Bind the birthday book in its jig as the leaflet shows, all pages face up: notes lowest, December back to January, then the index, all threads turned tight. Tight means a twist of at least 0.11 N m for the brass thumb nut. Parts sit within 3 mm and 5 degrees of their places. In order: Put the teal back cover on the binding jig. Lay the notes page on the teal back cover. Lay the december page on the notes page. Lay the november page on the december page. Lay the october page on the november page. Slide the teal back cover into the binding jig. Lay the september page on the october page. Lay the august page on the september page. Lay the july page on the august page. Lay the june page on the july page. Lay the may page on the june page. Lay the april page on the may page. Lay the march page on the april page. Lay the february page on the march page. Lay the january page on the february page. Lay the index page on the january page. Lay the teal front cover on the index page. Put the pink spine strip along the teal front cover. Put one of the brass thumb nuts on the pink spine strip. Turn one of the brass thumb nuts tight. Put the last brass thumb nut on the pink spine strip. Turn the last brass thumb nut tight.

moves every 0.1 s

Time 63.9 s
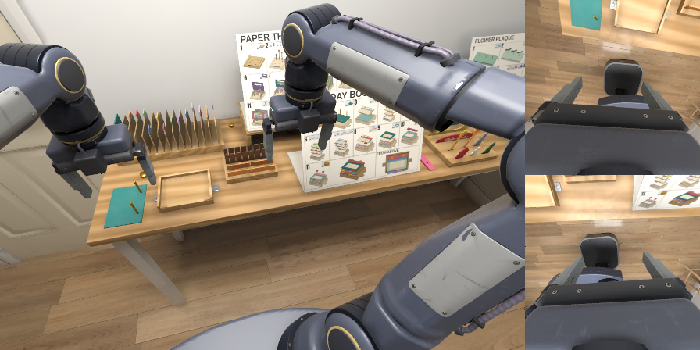C550 R517595344500600500596500526110e564537282 L429599324500600500596500526110e419536246

R500499499 L500499499500500500490
L498503502500503500500
L495509506500509500500
L490516512500516500500
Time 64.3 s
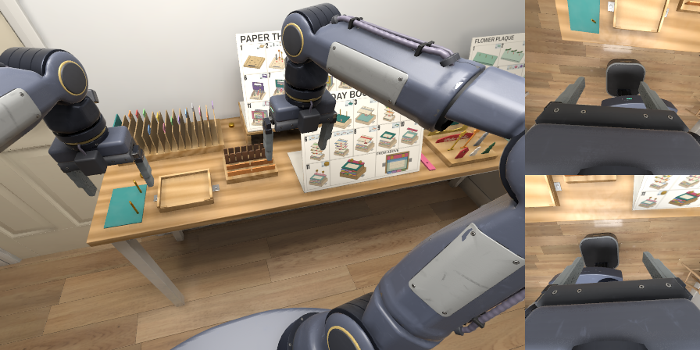C550 R517594345500600500596500526110e564537282 L428601326500600500598500518100e419536248

L486522516500522500500
L484527519500526500500
L484528520501528500500
L484527521501528500500
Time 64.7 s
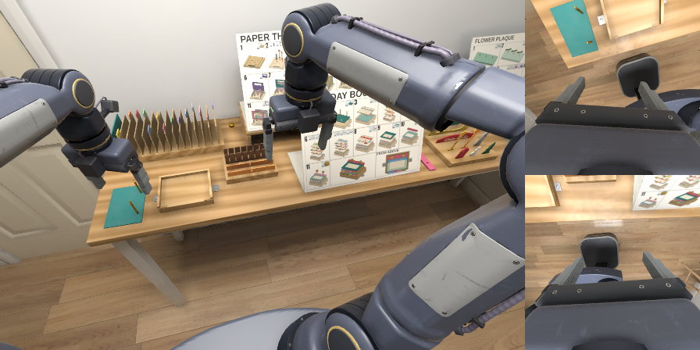C550 R517594345500600500596500526110e564537282 L421612334500600500598500480100e418539256

L483528521501528500500
L484527520500527500500
L484527520500528501500
L484528521501528500500
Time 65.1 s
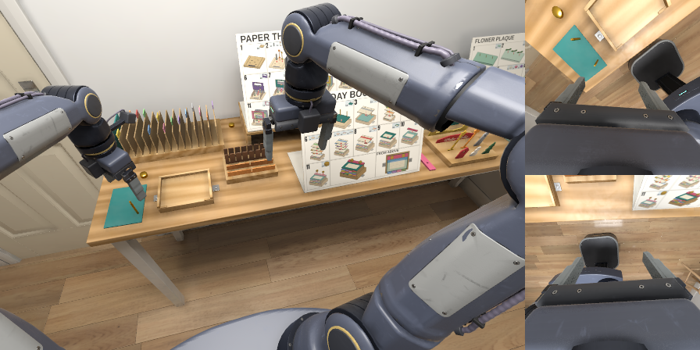C550 R517594344500600500596500526110e564537282 L414624343500600499582500443100e415543267

L483528521501528500500
L483527520501527500500
L484528521501528500500
L484526519500527500500
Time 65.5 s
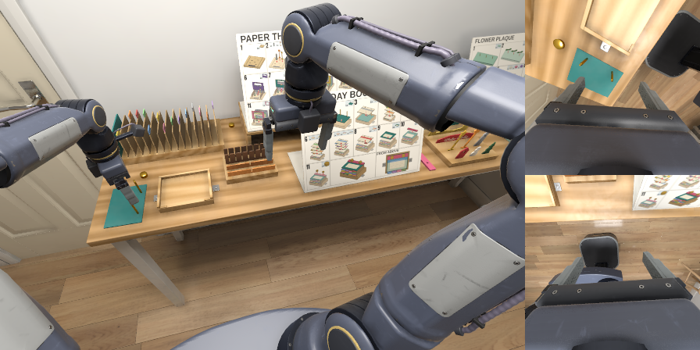C550 R517594344500600500596500526110e564537282 L407636352500600500553499415100e411551277

L485525518500527501500
L488521515501525501500
L492514511501522500500
L496506505501515500500
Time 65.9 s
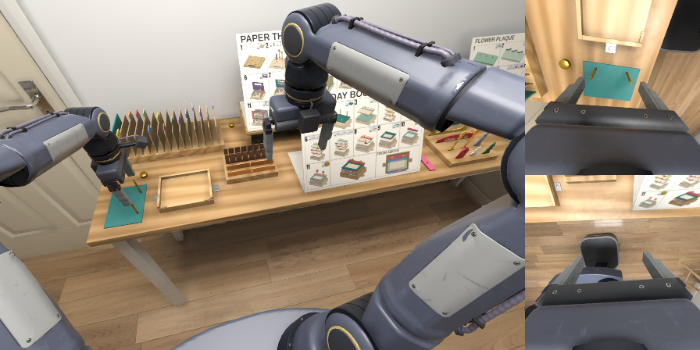C550 R517594344500600500596500526110e564537282 L403644358500600500521500402100e407558284

L498502501
L500500499500501500500
hold
hold
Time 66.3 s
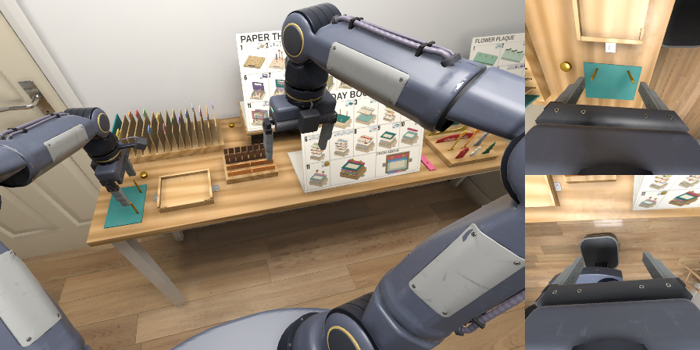C550 R517594344500600500596500526110e564537282 L402645359500600500518500402100e406559285

R500500499501498500500 L501504499
R501500499502494501500 L501512499
R501499500504488501500 L501521499
R500499501506483501500 L501526499
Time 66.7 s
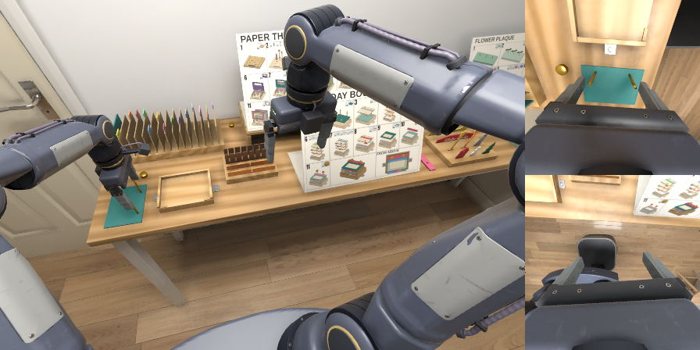C550 R517594345499600504593500538110e565537280 L403651359500600500519500402100e406560286

R500499500507480502500 L501524499
R500499500508479502500 L501517499500499500460
R499499500507480502500 L501508499501499500460
R498499501507481502500 L501503499501500500460
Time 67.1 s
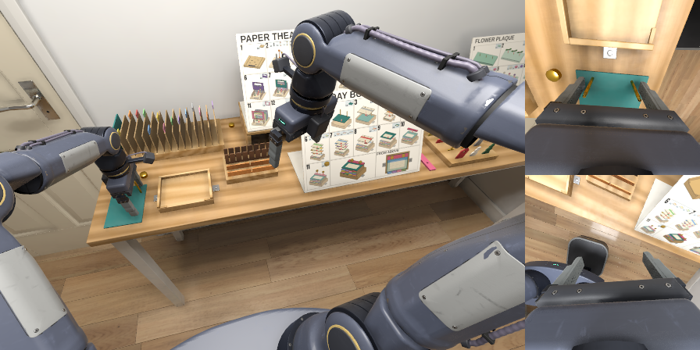C550 R517594345494599513577497563110e567537275 L403658359500600500519500402100e405563289

R499499501505486501500
L500499499500500500460
R500500499 L500499500500500500460
L500499500500500500490
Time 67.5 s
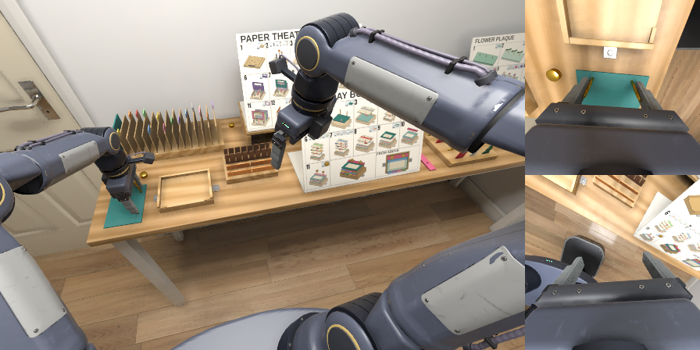C550 R516594346492598516571495570110e568537273 L403658359500600500519500402085e405563289

L501491499500498500490
L502478500500495500490
L503473501500489500500
L504478502500481500500
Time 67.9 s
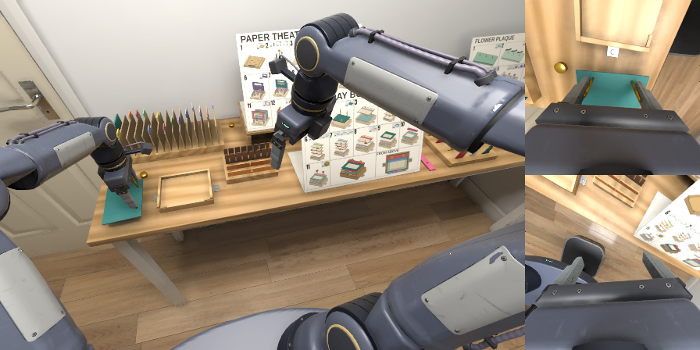C550 R516594346492598516571495570110e568537274 L404650359500600500530500405085e406561287

L505485503500476500500
L505487504500474500500
L505487504500474500500
L505487504500474500500
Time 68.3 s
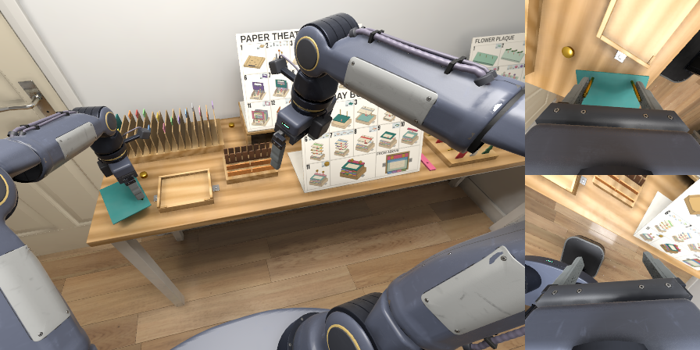C550 R516594346492598516572495570110e568537273 L406645361500600500564500423085e410559287

L505487504500474500500
L506487503500475500500
L507487504500474500500
L508489505500475500500
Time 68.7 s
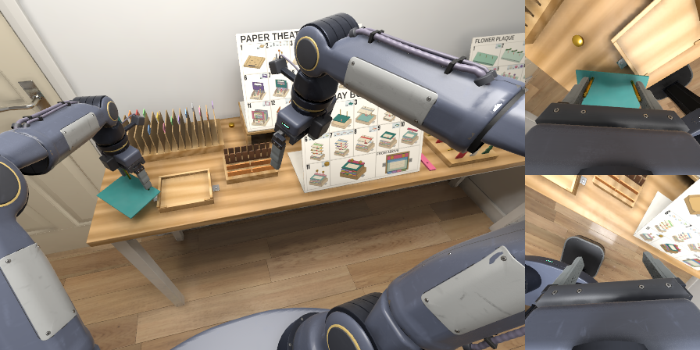C550 R516594346492598516572495570110e568537273 L408640363500600500588500452085e414557288

L513494507499475500500
L520498510500475500500
L528504514500474501500
L535509518500474501500
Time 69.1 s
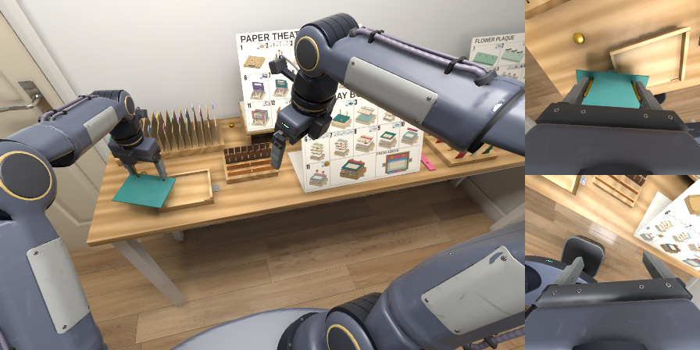C550 R516594346492598516572495570110e568537274 L418640368500600500599500487085e420558292

L541515521500476500500
L543517522500477500500
L536514517501482500500
L526510512501488500500
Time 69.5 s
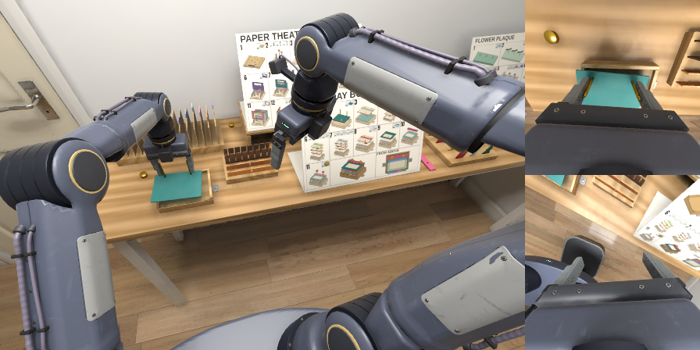C550 R516595345492598516572495570110e568537273 L434646376499600500599501517085e431564301

L513505506501494499500
L505501502
L500499499500499500500
hold
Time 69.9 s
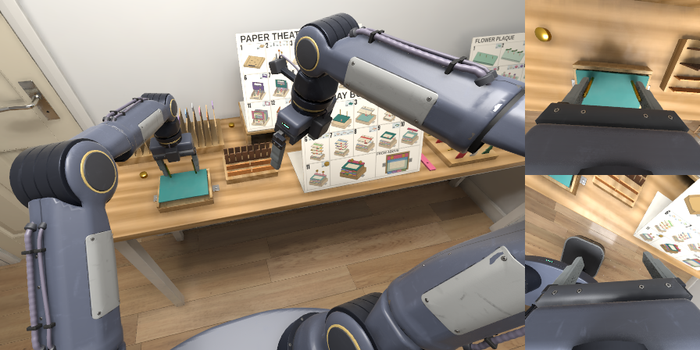C550 R516594345492598516572495570110e568537273 L436647378500600500598500521085e433566303

L500499499
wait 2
R500498498
R500498497
hold
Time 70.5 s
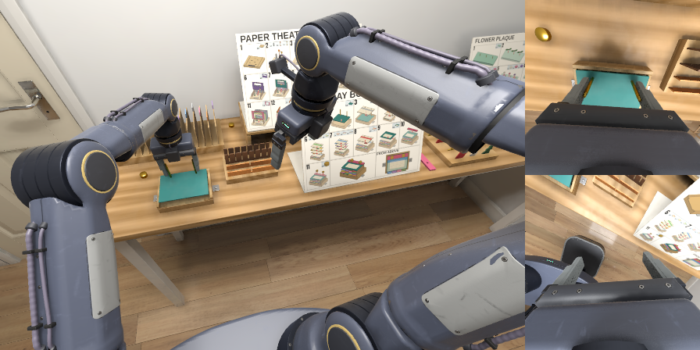C550 R516594345492598515572495570110e568537273 L436647378500600500598500521085e433566303

hold
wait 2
L500501498
L501502498
L501503498
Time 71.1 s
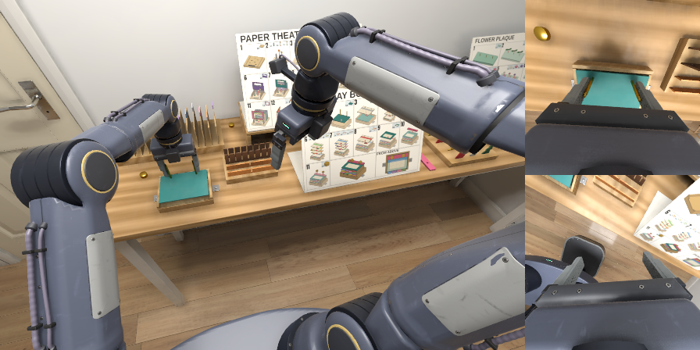C550 R516594345492598516572495570110e568537273 L436648378500600500598500521085e433566303

L500504499
L499505500
L499506500
L500499499500500500500
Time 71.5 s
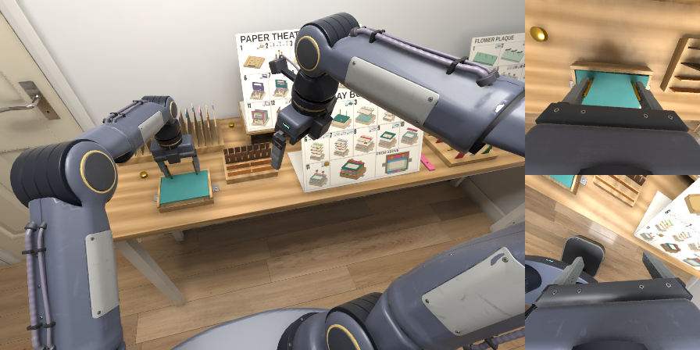C550 R516594345492598516572495570110e568537273 L436649378501600500598499520085e432566303

L500499500
hold
L500499499500500501500
L500498499
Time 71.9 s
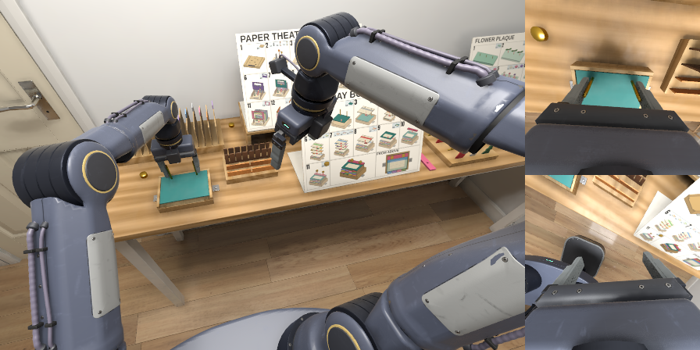C550 R516594345492598515572495570110e568537273 L436649378500600500598500521085e433566303

hold
hold
L500496500500500500500
L500493500
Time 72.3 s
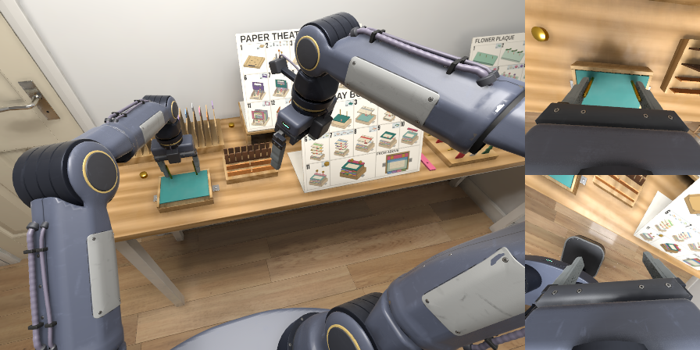C550 R516594345492598516572495570110e568537273 L436649378500600500598500521085e433566303

L500494499
L499497498
hold
hold
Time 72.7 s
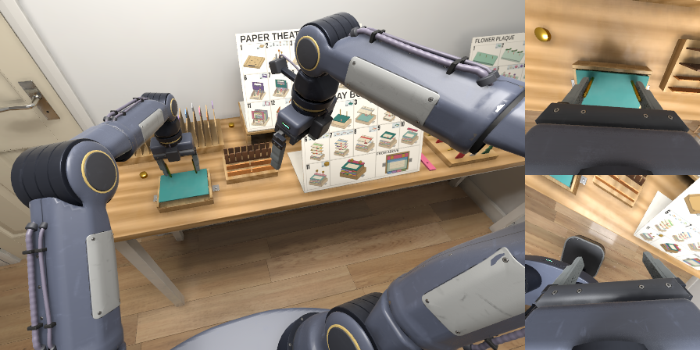C550 R516594345492598516572495570110e568537273 L436647378500600500598500521085e433566303

L500499499
hold
hold
L500498498
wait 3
L500500498
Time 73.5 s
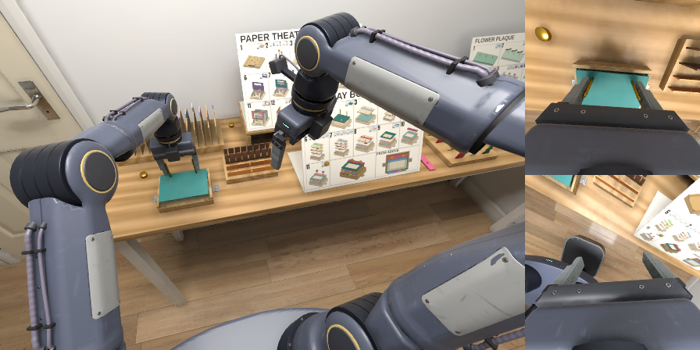C550 R516594345492598516572495570110e568537273 L436647378500600500598500521085e433566303

L500502497500499500500
L499503497
L499504498
L499504499
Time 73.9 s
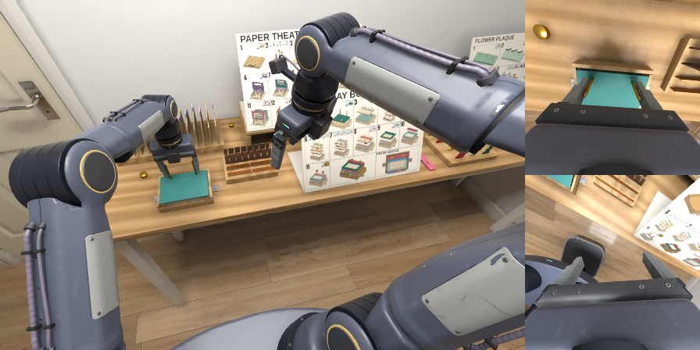C550 R516594345492598516572495570110e568537273 L436648377500600500598500522085e433566302

L500505500
L500505501
L500505500
L500504499
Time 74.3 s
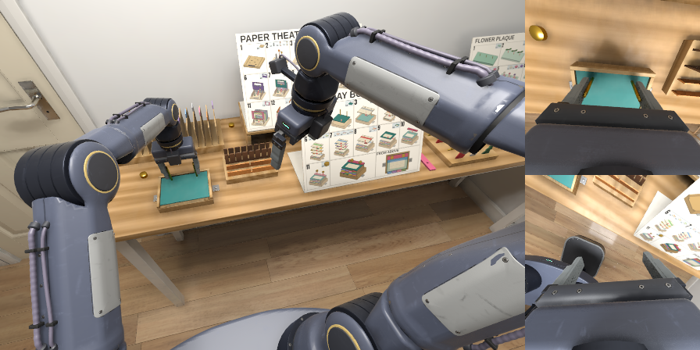C550 R516594345492598515572495570110e568537273 L436651378500600500598500522085e433567303

hold
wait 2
L500499499500500500513
hold
hold
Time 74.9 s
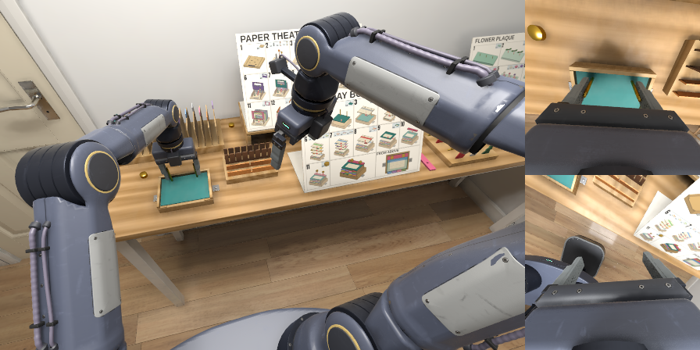C550 R516594345492598516572495570110e568537273 L436652378500600500598500522085e433567303

hold
hold
hold
L499494499
L499480499
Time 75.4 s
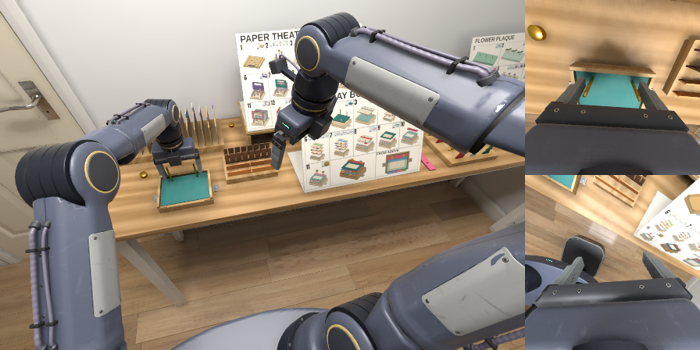C550 R516594345492598515572495570110e568537273 L436651378500600500598500522098e433567303

L497465497501498500500
L491454492502495501500
L482449485503492502500
L473448479505488503500
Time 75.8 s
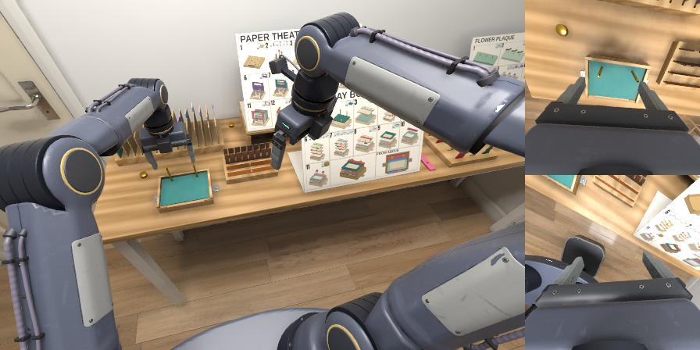C550 R516594345492598515572495570110e568537273 L432634375498600502596501528098e432559296

L467450476507485504500
L464455476507484505500
L462462483507483505460
L459474495507482505460
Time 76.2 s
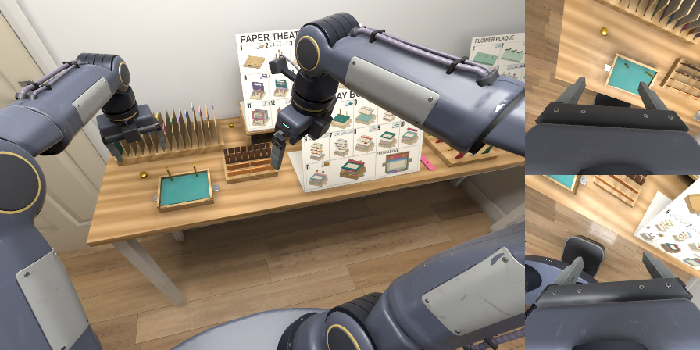C550 R516594345492598515572495570110e568537273 L419617367491599511588503547098e428547282

L456489508508480505460
L454503521509479506500
L458510527509481506460
L470511522506487504460
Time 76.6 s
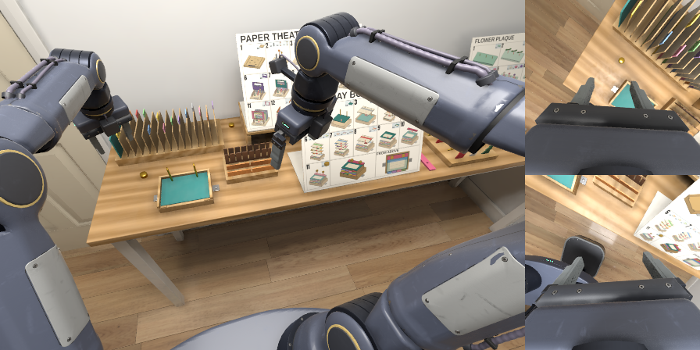C550 R516594345492598516572495570110e568537273 L401614372480596518571502570066e427550286

L481508514504492502460
L492503506502496501460
L498500501501499501460
L500499499501500501465
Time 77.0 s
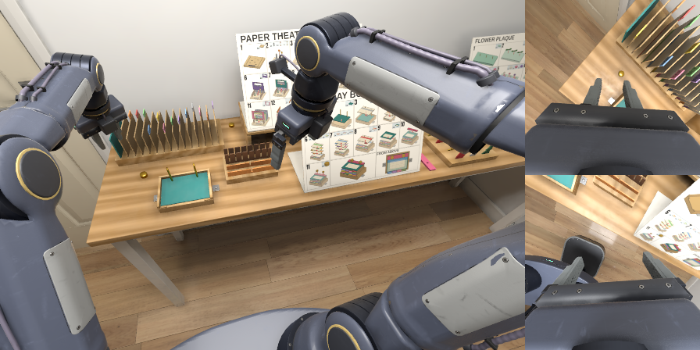C550 R516594345492598516572495570110e568537273 L394616378475595520563500577032e427553290

hold
L501499499500500500500
hold
hold
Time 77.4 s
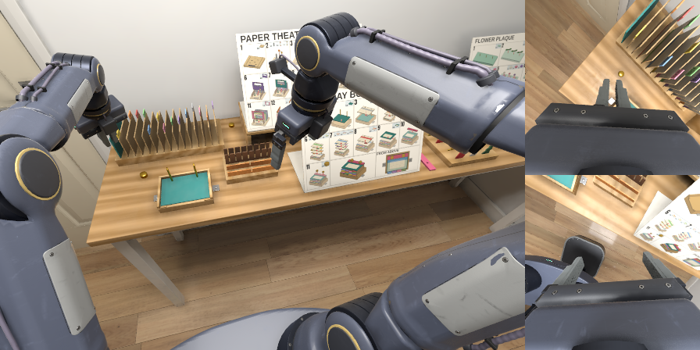C550 R516594345492598516572495570110e568537273 L394616378475595520563500577011e427553289

L500500499
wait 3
B500501498
B501507491
B504516478
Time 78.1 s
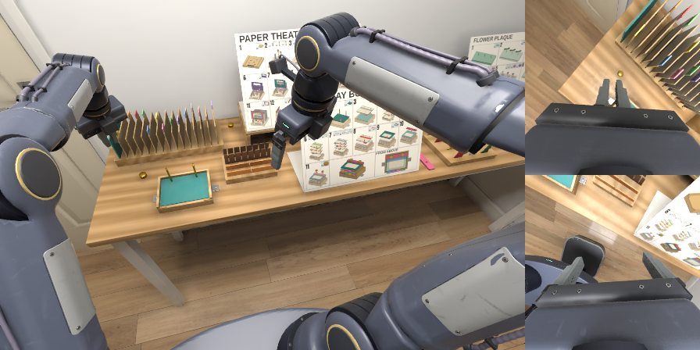C550 R516594345492598515572495570110e567537273 L394616378475595520563500577011e426553289

B506525465
B508534453
B510541444
B513548433
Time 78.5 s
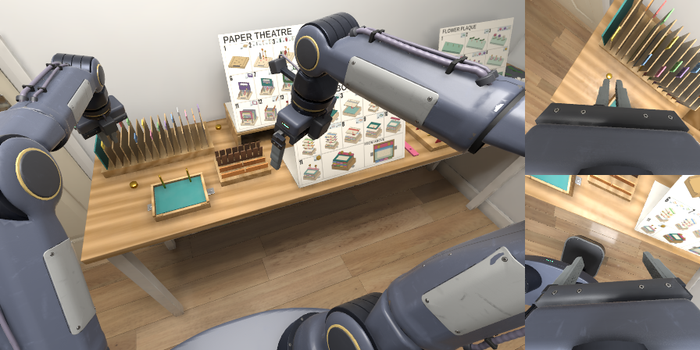C550 R516594345492598516571495570110e568537273 L394616378475595520563500577011e426553290

B515552426
B515555423
B515555423
B516556421
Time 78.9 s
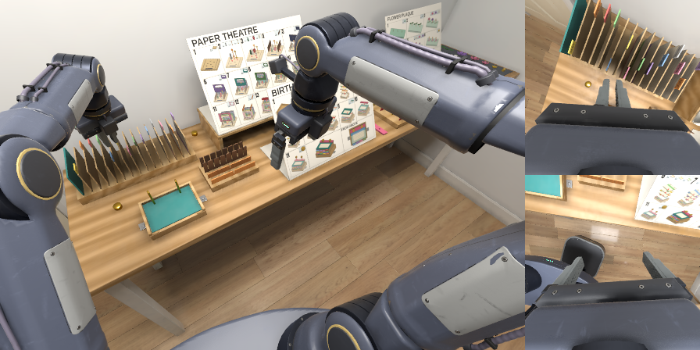C550 R516594345492598516572495570110e568537273 L394617378475595520563500577011e427553290

B515553424
B513550429
B512545437
B510540445
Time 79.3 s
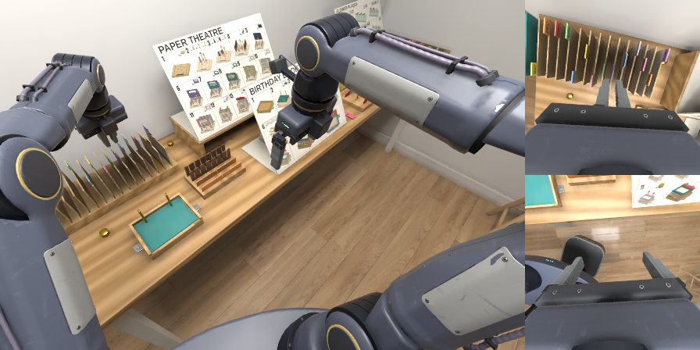C550 R516594345492598516572495570110e568537273 L394616378475595521563500577011e427553290

B507530459
B505522469
B503512482
hold
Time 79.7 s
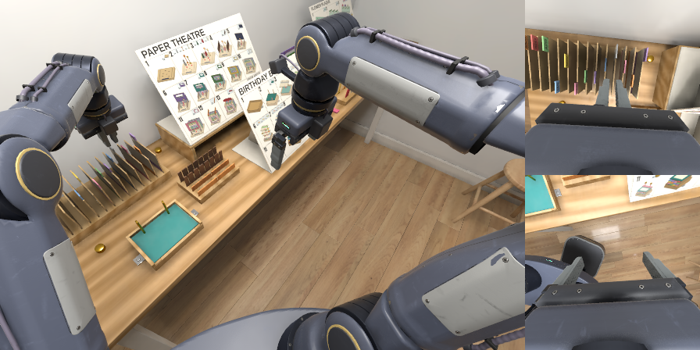C550 R517594345492598516572495570110e569537273 L395617378475595520563500577011e428553290

hold
hold
L500499499
hold
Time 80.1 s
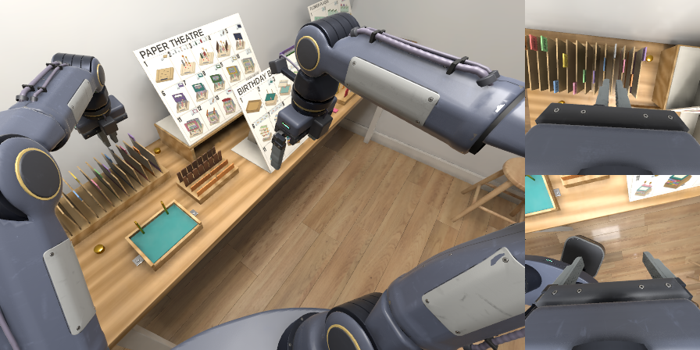C550 R516594345492598516572495570110e568537273 L394616378475595520563500577011e427553289

hold
hold
R491504502
R480510506
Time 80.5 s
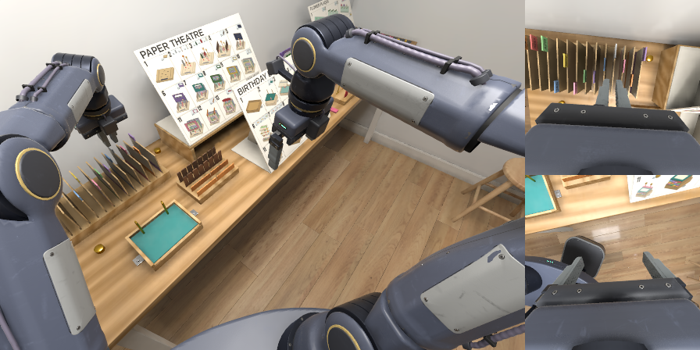C550 R515595346492598516572495570110e568537274 L394616378475595521563500577011e427553290

R466518512
R456524515
R450527517
R449527517
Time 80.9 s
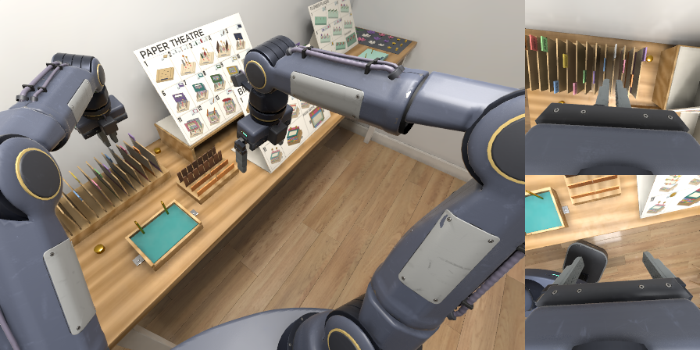C550 R496606353492599515572495570110e560538289 L394616378475595520563500577011e427553289

R448527517
R449527517
R450526517
R450526517
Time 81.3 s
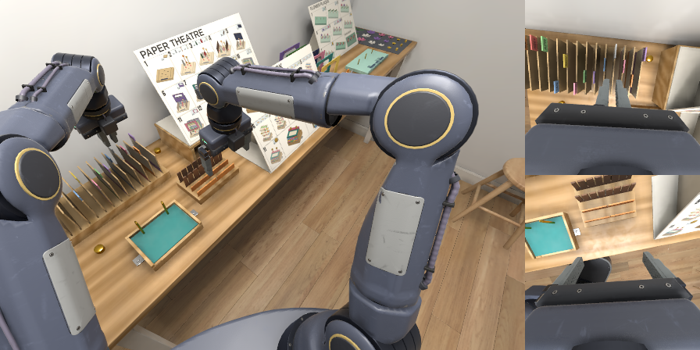C550 R474617360492599515572495570110e544544305 L394616378475595521563500577011e427553289

R449527517
R454524516
R471516510
R491504503
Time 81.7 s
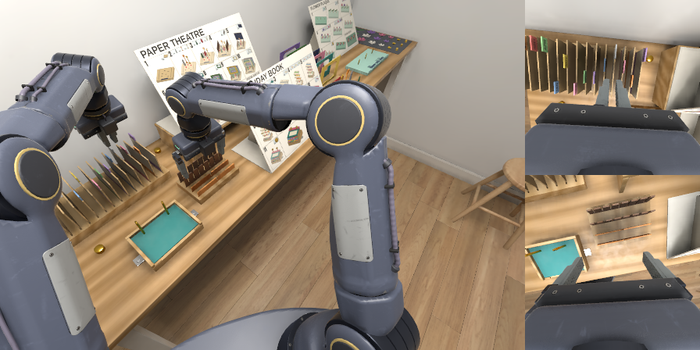C550 R459626366493599515572495570110e528552315 L394617377475595520563500577011e428553289

hold
hold
hold
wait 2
R502499500
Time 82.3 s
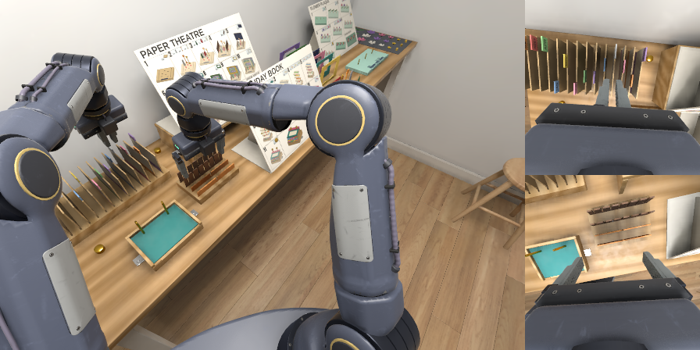C550 R459625366492598515572495570110e528552315 L394616377475595520563500577011e427553289

hold
hold
hold
L501507499
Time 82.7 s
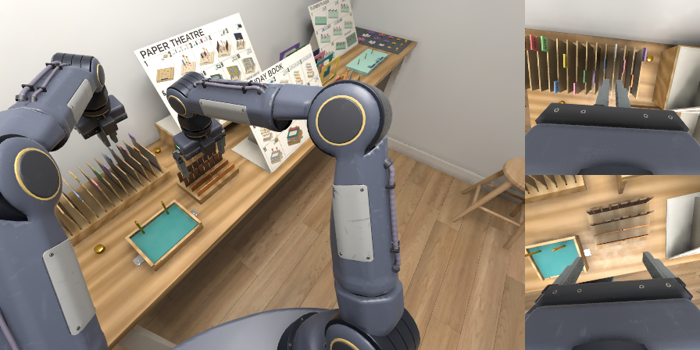C550 R459625366492598515572495570110e528552315 L394616377475595520563500577011e427553289

L501517500
L500526501
L499529501
L498530502
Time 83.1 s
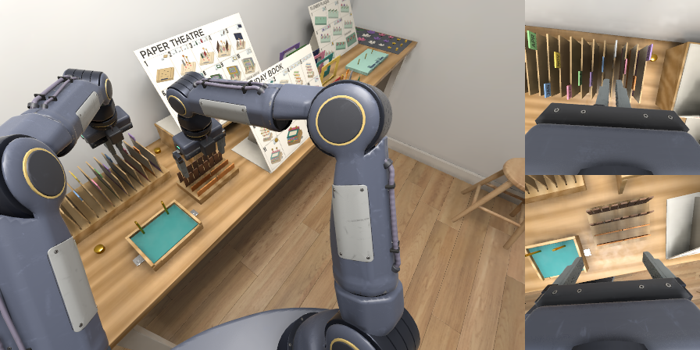C550 R459625366492598515572495570110e528552315 L394626378475595520563500577011e427555291

L496530503
L495528504
L494525504
L495518503
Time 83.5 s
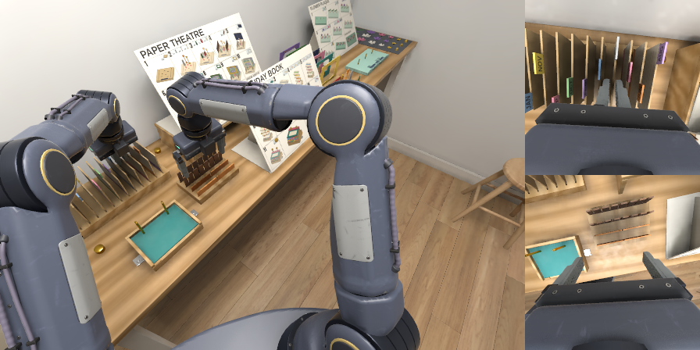C550 R459625366492598516572495570110e528552315 L392638380475595520563500578011e426559295

L497512502500500500489
hold
hold
L501499500
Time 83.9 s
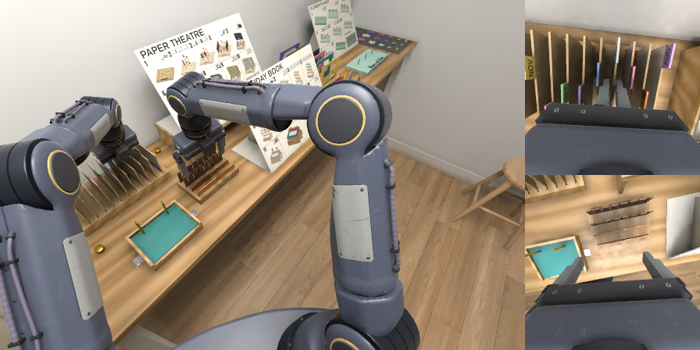C550 R459625366492598516572495570110e528552315 L391642381475595520563500578011e425561297

hold
hold
L500498498
L500492498
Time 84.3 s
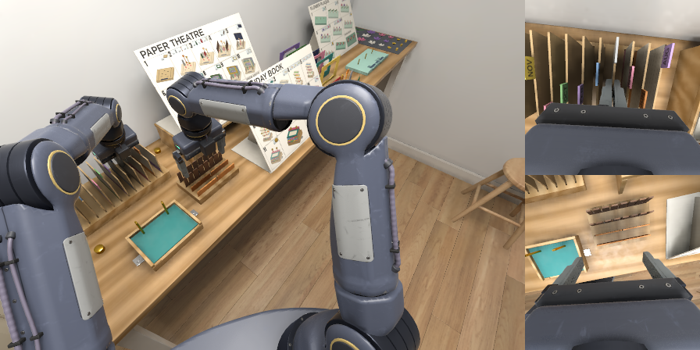C550 R459625366492598515572495570110e528552315 L391641381475595520563500577002e425561297

L501482498
L503469496
L506458494
L510450491
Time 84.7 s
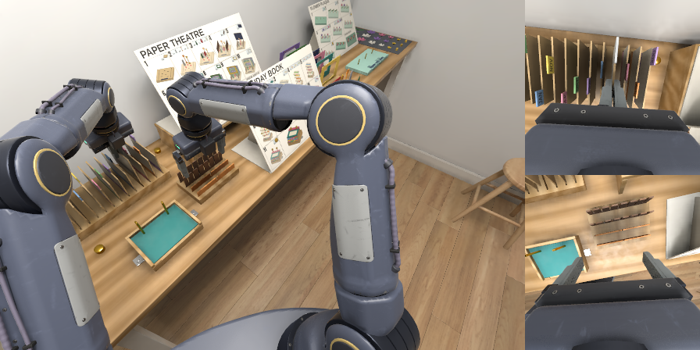C550 R459625366492598515572495570110e529552315 L393628379475595520563500577002e426557293

L514446489
L514450485500501501500
L513456481500503503500
L512468472499505507500
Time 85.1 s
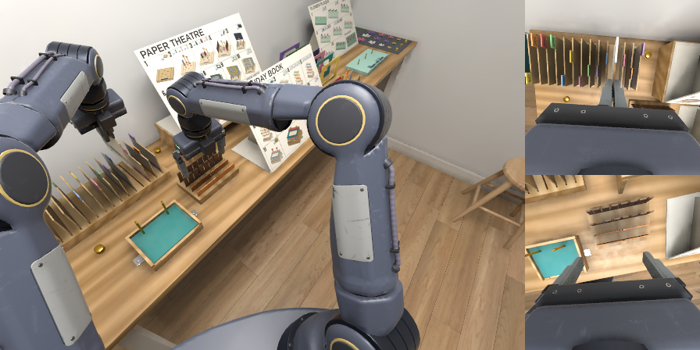C550 R459625366492598515572495570110e528552315 L398608373473594521565502576002e429549285

L511480463499508511500
L510495454498511515500
L509505448498514518500
L509512448497515521500
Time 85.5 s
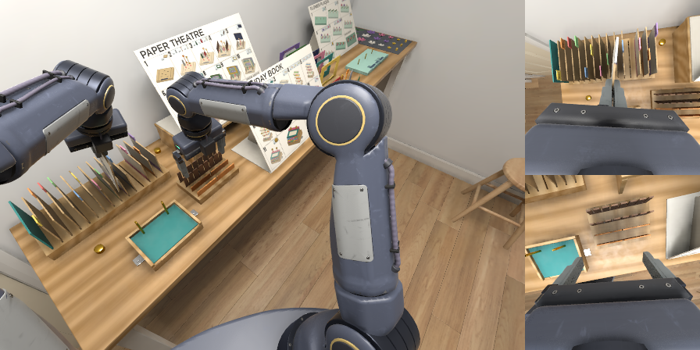C550 R459625366492598515572495570110e528552315 L401606356458587525574517565002e432538265

L510514451497516521500
L513516457497517522500
L514516465497516521500
L515516473497515521500
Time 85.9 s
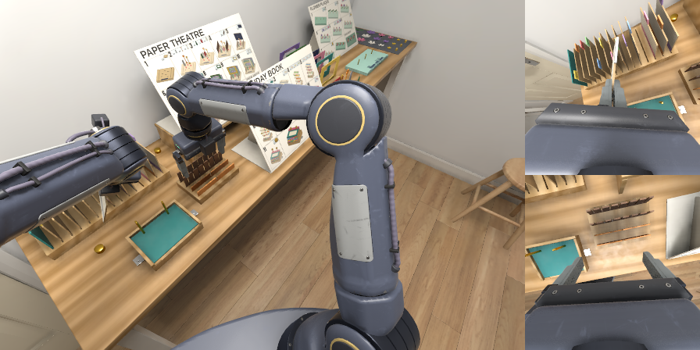C550 R459625366492598515572495570110e528552316 L407614337439570536578546543002e432534250

L516516478498516522500
L519515485498516522500
L520516491498516522500
L521516494497516522500
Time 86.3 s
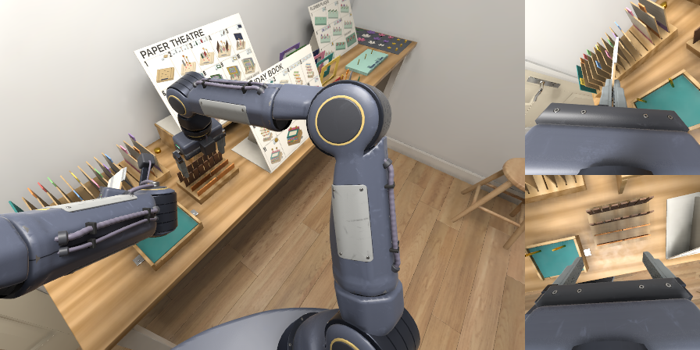C550 R459625366492598515572495570110e528552316 L414621332429550550567570524002e439533251

L521516494497517521500
L522516493498517521500
L522516493498517521500
L523516494498516521500
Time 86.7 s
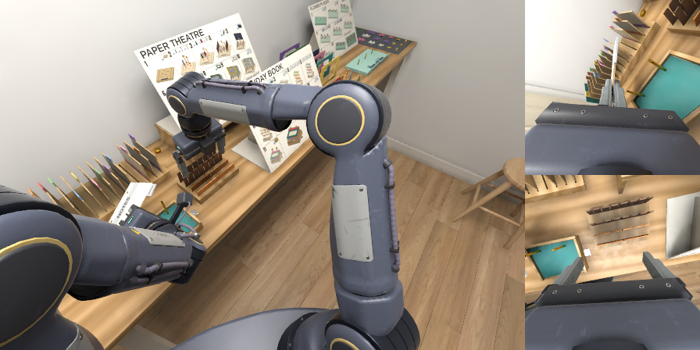C550 R459625366492598515572495570110e528552316 L423628329431530566546589508002e455536261

L523516494498516521500
L523516494498516521500
L521515494498515520500
L519514495498513518500
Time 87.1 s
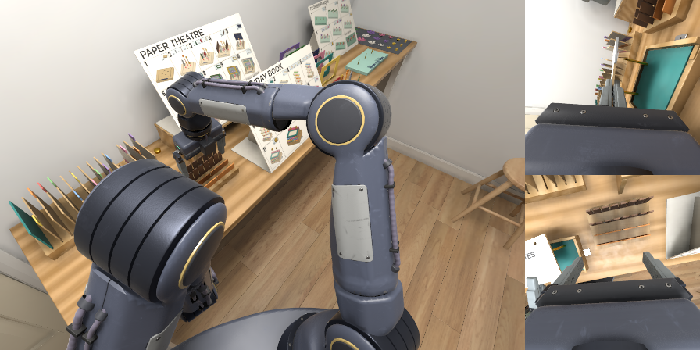C550 R459625366492598515572495570110e528552316 L433635327441513580518598497002e477548273

L515510496499510514500
L511507496499507509500
L506504497500505505500
L502501498500502503500
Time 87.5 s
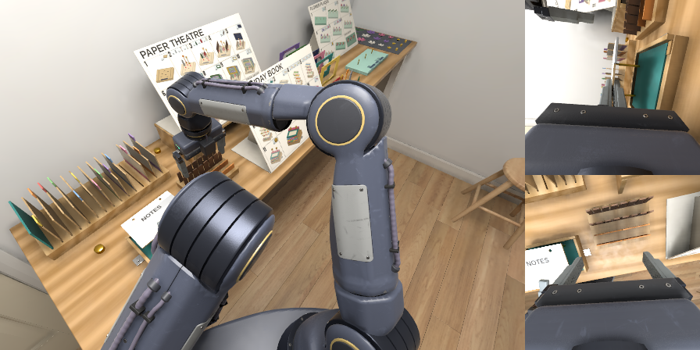C550 R459625366492598515572495570110e528552316 L437637326448507585506600496002e488558278

L500500499
hold
hold
L501500499
L501501499
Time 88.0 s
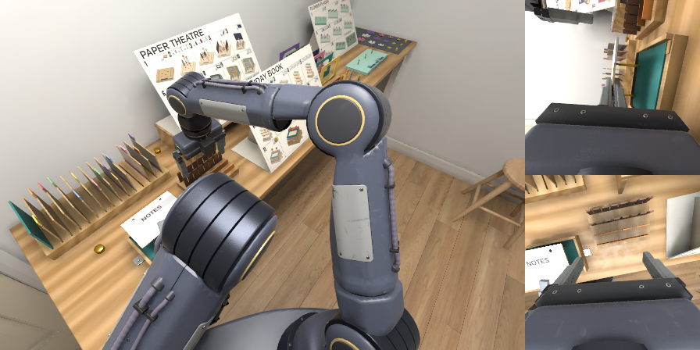C550 R459625366492598515572495570110e528552316 L437638326448507585505600495002e489558278

L501503499500499499500
L500506499e505505503
L500512499498500497500e504507506
L500517499497500496500
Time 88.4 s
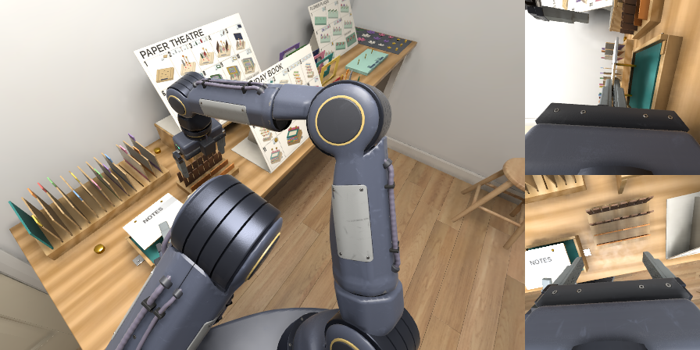C550 R459625366492598515572495570110e528552316 L437640326447509585507600494002e490561280

L500522499496500494500
L499525499495500494500
L499521499495500495500
L500513500497500497510
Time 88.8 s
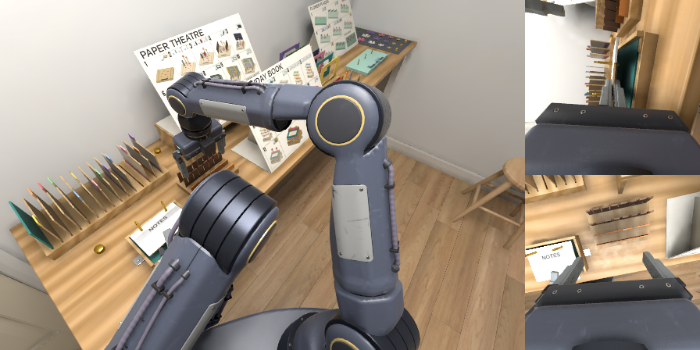C550 R459626366492598515572495570110e528552316 L437649326448517584514598489002e489565286

L500505499499500498509
hold
hold
hold
hold
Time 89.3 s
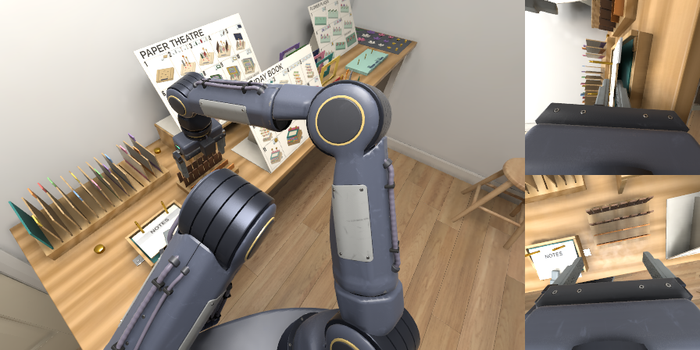C550 R459626366492598515572495570110e528552316 L437652326449520584517598487011e489566286

hold
hold
L504497493500499499500
L508495485500498498500
L511491478501496495500
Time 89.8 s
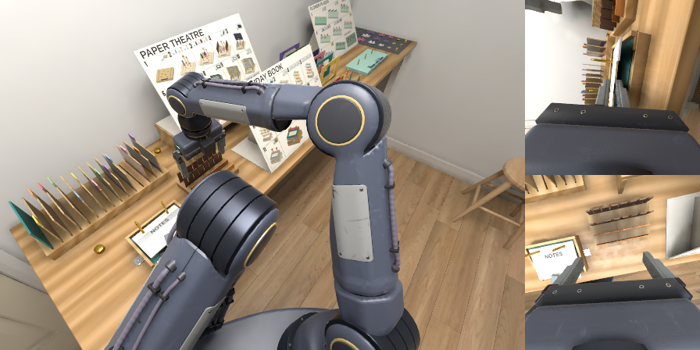C550 R459626366492598515572495570110e528552316 L439650322448521583519597487011e489564284

L511486478501493493500
L505481485501490490500e478463470
L497477495502488486500e460457470
L487473508502486483500
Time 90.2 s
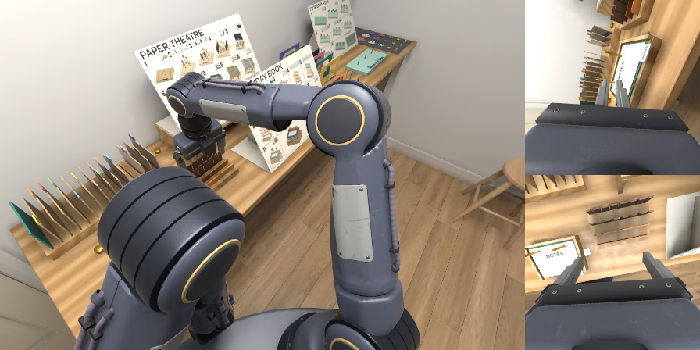C550 R459626366492598515572495570110e528552316 L440642318440529575537593494011e480549272

L480470518502484481500
L476467523502483481500
L475466525502482480500
L474469523502482480500
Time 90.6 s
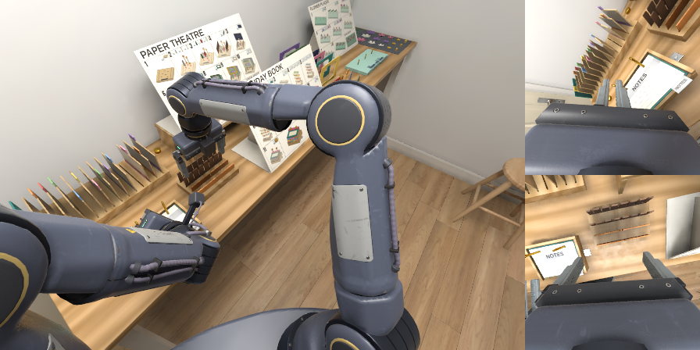C550 R459626366492598516572495570110e528552316 L430629328434546559561578508011e451536260

L472473521503482480500
L468477518503482480500
L464482514502483480500
L458488511502482480500
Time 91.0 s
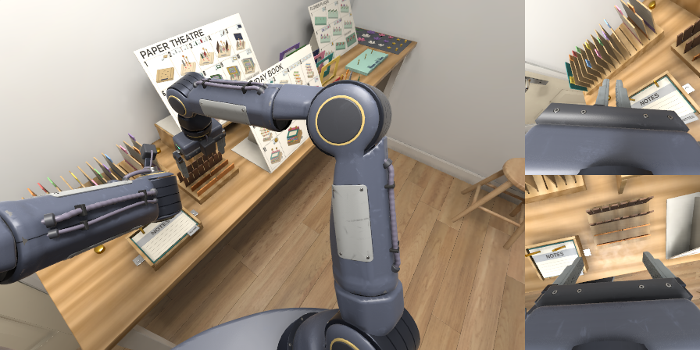C550 R459626366492598516572495570110e528552316 L416620336437564544577557528011e435534252

L455494507503483480500
L450500504503482480500
L446504500502482480500
L442508498502482480500
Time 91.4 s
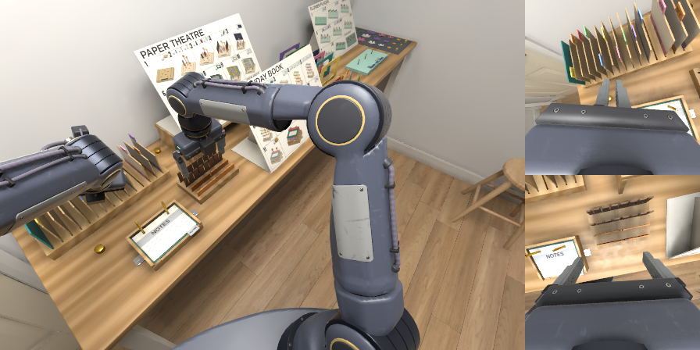C550 R459625366492598516572495570110e528552316 L397621337446578532580536548011e426535251

L440510496503482480500
L441511495503483480500
L445511496502484481500
L452509497502486484500
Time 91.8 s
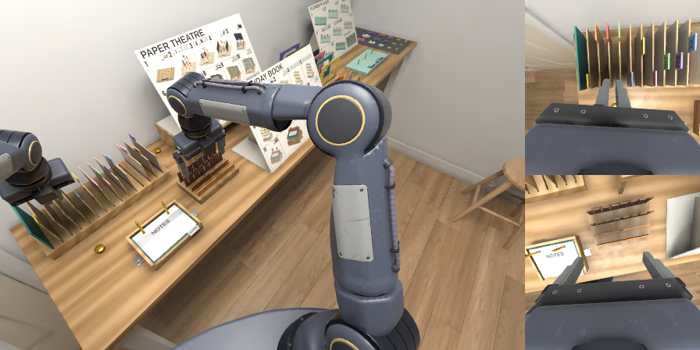C550 R459626366492598516572495570110e529552316 L370626336466591522571509570011e418539256

L463507497502489487500
L476504497502492491500
L486502498501495495500
L495500499
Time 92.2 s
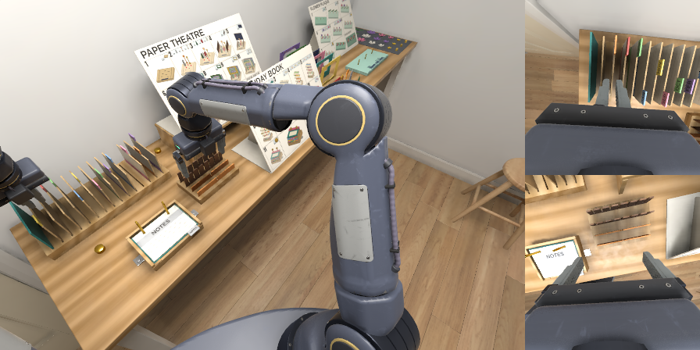C550 R459626366492598516572495570110e529552316 L360628335475594521564500577011e413542261

L499499500
L502499500500500500500
hold
L501500499
L499505500
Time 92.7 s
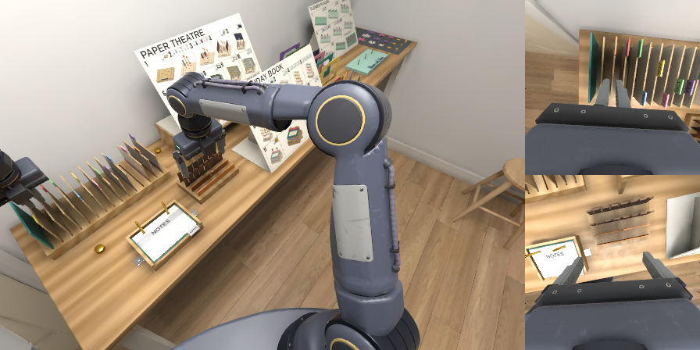C550 R459626366492598516572495570110e528552316 L360628336475595521564500577011e412542261

L498511502
L496517504
L495521504
L495522504
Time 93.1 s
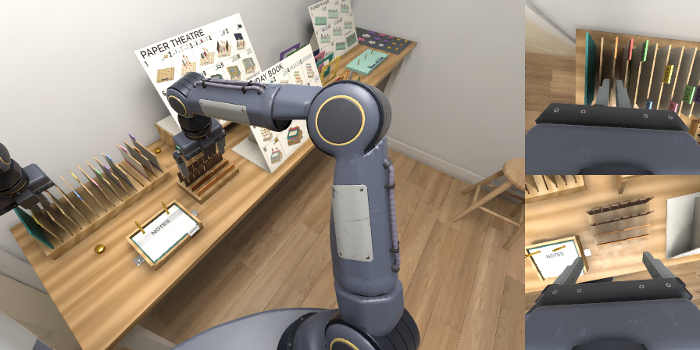C550 R459626366492598516572495570110e529552316 L358636337475595521563500577011e411545265

L495520504
L497514503
L498508501500500500489
L500503500
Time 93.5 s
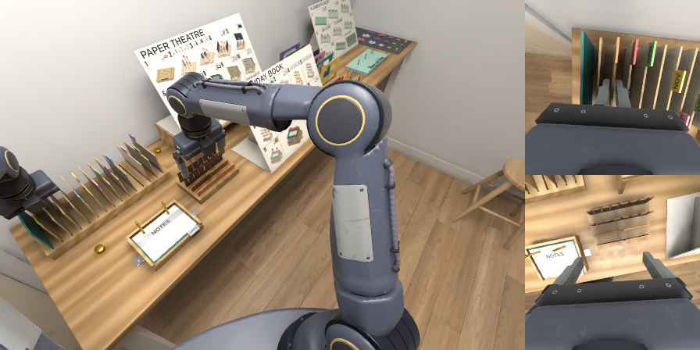C550 R459626366492598516572495570110e529552315 L356642339475595521563500577011e409547269

hold
hold
hold
hold
L501497499
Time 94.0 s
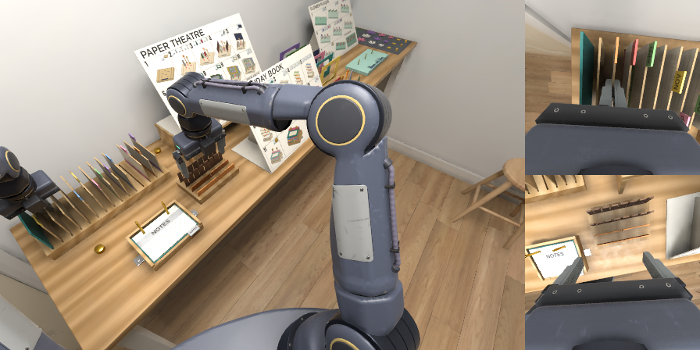C550 R459626366492598516572495570110e529552315 L356642339475595521563500577002e409548270

L501491499
L501482499
L504469497
L507458494
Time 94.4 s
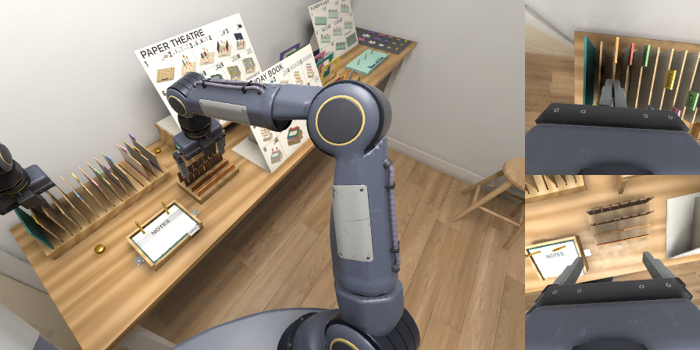C550 R459626366492598515572495570110e529552315 L357635338475595521564500577002e410546267

L511450490
L515448489500501501500
L521448488499504505500
L528451488499507510500
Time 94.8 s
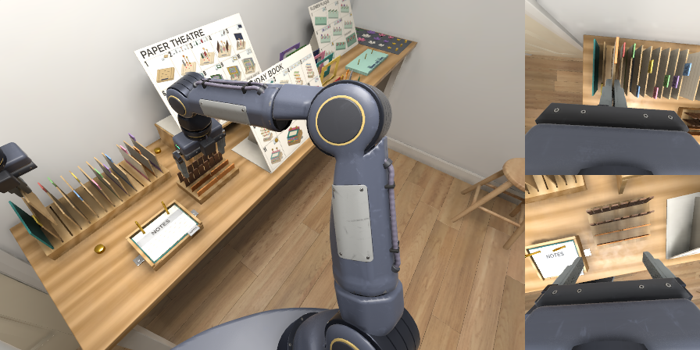C550 R459626366492598515572495570110e529552316 L362614334473594521565502576002e415540255

L535460489498511515500
L539469491498514519500
L540480493498516522500
L537493494498517522500
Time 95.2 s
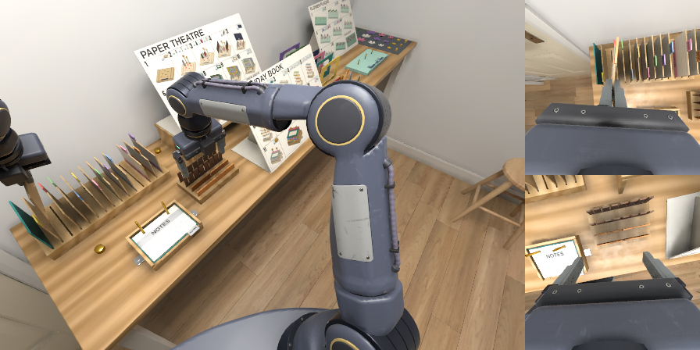C550 R459626366492598515572495570110e528552316 L375601331457586525574519564002e418536239

L535507495497517522500
L532517496497516521500
L532521497498516521500
L532522497498517521500
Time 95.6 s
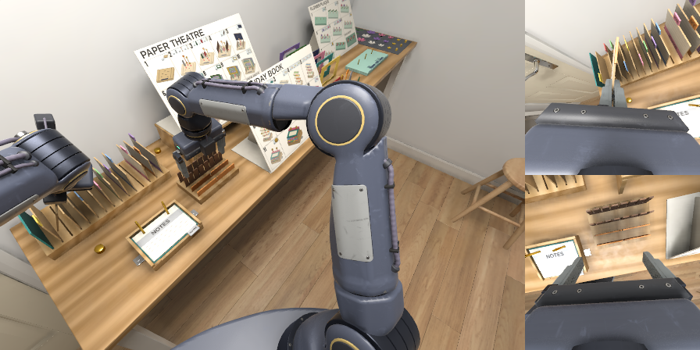C550 R459626366492598515572495570110e528552316 L391606329437568537577548542002e419536236

L532522497498517521500
L533522497498517522500
L533522497498516522500
L533522497498516522500
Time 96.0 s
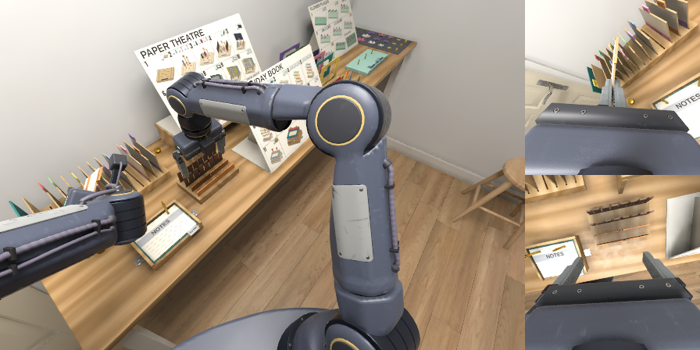C550 R459626366492598516572495570110e528552316 L404616328429548552565572523002e424535244

L534522497497517522500
L535522497497517522500
L535521498498516521500
L535522498498516521500e555519557
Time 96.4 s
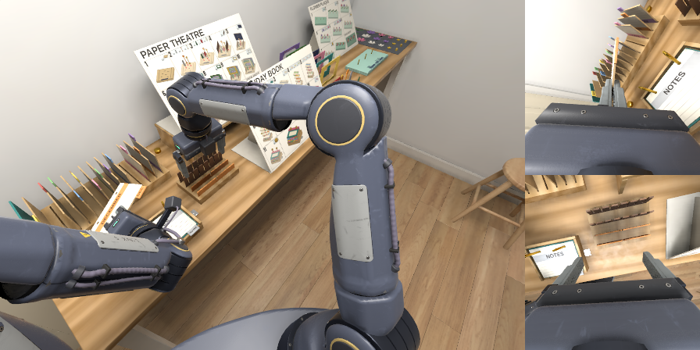C550 R459626366492598516572495570110e528552316 L417624327431530566546588508002e439537265

L534522497498516521500e560527554
L534522497498516521500
L529518497498514517500
L523514498499511514500
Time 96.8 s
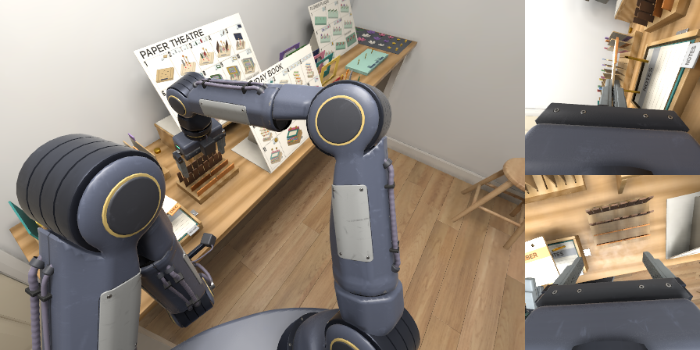C550 R459626366492598515572495570110e528552315 L432634326443512581516599497002e462550284

L516510498499507510500
L510506499500504506500
L504503499
L501501499
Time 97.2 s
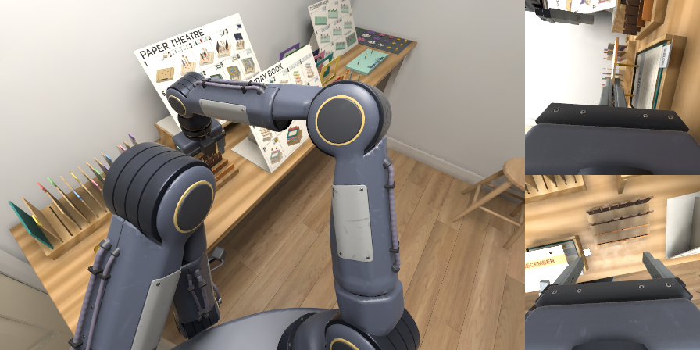C550 R459625366492598515572495570110e528552316 L437638326448506585505600496002e471557290

hold
hold
L499500500
hold
L499503500499499500500
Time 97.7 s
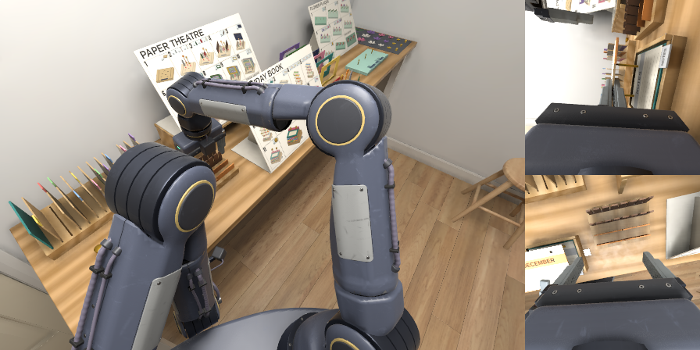C550 R459625366492598515572495570110e528552316 L437638326448506585506600496002e471557290

L500506499
L500511499498500498500
L500516499497500496500
L500521499496500495500
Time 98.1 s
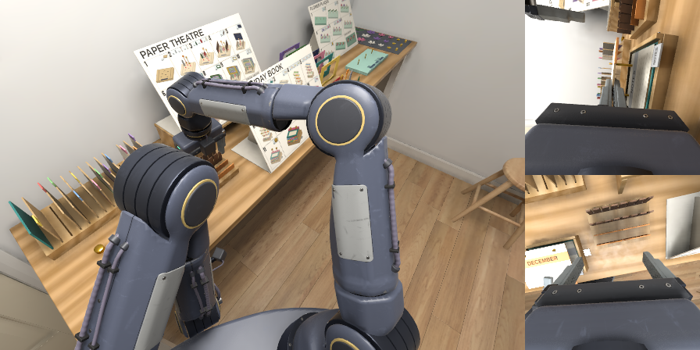C550 R459625366492598515572495570110e528552316 L437642326448510585508599493002e472560292

L500524499496500495500
L500519499496500496500
L500513499497500497510
L500506499499500498509
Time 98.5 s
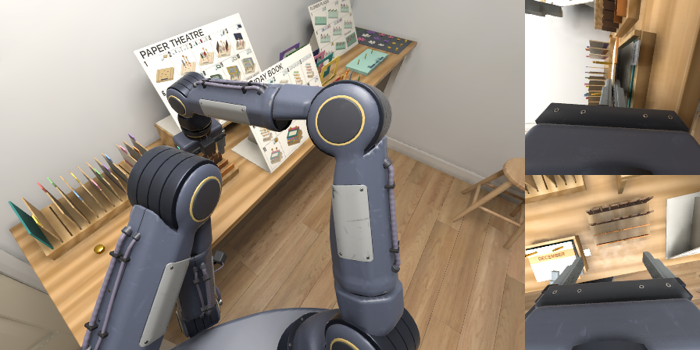C550 R459625366492598515572495570110e528552315 L437650326449517584514598488002e472565297

hold
hold
hold
hold
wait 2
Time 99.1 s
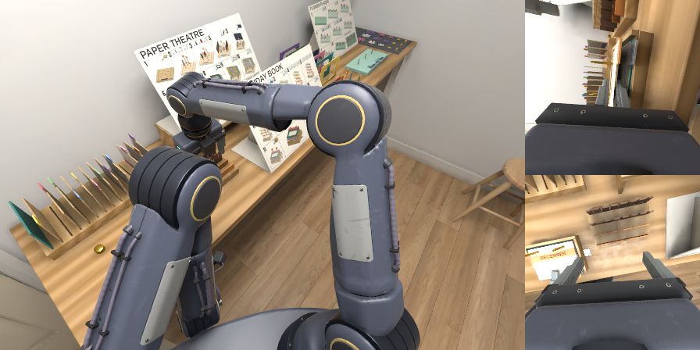C550 R459625366492598515572495570110e528552316 L437651326449518584515598488011e471565297

L504497492500499499500
L508495485500498497500
L511491479501496495500
L509488478501493493500
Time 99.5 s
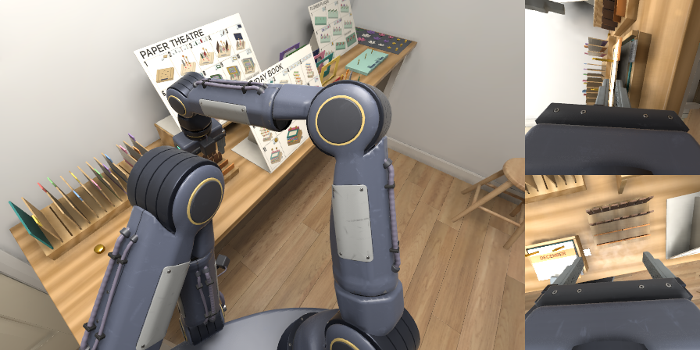C550 R459625366492598515572495570110e528552316 L439649321447520582519598488011e473563294

L500485486501490489500
L489483499502488486500
L476480513502486484500
L468478523502484482500
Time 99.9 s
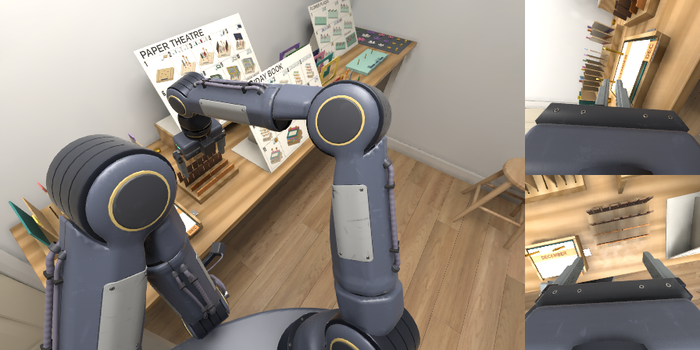C550 R459625366492598515572495570110e528552316 L436642320439529573538592495011e458549285

L462477528502482480500
L462477530502482479500
L462476531502482479500
L462475532503483479500
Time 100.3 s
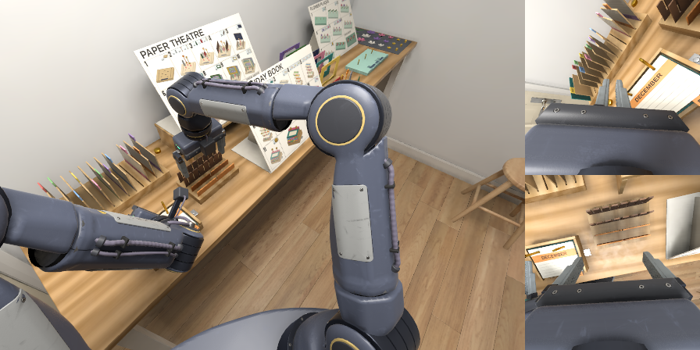C550 R459625366492598516572495570110e528552316 L420633333433547557563577511011e433539268

L463478530503483479500
L464480528503482479500
L465484524502483480500
L465487522502482480500
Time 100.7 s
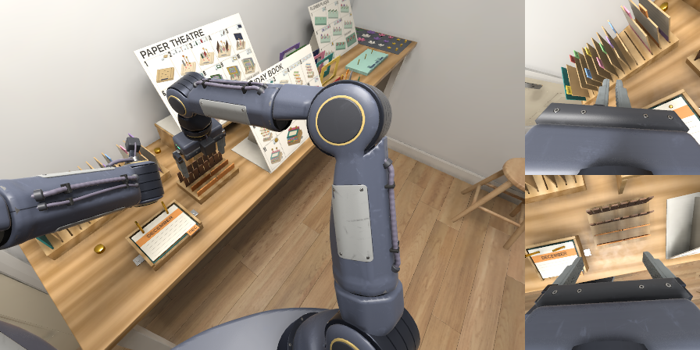C550 R459625366492598516572495570110e528552316 L405625345437565542578555531011e424538261

L466492518502482480500
L468496514503483480500
L469501510503483479500
L470504508502482479500
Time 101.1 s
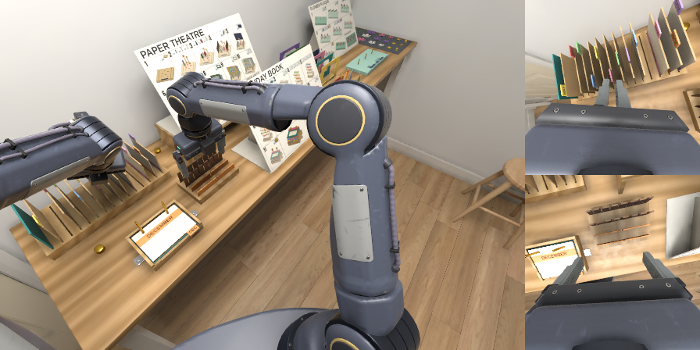C550 R459625366492598516572495570110e528552315 L392623352448579531580533551011e418541264

L472507506502483480500
L474508503502484482500
L477508501502486484500
L483506501502489487500
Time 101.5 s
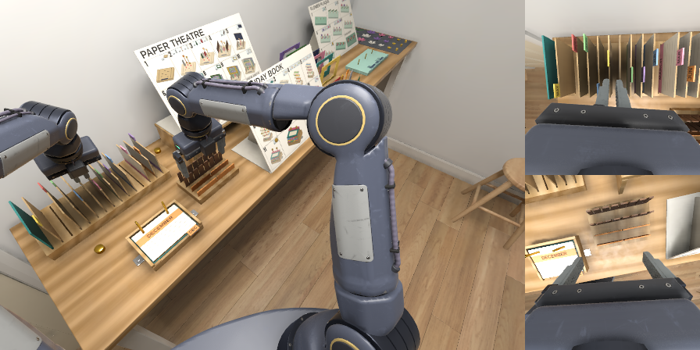C550 R459625366492598516572495570110e529552315 L379627354468592522569508572011e411546268

L489503501501492491500
L493501500501495494500
L498501500
L500500499
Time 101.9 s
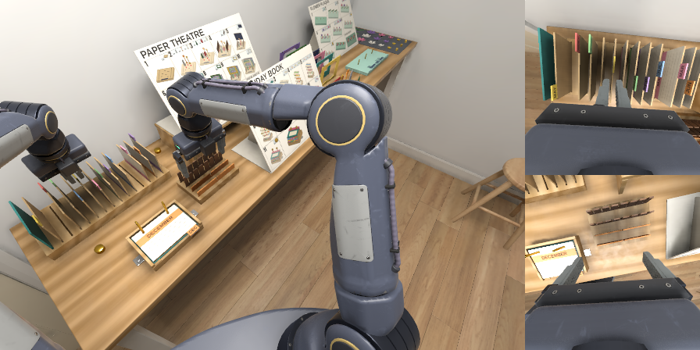C550 R459625366492598516572495570110e529552315 L375628355475595521564500577011e408548270

hold
hold
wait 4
L500504501
L498510502
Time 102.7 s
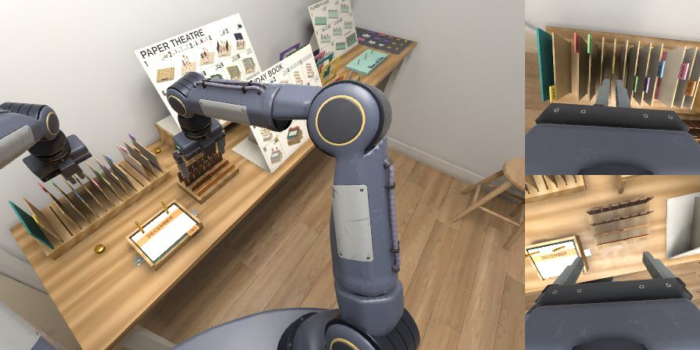C550 R459625366492598516572495570110e528552316 L375629355475595521564500577011e408548270

L496518503
L495521504
L495522504
L495519503
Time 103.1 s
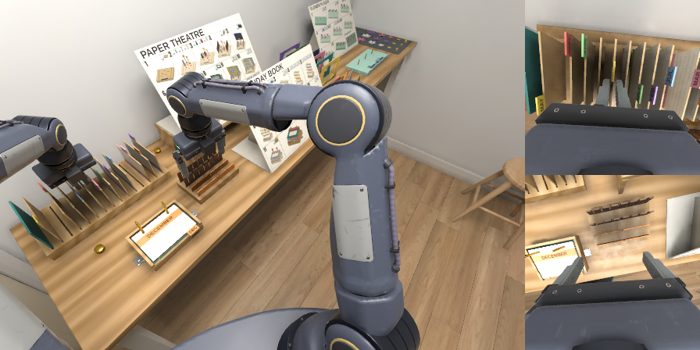C550 R459625366492598516572495570110e528552315 L373638357475595520564500577011e406552274

L497514502
L499508501500500500489
hold
hold
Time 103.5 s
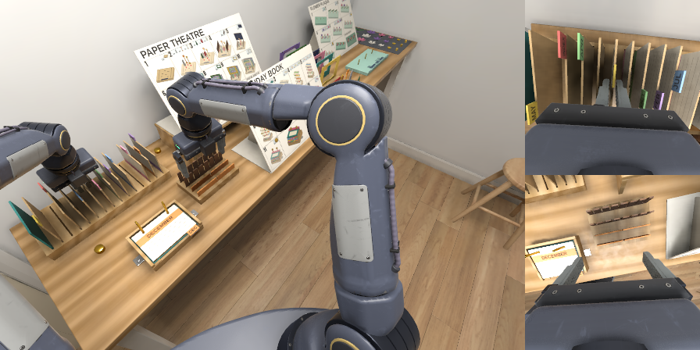C550 R459625366492598516572495570110e529552315 L372642358475595520564500577011e406553277

L501499499
L501499499
hold
L501498499
L501492499
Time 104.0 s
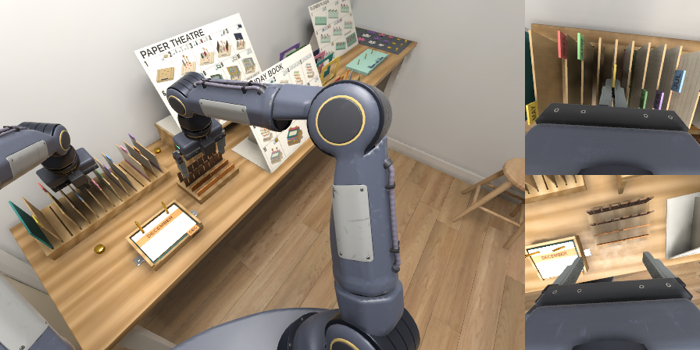C550 R459625366492598516572495570110e529552315 L372642358475595520564500577003e406553276

L501482499
L504469497
L508459494
L512452491500500501500
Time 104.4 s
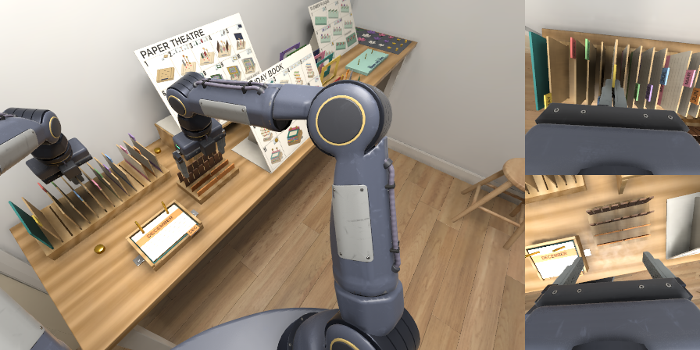C550 R459625366492598515572495570110e529552315 L373630356475595521564500577003e407550272

L517450488500501502500
L526455482499505507500
L534463477498509512500
L540473474498512516500
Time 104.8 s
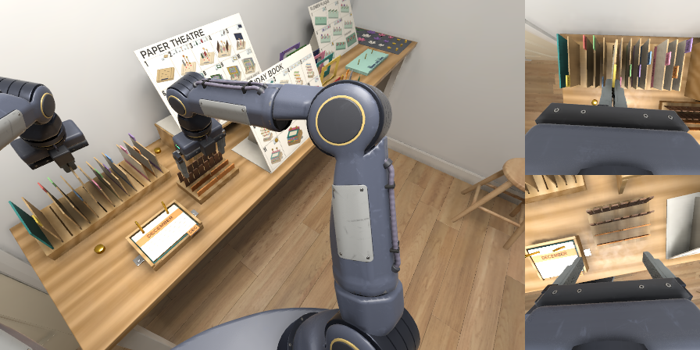C550 R459625366492598515572495570110e529552315 L381614351470593522567505574003e414542261

L542481474498514519500
L540491477498516521500
L535499481498517522500
L528508486497516521500
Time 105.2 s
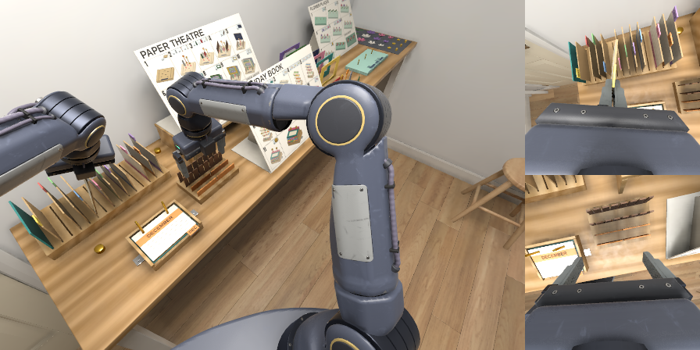C550 R459625366492598515572495570110e528552316 L399608340448580529578530555003e419537249

L524514489497516521500
L522517491498516521500
L521518491498516521500
L522518490498516521500
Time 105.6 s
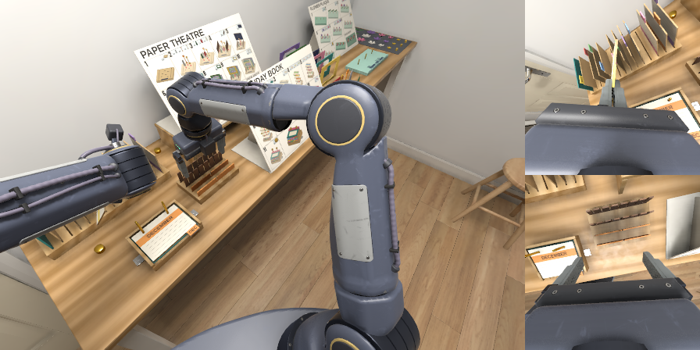C550 R459625366492598515572495570110e528552316 L407613337435565540576553538003e422536251

L522517491498516521500
L522517491498517522500
L522518491498517522500
L523518491498516522500
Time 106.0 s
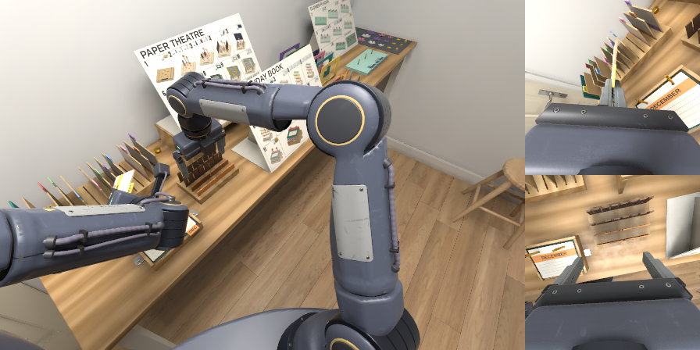C550 R459625366492598515572495570110e528552316 L417622333429542557560578517003e428537260

L523517492498516521500
L524518491497516521500
L524518491498516521500e534520545
L524517491498515521500
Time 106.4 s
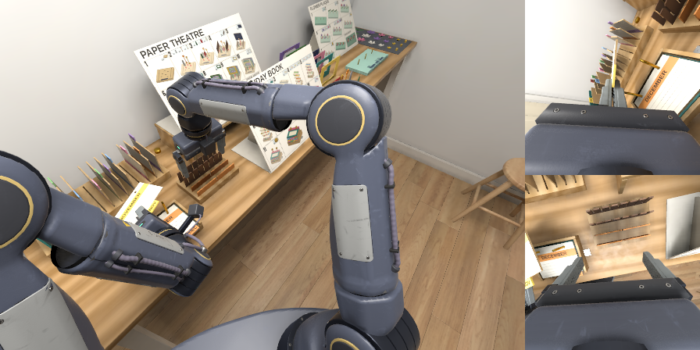C550 R459625366492598515572495570110e528552316 L426629330433525570539592504003e441543277

L524517492498515520500
L520514493499513517500
L516512494499511514500
L510508495499507510500e527519515
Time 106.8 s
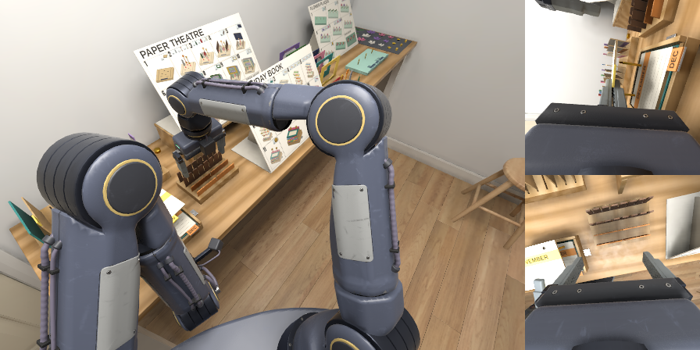C550 R459625366492598515572495570110e528552316 L436636327446509583511599496003e458555292

L507505496499504506500e521511506
Le511504502
hold
hold
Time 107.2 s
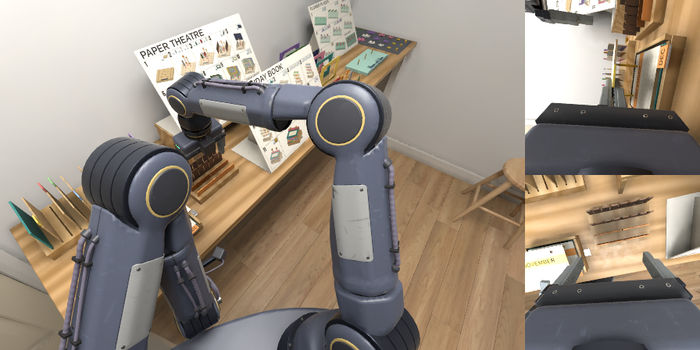C550 R459626366492598516572495570110e528552316 L437638326448507585505600495003e463558294

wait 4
L499500499
hold
hold
hold
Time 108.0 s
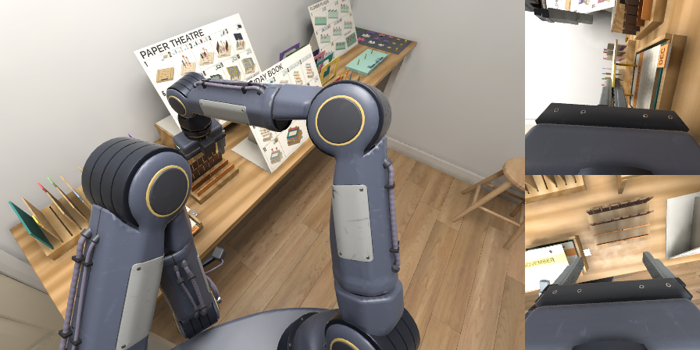C550 R459626366492598515572495570110e528552316 L437638326448507585505600495003e463558294

L500502499
L501505499500500499500
L501510499499500498500
L500515499498499497500
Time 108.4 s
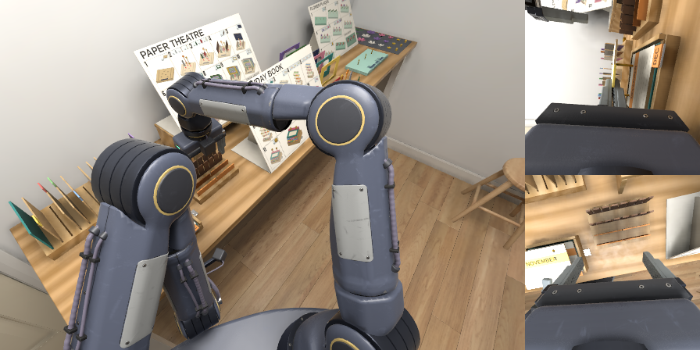C550 R459626366492598515572495570110e528552316 L437640326448508585507600495003e464560296

L500521499496500496500
L500523499495500495500
L500519499496500495500
L500513499498500497510
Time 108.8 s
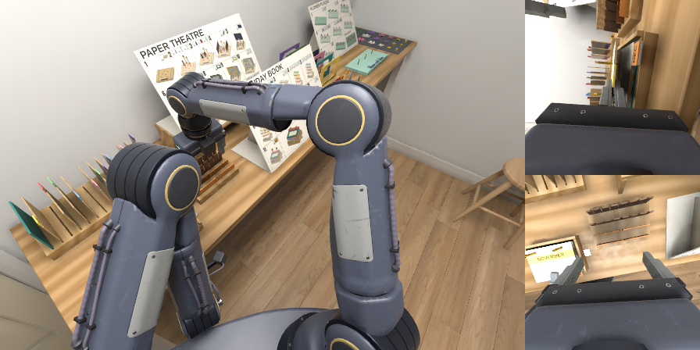C550 R459626366492598515572495570110e528552316 L437650326449517584513598489003e464565300

L500506499499500498508
hold
hold
hold
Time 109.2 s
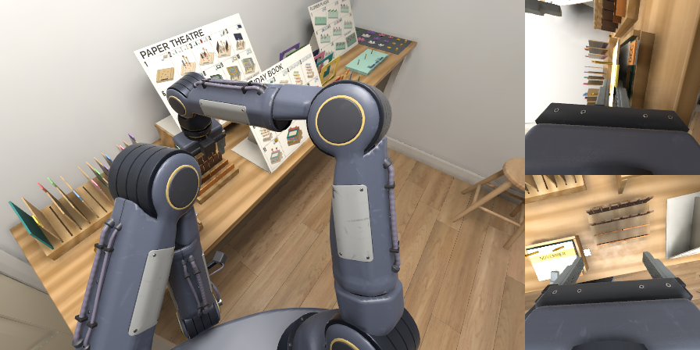C550 R459626366492598515572495570110e528552316 L437651326449518584515598488011e463566301

hold
hold
hold
L504497492500499499500
L509494484501497497500
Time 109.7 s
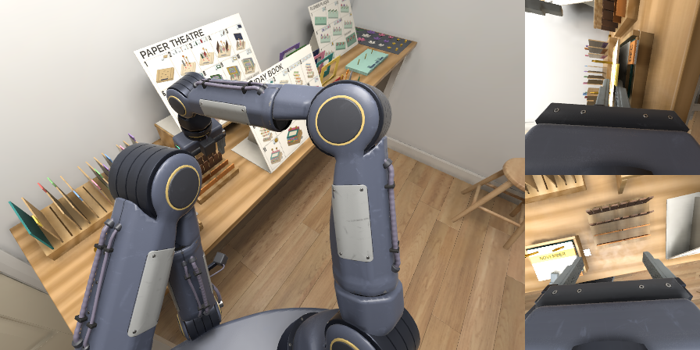C550 R459626366492598515572495570110e528552315 L438650324448518584516598488011e464566301

L512491477501495494500
L510489476501493492500
L501487485501490489500
L492485495502487485500
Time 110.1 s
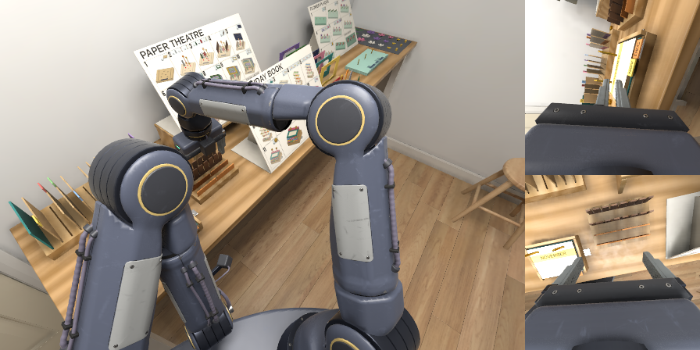C550 R459626366492598515572495570110e528552316 L440645317442525577530595492011e463559295

L481485508502484482500
L474484516502482480500
L470483520502482479500
L470483521502482478500
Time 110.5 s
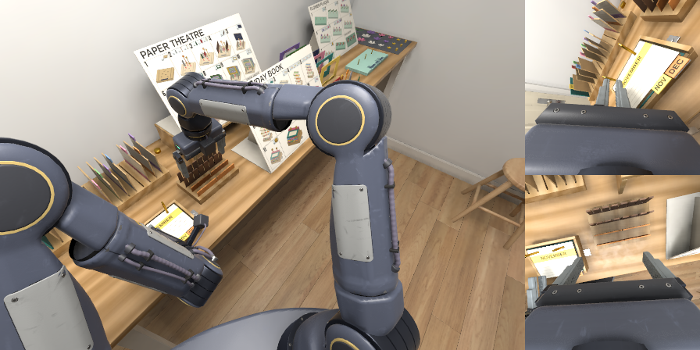C550 R459626366492598515572495570110e528552316 L429639324433541562557582506011e439545281

L470483521502482479500
L471483522503482479500
L472483521503482479500
L472483522502481478500
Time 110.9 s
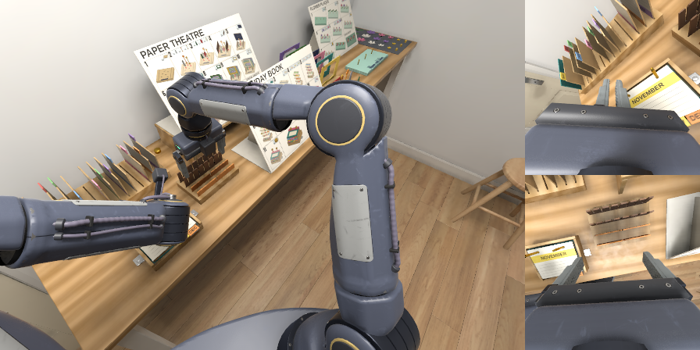C550 R459626366492598516572495570110e528552316 L417632333435560546575561527011e424540265

L473483522502482479500
L472483523503482479500
L472485523503482479500
L471487525503482478500
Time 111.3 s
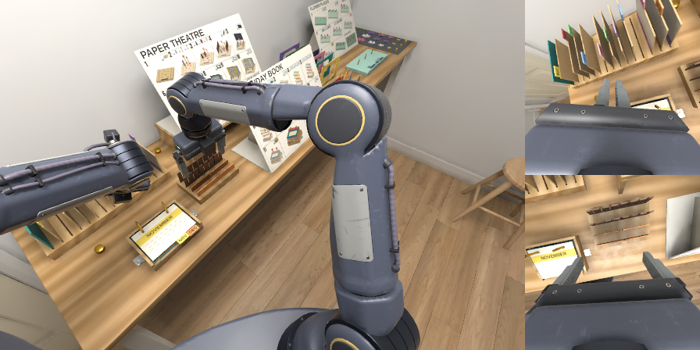C550 R459626366492598516572495570110e528552316 L405626344446578532580535549011e417540260

L469492528503482479500
L466498531502482479500
L463505534502482479500
L463508534503484481500
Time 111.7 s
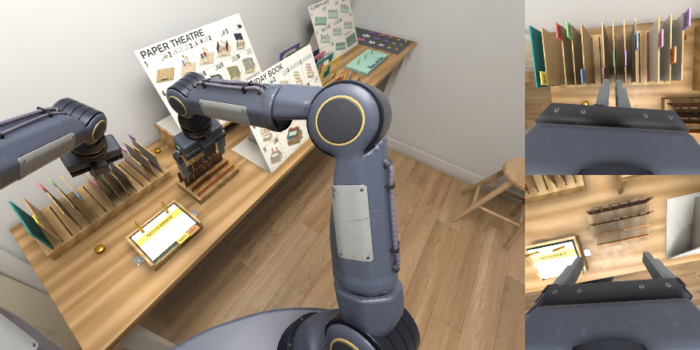C550 R459626366492598516572495570110e528552315 L390626357466591522571510570011e411546268

L471508527502488486500
L481505518502492490500
L492501508501496495500
hold
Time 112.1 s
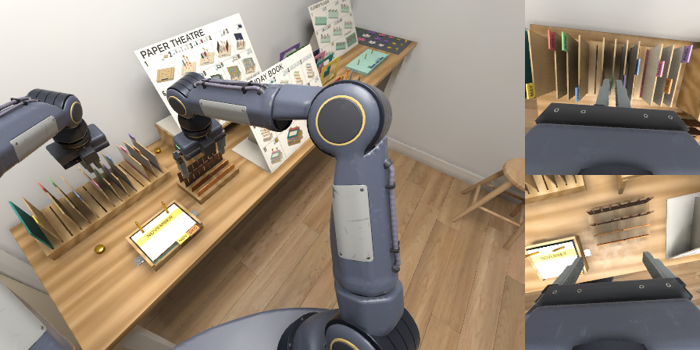C550 R459626366492598516572495570110e529552315 L383628364475595520564500577011e406553276

L501499499
hold
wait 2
L502499499
hold
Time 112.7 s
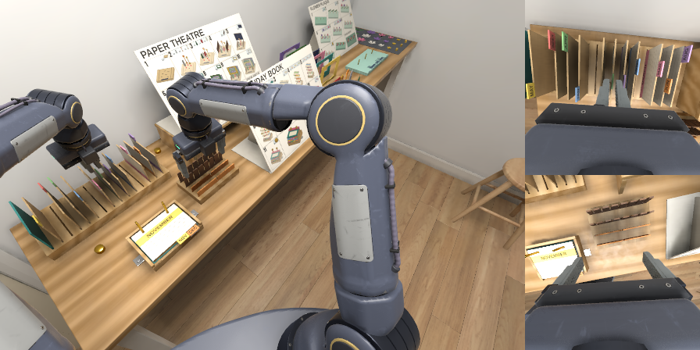C550 R459626366492598516572495570110e529552315 L383628364475595521564500577011e406553276

hold
hold
L500504501
L498511502
L495518503
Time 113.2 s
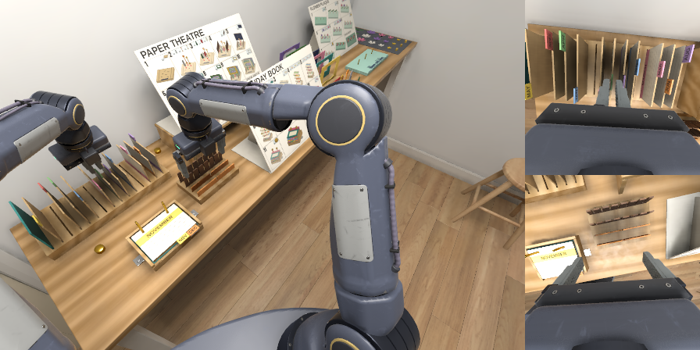C550 R459626366492598516572495570110e528552315 L383630365475595520564500577011e406554277

L494521504
L495522504
L496519503
L497514502
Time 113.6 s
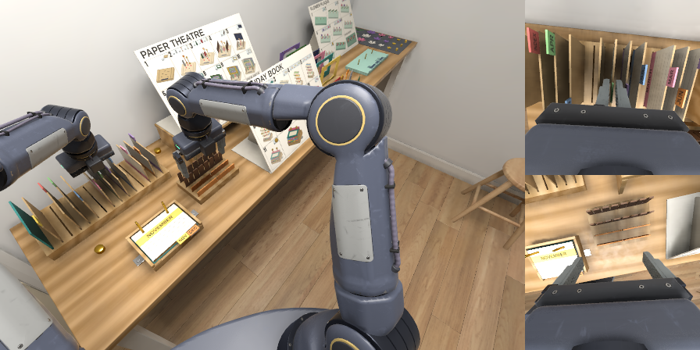C550 R459626366492598516572495570110e529552315 L380639366475595520564500577011e404557281

L498508501500500500489
L500503500
hold
hold
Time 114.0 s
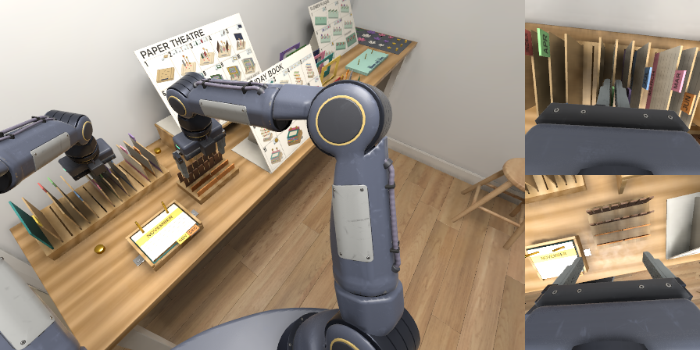C550 R459626366492598516572495570110e529552315 L380642367475595520564500577003e404558282

hold
hold
L501497500
L501491500
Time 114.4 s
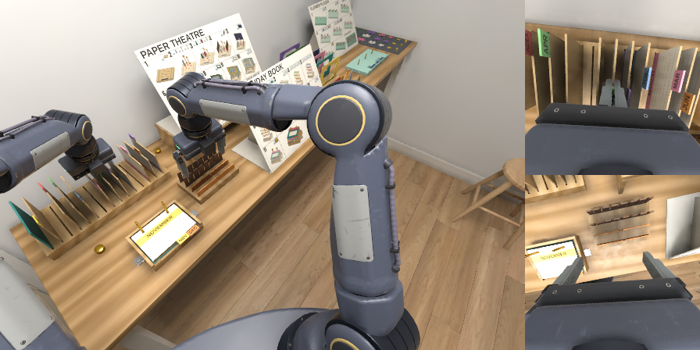C550 R459626366492598516572495570110e529552315 L380641367475595520564500577003e404558282

L501482499
L504470496
L507459494
L511451491e506487485
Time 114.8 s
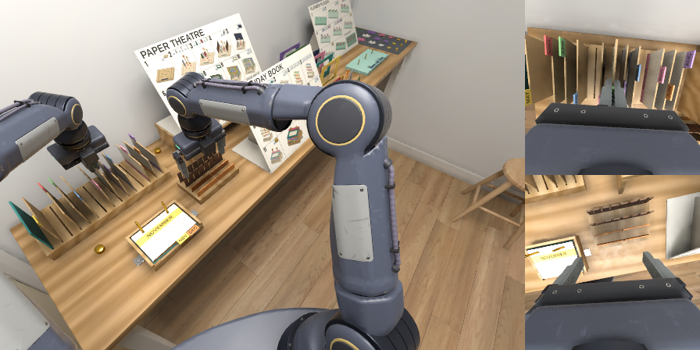C550 R459626366492598515572495570110e529552315 L381630366475595521564500577003e406555278

L513448489e506487484
L514450487500500502500
L516455485500502504500
L519469480499506508500
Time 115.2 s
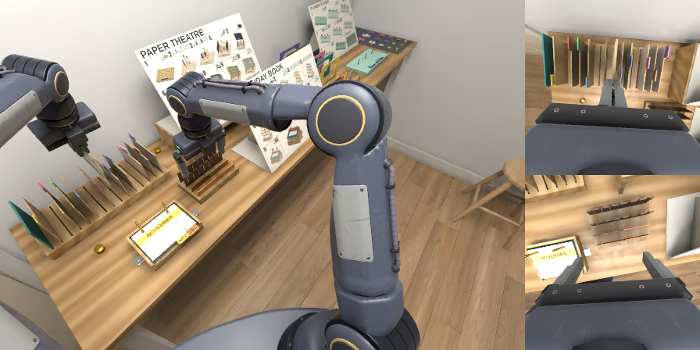C550 R459625366492598515572495570110e528552315 L387608360472594521565502576003e409548270

L520481476499509511500
L522494472498512516500
L523504470498514519500
L525510471497516521500
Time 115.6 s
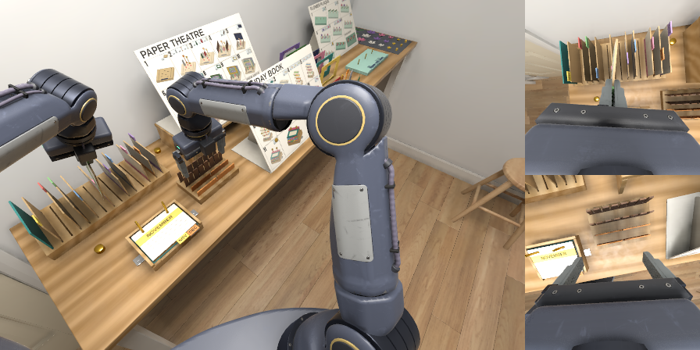C550 R459625366492598515572495570110e528552316 L396607349455585526575521562003e414541258

L524511475497516521500
L523513478498516521500
L522513481498516521500
L522515484498517521500
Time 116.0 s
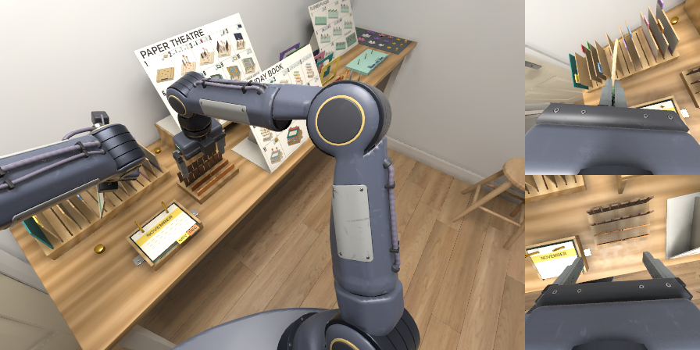C550 R459625366492598515572495570110e528552316 L406613340438569537577547543003e417538252

L521515487498516521500
L521517489497516521500
L521516490497516521500
L522517490498516521500
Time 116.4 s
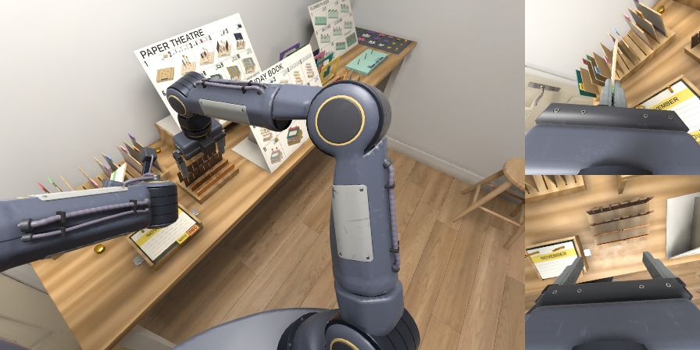C550 R459625366492598515572495570110e528552316 L414620336430550551567571523003e421538257

L522516489499516521500
L523516489498516521500
L523516490498516522500
L523517490498515521500e526517545
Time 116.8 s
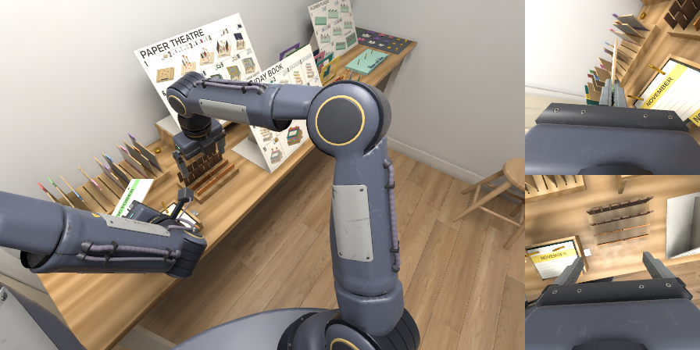C550 R459625366492598516572495570110e528552316 L424627332431529567545589508003e429541271

L524517490498516521500
L524516490498516521500
L523516490498515520500
L520514491498513517500e544527532
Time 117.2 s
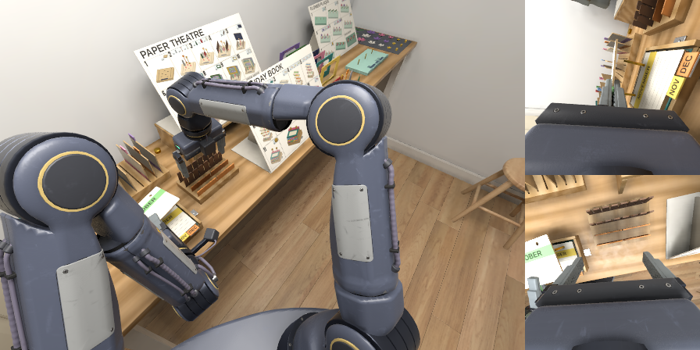C550 R459625366492598515572495570110e528552316 L433634328442513580518598497003e444551290

L515511493499510513500e544521519
L511507495499507509500e535515509
L507504496500504506500e524510505
L503501498500501503500e512505502
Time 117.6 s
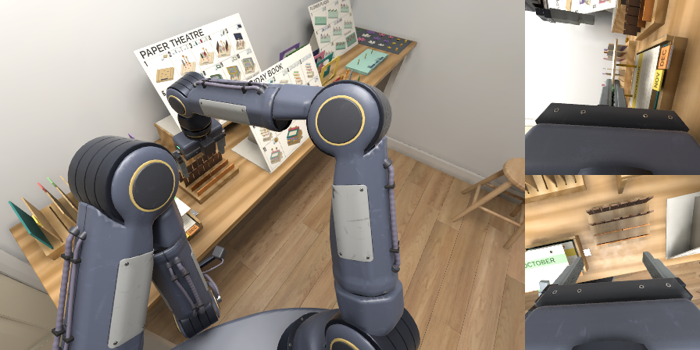C550 R459625366492598515572495570110e528552316 L437637326448507585506600496003e459558295

Le504502501
hold
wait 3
L499500498
hold
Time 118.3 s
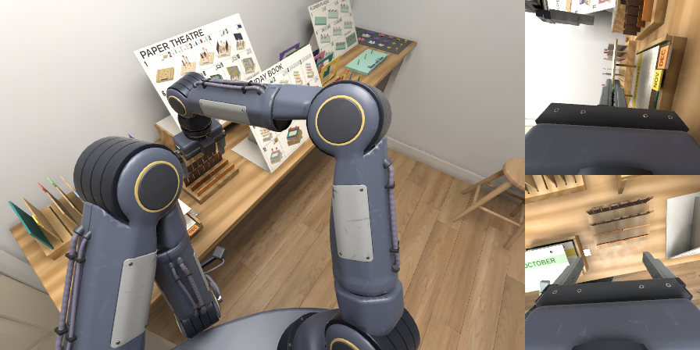C550 R459626366492598515572495570110e528552316 L437637326448507585505600496003e460558295

L499500499
hold
hold
hold
L500501499e504501499
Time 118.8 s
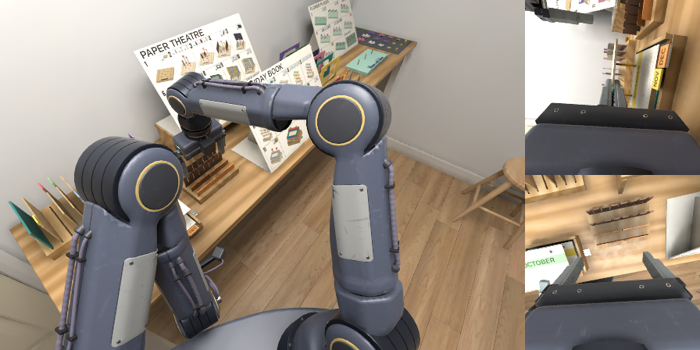C550 R459626366492598515572495570110e528552316 L437638326448507585505600495003e460559296

L500505499499500499500e509502499
L501510499498500498500e513504500
L500513499498499497500e509507504
L500519499497499496500e503511509
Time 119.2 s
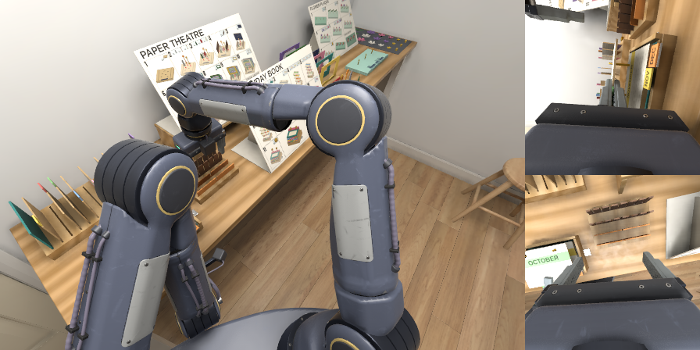C550 R459625366492598516572495570110e528552316 L437641326448509585508599494003e464560296

L499522499496500495500e498512511
L500519499496501495500e498510509
L500512499497500497510
L500505499499500499508
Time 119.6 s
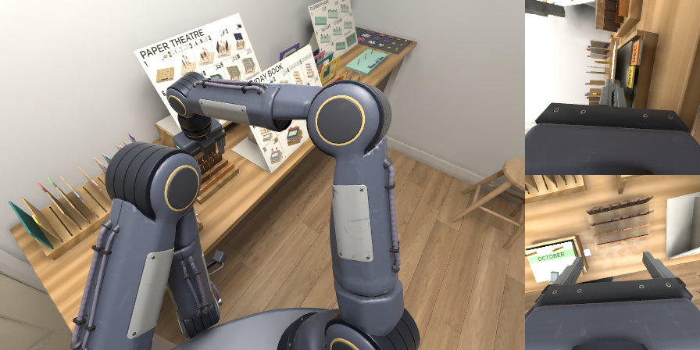C550 R459625366492598515572495570110e528552316 L437649326449517584514598488003e464565300

hold
hold
hold
hold
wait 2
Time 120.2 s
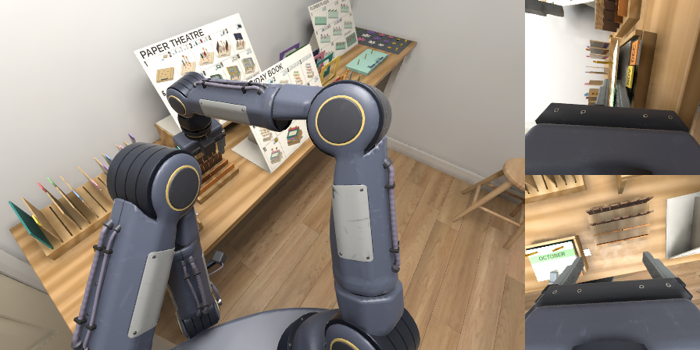C550 R459625366492598515572495570110e528552316 L437649326449517584514598488011e464565300

L505497492500499498500
L509495484500497496500
L511491477501495494500
L510489476501493492500
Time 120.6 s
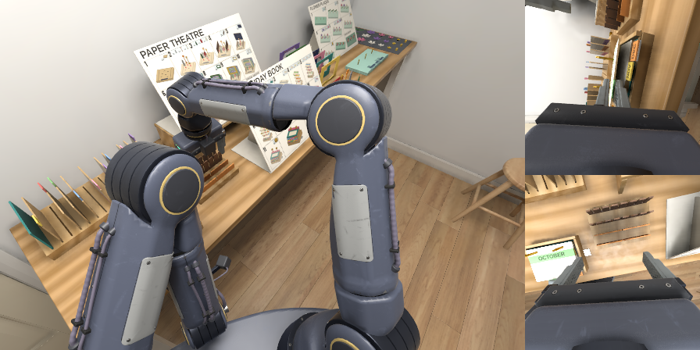C550 R459625366492598515572495570110e528552316 L440648321447520582519598489011e465562297

L502487484501490489500
L492487496501487486500
L481486507502484482500
L473484515502482480500
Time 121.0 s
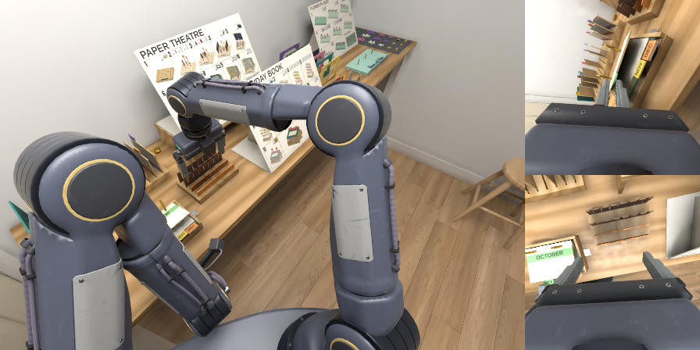C550 R459625366492598515572495570110e528552316 L436641319437532570543590498011e453550288

L470484520502482479500
L470484521503482478500
L469485522503482478500
L467485524502481478500
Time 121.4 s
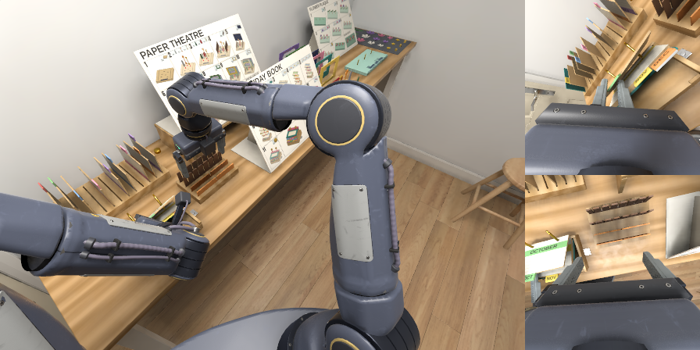C549 R459625367492598516572495570110e527552317 L425634328434552554568572514019e429540271

L464488527503480479500
L463489529503479479500
L465490529504479480500
L468488527504480481500
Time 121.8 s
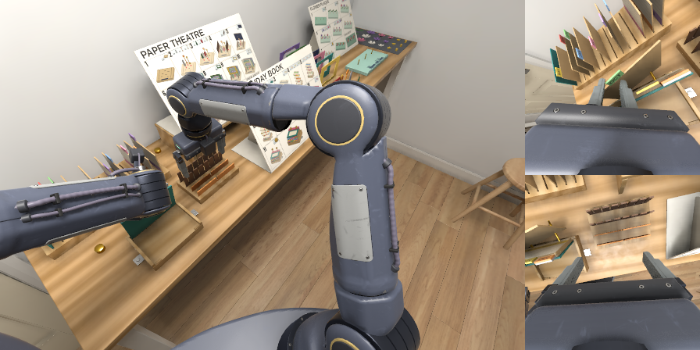C550 R459626367492598515572495570110e528552316 L412628338441571538580547536019e420539259

L468485526505479481500
L470489524503480480500
L466493524503481480500
L461498526503481479500
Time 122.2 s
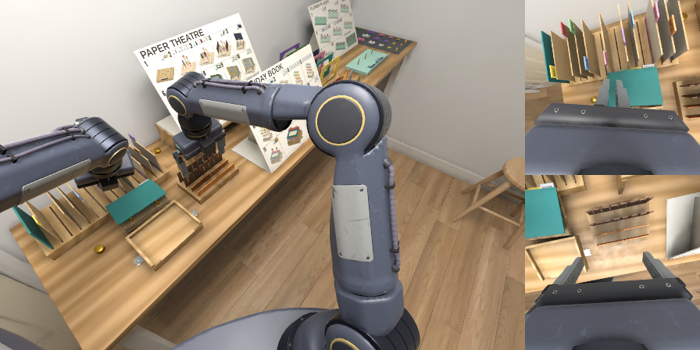C550 R459625366492598516572495570110e528552316 L397625348456586526577522560011e415541261

L456504527503482479500
L455507526503483481500
L463507520502487486500
L477505513501492491500
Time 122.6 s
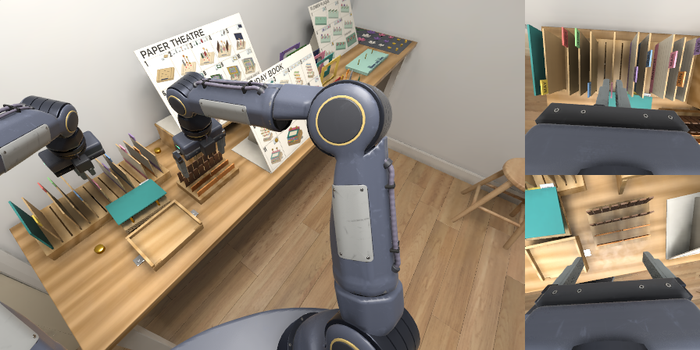C550 R459626366492598516572495570110e529552315 L381628358473594520565502576011e407549270

L490501506501496496500
hold
L501499499501500500500
hold
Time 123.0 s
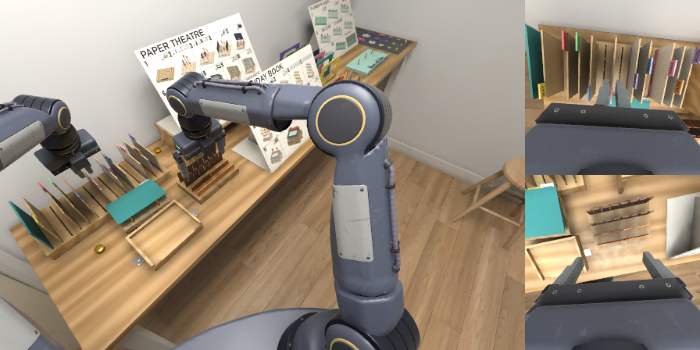C550 R459625366492598516572495570110e528552315 L379628359475595521563500577011e406551272

hold
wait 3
L502498500
hold
hold
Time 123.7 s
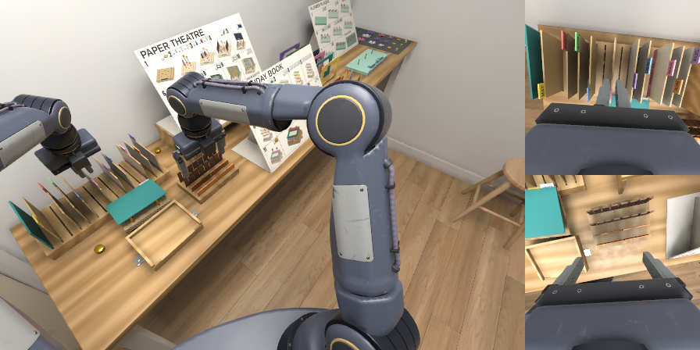C550 R459625366492598516572495570110e528552315 L380628359475595521563500577011e406551272

hold
L509495488503501497500
L517491477507501493500
L522488469511501489500
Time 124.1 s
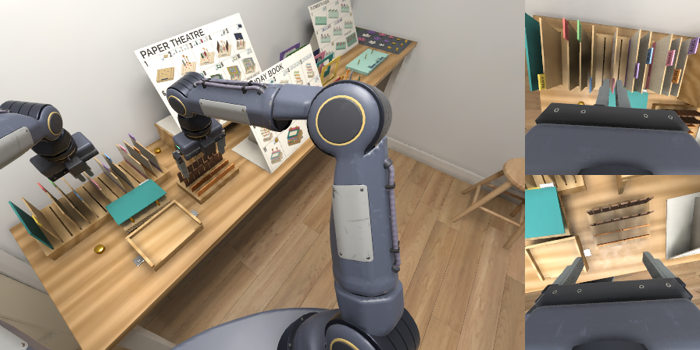C550 R459626366492598515572495570110e529552315 L383626355480595525564493577011e406547265

L523491468512501486540
L520495471513501485540
L517499477513502485540
L512504483513502485540
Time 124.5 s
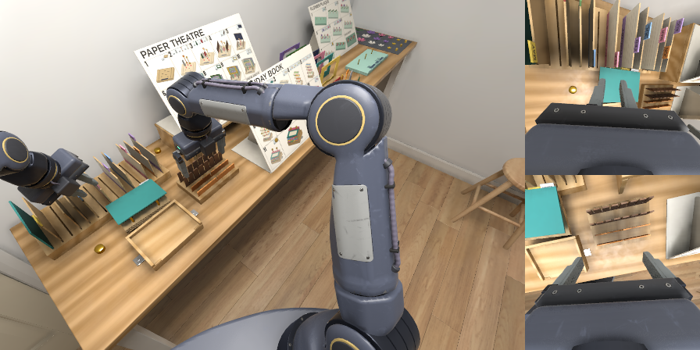C550 R459625366492598515572495570110e528552316 L391624343502589545561463571033e406542247

L508509489513502485540
L504512492513501485530
L502513494513501485500
L502514495513502485500
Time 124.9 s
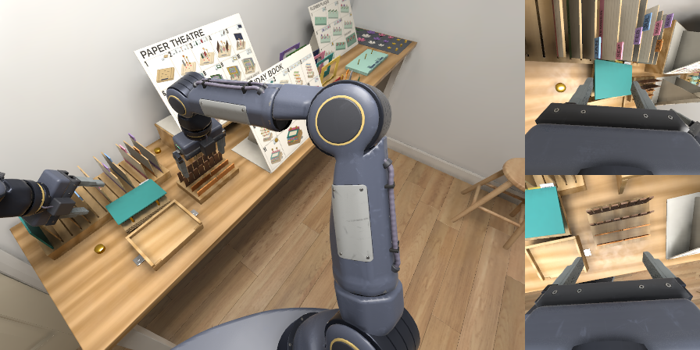C550 R459625366492598515572495570110e528552316 L393629340518579558552442562070e403543241

L501514495514502485500
L501513495514501486500e470520491
L501512495513501486500e467524490
L501512495513502485500e466528490
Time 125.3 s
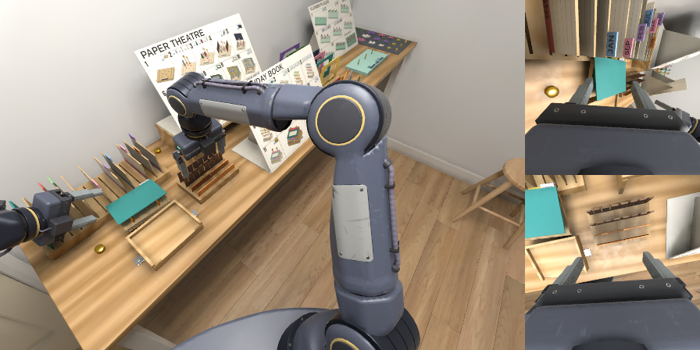C550 R459626366492598516572495570110e528552316 L393636338536558573537419546070e392551238

L501513494514502485500
L501514494512501487500
L501516495510501490500
L501519497506501494500
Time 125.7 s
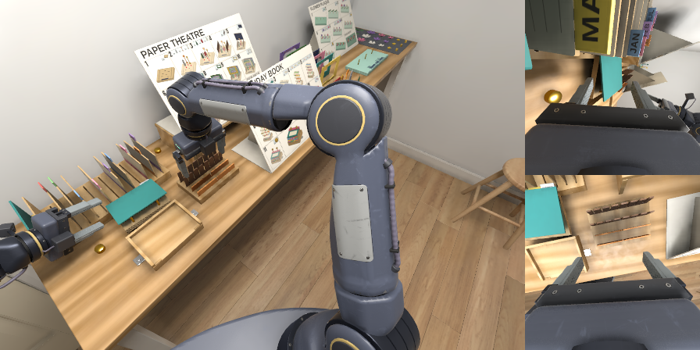C550 R459625366492598516572495570110e529552316 L393642336546539580522408532070e379564234

L501519498503500497500
L501512499
hold
hold
hold
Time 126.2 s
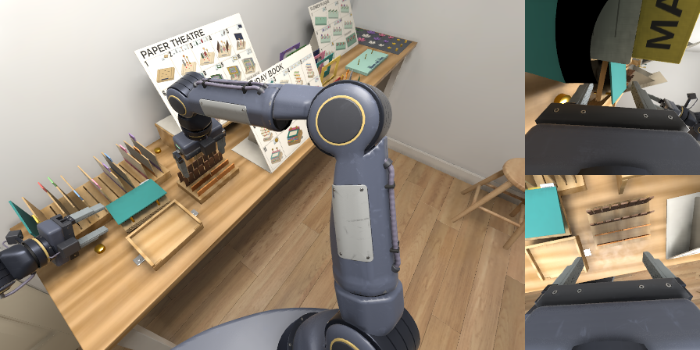C550 R459625366492598516572495570110e529552316 L393647336547537580521407531070e374570233

L503500502
L505501505
L506503508
L507505511
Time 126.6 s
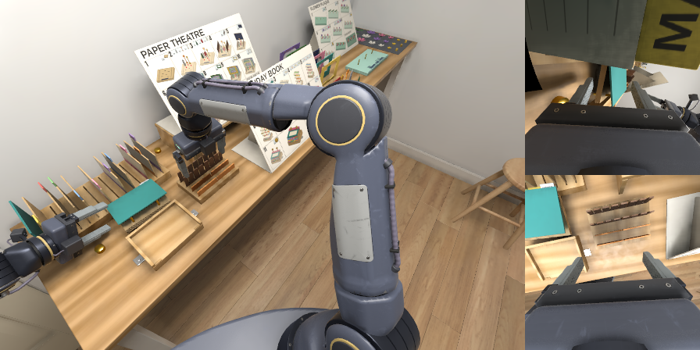C550 R459625366492598516572495570110e529552316 L394647337547537580521407531070e373571235

L509505512
L509505512
L508504512
L507504511
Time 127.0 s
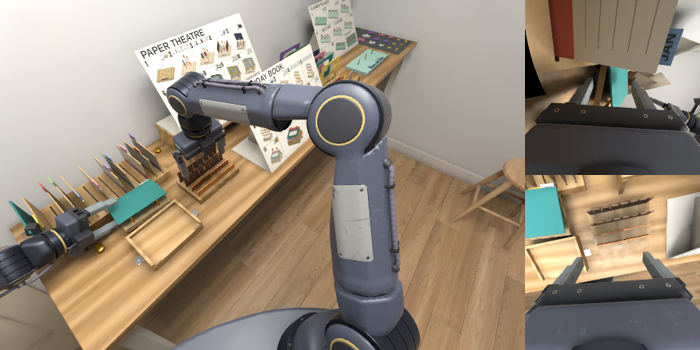C550 R459625366492598516572495570110e529552316 L397650343547537580521407531070e371575238

L506503508
L505502504
L503500502
hold
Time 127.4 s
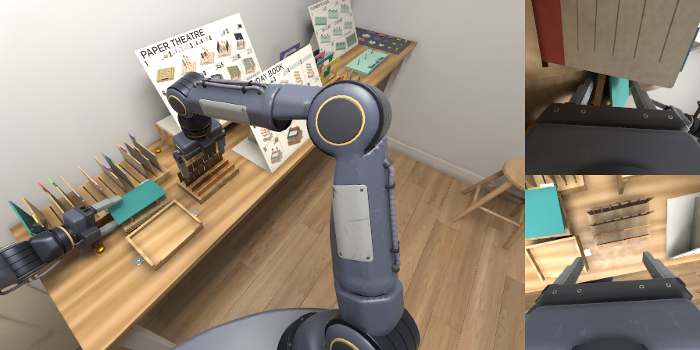C550 R459625366492598516572495570110e529552316 L399651346547537580521407531070e370577240

hold
L501499499500500501460
L501499499500500501460
L501499499500500500460
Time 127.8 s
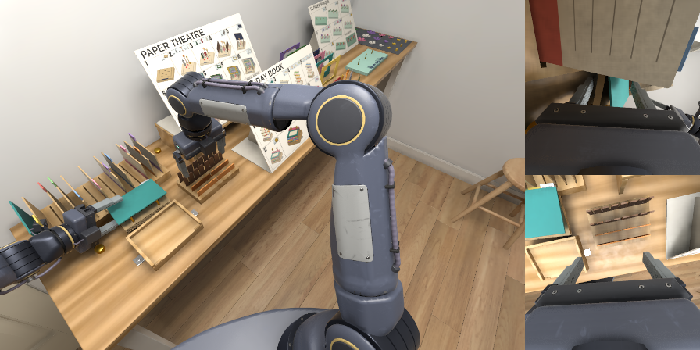C550 R459625366492598516572495570110e529552316 L399651346547537580522407531070e370577240

hold
hold
L501499499500500500460
L501499499500500500460
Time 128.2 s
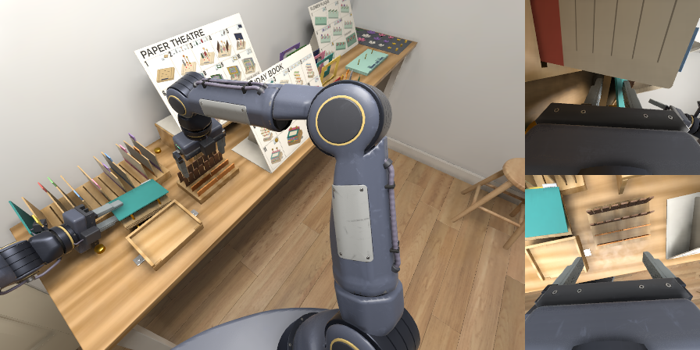C550 R459625366492598516572495570110e529552316 L399651346547537580521407531036e370577240

L501499499500500500463
hold
hold
hold
hold
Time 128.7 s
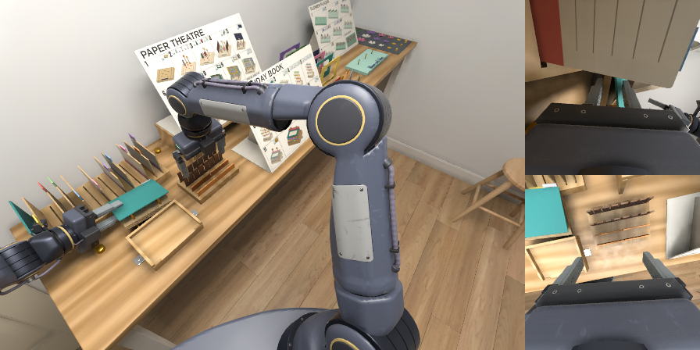C550 R459625366492598516572495570110e529552316 L399651346547536580521407530035e370577240

hold
hold
hold
hold
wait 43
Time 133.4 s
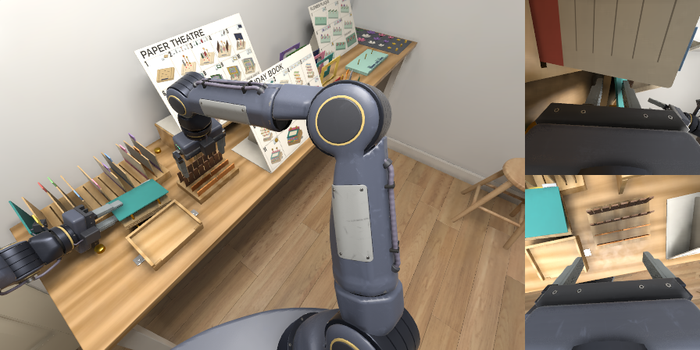C550 R459625366492598516572495570110e528552316 L399651346548536580521407530034e370578240

hold
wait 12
L501498500500499500500
L501495499501500500500
L502491499503500499500
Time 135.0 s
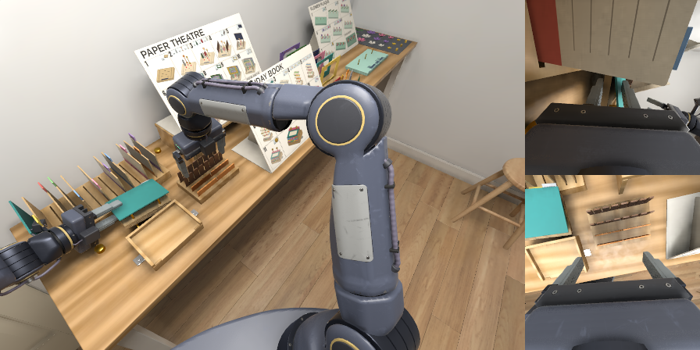C550 R459625366492598515572495570110e529552316 L399650346548534581520406528032e370578240

L503487498505500497500
L504484498506500496500
L504482498506500496500
L505480498507500496500
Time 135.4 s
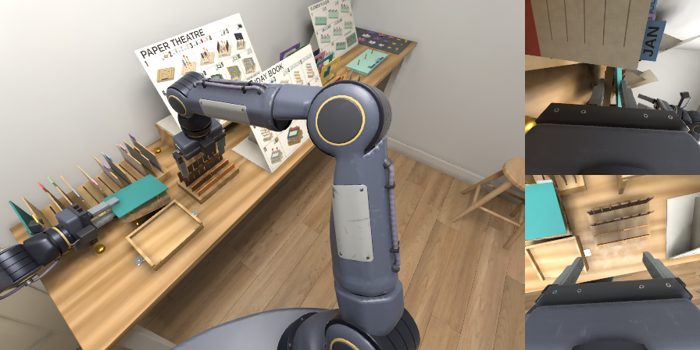C550 R459625366492598515572495570110e529552316 L400644345549525583515403520027e369579236

L504479497508500495500
L506479496509500495500
L506479495508500496500
L509479493506500497500
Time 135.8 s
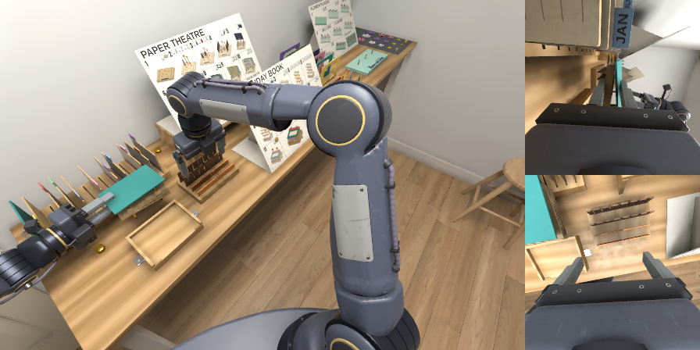C550 R459625366492598515572495570110e529552316 L401635344550513585509401509027e368581231

L511480491504501497500
L512482491
L511485492502500499500
L508489494
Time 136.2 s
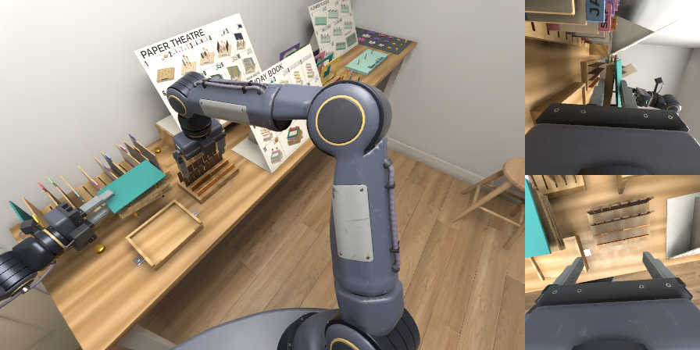C550 R459625366492598515572495570110e529552316 L406629340551509586507400506026e370577227

L505493496501500499500
hold
L502498499
hold
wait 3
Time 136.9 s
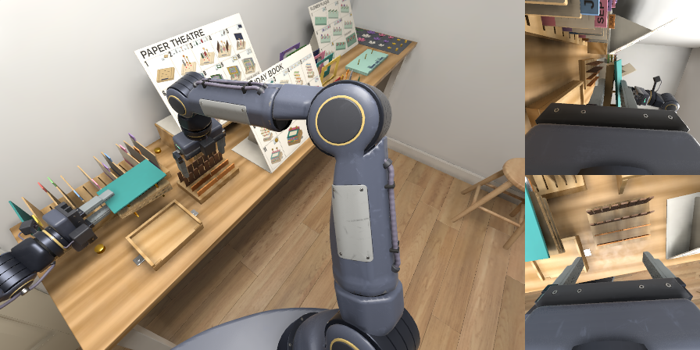C550 R459625366492598516572495570110e529552316 L406628340551509586507400506026e371576226

hold
hold
hold
hold
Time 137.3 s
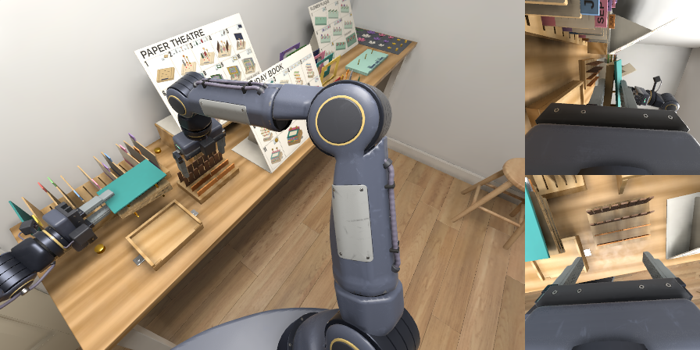C550 R459625366492598516572495570110e529552316 L406628340551509586507400506026e371576226

hold
hold
hold
hold
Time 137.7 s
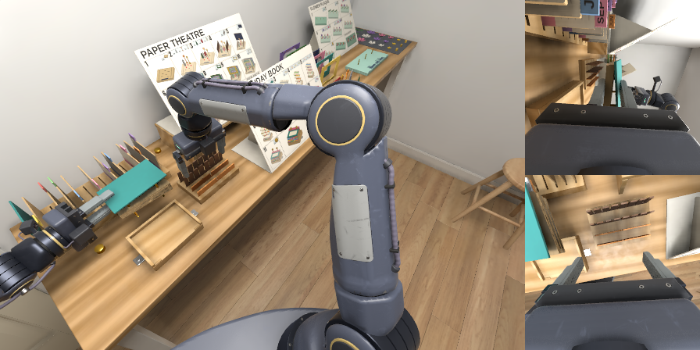C550 R459625366492598516572495570110e529552316 L406628340551509586507400506026e371576226

hold
hold
hold
hold
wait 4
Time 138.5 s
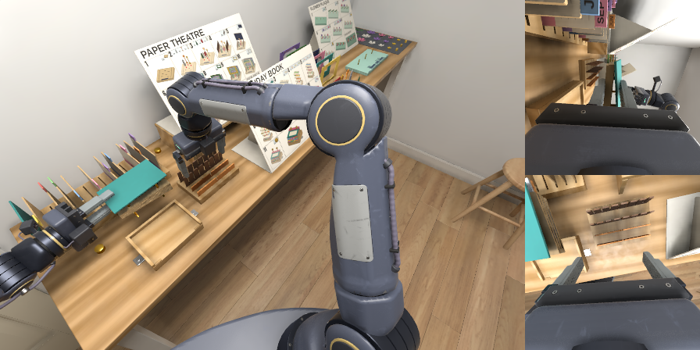C550 R459625366492598516572495570110e529552316 L406628340551509586507400506026e371576226

hold
hold
hold
hold
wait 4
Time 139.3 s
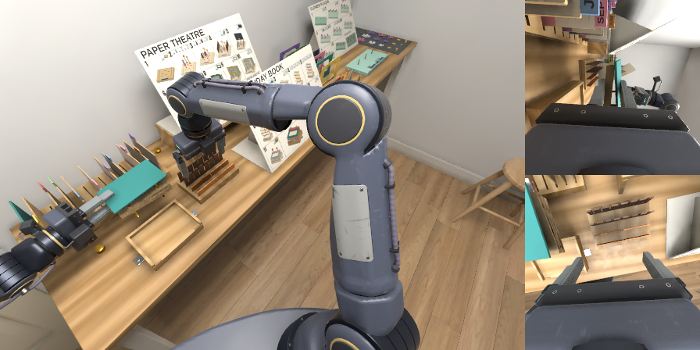C550 R459625366492598516572495570110e529552316 L406628340551509586507400506025e371576226

hold
hold
hold
hold
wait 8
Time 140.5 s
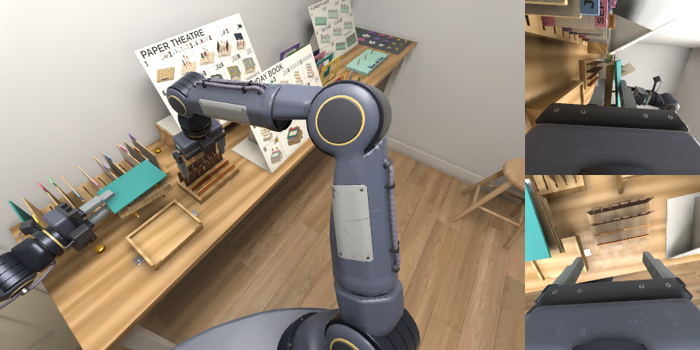C550 R459625366492598516572495570110e529552316 L406628340551509586507400506025e371576226

hold
hold
hold
hold
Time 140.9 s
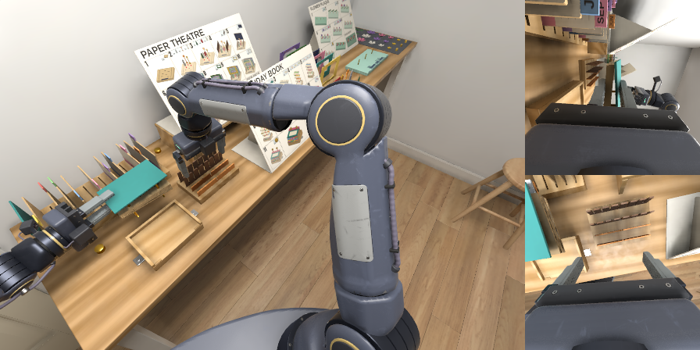C550 R459625366492598516572495570110e529552316 L406628340551509586507400506025e371576226

hold
hold
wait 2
L502499498500500499500
L502499497498500497500
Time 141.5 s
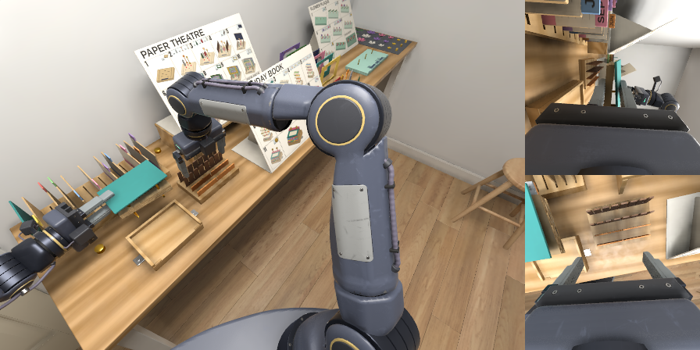C550 R459625366492598516572495570110e529552316 L406628339551509586506400507025e371576226

L503498496496500494500
L504498494494501491500
L505498492492501488500
L506499491490501486500
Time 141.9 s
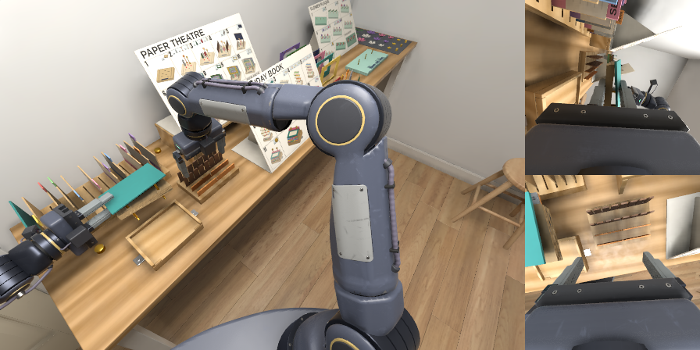C550 R459625366492598516572495570110e529552316 L407628337553510584494401516025e373573227

L507499490489501485500
L507499489488500484500
L506499489488500484500
L506499489488501484500
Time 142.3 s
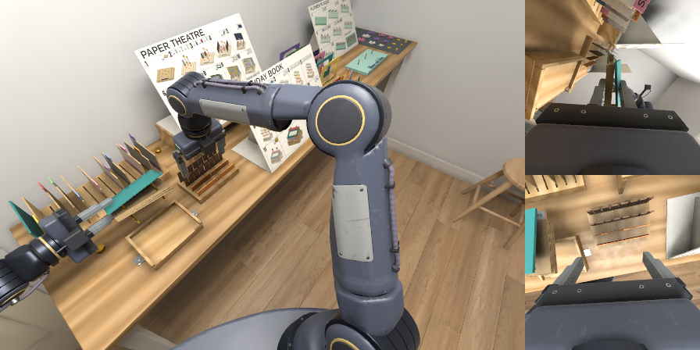C550 R459625366492598516572495570110e529552316 L410628333556513582470411534025e376568227

L506498490488501484500
L507498490488501484500
L507498490488501484500
L507499490488501484500
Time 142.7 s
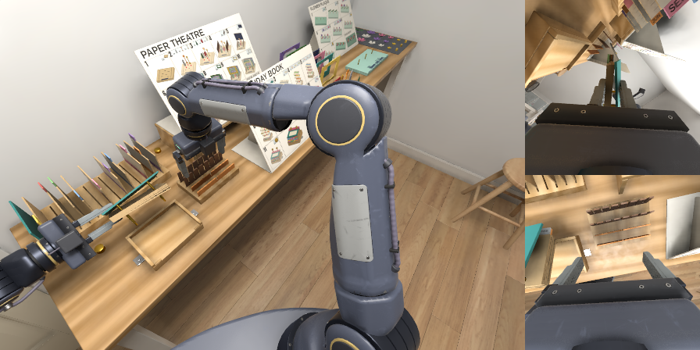C550 R459625366492598516572495570110e529552316 L412628329560514579454425548025e379564228

L507499490488501484500
L507499490488500484500
L506499491489500485500
L506500492488501484500
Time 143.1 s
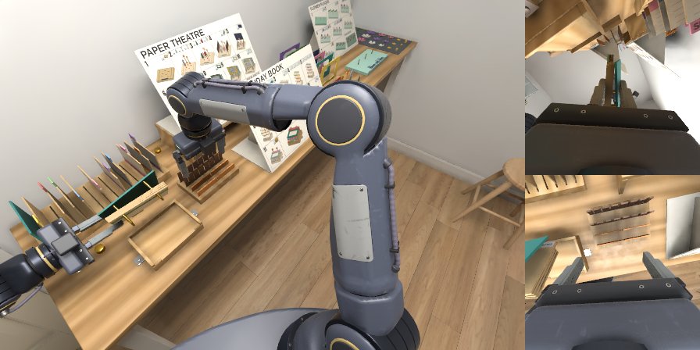C550 R459625366492598516572495570110e528552316 L414628325564514576438450561025e381561229

L506500493488501484500
L506500493489501484500
L506501493488500484500
L506501493488500484500
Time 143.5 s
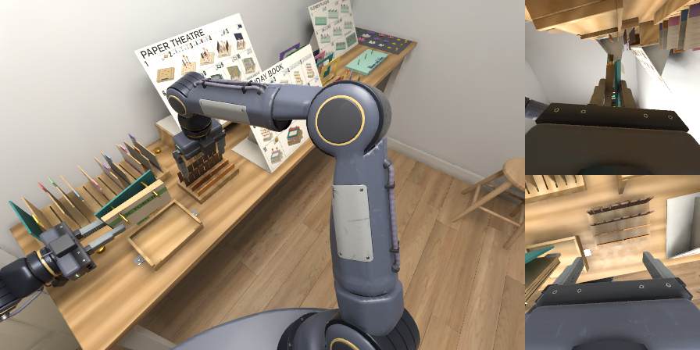C550 R459625366492598516572495570110e529552316 L416629322567512573430477568025e381561230

L506500494488501484500
L507500494488501484500
L506501494489501485500
L507501493489501484500
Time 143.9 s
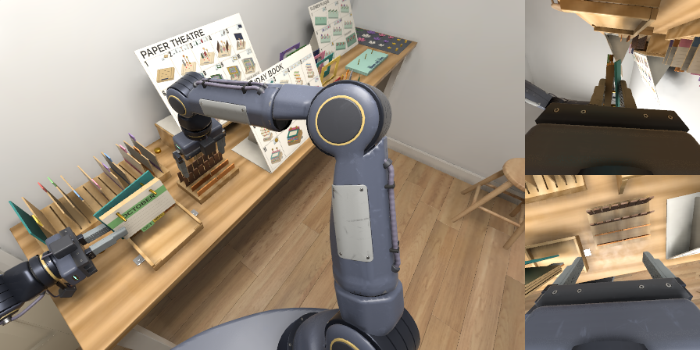C550 R459625366492598516572495570110e528552316 L418629320571509570429506571024e380562231

L506500494488501484500
L506500495488501484500
L506500495488500484500e495506501
L506501495488500484500e494507500
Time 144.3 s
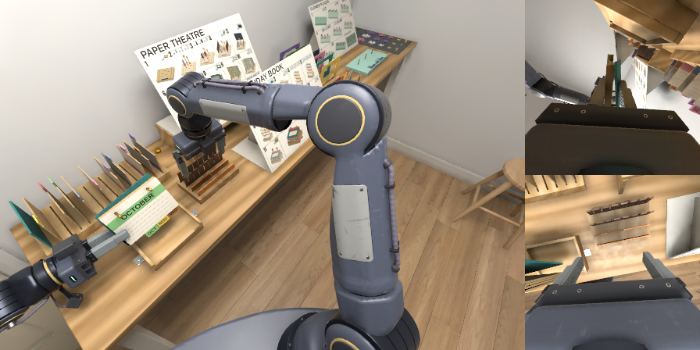C550 R459625366492598516572495570110e529552316 L420630318573505569434535567024e379564232

L505500496488501484500
L505500497489501485500
L505500498489501485500
L505501498488500484500
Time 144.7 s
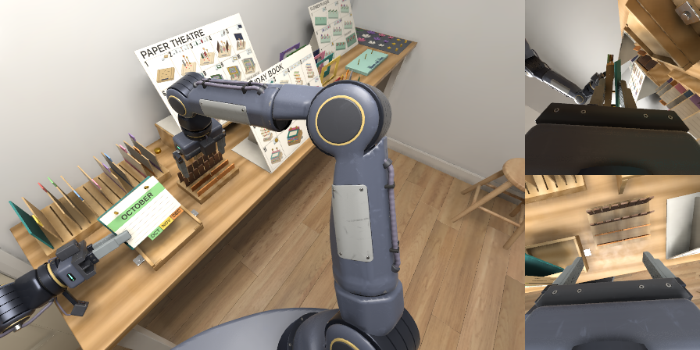C550 R459626366492598516572495570110e529552316 L422631317574501567444557561024e377566233

L505501499488500484500
L505500499488501484500
L505500499489501484500
L504500499489501484500
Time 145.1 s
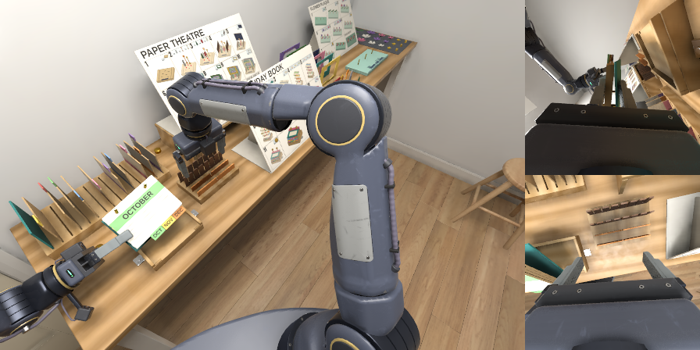C550 R459626366492598516572495570110e529552316 L424632317574495567463580547024e375568235

L505500499488501484500
L505500499488501484500
L505500499488500485500
L504500500489500485500
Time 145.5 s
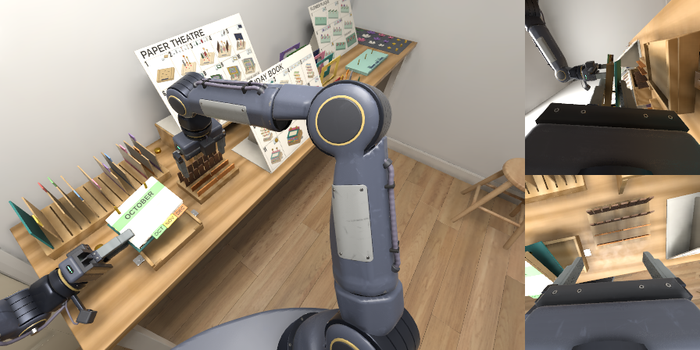C550 R459626366492598516572495570110e529552316 L425632317573491568481592533024e374571237

L504500500491501487500
L503500499493501490500
L502500499495500493500
L502499499497500496500
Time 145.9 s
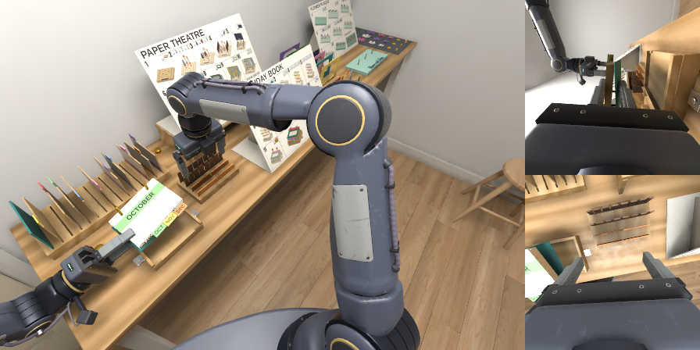C550 R459626366492598516572495570110e529552316 L426633317572488569495597522024e373572238

L502499499499500498500
hold
hold
hold
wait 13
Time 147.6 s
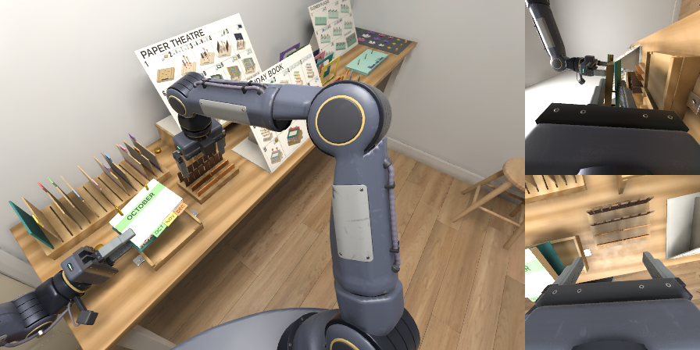C550 R459626366492598516572495570110e529552316 L426633317571487569497598521024e372572238

hold
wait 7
L502501501499501501500
L502505502496502503500
L504510503493504505500
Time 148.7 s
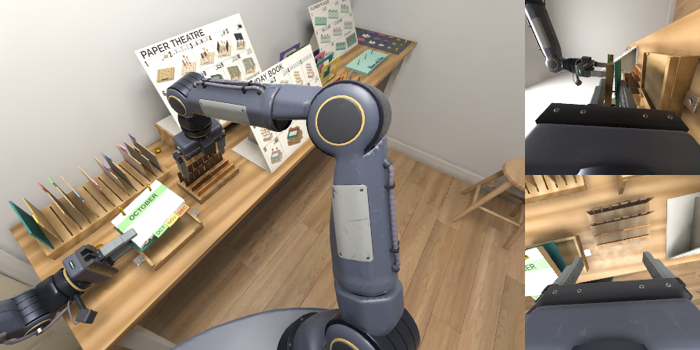C550 R459626366492598516572495570110e529552316 L426634317573492568495598517024e373571239

L505515503490505507500
L505517504489505508500
L504517504490504507500
L503515502494503505500e499502506
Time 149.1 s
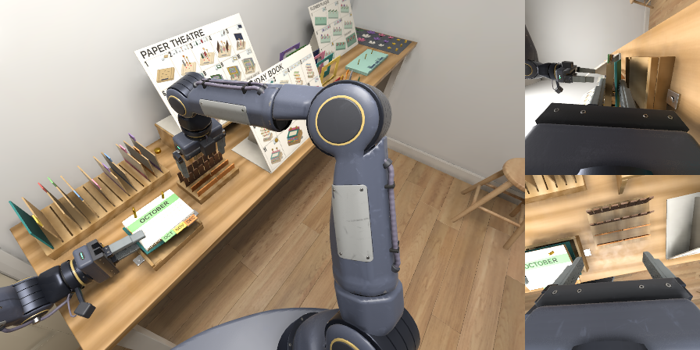C550 R459626366492598516572495570110e528552316 L428641319577509563486599504024e376568243

L502513501497502502500
L502508500499501501500
L502505500
hold
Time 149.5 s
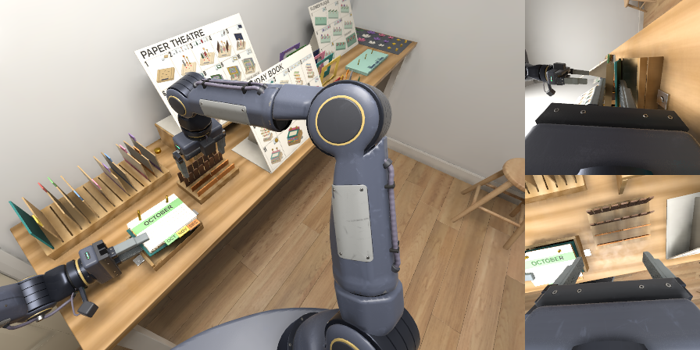C550 R459626366492598516572495570110e529552316 L428646320578513561483599501024e374570245

hold
hold
hold
hold
hold
hold
hold
hold
hold
L501499499
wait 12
L501500499
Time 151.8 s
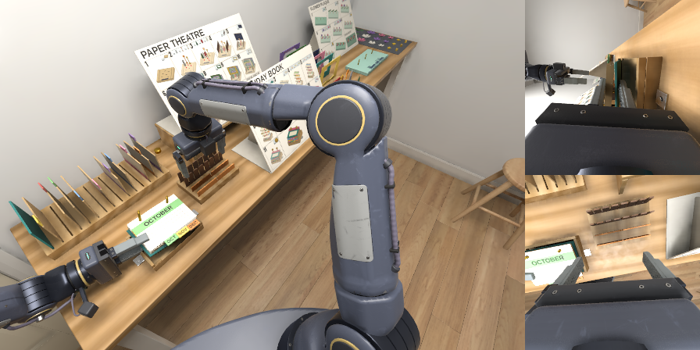C550 R459626366492598516572495570110e529552316 L428646319578513561483599501024e374570245

L501502499
hold
R500500498 L501500500500500500510
R492501491498499501500 L501499500500500501509
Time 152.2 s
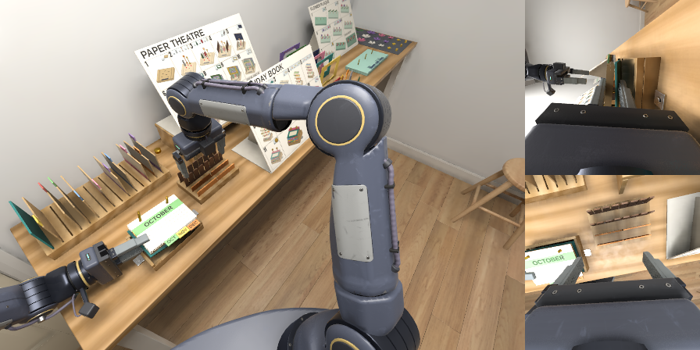C550 R459626366492598515572495570110e528552316 L428646320578512561484599501023e373572245

R482503482495497502500
R470505472491496502500
R462507465488496503490
R457508461487496503500
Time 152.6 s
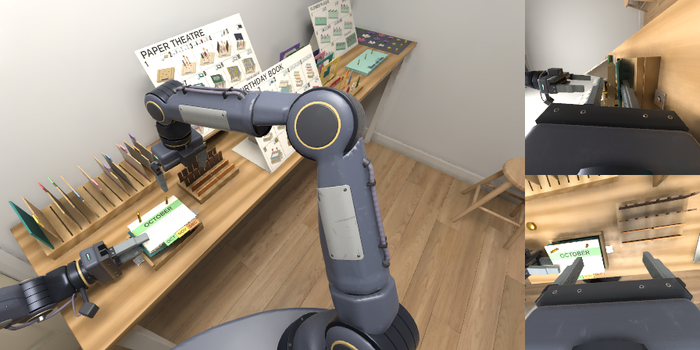C550 R445628354488599501568507573110e522555318 L428646320578512561484599501033e374571245

R458507462487496503500
R461506464486495504500
R468505471487496504500
R482502484492498502500
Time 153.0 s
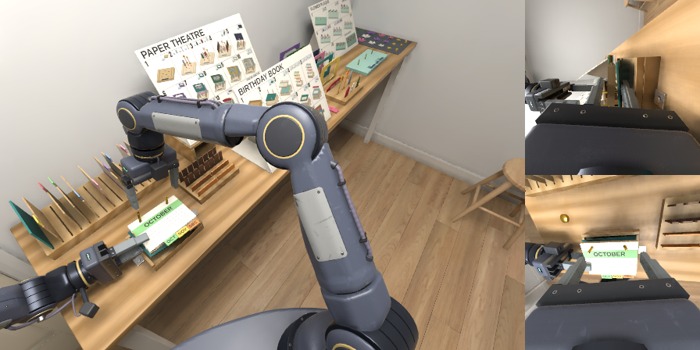C550 R430631341484597482563524574100e511563320 L428646320578512561483599501033e374571245

R493500493497499501500
hold
hold
hold
hold
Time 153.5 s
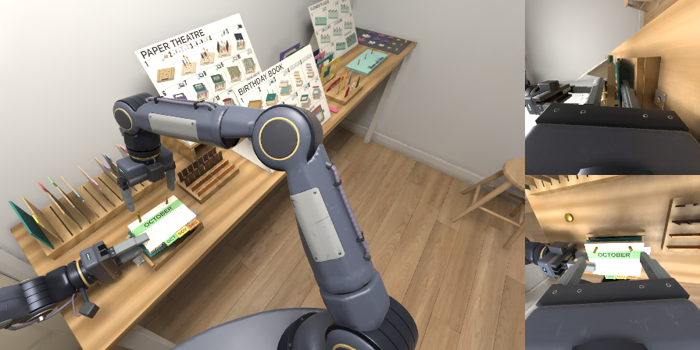C550 R429631340484597481562525574100e510564321 L428646320578512561483599501033e374571245

R501502499500500499493
R500505499500500498500
R498510498500500497500
R497512498500500497500
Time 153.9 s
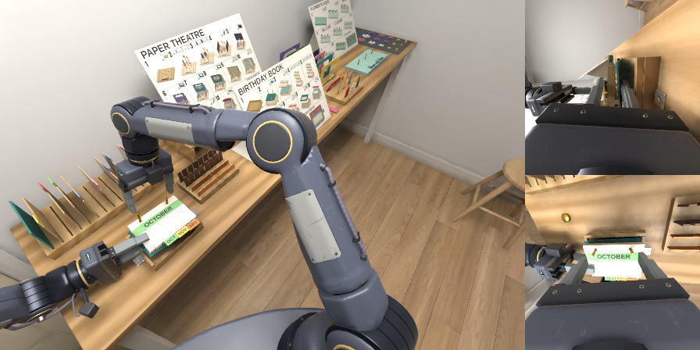C550 R428634340487597481563523574093e507565321 L428646320578512561483599501033e374571245

R498515497
R499515497
R500511497
R500507498
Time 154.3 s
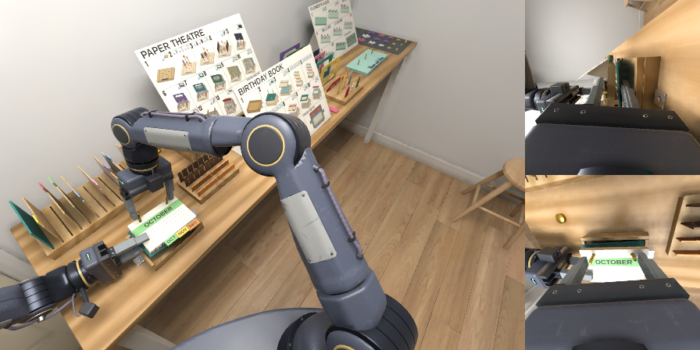C550 R427639339488597481563522574093e505567321 L428646320578512561483599501033e374571245

hold
R501501499
hold
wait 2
R502501499
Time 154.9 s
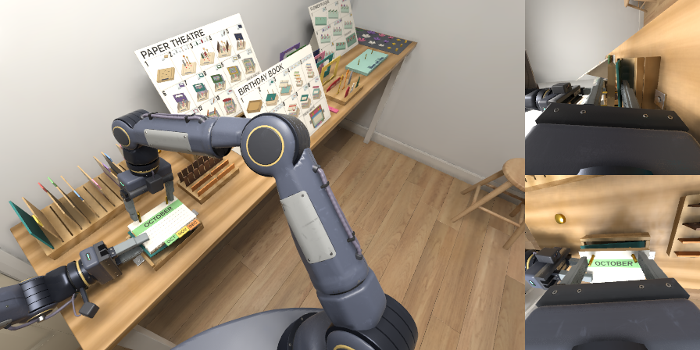C550 R427641339488597481563522574093e505568321 L428646320578512561483599501033e374571245

R501503498
R501505498e499505503
R500505498e499505503
R501505499e499504502
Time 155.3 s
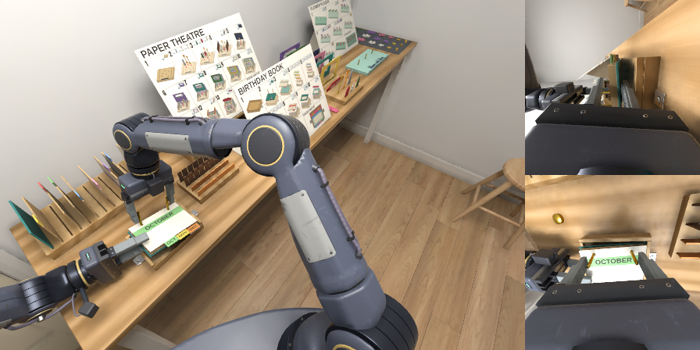C550 R426643339488597481563522574093e505569322 L428646320578512561483599501033e374571245

R501505498e498502501
R501505498e498503502
R500505498
R500505498
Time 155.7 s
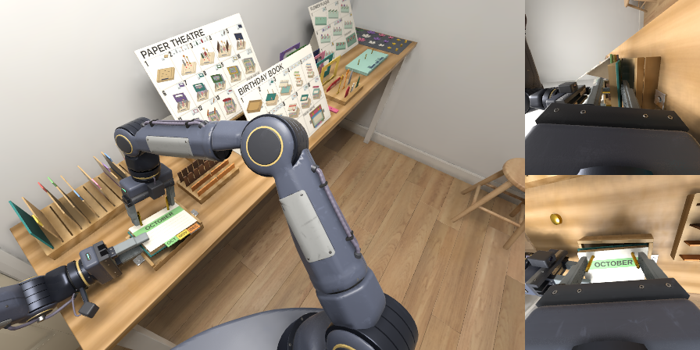C550 R426645338488597481563522574093e505569322 L428646320578512561483599501033e374571245

R501505498
R501505498
R501505498
hold
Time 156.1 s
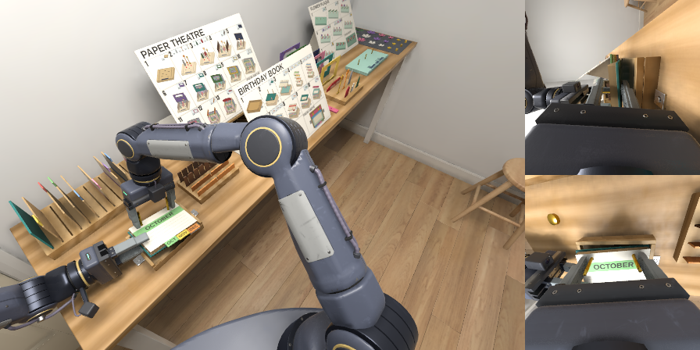C550 R426648338488597481563522574093e504570323 L428646320578512561483599501033e374571245

hold
hold
R501499500500500500460
R501499500500500500460
R501499499500500500460
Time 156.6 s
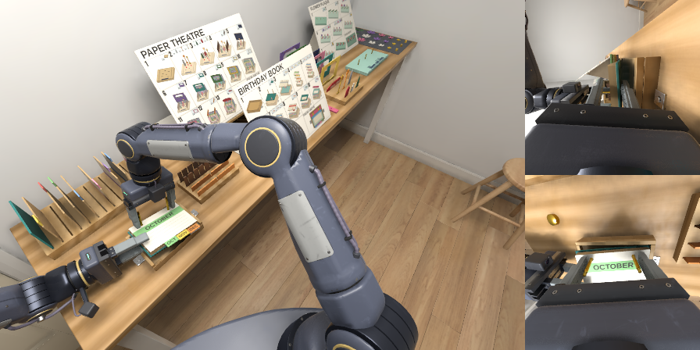C550 R426648338488597481563522574093e504570323 L428646320578512561483599501033e374571245

R501499499
R501499499500500500490
R501499499500500500490
R501499499500500500490
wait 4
L499499497
L495499494
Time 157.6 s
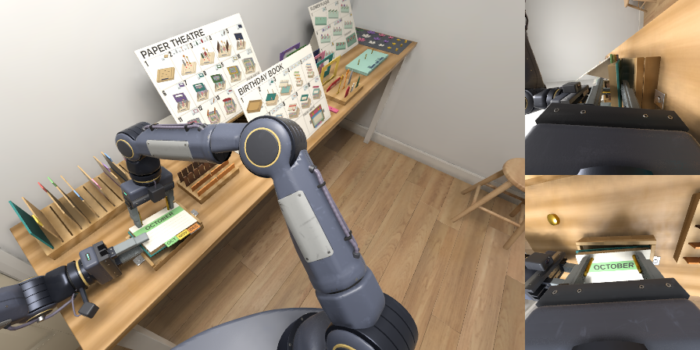C550 R426648338488597480563522574085e504570323 L428646319578512561483599501032e374571245

L491498491
L488496489
L485493486
L482491484
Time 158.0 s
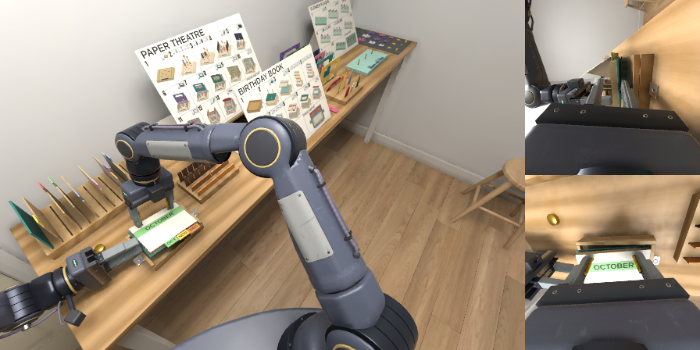C550 R426648338489597481563522574085e504570323 L423645316578512561483599501032e375568242

R501498499502500501500 L482491485
R501497498504499502500 L484492486
R500498498505499501500 L489493489
R500501499505500498500 L493495493
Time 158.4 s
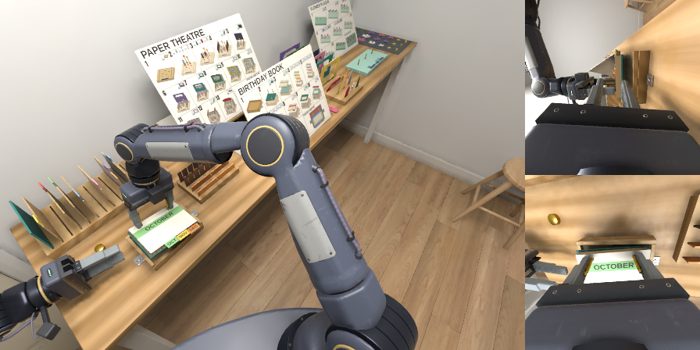C550 R426647337488598485562519576085e505568322 L415642309578512561483599501032e378565238

R499502500506500496500 L497497497
R499502499506500496500
R500502499505500497500
R501501499503500497500
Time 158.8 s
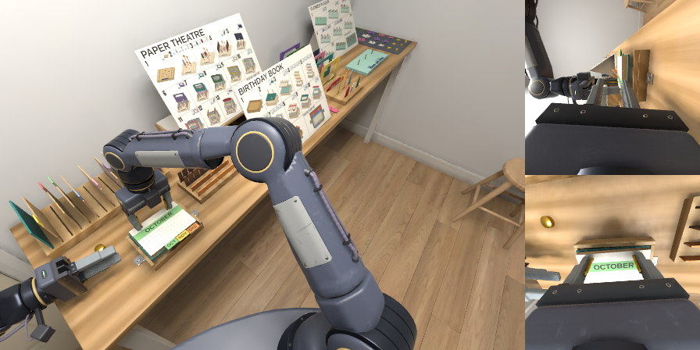C550 R425649337493600493563510577085e501567318 L414641309578512561484599501032e378564238

R501500499
hold
hold
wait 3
R501500499501500499500
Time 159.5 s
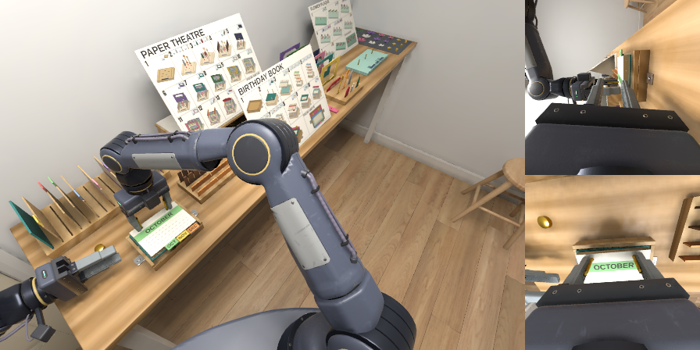C550 R425649337495600494563508577085e500568318 L414641309578512561484599501032e378564238

R501501499502500498500
R501501499503500498500
R501501500503500498500
R500501499502500498500
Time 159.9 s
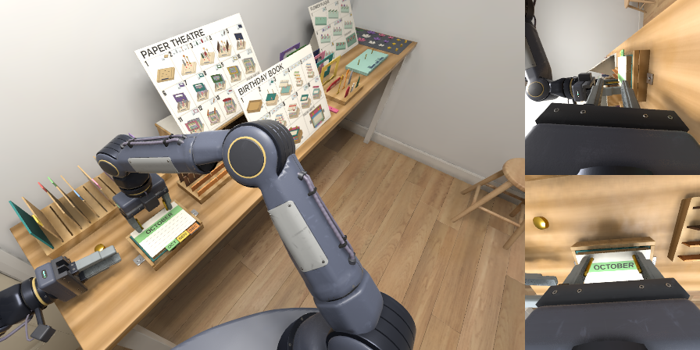C550 R425650337497600497564504577085e498568316 L414641309578512561484599501032e378564238

R500502499502500498500
R500502499
R501501499
R501501500
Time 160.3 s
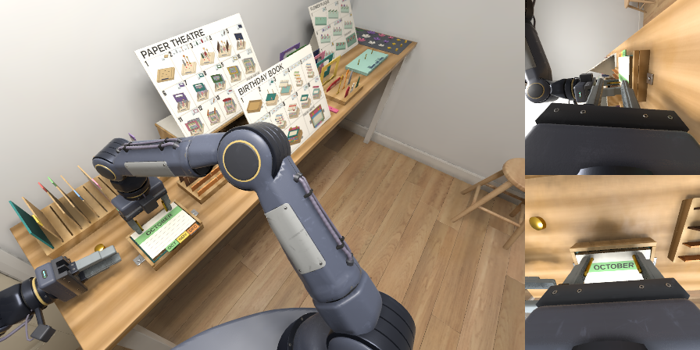C550 R425651337499600500563501577085e497568316 L414641309578512561484599501032e378564238

R501501500
hold
hold
hold
R501500500500500501513
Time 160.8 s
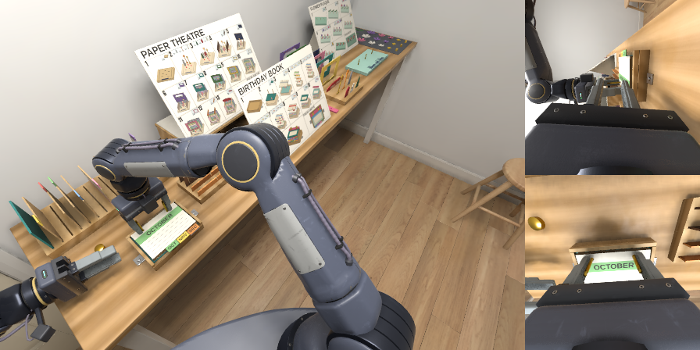C550 R425652337500600499563501577085e496569316 L414641309578512561484599501032e378564238

hold
hold
hold
hold
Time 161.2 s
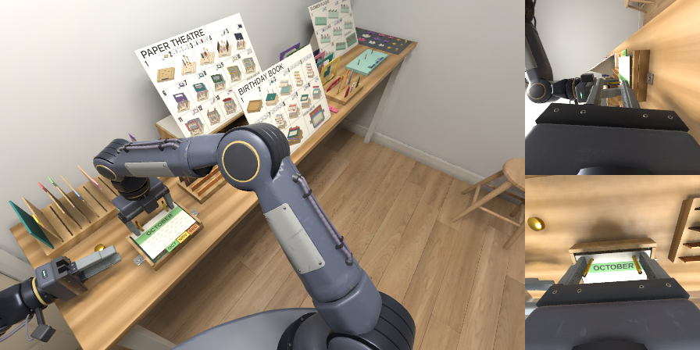C550 R425652337499600499563501577098e497569316 L414641309578512561484599501032e378564238

hold
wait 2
R501495499 L501491500
R501488499 L501476501500501501500
R502478499 L499469504502505504500
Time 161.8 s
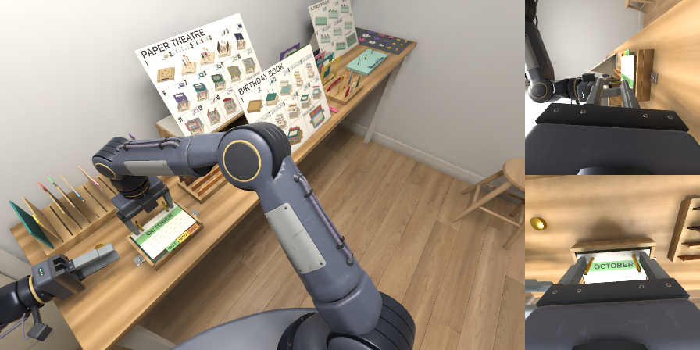C550 R425650337499600499563501577098e497568315 L414637309578513561483599501032e381561237

R502468499 L496474510505510508500
R506465504501501501500 L493483515507514511500
R515468511502502501500 L492488519509517513500
R528474522503503502500 L491490520509519514500e492509516
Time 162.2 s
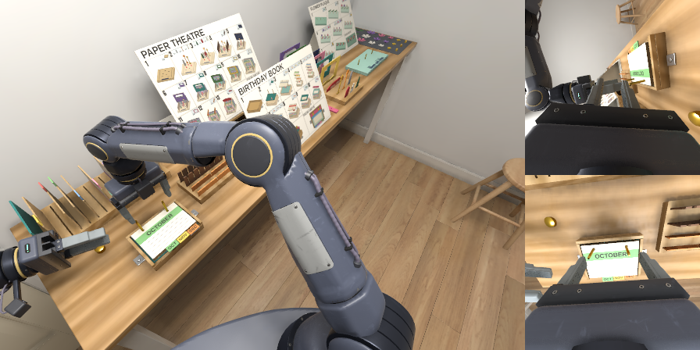C550 R427637339498600501564501576098e501562314 L411629315586520547470594515032e384558241

R540481532505503502500 L491492520509519515500
R547486539506504503500 L490492519509518515500
R550487540506504503500 L491492519510518515500
R548486539506505503500 L490493519510518514500
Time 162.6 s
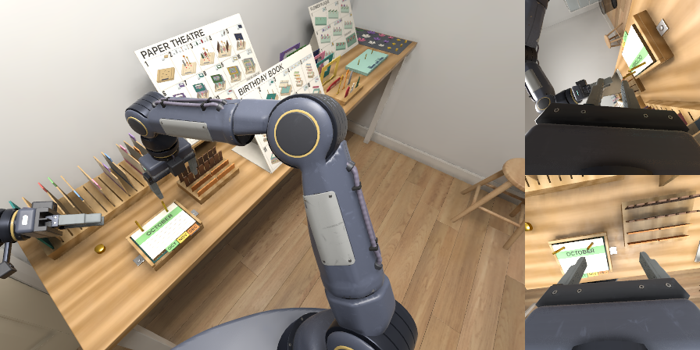C550 R445630354494599508568498573098e517555315 L407626323590534526458583537032e381562249

R547484537507505503500e537490501 L489493520509519515500
R536487527505503502500 L489493519509519515500
R519493513503502501500 L490493518509519515500
L489496517509518514479
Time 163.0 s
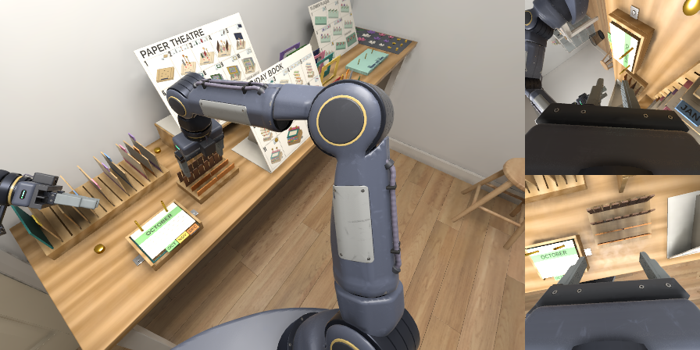C550 R459625366492598516572495569098e529551315 L401623331586551507455567559032e381566260

L489497516509518514500
L491498514509518515500
L492499512509518515500
L492501511509519515500
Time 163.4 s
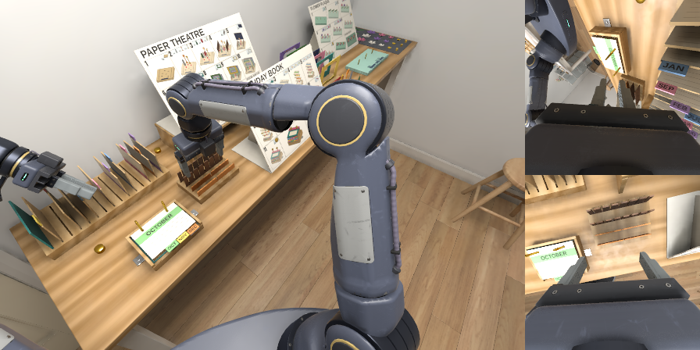C550 R459625366492598516572495569098e529551314 L397622338573568493462549578014e384569270

L492502509509519515500
L493503508509518515500
L493503508509518515500
L492503508509518514500
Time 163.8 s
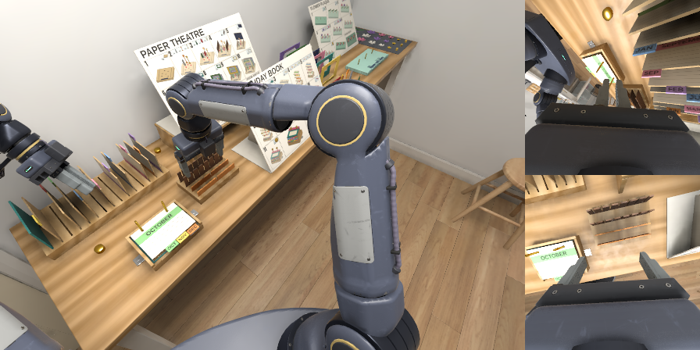C550 R459625365492598516572495569098e529551314 L393624342554583486476531592011e388569276

L492503509510519515500
L492503509509519515500
L492502509509519515500
L492503509509518515500e505494500
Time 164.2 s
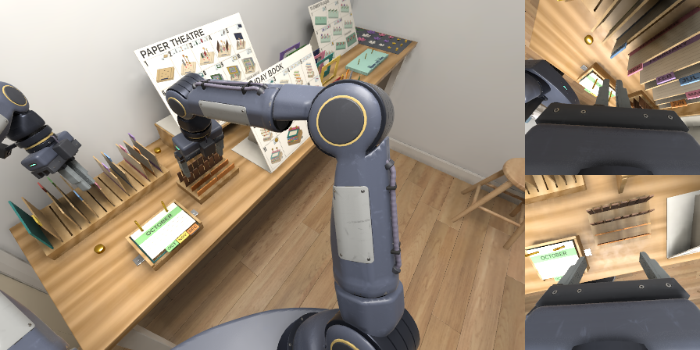C550 R459625365492598516572495569098e529551314 L389625346531594486498515599011e392566279

L492502509510519515500
L492502510510519515500
L492501511509519515500
L492501511509518515500
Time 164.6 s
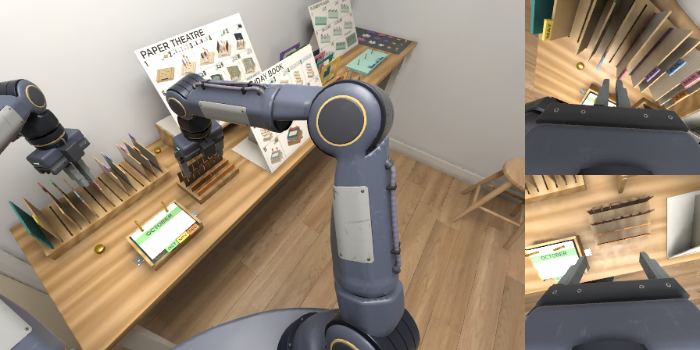C550 R459626365492598516572495569098e529551314 L386627350510599493521505598011e394563277

L492501511510518515500
L493501510509518515500
L493500511509518515500
L494500511509517513500
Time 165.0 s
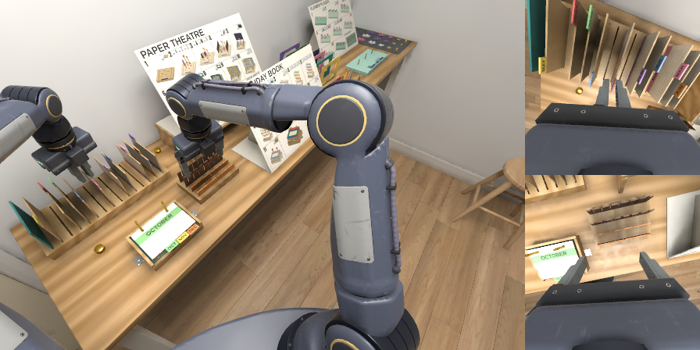C550 R459626365492598516572495569098e529551315 L382628355488599506546500589011e396558273

L495499509507514511500
L496499506505511509500
L498499504504507506500
L499500502503504503500
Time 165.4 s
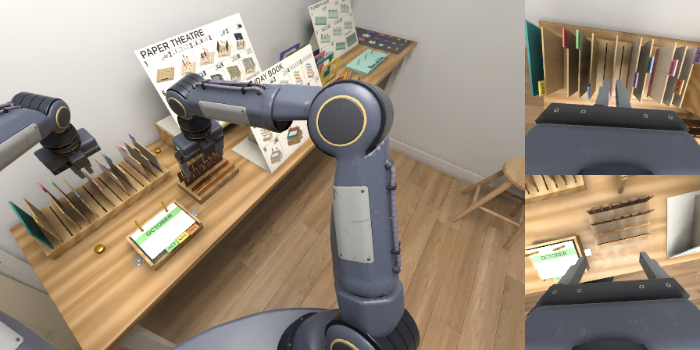C550 R459626365492598516572495569098e528551315 L380628359476595519562500578011e397556271

hold
hold
hold
L500504500
L498510501
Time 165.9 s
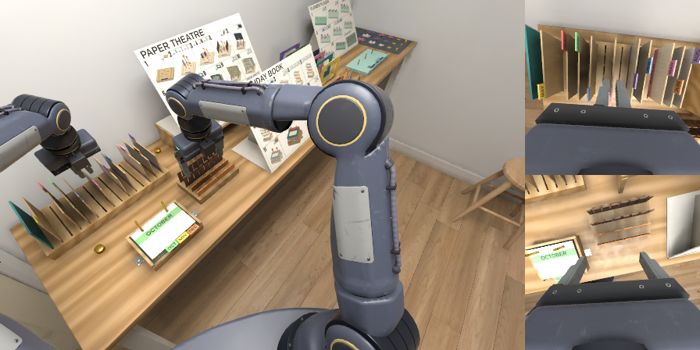C550 R459626366492598516572495569098e528551315 L379628359475595521563500577011e397556270

L496518503
L495522504
L494522504e492513510
L495519504
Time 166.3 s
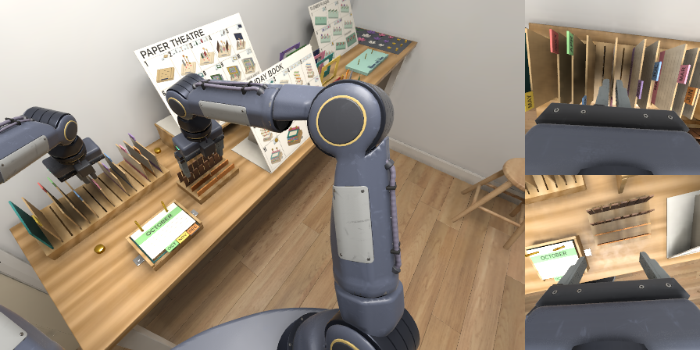C550 R459626365492598516572495569098e529551314 L377636361475595521563500577011e394560274

L497513503
L499508501500500500489
L500503500
hold
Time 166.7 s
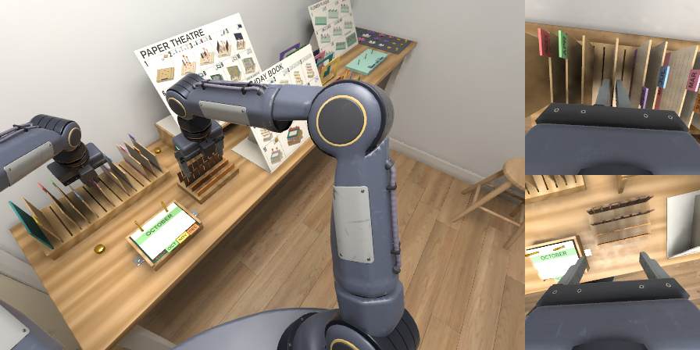C550 R459626365492598516572495569098e529551314 L376642362475595521563500577011e393562275

L501499499
hold
hold
L501498499
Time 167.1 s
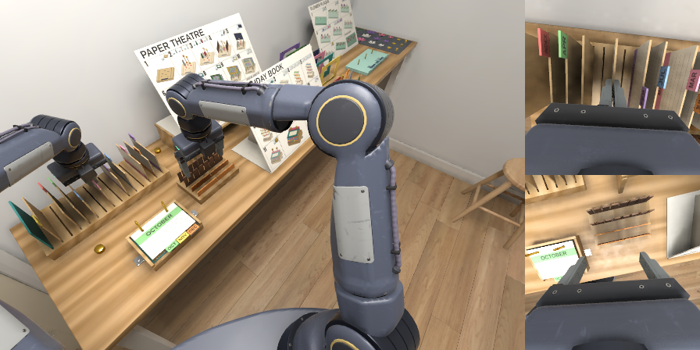C550 R459626365492598516572495569098e529551314 L376642362475595521563500577002e393562275

L501492499
L501483499
L504469497
L507460494500500501500
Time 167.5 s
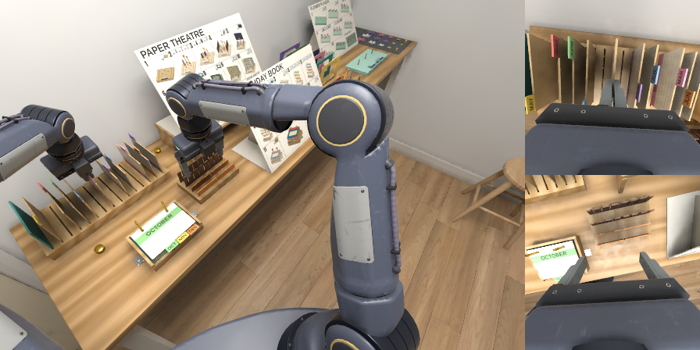C550 R459626365492598516572495569098e529551314 L377633362475595521563500577002e395560274

L513457489500502503500
L519463484499504505500
L525475479499506508500
L529489476499509511500
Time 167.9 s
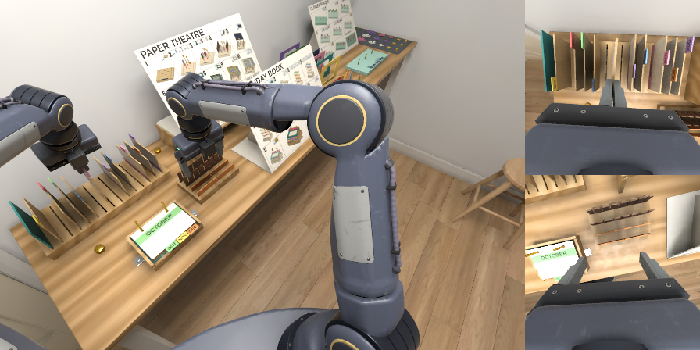C550 R459626365492598516572495569098e528551315 L385620355468592522568506573002e400551266

L535503472498512516500e514483480
L539512469497514519500e514486484
L539516469498516521500e514489490
L536515472498516521500
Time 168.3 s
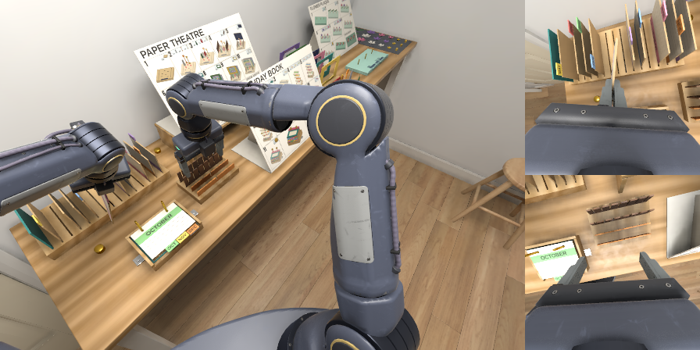C550 R459625366492598516572495569098e528551315 L400625342449581529577529557002e406545259

L533515476498516520500
L531513479497516521500
L528511482497516521500
L525509486498516521500
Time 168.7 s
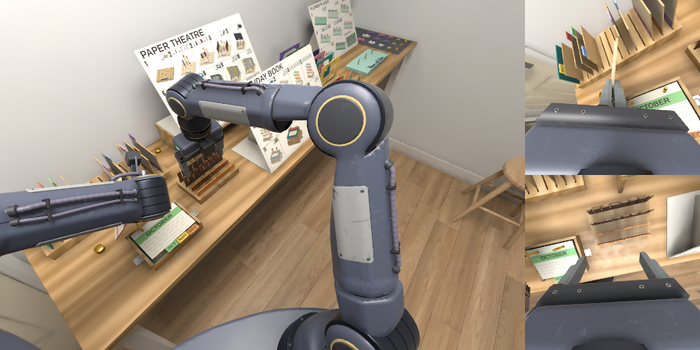C550 R459626366492598516572495569098e528551315 L412630334435564540576554537002e411543263

L521507489498515521500
L520506491498516522500
L518504493498516521500
L518504493498516521500
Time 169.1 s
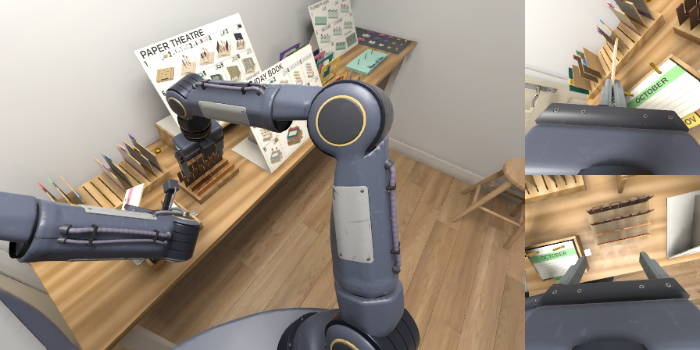C550 R459626366492598516572495569098e528551315 L419633331429547553564574521002e417546274

L518504494498516521500
L519504494498516521500
L519504494498516521500
L519504494498516521500
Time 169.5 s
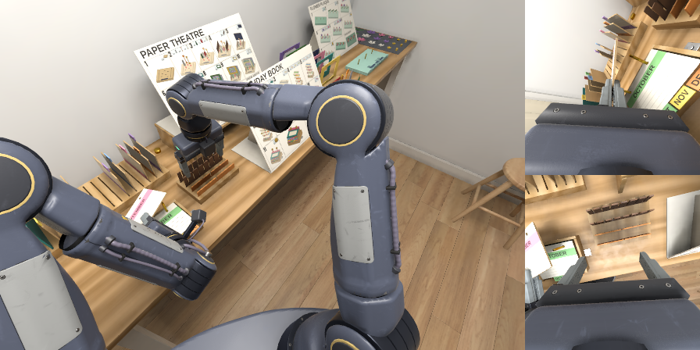C550 R459626366492598516572495569098e528551315 L428635329434525571539592504002e427551287

L519504494498515521500e538517528
L519504494498514520500e548514522
L517503495499512517500e548511514
L513503495499510513500e543510509
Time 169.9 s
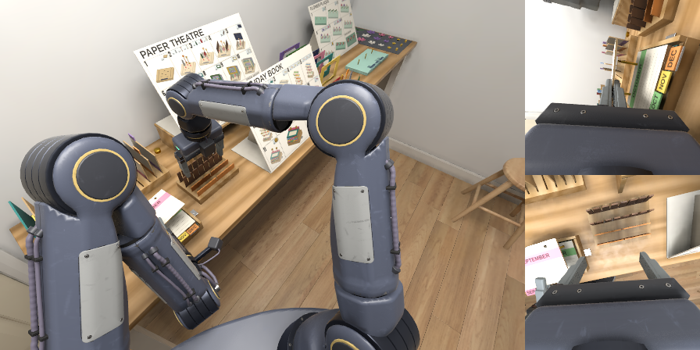C550 R459625366492598516572495569098e528551315 L435637327444510583513599497002e445557296

L509502496499507509500e531507504
L505501497499504506500e521504502
Le510502500
L501500499
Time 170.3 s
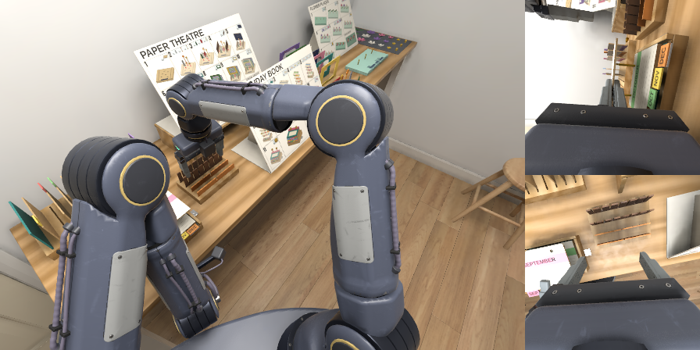C550 R459626366492598516572495569098e528551315 L437637326448507585505600495002e455559297

L500500499500500500500
hold
L500499499
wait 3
L499500499
hold
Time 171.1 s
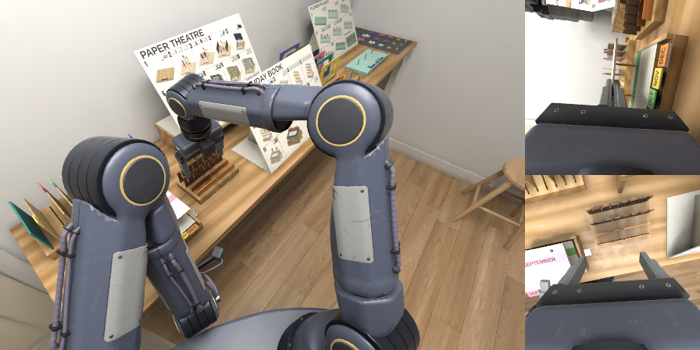C550 R459626366492598516572495569098e528551315 L437638326448507585505600495002e455560297

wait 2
L500500498
L500501498e508501498
L500503498e513500498
L501504499500500499500e511501498
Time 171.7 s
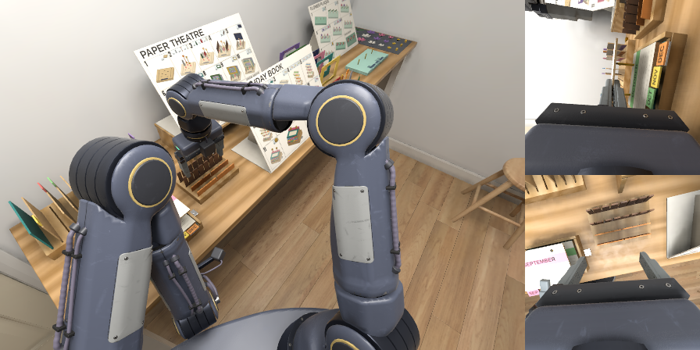C550 R459626366492598516572495569098e528551315 L437638326448507585505600495002e458560297

L500508499499499498500e509503501
L500513499497499497500e509505502
L500517499496500496500e510506503
L500520499496500495500e506508506
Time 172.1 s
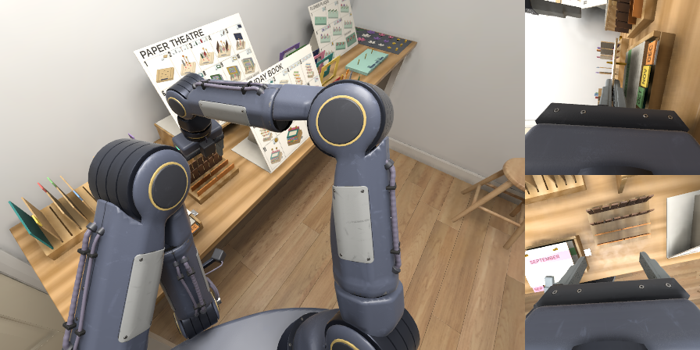C550 R459625366492598516572495569098e528551315 L436644326448512585509599492002e462562298

L500516499497500495500e501507506
L500511499497500497510
L500505499498500499509
hold
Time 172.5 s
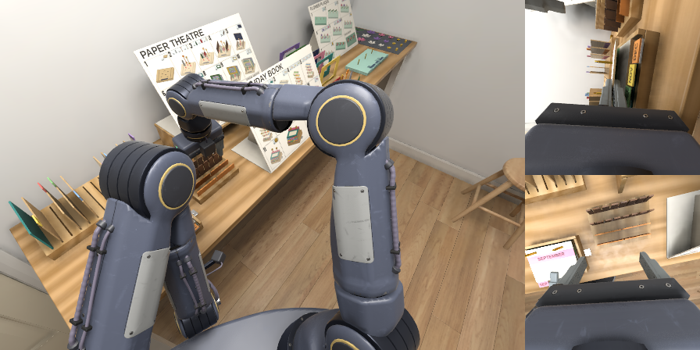C550 R459626366492598516572495569098e528551315 L436649326449517584514598488002e462564300

hold
hold
hold
hold
hold
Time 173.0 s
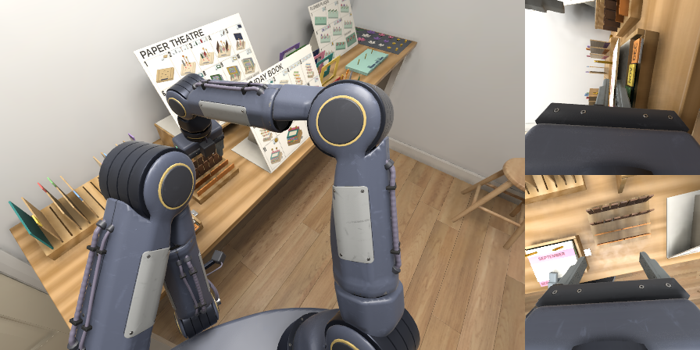C550 R459626366492598516572495569098e528551315 L436649326449518584514598488011e462564300

L504497492
L509495484501500499500
L515493475501499499500e521498491
L518491469500498498500e533492480
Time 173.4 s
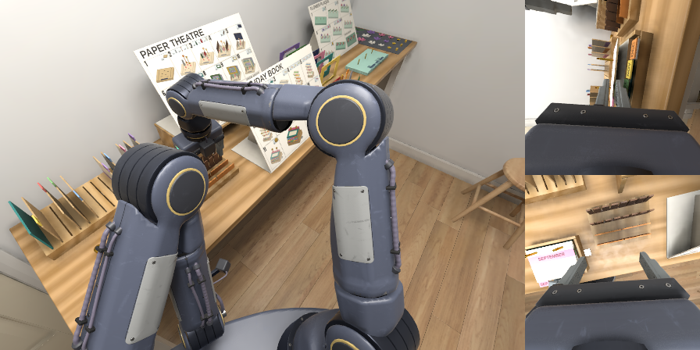C550 R459625366492598516572495569098e528551315 L441647318448518584515598488011e467564298

L517486471500497496500e524482473
L512480477501495494500e500472471
L500475490501491489500
L488472504501487485500
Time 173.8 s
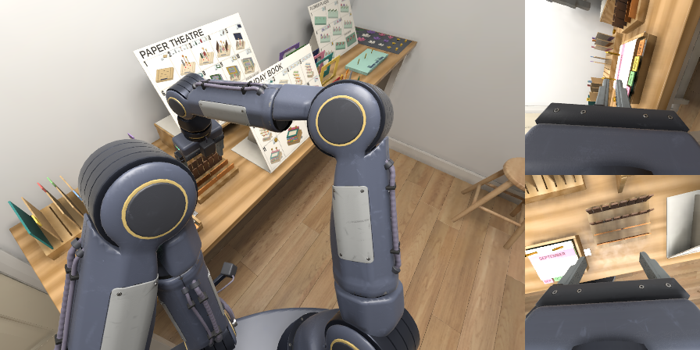C550 R459625366492598516572495569098e528551315 L443638312443524579528596491011e467552286

L472475520502484482500
L461482531502483481500
L454487538502482480500
L451488540503482479500
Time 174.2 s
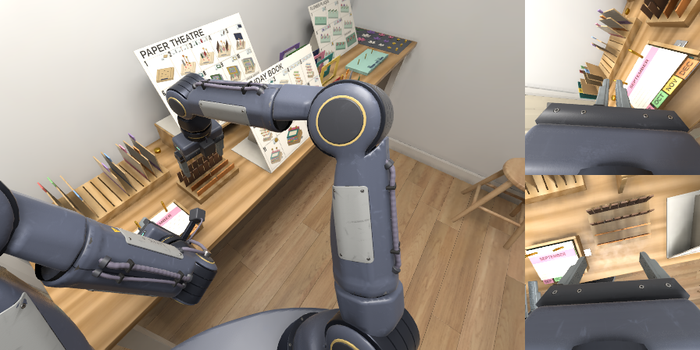C550 R459625366492598516572495569098e528551315 L430632323435537566551586502011e437540271

L450488541503483479500
L450488541502483479500
L453489540502483480500
L454489540503483480500
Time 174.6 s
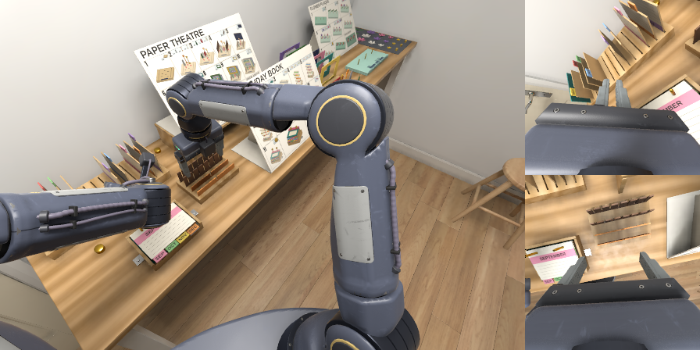C550 R459625366492598516572495569098e528551315 L407627343434558548573565523011e423539262

L452489541503482479500
L454489542502482479500
L461491542502482479500
L472493542503483480500
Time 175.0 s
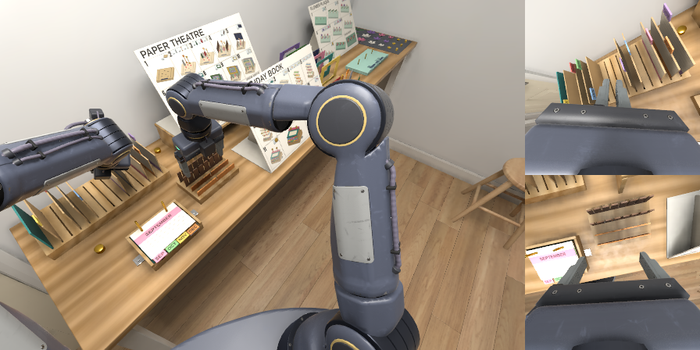C550 R459625366492598516572495569098e528551315 L389623360443575534580540545011e417543268

L487497542503483480500
L501501543502484480500
L517506544502484480500
L529508542502484482500
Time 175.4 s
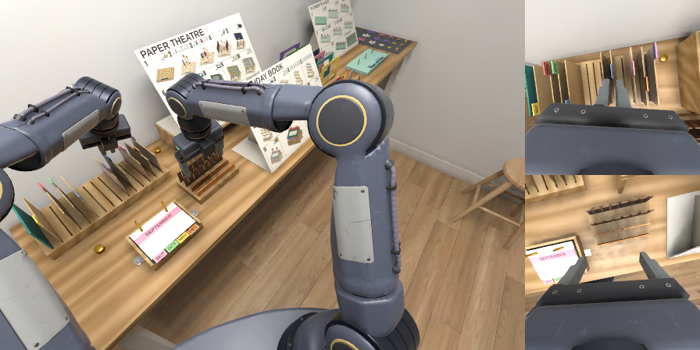C550 R459625365492598516572495569098e529551314 L392624378460589524575516564011e415554284

L539509540502485483500
L538509534502487486500
L530507525502491489500
L519504515502494493500
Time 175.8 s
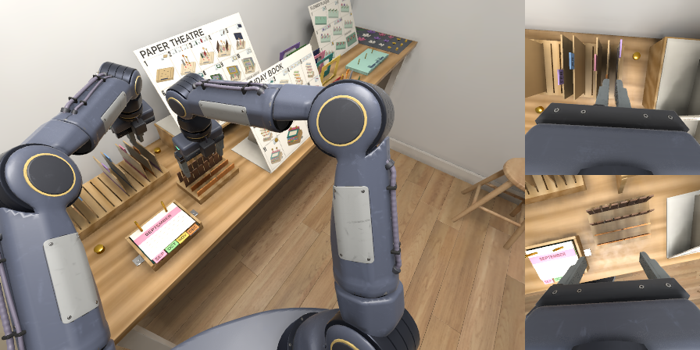C550 R459625365492598516572495569098e528551314 L404627390473594520565502576011e420567299

L509501506
hold
hold
L500499499
L500500499
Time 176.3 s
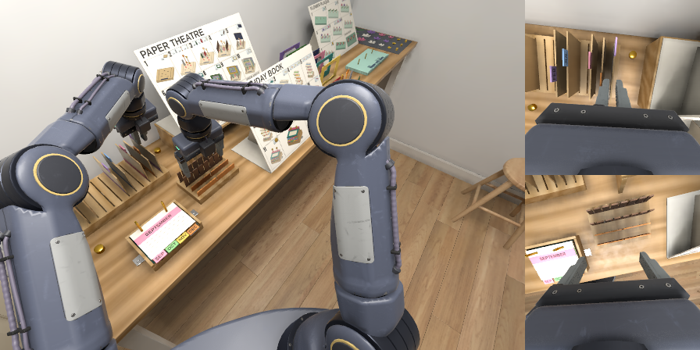C550 R459625365492598516572495569098e528551314 L406628392475595521563500577011e421568301

L499505500
L498511501
L496517503
L495521504
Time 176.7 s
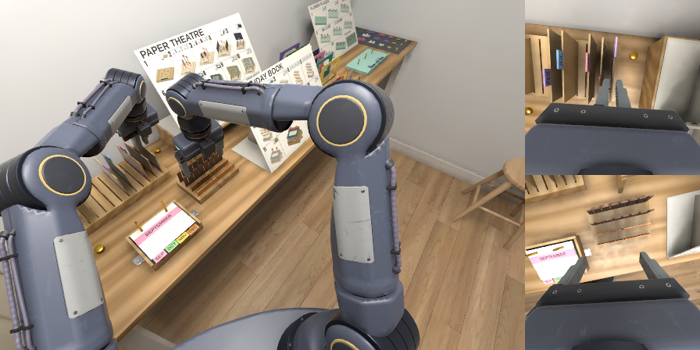C550 R459625365492598516572495569098e528551314 L405633393475595521563500577011e421570302

L495522504
L496519503
L497514502
L498508501500500500489
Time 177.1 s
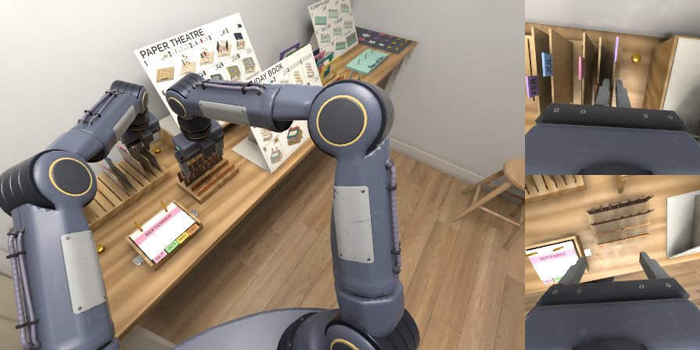C550 R459625365492598516572495569098e528551314 L403640395475595521563500577011e420574305

hold
L500500499
hold
hold
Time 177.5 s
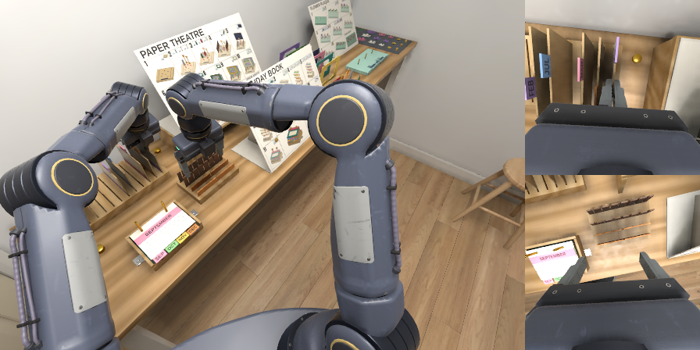C550 R459625365492598516572495569098e528551314 L403641395475595521563500577003e420575305

hold
L500498499
L500491499
L501482498
L504468496
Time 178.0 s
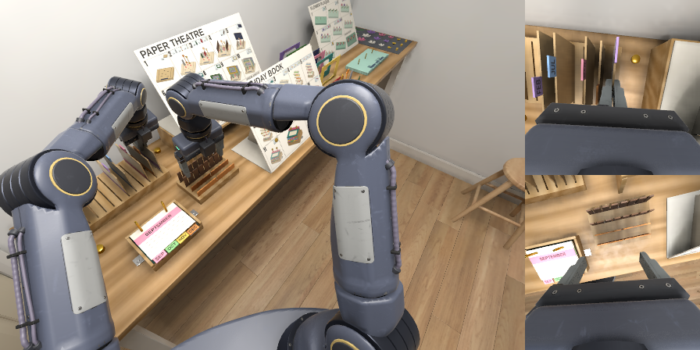C550 R459625365492598516572495569098e528551314 L403637395475595521563500577002e420574305

L507458493
L511449491e505487493
L513446488
L509448484500501501500
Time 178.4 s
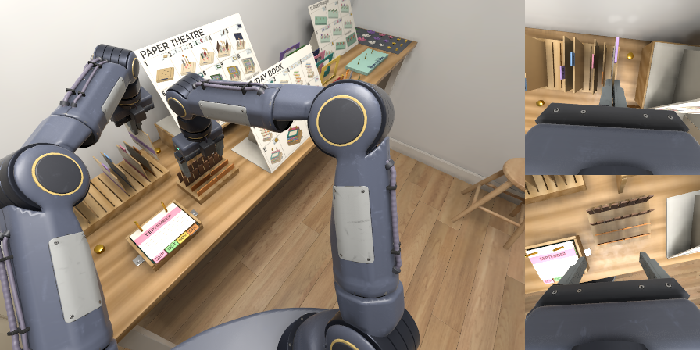C550 R459626365492598516572495569098e528551314 L407616391475595521564500577002e422568301

L504450479499502503500
L494452472499503505500
L486456467499505506500
L476460460499506508500
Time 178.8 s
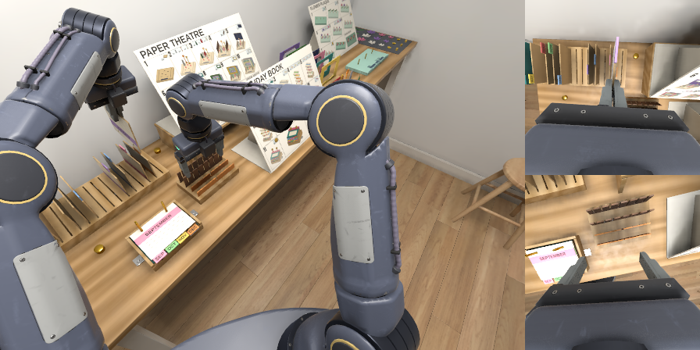C550 R459626365492598516572495569098e528551314 L405599382470593522567504574002e422557291

L470462454499508510500
L467464452499508511500
L466465452499508511500
L470470454498508511500
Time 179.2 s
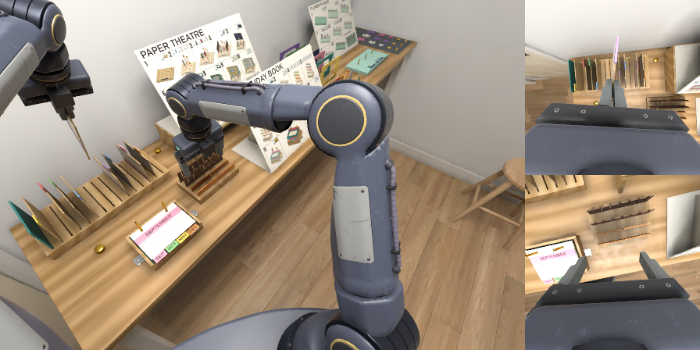C550 R459626365492598516572495569098e528551315 L389582360458587525574517565002e417544270

L475475457498509513500
L484484461498510514500
L492492465498512515500
L501502471498513516500
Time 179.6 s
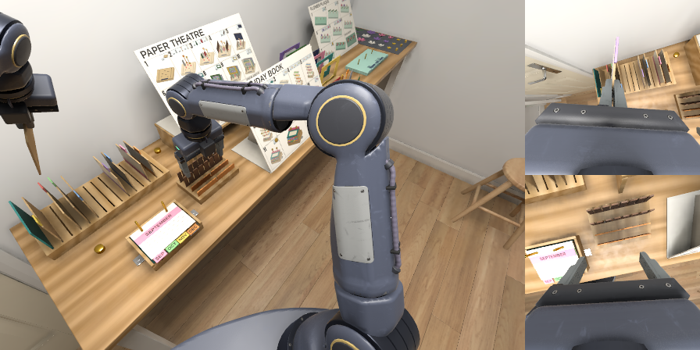C550 R459626366492598516572495569098e528551315 L383577345445578531578535551002e416538251

L509511475499513518500
L519522480499514519500
L526530484498515520500
L532536488497516521500
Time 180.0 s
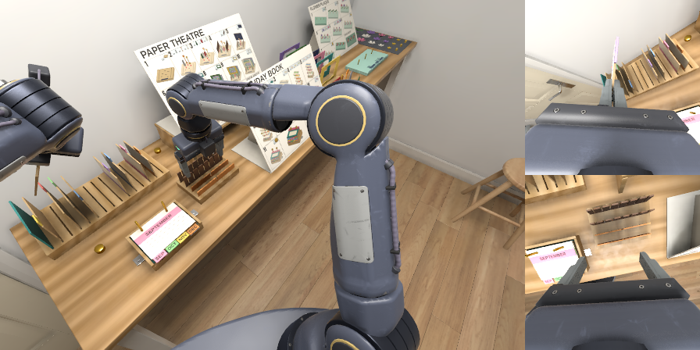C550 R459626366492598516572495569098e528551315 L391587337433561543574558534002e416537237

L535539490497516521500
L538542490497517521500
L538541490498517521500
L538542490498517521500
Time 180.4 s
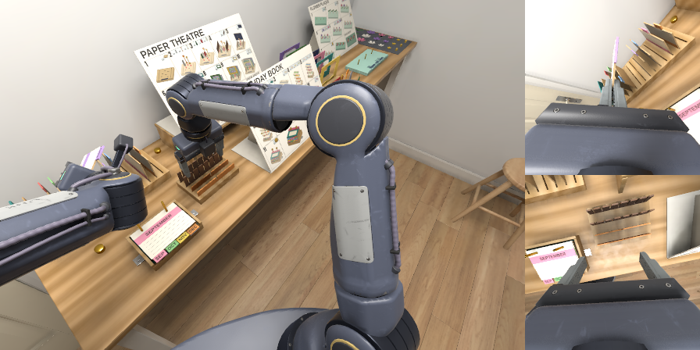C550 R459626366492598516572495569098e528551315 L407605333429540558558580516002e417536240

L538541490498516521500
L538540490498516522500e515509565
L539541490498516522500
L538541490498516521500
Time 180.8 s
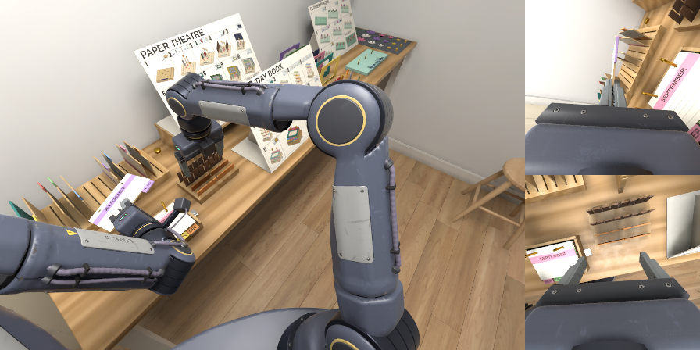C550 R459626366492598516572495569098e528551315 L420620330434523572536593503002e424540266

L537538491498516520500
L532533492498513517500e558539565
L526527493499510514500e564535546
L519518495499507510500e552526525
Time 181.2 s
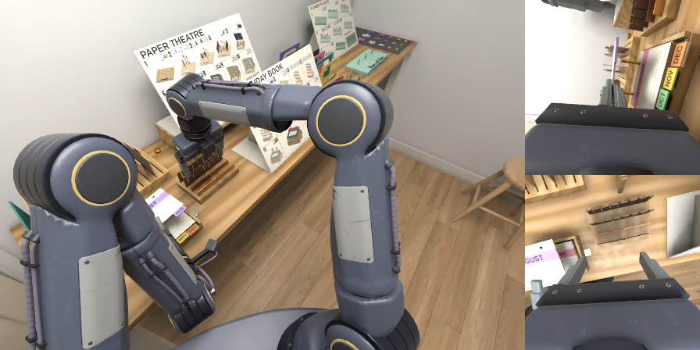C550 R459626366492598516572495569098e528551315 L434634326445509583512599496002e447555294

L511511496499505507500e534518513
L505505498e516509505
Le503503501
L500500499
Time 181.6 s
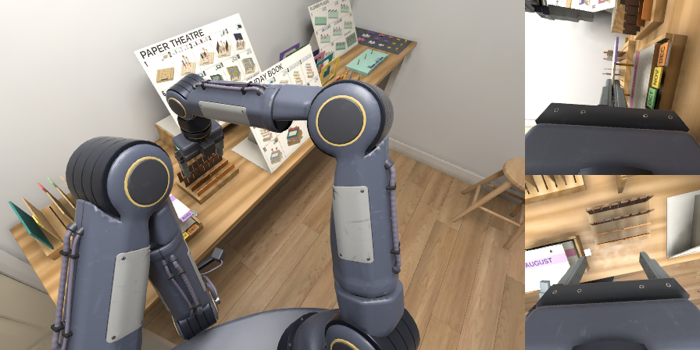C550 R459626366492598516572495569098e528551315 L437638326449507586506600495002e456559297

hold
hold
hold
L500501499e505501500
L501504499e510502500
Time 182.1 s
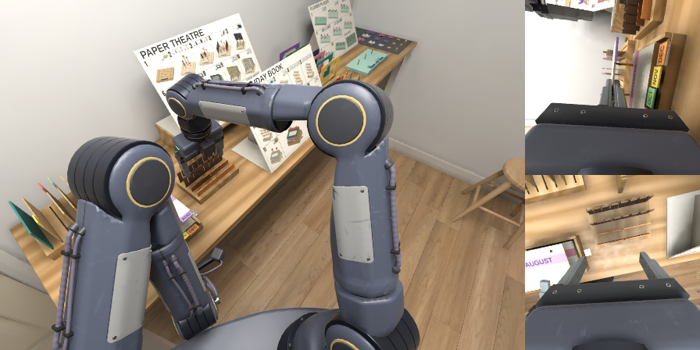C550 R459626366492598516572495569098e528551315 L437638326449507586506600495002e457559297

L501507499499499499500e511504500
L500511500498499497500e509505502
L500516500497500495500e504506505
L500520499496500495500e499509508
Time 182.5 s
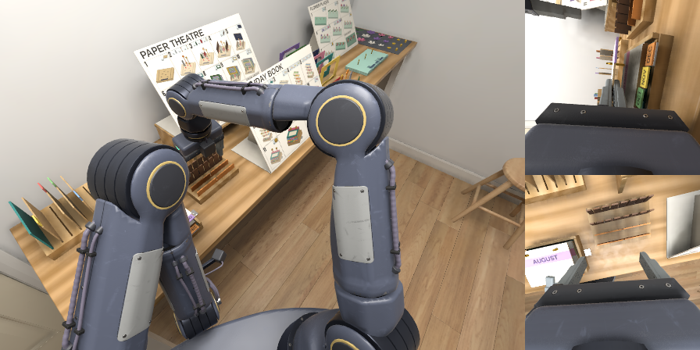C550 R459626366492598516572495569098e528551315 L437644326449512585510599492002e460562298

L500516499496500496500e496507507
L500511499497500497510
L500506499498500498509
hold
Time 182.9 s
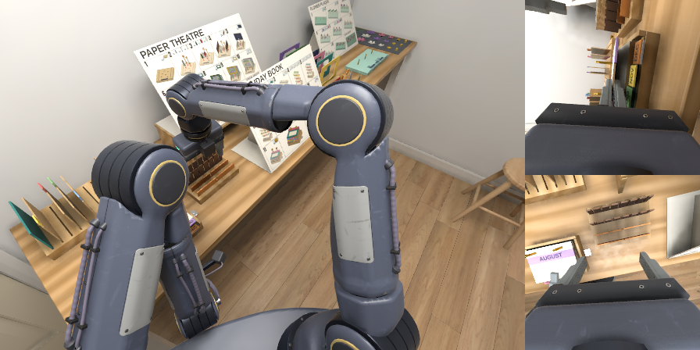C550 R459626366492598516572495569098e528551315 L437648326449518584514598488002e460564300

hold
hold
hold
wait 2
L504497493
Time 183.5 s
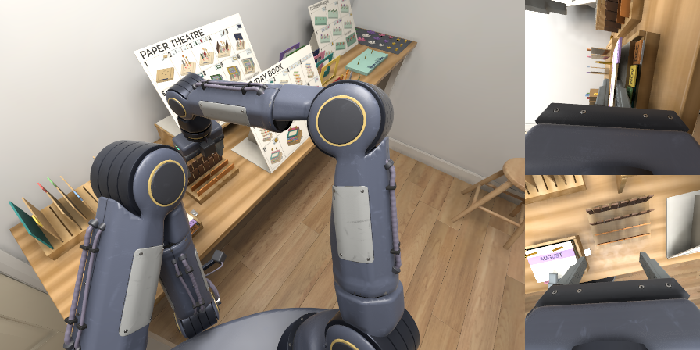C550 R459626366492598516572495569098e528551315 L437648326449518584514598488011e459564300

L509495485500499499500e517497491
L515494476e531495486
L518491470501499499500e538493479
L516487471501497497500e529483471
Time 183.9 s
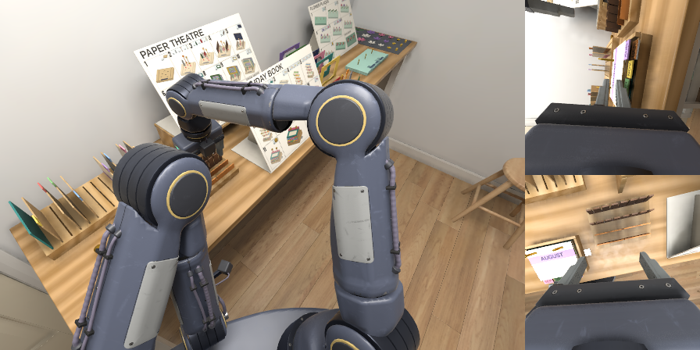C550 R459626366492598516572495569098e528551315 L441646319449518584515598488011e470562295

L513482475501495494500e508473467
L504476486501491490500e474460466
L494473498501488486500e447455464
L483476510501485483500
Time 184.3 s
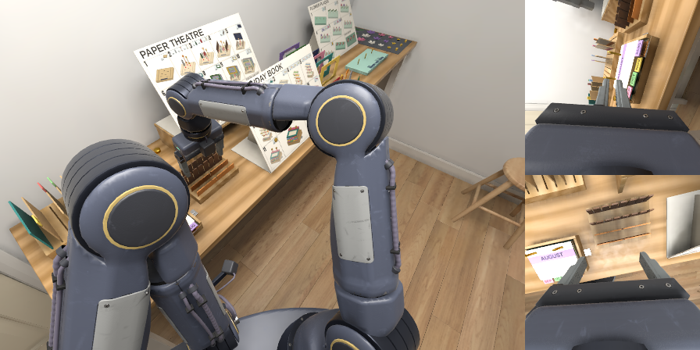C550 R459625366492598516572495569098e528551315 L444636311442524578530595492011e463547281

L475483516502484481500
L470489520502483481500
L469490522502483480500
L468490523502483480500
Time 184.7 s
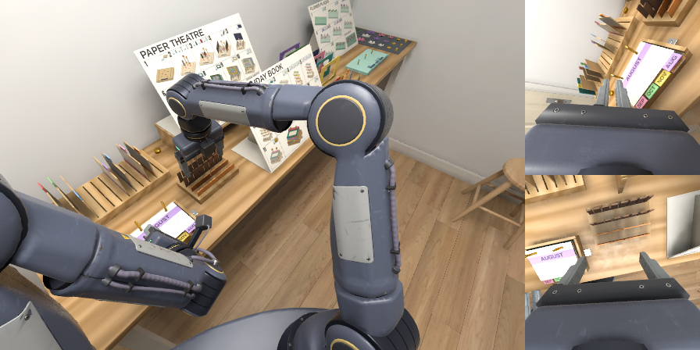C550 R459626366492598516572495569098e528551315 L434631318434538565552585503011e438538268

L469490522503483480500
L470491522503483480500
L470491523502483480500
L470491523502483480500
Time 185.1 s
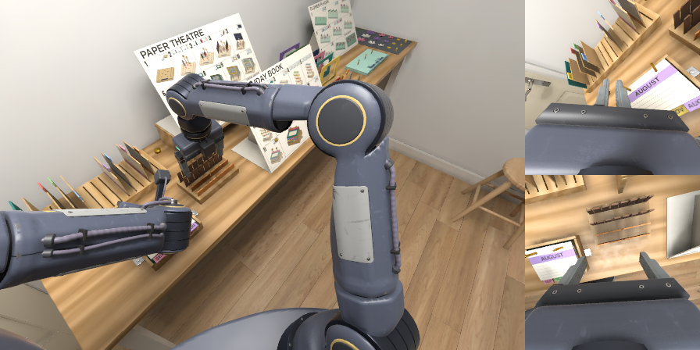C550 R459626366492598516572495569098e528551315 L421628329434556550572566522011e425537258

L472490523503483480500
L472491523503483480500
L472492525502484480500
L473494529502483480500
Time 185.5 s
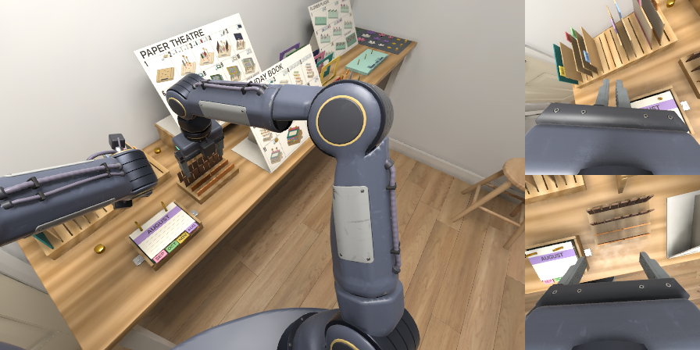C550 R459626366492598516572495569098e528551315 L409624339442573536580543542011e420538257

L475497534502483480500
L476501541502483480500
L477505546503483480500
L480507548503484481500
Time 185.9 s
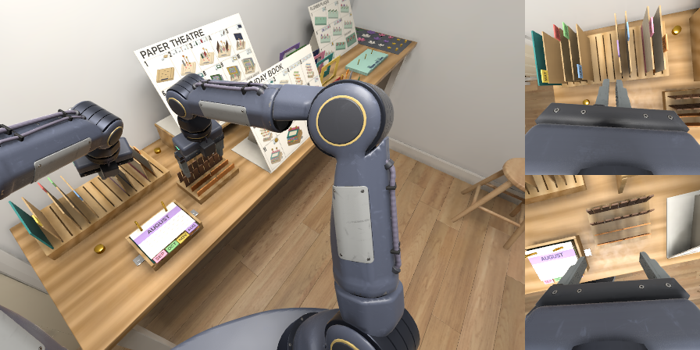C550 R459626366492598516572495569098e528551315 L397625357461589524574515565011e416544270

L484508546502486484500
L488506536502490488500
L493504524502493492500
L497500510
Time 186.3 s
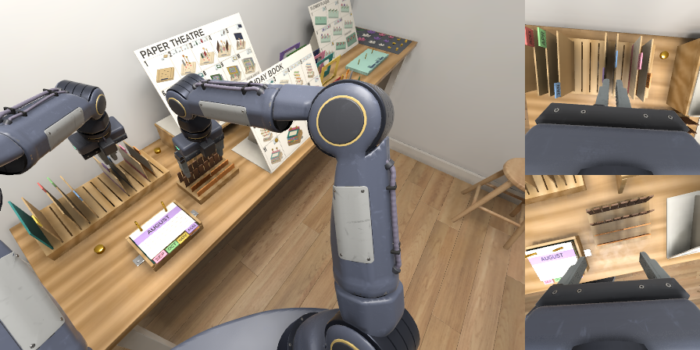C550 R459626365492598516572495569098e529551314 L392627371474594521565501576011e412554283

R501499499
hold
L501499499500500500500
hold
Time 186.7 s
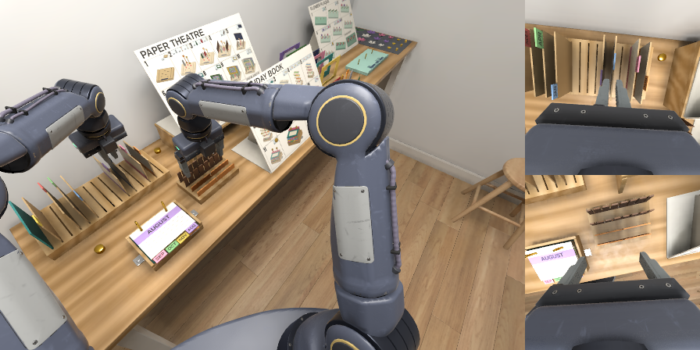C550 R459626366492598516572495569098e528551314 L391628373475595521564500577011e412555284

hold
L499505501
L497511502
L495518503
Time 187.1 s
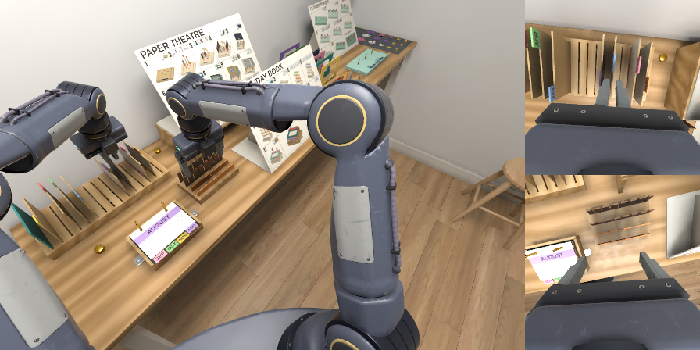C550 R459626366492598516572495569098e528551314 L390630374475595521563500577011e412556285

L495521504
L495522504
L495519504
L496514502
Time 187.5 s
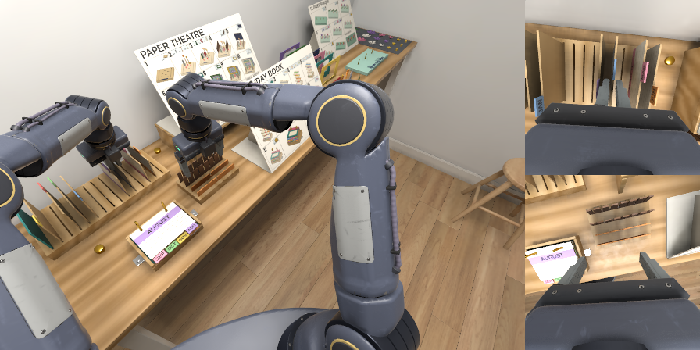C550 R459626366492598516572495569098e528551314 L388639376475595520563500577011e410560289

L498508501500500500489
hold
hold
hold
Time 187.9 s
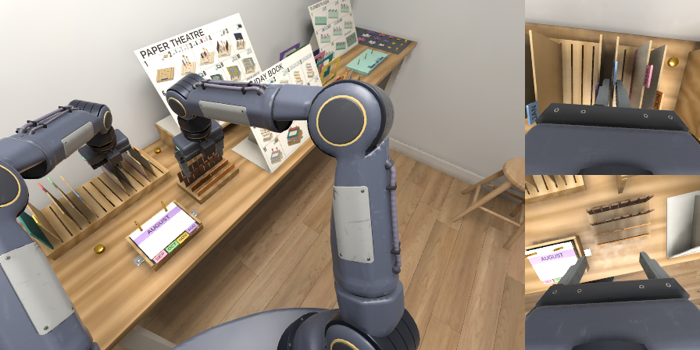C550 R459626365492598516572495569098e528551314 L387642376475595520563500577011e410561290

hold
hold
L501498499
L501492499
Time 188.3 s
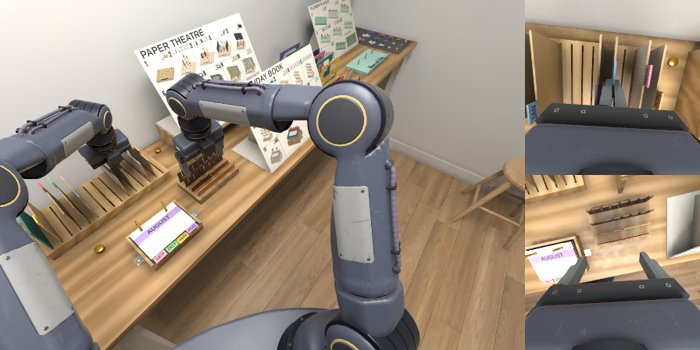C550 R459626365492598516572495569098e528551314 L387642376475595520564500577002e410561290

L501482499
L504469497
L507459494e502489489
L510451491
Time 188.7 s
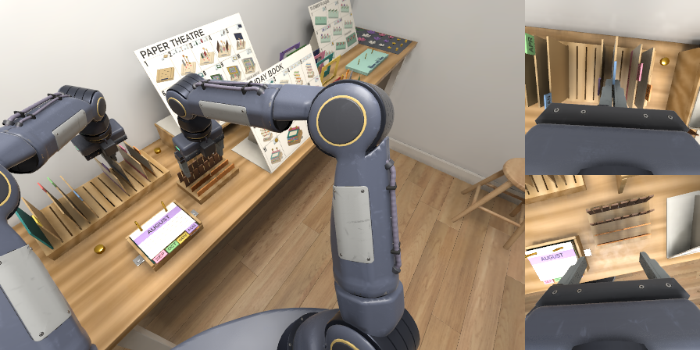C550 R459626365492598516572495569098e529551314 L388633376475595521564500577002e411558286

L512449488500500501500
L514450486500501502500
L513456483500503503500
L511467476499506507500
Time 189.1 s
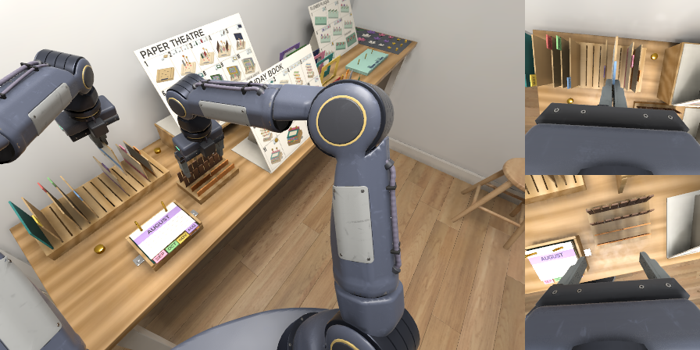C550 R459626365492598516572495569098e528551314 L393612371474594521564501577002e414550279

L509479470498509512500
L508491463498512516500
L508499460498514519500
L509505461498515520500
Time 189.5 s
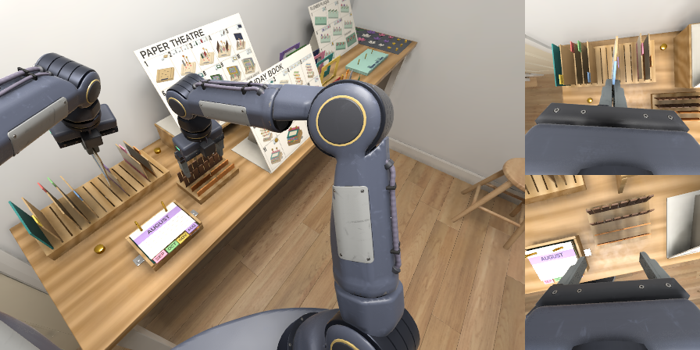C550 R459626366492598516572495569098e528551315 L397605356457587525575518564002e417541263

L511509465498516521500
L514511470498516521500
L516513474498516522500
L518515479497516522500
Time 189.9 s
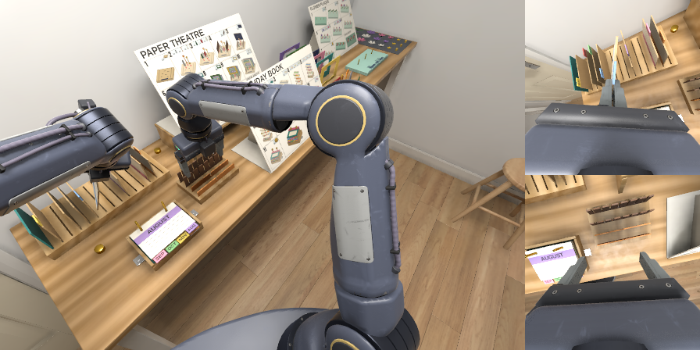C550 R459626366492598516572495569098e528551315 L401609344442574534578540548002e419537252

L520516483497516521500
L522517486498516521500
L524518487498516521500
L524519489498516521500
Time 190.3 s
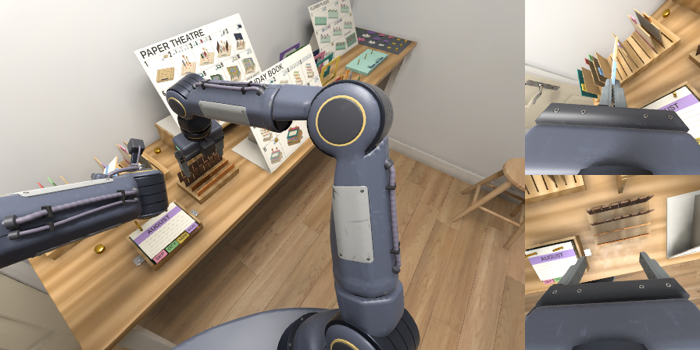C550 R459626366492598516572495569098e528551315 L411617337430552549569568526002e423537255

L524518489498516521500
L524518489498516521500
L525518489498516522500e522511540
L526519489498516522500
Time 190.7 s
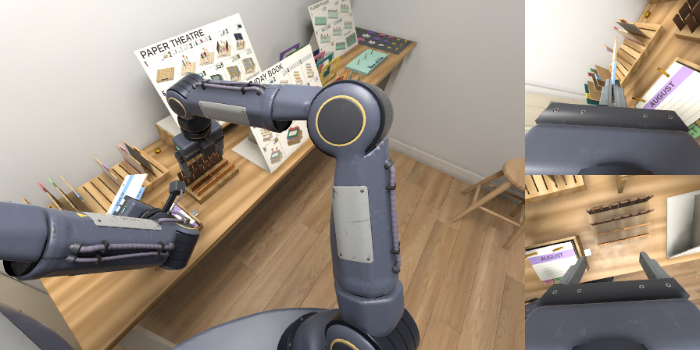C550 R459626366492598516572495569098e528551315 L421625333431532564549587509002e431539268

L526519489498516521500
L525518489498516520500
L524518489498515520500
L521515490499513517500
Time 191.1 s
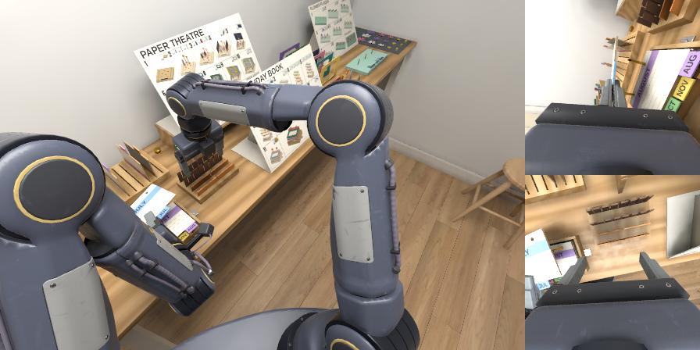C550 R459625366492598516572495569098e528551315 L431633328441515579522598498002e447549287

L518512492499510514500e542527526
L512509494499507510500e537519514
L507505496500504506500e526511505
L503502498e512505501
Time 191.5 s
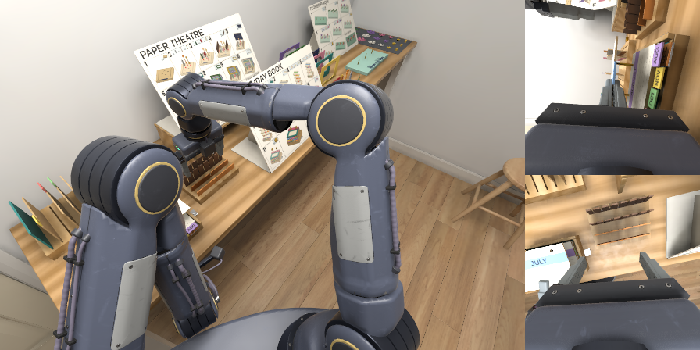C550 R459626366492598516572495569098e528551315 L437637326448507585506600496002e461558294

hold
L500499499500500500500
hold
hold
L499500498e504501500
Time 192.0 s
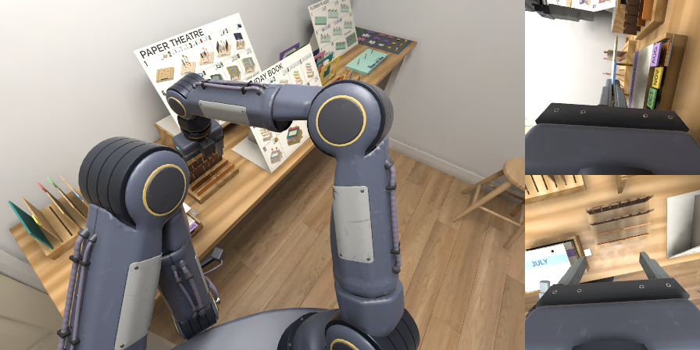C550 R459625366492598516572495569098e528551315 L437637326449507586506600496002e462558294

L499501497500499500500e509501499
L499504497499499500500e511502499
L499507498499499499500e509503500
L500512499497500497500e503506503
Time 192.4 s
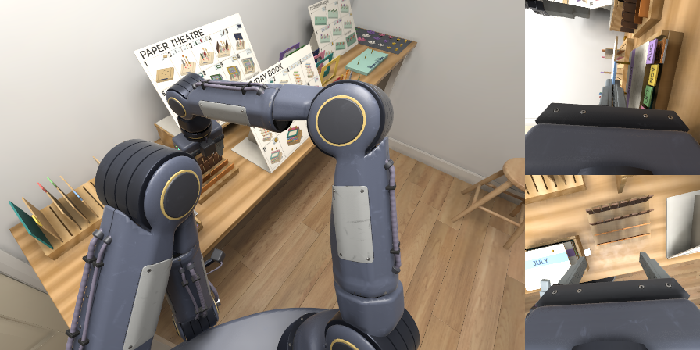C550 R459626366492598516572495569098e528551315 L436640325448508585507600494002e466559294

L500518499496500495500e499507507
L500518499496500494500e497507508
L500516499496500495510
L500509499498500497509
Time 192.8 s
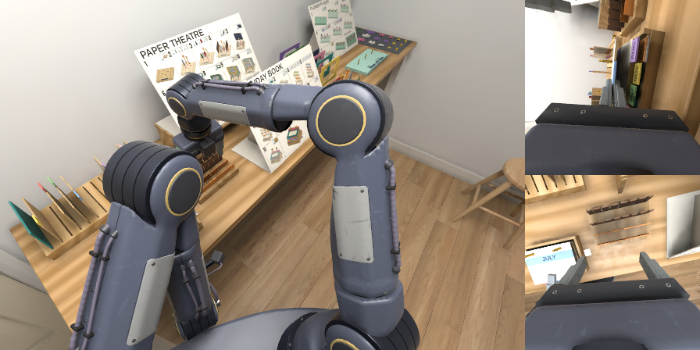C550 R459626366492598516572495569098e528551315 L436647325449517584514598489003e466562297

L500503499499500499500
hold
hold
hold
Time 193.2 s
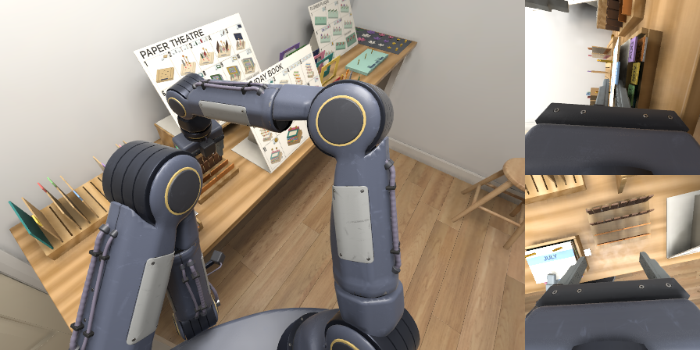C550 R459626366492598516572495569098e528551315 L436647325449517584514598488011e465562297

L504498493
L508496485
L514493475500499499500
L518491470501498498500
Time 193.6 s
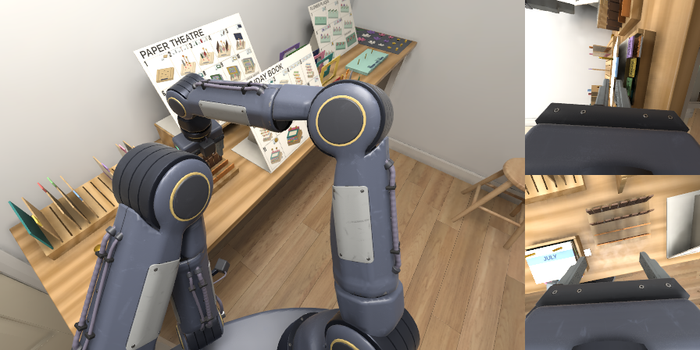C550 R459626366492598516572495569098e528551315 L439646319448518584515598488011e469561295

L518487471501497497500
L513482477501495495500
L502475488501491490500
L491472501501488486500
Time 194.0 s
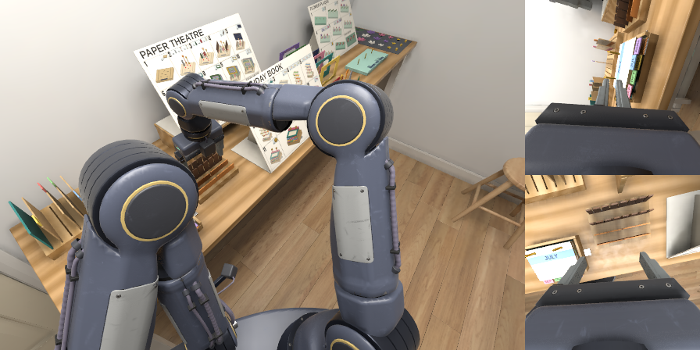C550 R459626366492598516572495569098e528551315 L444637311443523579526596491011e468552285

L477476516502485482500
L465482527502484481500
L458488533502483481500
L456490535502483480500
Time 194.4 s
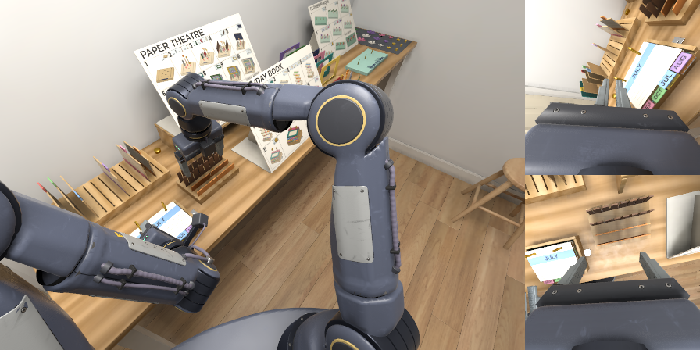C550 R459626366492598516572495569098e528551315 L432631321435536566549587501011e438540271

L456490536503483480500
L456490536503483480500
L456491537502483480500
L457491537502483480500
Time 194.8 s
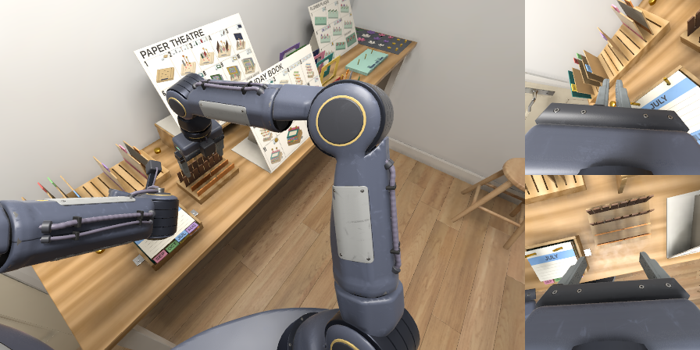C550 R459626366492598516572495569098e528551315 L411627338433556549572566521011e424538261

L457491537503483479500
L460491536503483480500
L463492537502483480500
L469494539502483480500
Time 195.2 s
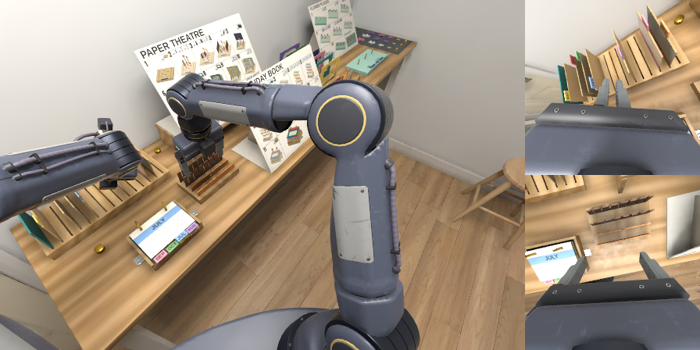C550 R459626366492598516572495569098e528551315 L394623354442574535580543543011e418541264

L479497541503483480500
L491500541503483480500
L505503543502483480500
L517506544502484480500
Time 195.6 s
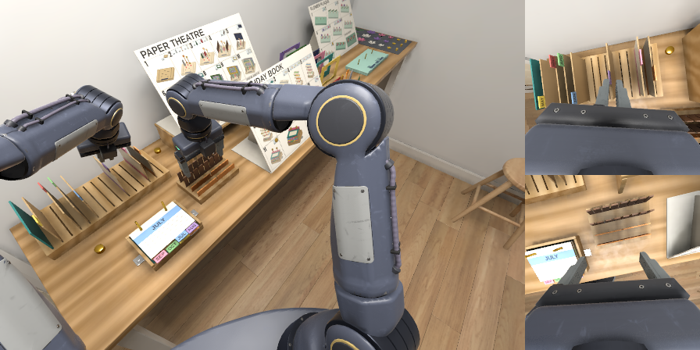C550 R459626366492598516572495569098e528551315 L392624372458588524575518563011e415550279

L526508543503484481500
L527508539503486484500
L522505528502490489500
L515504517501494493500
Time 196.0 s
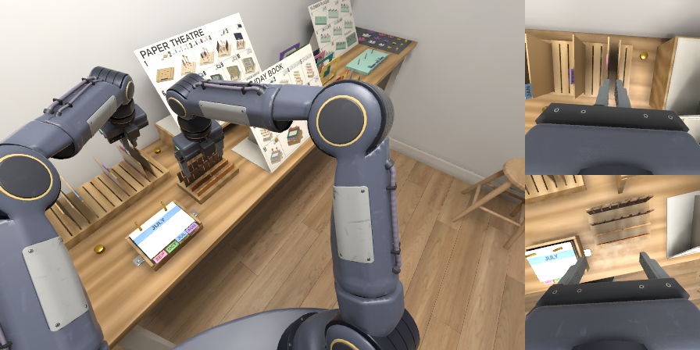C550 R459626365492598516572495569098e528551314 L402627386473594520565502576011e417563295

L507501507501497497500
L502500502501499499500
hold
hold
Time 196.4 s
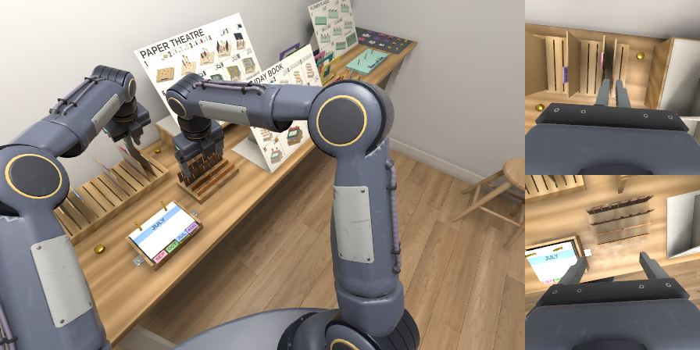C550 R459625365492598516572495569098e528551314 L403628388475595520563500577011e418565297

L499504500
L498510501
L496518503
L495522504
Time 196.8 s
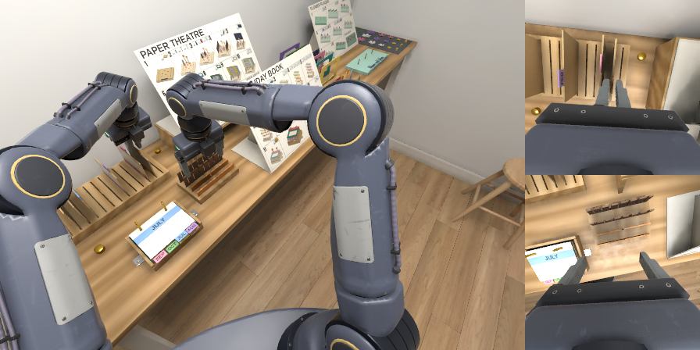C550 R459626365492598516572495569098e528551314 L401633389475595520563500577011e418566298

L494523504
L495519503
L497513502
L498508501500500500489
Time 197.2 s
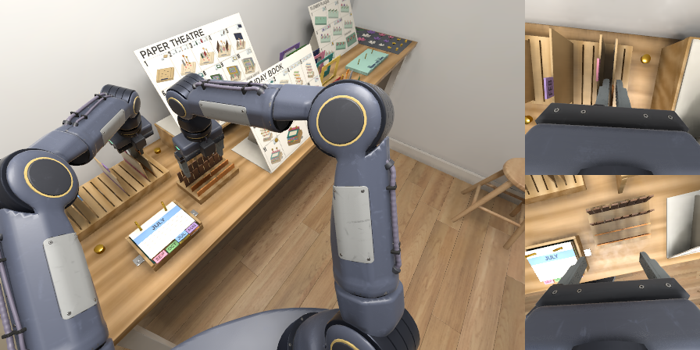C550 R459626365492598516572495569098e528551314 L400640390475595520563500577011e417570301

L499503500
hold
hold
L501498499
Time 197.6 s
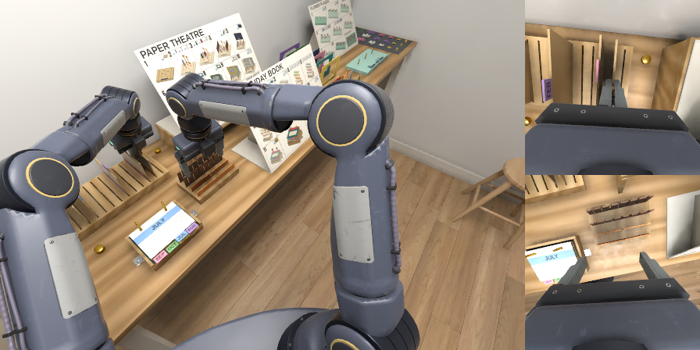C550 R459626365492598516572495569098e528551314 L399641390475595520563500577003e416571301

L501491499
L501481499
L504467496
L508456493
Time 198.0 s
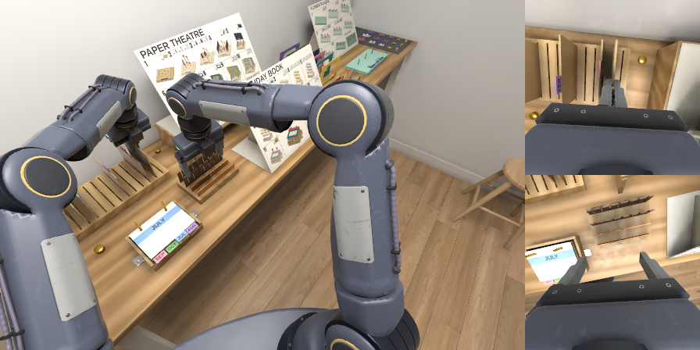C550 R459626365492598516572495569098e529551314 L400634390475595520563500577003e417569300

L511447489e504484489
L513444486
L510443482500501501500
L506442478500502502500
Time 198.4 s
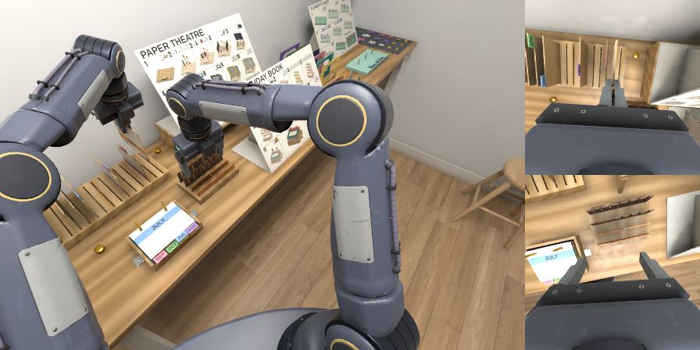C550 R459626365492598516572495569098e528551314 L404612385475594521564500577003e420560294

L499444472499502503500
L495441467499502503500
L491443464499502503500
L488443461500503504500
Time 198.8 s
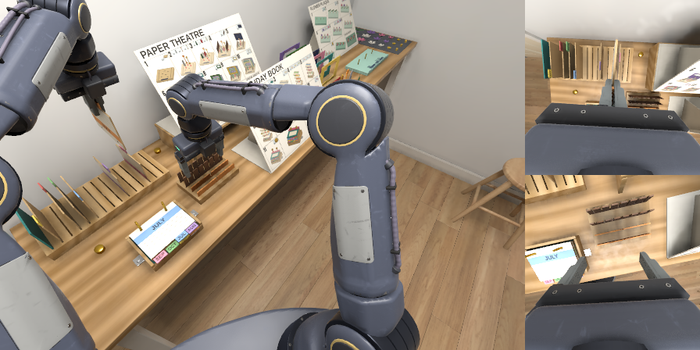C550 R459626365492598516572495569098e528551314 L401585370471593521567504574003e420551283

L487442459500503505500
L488444460499503505500
L490450463499504506500
L492457464499505507500
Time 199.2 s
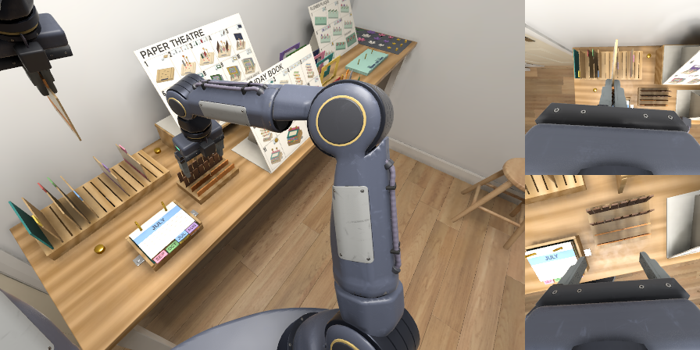C550 R459626366492598516572495569098e528551315 L397565356466591523570508571003e420544271

L497470467499507509500
L500482471498509511500
L505497475498510514500
L509509479498511516500
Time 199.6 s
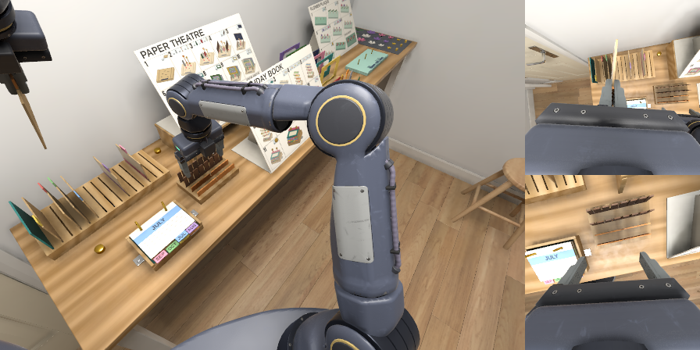C550 R459626366492598516572495569098e528551315 L397558343452584527576524560003e420538257

L513523482499513518500
L517534485498515519500
L521542487498516521500
L524547489497517522500
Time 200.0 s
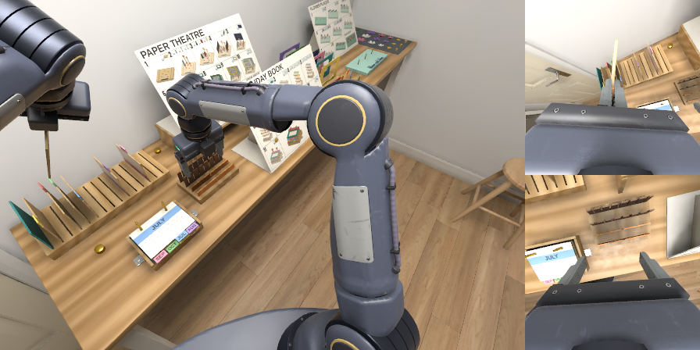C550 R459626366492598516572495569098e528551315 L404572337437568537577548543003e419536242

L524549490497518522500
L524550490497518522500
L524550490497517522500
L525549490497517522500
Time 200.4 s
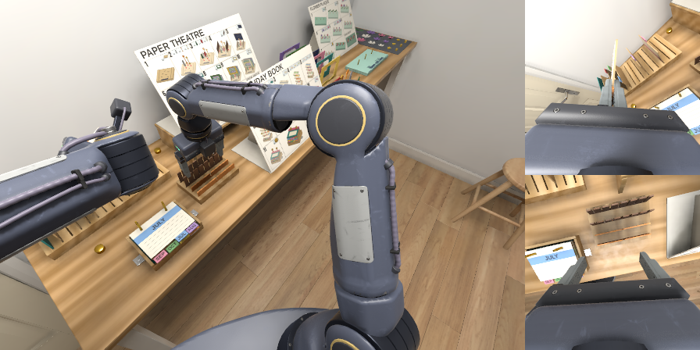C550 R459626366492598516572495569098e528551315 L412590334429550550567570525003e419536239

L526550490497518523500
L526548490498517522500
L526548490498517522500e518506556
L526548490497517522500e526514569
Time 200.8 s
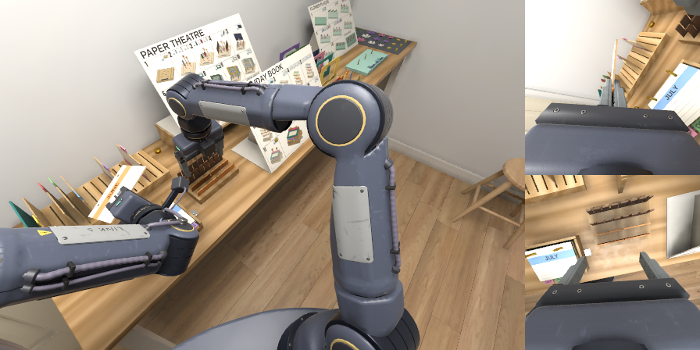C550 R459626366492598516572495569098e528551315 L424614330432526569541591506003e424537256

L525548491497516521500
L526546491498516521500e554534581
L523539492499514518500e561539569
L519532493499512515500e561540550
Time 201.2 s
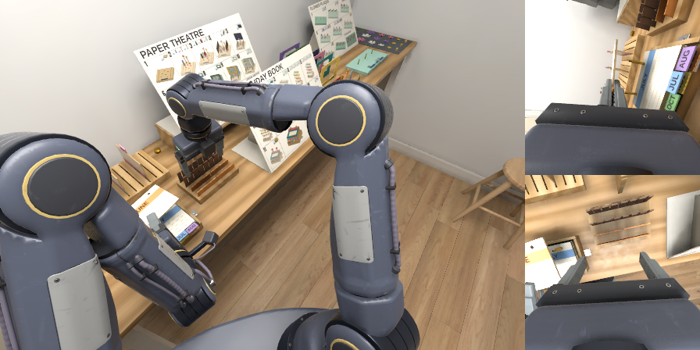C550 R459626366492598516572495569098e528551315 L434632326444510582514599497003e445549287

L513523494499508511500e548532531
L508514496499504507500e532521516
L503506497e515510507
Le505503502
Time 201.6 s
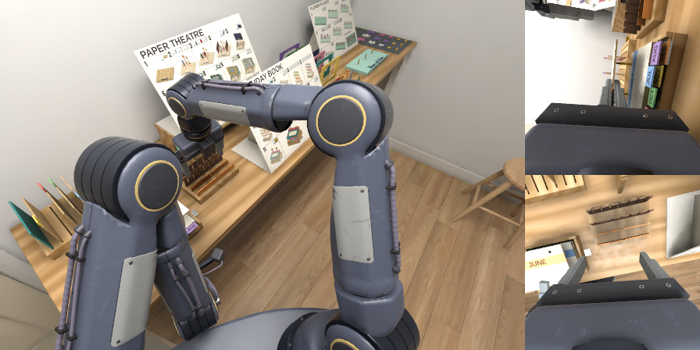C550 R459626366492598516572495569098e528551315 L437638325448507585505600496003e460559296

L500500499500500500500
hold
hold
L501500500e503500498
L502501501e507500497
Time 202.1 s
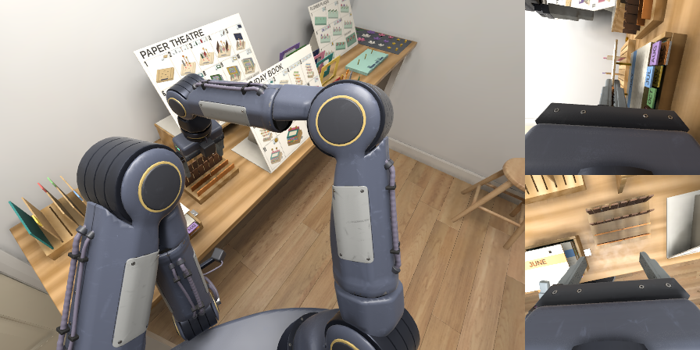C550 R459626366492598516572495569098e528551315 L437638325448507585505600496003e460559296

L502503501e511501498
L500505500499500499500e509502499
L499510499497500497500e503503502
L500516499496500495500e498505505
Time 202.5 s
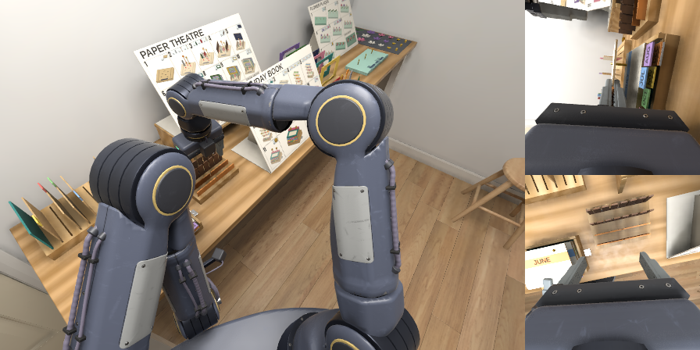C550 R459626366492598516572495569098e528551315 L437641326448510585508599493003e464560295

L500517499496500494500
L500515499496500495510
L500508499497500497508
L500503499
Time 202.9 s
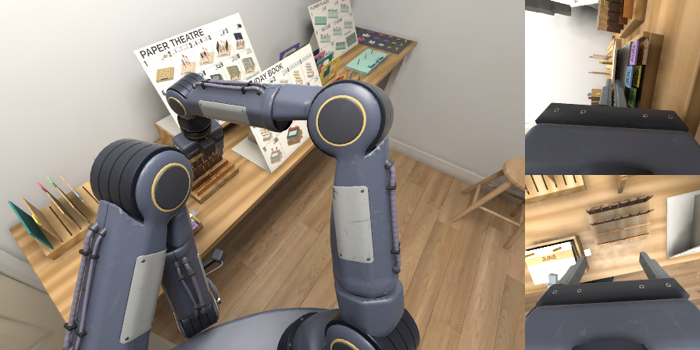C550 R459625366492598516572495569098e528551315 L437646326449517584514598488003e462561297

hold
hold
hold
hold
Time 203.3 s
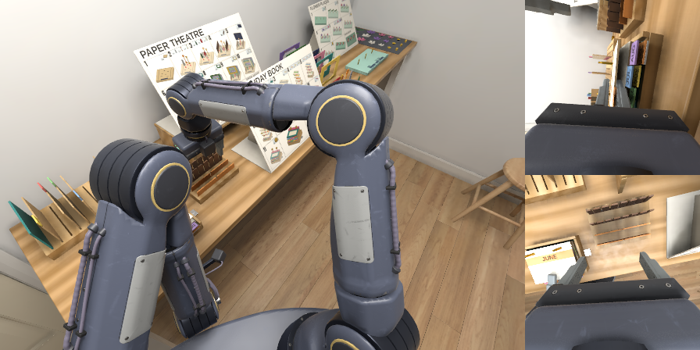C550 R459625366492598516572495569098e528551315 L437646326449517584514598488011e462561297

hold
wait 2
L504497492
L509495484500499499500
L515493474
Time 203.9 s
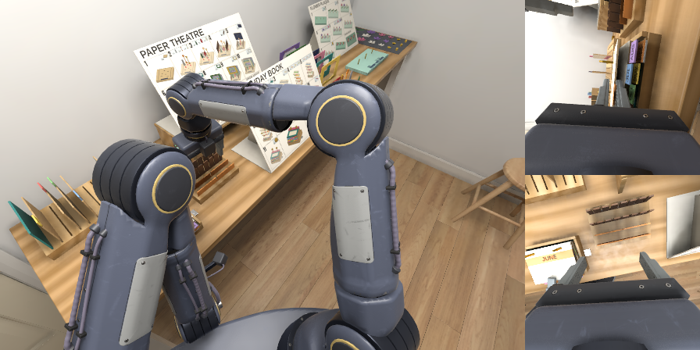C550 R459625366492598516572495569098e528551315 L438646324449517584514598488011e464561296

L518491470500498498500e527494482
L517486471501497496500e524482471
L513480477501494494500e502470465
L502471490501490489500e463456460
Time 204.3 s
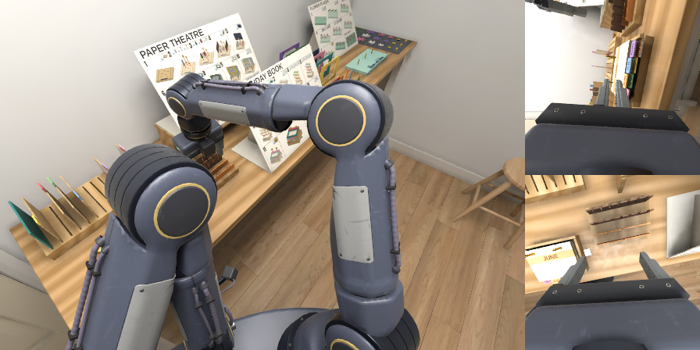C550 R459625366492598516572495569098e528551315 L445640312446520582520597490011e471554286

L492465505501487485500e432451453
L480463521502484482500
L472465531502483481500
L466468533502483480500
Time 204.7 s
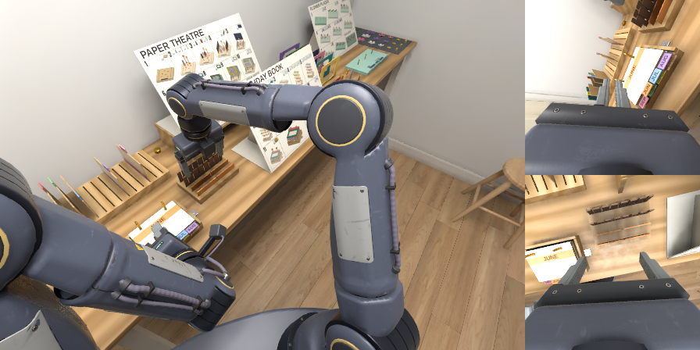C550 R459626366492598516572495569098e528551315 L439626319436533569544590498011e441538266

L462472531503483479500
L459480525503483479500
L457486520503482480500
L454492514502482480500
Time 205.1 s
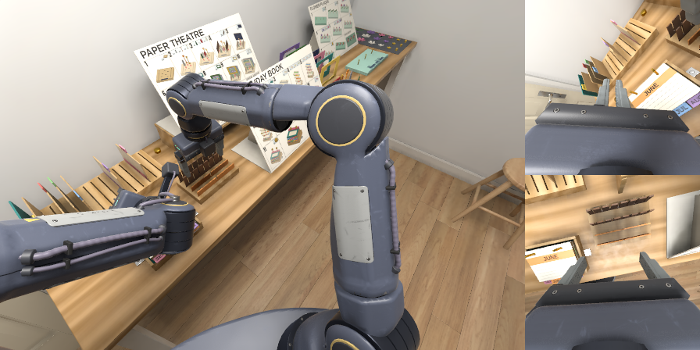C550 R459626366492598516572495569098e528551315 L422617330433551554567572516011e425536252

L452497509502482479500
L450503503503483479500
L449508499503483480500
L447511497502482480500
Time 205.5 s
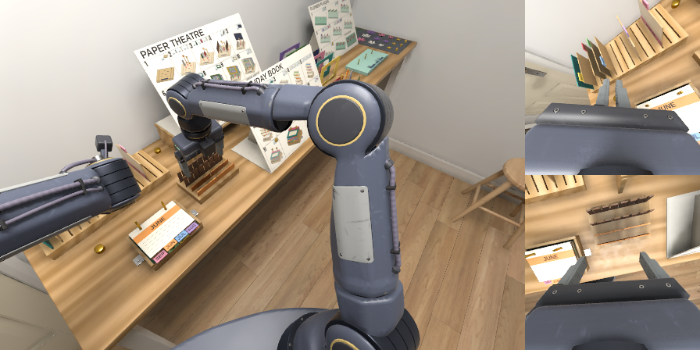C550 R459625366492598516572495569098e528551315 L400618333439569539579549537011e418536245

L447511496502482480500
L446511496503482479500
L448511496503483480500
L449511497502483480500
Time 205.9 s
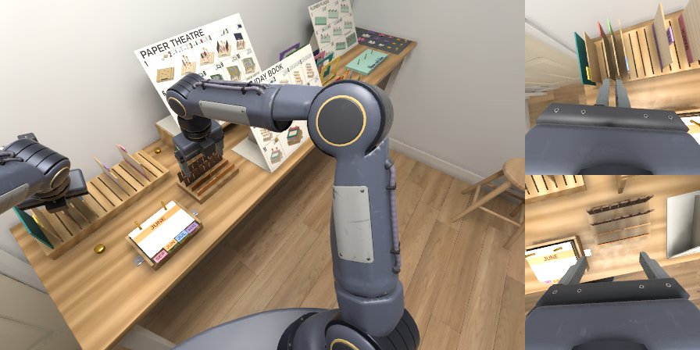C550 R459625366492598516572495569098e528551315 L378623332454585527577523559011e414538246

L452510497502484481500
L458508497502486483500
L467506498502488486500
L479503499501492491500
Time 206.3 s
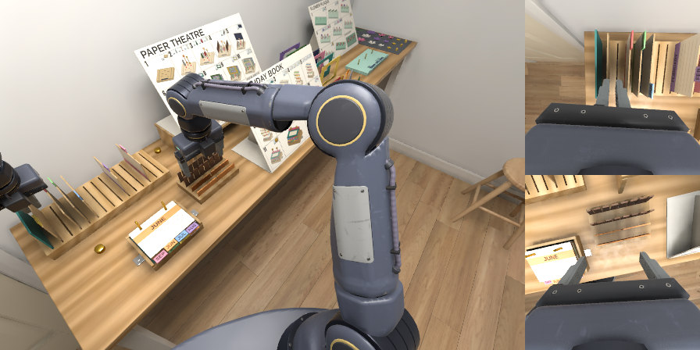C550 R459626366492598516572495569098e529551315 L360627331471593521567503574011e408542253

L489502499501496495500
L495500499
L499499499500499499500
hold
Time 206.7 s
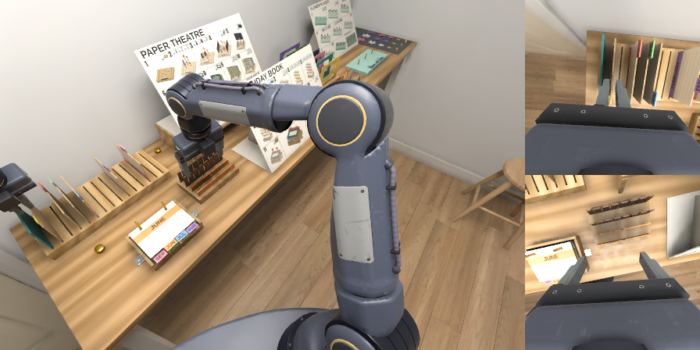C550 R459626366492598516572495569098e529551315 L356628331475595521564500577011e406543255

hold
hold
hold
L502499499
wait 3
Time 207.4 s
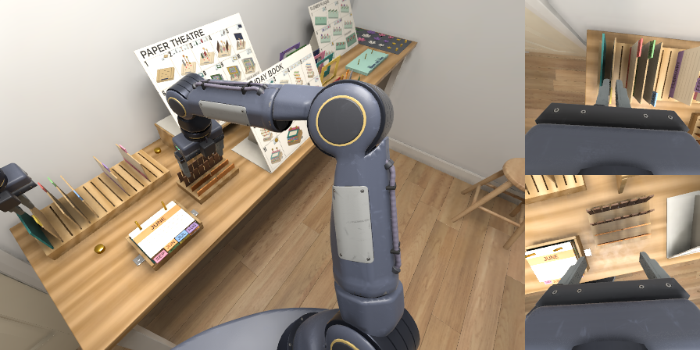C550 R459626366492598516572495569098e528551315 L356628331475595521564500577011e406543255

L500504501
L498511502
L495518503
L494522504
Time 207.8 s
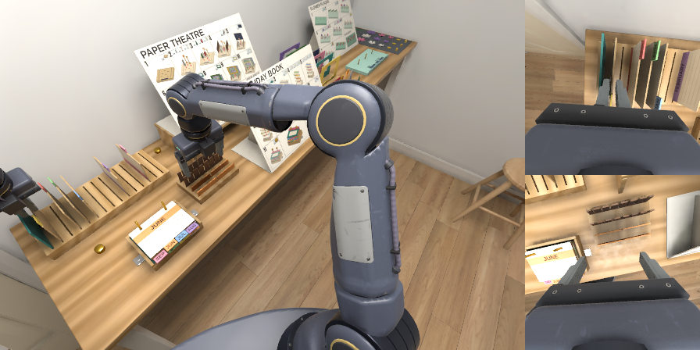C550 R459626366492598516572495569098e528551315 L355633332475595520564500577011e405545257

L495521505
L496520504
L497514503
L498508502500500501489
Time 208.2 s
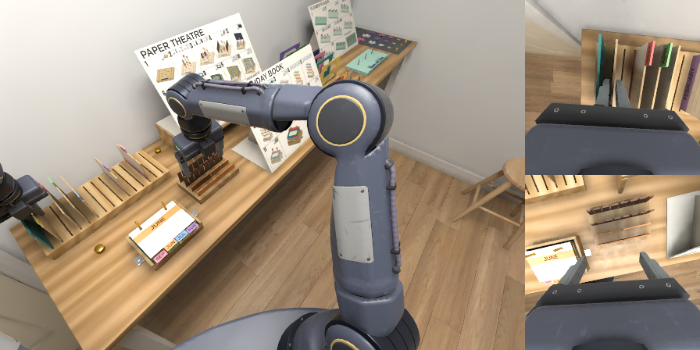C550 R459626366492598516572495569098e529551315 L353641334475595520564500577011e402548262

L500503500
hold
hold
hold
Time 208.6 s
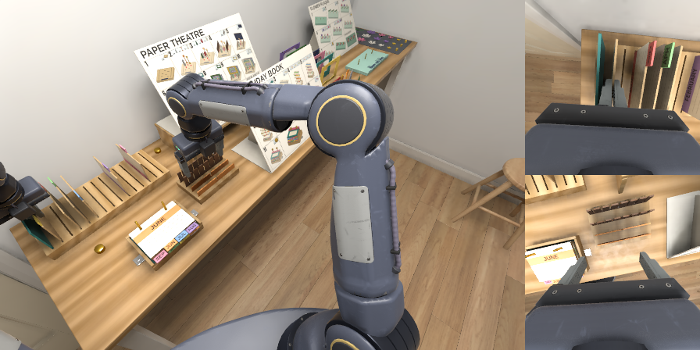C550 R459625366492598516572495569098e529551315 L352642334475595520564500577003e402548263

hold
L501498500
L501491500
L502482499
L504470497
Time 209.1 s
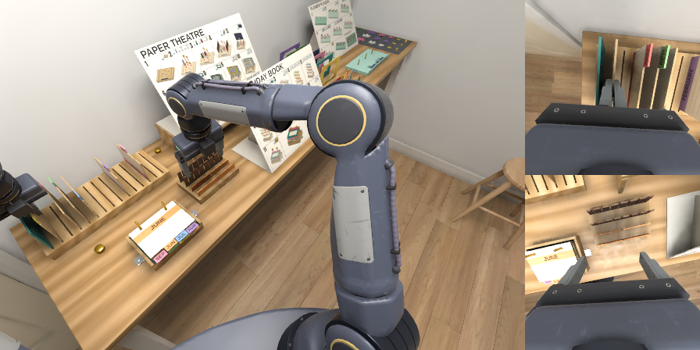C550 R459626366492598516572495569098e529551315 L352640334475595520564500577002e403547261

L507460494
L513454492500501501500
L519453492500503504500
L525459494499506508500
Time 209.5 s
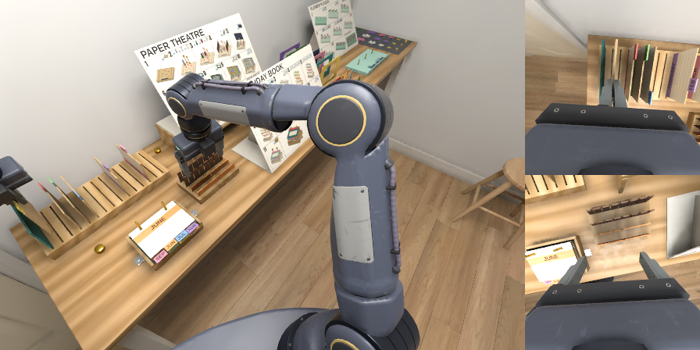C550 R459626366492598516572495569098e529551315 L357621332473594521565502576002e408542253

L530466496499509512500
L536474499498512516500
L539480501498514519500
L540486502498516521500
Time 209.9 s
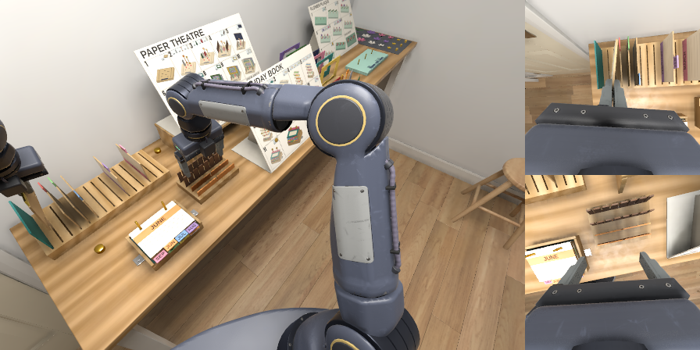C550 R459626366492598516572495569098e528551315 L371609331457587525574519564002e414538243

L540490501498516521500
L538496500498516521500
L538501499498516522500
L535507498498516521500
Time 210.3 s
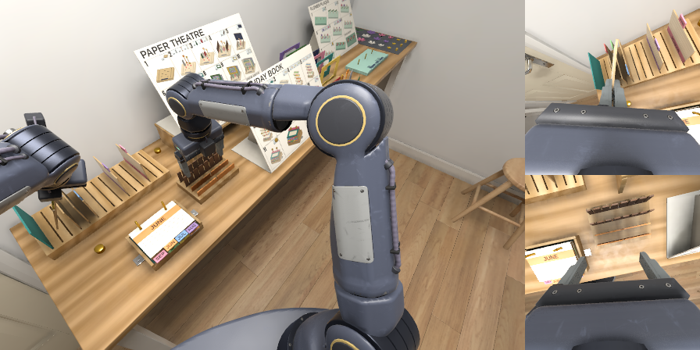C550 R459626366492598516572495569098e528551315 L387608331439571535577544545002e417537238

L535512497497516521500
L534518496497516521500
L534520496498516521500
L534521495498517521500
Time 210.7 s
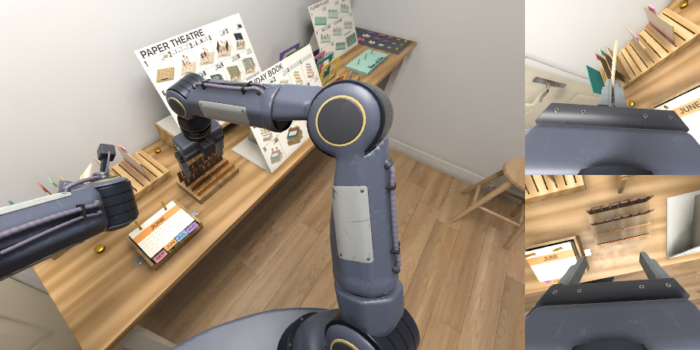C550 R459626366492598516572495569098e528551315 L399613330430554547570566528002e419536244

L534521495498516521500
L534521495498516521500
L535522496498516522500
L535521496498516521500
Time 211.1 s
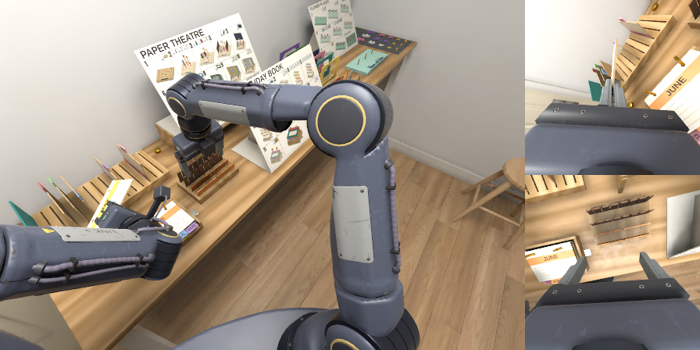C550 R459626366492598516572495569098e528551315 L415624328430532564548587509002e426538263

L536521495498516521500
L536521495498516521500
L534520495498515520500e546535557
L528517496498513517500e542534544
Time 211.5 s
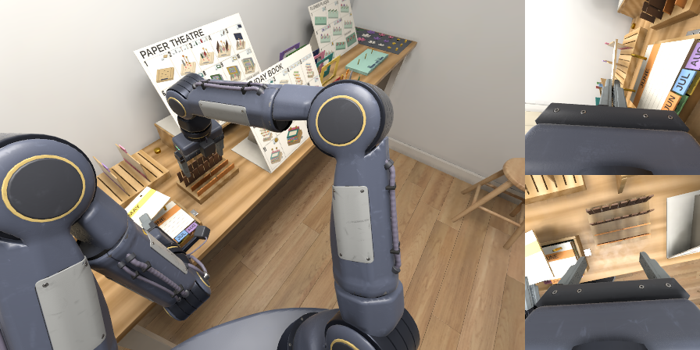C550 R459626366492598516572495569098e528551315 L430633326440514579521598499002e444549287

L522514496499510513500e542528528
L516509497499507509500e535519514
L510505498499504506500e525511505
L504502499500502503500e513505502
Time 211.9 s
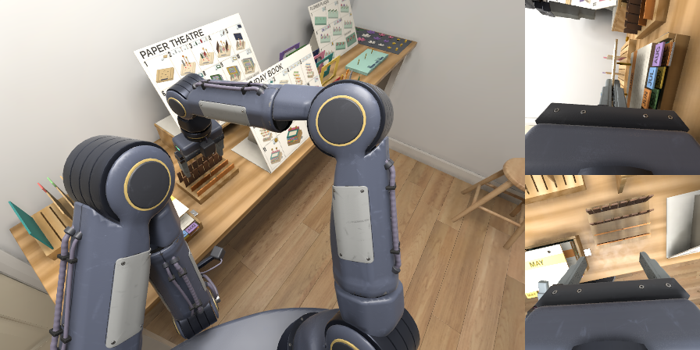C550 R459626366492598516572495569098e528551315 L437637326448507585506600495002e459558295

L501501499
hold
hold
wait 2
L499500499
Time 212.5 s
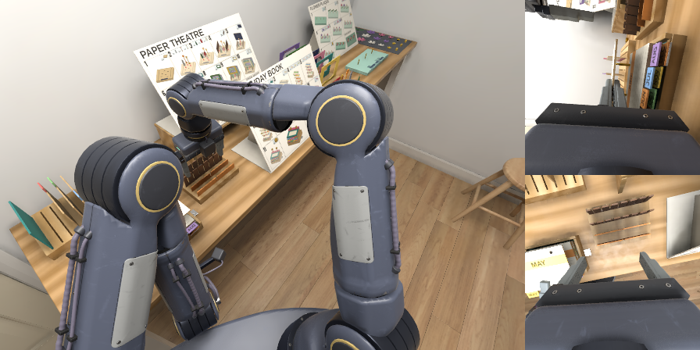C550 R459626366492598516572495569098e528551315 L437637326449507586505600496002e460558295

hold
hold
hold
L500500500e503499499
L501501500500499500500e507499497
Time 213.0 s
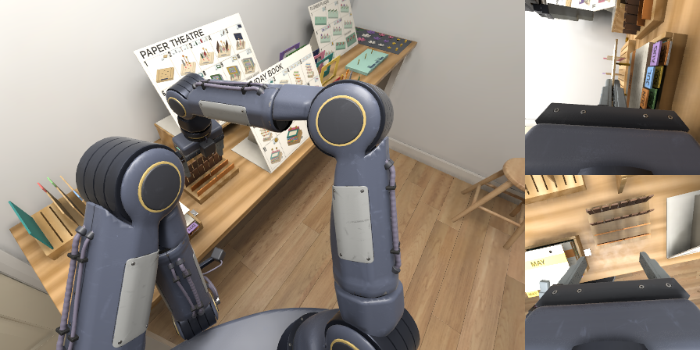C550 R459626366492598516572495569098e528551315 L437638326448507585505600496002e460559295

L501502500e510500497
L500504500499500499500e508501498
L500508499498500498500e504503502
L500513499497500496500e499504505
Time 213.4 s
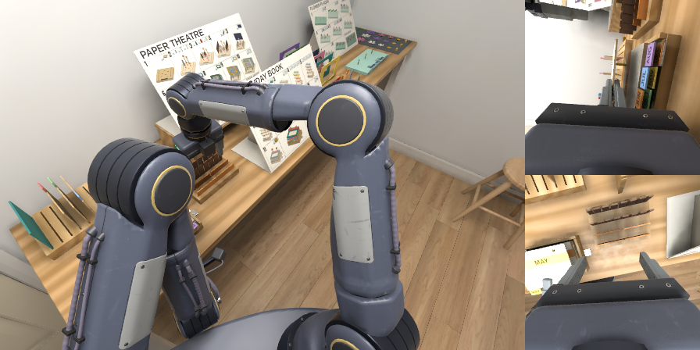C550 R459625366492598516572495569098e528551315 L437640326448509585507600494002e464559295

L500515499496500494500
L500515499495500494510
L500509499496500496509
hold
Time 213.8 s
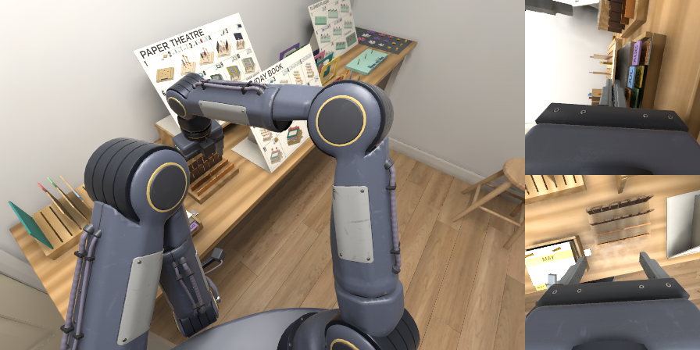C550 R459625366492598516572495569098e528551315 L437645326449518584514598488006e462560296

hold
hold
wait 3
L504498492
L509496484500499499500
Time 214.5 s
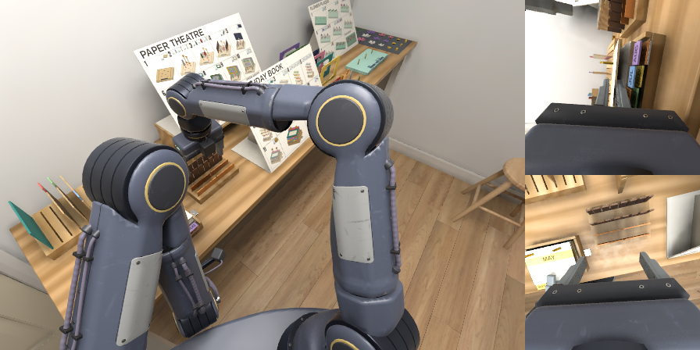C550 R459625366492598516572495569098e528551315 L437645325449518584514598488011e462560296

L514493475
L518490469501498498500
L517486471501497496500
L513480477501494494500
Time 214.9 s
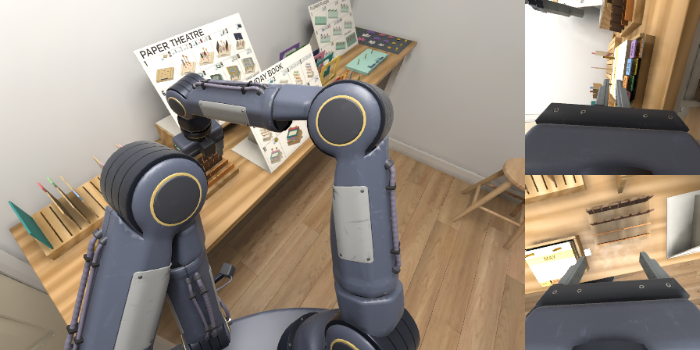C550 R459625366492598516572495569098e528551315 L444641314448519583518598489011e468557290

L503473489501491490500
L496469500501487485500
L487472510502484482500
L483477516502483481500
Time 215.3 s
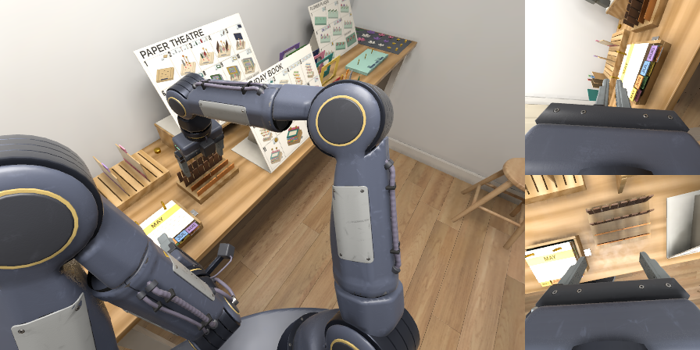C550 R459625366492598516572495569098e528551315 L443630313438529573538592495011e449541274

L481479520502483480500
L480479521503482479500
L478482521503482479500
L476484521503483479500
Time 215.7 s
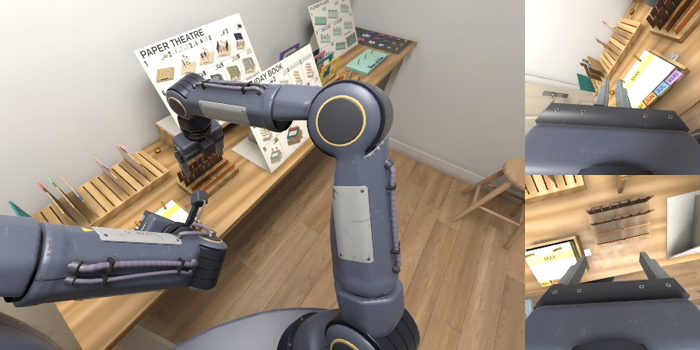C550 R459625366492598516572495569098e528551315 L434622322433547558563577511011e430536260

L471487520502483479500
L466491519502482480500
L462497517502483480500
L457500517503482479500
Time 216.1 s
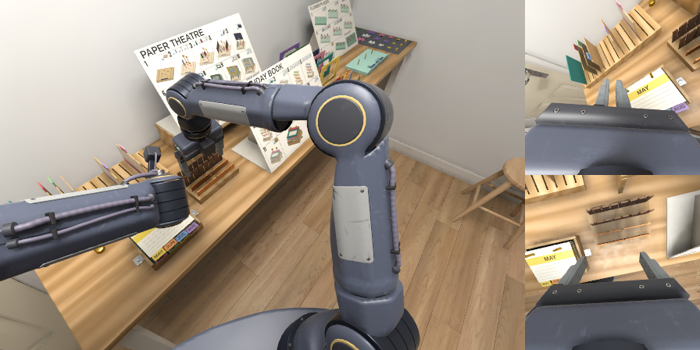C550 R459625366492598516572495569098e528551315 L423618330436563544576558529011e422537252

L451503515503482479500
L447507514502483480500
L443510514502483480500
L442511514503483480500
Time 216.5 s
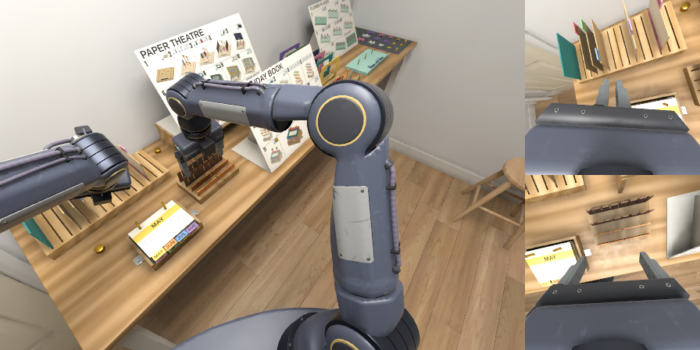C550 R459625366492598516572495569098e528551315 L401621337448580530580533551011e416538251

L443511513503483480500
L445511512502483481500
L452510511502486484500
L463507509502489487500
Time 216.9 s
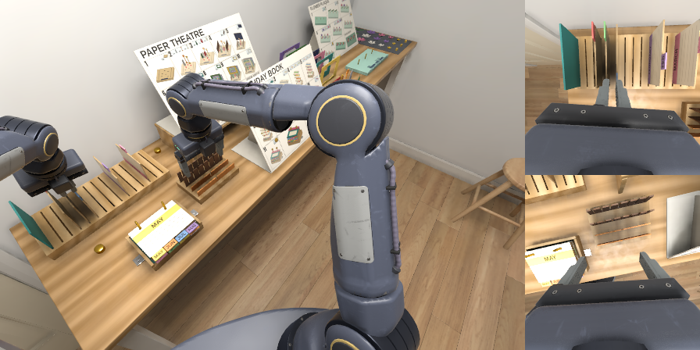C550 R459625366492598516572495569098e529551315 L375626343468592522569507572011e409543259

L476504506502492491500
L485502504501495495500
L494500501
hold
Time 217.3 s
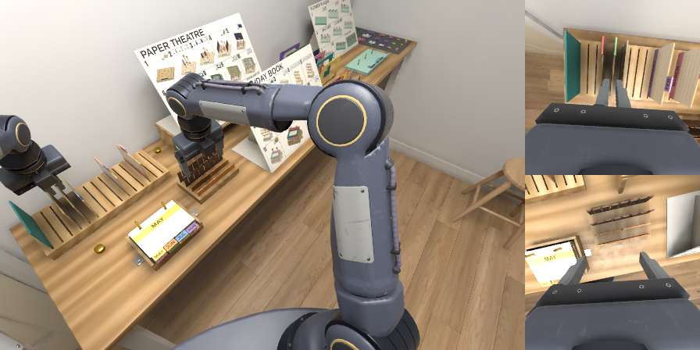C550 R459625366492598516572495569098e529551315 L367628345475595521564500577011e405547262

L501499499500500500500
hold
hold
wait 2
L502499499
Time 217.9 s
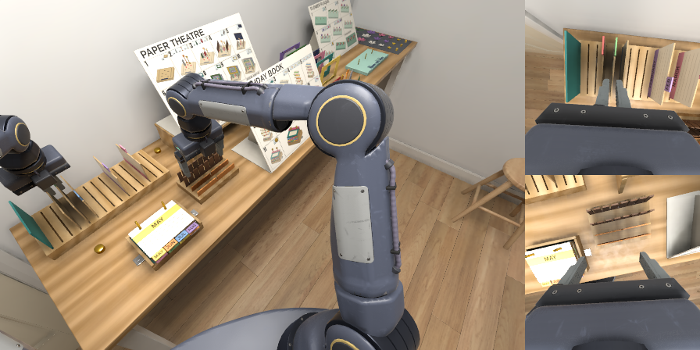C550 R459625366492598516572495569098e528551315 L367628345475595521564500577011e405547262

L502498499
hold
hold
hold
L500505500
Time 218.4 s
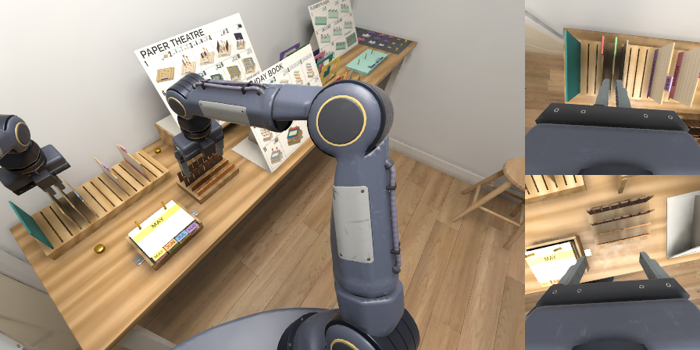C550 R459625366492598516572495569098e528551315 L368628345475595521564500577011e405546262

L498511502
L496518503
L495522504
L495522504
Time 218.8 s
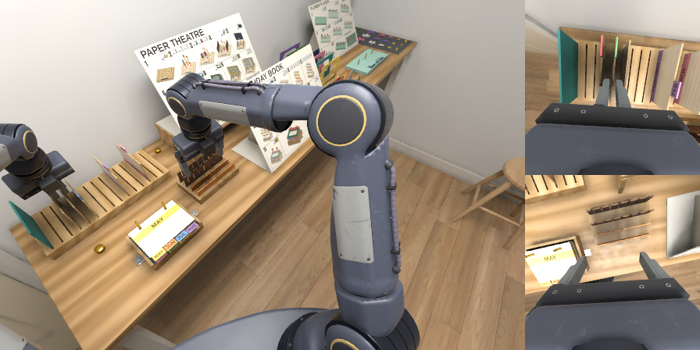C550 R459625366492598516572495569098e528551315 L366635347475595521564500577011e403549266

L496519504
L497514503
L499509501500500500489
L500503500
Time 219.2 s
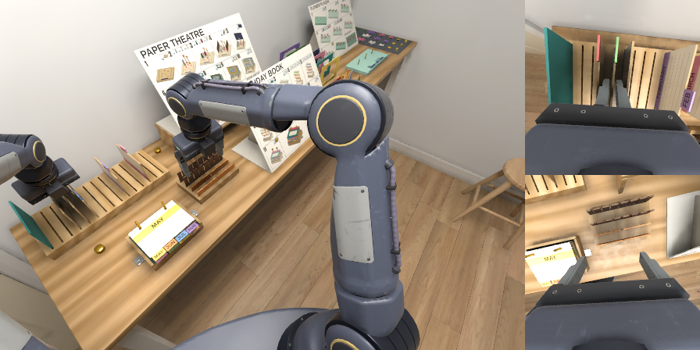C550 R459625366492598516572495569098e529551314 L364641348475595521564500577011e402551269

hold
hold
L501498499
L501491499
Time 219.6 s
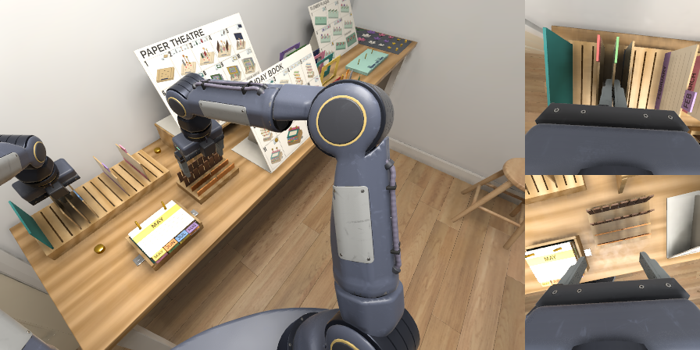C550 R459625366492598516572495569098e528551315 L364642348475595520564500577002e402552269

L501482499
L504469497
L507459494
L511451491
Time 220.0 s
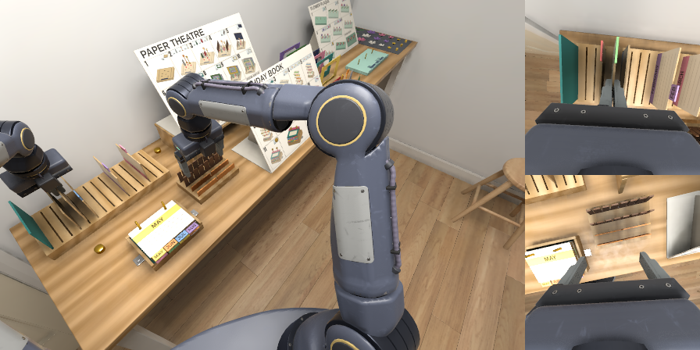C550 R459625366492598516572495569098e529551314 L365633347475595521564500577002e404548265

L516450488500501502500
L525453484499505507500
L533461480498509512500
L539470478498513517500
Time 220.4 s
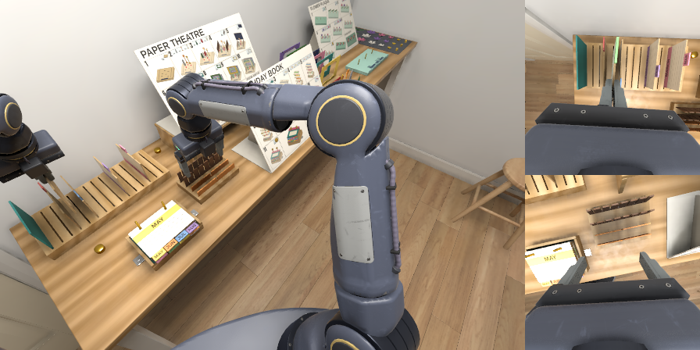C550 R459625366492598516572495569098e528551315 L375611341468592522569507573002e411541253

L540480479498515519500
L537492482498516521500
L533502487498516521500
L531510491498516521500
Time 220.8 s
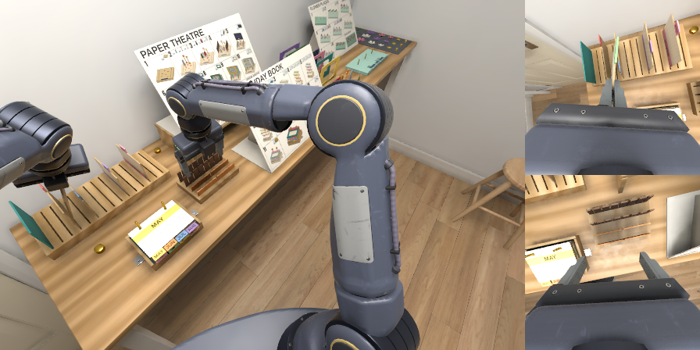C550 R459625366492598516572495569098e528551315 L389607334448580529578530555002e416537242

L528515493498516521500
L527518494497516522500
L527518495497517522500
L527517495498516521500
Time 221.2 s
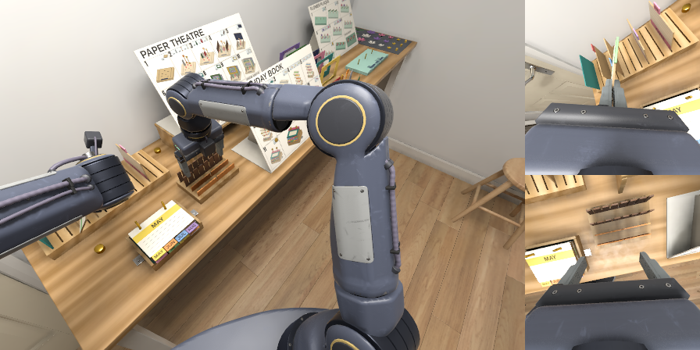C550 R459625366492598516572495569098e528551315 L401614331434562541575556536002e417537244

L528518495498516521500e505502528
L528518495498516521500
L528518495498516521500
L529517495498517522500
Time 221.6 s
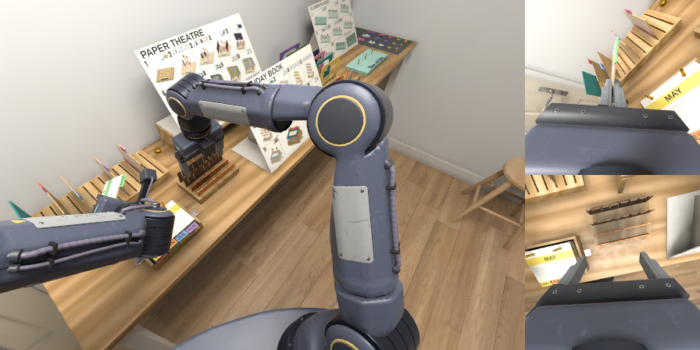C550 R459626366492598516572495569098e528551315 L412622329429542556560578518002e421538257

L530517495498517522500
L530517495498516521500
L530517495498516521500
L529517495498516521500
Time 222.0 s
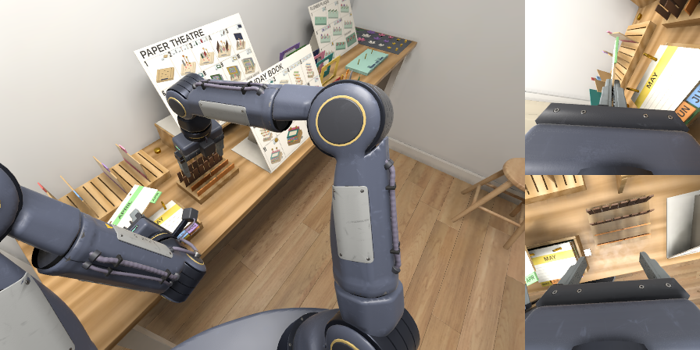C550 R459626366492598516572495569098e528551315 L425630327434523572535593503002e433545279

L528517495498515520500
L524514496499512517500e546529537
L520512496499510514500e546523523
L514507497499507509500e536515510
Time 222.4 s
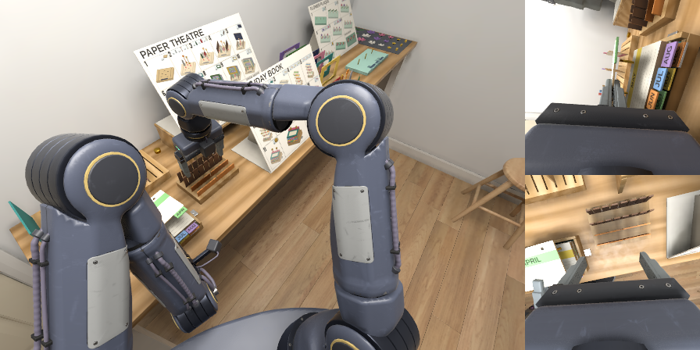C550 R459626366492598516572495569098e528551315 L435636326445509583511599497002e452556295

L509504498499504506500e524509504
L504502499e512504502
Le504502501
L500500499500500500500
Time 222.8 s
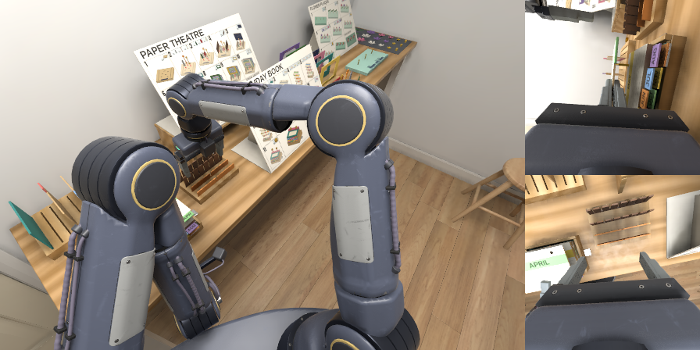C550 R459626366492598516572495569098e528551315 L437638326448507585505600495002e459559296

hold
hold
L499500500e503500499
L499501500e507500498
L500502500e509501497
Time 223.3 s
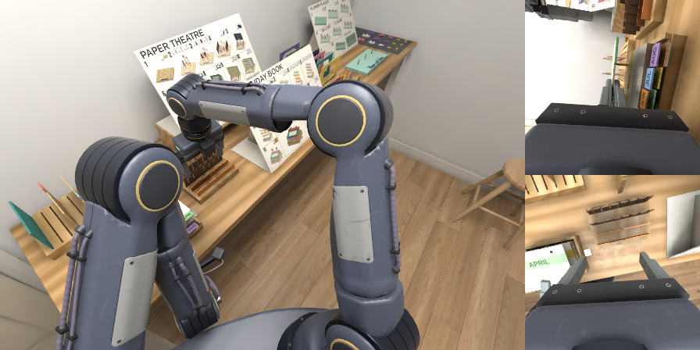C550 R459626366492598516572495569098e528551315 L437638326448507585505600495002e460559296

L500504499500500499500e508501498
L500508499498500497500e504502501
L499511499497500496500e499502503
L499513499495500495500e493500503
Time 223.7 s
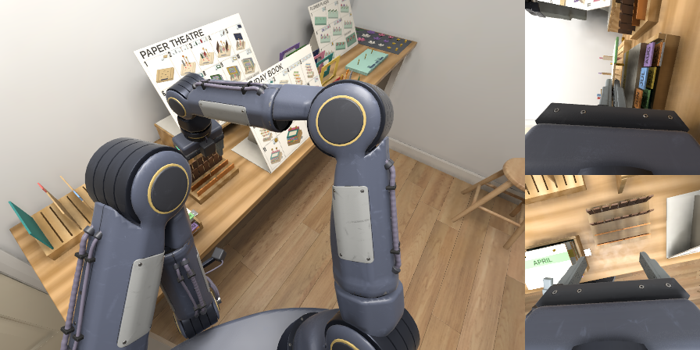C550 R459625366492598516572495569098e528551315 L437641326448510585509599493002e462560296

L500513499495500494510e489498501
L500507499497500496509e491497500
L500503499499500498500e497498500
Le500498500
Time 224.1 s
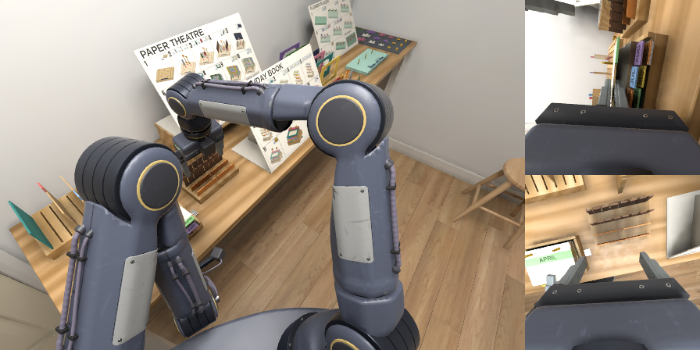C550 R459625366492598516572495569098e528551315 L437645326449517584514598488013e460559296

hold
hold
L500499500500500500500
hold
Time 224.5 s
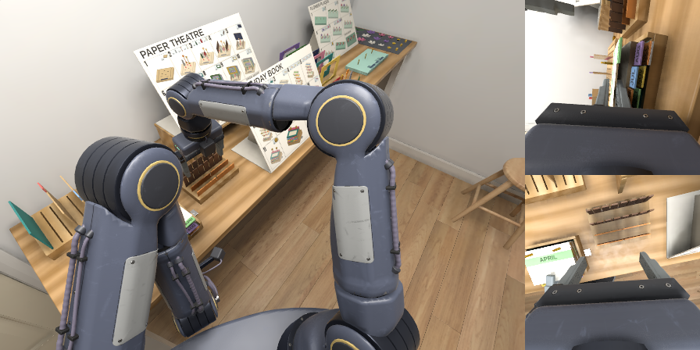C550 R459625366492598516572495569098e528551315 L437645326449518584515598488011e460559296

L500499499
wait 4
L500500499
L499500499
hold
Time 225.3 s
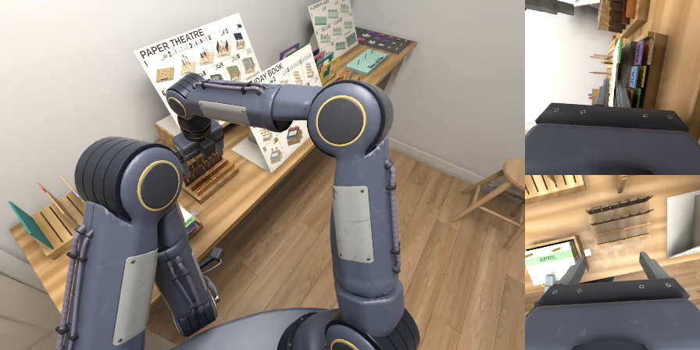C550 R459625366492598516572495569098e528551315 L436645326449518584514598488011e460559296

hold
hold
L505498492
L510495483500499499500
L516493473
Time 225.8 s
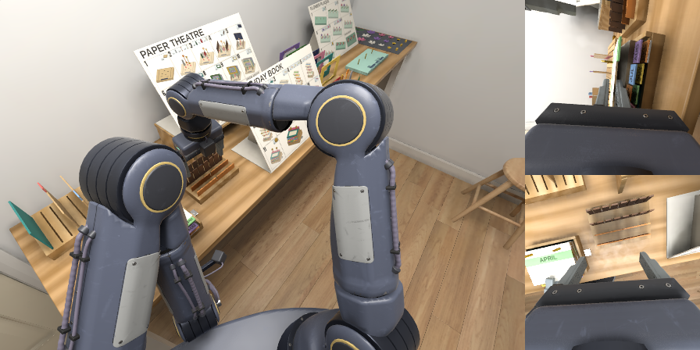C550 R459626366492598516572495569098e528551315 L438644323449518584515598488011e462559295

L519490468500498498500
L517484471501496496500
L510477479501493493500
L498474492501490488500
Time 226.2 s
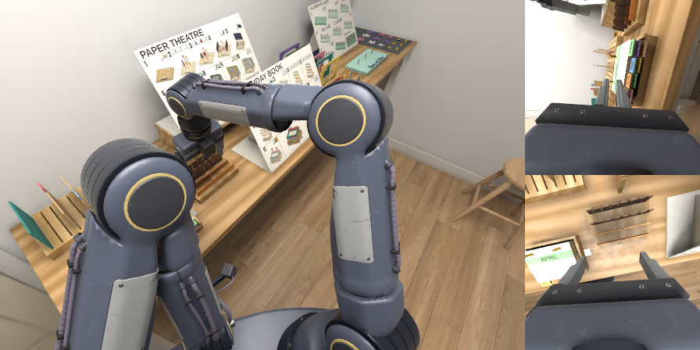C550 R459625366492598516572495569098e528551315 L444638312446521581521597490011e464552287

L487474505502486484500
L474481518502483481500
L465488526502482479500
L460492531502482479500
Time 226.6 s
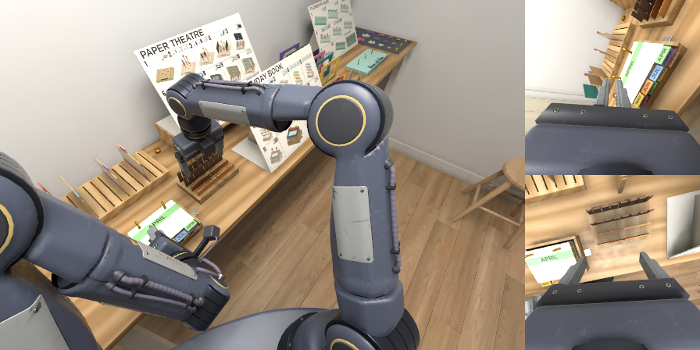C550 R459625366492598516572495569098e528551315 L435630318436535568548588500011e438540271

L460494531502482479500
L460494532503482478500
L460493532503482478500
L461493532503482479500
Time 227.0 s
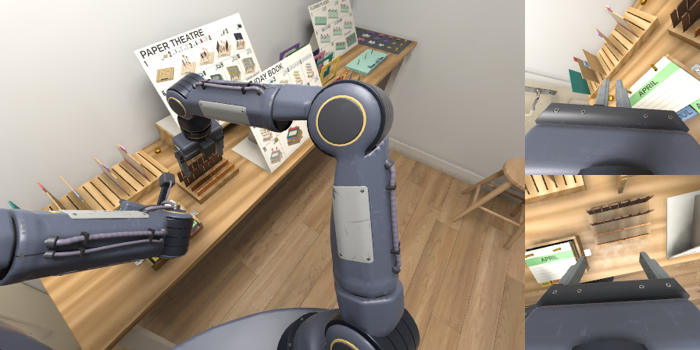C550 R459625366492598516572495569098e528551315 L418627332433554552570569518011e423538261

L462494531503482479500
L462494532502482478500
L464494532502482479500
L466495533502482479500
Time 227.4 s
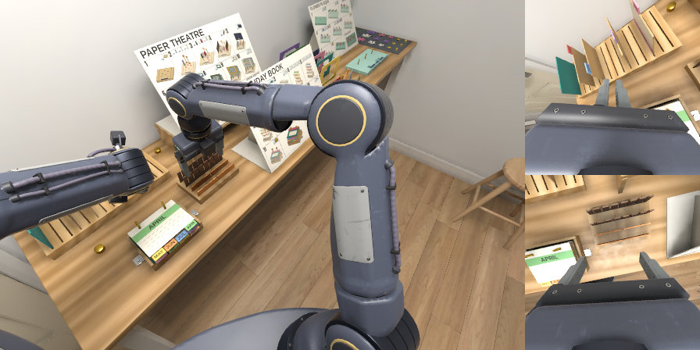C550 R459625366492598516572495569098e528551315 L404625344440570538580548537011e418540261

L470496537503481479500
L480499543503481478500
L493502547503482479500
L505505553503483480500
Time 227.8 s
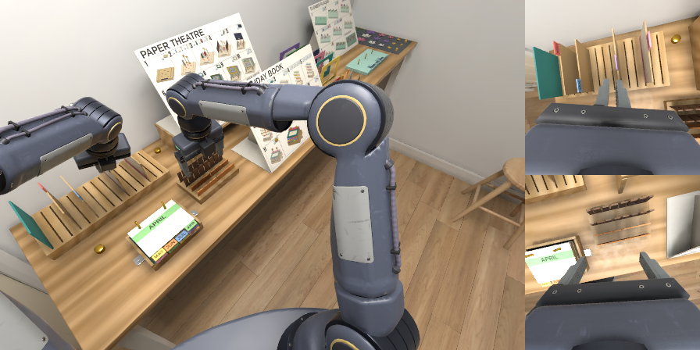C550 R459625366492598516572495569098e528551315 L393625361456586526577521560011e413548274

L513507555503484481500
L513507544502487485500
L510504529502492490500
L506501514501496495500
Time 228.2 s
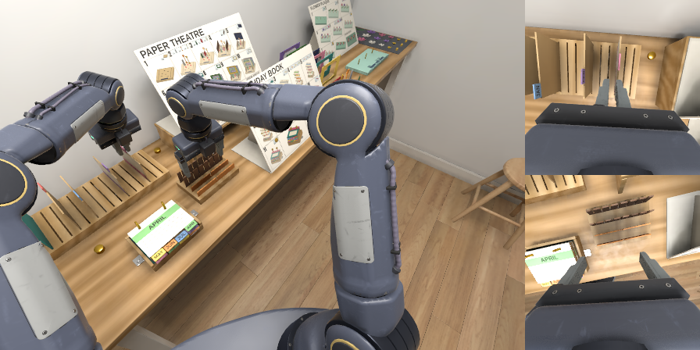C550 R459626365492598516572495569098e528551314 L398628381474594520564501577011e414561291

hold
hold
hold
hold
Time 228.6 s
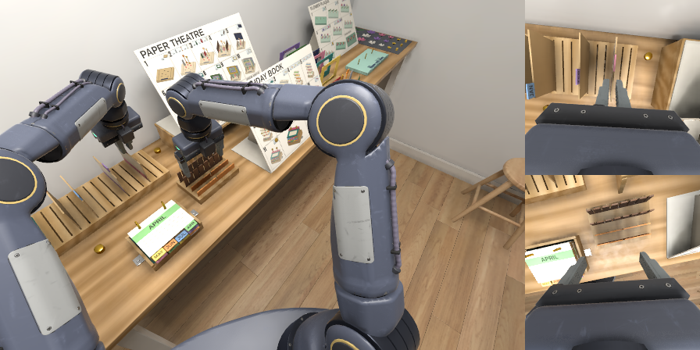C550 R459625365492598516572495569098e528551314 L398628383475595520563500577011e414562293

hold
L501498500
hold
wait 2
L499505500
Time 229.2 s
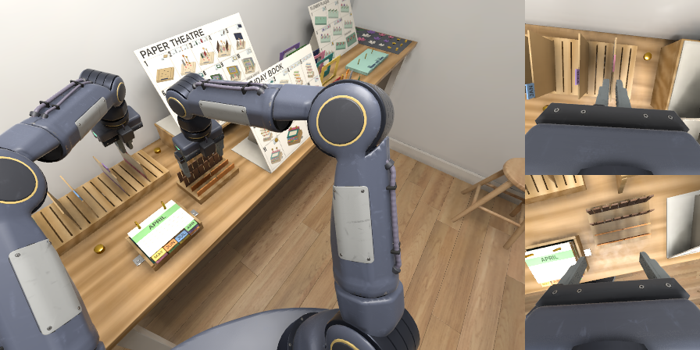C550 R459625365492598516572495569098e528551314 L398628383475595520564500577011e414562293

L498511501
L496517503
L495521503e494512507
L495522503
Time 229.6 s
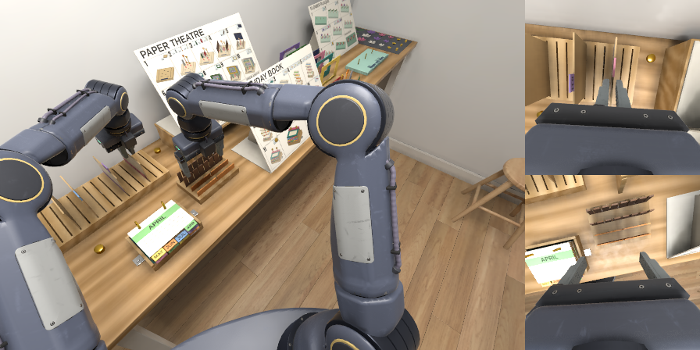C550 R459625365492598516572495569098e528551314 L396636385475595520564500577011e413565295

L496519503
L497514502
L498508501501500501489
hold
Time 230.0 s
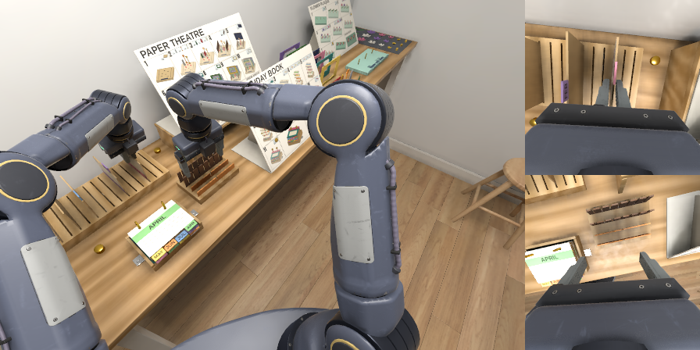C550 R459625365492598516572495569098e528551314 L395641386475594521563500577011e412568297

L501500500500500500500
L501499499
L501498499
L501492499
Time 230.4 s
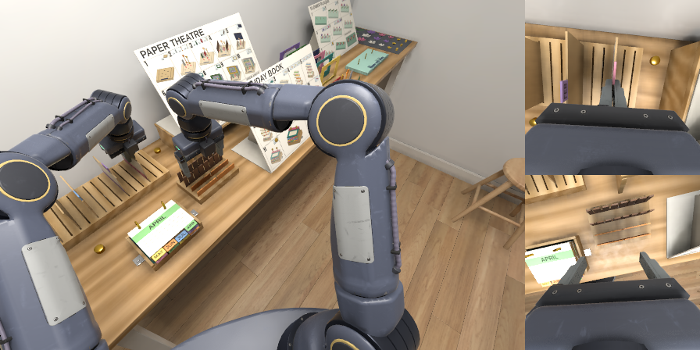C550 R459625365492598516572495569098e528551314 L395641386475595520563500577002e412568297

L501483499
L504470497
L506460493
L508452488500502502500
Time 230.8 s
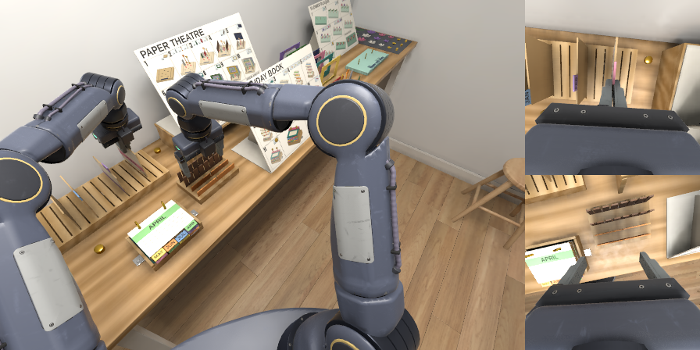C550 R459625365492598516572495569098e528551314 L397628384475594521564500577002e413564294

L507450482499504504500
L503452475499506508500
L498454470499509512500
L493458464498512516500
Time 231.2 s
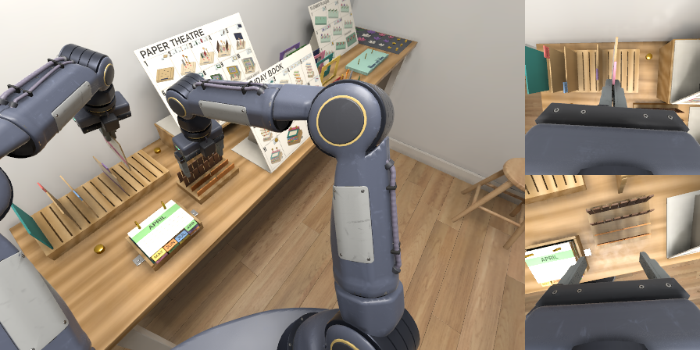C550 R459625365492598516572495569098e528551314 L397611376467592523570508571002e416553283

L490461460498514519500e500472457
L491467460498515521500
L495474462498516522500
L501483465497516521500
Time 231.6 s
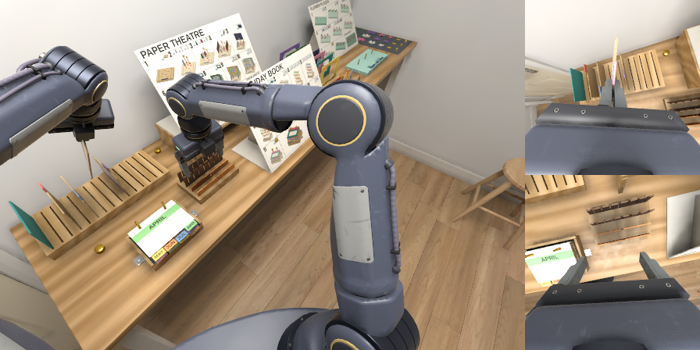C550 R459626366492598516572495569098e528551315 L394596358445577532578535552002e416542264

L505492468497515521500
L511501471498516521500
L517509474498516521500
L522518477498516521500
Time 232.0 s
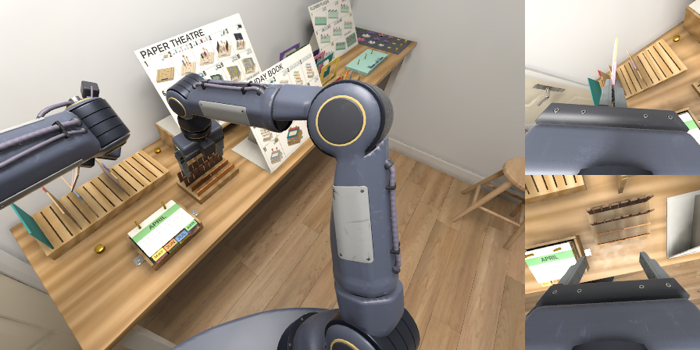C550 R459626366492598516572495569098e528551315 L398597348434562542575557535002e418537250

L526525480498516521500
L530530481498516521500
L532532482497515521500
L532533483497516521500
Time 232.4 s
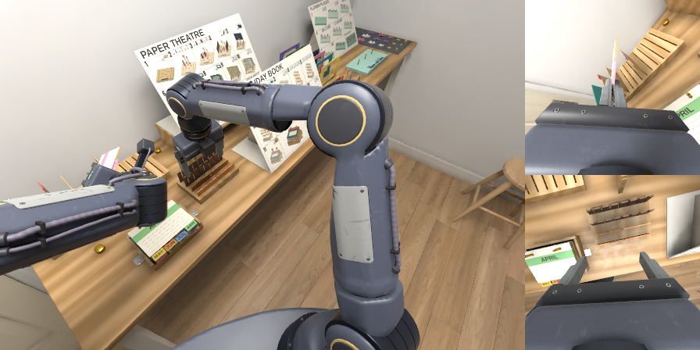C550 R459626366492598516572495569098e528551315 L411611339429539559557581515002e420537252

L533534483498516521500
L533534483498516521500
L534533483498516521500
L533533483498516521500
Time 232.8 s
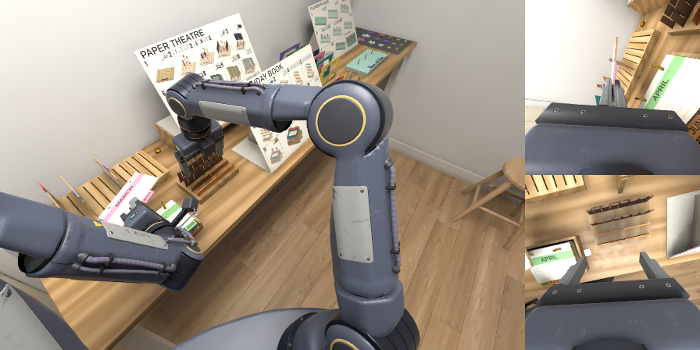C550 R459626366492598516572495569098e528551315 L425625332436520574531595501002e429541272

L531531484498515520500
L527527486499512517500
L522522488499510513500e551533538
L515515492499507509500e544522520
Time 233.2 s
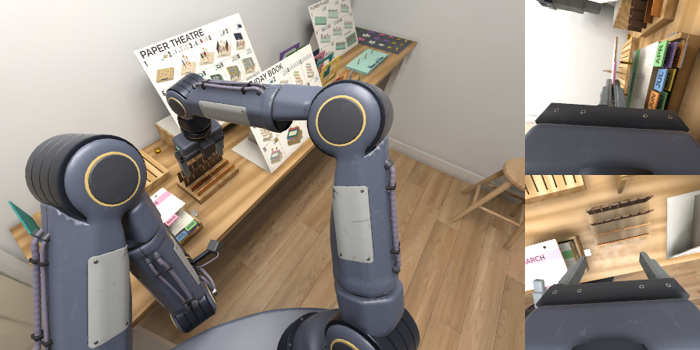C550 R459626366492598516572495569098e528551315 L434635327446509583511599496002e450555294

L510508495500504506500e530513509
Le514507504
hold
hold
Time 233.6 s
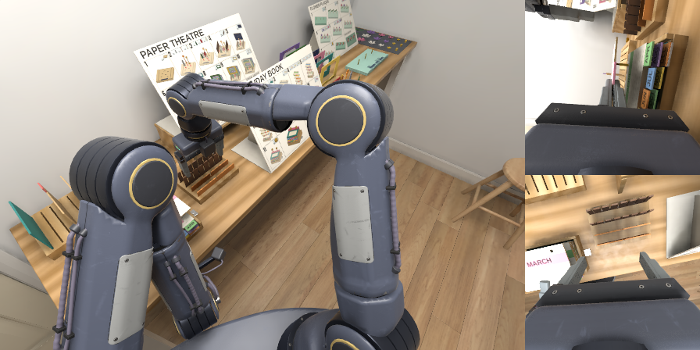C550 R459626366492598516572495569098e528551315 L437637326448506585505600496002e458559296

L500500499
hold
hold
L500500498
hold
L500500499
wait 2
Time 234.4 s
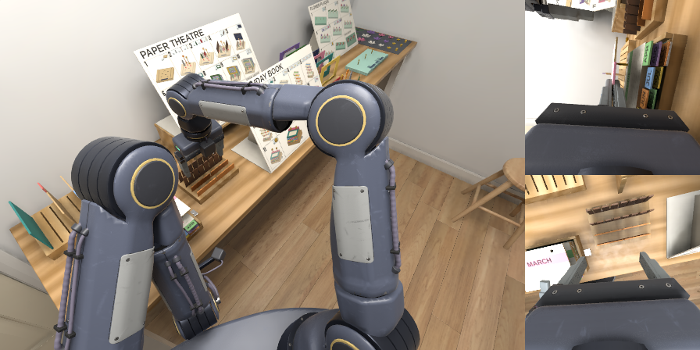C550 R459626366492598516572495569098e528551315 L437638326448506585505600496002e458559297

hold
L500500497e504500498
L499501496e508500498
L500502497499500500500e510500498
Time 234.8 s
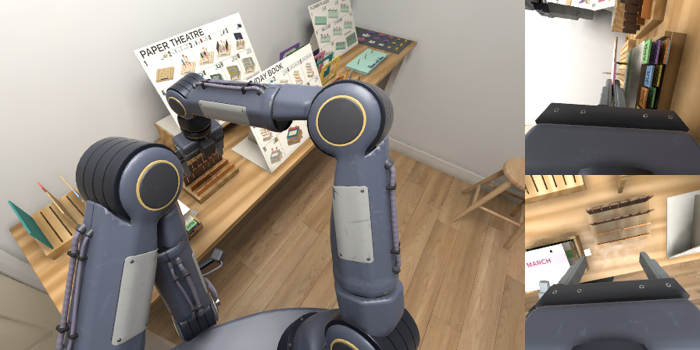C550 R459625366492598516572495569098e528551315 L437638325448506585505600496002e460559296

L500504499e509500499
L500507499498500498500e505502501
L500510499497500497500e499503503
L500511499496500495500e493500502
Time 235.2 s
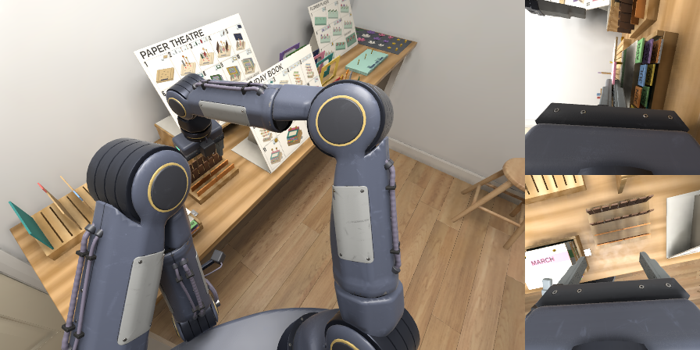C550 R459626366492598516572495569098e528551315 L437641325449510585508599493002e462560297

L499512499495500494510
L499507499497500495509
hold
hold
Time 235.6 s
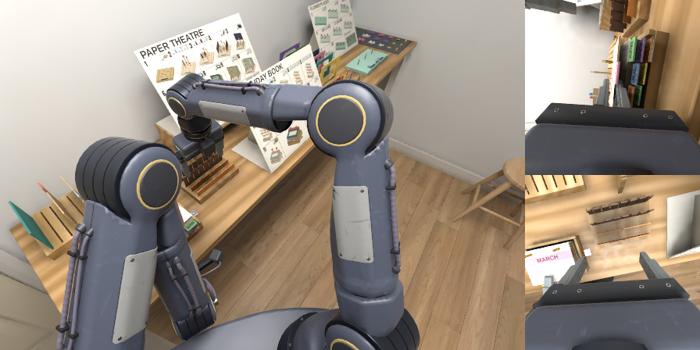C550 R459626366492598516572495569098e528551315 L436644325449517585514598489011e459560297

hold
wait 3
L505498492
L510496484
L515493474500499499500e522495489
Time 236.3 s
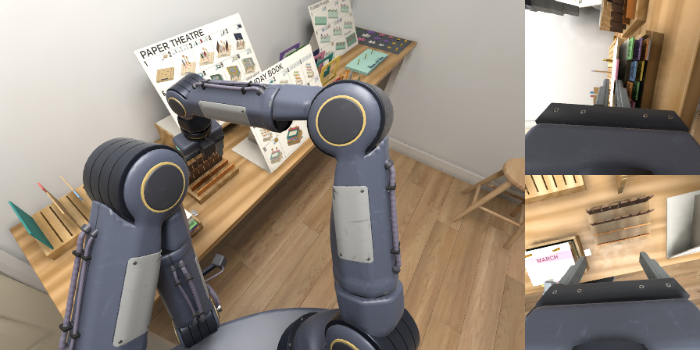C550 R459626366492598516572495569098e528551315 L438644322450517585514598489011e461560296

L518491470500498498500e532489478
L517485471500496496500e520480469
L512480476501494494500
L502474487501490489500
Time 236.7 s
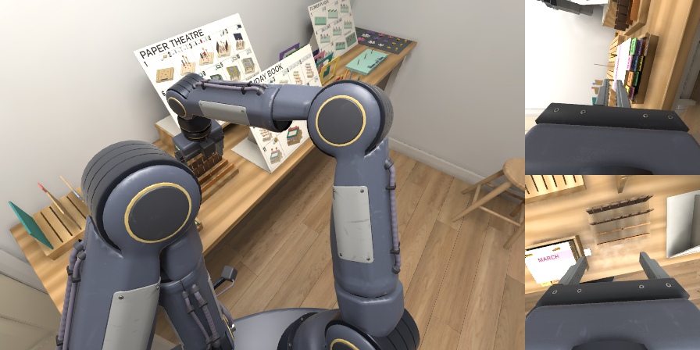C550 R459626366492598516572495569098e528551315 L445637310445520581522597490011e468552285

L494471498501487485500
L485474506502485482500
L479480511502483481500
L476484514502482480500
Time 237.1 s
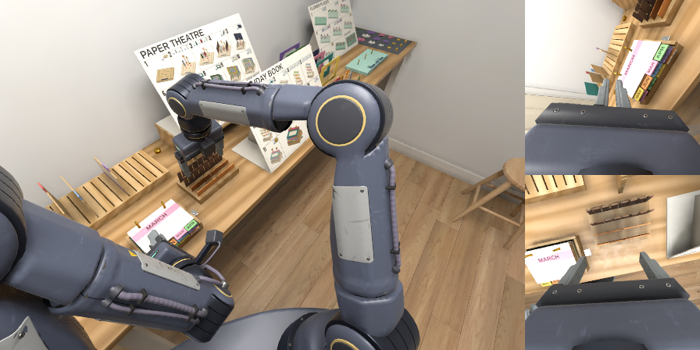C550 R459626366492598516572495569098e528551315 L439628313436533570544590499011e443538268

L476485514502483479500
L476485514503483479500
L476486514503482480500
L475489518502482480500
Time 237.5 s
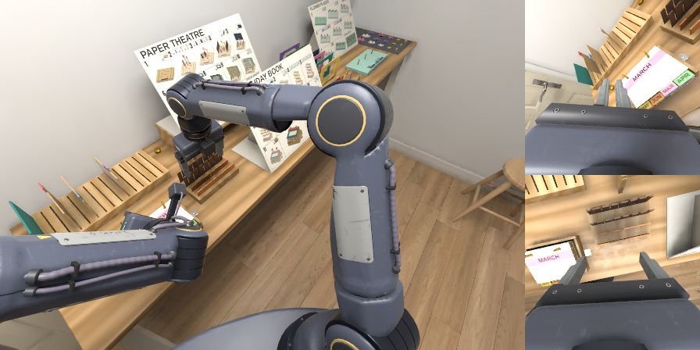C550 R459626366492598516572495569098e528551315 L428621320433553552569569519011e427535253

L474492521502482479500
L473495525502483479500
L471497529503483480500
L469500533503483480500
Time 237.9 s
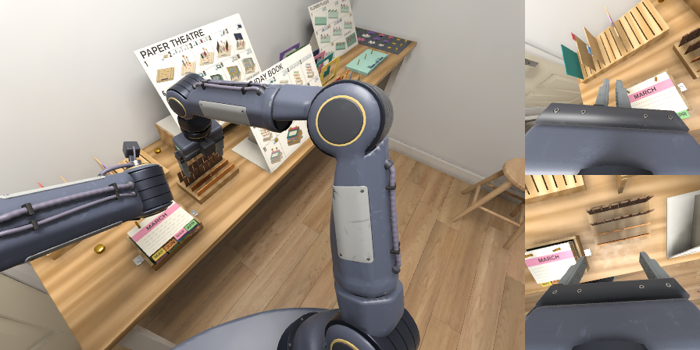C550 R459626366492598516572495569098e528551315 L417620330439569539579549537011e421536250

L467504538502482480500
L465508542502482479500
L464510546502483479500
L464511547503483480500
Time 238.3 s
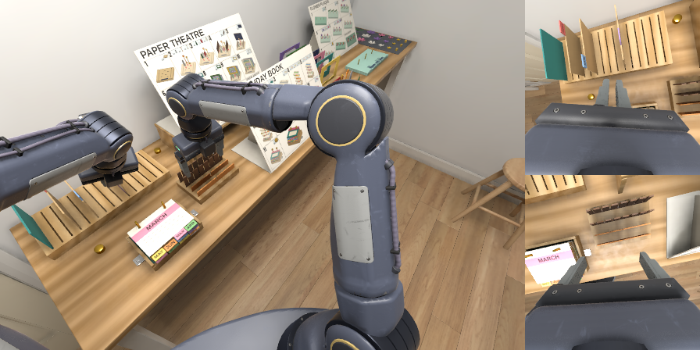C550 R459626366492598516572495569098e528551315 L401623350457586525577521561011e418540261

L465511547503484481500
L470510541502486483500
L476508532502489487500
L485505522501492491500
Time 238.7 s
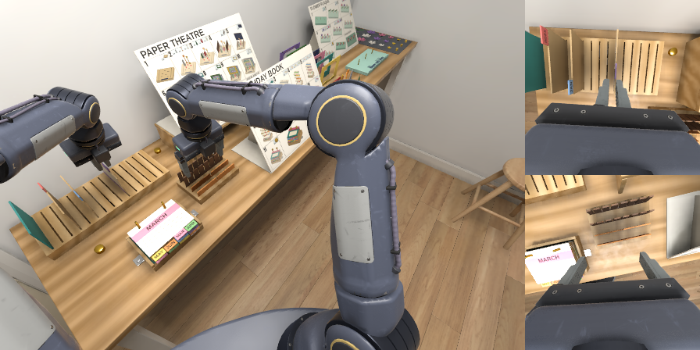C550 R459626366492598516572495569098e529551314 L389627366472594521566503575011e412550277

L492503513501495495500
L497501506
hold
L501499499500500500500
hold
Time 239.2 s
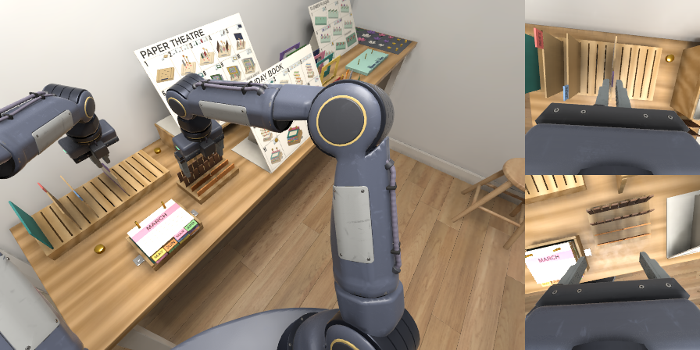C550 R459626366492598516572495569098e528551314 L387628369475595520563500577011e410553281

L501499499
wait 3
L502498499
hold
hold
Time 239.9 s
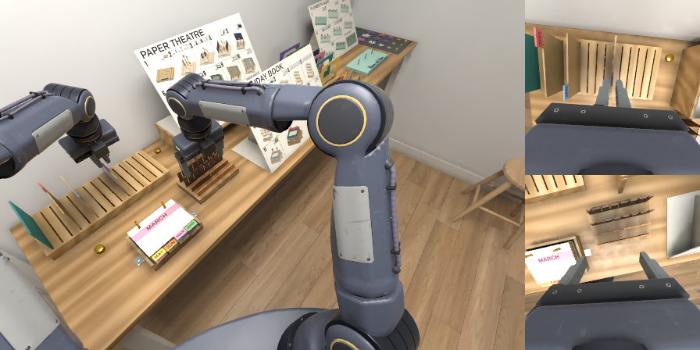C550 R459626366492598516572495569098e528551314 L387628369475595520563500577011e411553281

hold
L499505501
L497511502
L495518503
L494521503
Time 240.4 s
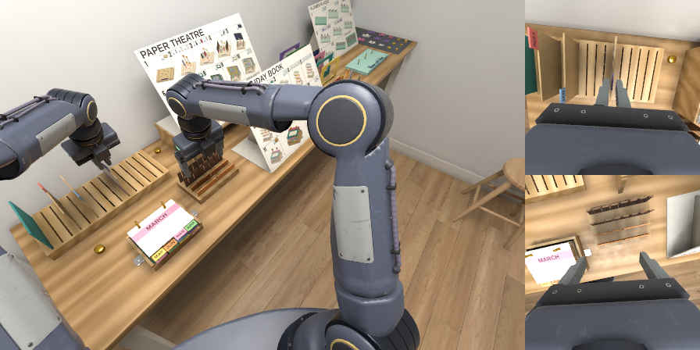C550 R459626366492598516572495569098e528551314 L386632370475595520563501577011e410555283

L494522504
L495520504
L497514502
L499509501501500500489
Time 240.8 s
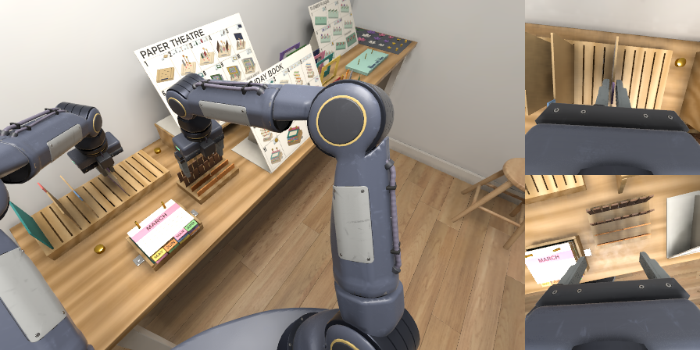C550 R459626366492598516572495569098e528551314 L384640371475595520563501577011e409559286

L500503500
hold
hold
hold
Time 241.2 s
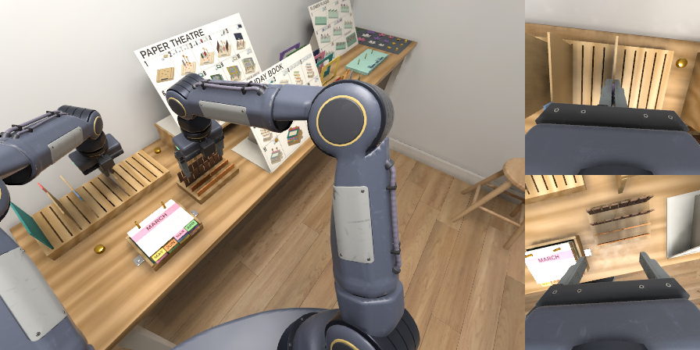C550 R459626366492598516572495569098e528551314 L383642372475595521563500577003e408559286

hold
L501498499
L501491499
L501482499
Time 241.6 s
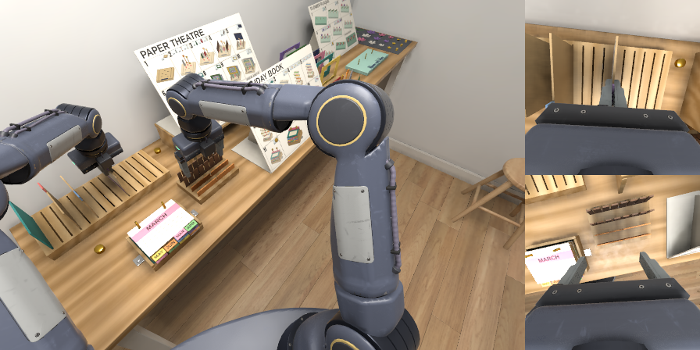C550 R459626365492598516572495569098e529551314 L384640372475595521563500577003e408559286

L503470497
L507461494
L512458488499502502500
L515463483499503504500e506483480
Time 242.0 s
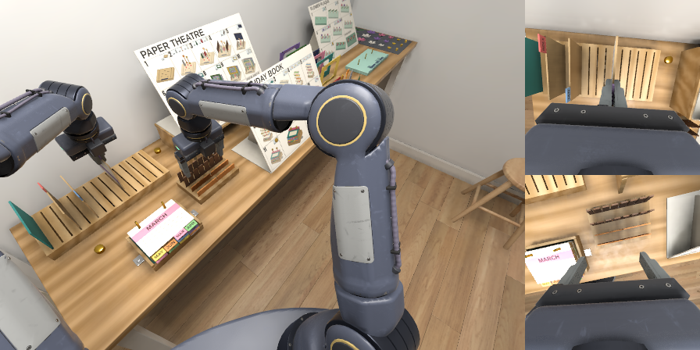C550 R459626365492598516572495569098e528551314 L387624368473594521565501576003e411553281

L518474476499506508500
L520487470499509512500
L523499464498512516500
L524509461498514519500
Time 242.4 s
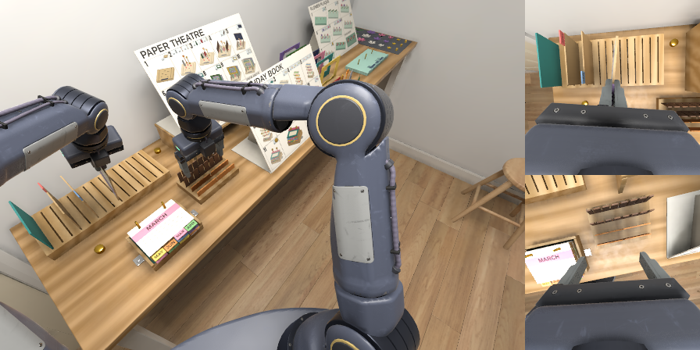C550 R459626366492598516572495569098e528551315 L394620358462589524572513568003e415544269

L525514462498516520500
L525514464497516521500
L524513467497516521500
L523512471498516522500
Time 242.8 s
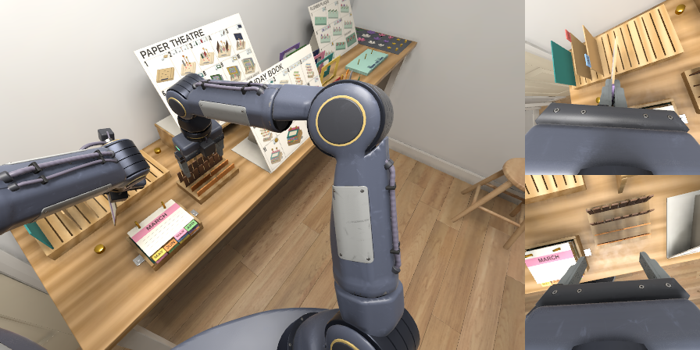C550 R459626366492598516572495569098e528551315 L405626341441573534578541547003e420539260

L522510476498516521500
L522509480497516521500
L522508484497516521500
L520507488498516521500
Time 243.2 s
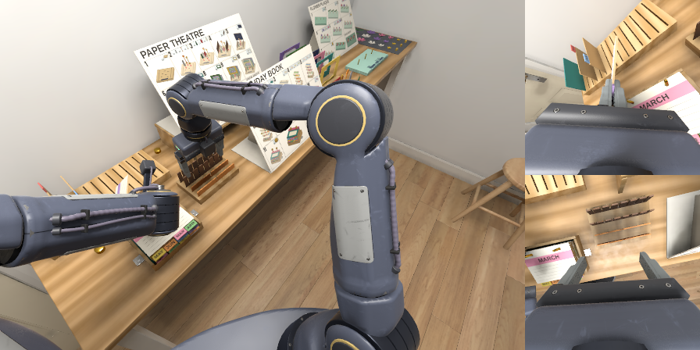C550 R459626366492598516572495569098e528551315 L413630334432557545572562530003e426538262

L520506490498516522500
L520506491498516521500
L521506492498516521500
L522506492498516521500
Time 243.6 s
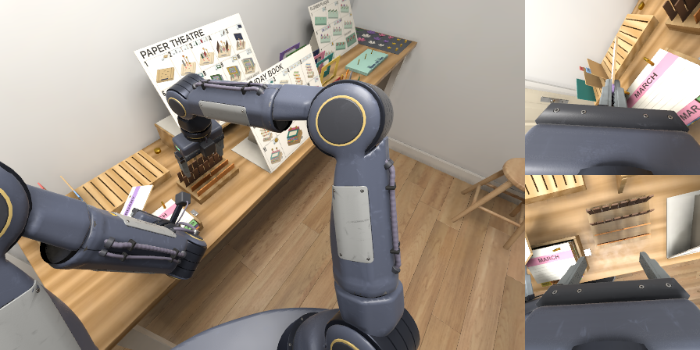C550 R459626366492598516572495569098e528551315 L422633330430534563551585511003e436541273

L521505493498516521500
L522505492498516522500
L522505492499516521500
L521505492499515519500
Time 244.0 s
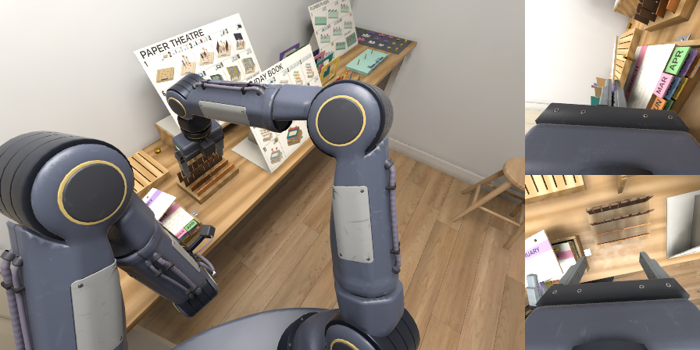C550 R459626366492598516572495569098e528551315 L430635328437518576528596500003e451548285

L517505493498512516500
L515504494499510514500
L510503496499507510500
L506502498500504506500
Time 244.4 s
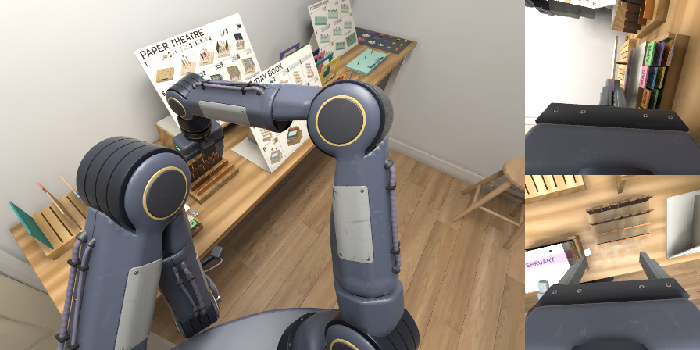C550 R459626366492598516572495569098e528551315 L437637326448507585507600495003e463556292

hold
L501500499
L500499498500500500500
hold
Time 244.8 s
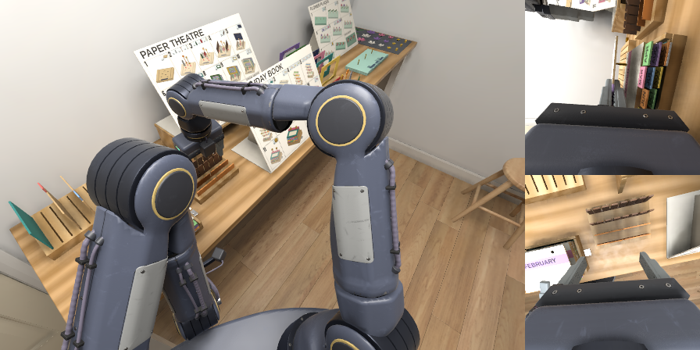C550 R459626366492598516572495569098e528551315 L437637325448507585505600496003e465558293

hold
L499500499
L498501498
L498503497
L499504498499500499500
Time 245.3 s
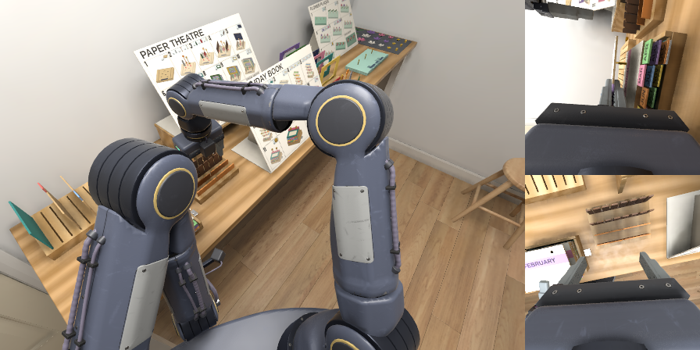C550 R459626366492598516572495569098e528551315 L436638325448507585506600496003e465559294

L500507499498500498500
L500509499497500497500
L500510499496500495500
L499510499494500493510
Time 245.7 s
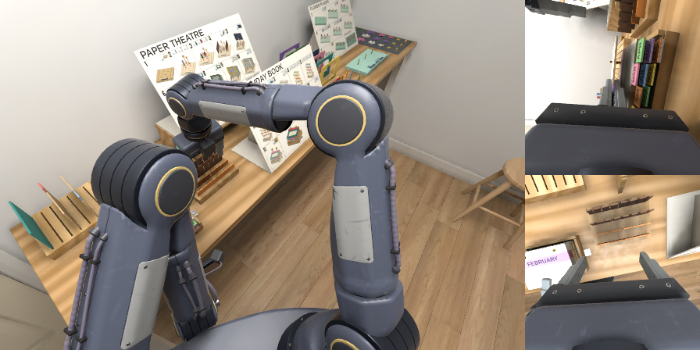C550 R459626366492598516572495569098e528551315 L436642325449512585509599492003e464559295

L500506499496500495508
hold
hold
hold
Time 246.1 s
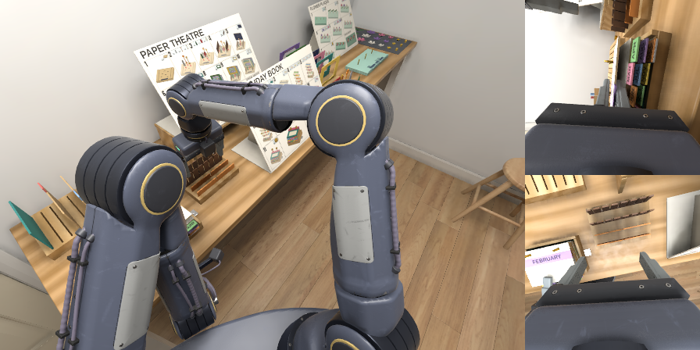C550 R459626366492598516572495569098e528551315 L436643325449517584514598489011e461558294

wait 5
L499500499
hold
hold
hold
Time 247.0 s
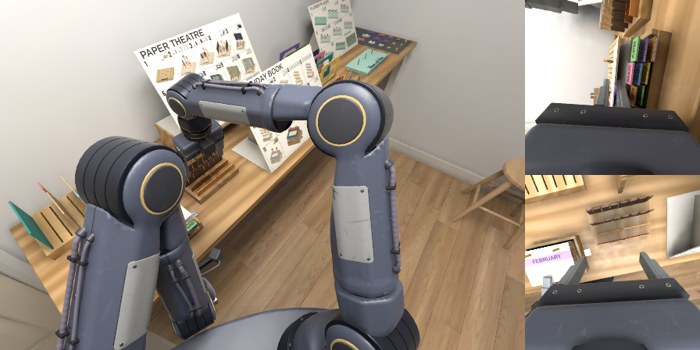C550 R459626366492598516572495569098e528551315 L436643325449517584514598489011e461558294

L504498492
L509496484500499499500
L515493475
L518490470500499498500
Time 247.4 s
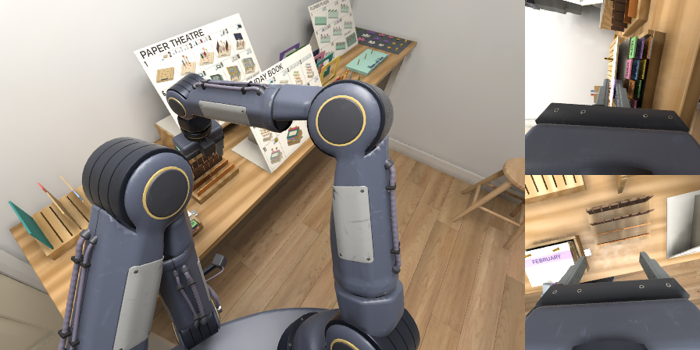C550 R459626366492598516572495569098e528551315 L439642319449518584515598489011e465557292

L517486470500497496500
L512480477501494493500
L503472491501490489500
L493468505501487486500
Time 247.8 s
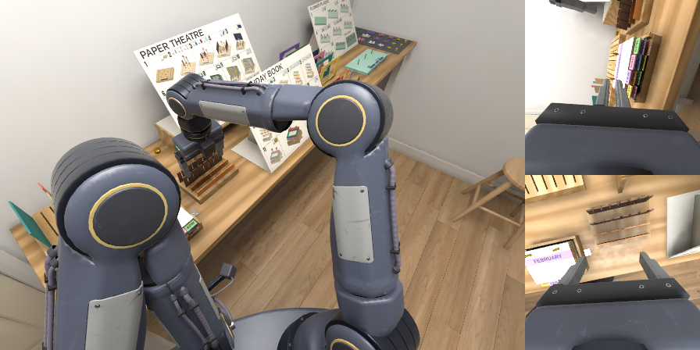C550 R459626366492598516572495569098e528551315 L444634311444522580525596490011e461546280

L483469519502484482500
L476473529502483481500
L471477533502483480500
L468481532503483479500
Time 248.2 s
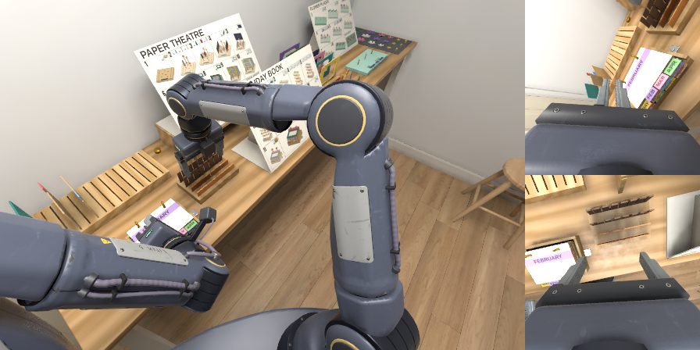C550 R459626366492598516572495569098e528551315 L435622322435538565551586502011e434537262

L467487528503483480500
L465491526503482480500
L462495523502482479500
L461499519502483479500
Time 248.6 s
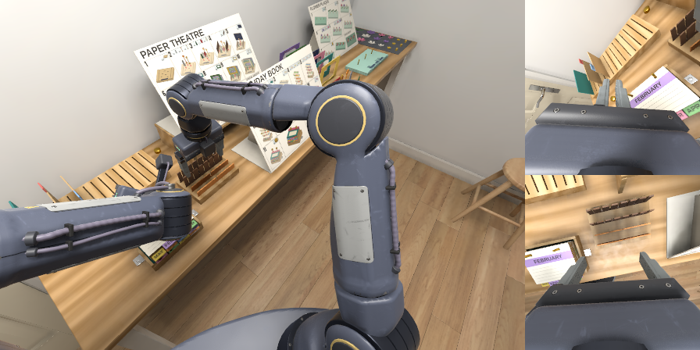C550 R459626366492598516572495569098e528551315 L420619333434556549572567521011e424537254

L459504516503483480500
L458507514503482480500
L457509513502482479500
L457509512502482479500
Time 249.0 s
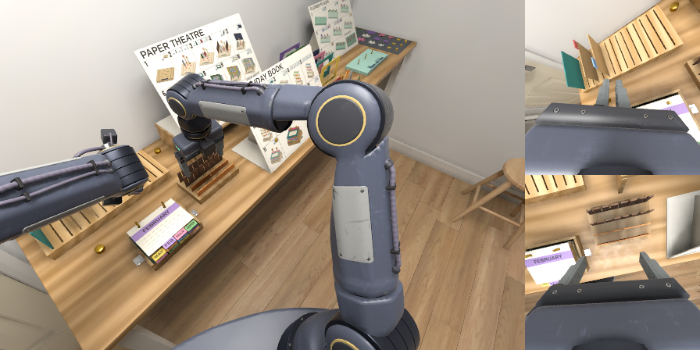C550 R459626366492598516572495569098e528551315 L402621340442574535580543542011e418538254

L457509512502482479500
L459508512503483480500
L459508512503483480500
L460507512502484481500
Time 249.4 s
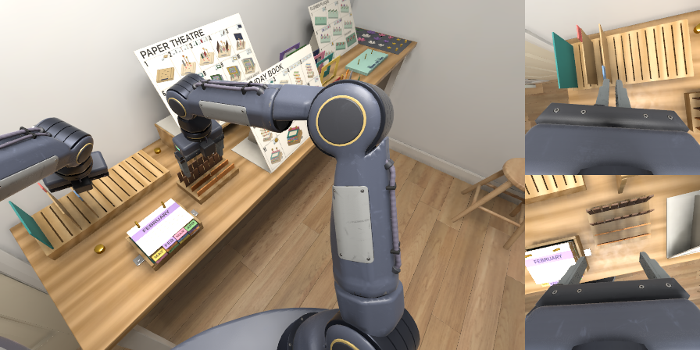C550 R459626366492598516572495569098e528551315 L384625345459588525575517564011e412542259

L468506511502486484500
L473505509502488487500
L483503505501493491500
L490501503501496495500
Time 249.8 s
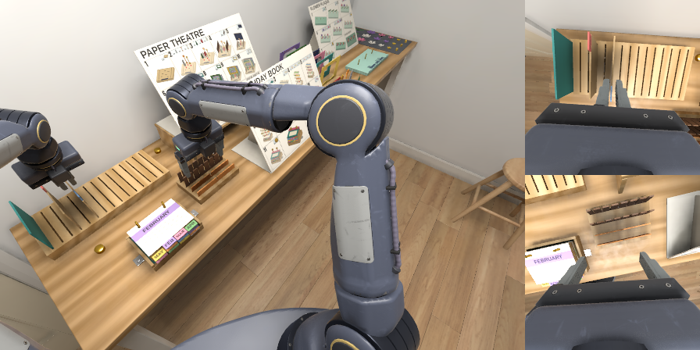C550 R459626366492598516572495569098e529551315 L372628349473594520565502576011e407547265

L497500501501498498500
hold
L501499499500500500500
hold
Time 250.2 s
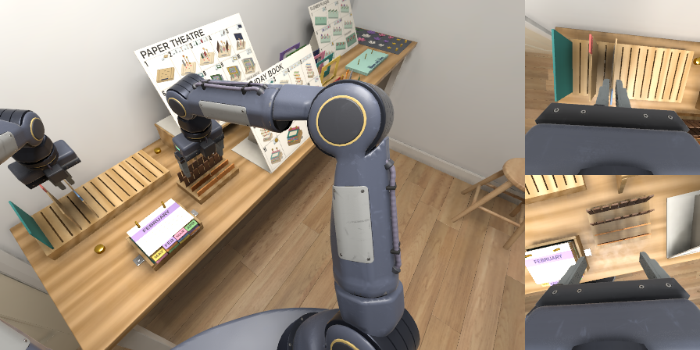C550 R459626366492598516572495569098e528551315 L371628350475595521564500577011e406547266

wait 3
L502499499
hold
L502498500
hold
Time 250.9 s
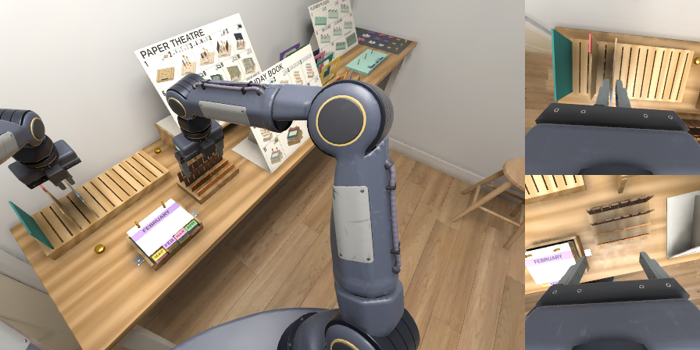C550 R459626366492598516572495569098e528551315 L371628350475595521564500577011e406547266

hold
hold
L499505500
L498512501
L496519503
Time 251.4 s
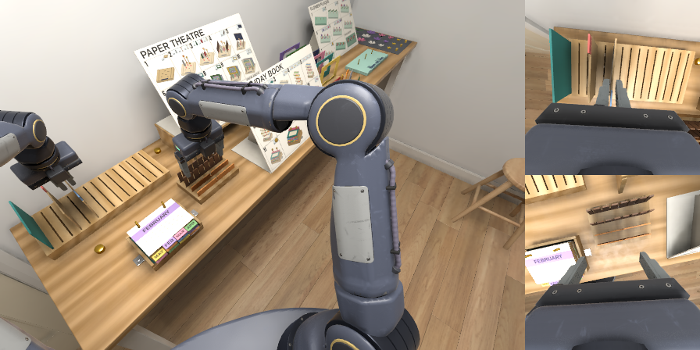C550 R459626366492598516572495569098e528551315 L371630350475595521564500577011e405548267

L495521504
L494521504
L495519503
L497514502
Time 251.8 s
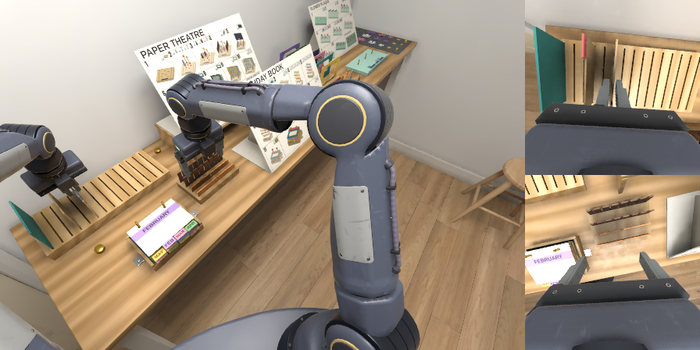C550 R459626366492598516572495569098e528551315 L368639352475595520564500577011e403552271

L498509502500499500489
hold
L501500499500500500500
hold
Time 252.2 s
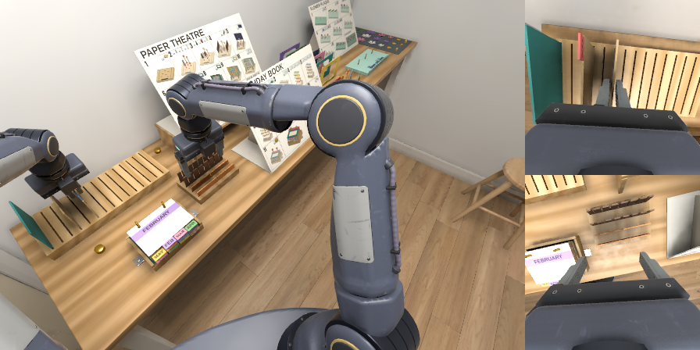C550 R459626366492598516572495569098e529551315 L368642353475595520563500578006e403553273

L501499499
hold
L500498499
L501491499
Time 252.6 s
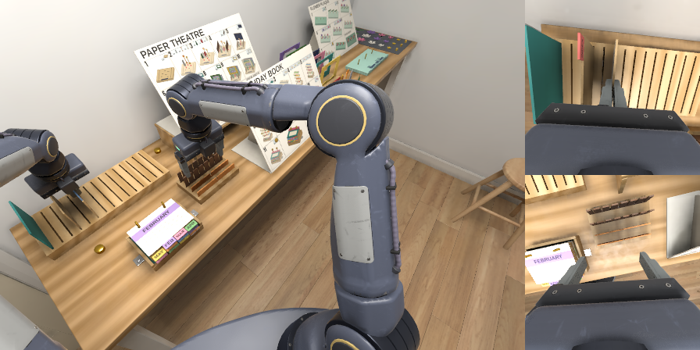C550 R459626366492598516572495569098e528551314 L368642353475595520564500577002e403553273

L501482499
L504470497
L507460494500500501500
L514457490500502502500
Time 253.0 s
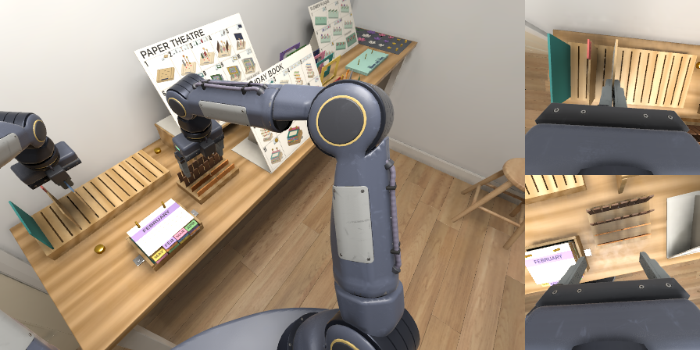C550 R459626366492598516572495569098e529551315 L369629351475595520563500577002e405549269

L521462487500503504500e510485478
L529475485499506508500
L534488483498509512500
L542502481498512516500
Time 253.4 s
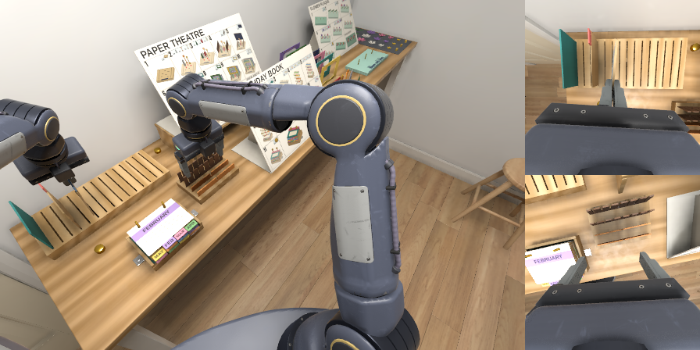C550 R459626366492598516572495569098e528551315 L382620345464591522571511570002e410543259

L546511480498514519500
L545515480498516521500
L544515482498517521500
L539513484498516520500
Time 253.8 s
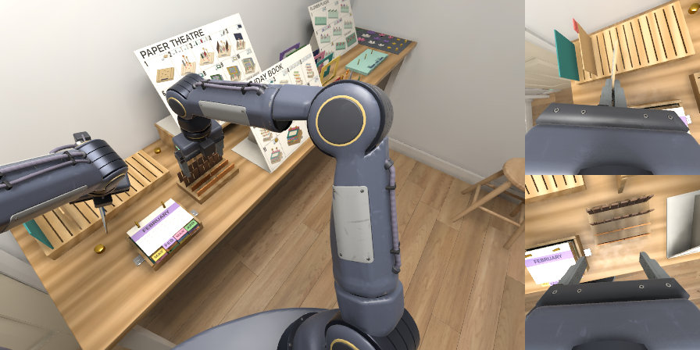C550 R459626366492598516572495569098e528551315 L400626337445578531578534552002e417539254

L536513485497516521500
L532511487497516522500
L528509490498516522500
L525506491498517521500
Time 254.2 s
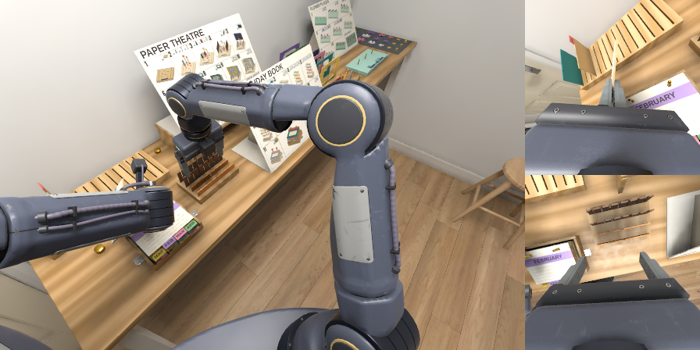C550 R459626366492598516572495569098e528551315 L413631332432559543573560532002e424538261

L522505492498517521500
L519505493498516521500
L519505494498515521500
L520505494498516521500
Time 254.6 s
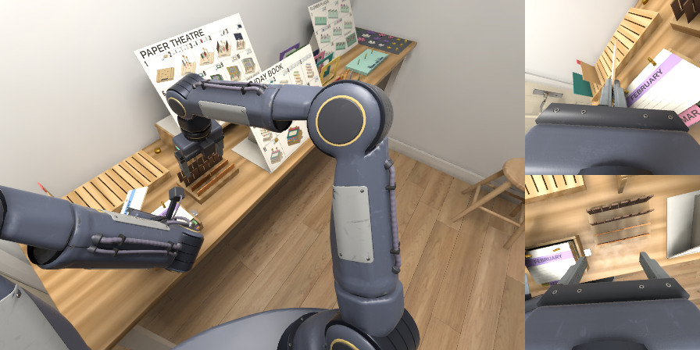C550 R459626366492598516572495569098e528551315 L420633330429542557560579517002e432540271

L520504494498516521500
L520504493498516521500
L520505493498516521500
L520505494498516521500
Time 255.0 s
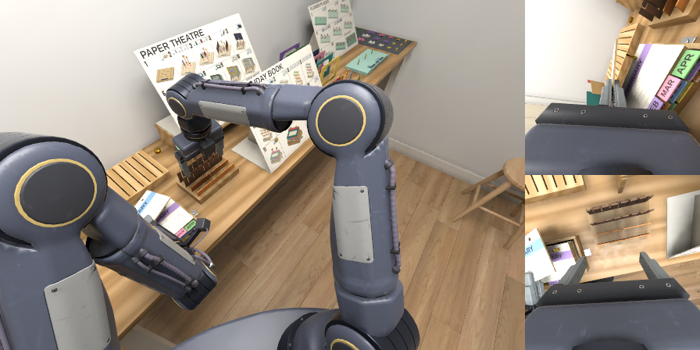C550 R459626366492598516572495569098e528551315 L429635327436521574532595501002e446546283

L520505494498515520500
L518504494499513517500
L514503495499510513500
L509502496499507509500
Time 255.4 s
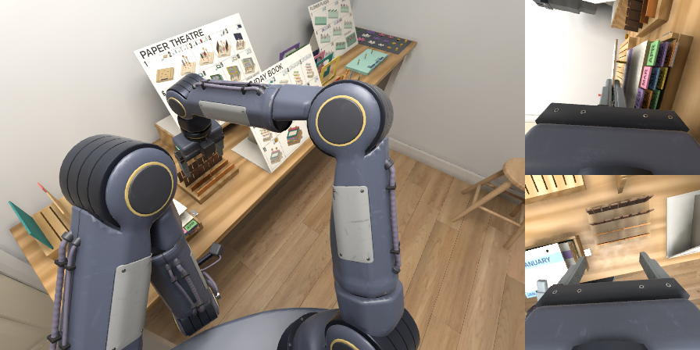C550 R459626366492598516572495569098e528551315 L436637325447509584509599495002e460555292

L505501498500504506500e515509504
L502500499e510504501
L501499499500500501500
hold
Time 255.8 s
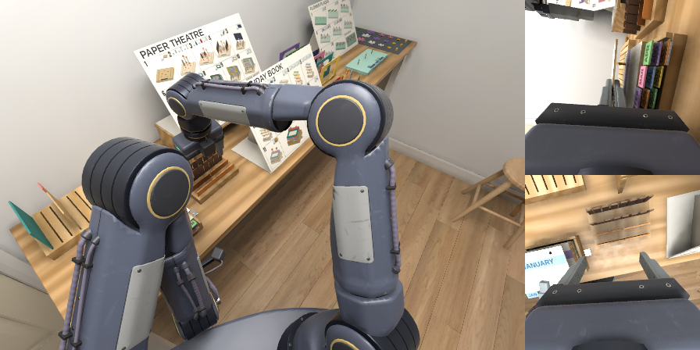C550 R459625366492598516572495569098e528551315 L437637325448507585506600495002e464557293

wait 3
L500500499
L499500499
hold
hold
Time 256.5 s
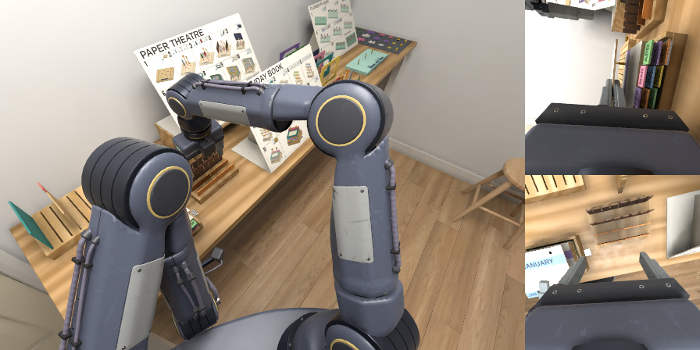C550 R459626366492598516572495569098e528551315 L437637325448507585506600495002e464557293

hold
L501500500
L501501501
L501503501500499500500
L500504500
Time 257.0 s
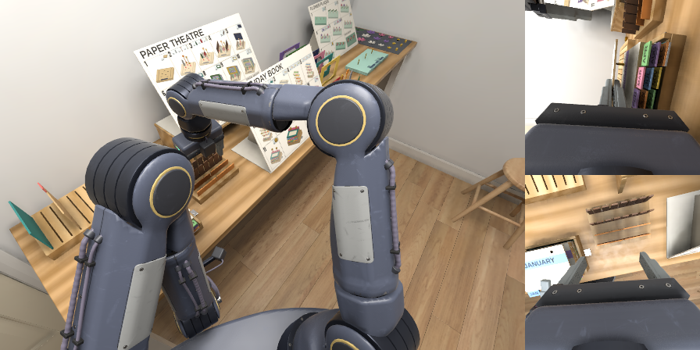C550 R459626366492598516572495569098e528551315 L437639326447507585506600495002e464558294

L500507500498500498500
L500509499497500496500
L500508499495500494500
L500506499494500493510
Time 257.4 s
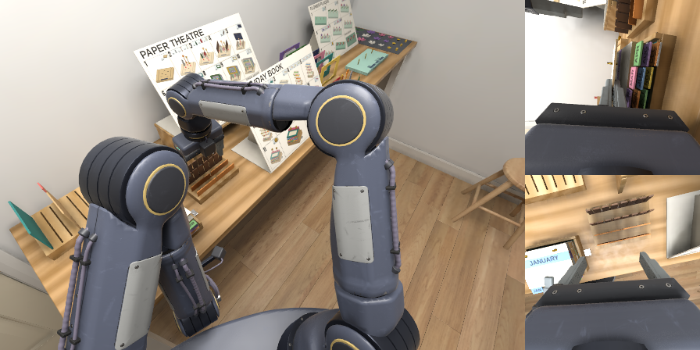C550 R459626366492598516572495569098e528551315 L437642326448513584511599491002e462558294

L500502499496500495509
hold
L501500499500500500500
hold
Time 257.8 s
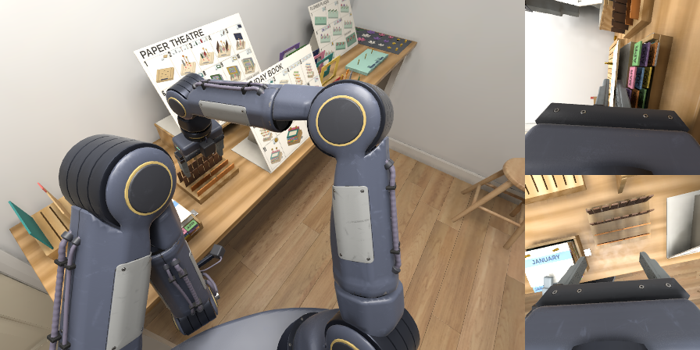C550 R459626366492598516572495569098e528551315 L437642326449518584514598488011e459556293

hold
hold
hold
L504498492
L508496484500499499500
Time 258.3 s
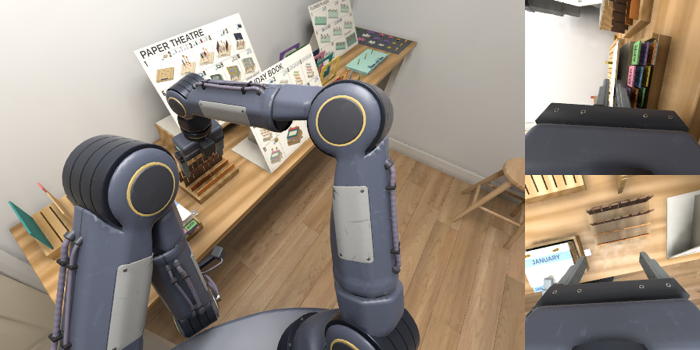C550 R459626366492598516572495569098e528551315 L437642325449518584515598488011e460556292

L515493475
L519490469500498498500
L517485471501497496500
L512479477501494494500
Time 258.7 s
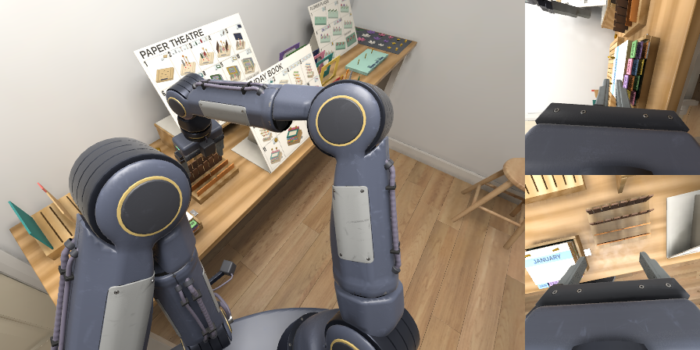C550 R459626366492598516572495569098e528551315 L444637313447520582519597489011e465552286

L503473490501491490500
L495469504502487485500
L484472519502484482500
L477476529502483480500
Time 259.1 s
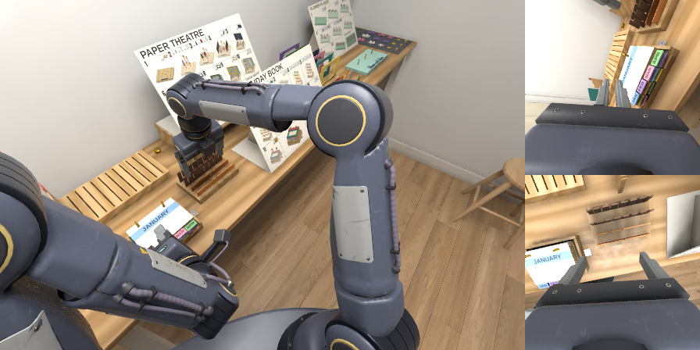C550 R459626366492598516572495569098e528551315 L441626317437532571542591497011e446539269

L471481532502483480500
L468485530503483480500
L464489527503482480500
L462493522502483480500
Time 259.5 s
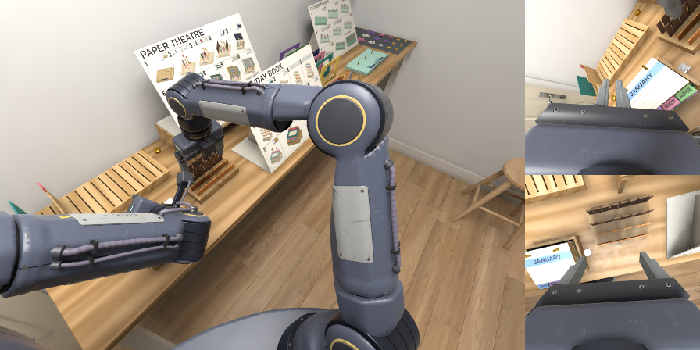C550 R459626366492598516572495569098e528551315 L429621328433547557563577511011e428536258

L459496518502483480500
L456499514503482479500
L453503510503482480500
L450506506503482479500
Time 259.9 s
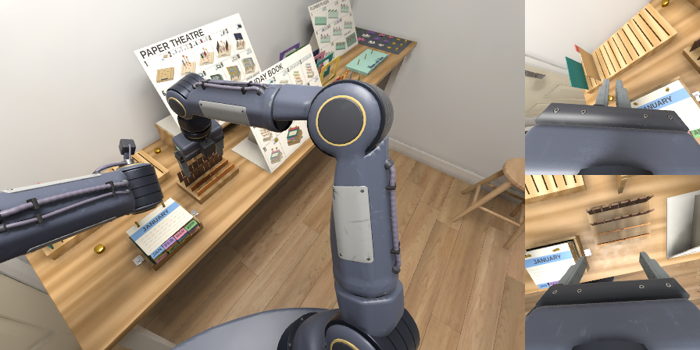C550 R459626366492598516572495569098e528551315 L410621335437565542577555532011e420537253

L451507504502483480500
L450507504503482479500
L451508504503483480500
L451508504502483480500
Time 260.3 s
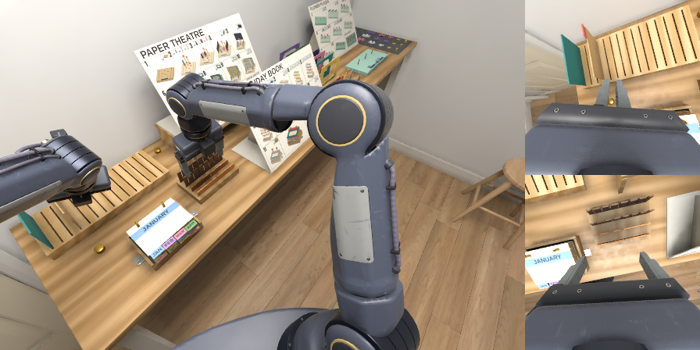C550 R459626366492598516572495569098e528551315 L387625338452583528578526556011e415539251

L451507504502483480500
L453506504502483481500
L462505503502486484500
L470504503502489487500
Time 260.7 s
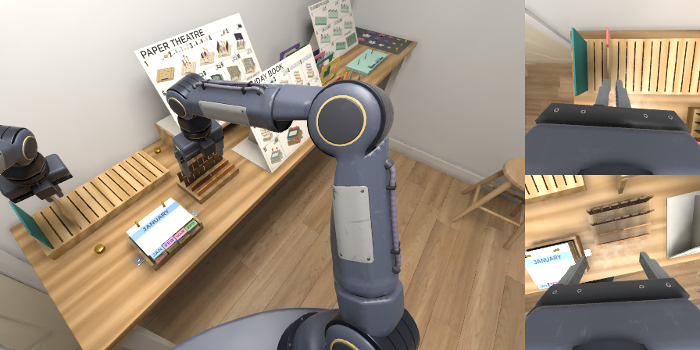C550 R459626366492598516572495569098e529551315 L368627340470593521568505573011e409543257

L481502502502492491500
L488501501501495495500
L496500500500498498500
L499499500
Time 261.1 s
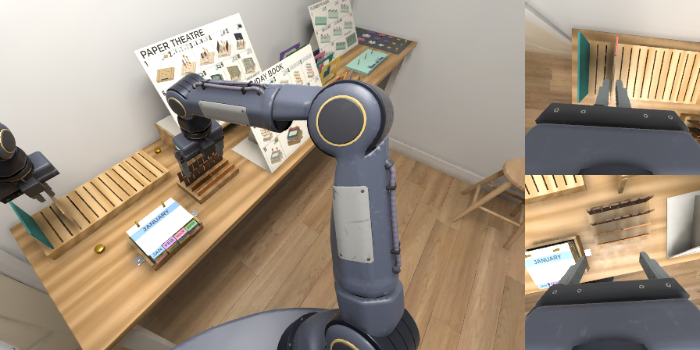C550 R459626366492598516572495569098e529551315 L363628340475595520563500577011e405545259

hold
hold
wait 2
L502499499
L503498499
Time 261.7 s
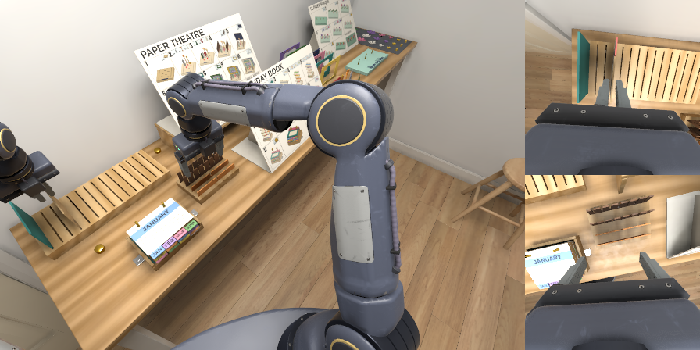C550 R459626366492598516572495569098e528551315 L363628340475595520563500577011e405545260

hold
hold
hold
L499505500
L497511502
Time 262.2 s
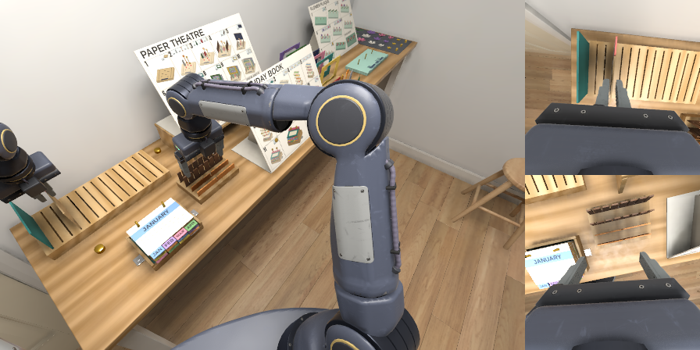C550 R459626366492598516572495569098e528551315 L363629341475595520563500577011e405546260

L496519503
L495522504
L495522504
L495519504
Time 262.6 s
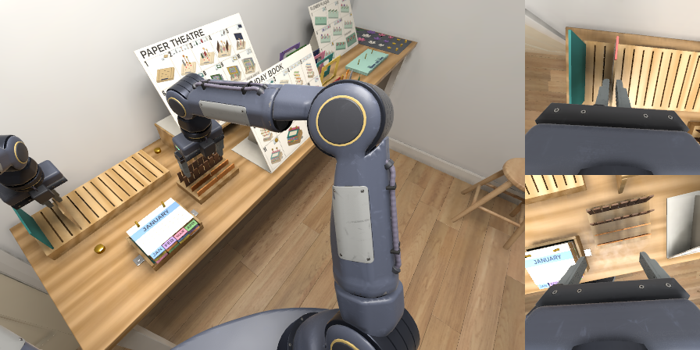C550 R459626366492598516572495569098e528551315 L361638343475595520563500577011e403549264

L497514503
L499509501500500500489
L500503500
hold
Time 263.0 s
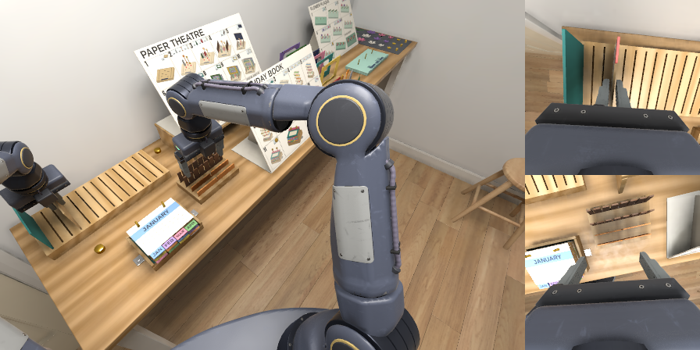C550 R459626366492598516572495569098e529551315 L360642343475595520563500577011e402550267

hold
hold
hold
L501498499
L501491499
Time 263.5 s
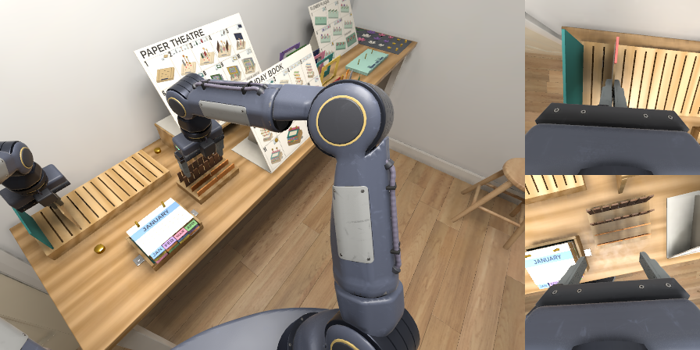C550 R459626366492598516572495569098e529551315 L360642343475595520564500577002e402550267

L501482499
L504469497
L507460494
L514457491500501502500
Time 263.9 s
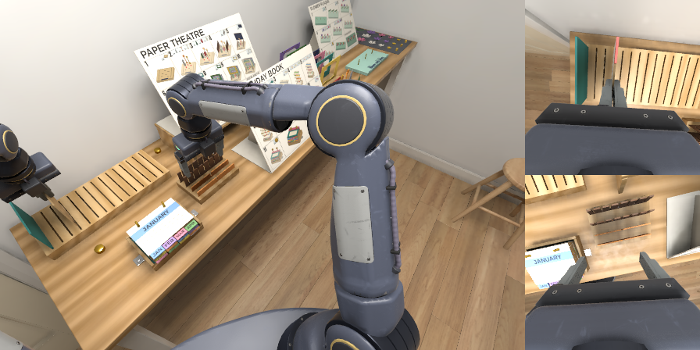C550 R459626366492598516572495569098e529551315 L362629342475595520564500577002e404547262

L521462489500503504500
L529474488499506508500
L536485487499509512500
L542498488498512516500
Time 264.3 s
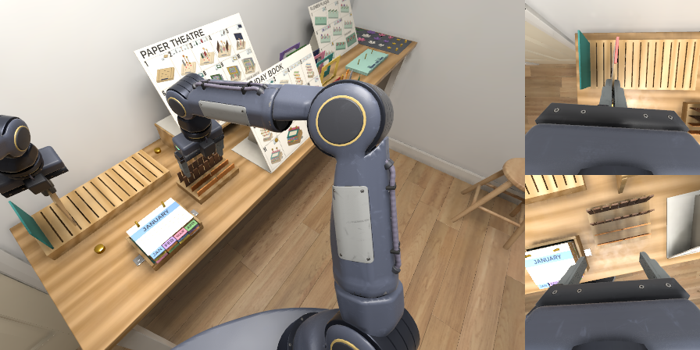C550 R459626366492598516572495569098e528551315 L374619337464591523570510570002e411541253

L547507488498515519500
L547512489498516521500
L545512490498516521500
L541511490497516520500
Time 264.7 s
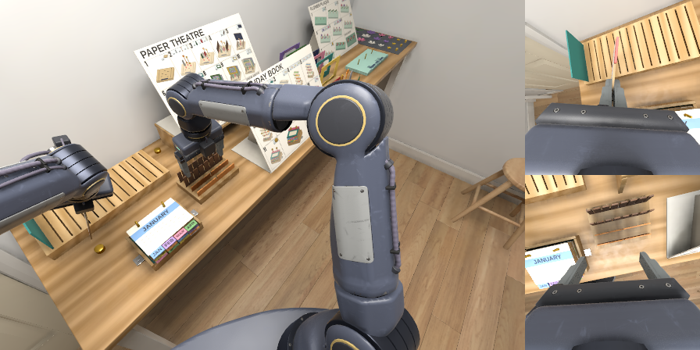C550 R459626366492598516572495569098e528551315 L393624333445577531578535552002e416538248

L538511491497516520500
L534510493498516521500
L531508494498516521500e509502523
L529507495498516521500
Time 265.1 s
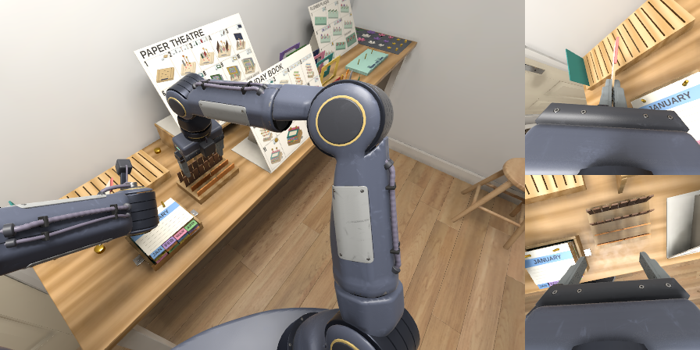C550 R459626366492598516572495569098e528551315 L407629330432560543573560532002e420538255

L526507495498516521500
L524506496498516521500
L524506496498516522500
L525507496498516521500
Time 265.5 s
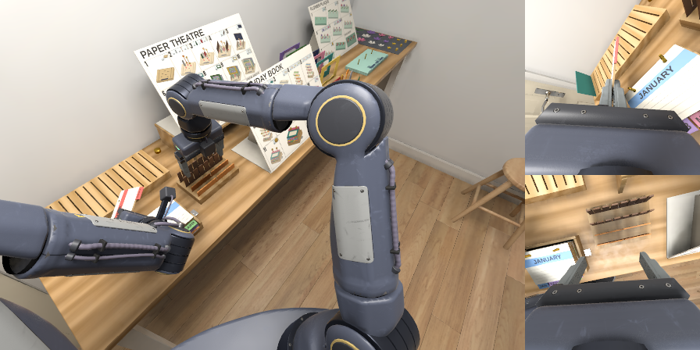C550 R459626366492598516572495569098e528551315 L417632328429539558557581515002e428540268

L525507496498516521500
L525507496498517521500
L525507496498516521500
L524506496498515521500
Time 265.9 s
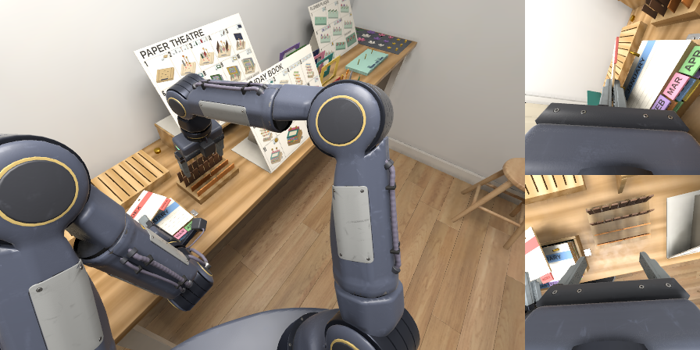C550 R459626366492598516572495569098e528551315 L428635327436521574532595502002e442546283

L524506496498515520500
L521506496499513517500
L517505497499510513500
L511503497499507509500e524514509
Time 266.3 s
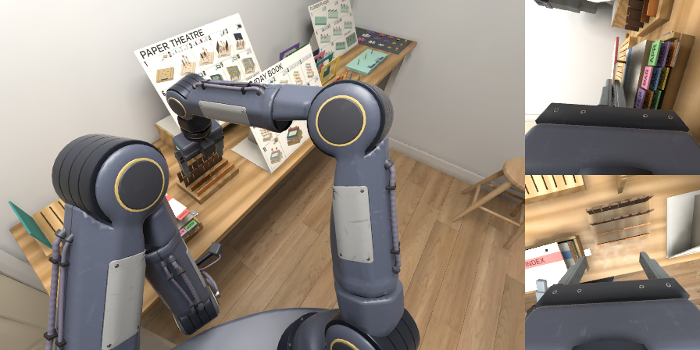C550 R459626366492598516572495569098e528551315 L436637326446509584509599496002e456556294

L507501498500505506500e520508503
L503500499500502503500
L501500499
hold
hold
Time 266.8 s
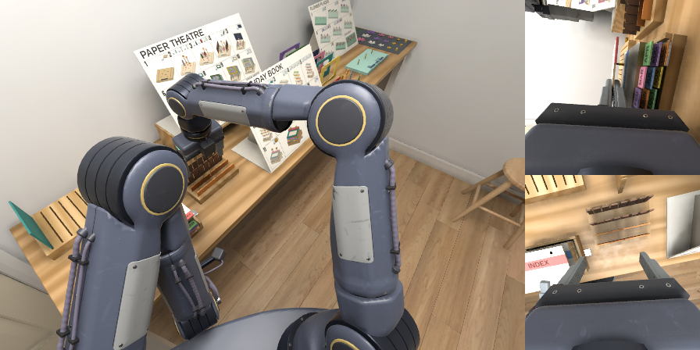C550 R459626366492598516572495569098e528551315 L437637326448507585506600495002e462558294

hold
hold
L499500499
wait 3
L500500500e505501499
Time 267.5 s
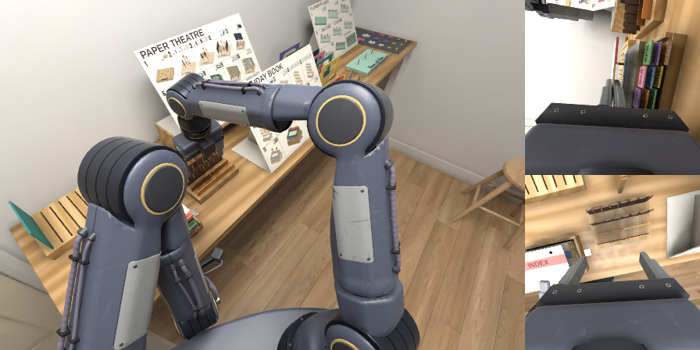C550 R459626366492598516572495569098e528551315 L437638326448507585506600495002e462558294

L500501501500499500500e508501497
L501502501e510501497
L500504500e509502499
L500506499498500498500e503501500
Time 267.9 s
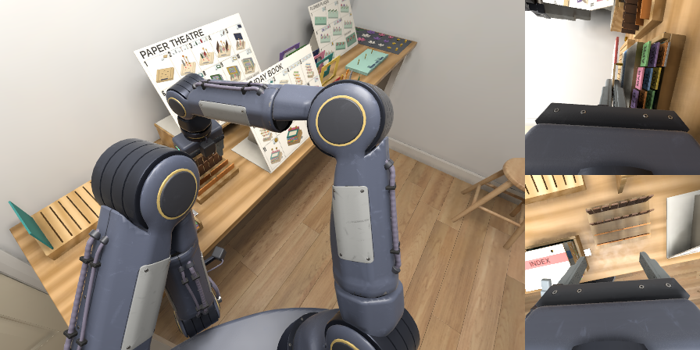C550 R459626366492598516572495569098e528551315 L437639326448507585506600495002e465558294

L500508499497500496500e496498499
L500506499495500494500e488491495
L500504499495500493510e483487491
L500501499496500495509e487489493
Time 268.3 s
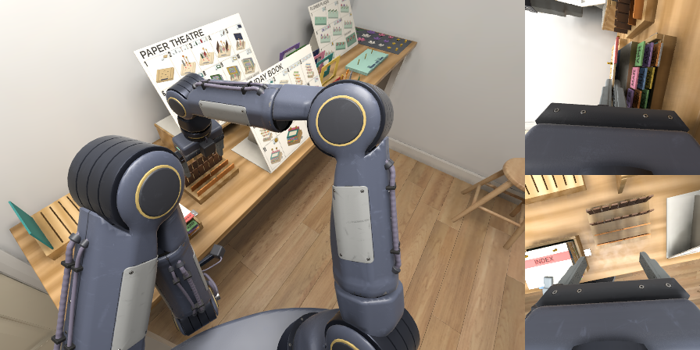C550 R459626366492598516572495569098e528551315 L437641326448517584514598489002e462555292

L500501499
hold
hold
hold
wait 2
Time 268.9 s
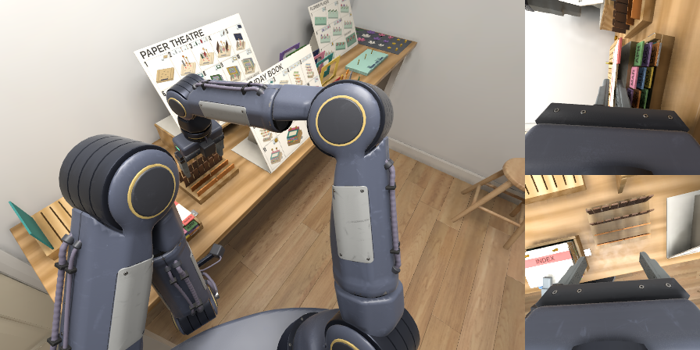C550 R459626366492598516572495569098e528551315 L437642326449518584515598487011e461555291

L504497492
L509495484
L515493475501499499500
L518491469501498498500
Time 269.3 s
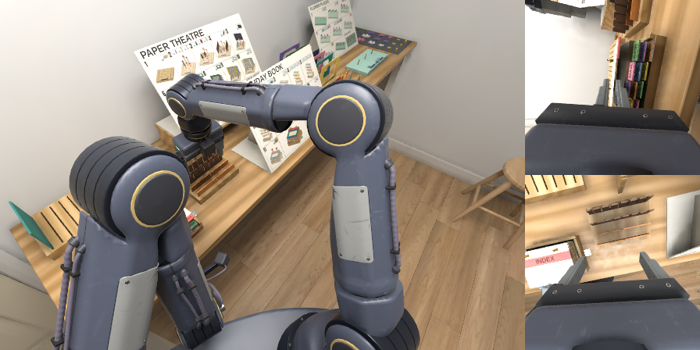C550 R459626366492598516572495569098e528551315 L440640321448518584515598488011e464554289

L517486471501497496500
L513480477500494494500
L505475488501490489500
L498473500502487485500
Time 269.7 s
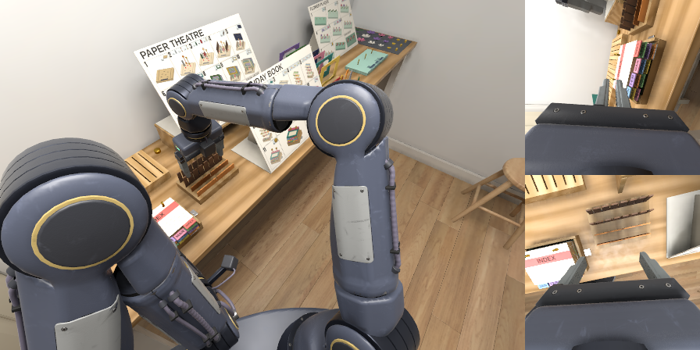C550 R459626366492598516572495569098e528551315 L445633311443523579526596491011e461544276

L492481511502485482500
L488490518502483481500
L482495519502483480500
L475497518502483480500
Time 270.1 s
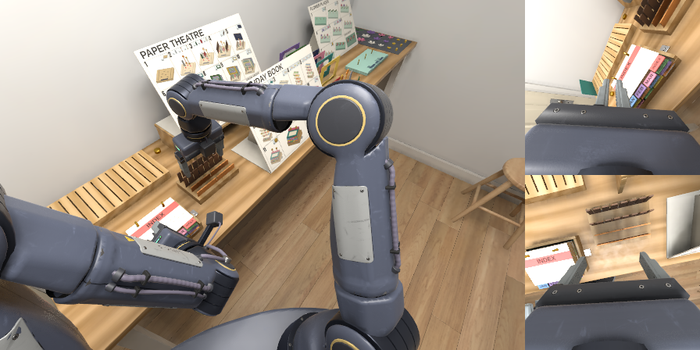C550 R459626366492598516572495569098e528551315 L439627319434540564555583504011e442538266

L468498514503483480500
L462499511503482480500
L453499508503482479500
L447499505502482479500
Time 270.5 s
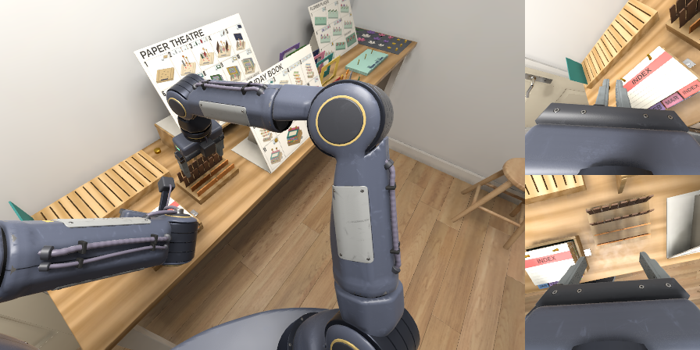C550 R459626366492598516572495569098e528551315 L421627324434558548573564524011e427536257

L442499503502483479500
L439500501502483479500
L436500500503482479500
L436499500503482480500
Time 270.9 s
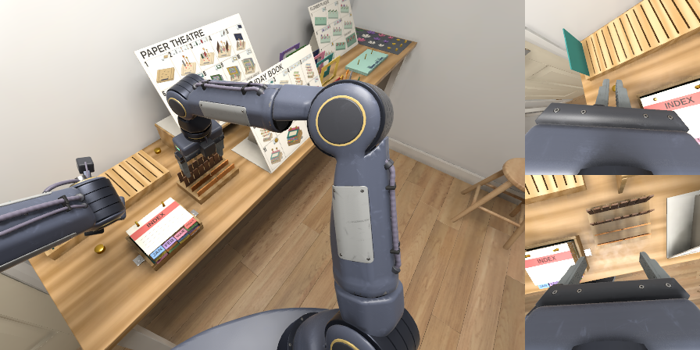C550 R459626366492598516572495569098e528551315 L395628325444576534580538546011e417537244

L436498500502483480500
L437498500502483480500
L438498501502483480500
L442499501502484482500
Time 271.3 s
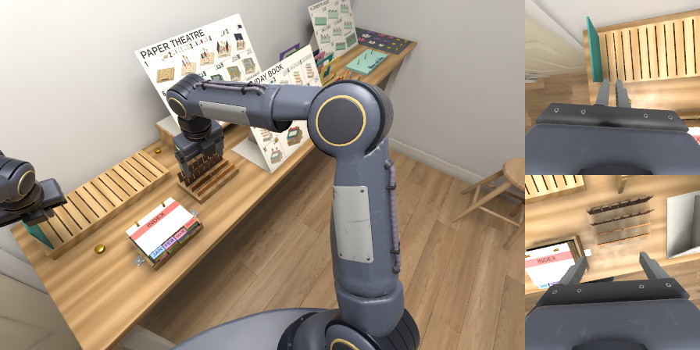C550 R459626366492598516572495569098e528551315 L368627326461589524574514566011e413538244

L450499501502486484500
L460498501502488487500
L475498501502493491500
L486499500501496495500
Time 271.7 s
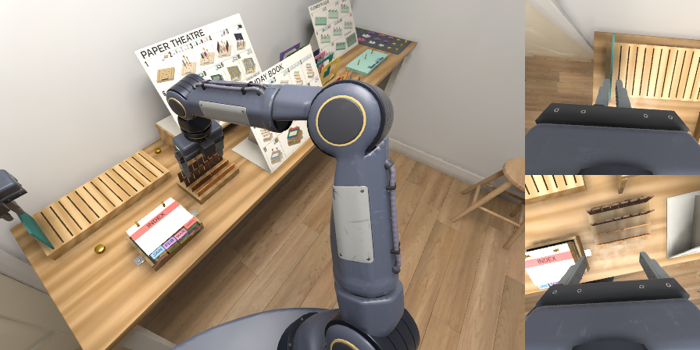C550 R459626366492598516572495569098e529551315 L353627326474594521565500576011e407542251

L494499499
L500499499500499500500
hold
L501499500500500500500
hold
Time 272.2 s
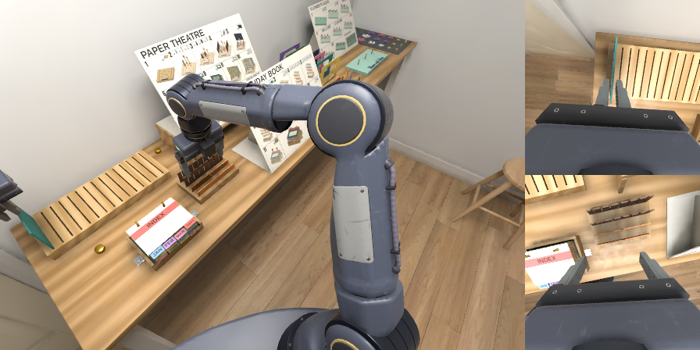C550 R459626366492598516572495569098e528551315 L352627326475594521563500577011e406543252

L501499499
hold
hold
L502498499
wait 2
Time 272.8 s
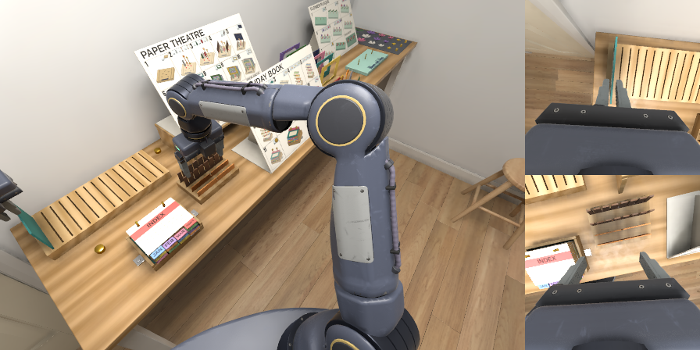C550 R459626366492598516572495569098e528551315 L352627326475595521564500577011e406543252

hold
L500504501
L498511502
L496518504
L495521505
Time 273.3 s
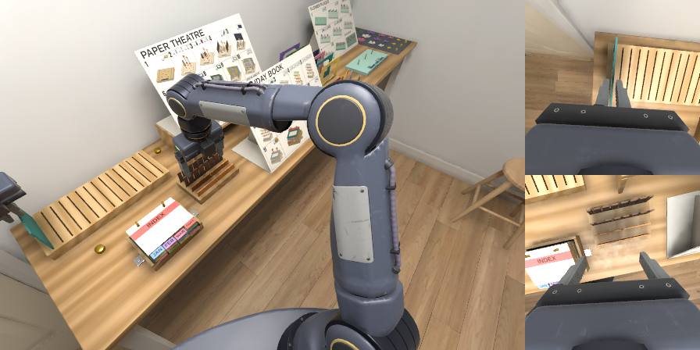C550 R459626366492598516572495569098e528551315 L351630327475595521564500577011e405544255

L495522505
L495520504
L497514502
L499508501500500500489
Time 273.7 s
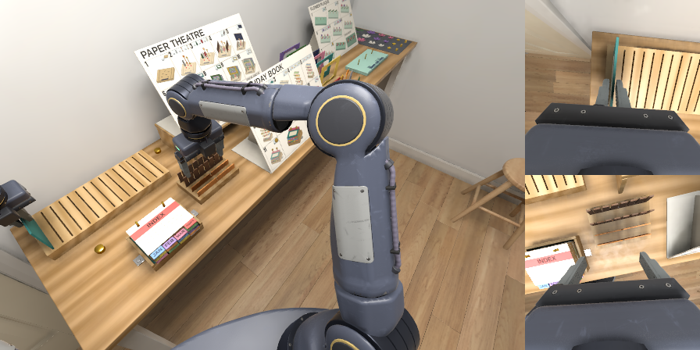C550 R459626366492598516572495569098e529551315 L348640329475595521563500577011e402547259

hold
L501500500
hold
hold
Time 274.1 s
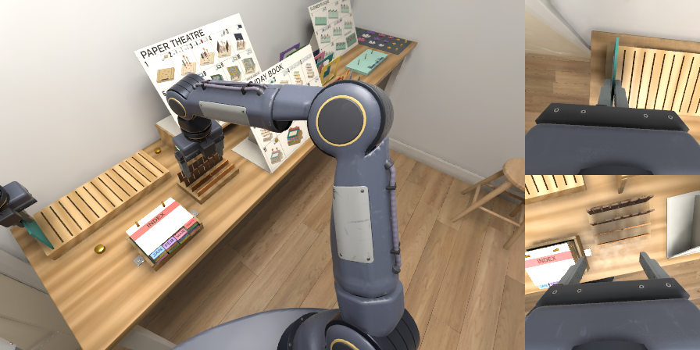C550 R459626366492598516572495569098e529551315 L348641329475595520564500577006e402548260

hold
L501497500
L501491500
L501482499
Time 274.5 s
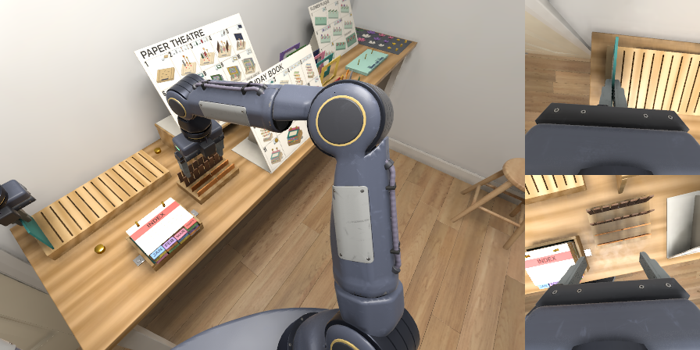C550 R459626366492598516572495569098e529551315 L348639330475595521564500577003e402547260

L504470497
L508461494
L515457492500501502500
L522462491500503505500
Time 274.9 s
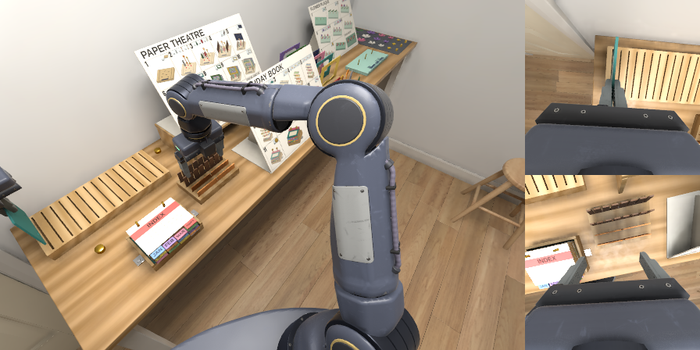C550 R459626366492598516572495569098e529551315 L351625328474594521564500577003e406543253

L531472492499506509500
L539485493498509512500
L547498495498512516500
L553507497498515519500
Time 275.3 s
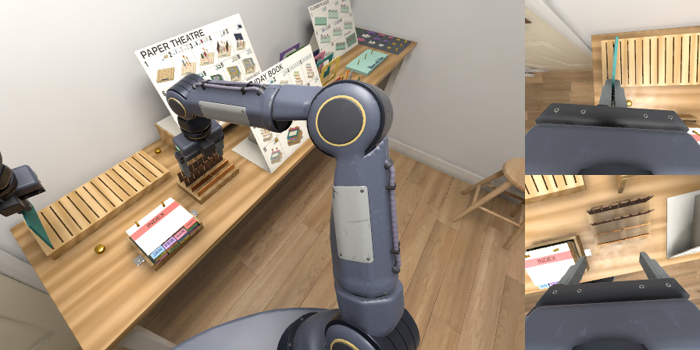C550 R459626366492598516572495569098e528551315 L369619325459588524573516566003e413538242

L557512498498516520500
L557514498498516521500
L554513499498517521500
L548511499498516521500
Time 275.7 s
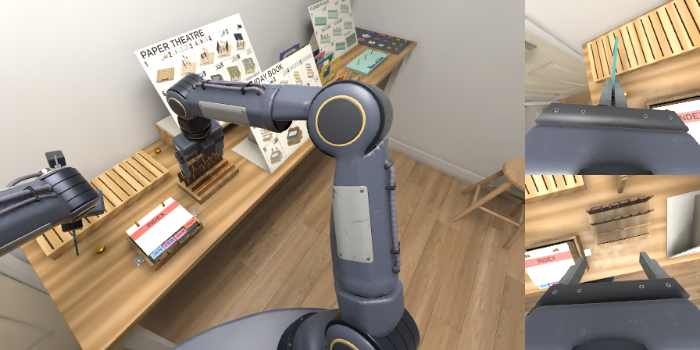C550 R459626366492598516572495569098e528551315 L392625324441573534578541547003e416537240

L545511499497516521500
L540510500498516521500
L537509500498516521500
L534508500498516521500
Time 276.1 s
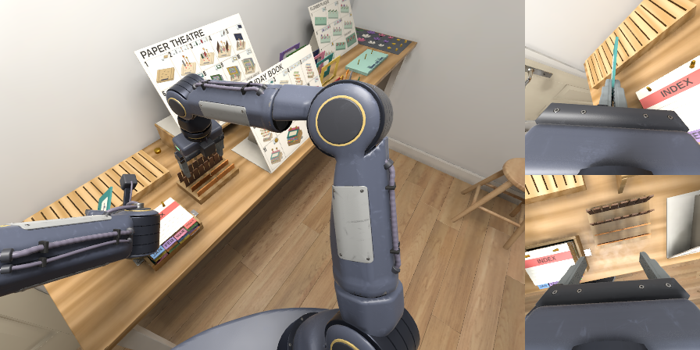C550 R459626366492598516572495569098e528551315 L408629324431554547570566528003e421537252

L530507501498516520500
L528507501498517521500
L526507500498516521500
L526507500498516521500
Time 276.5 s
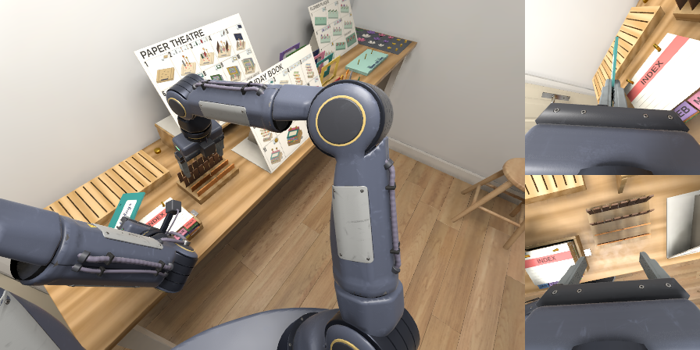C550 R459626366492598516572495569098e528551315 L419632325430535563552585511003e431540269

L527507500498516522500
L527507500498516522500
L526507500498516521500
L525507500499515520500
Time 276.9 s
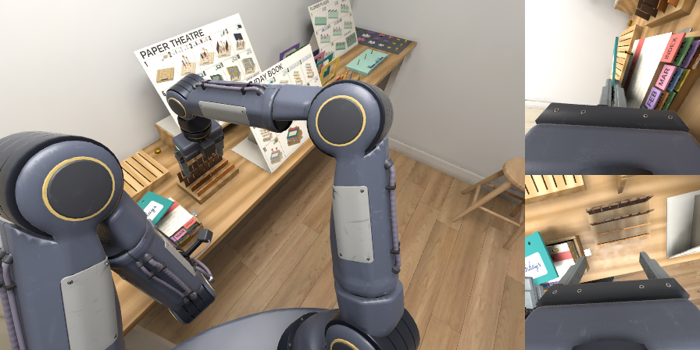C550 R459626366492598516572495569098e528551315 L429635325437518576528596500003e448549286

L521505500499512516500
L518504500499510513500
L512503499499507510500
L507502499500504506500e516509504
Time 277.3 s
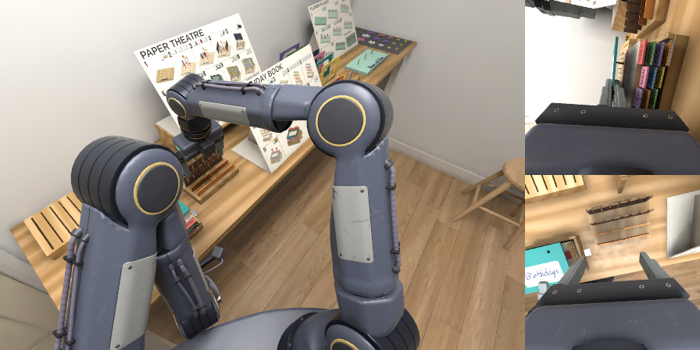C550 R459626366492598516572495569098e528551315 L437637325447507585507600496003e461557294

L503501499500502503500
L502500499
L500499499
hold
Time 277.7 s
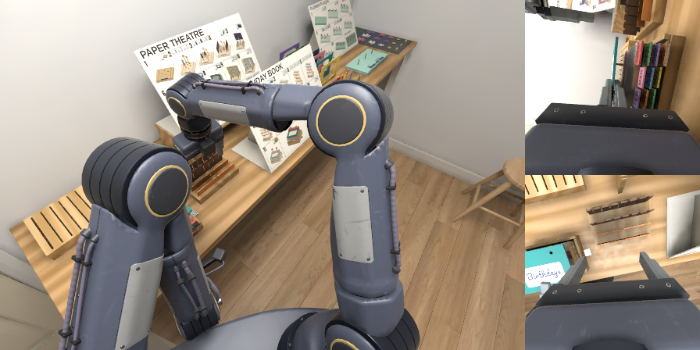C550 R459625366492598516572495569098e528551315 L438637325448506585505600496003e463558294

hold
hold
L499500499
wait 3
L500500500
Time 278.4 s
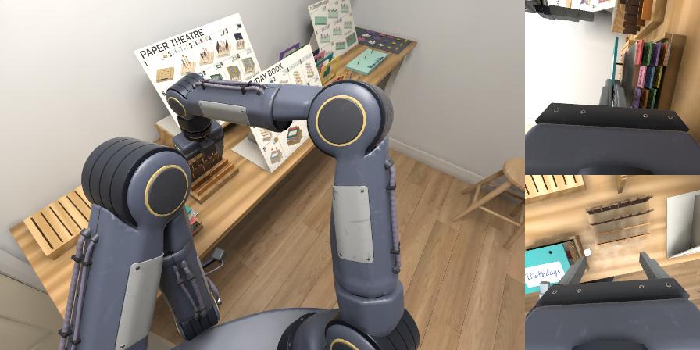C550 R459625366492598516572495569098e528551315 L437637325448506585505600496003e463558294

L500501500
L500503500500499499500
L501504500
L501505499498500498500
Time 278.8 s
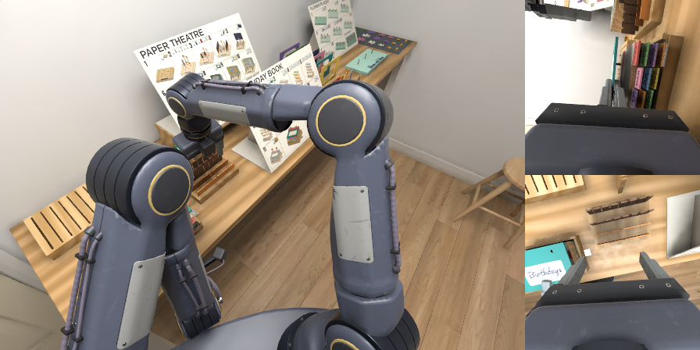C550 R459625366492598516572495569098e528551315 L437639326448507585506600495003e463559295

L500507499497500497500
L499505499496500495500
L500502500495500494510
L500499499496500495508
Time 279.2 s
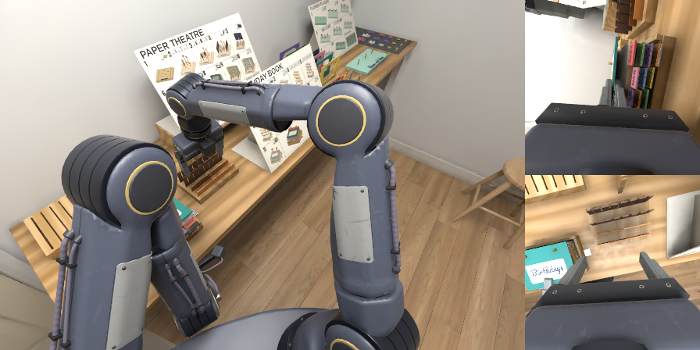C550 R459625366492598516572495569098e528551315 L437641326448516584513599489003e459556293

hold
hold
hold
hold
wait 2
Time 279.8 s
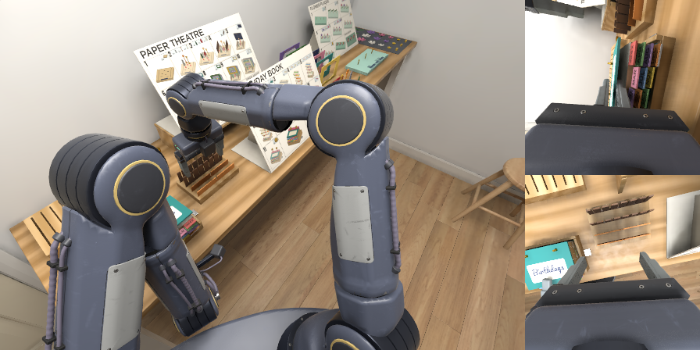C550 R459625366492598516572495569098e528551315 L437641326449517584514598488011e458555292

R514499497 L504498492
R531498496500502500500 L509496484499500499500
R550496494500503501500 L516493474499501499500
R562495492500504501500 L519489470498501498500
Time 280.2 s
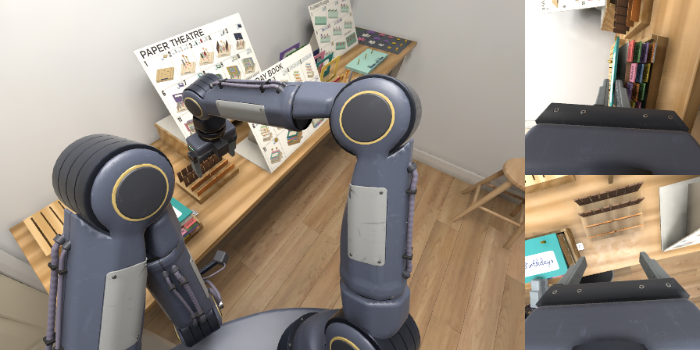C550 R470625364492598517574495567098e537547311 L441639320449519584515598487011e461553289

R571495491500505501500 L516482475495501495500
R569496491500505501500 L510477488491501491500
R564496491500505500500 L507477507487502487500e419460435
R562496492501504500500 L507480523485504485500e418475434
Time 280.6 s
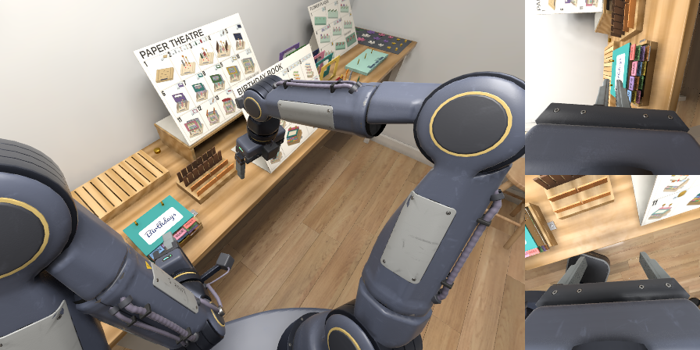C550 R499623361491598518579496562098e556541298 L446631315454535582526593475011e443539270

R565496492500504500500 L510484542484505483500e437489445
R569496492500505500500 L514489555482505482500
R570496492500505501500 L516491563481505481500
R569496492500505501500 L516491564481506480500
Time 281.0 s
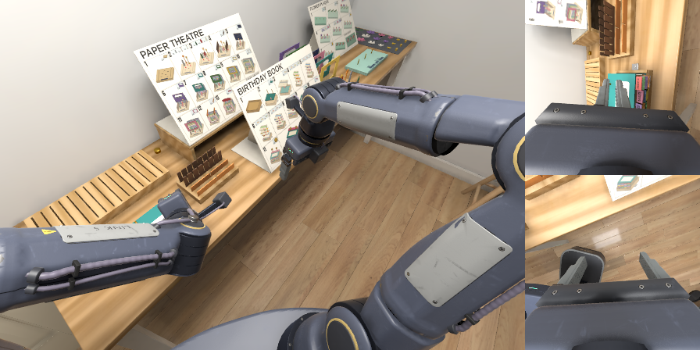C550 R527622358491598519582496557098e566538282 L451626336471564571545575451011e425536256

R570495491500505500500 L517491565481506479500
R568495491500505500460 L516491562482506480527
R568496491500505500460 L514493556481505480500
R569496492501505500460 L512495547481505480500e481532551
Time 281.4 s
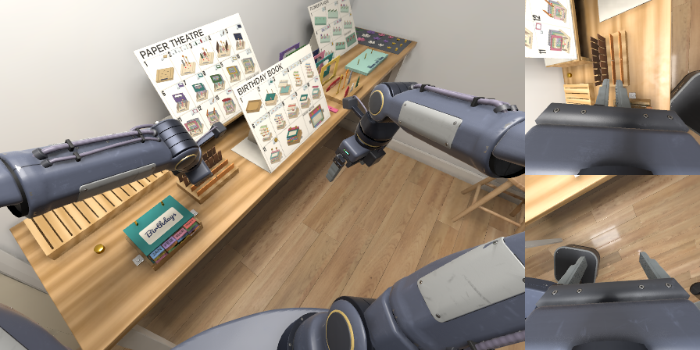C550 R553620355491598520586497551098e569537270 L457623360495584555556548433011e420543270

R568495492501505500500 L508497534481505480500
R569495491500505501500 L504497522481505480500
R569495491500504501460 L501497512485505484500
R570496491500505500464 L500499506490504488500
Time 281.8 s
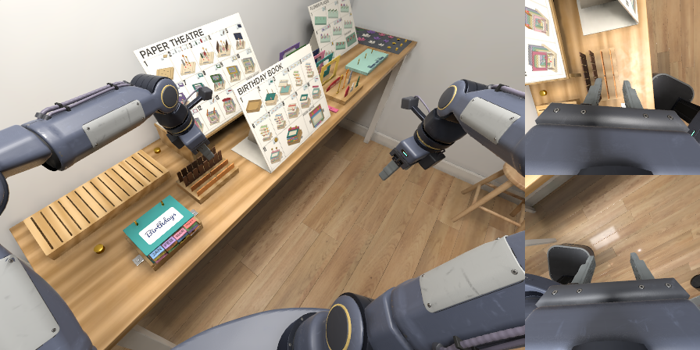C550 R586619351491597521590499544058e569537268 L460621373525593526559507420038e413556286

R569496491501505500500 L500499501495502494500
R568496491501505500500
R568496491500505500500
R570495491500505500500 L500500499
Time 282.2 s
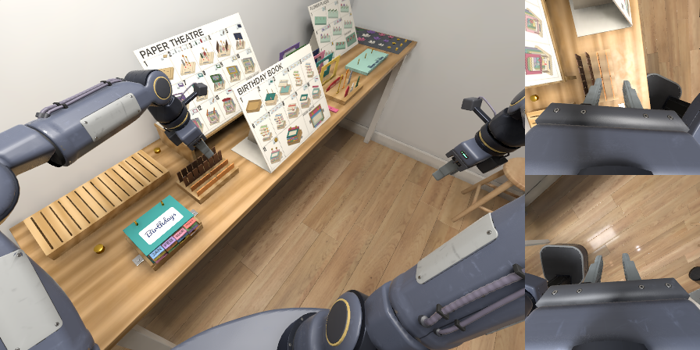C550 R614617348492597522593499538036e571539277 L460621374530593522558500418038e412559289

R568496492501504500500
R567496491501504500500
R559496492501504500500
R548497493500504500500
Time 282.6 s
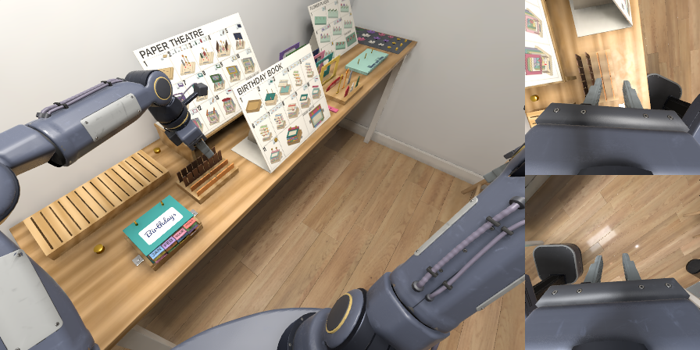C550 R642616345492597523595500532036e580547290 L460621374530593522558500418038e412559289

R533497495500503500500
R521498497
R509498498501501500500
hold
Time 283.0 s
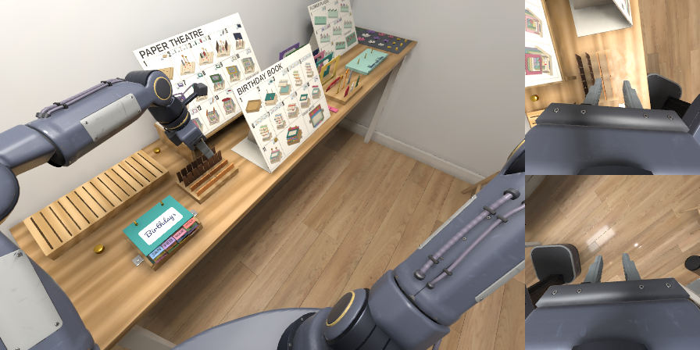C550 R652615343492597523595500530036e587553294 L460621374530593522558500418038e412559289

hold
R499499499
hold
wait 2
R498498498
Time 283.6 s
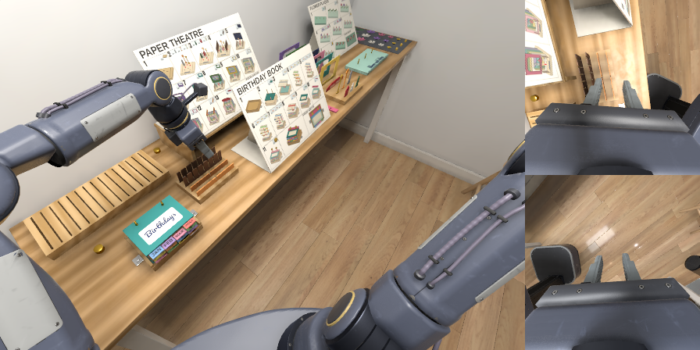C550 R652615343493597524596500529036e587553294 L460621374530593522558500418038e412559289

hold
hold
hold
B501499502
B505494510
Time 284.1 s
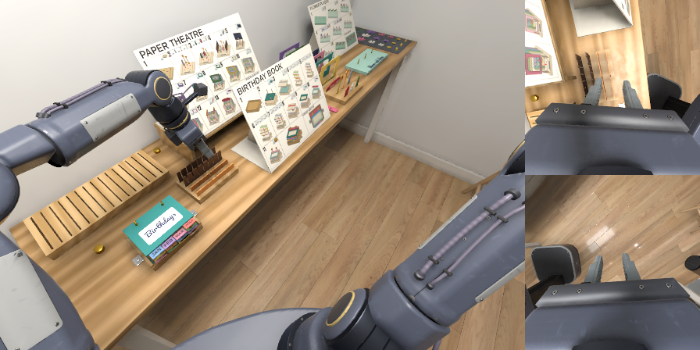C550 R652615343493597524596500529036e586553294 L460621374530593522558500418038e412559289

B512486523
B520477537
B527470549
B533463560
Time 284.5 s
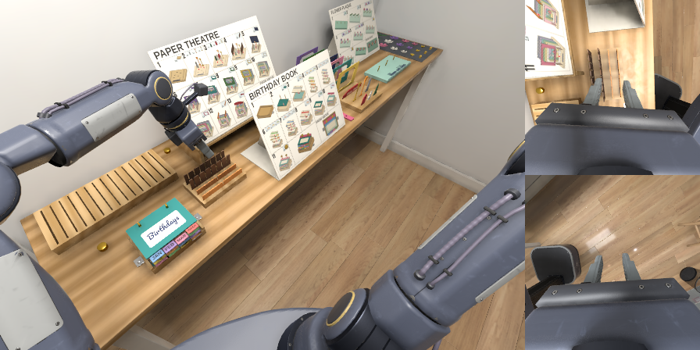C549 R652615344493597524596500529036e587553295 L460621374530593522558501418038e412559290

B537459568
B541456574
B542455576
B543454577
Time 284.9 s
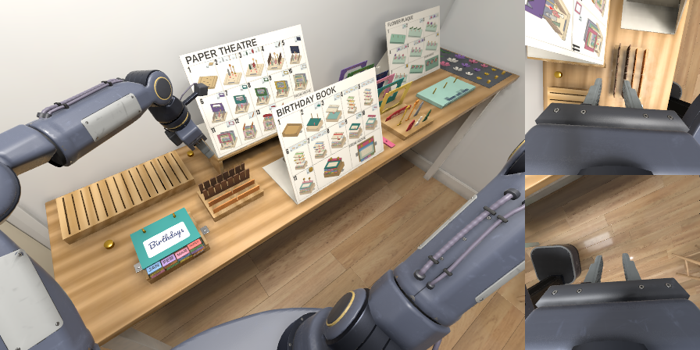C550 R652615343492597524596500529036e586553295 L460621374530593522558501419038e412559289

R499499499 B540457573
B537460568
B533464561
B527470550
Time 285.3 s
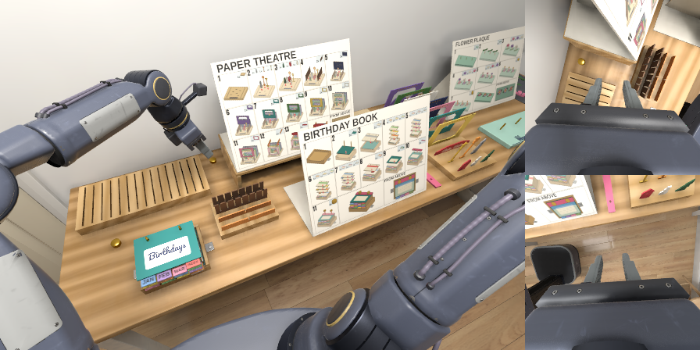C550 R652615343492597523596500530036e586552294 L460621373530593522558500418038e412558288

B521476539
B513485525
hold
hold
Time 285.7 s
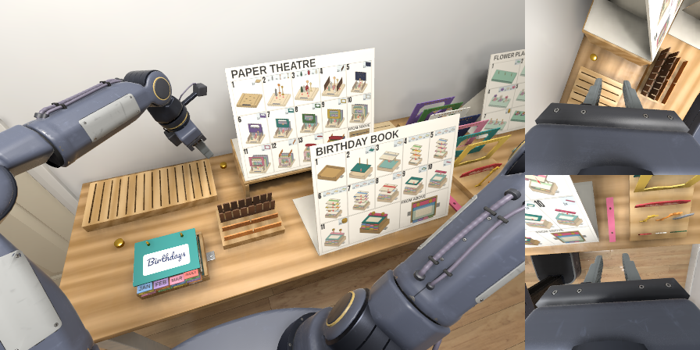C550 R652615343492597523596500529036e586552293 L460621373530593522558500418038e411558287

hold
hold
hold
R498512502 L500513509500499500500
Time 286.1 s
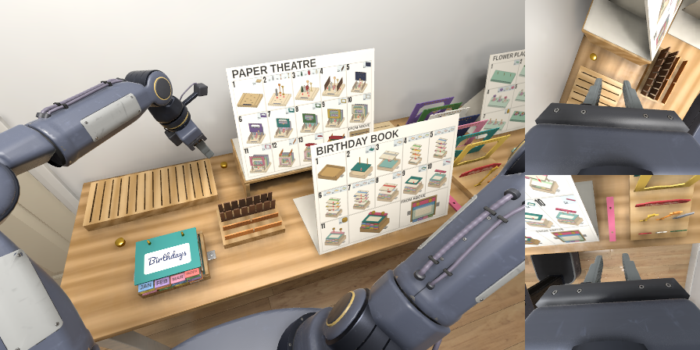C550 R652615343492597524596500529036e586553294 L460621374530593522558500418038e412559289

R497527506 L500529519500497500500
R496544512 L502545531500496500500
R495556515500501500500 L503554538500495500500
R494559515 L503554539500492500500
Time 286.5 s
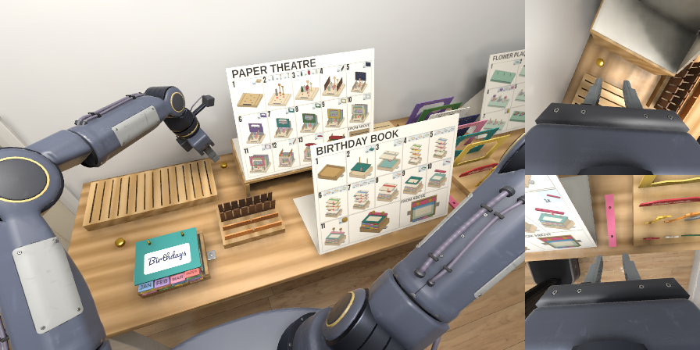C550 R651632348492597524596500529036e588556298 L461638386529593523562500421038e416569300

R494556514 L502549535501489500500
R497534508500501499500 L501528520501492500500
L500509507
R499498498 L498498500
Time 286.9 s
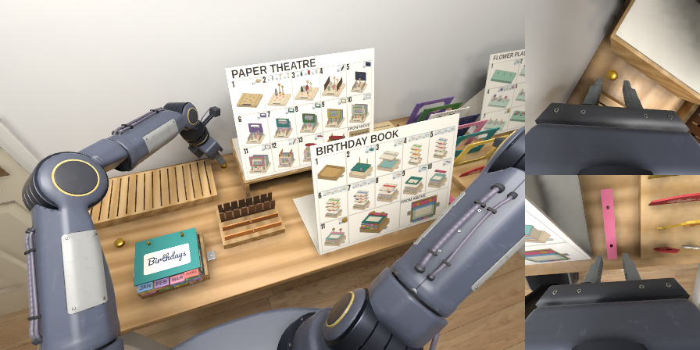C550 R649648352493597523596500528036e590561302 L462651395526593525570500428038e421579308

hold
hold
hold
hold
R499499500
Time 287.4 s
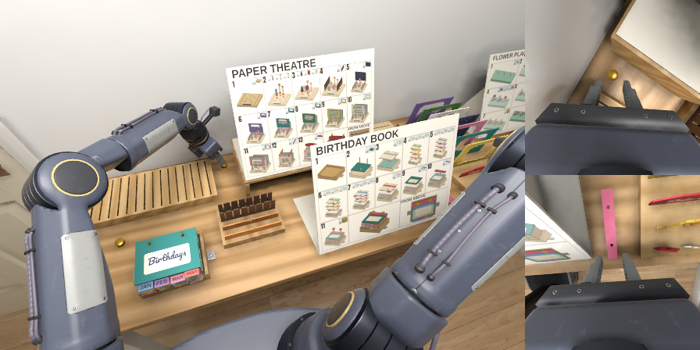C550 R649648352493597523596500528036e590561302 L462651395526593526570500428038e421579308

L499499499
hold
hold
hold
R499504500 L501505500
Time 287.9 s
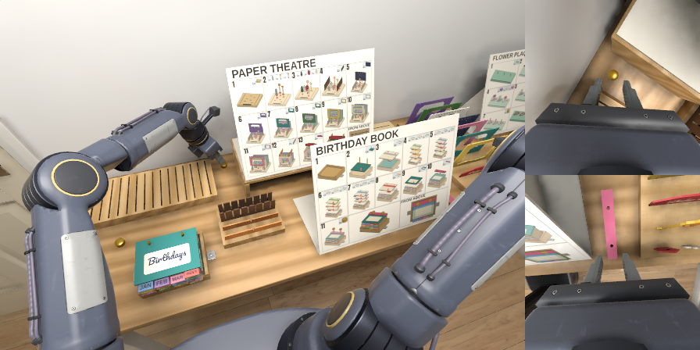C550 R649648352493597523596500528036e590561302 L462651396526593526570500428038e421579308

R499511502 L504513502
R498518504 L506519504
R497522505 L506521505
R497522504 L504516504
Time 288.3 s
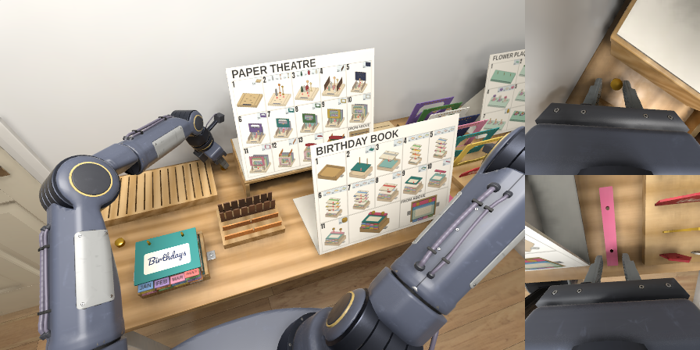C550 R648656354493597523596500528036e592564305 L464659398527593526570500428038e423583311

R497520503 L503511501
R498514502
R499510502500500500464 L501509500500500500462
R499504501
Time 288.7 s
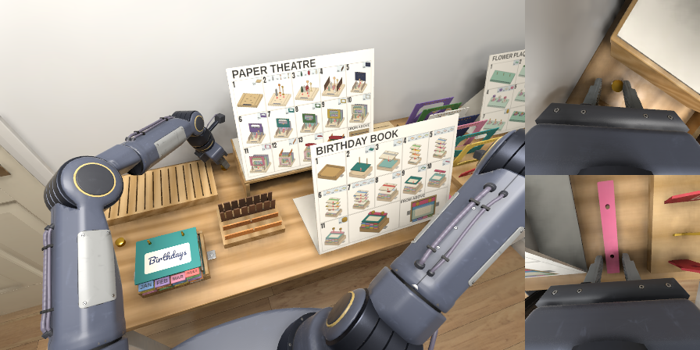C550 R648662356493597523596500528036e593567307 L465659398527593526570499428039e424584312

hold
hold
hold
hold
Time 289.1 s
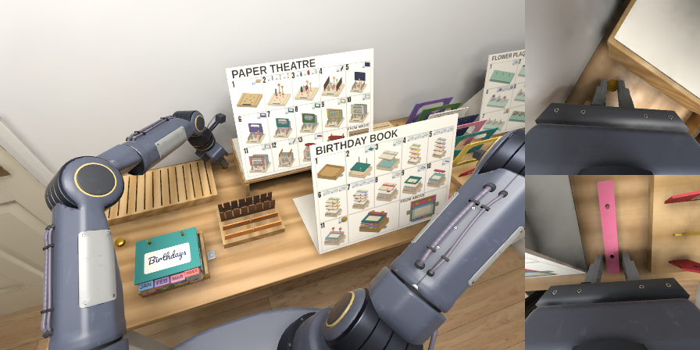C549 R648662356493597524596500528036e593567308 L465659399528593526570499428012e424585312

hold
hold
hold
hold
R500498500 L499508499
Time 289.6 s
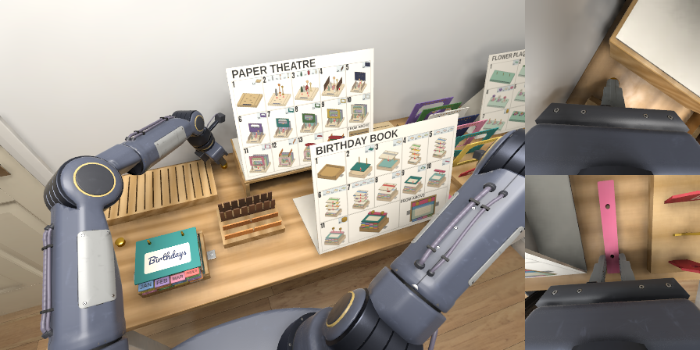C549 R648662356493597524596500528023e593567307 L465659399527593526570500428000e424584312

R500488497 L494495494500499501500
R501475494 L489481488500498501500
R502458488 L482469480500493500500
R504447485 L479466474500487500500
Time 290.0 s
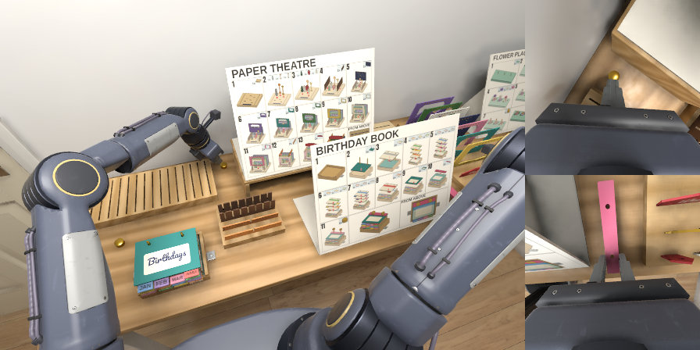C550 R648656354493597523596500528023e591562303 L462654395526593527572500430000e420577306

R504442484 L476470470500483500500
R503443483 L476475469500481500500
R501445478500499500500 L475478469500481500500
R500446472500498500500 L475477468500481500500e493469466
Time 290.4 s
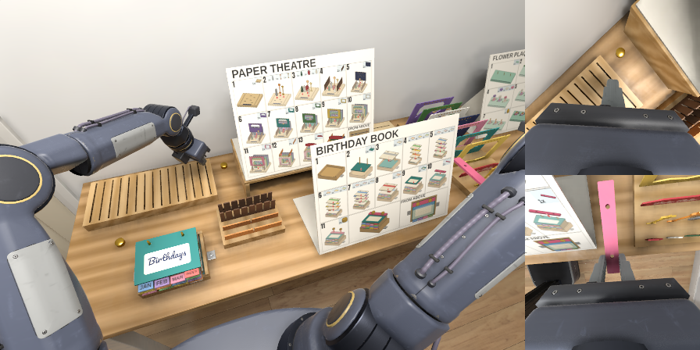C550 R650629346493597524596500528023e587554296 L451641382517593533588500453000e416560292

R497448464500496501500 L474477467500480500500e495472465
R495450458500495501500 L474476468499480500500
R492453453500494500500 L475476468499480500500
R487457453500493500500 L475477467500480500500
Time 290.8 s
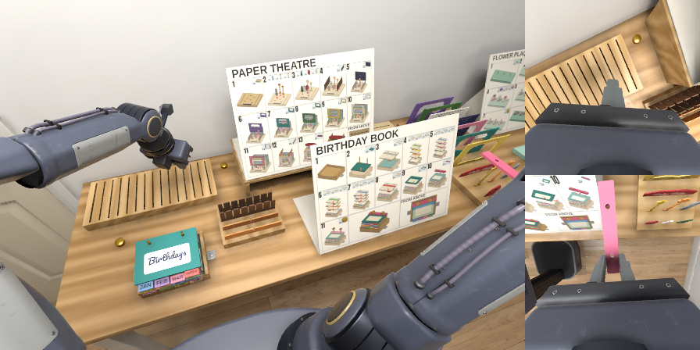C550 R649611332492597523594500533023e581546285 L442633370509593536597500477000e415549277

R480465459500492500500 L475478467500481500500
R474473465500491501500 L475477468499481500500
R466481473500490501500 L475477469499481500500
R458488479500489500500 L475477467500480500500
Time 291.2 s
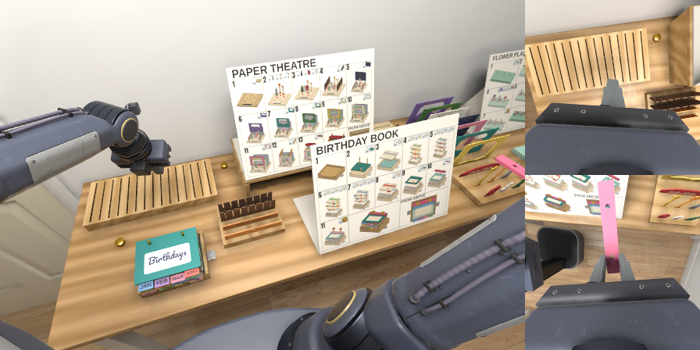C550 R638596315488597522589500546023e572538274 L430622356497593537600500509000e415541262

R450497486500488500500 L475478467500480500500
R443503492500487500500 L475477467499480500500
R437509498499486501500 L475478467499481500500
R432513502500486501500 L475479467500481501500
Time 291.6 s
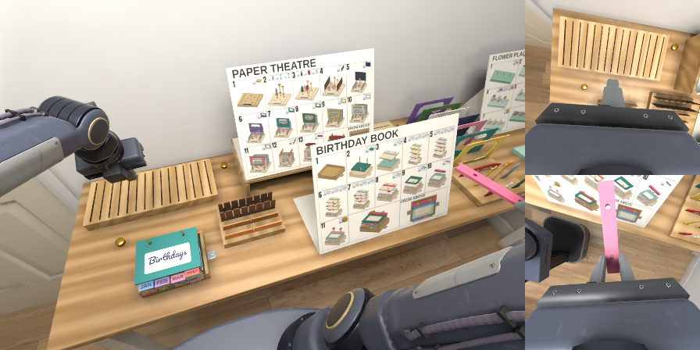C550 R615597312485597520579500561023e559534257 L420613343487593535593499537000e416537248

R430516503500486500500 L475481468500480501500
R432516503500486500500 L476484470500480500500
R431516504500485501500 L477488471499480500500
R432515504500486501500 L478492472499481500500
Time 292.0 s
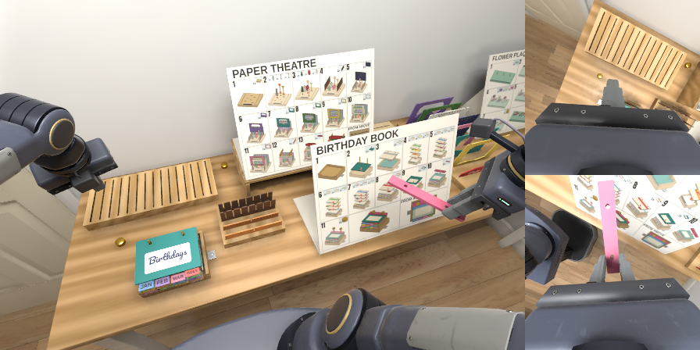C549 R586604314481597516564500577023e552535242 L410606330477593529578500562000e416537236

R432516503500486501500 L479496473500481500500
R431516503500486501500e498504484 L478499473500480500500
R431516504501486501500e502503490 L479503475500480500500
R431516504501486501500e508502497 L480505477500480500500
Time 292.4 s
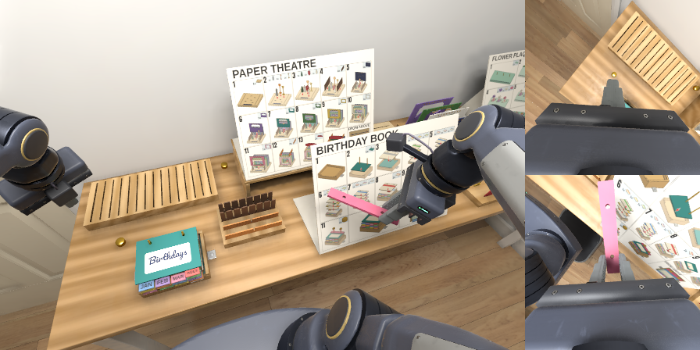C549 R558611316479597512548500588023e551537235 L401606319470593522558499582000e416537229

R431516504500485501500e513501505 L481507476499480500500
R431515504500486501500e517498516 L481506476499480500500
R431516505500486501500e520496527 L480507477500480500500
R431516505500486502500e523494540 L481507477500480501500
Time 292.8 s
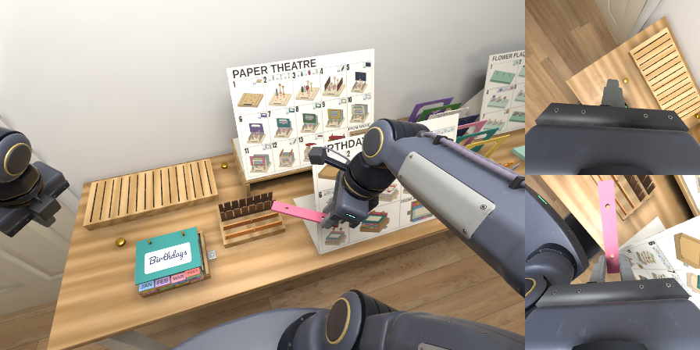C549 R529618317478597507528500596023e557537241 L393608309465593512532500595000e416537226

R431516505500486502500 L481507477500480501500
R433515505500486501500 L482507478500481500500
R435514504500486502500 L483507478500482500500
R437513504500487503500 L484506479499483500500
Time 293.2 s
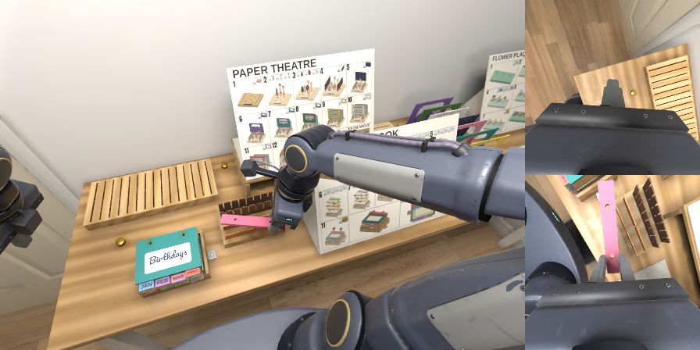C549 R505625319477597502510500599023e569537271 L386611301463593503507499600000e417537224

R436513505500488502500 L485505480499483500500
R433515505500487501500 L485505481500483500500
R430516504500486501500 L487505483500487500500
R432516503500487501500 L492503488500492500500
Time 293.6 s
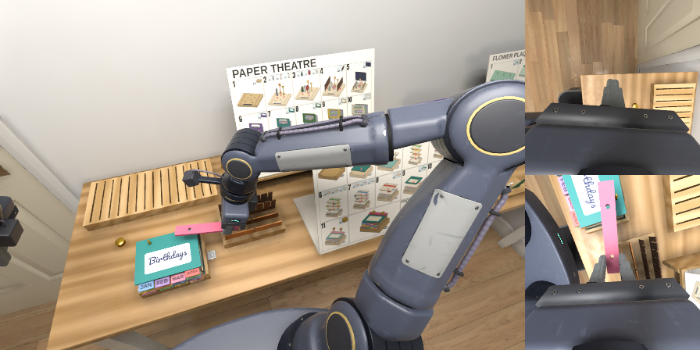C550 R474632320476597497488500599023e561548309 L379614292464593493481500598000e417537223

R440514503500489501500 L497501493500495500500
R450513503500490501500
R466509503501493501500
R478506502501496501500
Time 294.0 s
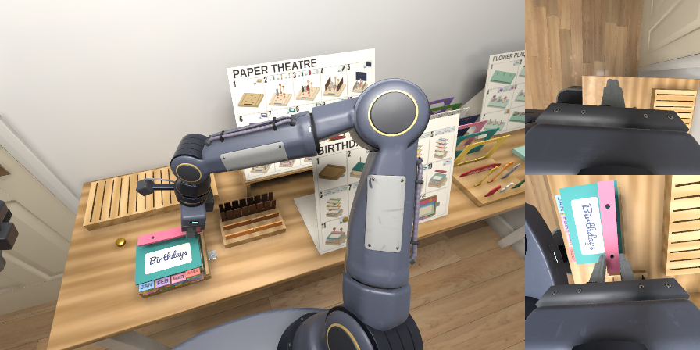C550 R454637321476597493473500596023e543556322 L378615291464593491477500597000e418537223

R488503502
hold
R500500500500500500500
hold
hold
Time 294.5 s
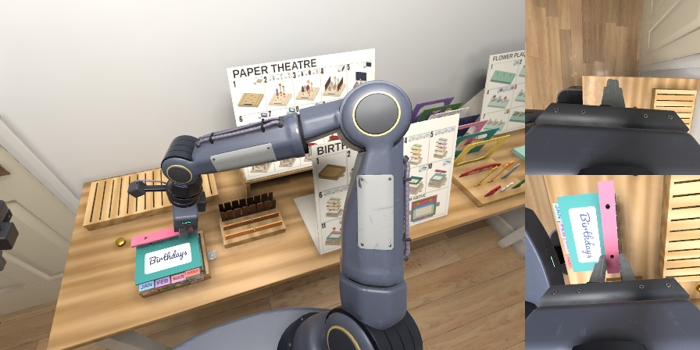C550 R450638322476597493472500596023e539558324 L378615291464593491477500597000e418537223

hold
R502499500
L502499499
R502499499
hold
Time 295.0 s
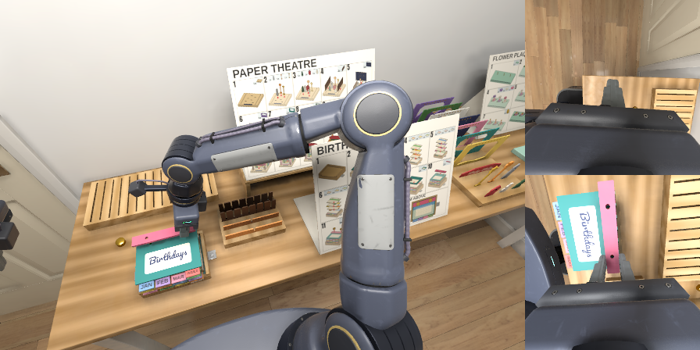C550 R451638322476597493472500596023e540558324 L378615291464593491477500597000e418537223

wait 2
R501501500
R501502500499499500500
R501503499
R501504499
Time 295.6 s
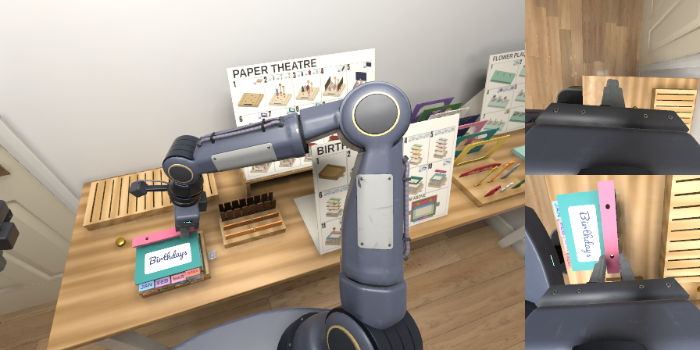C550 R451638322476597492471501596023e540558324 L378615291464593491477500597000e418537223

R501506499
R501506499
R501505500
R501505500
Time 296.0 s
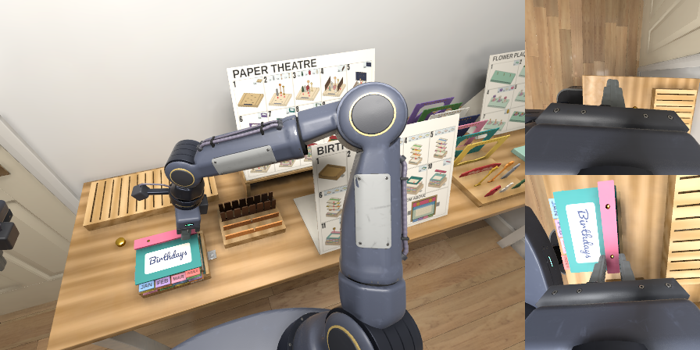C550 R451641322476597492471501596023e539559325 L378615291464593491477500597000e418537223

R501505499
R501504499
R500502499
hold
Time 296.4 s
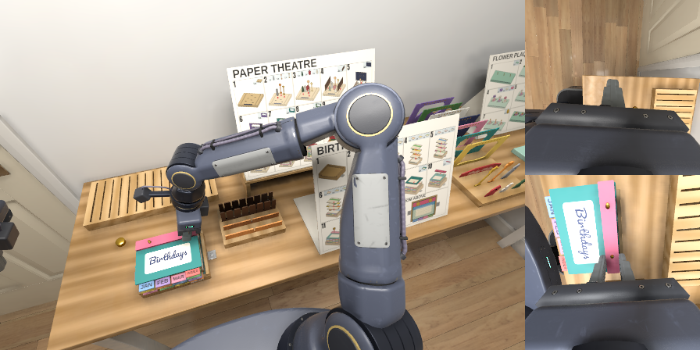C550 R451643322476597492471501596023e538560325 L378615291464593491477500597000e418537223

hold
hold
R501499499500500500512 L505507506501497498500
L511515514503493496500
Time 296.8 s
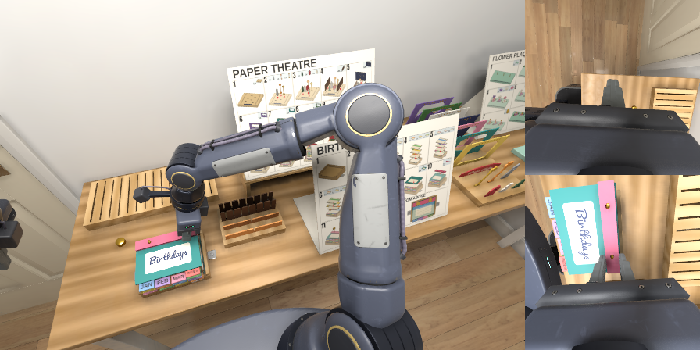C550 R451643322476597492471500596023e538560326 L379616292465593491475500597000e417537225

L517527524504488494500
R503497500 L522535533505484491500
R511483500 L524540537506483489500
R524469500 L525541538507482489500
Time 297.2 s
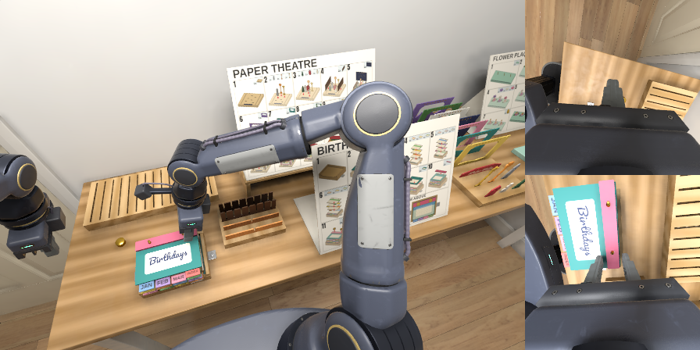C550 R452641322476597492471501596035e540558324 L387630304479597491456498590000e414538240

R542464501e545482479 L527541538507481490500
R556467502e555482471 L527539537507482490538
R564468503500500500500e559481460 L528535536507483490500
R565469502e554481450 L526529531506485491500
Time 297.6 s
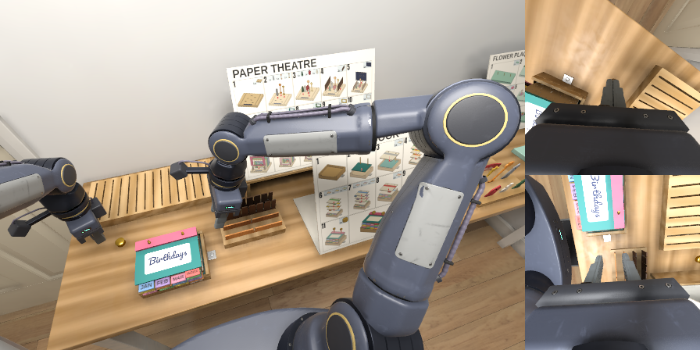C550 R476625323476597493471500596035e561550311 L399648321496600497431500573007e411542259

R566470503 L517517519505491494500
R564473505 L506506507
R558481509 L501499500
R547491513 L500499499500500500500
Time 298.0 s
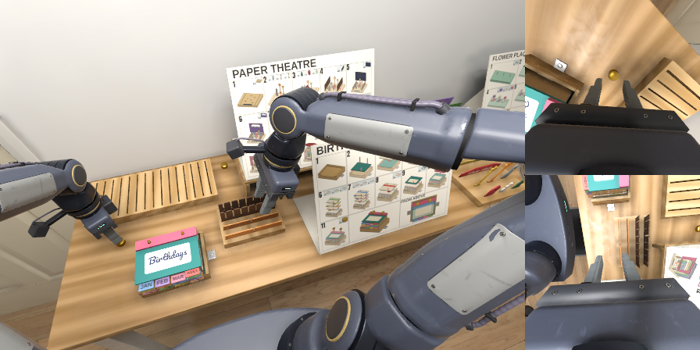C550 R501615326476597493471500596035e574542285 L401651325500600500428500569038e410544264

R529497511
R511499504
hold
hold
hold
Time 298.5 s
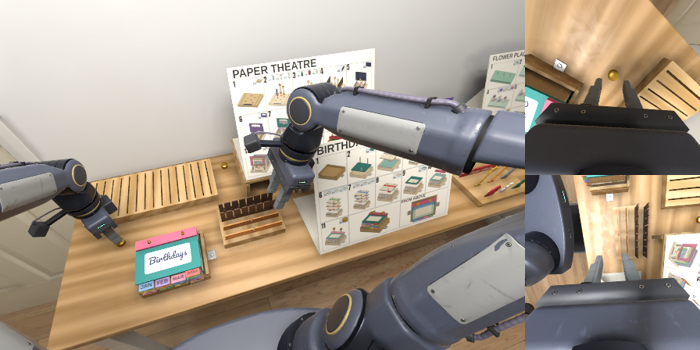C550 R506615328476597492471500596035e574540279 L401651325500600500428500569038e410544264

L501499499
L501503499
L500510499
L499517499
L499522500
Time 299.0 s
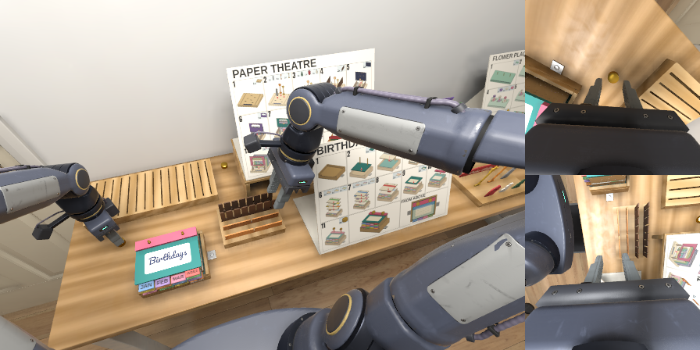C550 R506615328476597492471500596035e574540279 L401655325500600500428500569038e410545266

L500521500
L500516500
L500508499501500500462
hold
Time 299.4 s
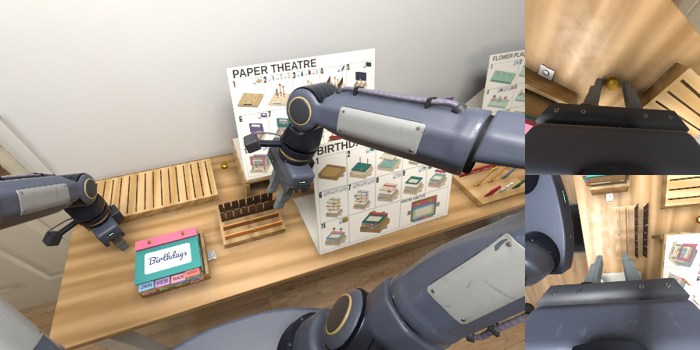C550 R506615328476597492471500596035e574540279 L401662325500600500428500569038e409548270

hold
hold
hold
hold
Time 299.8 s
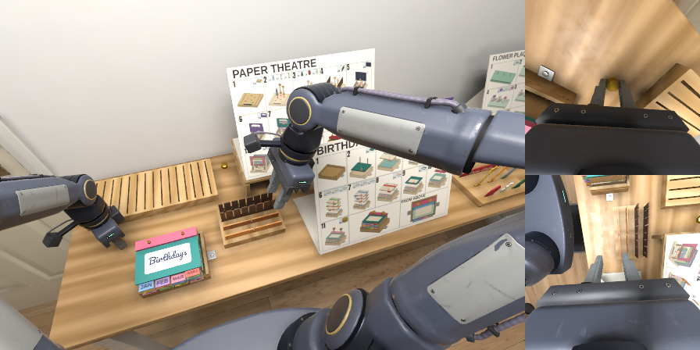C550 R506615328476597492471500596035e574540279 L401662325500600500428500569023e409548270

L503489498500502500500
L508471496500505500500
L518456492500511500500
L530449487500518500500
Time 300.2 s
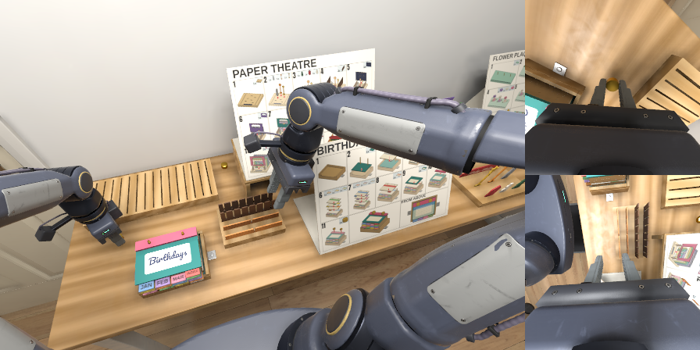C550 R506615328476597492471500596035e574540279 L405652324500600500433500575023e411543263

L538448483500523500500
L541450482499524500500
L543461485499521500500
L545477490499515500500
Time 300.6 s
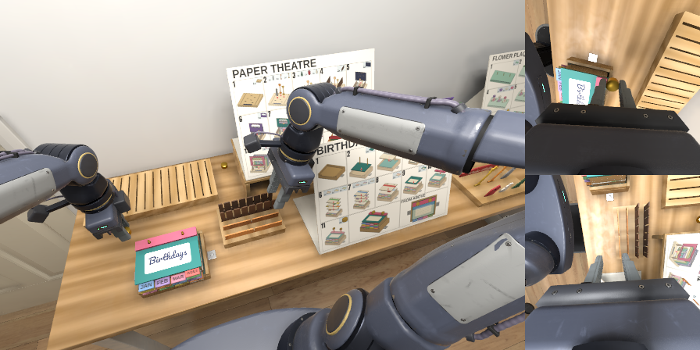C550 R506615328476597492471500596035e574540279 L421632317500600501460499592023e415538248

L536490494500509500500
L518496497
hold
hold
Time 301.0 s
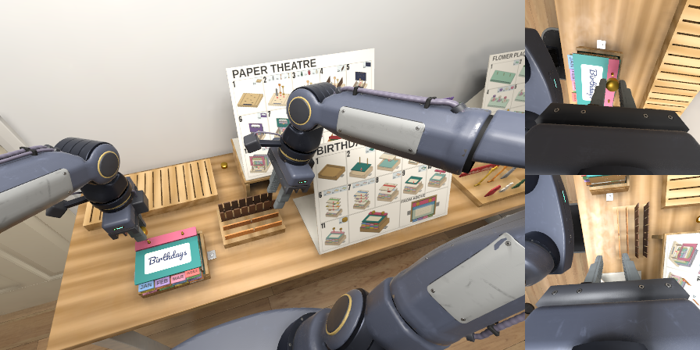C550 R506615329476597492471500596035e574540279 L430630316499600500468499595023e416537246

hold
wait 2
L500500500
hold
hold
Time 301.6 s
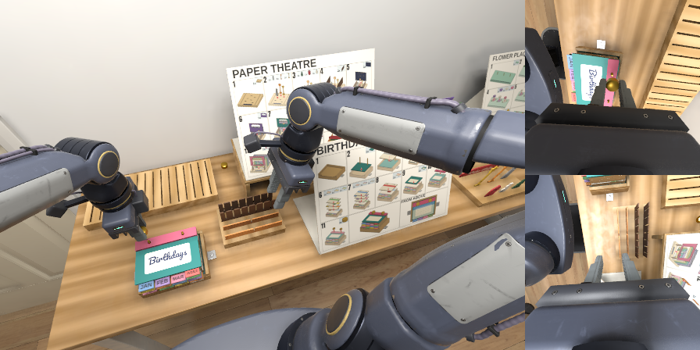C550 R506615328476597492471500596035e574540279 L430630316500600500468500595023e417537247

hold
L500504499
L500510498
L500516498
L500518499
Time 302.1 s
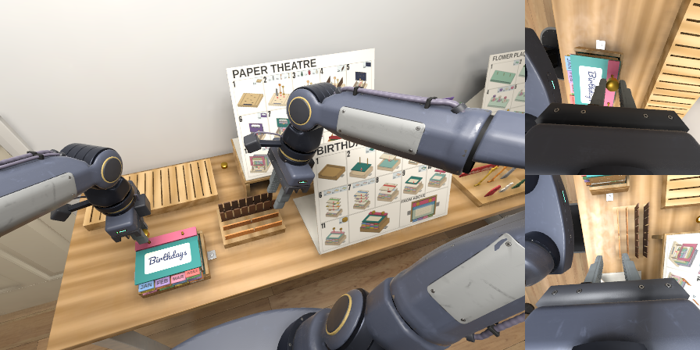C550 R506615328476597492471500596035e574540279 L430634316500600500468499595023e416537248

L500515499
L500510499
L500506499
L500504499
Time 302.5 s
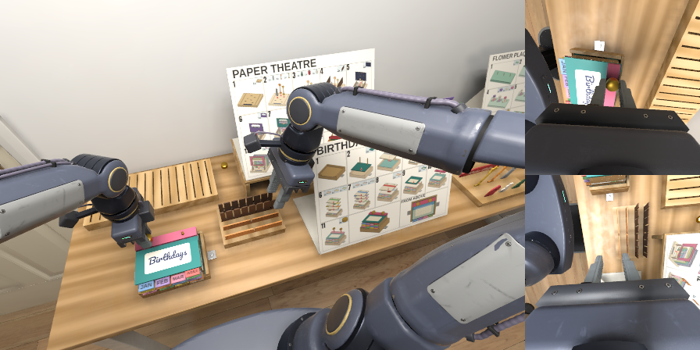C550 R506615328476597492471500596035e574540279 L430639316500600500468500595023e416538251

L500502499
hold
hold
hold
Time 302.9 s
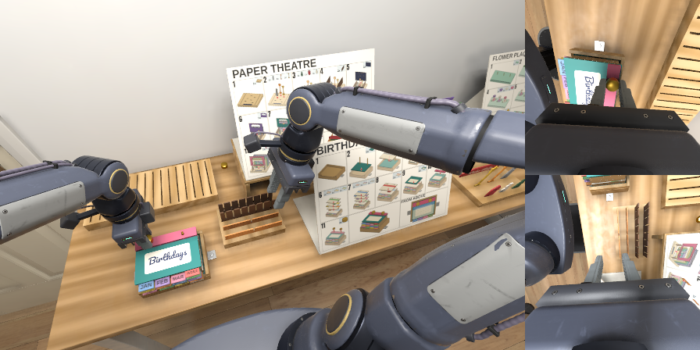C550 R506615328476597492471500596035e574540279 L430640316500600500468500595023e416538252

L500500499500508500500
L500502499500518500500
L500502499500534500500
L500500499500548500500
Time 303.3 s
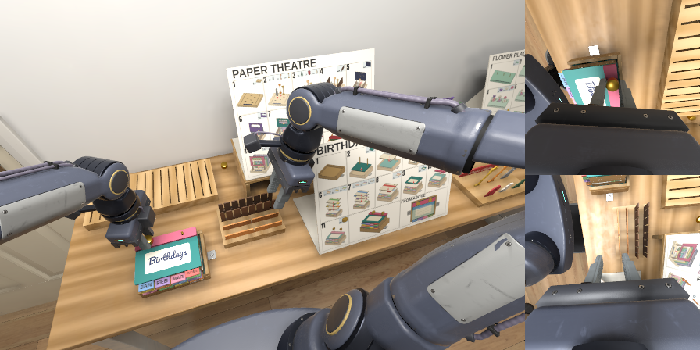C550 R506615328476597492471500596035e574540279 L430640316500600500502500600023e416538252

L500500499500555500500
L500500499500557500500
L500500499500557500500e491504501
L500500499500556500500
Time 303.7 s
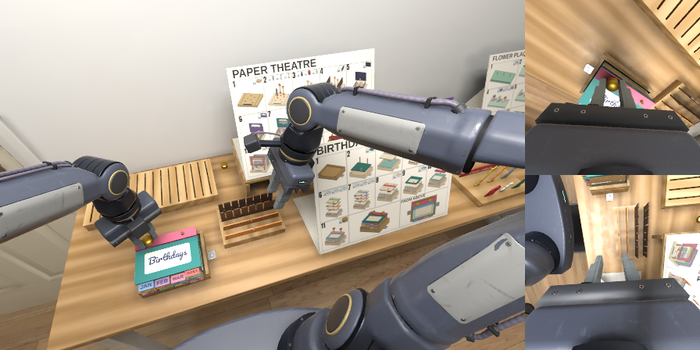C550 R506615328476597492471500596035e574540279 L430640316500600500575500567023e413539252

L500500499500557500500
L500500499500557500500
L500500499500557500500
L500500499500557500500
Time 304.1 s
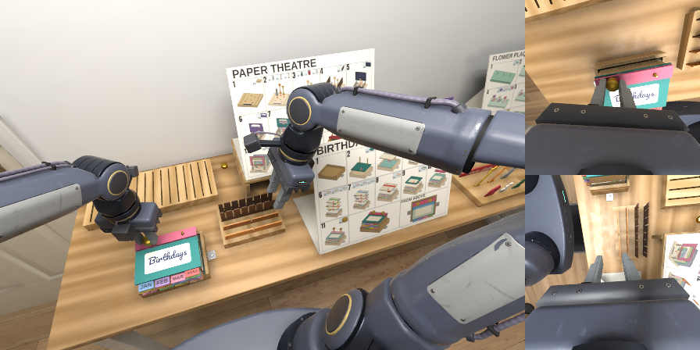C550 R506615328476597492471500596035e574540279 L430640316500600500600500490023e410541252

L500500499500557500500
L500500499500557500500
L500500499500556500500
L500500499500556500500
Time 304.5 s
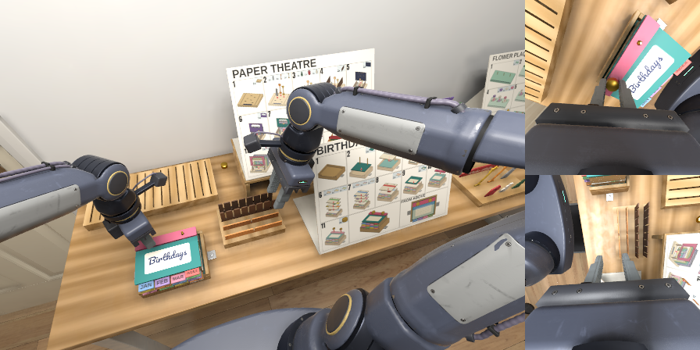C550 R506615328476597492471500596035e574540279 L430640316500600500568500426023e408542252

L500500499500556500500
L500500499500556500500
L500500499500557500500
L500500499500557500500e490505501
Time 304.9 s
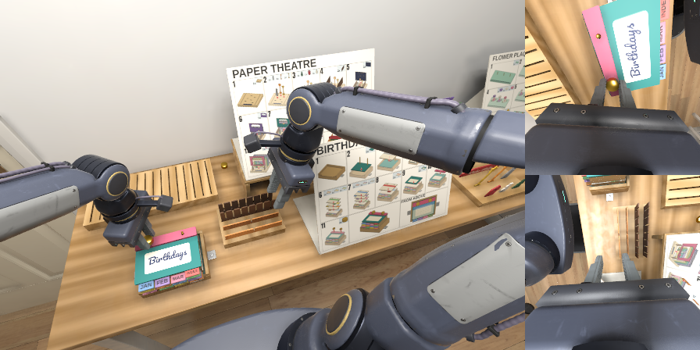C550 R506615328476597492471500596035e574540279 L430640316500600500483500401023e406543253

L500500499500558500500
L500500499500557500500
L500499499500556500500
L500499499500557500500
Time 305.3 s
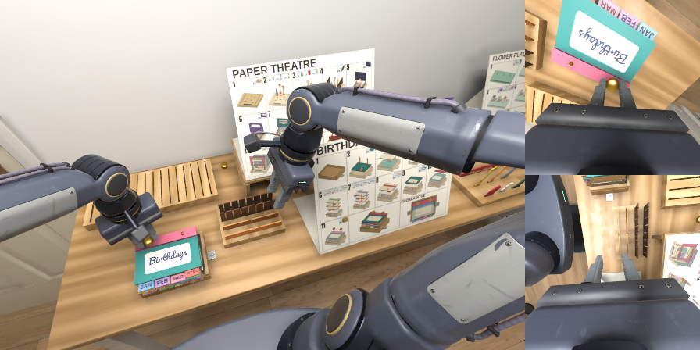C550 R506615328476597492471500596035e574540279 L430641316500600500416500446023e402545253

L500499499500556500500
L500499499500555500500
L500499499500543500500
L500499499500530500500
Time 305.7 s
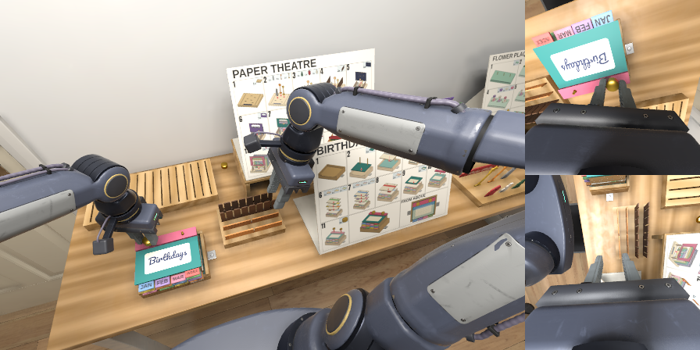C550 R506615328476597492471500596035e574540279 L430641316500600500401500512023e399547253

L500499499500523500500e492505501
L500499499500521500500
L500500499500521500500e478518505
L500499499500515500500e474522505
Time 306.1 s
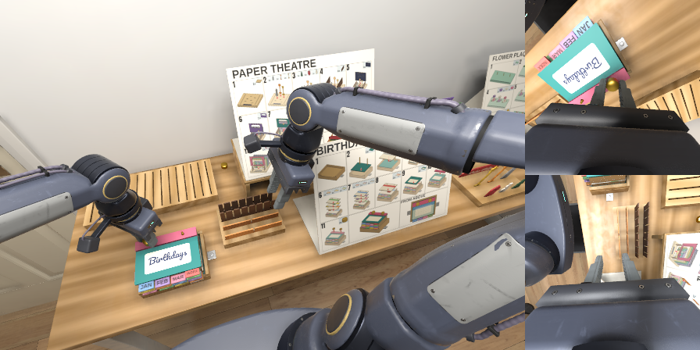C550 R506615328476597492471500596035e573540279 L430641316499600500408499538023e394551254

hold
L500499499500501500500
hold
L500499499500499500510
L500499499500484500508
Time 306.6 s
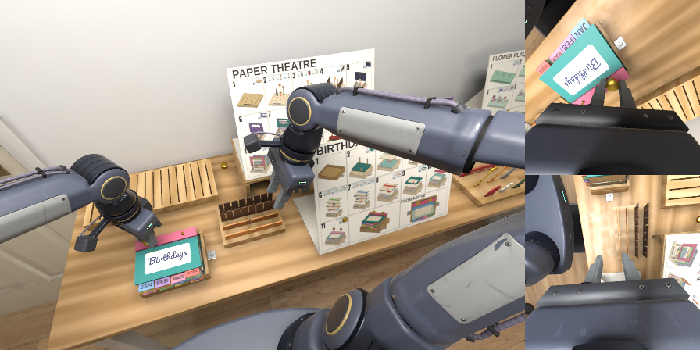C550 R506615328476597492471500596035e574540279 L430641316500600500410500543023e390554255

L500499499500461500500
L500500499500446500500
L500500499500442500500
L500499499500443500500
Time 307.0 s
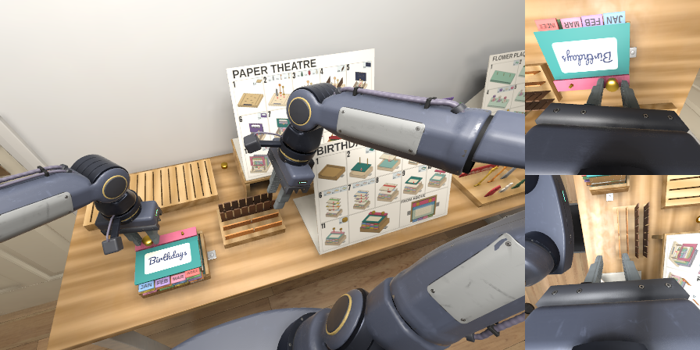C550 R506615328476597492471500596035e574540279 L430641316500600500402500478031e395550254

L501499499500442500500
L501499499500443500500
L500499499500443500500
L500499500500443500500
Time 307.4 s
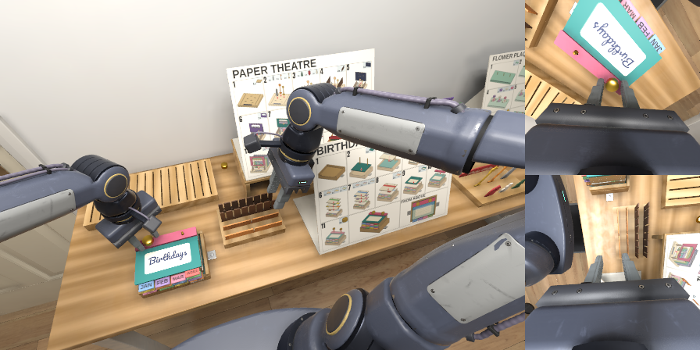C550 R506615328476597492471500596035e574540279 L430641316500600500451500413031e400546253

L500499499500442500500e507496500
L500499499500442501500
L500499499500442501500
L501499499500443500500
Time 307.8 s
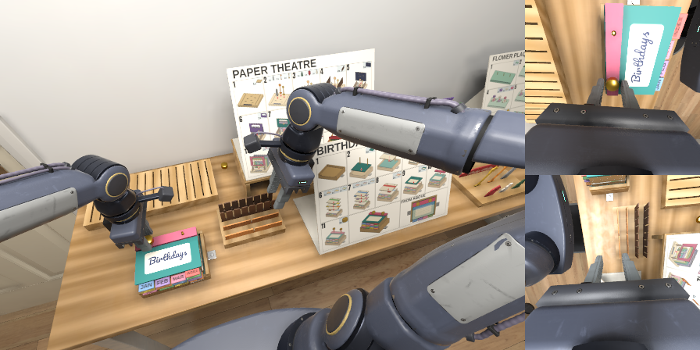C550 R506615328476597492471500596035e574540279 L430641316500600500532500405031e403544253

L500500499500442500500
L500500499500443500500
L500499499500442500500
L501499499500442500500
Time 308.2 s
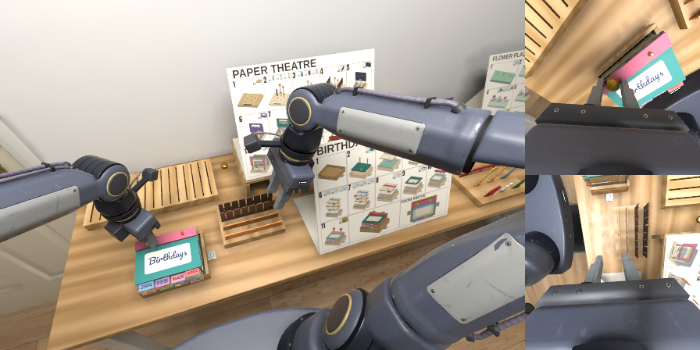C550 R506615328476597492471500596035e574540279 L430641316500600500592500461031e407542252

L501499499500443500500
L500500499500443500500
L500500499500443500500
L500500499500443500500e503499500
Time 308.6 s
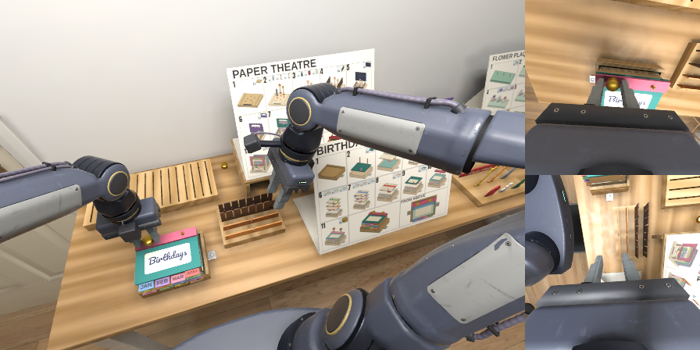C550 R506615328476597492471500596035e574540279 L430641316500600500591500541031e410541252

L500499500500442500500
L500499499500441500500
L500499499500442500500
L500499499500443500500
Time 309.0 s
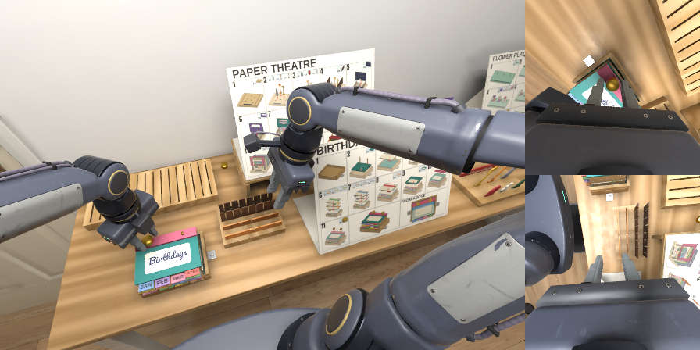C550 R506615328476597492471500596035e574540279 L430641316500600500531500595031e412540252

L500499499500442500500
L501499499500443501500
L500500499500443501469
L500500499500442500500
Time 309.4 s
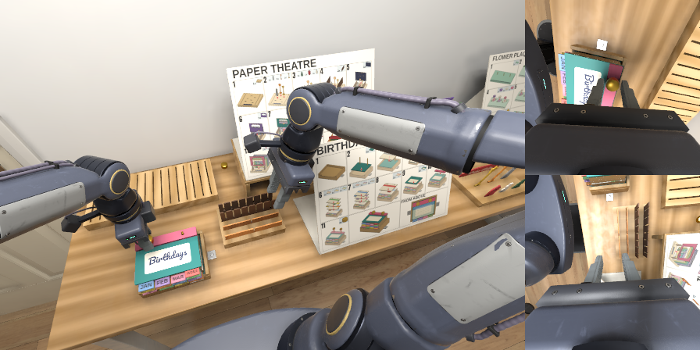C550 R506615328476597492471500596035e574540279 L430640316500600500459500591031e415539252

L500500499501443500500
L501499499501475500500
L500499499500521500500
L500499499500549500500
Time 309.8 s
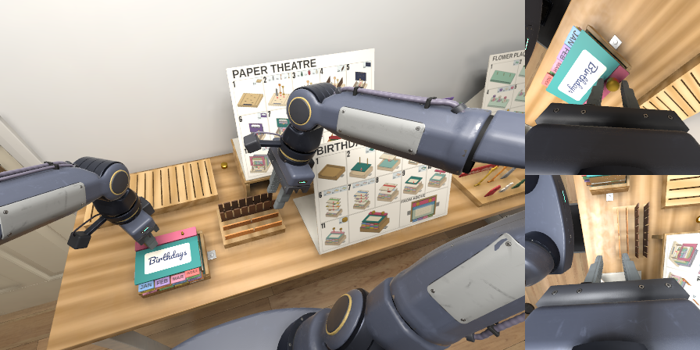C550 R506615328476597492471500596035e574540279 L430641316500600500426500567031e415538252

L500500500500556500500e491504501
L500500499500558500500
L500500499500559500500
L500500499500557500500
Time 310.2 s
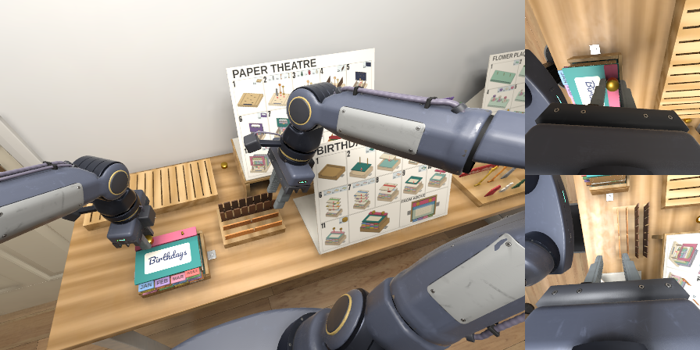C550 R506615328476597492471500596035e574540279 L430640316500600500499500600023e412540252

L500500499500557500500
L500500499500557500500
L500500499500558500500
L500500499500558500500
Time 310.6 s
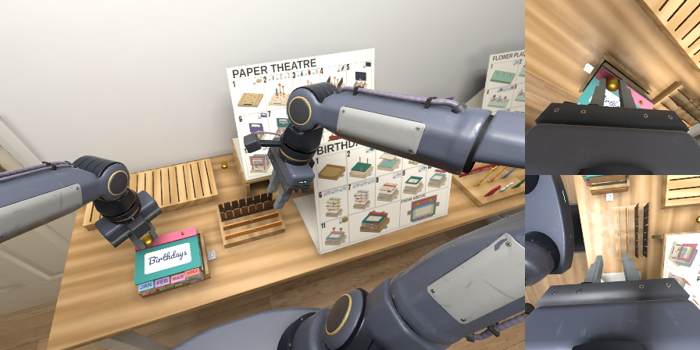C550 R506615328476597492471500596035e574540279 L430640316500600500573500568023e410541252

L500499499500558500500
L500499499500558500500
L500499499500558500500
L500499499500558500500e490504501
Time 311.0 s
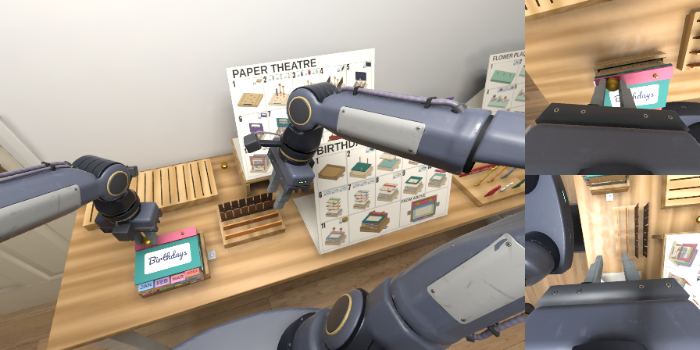C550 R506615328476597492471500596035e574540279 L430640316500600500600500491023e408542252

L500499499500557500500
L500499499500558500500
L500499499500557500500
L500499499500558500500
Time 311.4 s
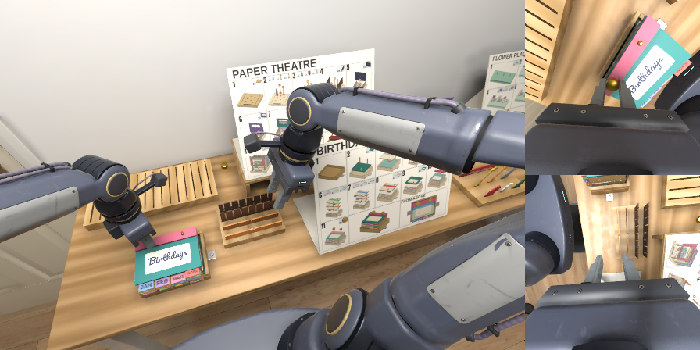C550 R506615328476597492471500596035e574540279 L430641316500600500560500420023e405544253

L500499499500557500500
L500499499500558500500
L500499499500557500500
L500499499500559500500e488508501
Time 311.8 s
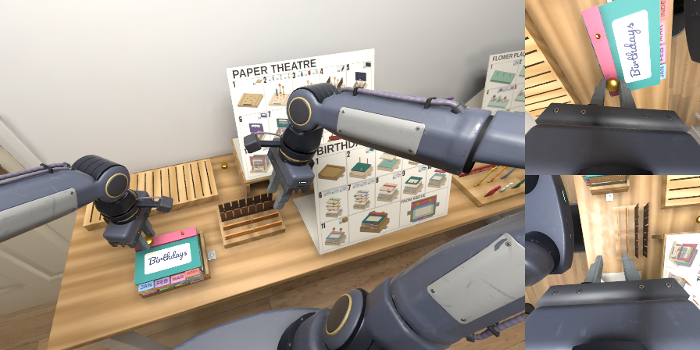C550 R506615328476597492471500596035e574540279 L430641316500600500482500402023e402545253

L500499499500558500500
L500499499500558500500
L500499499500558500500
L500499499500557500500
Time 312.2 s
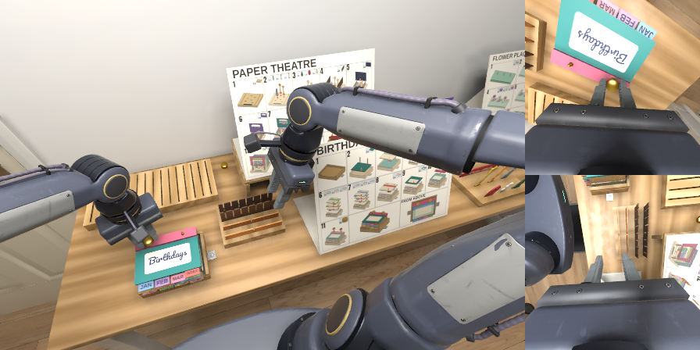C550 R506615328476597492471500596035e574540279 L430641316500600500415500448023e397548253

L500499499500558500500
L500499499500558500500
L500499499500558500500e484514504
L500499499500541500500
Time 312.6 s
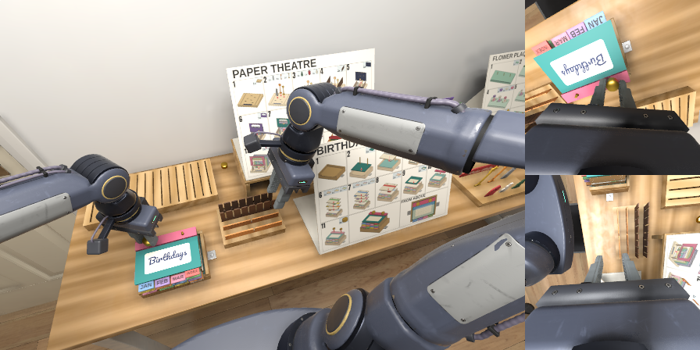C550 R506615328476597492471500596035e574540279 L430641316500600500402500518023e392553254

L500499499500519500500
hold
hold
L500499499500477500510
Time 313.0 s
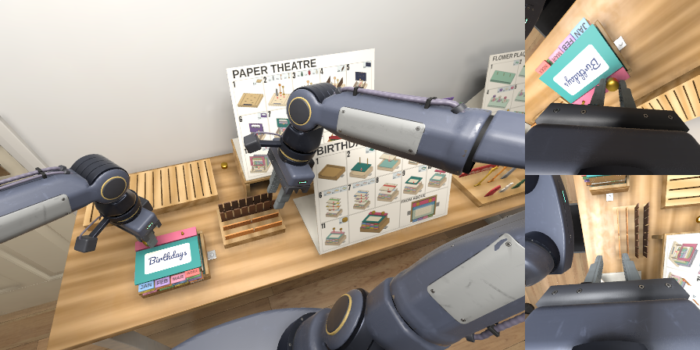C550 R506615328476597492471500596035e574540279 L430641316500600500410500544023e390554254

L500499499500454500508
L500499499500443500500
L500499499500442500500
L500499499500442500500
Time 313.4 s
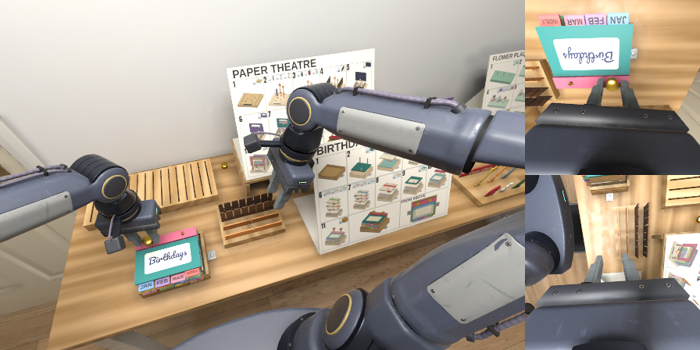C550 R506615328476597492471500596035e574540279 L430641316500600500402500483031e395550253

L501499499500441500500
L501499499500443500500
L500499499500444500500
L500500499500443500500
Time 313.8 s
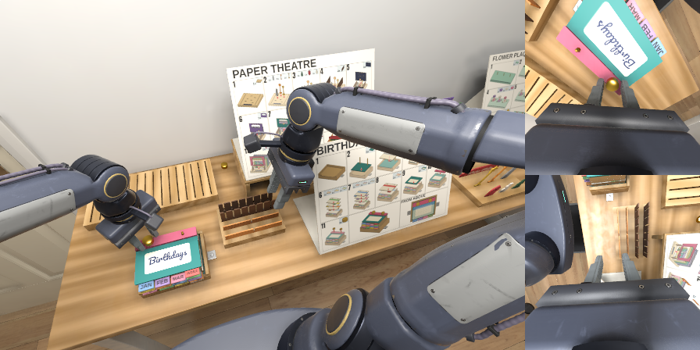C550 R506615328476597492471500596035e574540279 L430641316500600500447500415031e400546253

L500500499500442500500
L500499499500442500500e506497500
L500499499500441500500
L500499499500441500500
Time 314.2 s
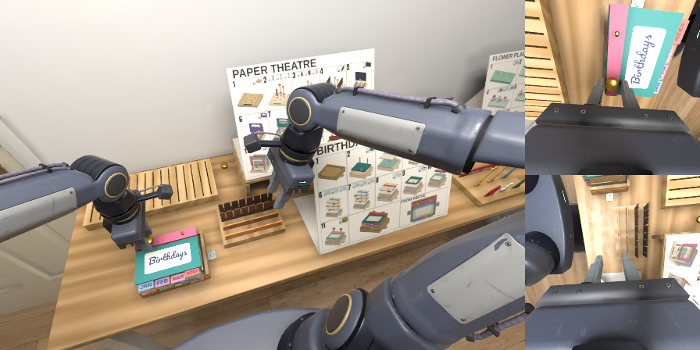C550 R506615328476597492471500596035e574540279 L430641316500600500538500408031e404544252

L501499499500443500500
L501499499500443500500
L500500499500443500500
L500500499500442500500
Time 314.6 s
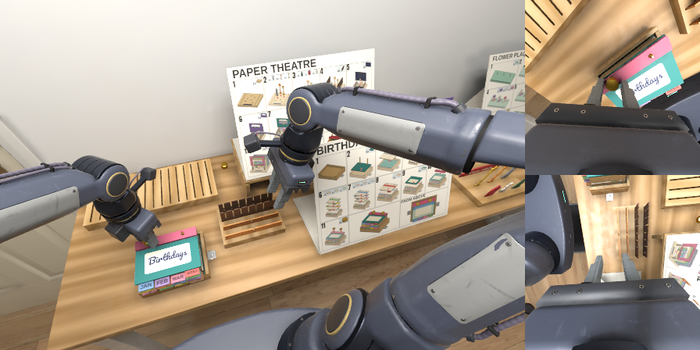C550 R506615328476597492471500596035e574540279 L430641316500600500594500466031e407542252

L500499499500442500500
L500499499500443500500
L500499499500442500500
L500500500500441500500
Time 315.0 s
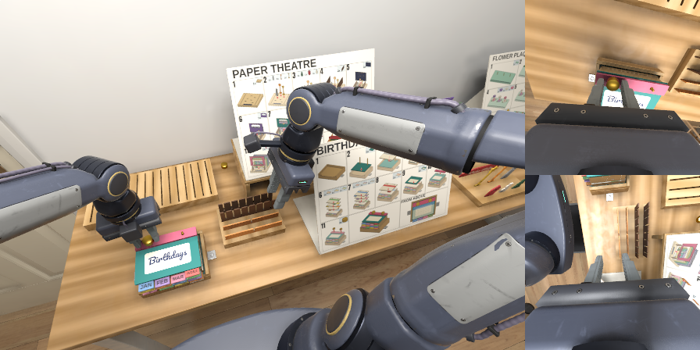C550 R506615328476597492471500596035e574540279 L430641316500600500588500547031e410541252

L500500500500443500500
L501499499500443500500
L500499499500442500500
L500499499500443500500e502499500
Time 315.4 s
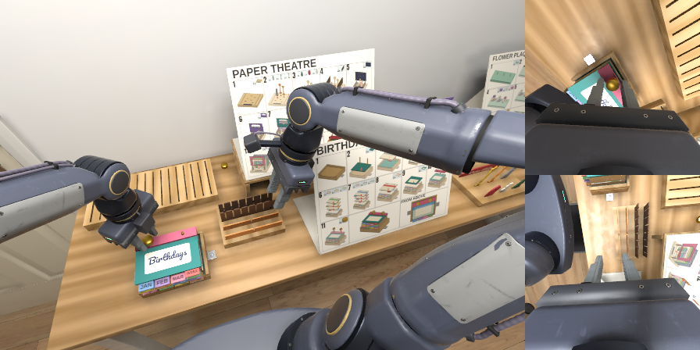C550 R506615328476597492471500596035e574540279 L430641316500600500524500597031e413540252

L500500499500442500500
L500500499500443500500
L501499499501444500469
L500499499501442500500
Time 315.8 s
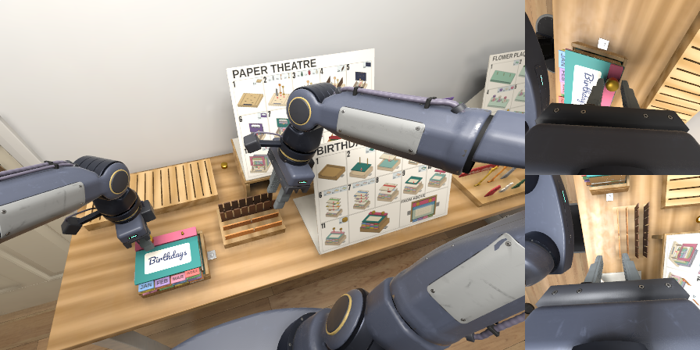C550 R506615328476597492471500596035e574540279 L430641316500600500445500583031e414539252

L500499499500450500500
L500499499500489500500
L500500499500531500500
L500500499500554500500
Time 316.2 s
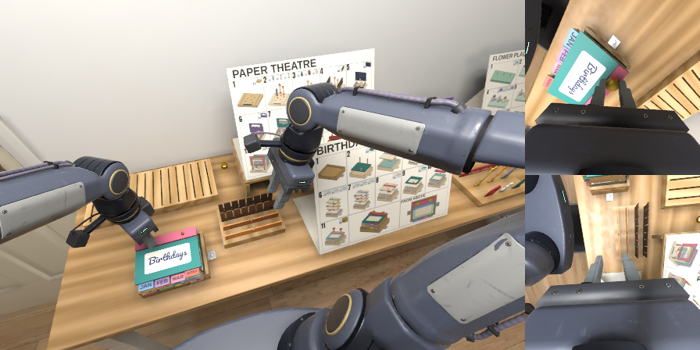C550 R506615328476597492471500596035e574540279 L430640316500600500429500570023e415539252

L500500499500558500500
L500500499500557500500
L500500499500557500500
L500500499500558500500
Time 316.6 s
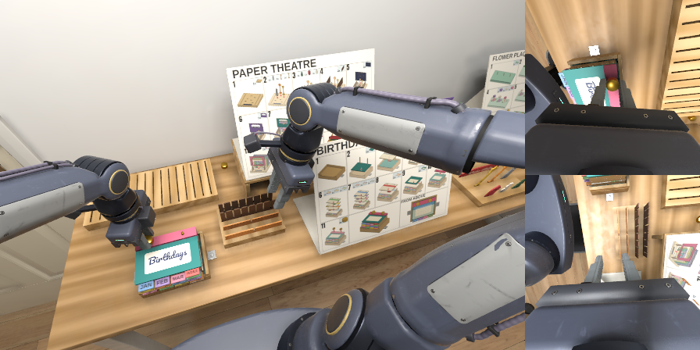C550 R506615328476597492471500596035e574540279 L430641316500600500494500600023e413539252

L500500499500559500500e491504500
L500500499500559500500
L500500499500557500500
L500500499500558500500
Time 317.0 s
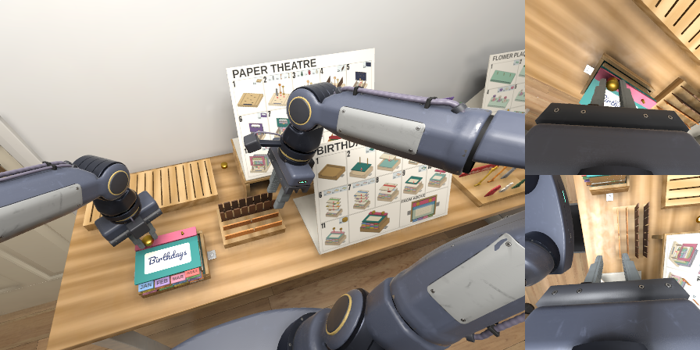C550 R506615328476597492471500596035e574540279 L430640316500600500577500563023e410541252

L500500499500557500500
L500500499500558500500
L500499499500558500500
L500499499500558500500
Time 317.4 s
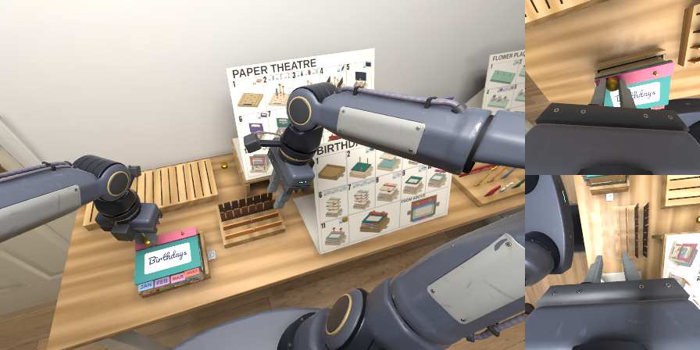C550 R506615328476597492471500596035e574540279 L430640316500600500599500485023e408542252

L500499499500557500500
L500499499500557500500
L500499499500558500500e489505501
L500499499500558500500
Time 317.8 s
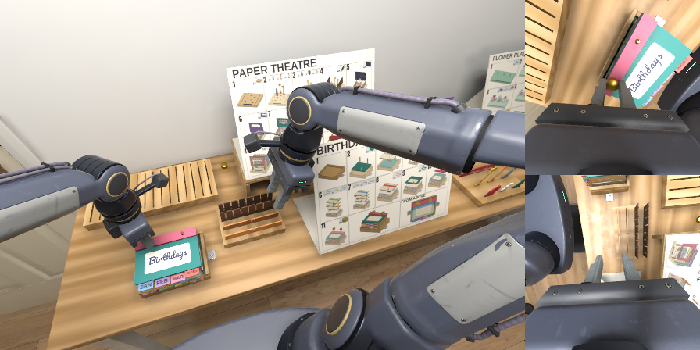C550 R506615328476597492471500596035e574540279 L430641316500600500555500417023e405543252

L500499499500558500500
L500499499500557500500
L500499499500557500500
L500499499500558500500
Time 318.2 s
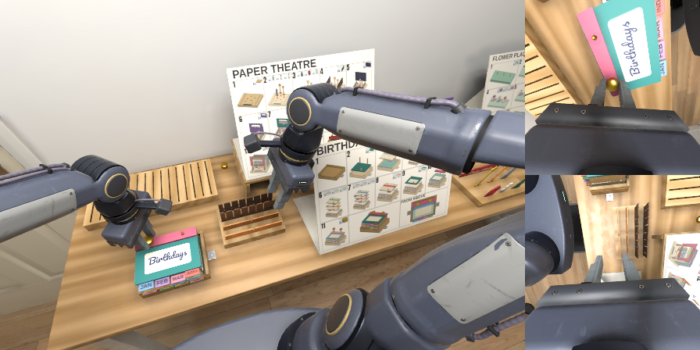C550 R506615328476597492471500596035e574540279 L430641316500600500486500401023e401546253

L500499499500558500500
L500499499500558500500
L500499499500558500500e486510502
L500499499500559500500
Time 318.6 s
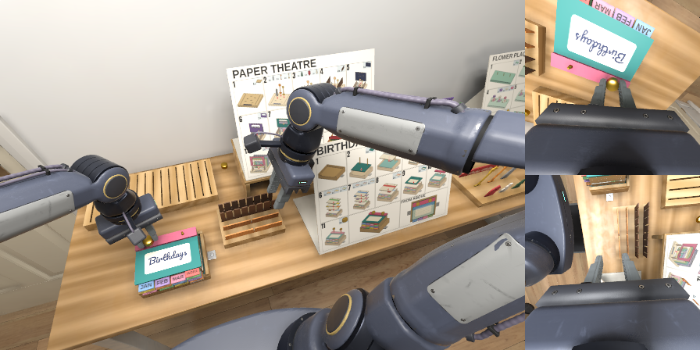C550 R506615328476597492471500596035e574540279 L430641316500600500412500453023e397549253

L500499499500558500500
L500499499500557500500
L500499499500554500500
L500499499500535500500
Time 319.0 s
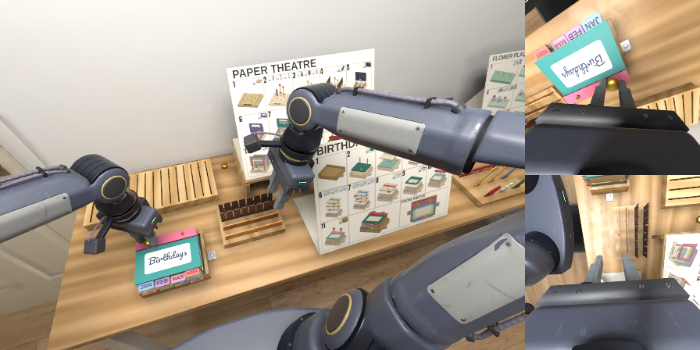C550 R506615328476597492471500596035e574540279 L430641316500600500405500532023e391553254

L500499499500514500500
hold
hold
L500499499500477500510
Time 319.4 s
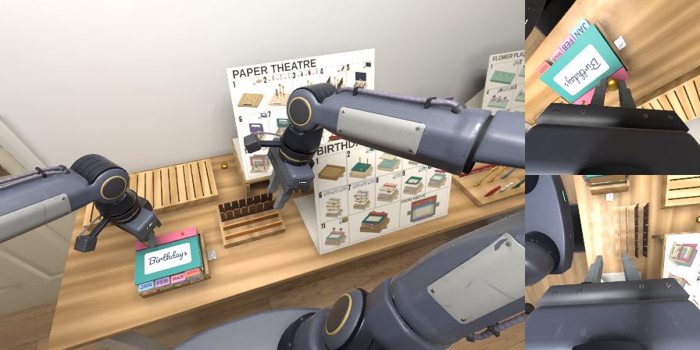C550 R506615328476597492471500596035e574540279 L430641316500600500410500544023e390554254

L500499499500453500508e509492498
L500499499500442501500
L500499499500442500500
L501499499500442500500
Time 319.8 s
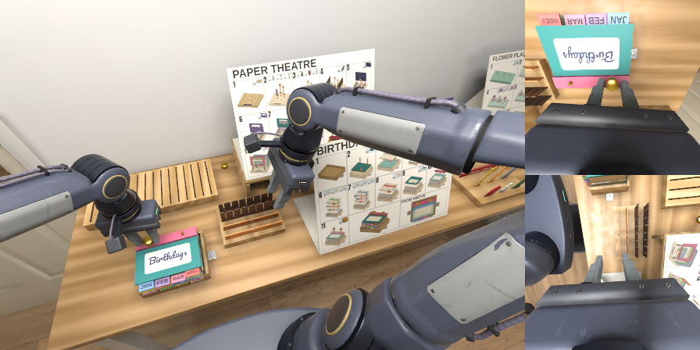C550 R506615328476597492471500596035e574540279 L430641316500600500404500472031e395550253

L500499499500442500500
L500499499500442500500
L500500499500443500500
L501500499500443500500
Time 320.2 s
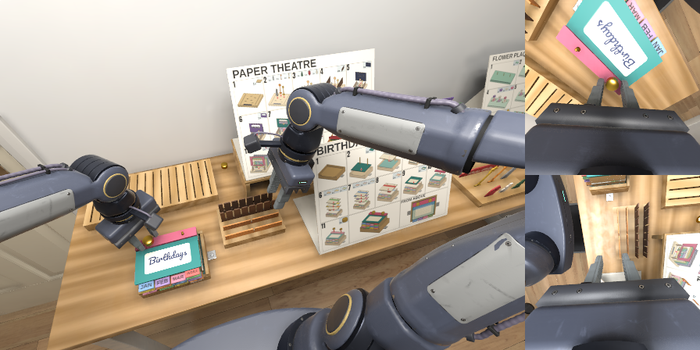C550 R506615328476597492471500596035e574540279 L430641316500600500457500410031e400546253

L501499499500442500500
L500499499500442501500
L500499499500443500500
L500500499500443500500e505498500
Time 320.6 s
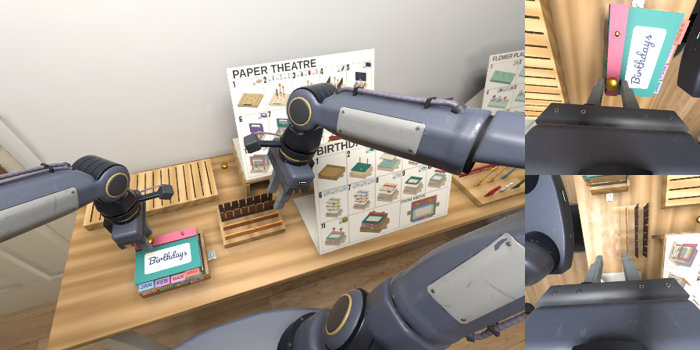C550 R506615328476597492471500596035e574540279 L430641316500600500538500408031e404544252

L500499499500443500500
L500499499500442500500
L500499500500442500500
L501500499500443500500
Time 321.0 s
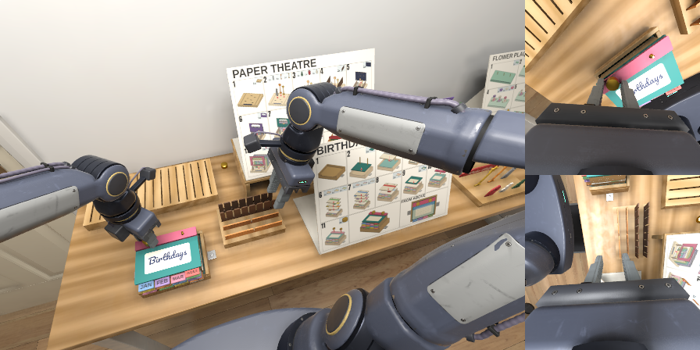C550 R506615328476597492471500596035e574540279 L430640316500600500594500466031e407542252

L501500499500442500500
L500499499500442500500
L500499499500442500500
L500499499500442500500
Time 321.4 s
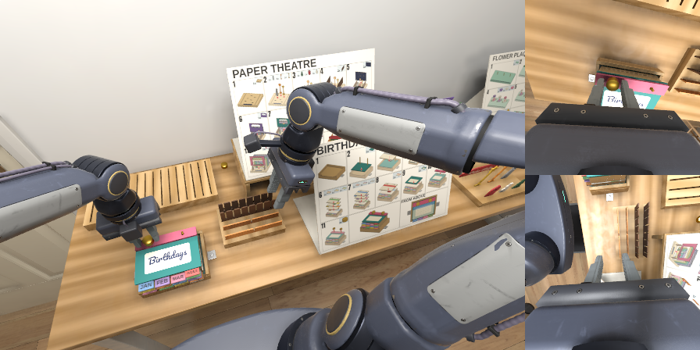C550 R506615328476597492471500596035e574540279 L430640316500600500588500547031e410541252

L500500499500442500500
L500499499500442500500
L500499499500443500500
L500499499500442500500
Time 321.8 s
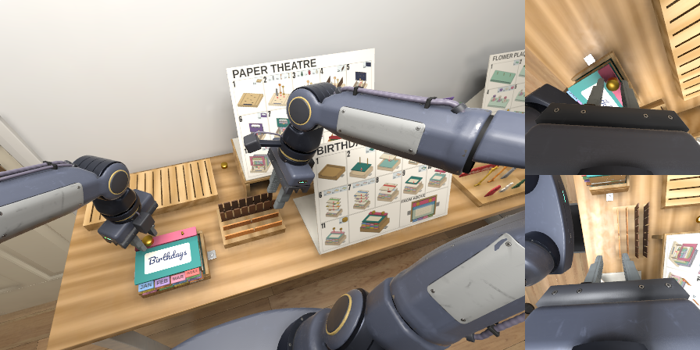C550 R506615328476597492471500596035e574540279 L430640316500600500524500597031e413540252

L500500499500443500500e502499500
L500500499500442500500
L500500499500443500469
L501499499500442501500
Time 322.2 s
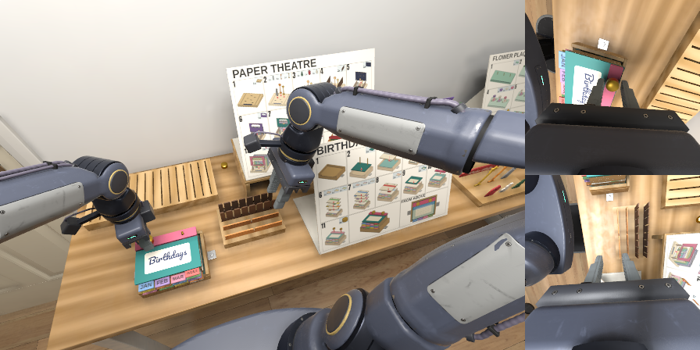C550 R506615328476597492471500596035e574540279 L430641316500600500445501584031e414539252

L501499499500449501500
L500499499501488500500
L500499499501531500500
L500499499500553500500
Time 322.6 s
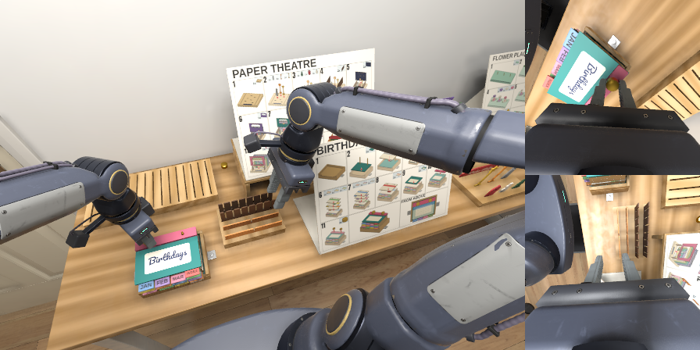C550 R506615328476597492471500596035e574540279 L430640316500600500429500570023e415539252

L500499499500558500500
L500499499500558500500
L500499499500558500500
L500499499500557500500
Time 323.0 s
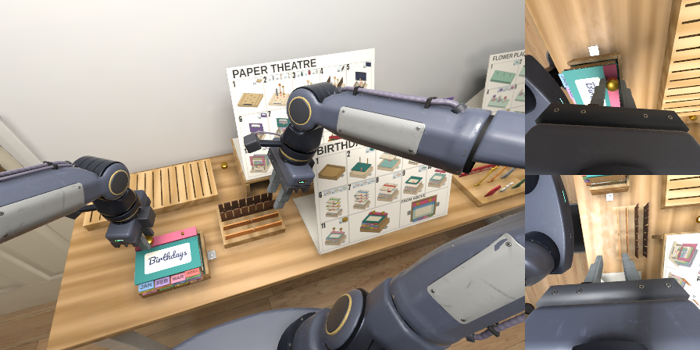C550 R506615328476597492471500596035e574540279 L430641316500600500505500600023e413539252

L500499499500557500500
L500499499500558500500e491504501
L500499499500557500500
L500499499500558500500
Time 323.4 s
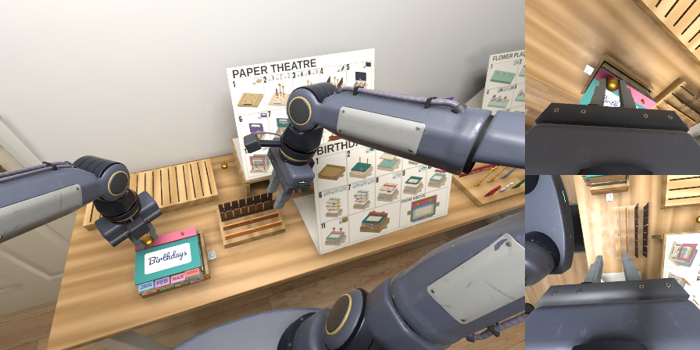C550 R506615328476597492471500596035e574540279 L430641316500600500577500563023e410541252

L500499499500558500500
L500499499500557500500
L500499499500558500500
L500499499500559500500
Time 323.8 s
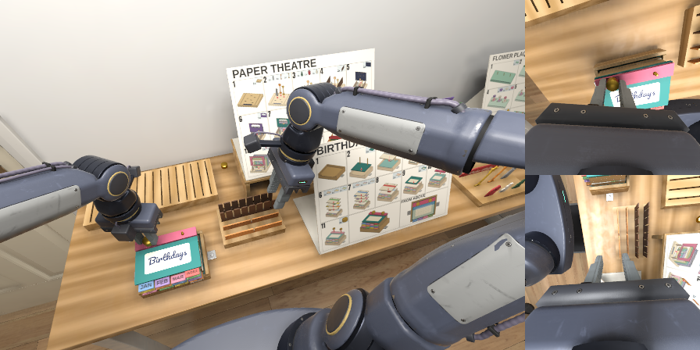C550 R506615328476597492471500596035e574540279 L430641316500600500599500486023e408542252

L500499499500558500500
L500499499500558500500
L500499499500558500500e490505501
L500499499500557500500
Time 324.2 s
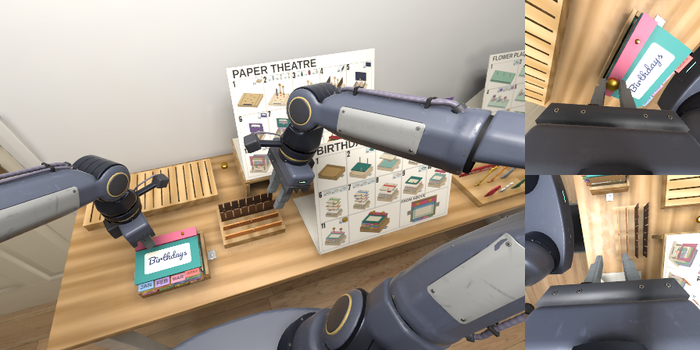C550 R506615328476597492471500596035e574540279 L430641316500600500555500417023e405544253

L500499499500557500500
L500499499500558500500
L500499499500559500500
L500499499500557500500
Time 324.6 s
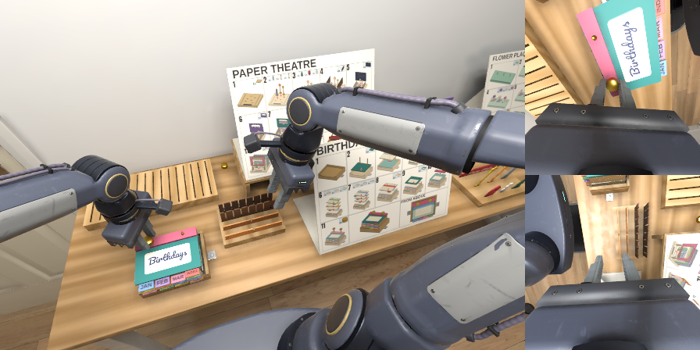C550 R506615328476597492471500596035e574540279 L430641316500600500475500403023e401546253

L500499499500558500500
L500499499500558500500e487509502
L500499499500558500500
L500499499500557500500
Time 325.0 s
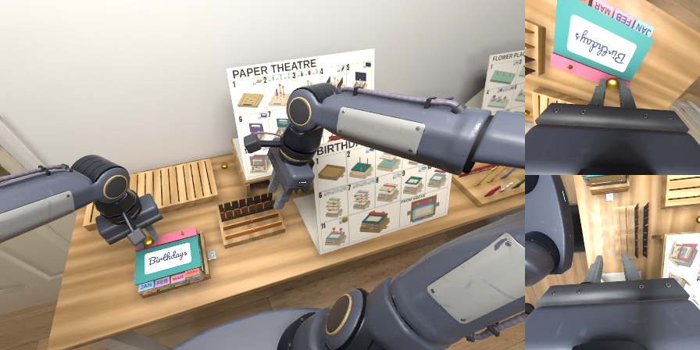C550 R506615328476597492471500596035e574540279 L430641316500600500412500453023e396549253

L500499499500558500500
L500499499500558500500
L500499499500553500500e485513503
L500499499500535500500
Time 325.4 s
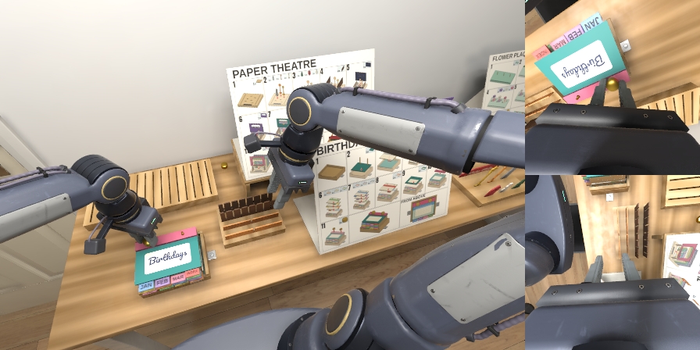C550 R506615328476597492471500596035e574540279 L430641316500600500405500532023e391553254

L500499499500514500500
hold
hold
L500499499500476500510
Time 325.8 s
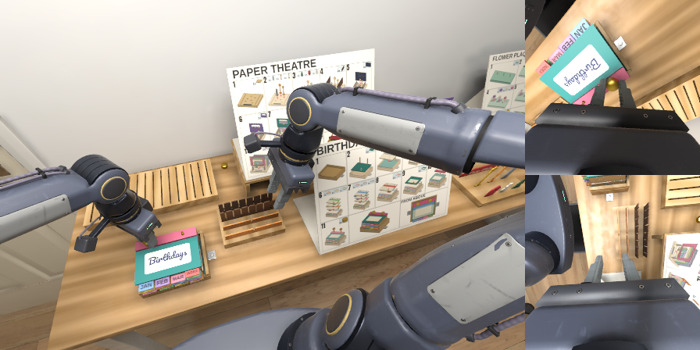C550 R506615328476597492471500596035e574540279 L430641316500600500410500544023e390554255

L500499499500453500508
L500499499500443500500
L500499499500443500500
L500499499500441500500
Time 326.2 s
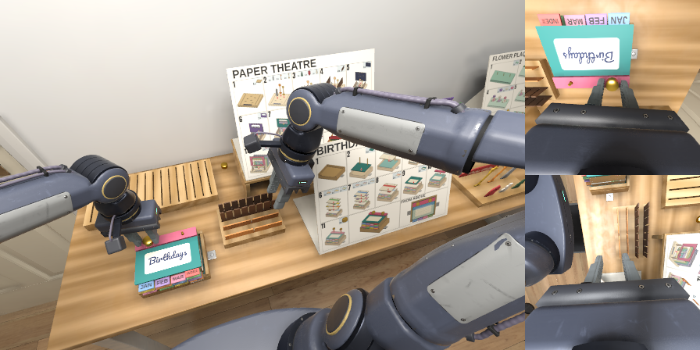C550 R506615328476597492471500596035e574540279 L430641316500600500404500471031e395550253

L501499499500443500500
L500499499500443500500
L500499499500443500500
L500499499500443500500
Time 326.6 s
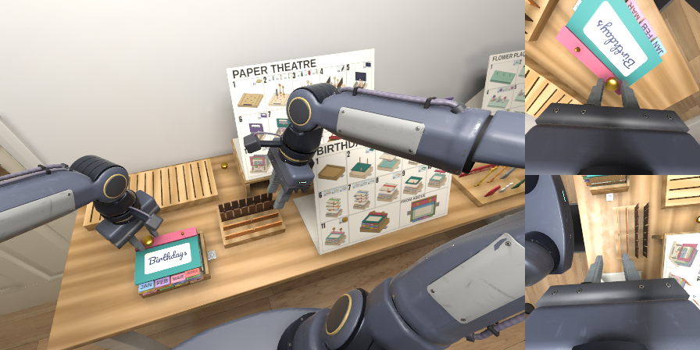C550 R506615328476597492471500596035e574540279 L430641316500600500456500410031e400546253

L501499499500442500500
L500499499500443500500e506497501
L500499499499441500500
L500500499499441500500
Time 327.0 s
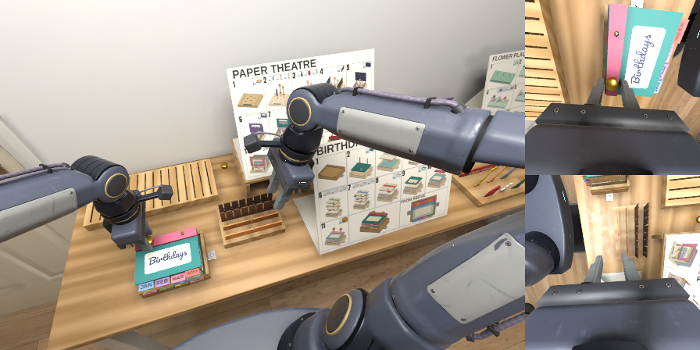C550 R506615328476597492471500596035e574540279 L430641316500600500537500407031e404544252

L500500500500442500500
L501499499500443500500
L500499499500443500500
L500499499500443500500
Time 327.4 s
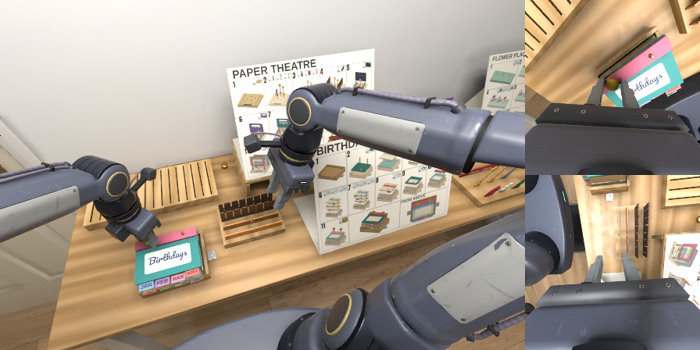C550 R506615328476597492471500596035e574540279 L430641316500600500594500465031e407542252

L500499499500442501469
L500500499500442500500
L501500499500449500500
L500499499500489500500
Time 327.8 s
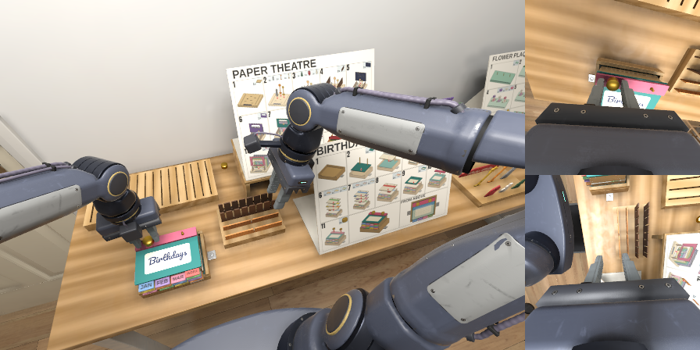C550 R506615328476597492471500596035e574540279 L430641316500600500590500544025e410541252

L500499499500532500500e494504500
L500499499500554500500
L500499499500558500500
L500499499500557500500
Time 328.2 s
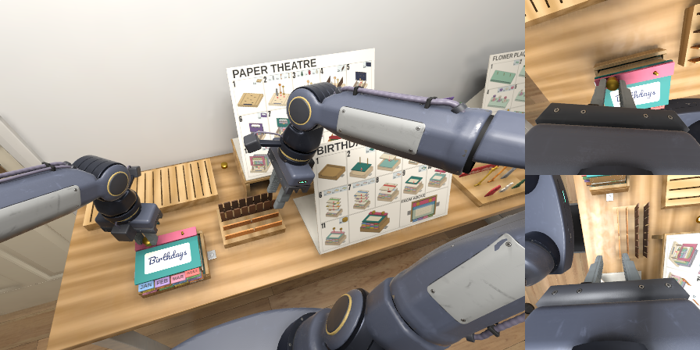C550 R506615328476597492471500596035e574540279 L430641316500600500599500485023e408542252

L500499499500558500500
L500499499500557500500
L500499499500558500500
L500499499500557500500
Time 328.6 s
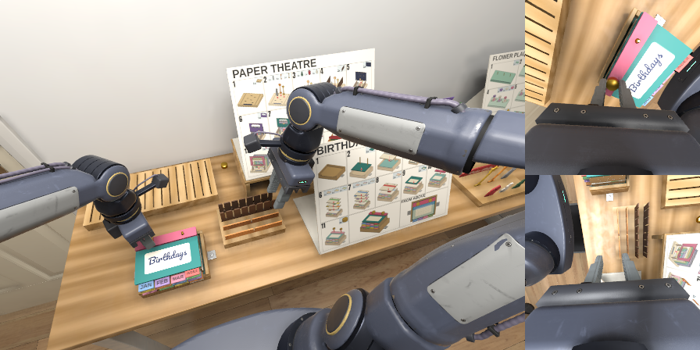C550 R506615328476597492471500596035e574540279 L430641316500600500555500417023e405543252

L500499499500558500500e489506501
L500499499500557500500
L500499499500557500500
L501499499500557500500
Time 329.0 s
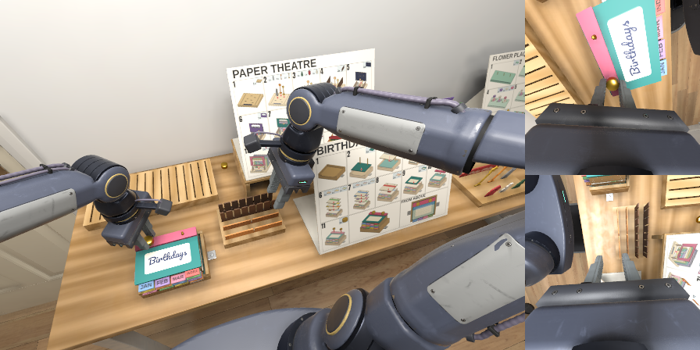C550 R506615328476597492471500596035e574540279 L430641316500600500475500403023e401546253

L501499499500556500500
L500499499500548500500
L500499499500538500500
L500499499500529500500
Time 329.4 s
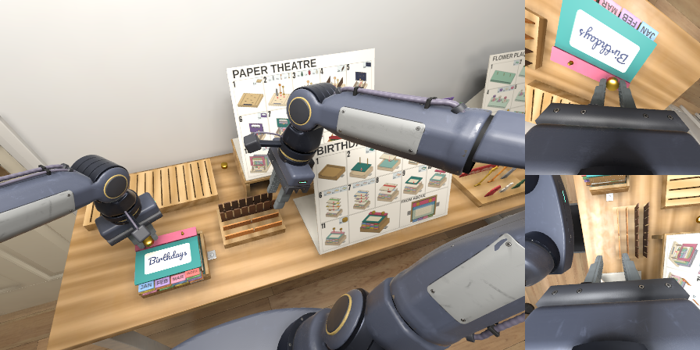C550 R506615328476597492471500596035e574540279 L430641316500600500419500441023e398548253

L500499499500522500500
L500499499500514500500
L500499499500508500500
hold
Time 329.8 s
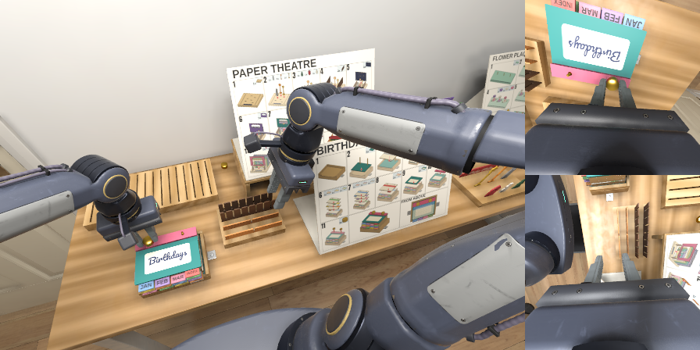C550 R506615328476597492471500596035e574540279 L430641316500600500408500461023e397549253

L500499498500502500500
hold
hold
L500499499500500500512
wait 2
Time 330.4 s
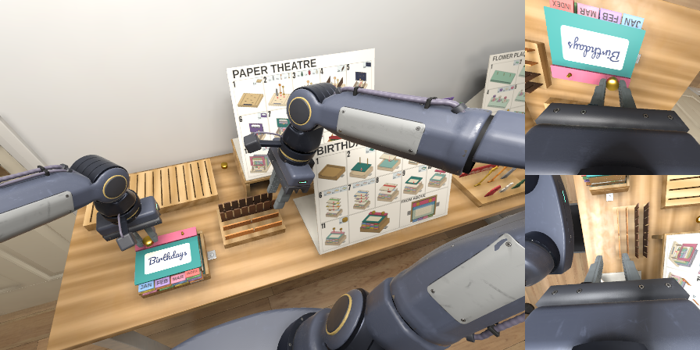C550 R506615328476597492471500596035e574540279 L430641316500600500408500462023e397549253

hold
hold
hold
L501498500
L503489506499497499500
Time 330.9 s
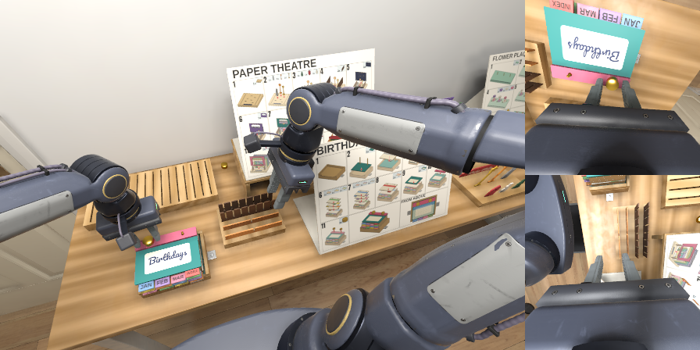C550 R506615328476597492471500596035e574540279 L430640316500600500407500462035e397549253

L507482516499493498500e498505511
L515491533499485497500e495514532
L521506548499478496500
L524514557499475495500
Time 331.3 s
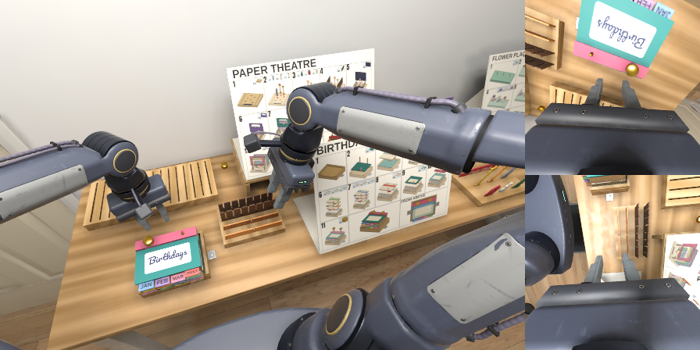C549 R506615329476597493471500596035e574540279 L434637326504600499414503448035e396554266

L524514557499474495500
L523512552500474494500
L521511548500474494503
L519510544500474495500
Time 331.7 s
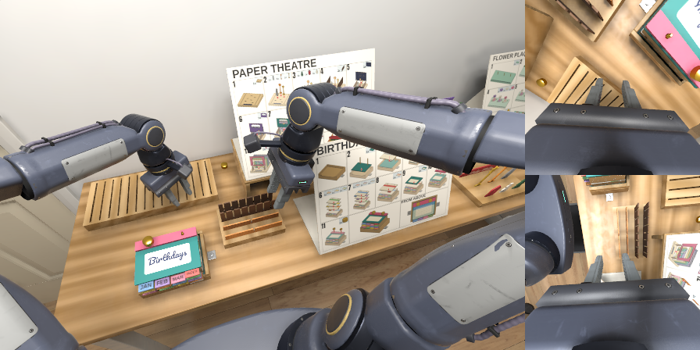C550 R506615328476597493471500596035e573540279 L444642348512599500439507421035e400563285

L518509542499474495500
L516507538500474494500
L514506534500474494500
L513505530500474494500
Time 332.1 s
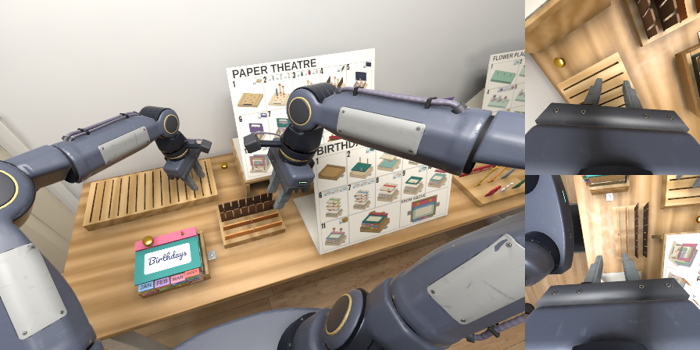C550 R506615328476597493471500596035e573540278 L452647367520598504478509403038e407570296

L512504528499474495500
L511503526499474495500
L511503526500474494500
L510504526500474494500
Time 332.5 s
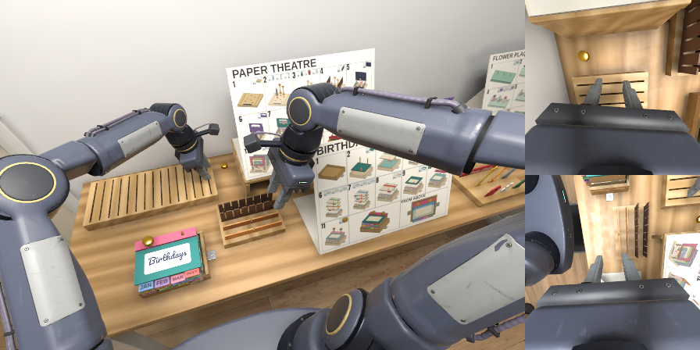C550 R506615328476597492471500596035e573540278 L456648378524597510512507401038e413574302

L510503525499475495500
L510503524499475495500
L510503524499476495500
L508502520500480495500
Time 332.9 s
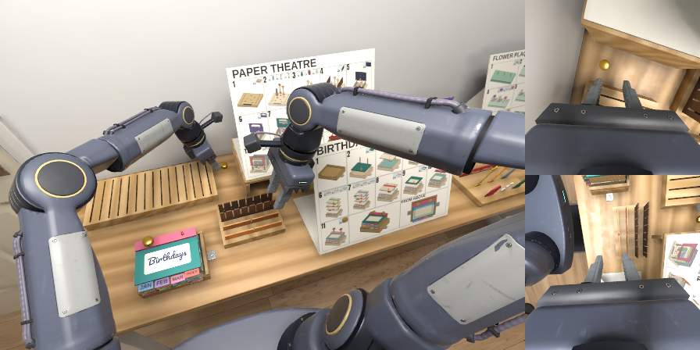C550 R506615328476597492471500596035e573540278 L461650390526595519551503414038e419578307

L506502515500484496500
L504501510500489498500
L503500506500494499500
L501499502
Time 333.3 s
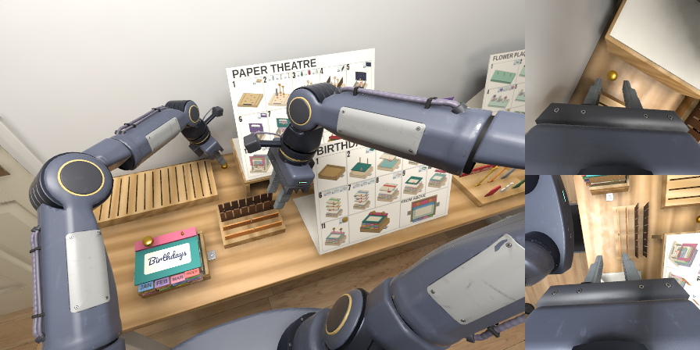C550 R506615328476597492471500596035e573540278 L463651395526594523565500424038e423580309

L500500500500499500500
hold
hold
hold
hold
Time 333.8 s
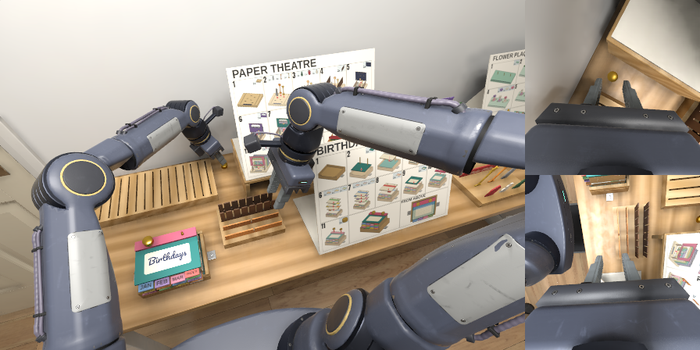C550 R506615328476597492471500596035e573540278 L463651396526594523566500425038e423580309

L499498498e496502500
hold
hold
hold
hold
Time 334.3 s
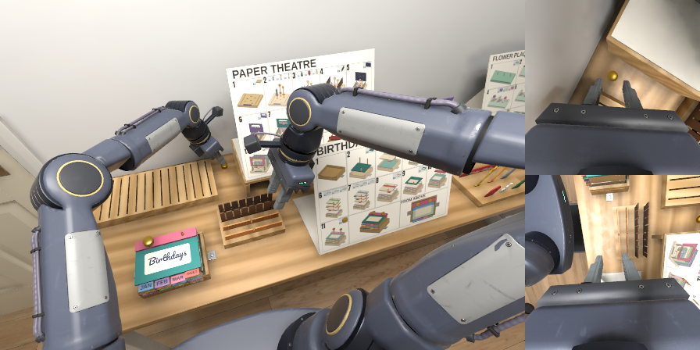C550 R506615328476597492471500596035e573540279 L463651395526594523566500425038e422581309

L501504500
L502509501
L504513502
L505515503
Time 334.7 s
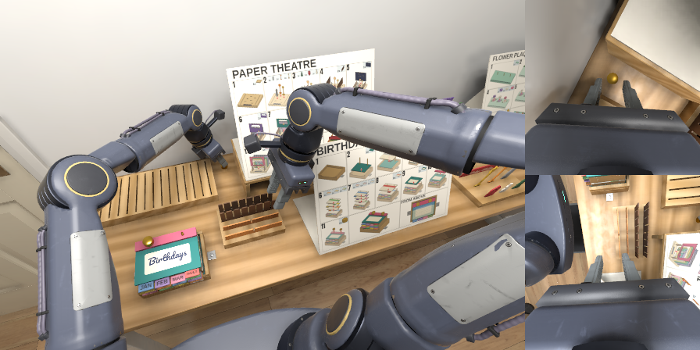C550 R506615328476597492471500596035e573540279 L464655396526594523566500425038e423583310

L506517503
L505515503
L503511502
L501506501
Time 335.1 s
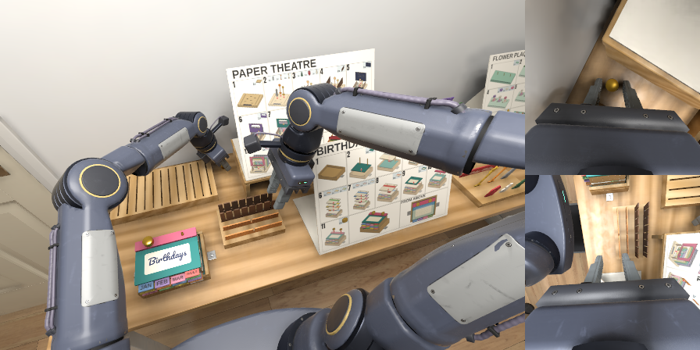C550 R506615328476597492471500596035e573540278 L466662398526594523566500425038e425587312

L500503500
hold
L500500499
hold
L500500499500500500462
hold
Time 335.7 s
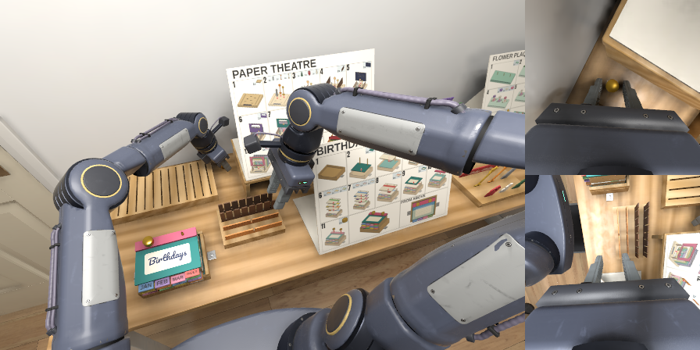C550 R506615328476597492471500596035e573540279 L466662398526594523566500425038e425587313

hold
hold
hold
hold
hold
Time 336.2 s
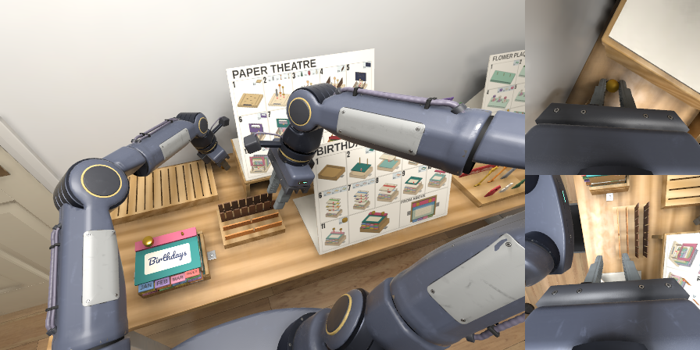C550 R506615328476597492471500596035e573540279 L466662398526594523566500425023e425587313

hold
L496487496
L492473490501499500500
L489462482501495499500
L489463473500490499500
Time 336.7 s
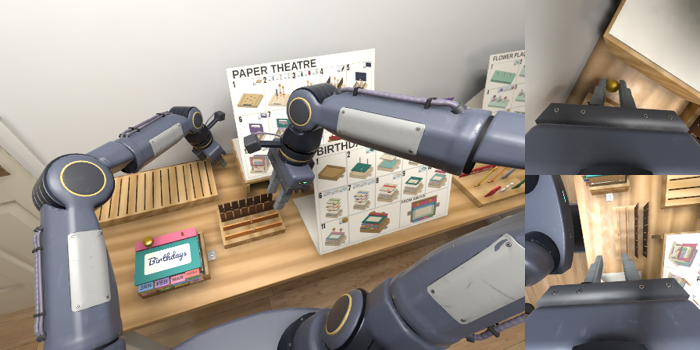C550 R506615328476597492471500596035e573540278 L464655395526594524567501426023e421579308

L490468465499483500500
L492475459499479500500
L493479455500476500500
L492479453500475500500
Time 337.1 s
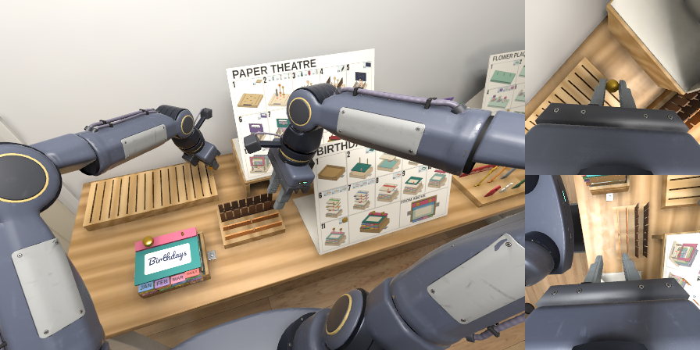C550 R506615328476597492471500596035e574540279 L460642378518593531586500449023e419560293

L492479453499476500500
L493480454499476500500
L493480454499475500500
L492479453500475500500
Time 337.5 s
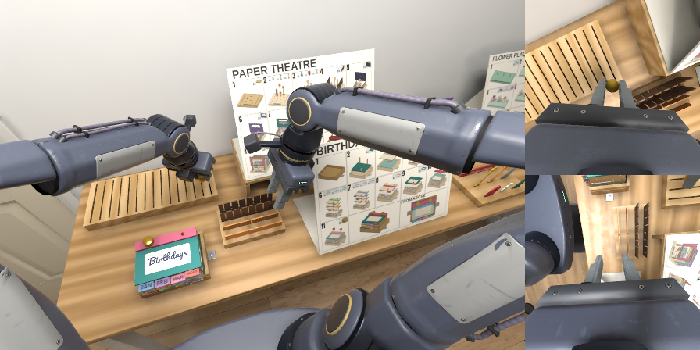C550 R506615328476597492471500596035e574540279 L457634359506593535598500483023e422545275

L492479452500475500500e504480457
L493480453499475500500
L493481454499475500500
L492484456499475501500
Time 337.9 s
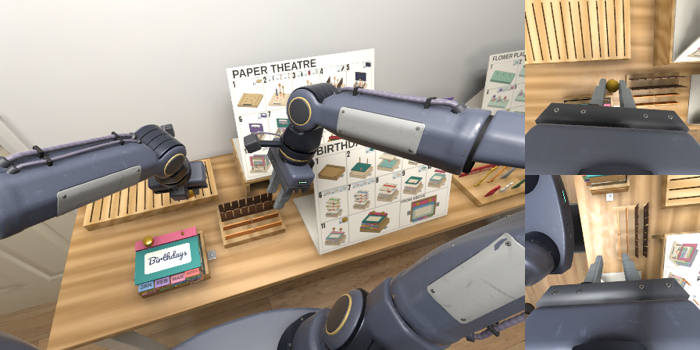C550 R506615328476597492471500596035e574540279 L454626342495593535599499515023e423537257

L492491460499475501500
L493499466499475500500
L493508473500475500500
L494514479500477500500
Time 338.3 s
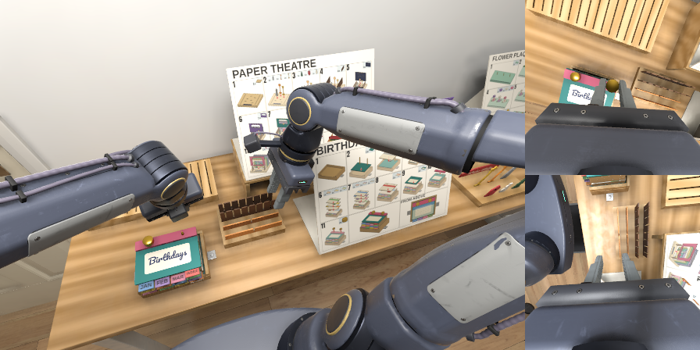C550 R506615329476597492471500596035e574540279 L450625326482594530585499553023e423535248

L495514486500482500500
L497510491500488500500
L499505495500494500500
L500501498
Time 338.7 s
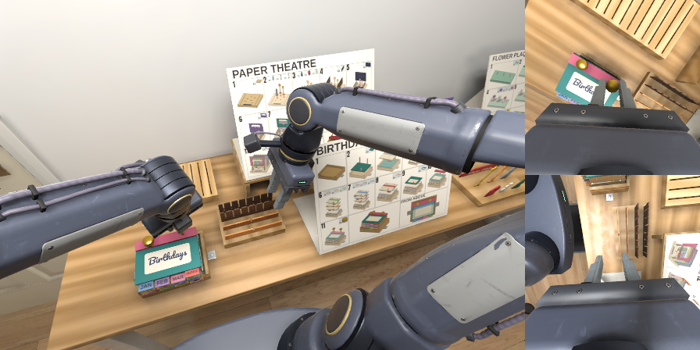C550 R506615329476597492471500596035e574540279 L448629322476594526574500568023e425535250

hold
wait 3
L501500499
hold
hold
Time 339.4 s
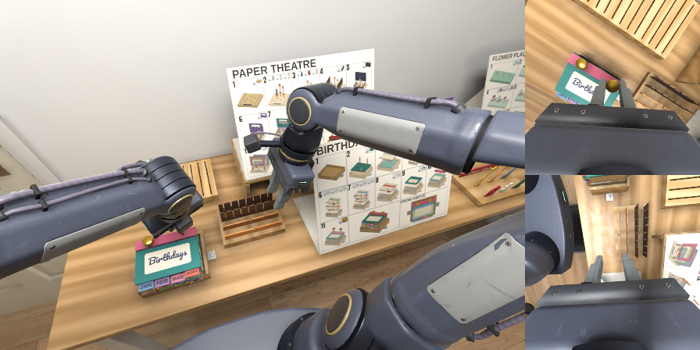C550 R506615328476597492471500596035e574540279 L449630322476594526573500568023e425535250

hold
L500504499
L501509499
L501515499
L500518499
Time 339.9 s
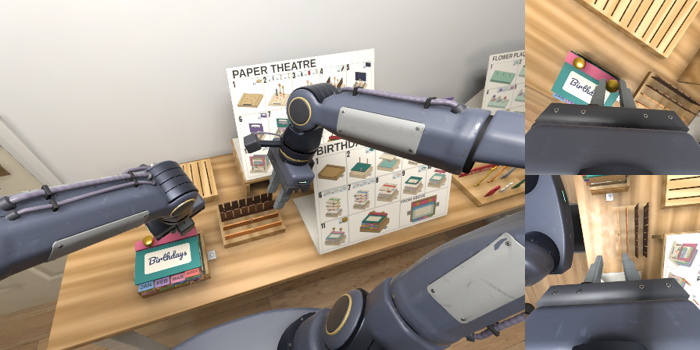C550 R506615328476597492471500596035e574540279 L449632322476594526573499568023e426535252

L500516499
L500511499500500500500
L500507498
L500504499
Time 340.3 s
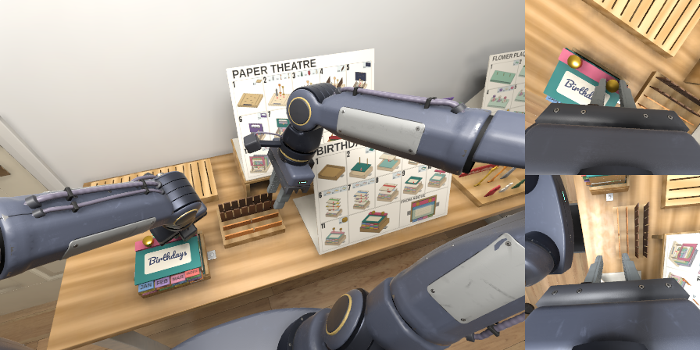C550 R506615328476597492471500596035e574540279 L449639322476594526573500568023e428536256

hold
hold
L500500500500508500500
L501500501500516500500
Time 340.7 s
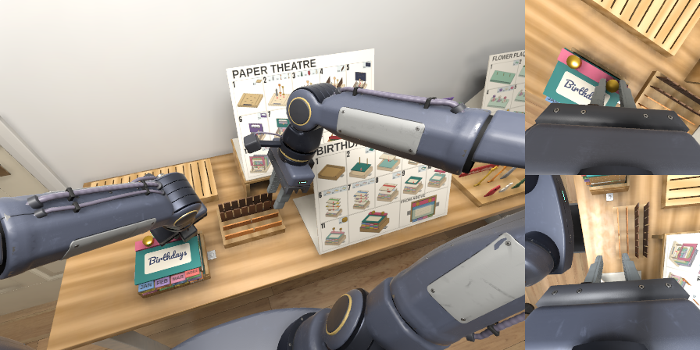C550 R506615329476597492471500596035e574540279 L449639322477594527576500565023e427536256

L500500501500520500500
L500500500500520500500
L501500498500520500500
L502501498500520500500
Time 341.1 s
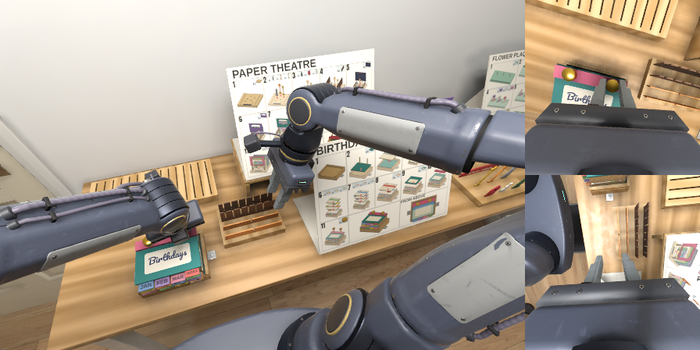C550 R506615329476597492471500596035e574540279 L449639322486594532592500540023e424536252

L502500498500520500500
L503500499500520500500
L504500500500521500500
L504500500500521500500
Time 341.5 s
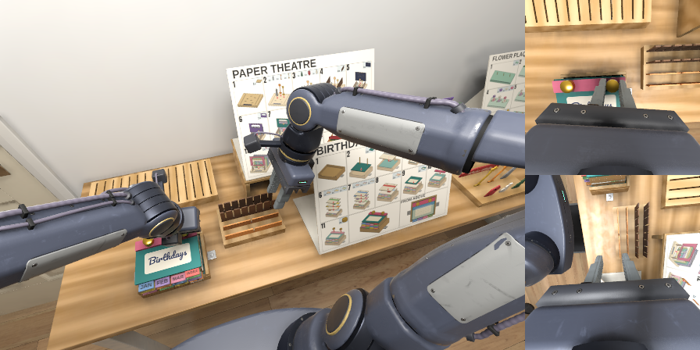C550 R506615329476597492471500596035e574540279 L451639322496594535599500511023e421536249

L502500500500520500500
L501500501500520500500
L501500500500520500500
L500500500500520500500
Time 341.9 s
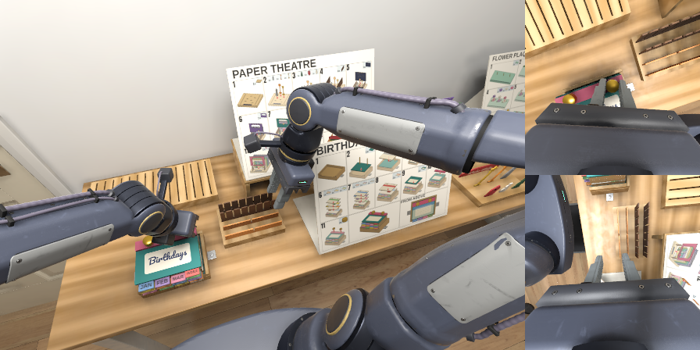C550 R506615329476597492471500596035e574540279 L451639323506594535598500482023e418537248

L500500499500521500500
L500501498500521500500
L501500497500520500500
L501500496500518500500
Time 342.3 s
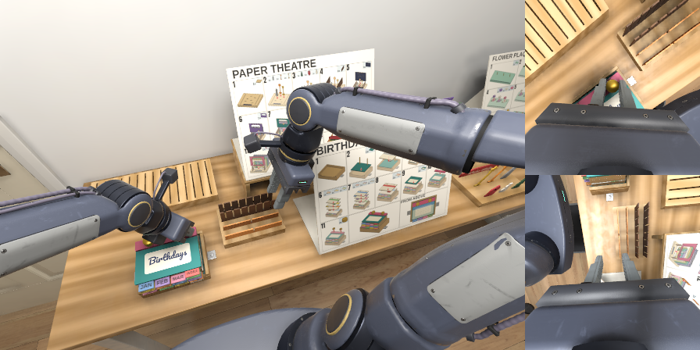C550 R506615329476597492471500596035e574540279 L452639322516594531589500454023e415538247

L502500497500512500500
L502500499
hold
hold
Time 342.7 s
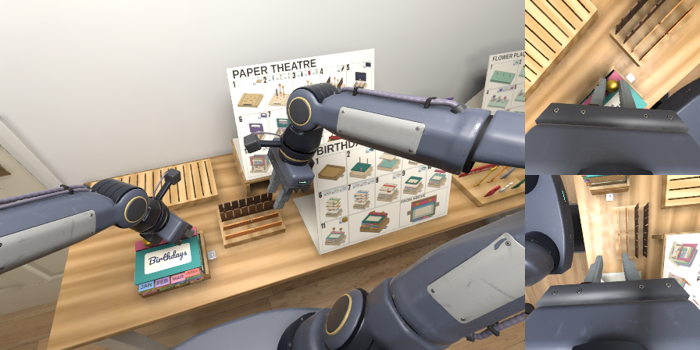C550 R506615329476597492471500596035e574540279 L452639322519594529583500445023e414538247

hold
L501501500500508500500
L501501500500516500500
L500501499500520500500
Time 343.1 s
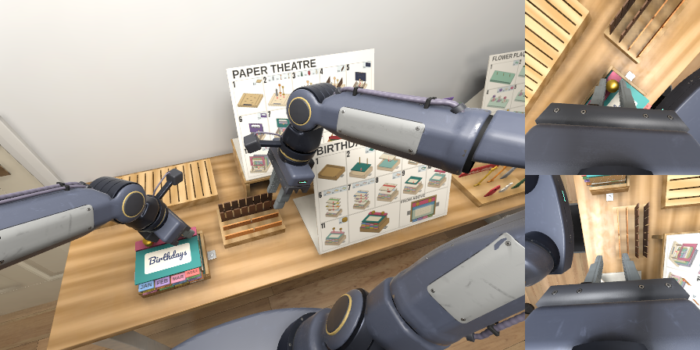C550 R506615329476597492471500596035e574540279 L452639322523594526575500433023e413539248

L500501498500520500500
L500501496500521500500
L501501495500520500500
L502501495500521500500
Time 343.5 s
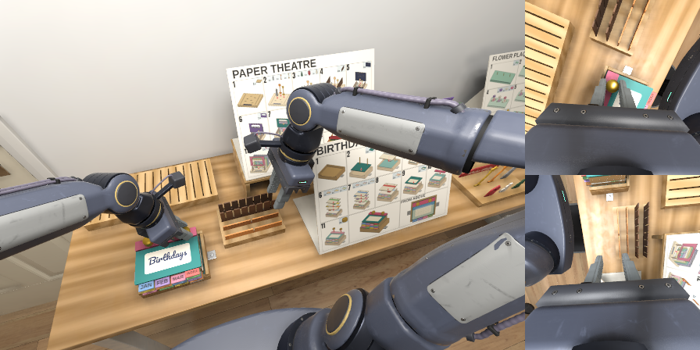C550 R506615328476597492471500596035e574540279 L453639321530594519552500415023e410540250

L504501496500521500500
L504501497500521499500
L504501498500521499500
L502500500500520500500
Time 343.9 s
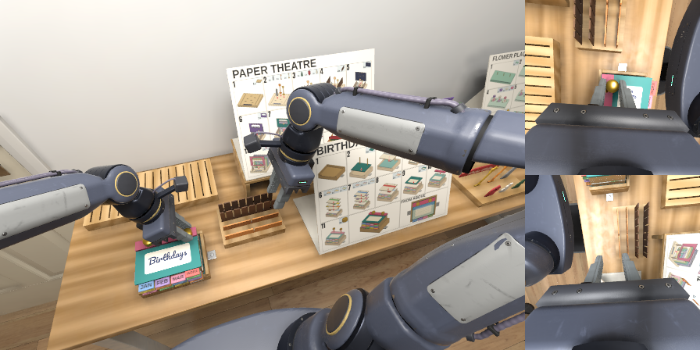C550 R506615328476597492471500596035e574540279 L454640320535593509524500403023e407543254

L500499500500520500500
L498499500500520500500
L498499499500520500500
L498499497500521500500
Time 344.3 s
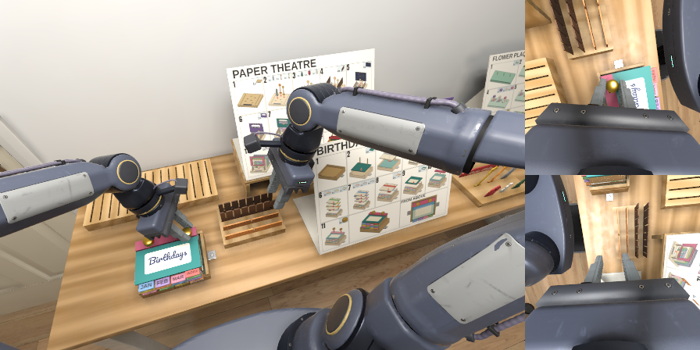C550 R506615328476597492471500596035e574540279 L453640320535594498495500400023e404546259

L497500495500520500500
L498500494500520500500
L500500494500519500500
L502499497500512500500
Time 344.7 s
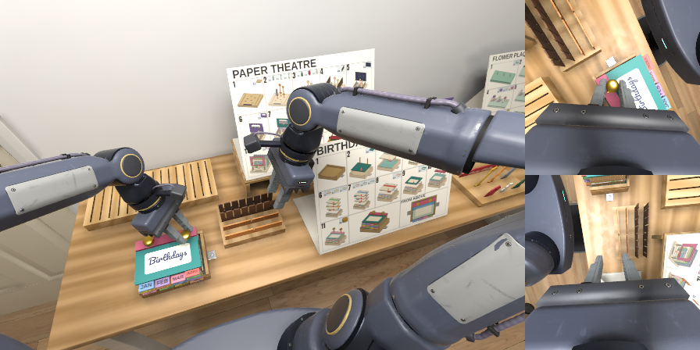C550 R506615328476597492471500596035e574540279 L453640319534593489470500405023e402548263

L502499500
L501499501
hold
hold
L500497500
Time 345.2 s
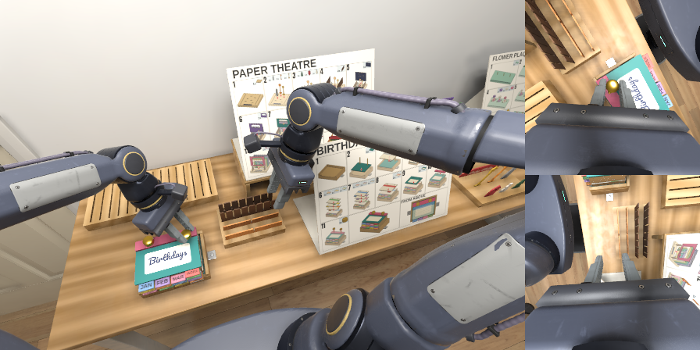C550 R506615328476597492471500596035e574540279 L453640319533593488466500406023e402549264

L498494500
L495494502
L492497504
L492499504
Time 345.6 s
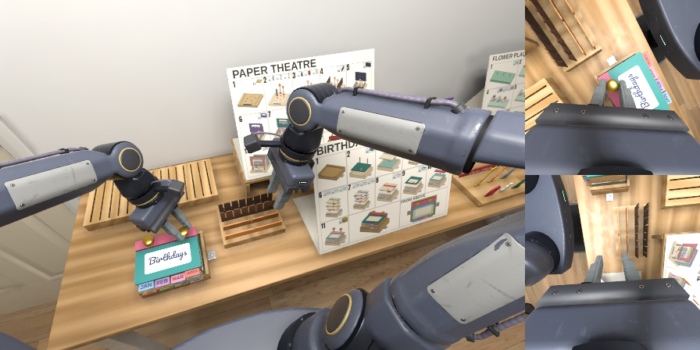C550 R506615328476597492471500596035e574540279 L451638320533593488466500406023e402549264

L494500503
hold
hold
hold
L501501499
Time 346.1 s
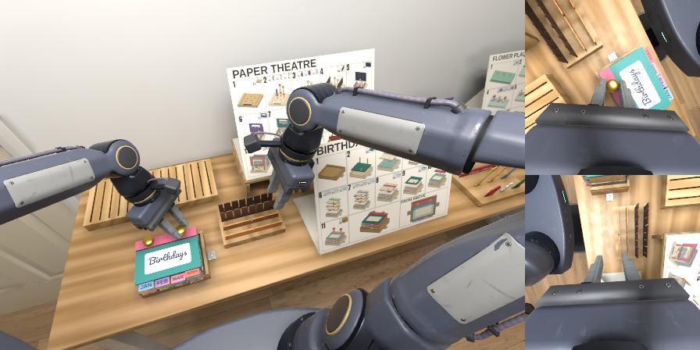C550 R506615328476597492471500596035e574540279 L450638321533593488466500406023e401549264

L501503499
L500503499
L500502500
L500501500
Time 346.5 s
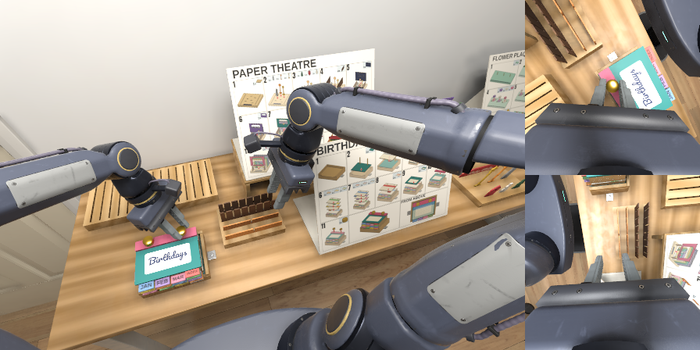C550 R506615328476597492471500596035e574540279 L450639321533593488466500406023e401549265

hold
hold
L500501499
L500502499501500500510
L500501499501500500509
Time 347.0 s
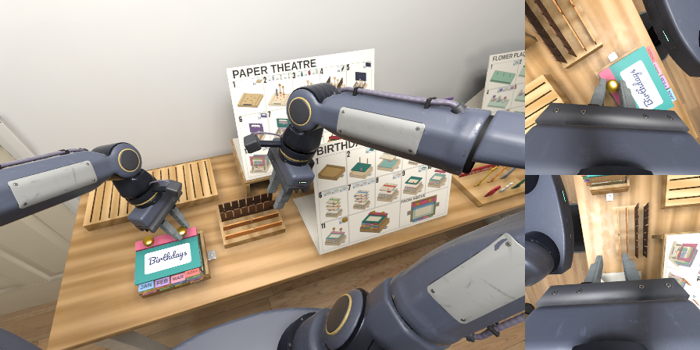C550 R506615328476597492471500596035e574540279 L450640321533593488466500406023e401550265

hold
hold
L500499499500500501500
L500500499501500503500
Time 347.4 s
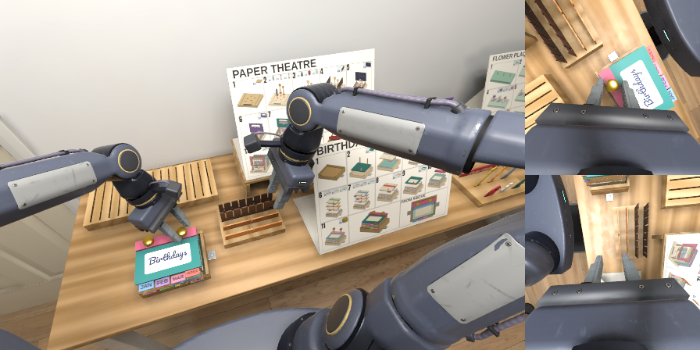C550 R506615328476597492471500596035e574540279 L450640321533594488466500406032e401550265

L500500499502500506500
L500500499504500511500
L500500499505500515500
L500500499506500516500
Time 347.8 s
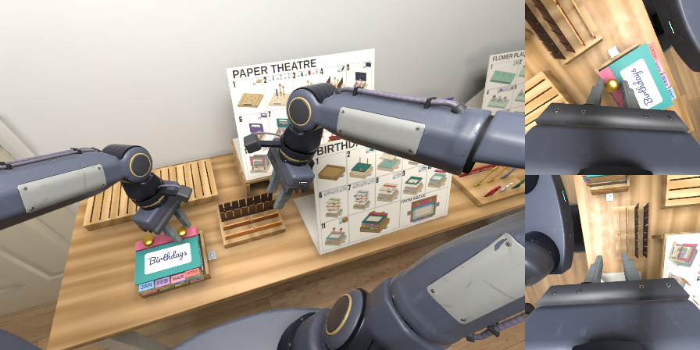C550 R506615328476597492471500596035e574540279 L450640321519598493466500406032e405547264

L499500500506500516500
L499500500505500513500
L500499500503500509500
L499499499
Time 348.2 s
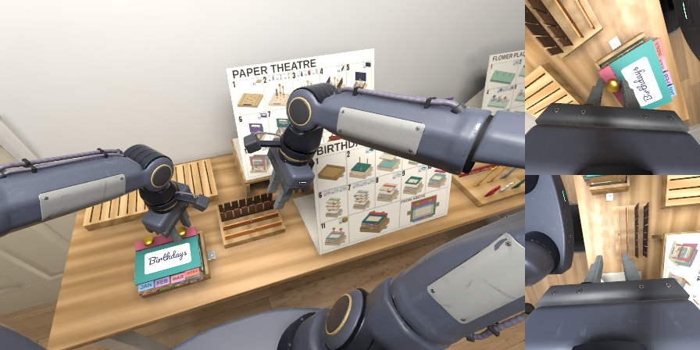C550 R506615328476597492471500596035e574540279 L449641322501600500466500406032e410544265

hold
hold
L500499499501500500468
hold
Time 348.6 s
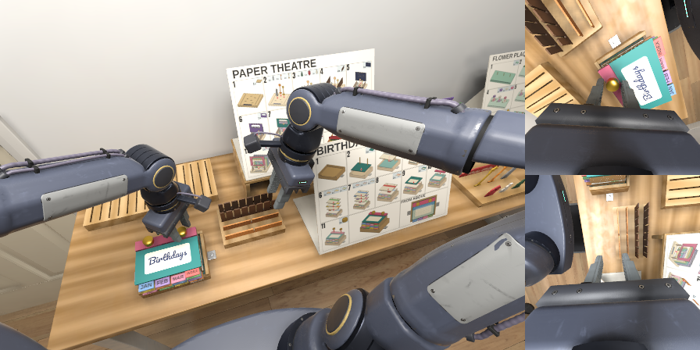C550 R506615328476597492471500596035e574540279 L449640322500600500467500406032e411544264

hold
hold
hold
hold
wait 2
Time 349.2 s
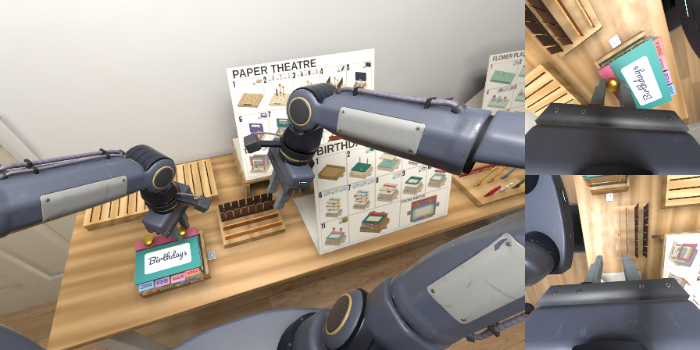C550 R506615328476597492471500596035e574540279 L449640322500600501467501406023e411544264

L500500499500508500500
L500500499500518500500
L500500499499531500500
L500500499500542500500
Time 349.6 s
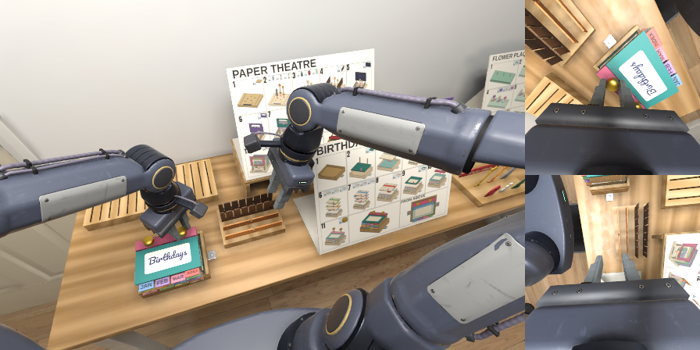C550 R506615328476597492471500596035e574540279 L449640322500600500444500417023e409545265

L501500499500548500500e488508505
L501500499500549500500
L500500499500549500500
L500500499500546500500
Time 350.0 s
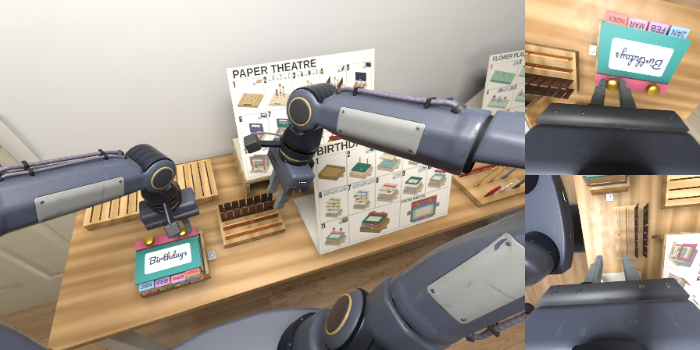C550 R506615328476597492471500596035e574540279 L449640322500600500404500473023e405548266

L500500499500529500500
L500500499500511500500
hold
hold
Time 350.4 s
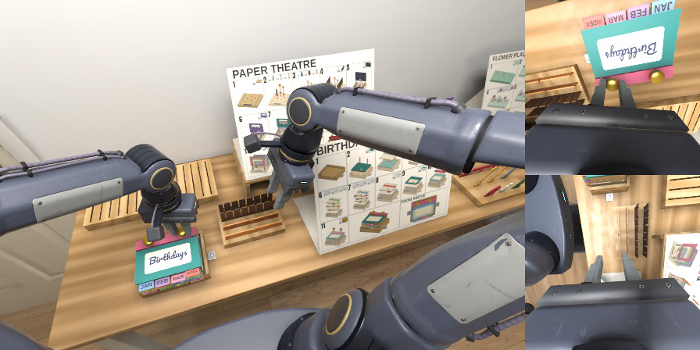C550 R506615328476597492471500596035e574540279 L449640322500600500400500499023e403549267

L500500499500477500510
L500500499500454500508
L500500499500443500500
L500500499500442500500
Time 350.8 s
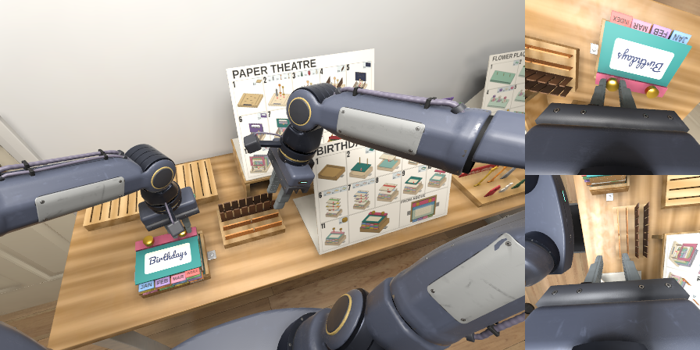C550 R506615328476597492471500596035e574540279 L449640322500600500414500449023e406547266

L500500499500442500500
L500499499500441501500
L500499499500441500500
L501499499500443500500
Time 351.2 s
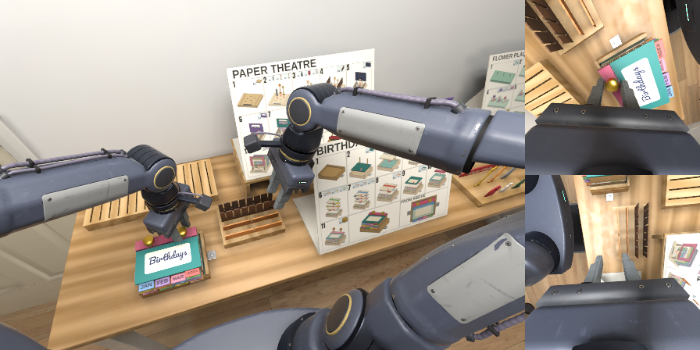C550 R506615328476597492471500596035e574540279 L449641322500600500480500402031e411544264

L500500499500442500500
L500500499500442500500
L500499499500443500500
L500499499500442500500
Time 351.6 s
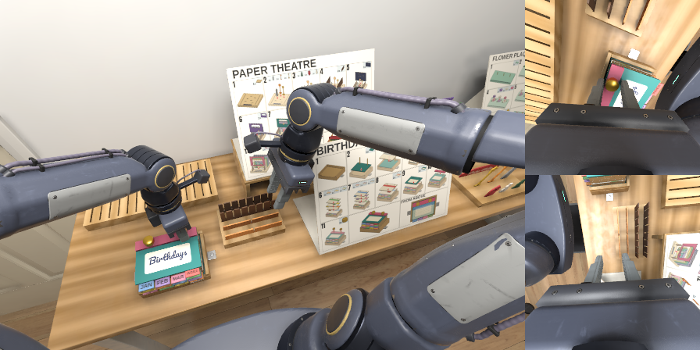C550 R506615328476597492471500596035e574540279 L449641321500600500560500420031e416542263

L500499499500442500500
L500499499500442500500
L500499499500443500500
L500500499500442500500
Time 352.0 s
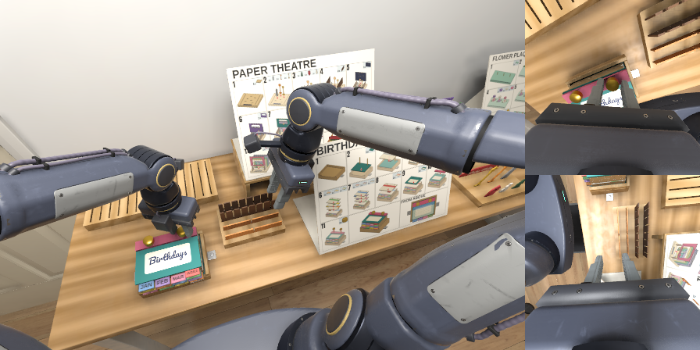C550 R506615328476597492471500596035e574540279 L449641321500600500600500490031e420540262

L500500499500442500500
L500499499500443500500
L500499499500443500500
L500499499500442500500
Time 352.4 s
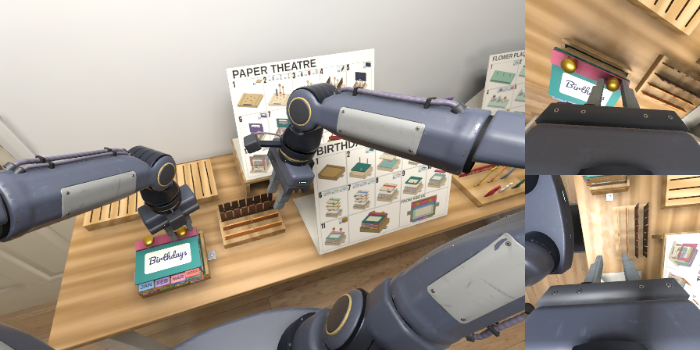C550 R506615328476597492471500596035e574540279 L449641321500600500573500568031e424538261

L500500499500443500500
L500500499500442500500e507499499
L500500499500442500500
L500499499500443501500
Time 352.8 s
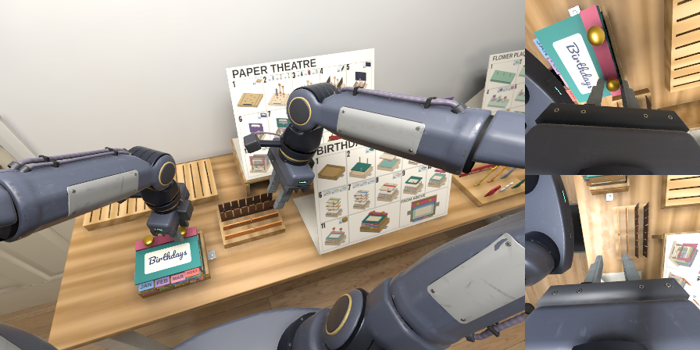C550 R506615328476597492471500596035e574540279 L449641321500600500500500600031e427537261

L501499499500442501500
L500499499501442500500
L500500499501442500500
L500500499500444500469
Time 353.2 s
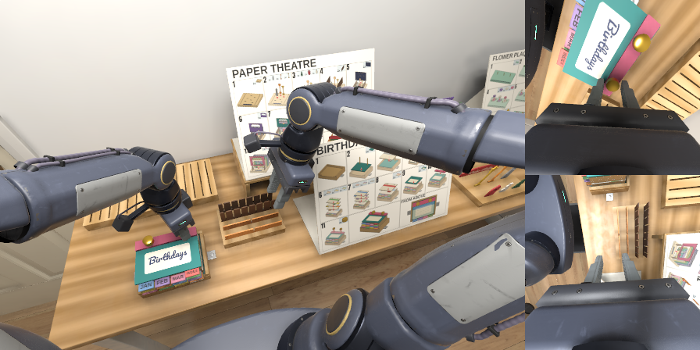C550 R506615328476597492471500596035e573540279 L449640321500600500432500574031e432536260

L500500499500456500500e520497499
L500500499500468500500e535496497
L500499499500475500500e547498497
L500499499500476500500e553501498
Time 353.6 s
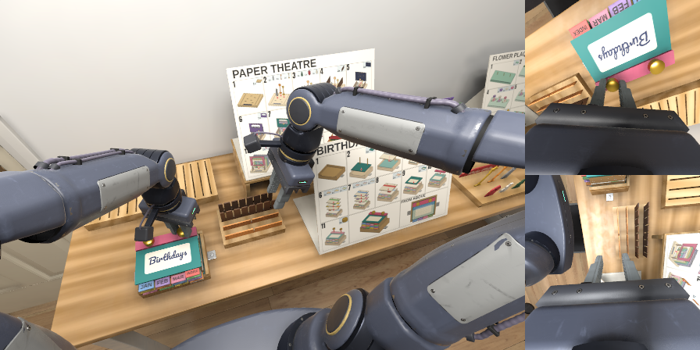C550 R506615328476597492471500596035e574540279 L449641321500600500402500519023e445535259

L500499499500488500500e549504499
L500499499501519500500e531504499
L500499499500545501500
L499499499500556500500
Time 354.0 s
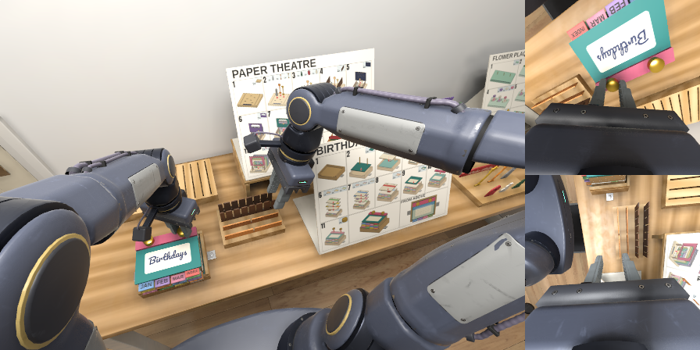C550 R506615328476597492471500596035e573540279 L449641322500600500407500537023e458536258

L499499498500557500500
L499499498500559500500
L500499499500558500500
L500499499500558500500
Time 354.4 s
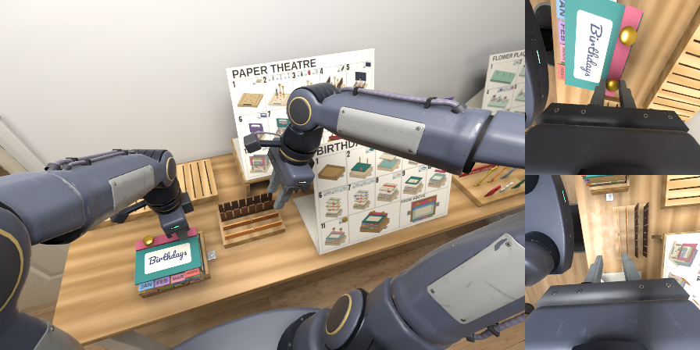C550 R506615328476597492471500596035e573540279 L449641321500600500456500590023e447535259

L500499499500558500500
L500499499500558500500
L500499498500557500500
L500499498500557500500
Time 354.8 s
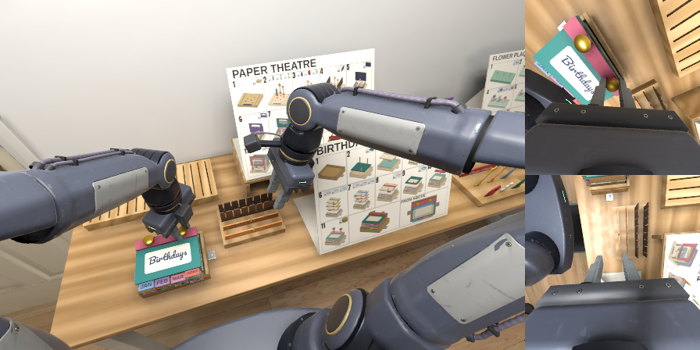C550 R506615328476597492471500596035e573540279 L449641322500600501546500589023e439535259

L500499498499558500500
L500499498499558500500
L500499498500558500500
L500499498500556500500
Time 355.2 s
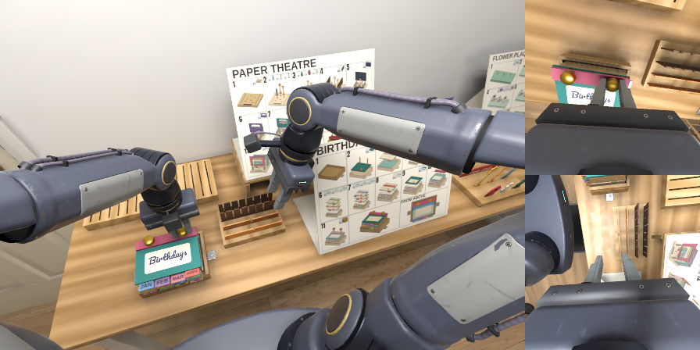C550 R506615328476597492471500596035e574540279 L449641322500600500594500535023e433536260

L500499498499558500500
L500499498499557500500
L500499498500557500500
L500499498500557500500
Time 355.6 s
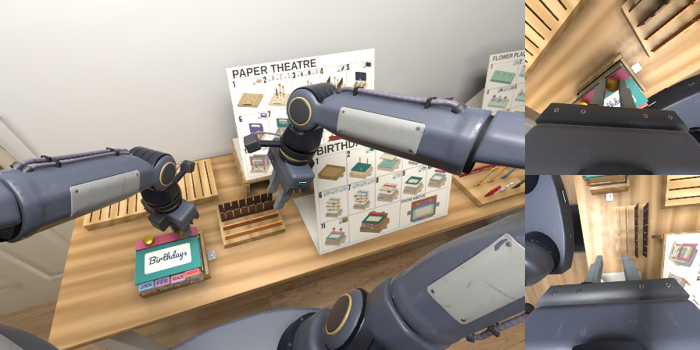C550 R506615328476597492471500596035e573540279 L449641321500600500583500444023e427537261

L500499498500557500500
L499499499500558500500
L499499499500557500500
L500499499500558500500
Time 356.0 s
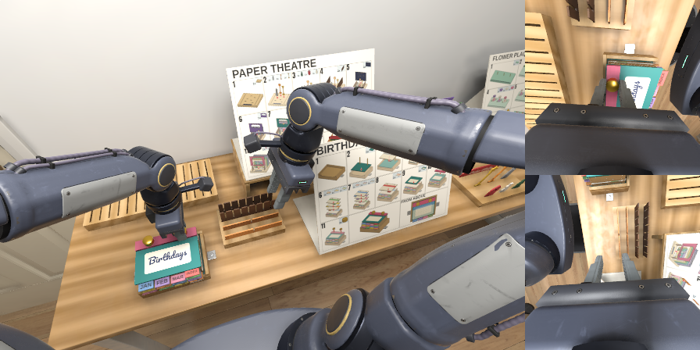C550 R506615328476597492471500596035e573540279 L449641321500600500516500401023e423539262

L500498499500558500500
L500498499500557500500
L500498499500557500500e494502501
L500499499500558500500
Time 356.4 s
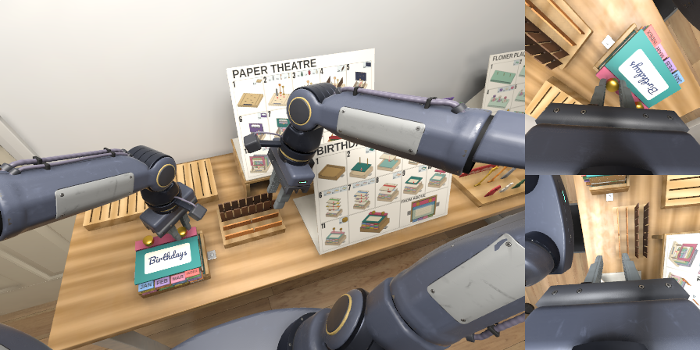C550 R506615328476597492471500596035e574540279 L449641321500600500437500422023e419540262

L500498499500558500500
L500498499500557500500
L500498499500549500500
L500499499500528500500
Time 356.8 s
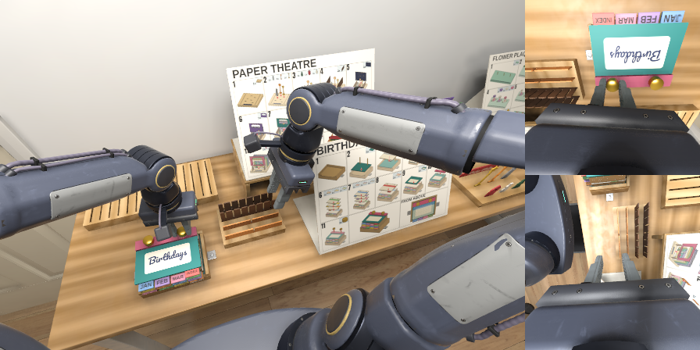C550 R506615328476597492471500596035e574540279 L449641321500600500400500491023e416542263

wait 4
L500498499
hold
hold
L500498499501477500510
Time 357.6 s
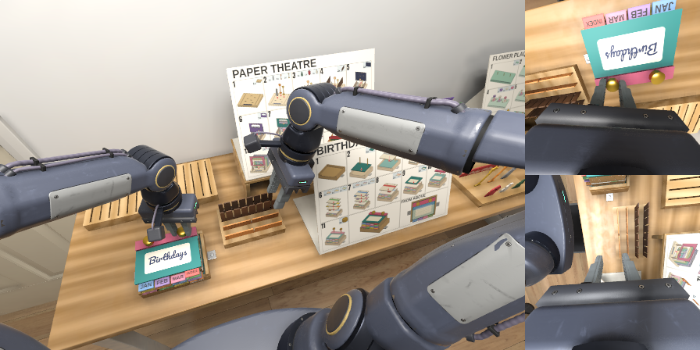C550 R506615328476597492471500596035e574540279 L449641321500600500400500498023e415542264

L500498499500454500508
L500498498500443500500
L500498499500443500500
L500499499500443500500
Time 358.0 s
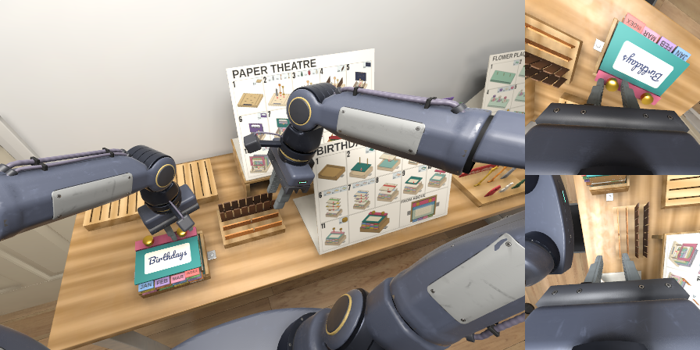C550 R506615328476597492471500596035e574540279 L449640321500600500427500432031e419540262

L500499499500442500500
L500500499500443500500
L500500499500443500500
L500500499500443500500
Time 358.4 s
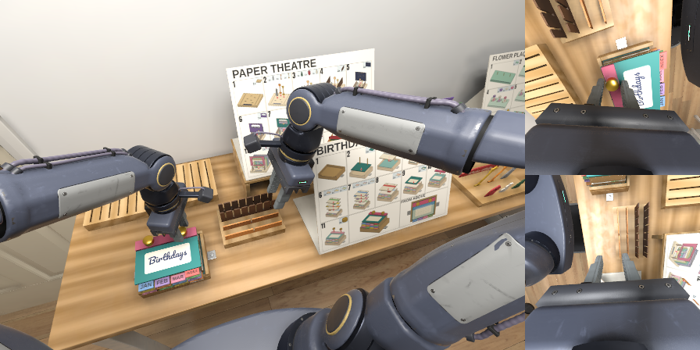C550 R506615328476597492471500596035e574540279 L449640321500600500491500400031e422539262

L500499499500443500500
L500499499500443500500
L500499499500442500500e514496498
L500500499500442500500
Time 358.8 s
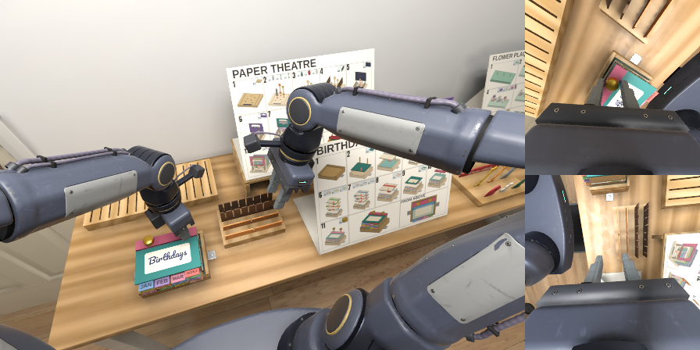C550 R506615328476597492471500596035e574540279 L449640321500600500576500434031e427537261

L500499499500443500500
L500499499500443500500
L500499499500442500500
L500500499500442500500
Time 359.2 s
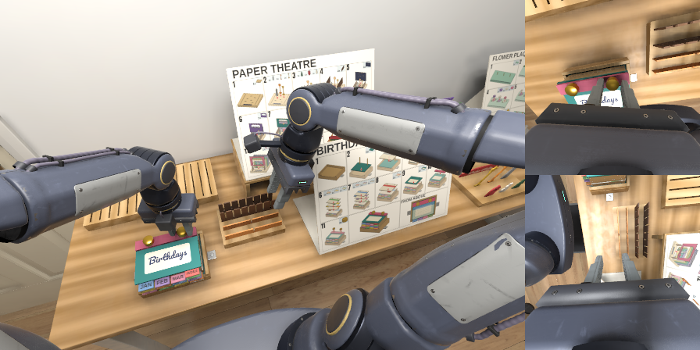C550 R506615328476597492471500596035e574540279 L449640321500600500600500502031e432536260

L500500499500443500500
L500500499500443500500
L500499499500443500500
L500499499500443500500
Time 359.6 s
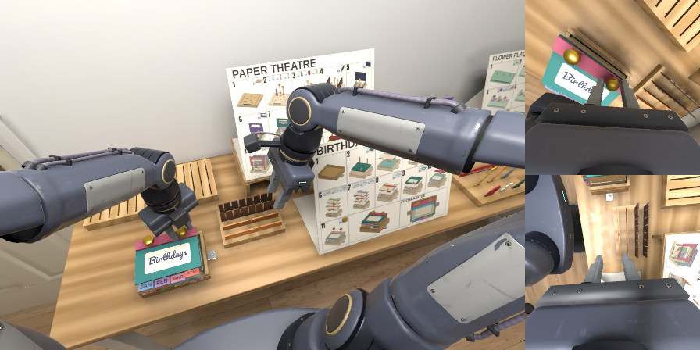C550 R506615328476597492471500596035e574540279 L449640321500600500559500581031e437535259

L500499499500441500500
L500500499500443500500
L500500499500442500500e522499498
L500499499500443500500
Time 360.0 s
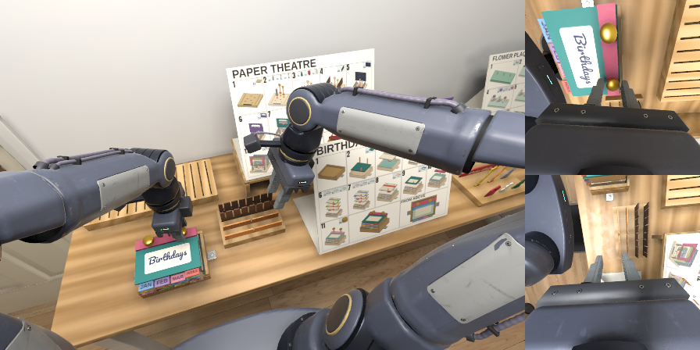C550 R506615328476597492471500596035e574540279 L449640321500600500478500597031e444535259

L500499499501443500500
L500499499501442500500
L500500499500443500469
L500500499499443500500e534505502
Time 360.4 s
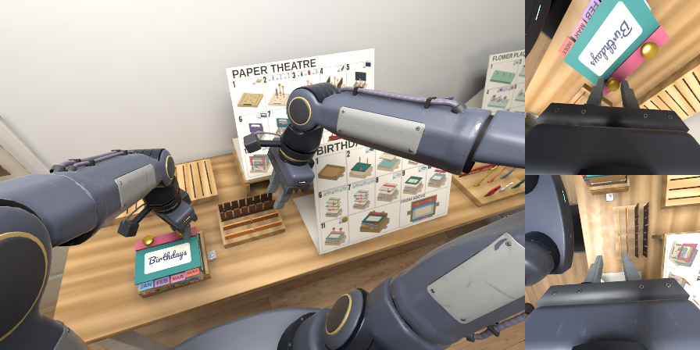C550 R506615328476597492471500596035e573540279 L449640321500600500413500549031e454535258

L499500499500450500500e549510502
L500499499500489501500e537509501
L500499499500531501500
L499499499500553500500
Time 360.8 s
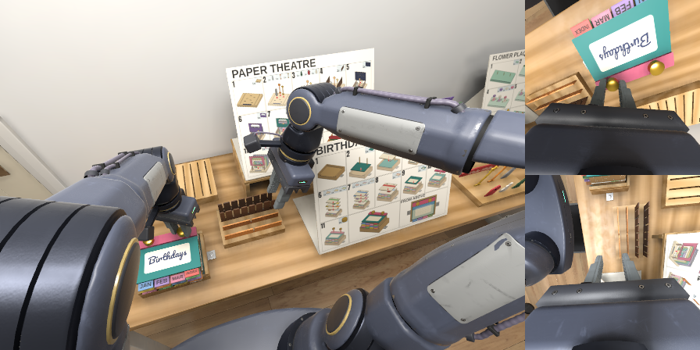C550 R505615328476597492471500596035e573540279 L449640321500600500405500530023e465538259

L499499498500559500500
L499499498500559500500
L500499498500559500500
L500499498500558500500
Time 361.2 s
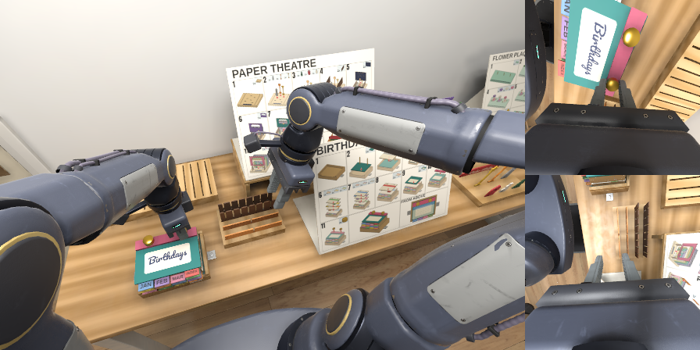C550 R506615328476597492471500596035e573540279 L449640321499600500460500592023e453535258

L500499498500558499500
L500499498499558499500
L500499498499557500500
L500499498500558500500
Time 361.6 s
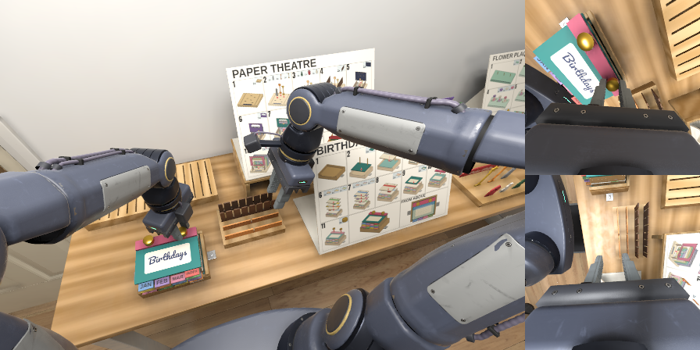C550 R506615328476597492471500596035e573540279 L449640322500600500531500595023e443535258

L500499498500558500500
L500499498499557500500
L500499498499558500500
L500499498500558500500
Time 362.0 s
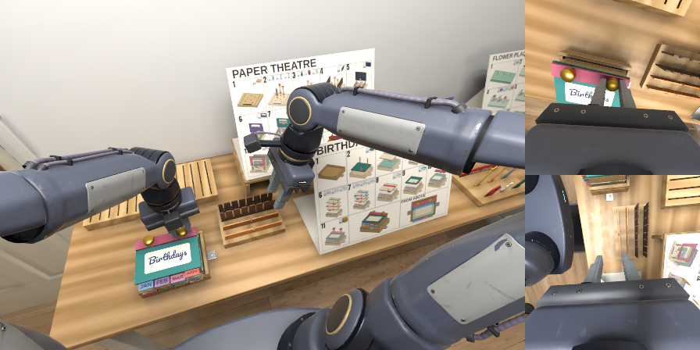C550 R506615328476597492471500596035e573540279 L449640322500600500595500531023e436536259

L500499498500558500500
L499499498499558500500
L499499498499558500500
L499499498500557500500
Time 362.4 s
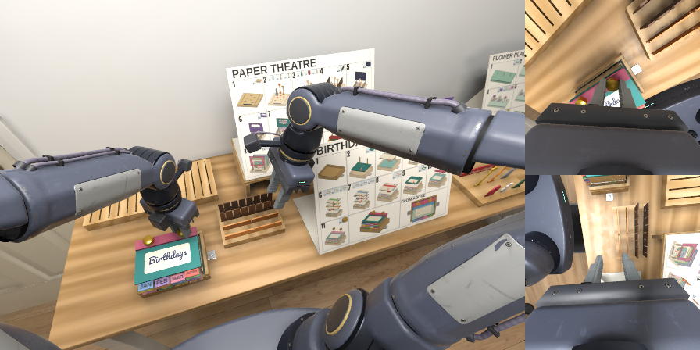C550 R506615328476597492471500596035e573540279 L449640322500600500587500450023e430537260

L499499498500558500500
L499499498500558501500
L499499498500558501500e493502502
L500499498500558500500
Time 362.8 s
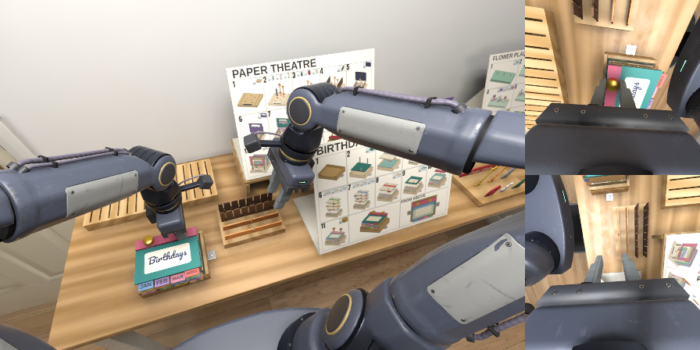C550 R506615328476597492471500596035e573540279 L449640322500600500521500402023e426538261

L500499498500557500500
L499499498500558500500
L499499498500559500500
L499499498500558500500
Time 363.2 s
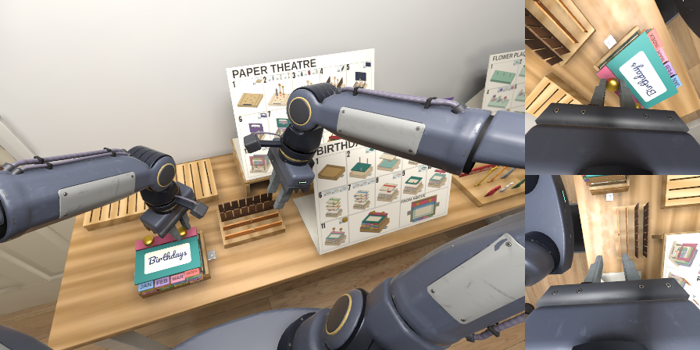C550 R506615328476597492471500596035e573540279 L449640321500600500442500418023e422539261

L500499498500558500500
L499499499500557501500
L499499499500553500500
L500499499500535500500
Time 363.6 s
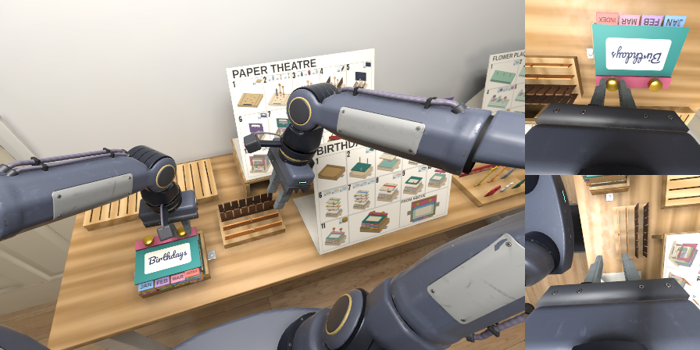C550 R506615328476597492471500596035e573540279 L449641321500600500401500487023e417541262

hold
hold
L500499499500500500500
hold
L500499499500496500510
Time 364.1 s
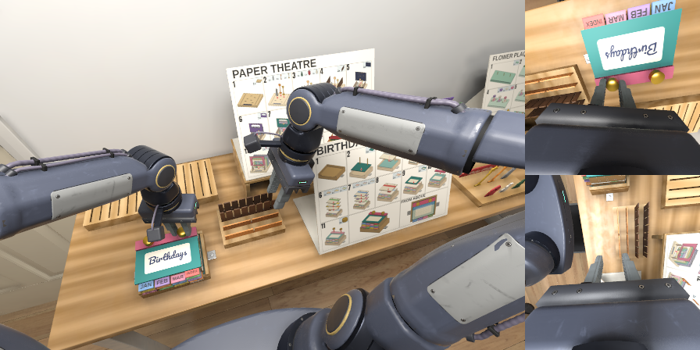C550 R506615328476597492471500596035e573540279 L449641321500600500400500499023e417541263

L500499499500477500508
L500499499500456500500e510496497
L500499499500444500500
L500498499500443500500
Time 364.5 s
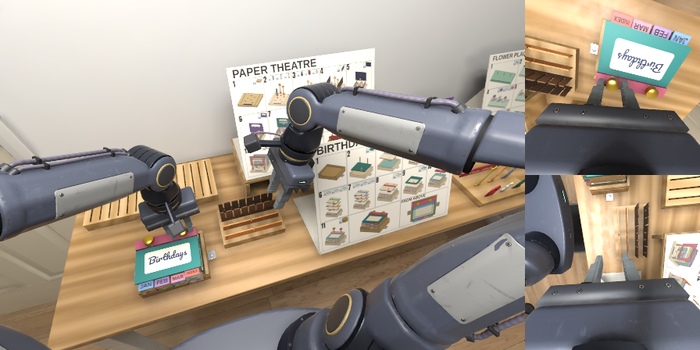C550 R506615328476597492471500596035e573540279 L449640322500600500414500449031e420540262

L500499499500442500500
L500500499500441500500
L500500498500443500500
L500499499500443500500
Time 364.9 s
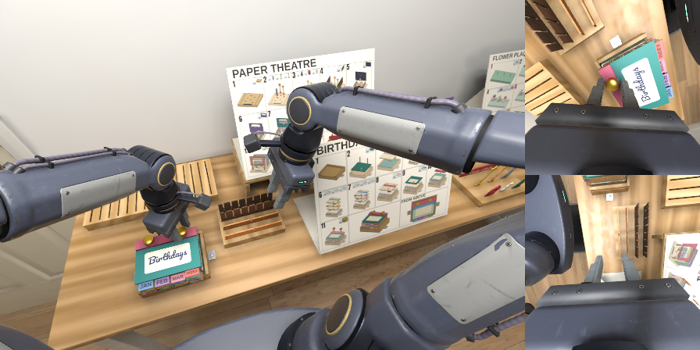C550 R506615328476597492471500596035e574540279 L449640321500600500481500402031e424538261

L500499499500442500500
L500500499500442500500
L500500499500442500500e514496499
L499499499500442500500
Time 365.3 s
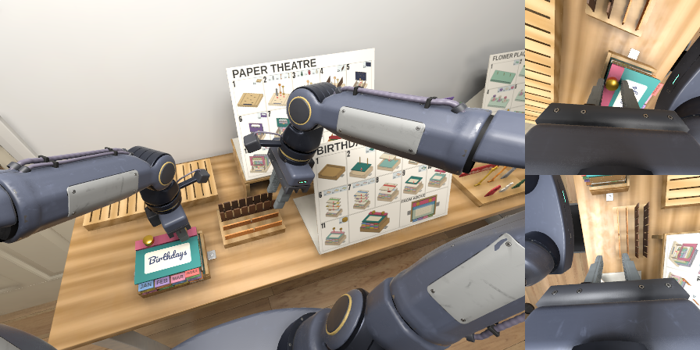C550 R506615328476597492471500596035e574540279 L449640321500600500551500414031e428537260

L500499499500442500500
L500500499500441500500
L500500499500443500500
L500499499500442500500
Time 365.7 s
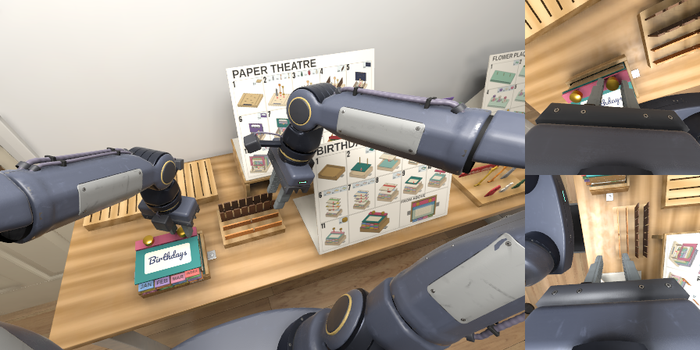C550 R506615328476597492471500596035e574540279 L449640321500600500600500490031e433536260

L500499499500442500500
L500499499500443500500
L500499499500443500500
L500499499500442500500e519499498
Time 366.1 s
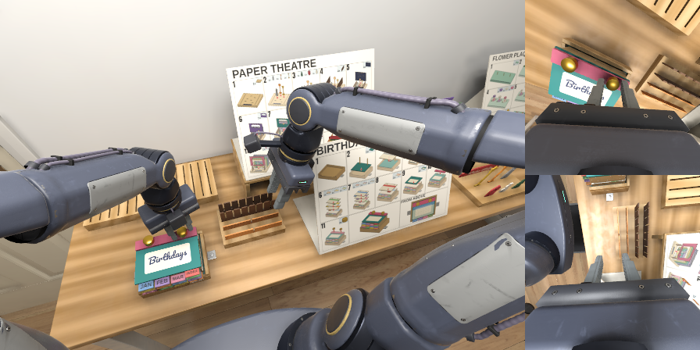C550 R506615328476597492471500596035e574540279 L449640321500600500573500568031e439535259

L500500499500444500500
L500500499500444500500
L499500499500443500500
L500499499500443500500
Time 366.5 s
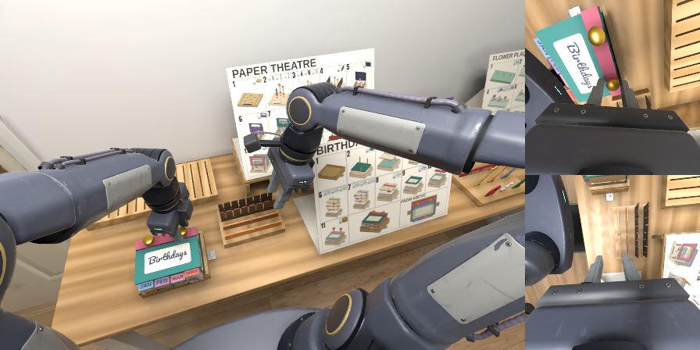C550 R506615328476597492471500596035e573540279 L449640321500600500500500600031e447535259

L500499499501442500500
L500499499501442500500
L500500499500443500500
L500500499500442500469
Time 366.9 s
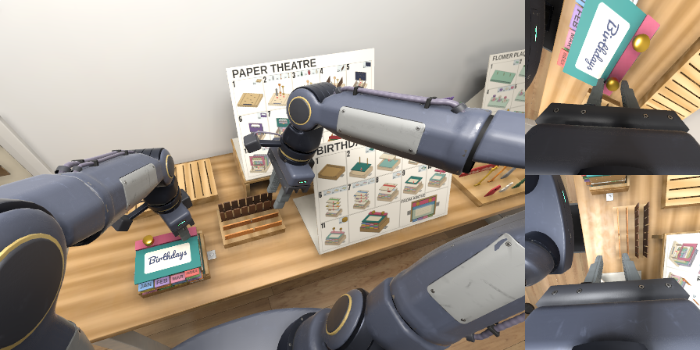C550 R506615328476597492471500596035e573540279 L449640321500600500426500567031e456536258

L500500499500442500500
L500500499500450500500e540511503
L499499499500488500500
L500499499500531500500
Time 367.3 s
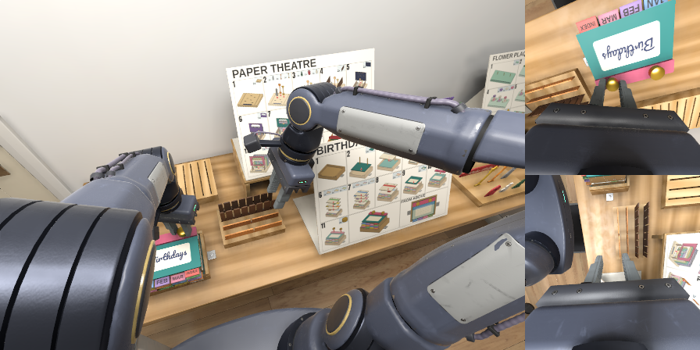C550 R506615328476597492471500596035e573540279 L449640321500600500400500510025e469539259

L499499499500554500500
L499499498500558500500
L499499498500557500500
L500499498500558500500
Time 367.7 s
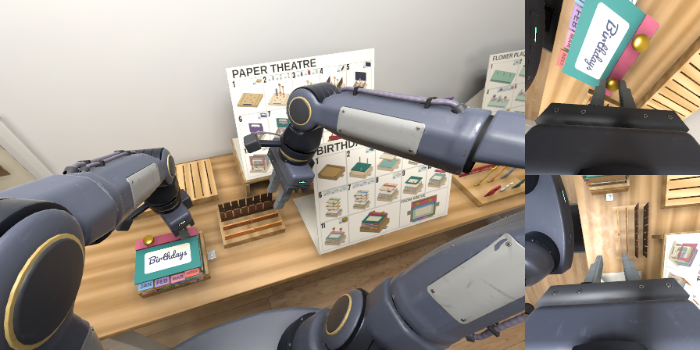C550 R506615328476597492471500596035e573540279 L449640321500600500434500575023e456536258

L500499498500557500500
L500499498500558500500
L500499498500557500500
L500499498499558500500
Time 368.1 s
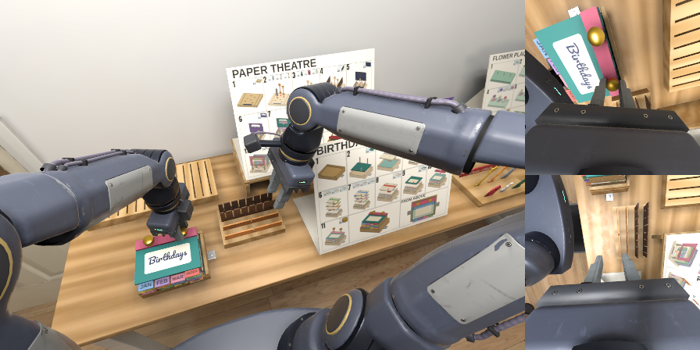C550 R506615328476597492471500596035e573540279 L449640321500600501520499598023e446535258

L500499498499559500500
L500499498499558500500
L500499498499558500500
L500499498499557500500
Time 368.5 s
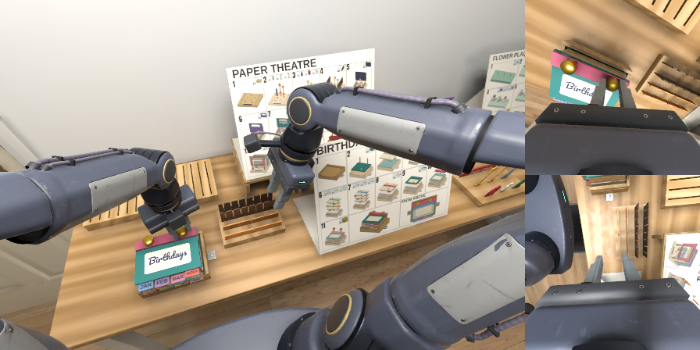C550 R506615328476597492471500596035e573540279 L449640322500600500587500549023e438535259

L500499498499557500500
L500499498500557500500
L500499498500557500500
L500499498500557500500
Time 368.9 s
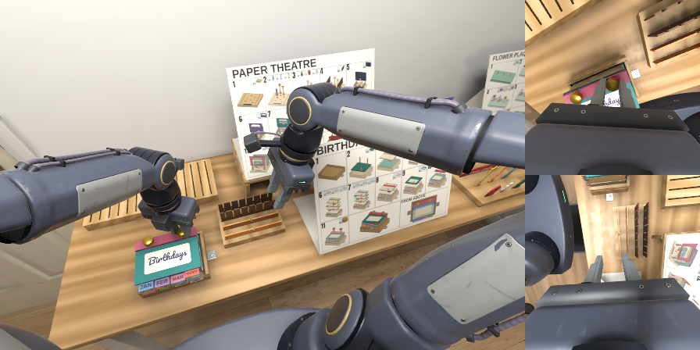C550 R506615328476597492471500596035e573540279 L449640322500600501595500469023e432536260

L500499498499557500500
L500499498499556500500
L500499498500558500500
L500499498500558500500e493502501
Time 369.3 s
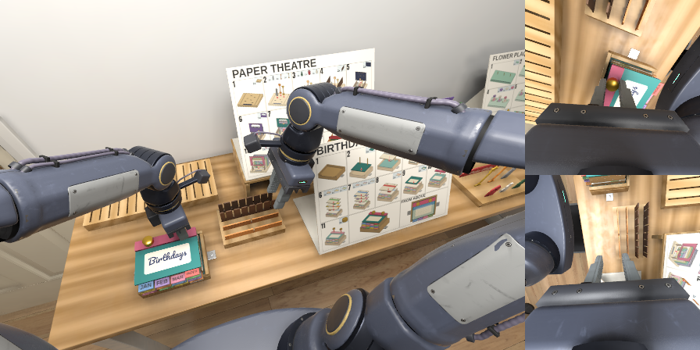C550 R506615328476597492471500596035e573540279 L449640321500600500540500409023e427537260

L500499499500557500500
L500499499500557500500
L500499499500558500500
L500499499500559500500
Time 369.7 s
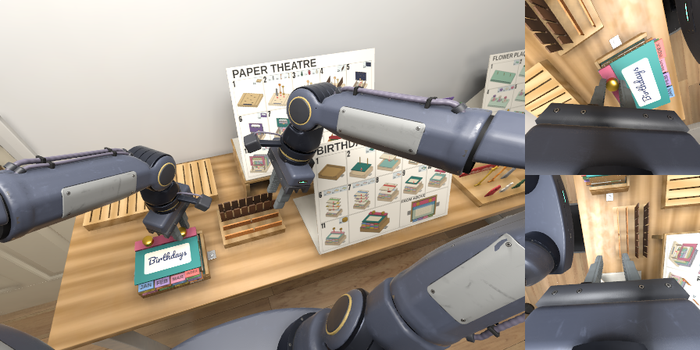C550 R506615328476597492471500596035e573540279 L449640321500600500460500408023e423538261

L500498499500558500500
L500498499500557500500
L500498499500558500500
L500499499500553500500
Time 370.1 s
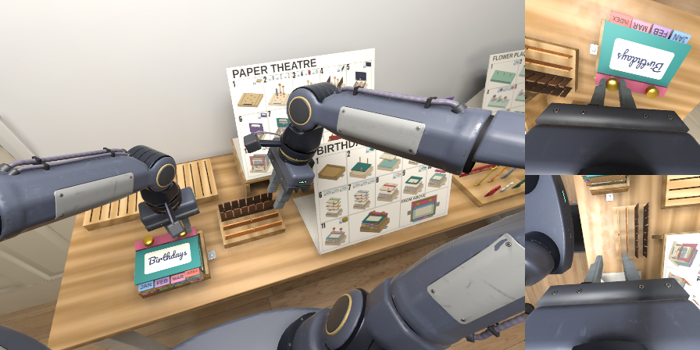C550 R506615328476597492471500596035e574540279 L449640321500600500405500468023e419540262

L500498499500535500500
L500498499
L500498499500502500500
hold
hold
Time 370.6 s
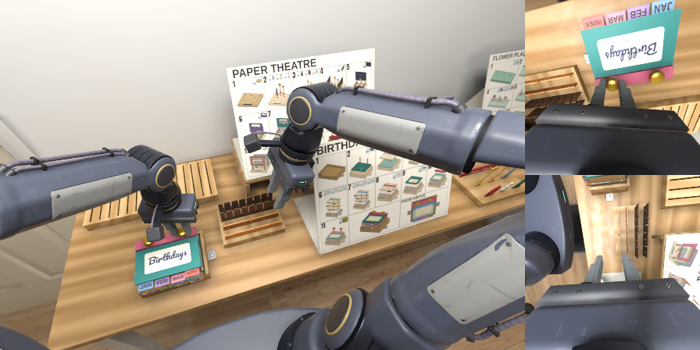C550 R506615328476597492471500596035e574540279 L449640321500600500400500499023e417541263

L500499499500477500510
L500499499500454500508
L500498499500443500500
L500499499500441500500e513495497
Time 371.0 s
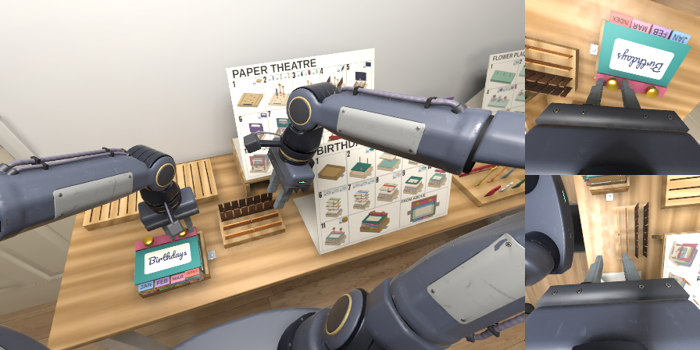C550 R506615328476597492471500596035e573540279 L449640321500600500409500459033e420540262

L500500499500441500500
L500500499500443501500
L500499499500443501500
L500499499500442500500
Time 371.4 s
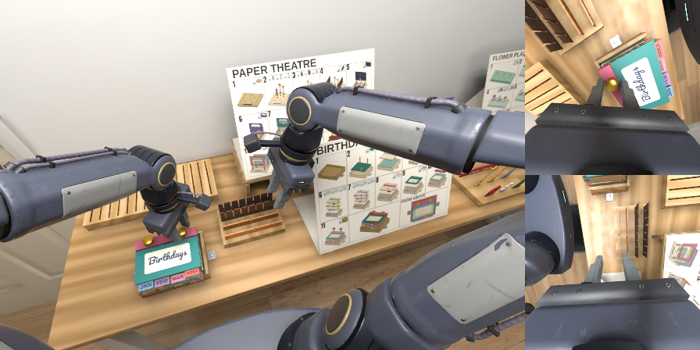C550 R506615328476597492471500596035e574540279 L449640321500600500470500405031e425538261

L500500499500442500500
L500500499500442500500
L500499499500442500500
L500499499500442500500
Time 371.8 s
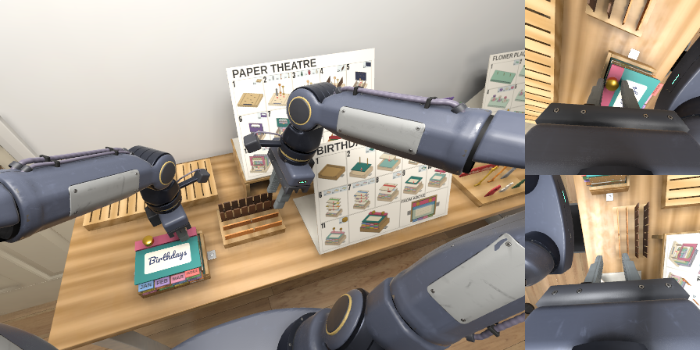C550 R506615328476597492471500596035e573540279 L449640321500600500560500420031e428537260

L500500499500443500500
L500500499500444500500e514497498
L500499499500443500500
L500499499500442500500
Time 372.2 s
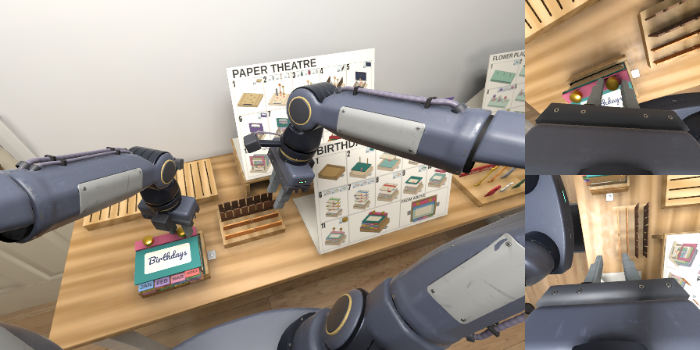C550 R506615328476597492471500596035e573540279 L449640321500600500600500491031e434536260

L500499499500443500500
L500500499500442500500
L500500499500442500500
L500499499500443500500
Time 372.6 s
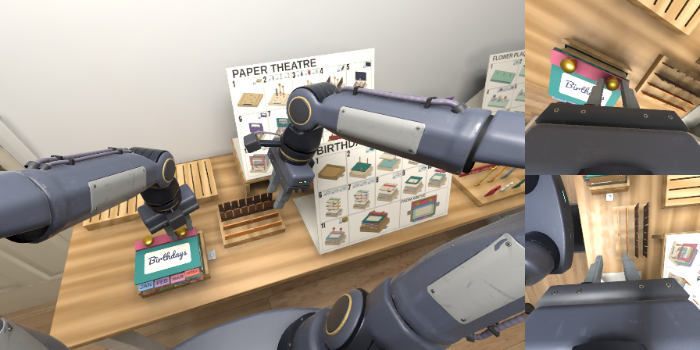C550 R506615328476597492471500596035e573540279 L449640321500600500574500568031e439535259

L500499499500443500500e520498498
L499499499500442500500
L500500499500442501500
L500500499500442500500
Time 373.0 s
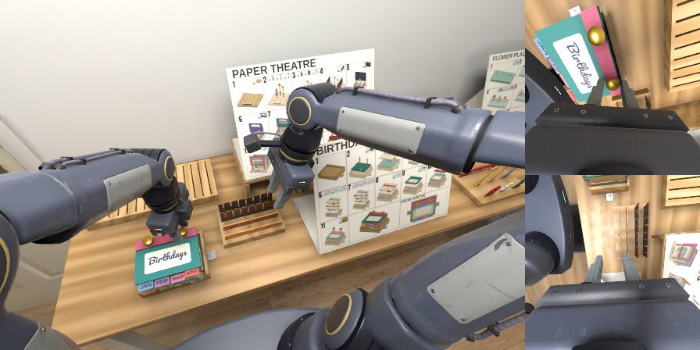C550 R506615328476597492471500596035e573540279 L449640321500600500510500600031e448535259

L500499499500443500500
L499499499500443500500
L500500499500443500500
L500500499501442500469
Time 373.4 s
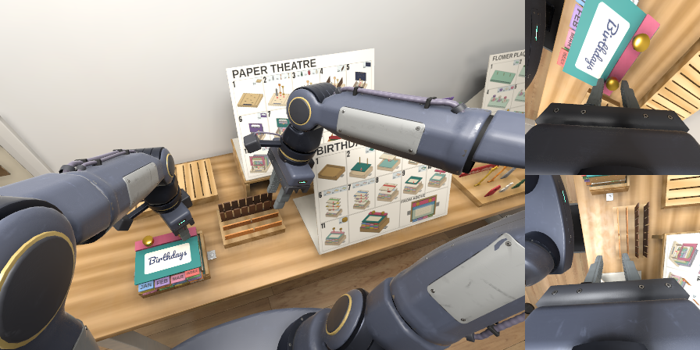C550 R506615328476597492471500596035e573540279 L449640321500600500425501566031e458536258

L500500499500443501500
L500499499500450500500e537511502
L500499499500488500500e521506501
L500500499500531500500
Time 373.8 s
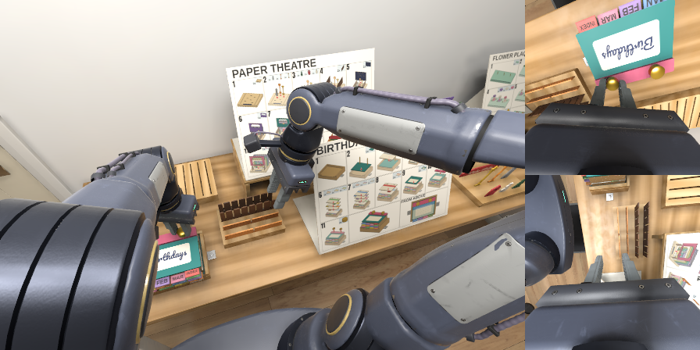C550 R506615328476597492471500596035e573540279 L449640321500600500401500510023e470539259

L499500498500553500500
L499500498500558500500e463491498
L499499498500559500500
L500499498500559500500
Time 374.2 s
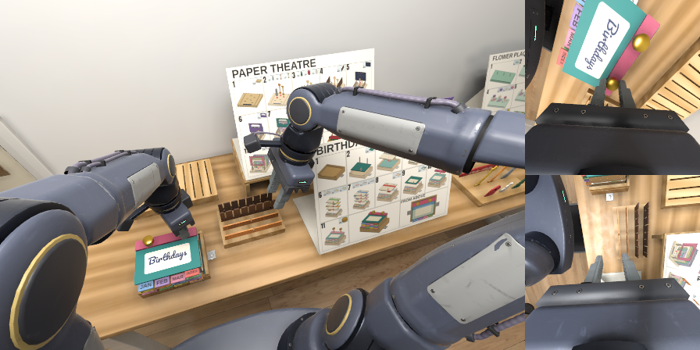C550 R506615328476597492471500596035e573540279 L449640321500600500441500581023e457536258

L500499498500559500500
L500499498500557500500
L500499498500558500500
L500499499499558500500
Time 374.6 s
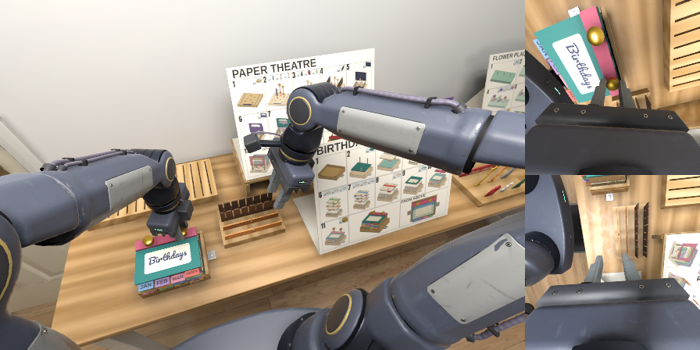C550 R506615328476597492471500596035e573540279 L449640321499600501511499599023e446535258

L500499499499558500500
L500499498500558500500
L500499498500557500500
L500499499499558500500
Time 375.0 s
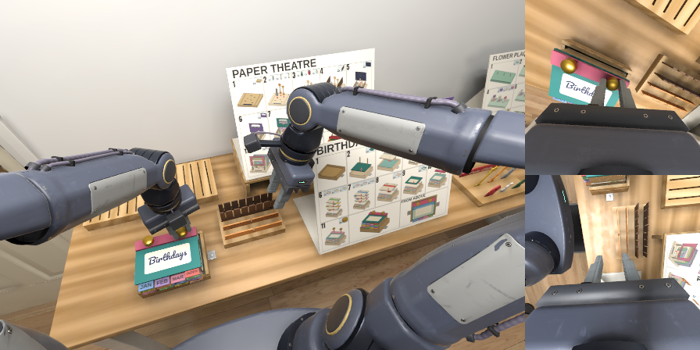C550 R506615328476597492471500596035e573540279 L449640321500600501587500550023e438535259

L500499499499558500500
L500499498500558500500
L500499498500558500500
L500499499500558500500e491502502
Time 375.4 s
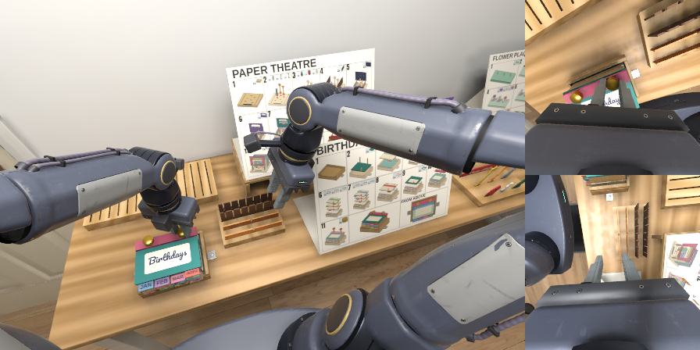C550 R506615328476597492471500596035e573540279 L449640321500600500595500469023e432536260

L500499499500557500500
L500499498500557500500
L500499498500559500500
L500499498500558500500
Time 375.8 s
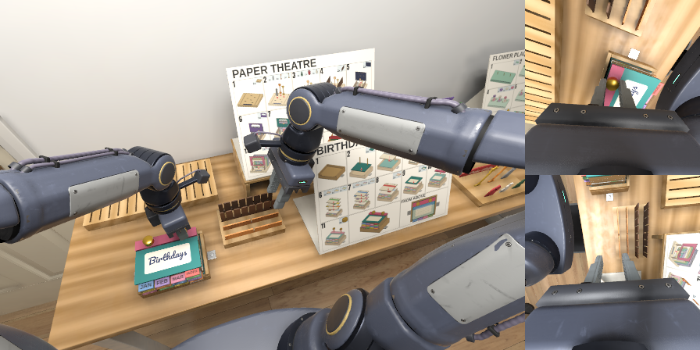C550 R506615328476597492471500596035e573540279 L449640321500600500550500413023e428537260

L500499499500557500500
L500499499500558500500
L500499499500558500500
L500499498500558500500
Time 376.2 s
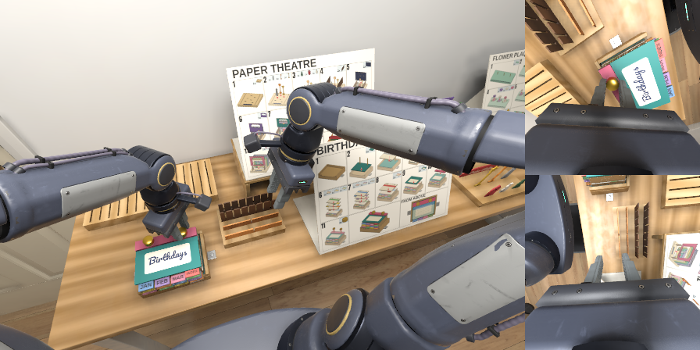C550 R506615328476597492471500596035e573540279 L449640321500600500470500405023e423539261

L500499498500558500500
L500499498500558500500
L500499499500558500500e494502502
L500499499500555500500
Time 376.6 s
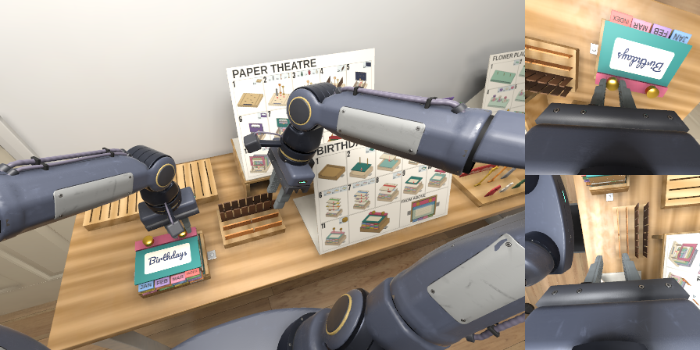C550 R506615328476597492471500596035e574540279 L449640321500600500405500469023e419540262

L500499498500534500500
L500499498500513500500
hold
hold
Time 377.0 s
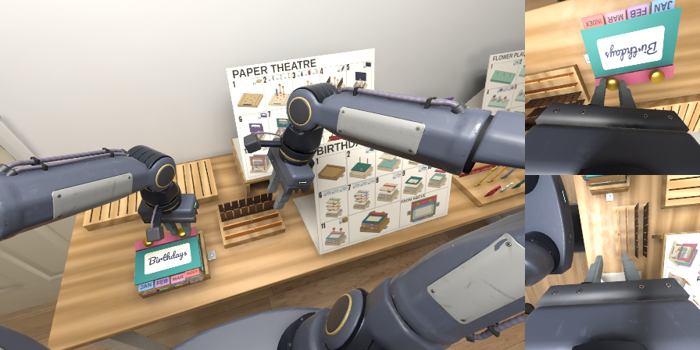C550 R506615328476597492471500596035e573540279 L449640321500600500400500499023e418540262

L500499499500476500510
L500499499500453500508
L500499499500442500500
L500499499500441500500
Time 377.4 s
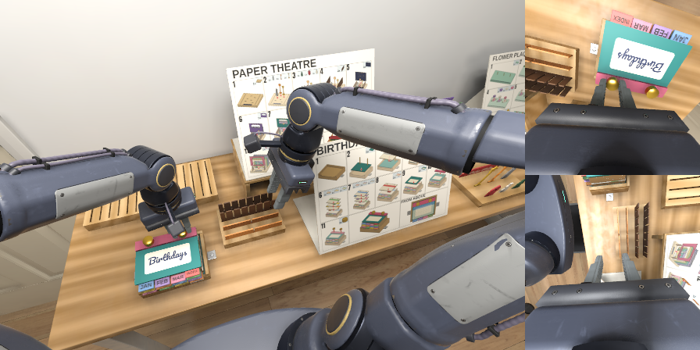C550 R506615328476597492471500596035e574540279 L449641321500600500415500448023e421539262

L500499499500443500500
L500499499500443500500
L500499499500442500500
L500499499500443500500
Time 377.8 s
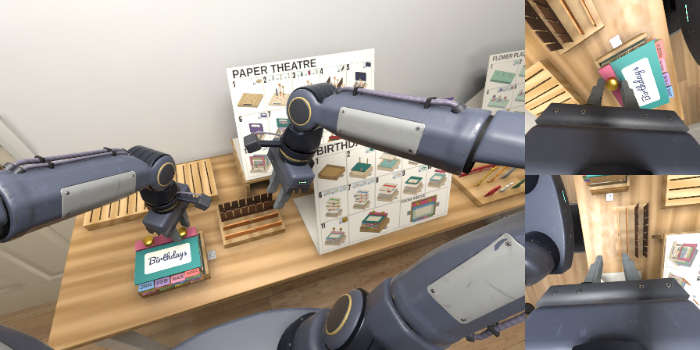C550 R506615328476597492471500596035e574540279 L449640321500600500471500404031e424538261

L500500499500443500500
L500500499500442500469e514497499
L500500499500442500500
L501499499500449500500
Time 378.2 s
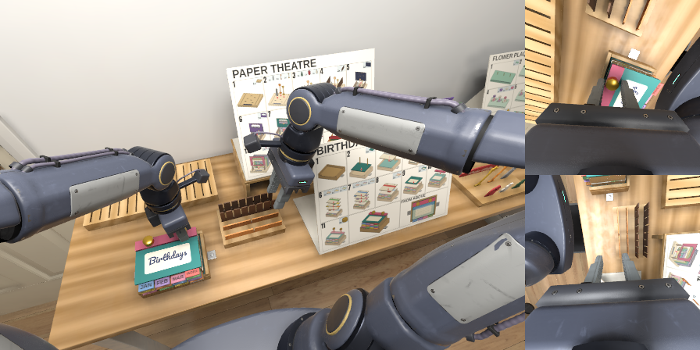C550 R506615328476597492471500596035e574540279 L449640321500600500560500420031e429537260

L500499499500489500500
L500499499500531500500
L500499498500553500500
L500499498500557500500
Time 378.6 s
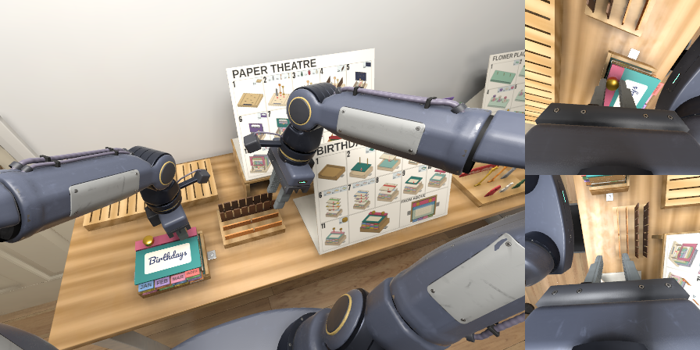C550 R506615328476597492471500596035e574540279 L449640321500600500541500409023e428537260

L500499498500557500500
L500499498500556500500
L500499498500548500500
L500499499500540500500
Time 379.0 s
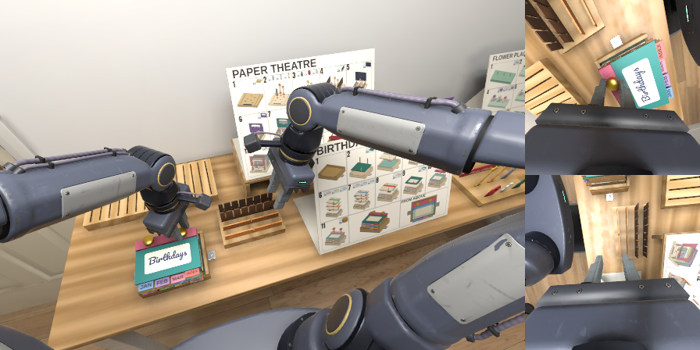C550 R506615328476597492471500596035e573540279 L449640321500600500465500406023e423538261

L500499499500529500500
L500499499500521500500
L500499498500514500500
L500499498500508500500
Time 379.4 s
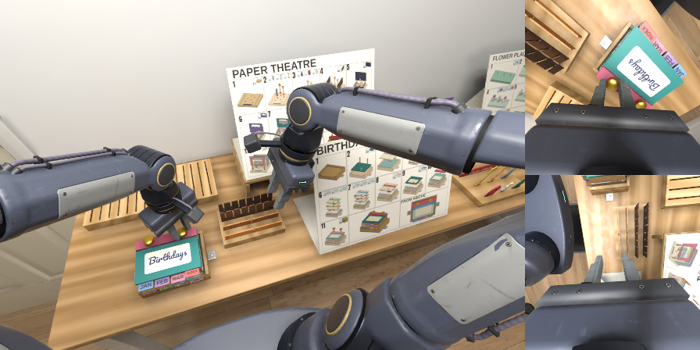C550 R506615328476597492471500596035e573540279 L449640321500600500438500422023e422539262

L500499499500504500500
hold
hold
L499499499500514500500
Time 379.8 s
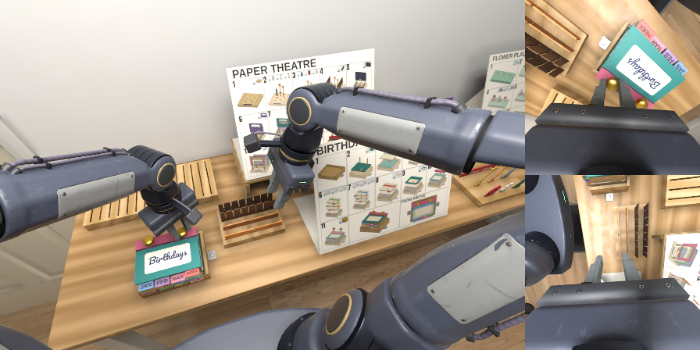C550 R506615328476597492471500596035e574540279 L449640321500600500434500425023e421539262

L499499499500527500500
L500499498500530500500
L500499498500526500500e500500500
L500500498500520500500
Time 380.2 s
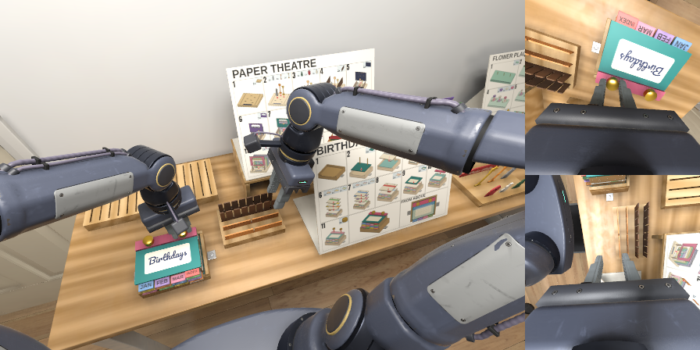C550 R506615328476597492471500596035e574540279 L449640321500600500411500454024e420540262

L500500499500513501500
L499500499500507501500
L499499499500503500500
hold
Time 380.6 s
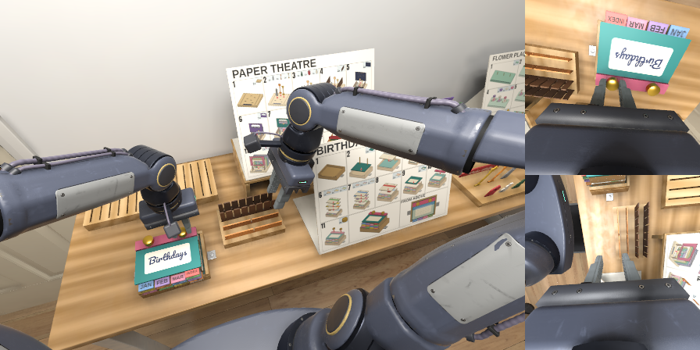C550 R506615328476597492471500596035e573540279 L449640321500600500406500466023e420540262

hold
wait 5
L500500499500517500500
L500500499500534500500
L500499499500542500500
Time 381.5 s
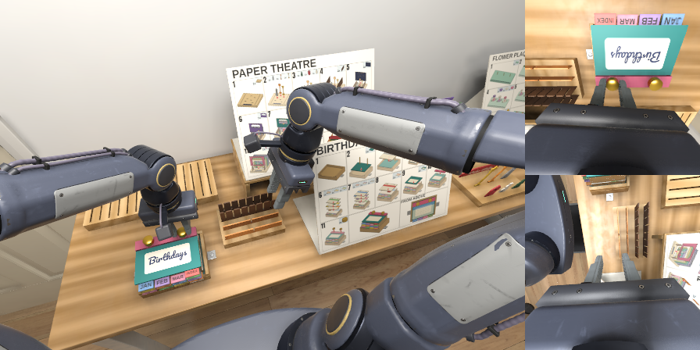C550 R506615328476597492471500596035e574540279 L449640321500600500401500488023e419540262

L500499499500540500500
L500499499500533500500
L500500499500525500500
L500500499500520500500e480510506
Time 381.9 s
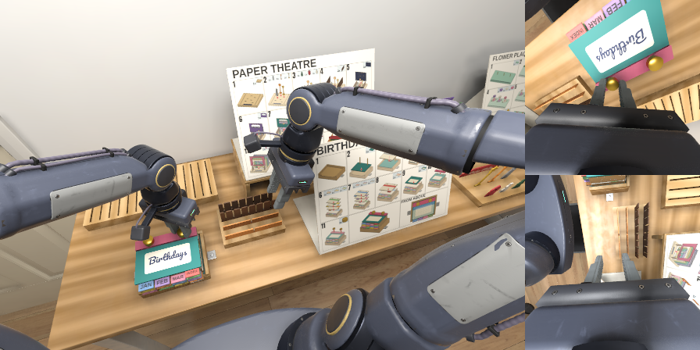C550 R506615328476597492471500596035e574540279 L449640321500600500406500534024e417541263

L500500498500520500500e463521511
L500500498500519499500e453531515
L500500499500517499500e457533516
L500500500500510499500e474522511
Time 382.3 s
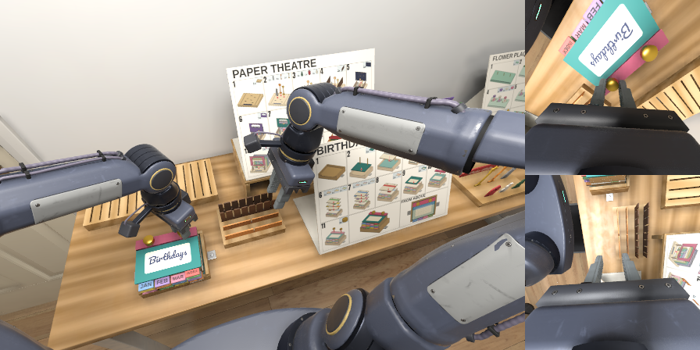C550 R506615328476597492471500596035e574540279 L449640321499600500417499556023e400552268

hold
hold
hold
L501500499500506500500e487516508
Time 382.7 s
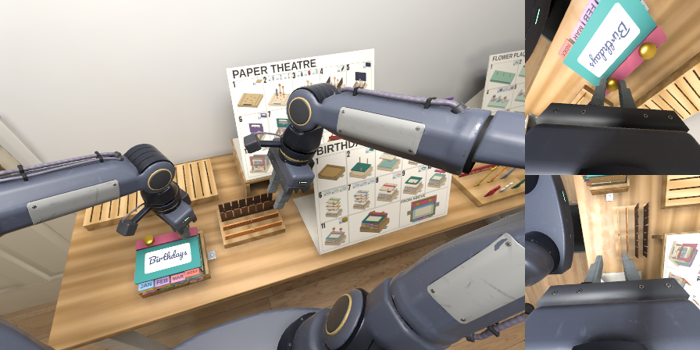C550 R506615328476597492471500596035e574540279 L449640321500600500420500561023e398554269

L501500499500511500500e474532516
L500500499500513500500e470540519
L500500499500512500500e474541519
L501500499500510500500e479540518
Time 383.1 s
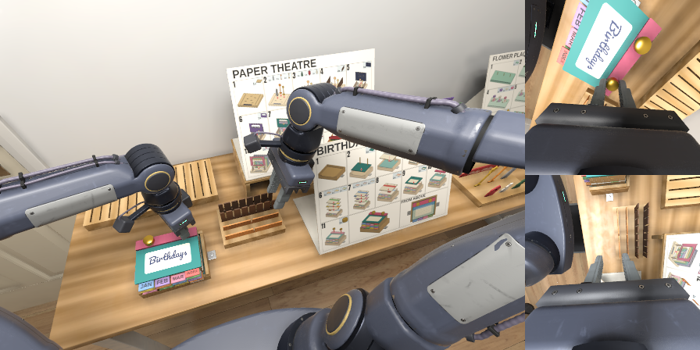C550 R506615328476597492471500596035e574540279 L449640321499600500431499572023e387568276

L501500499500508500500e484536516
L500500499500506500500e489530513
L500500499500505500500e492524510
Le496514506
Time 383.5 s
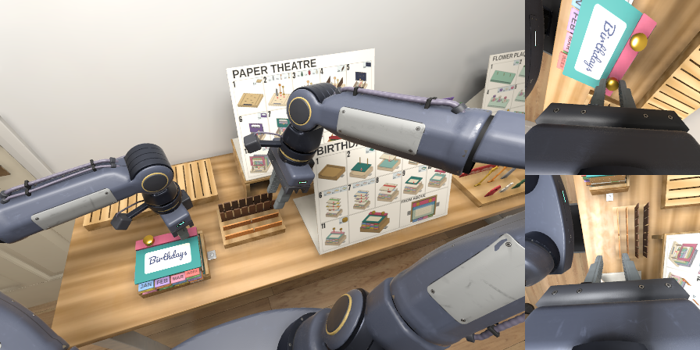C550 R506615328476597492471500596035e574540279 L449640321500600501438499578023e382580281

hold
hold
L500500499500501500522
hold
hold
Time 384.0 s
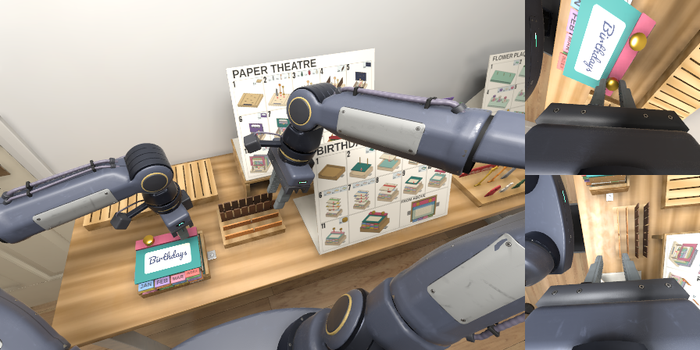C550 R506615328476597492471500596035e574540279 L449640321500600500438499579025e382582282

hold
hold
hold
L501498499
L501493499
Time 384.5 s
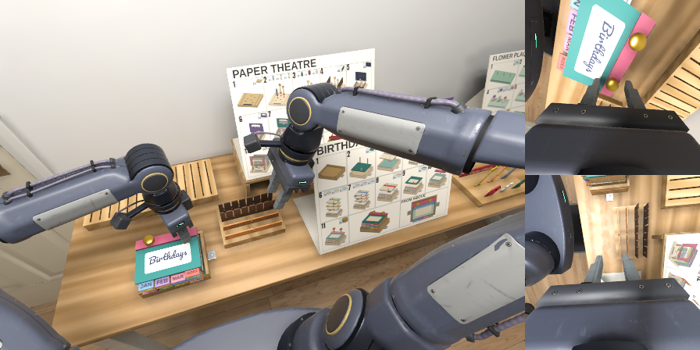C550 R506615328476597492471500596035e574540279 L449640321500600500439500579045e382582282

L500485498500499500500e500499499
L495476497500496500500e499495494
L490470496500492500500
L483468494500487500500
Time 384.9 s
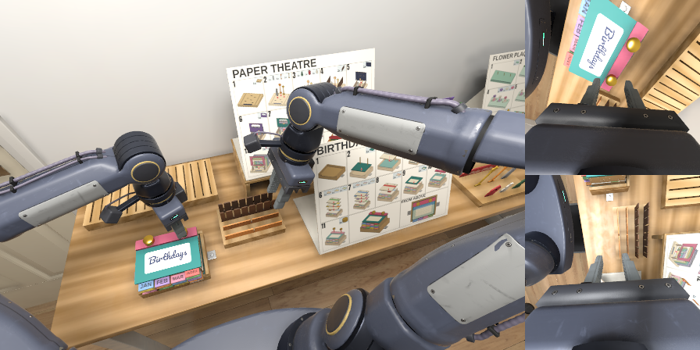C550 R506615328476597492471500596035e574540279 L447631321500600500434500576045e382579279

L479468492500483500500
L476469492500481500500
L478472493500482500500
L482478494499485500500
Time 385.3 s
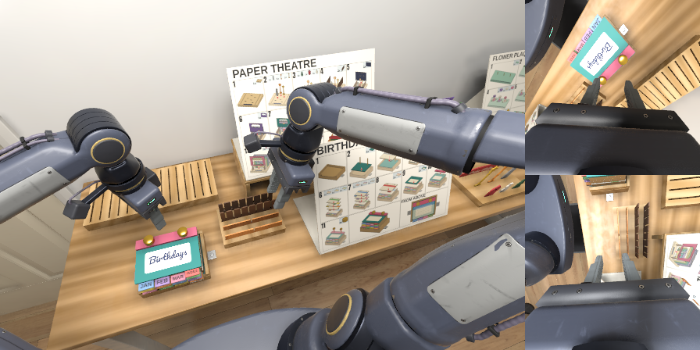C550 R506615328476597492471500596035e574540279 L439620318500600501419500559045e380571267

L489486495500491500500
L495493497500496500500
hold
hold
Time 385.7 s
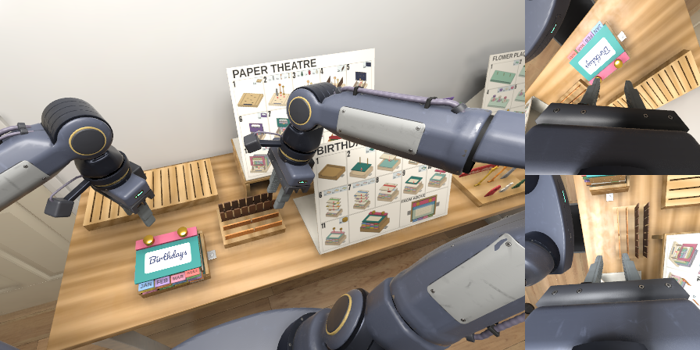C550 R506615328476597492471500596035e574540279 L435615317500600500413500549045e380569263

hold
L500499499
hold
hold
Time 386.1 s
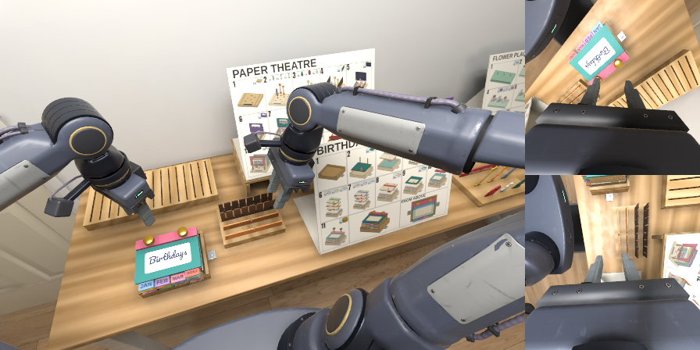C550 R506615328476597492471500596035e574540279 L435615317500600500413500549045e380569263

hold
hold
hold
hold
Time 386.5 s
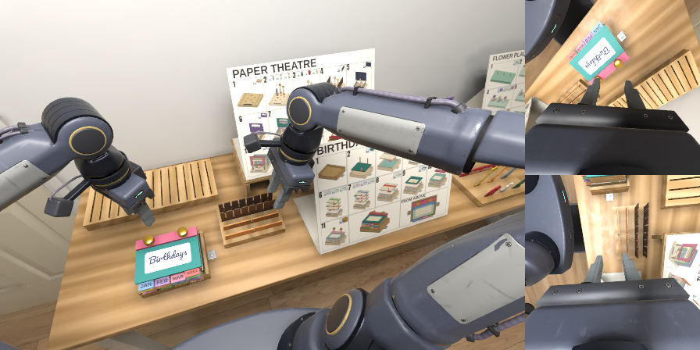C550 R506615328476597492471500596035e574540279 L435615317500600500413500549045e380569263

done
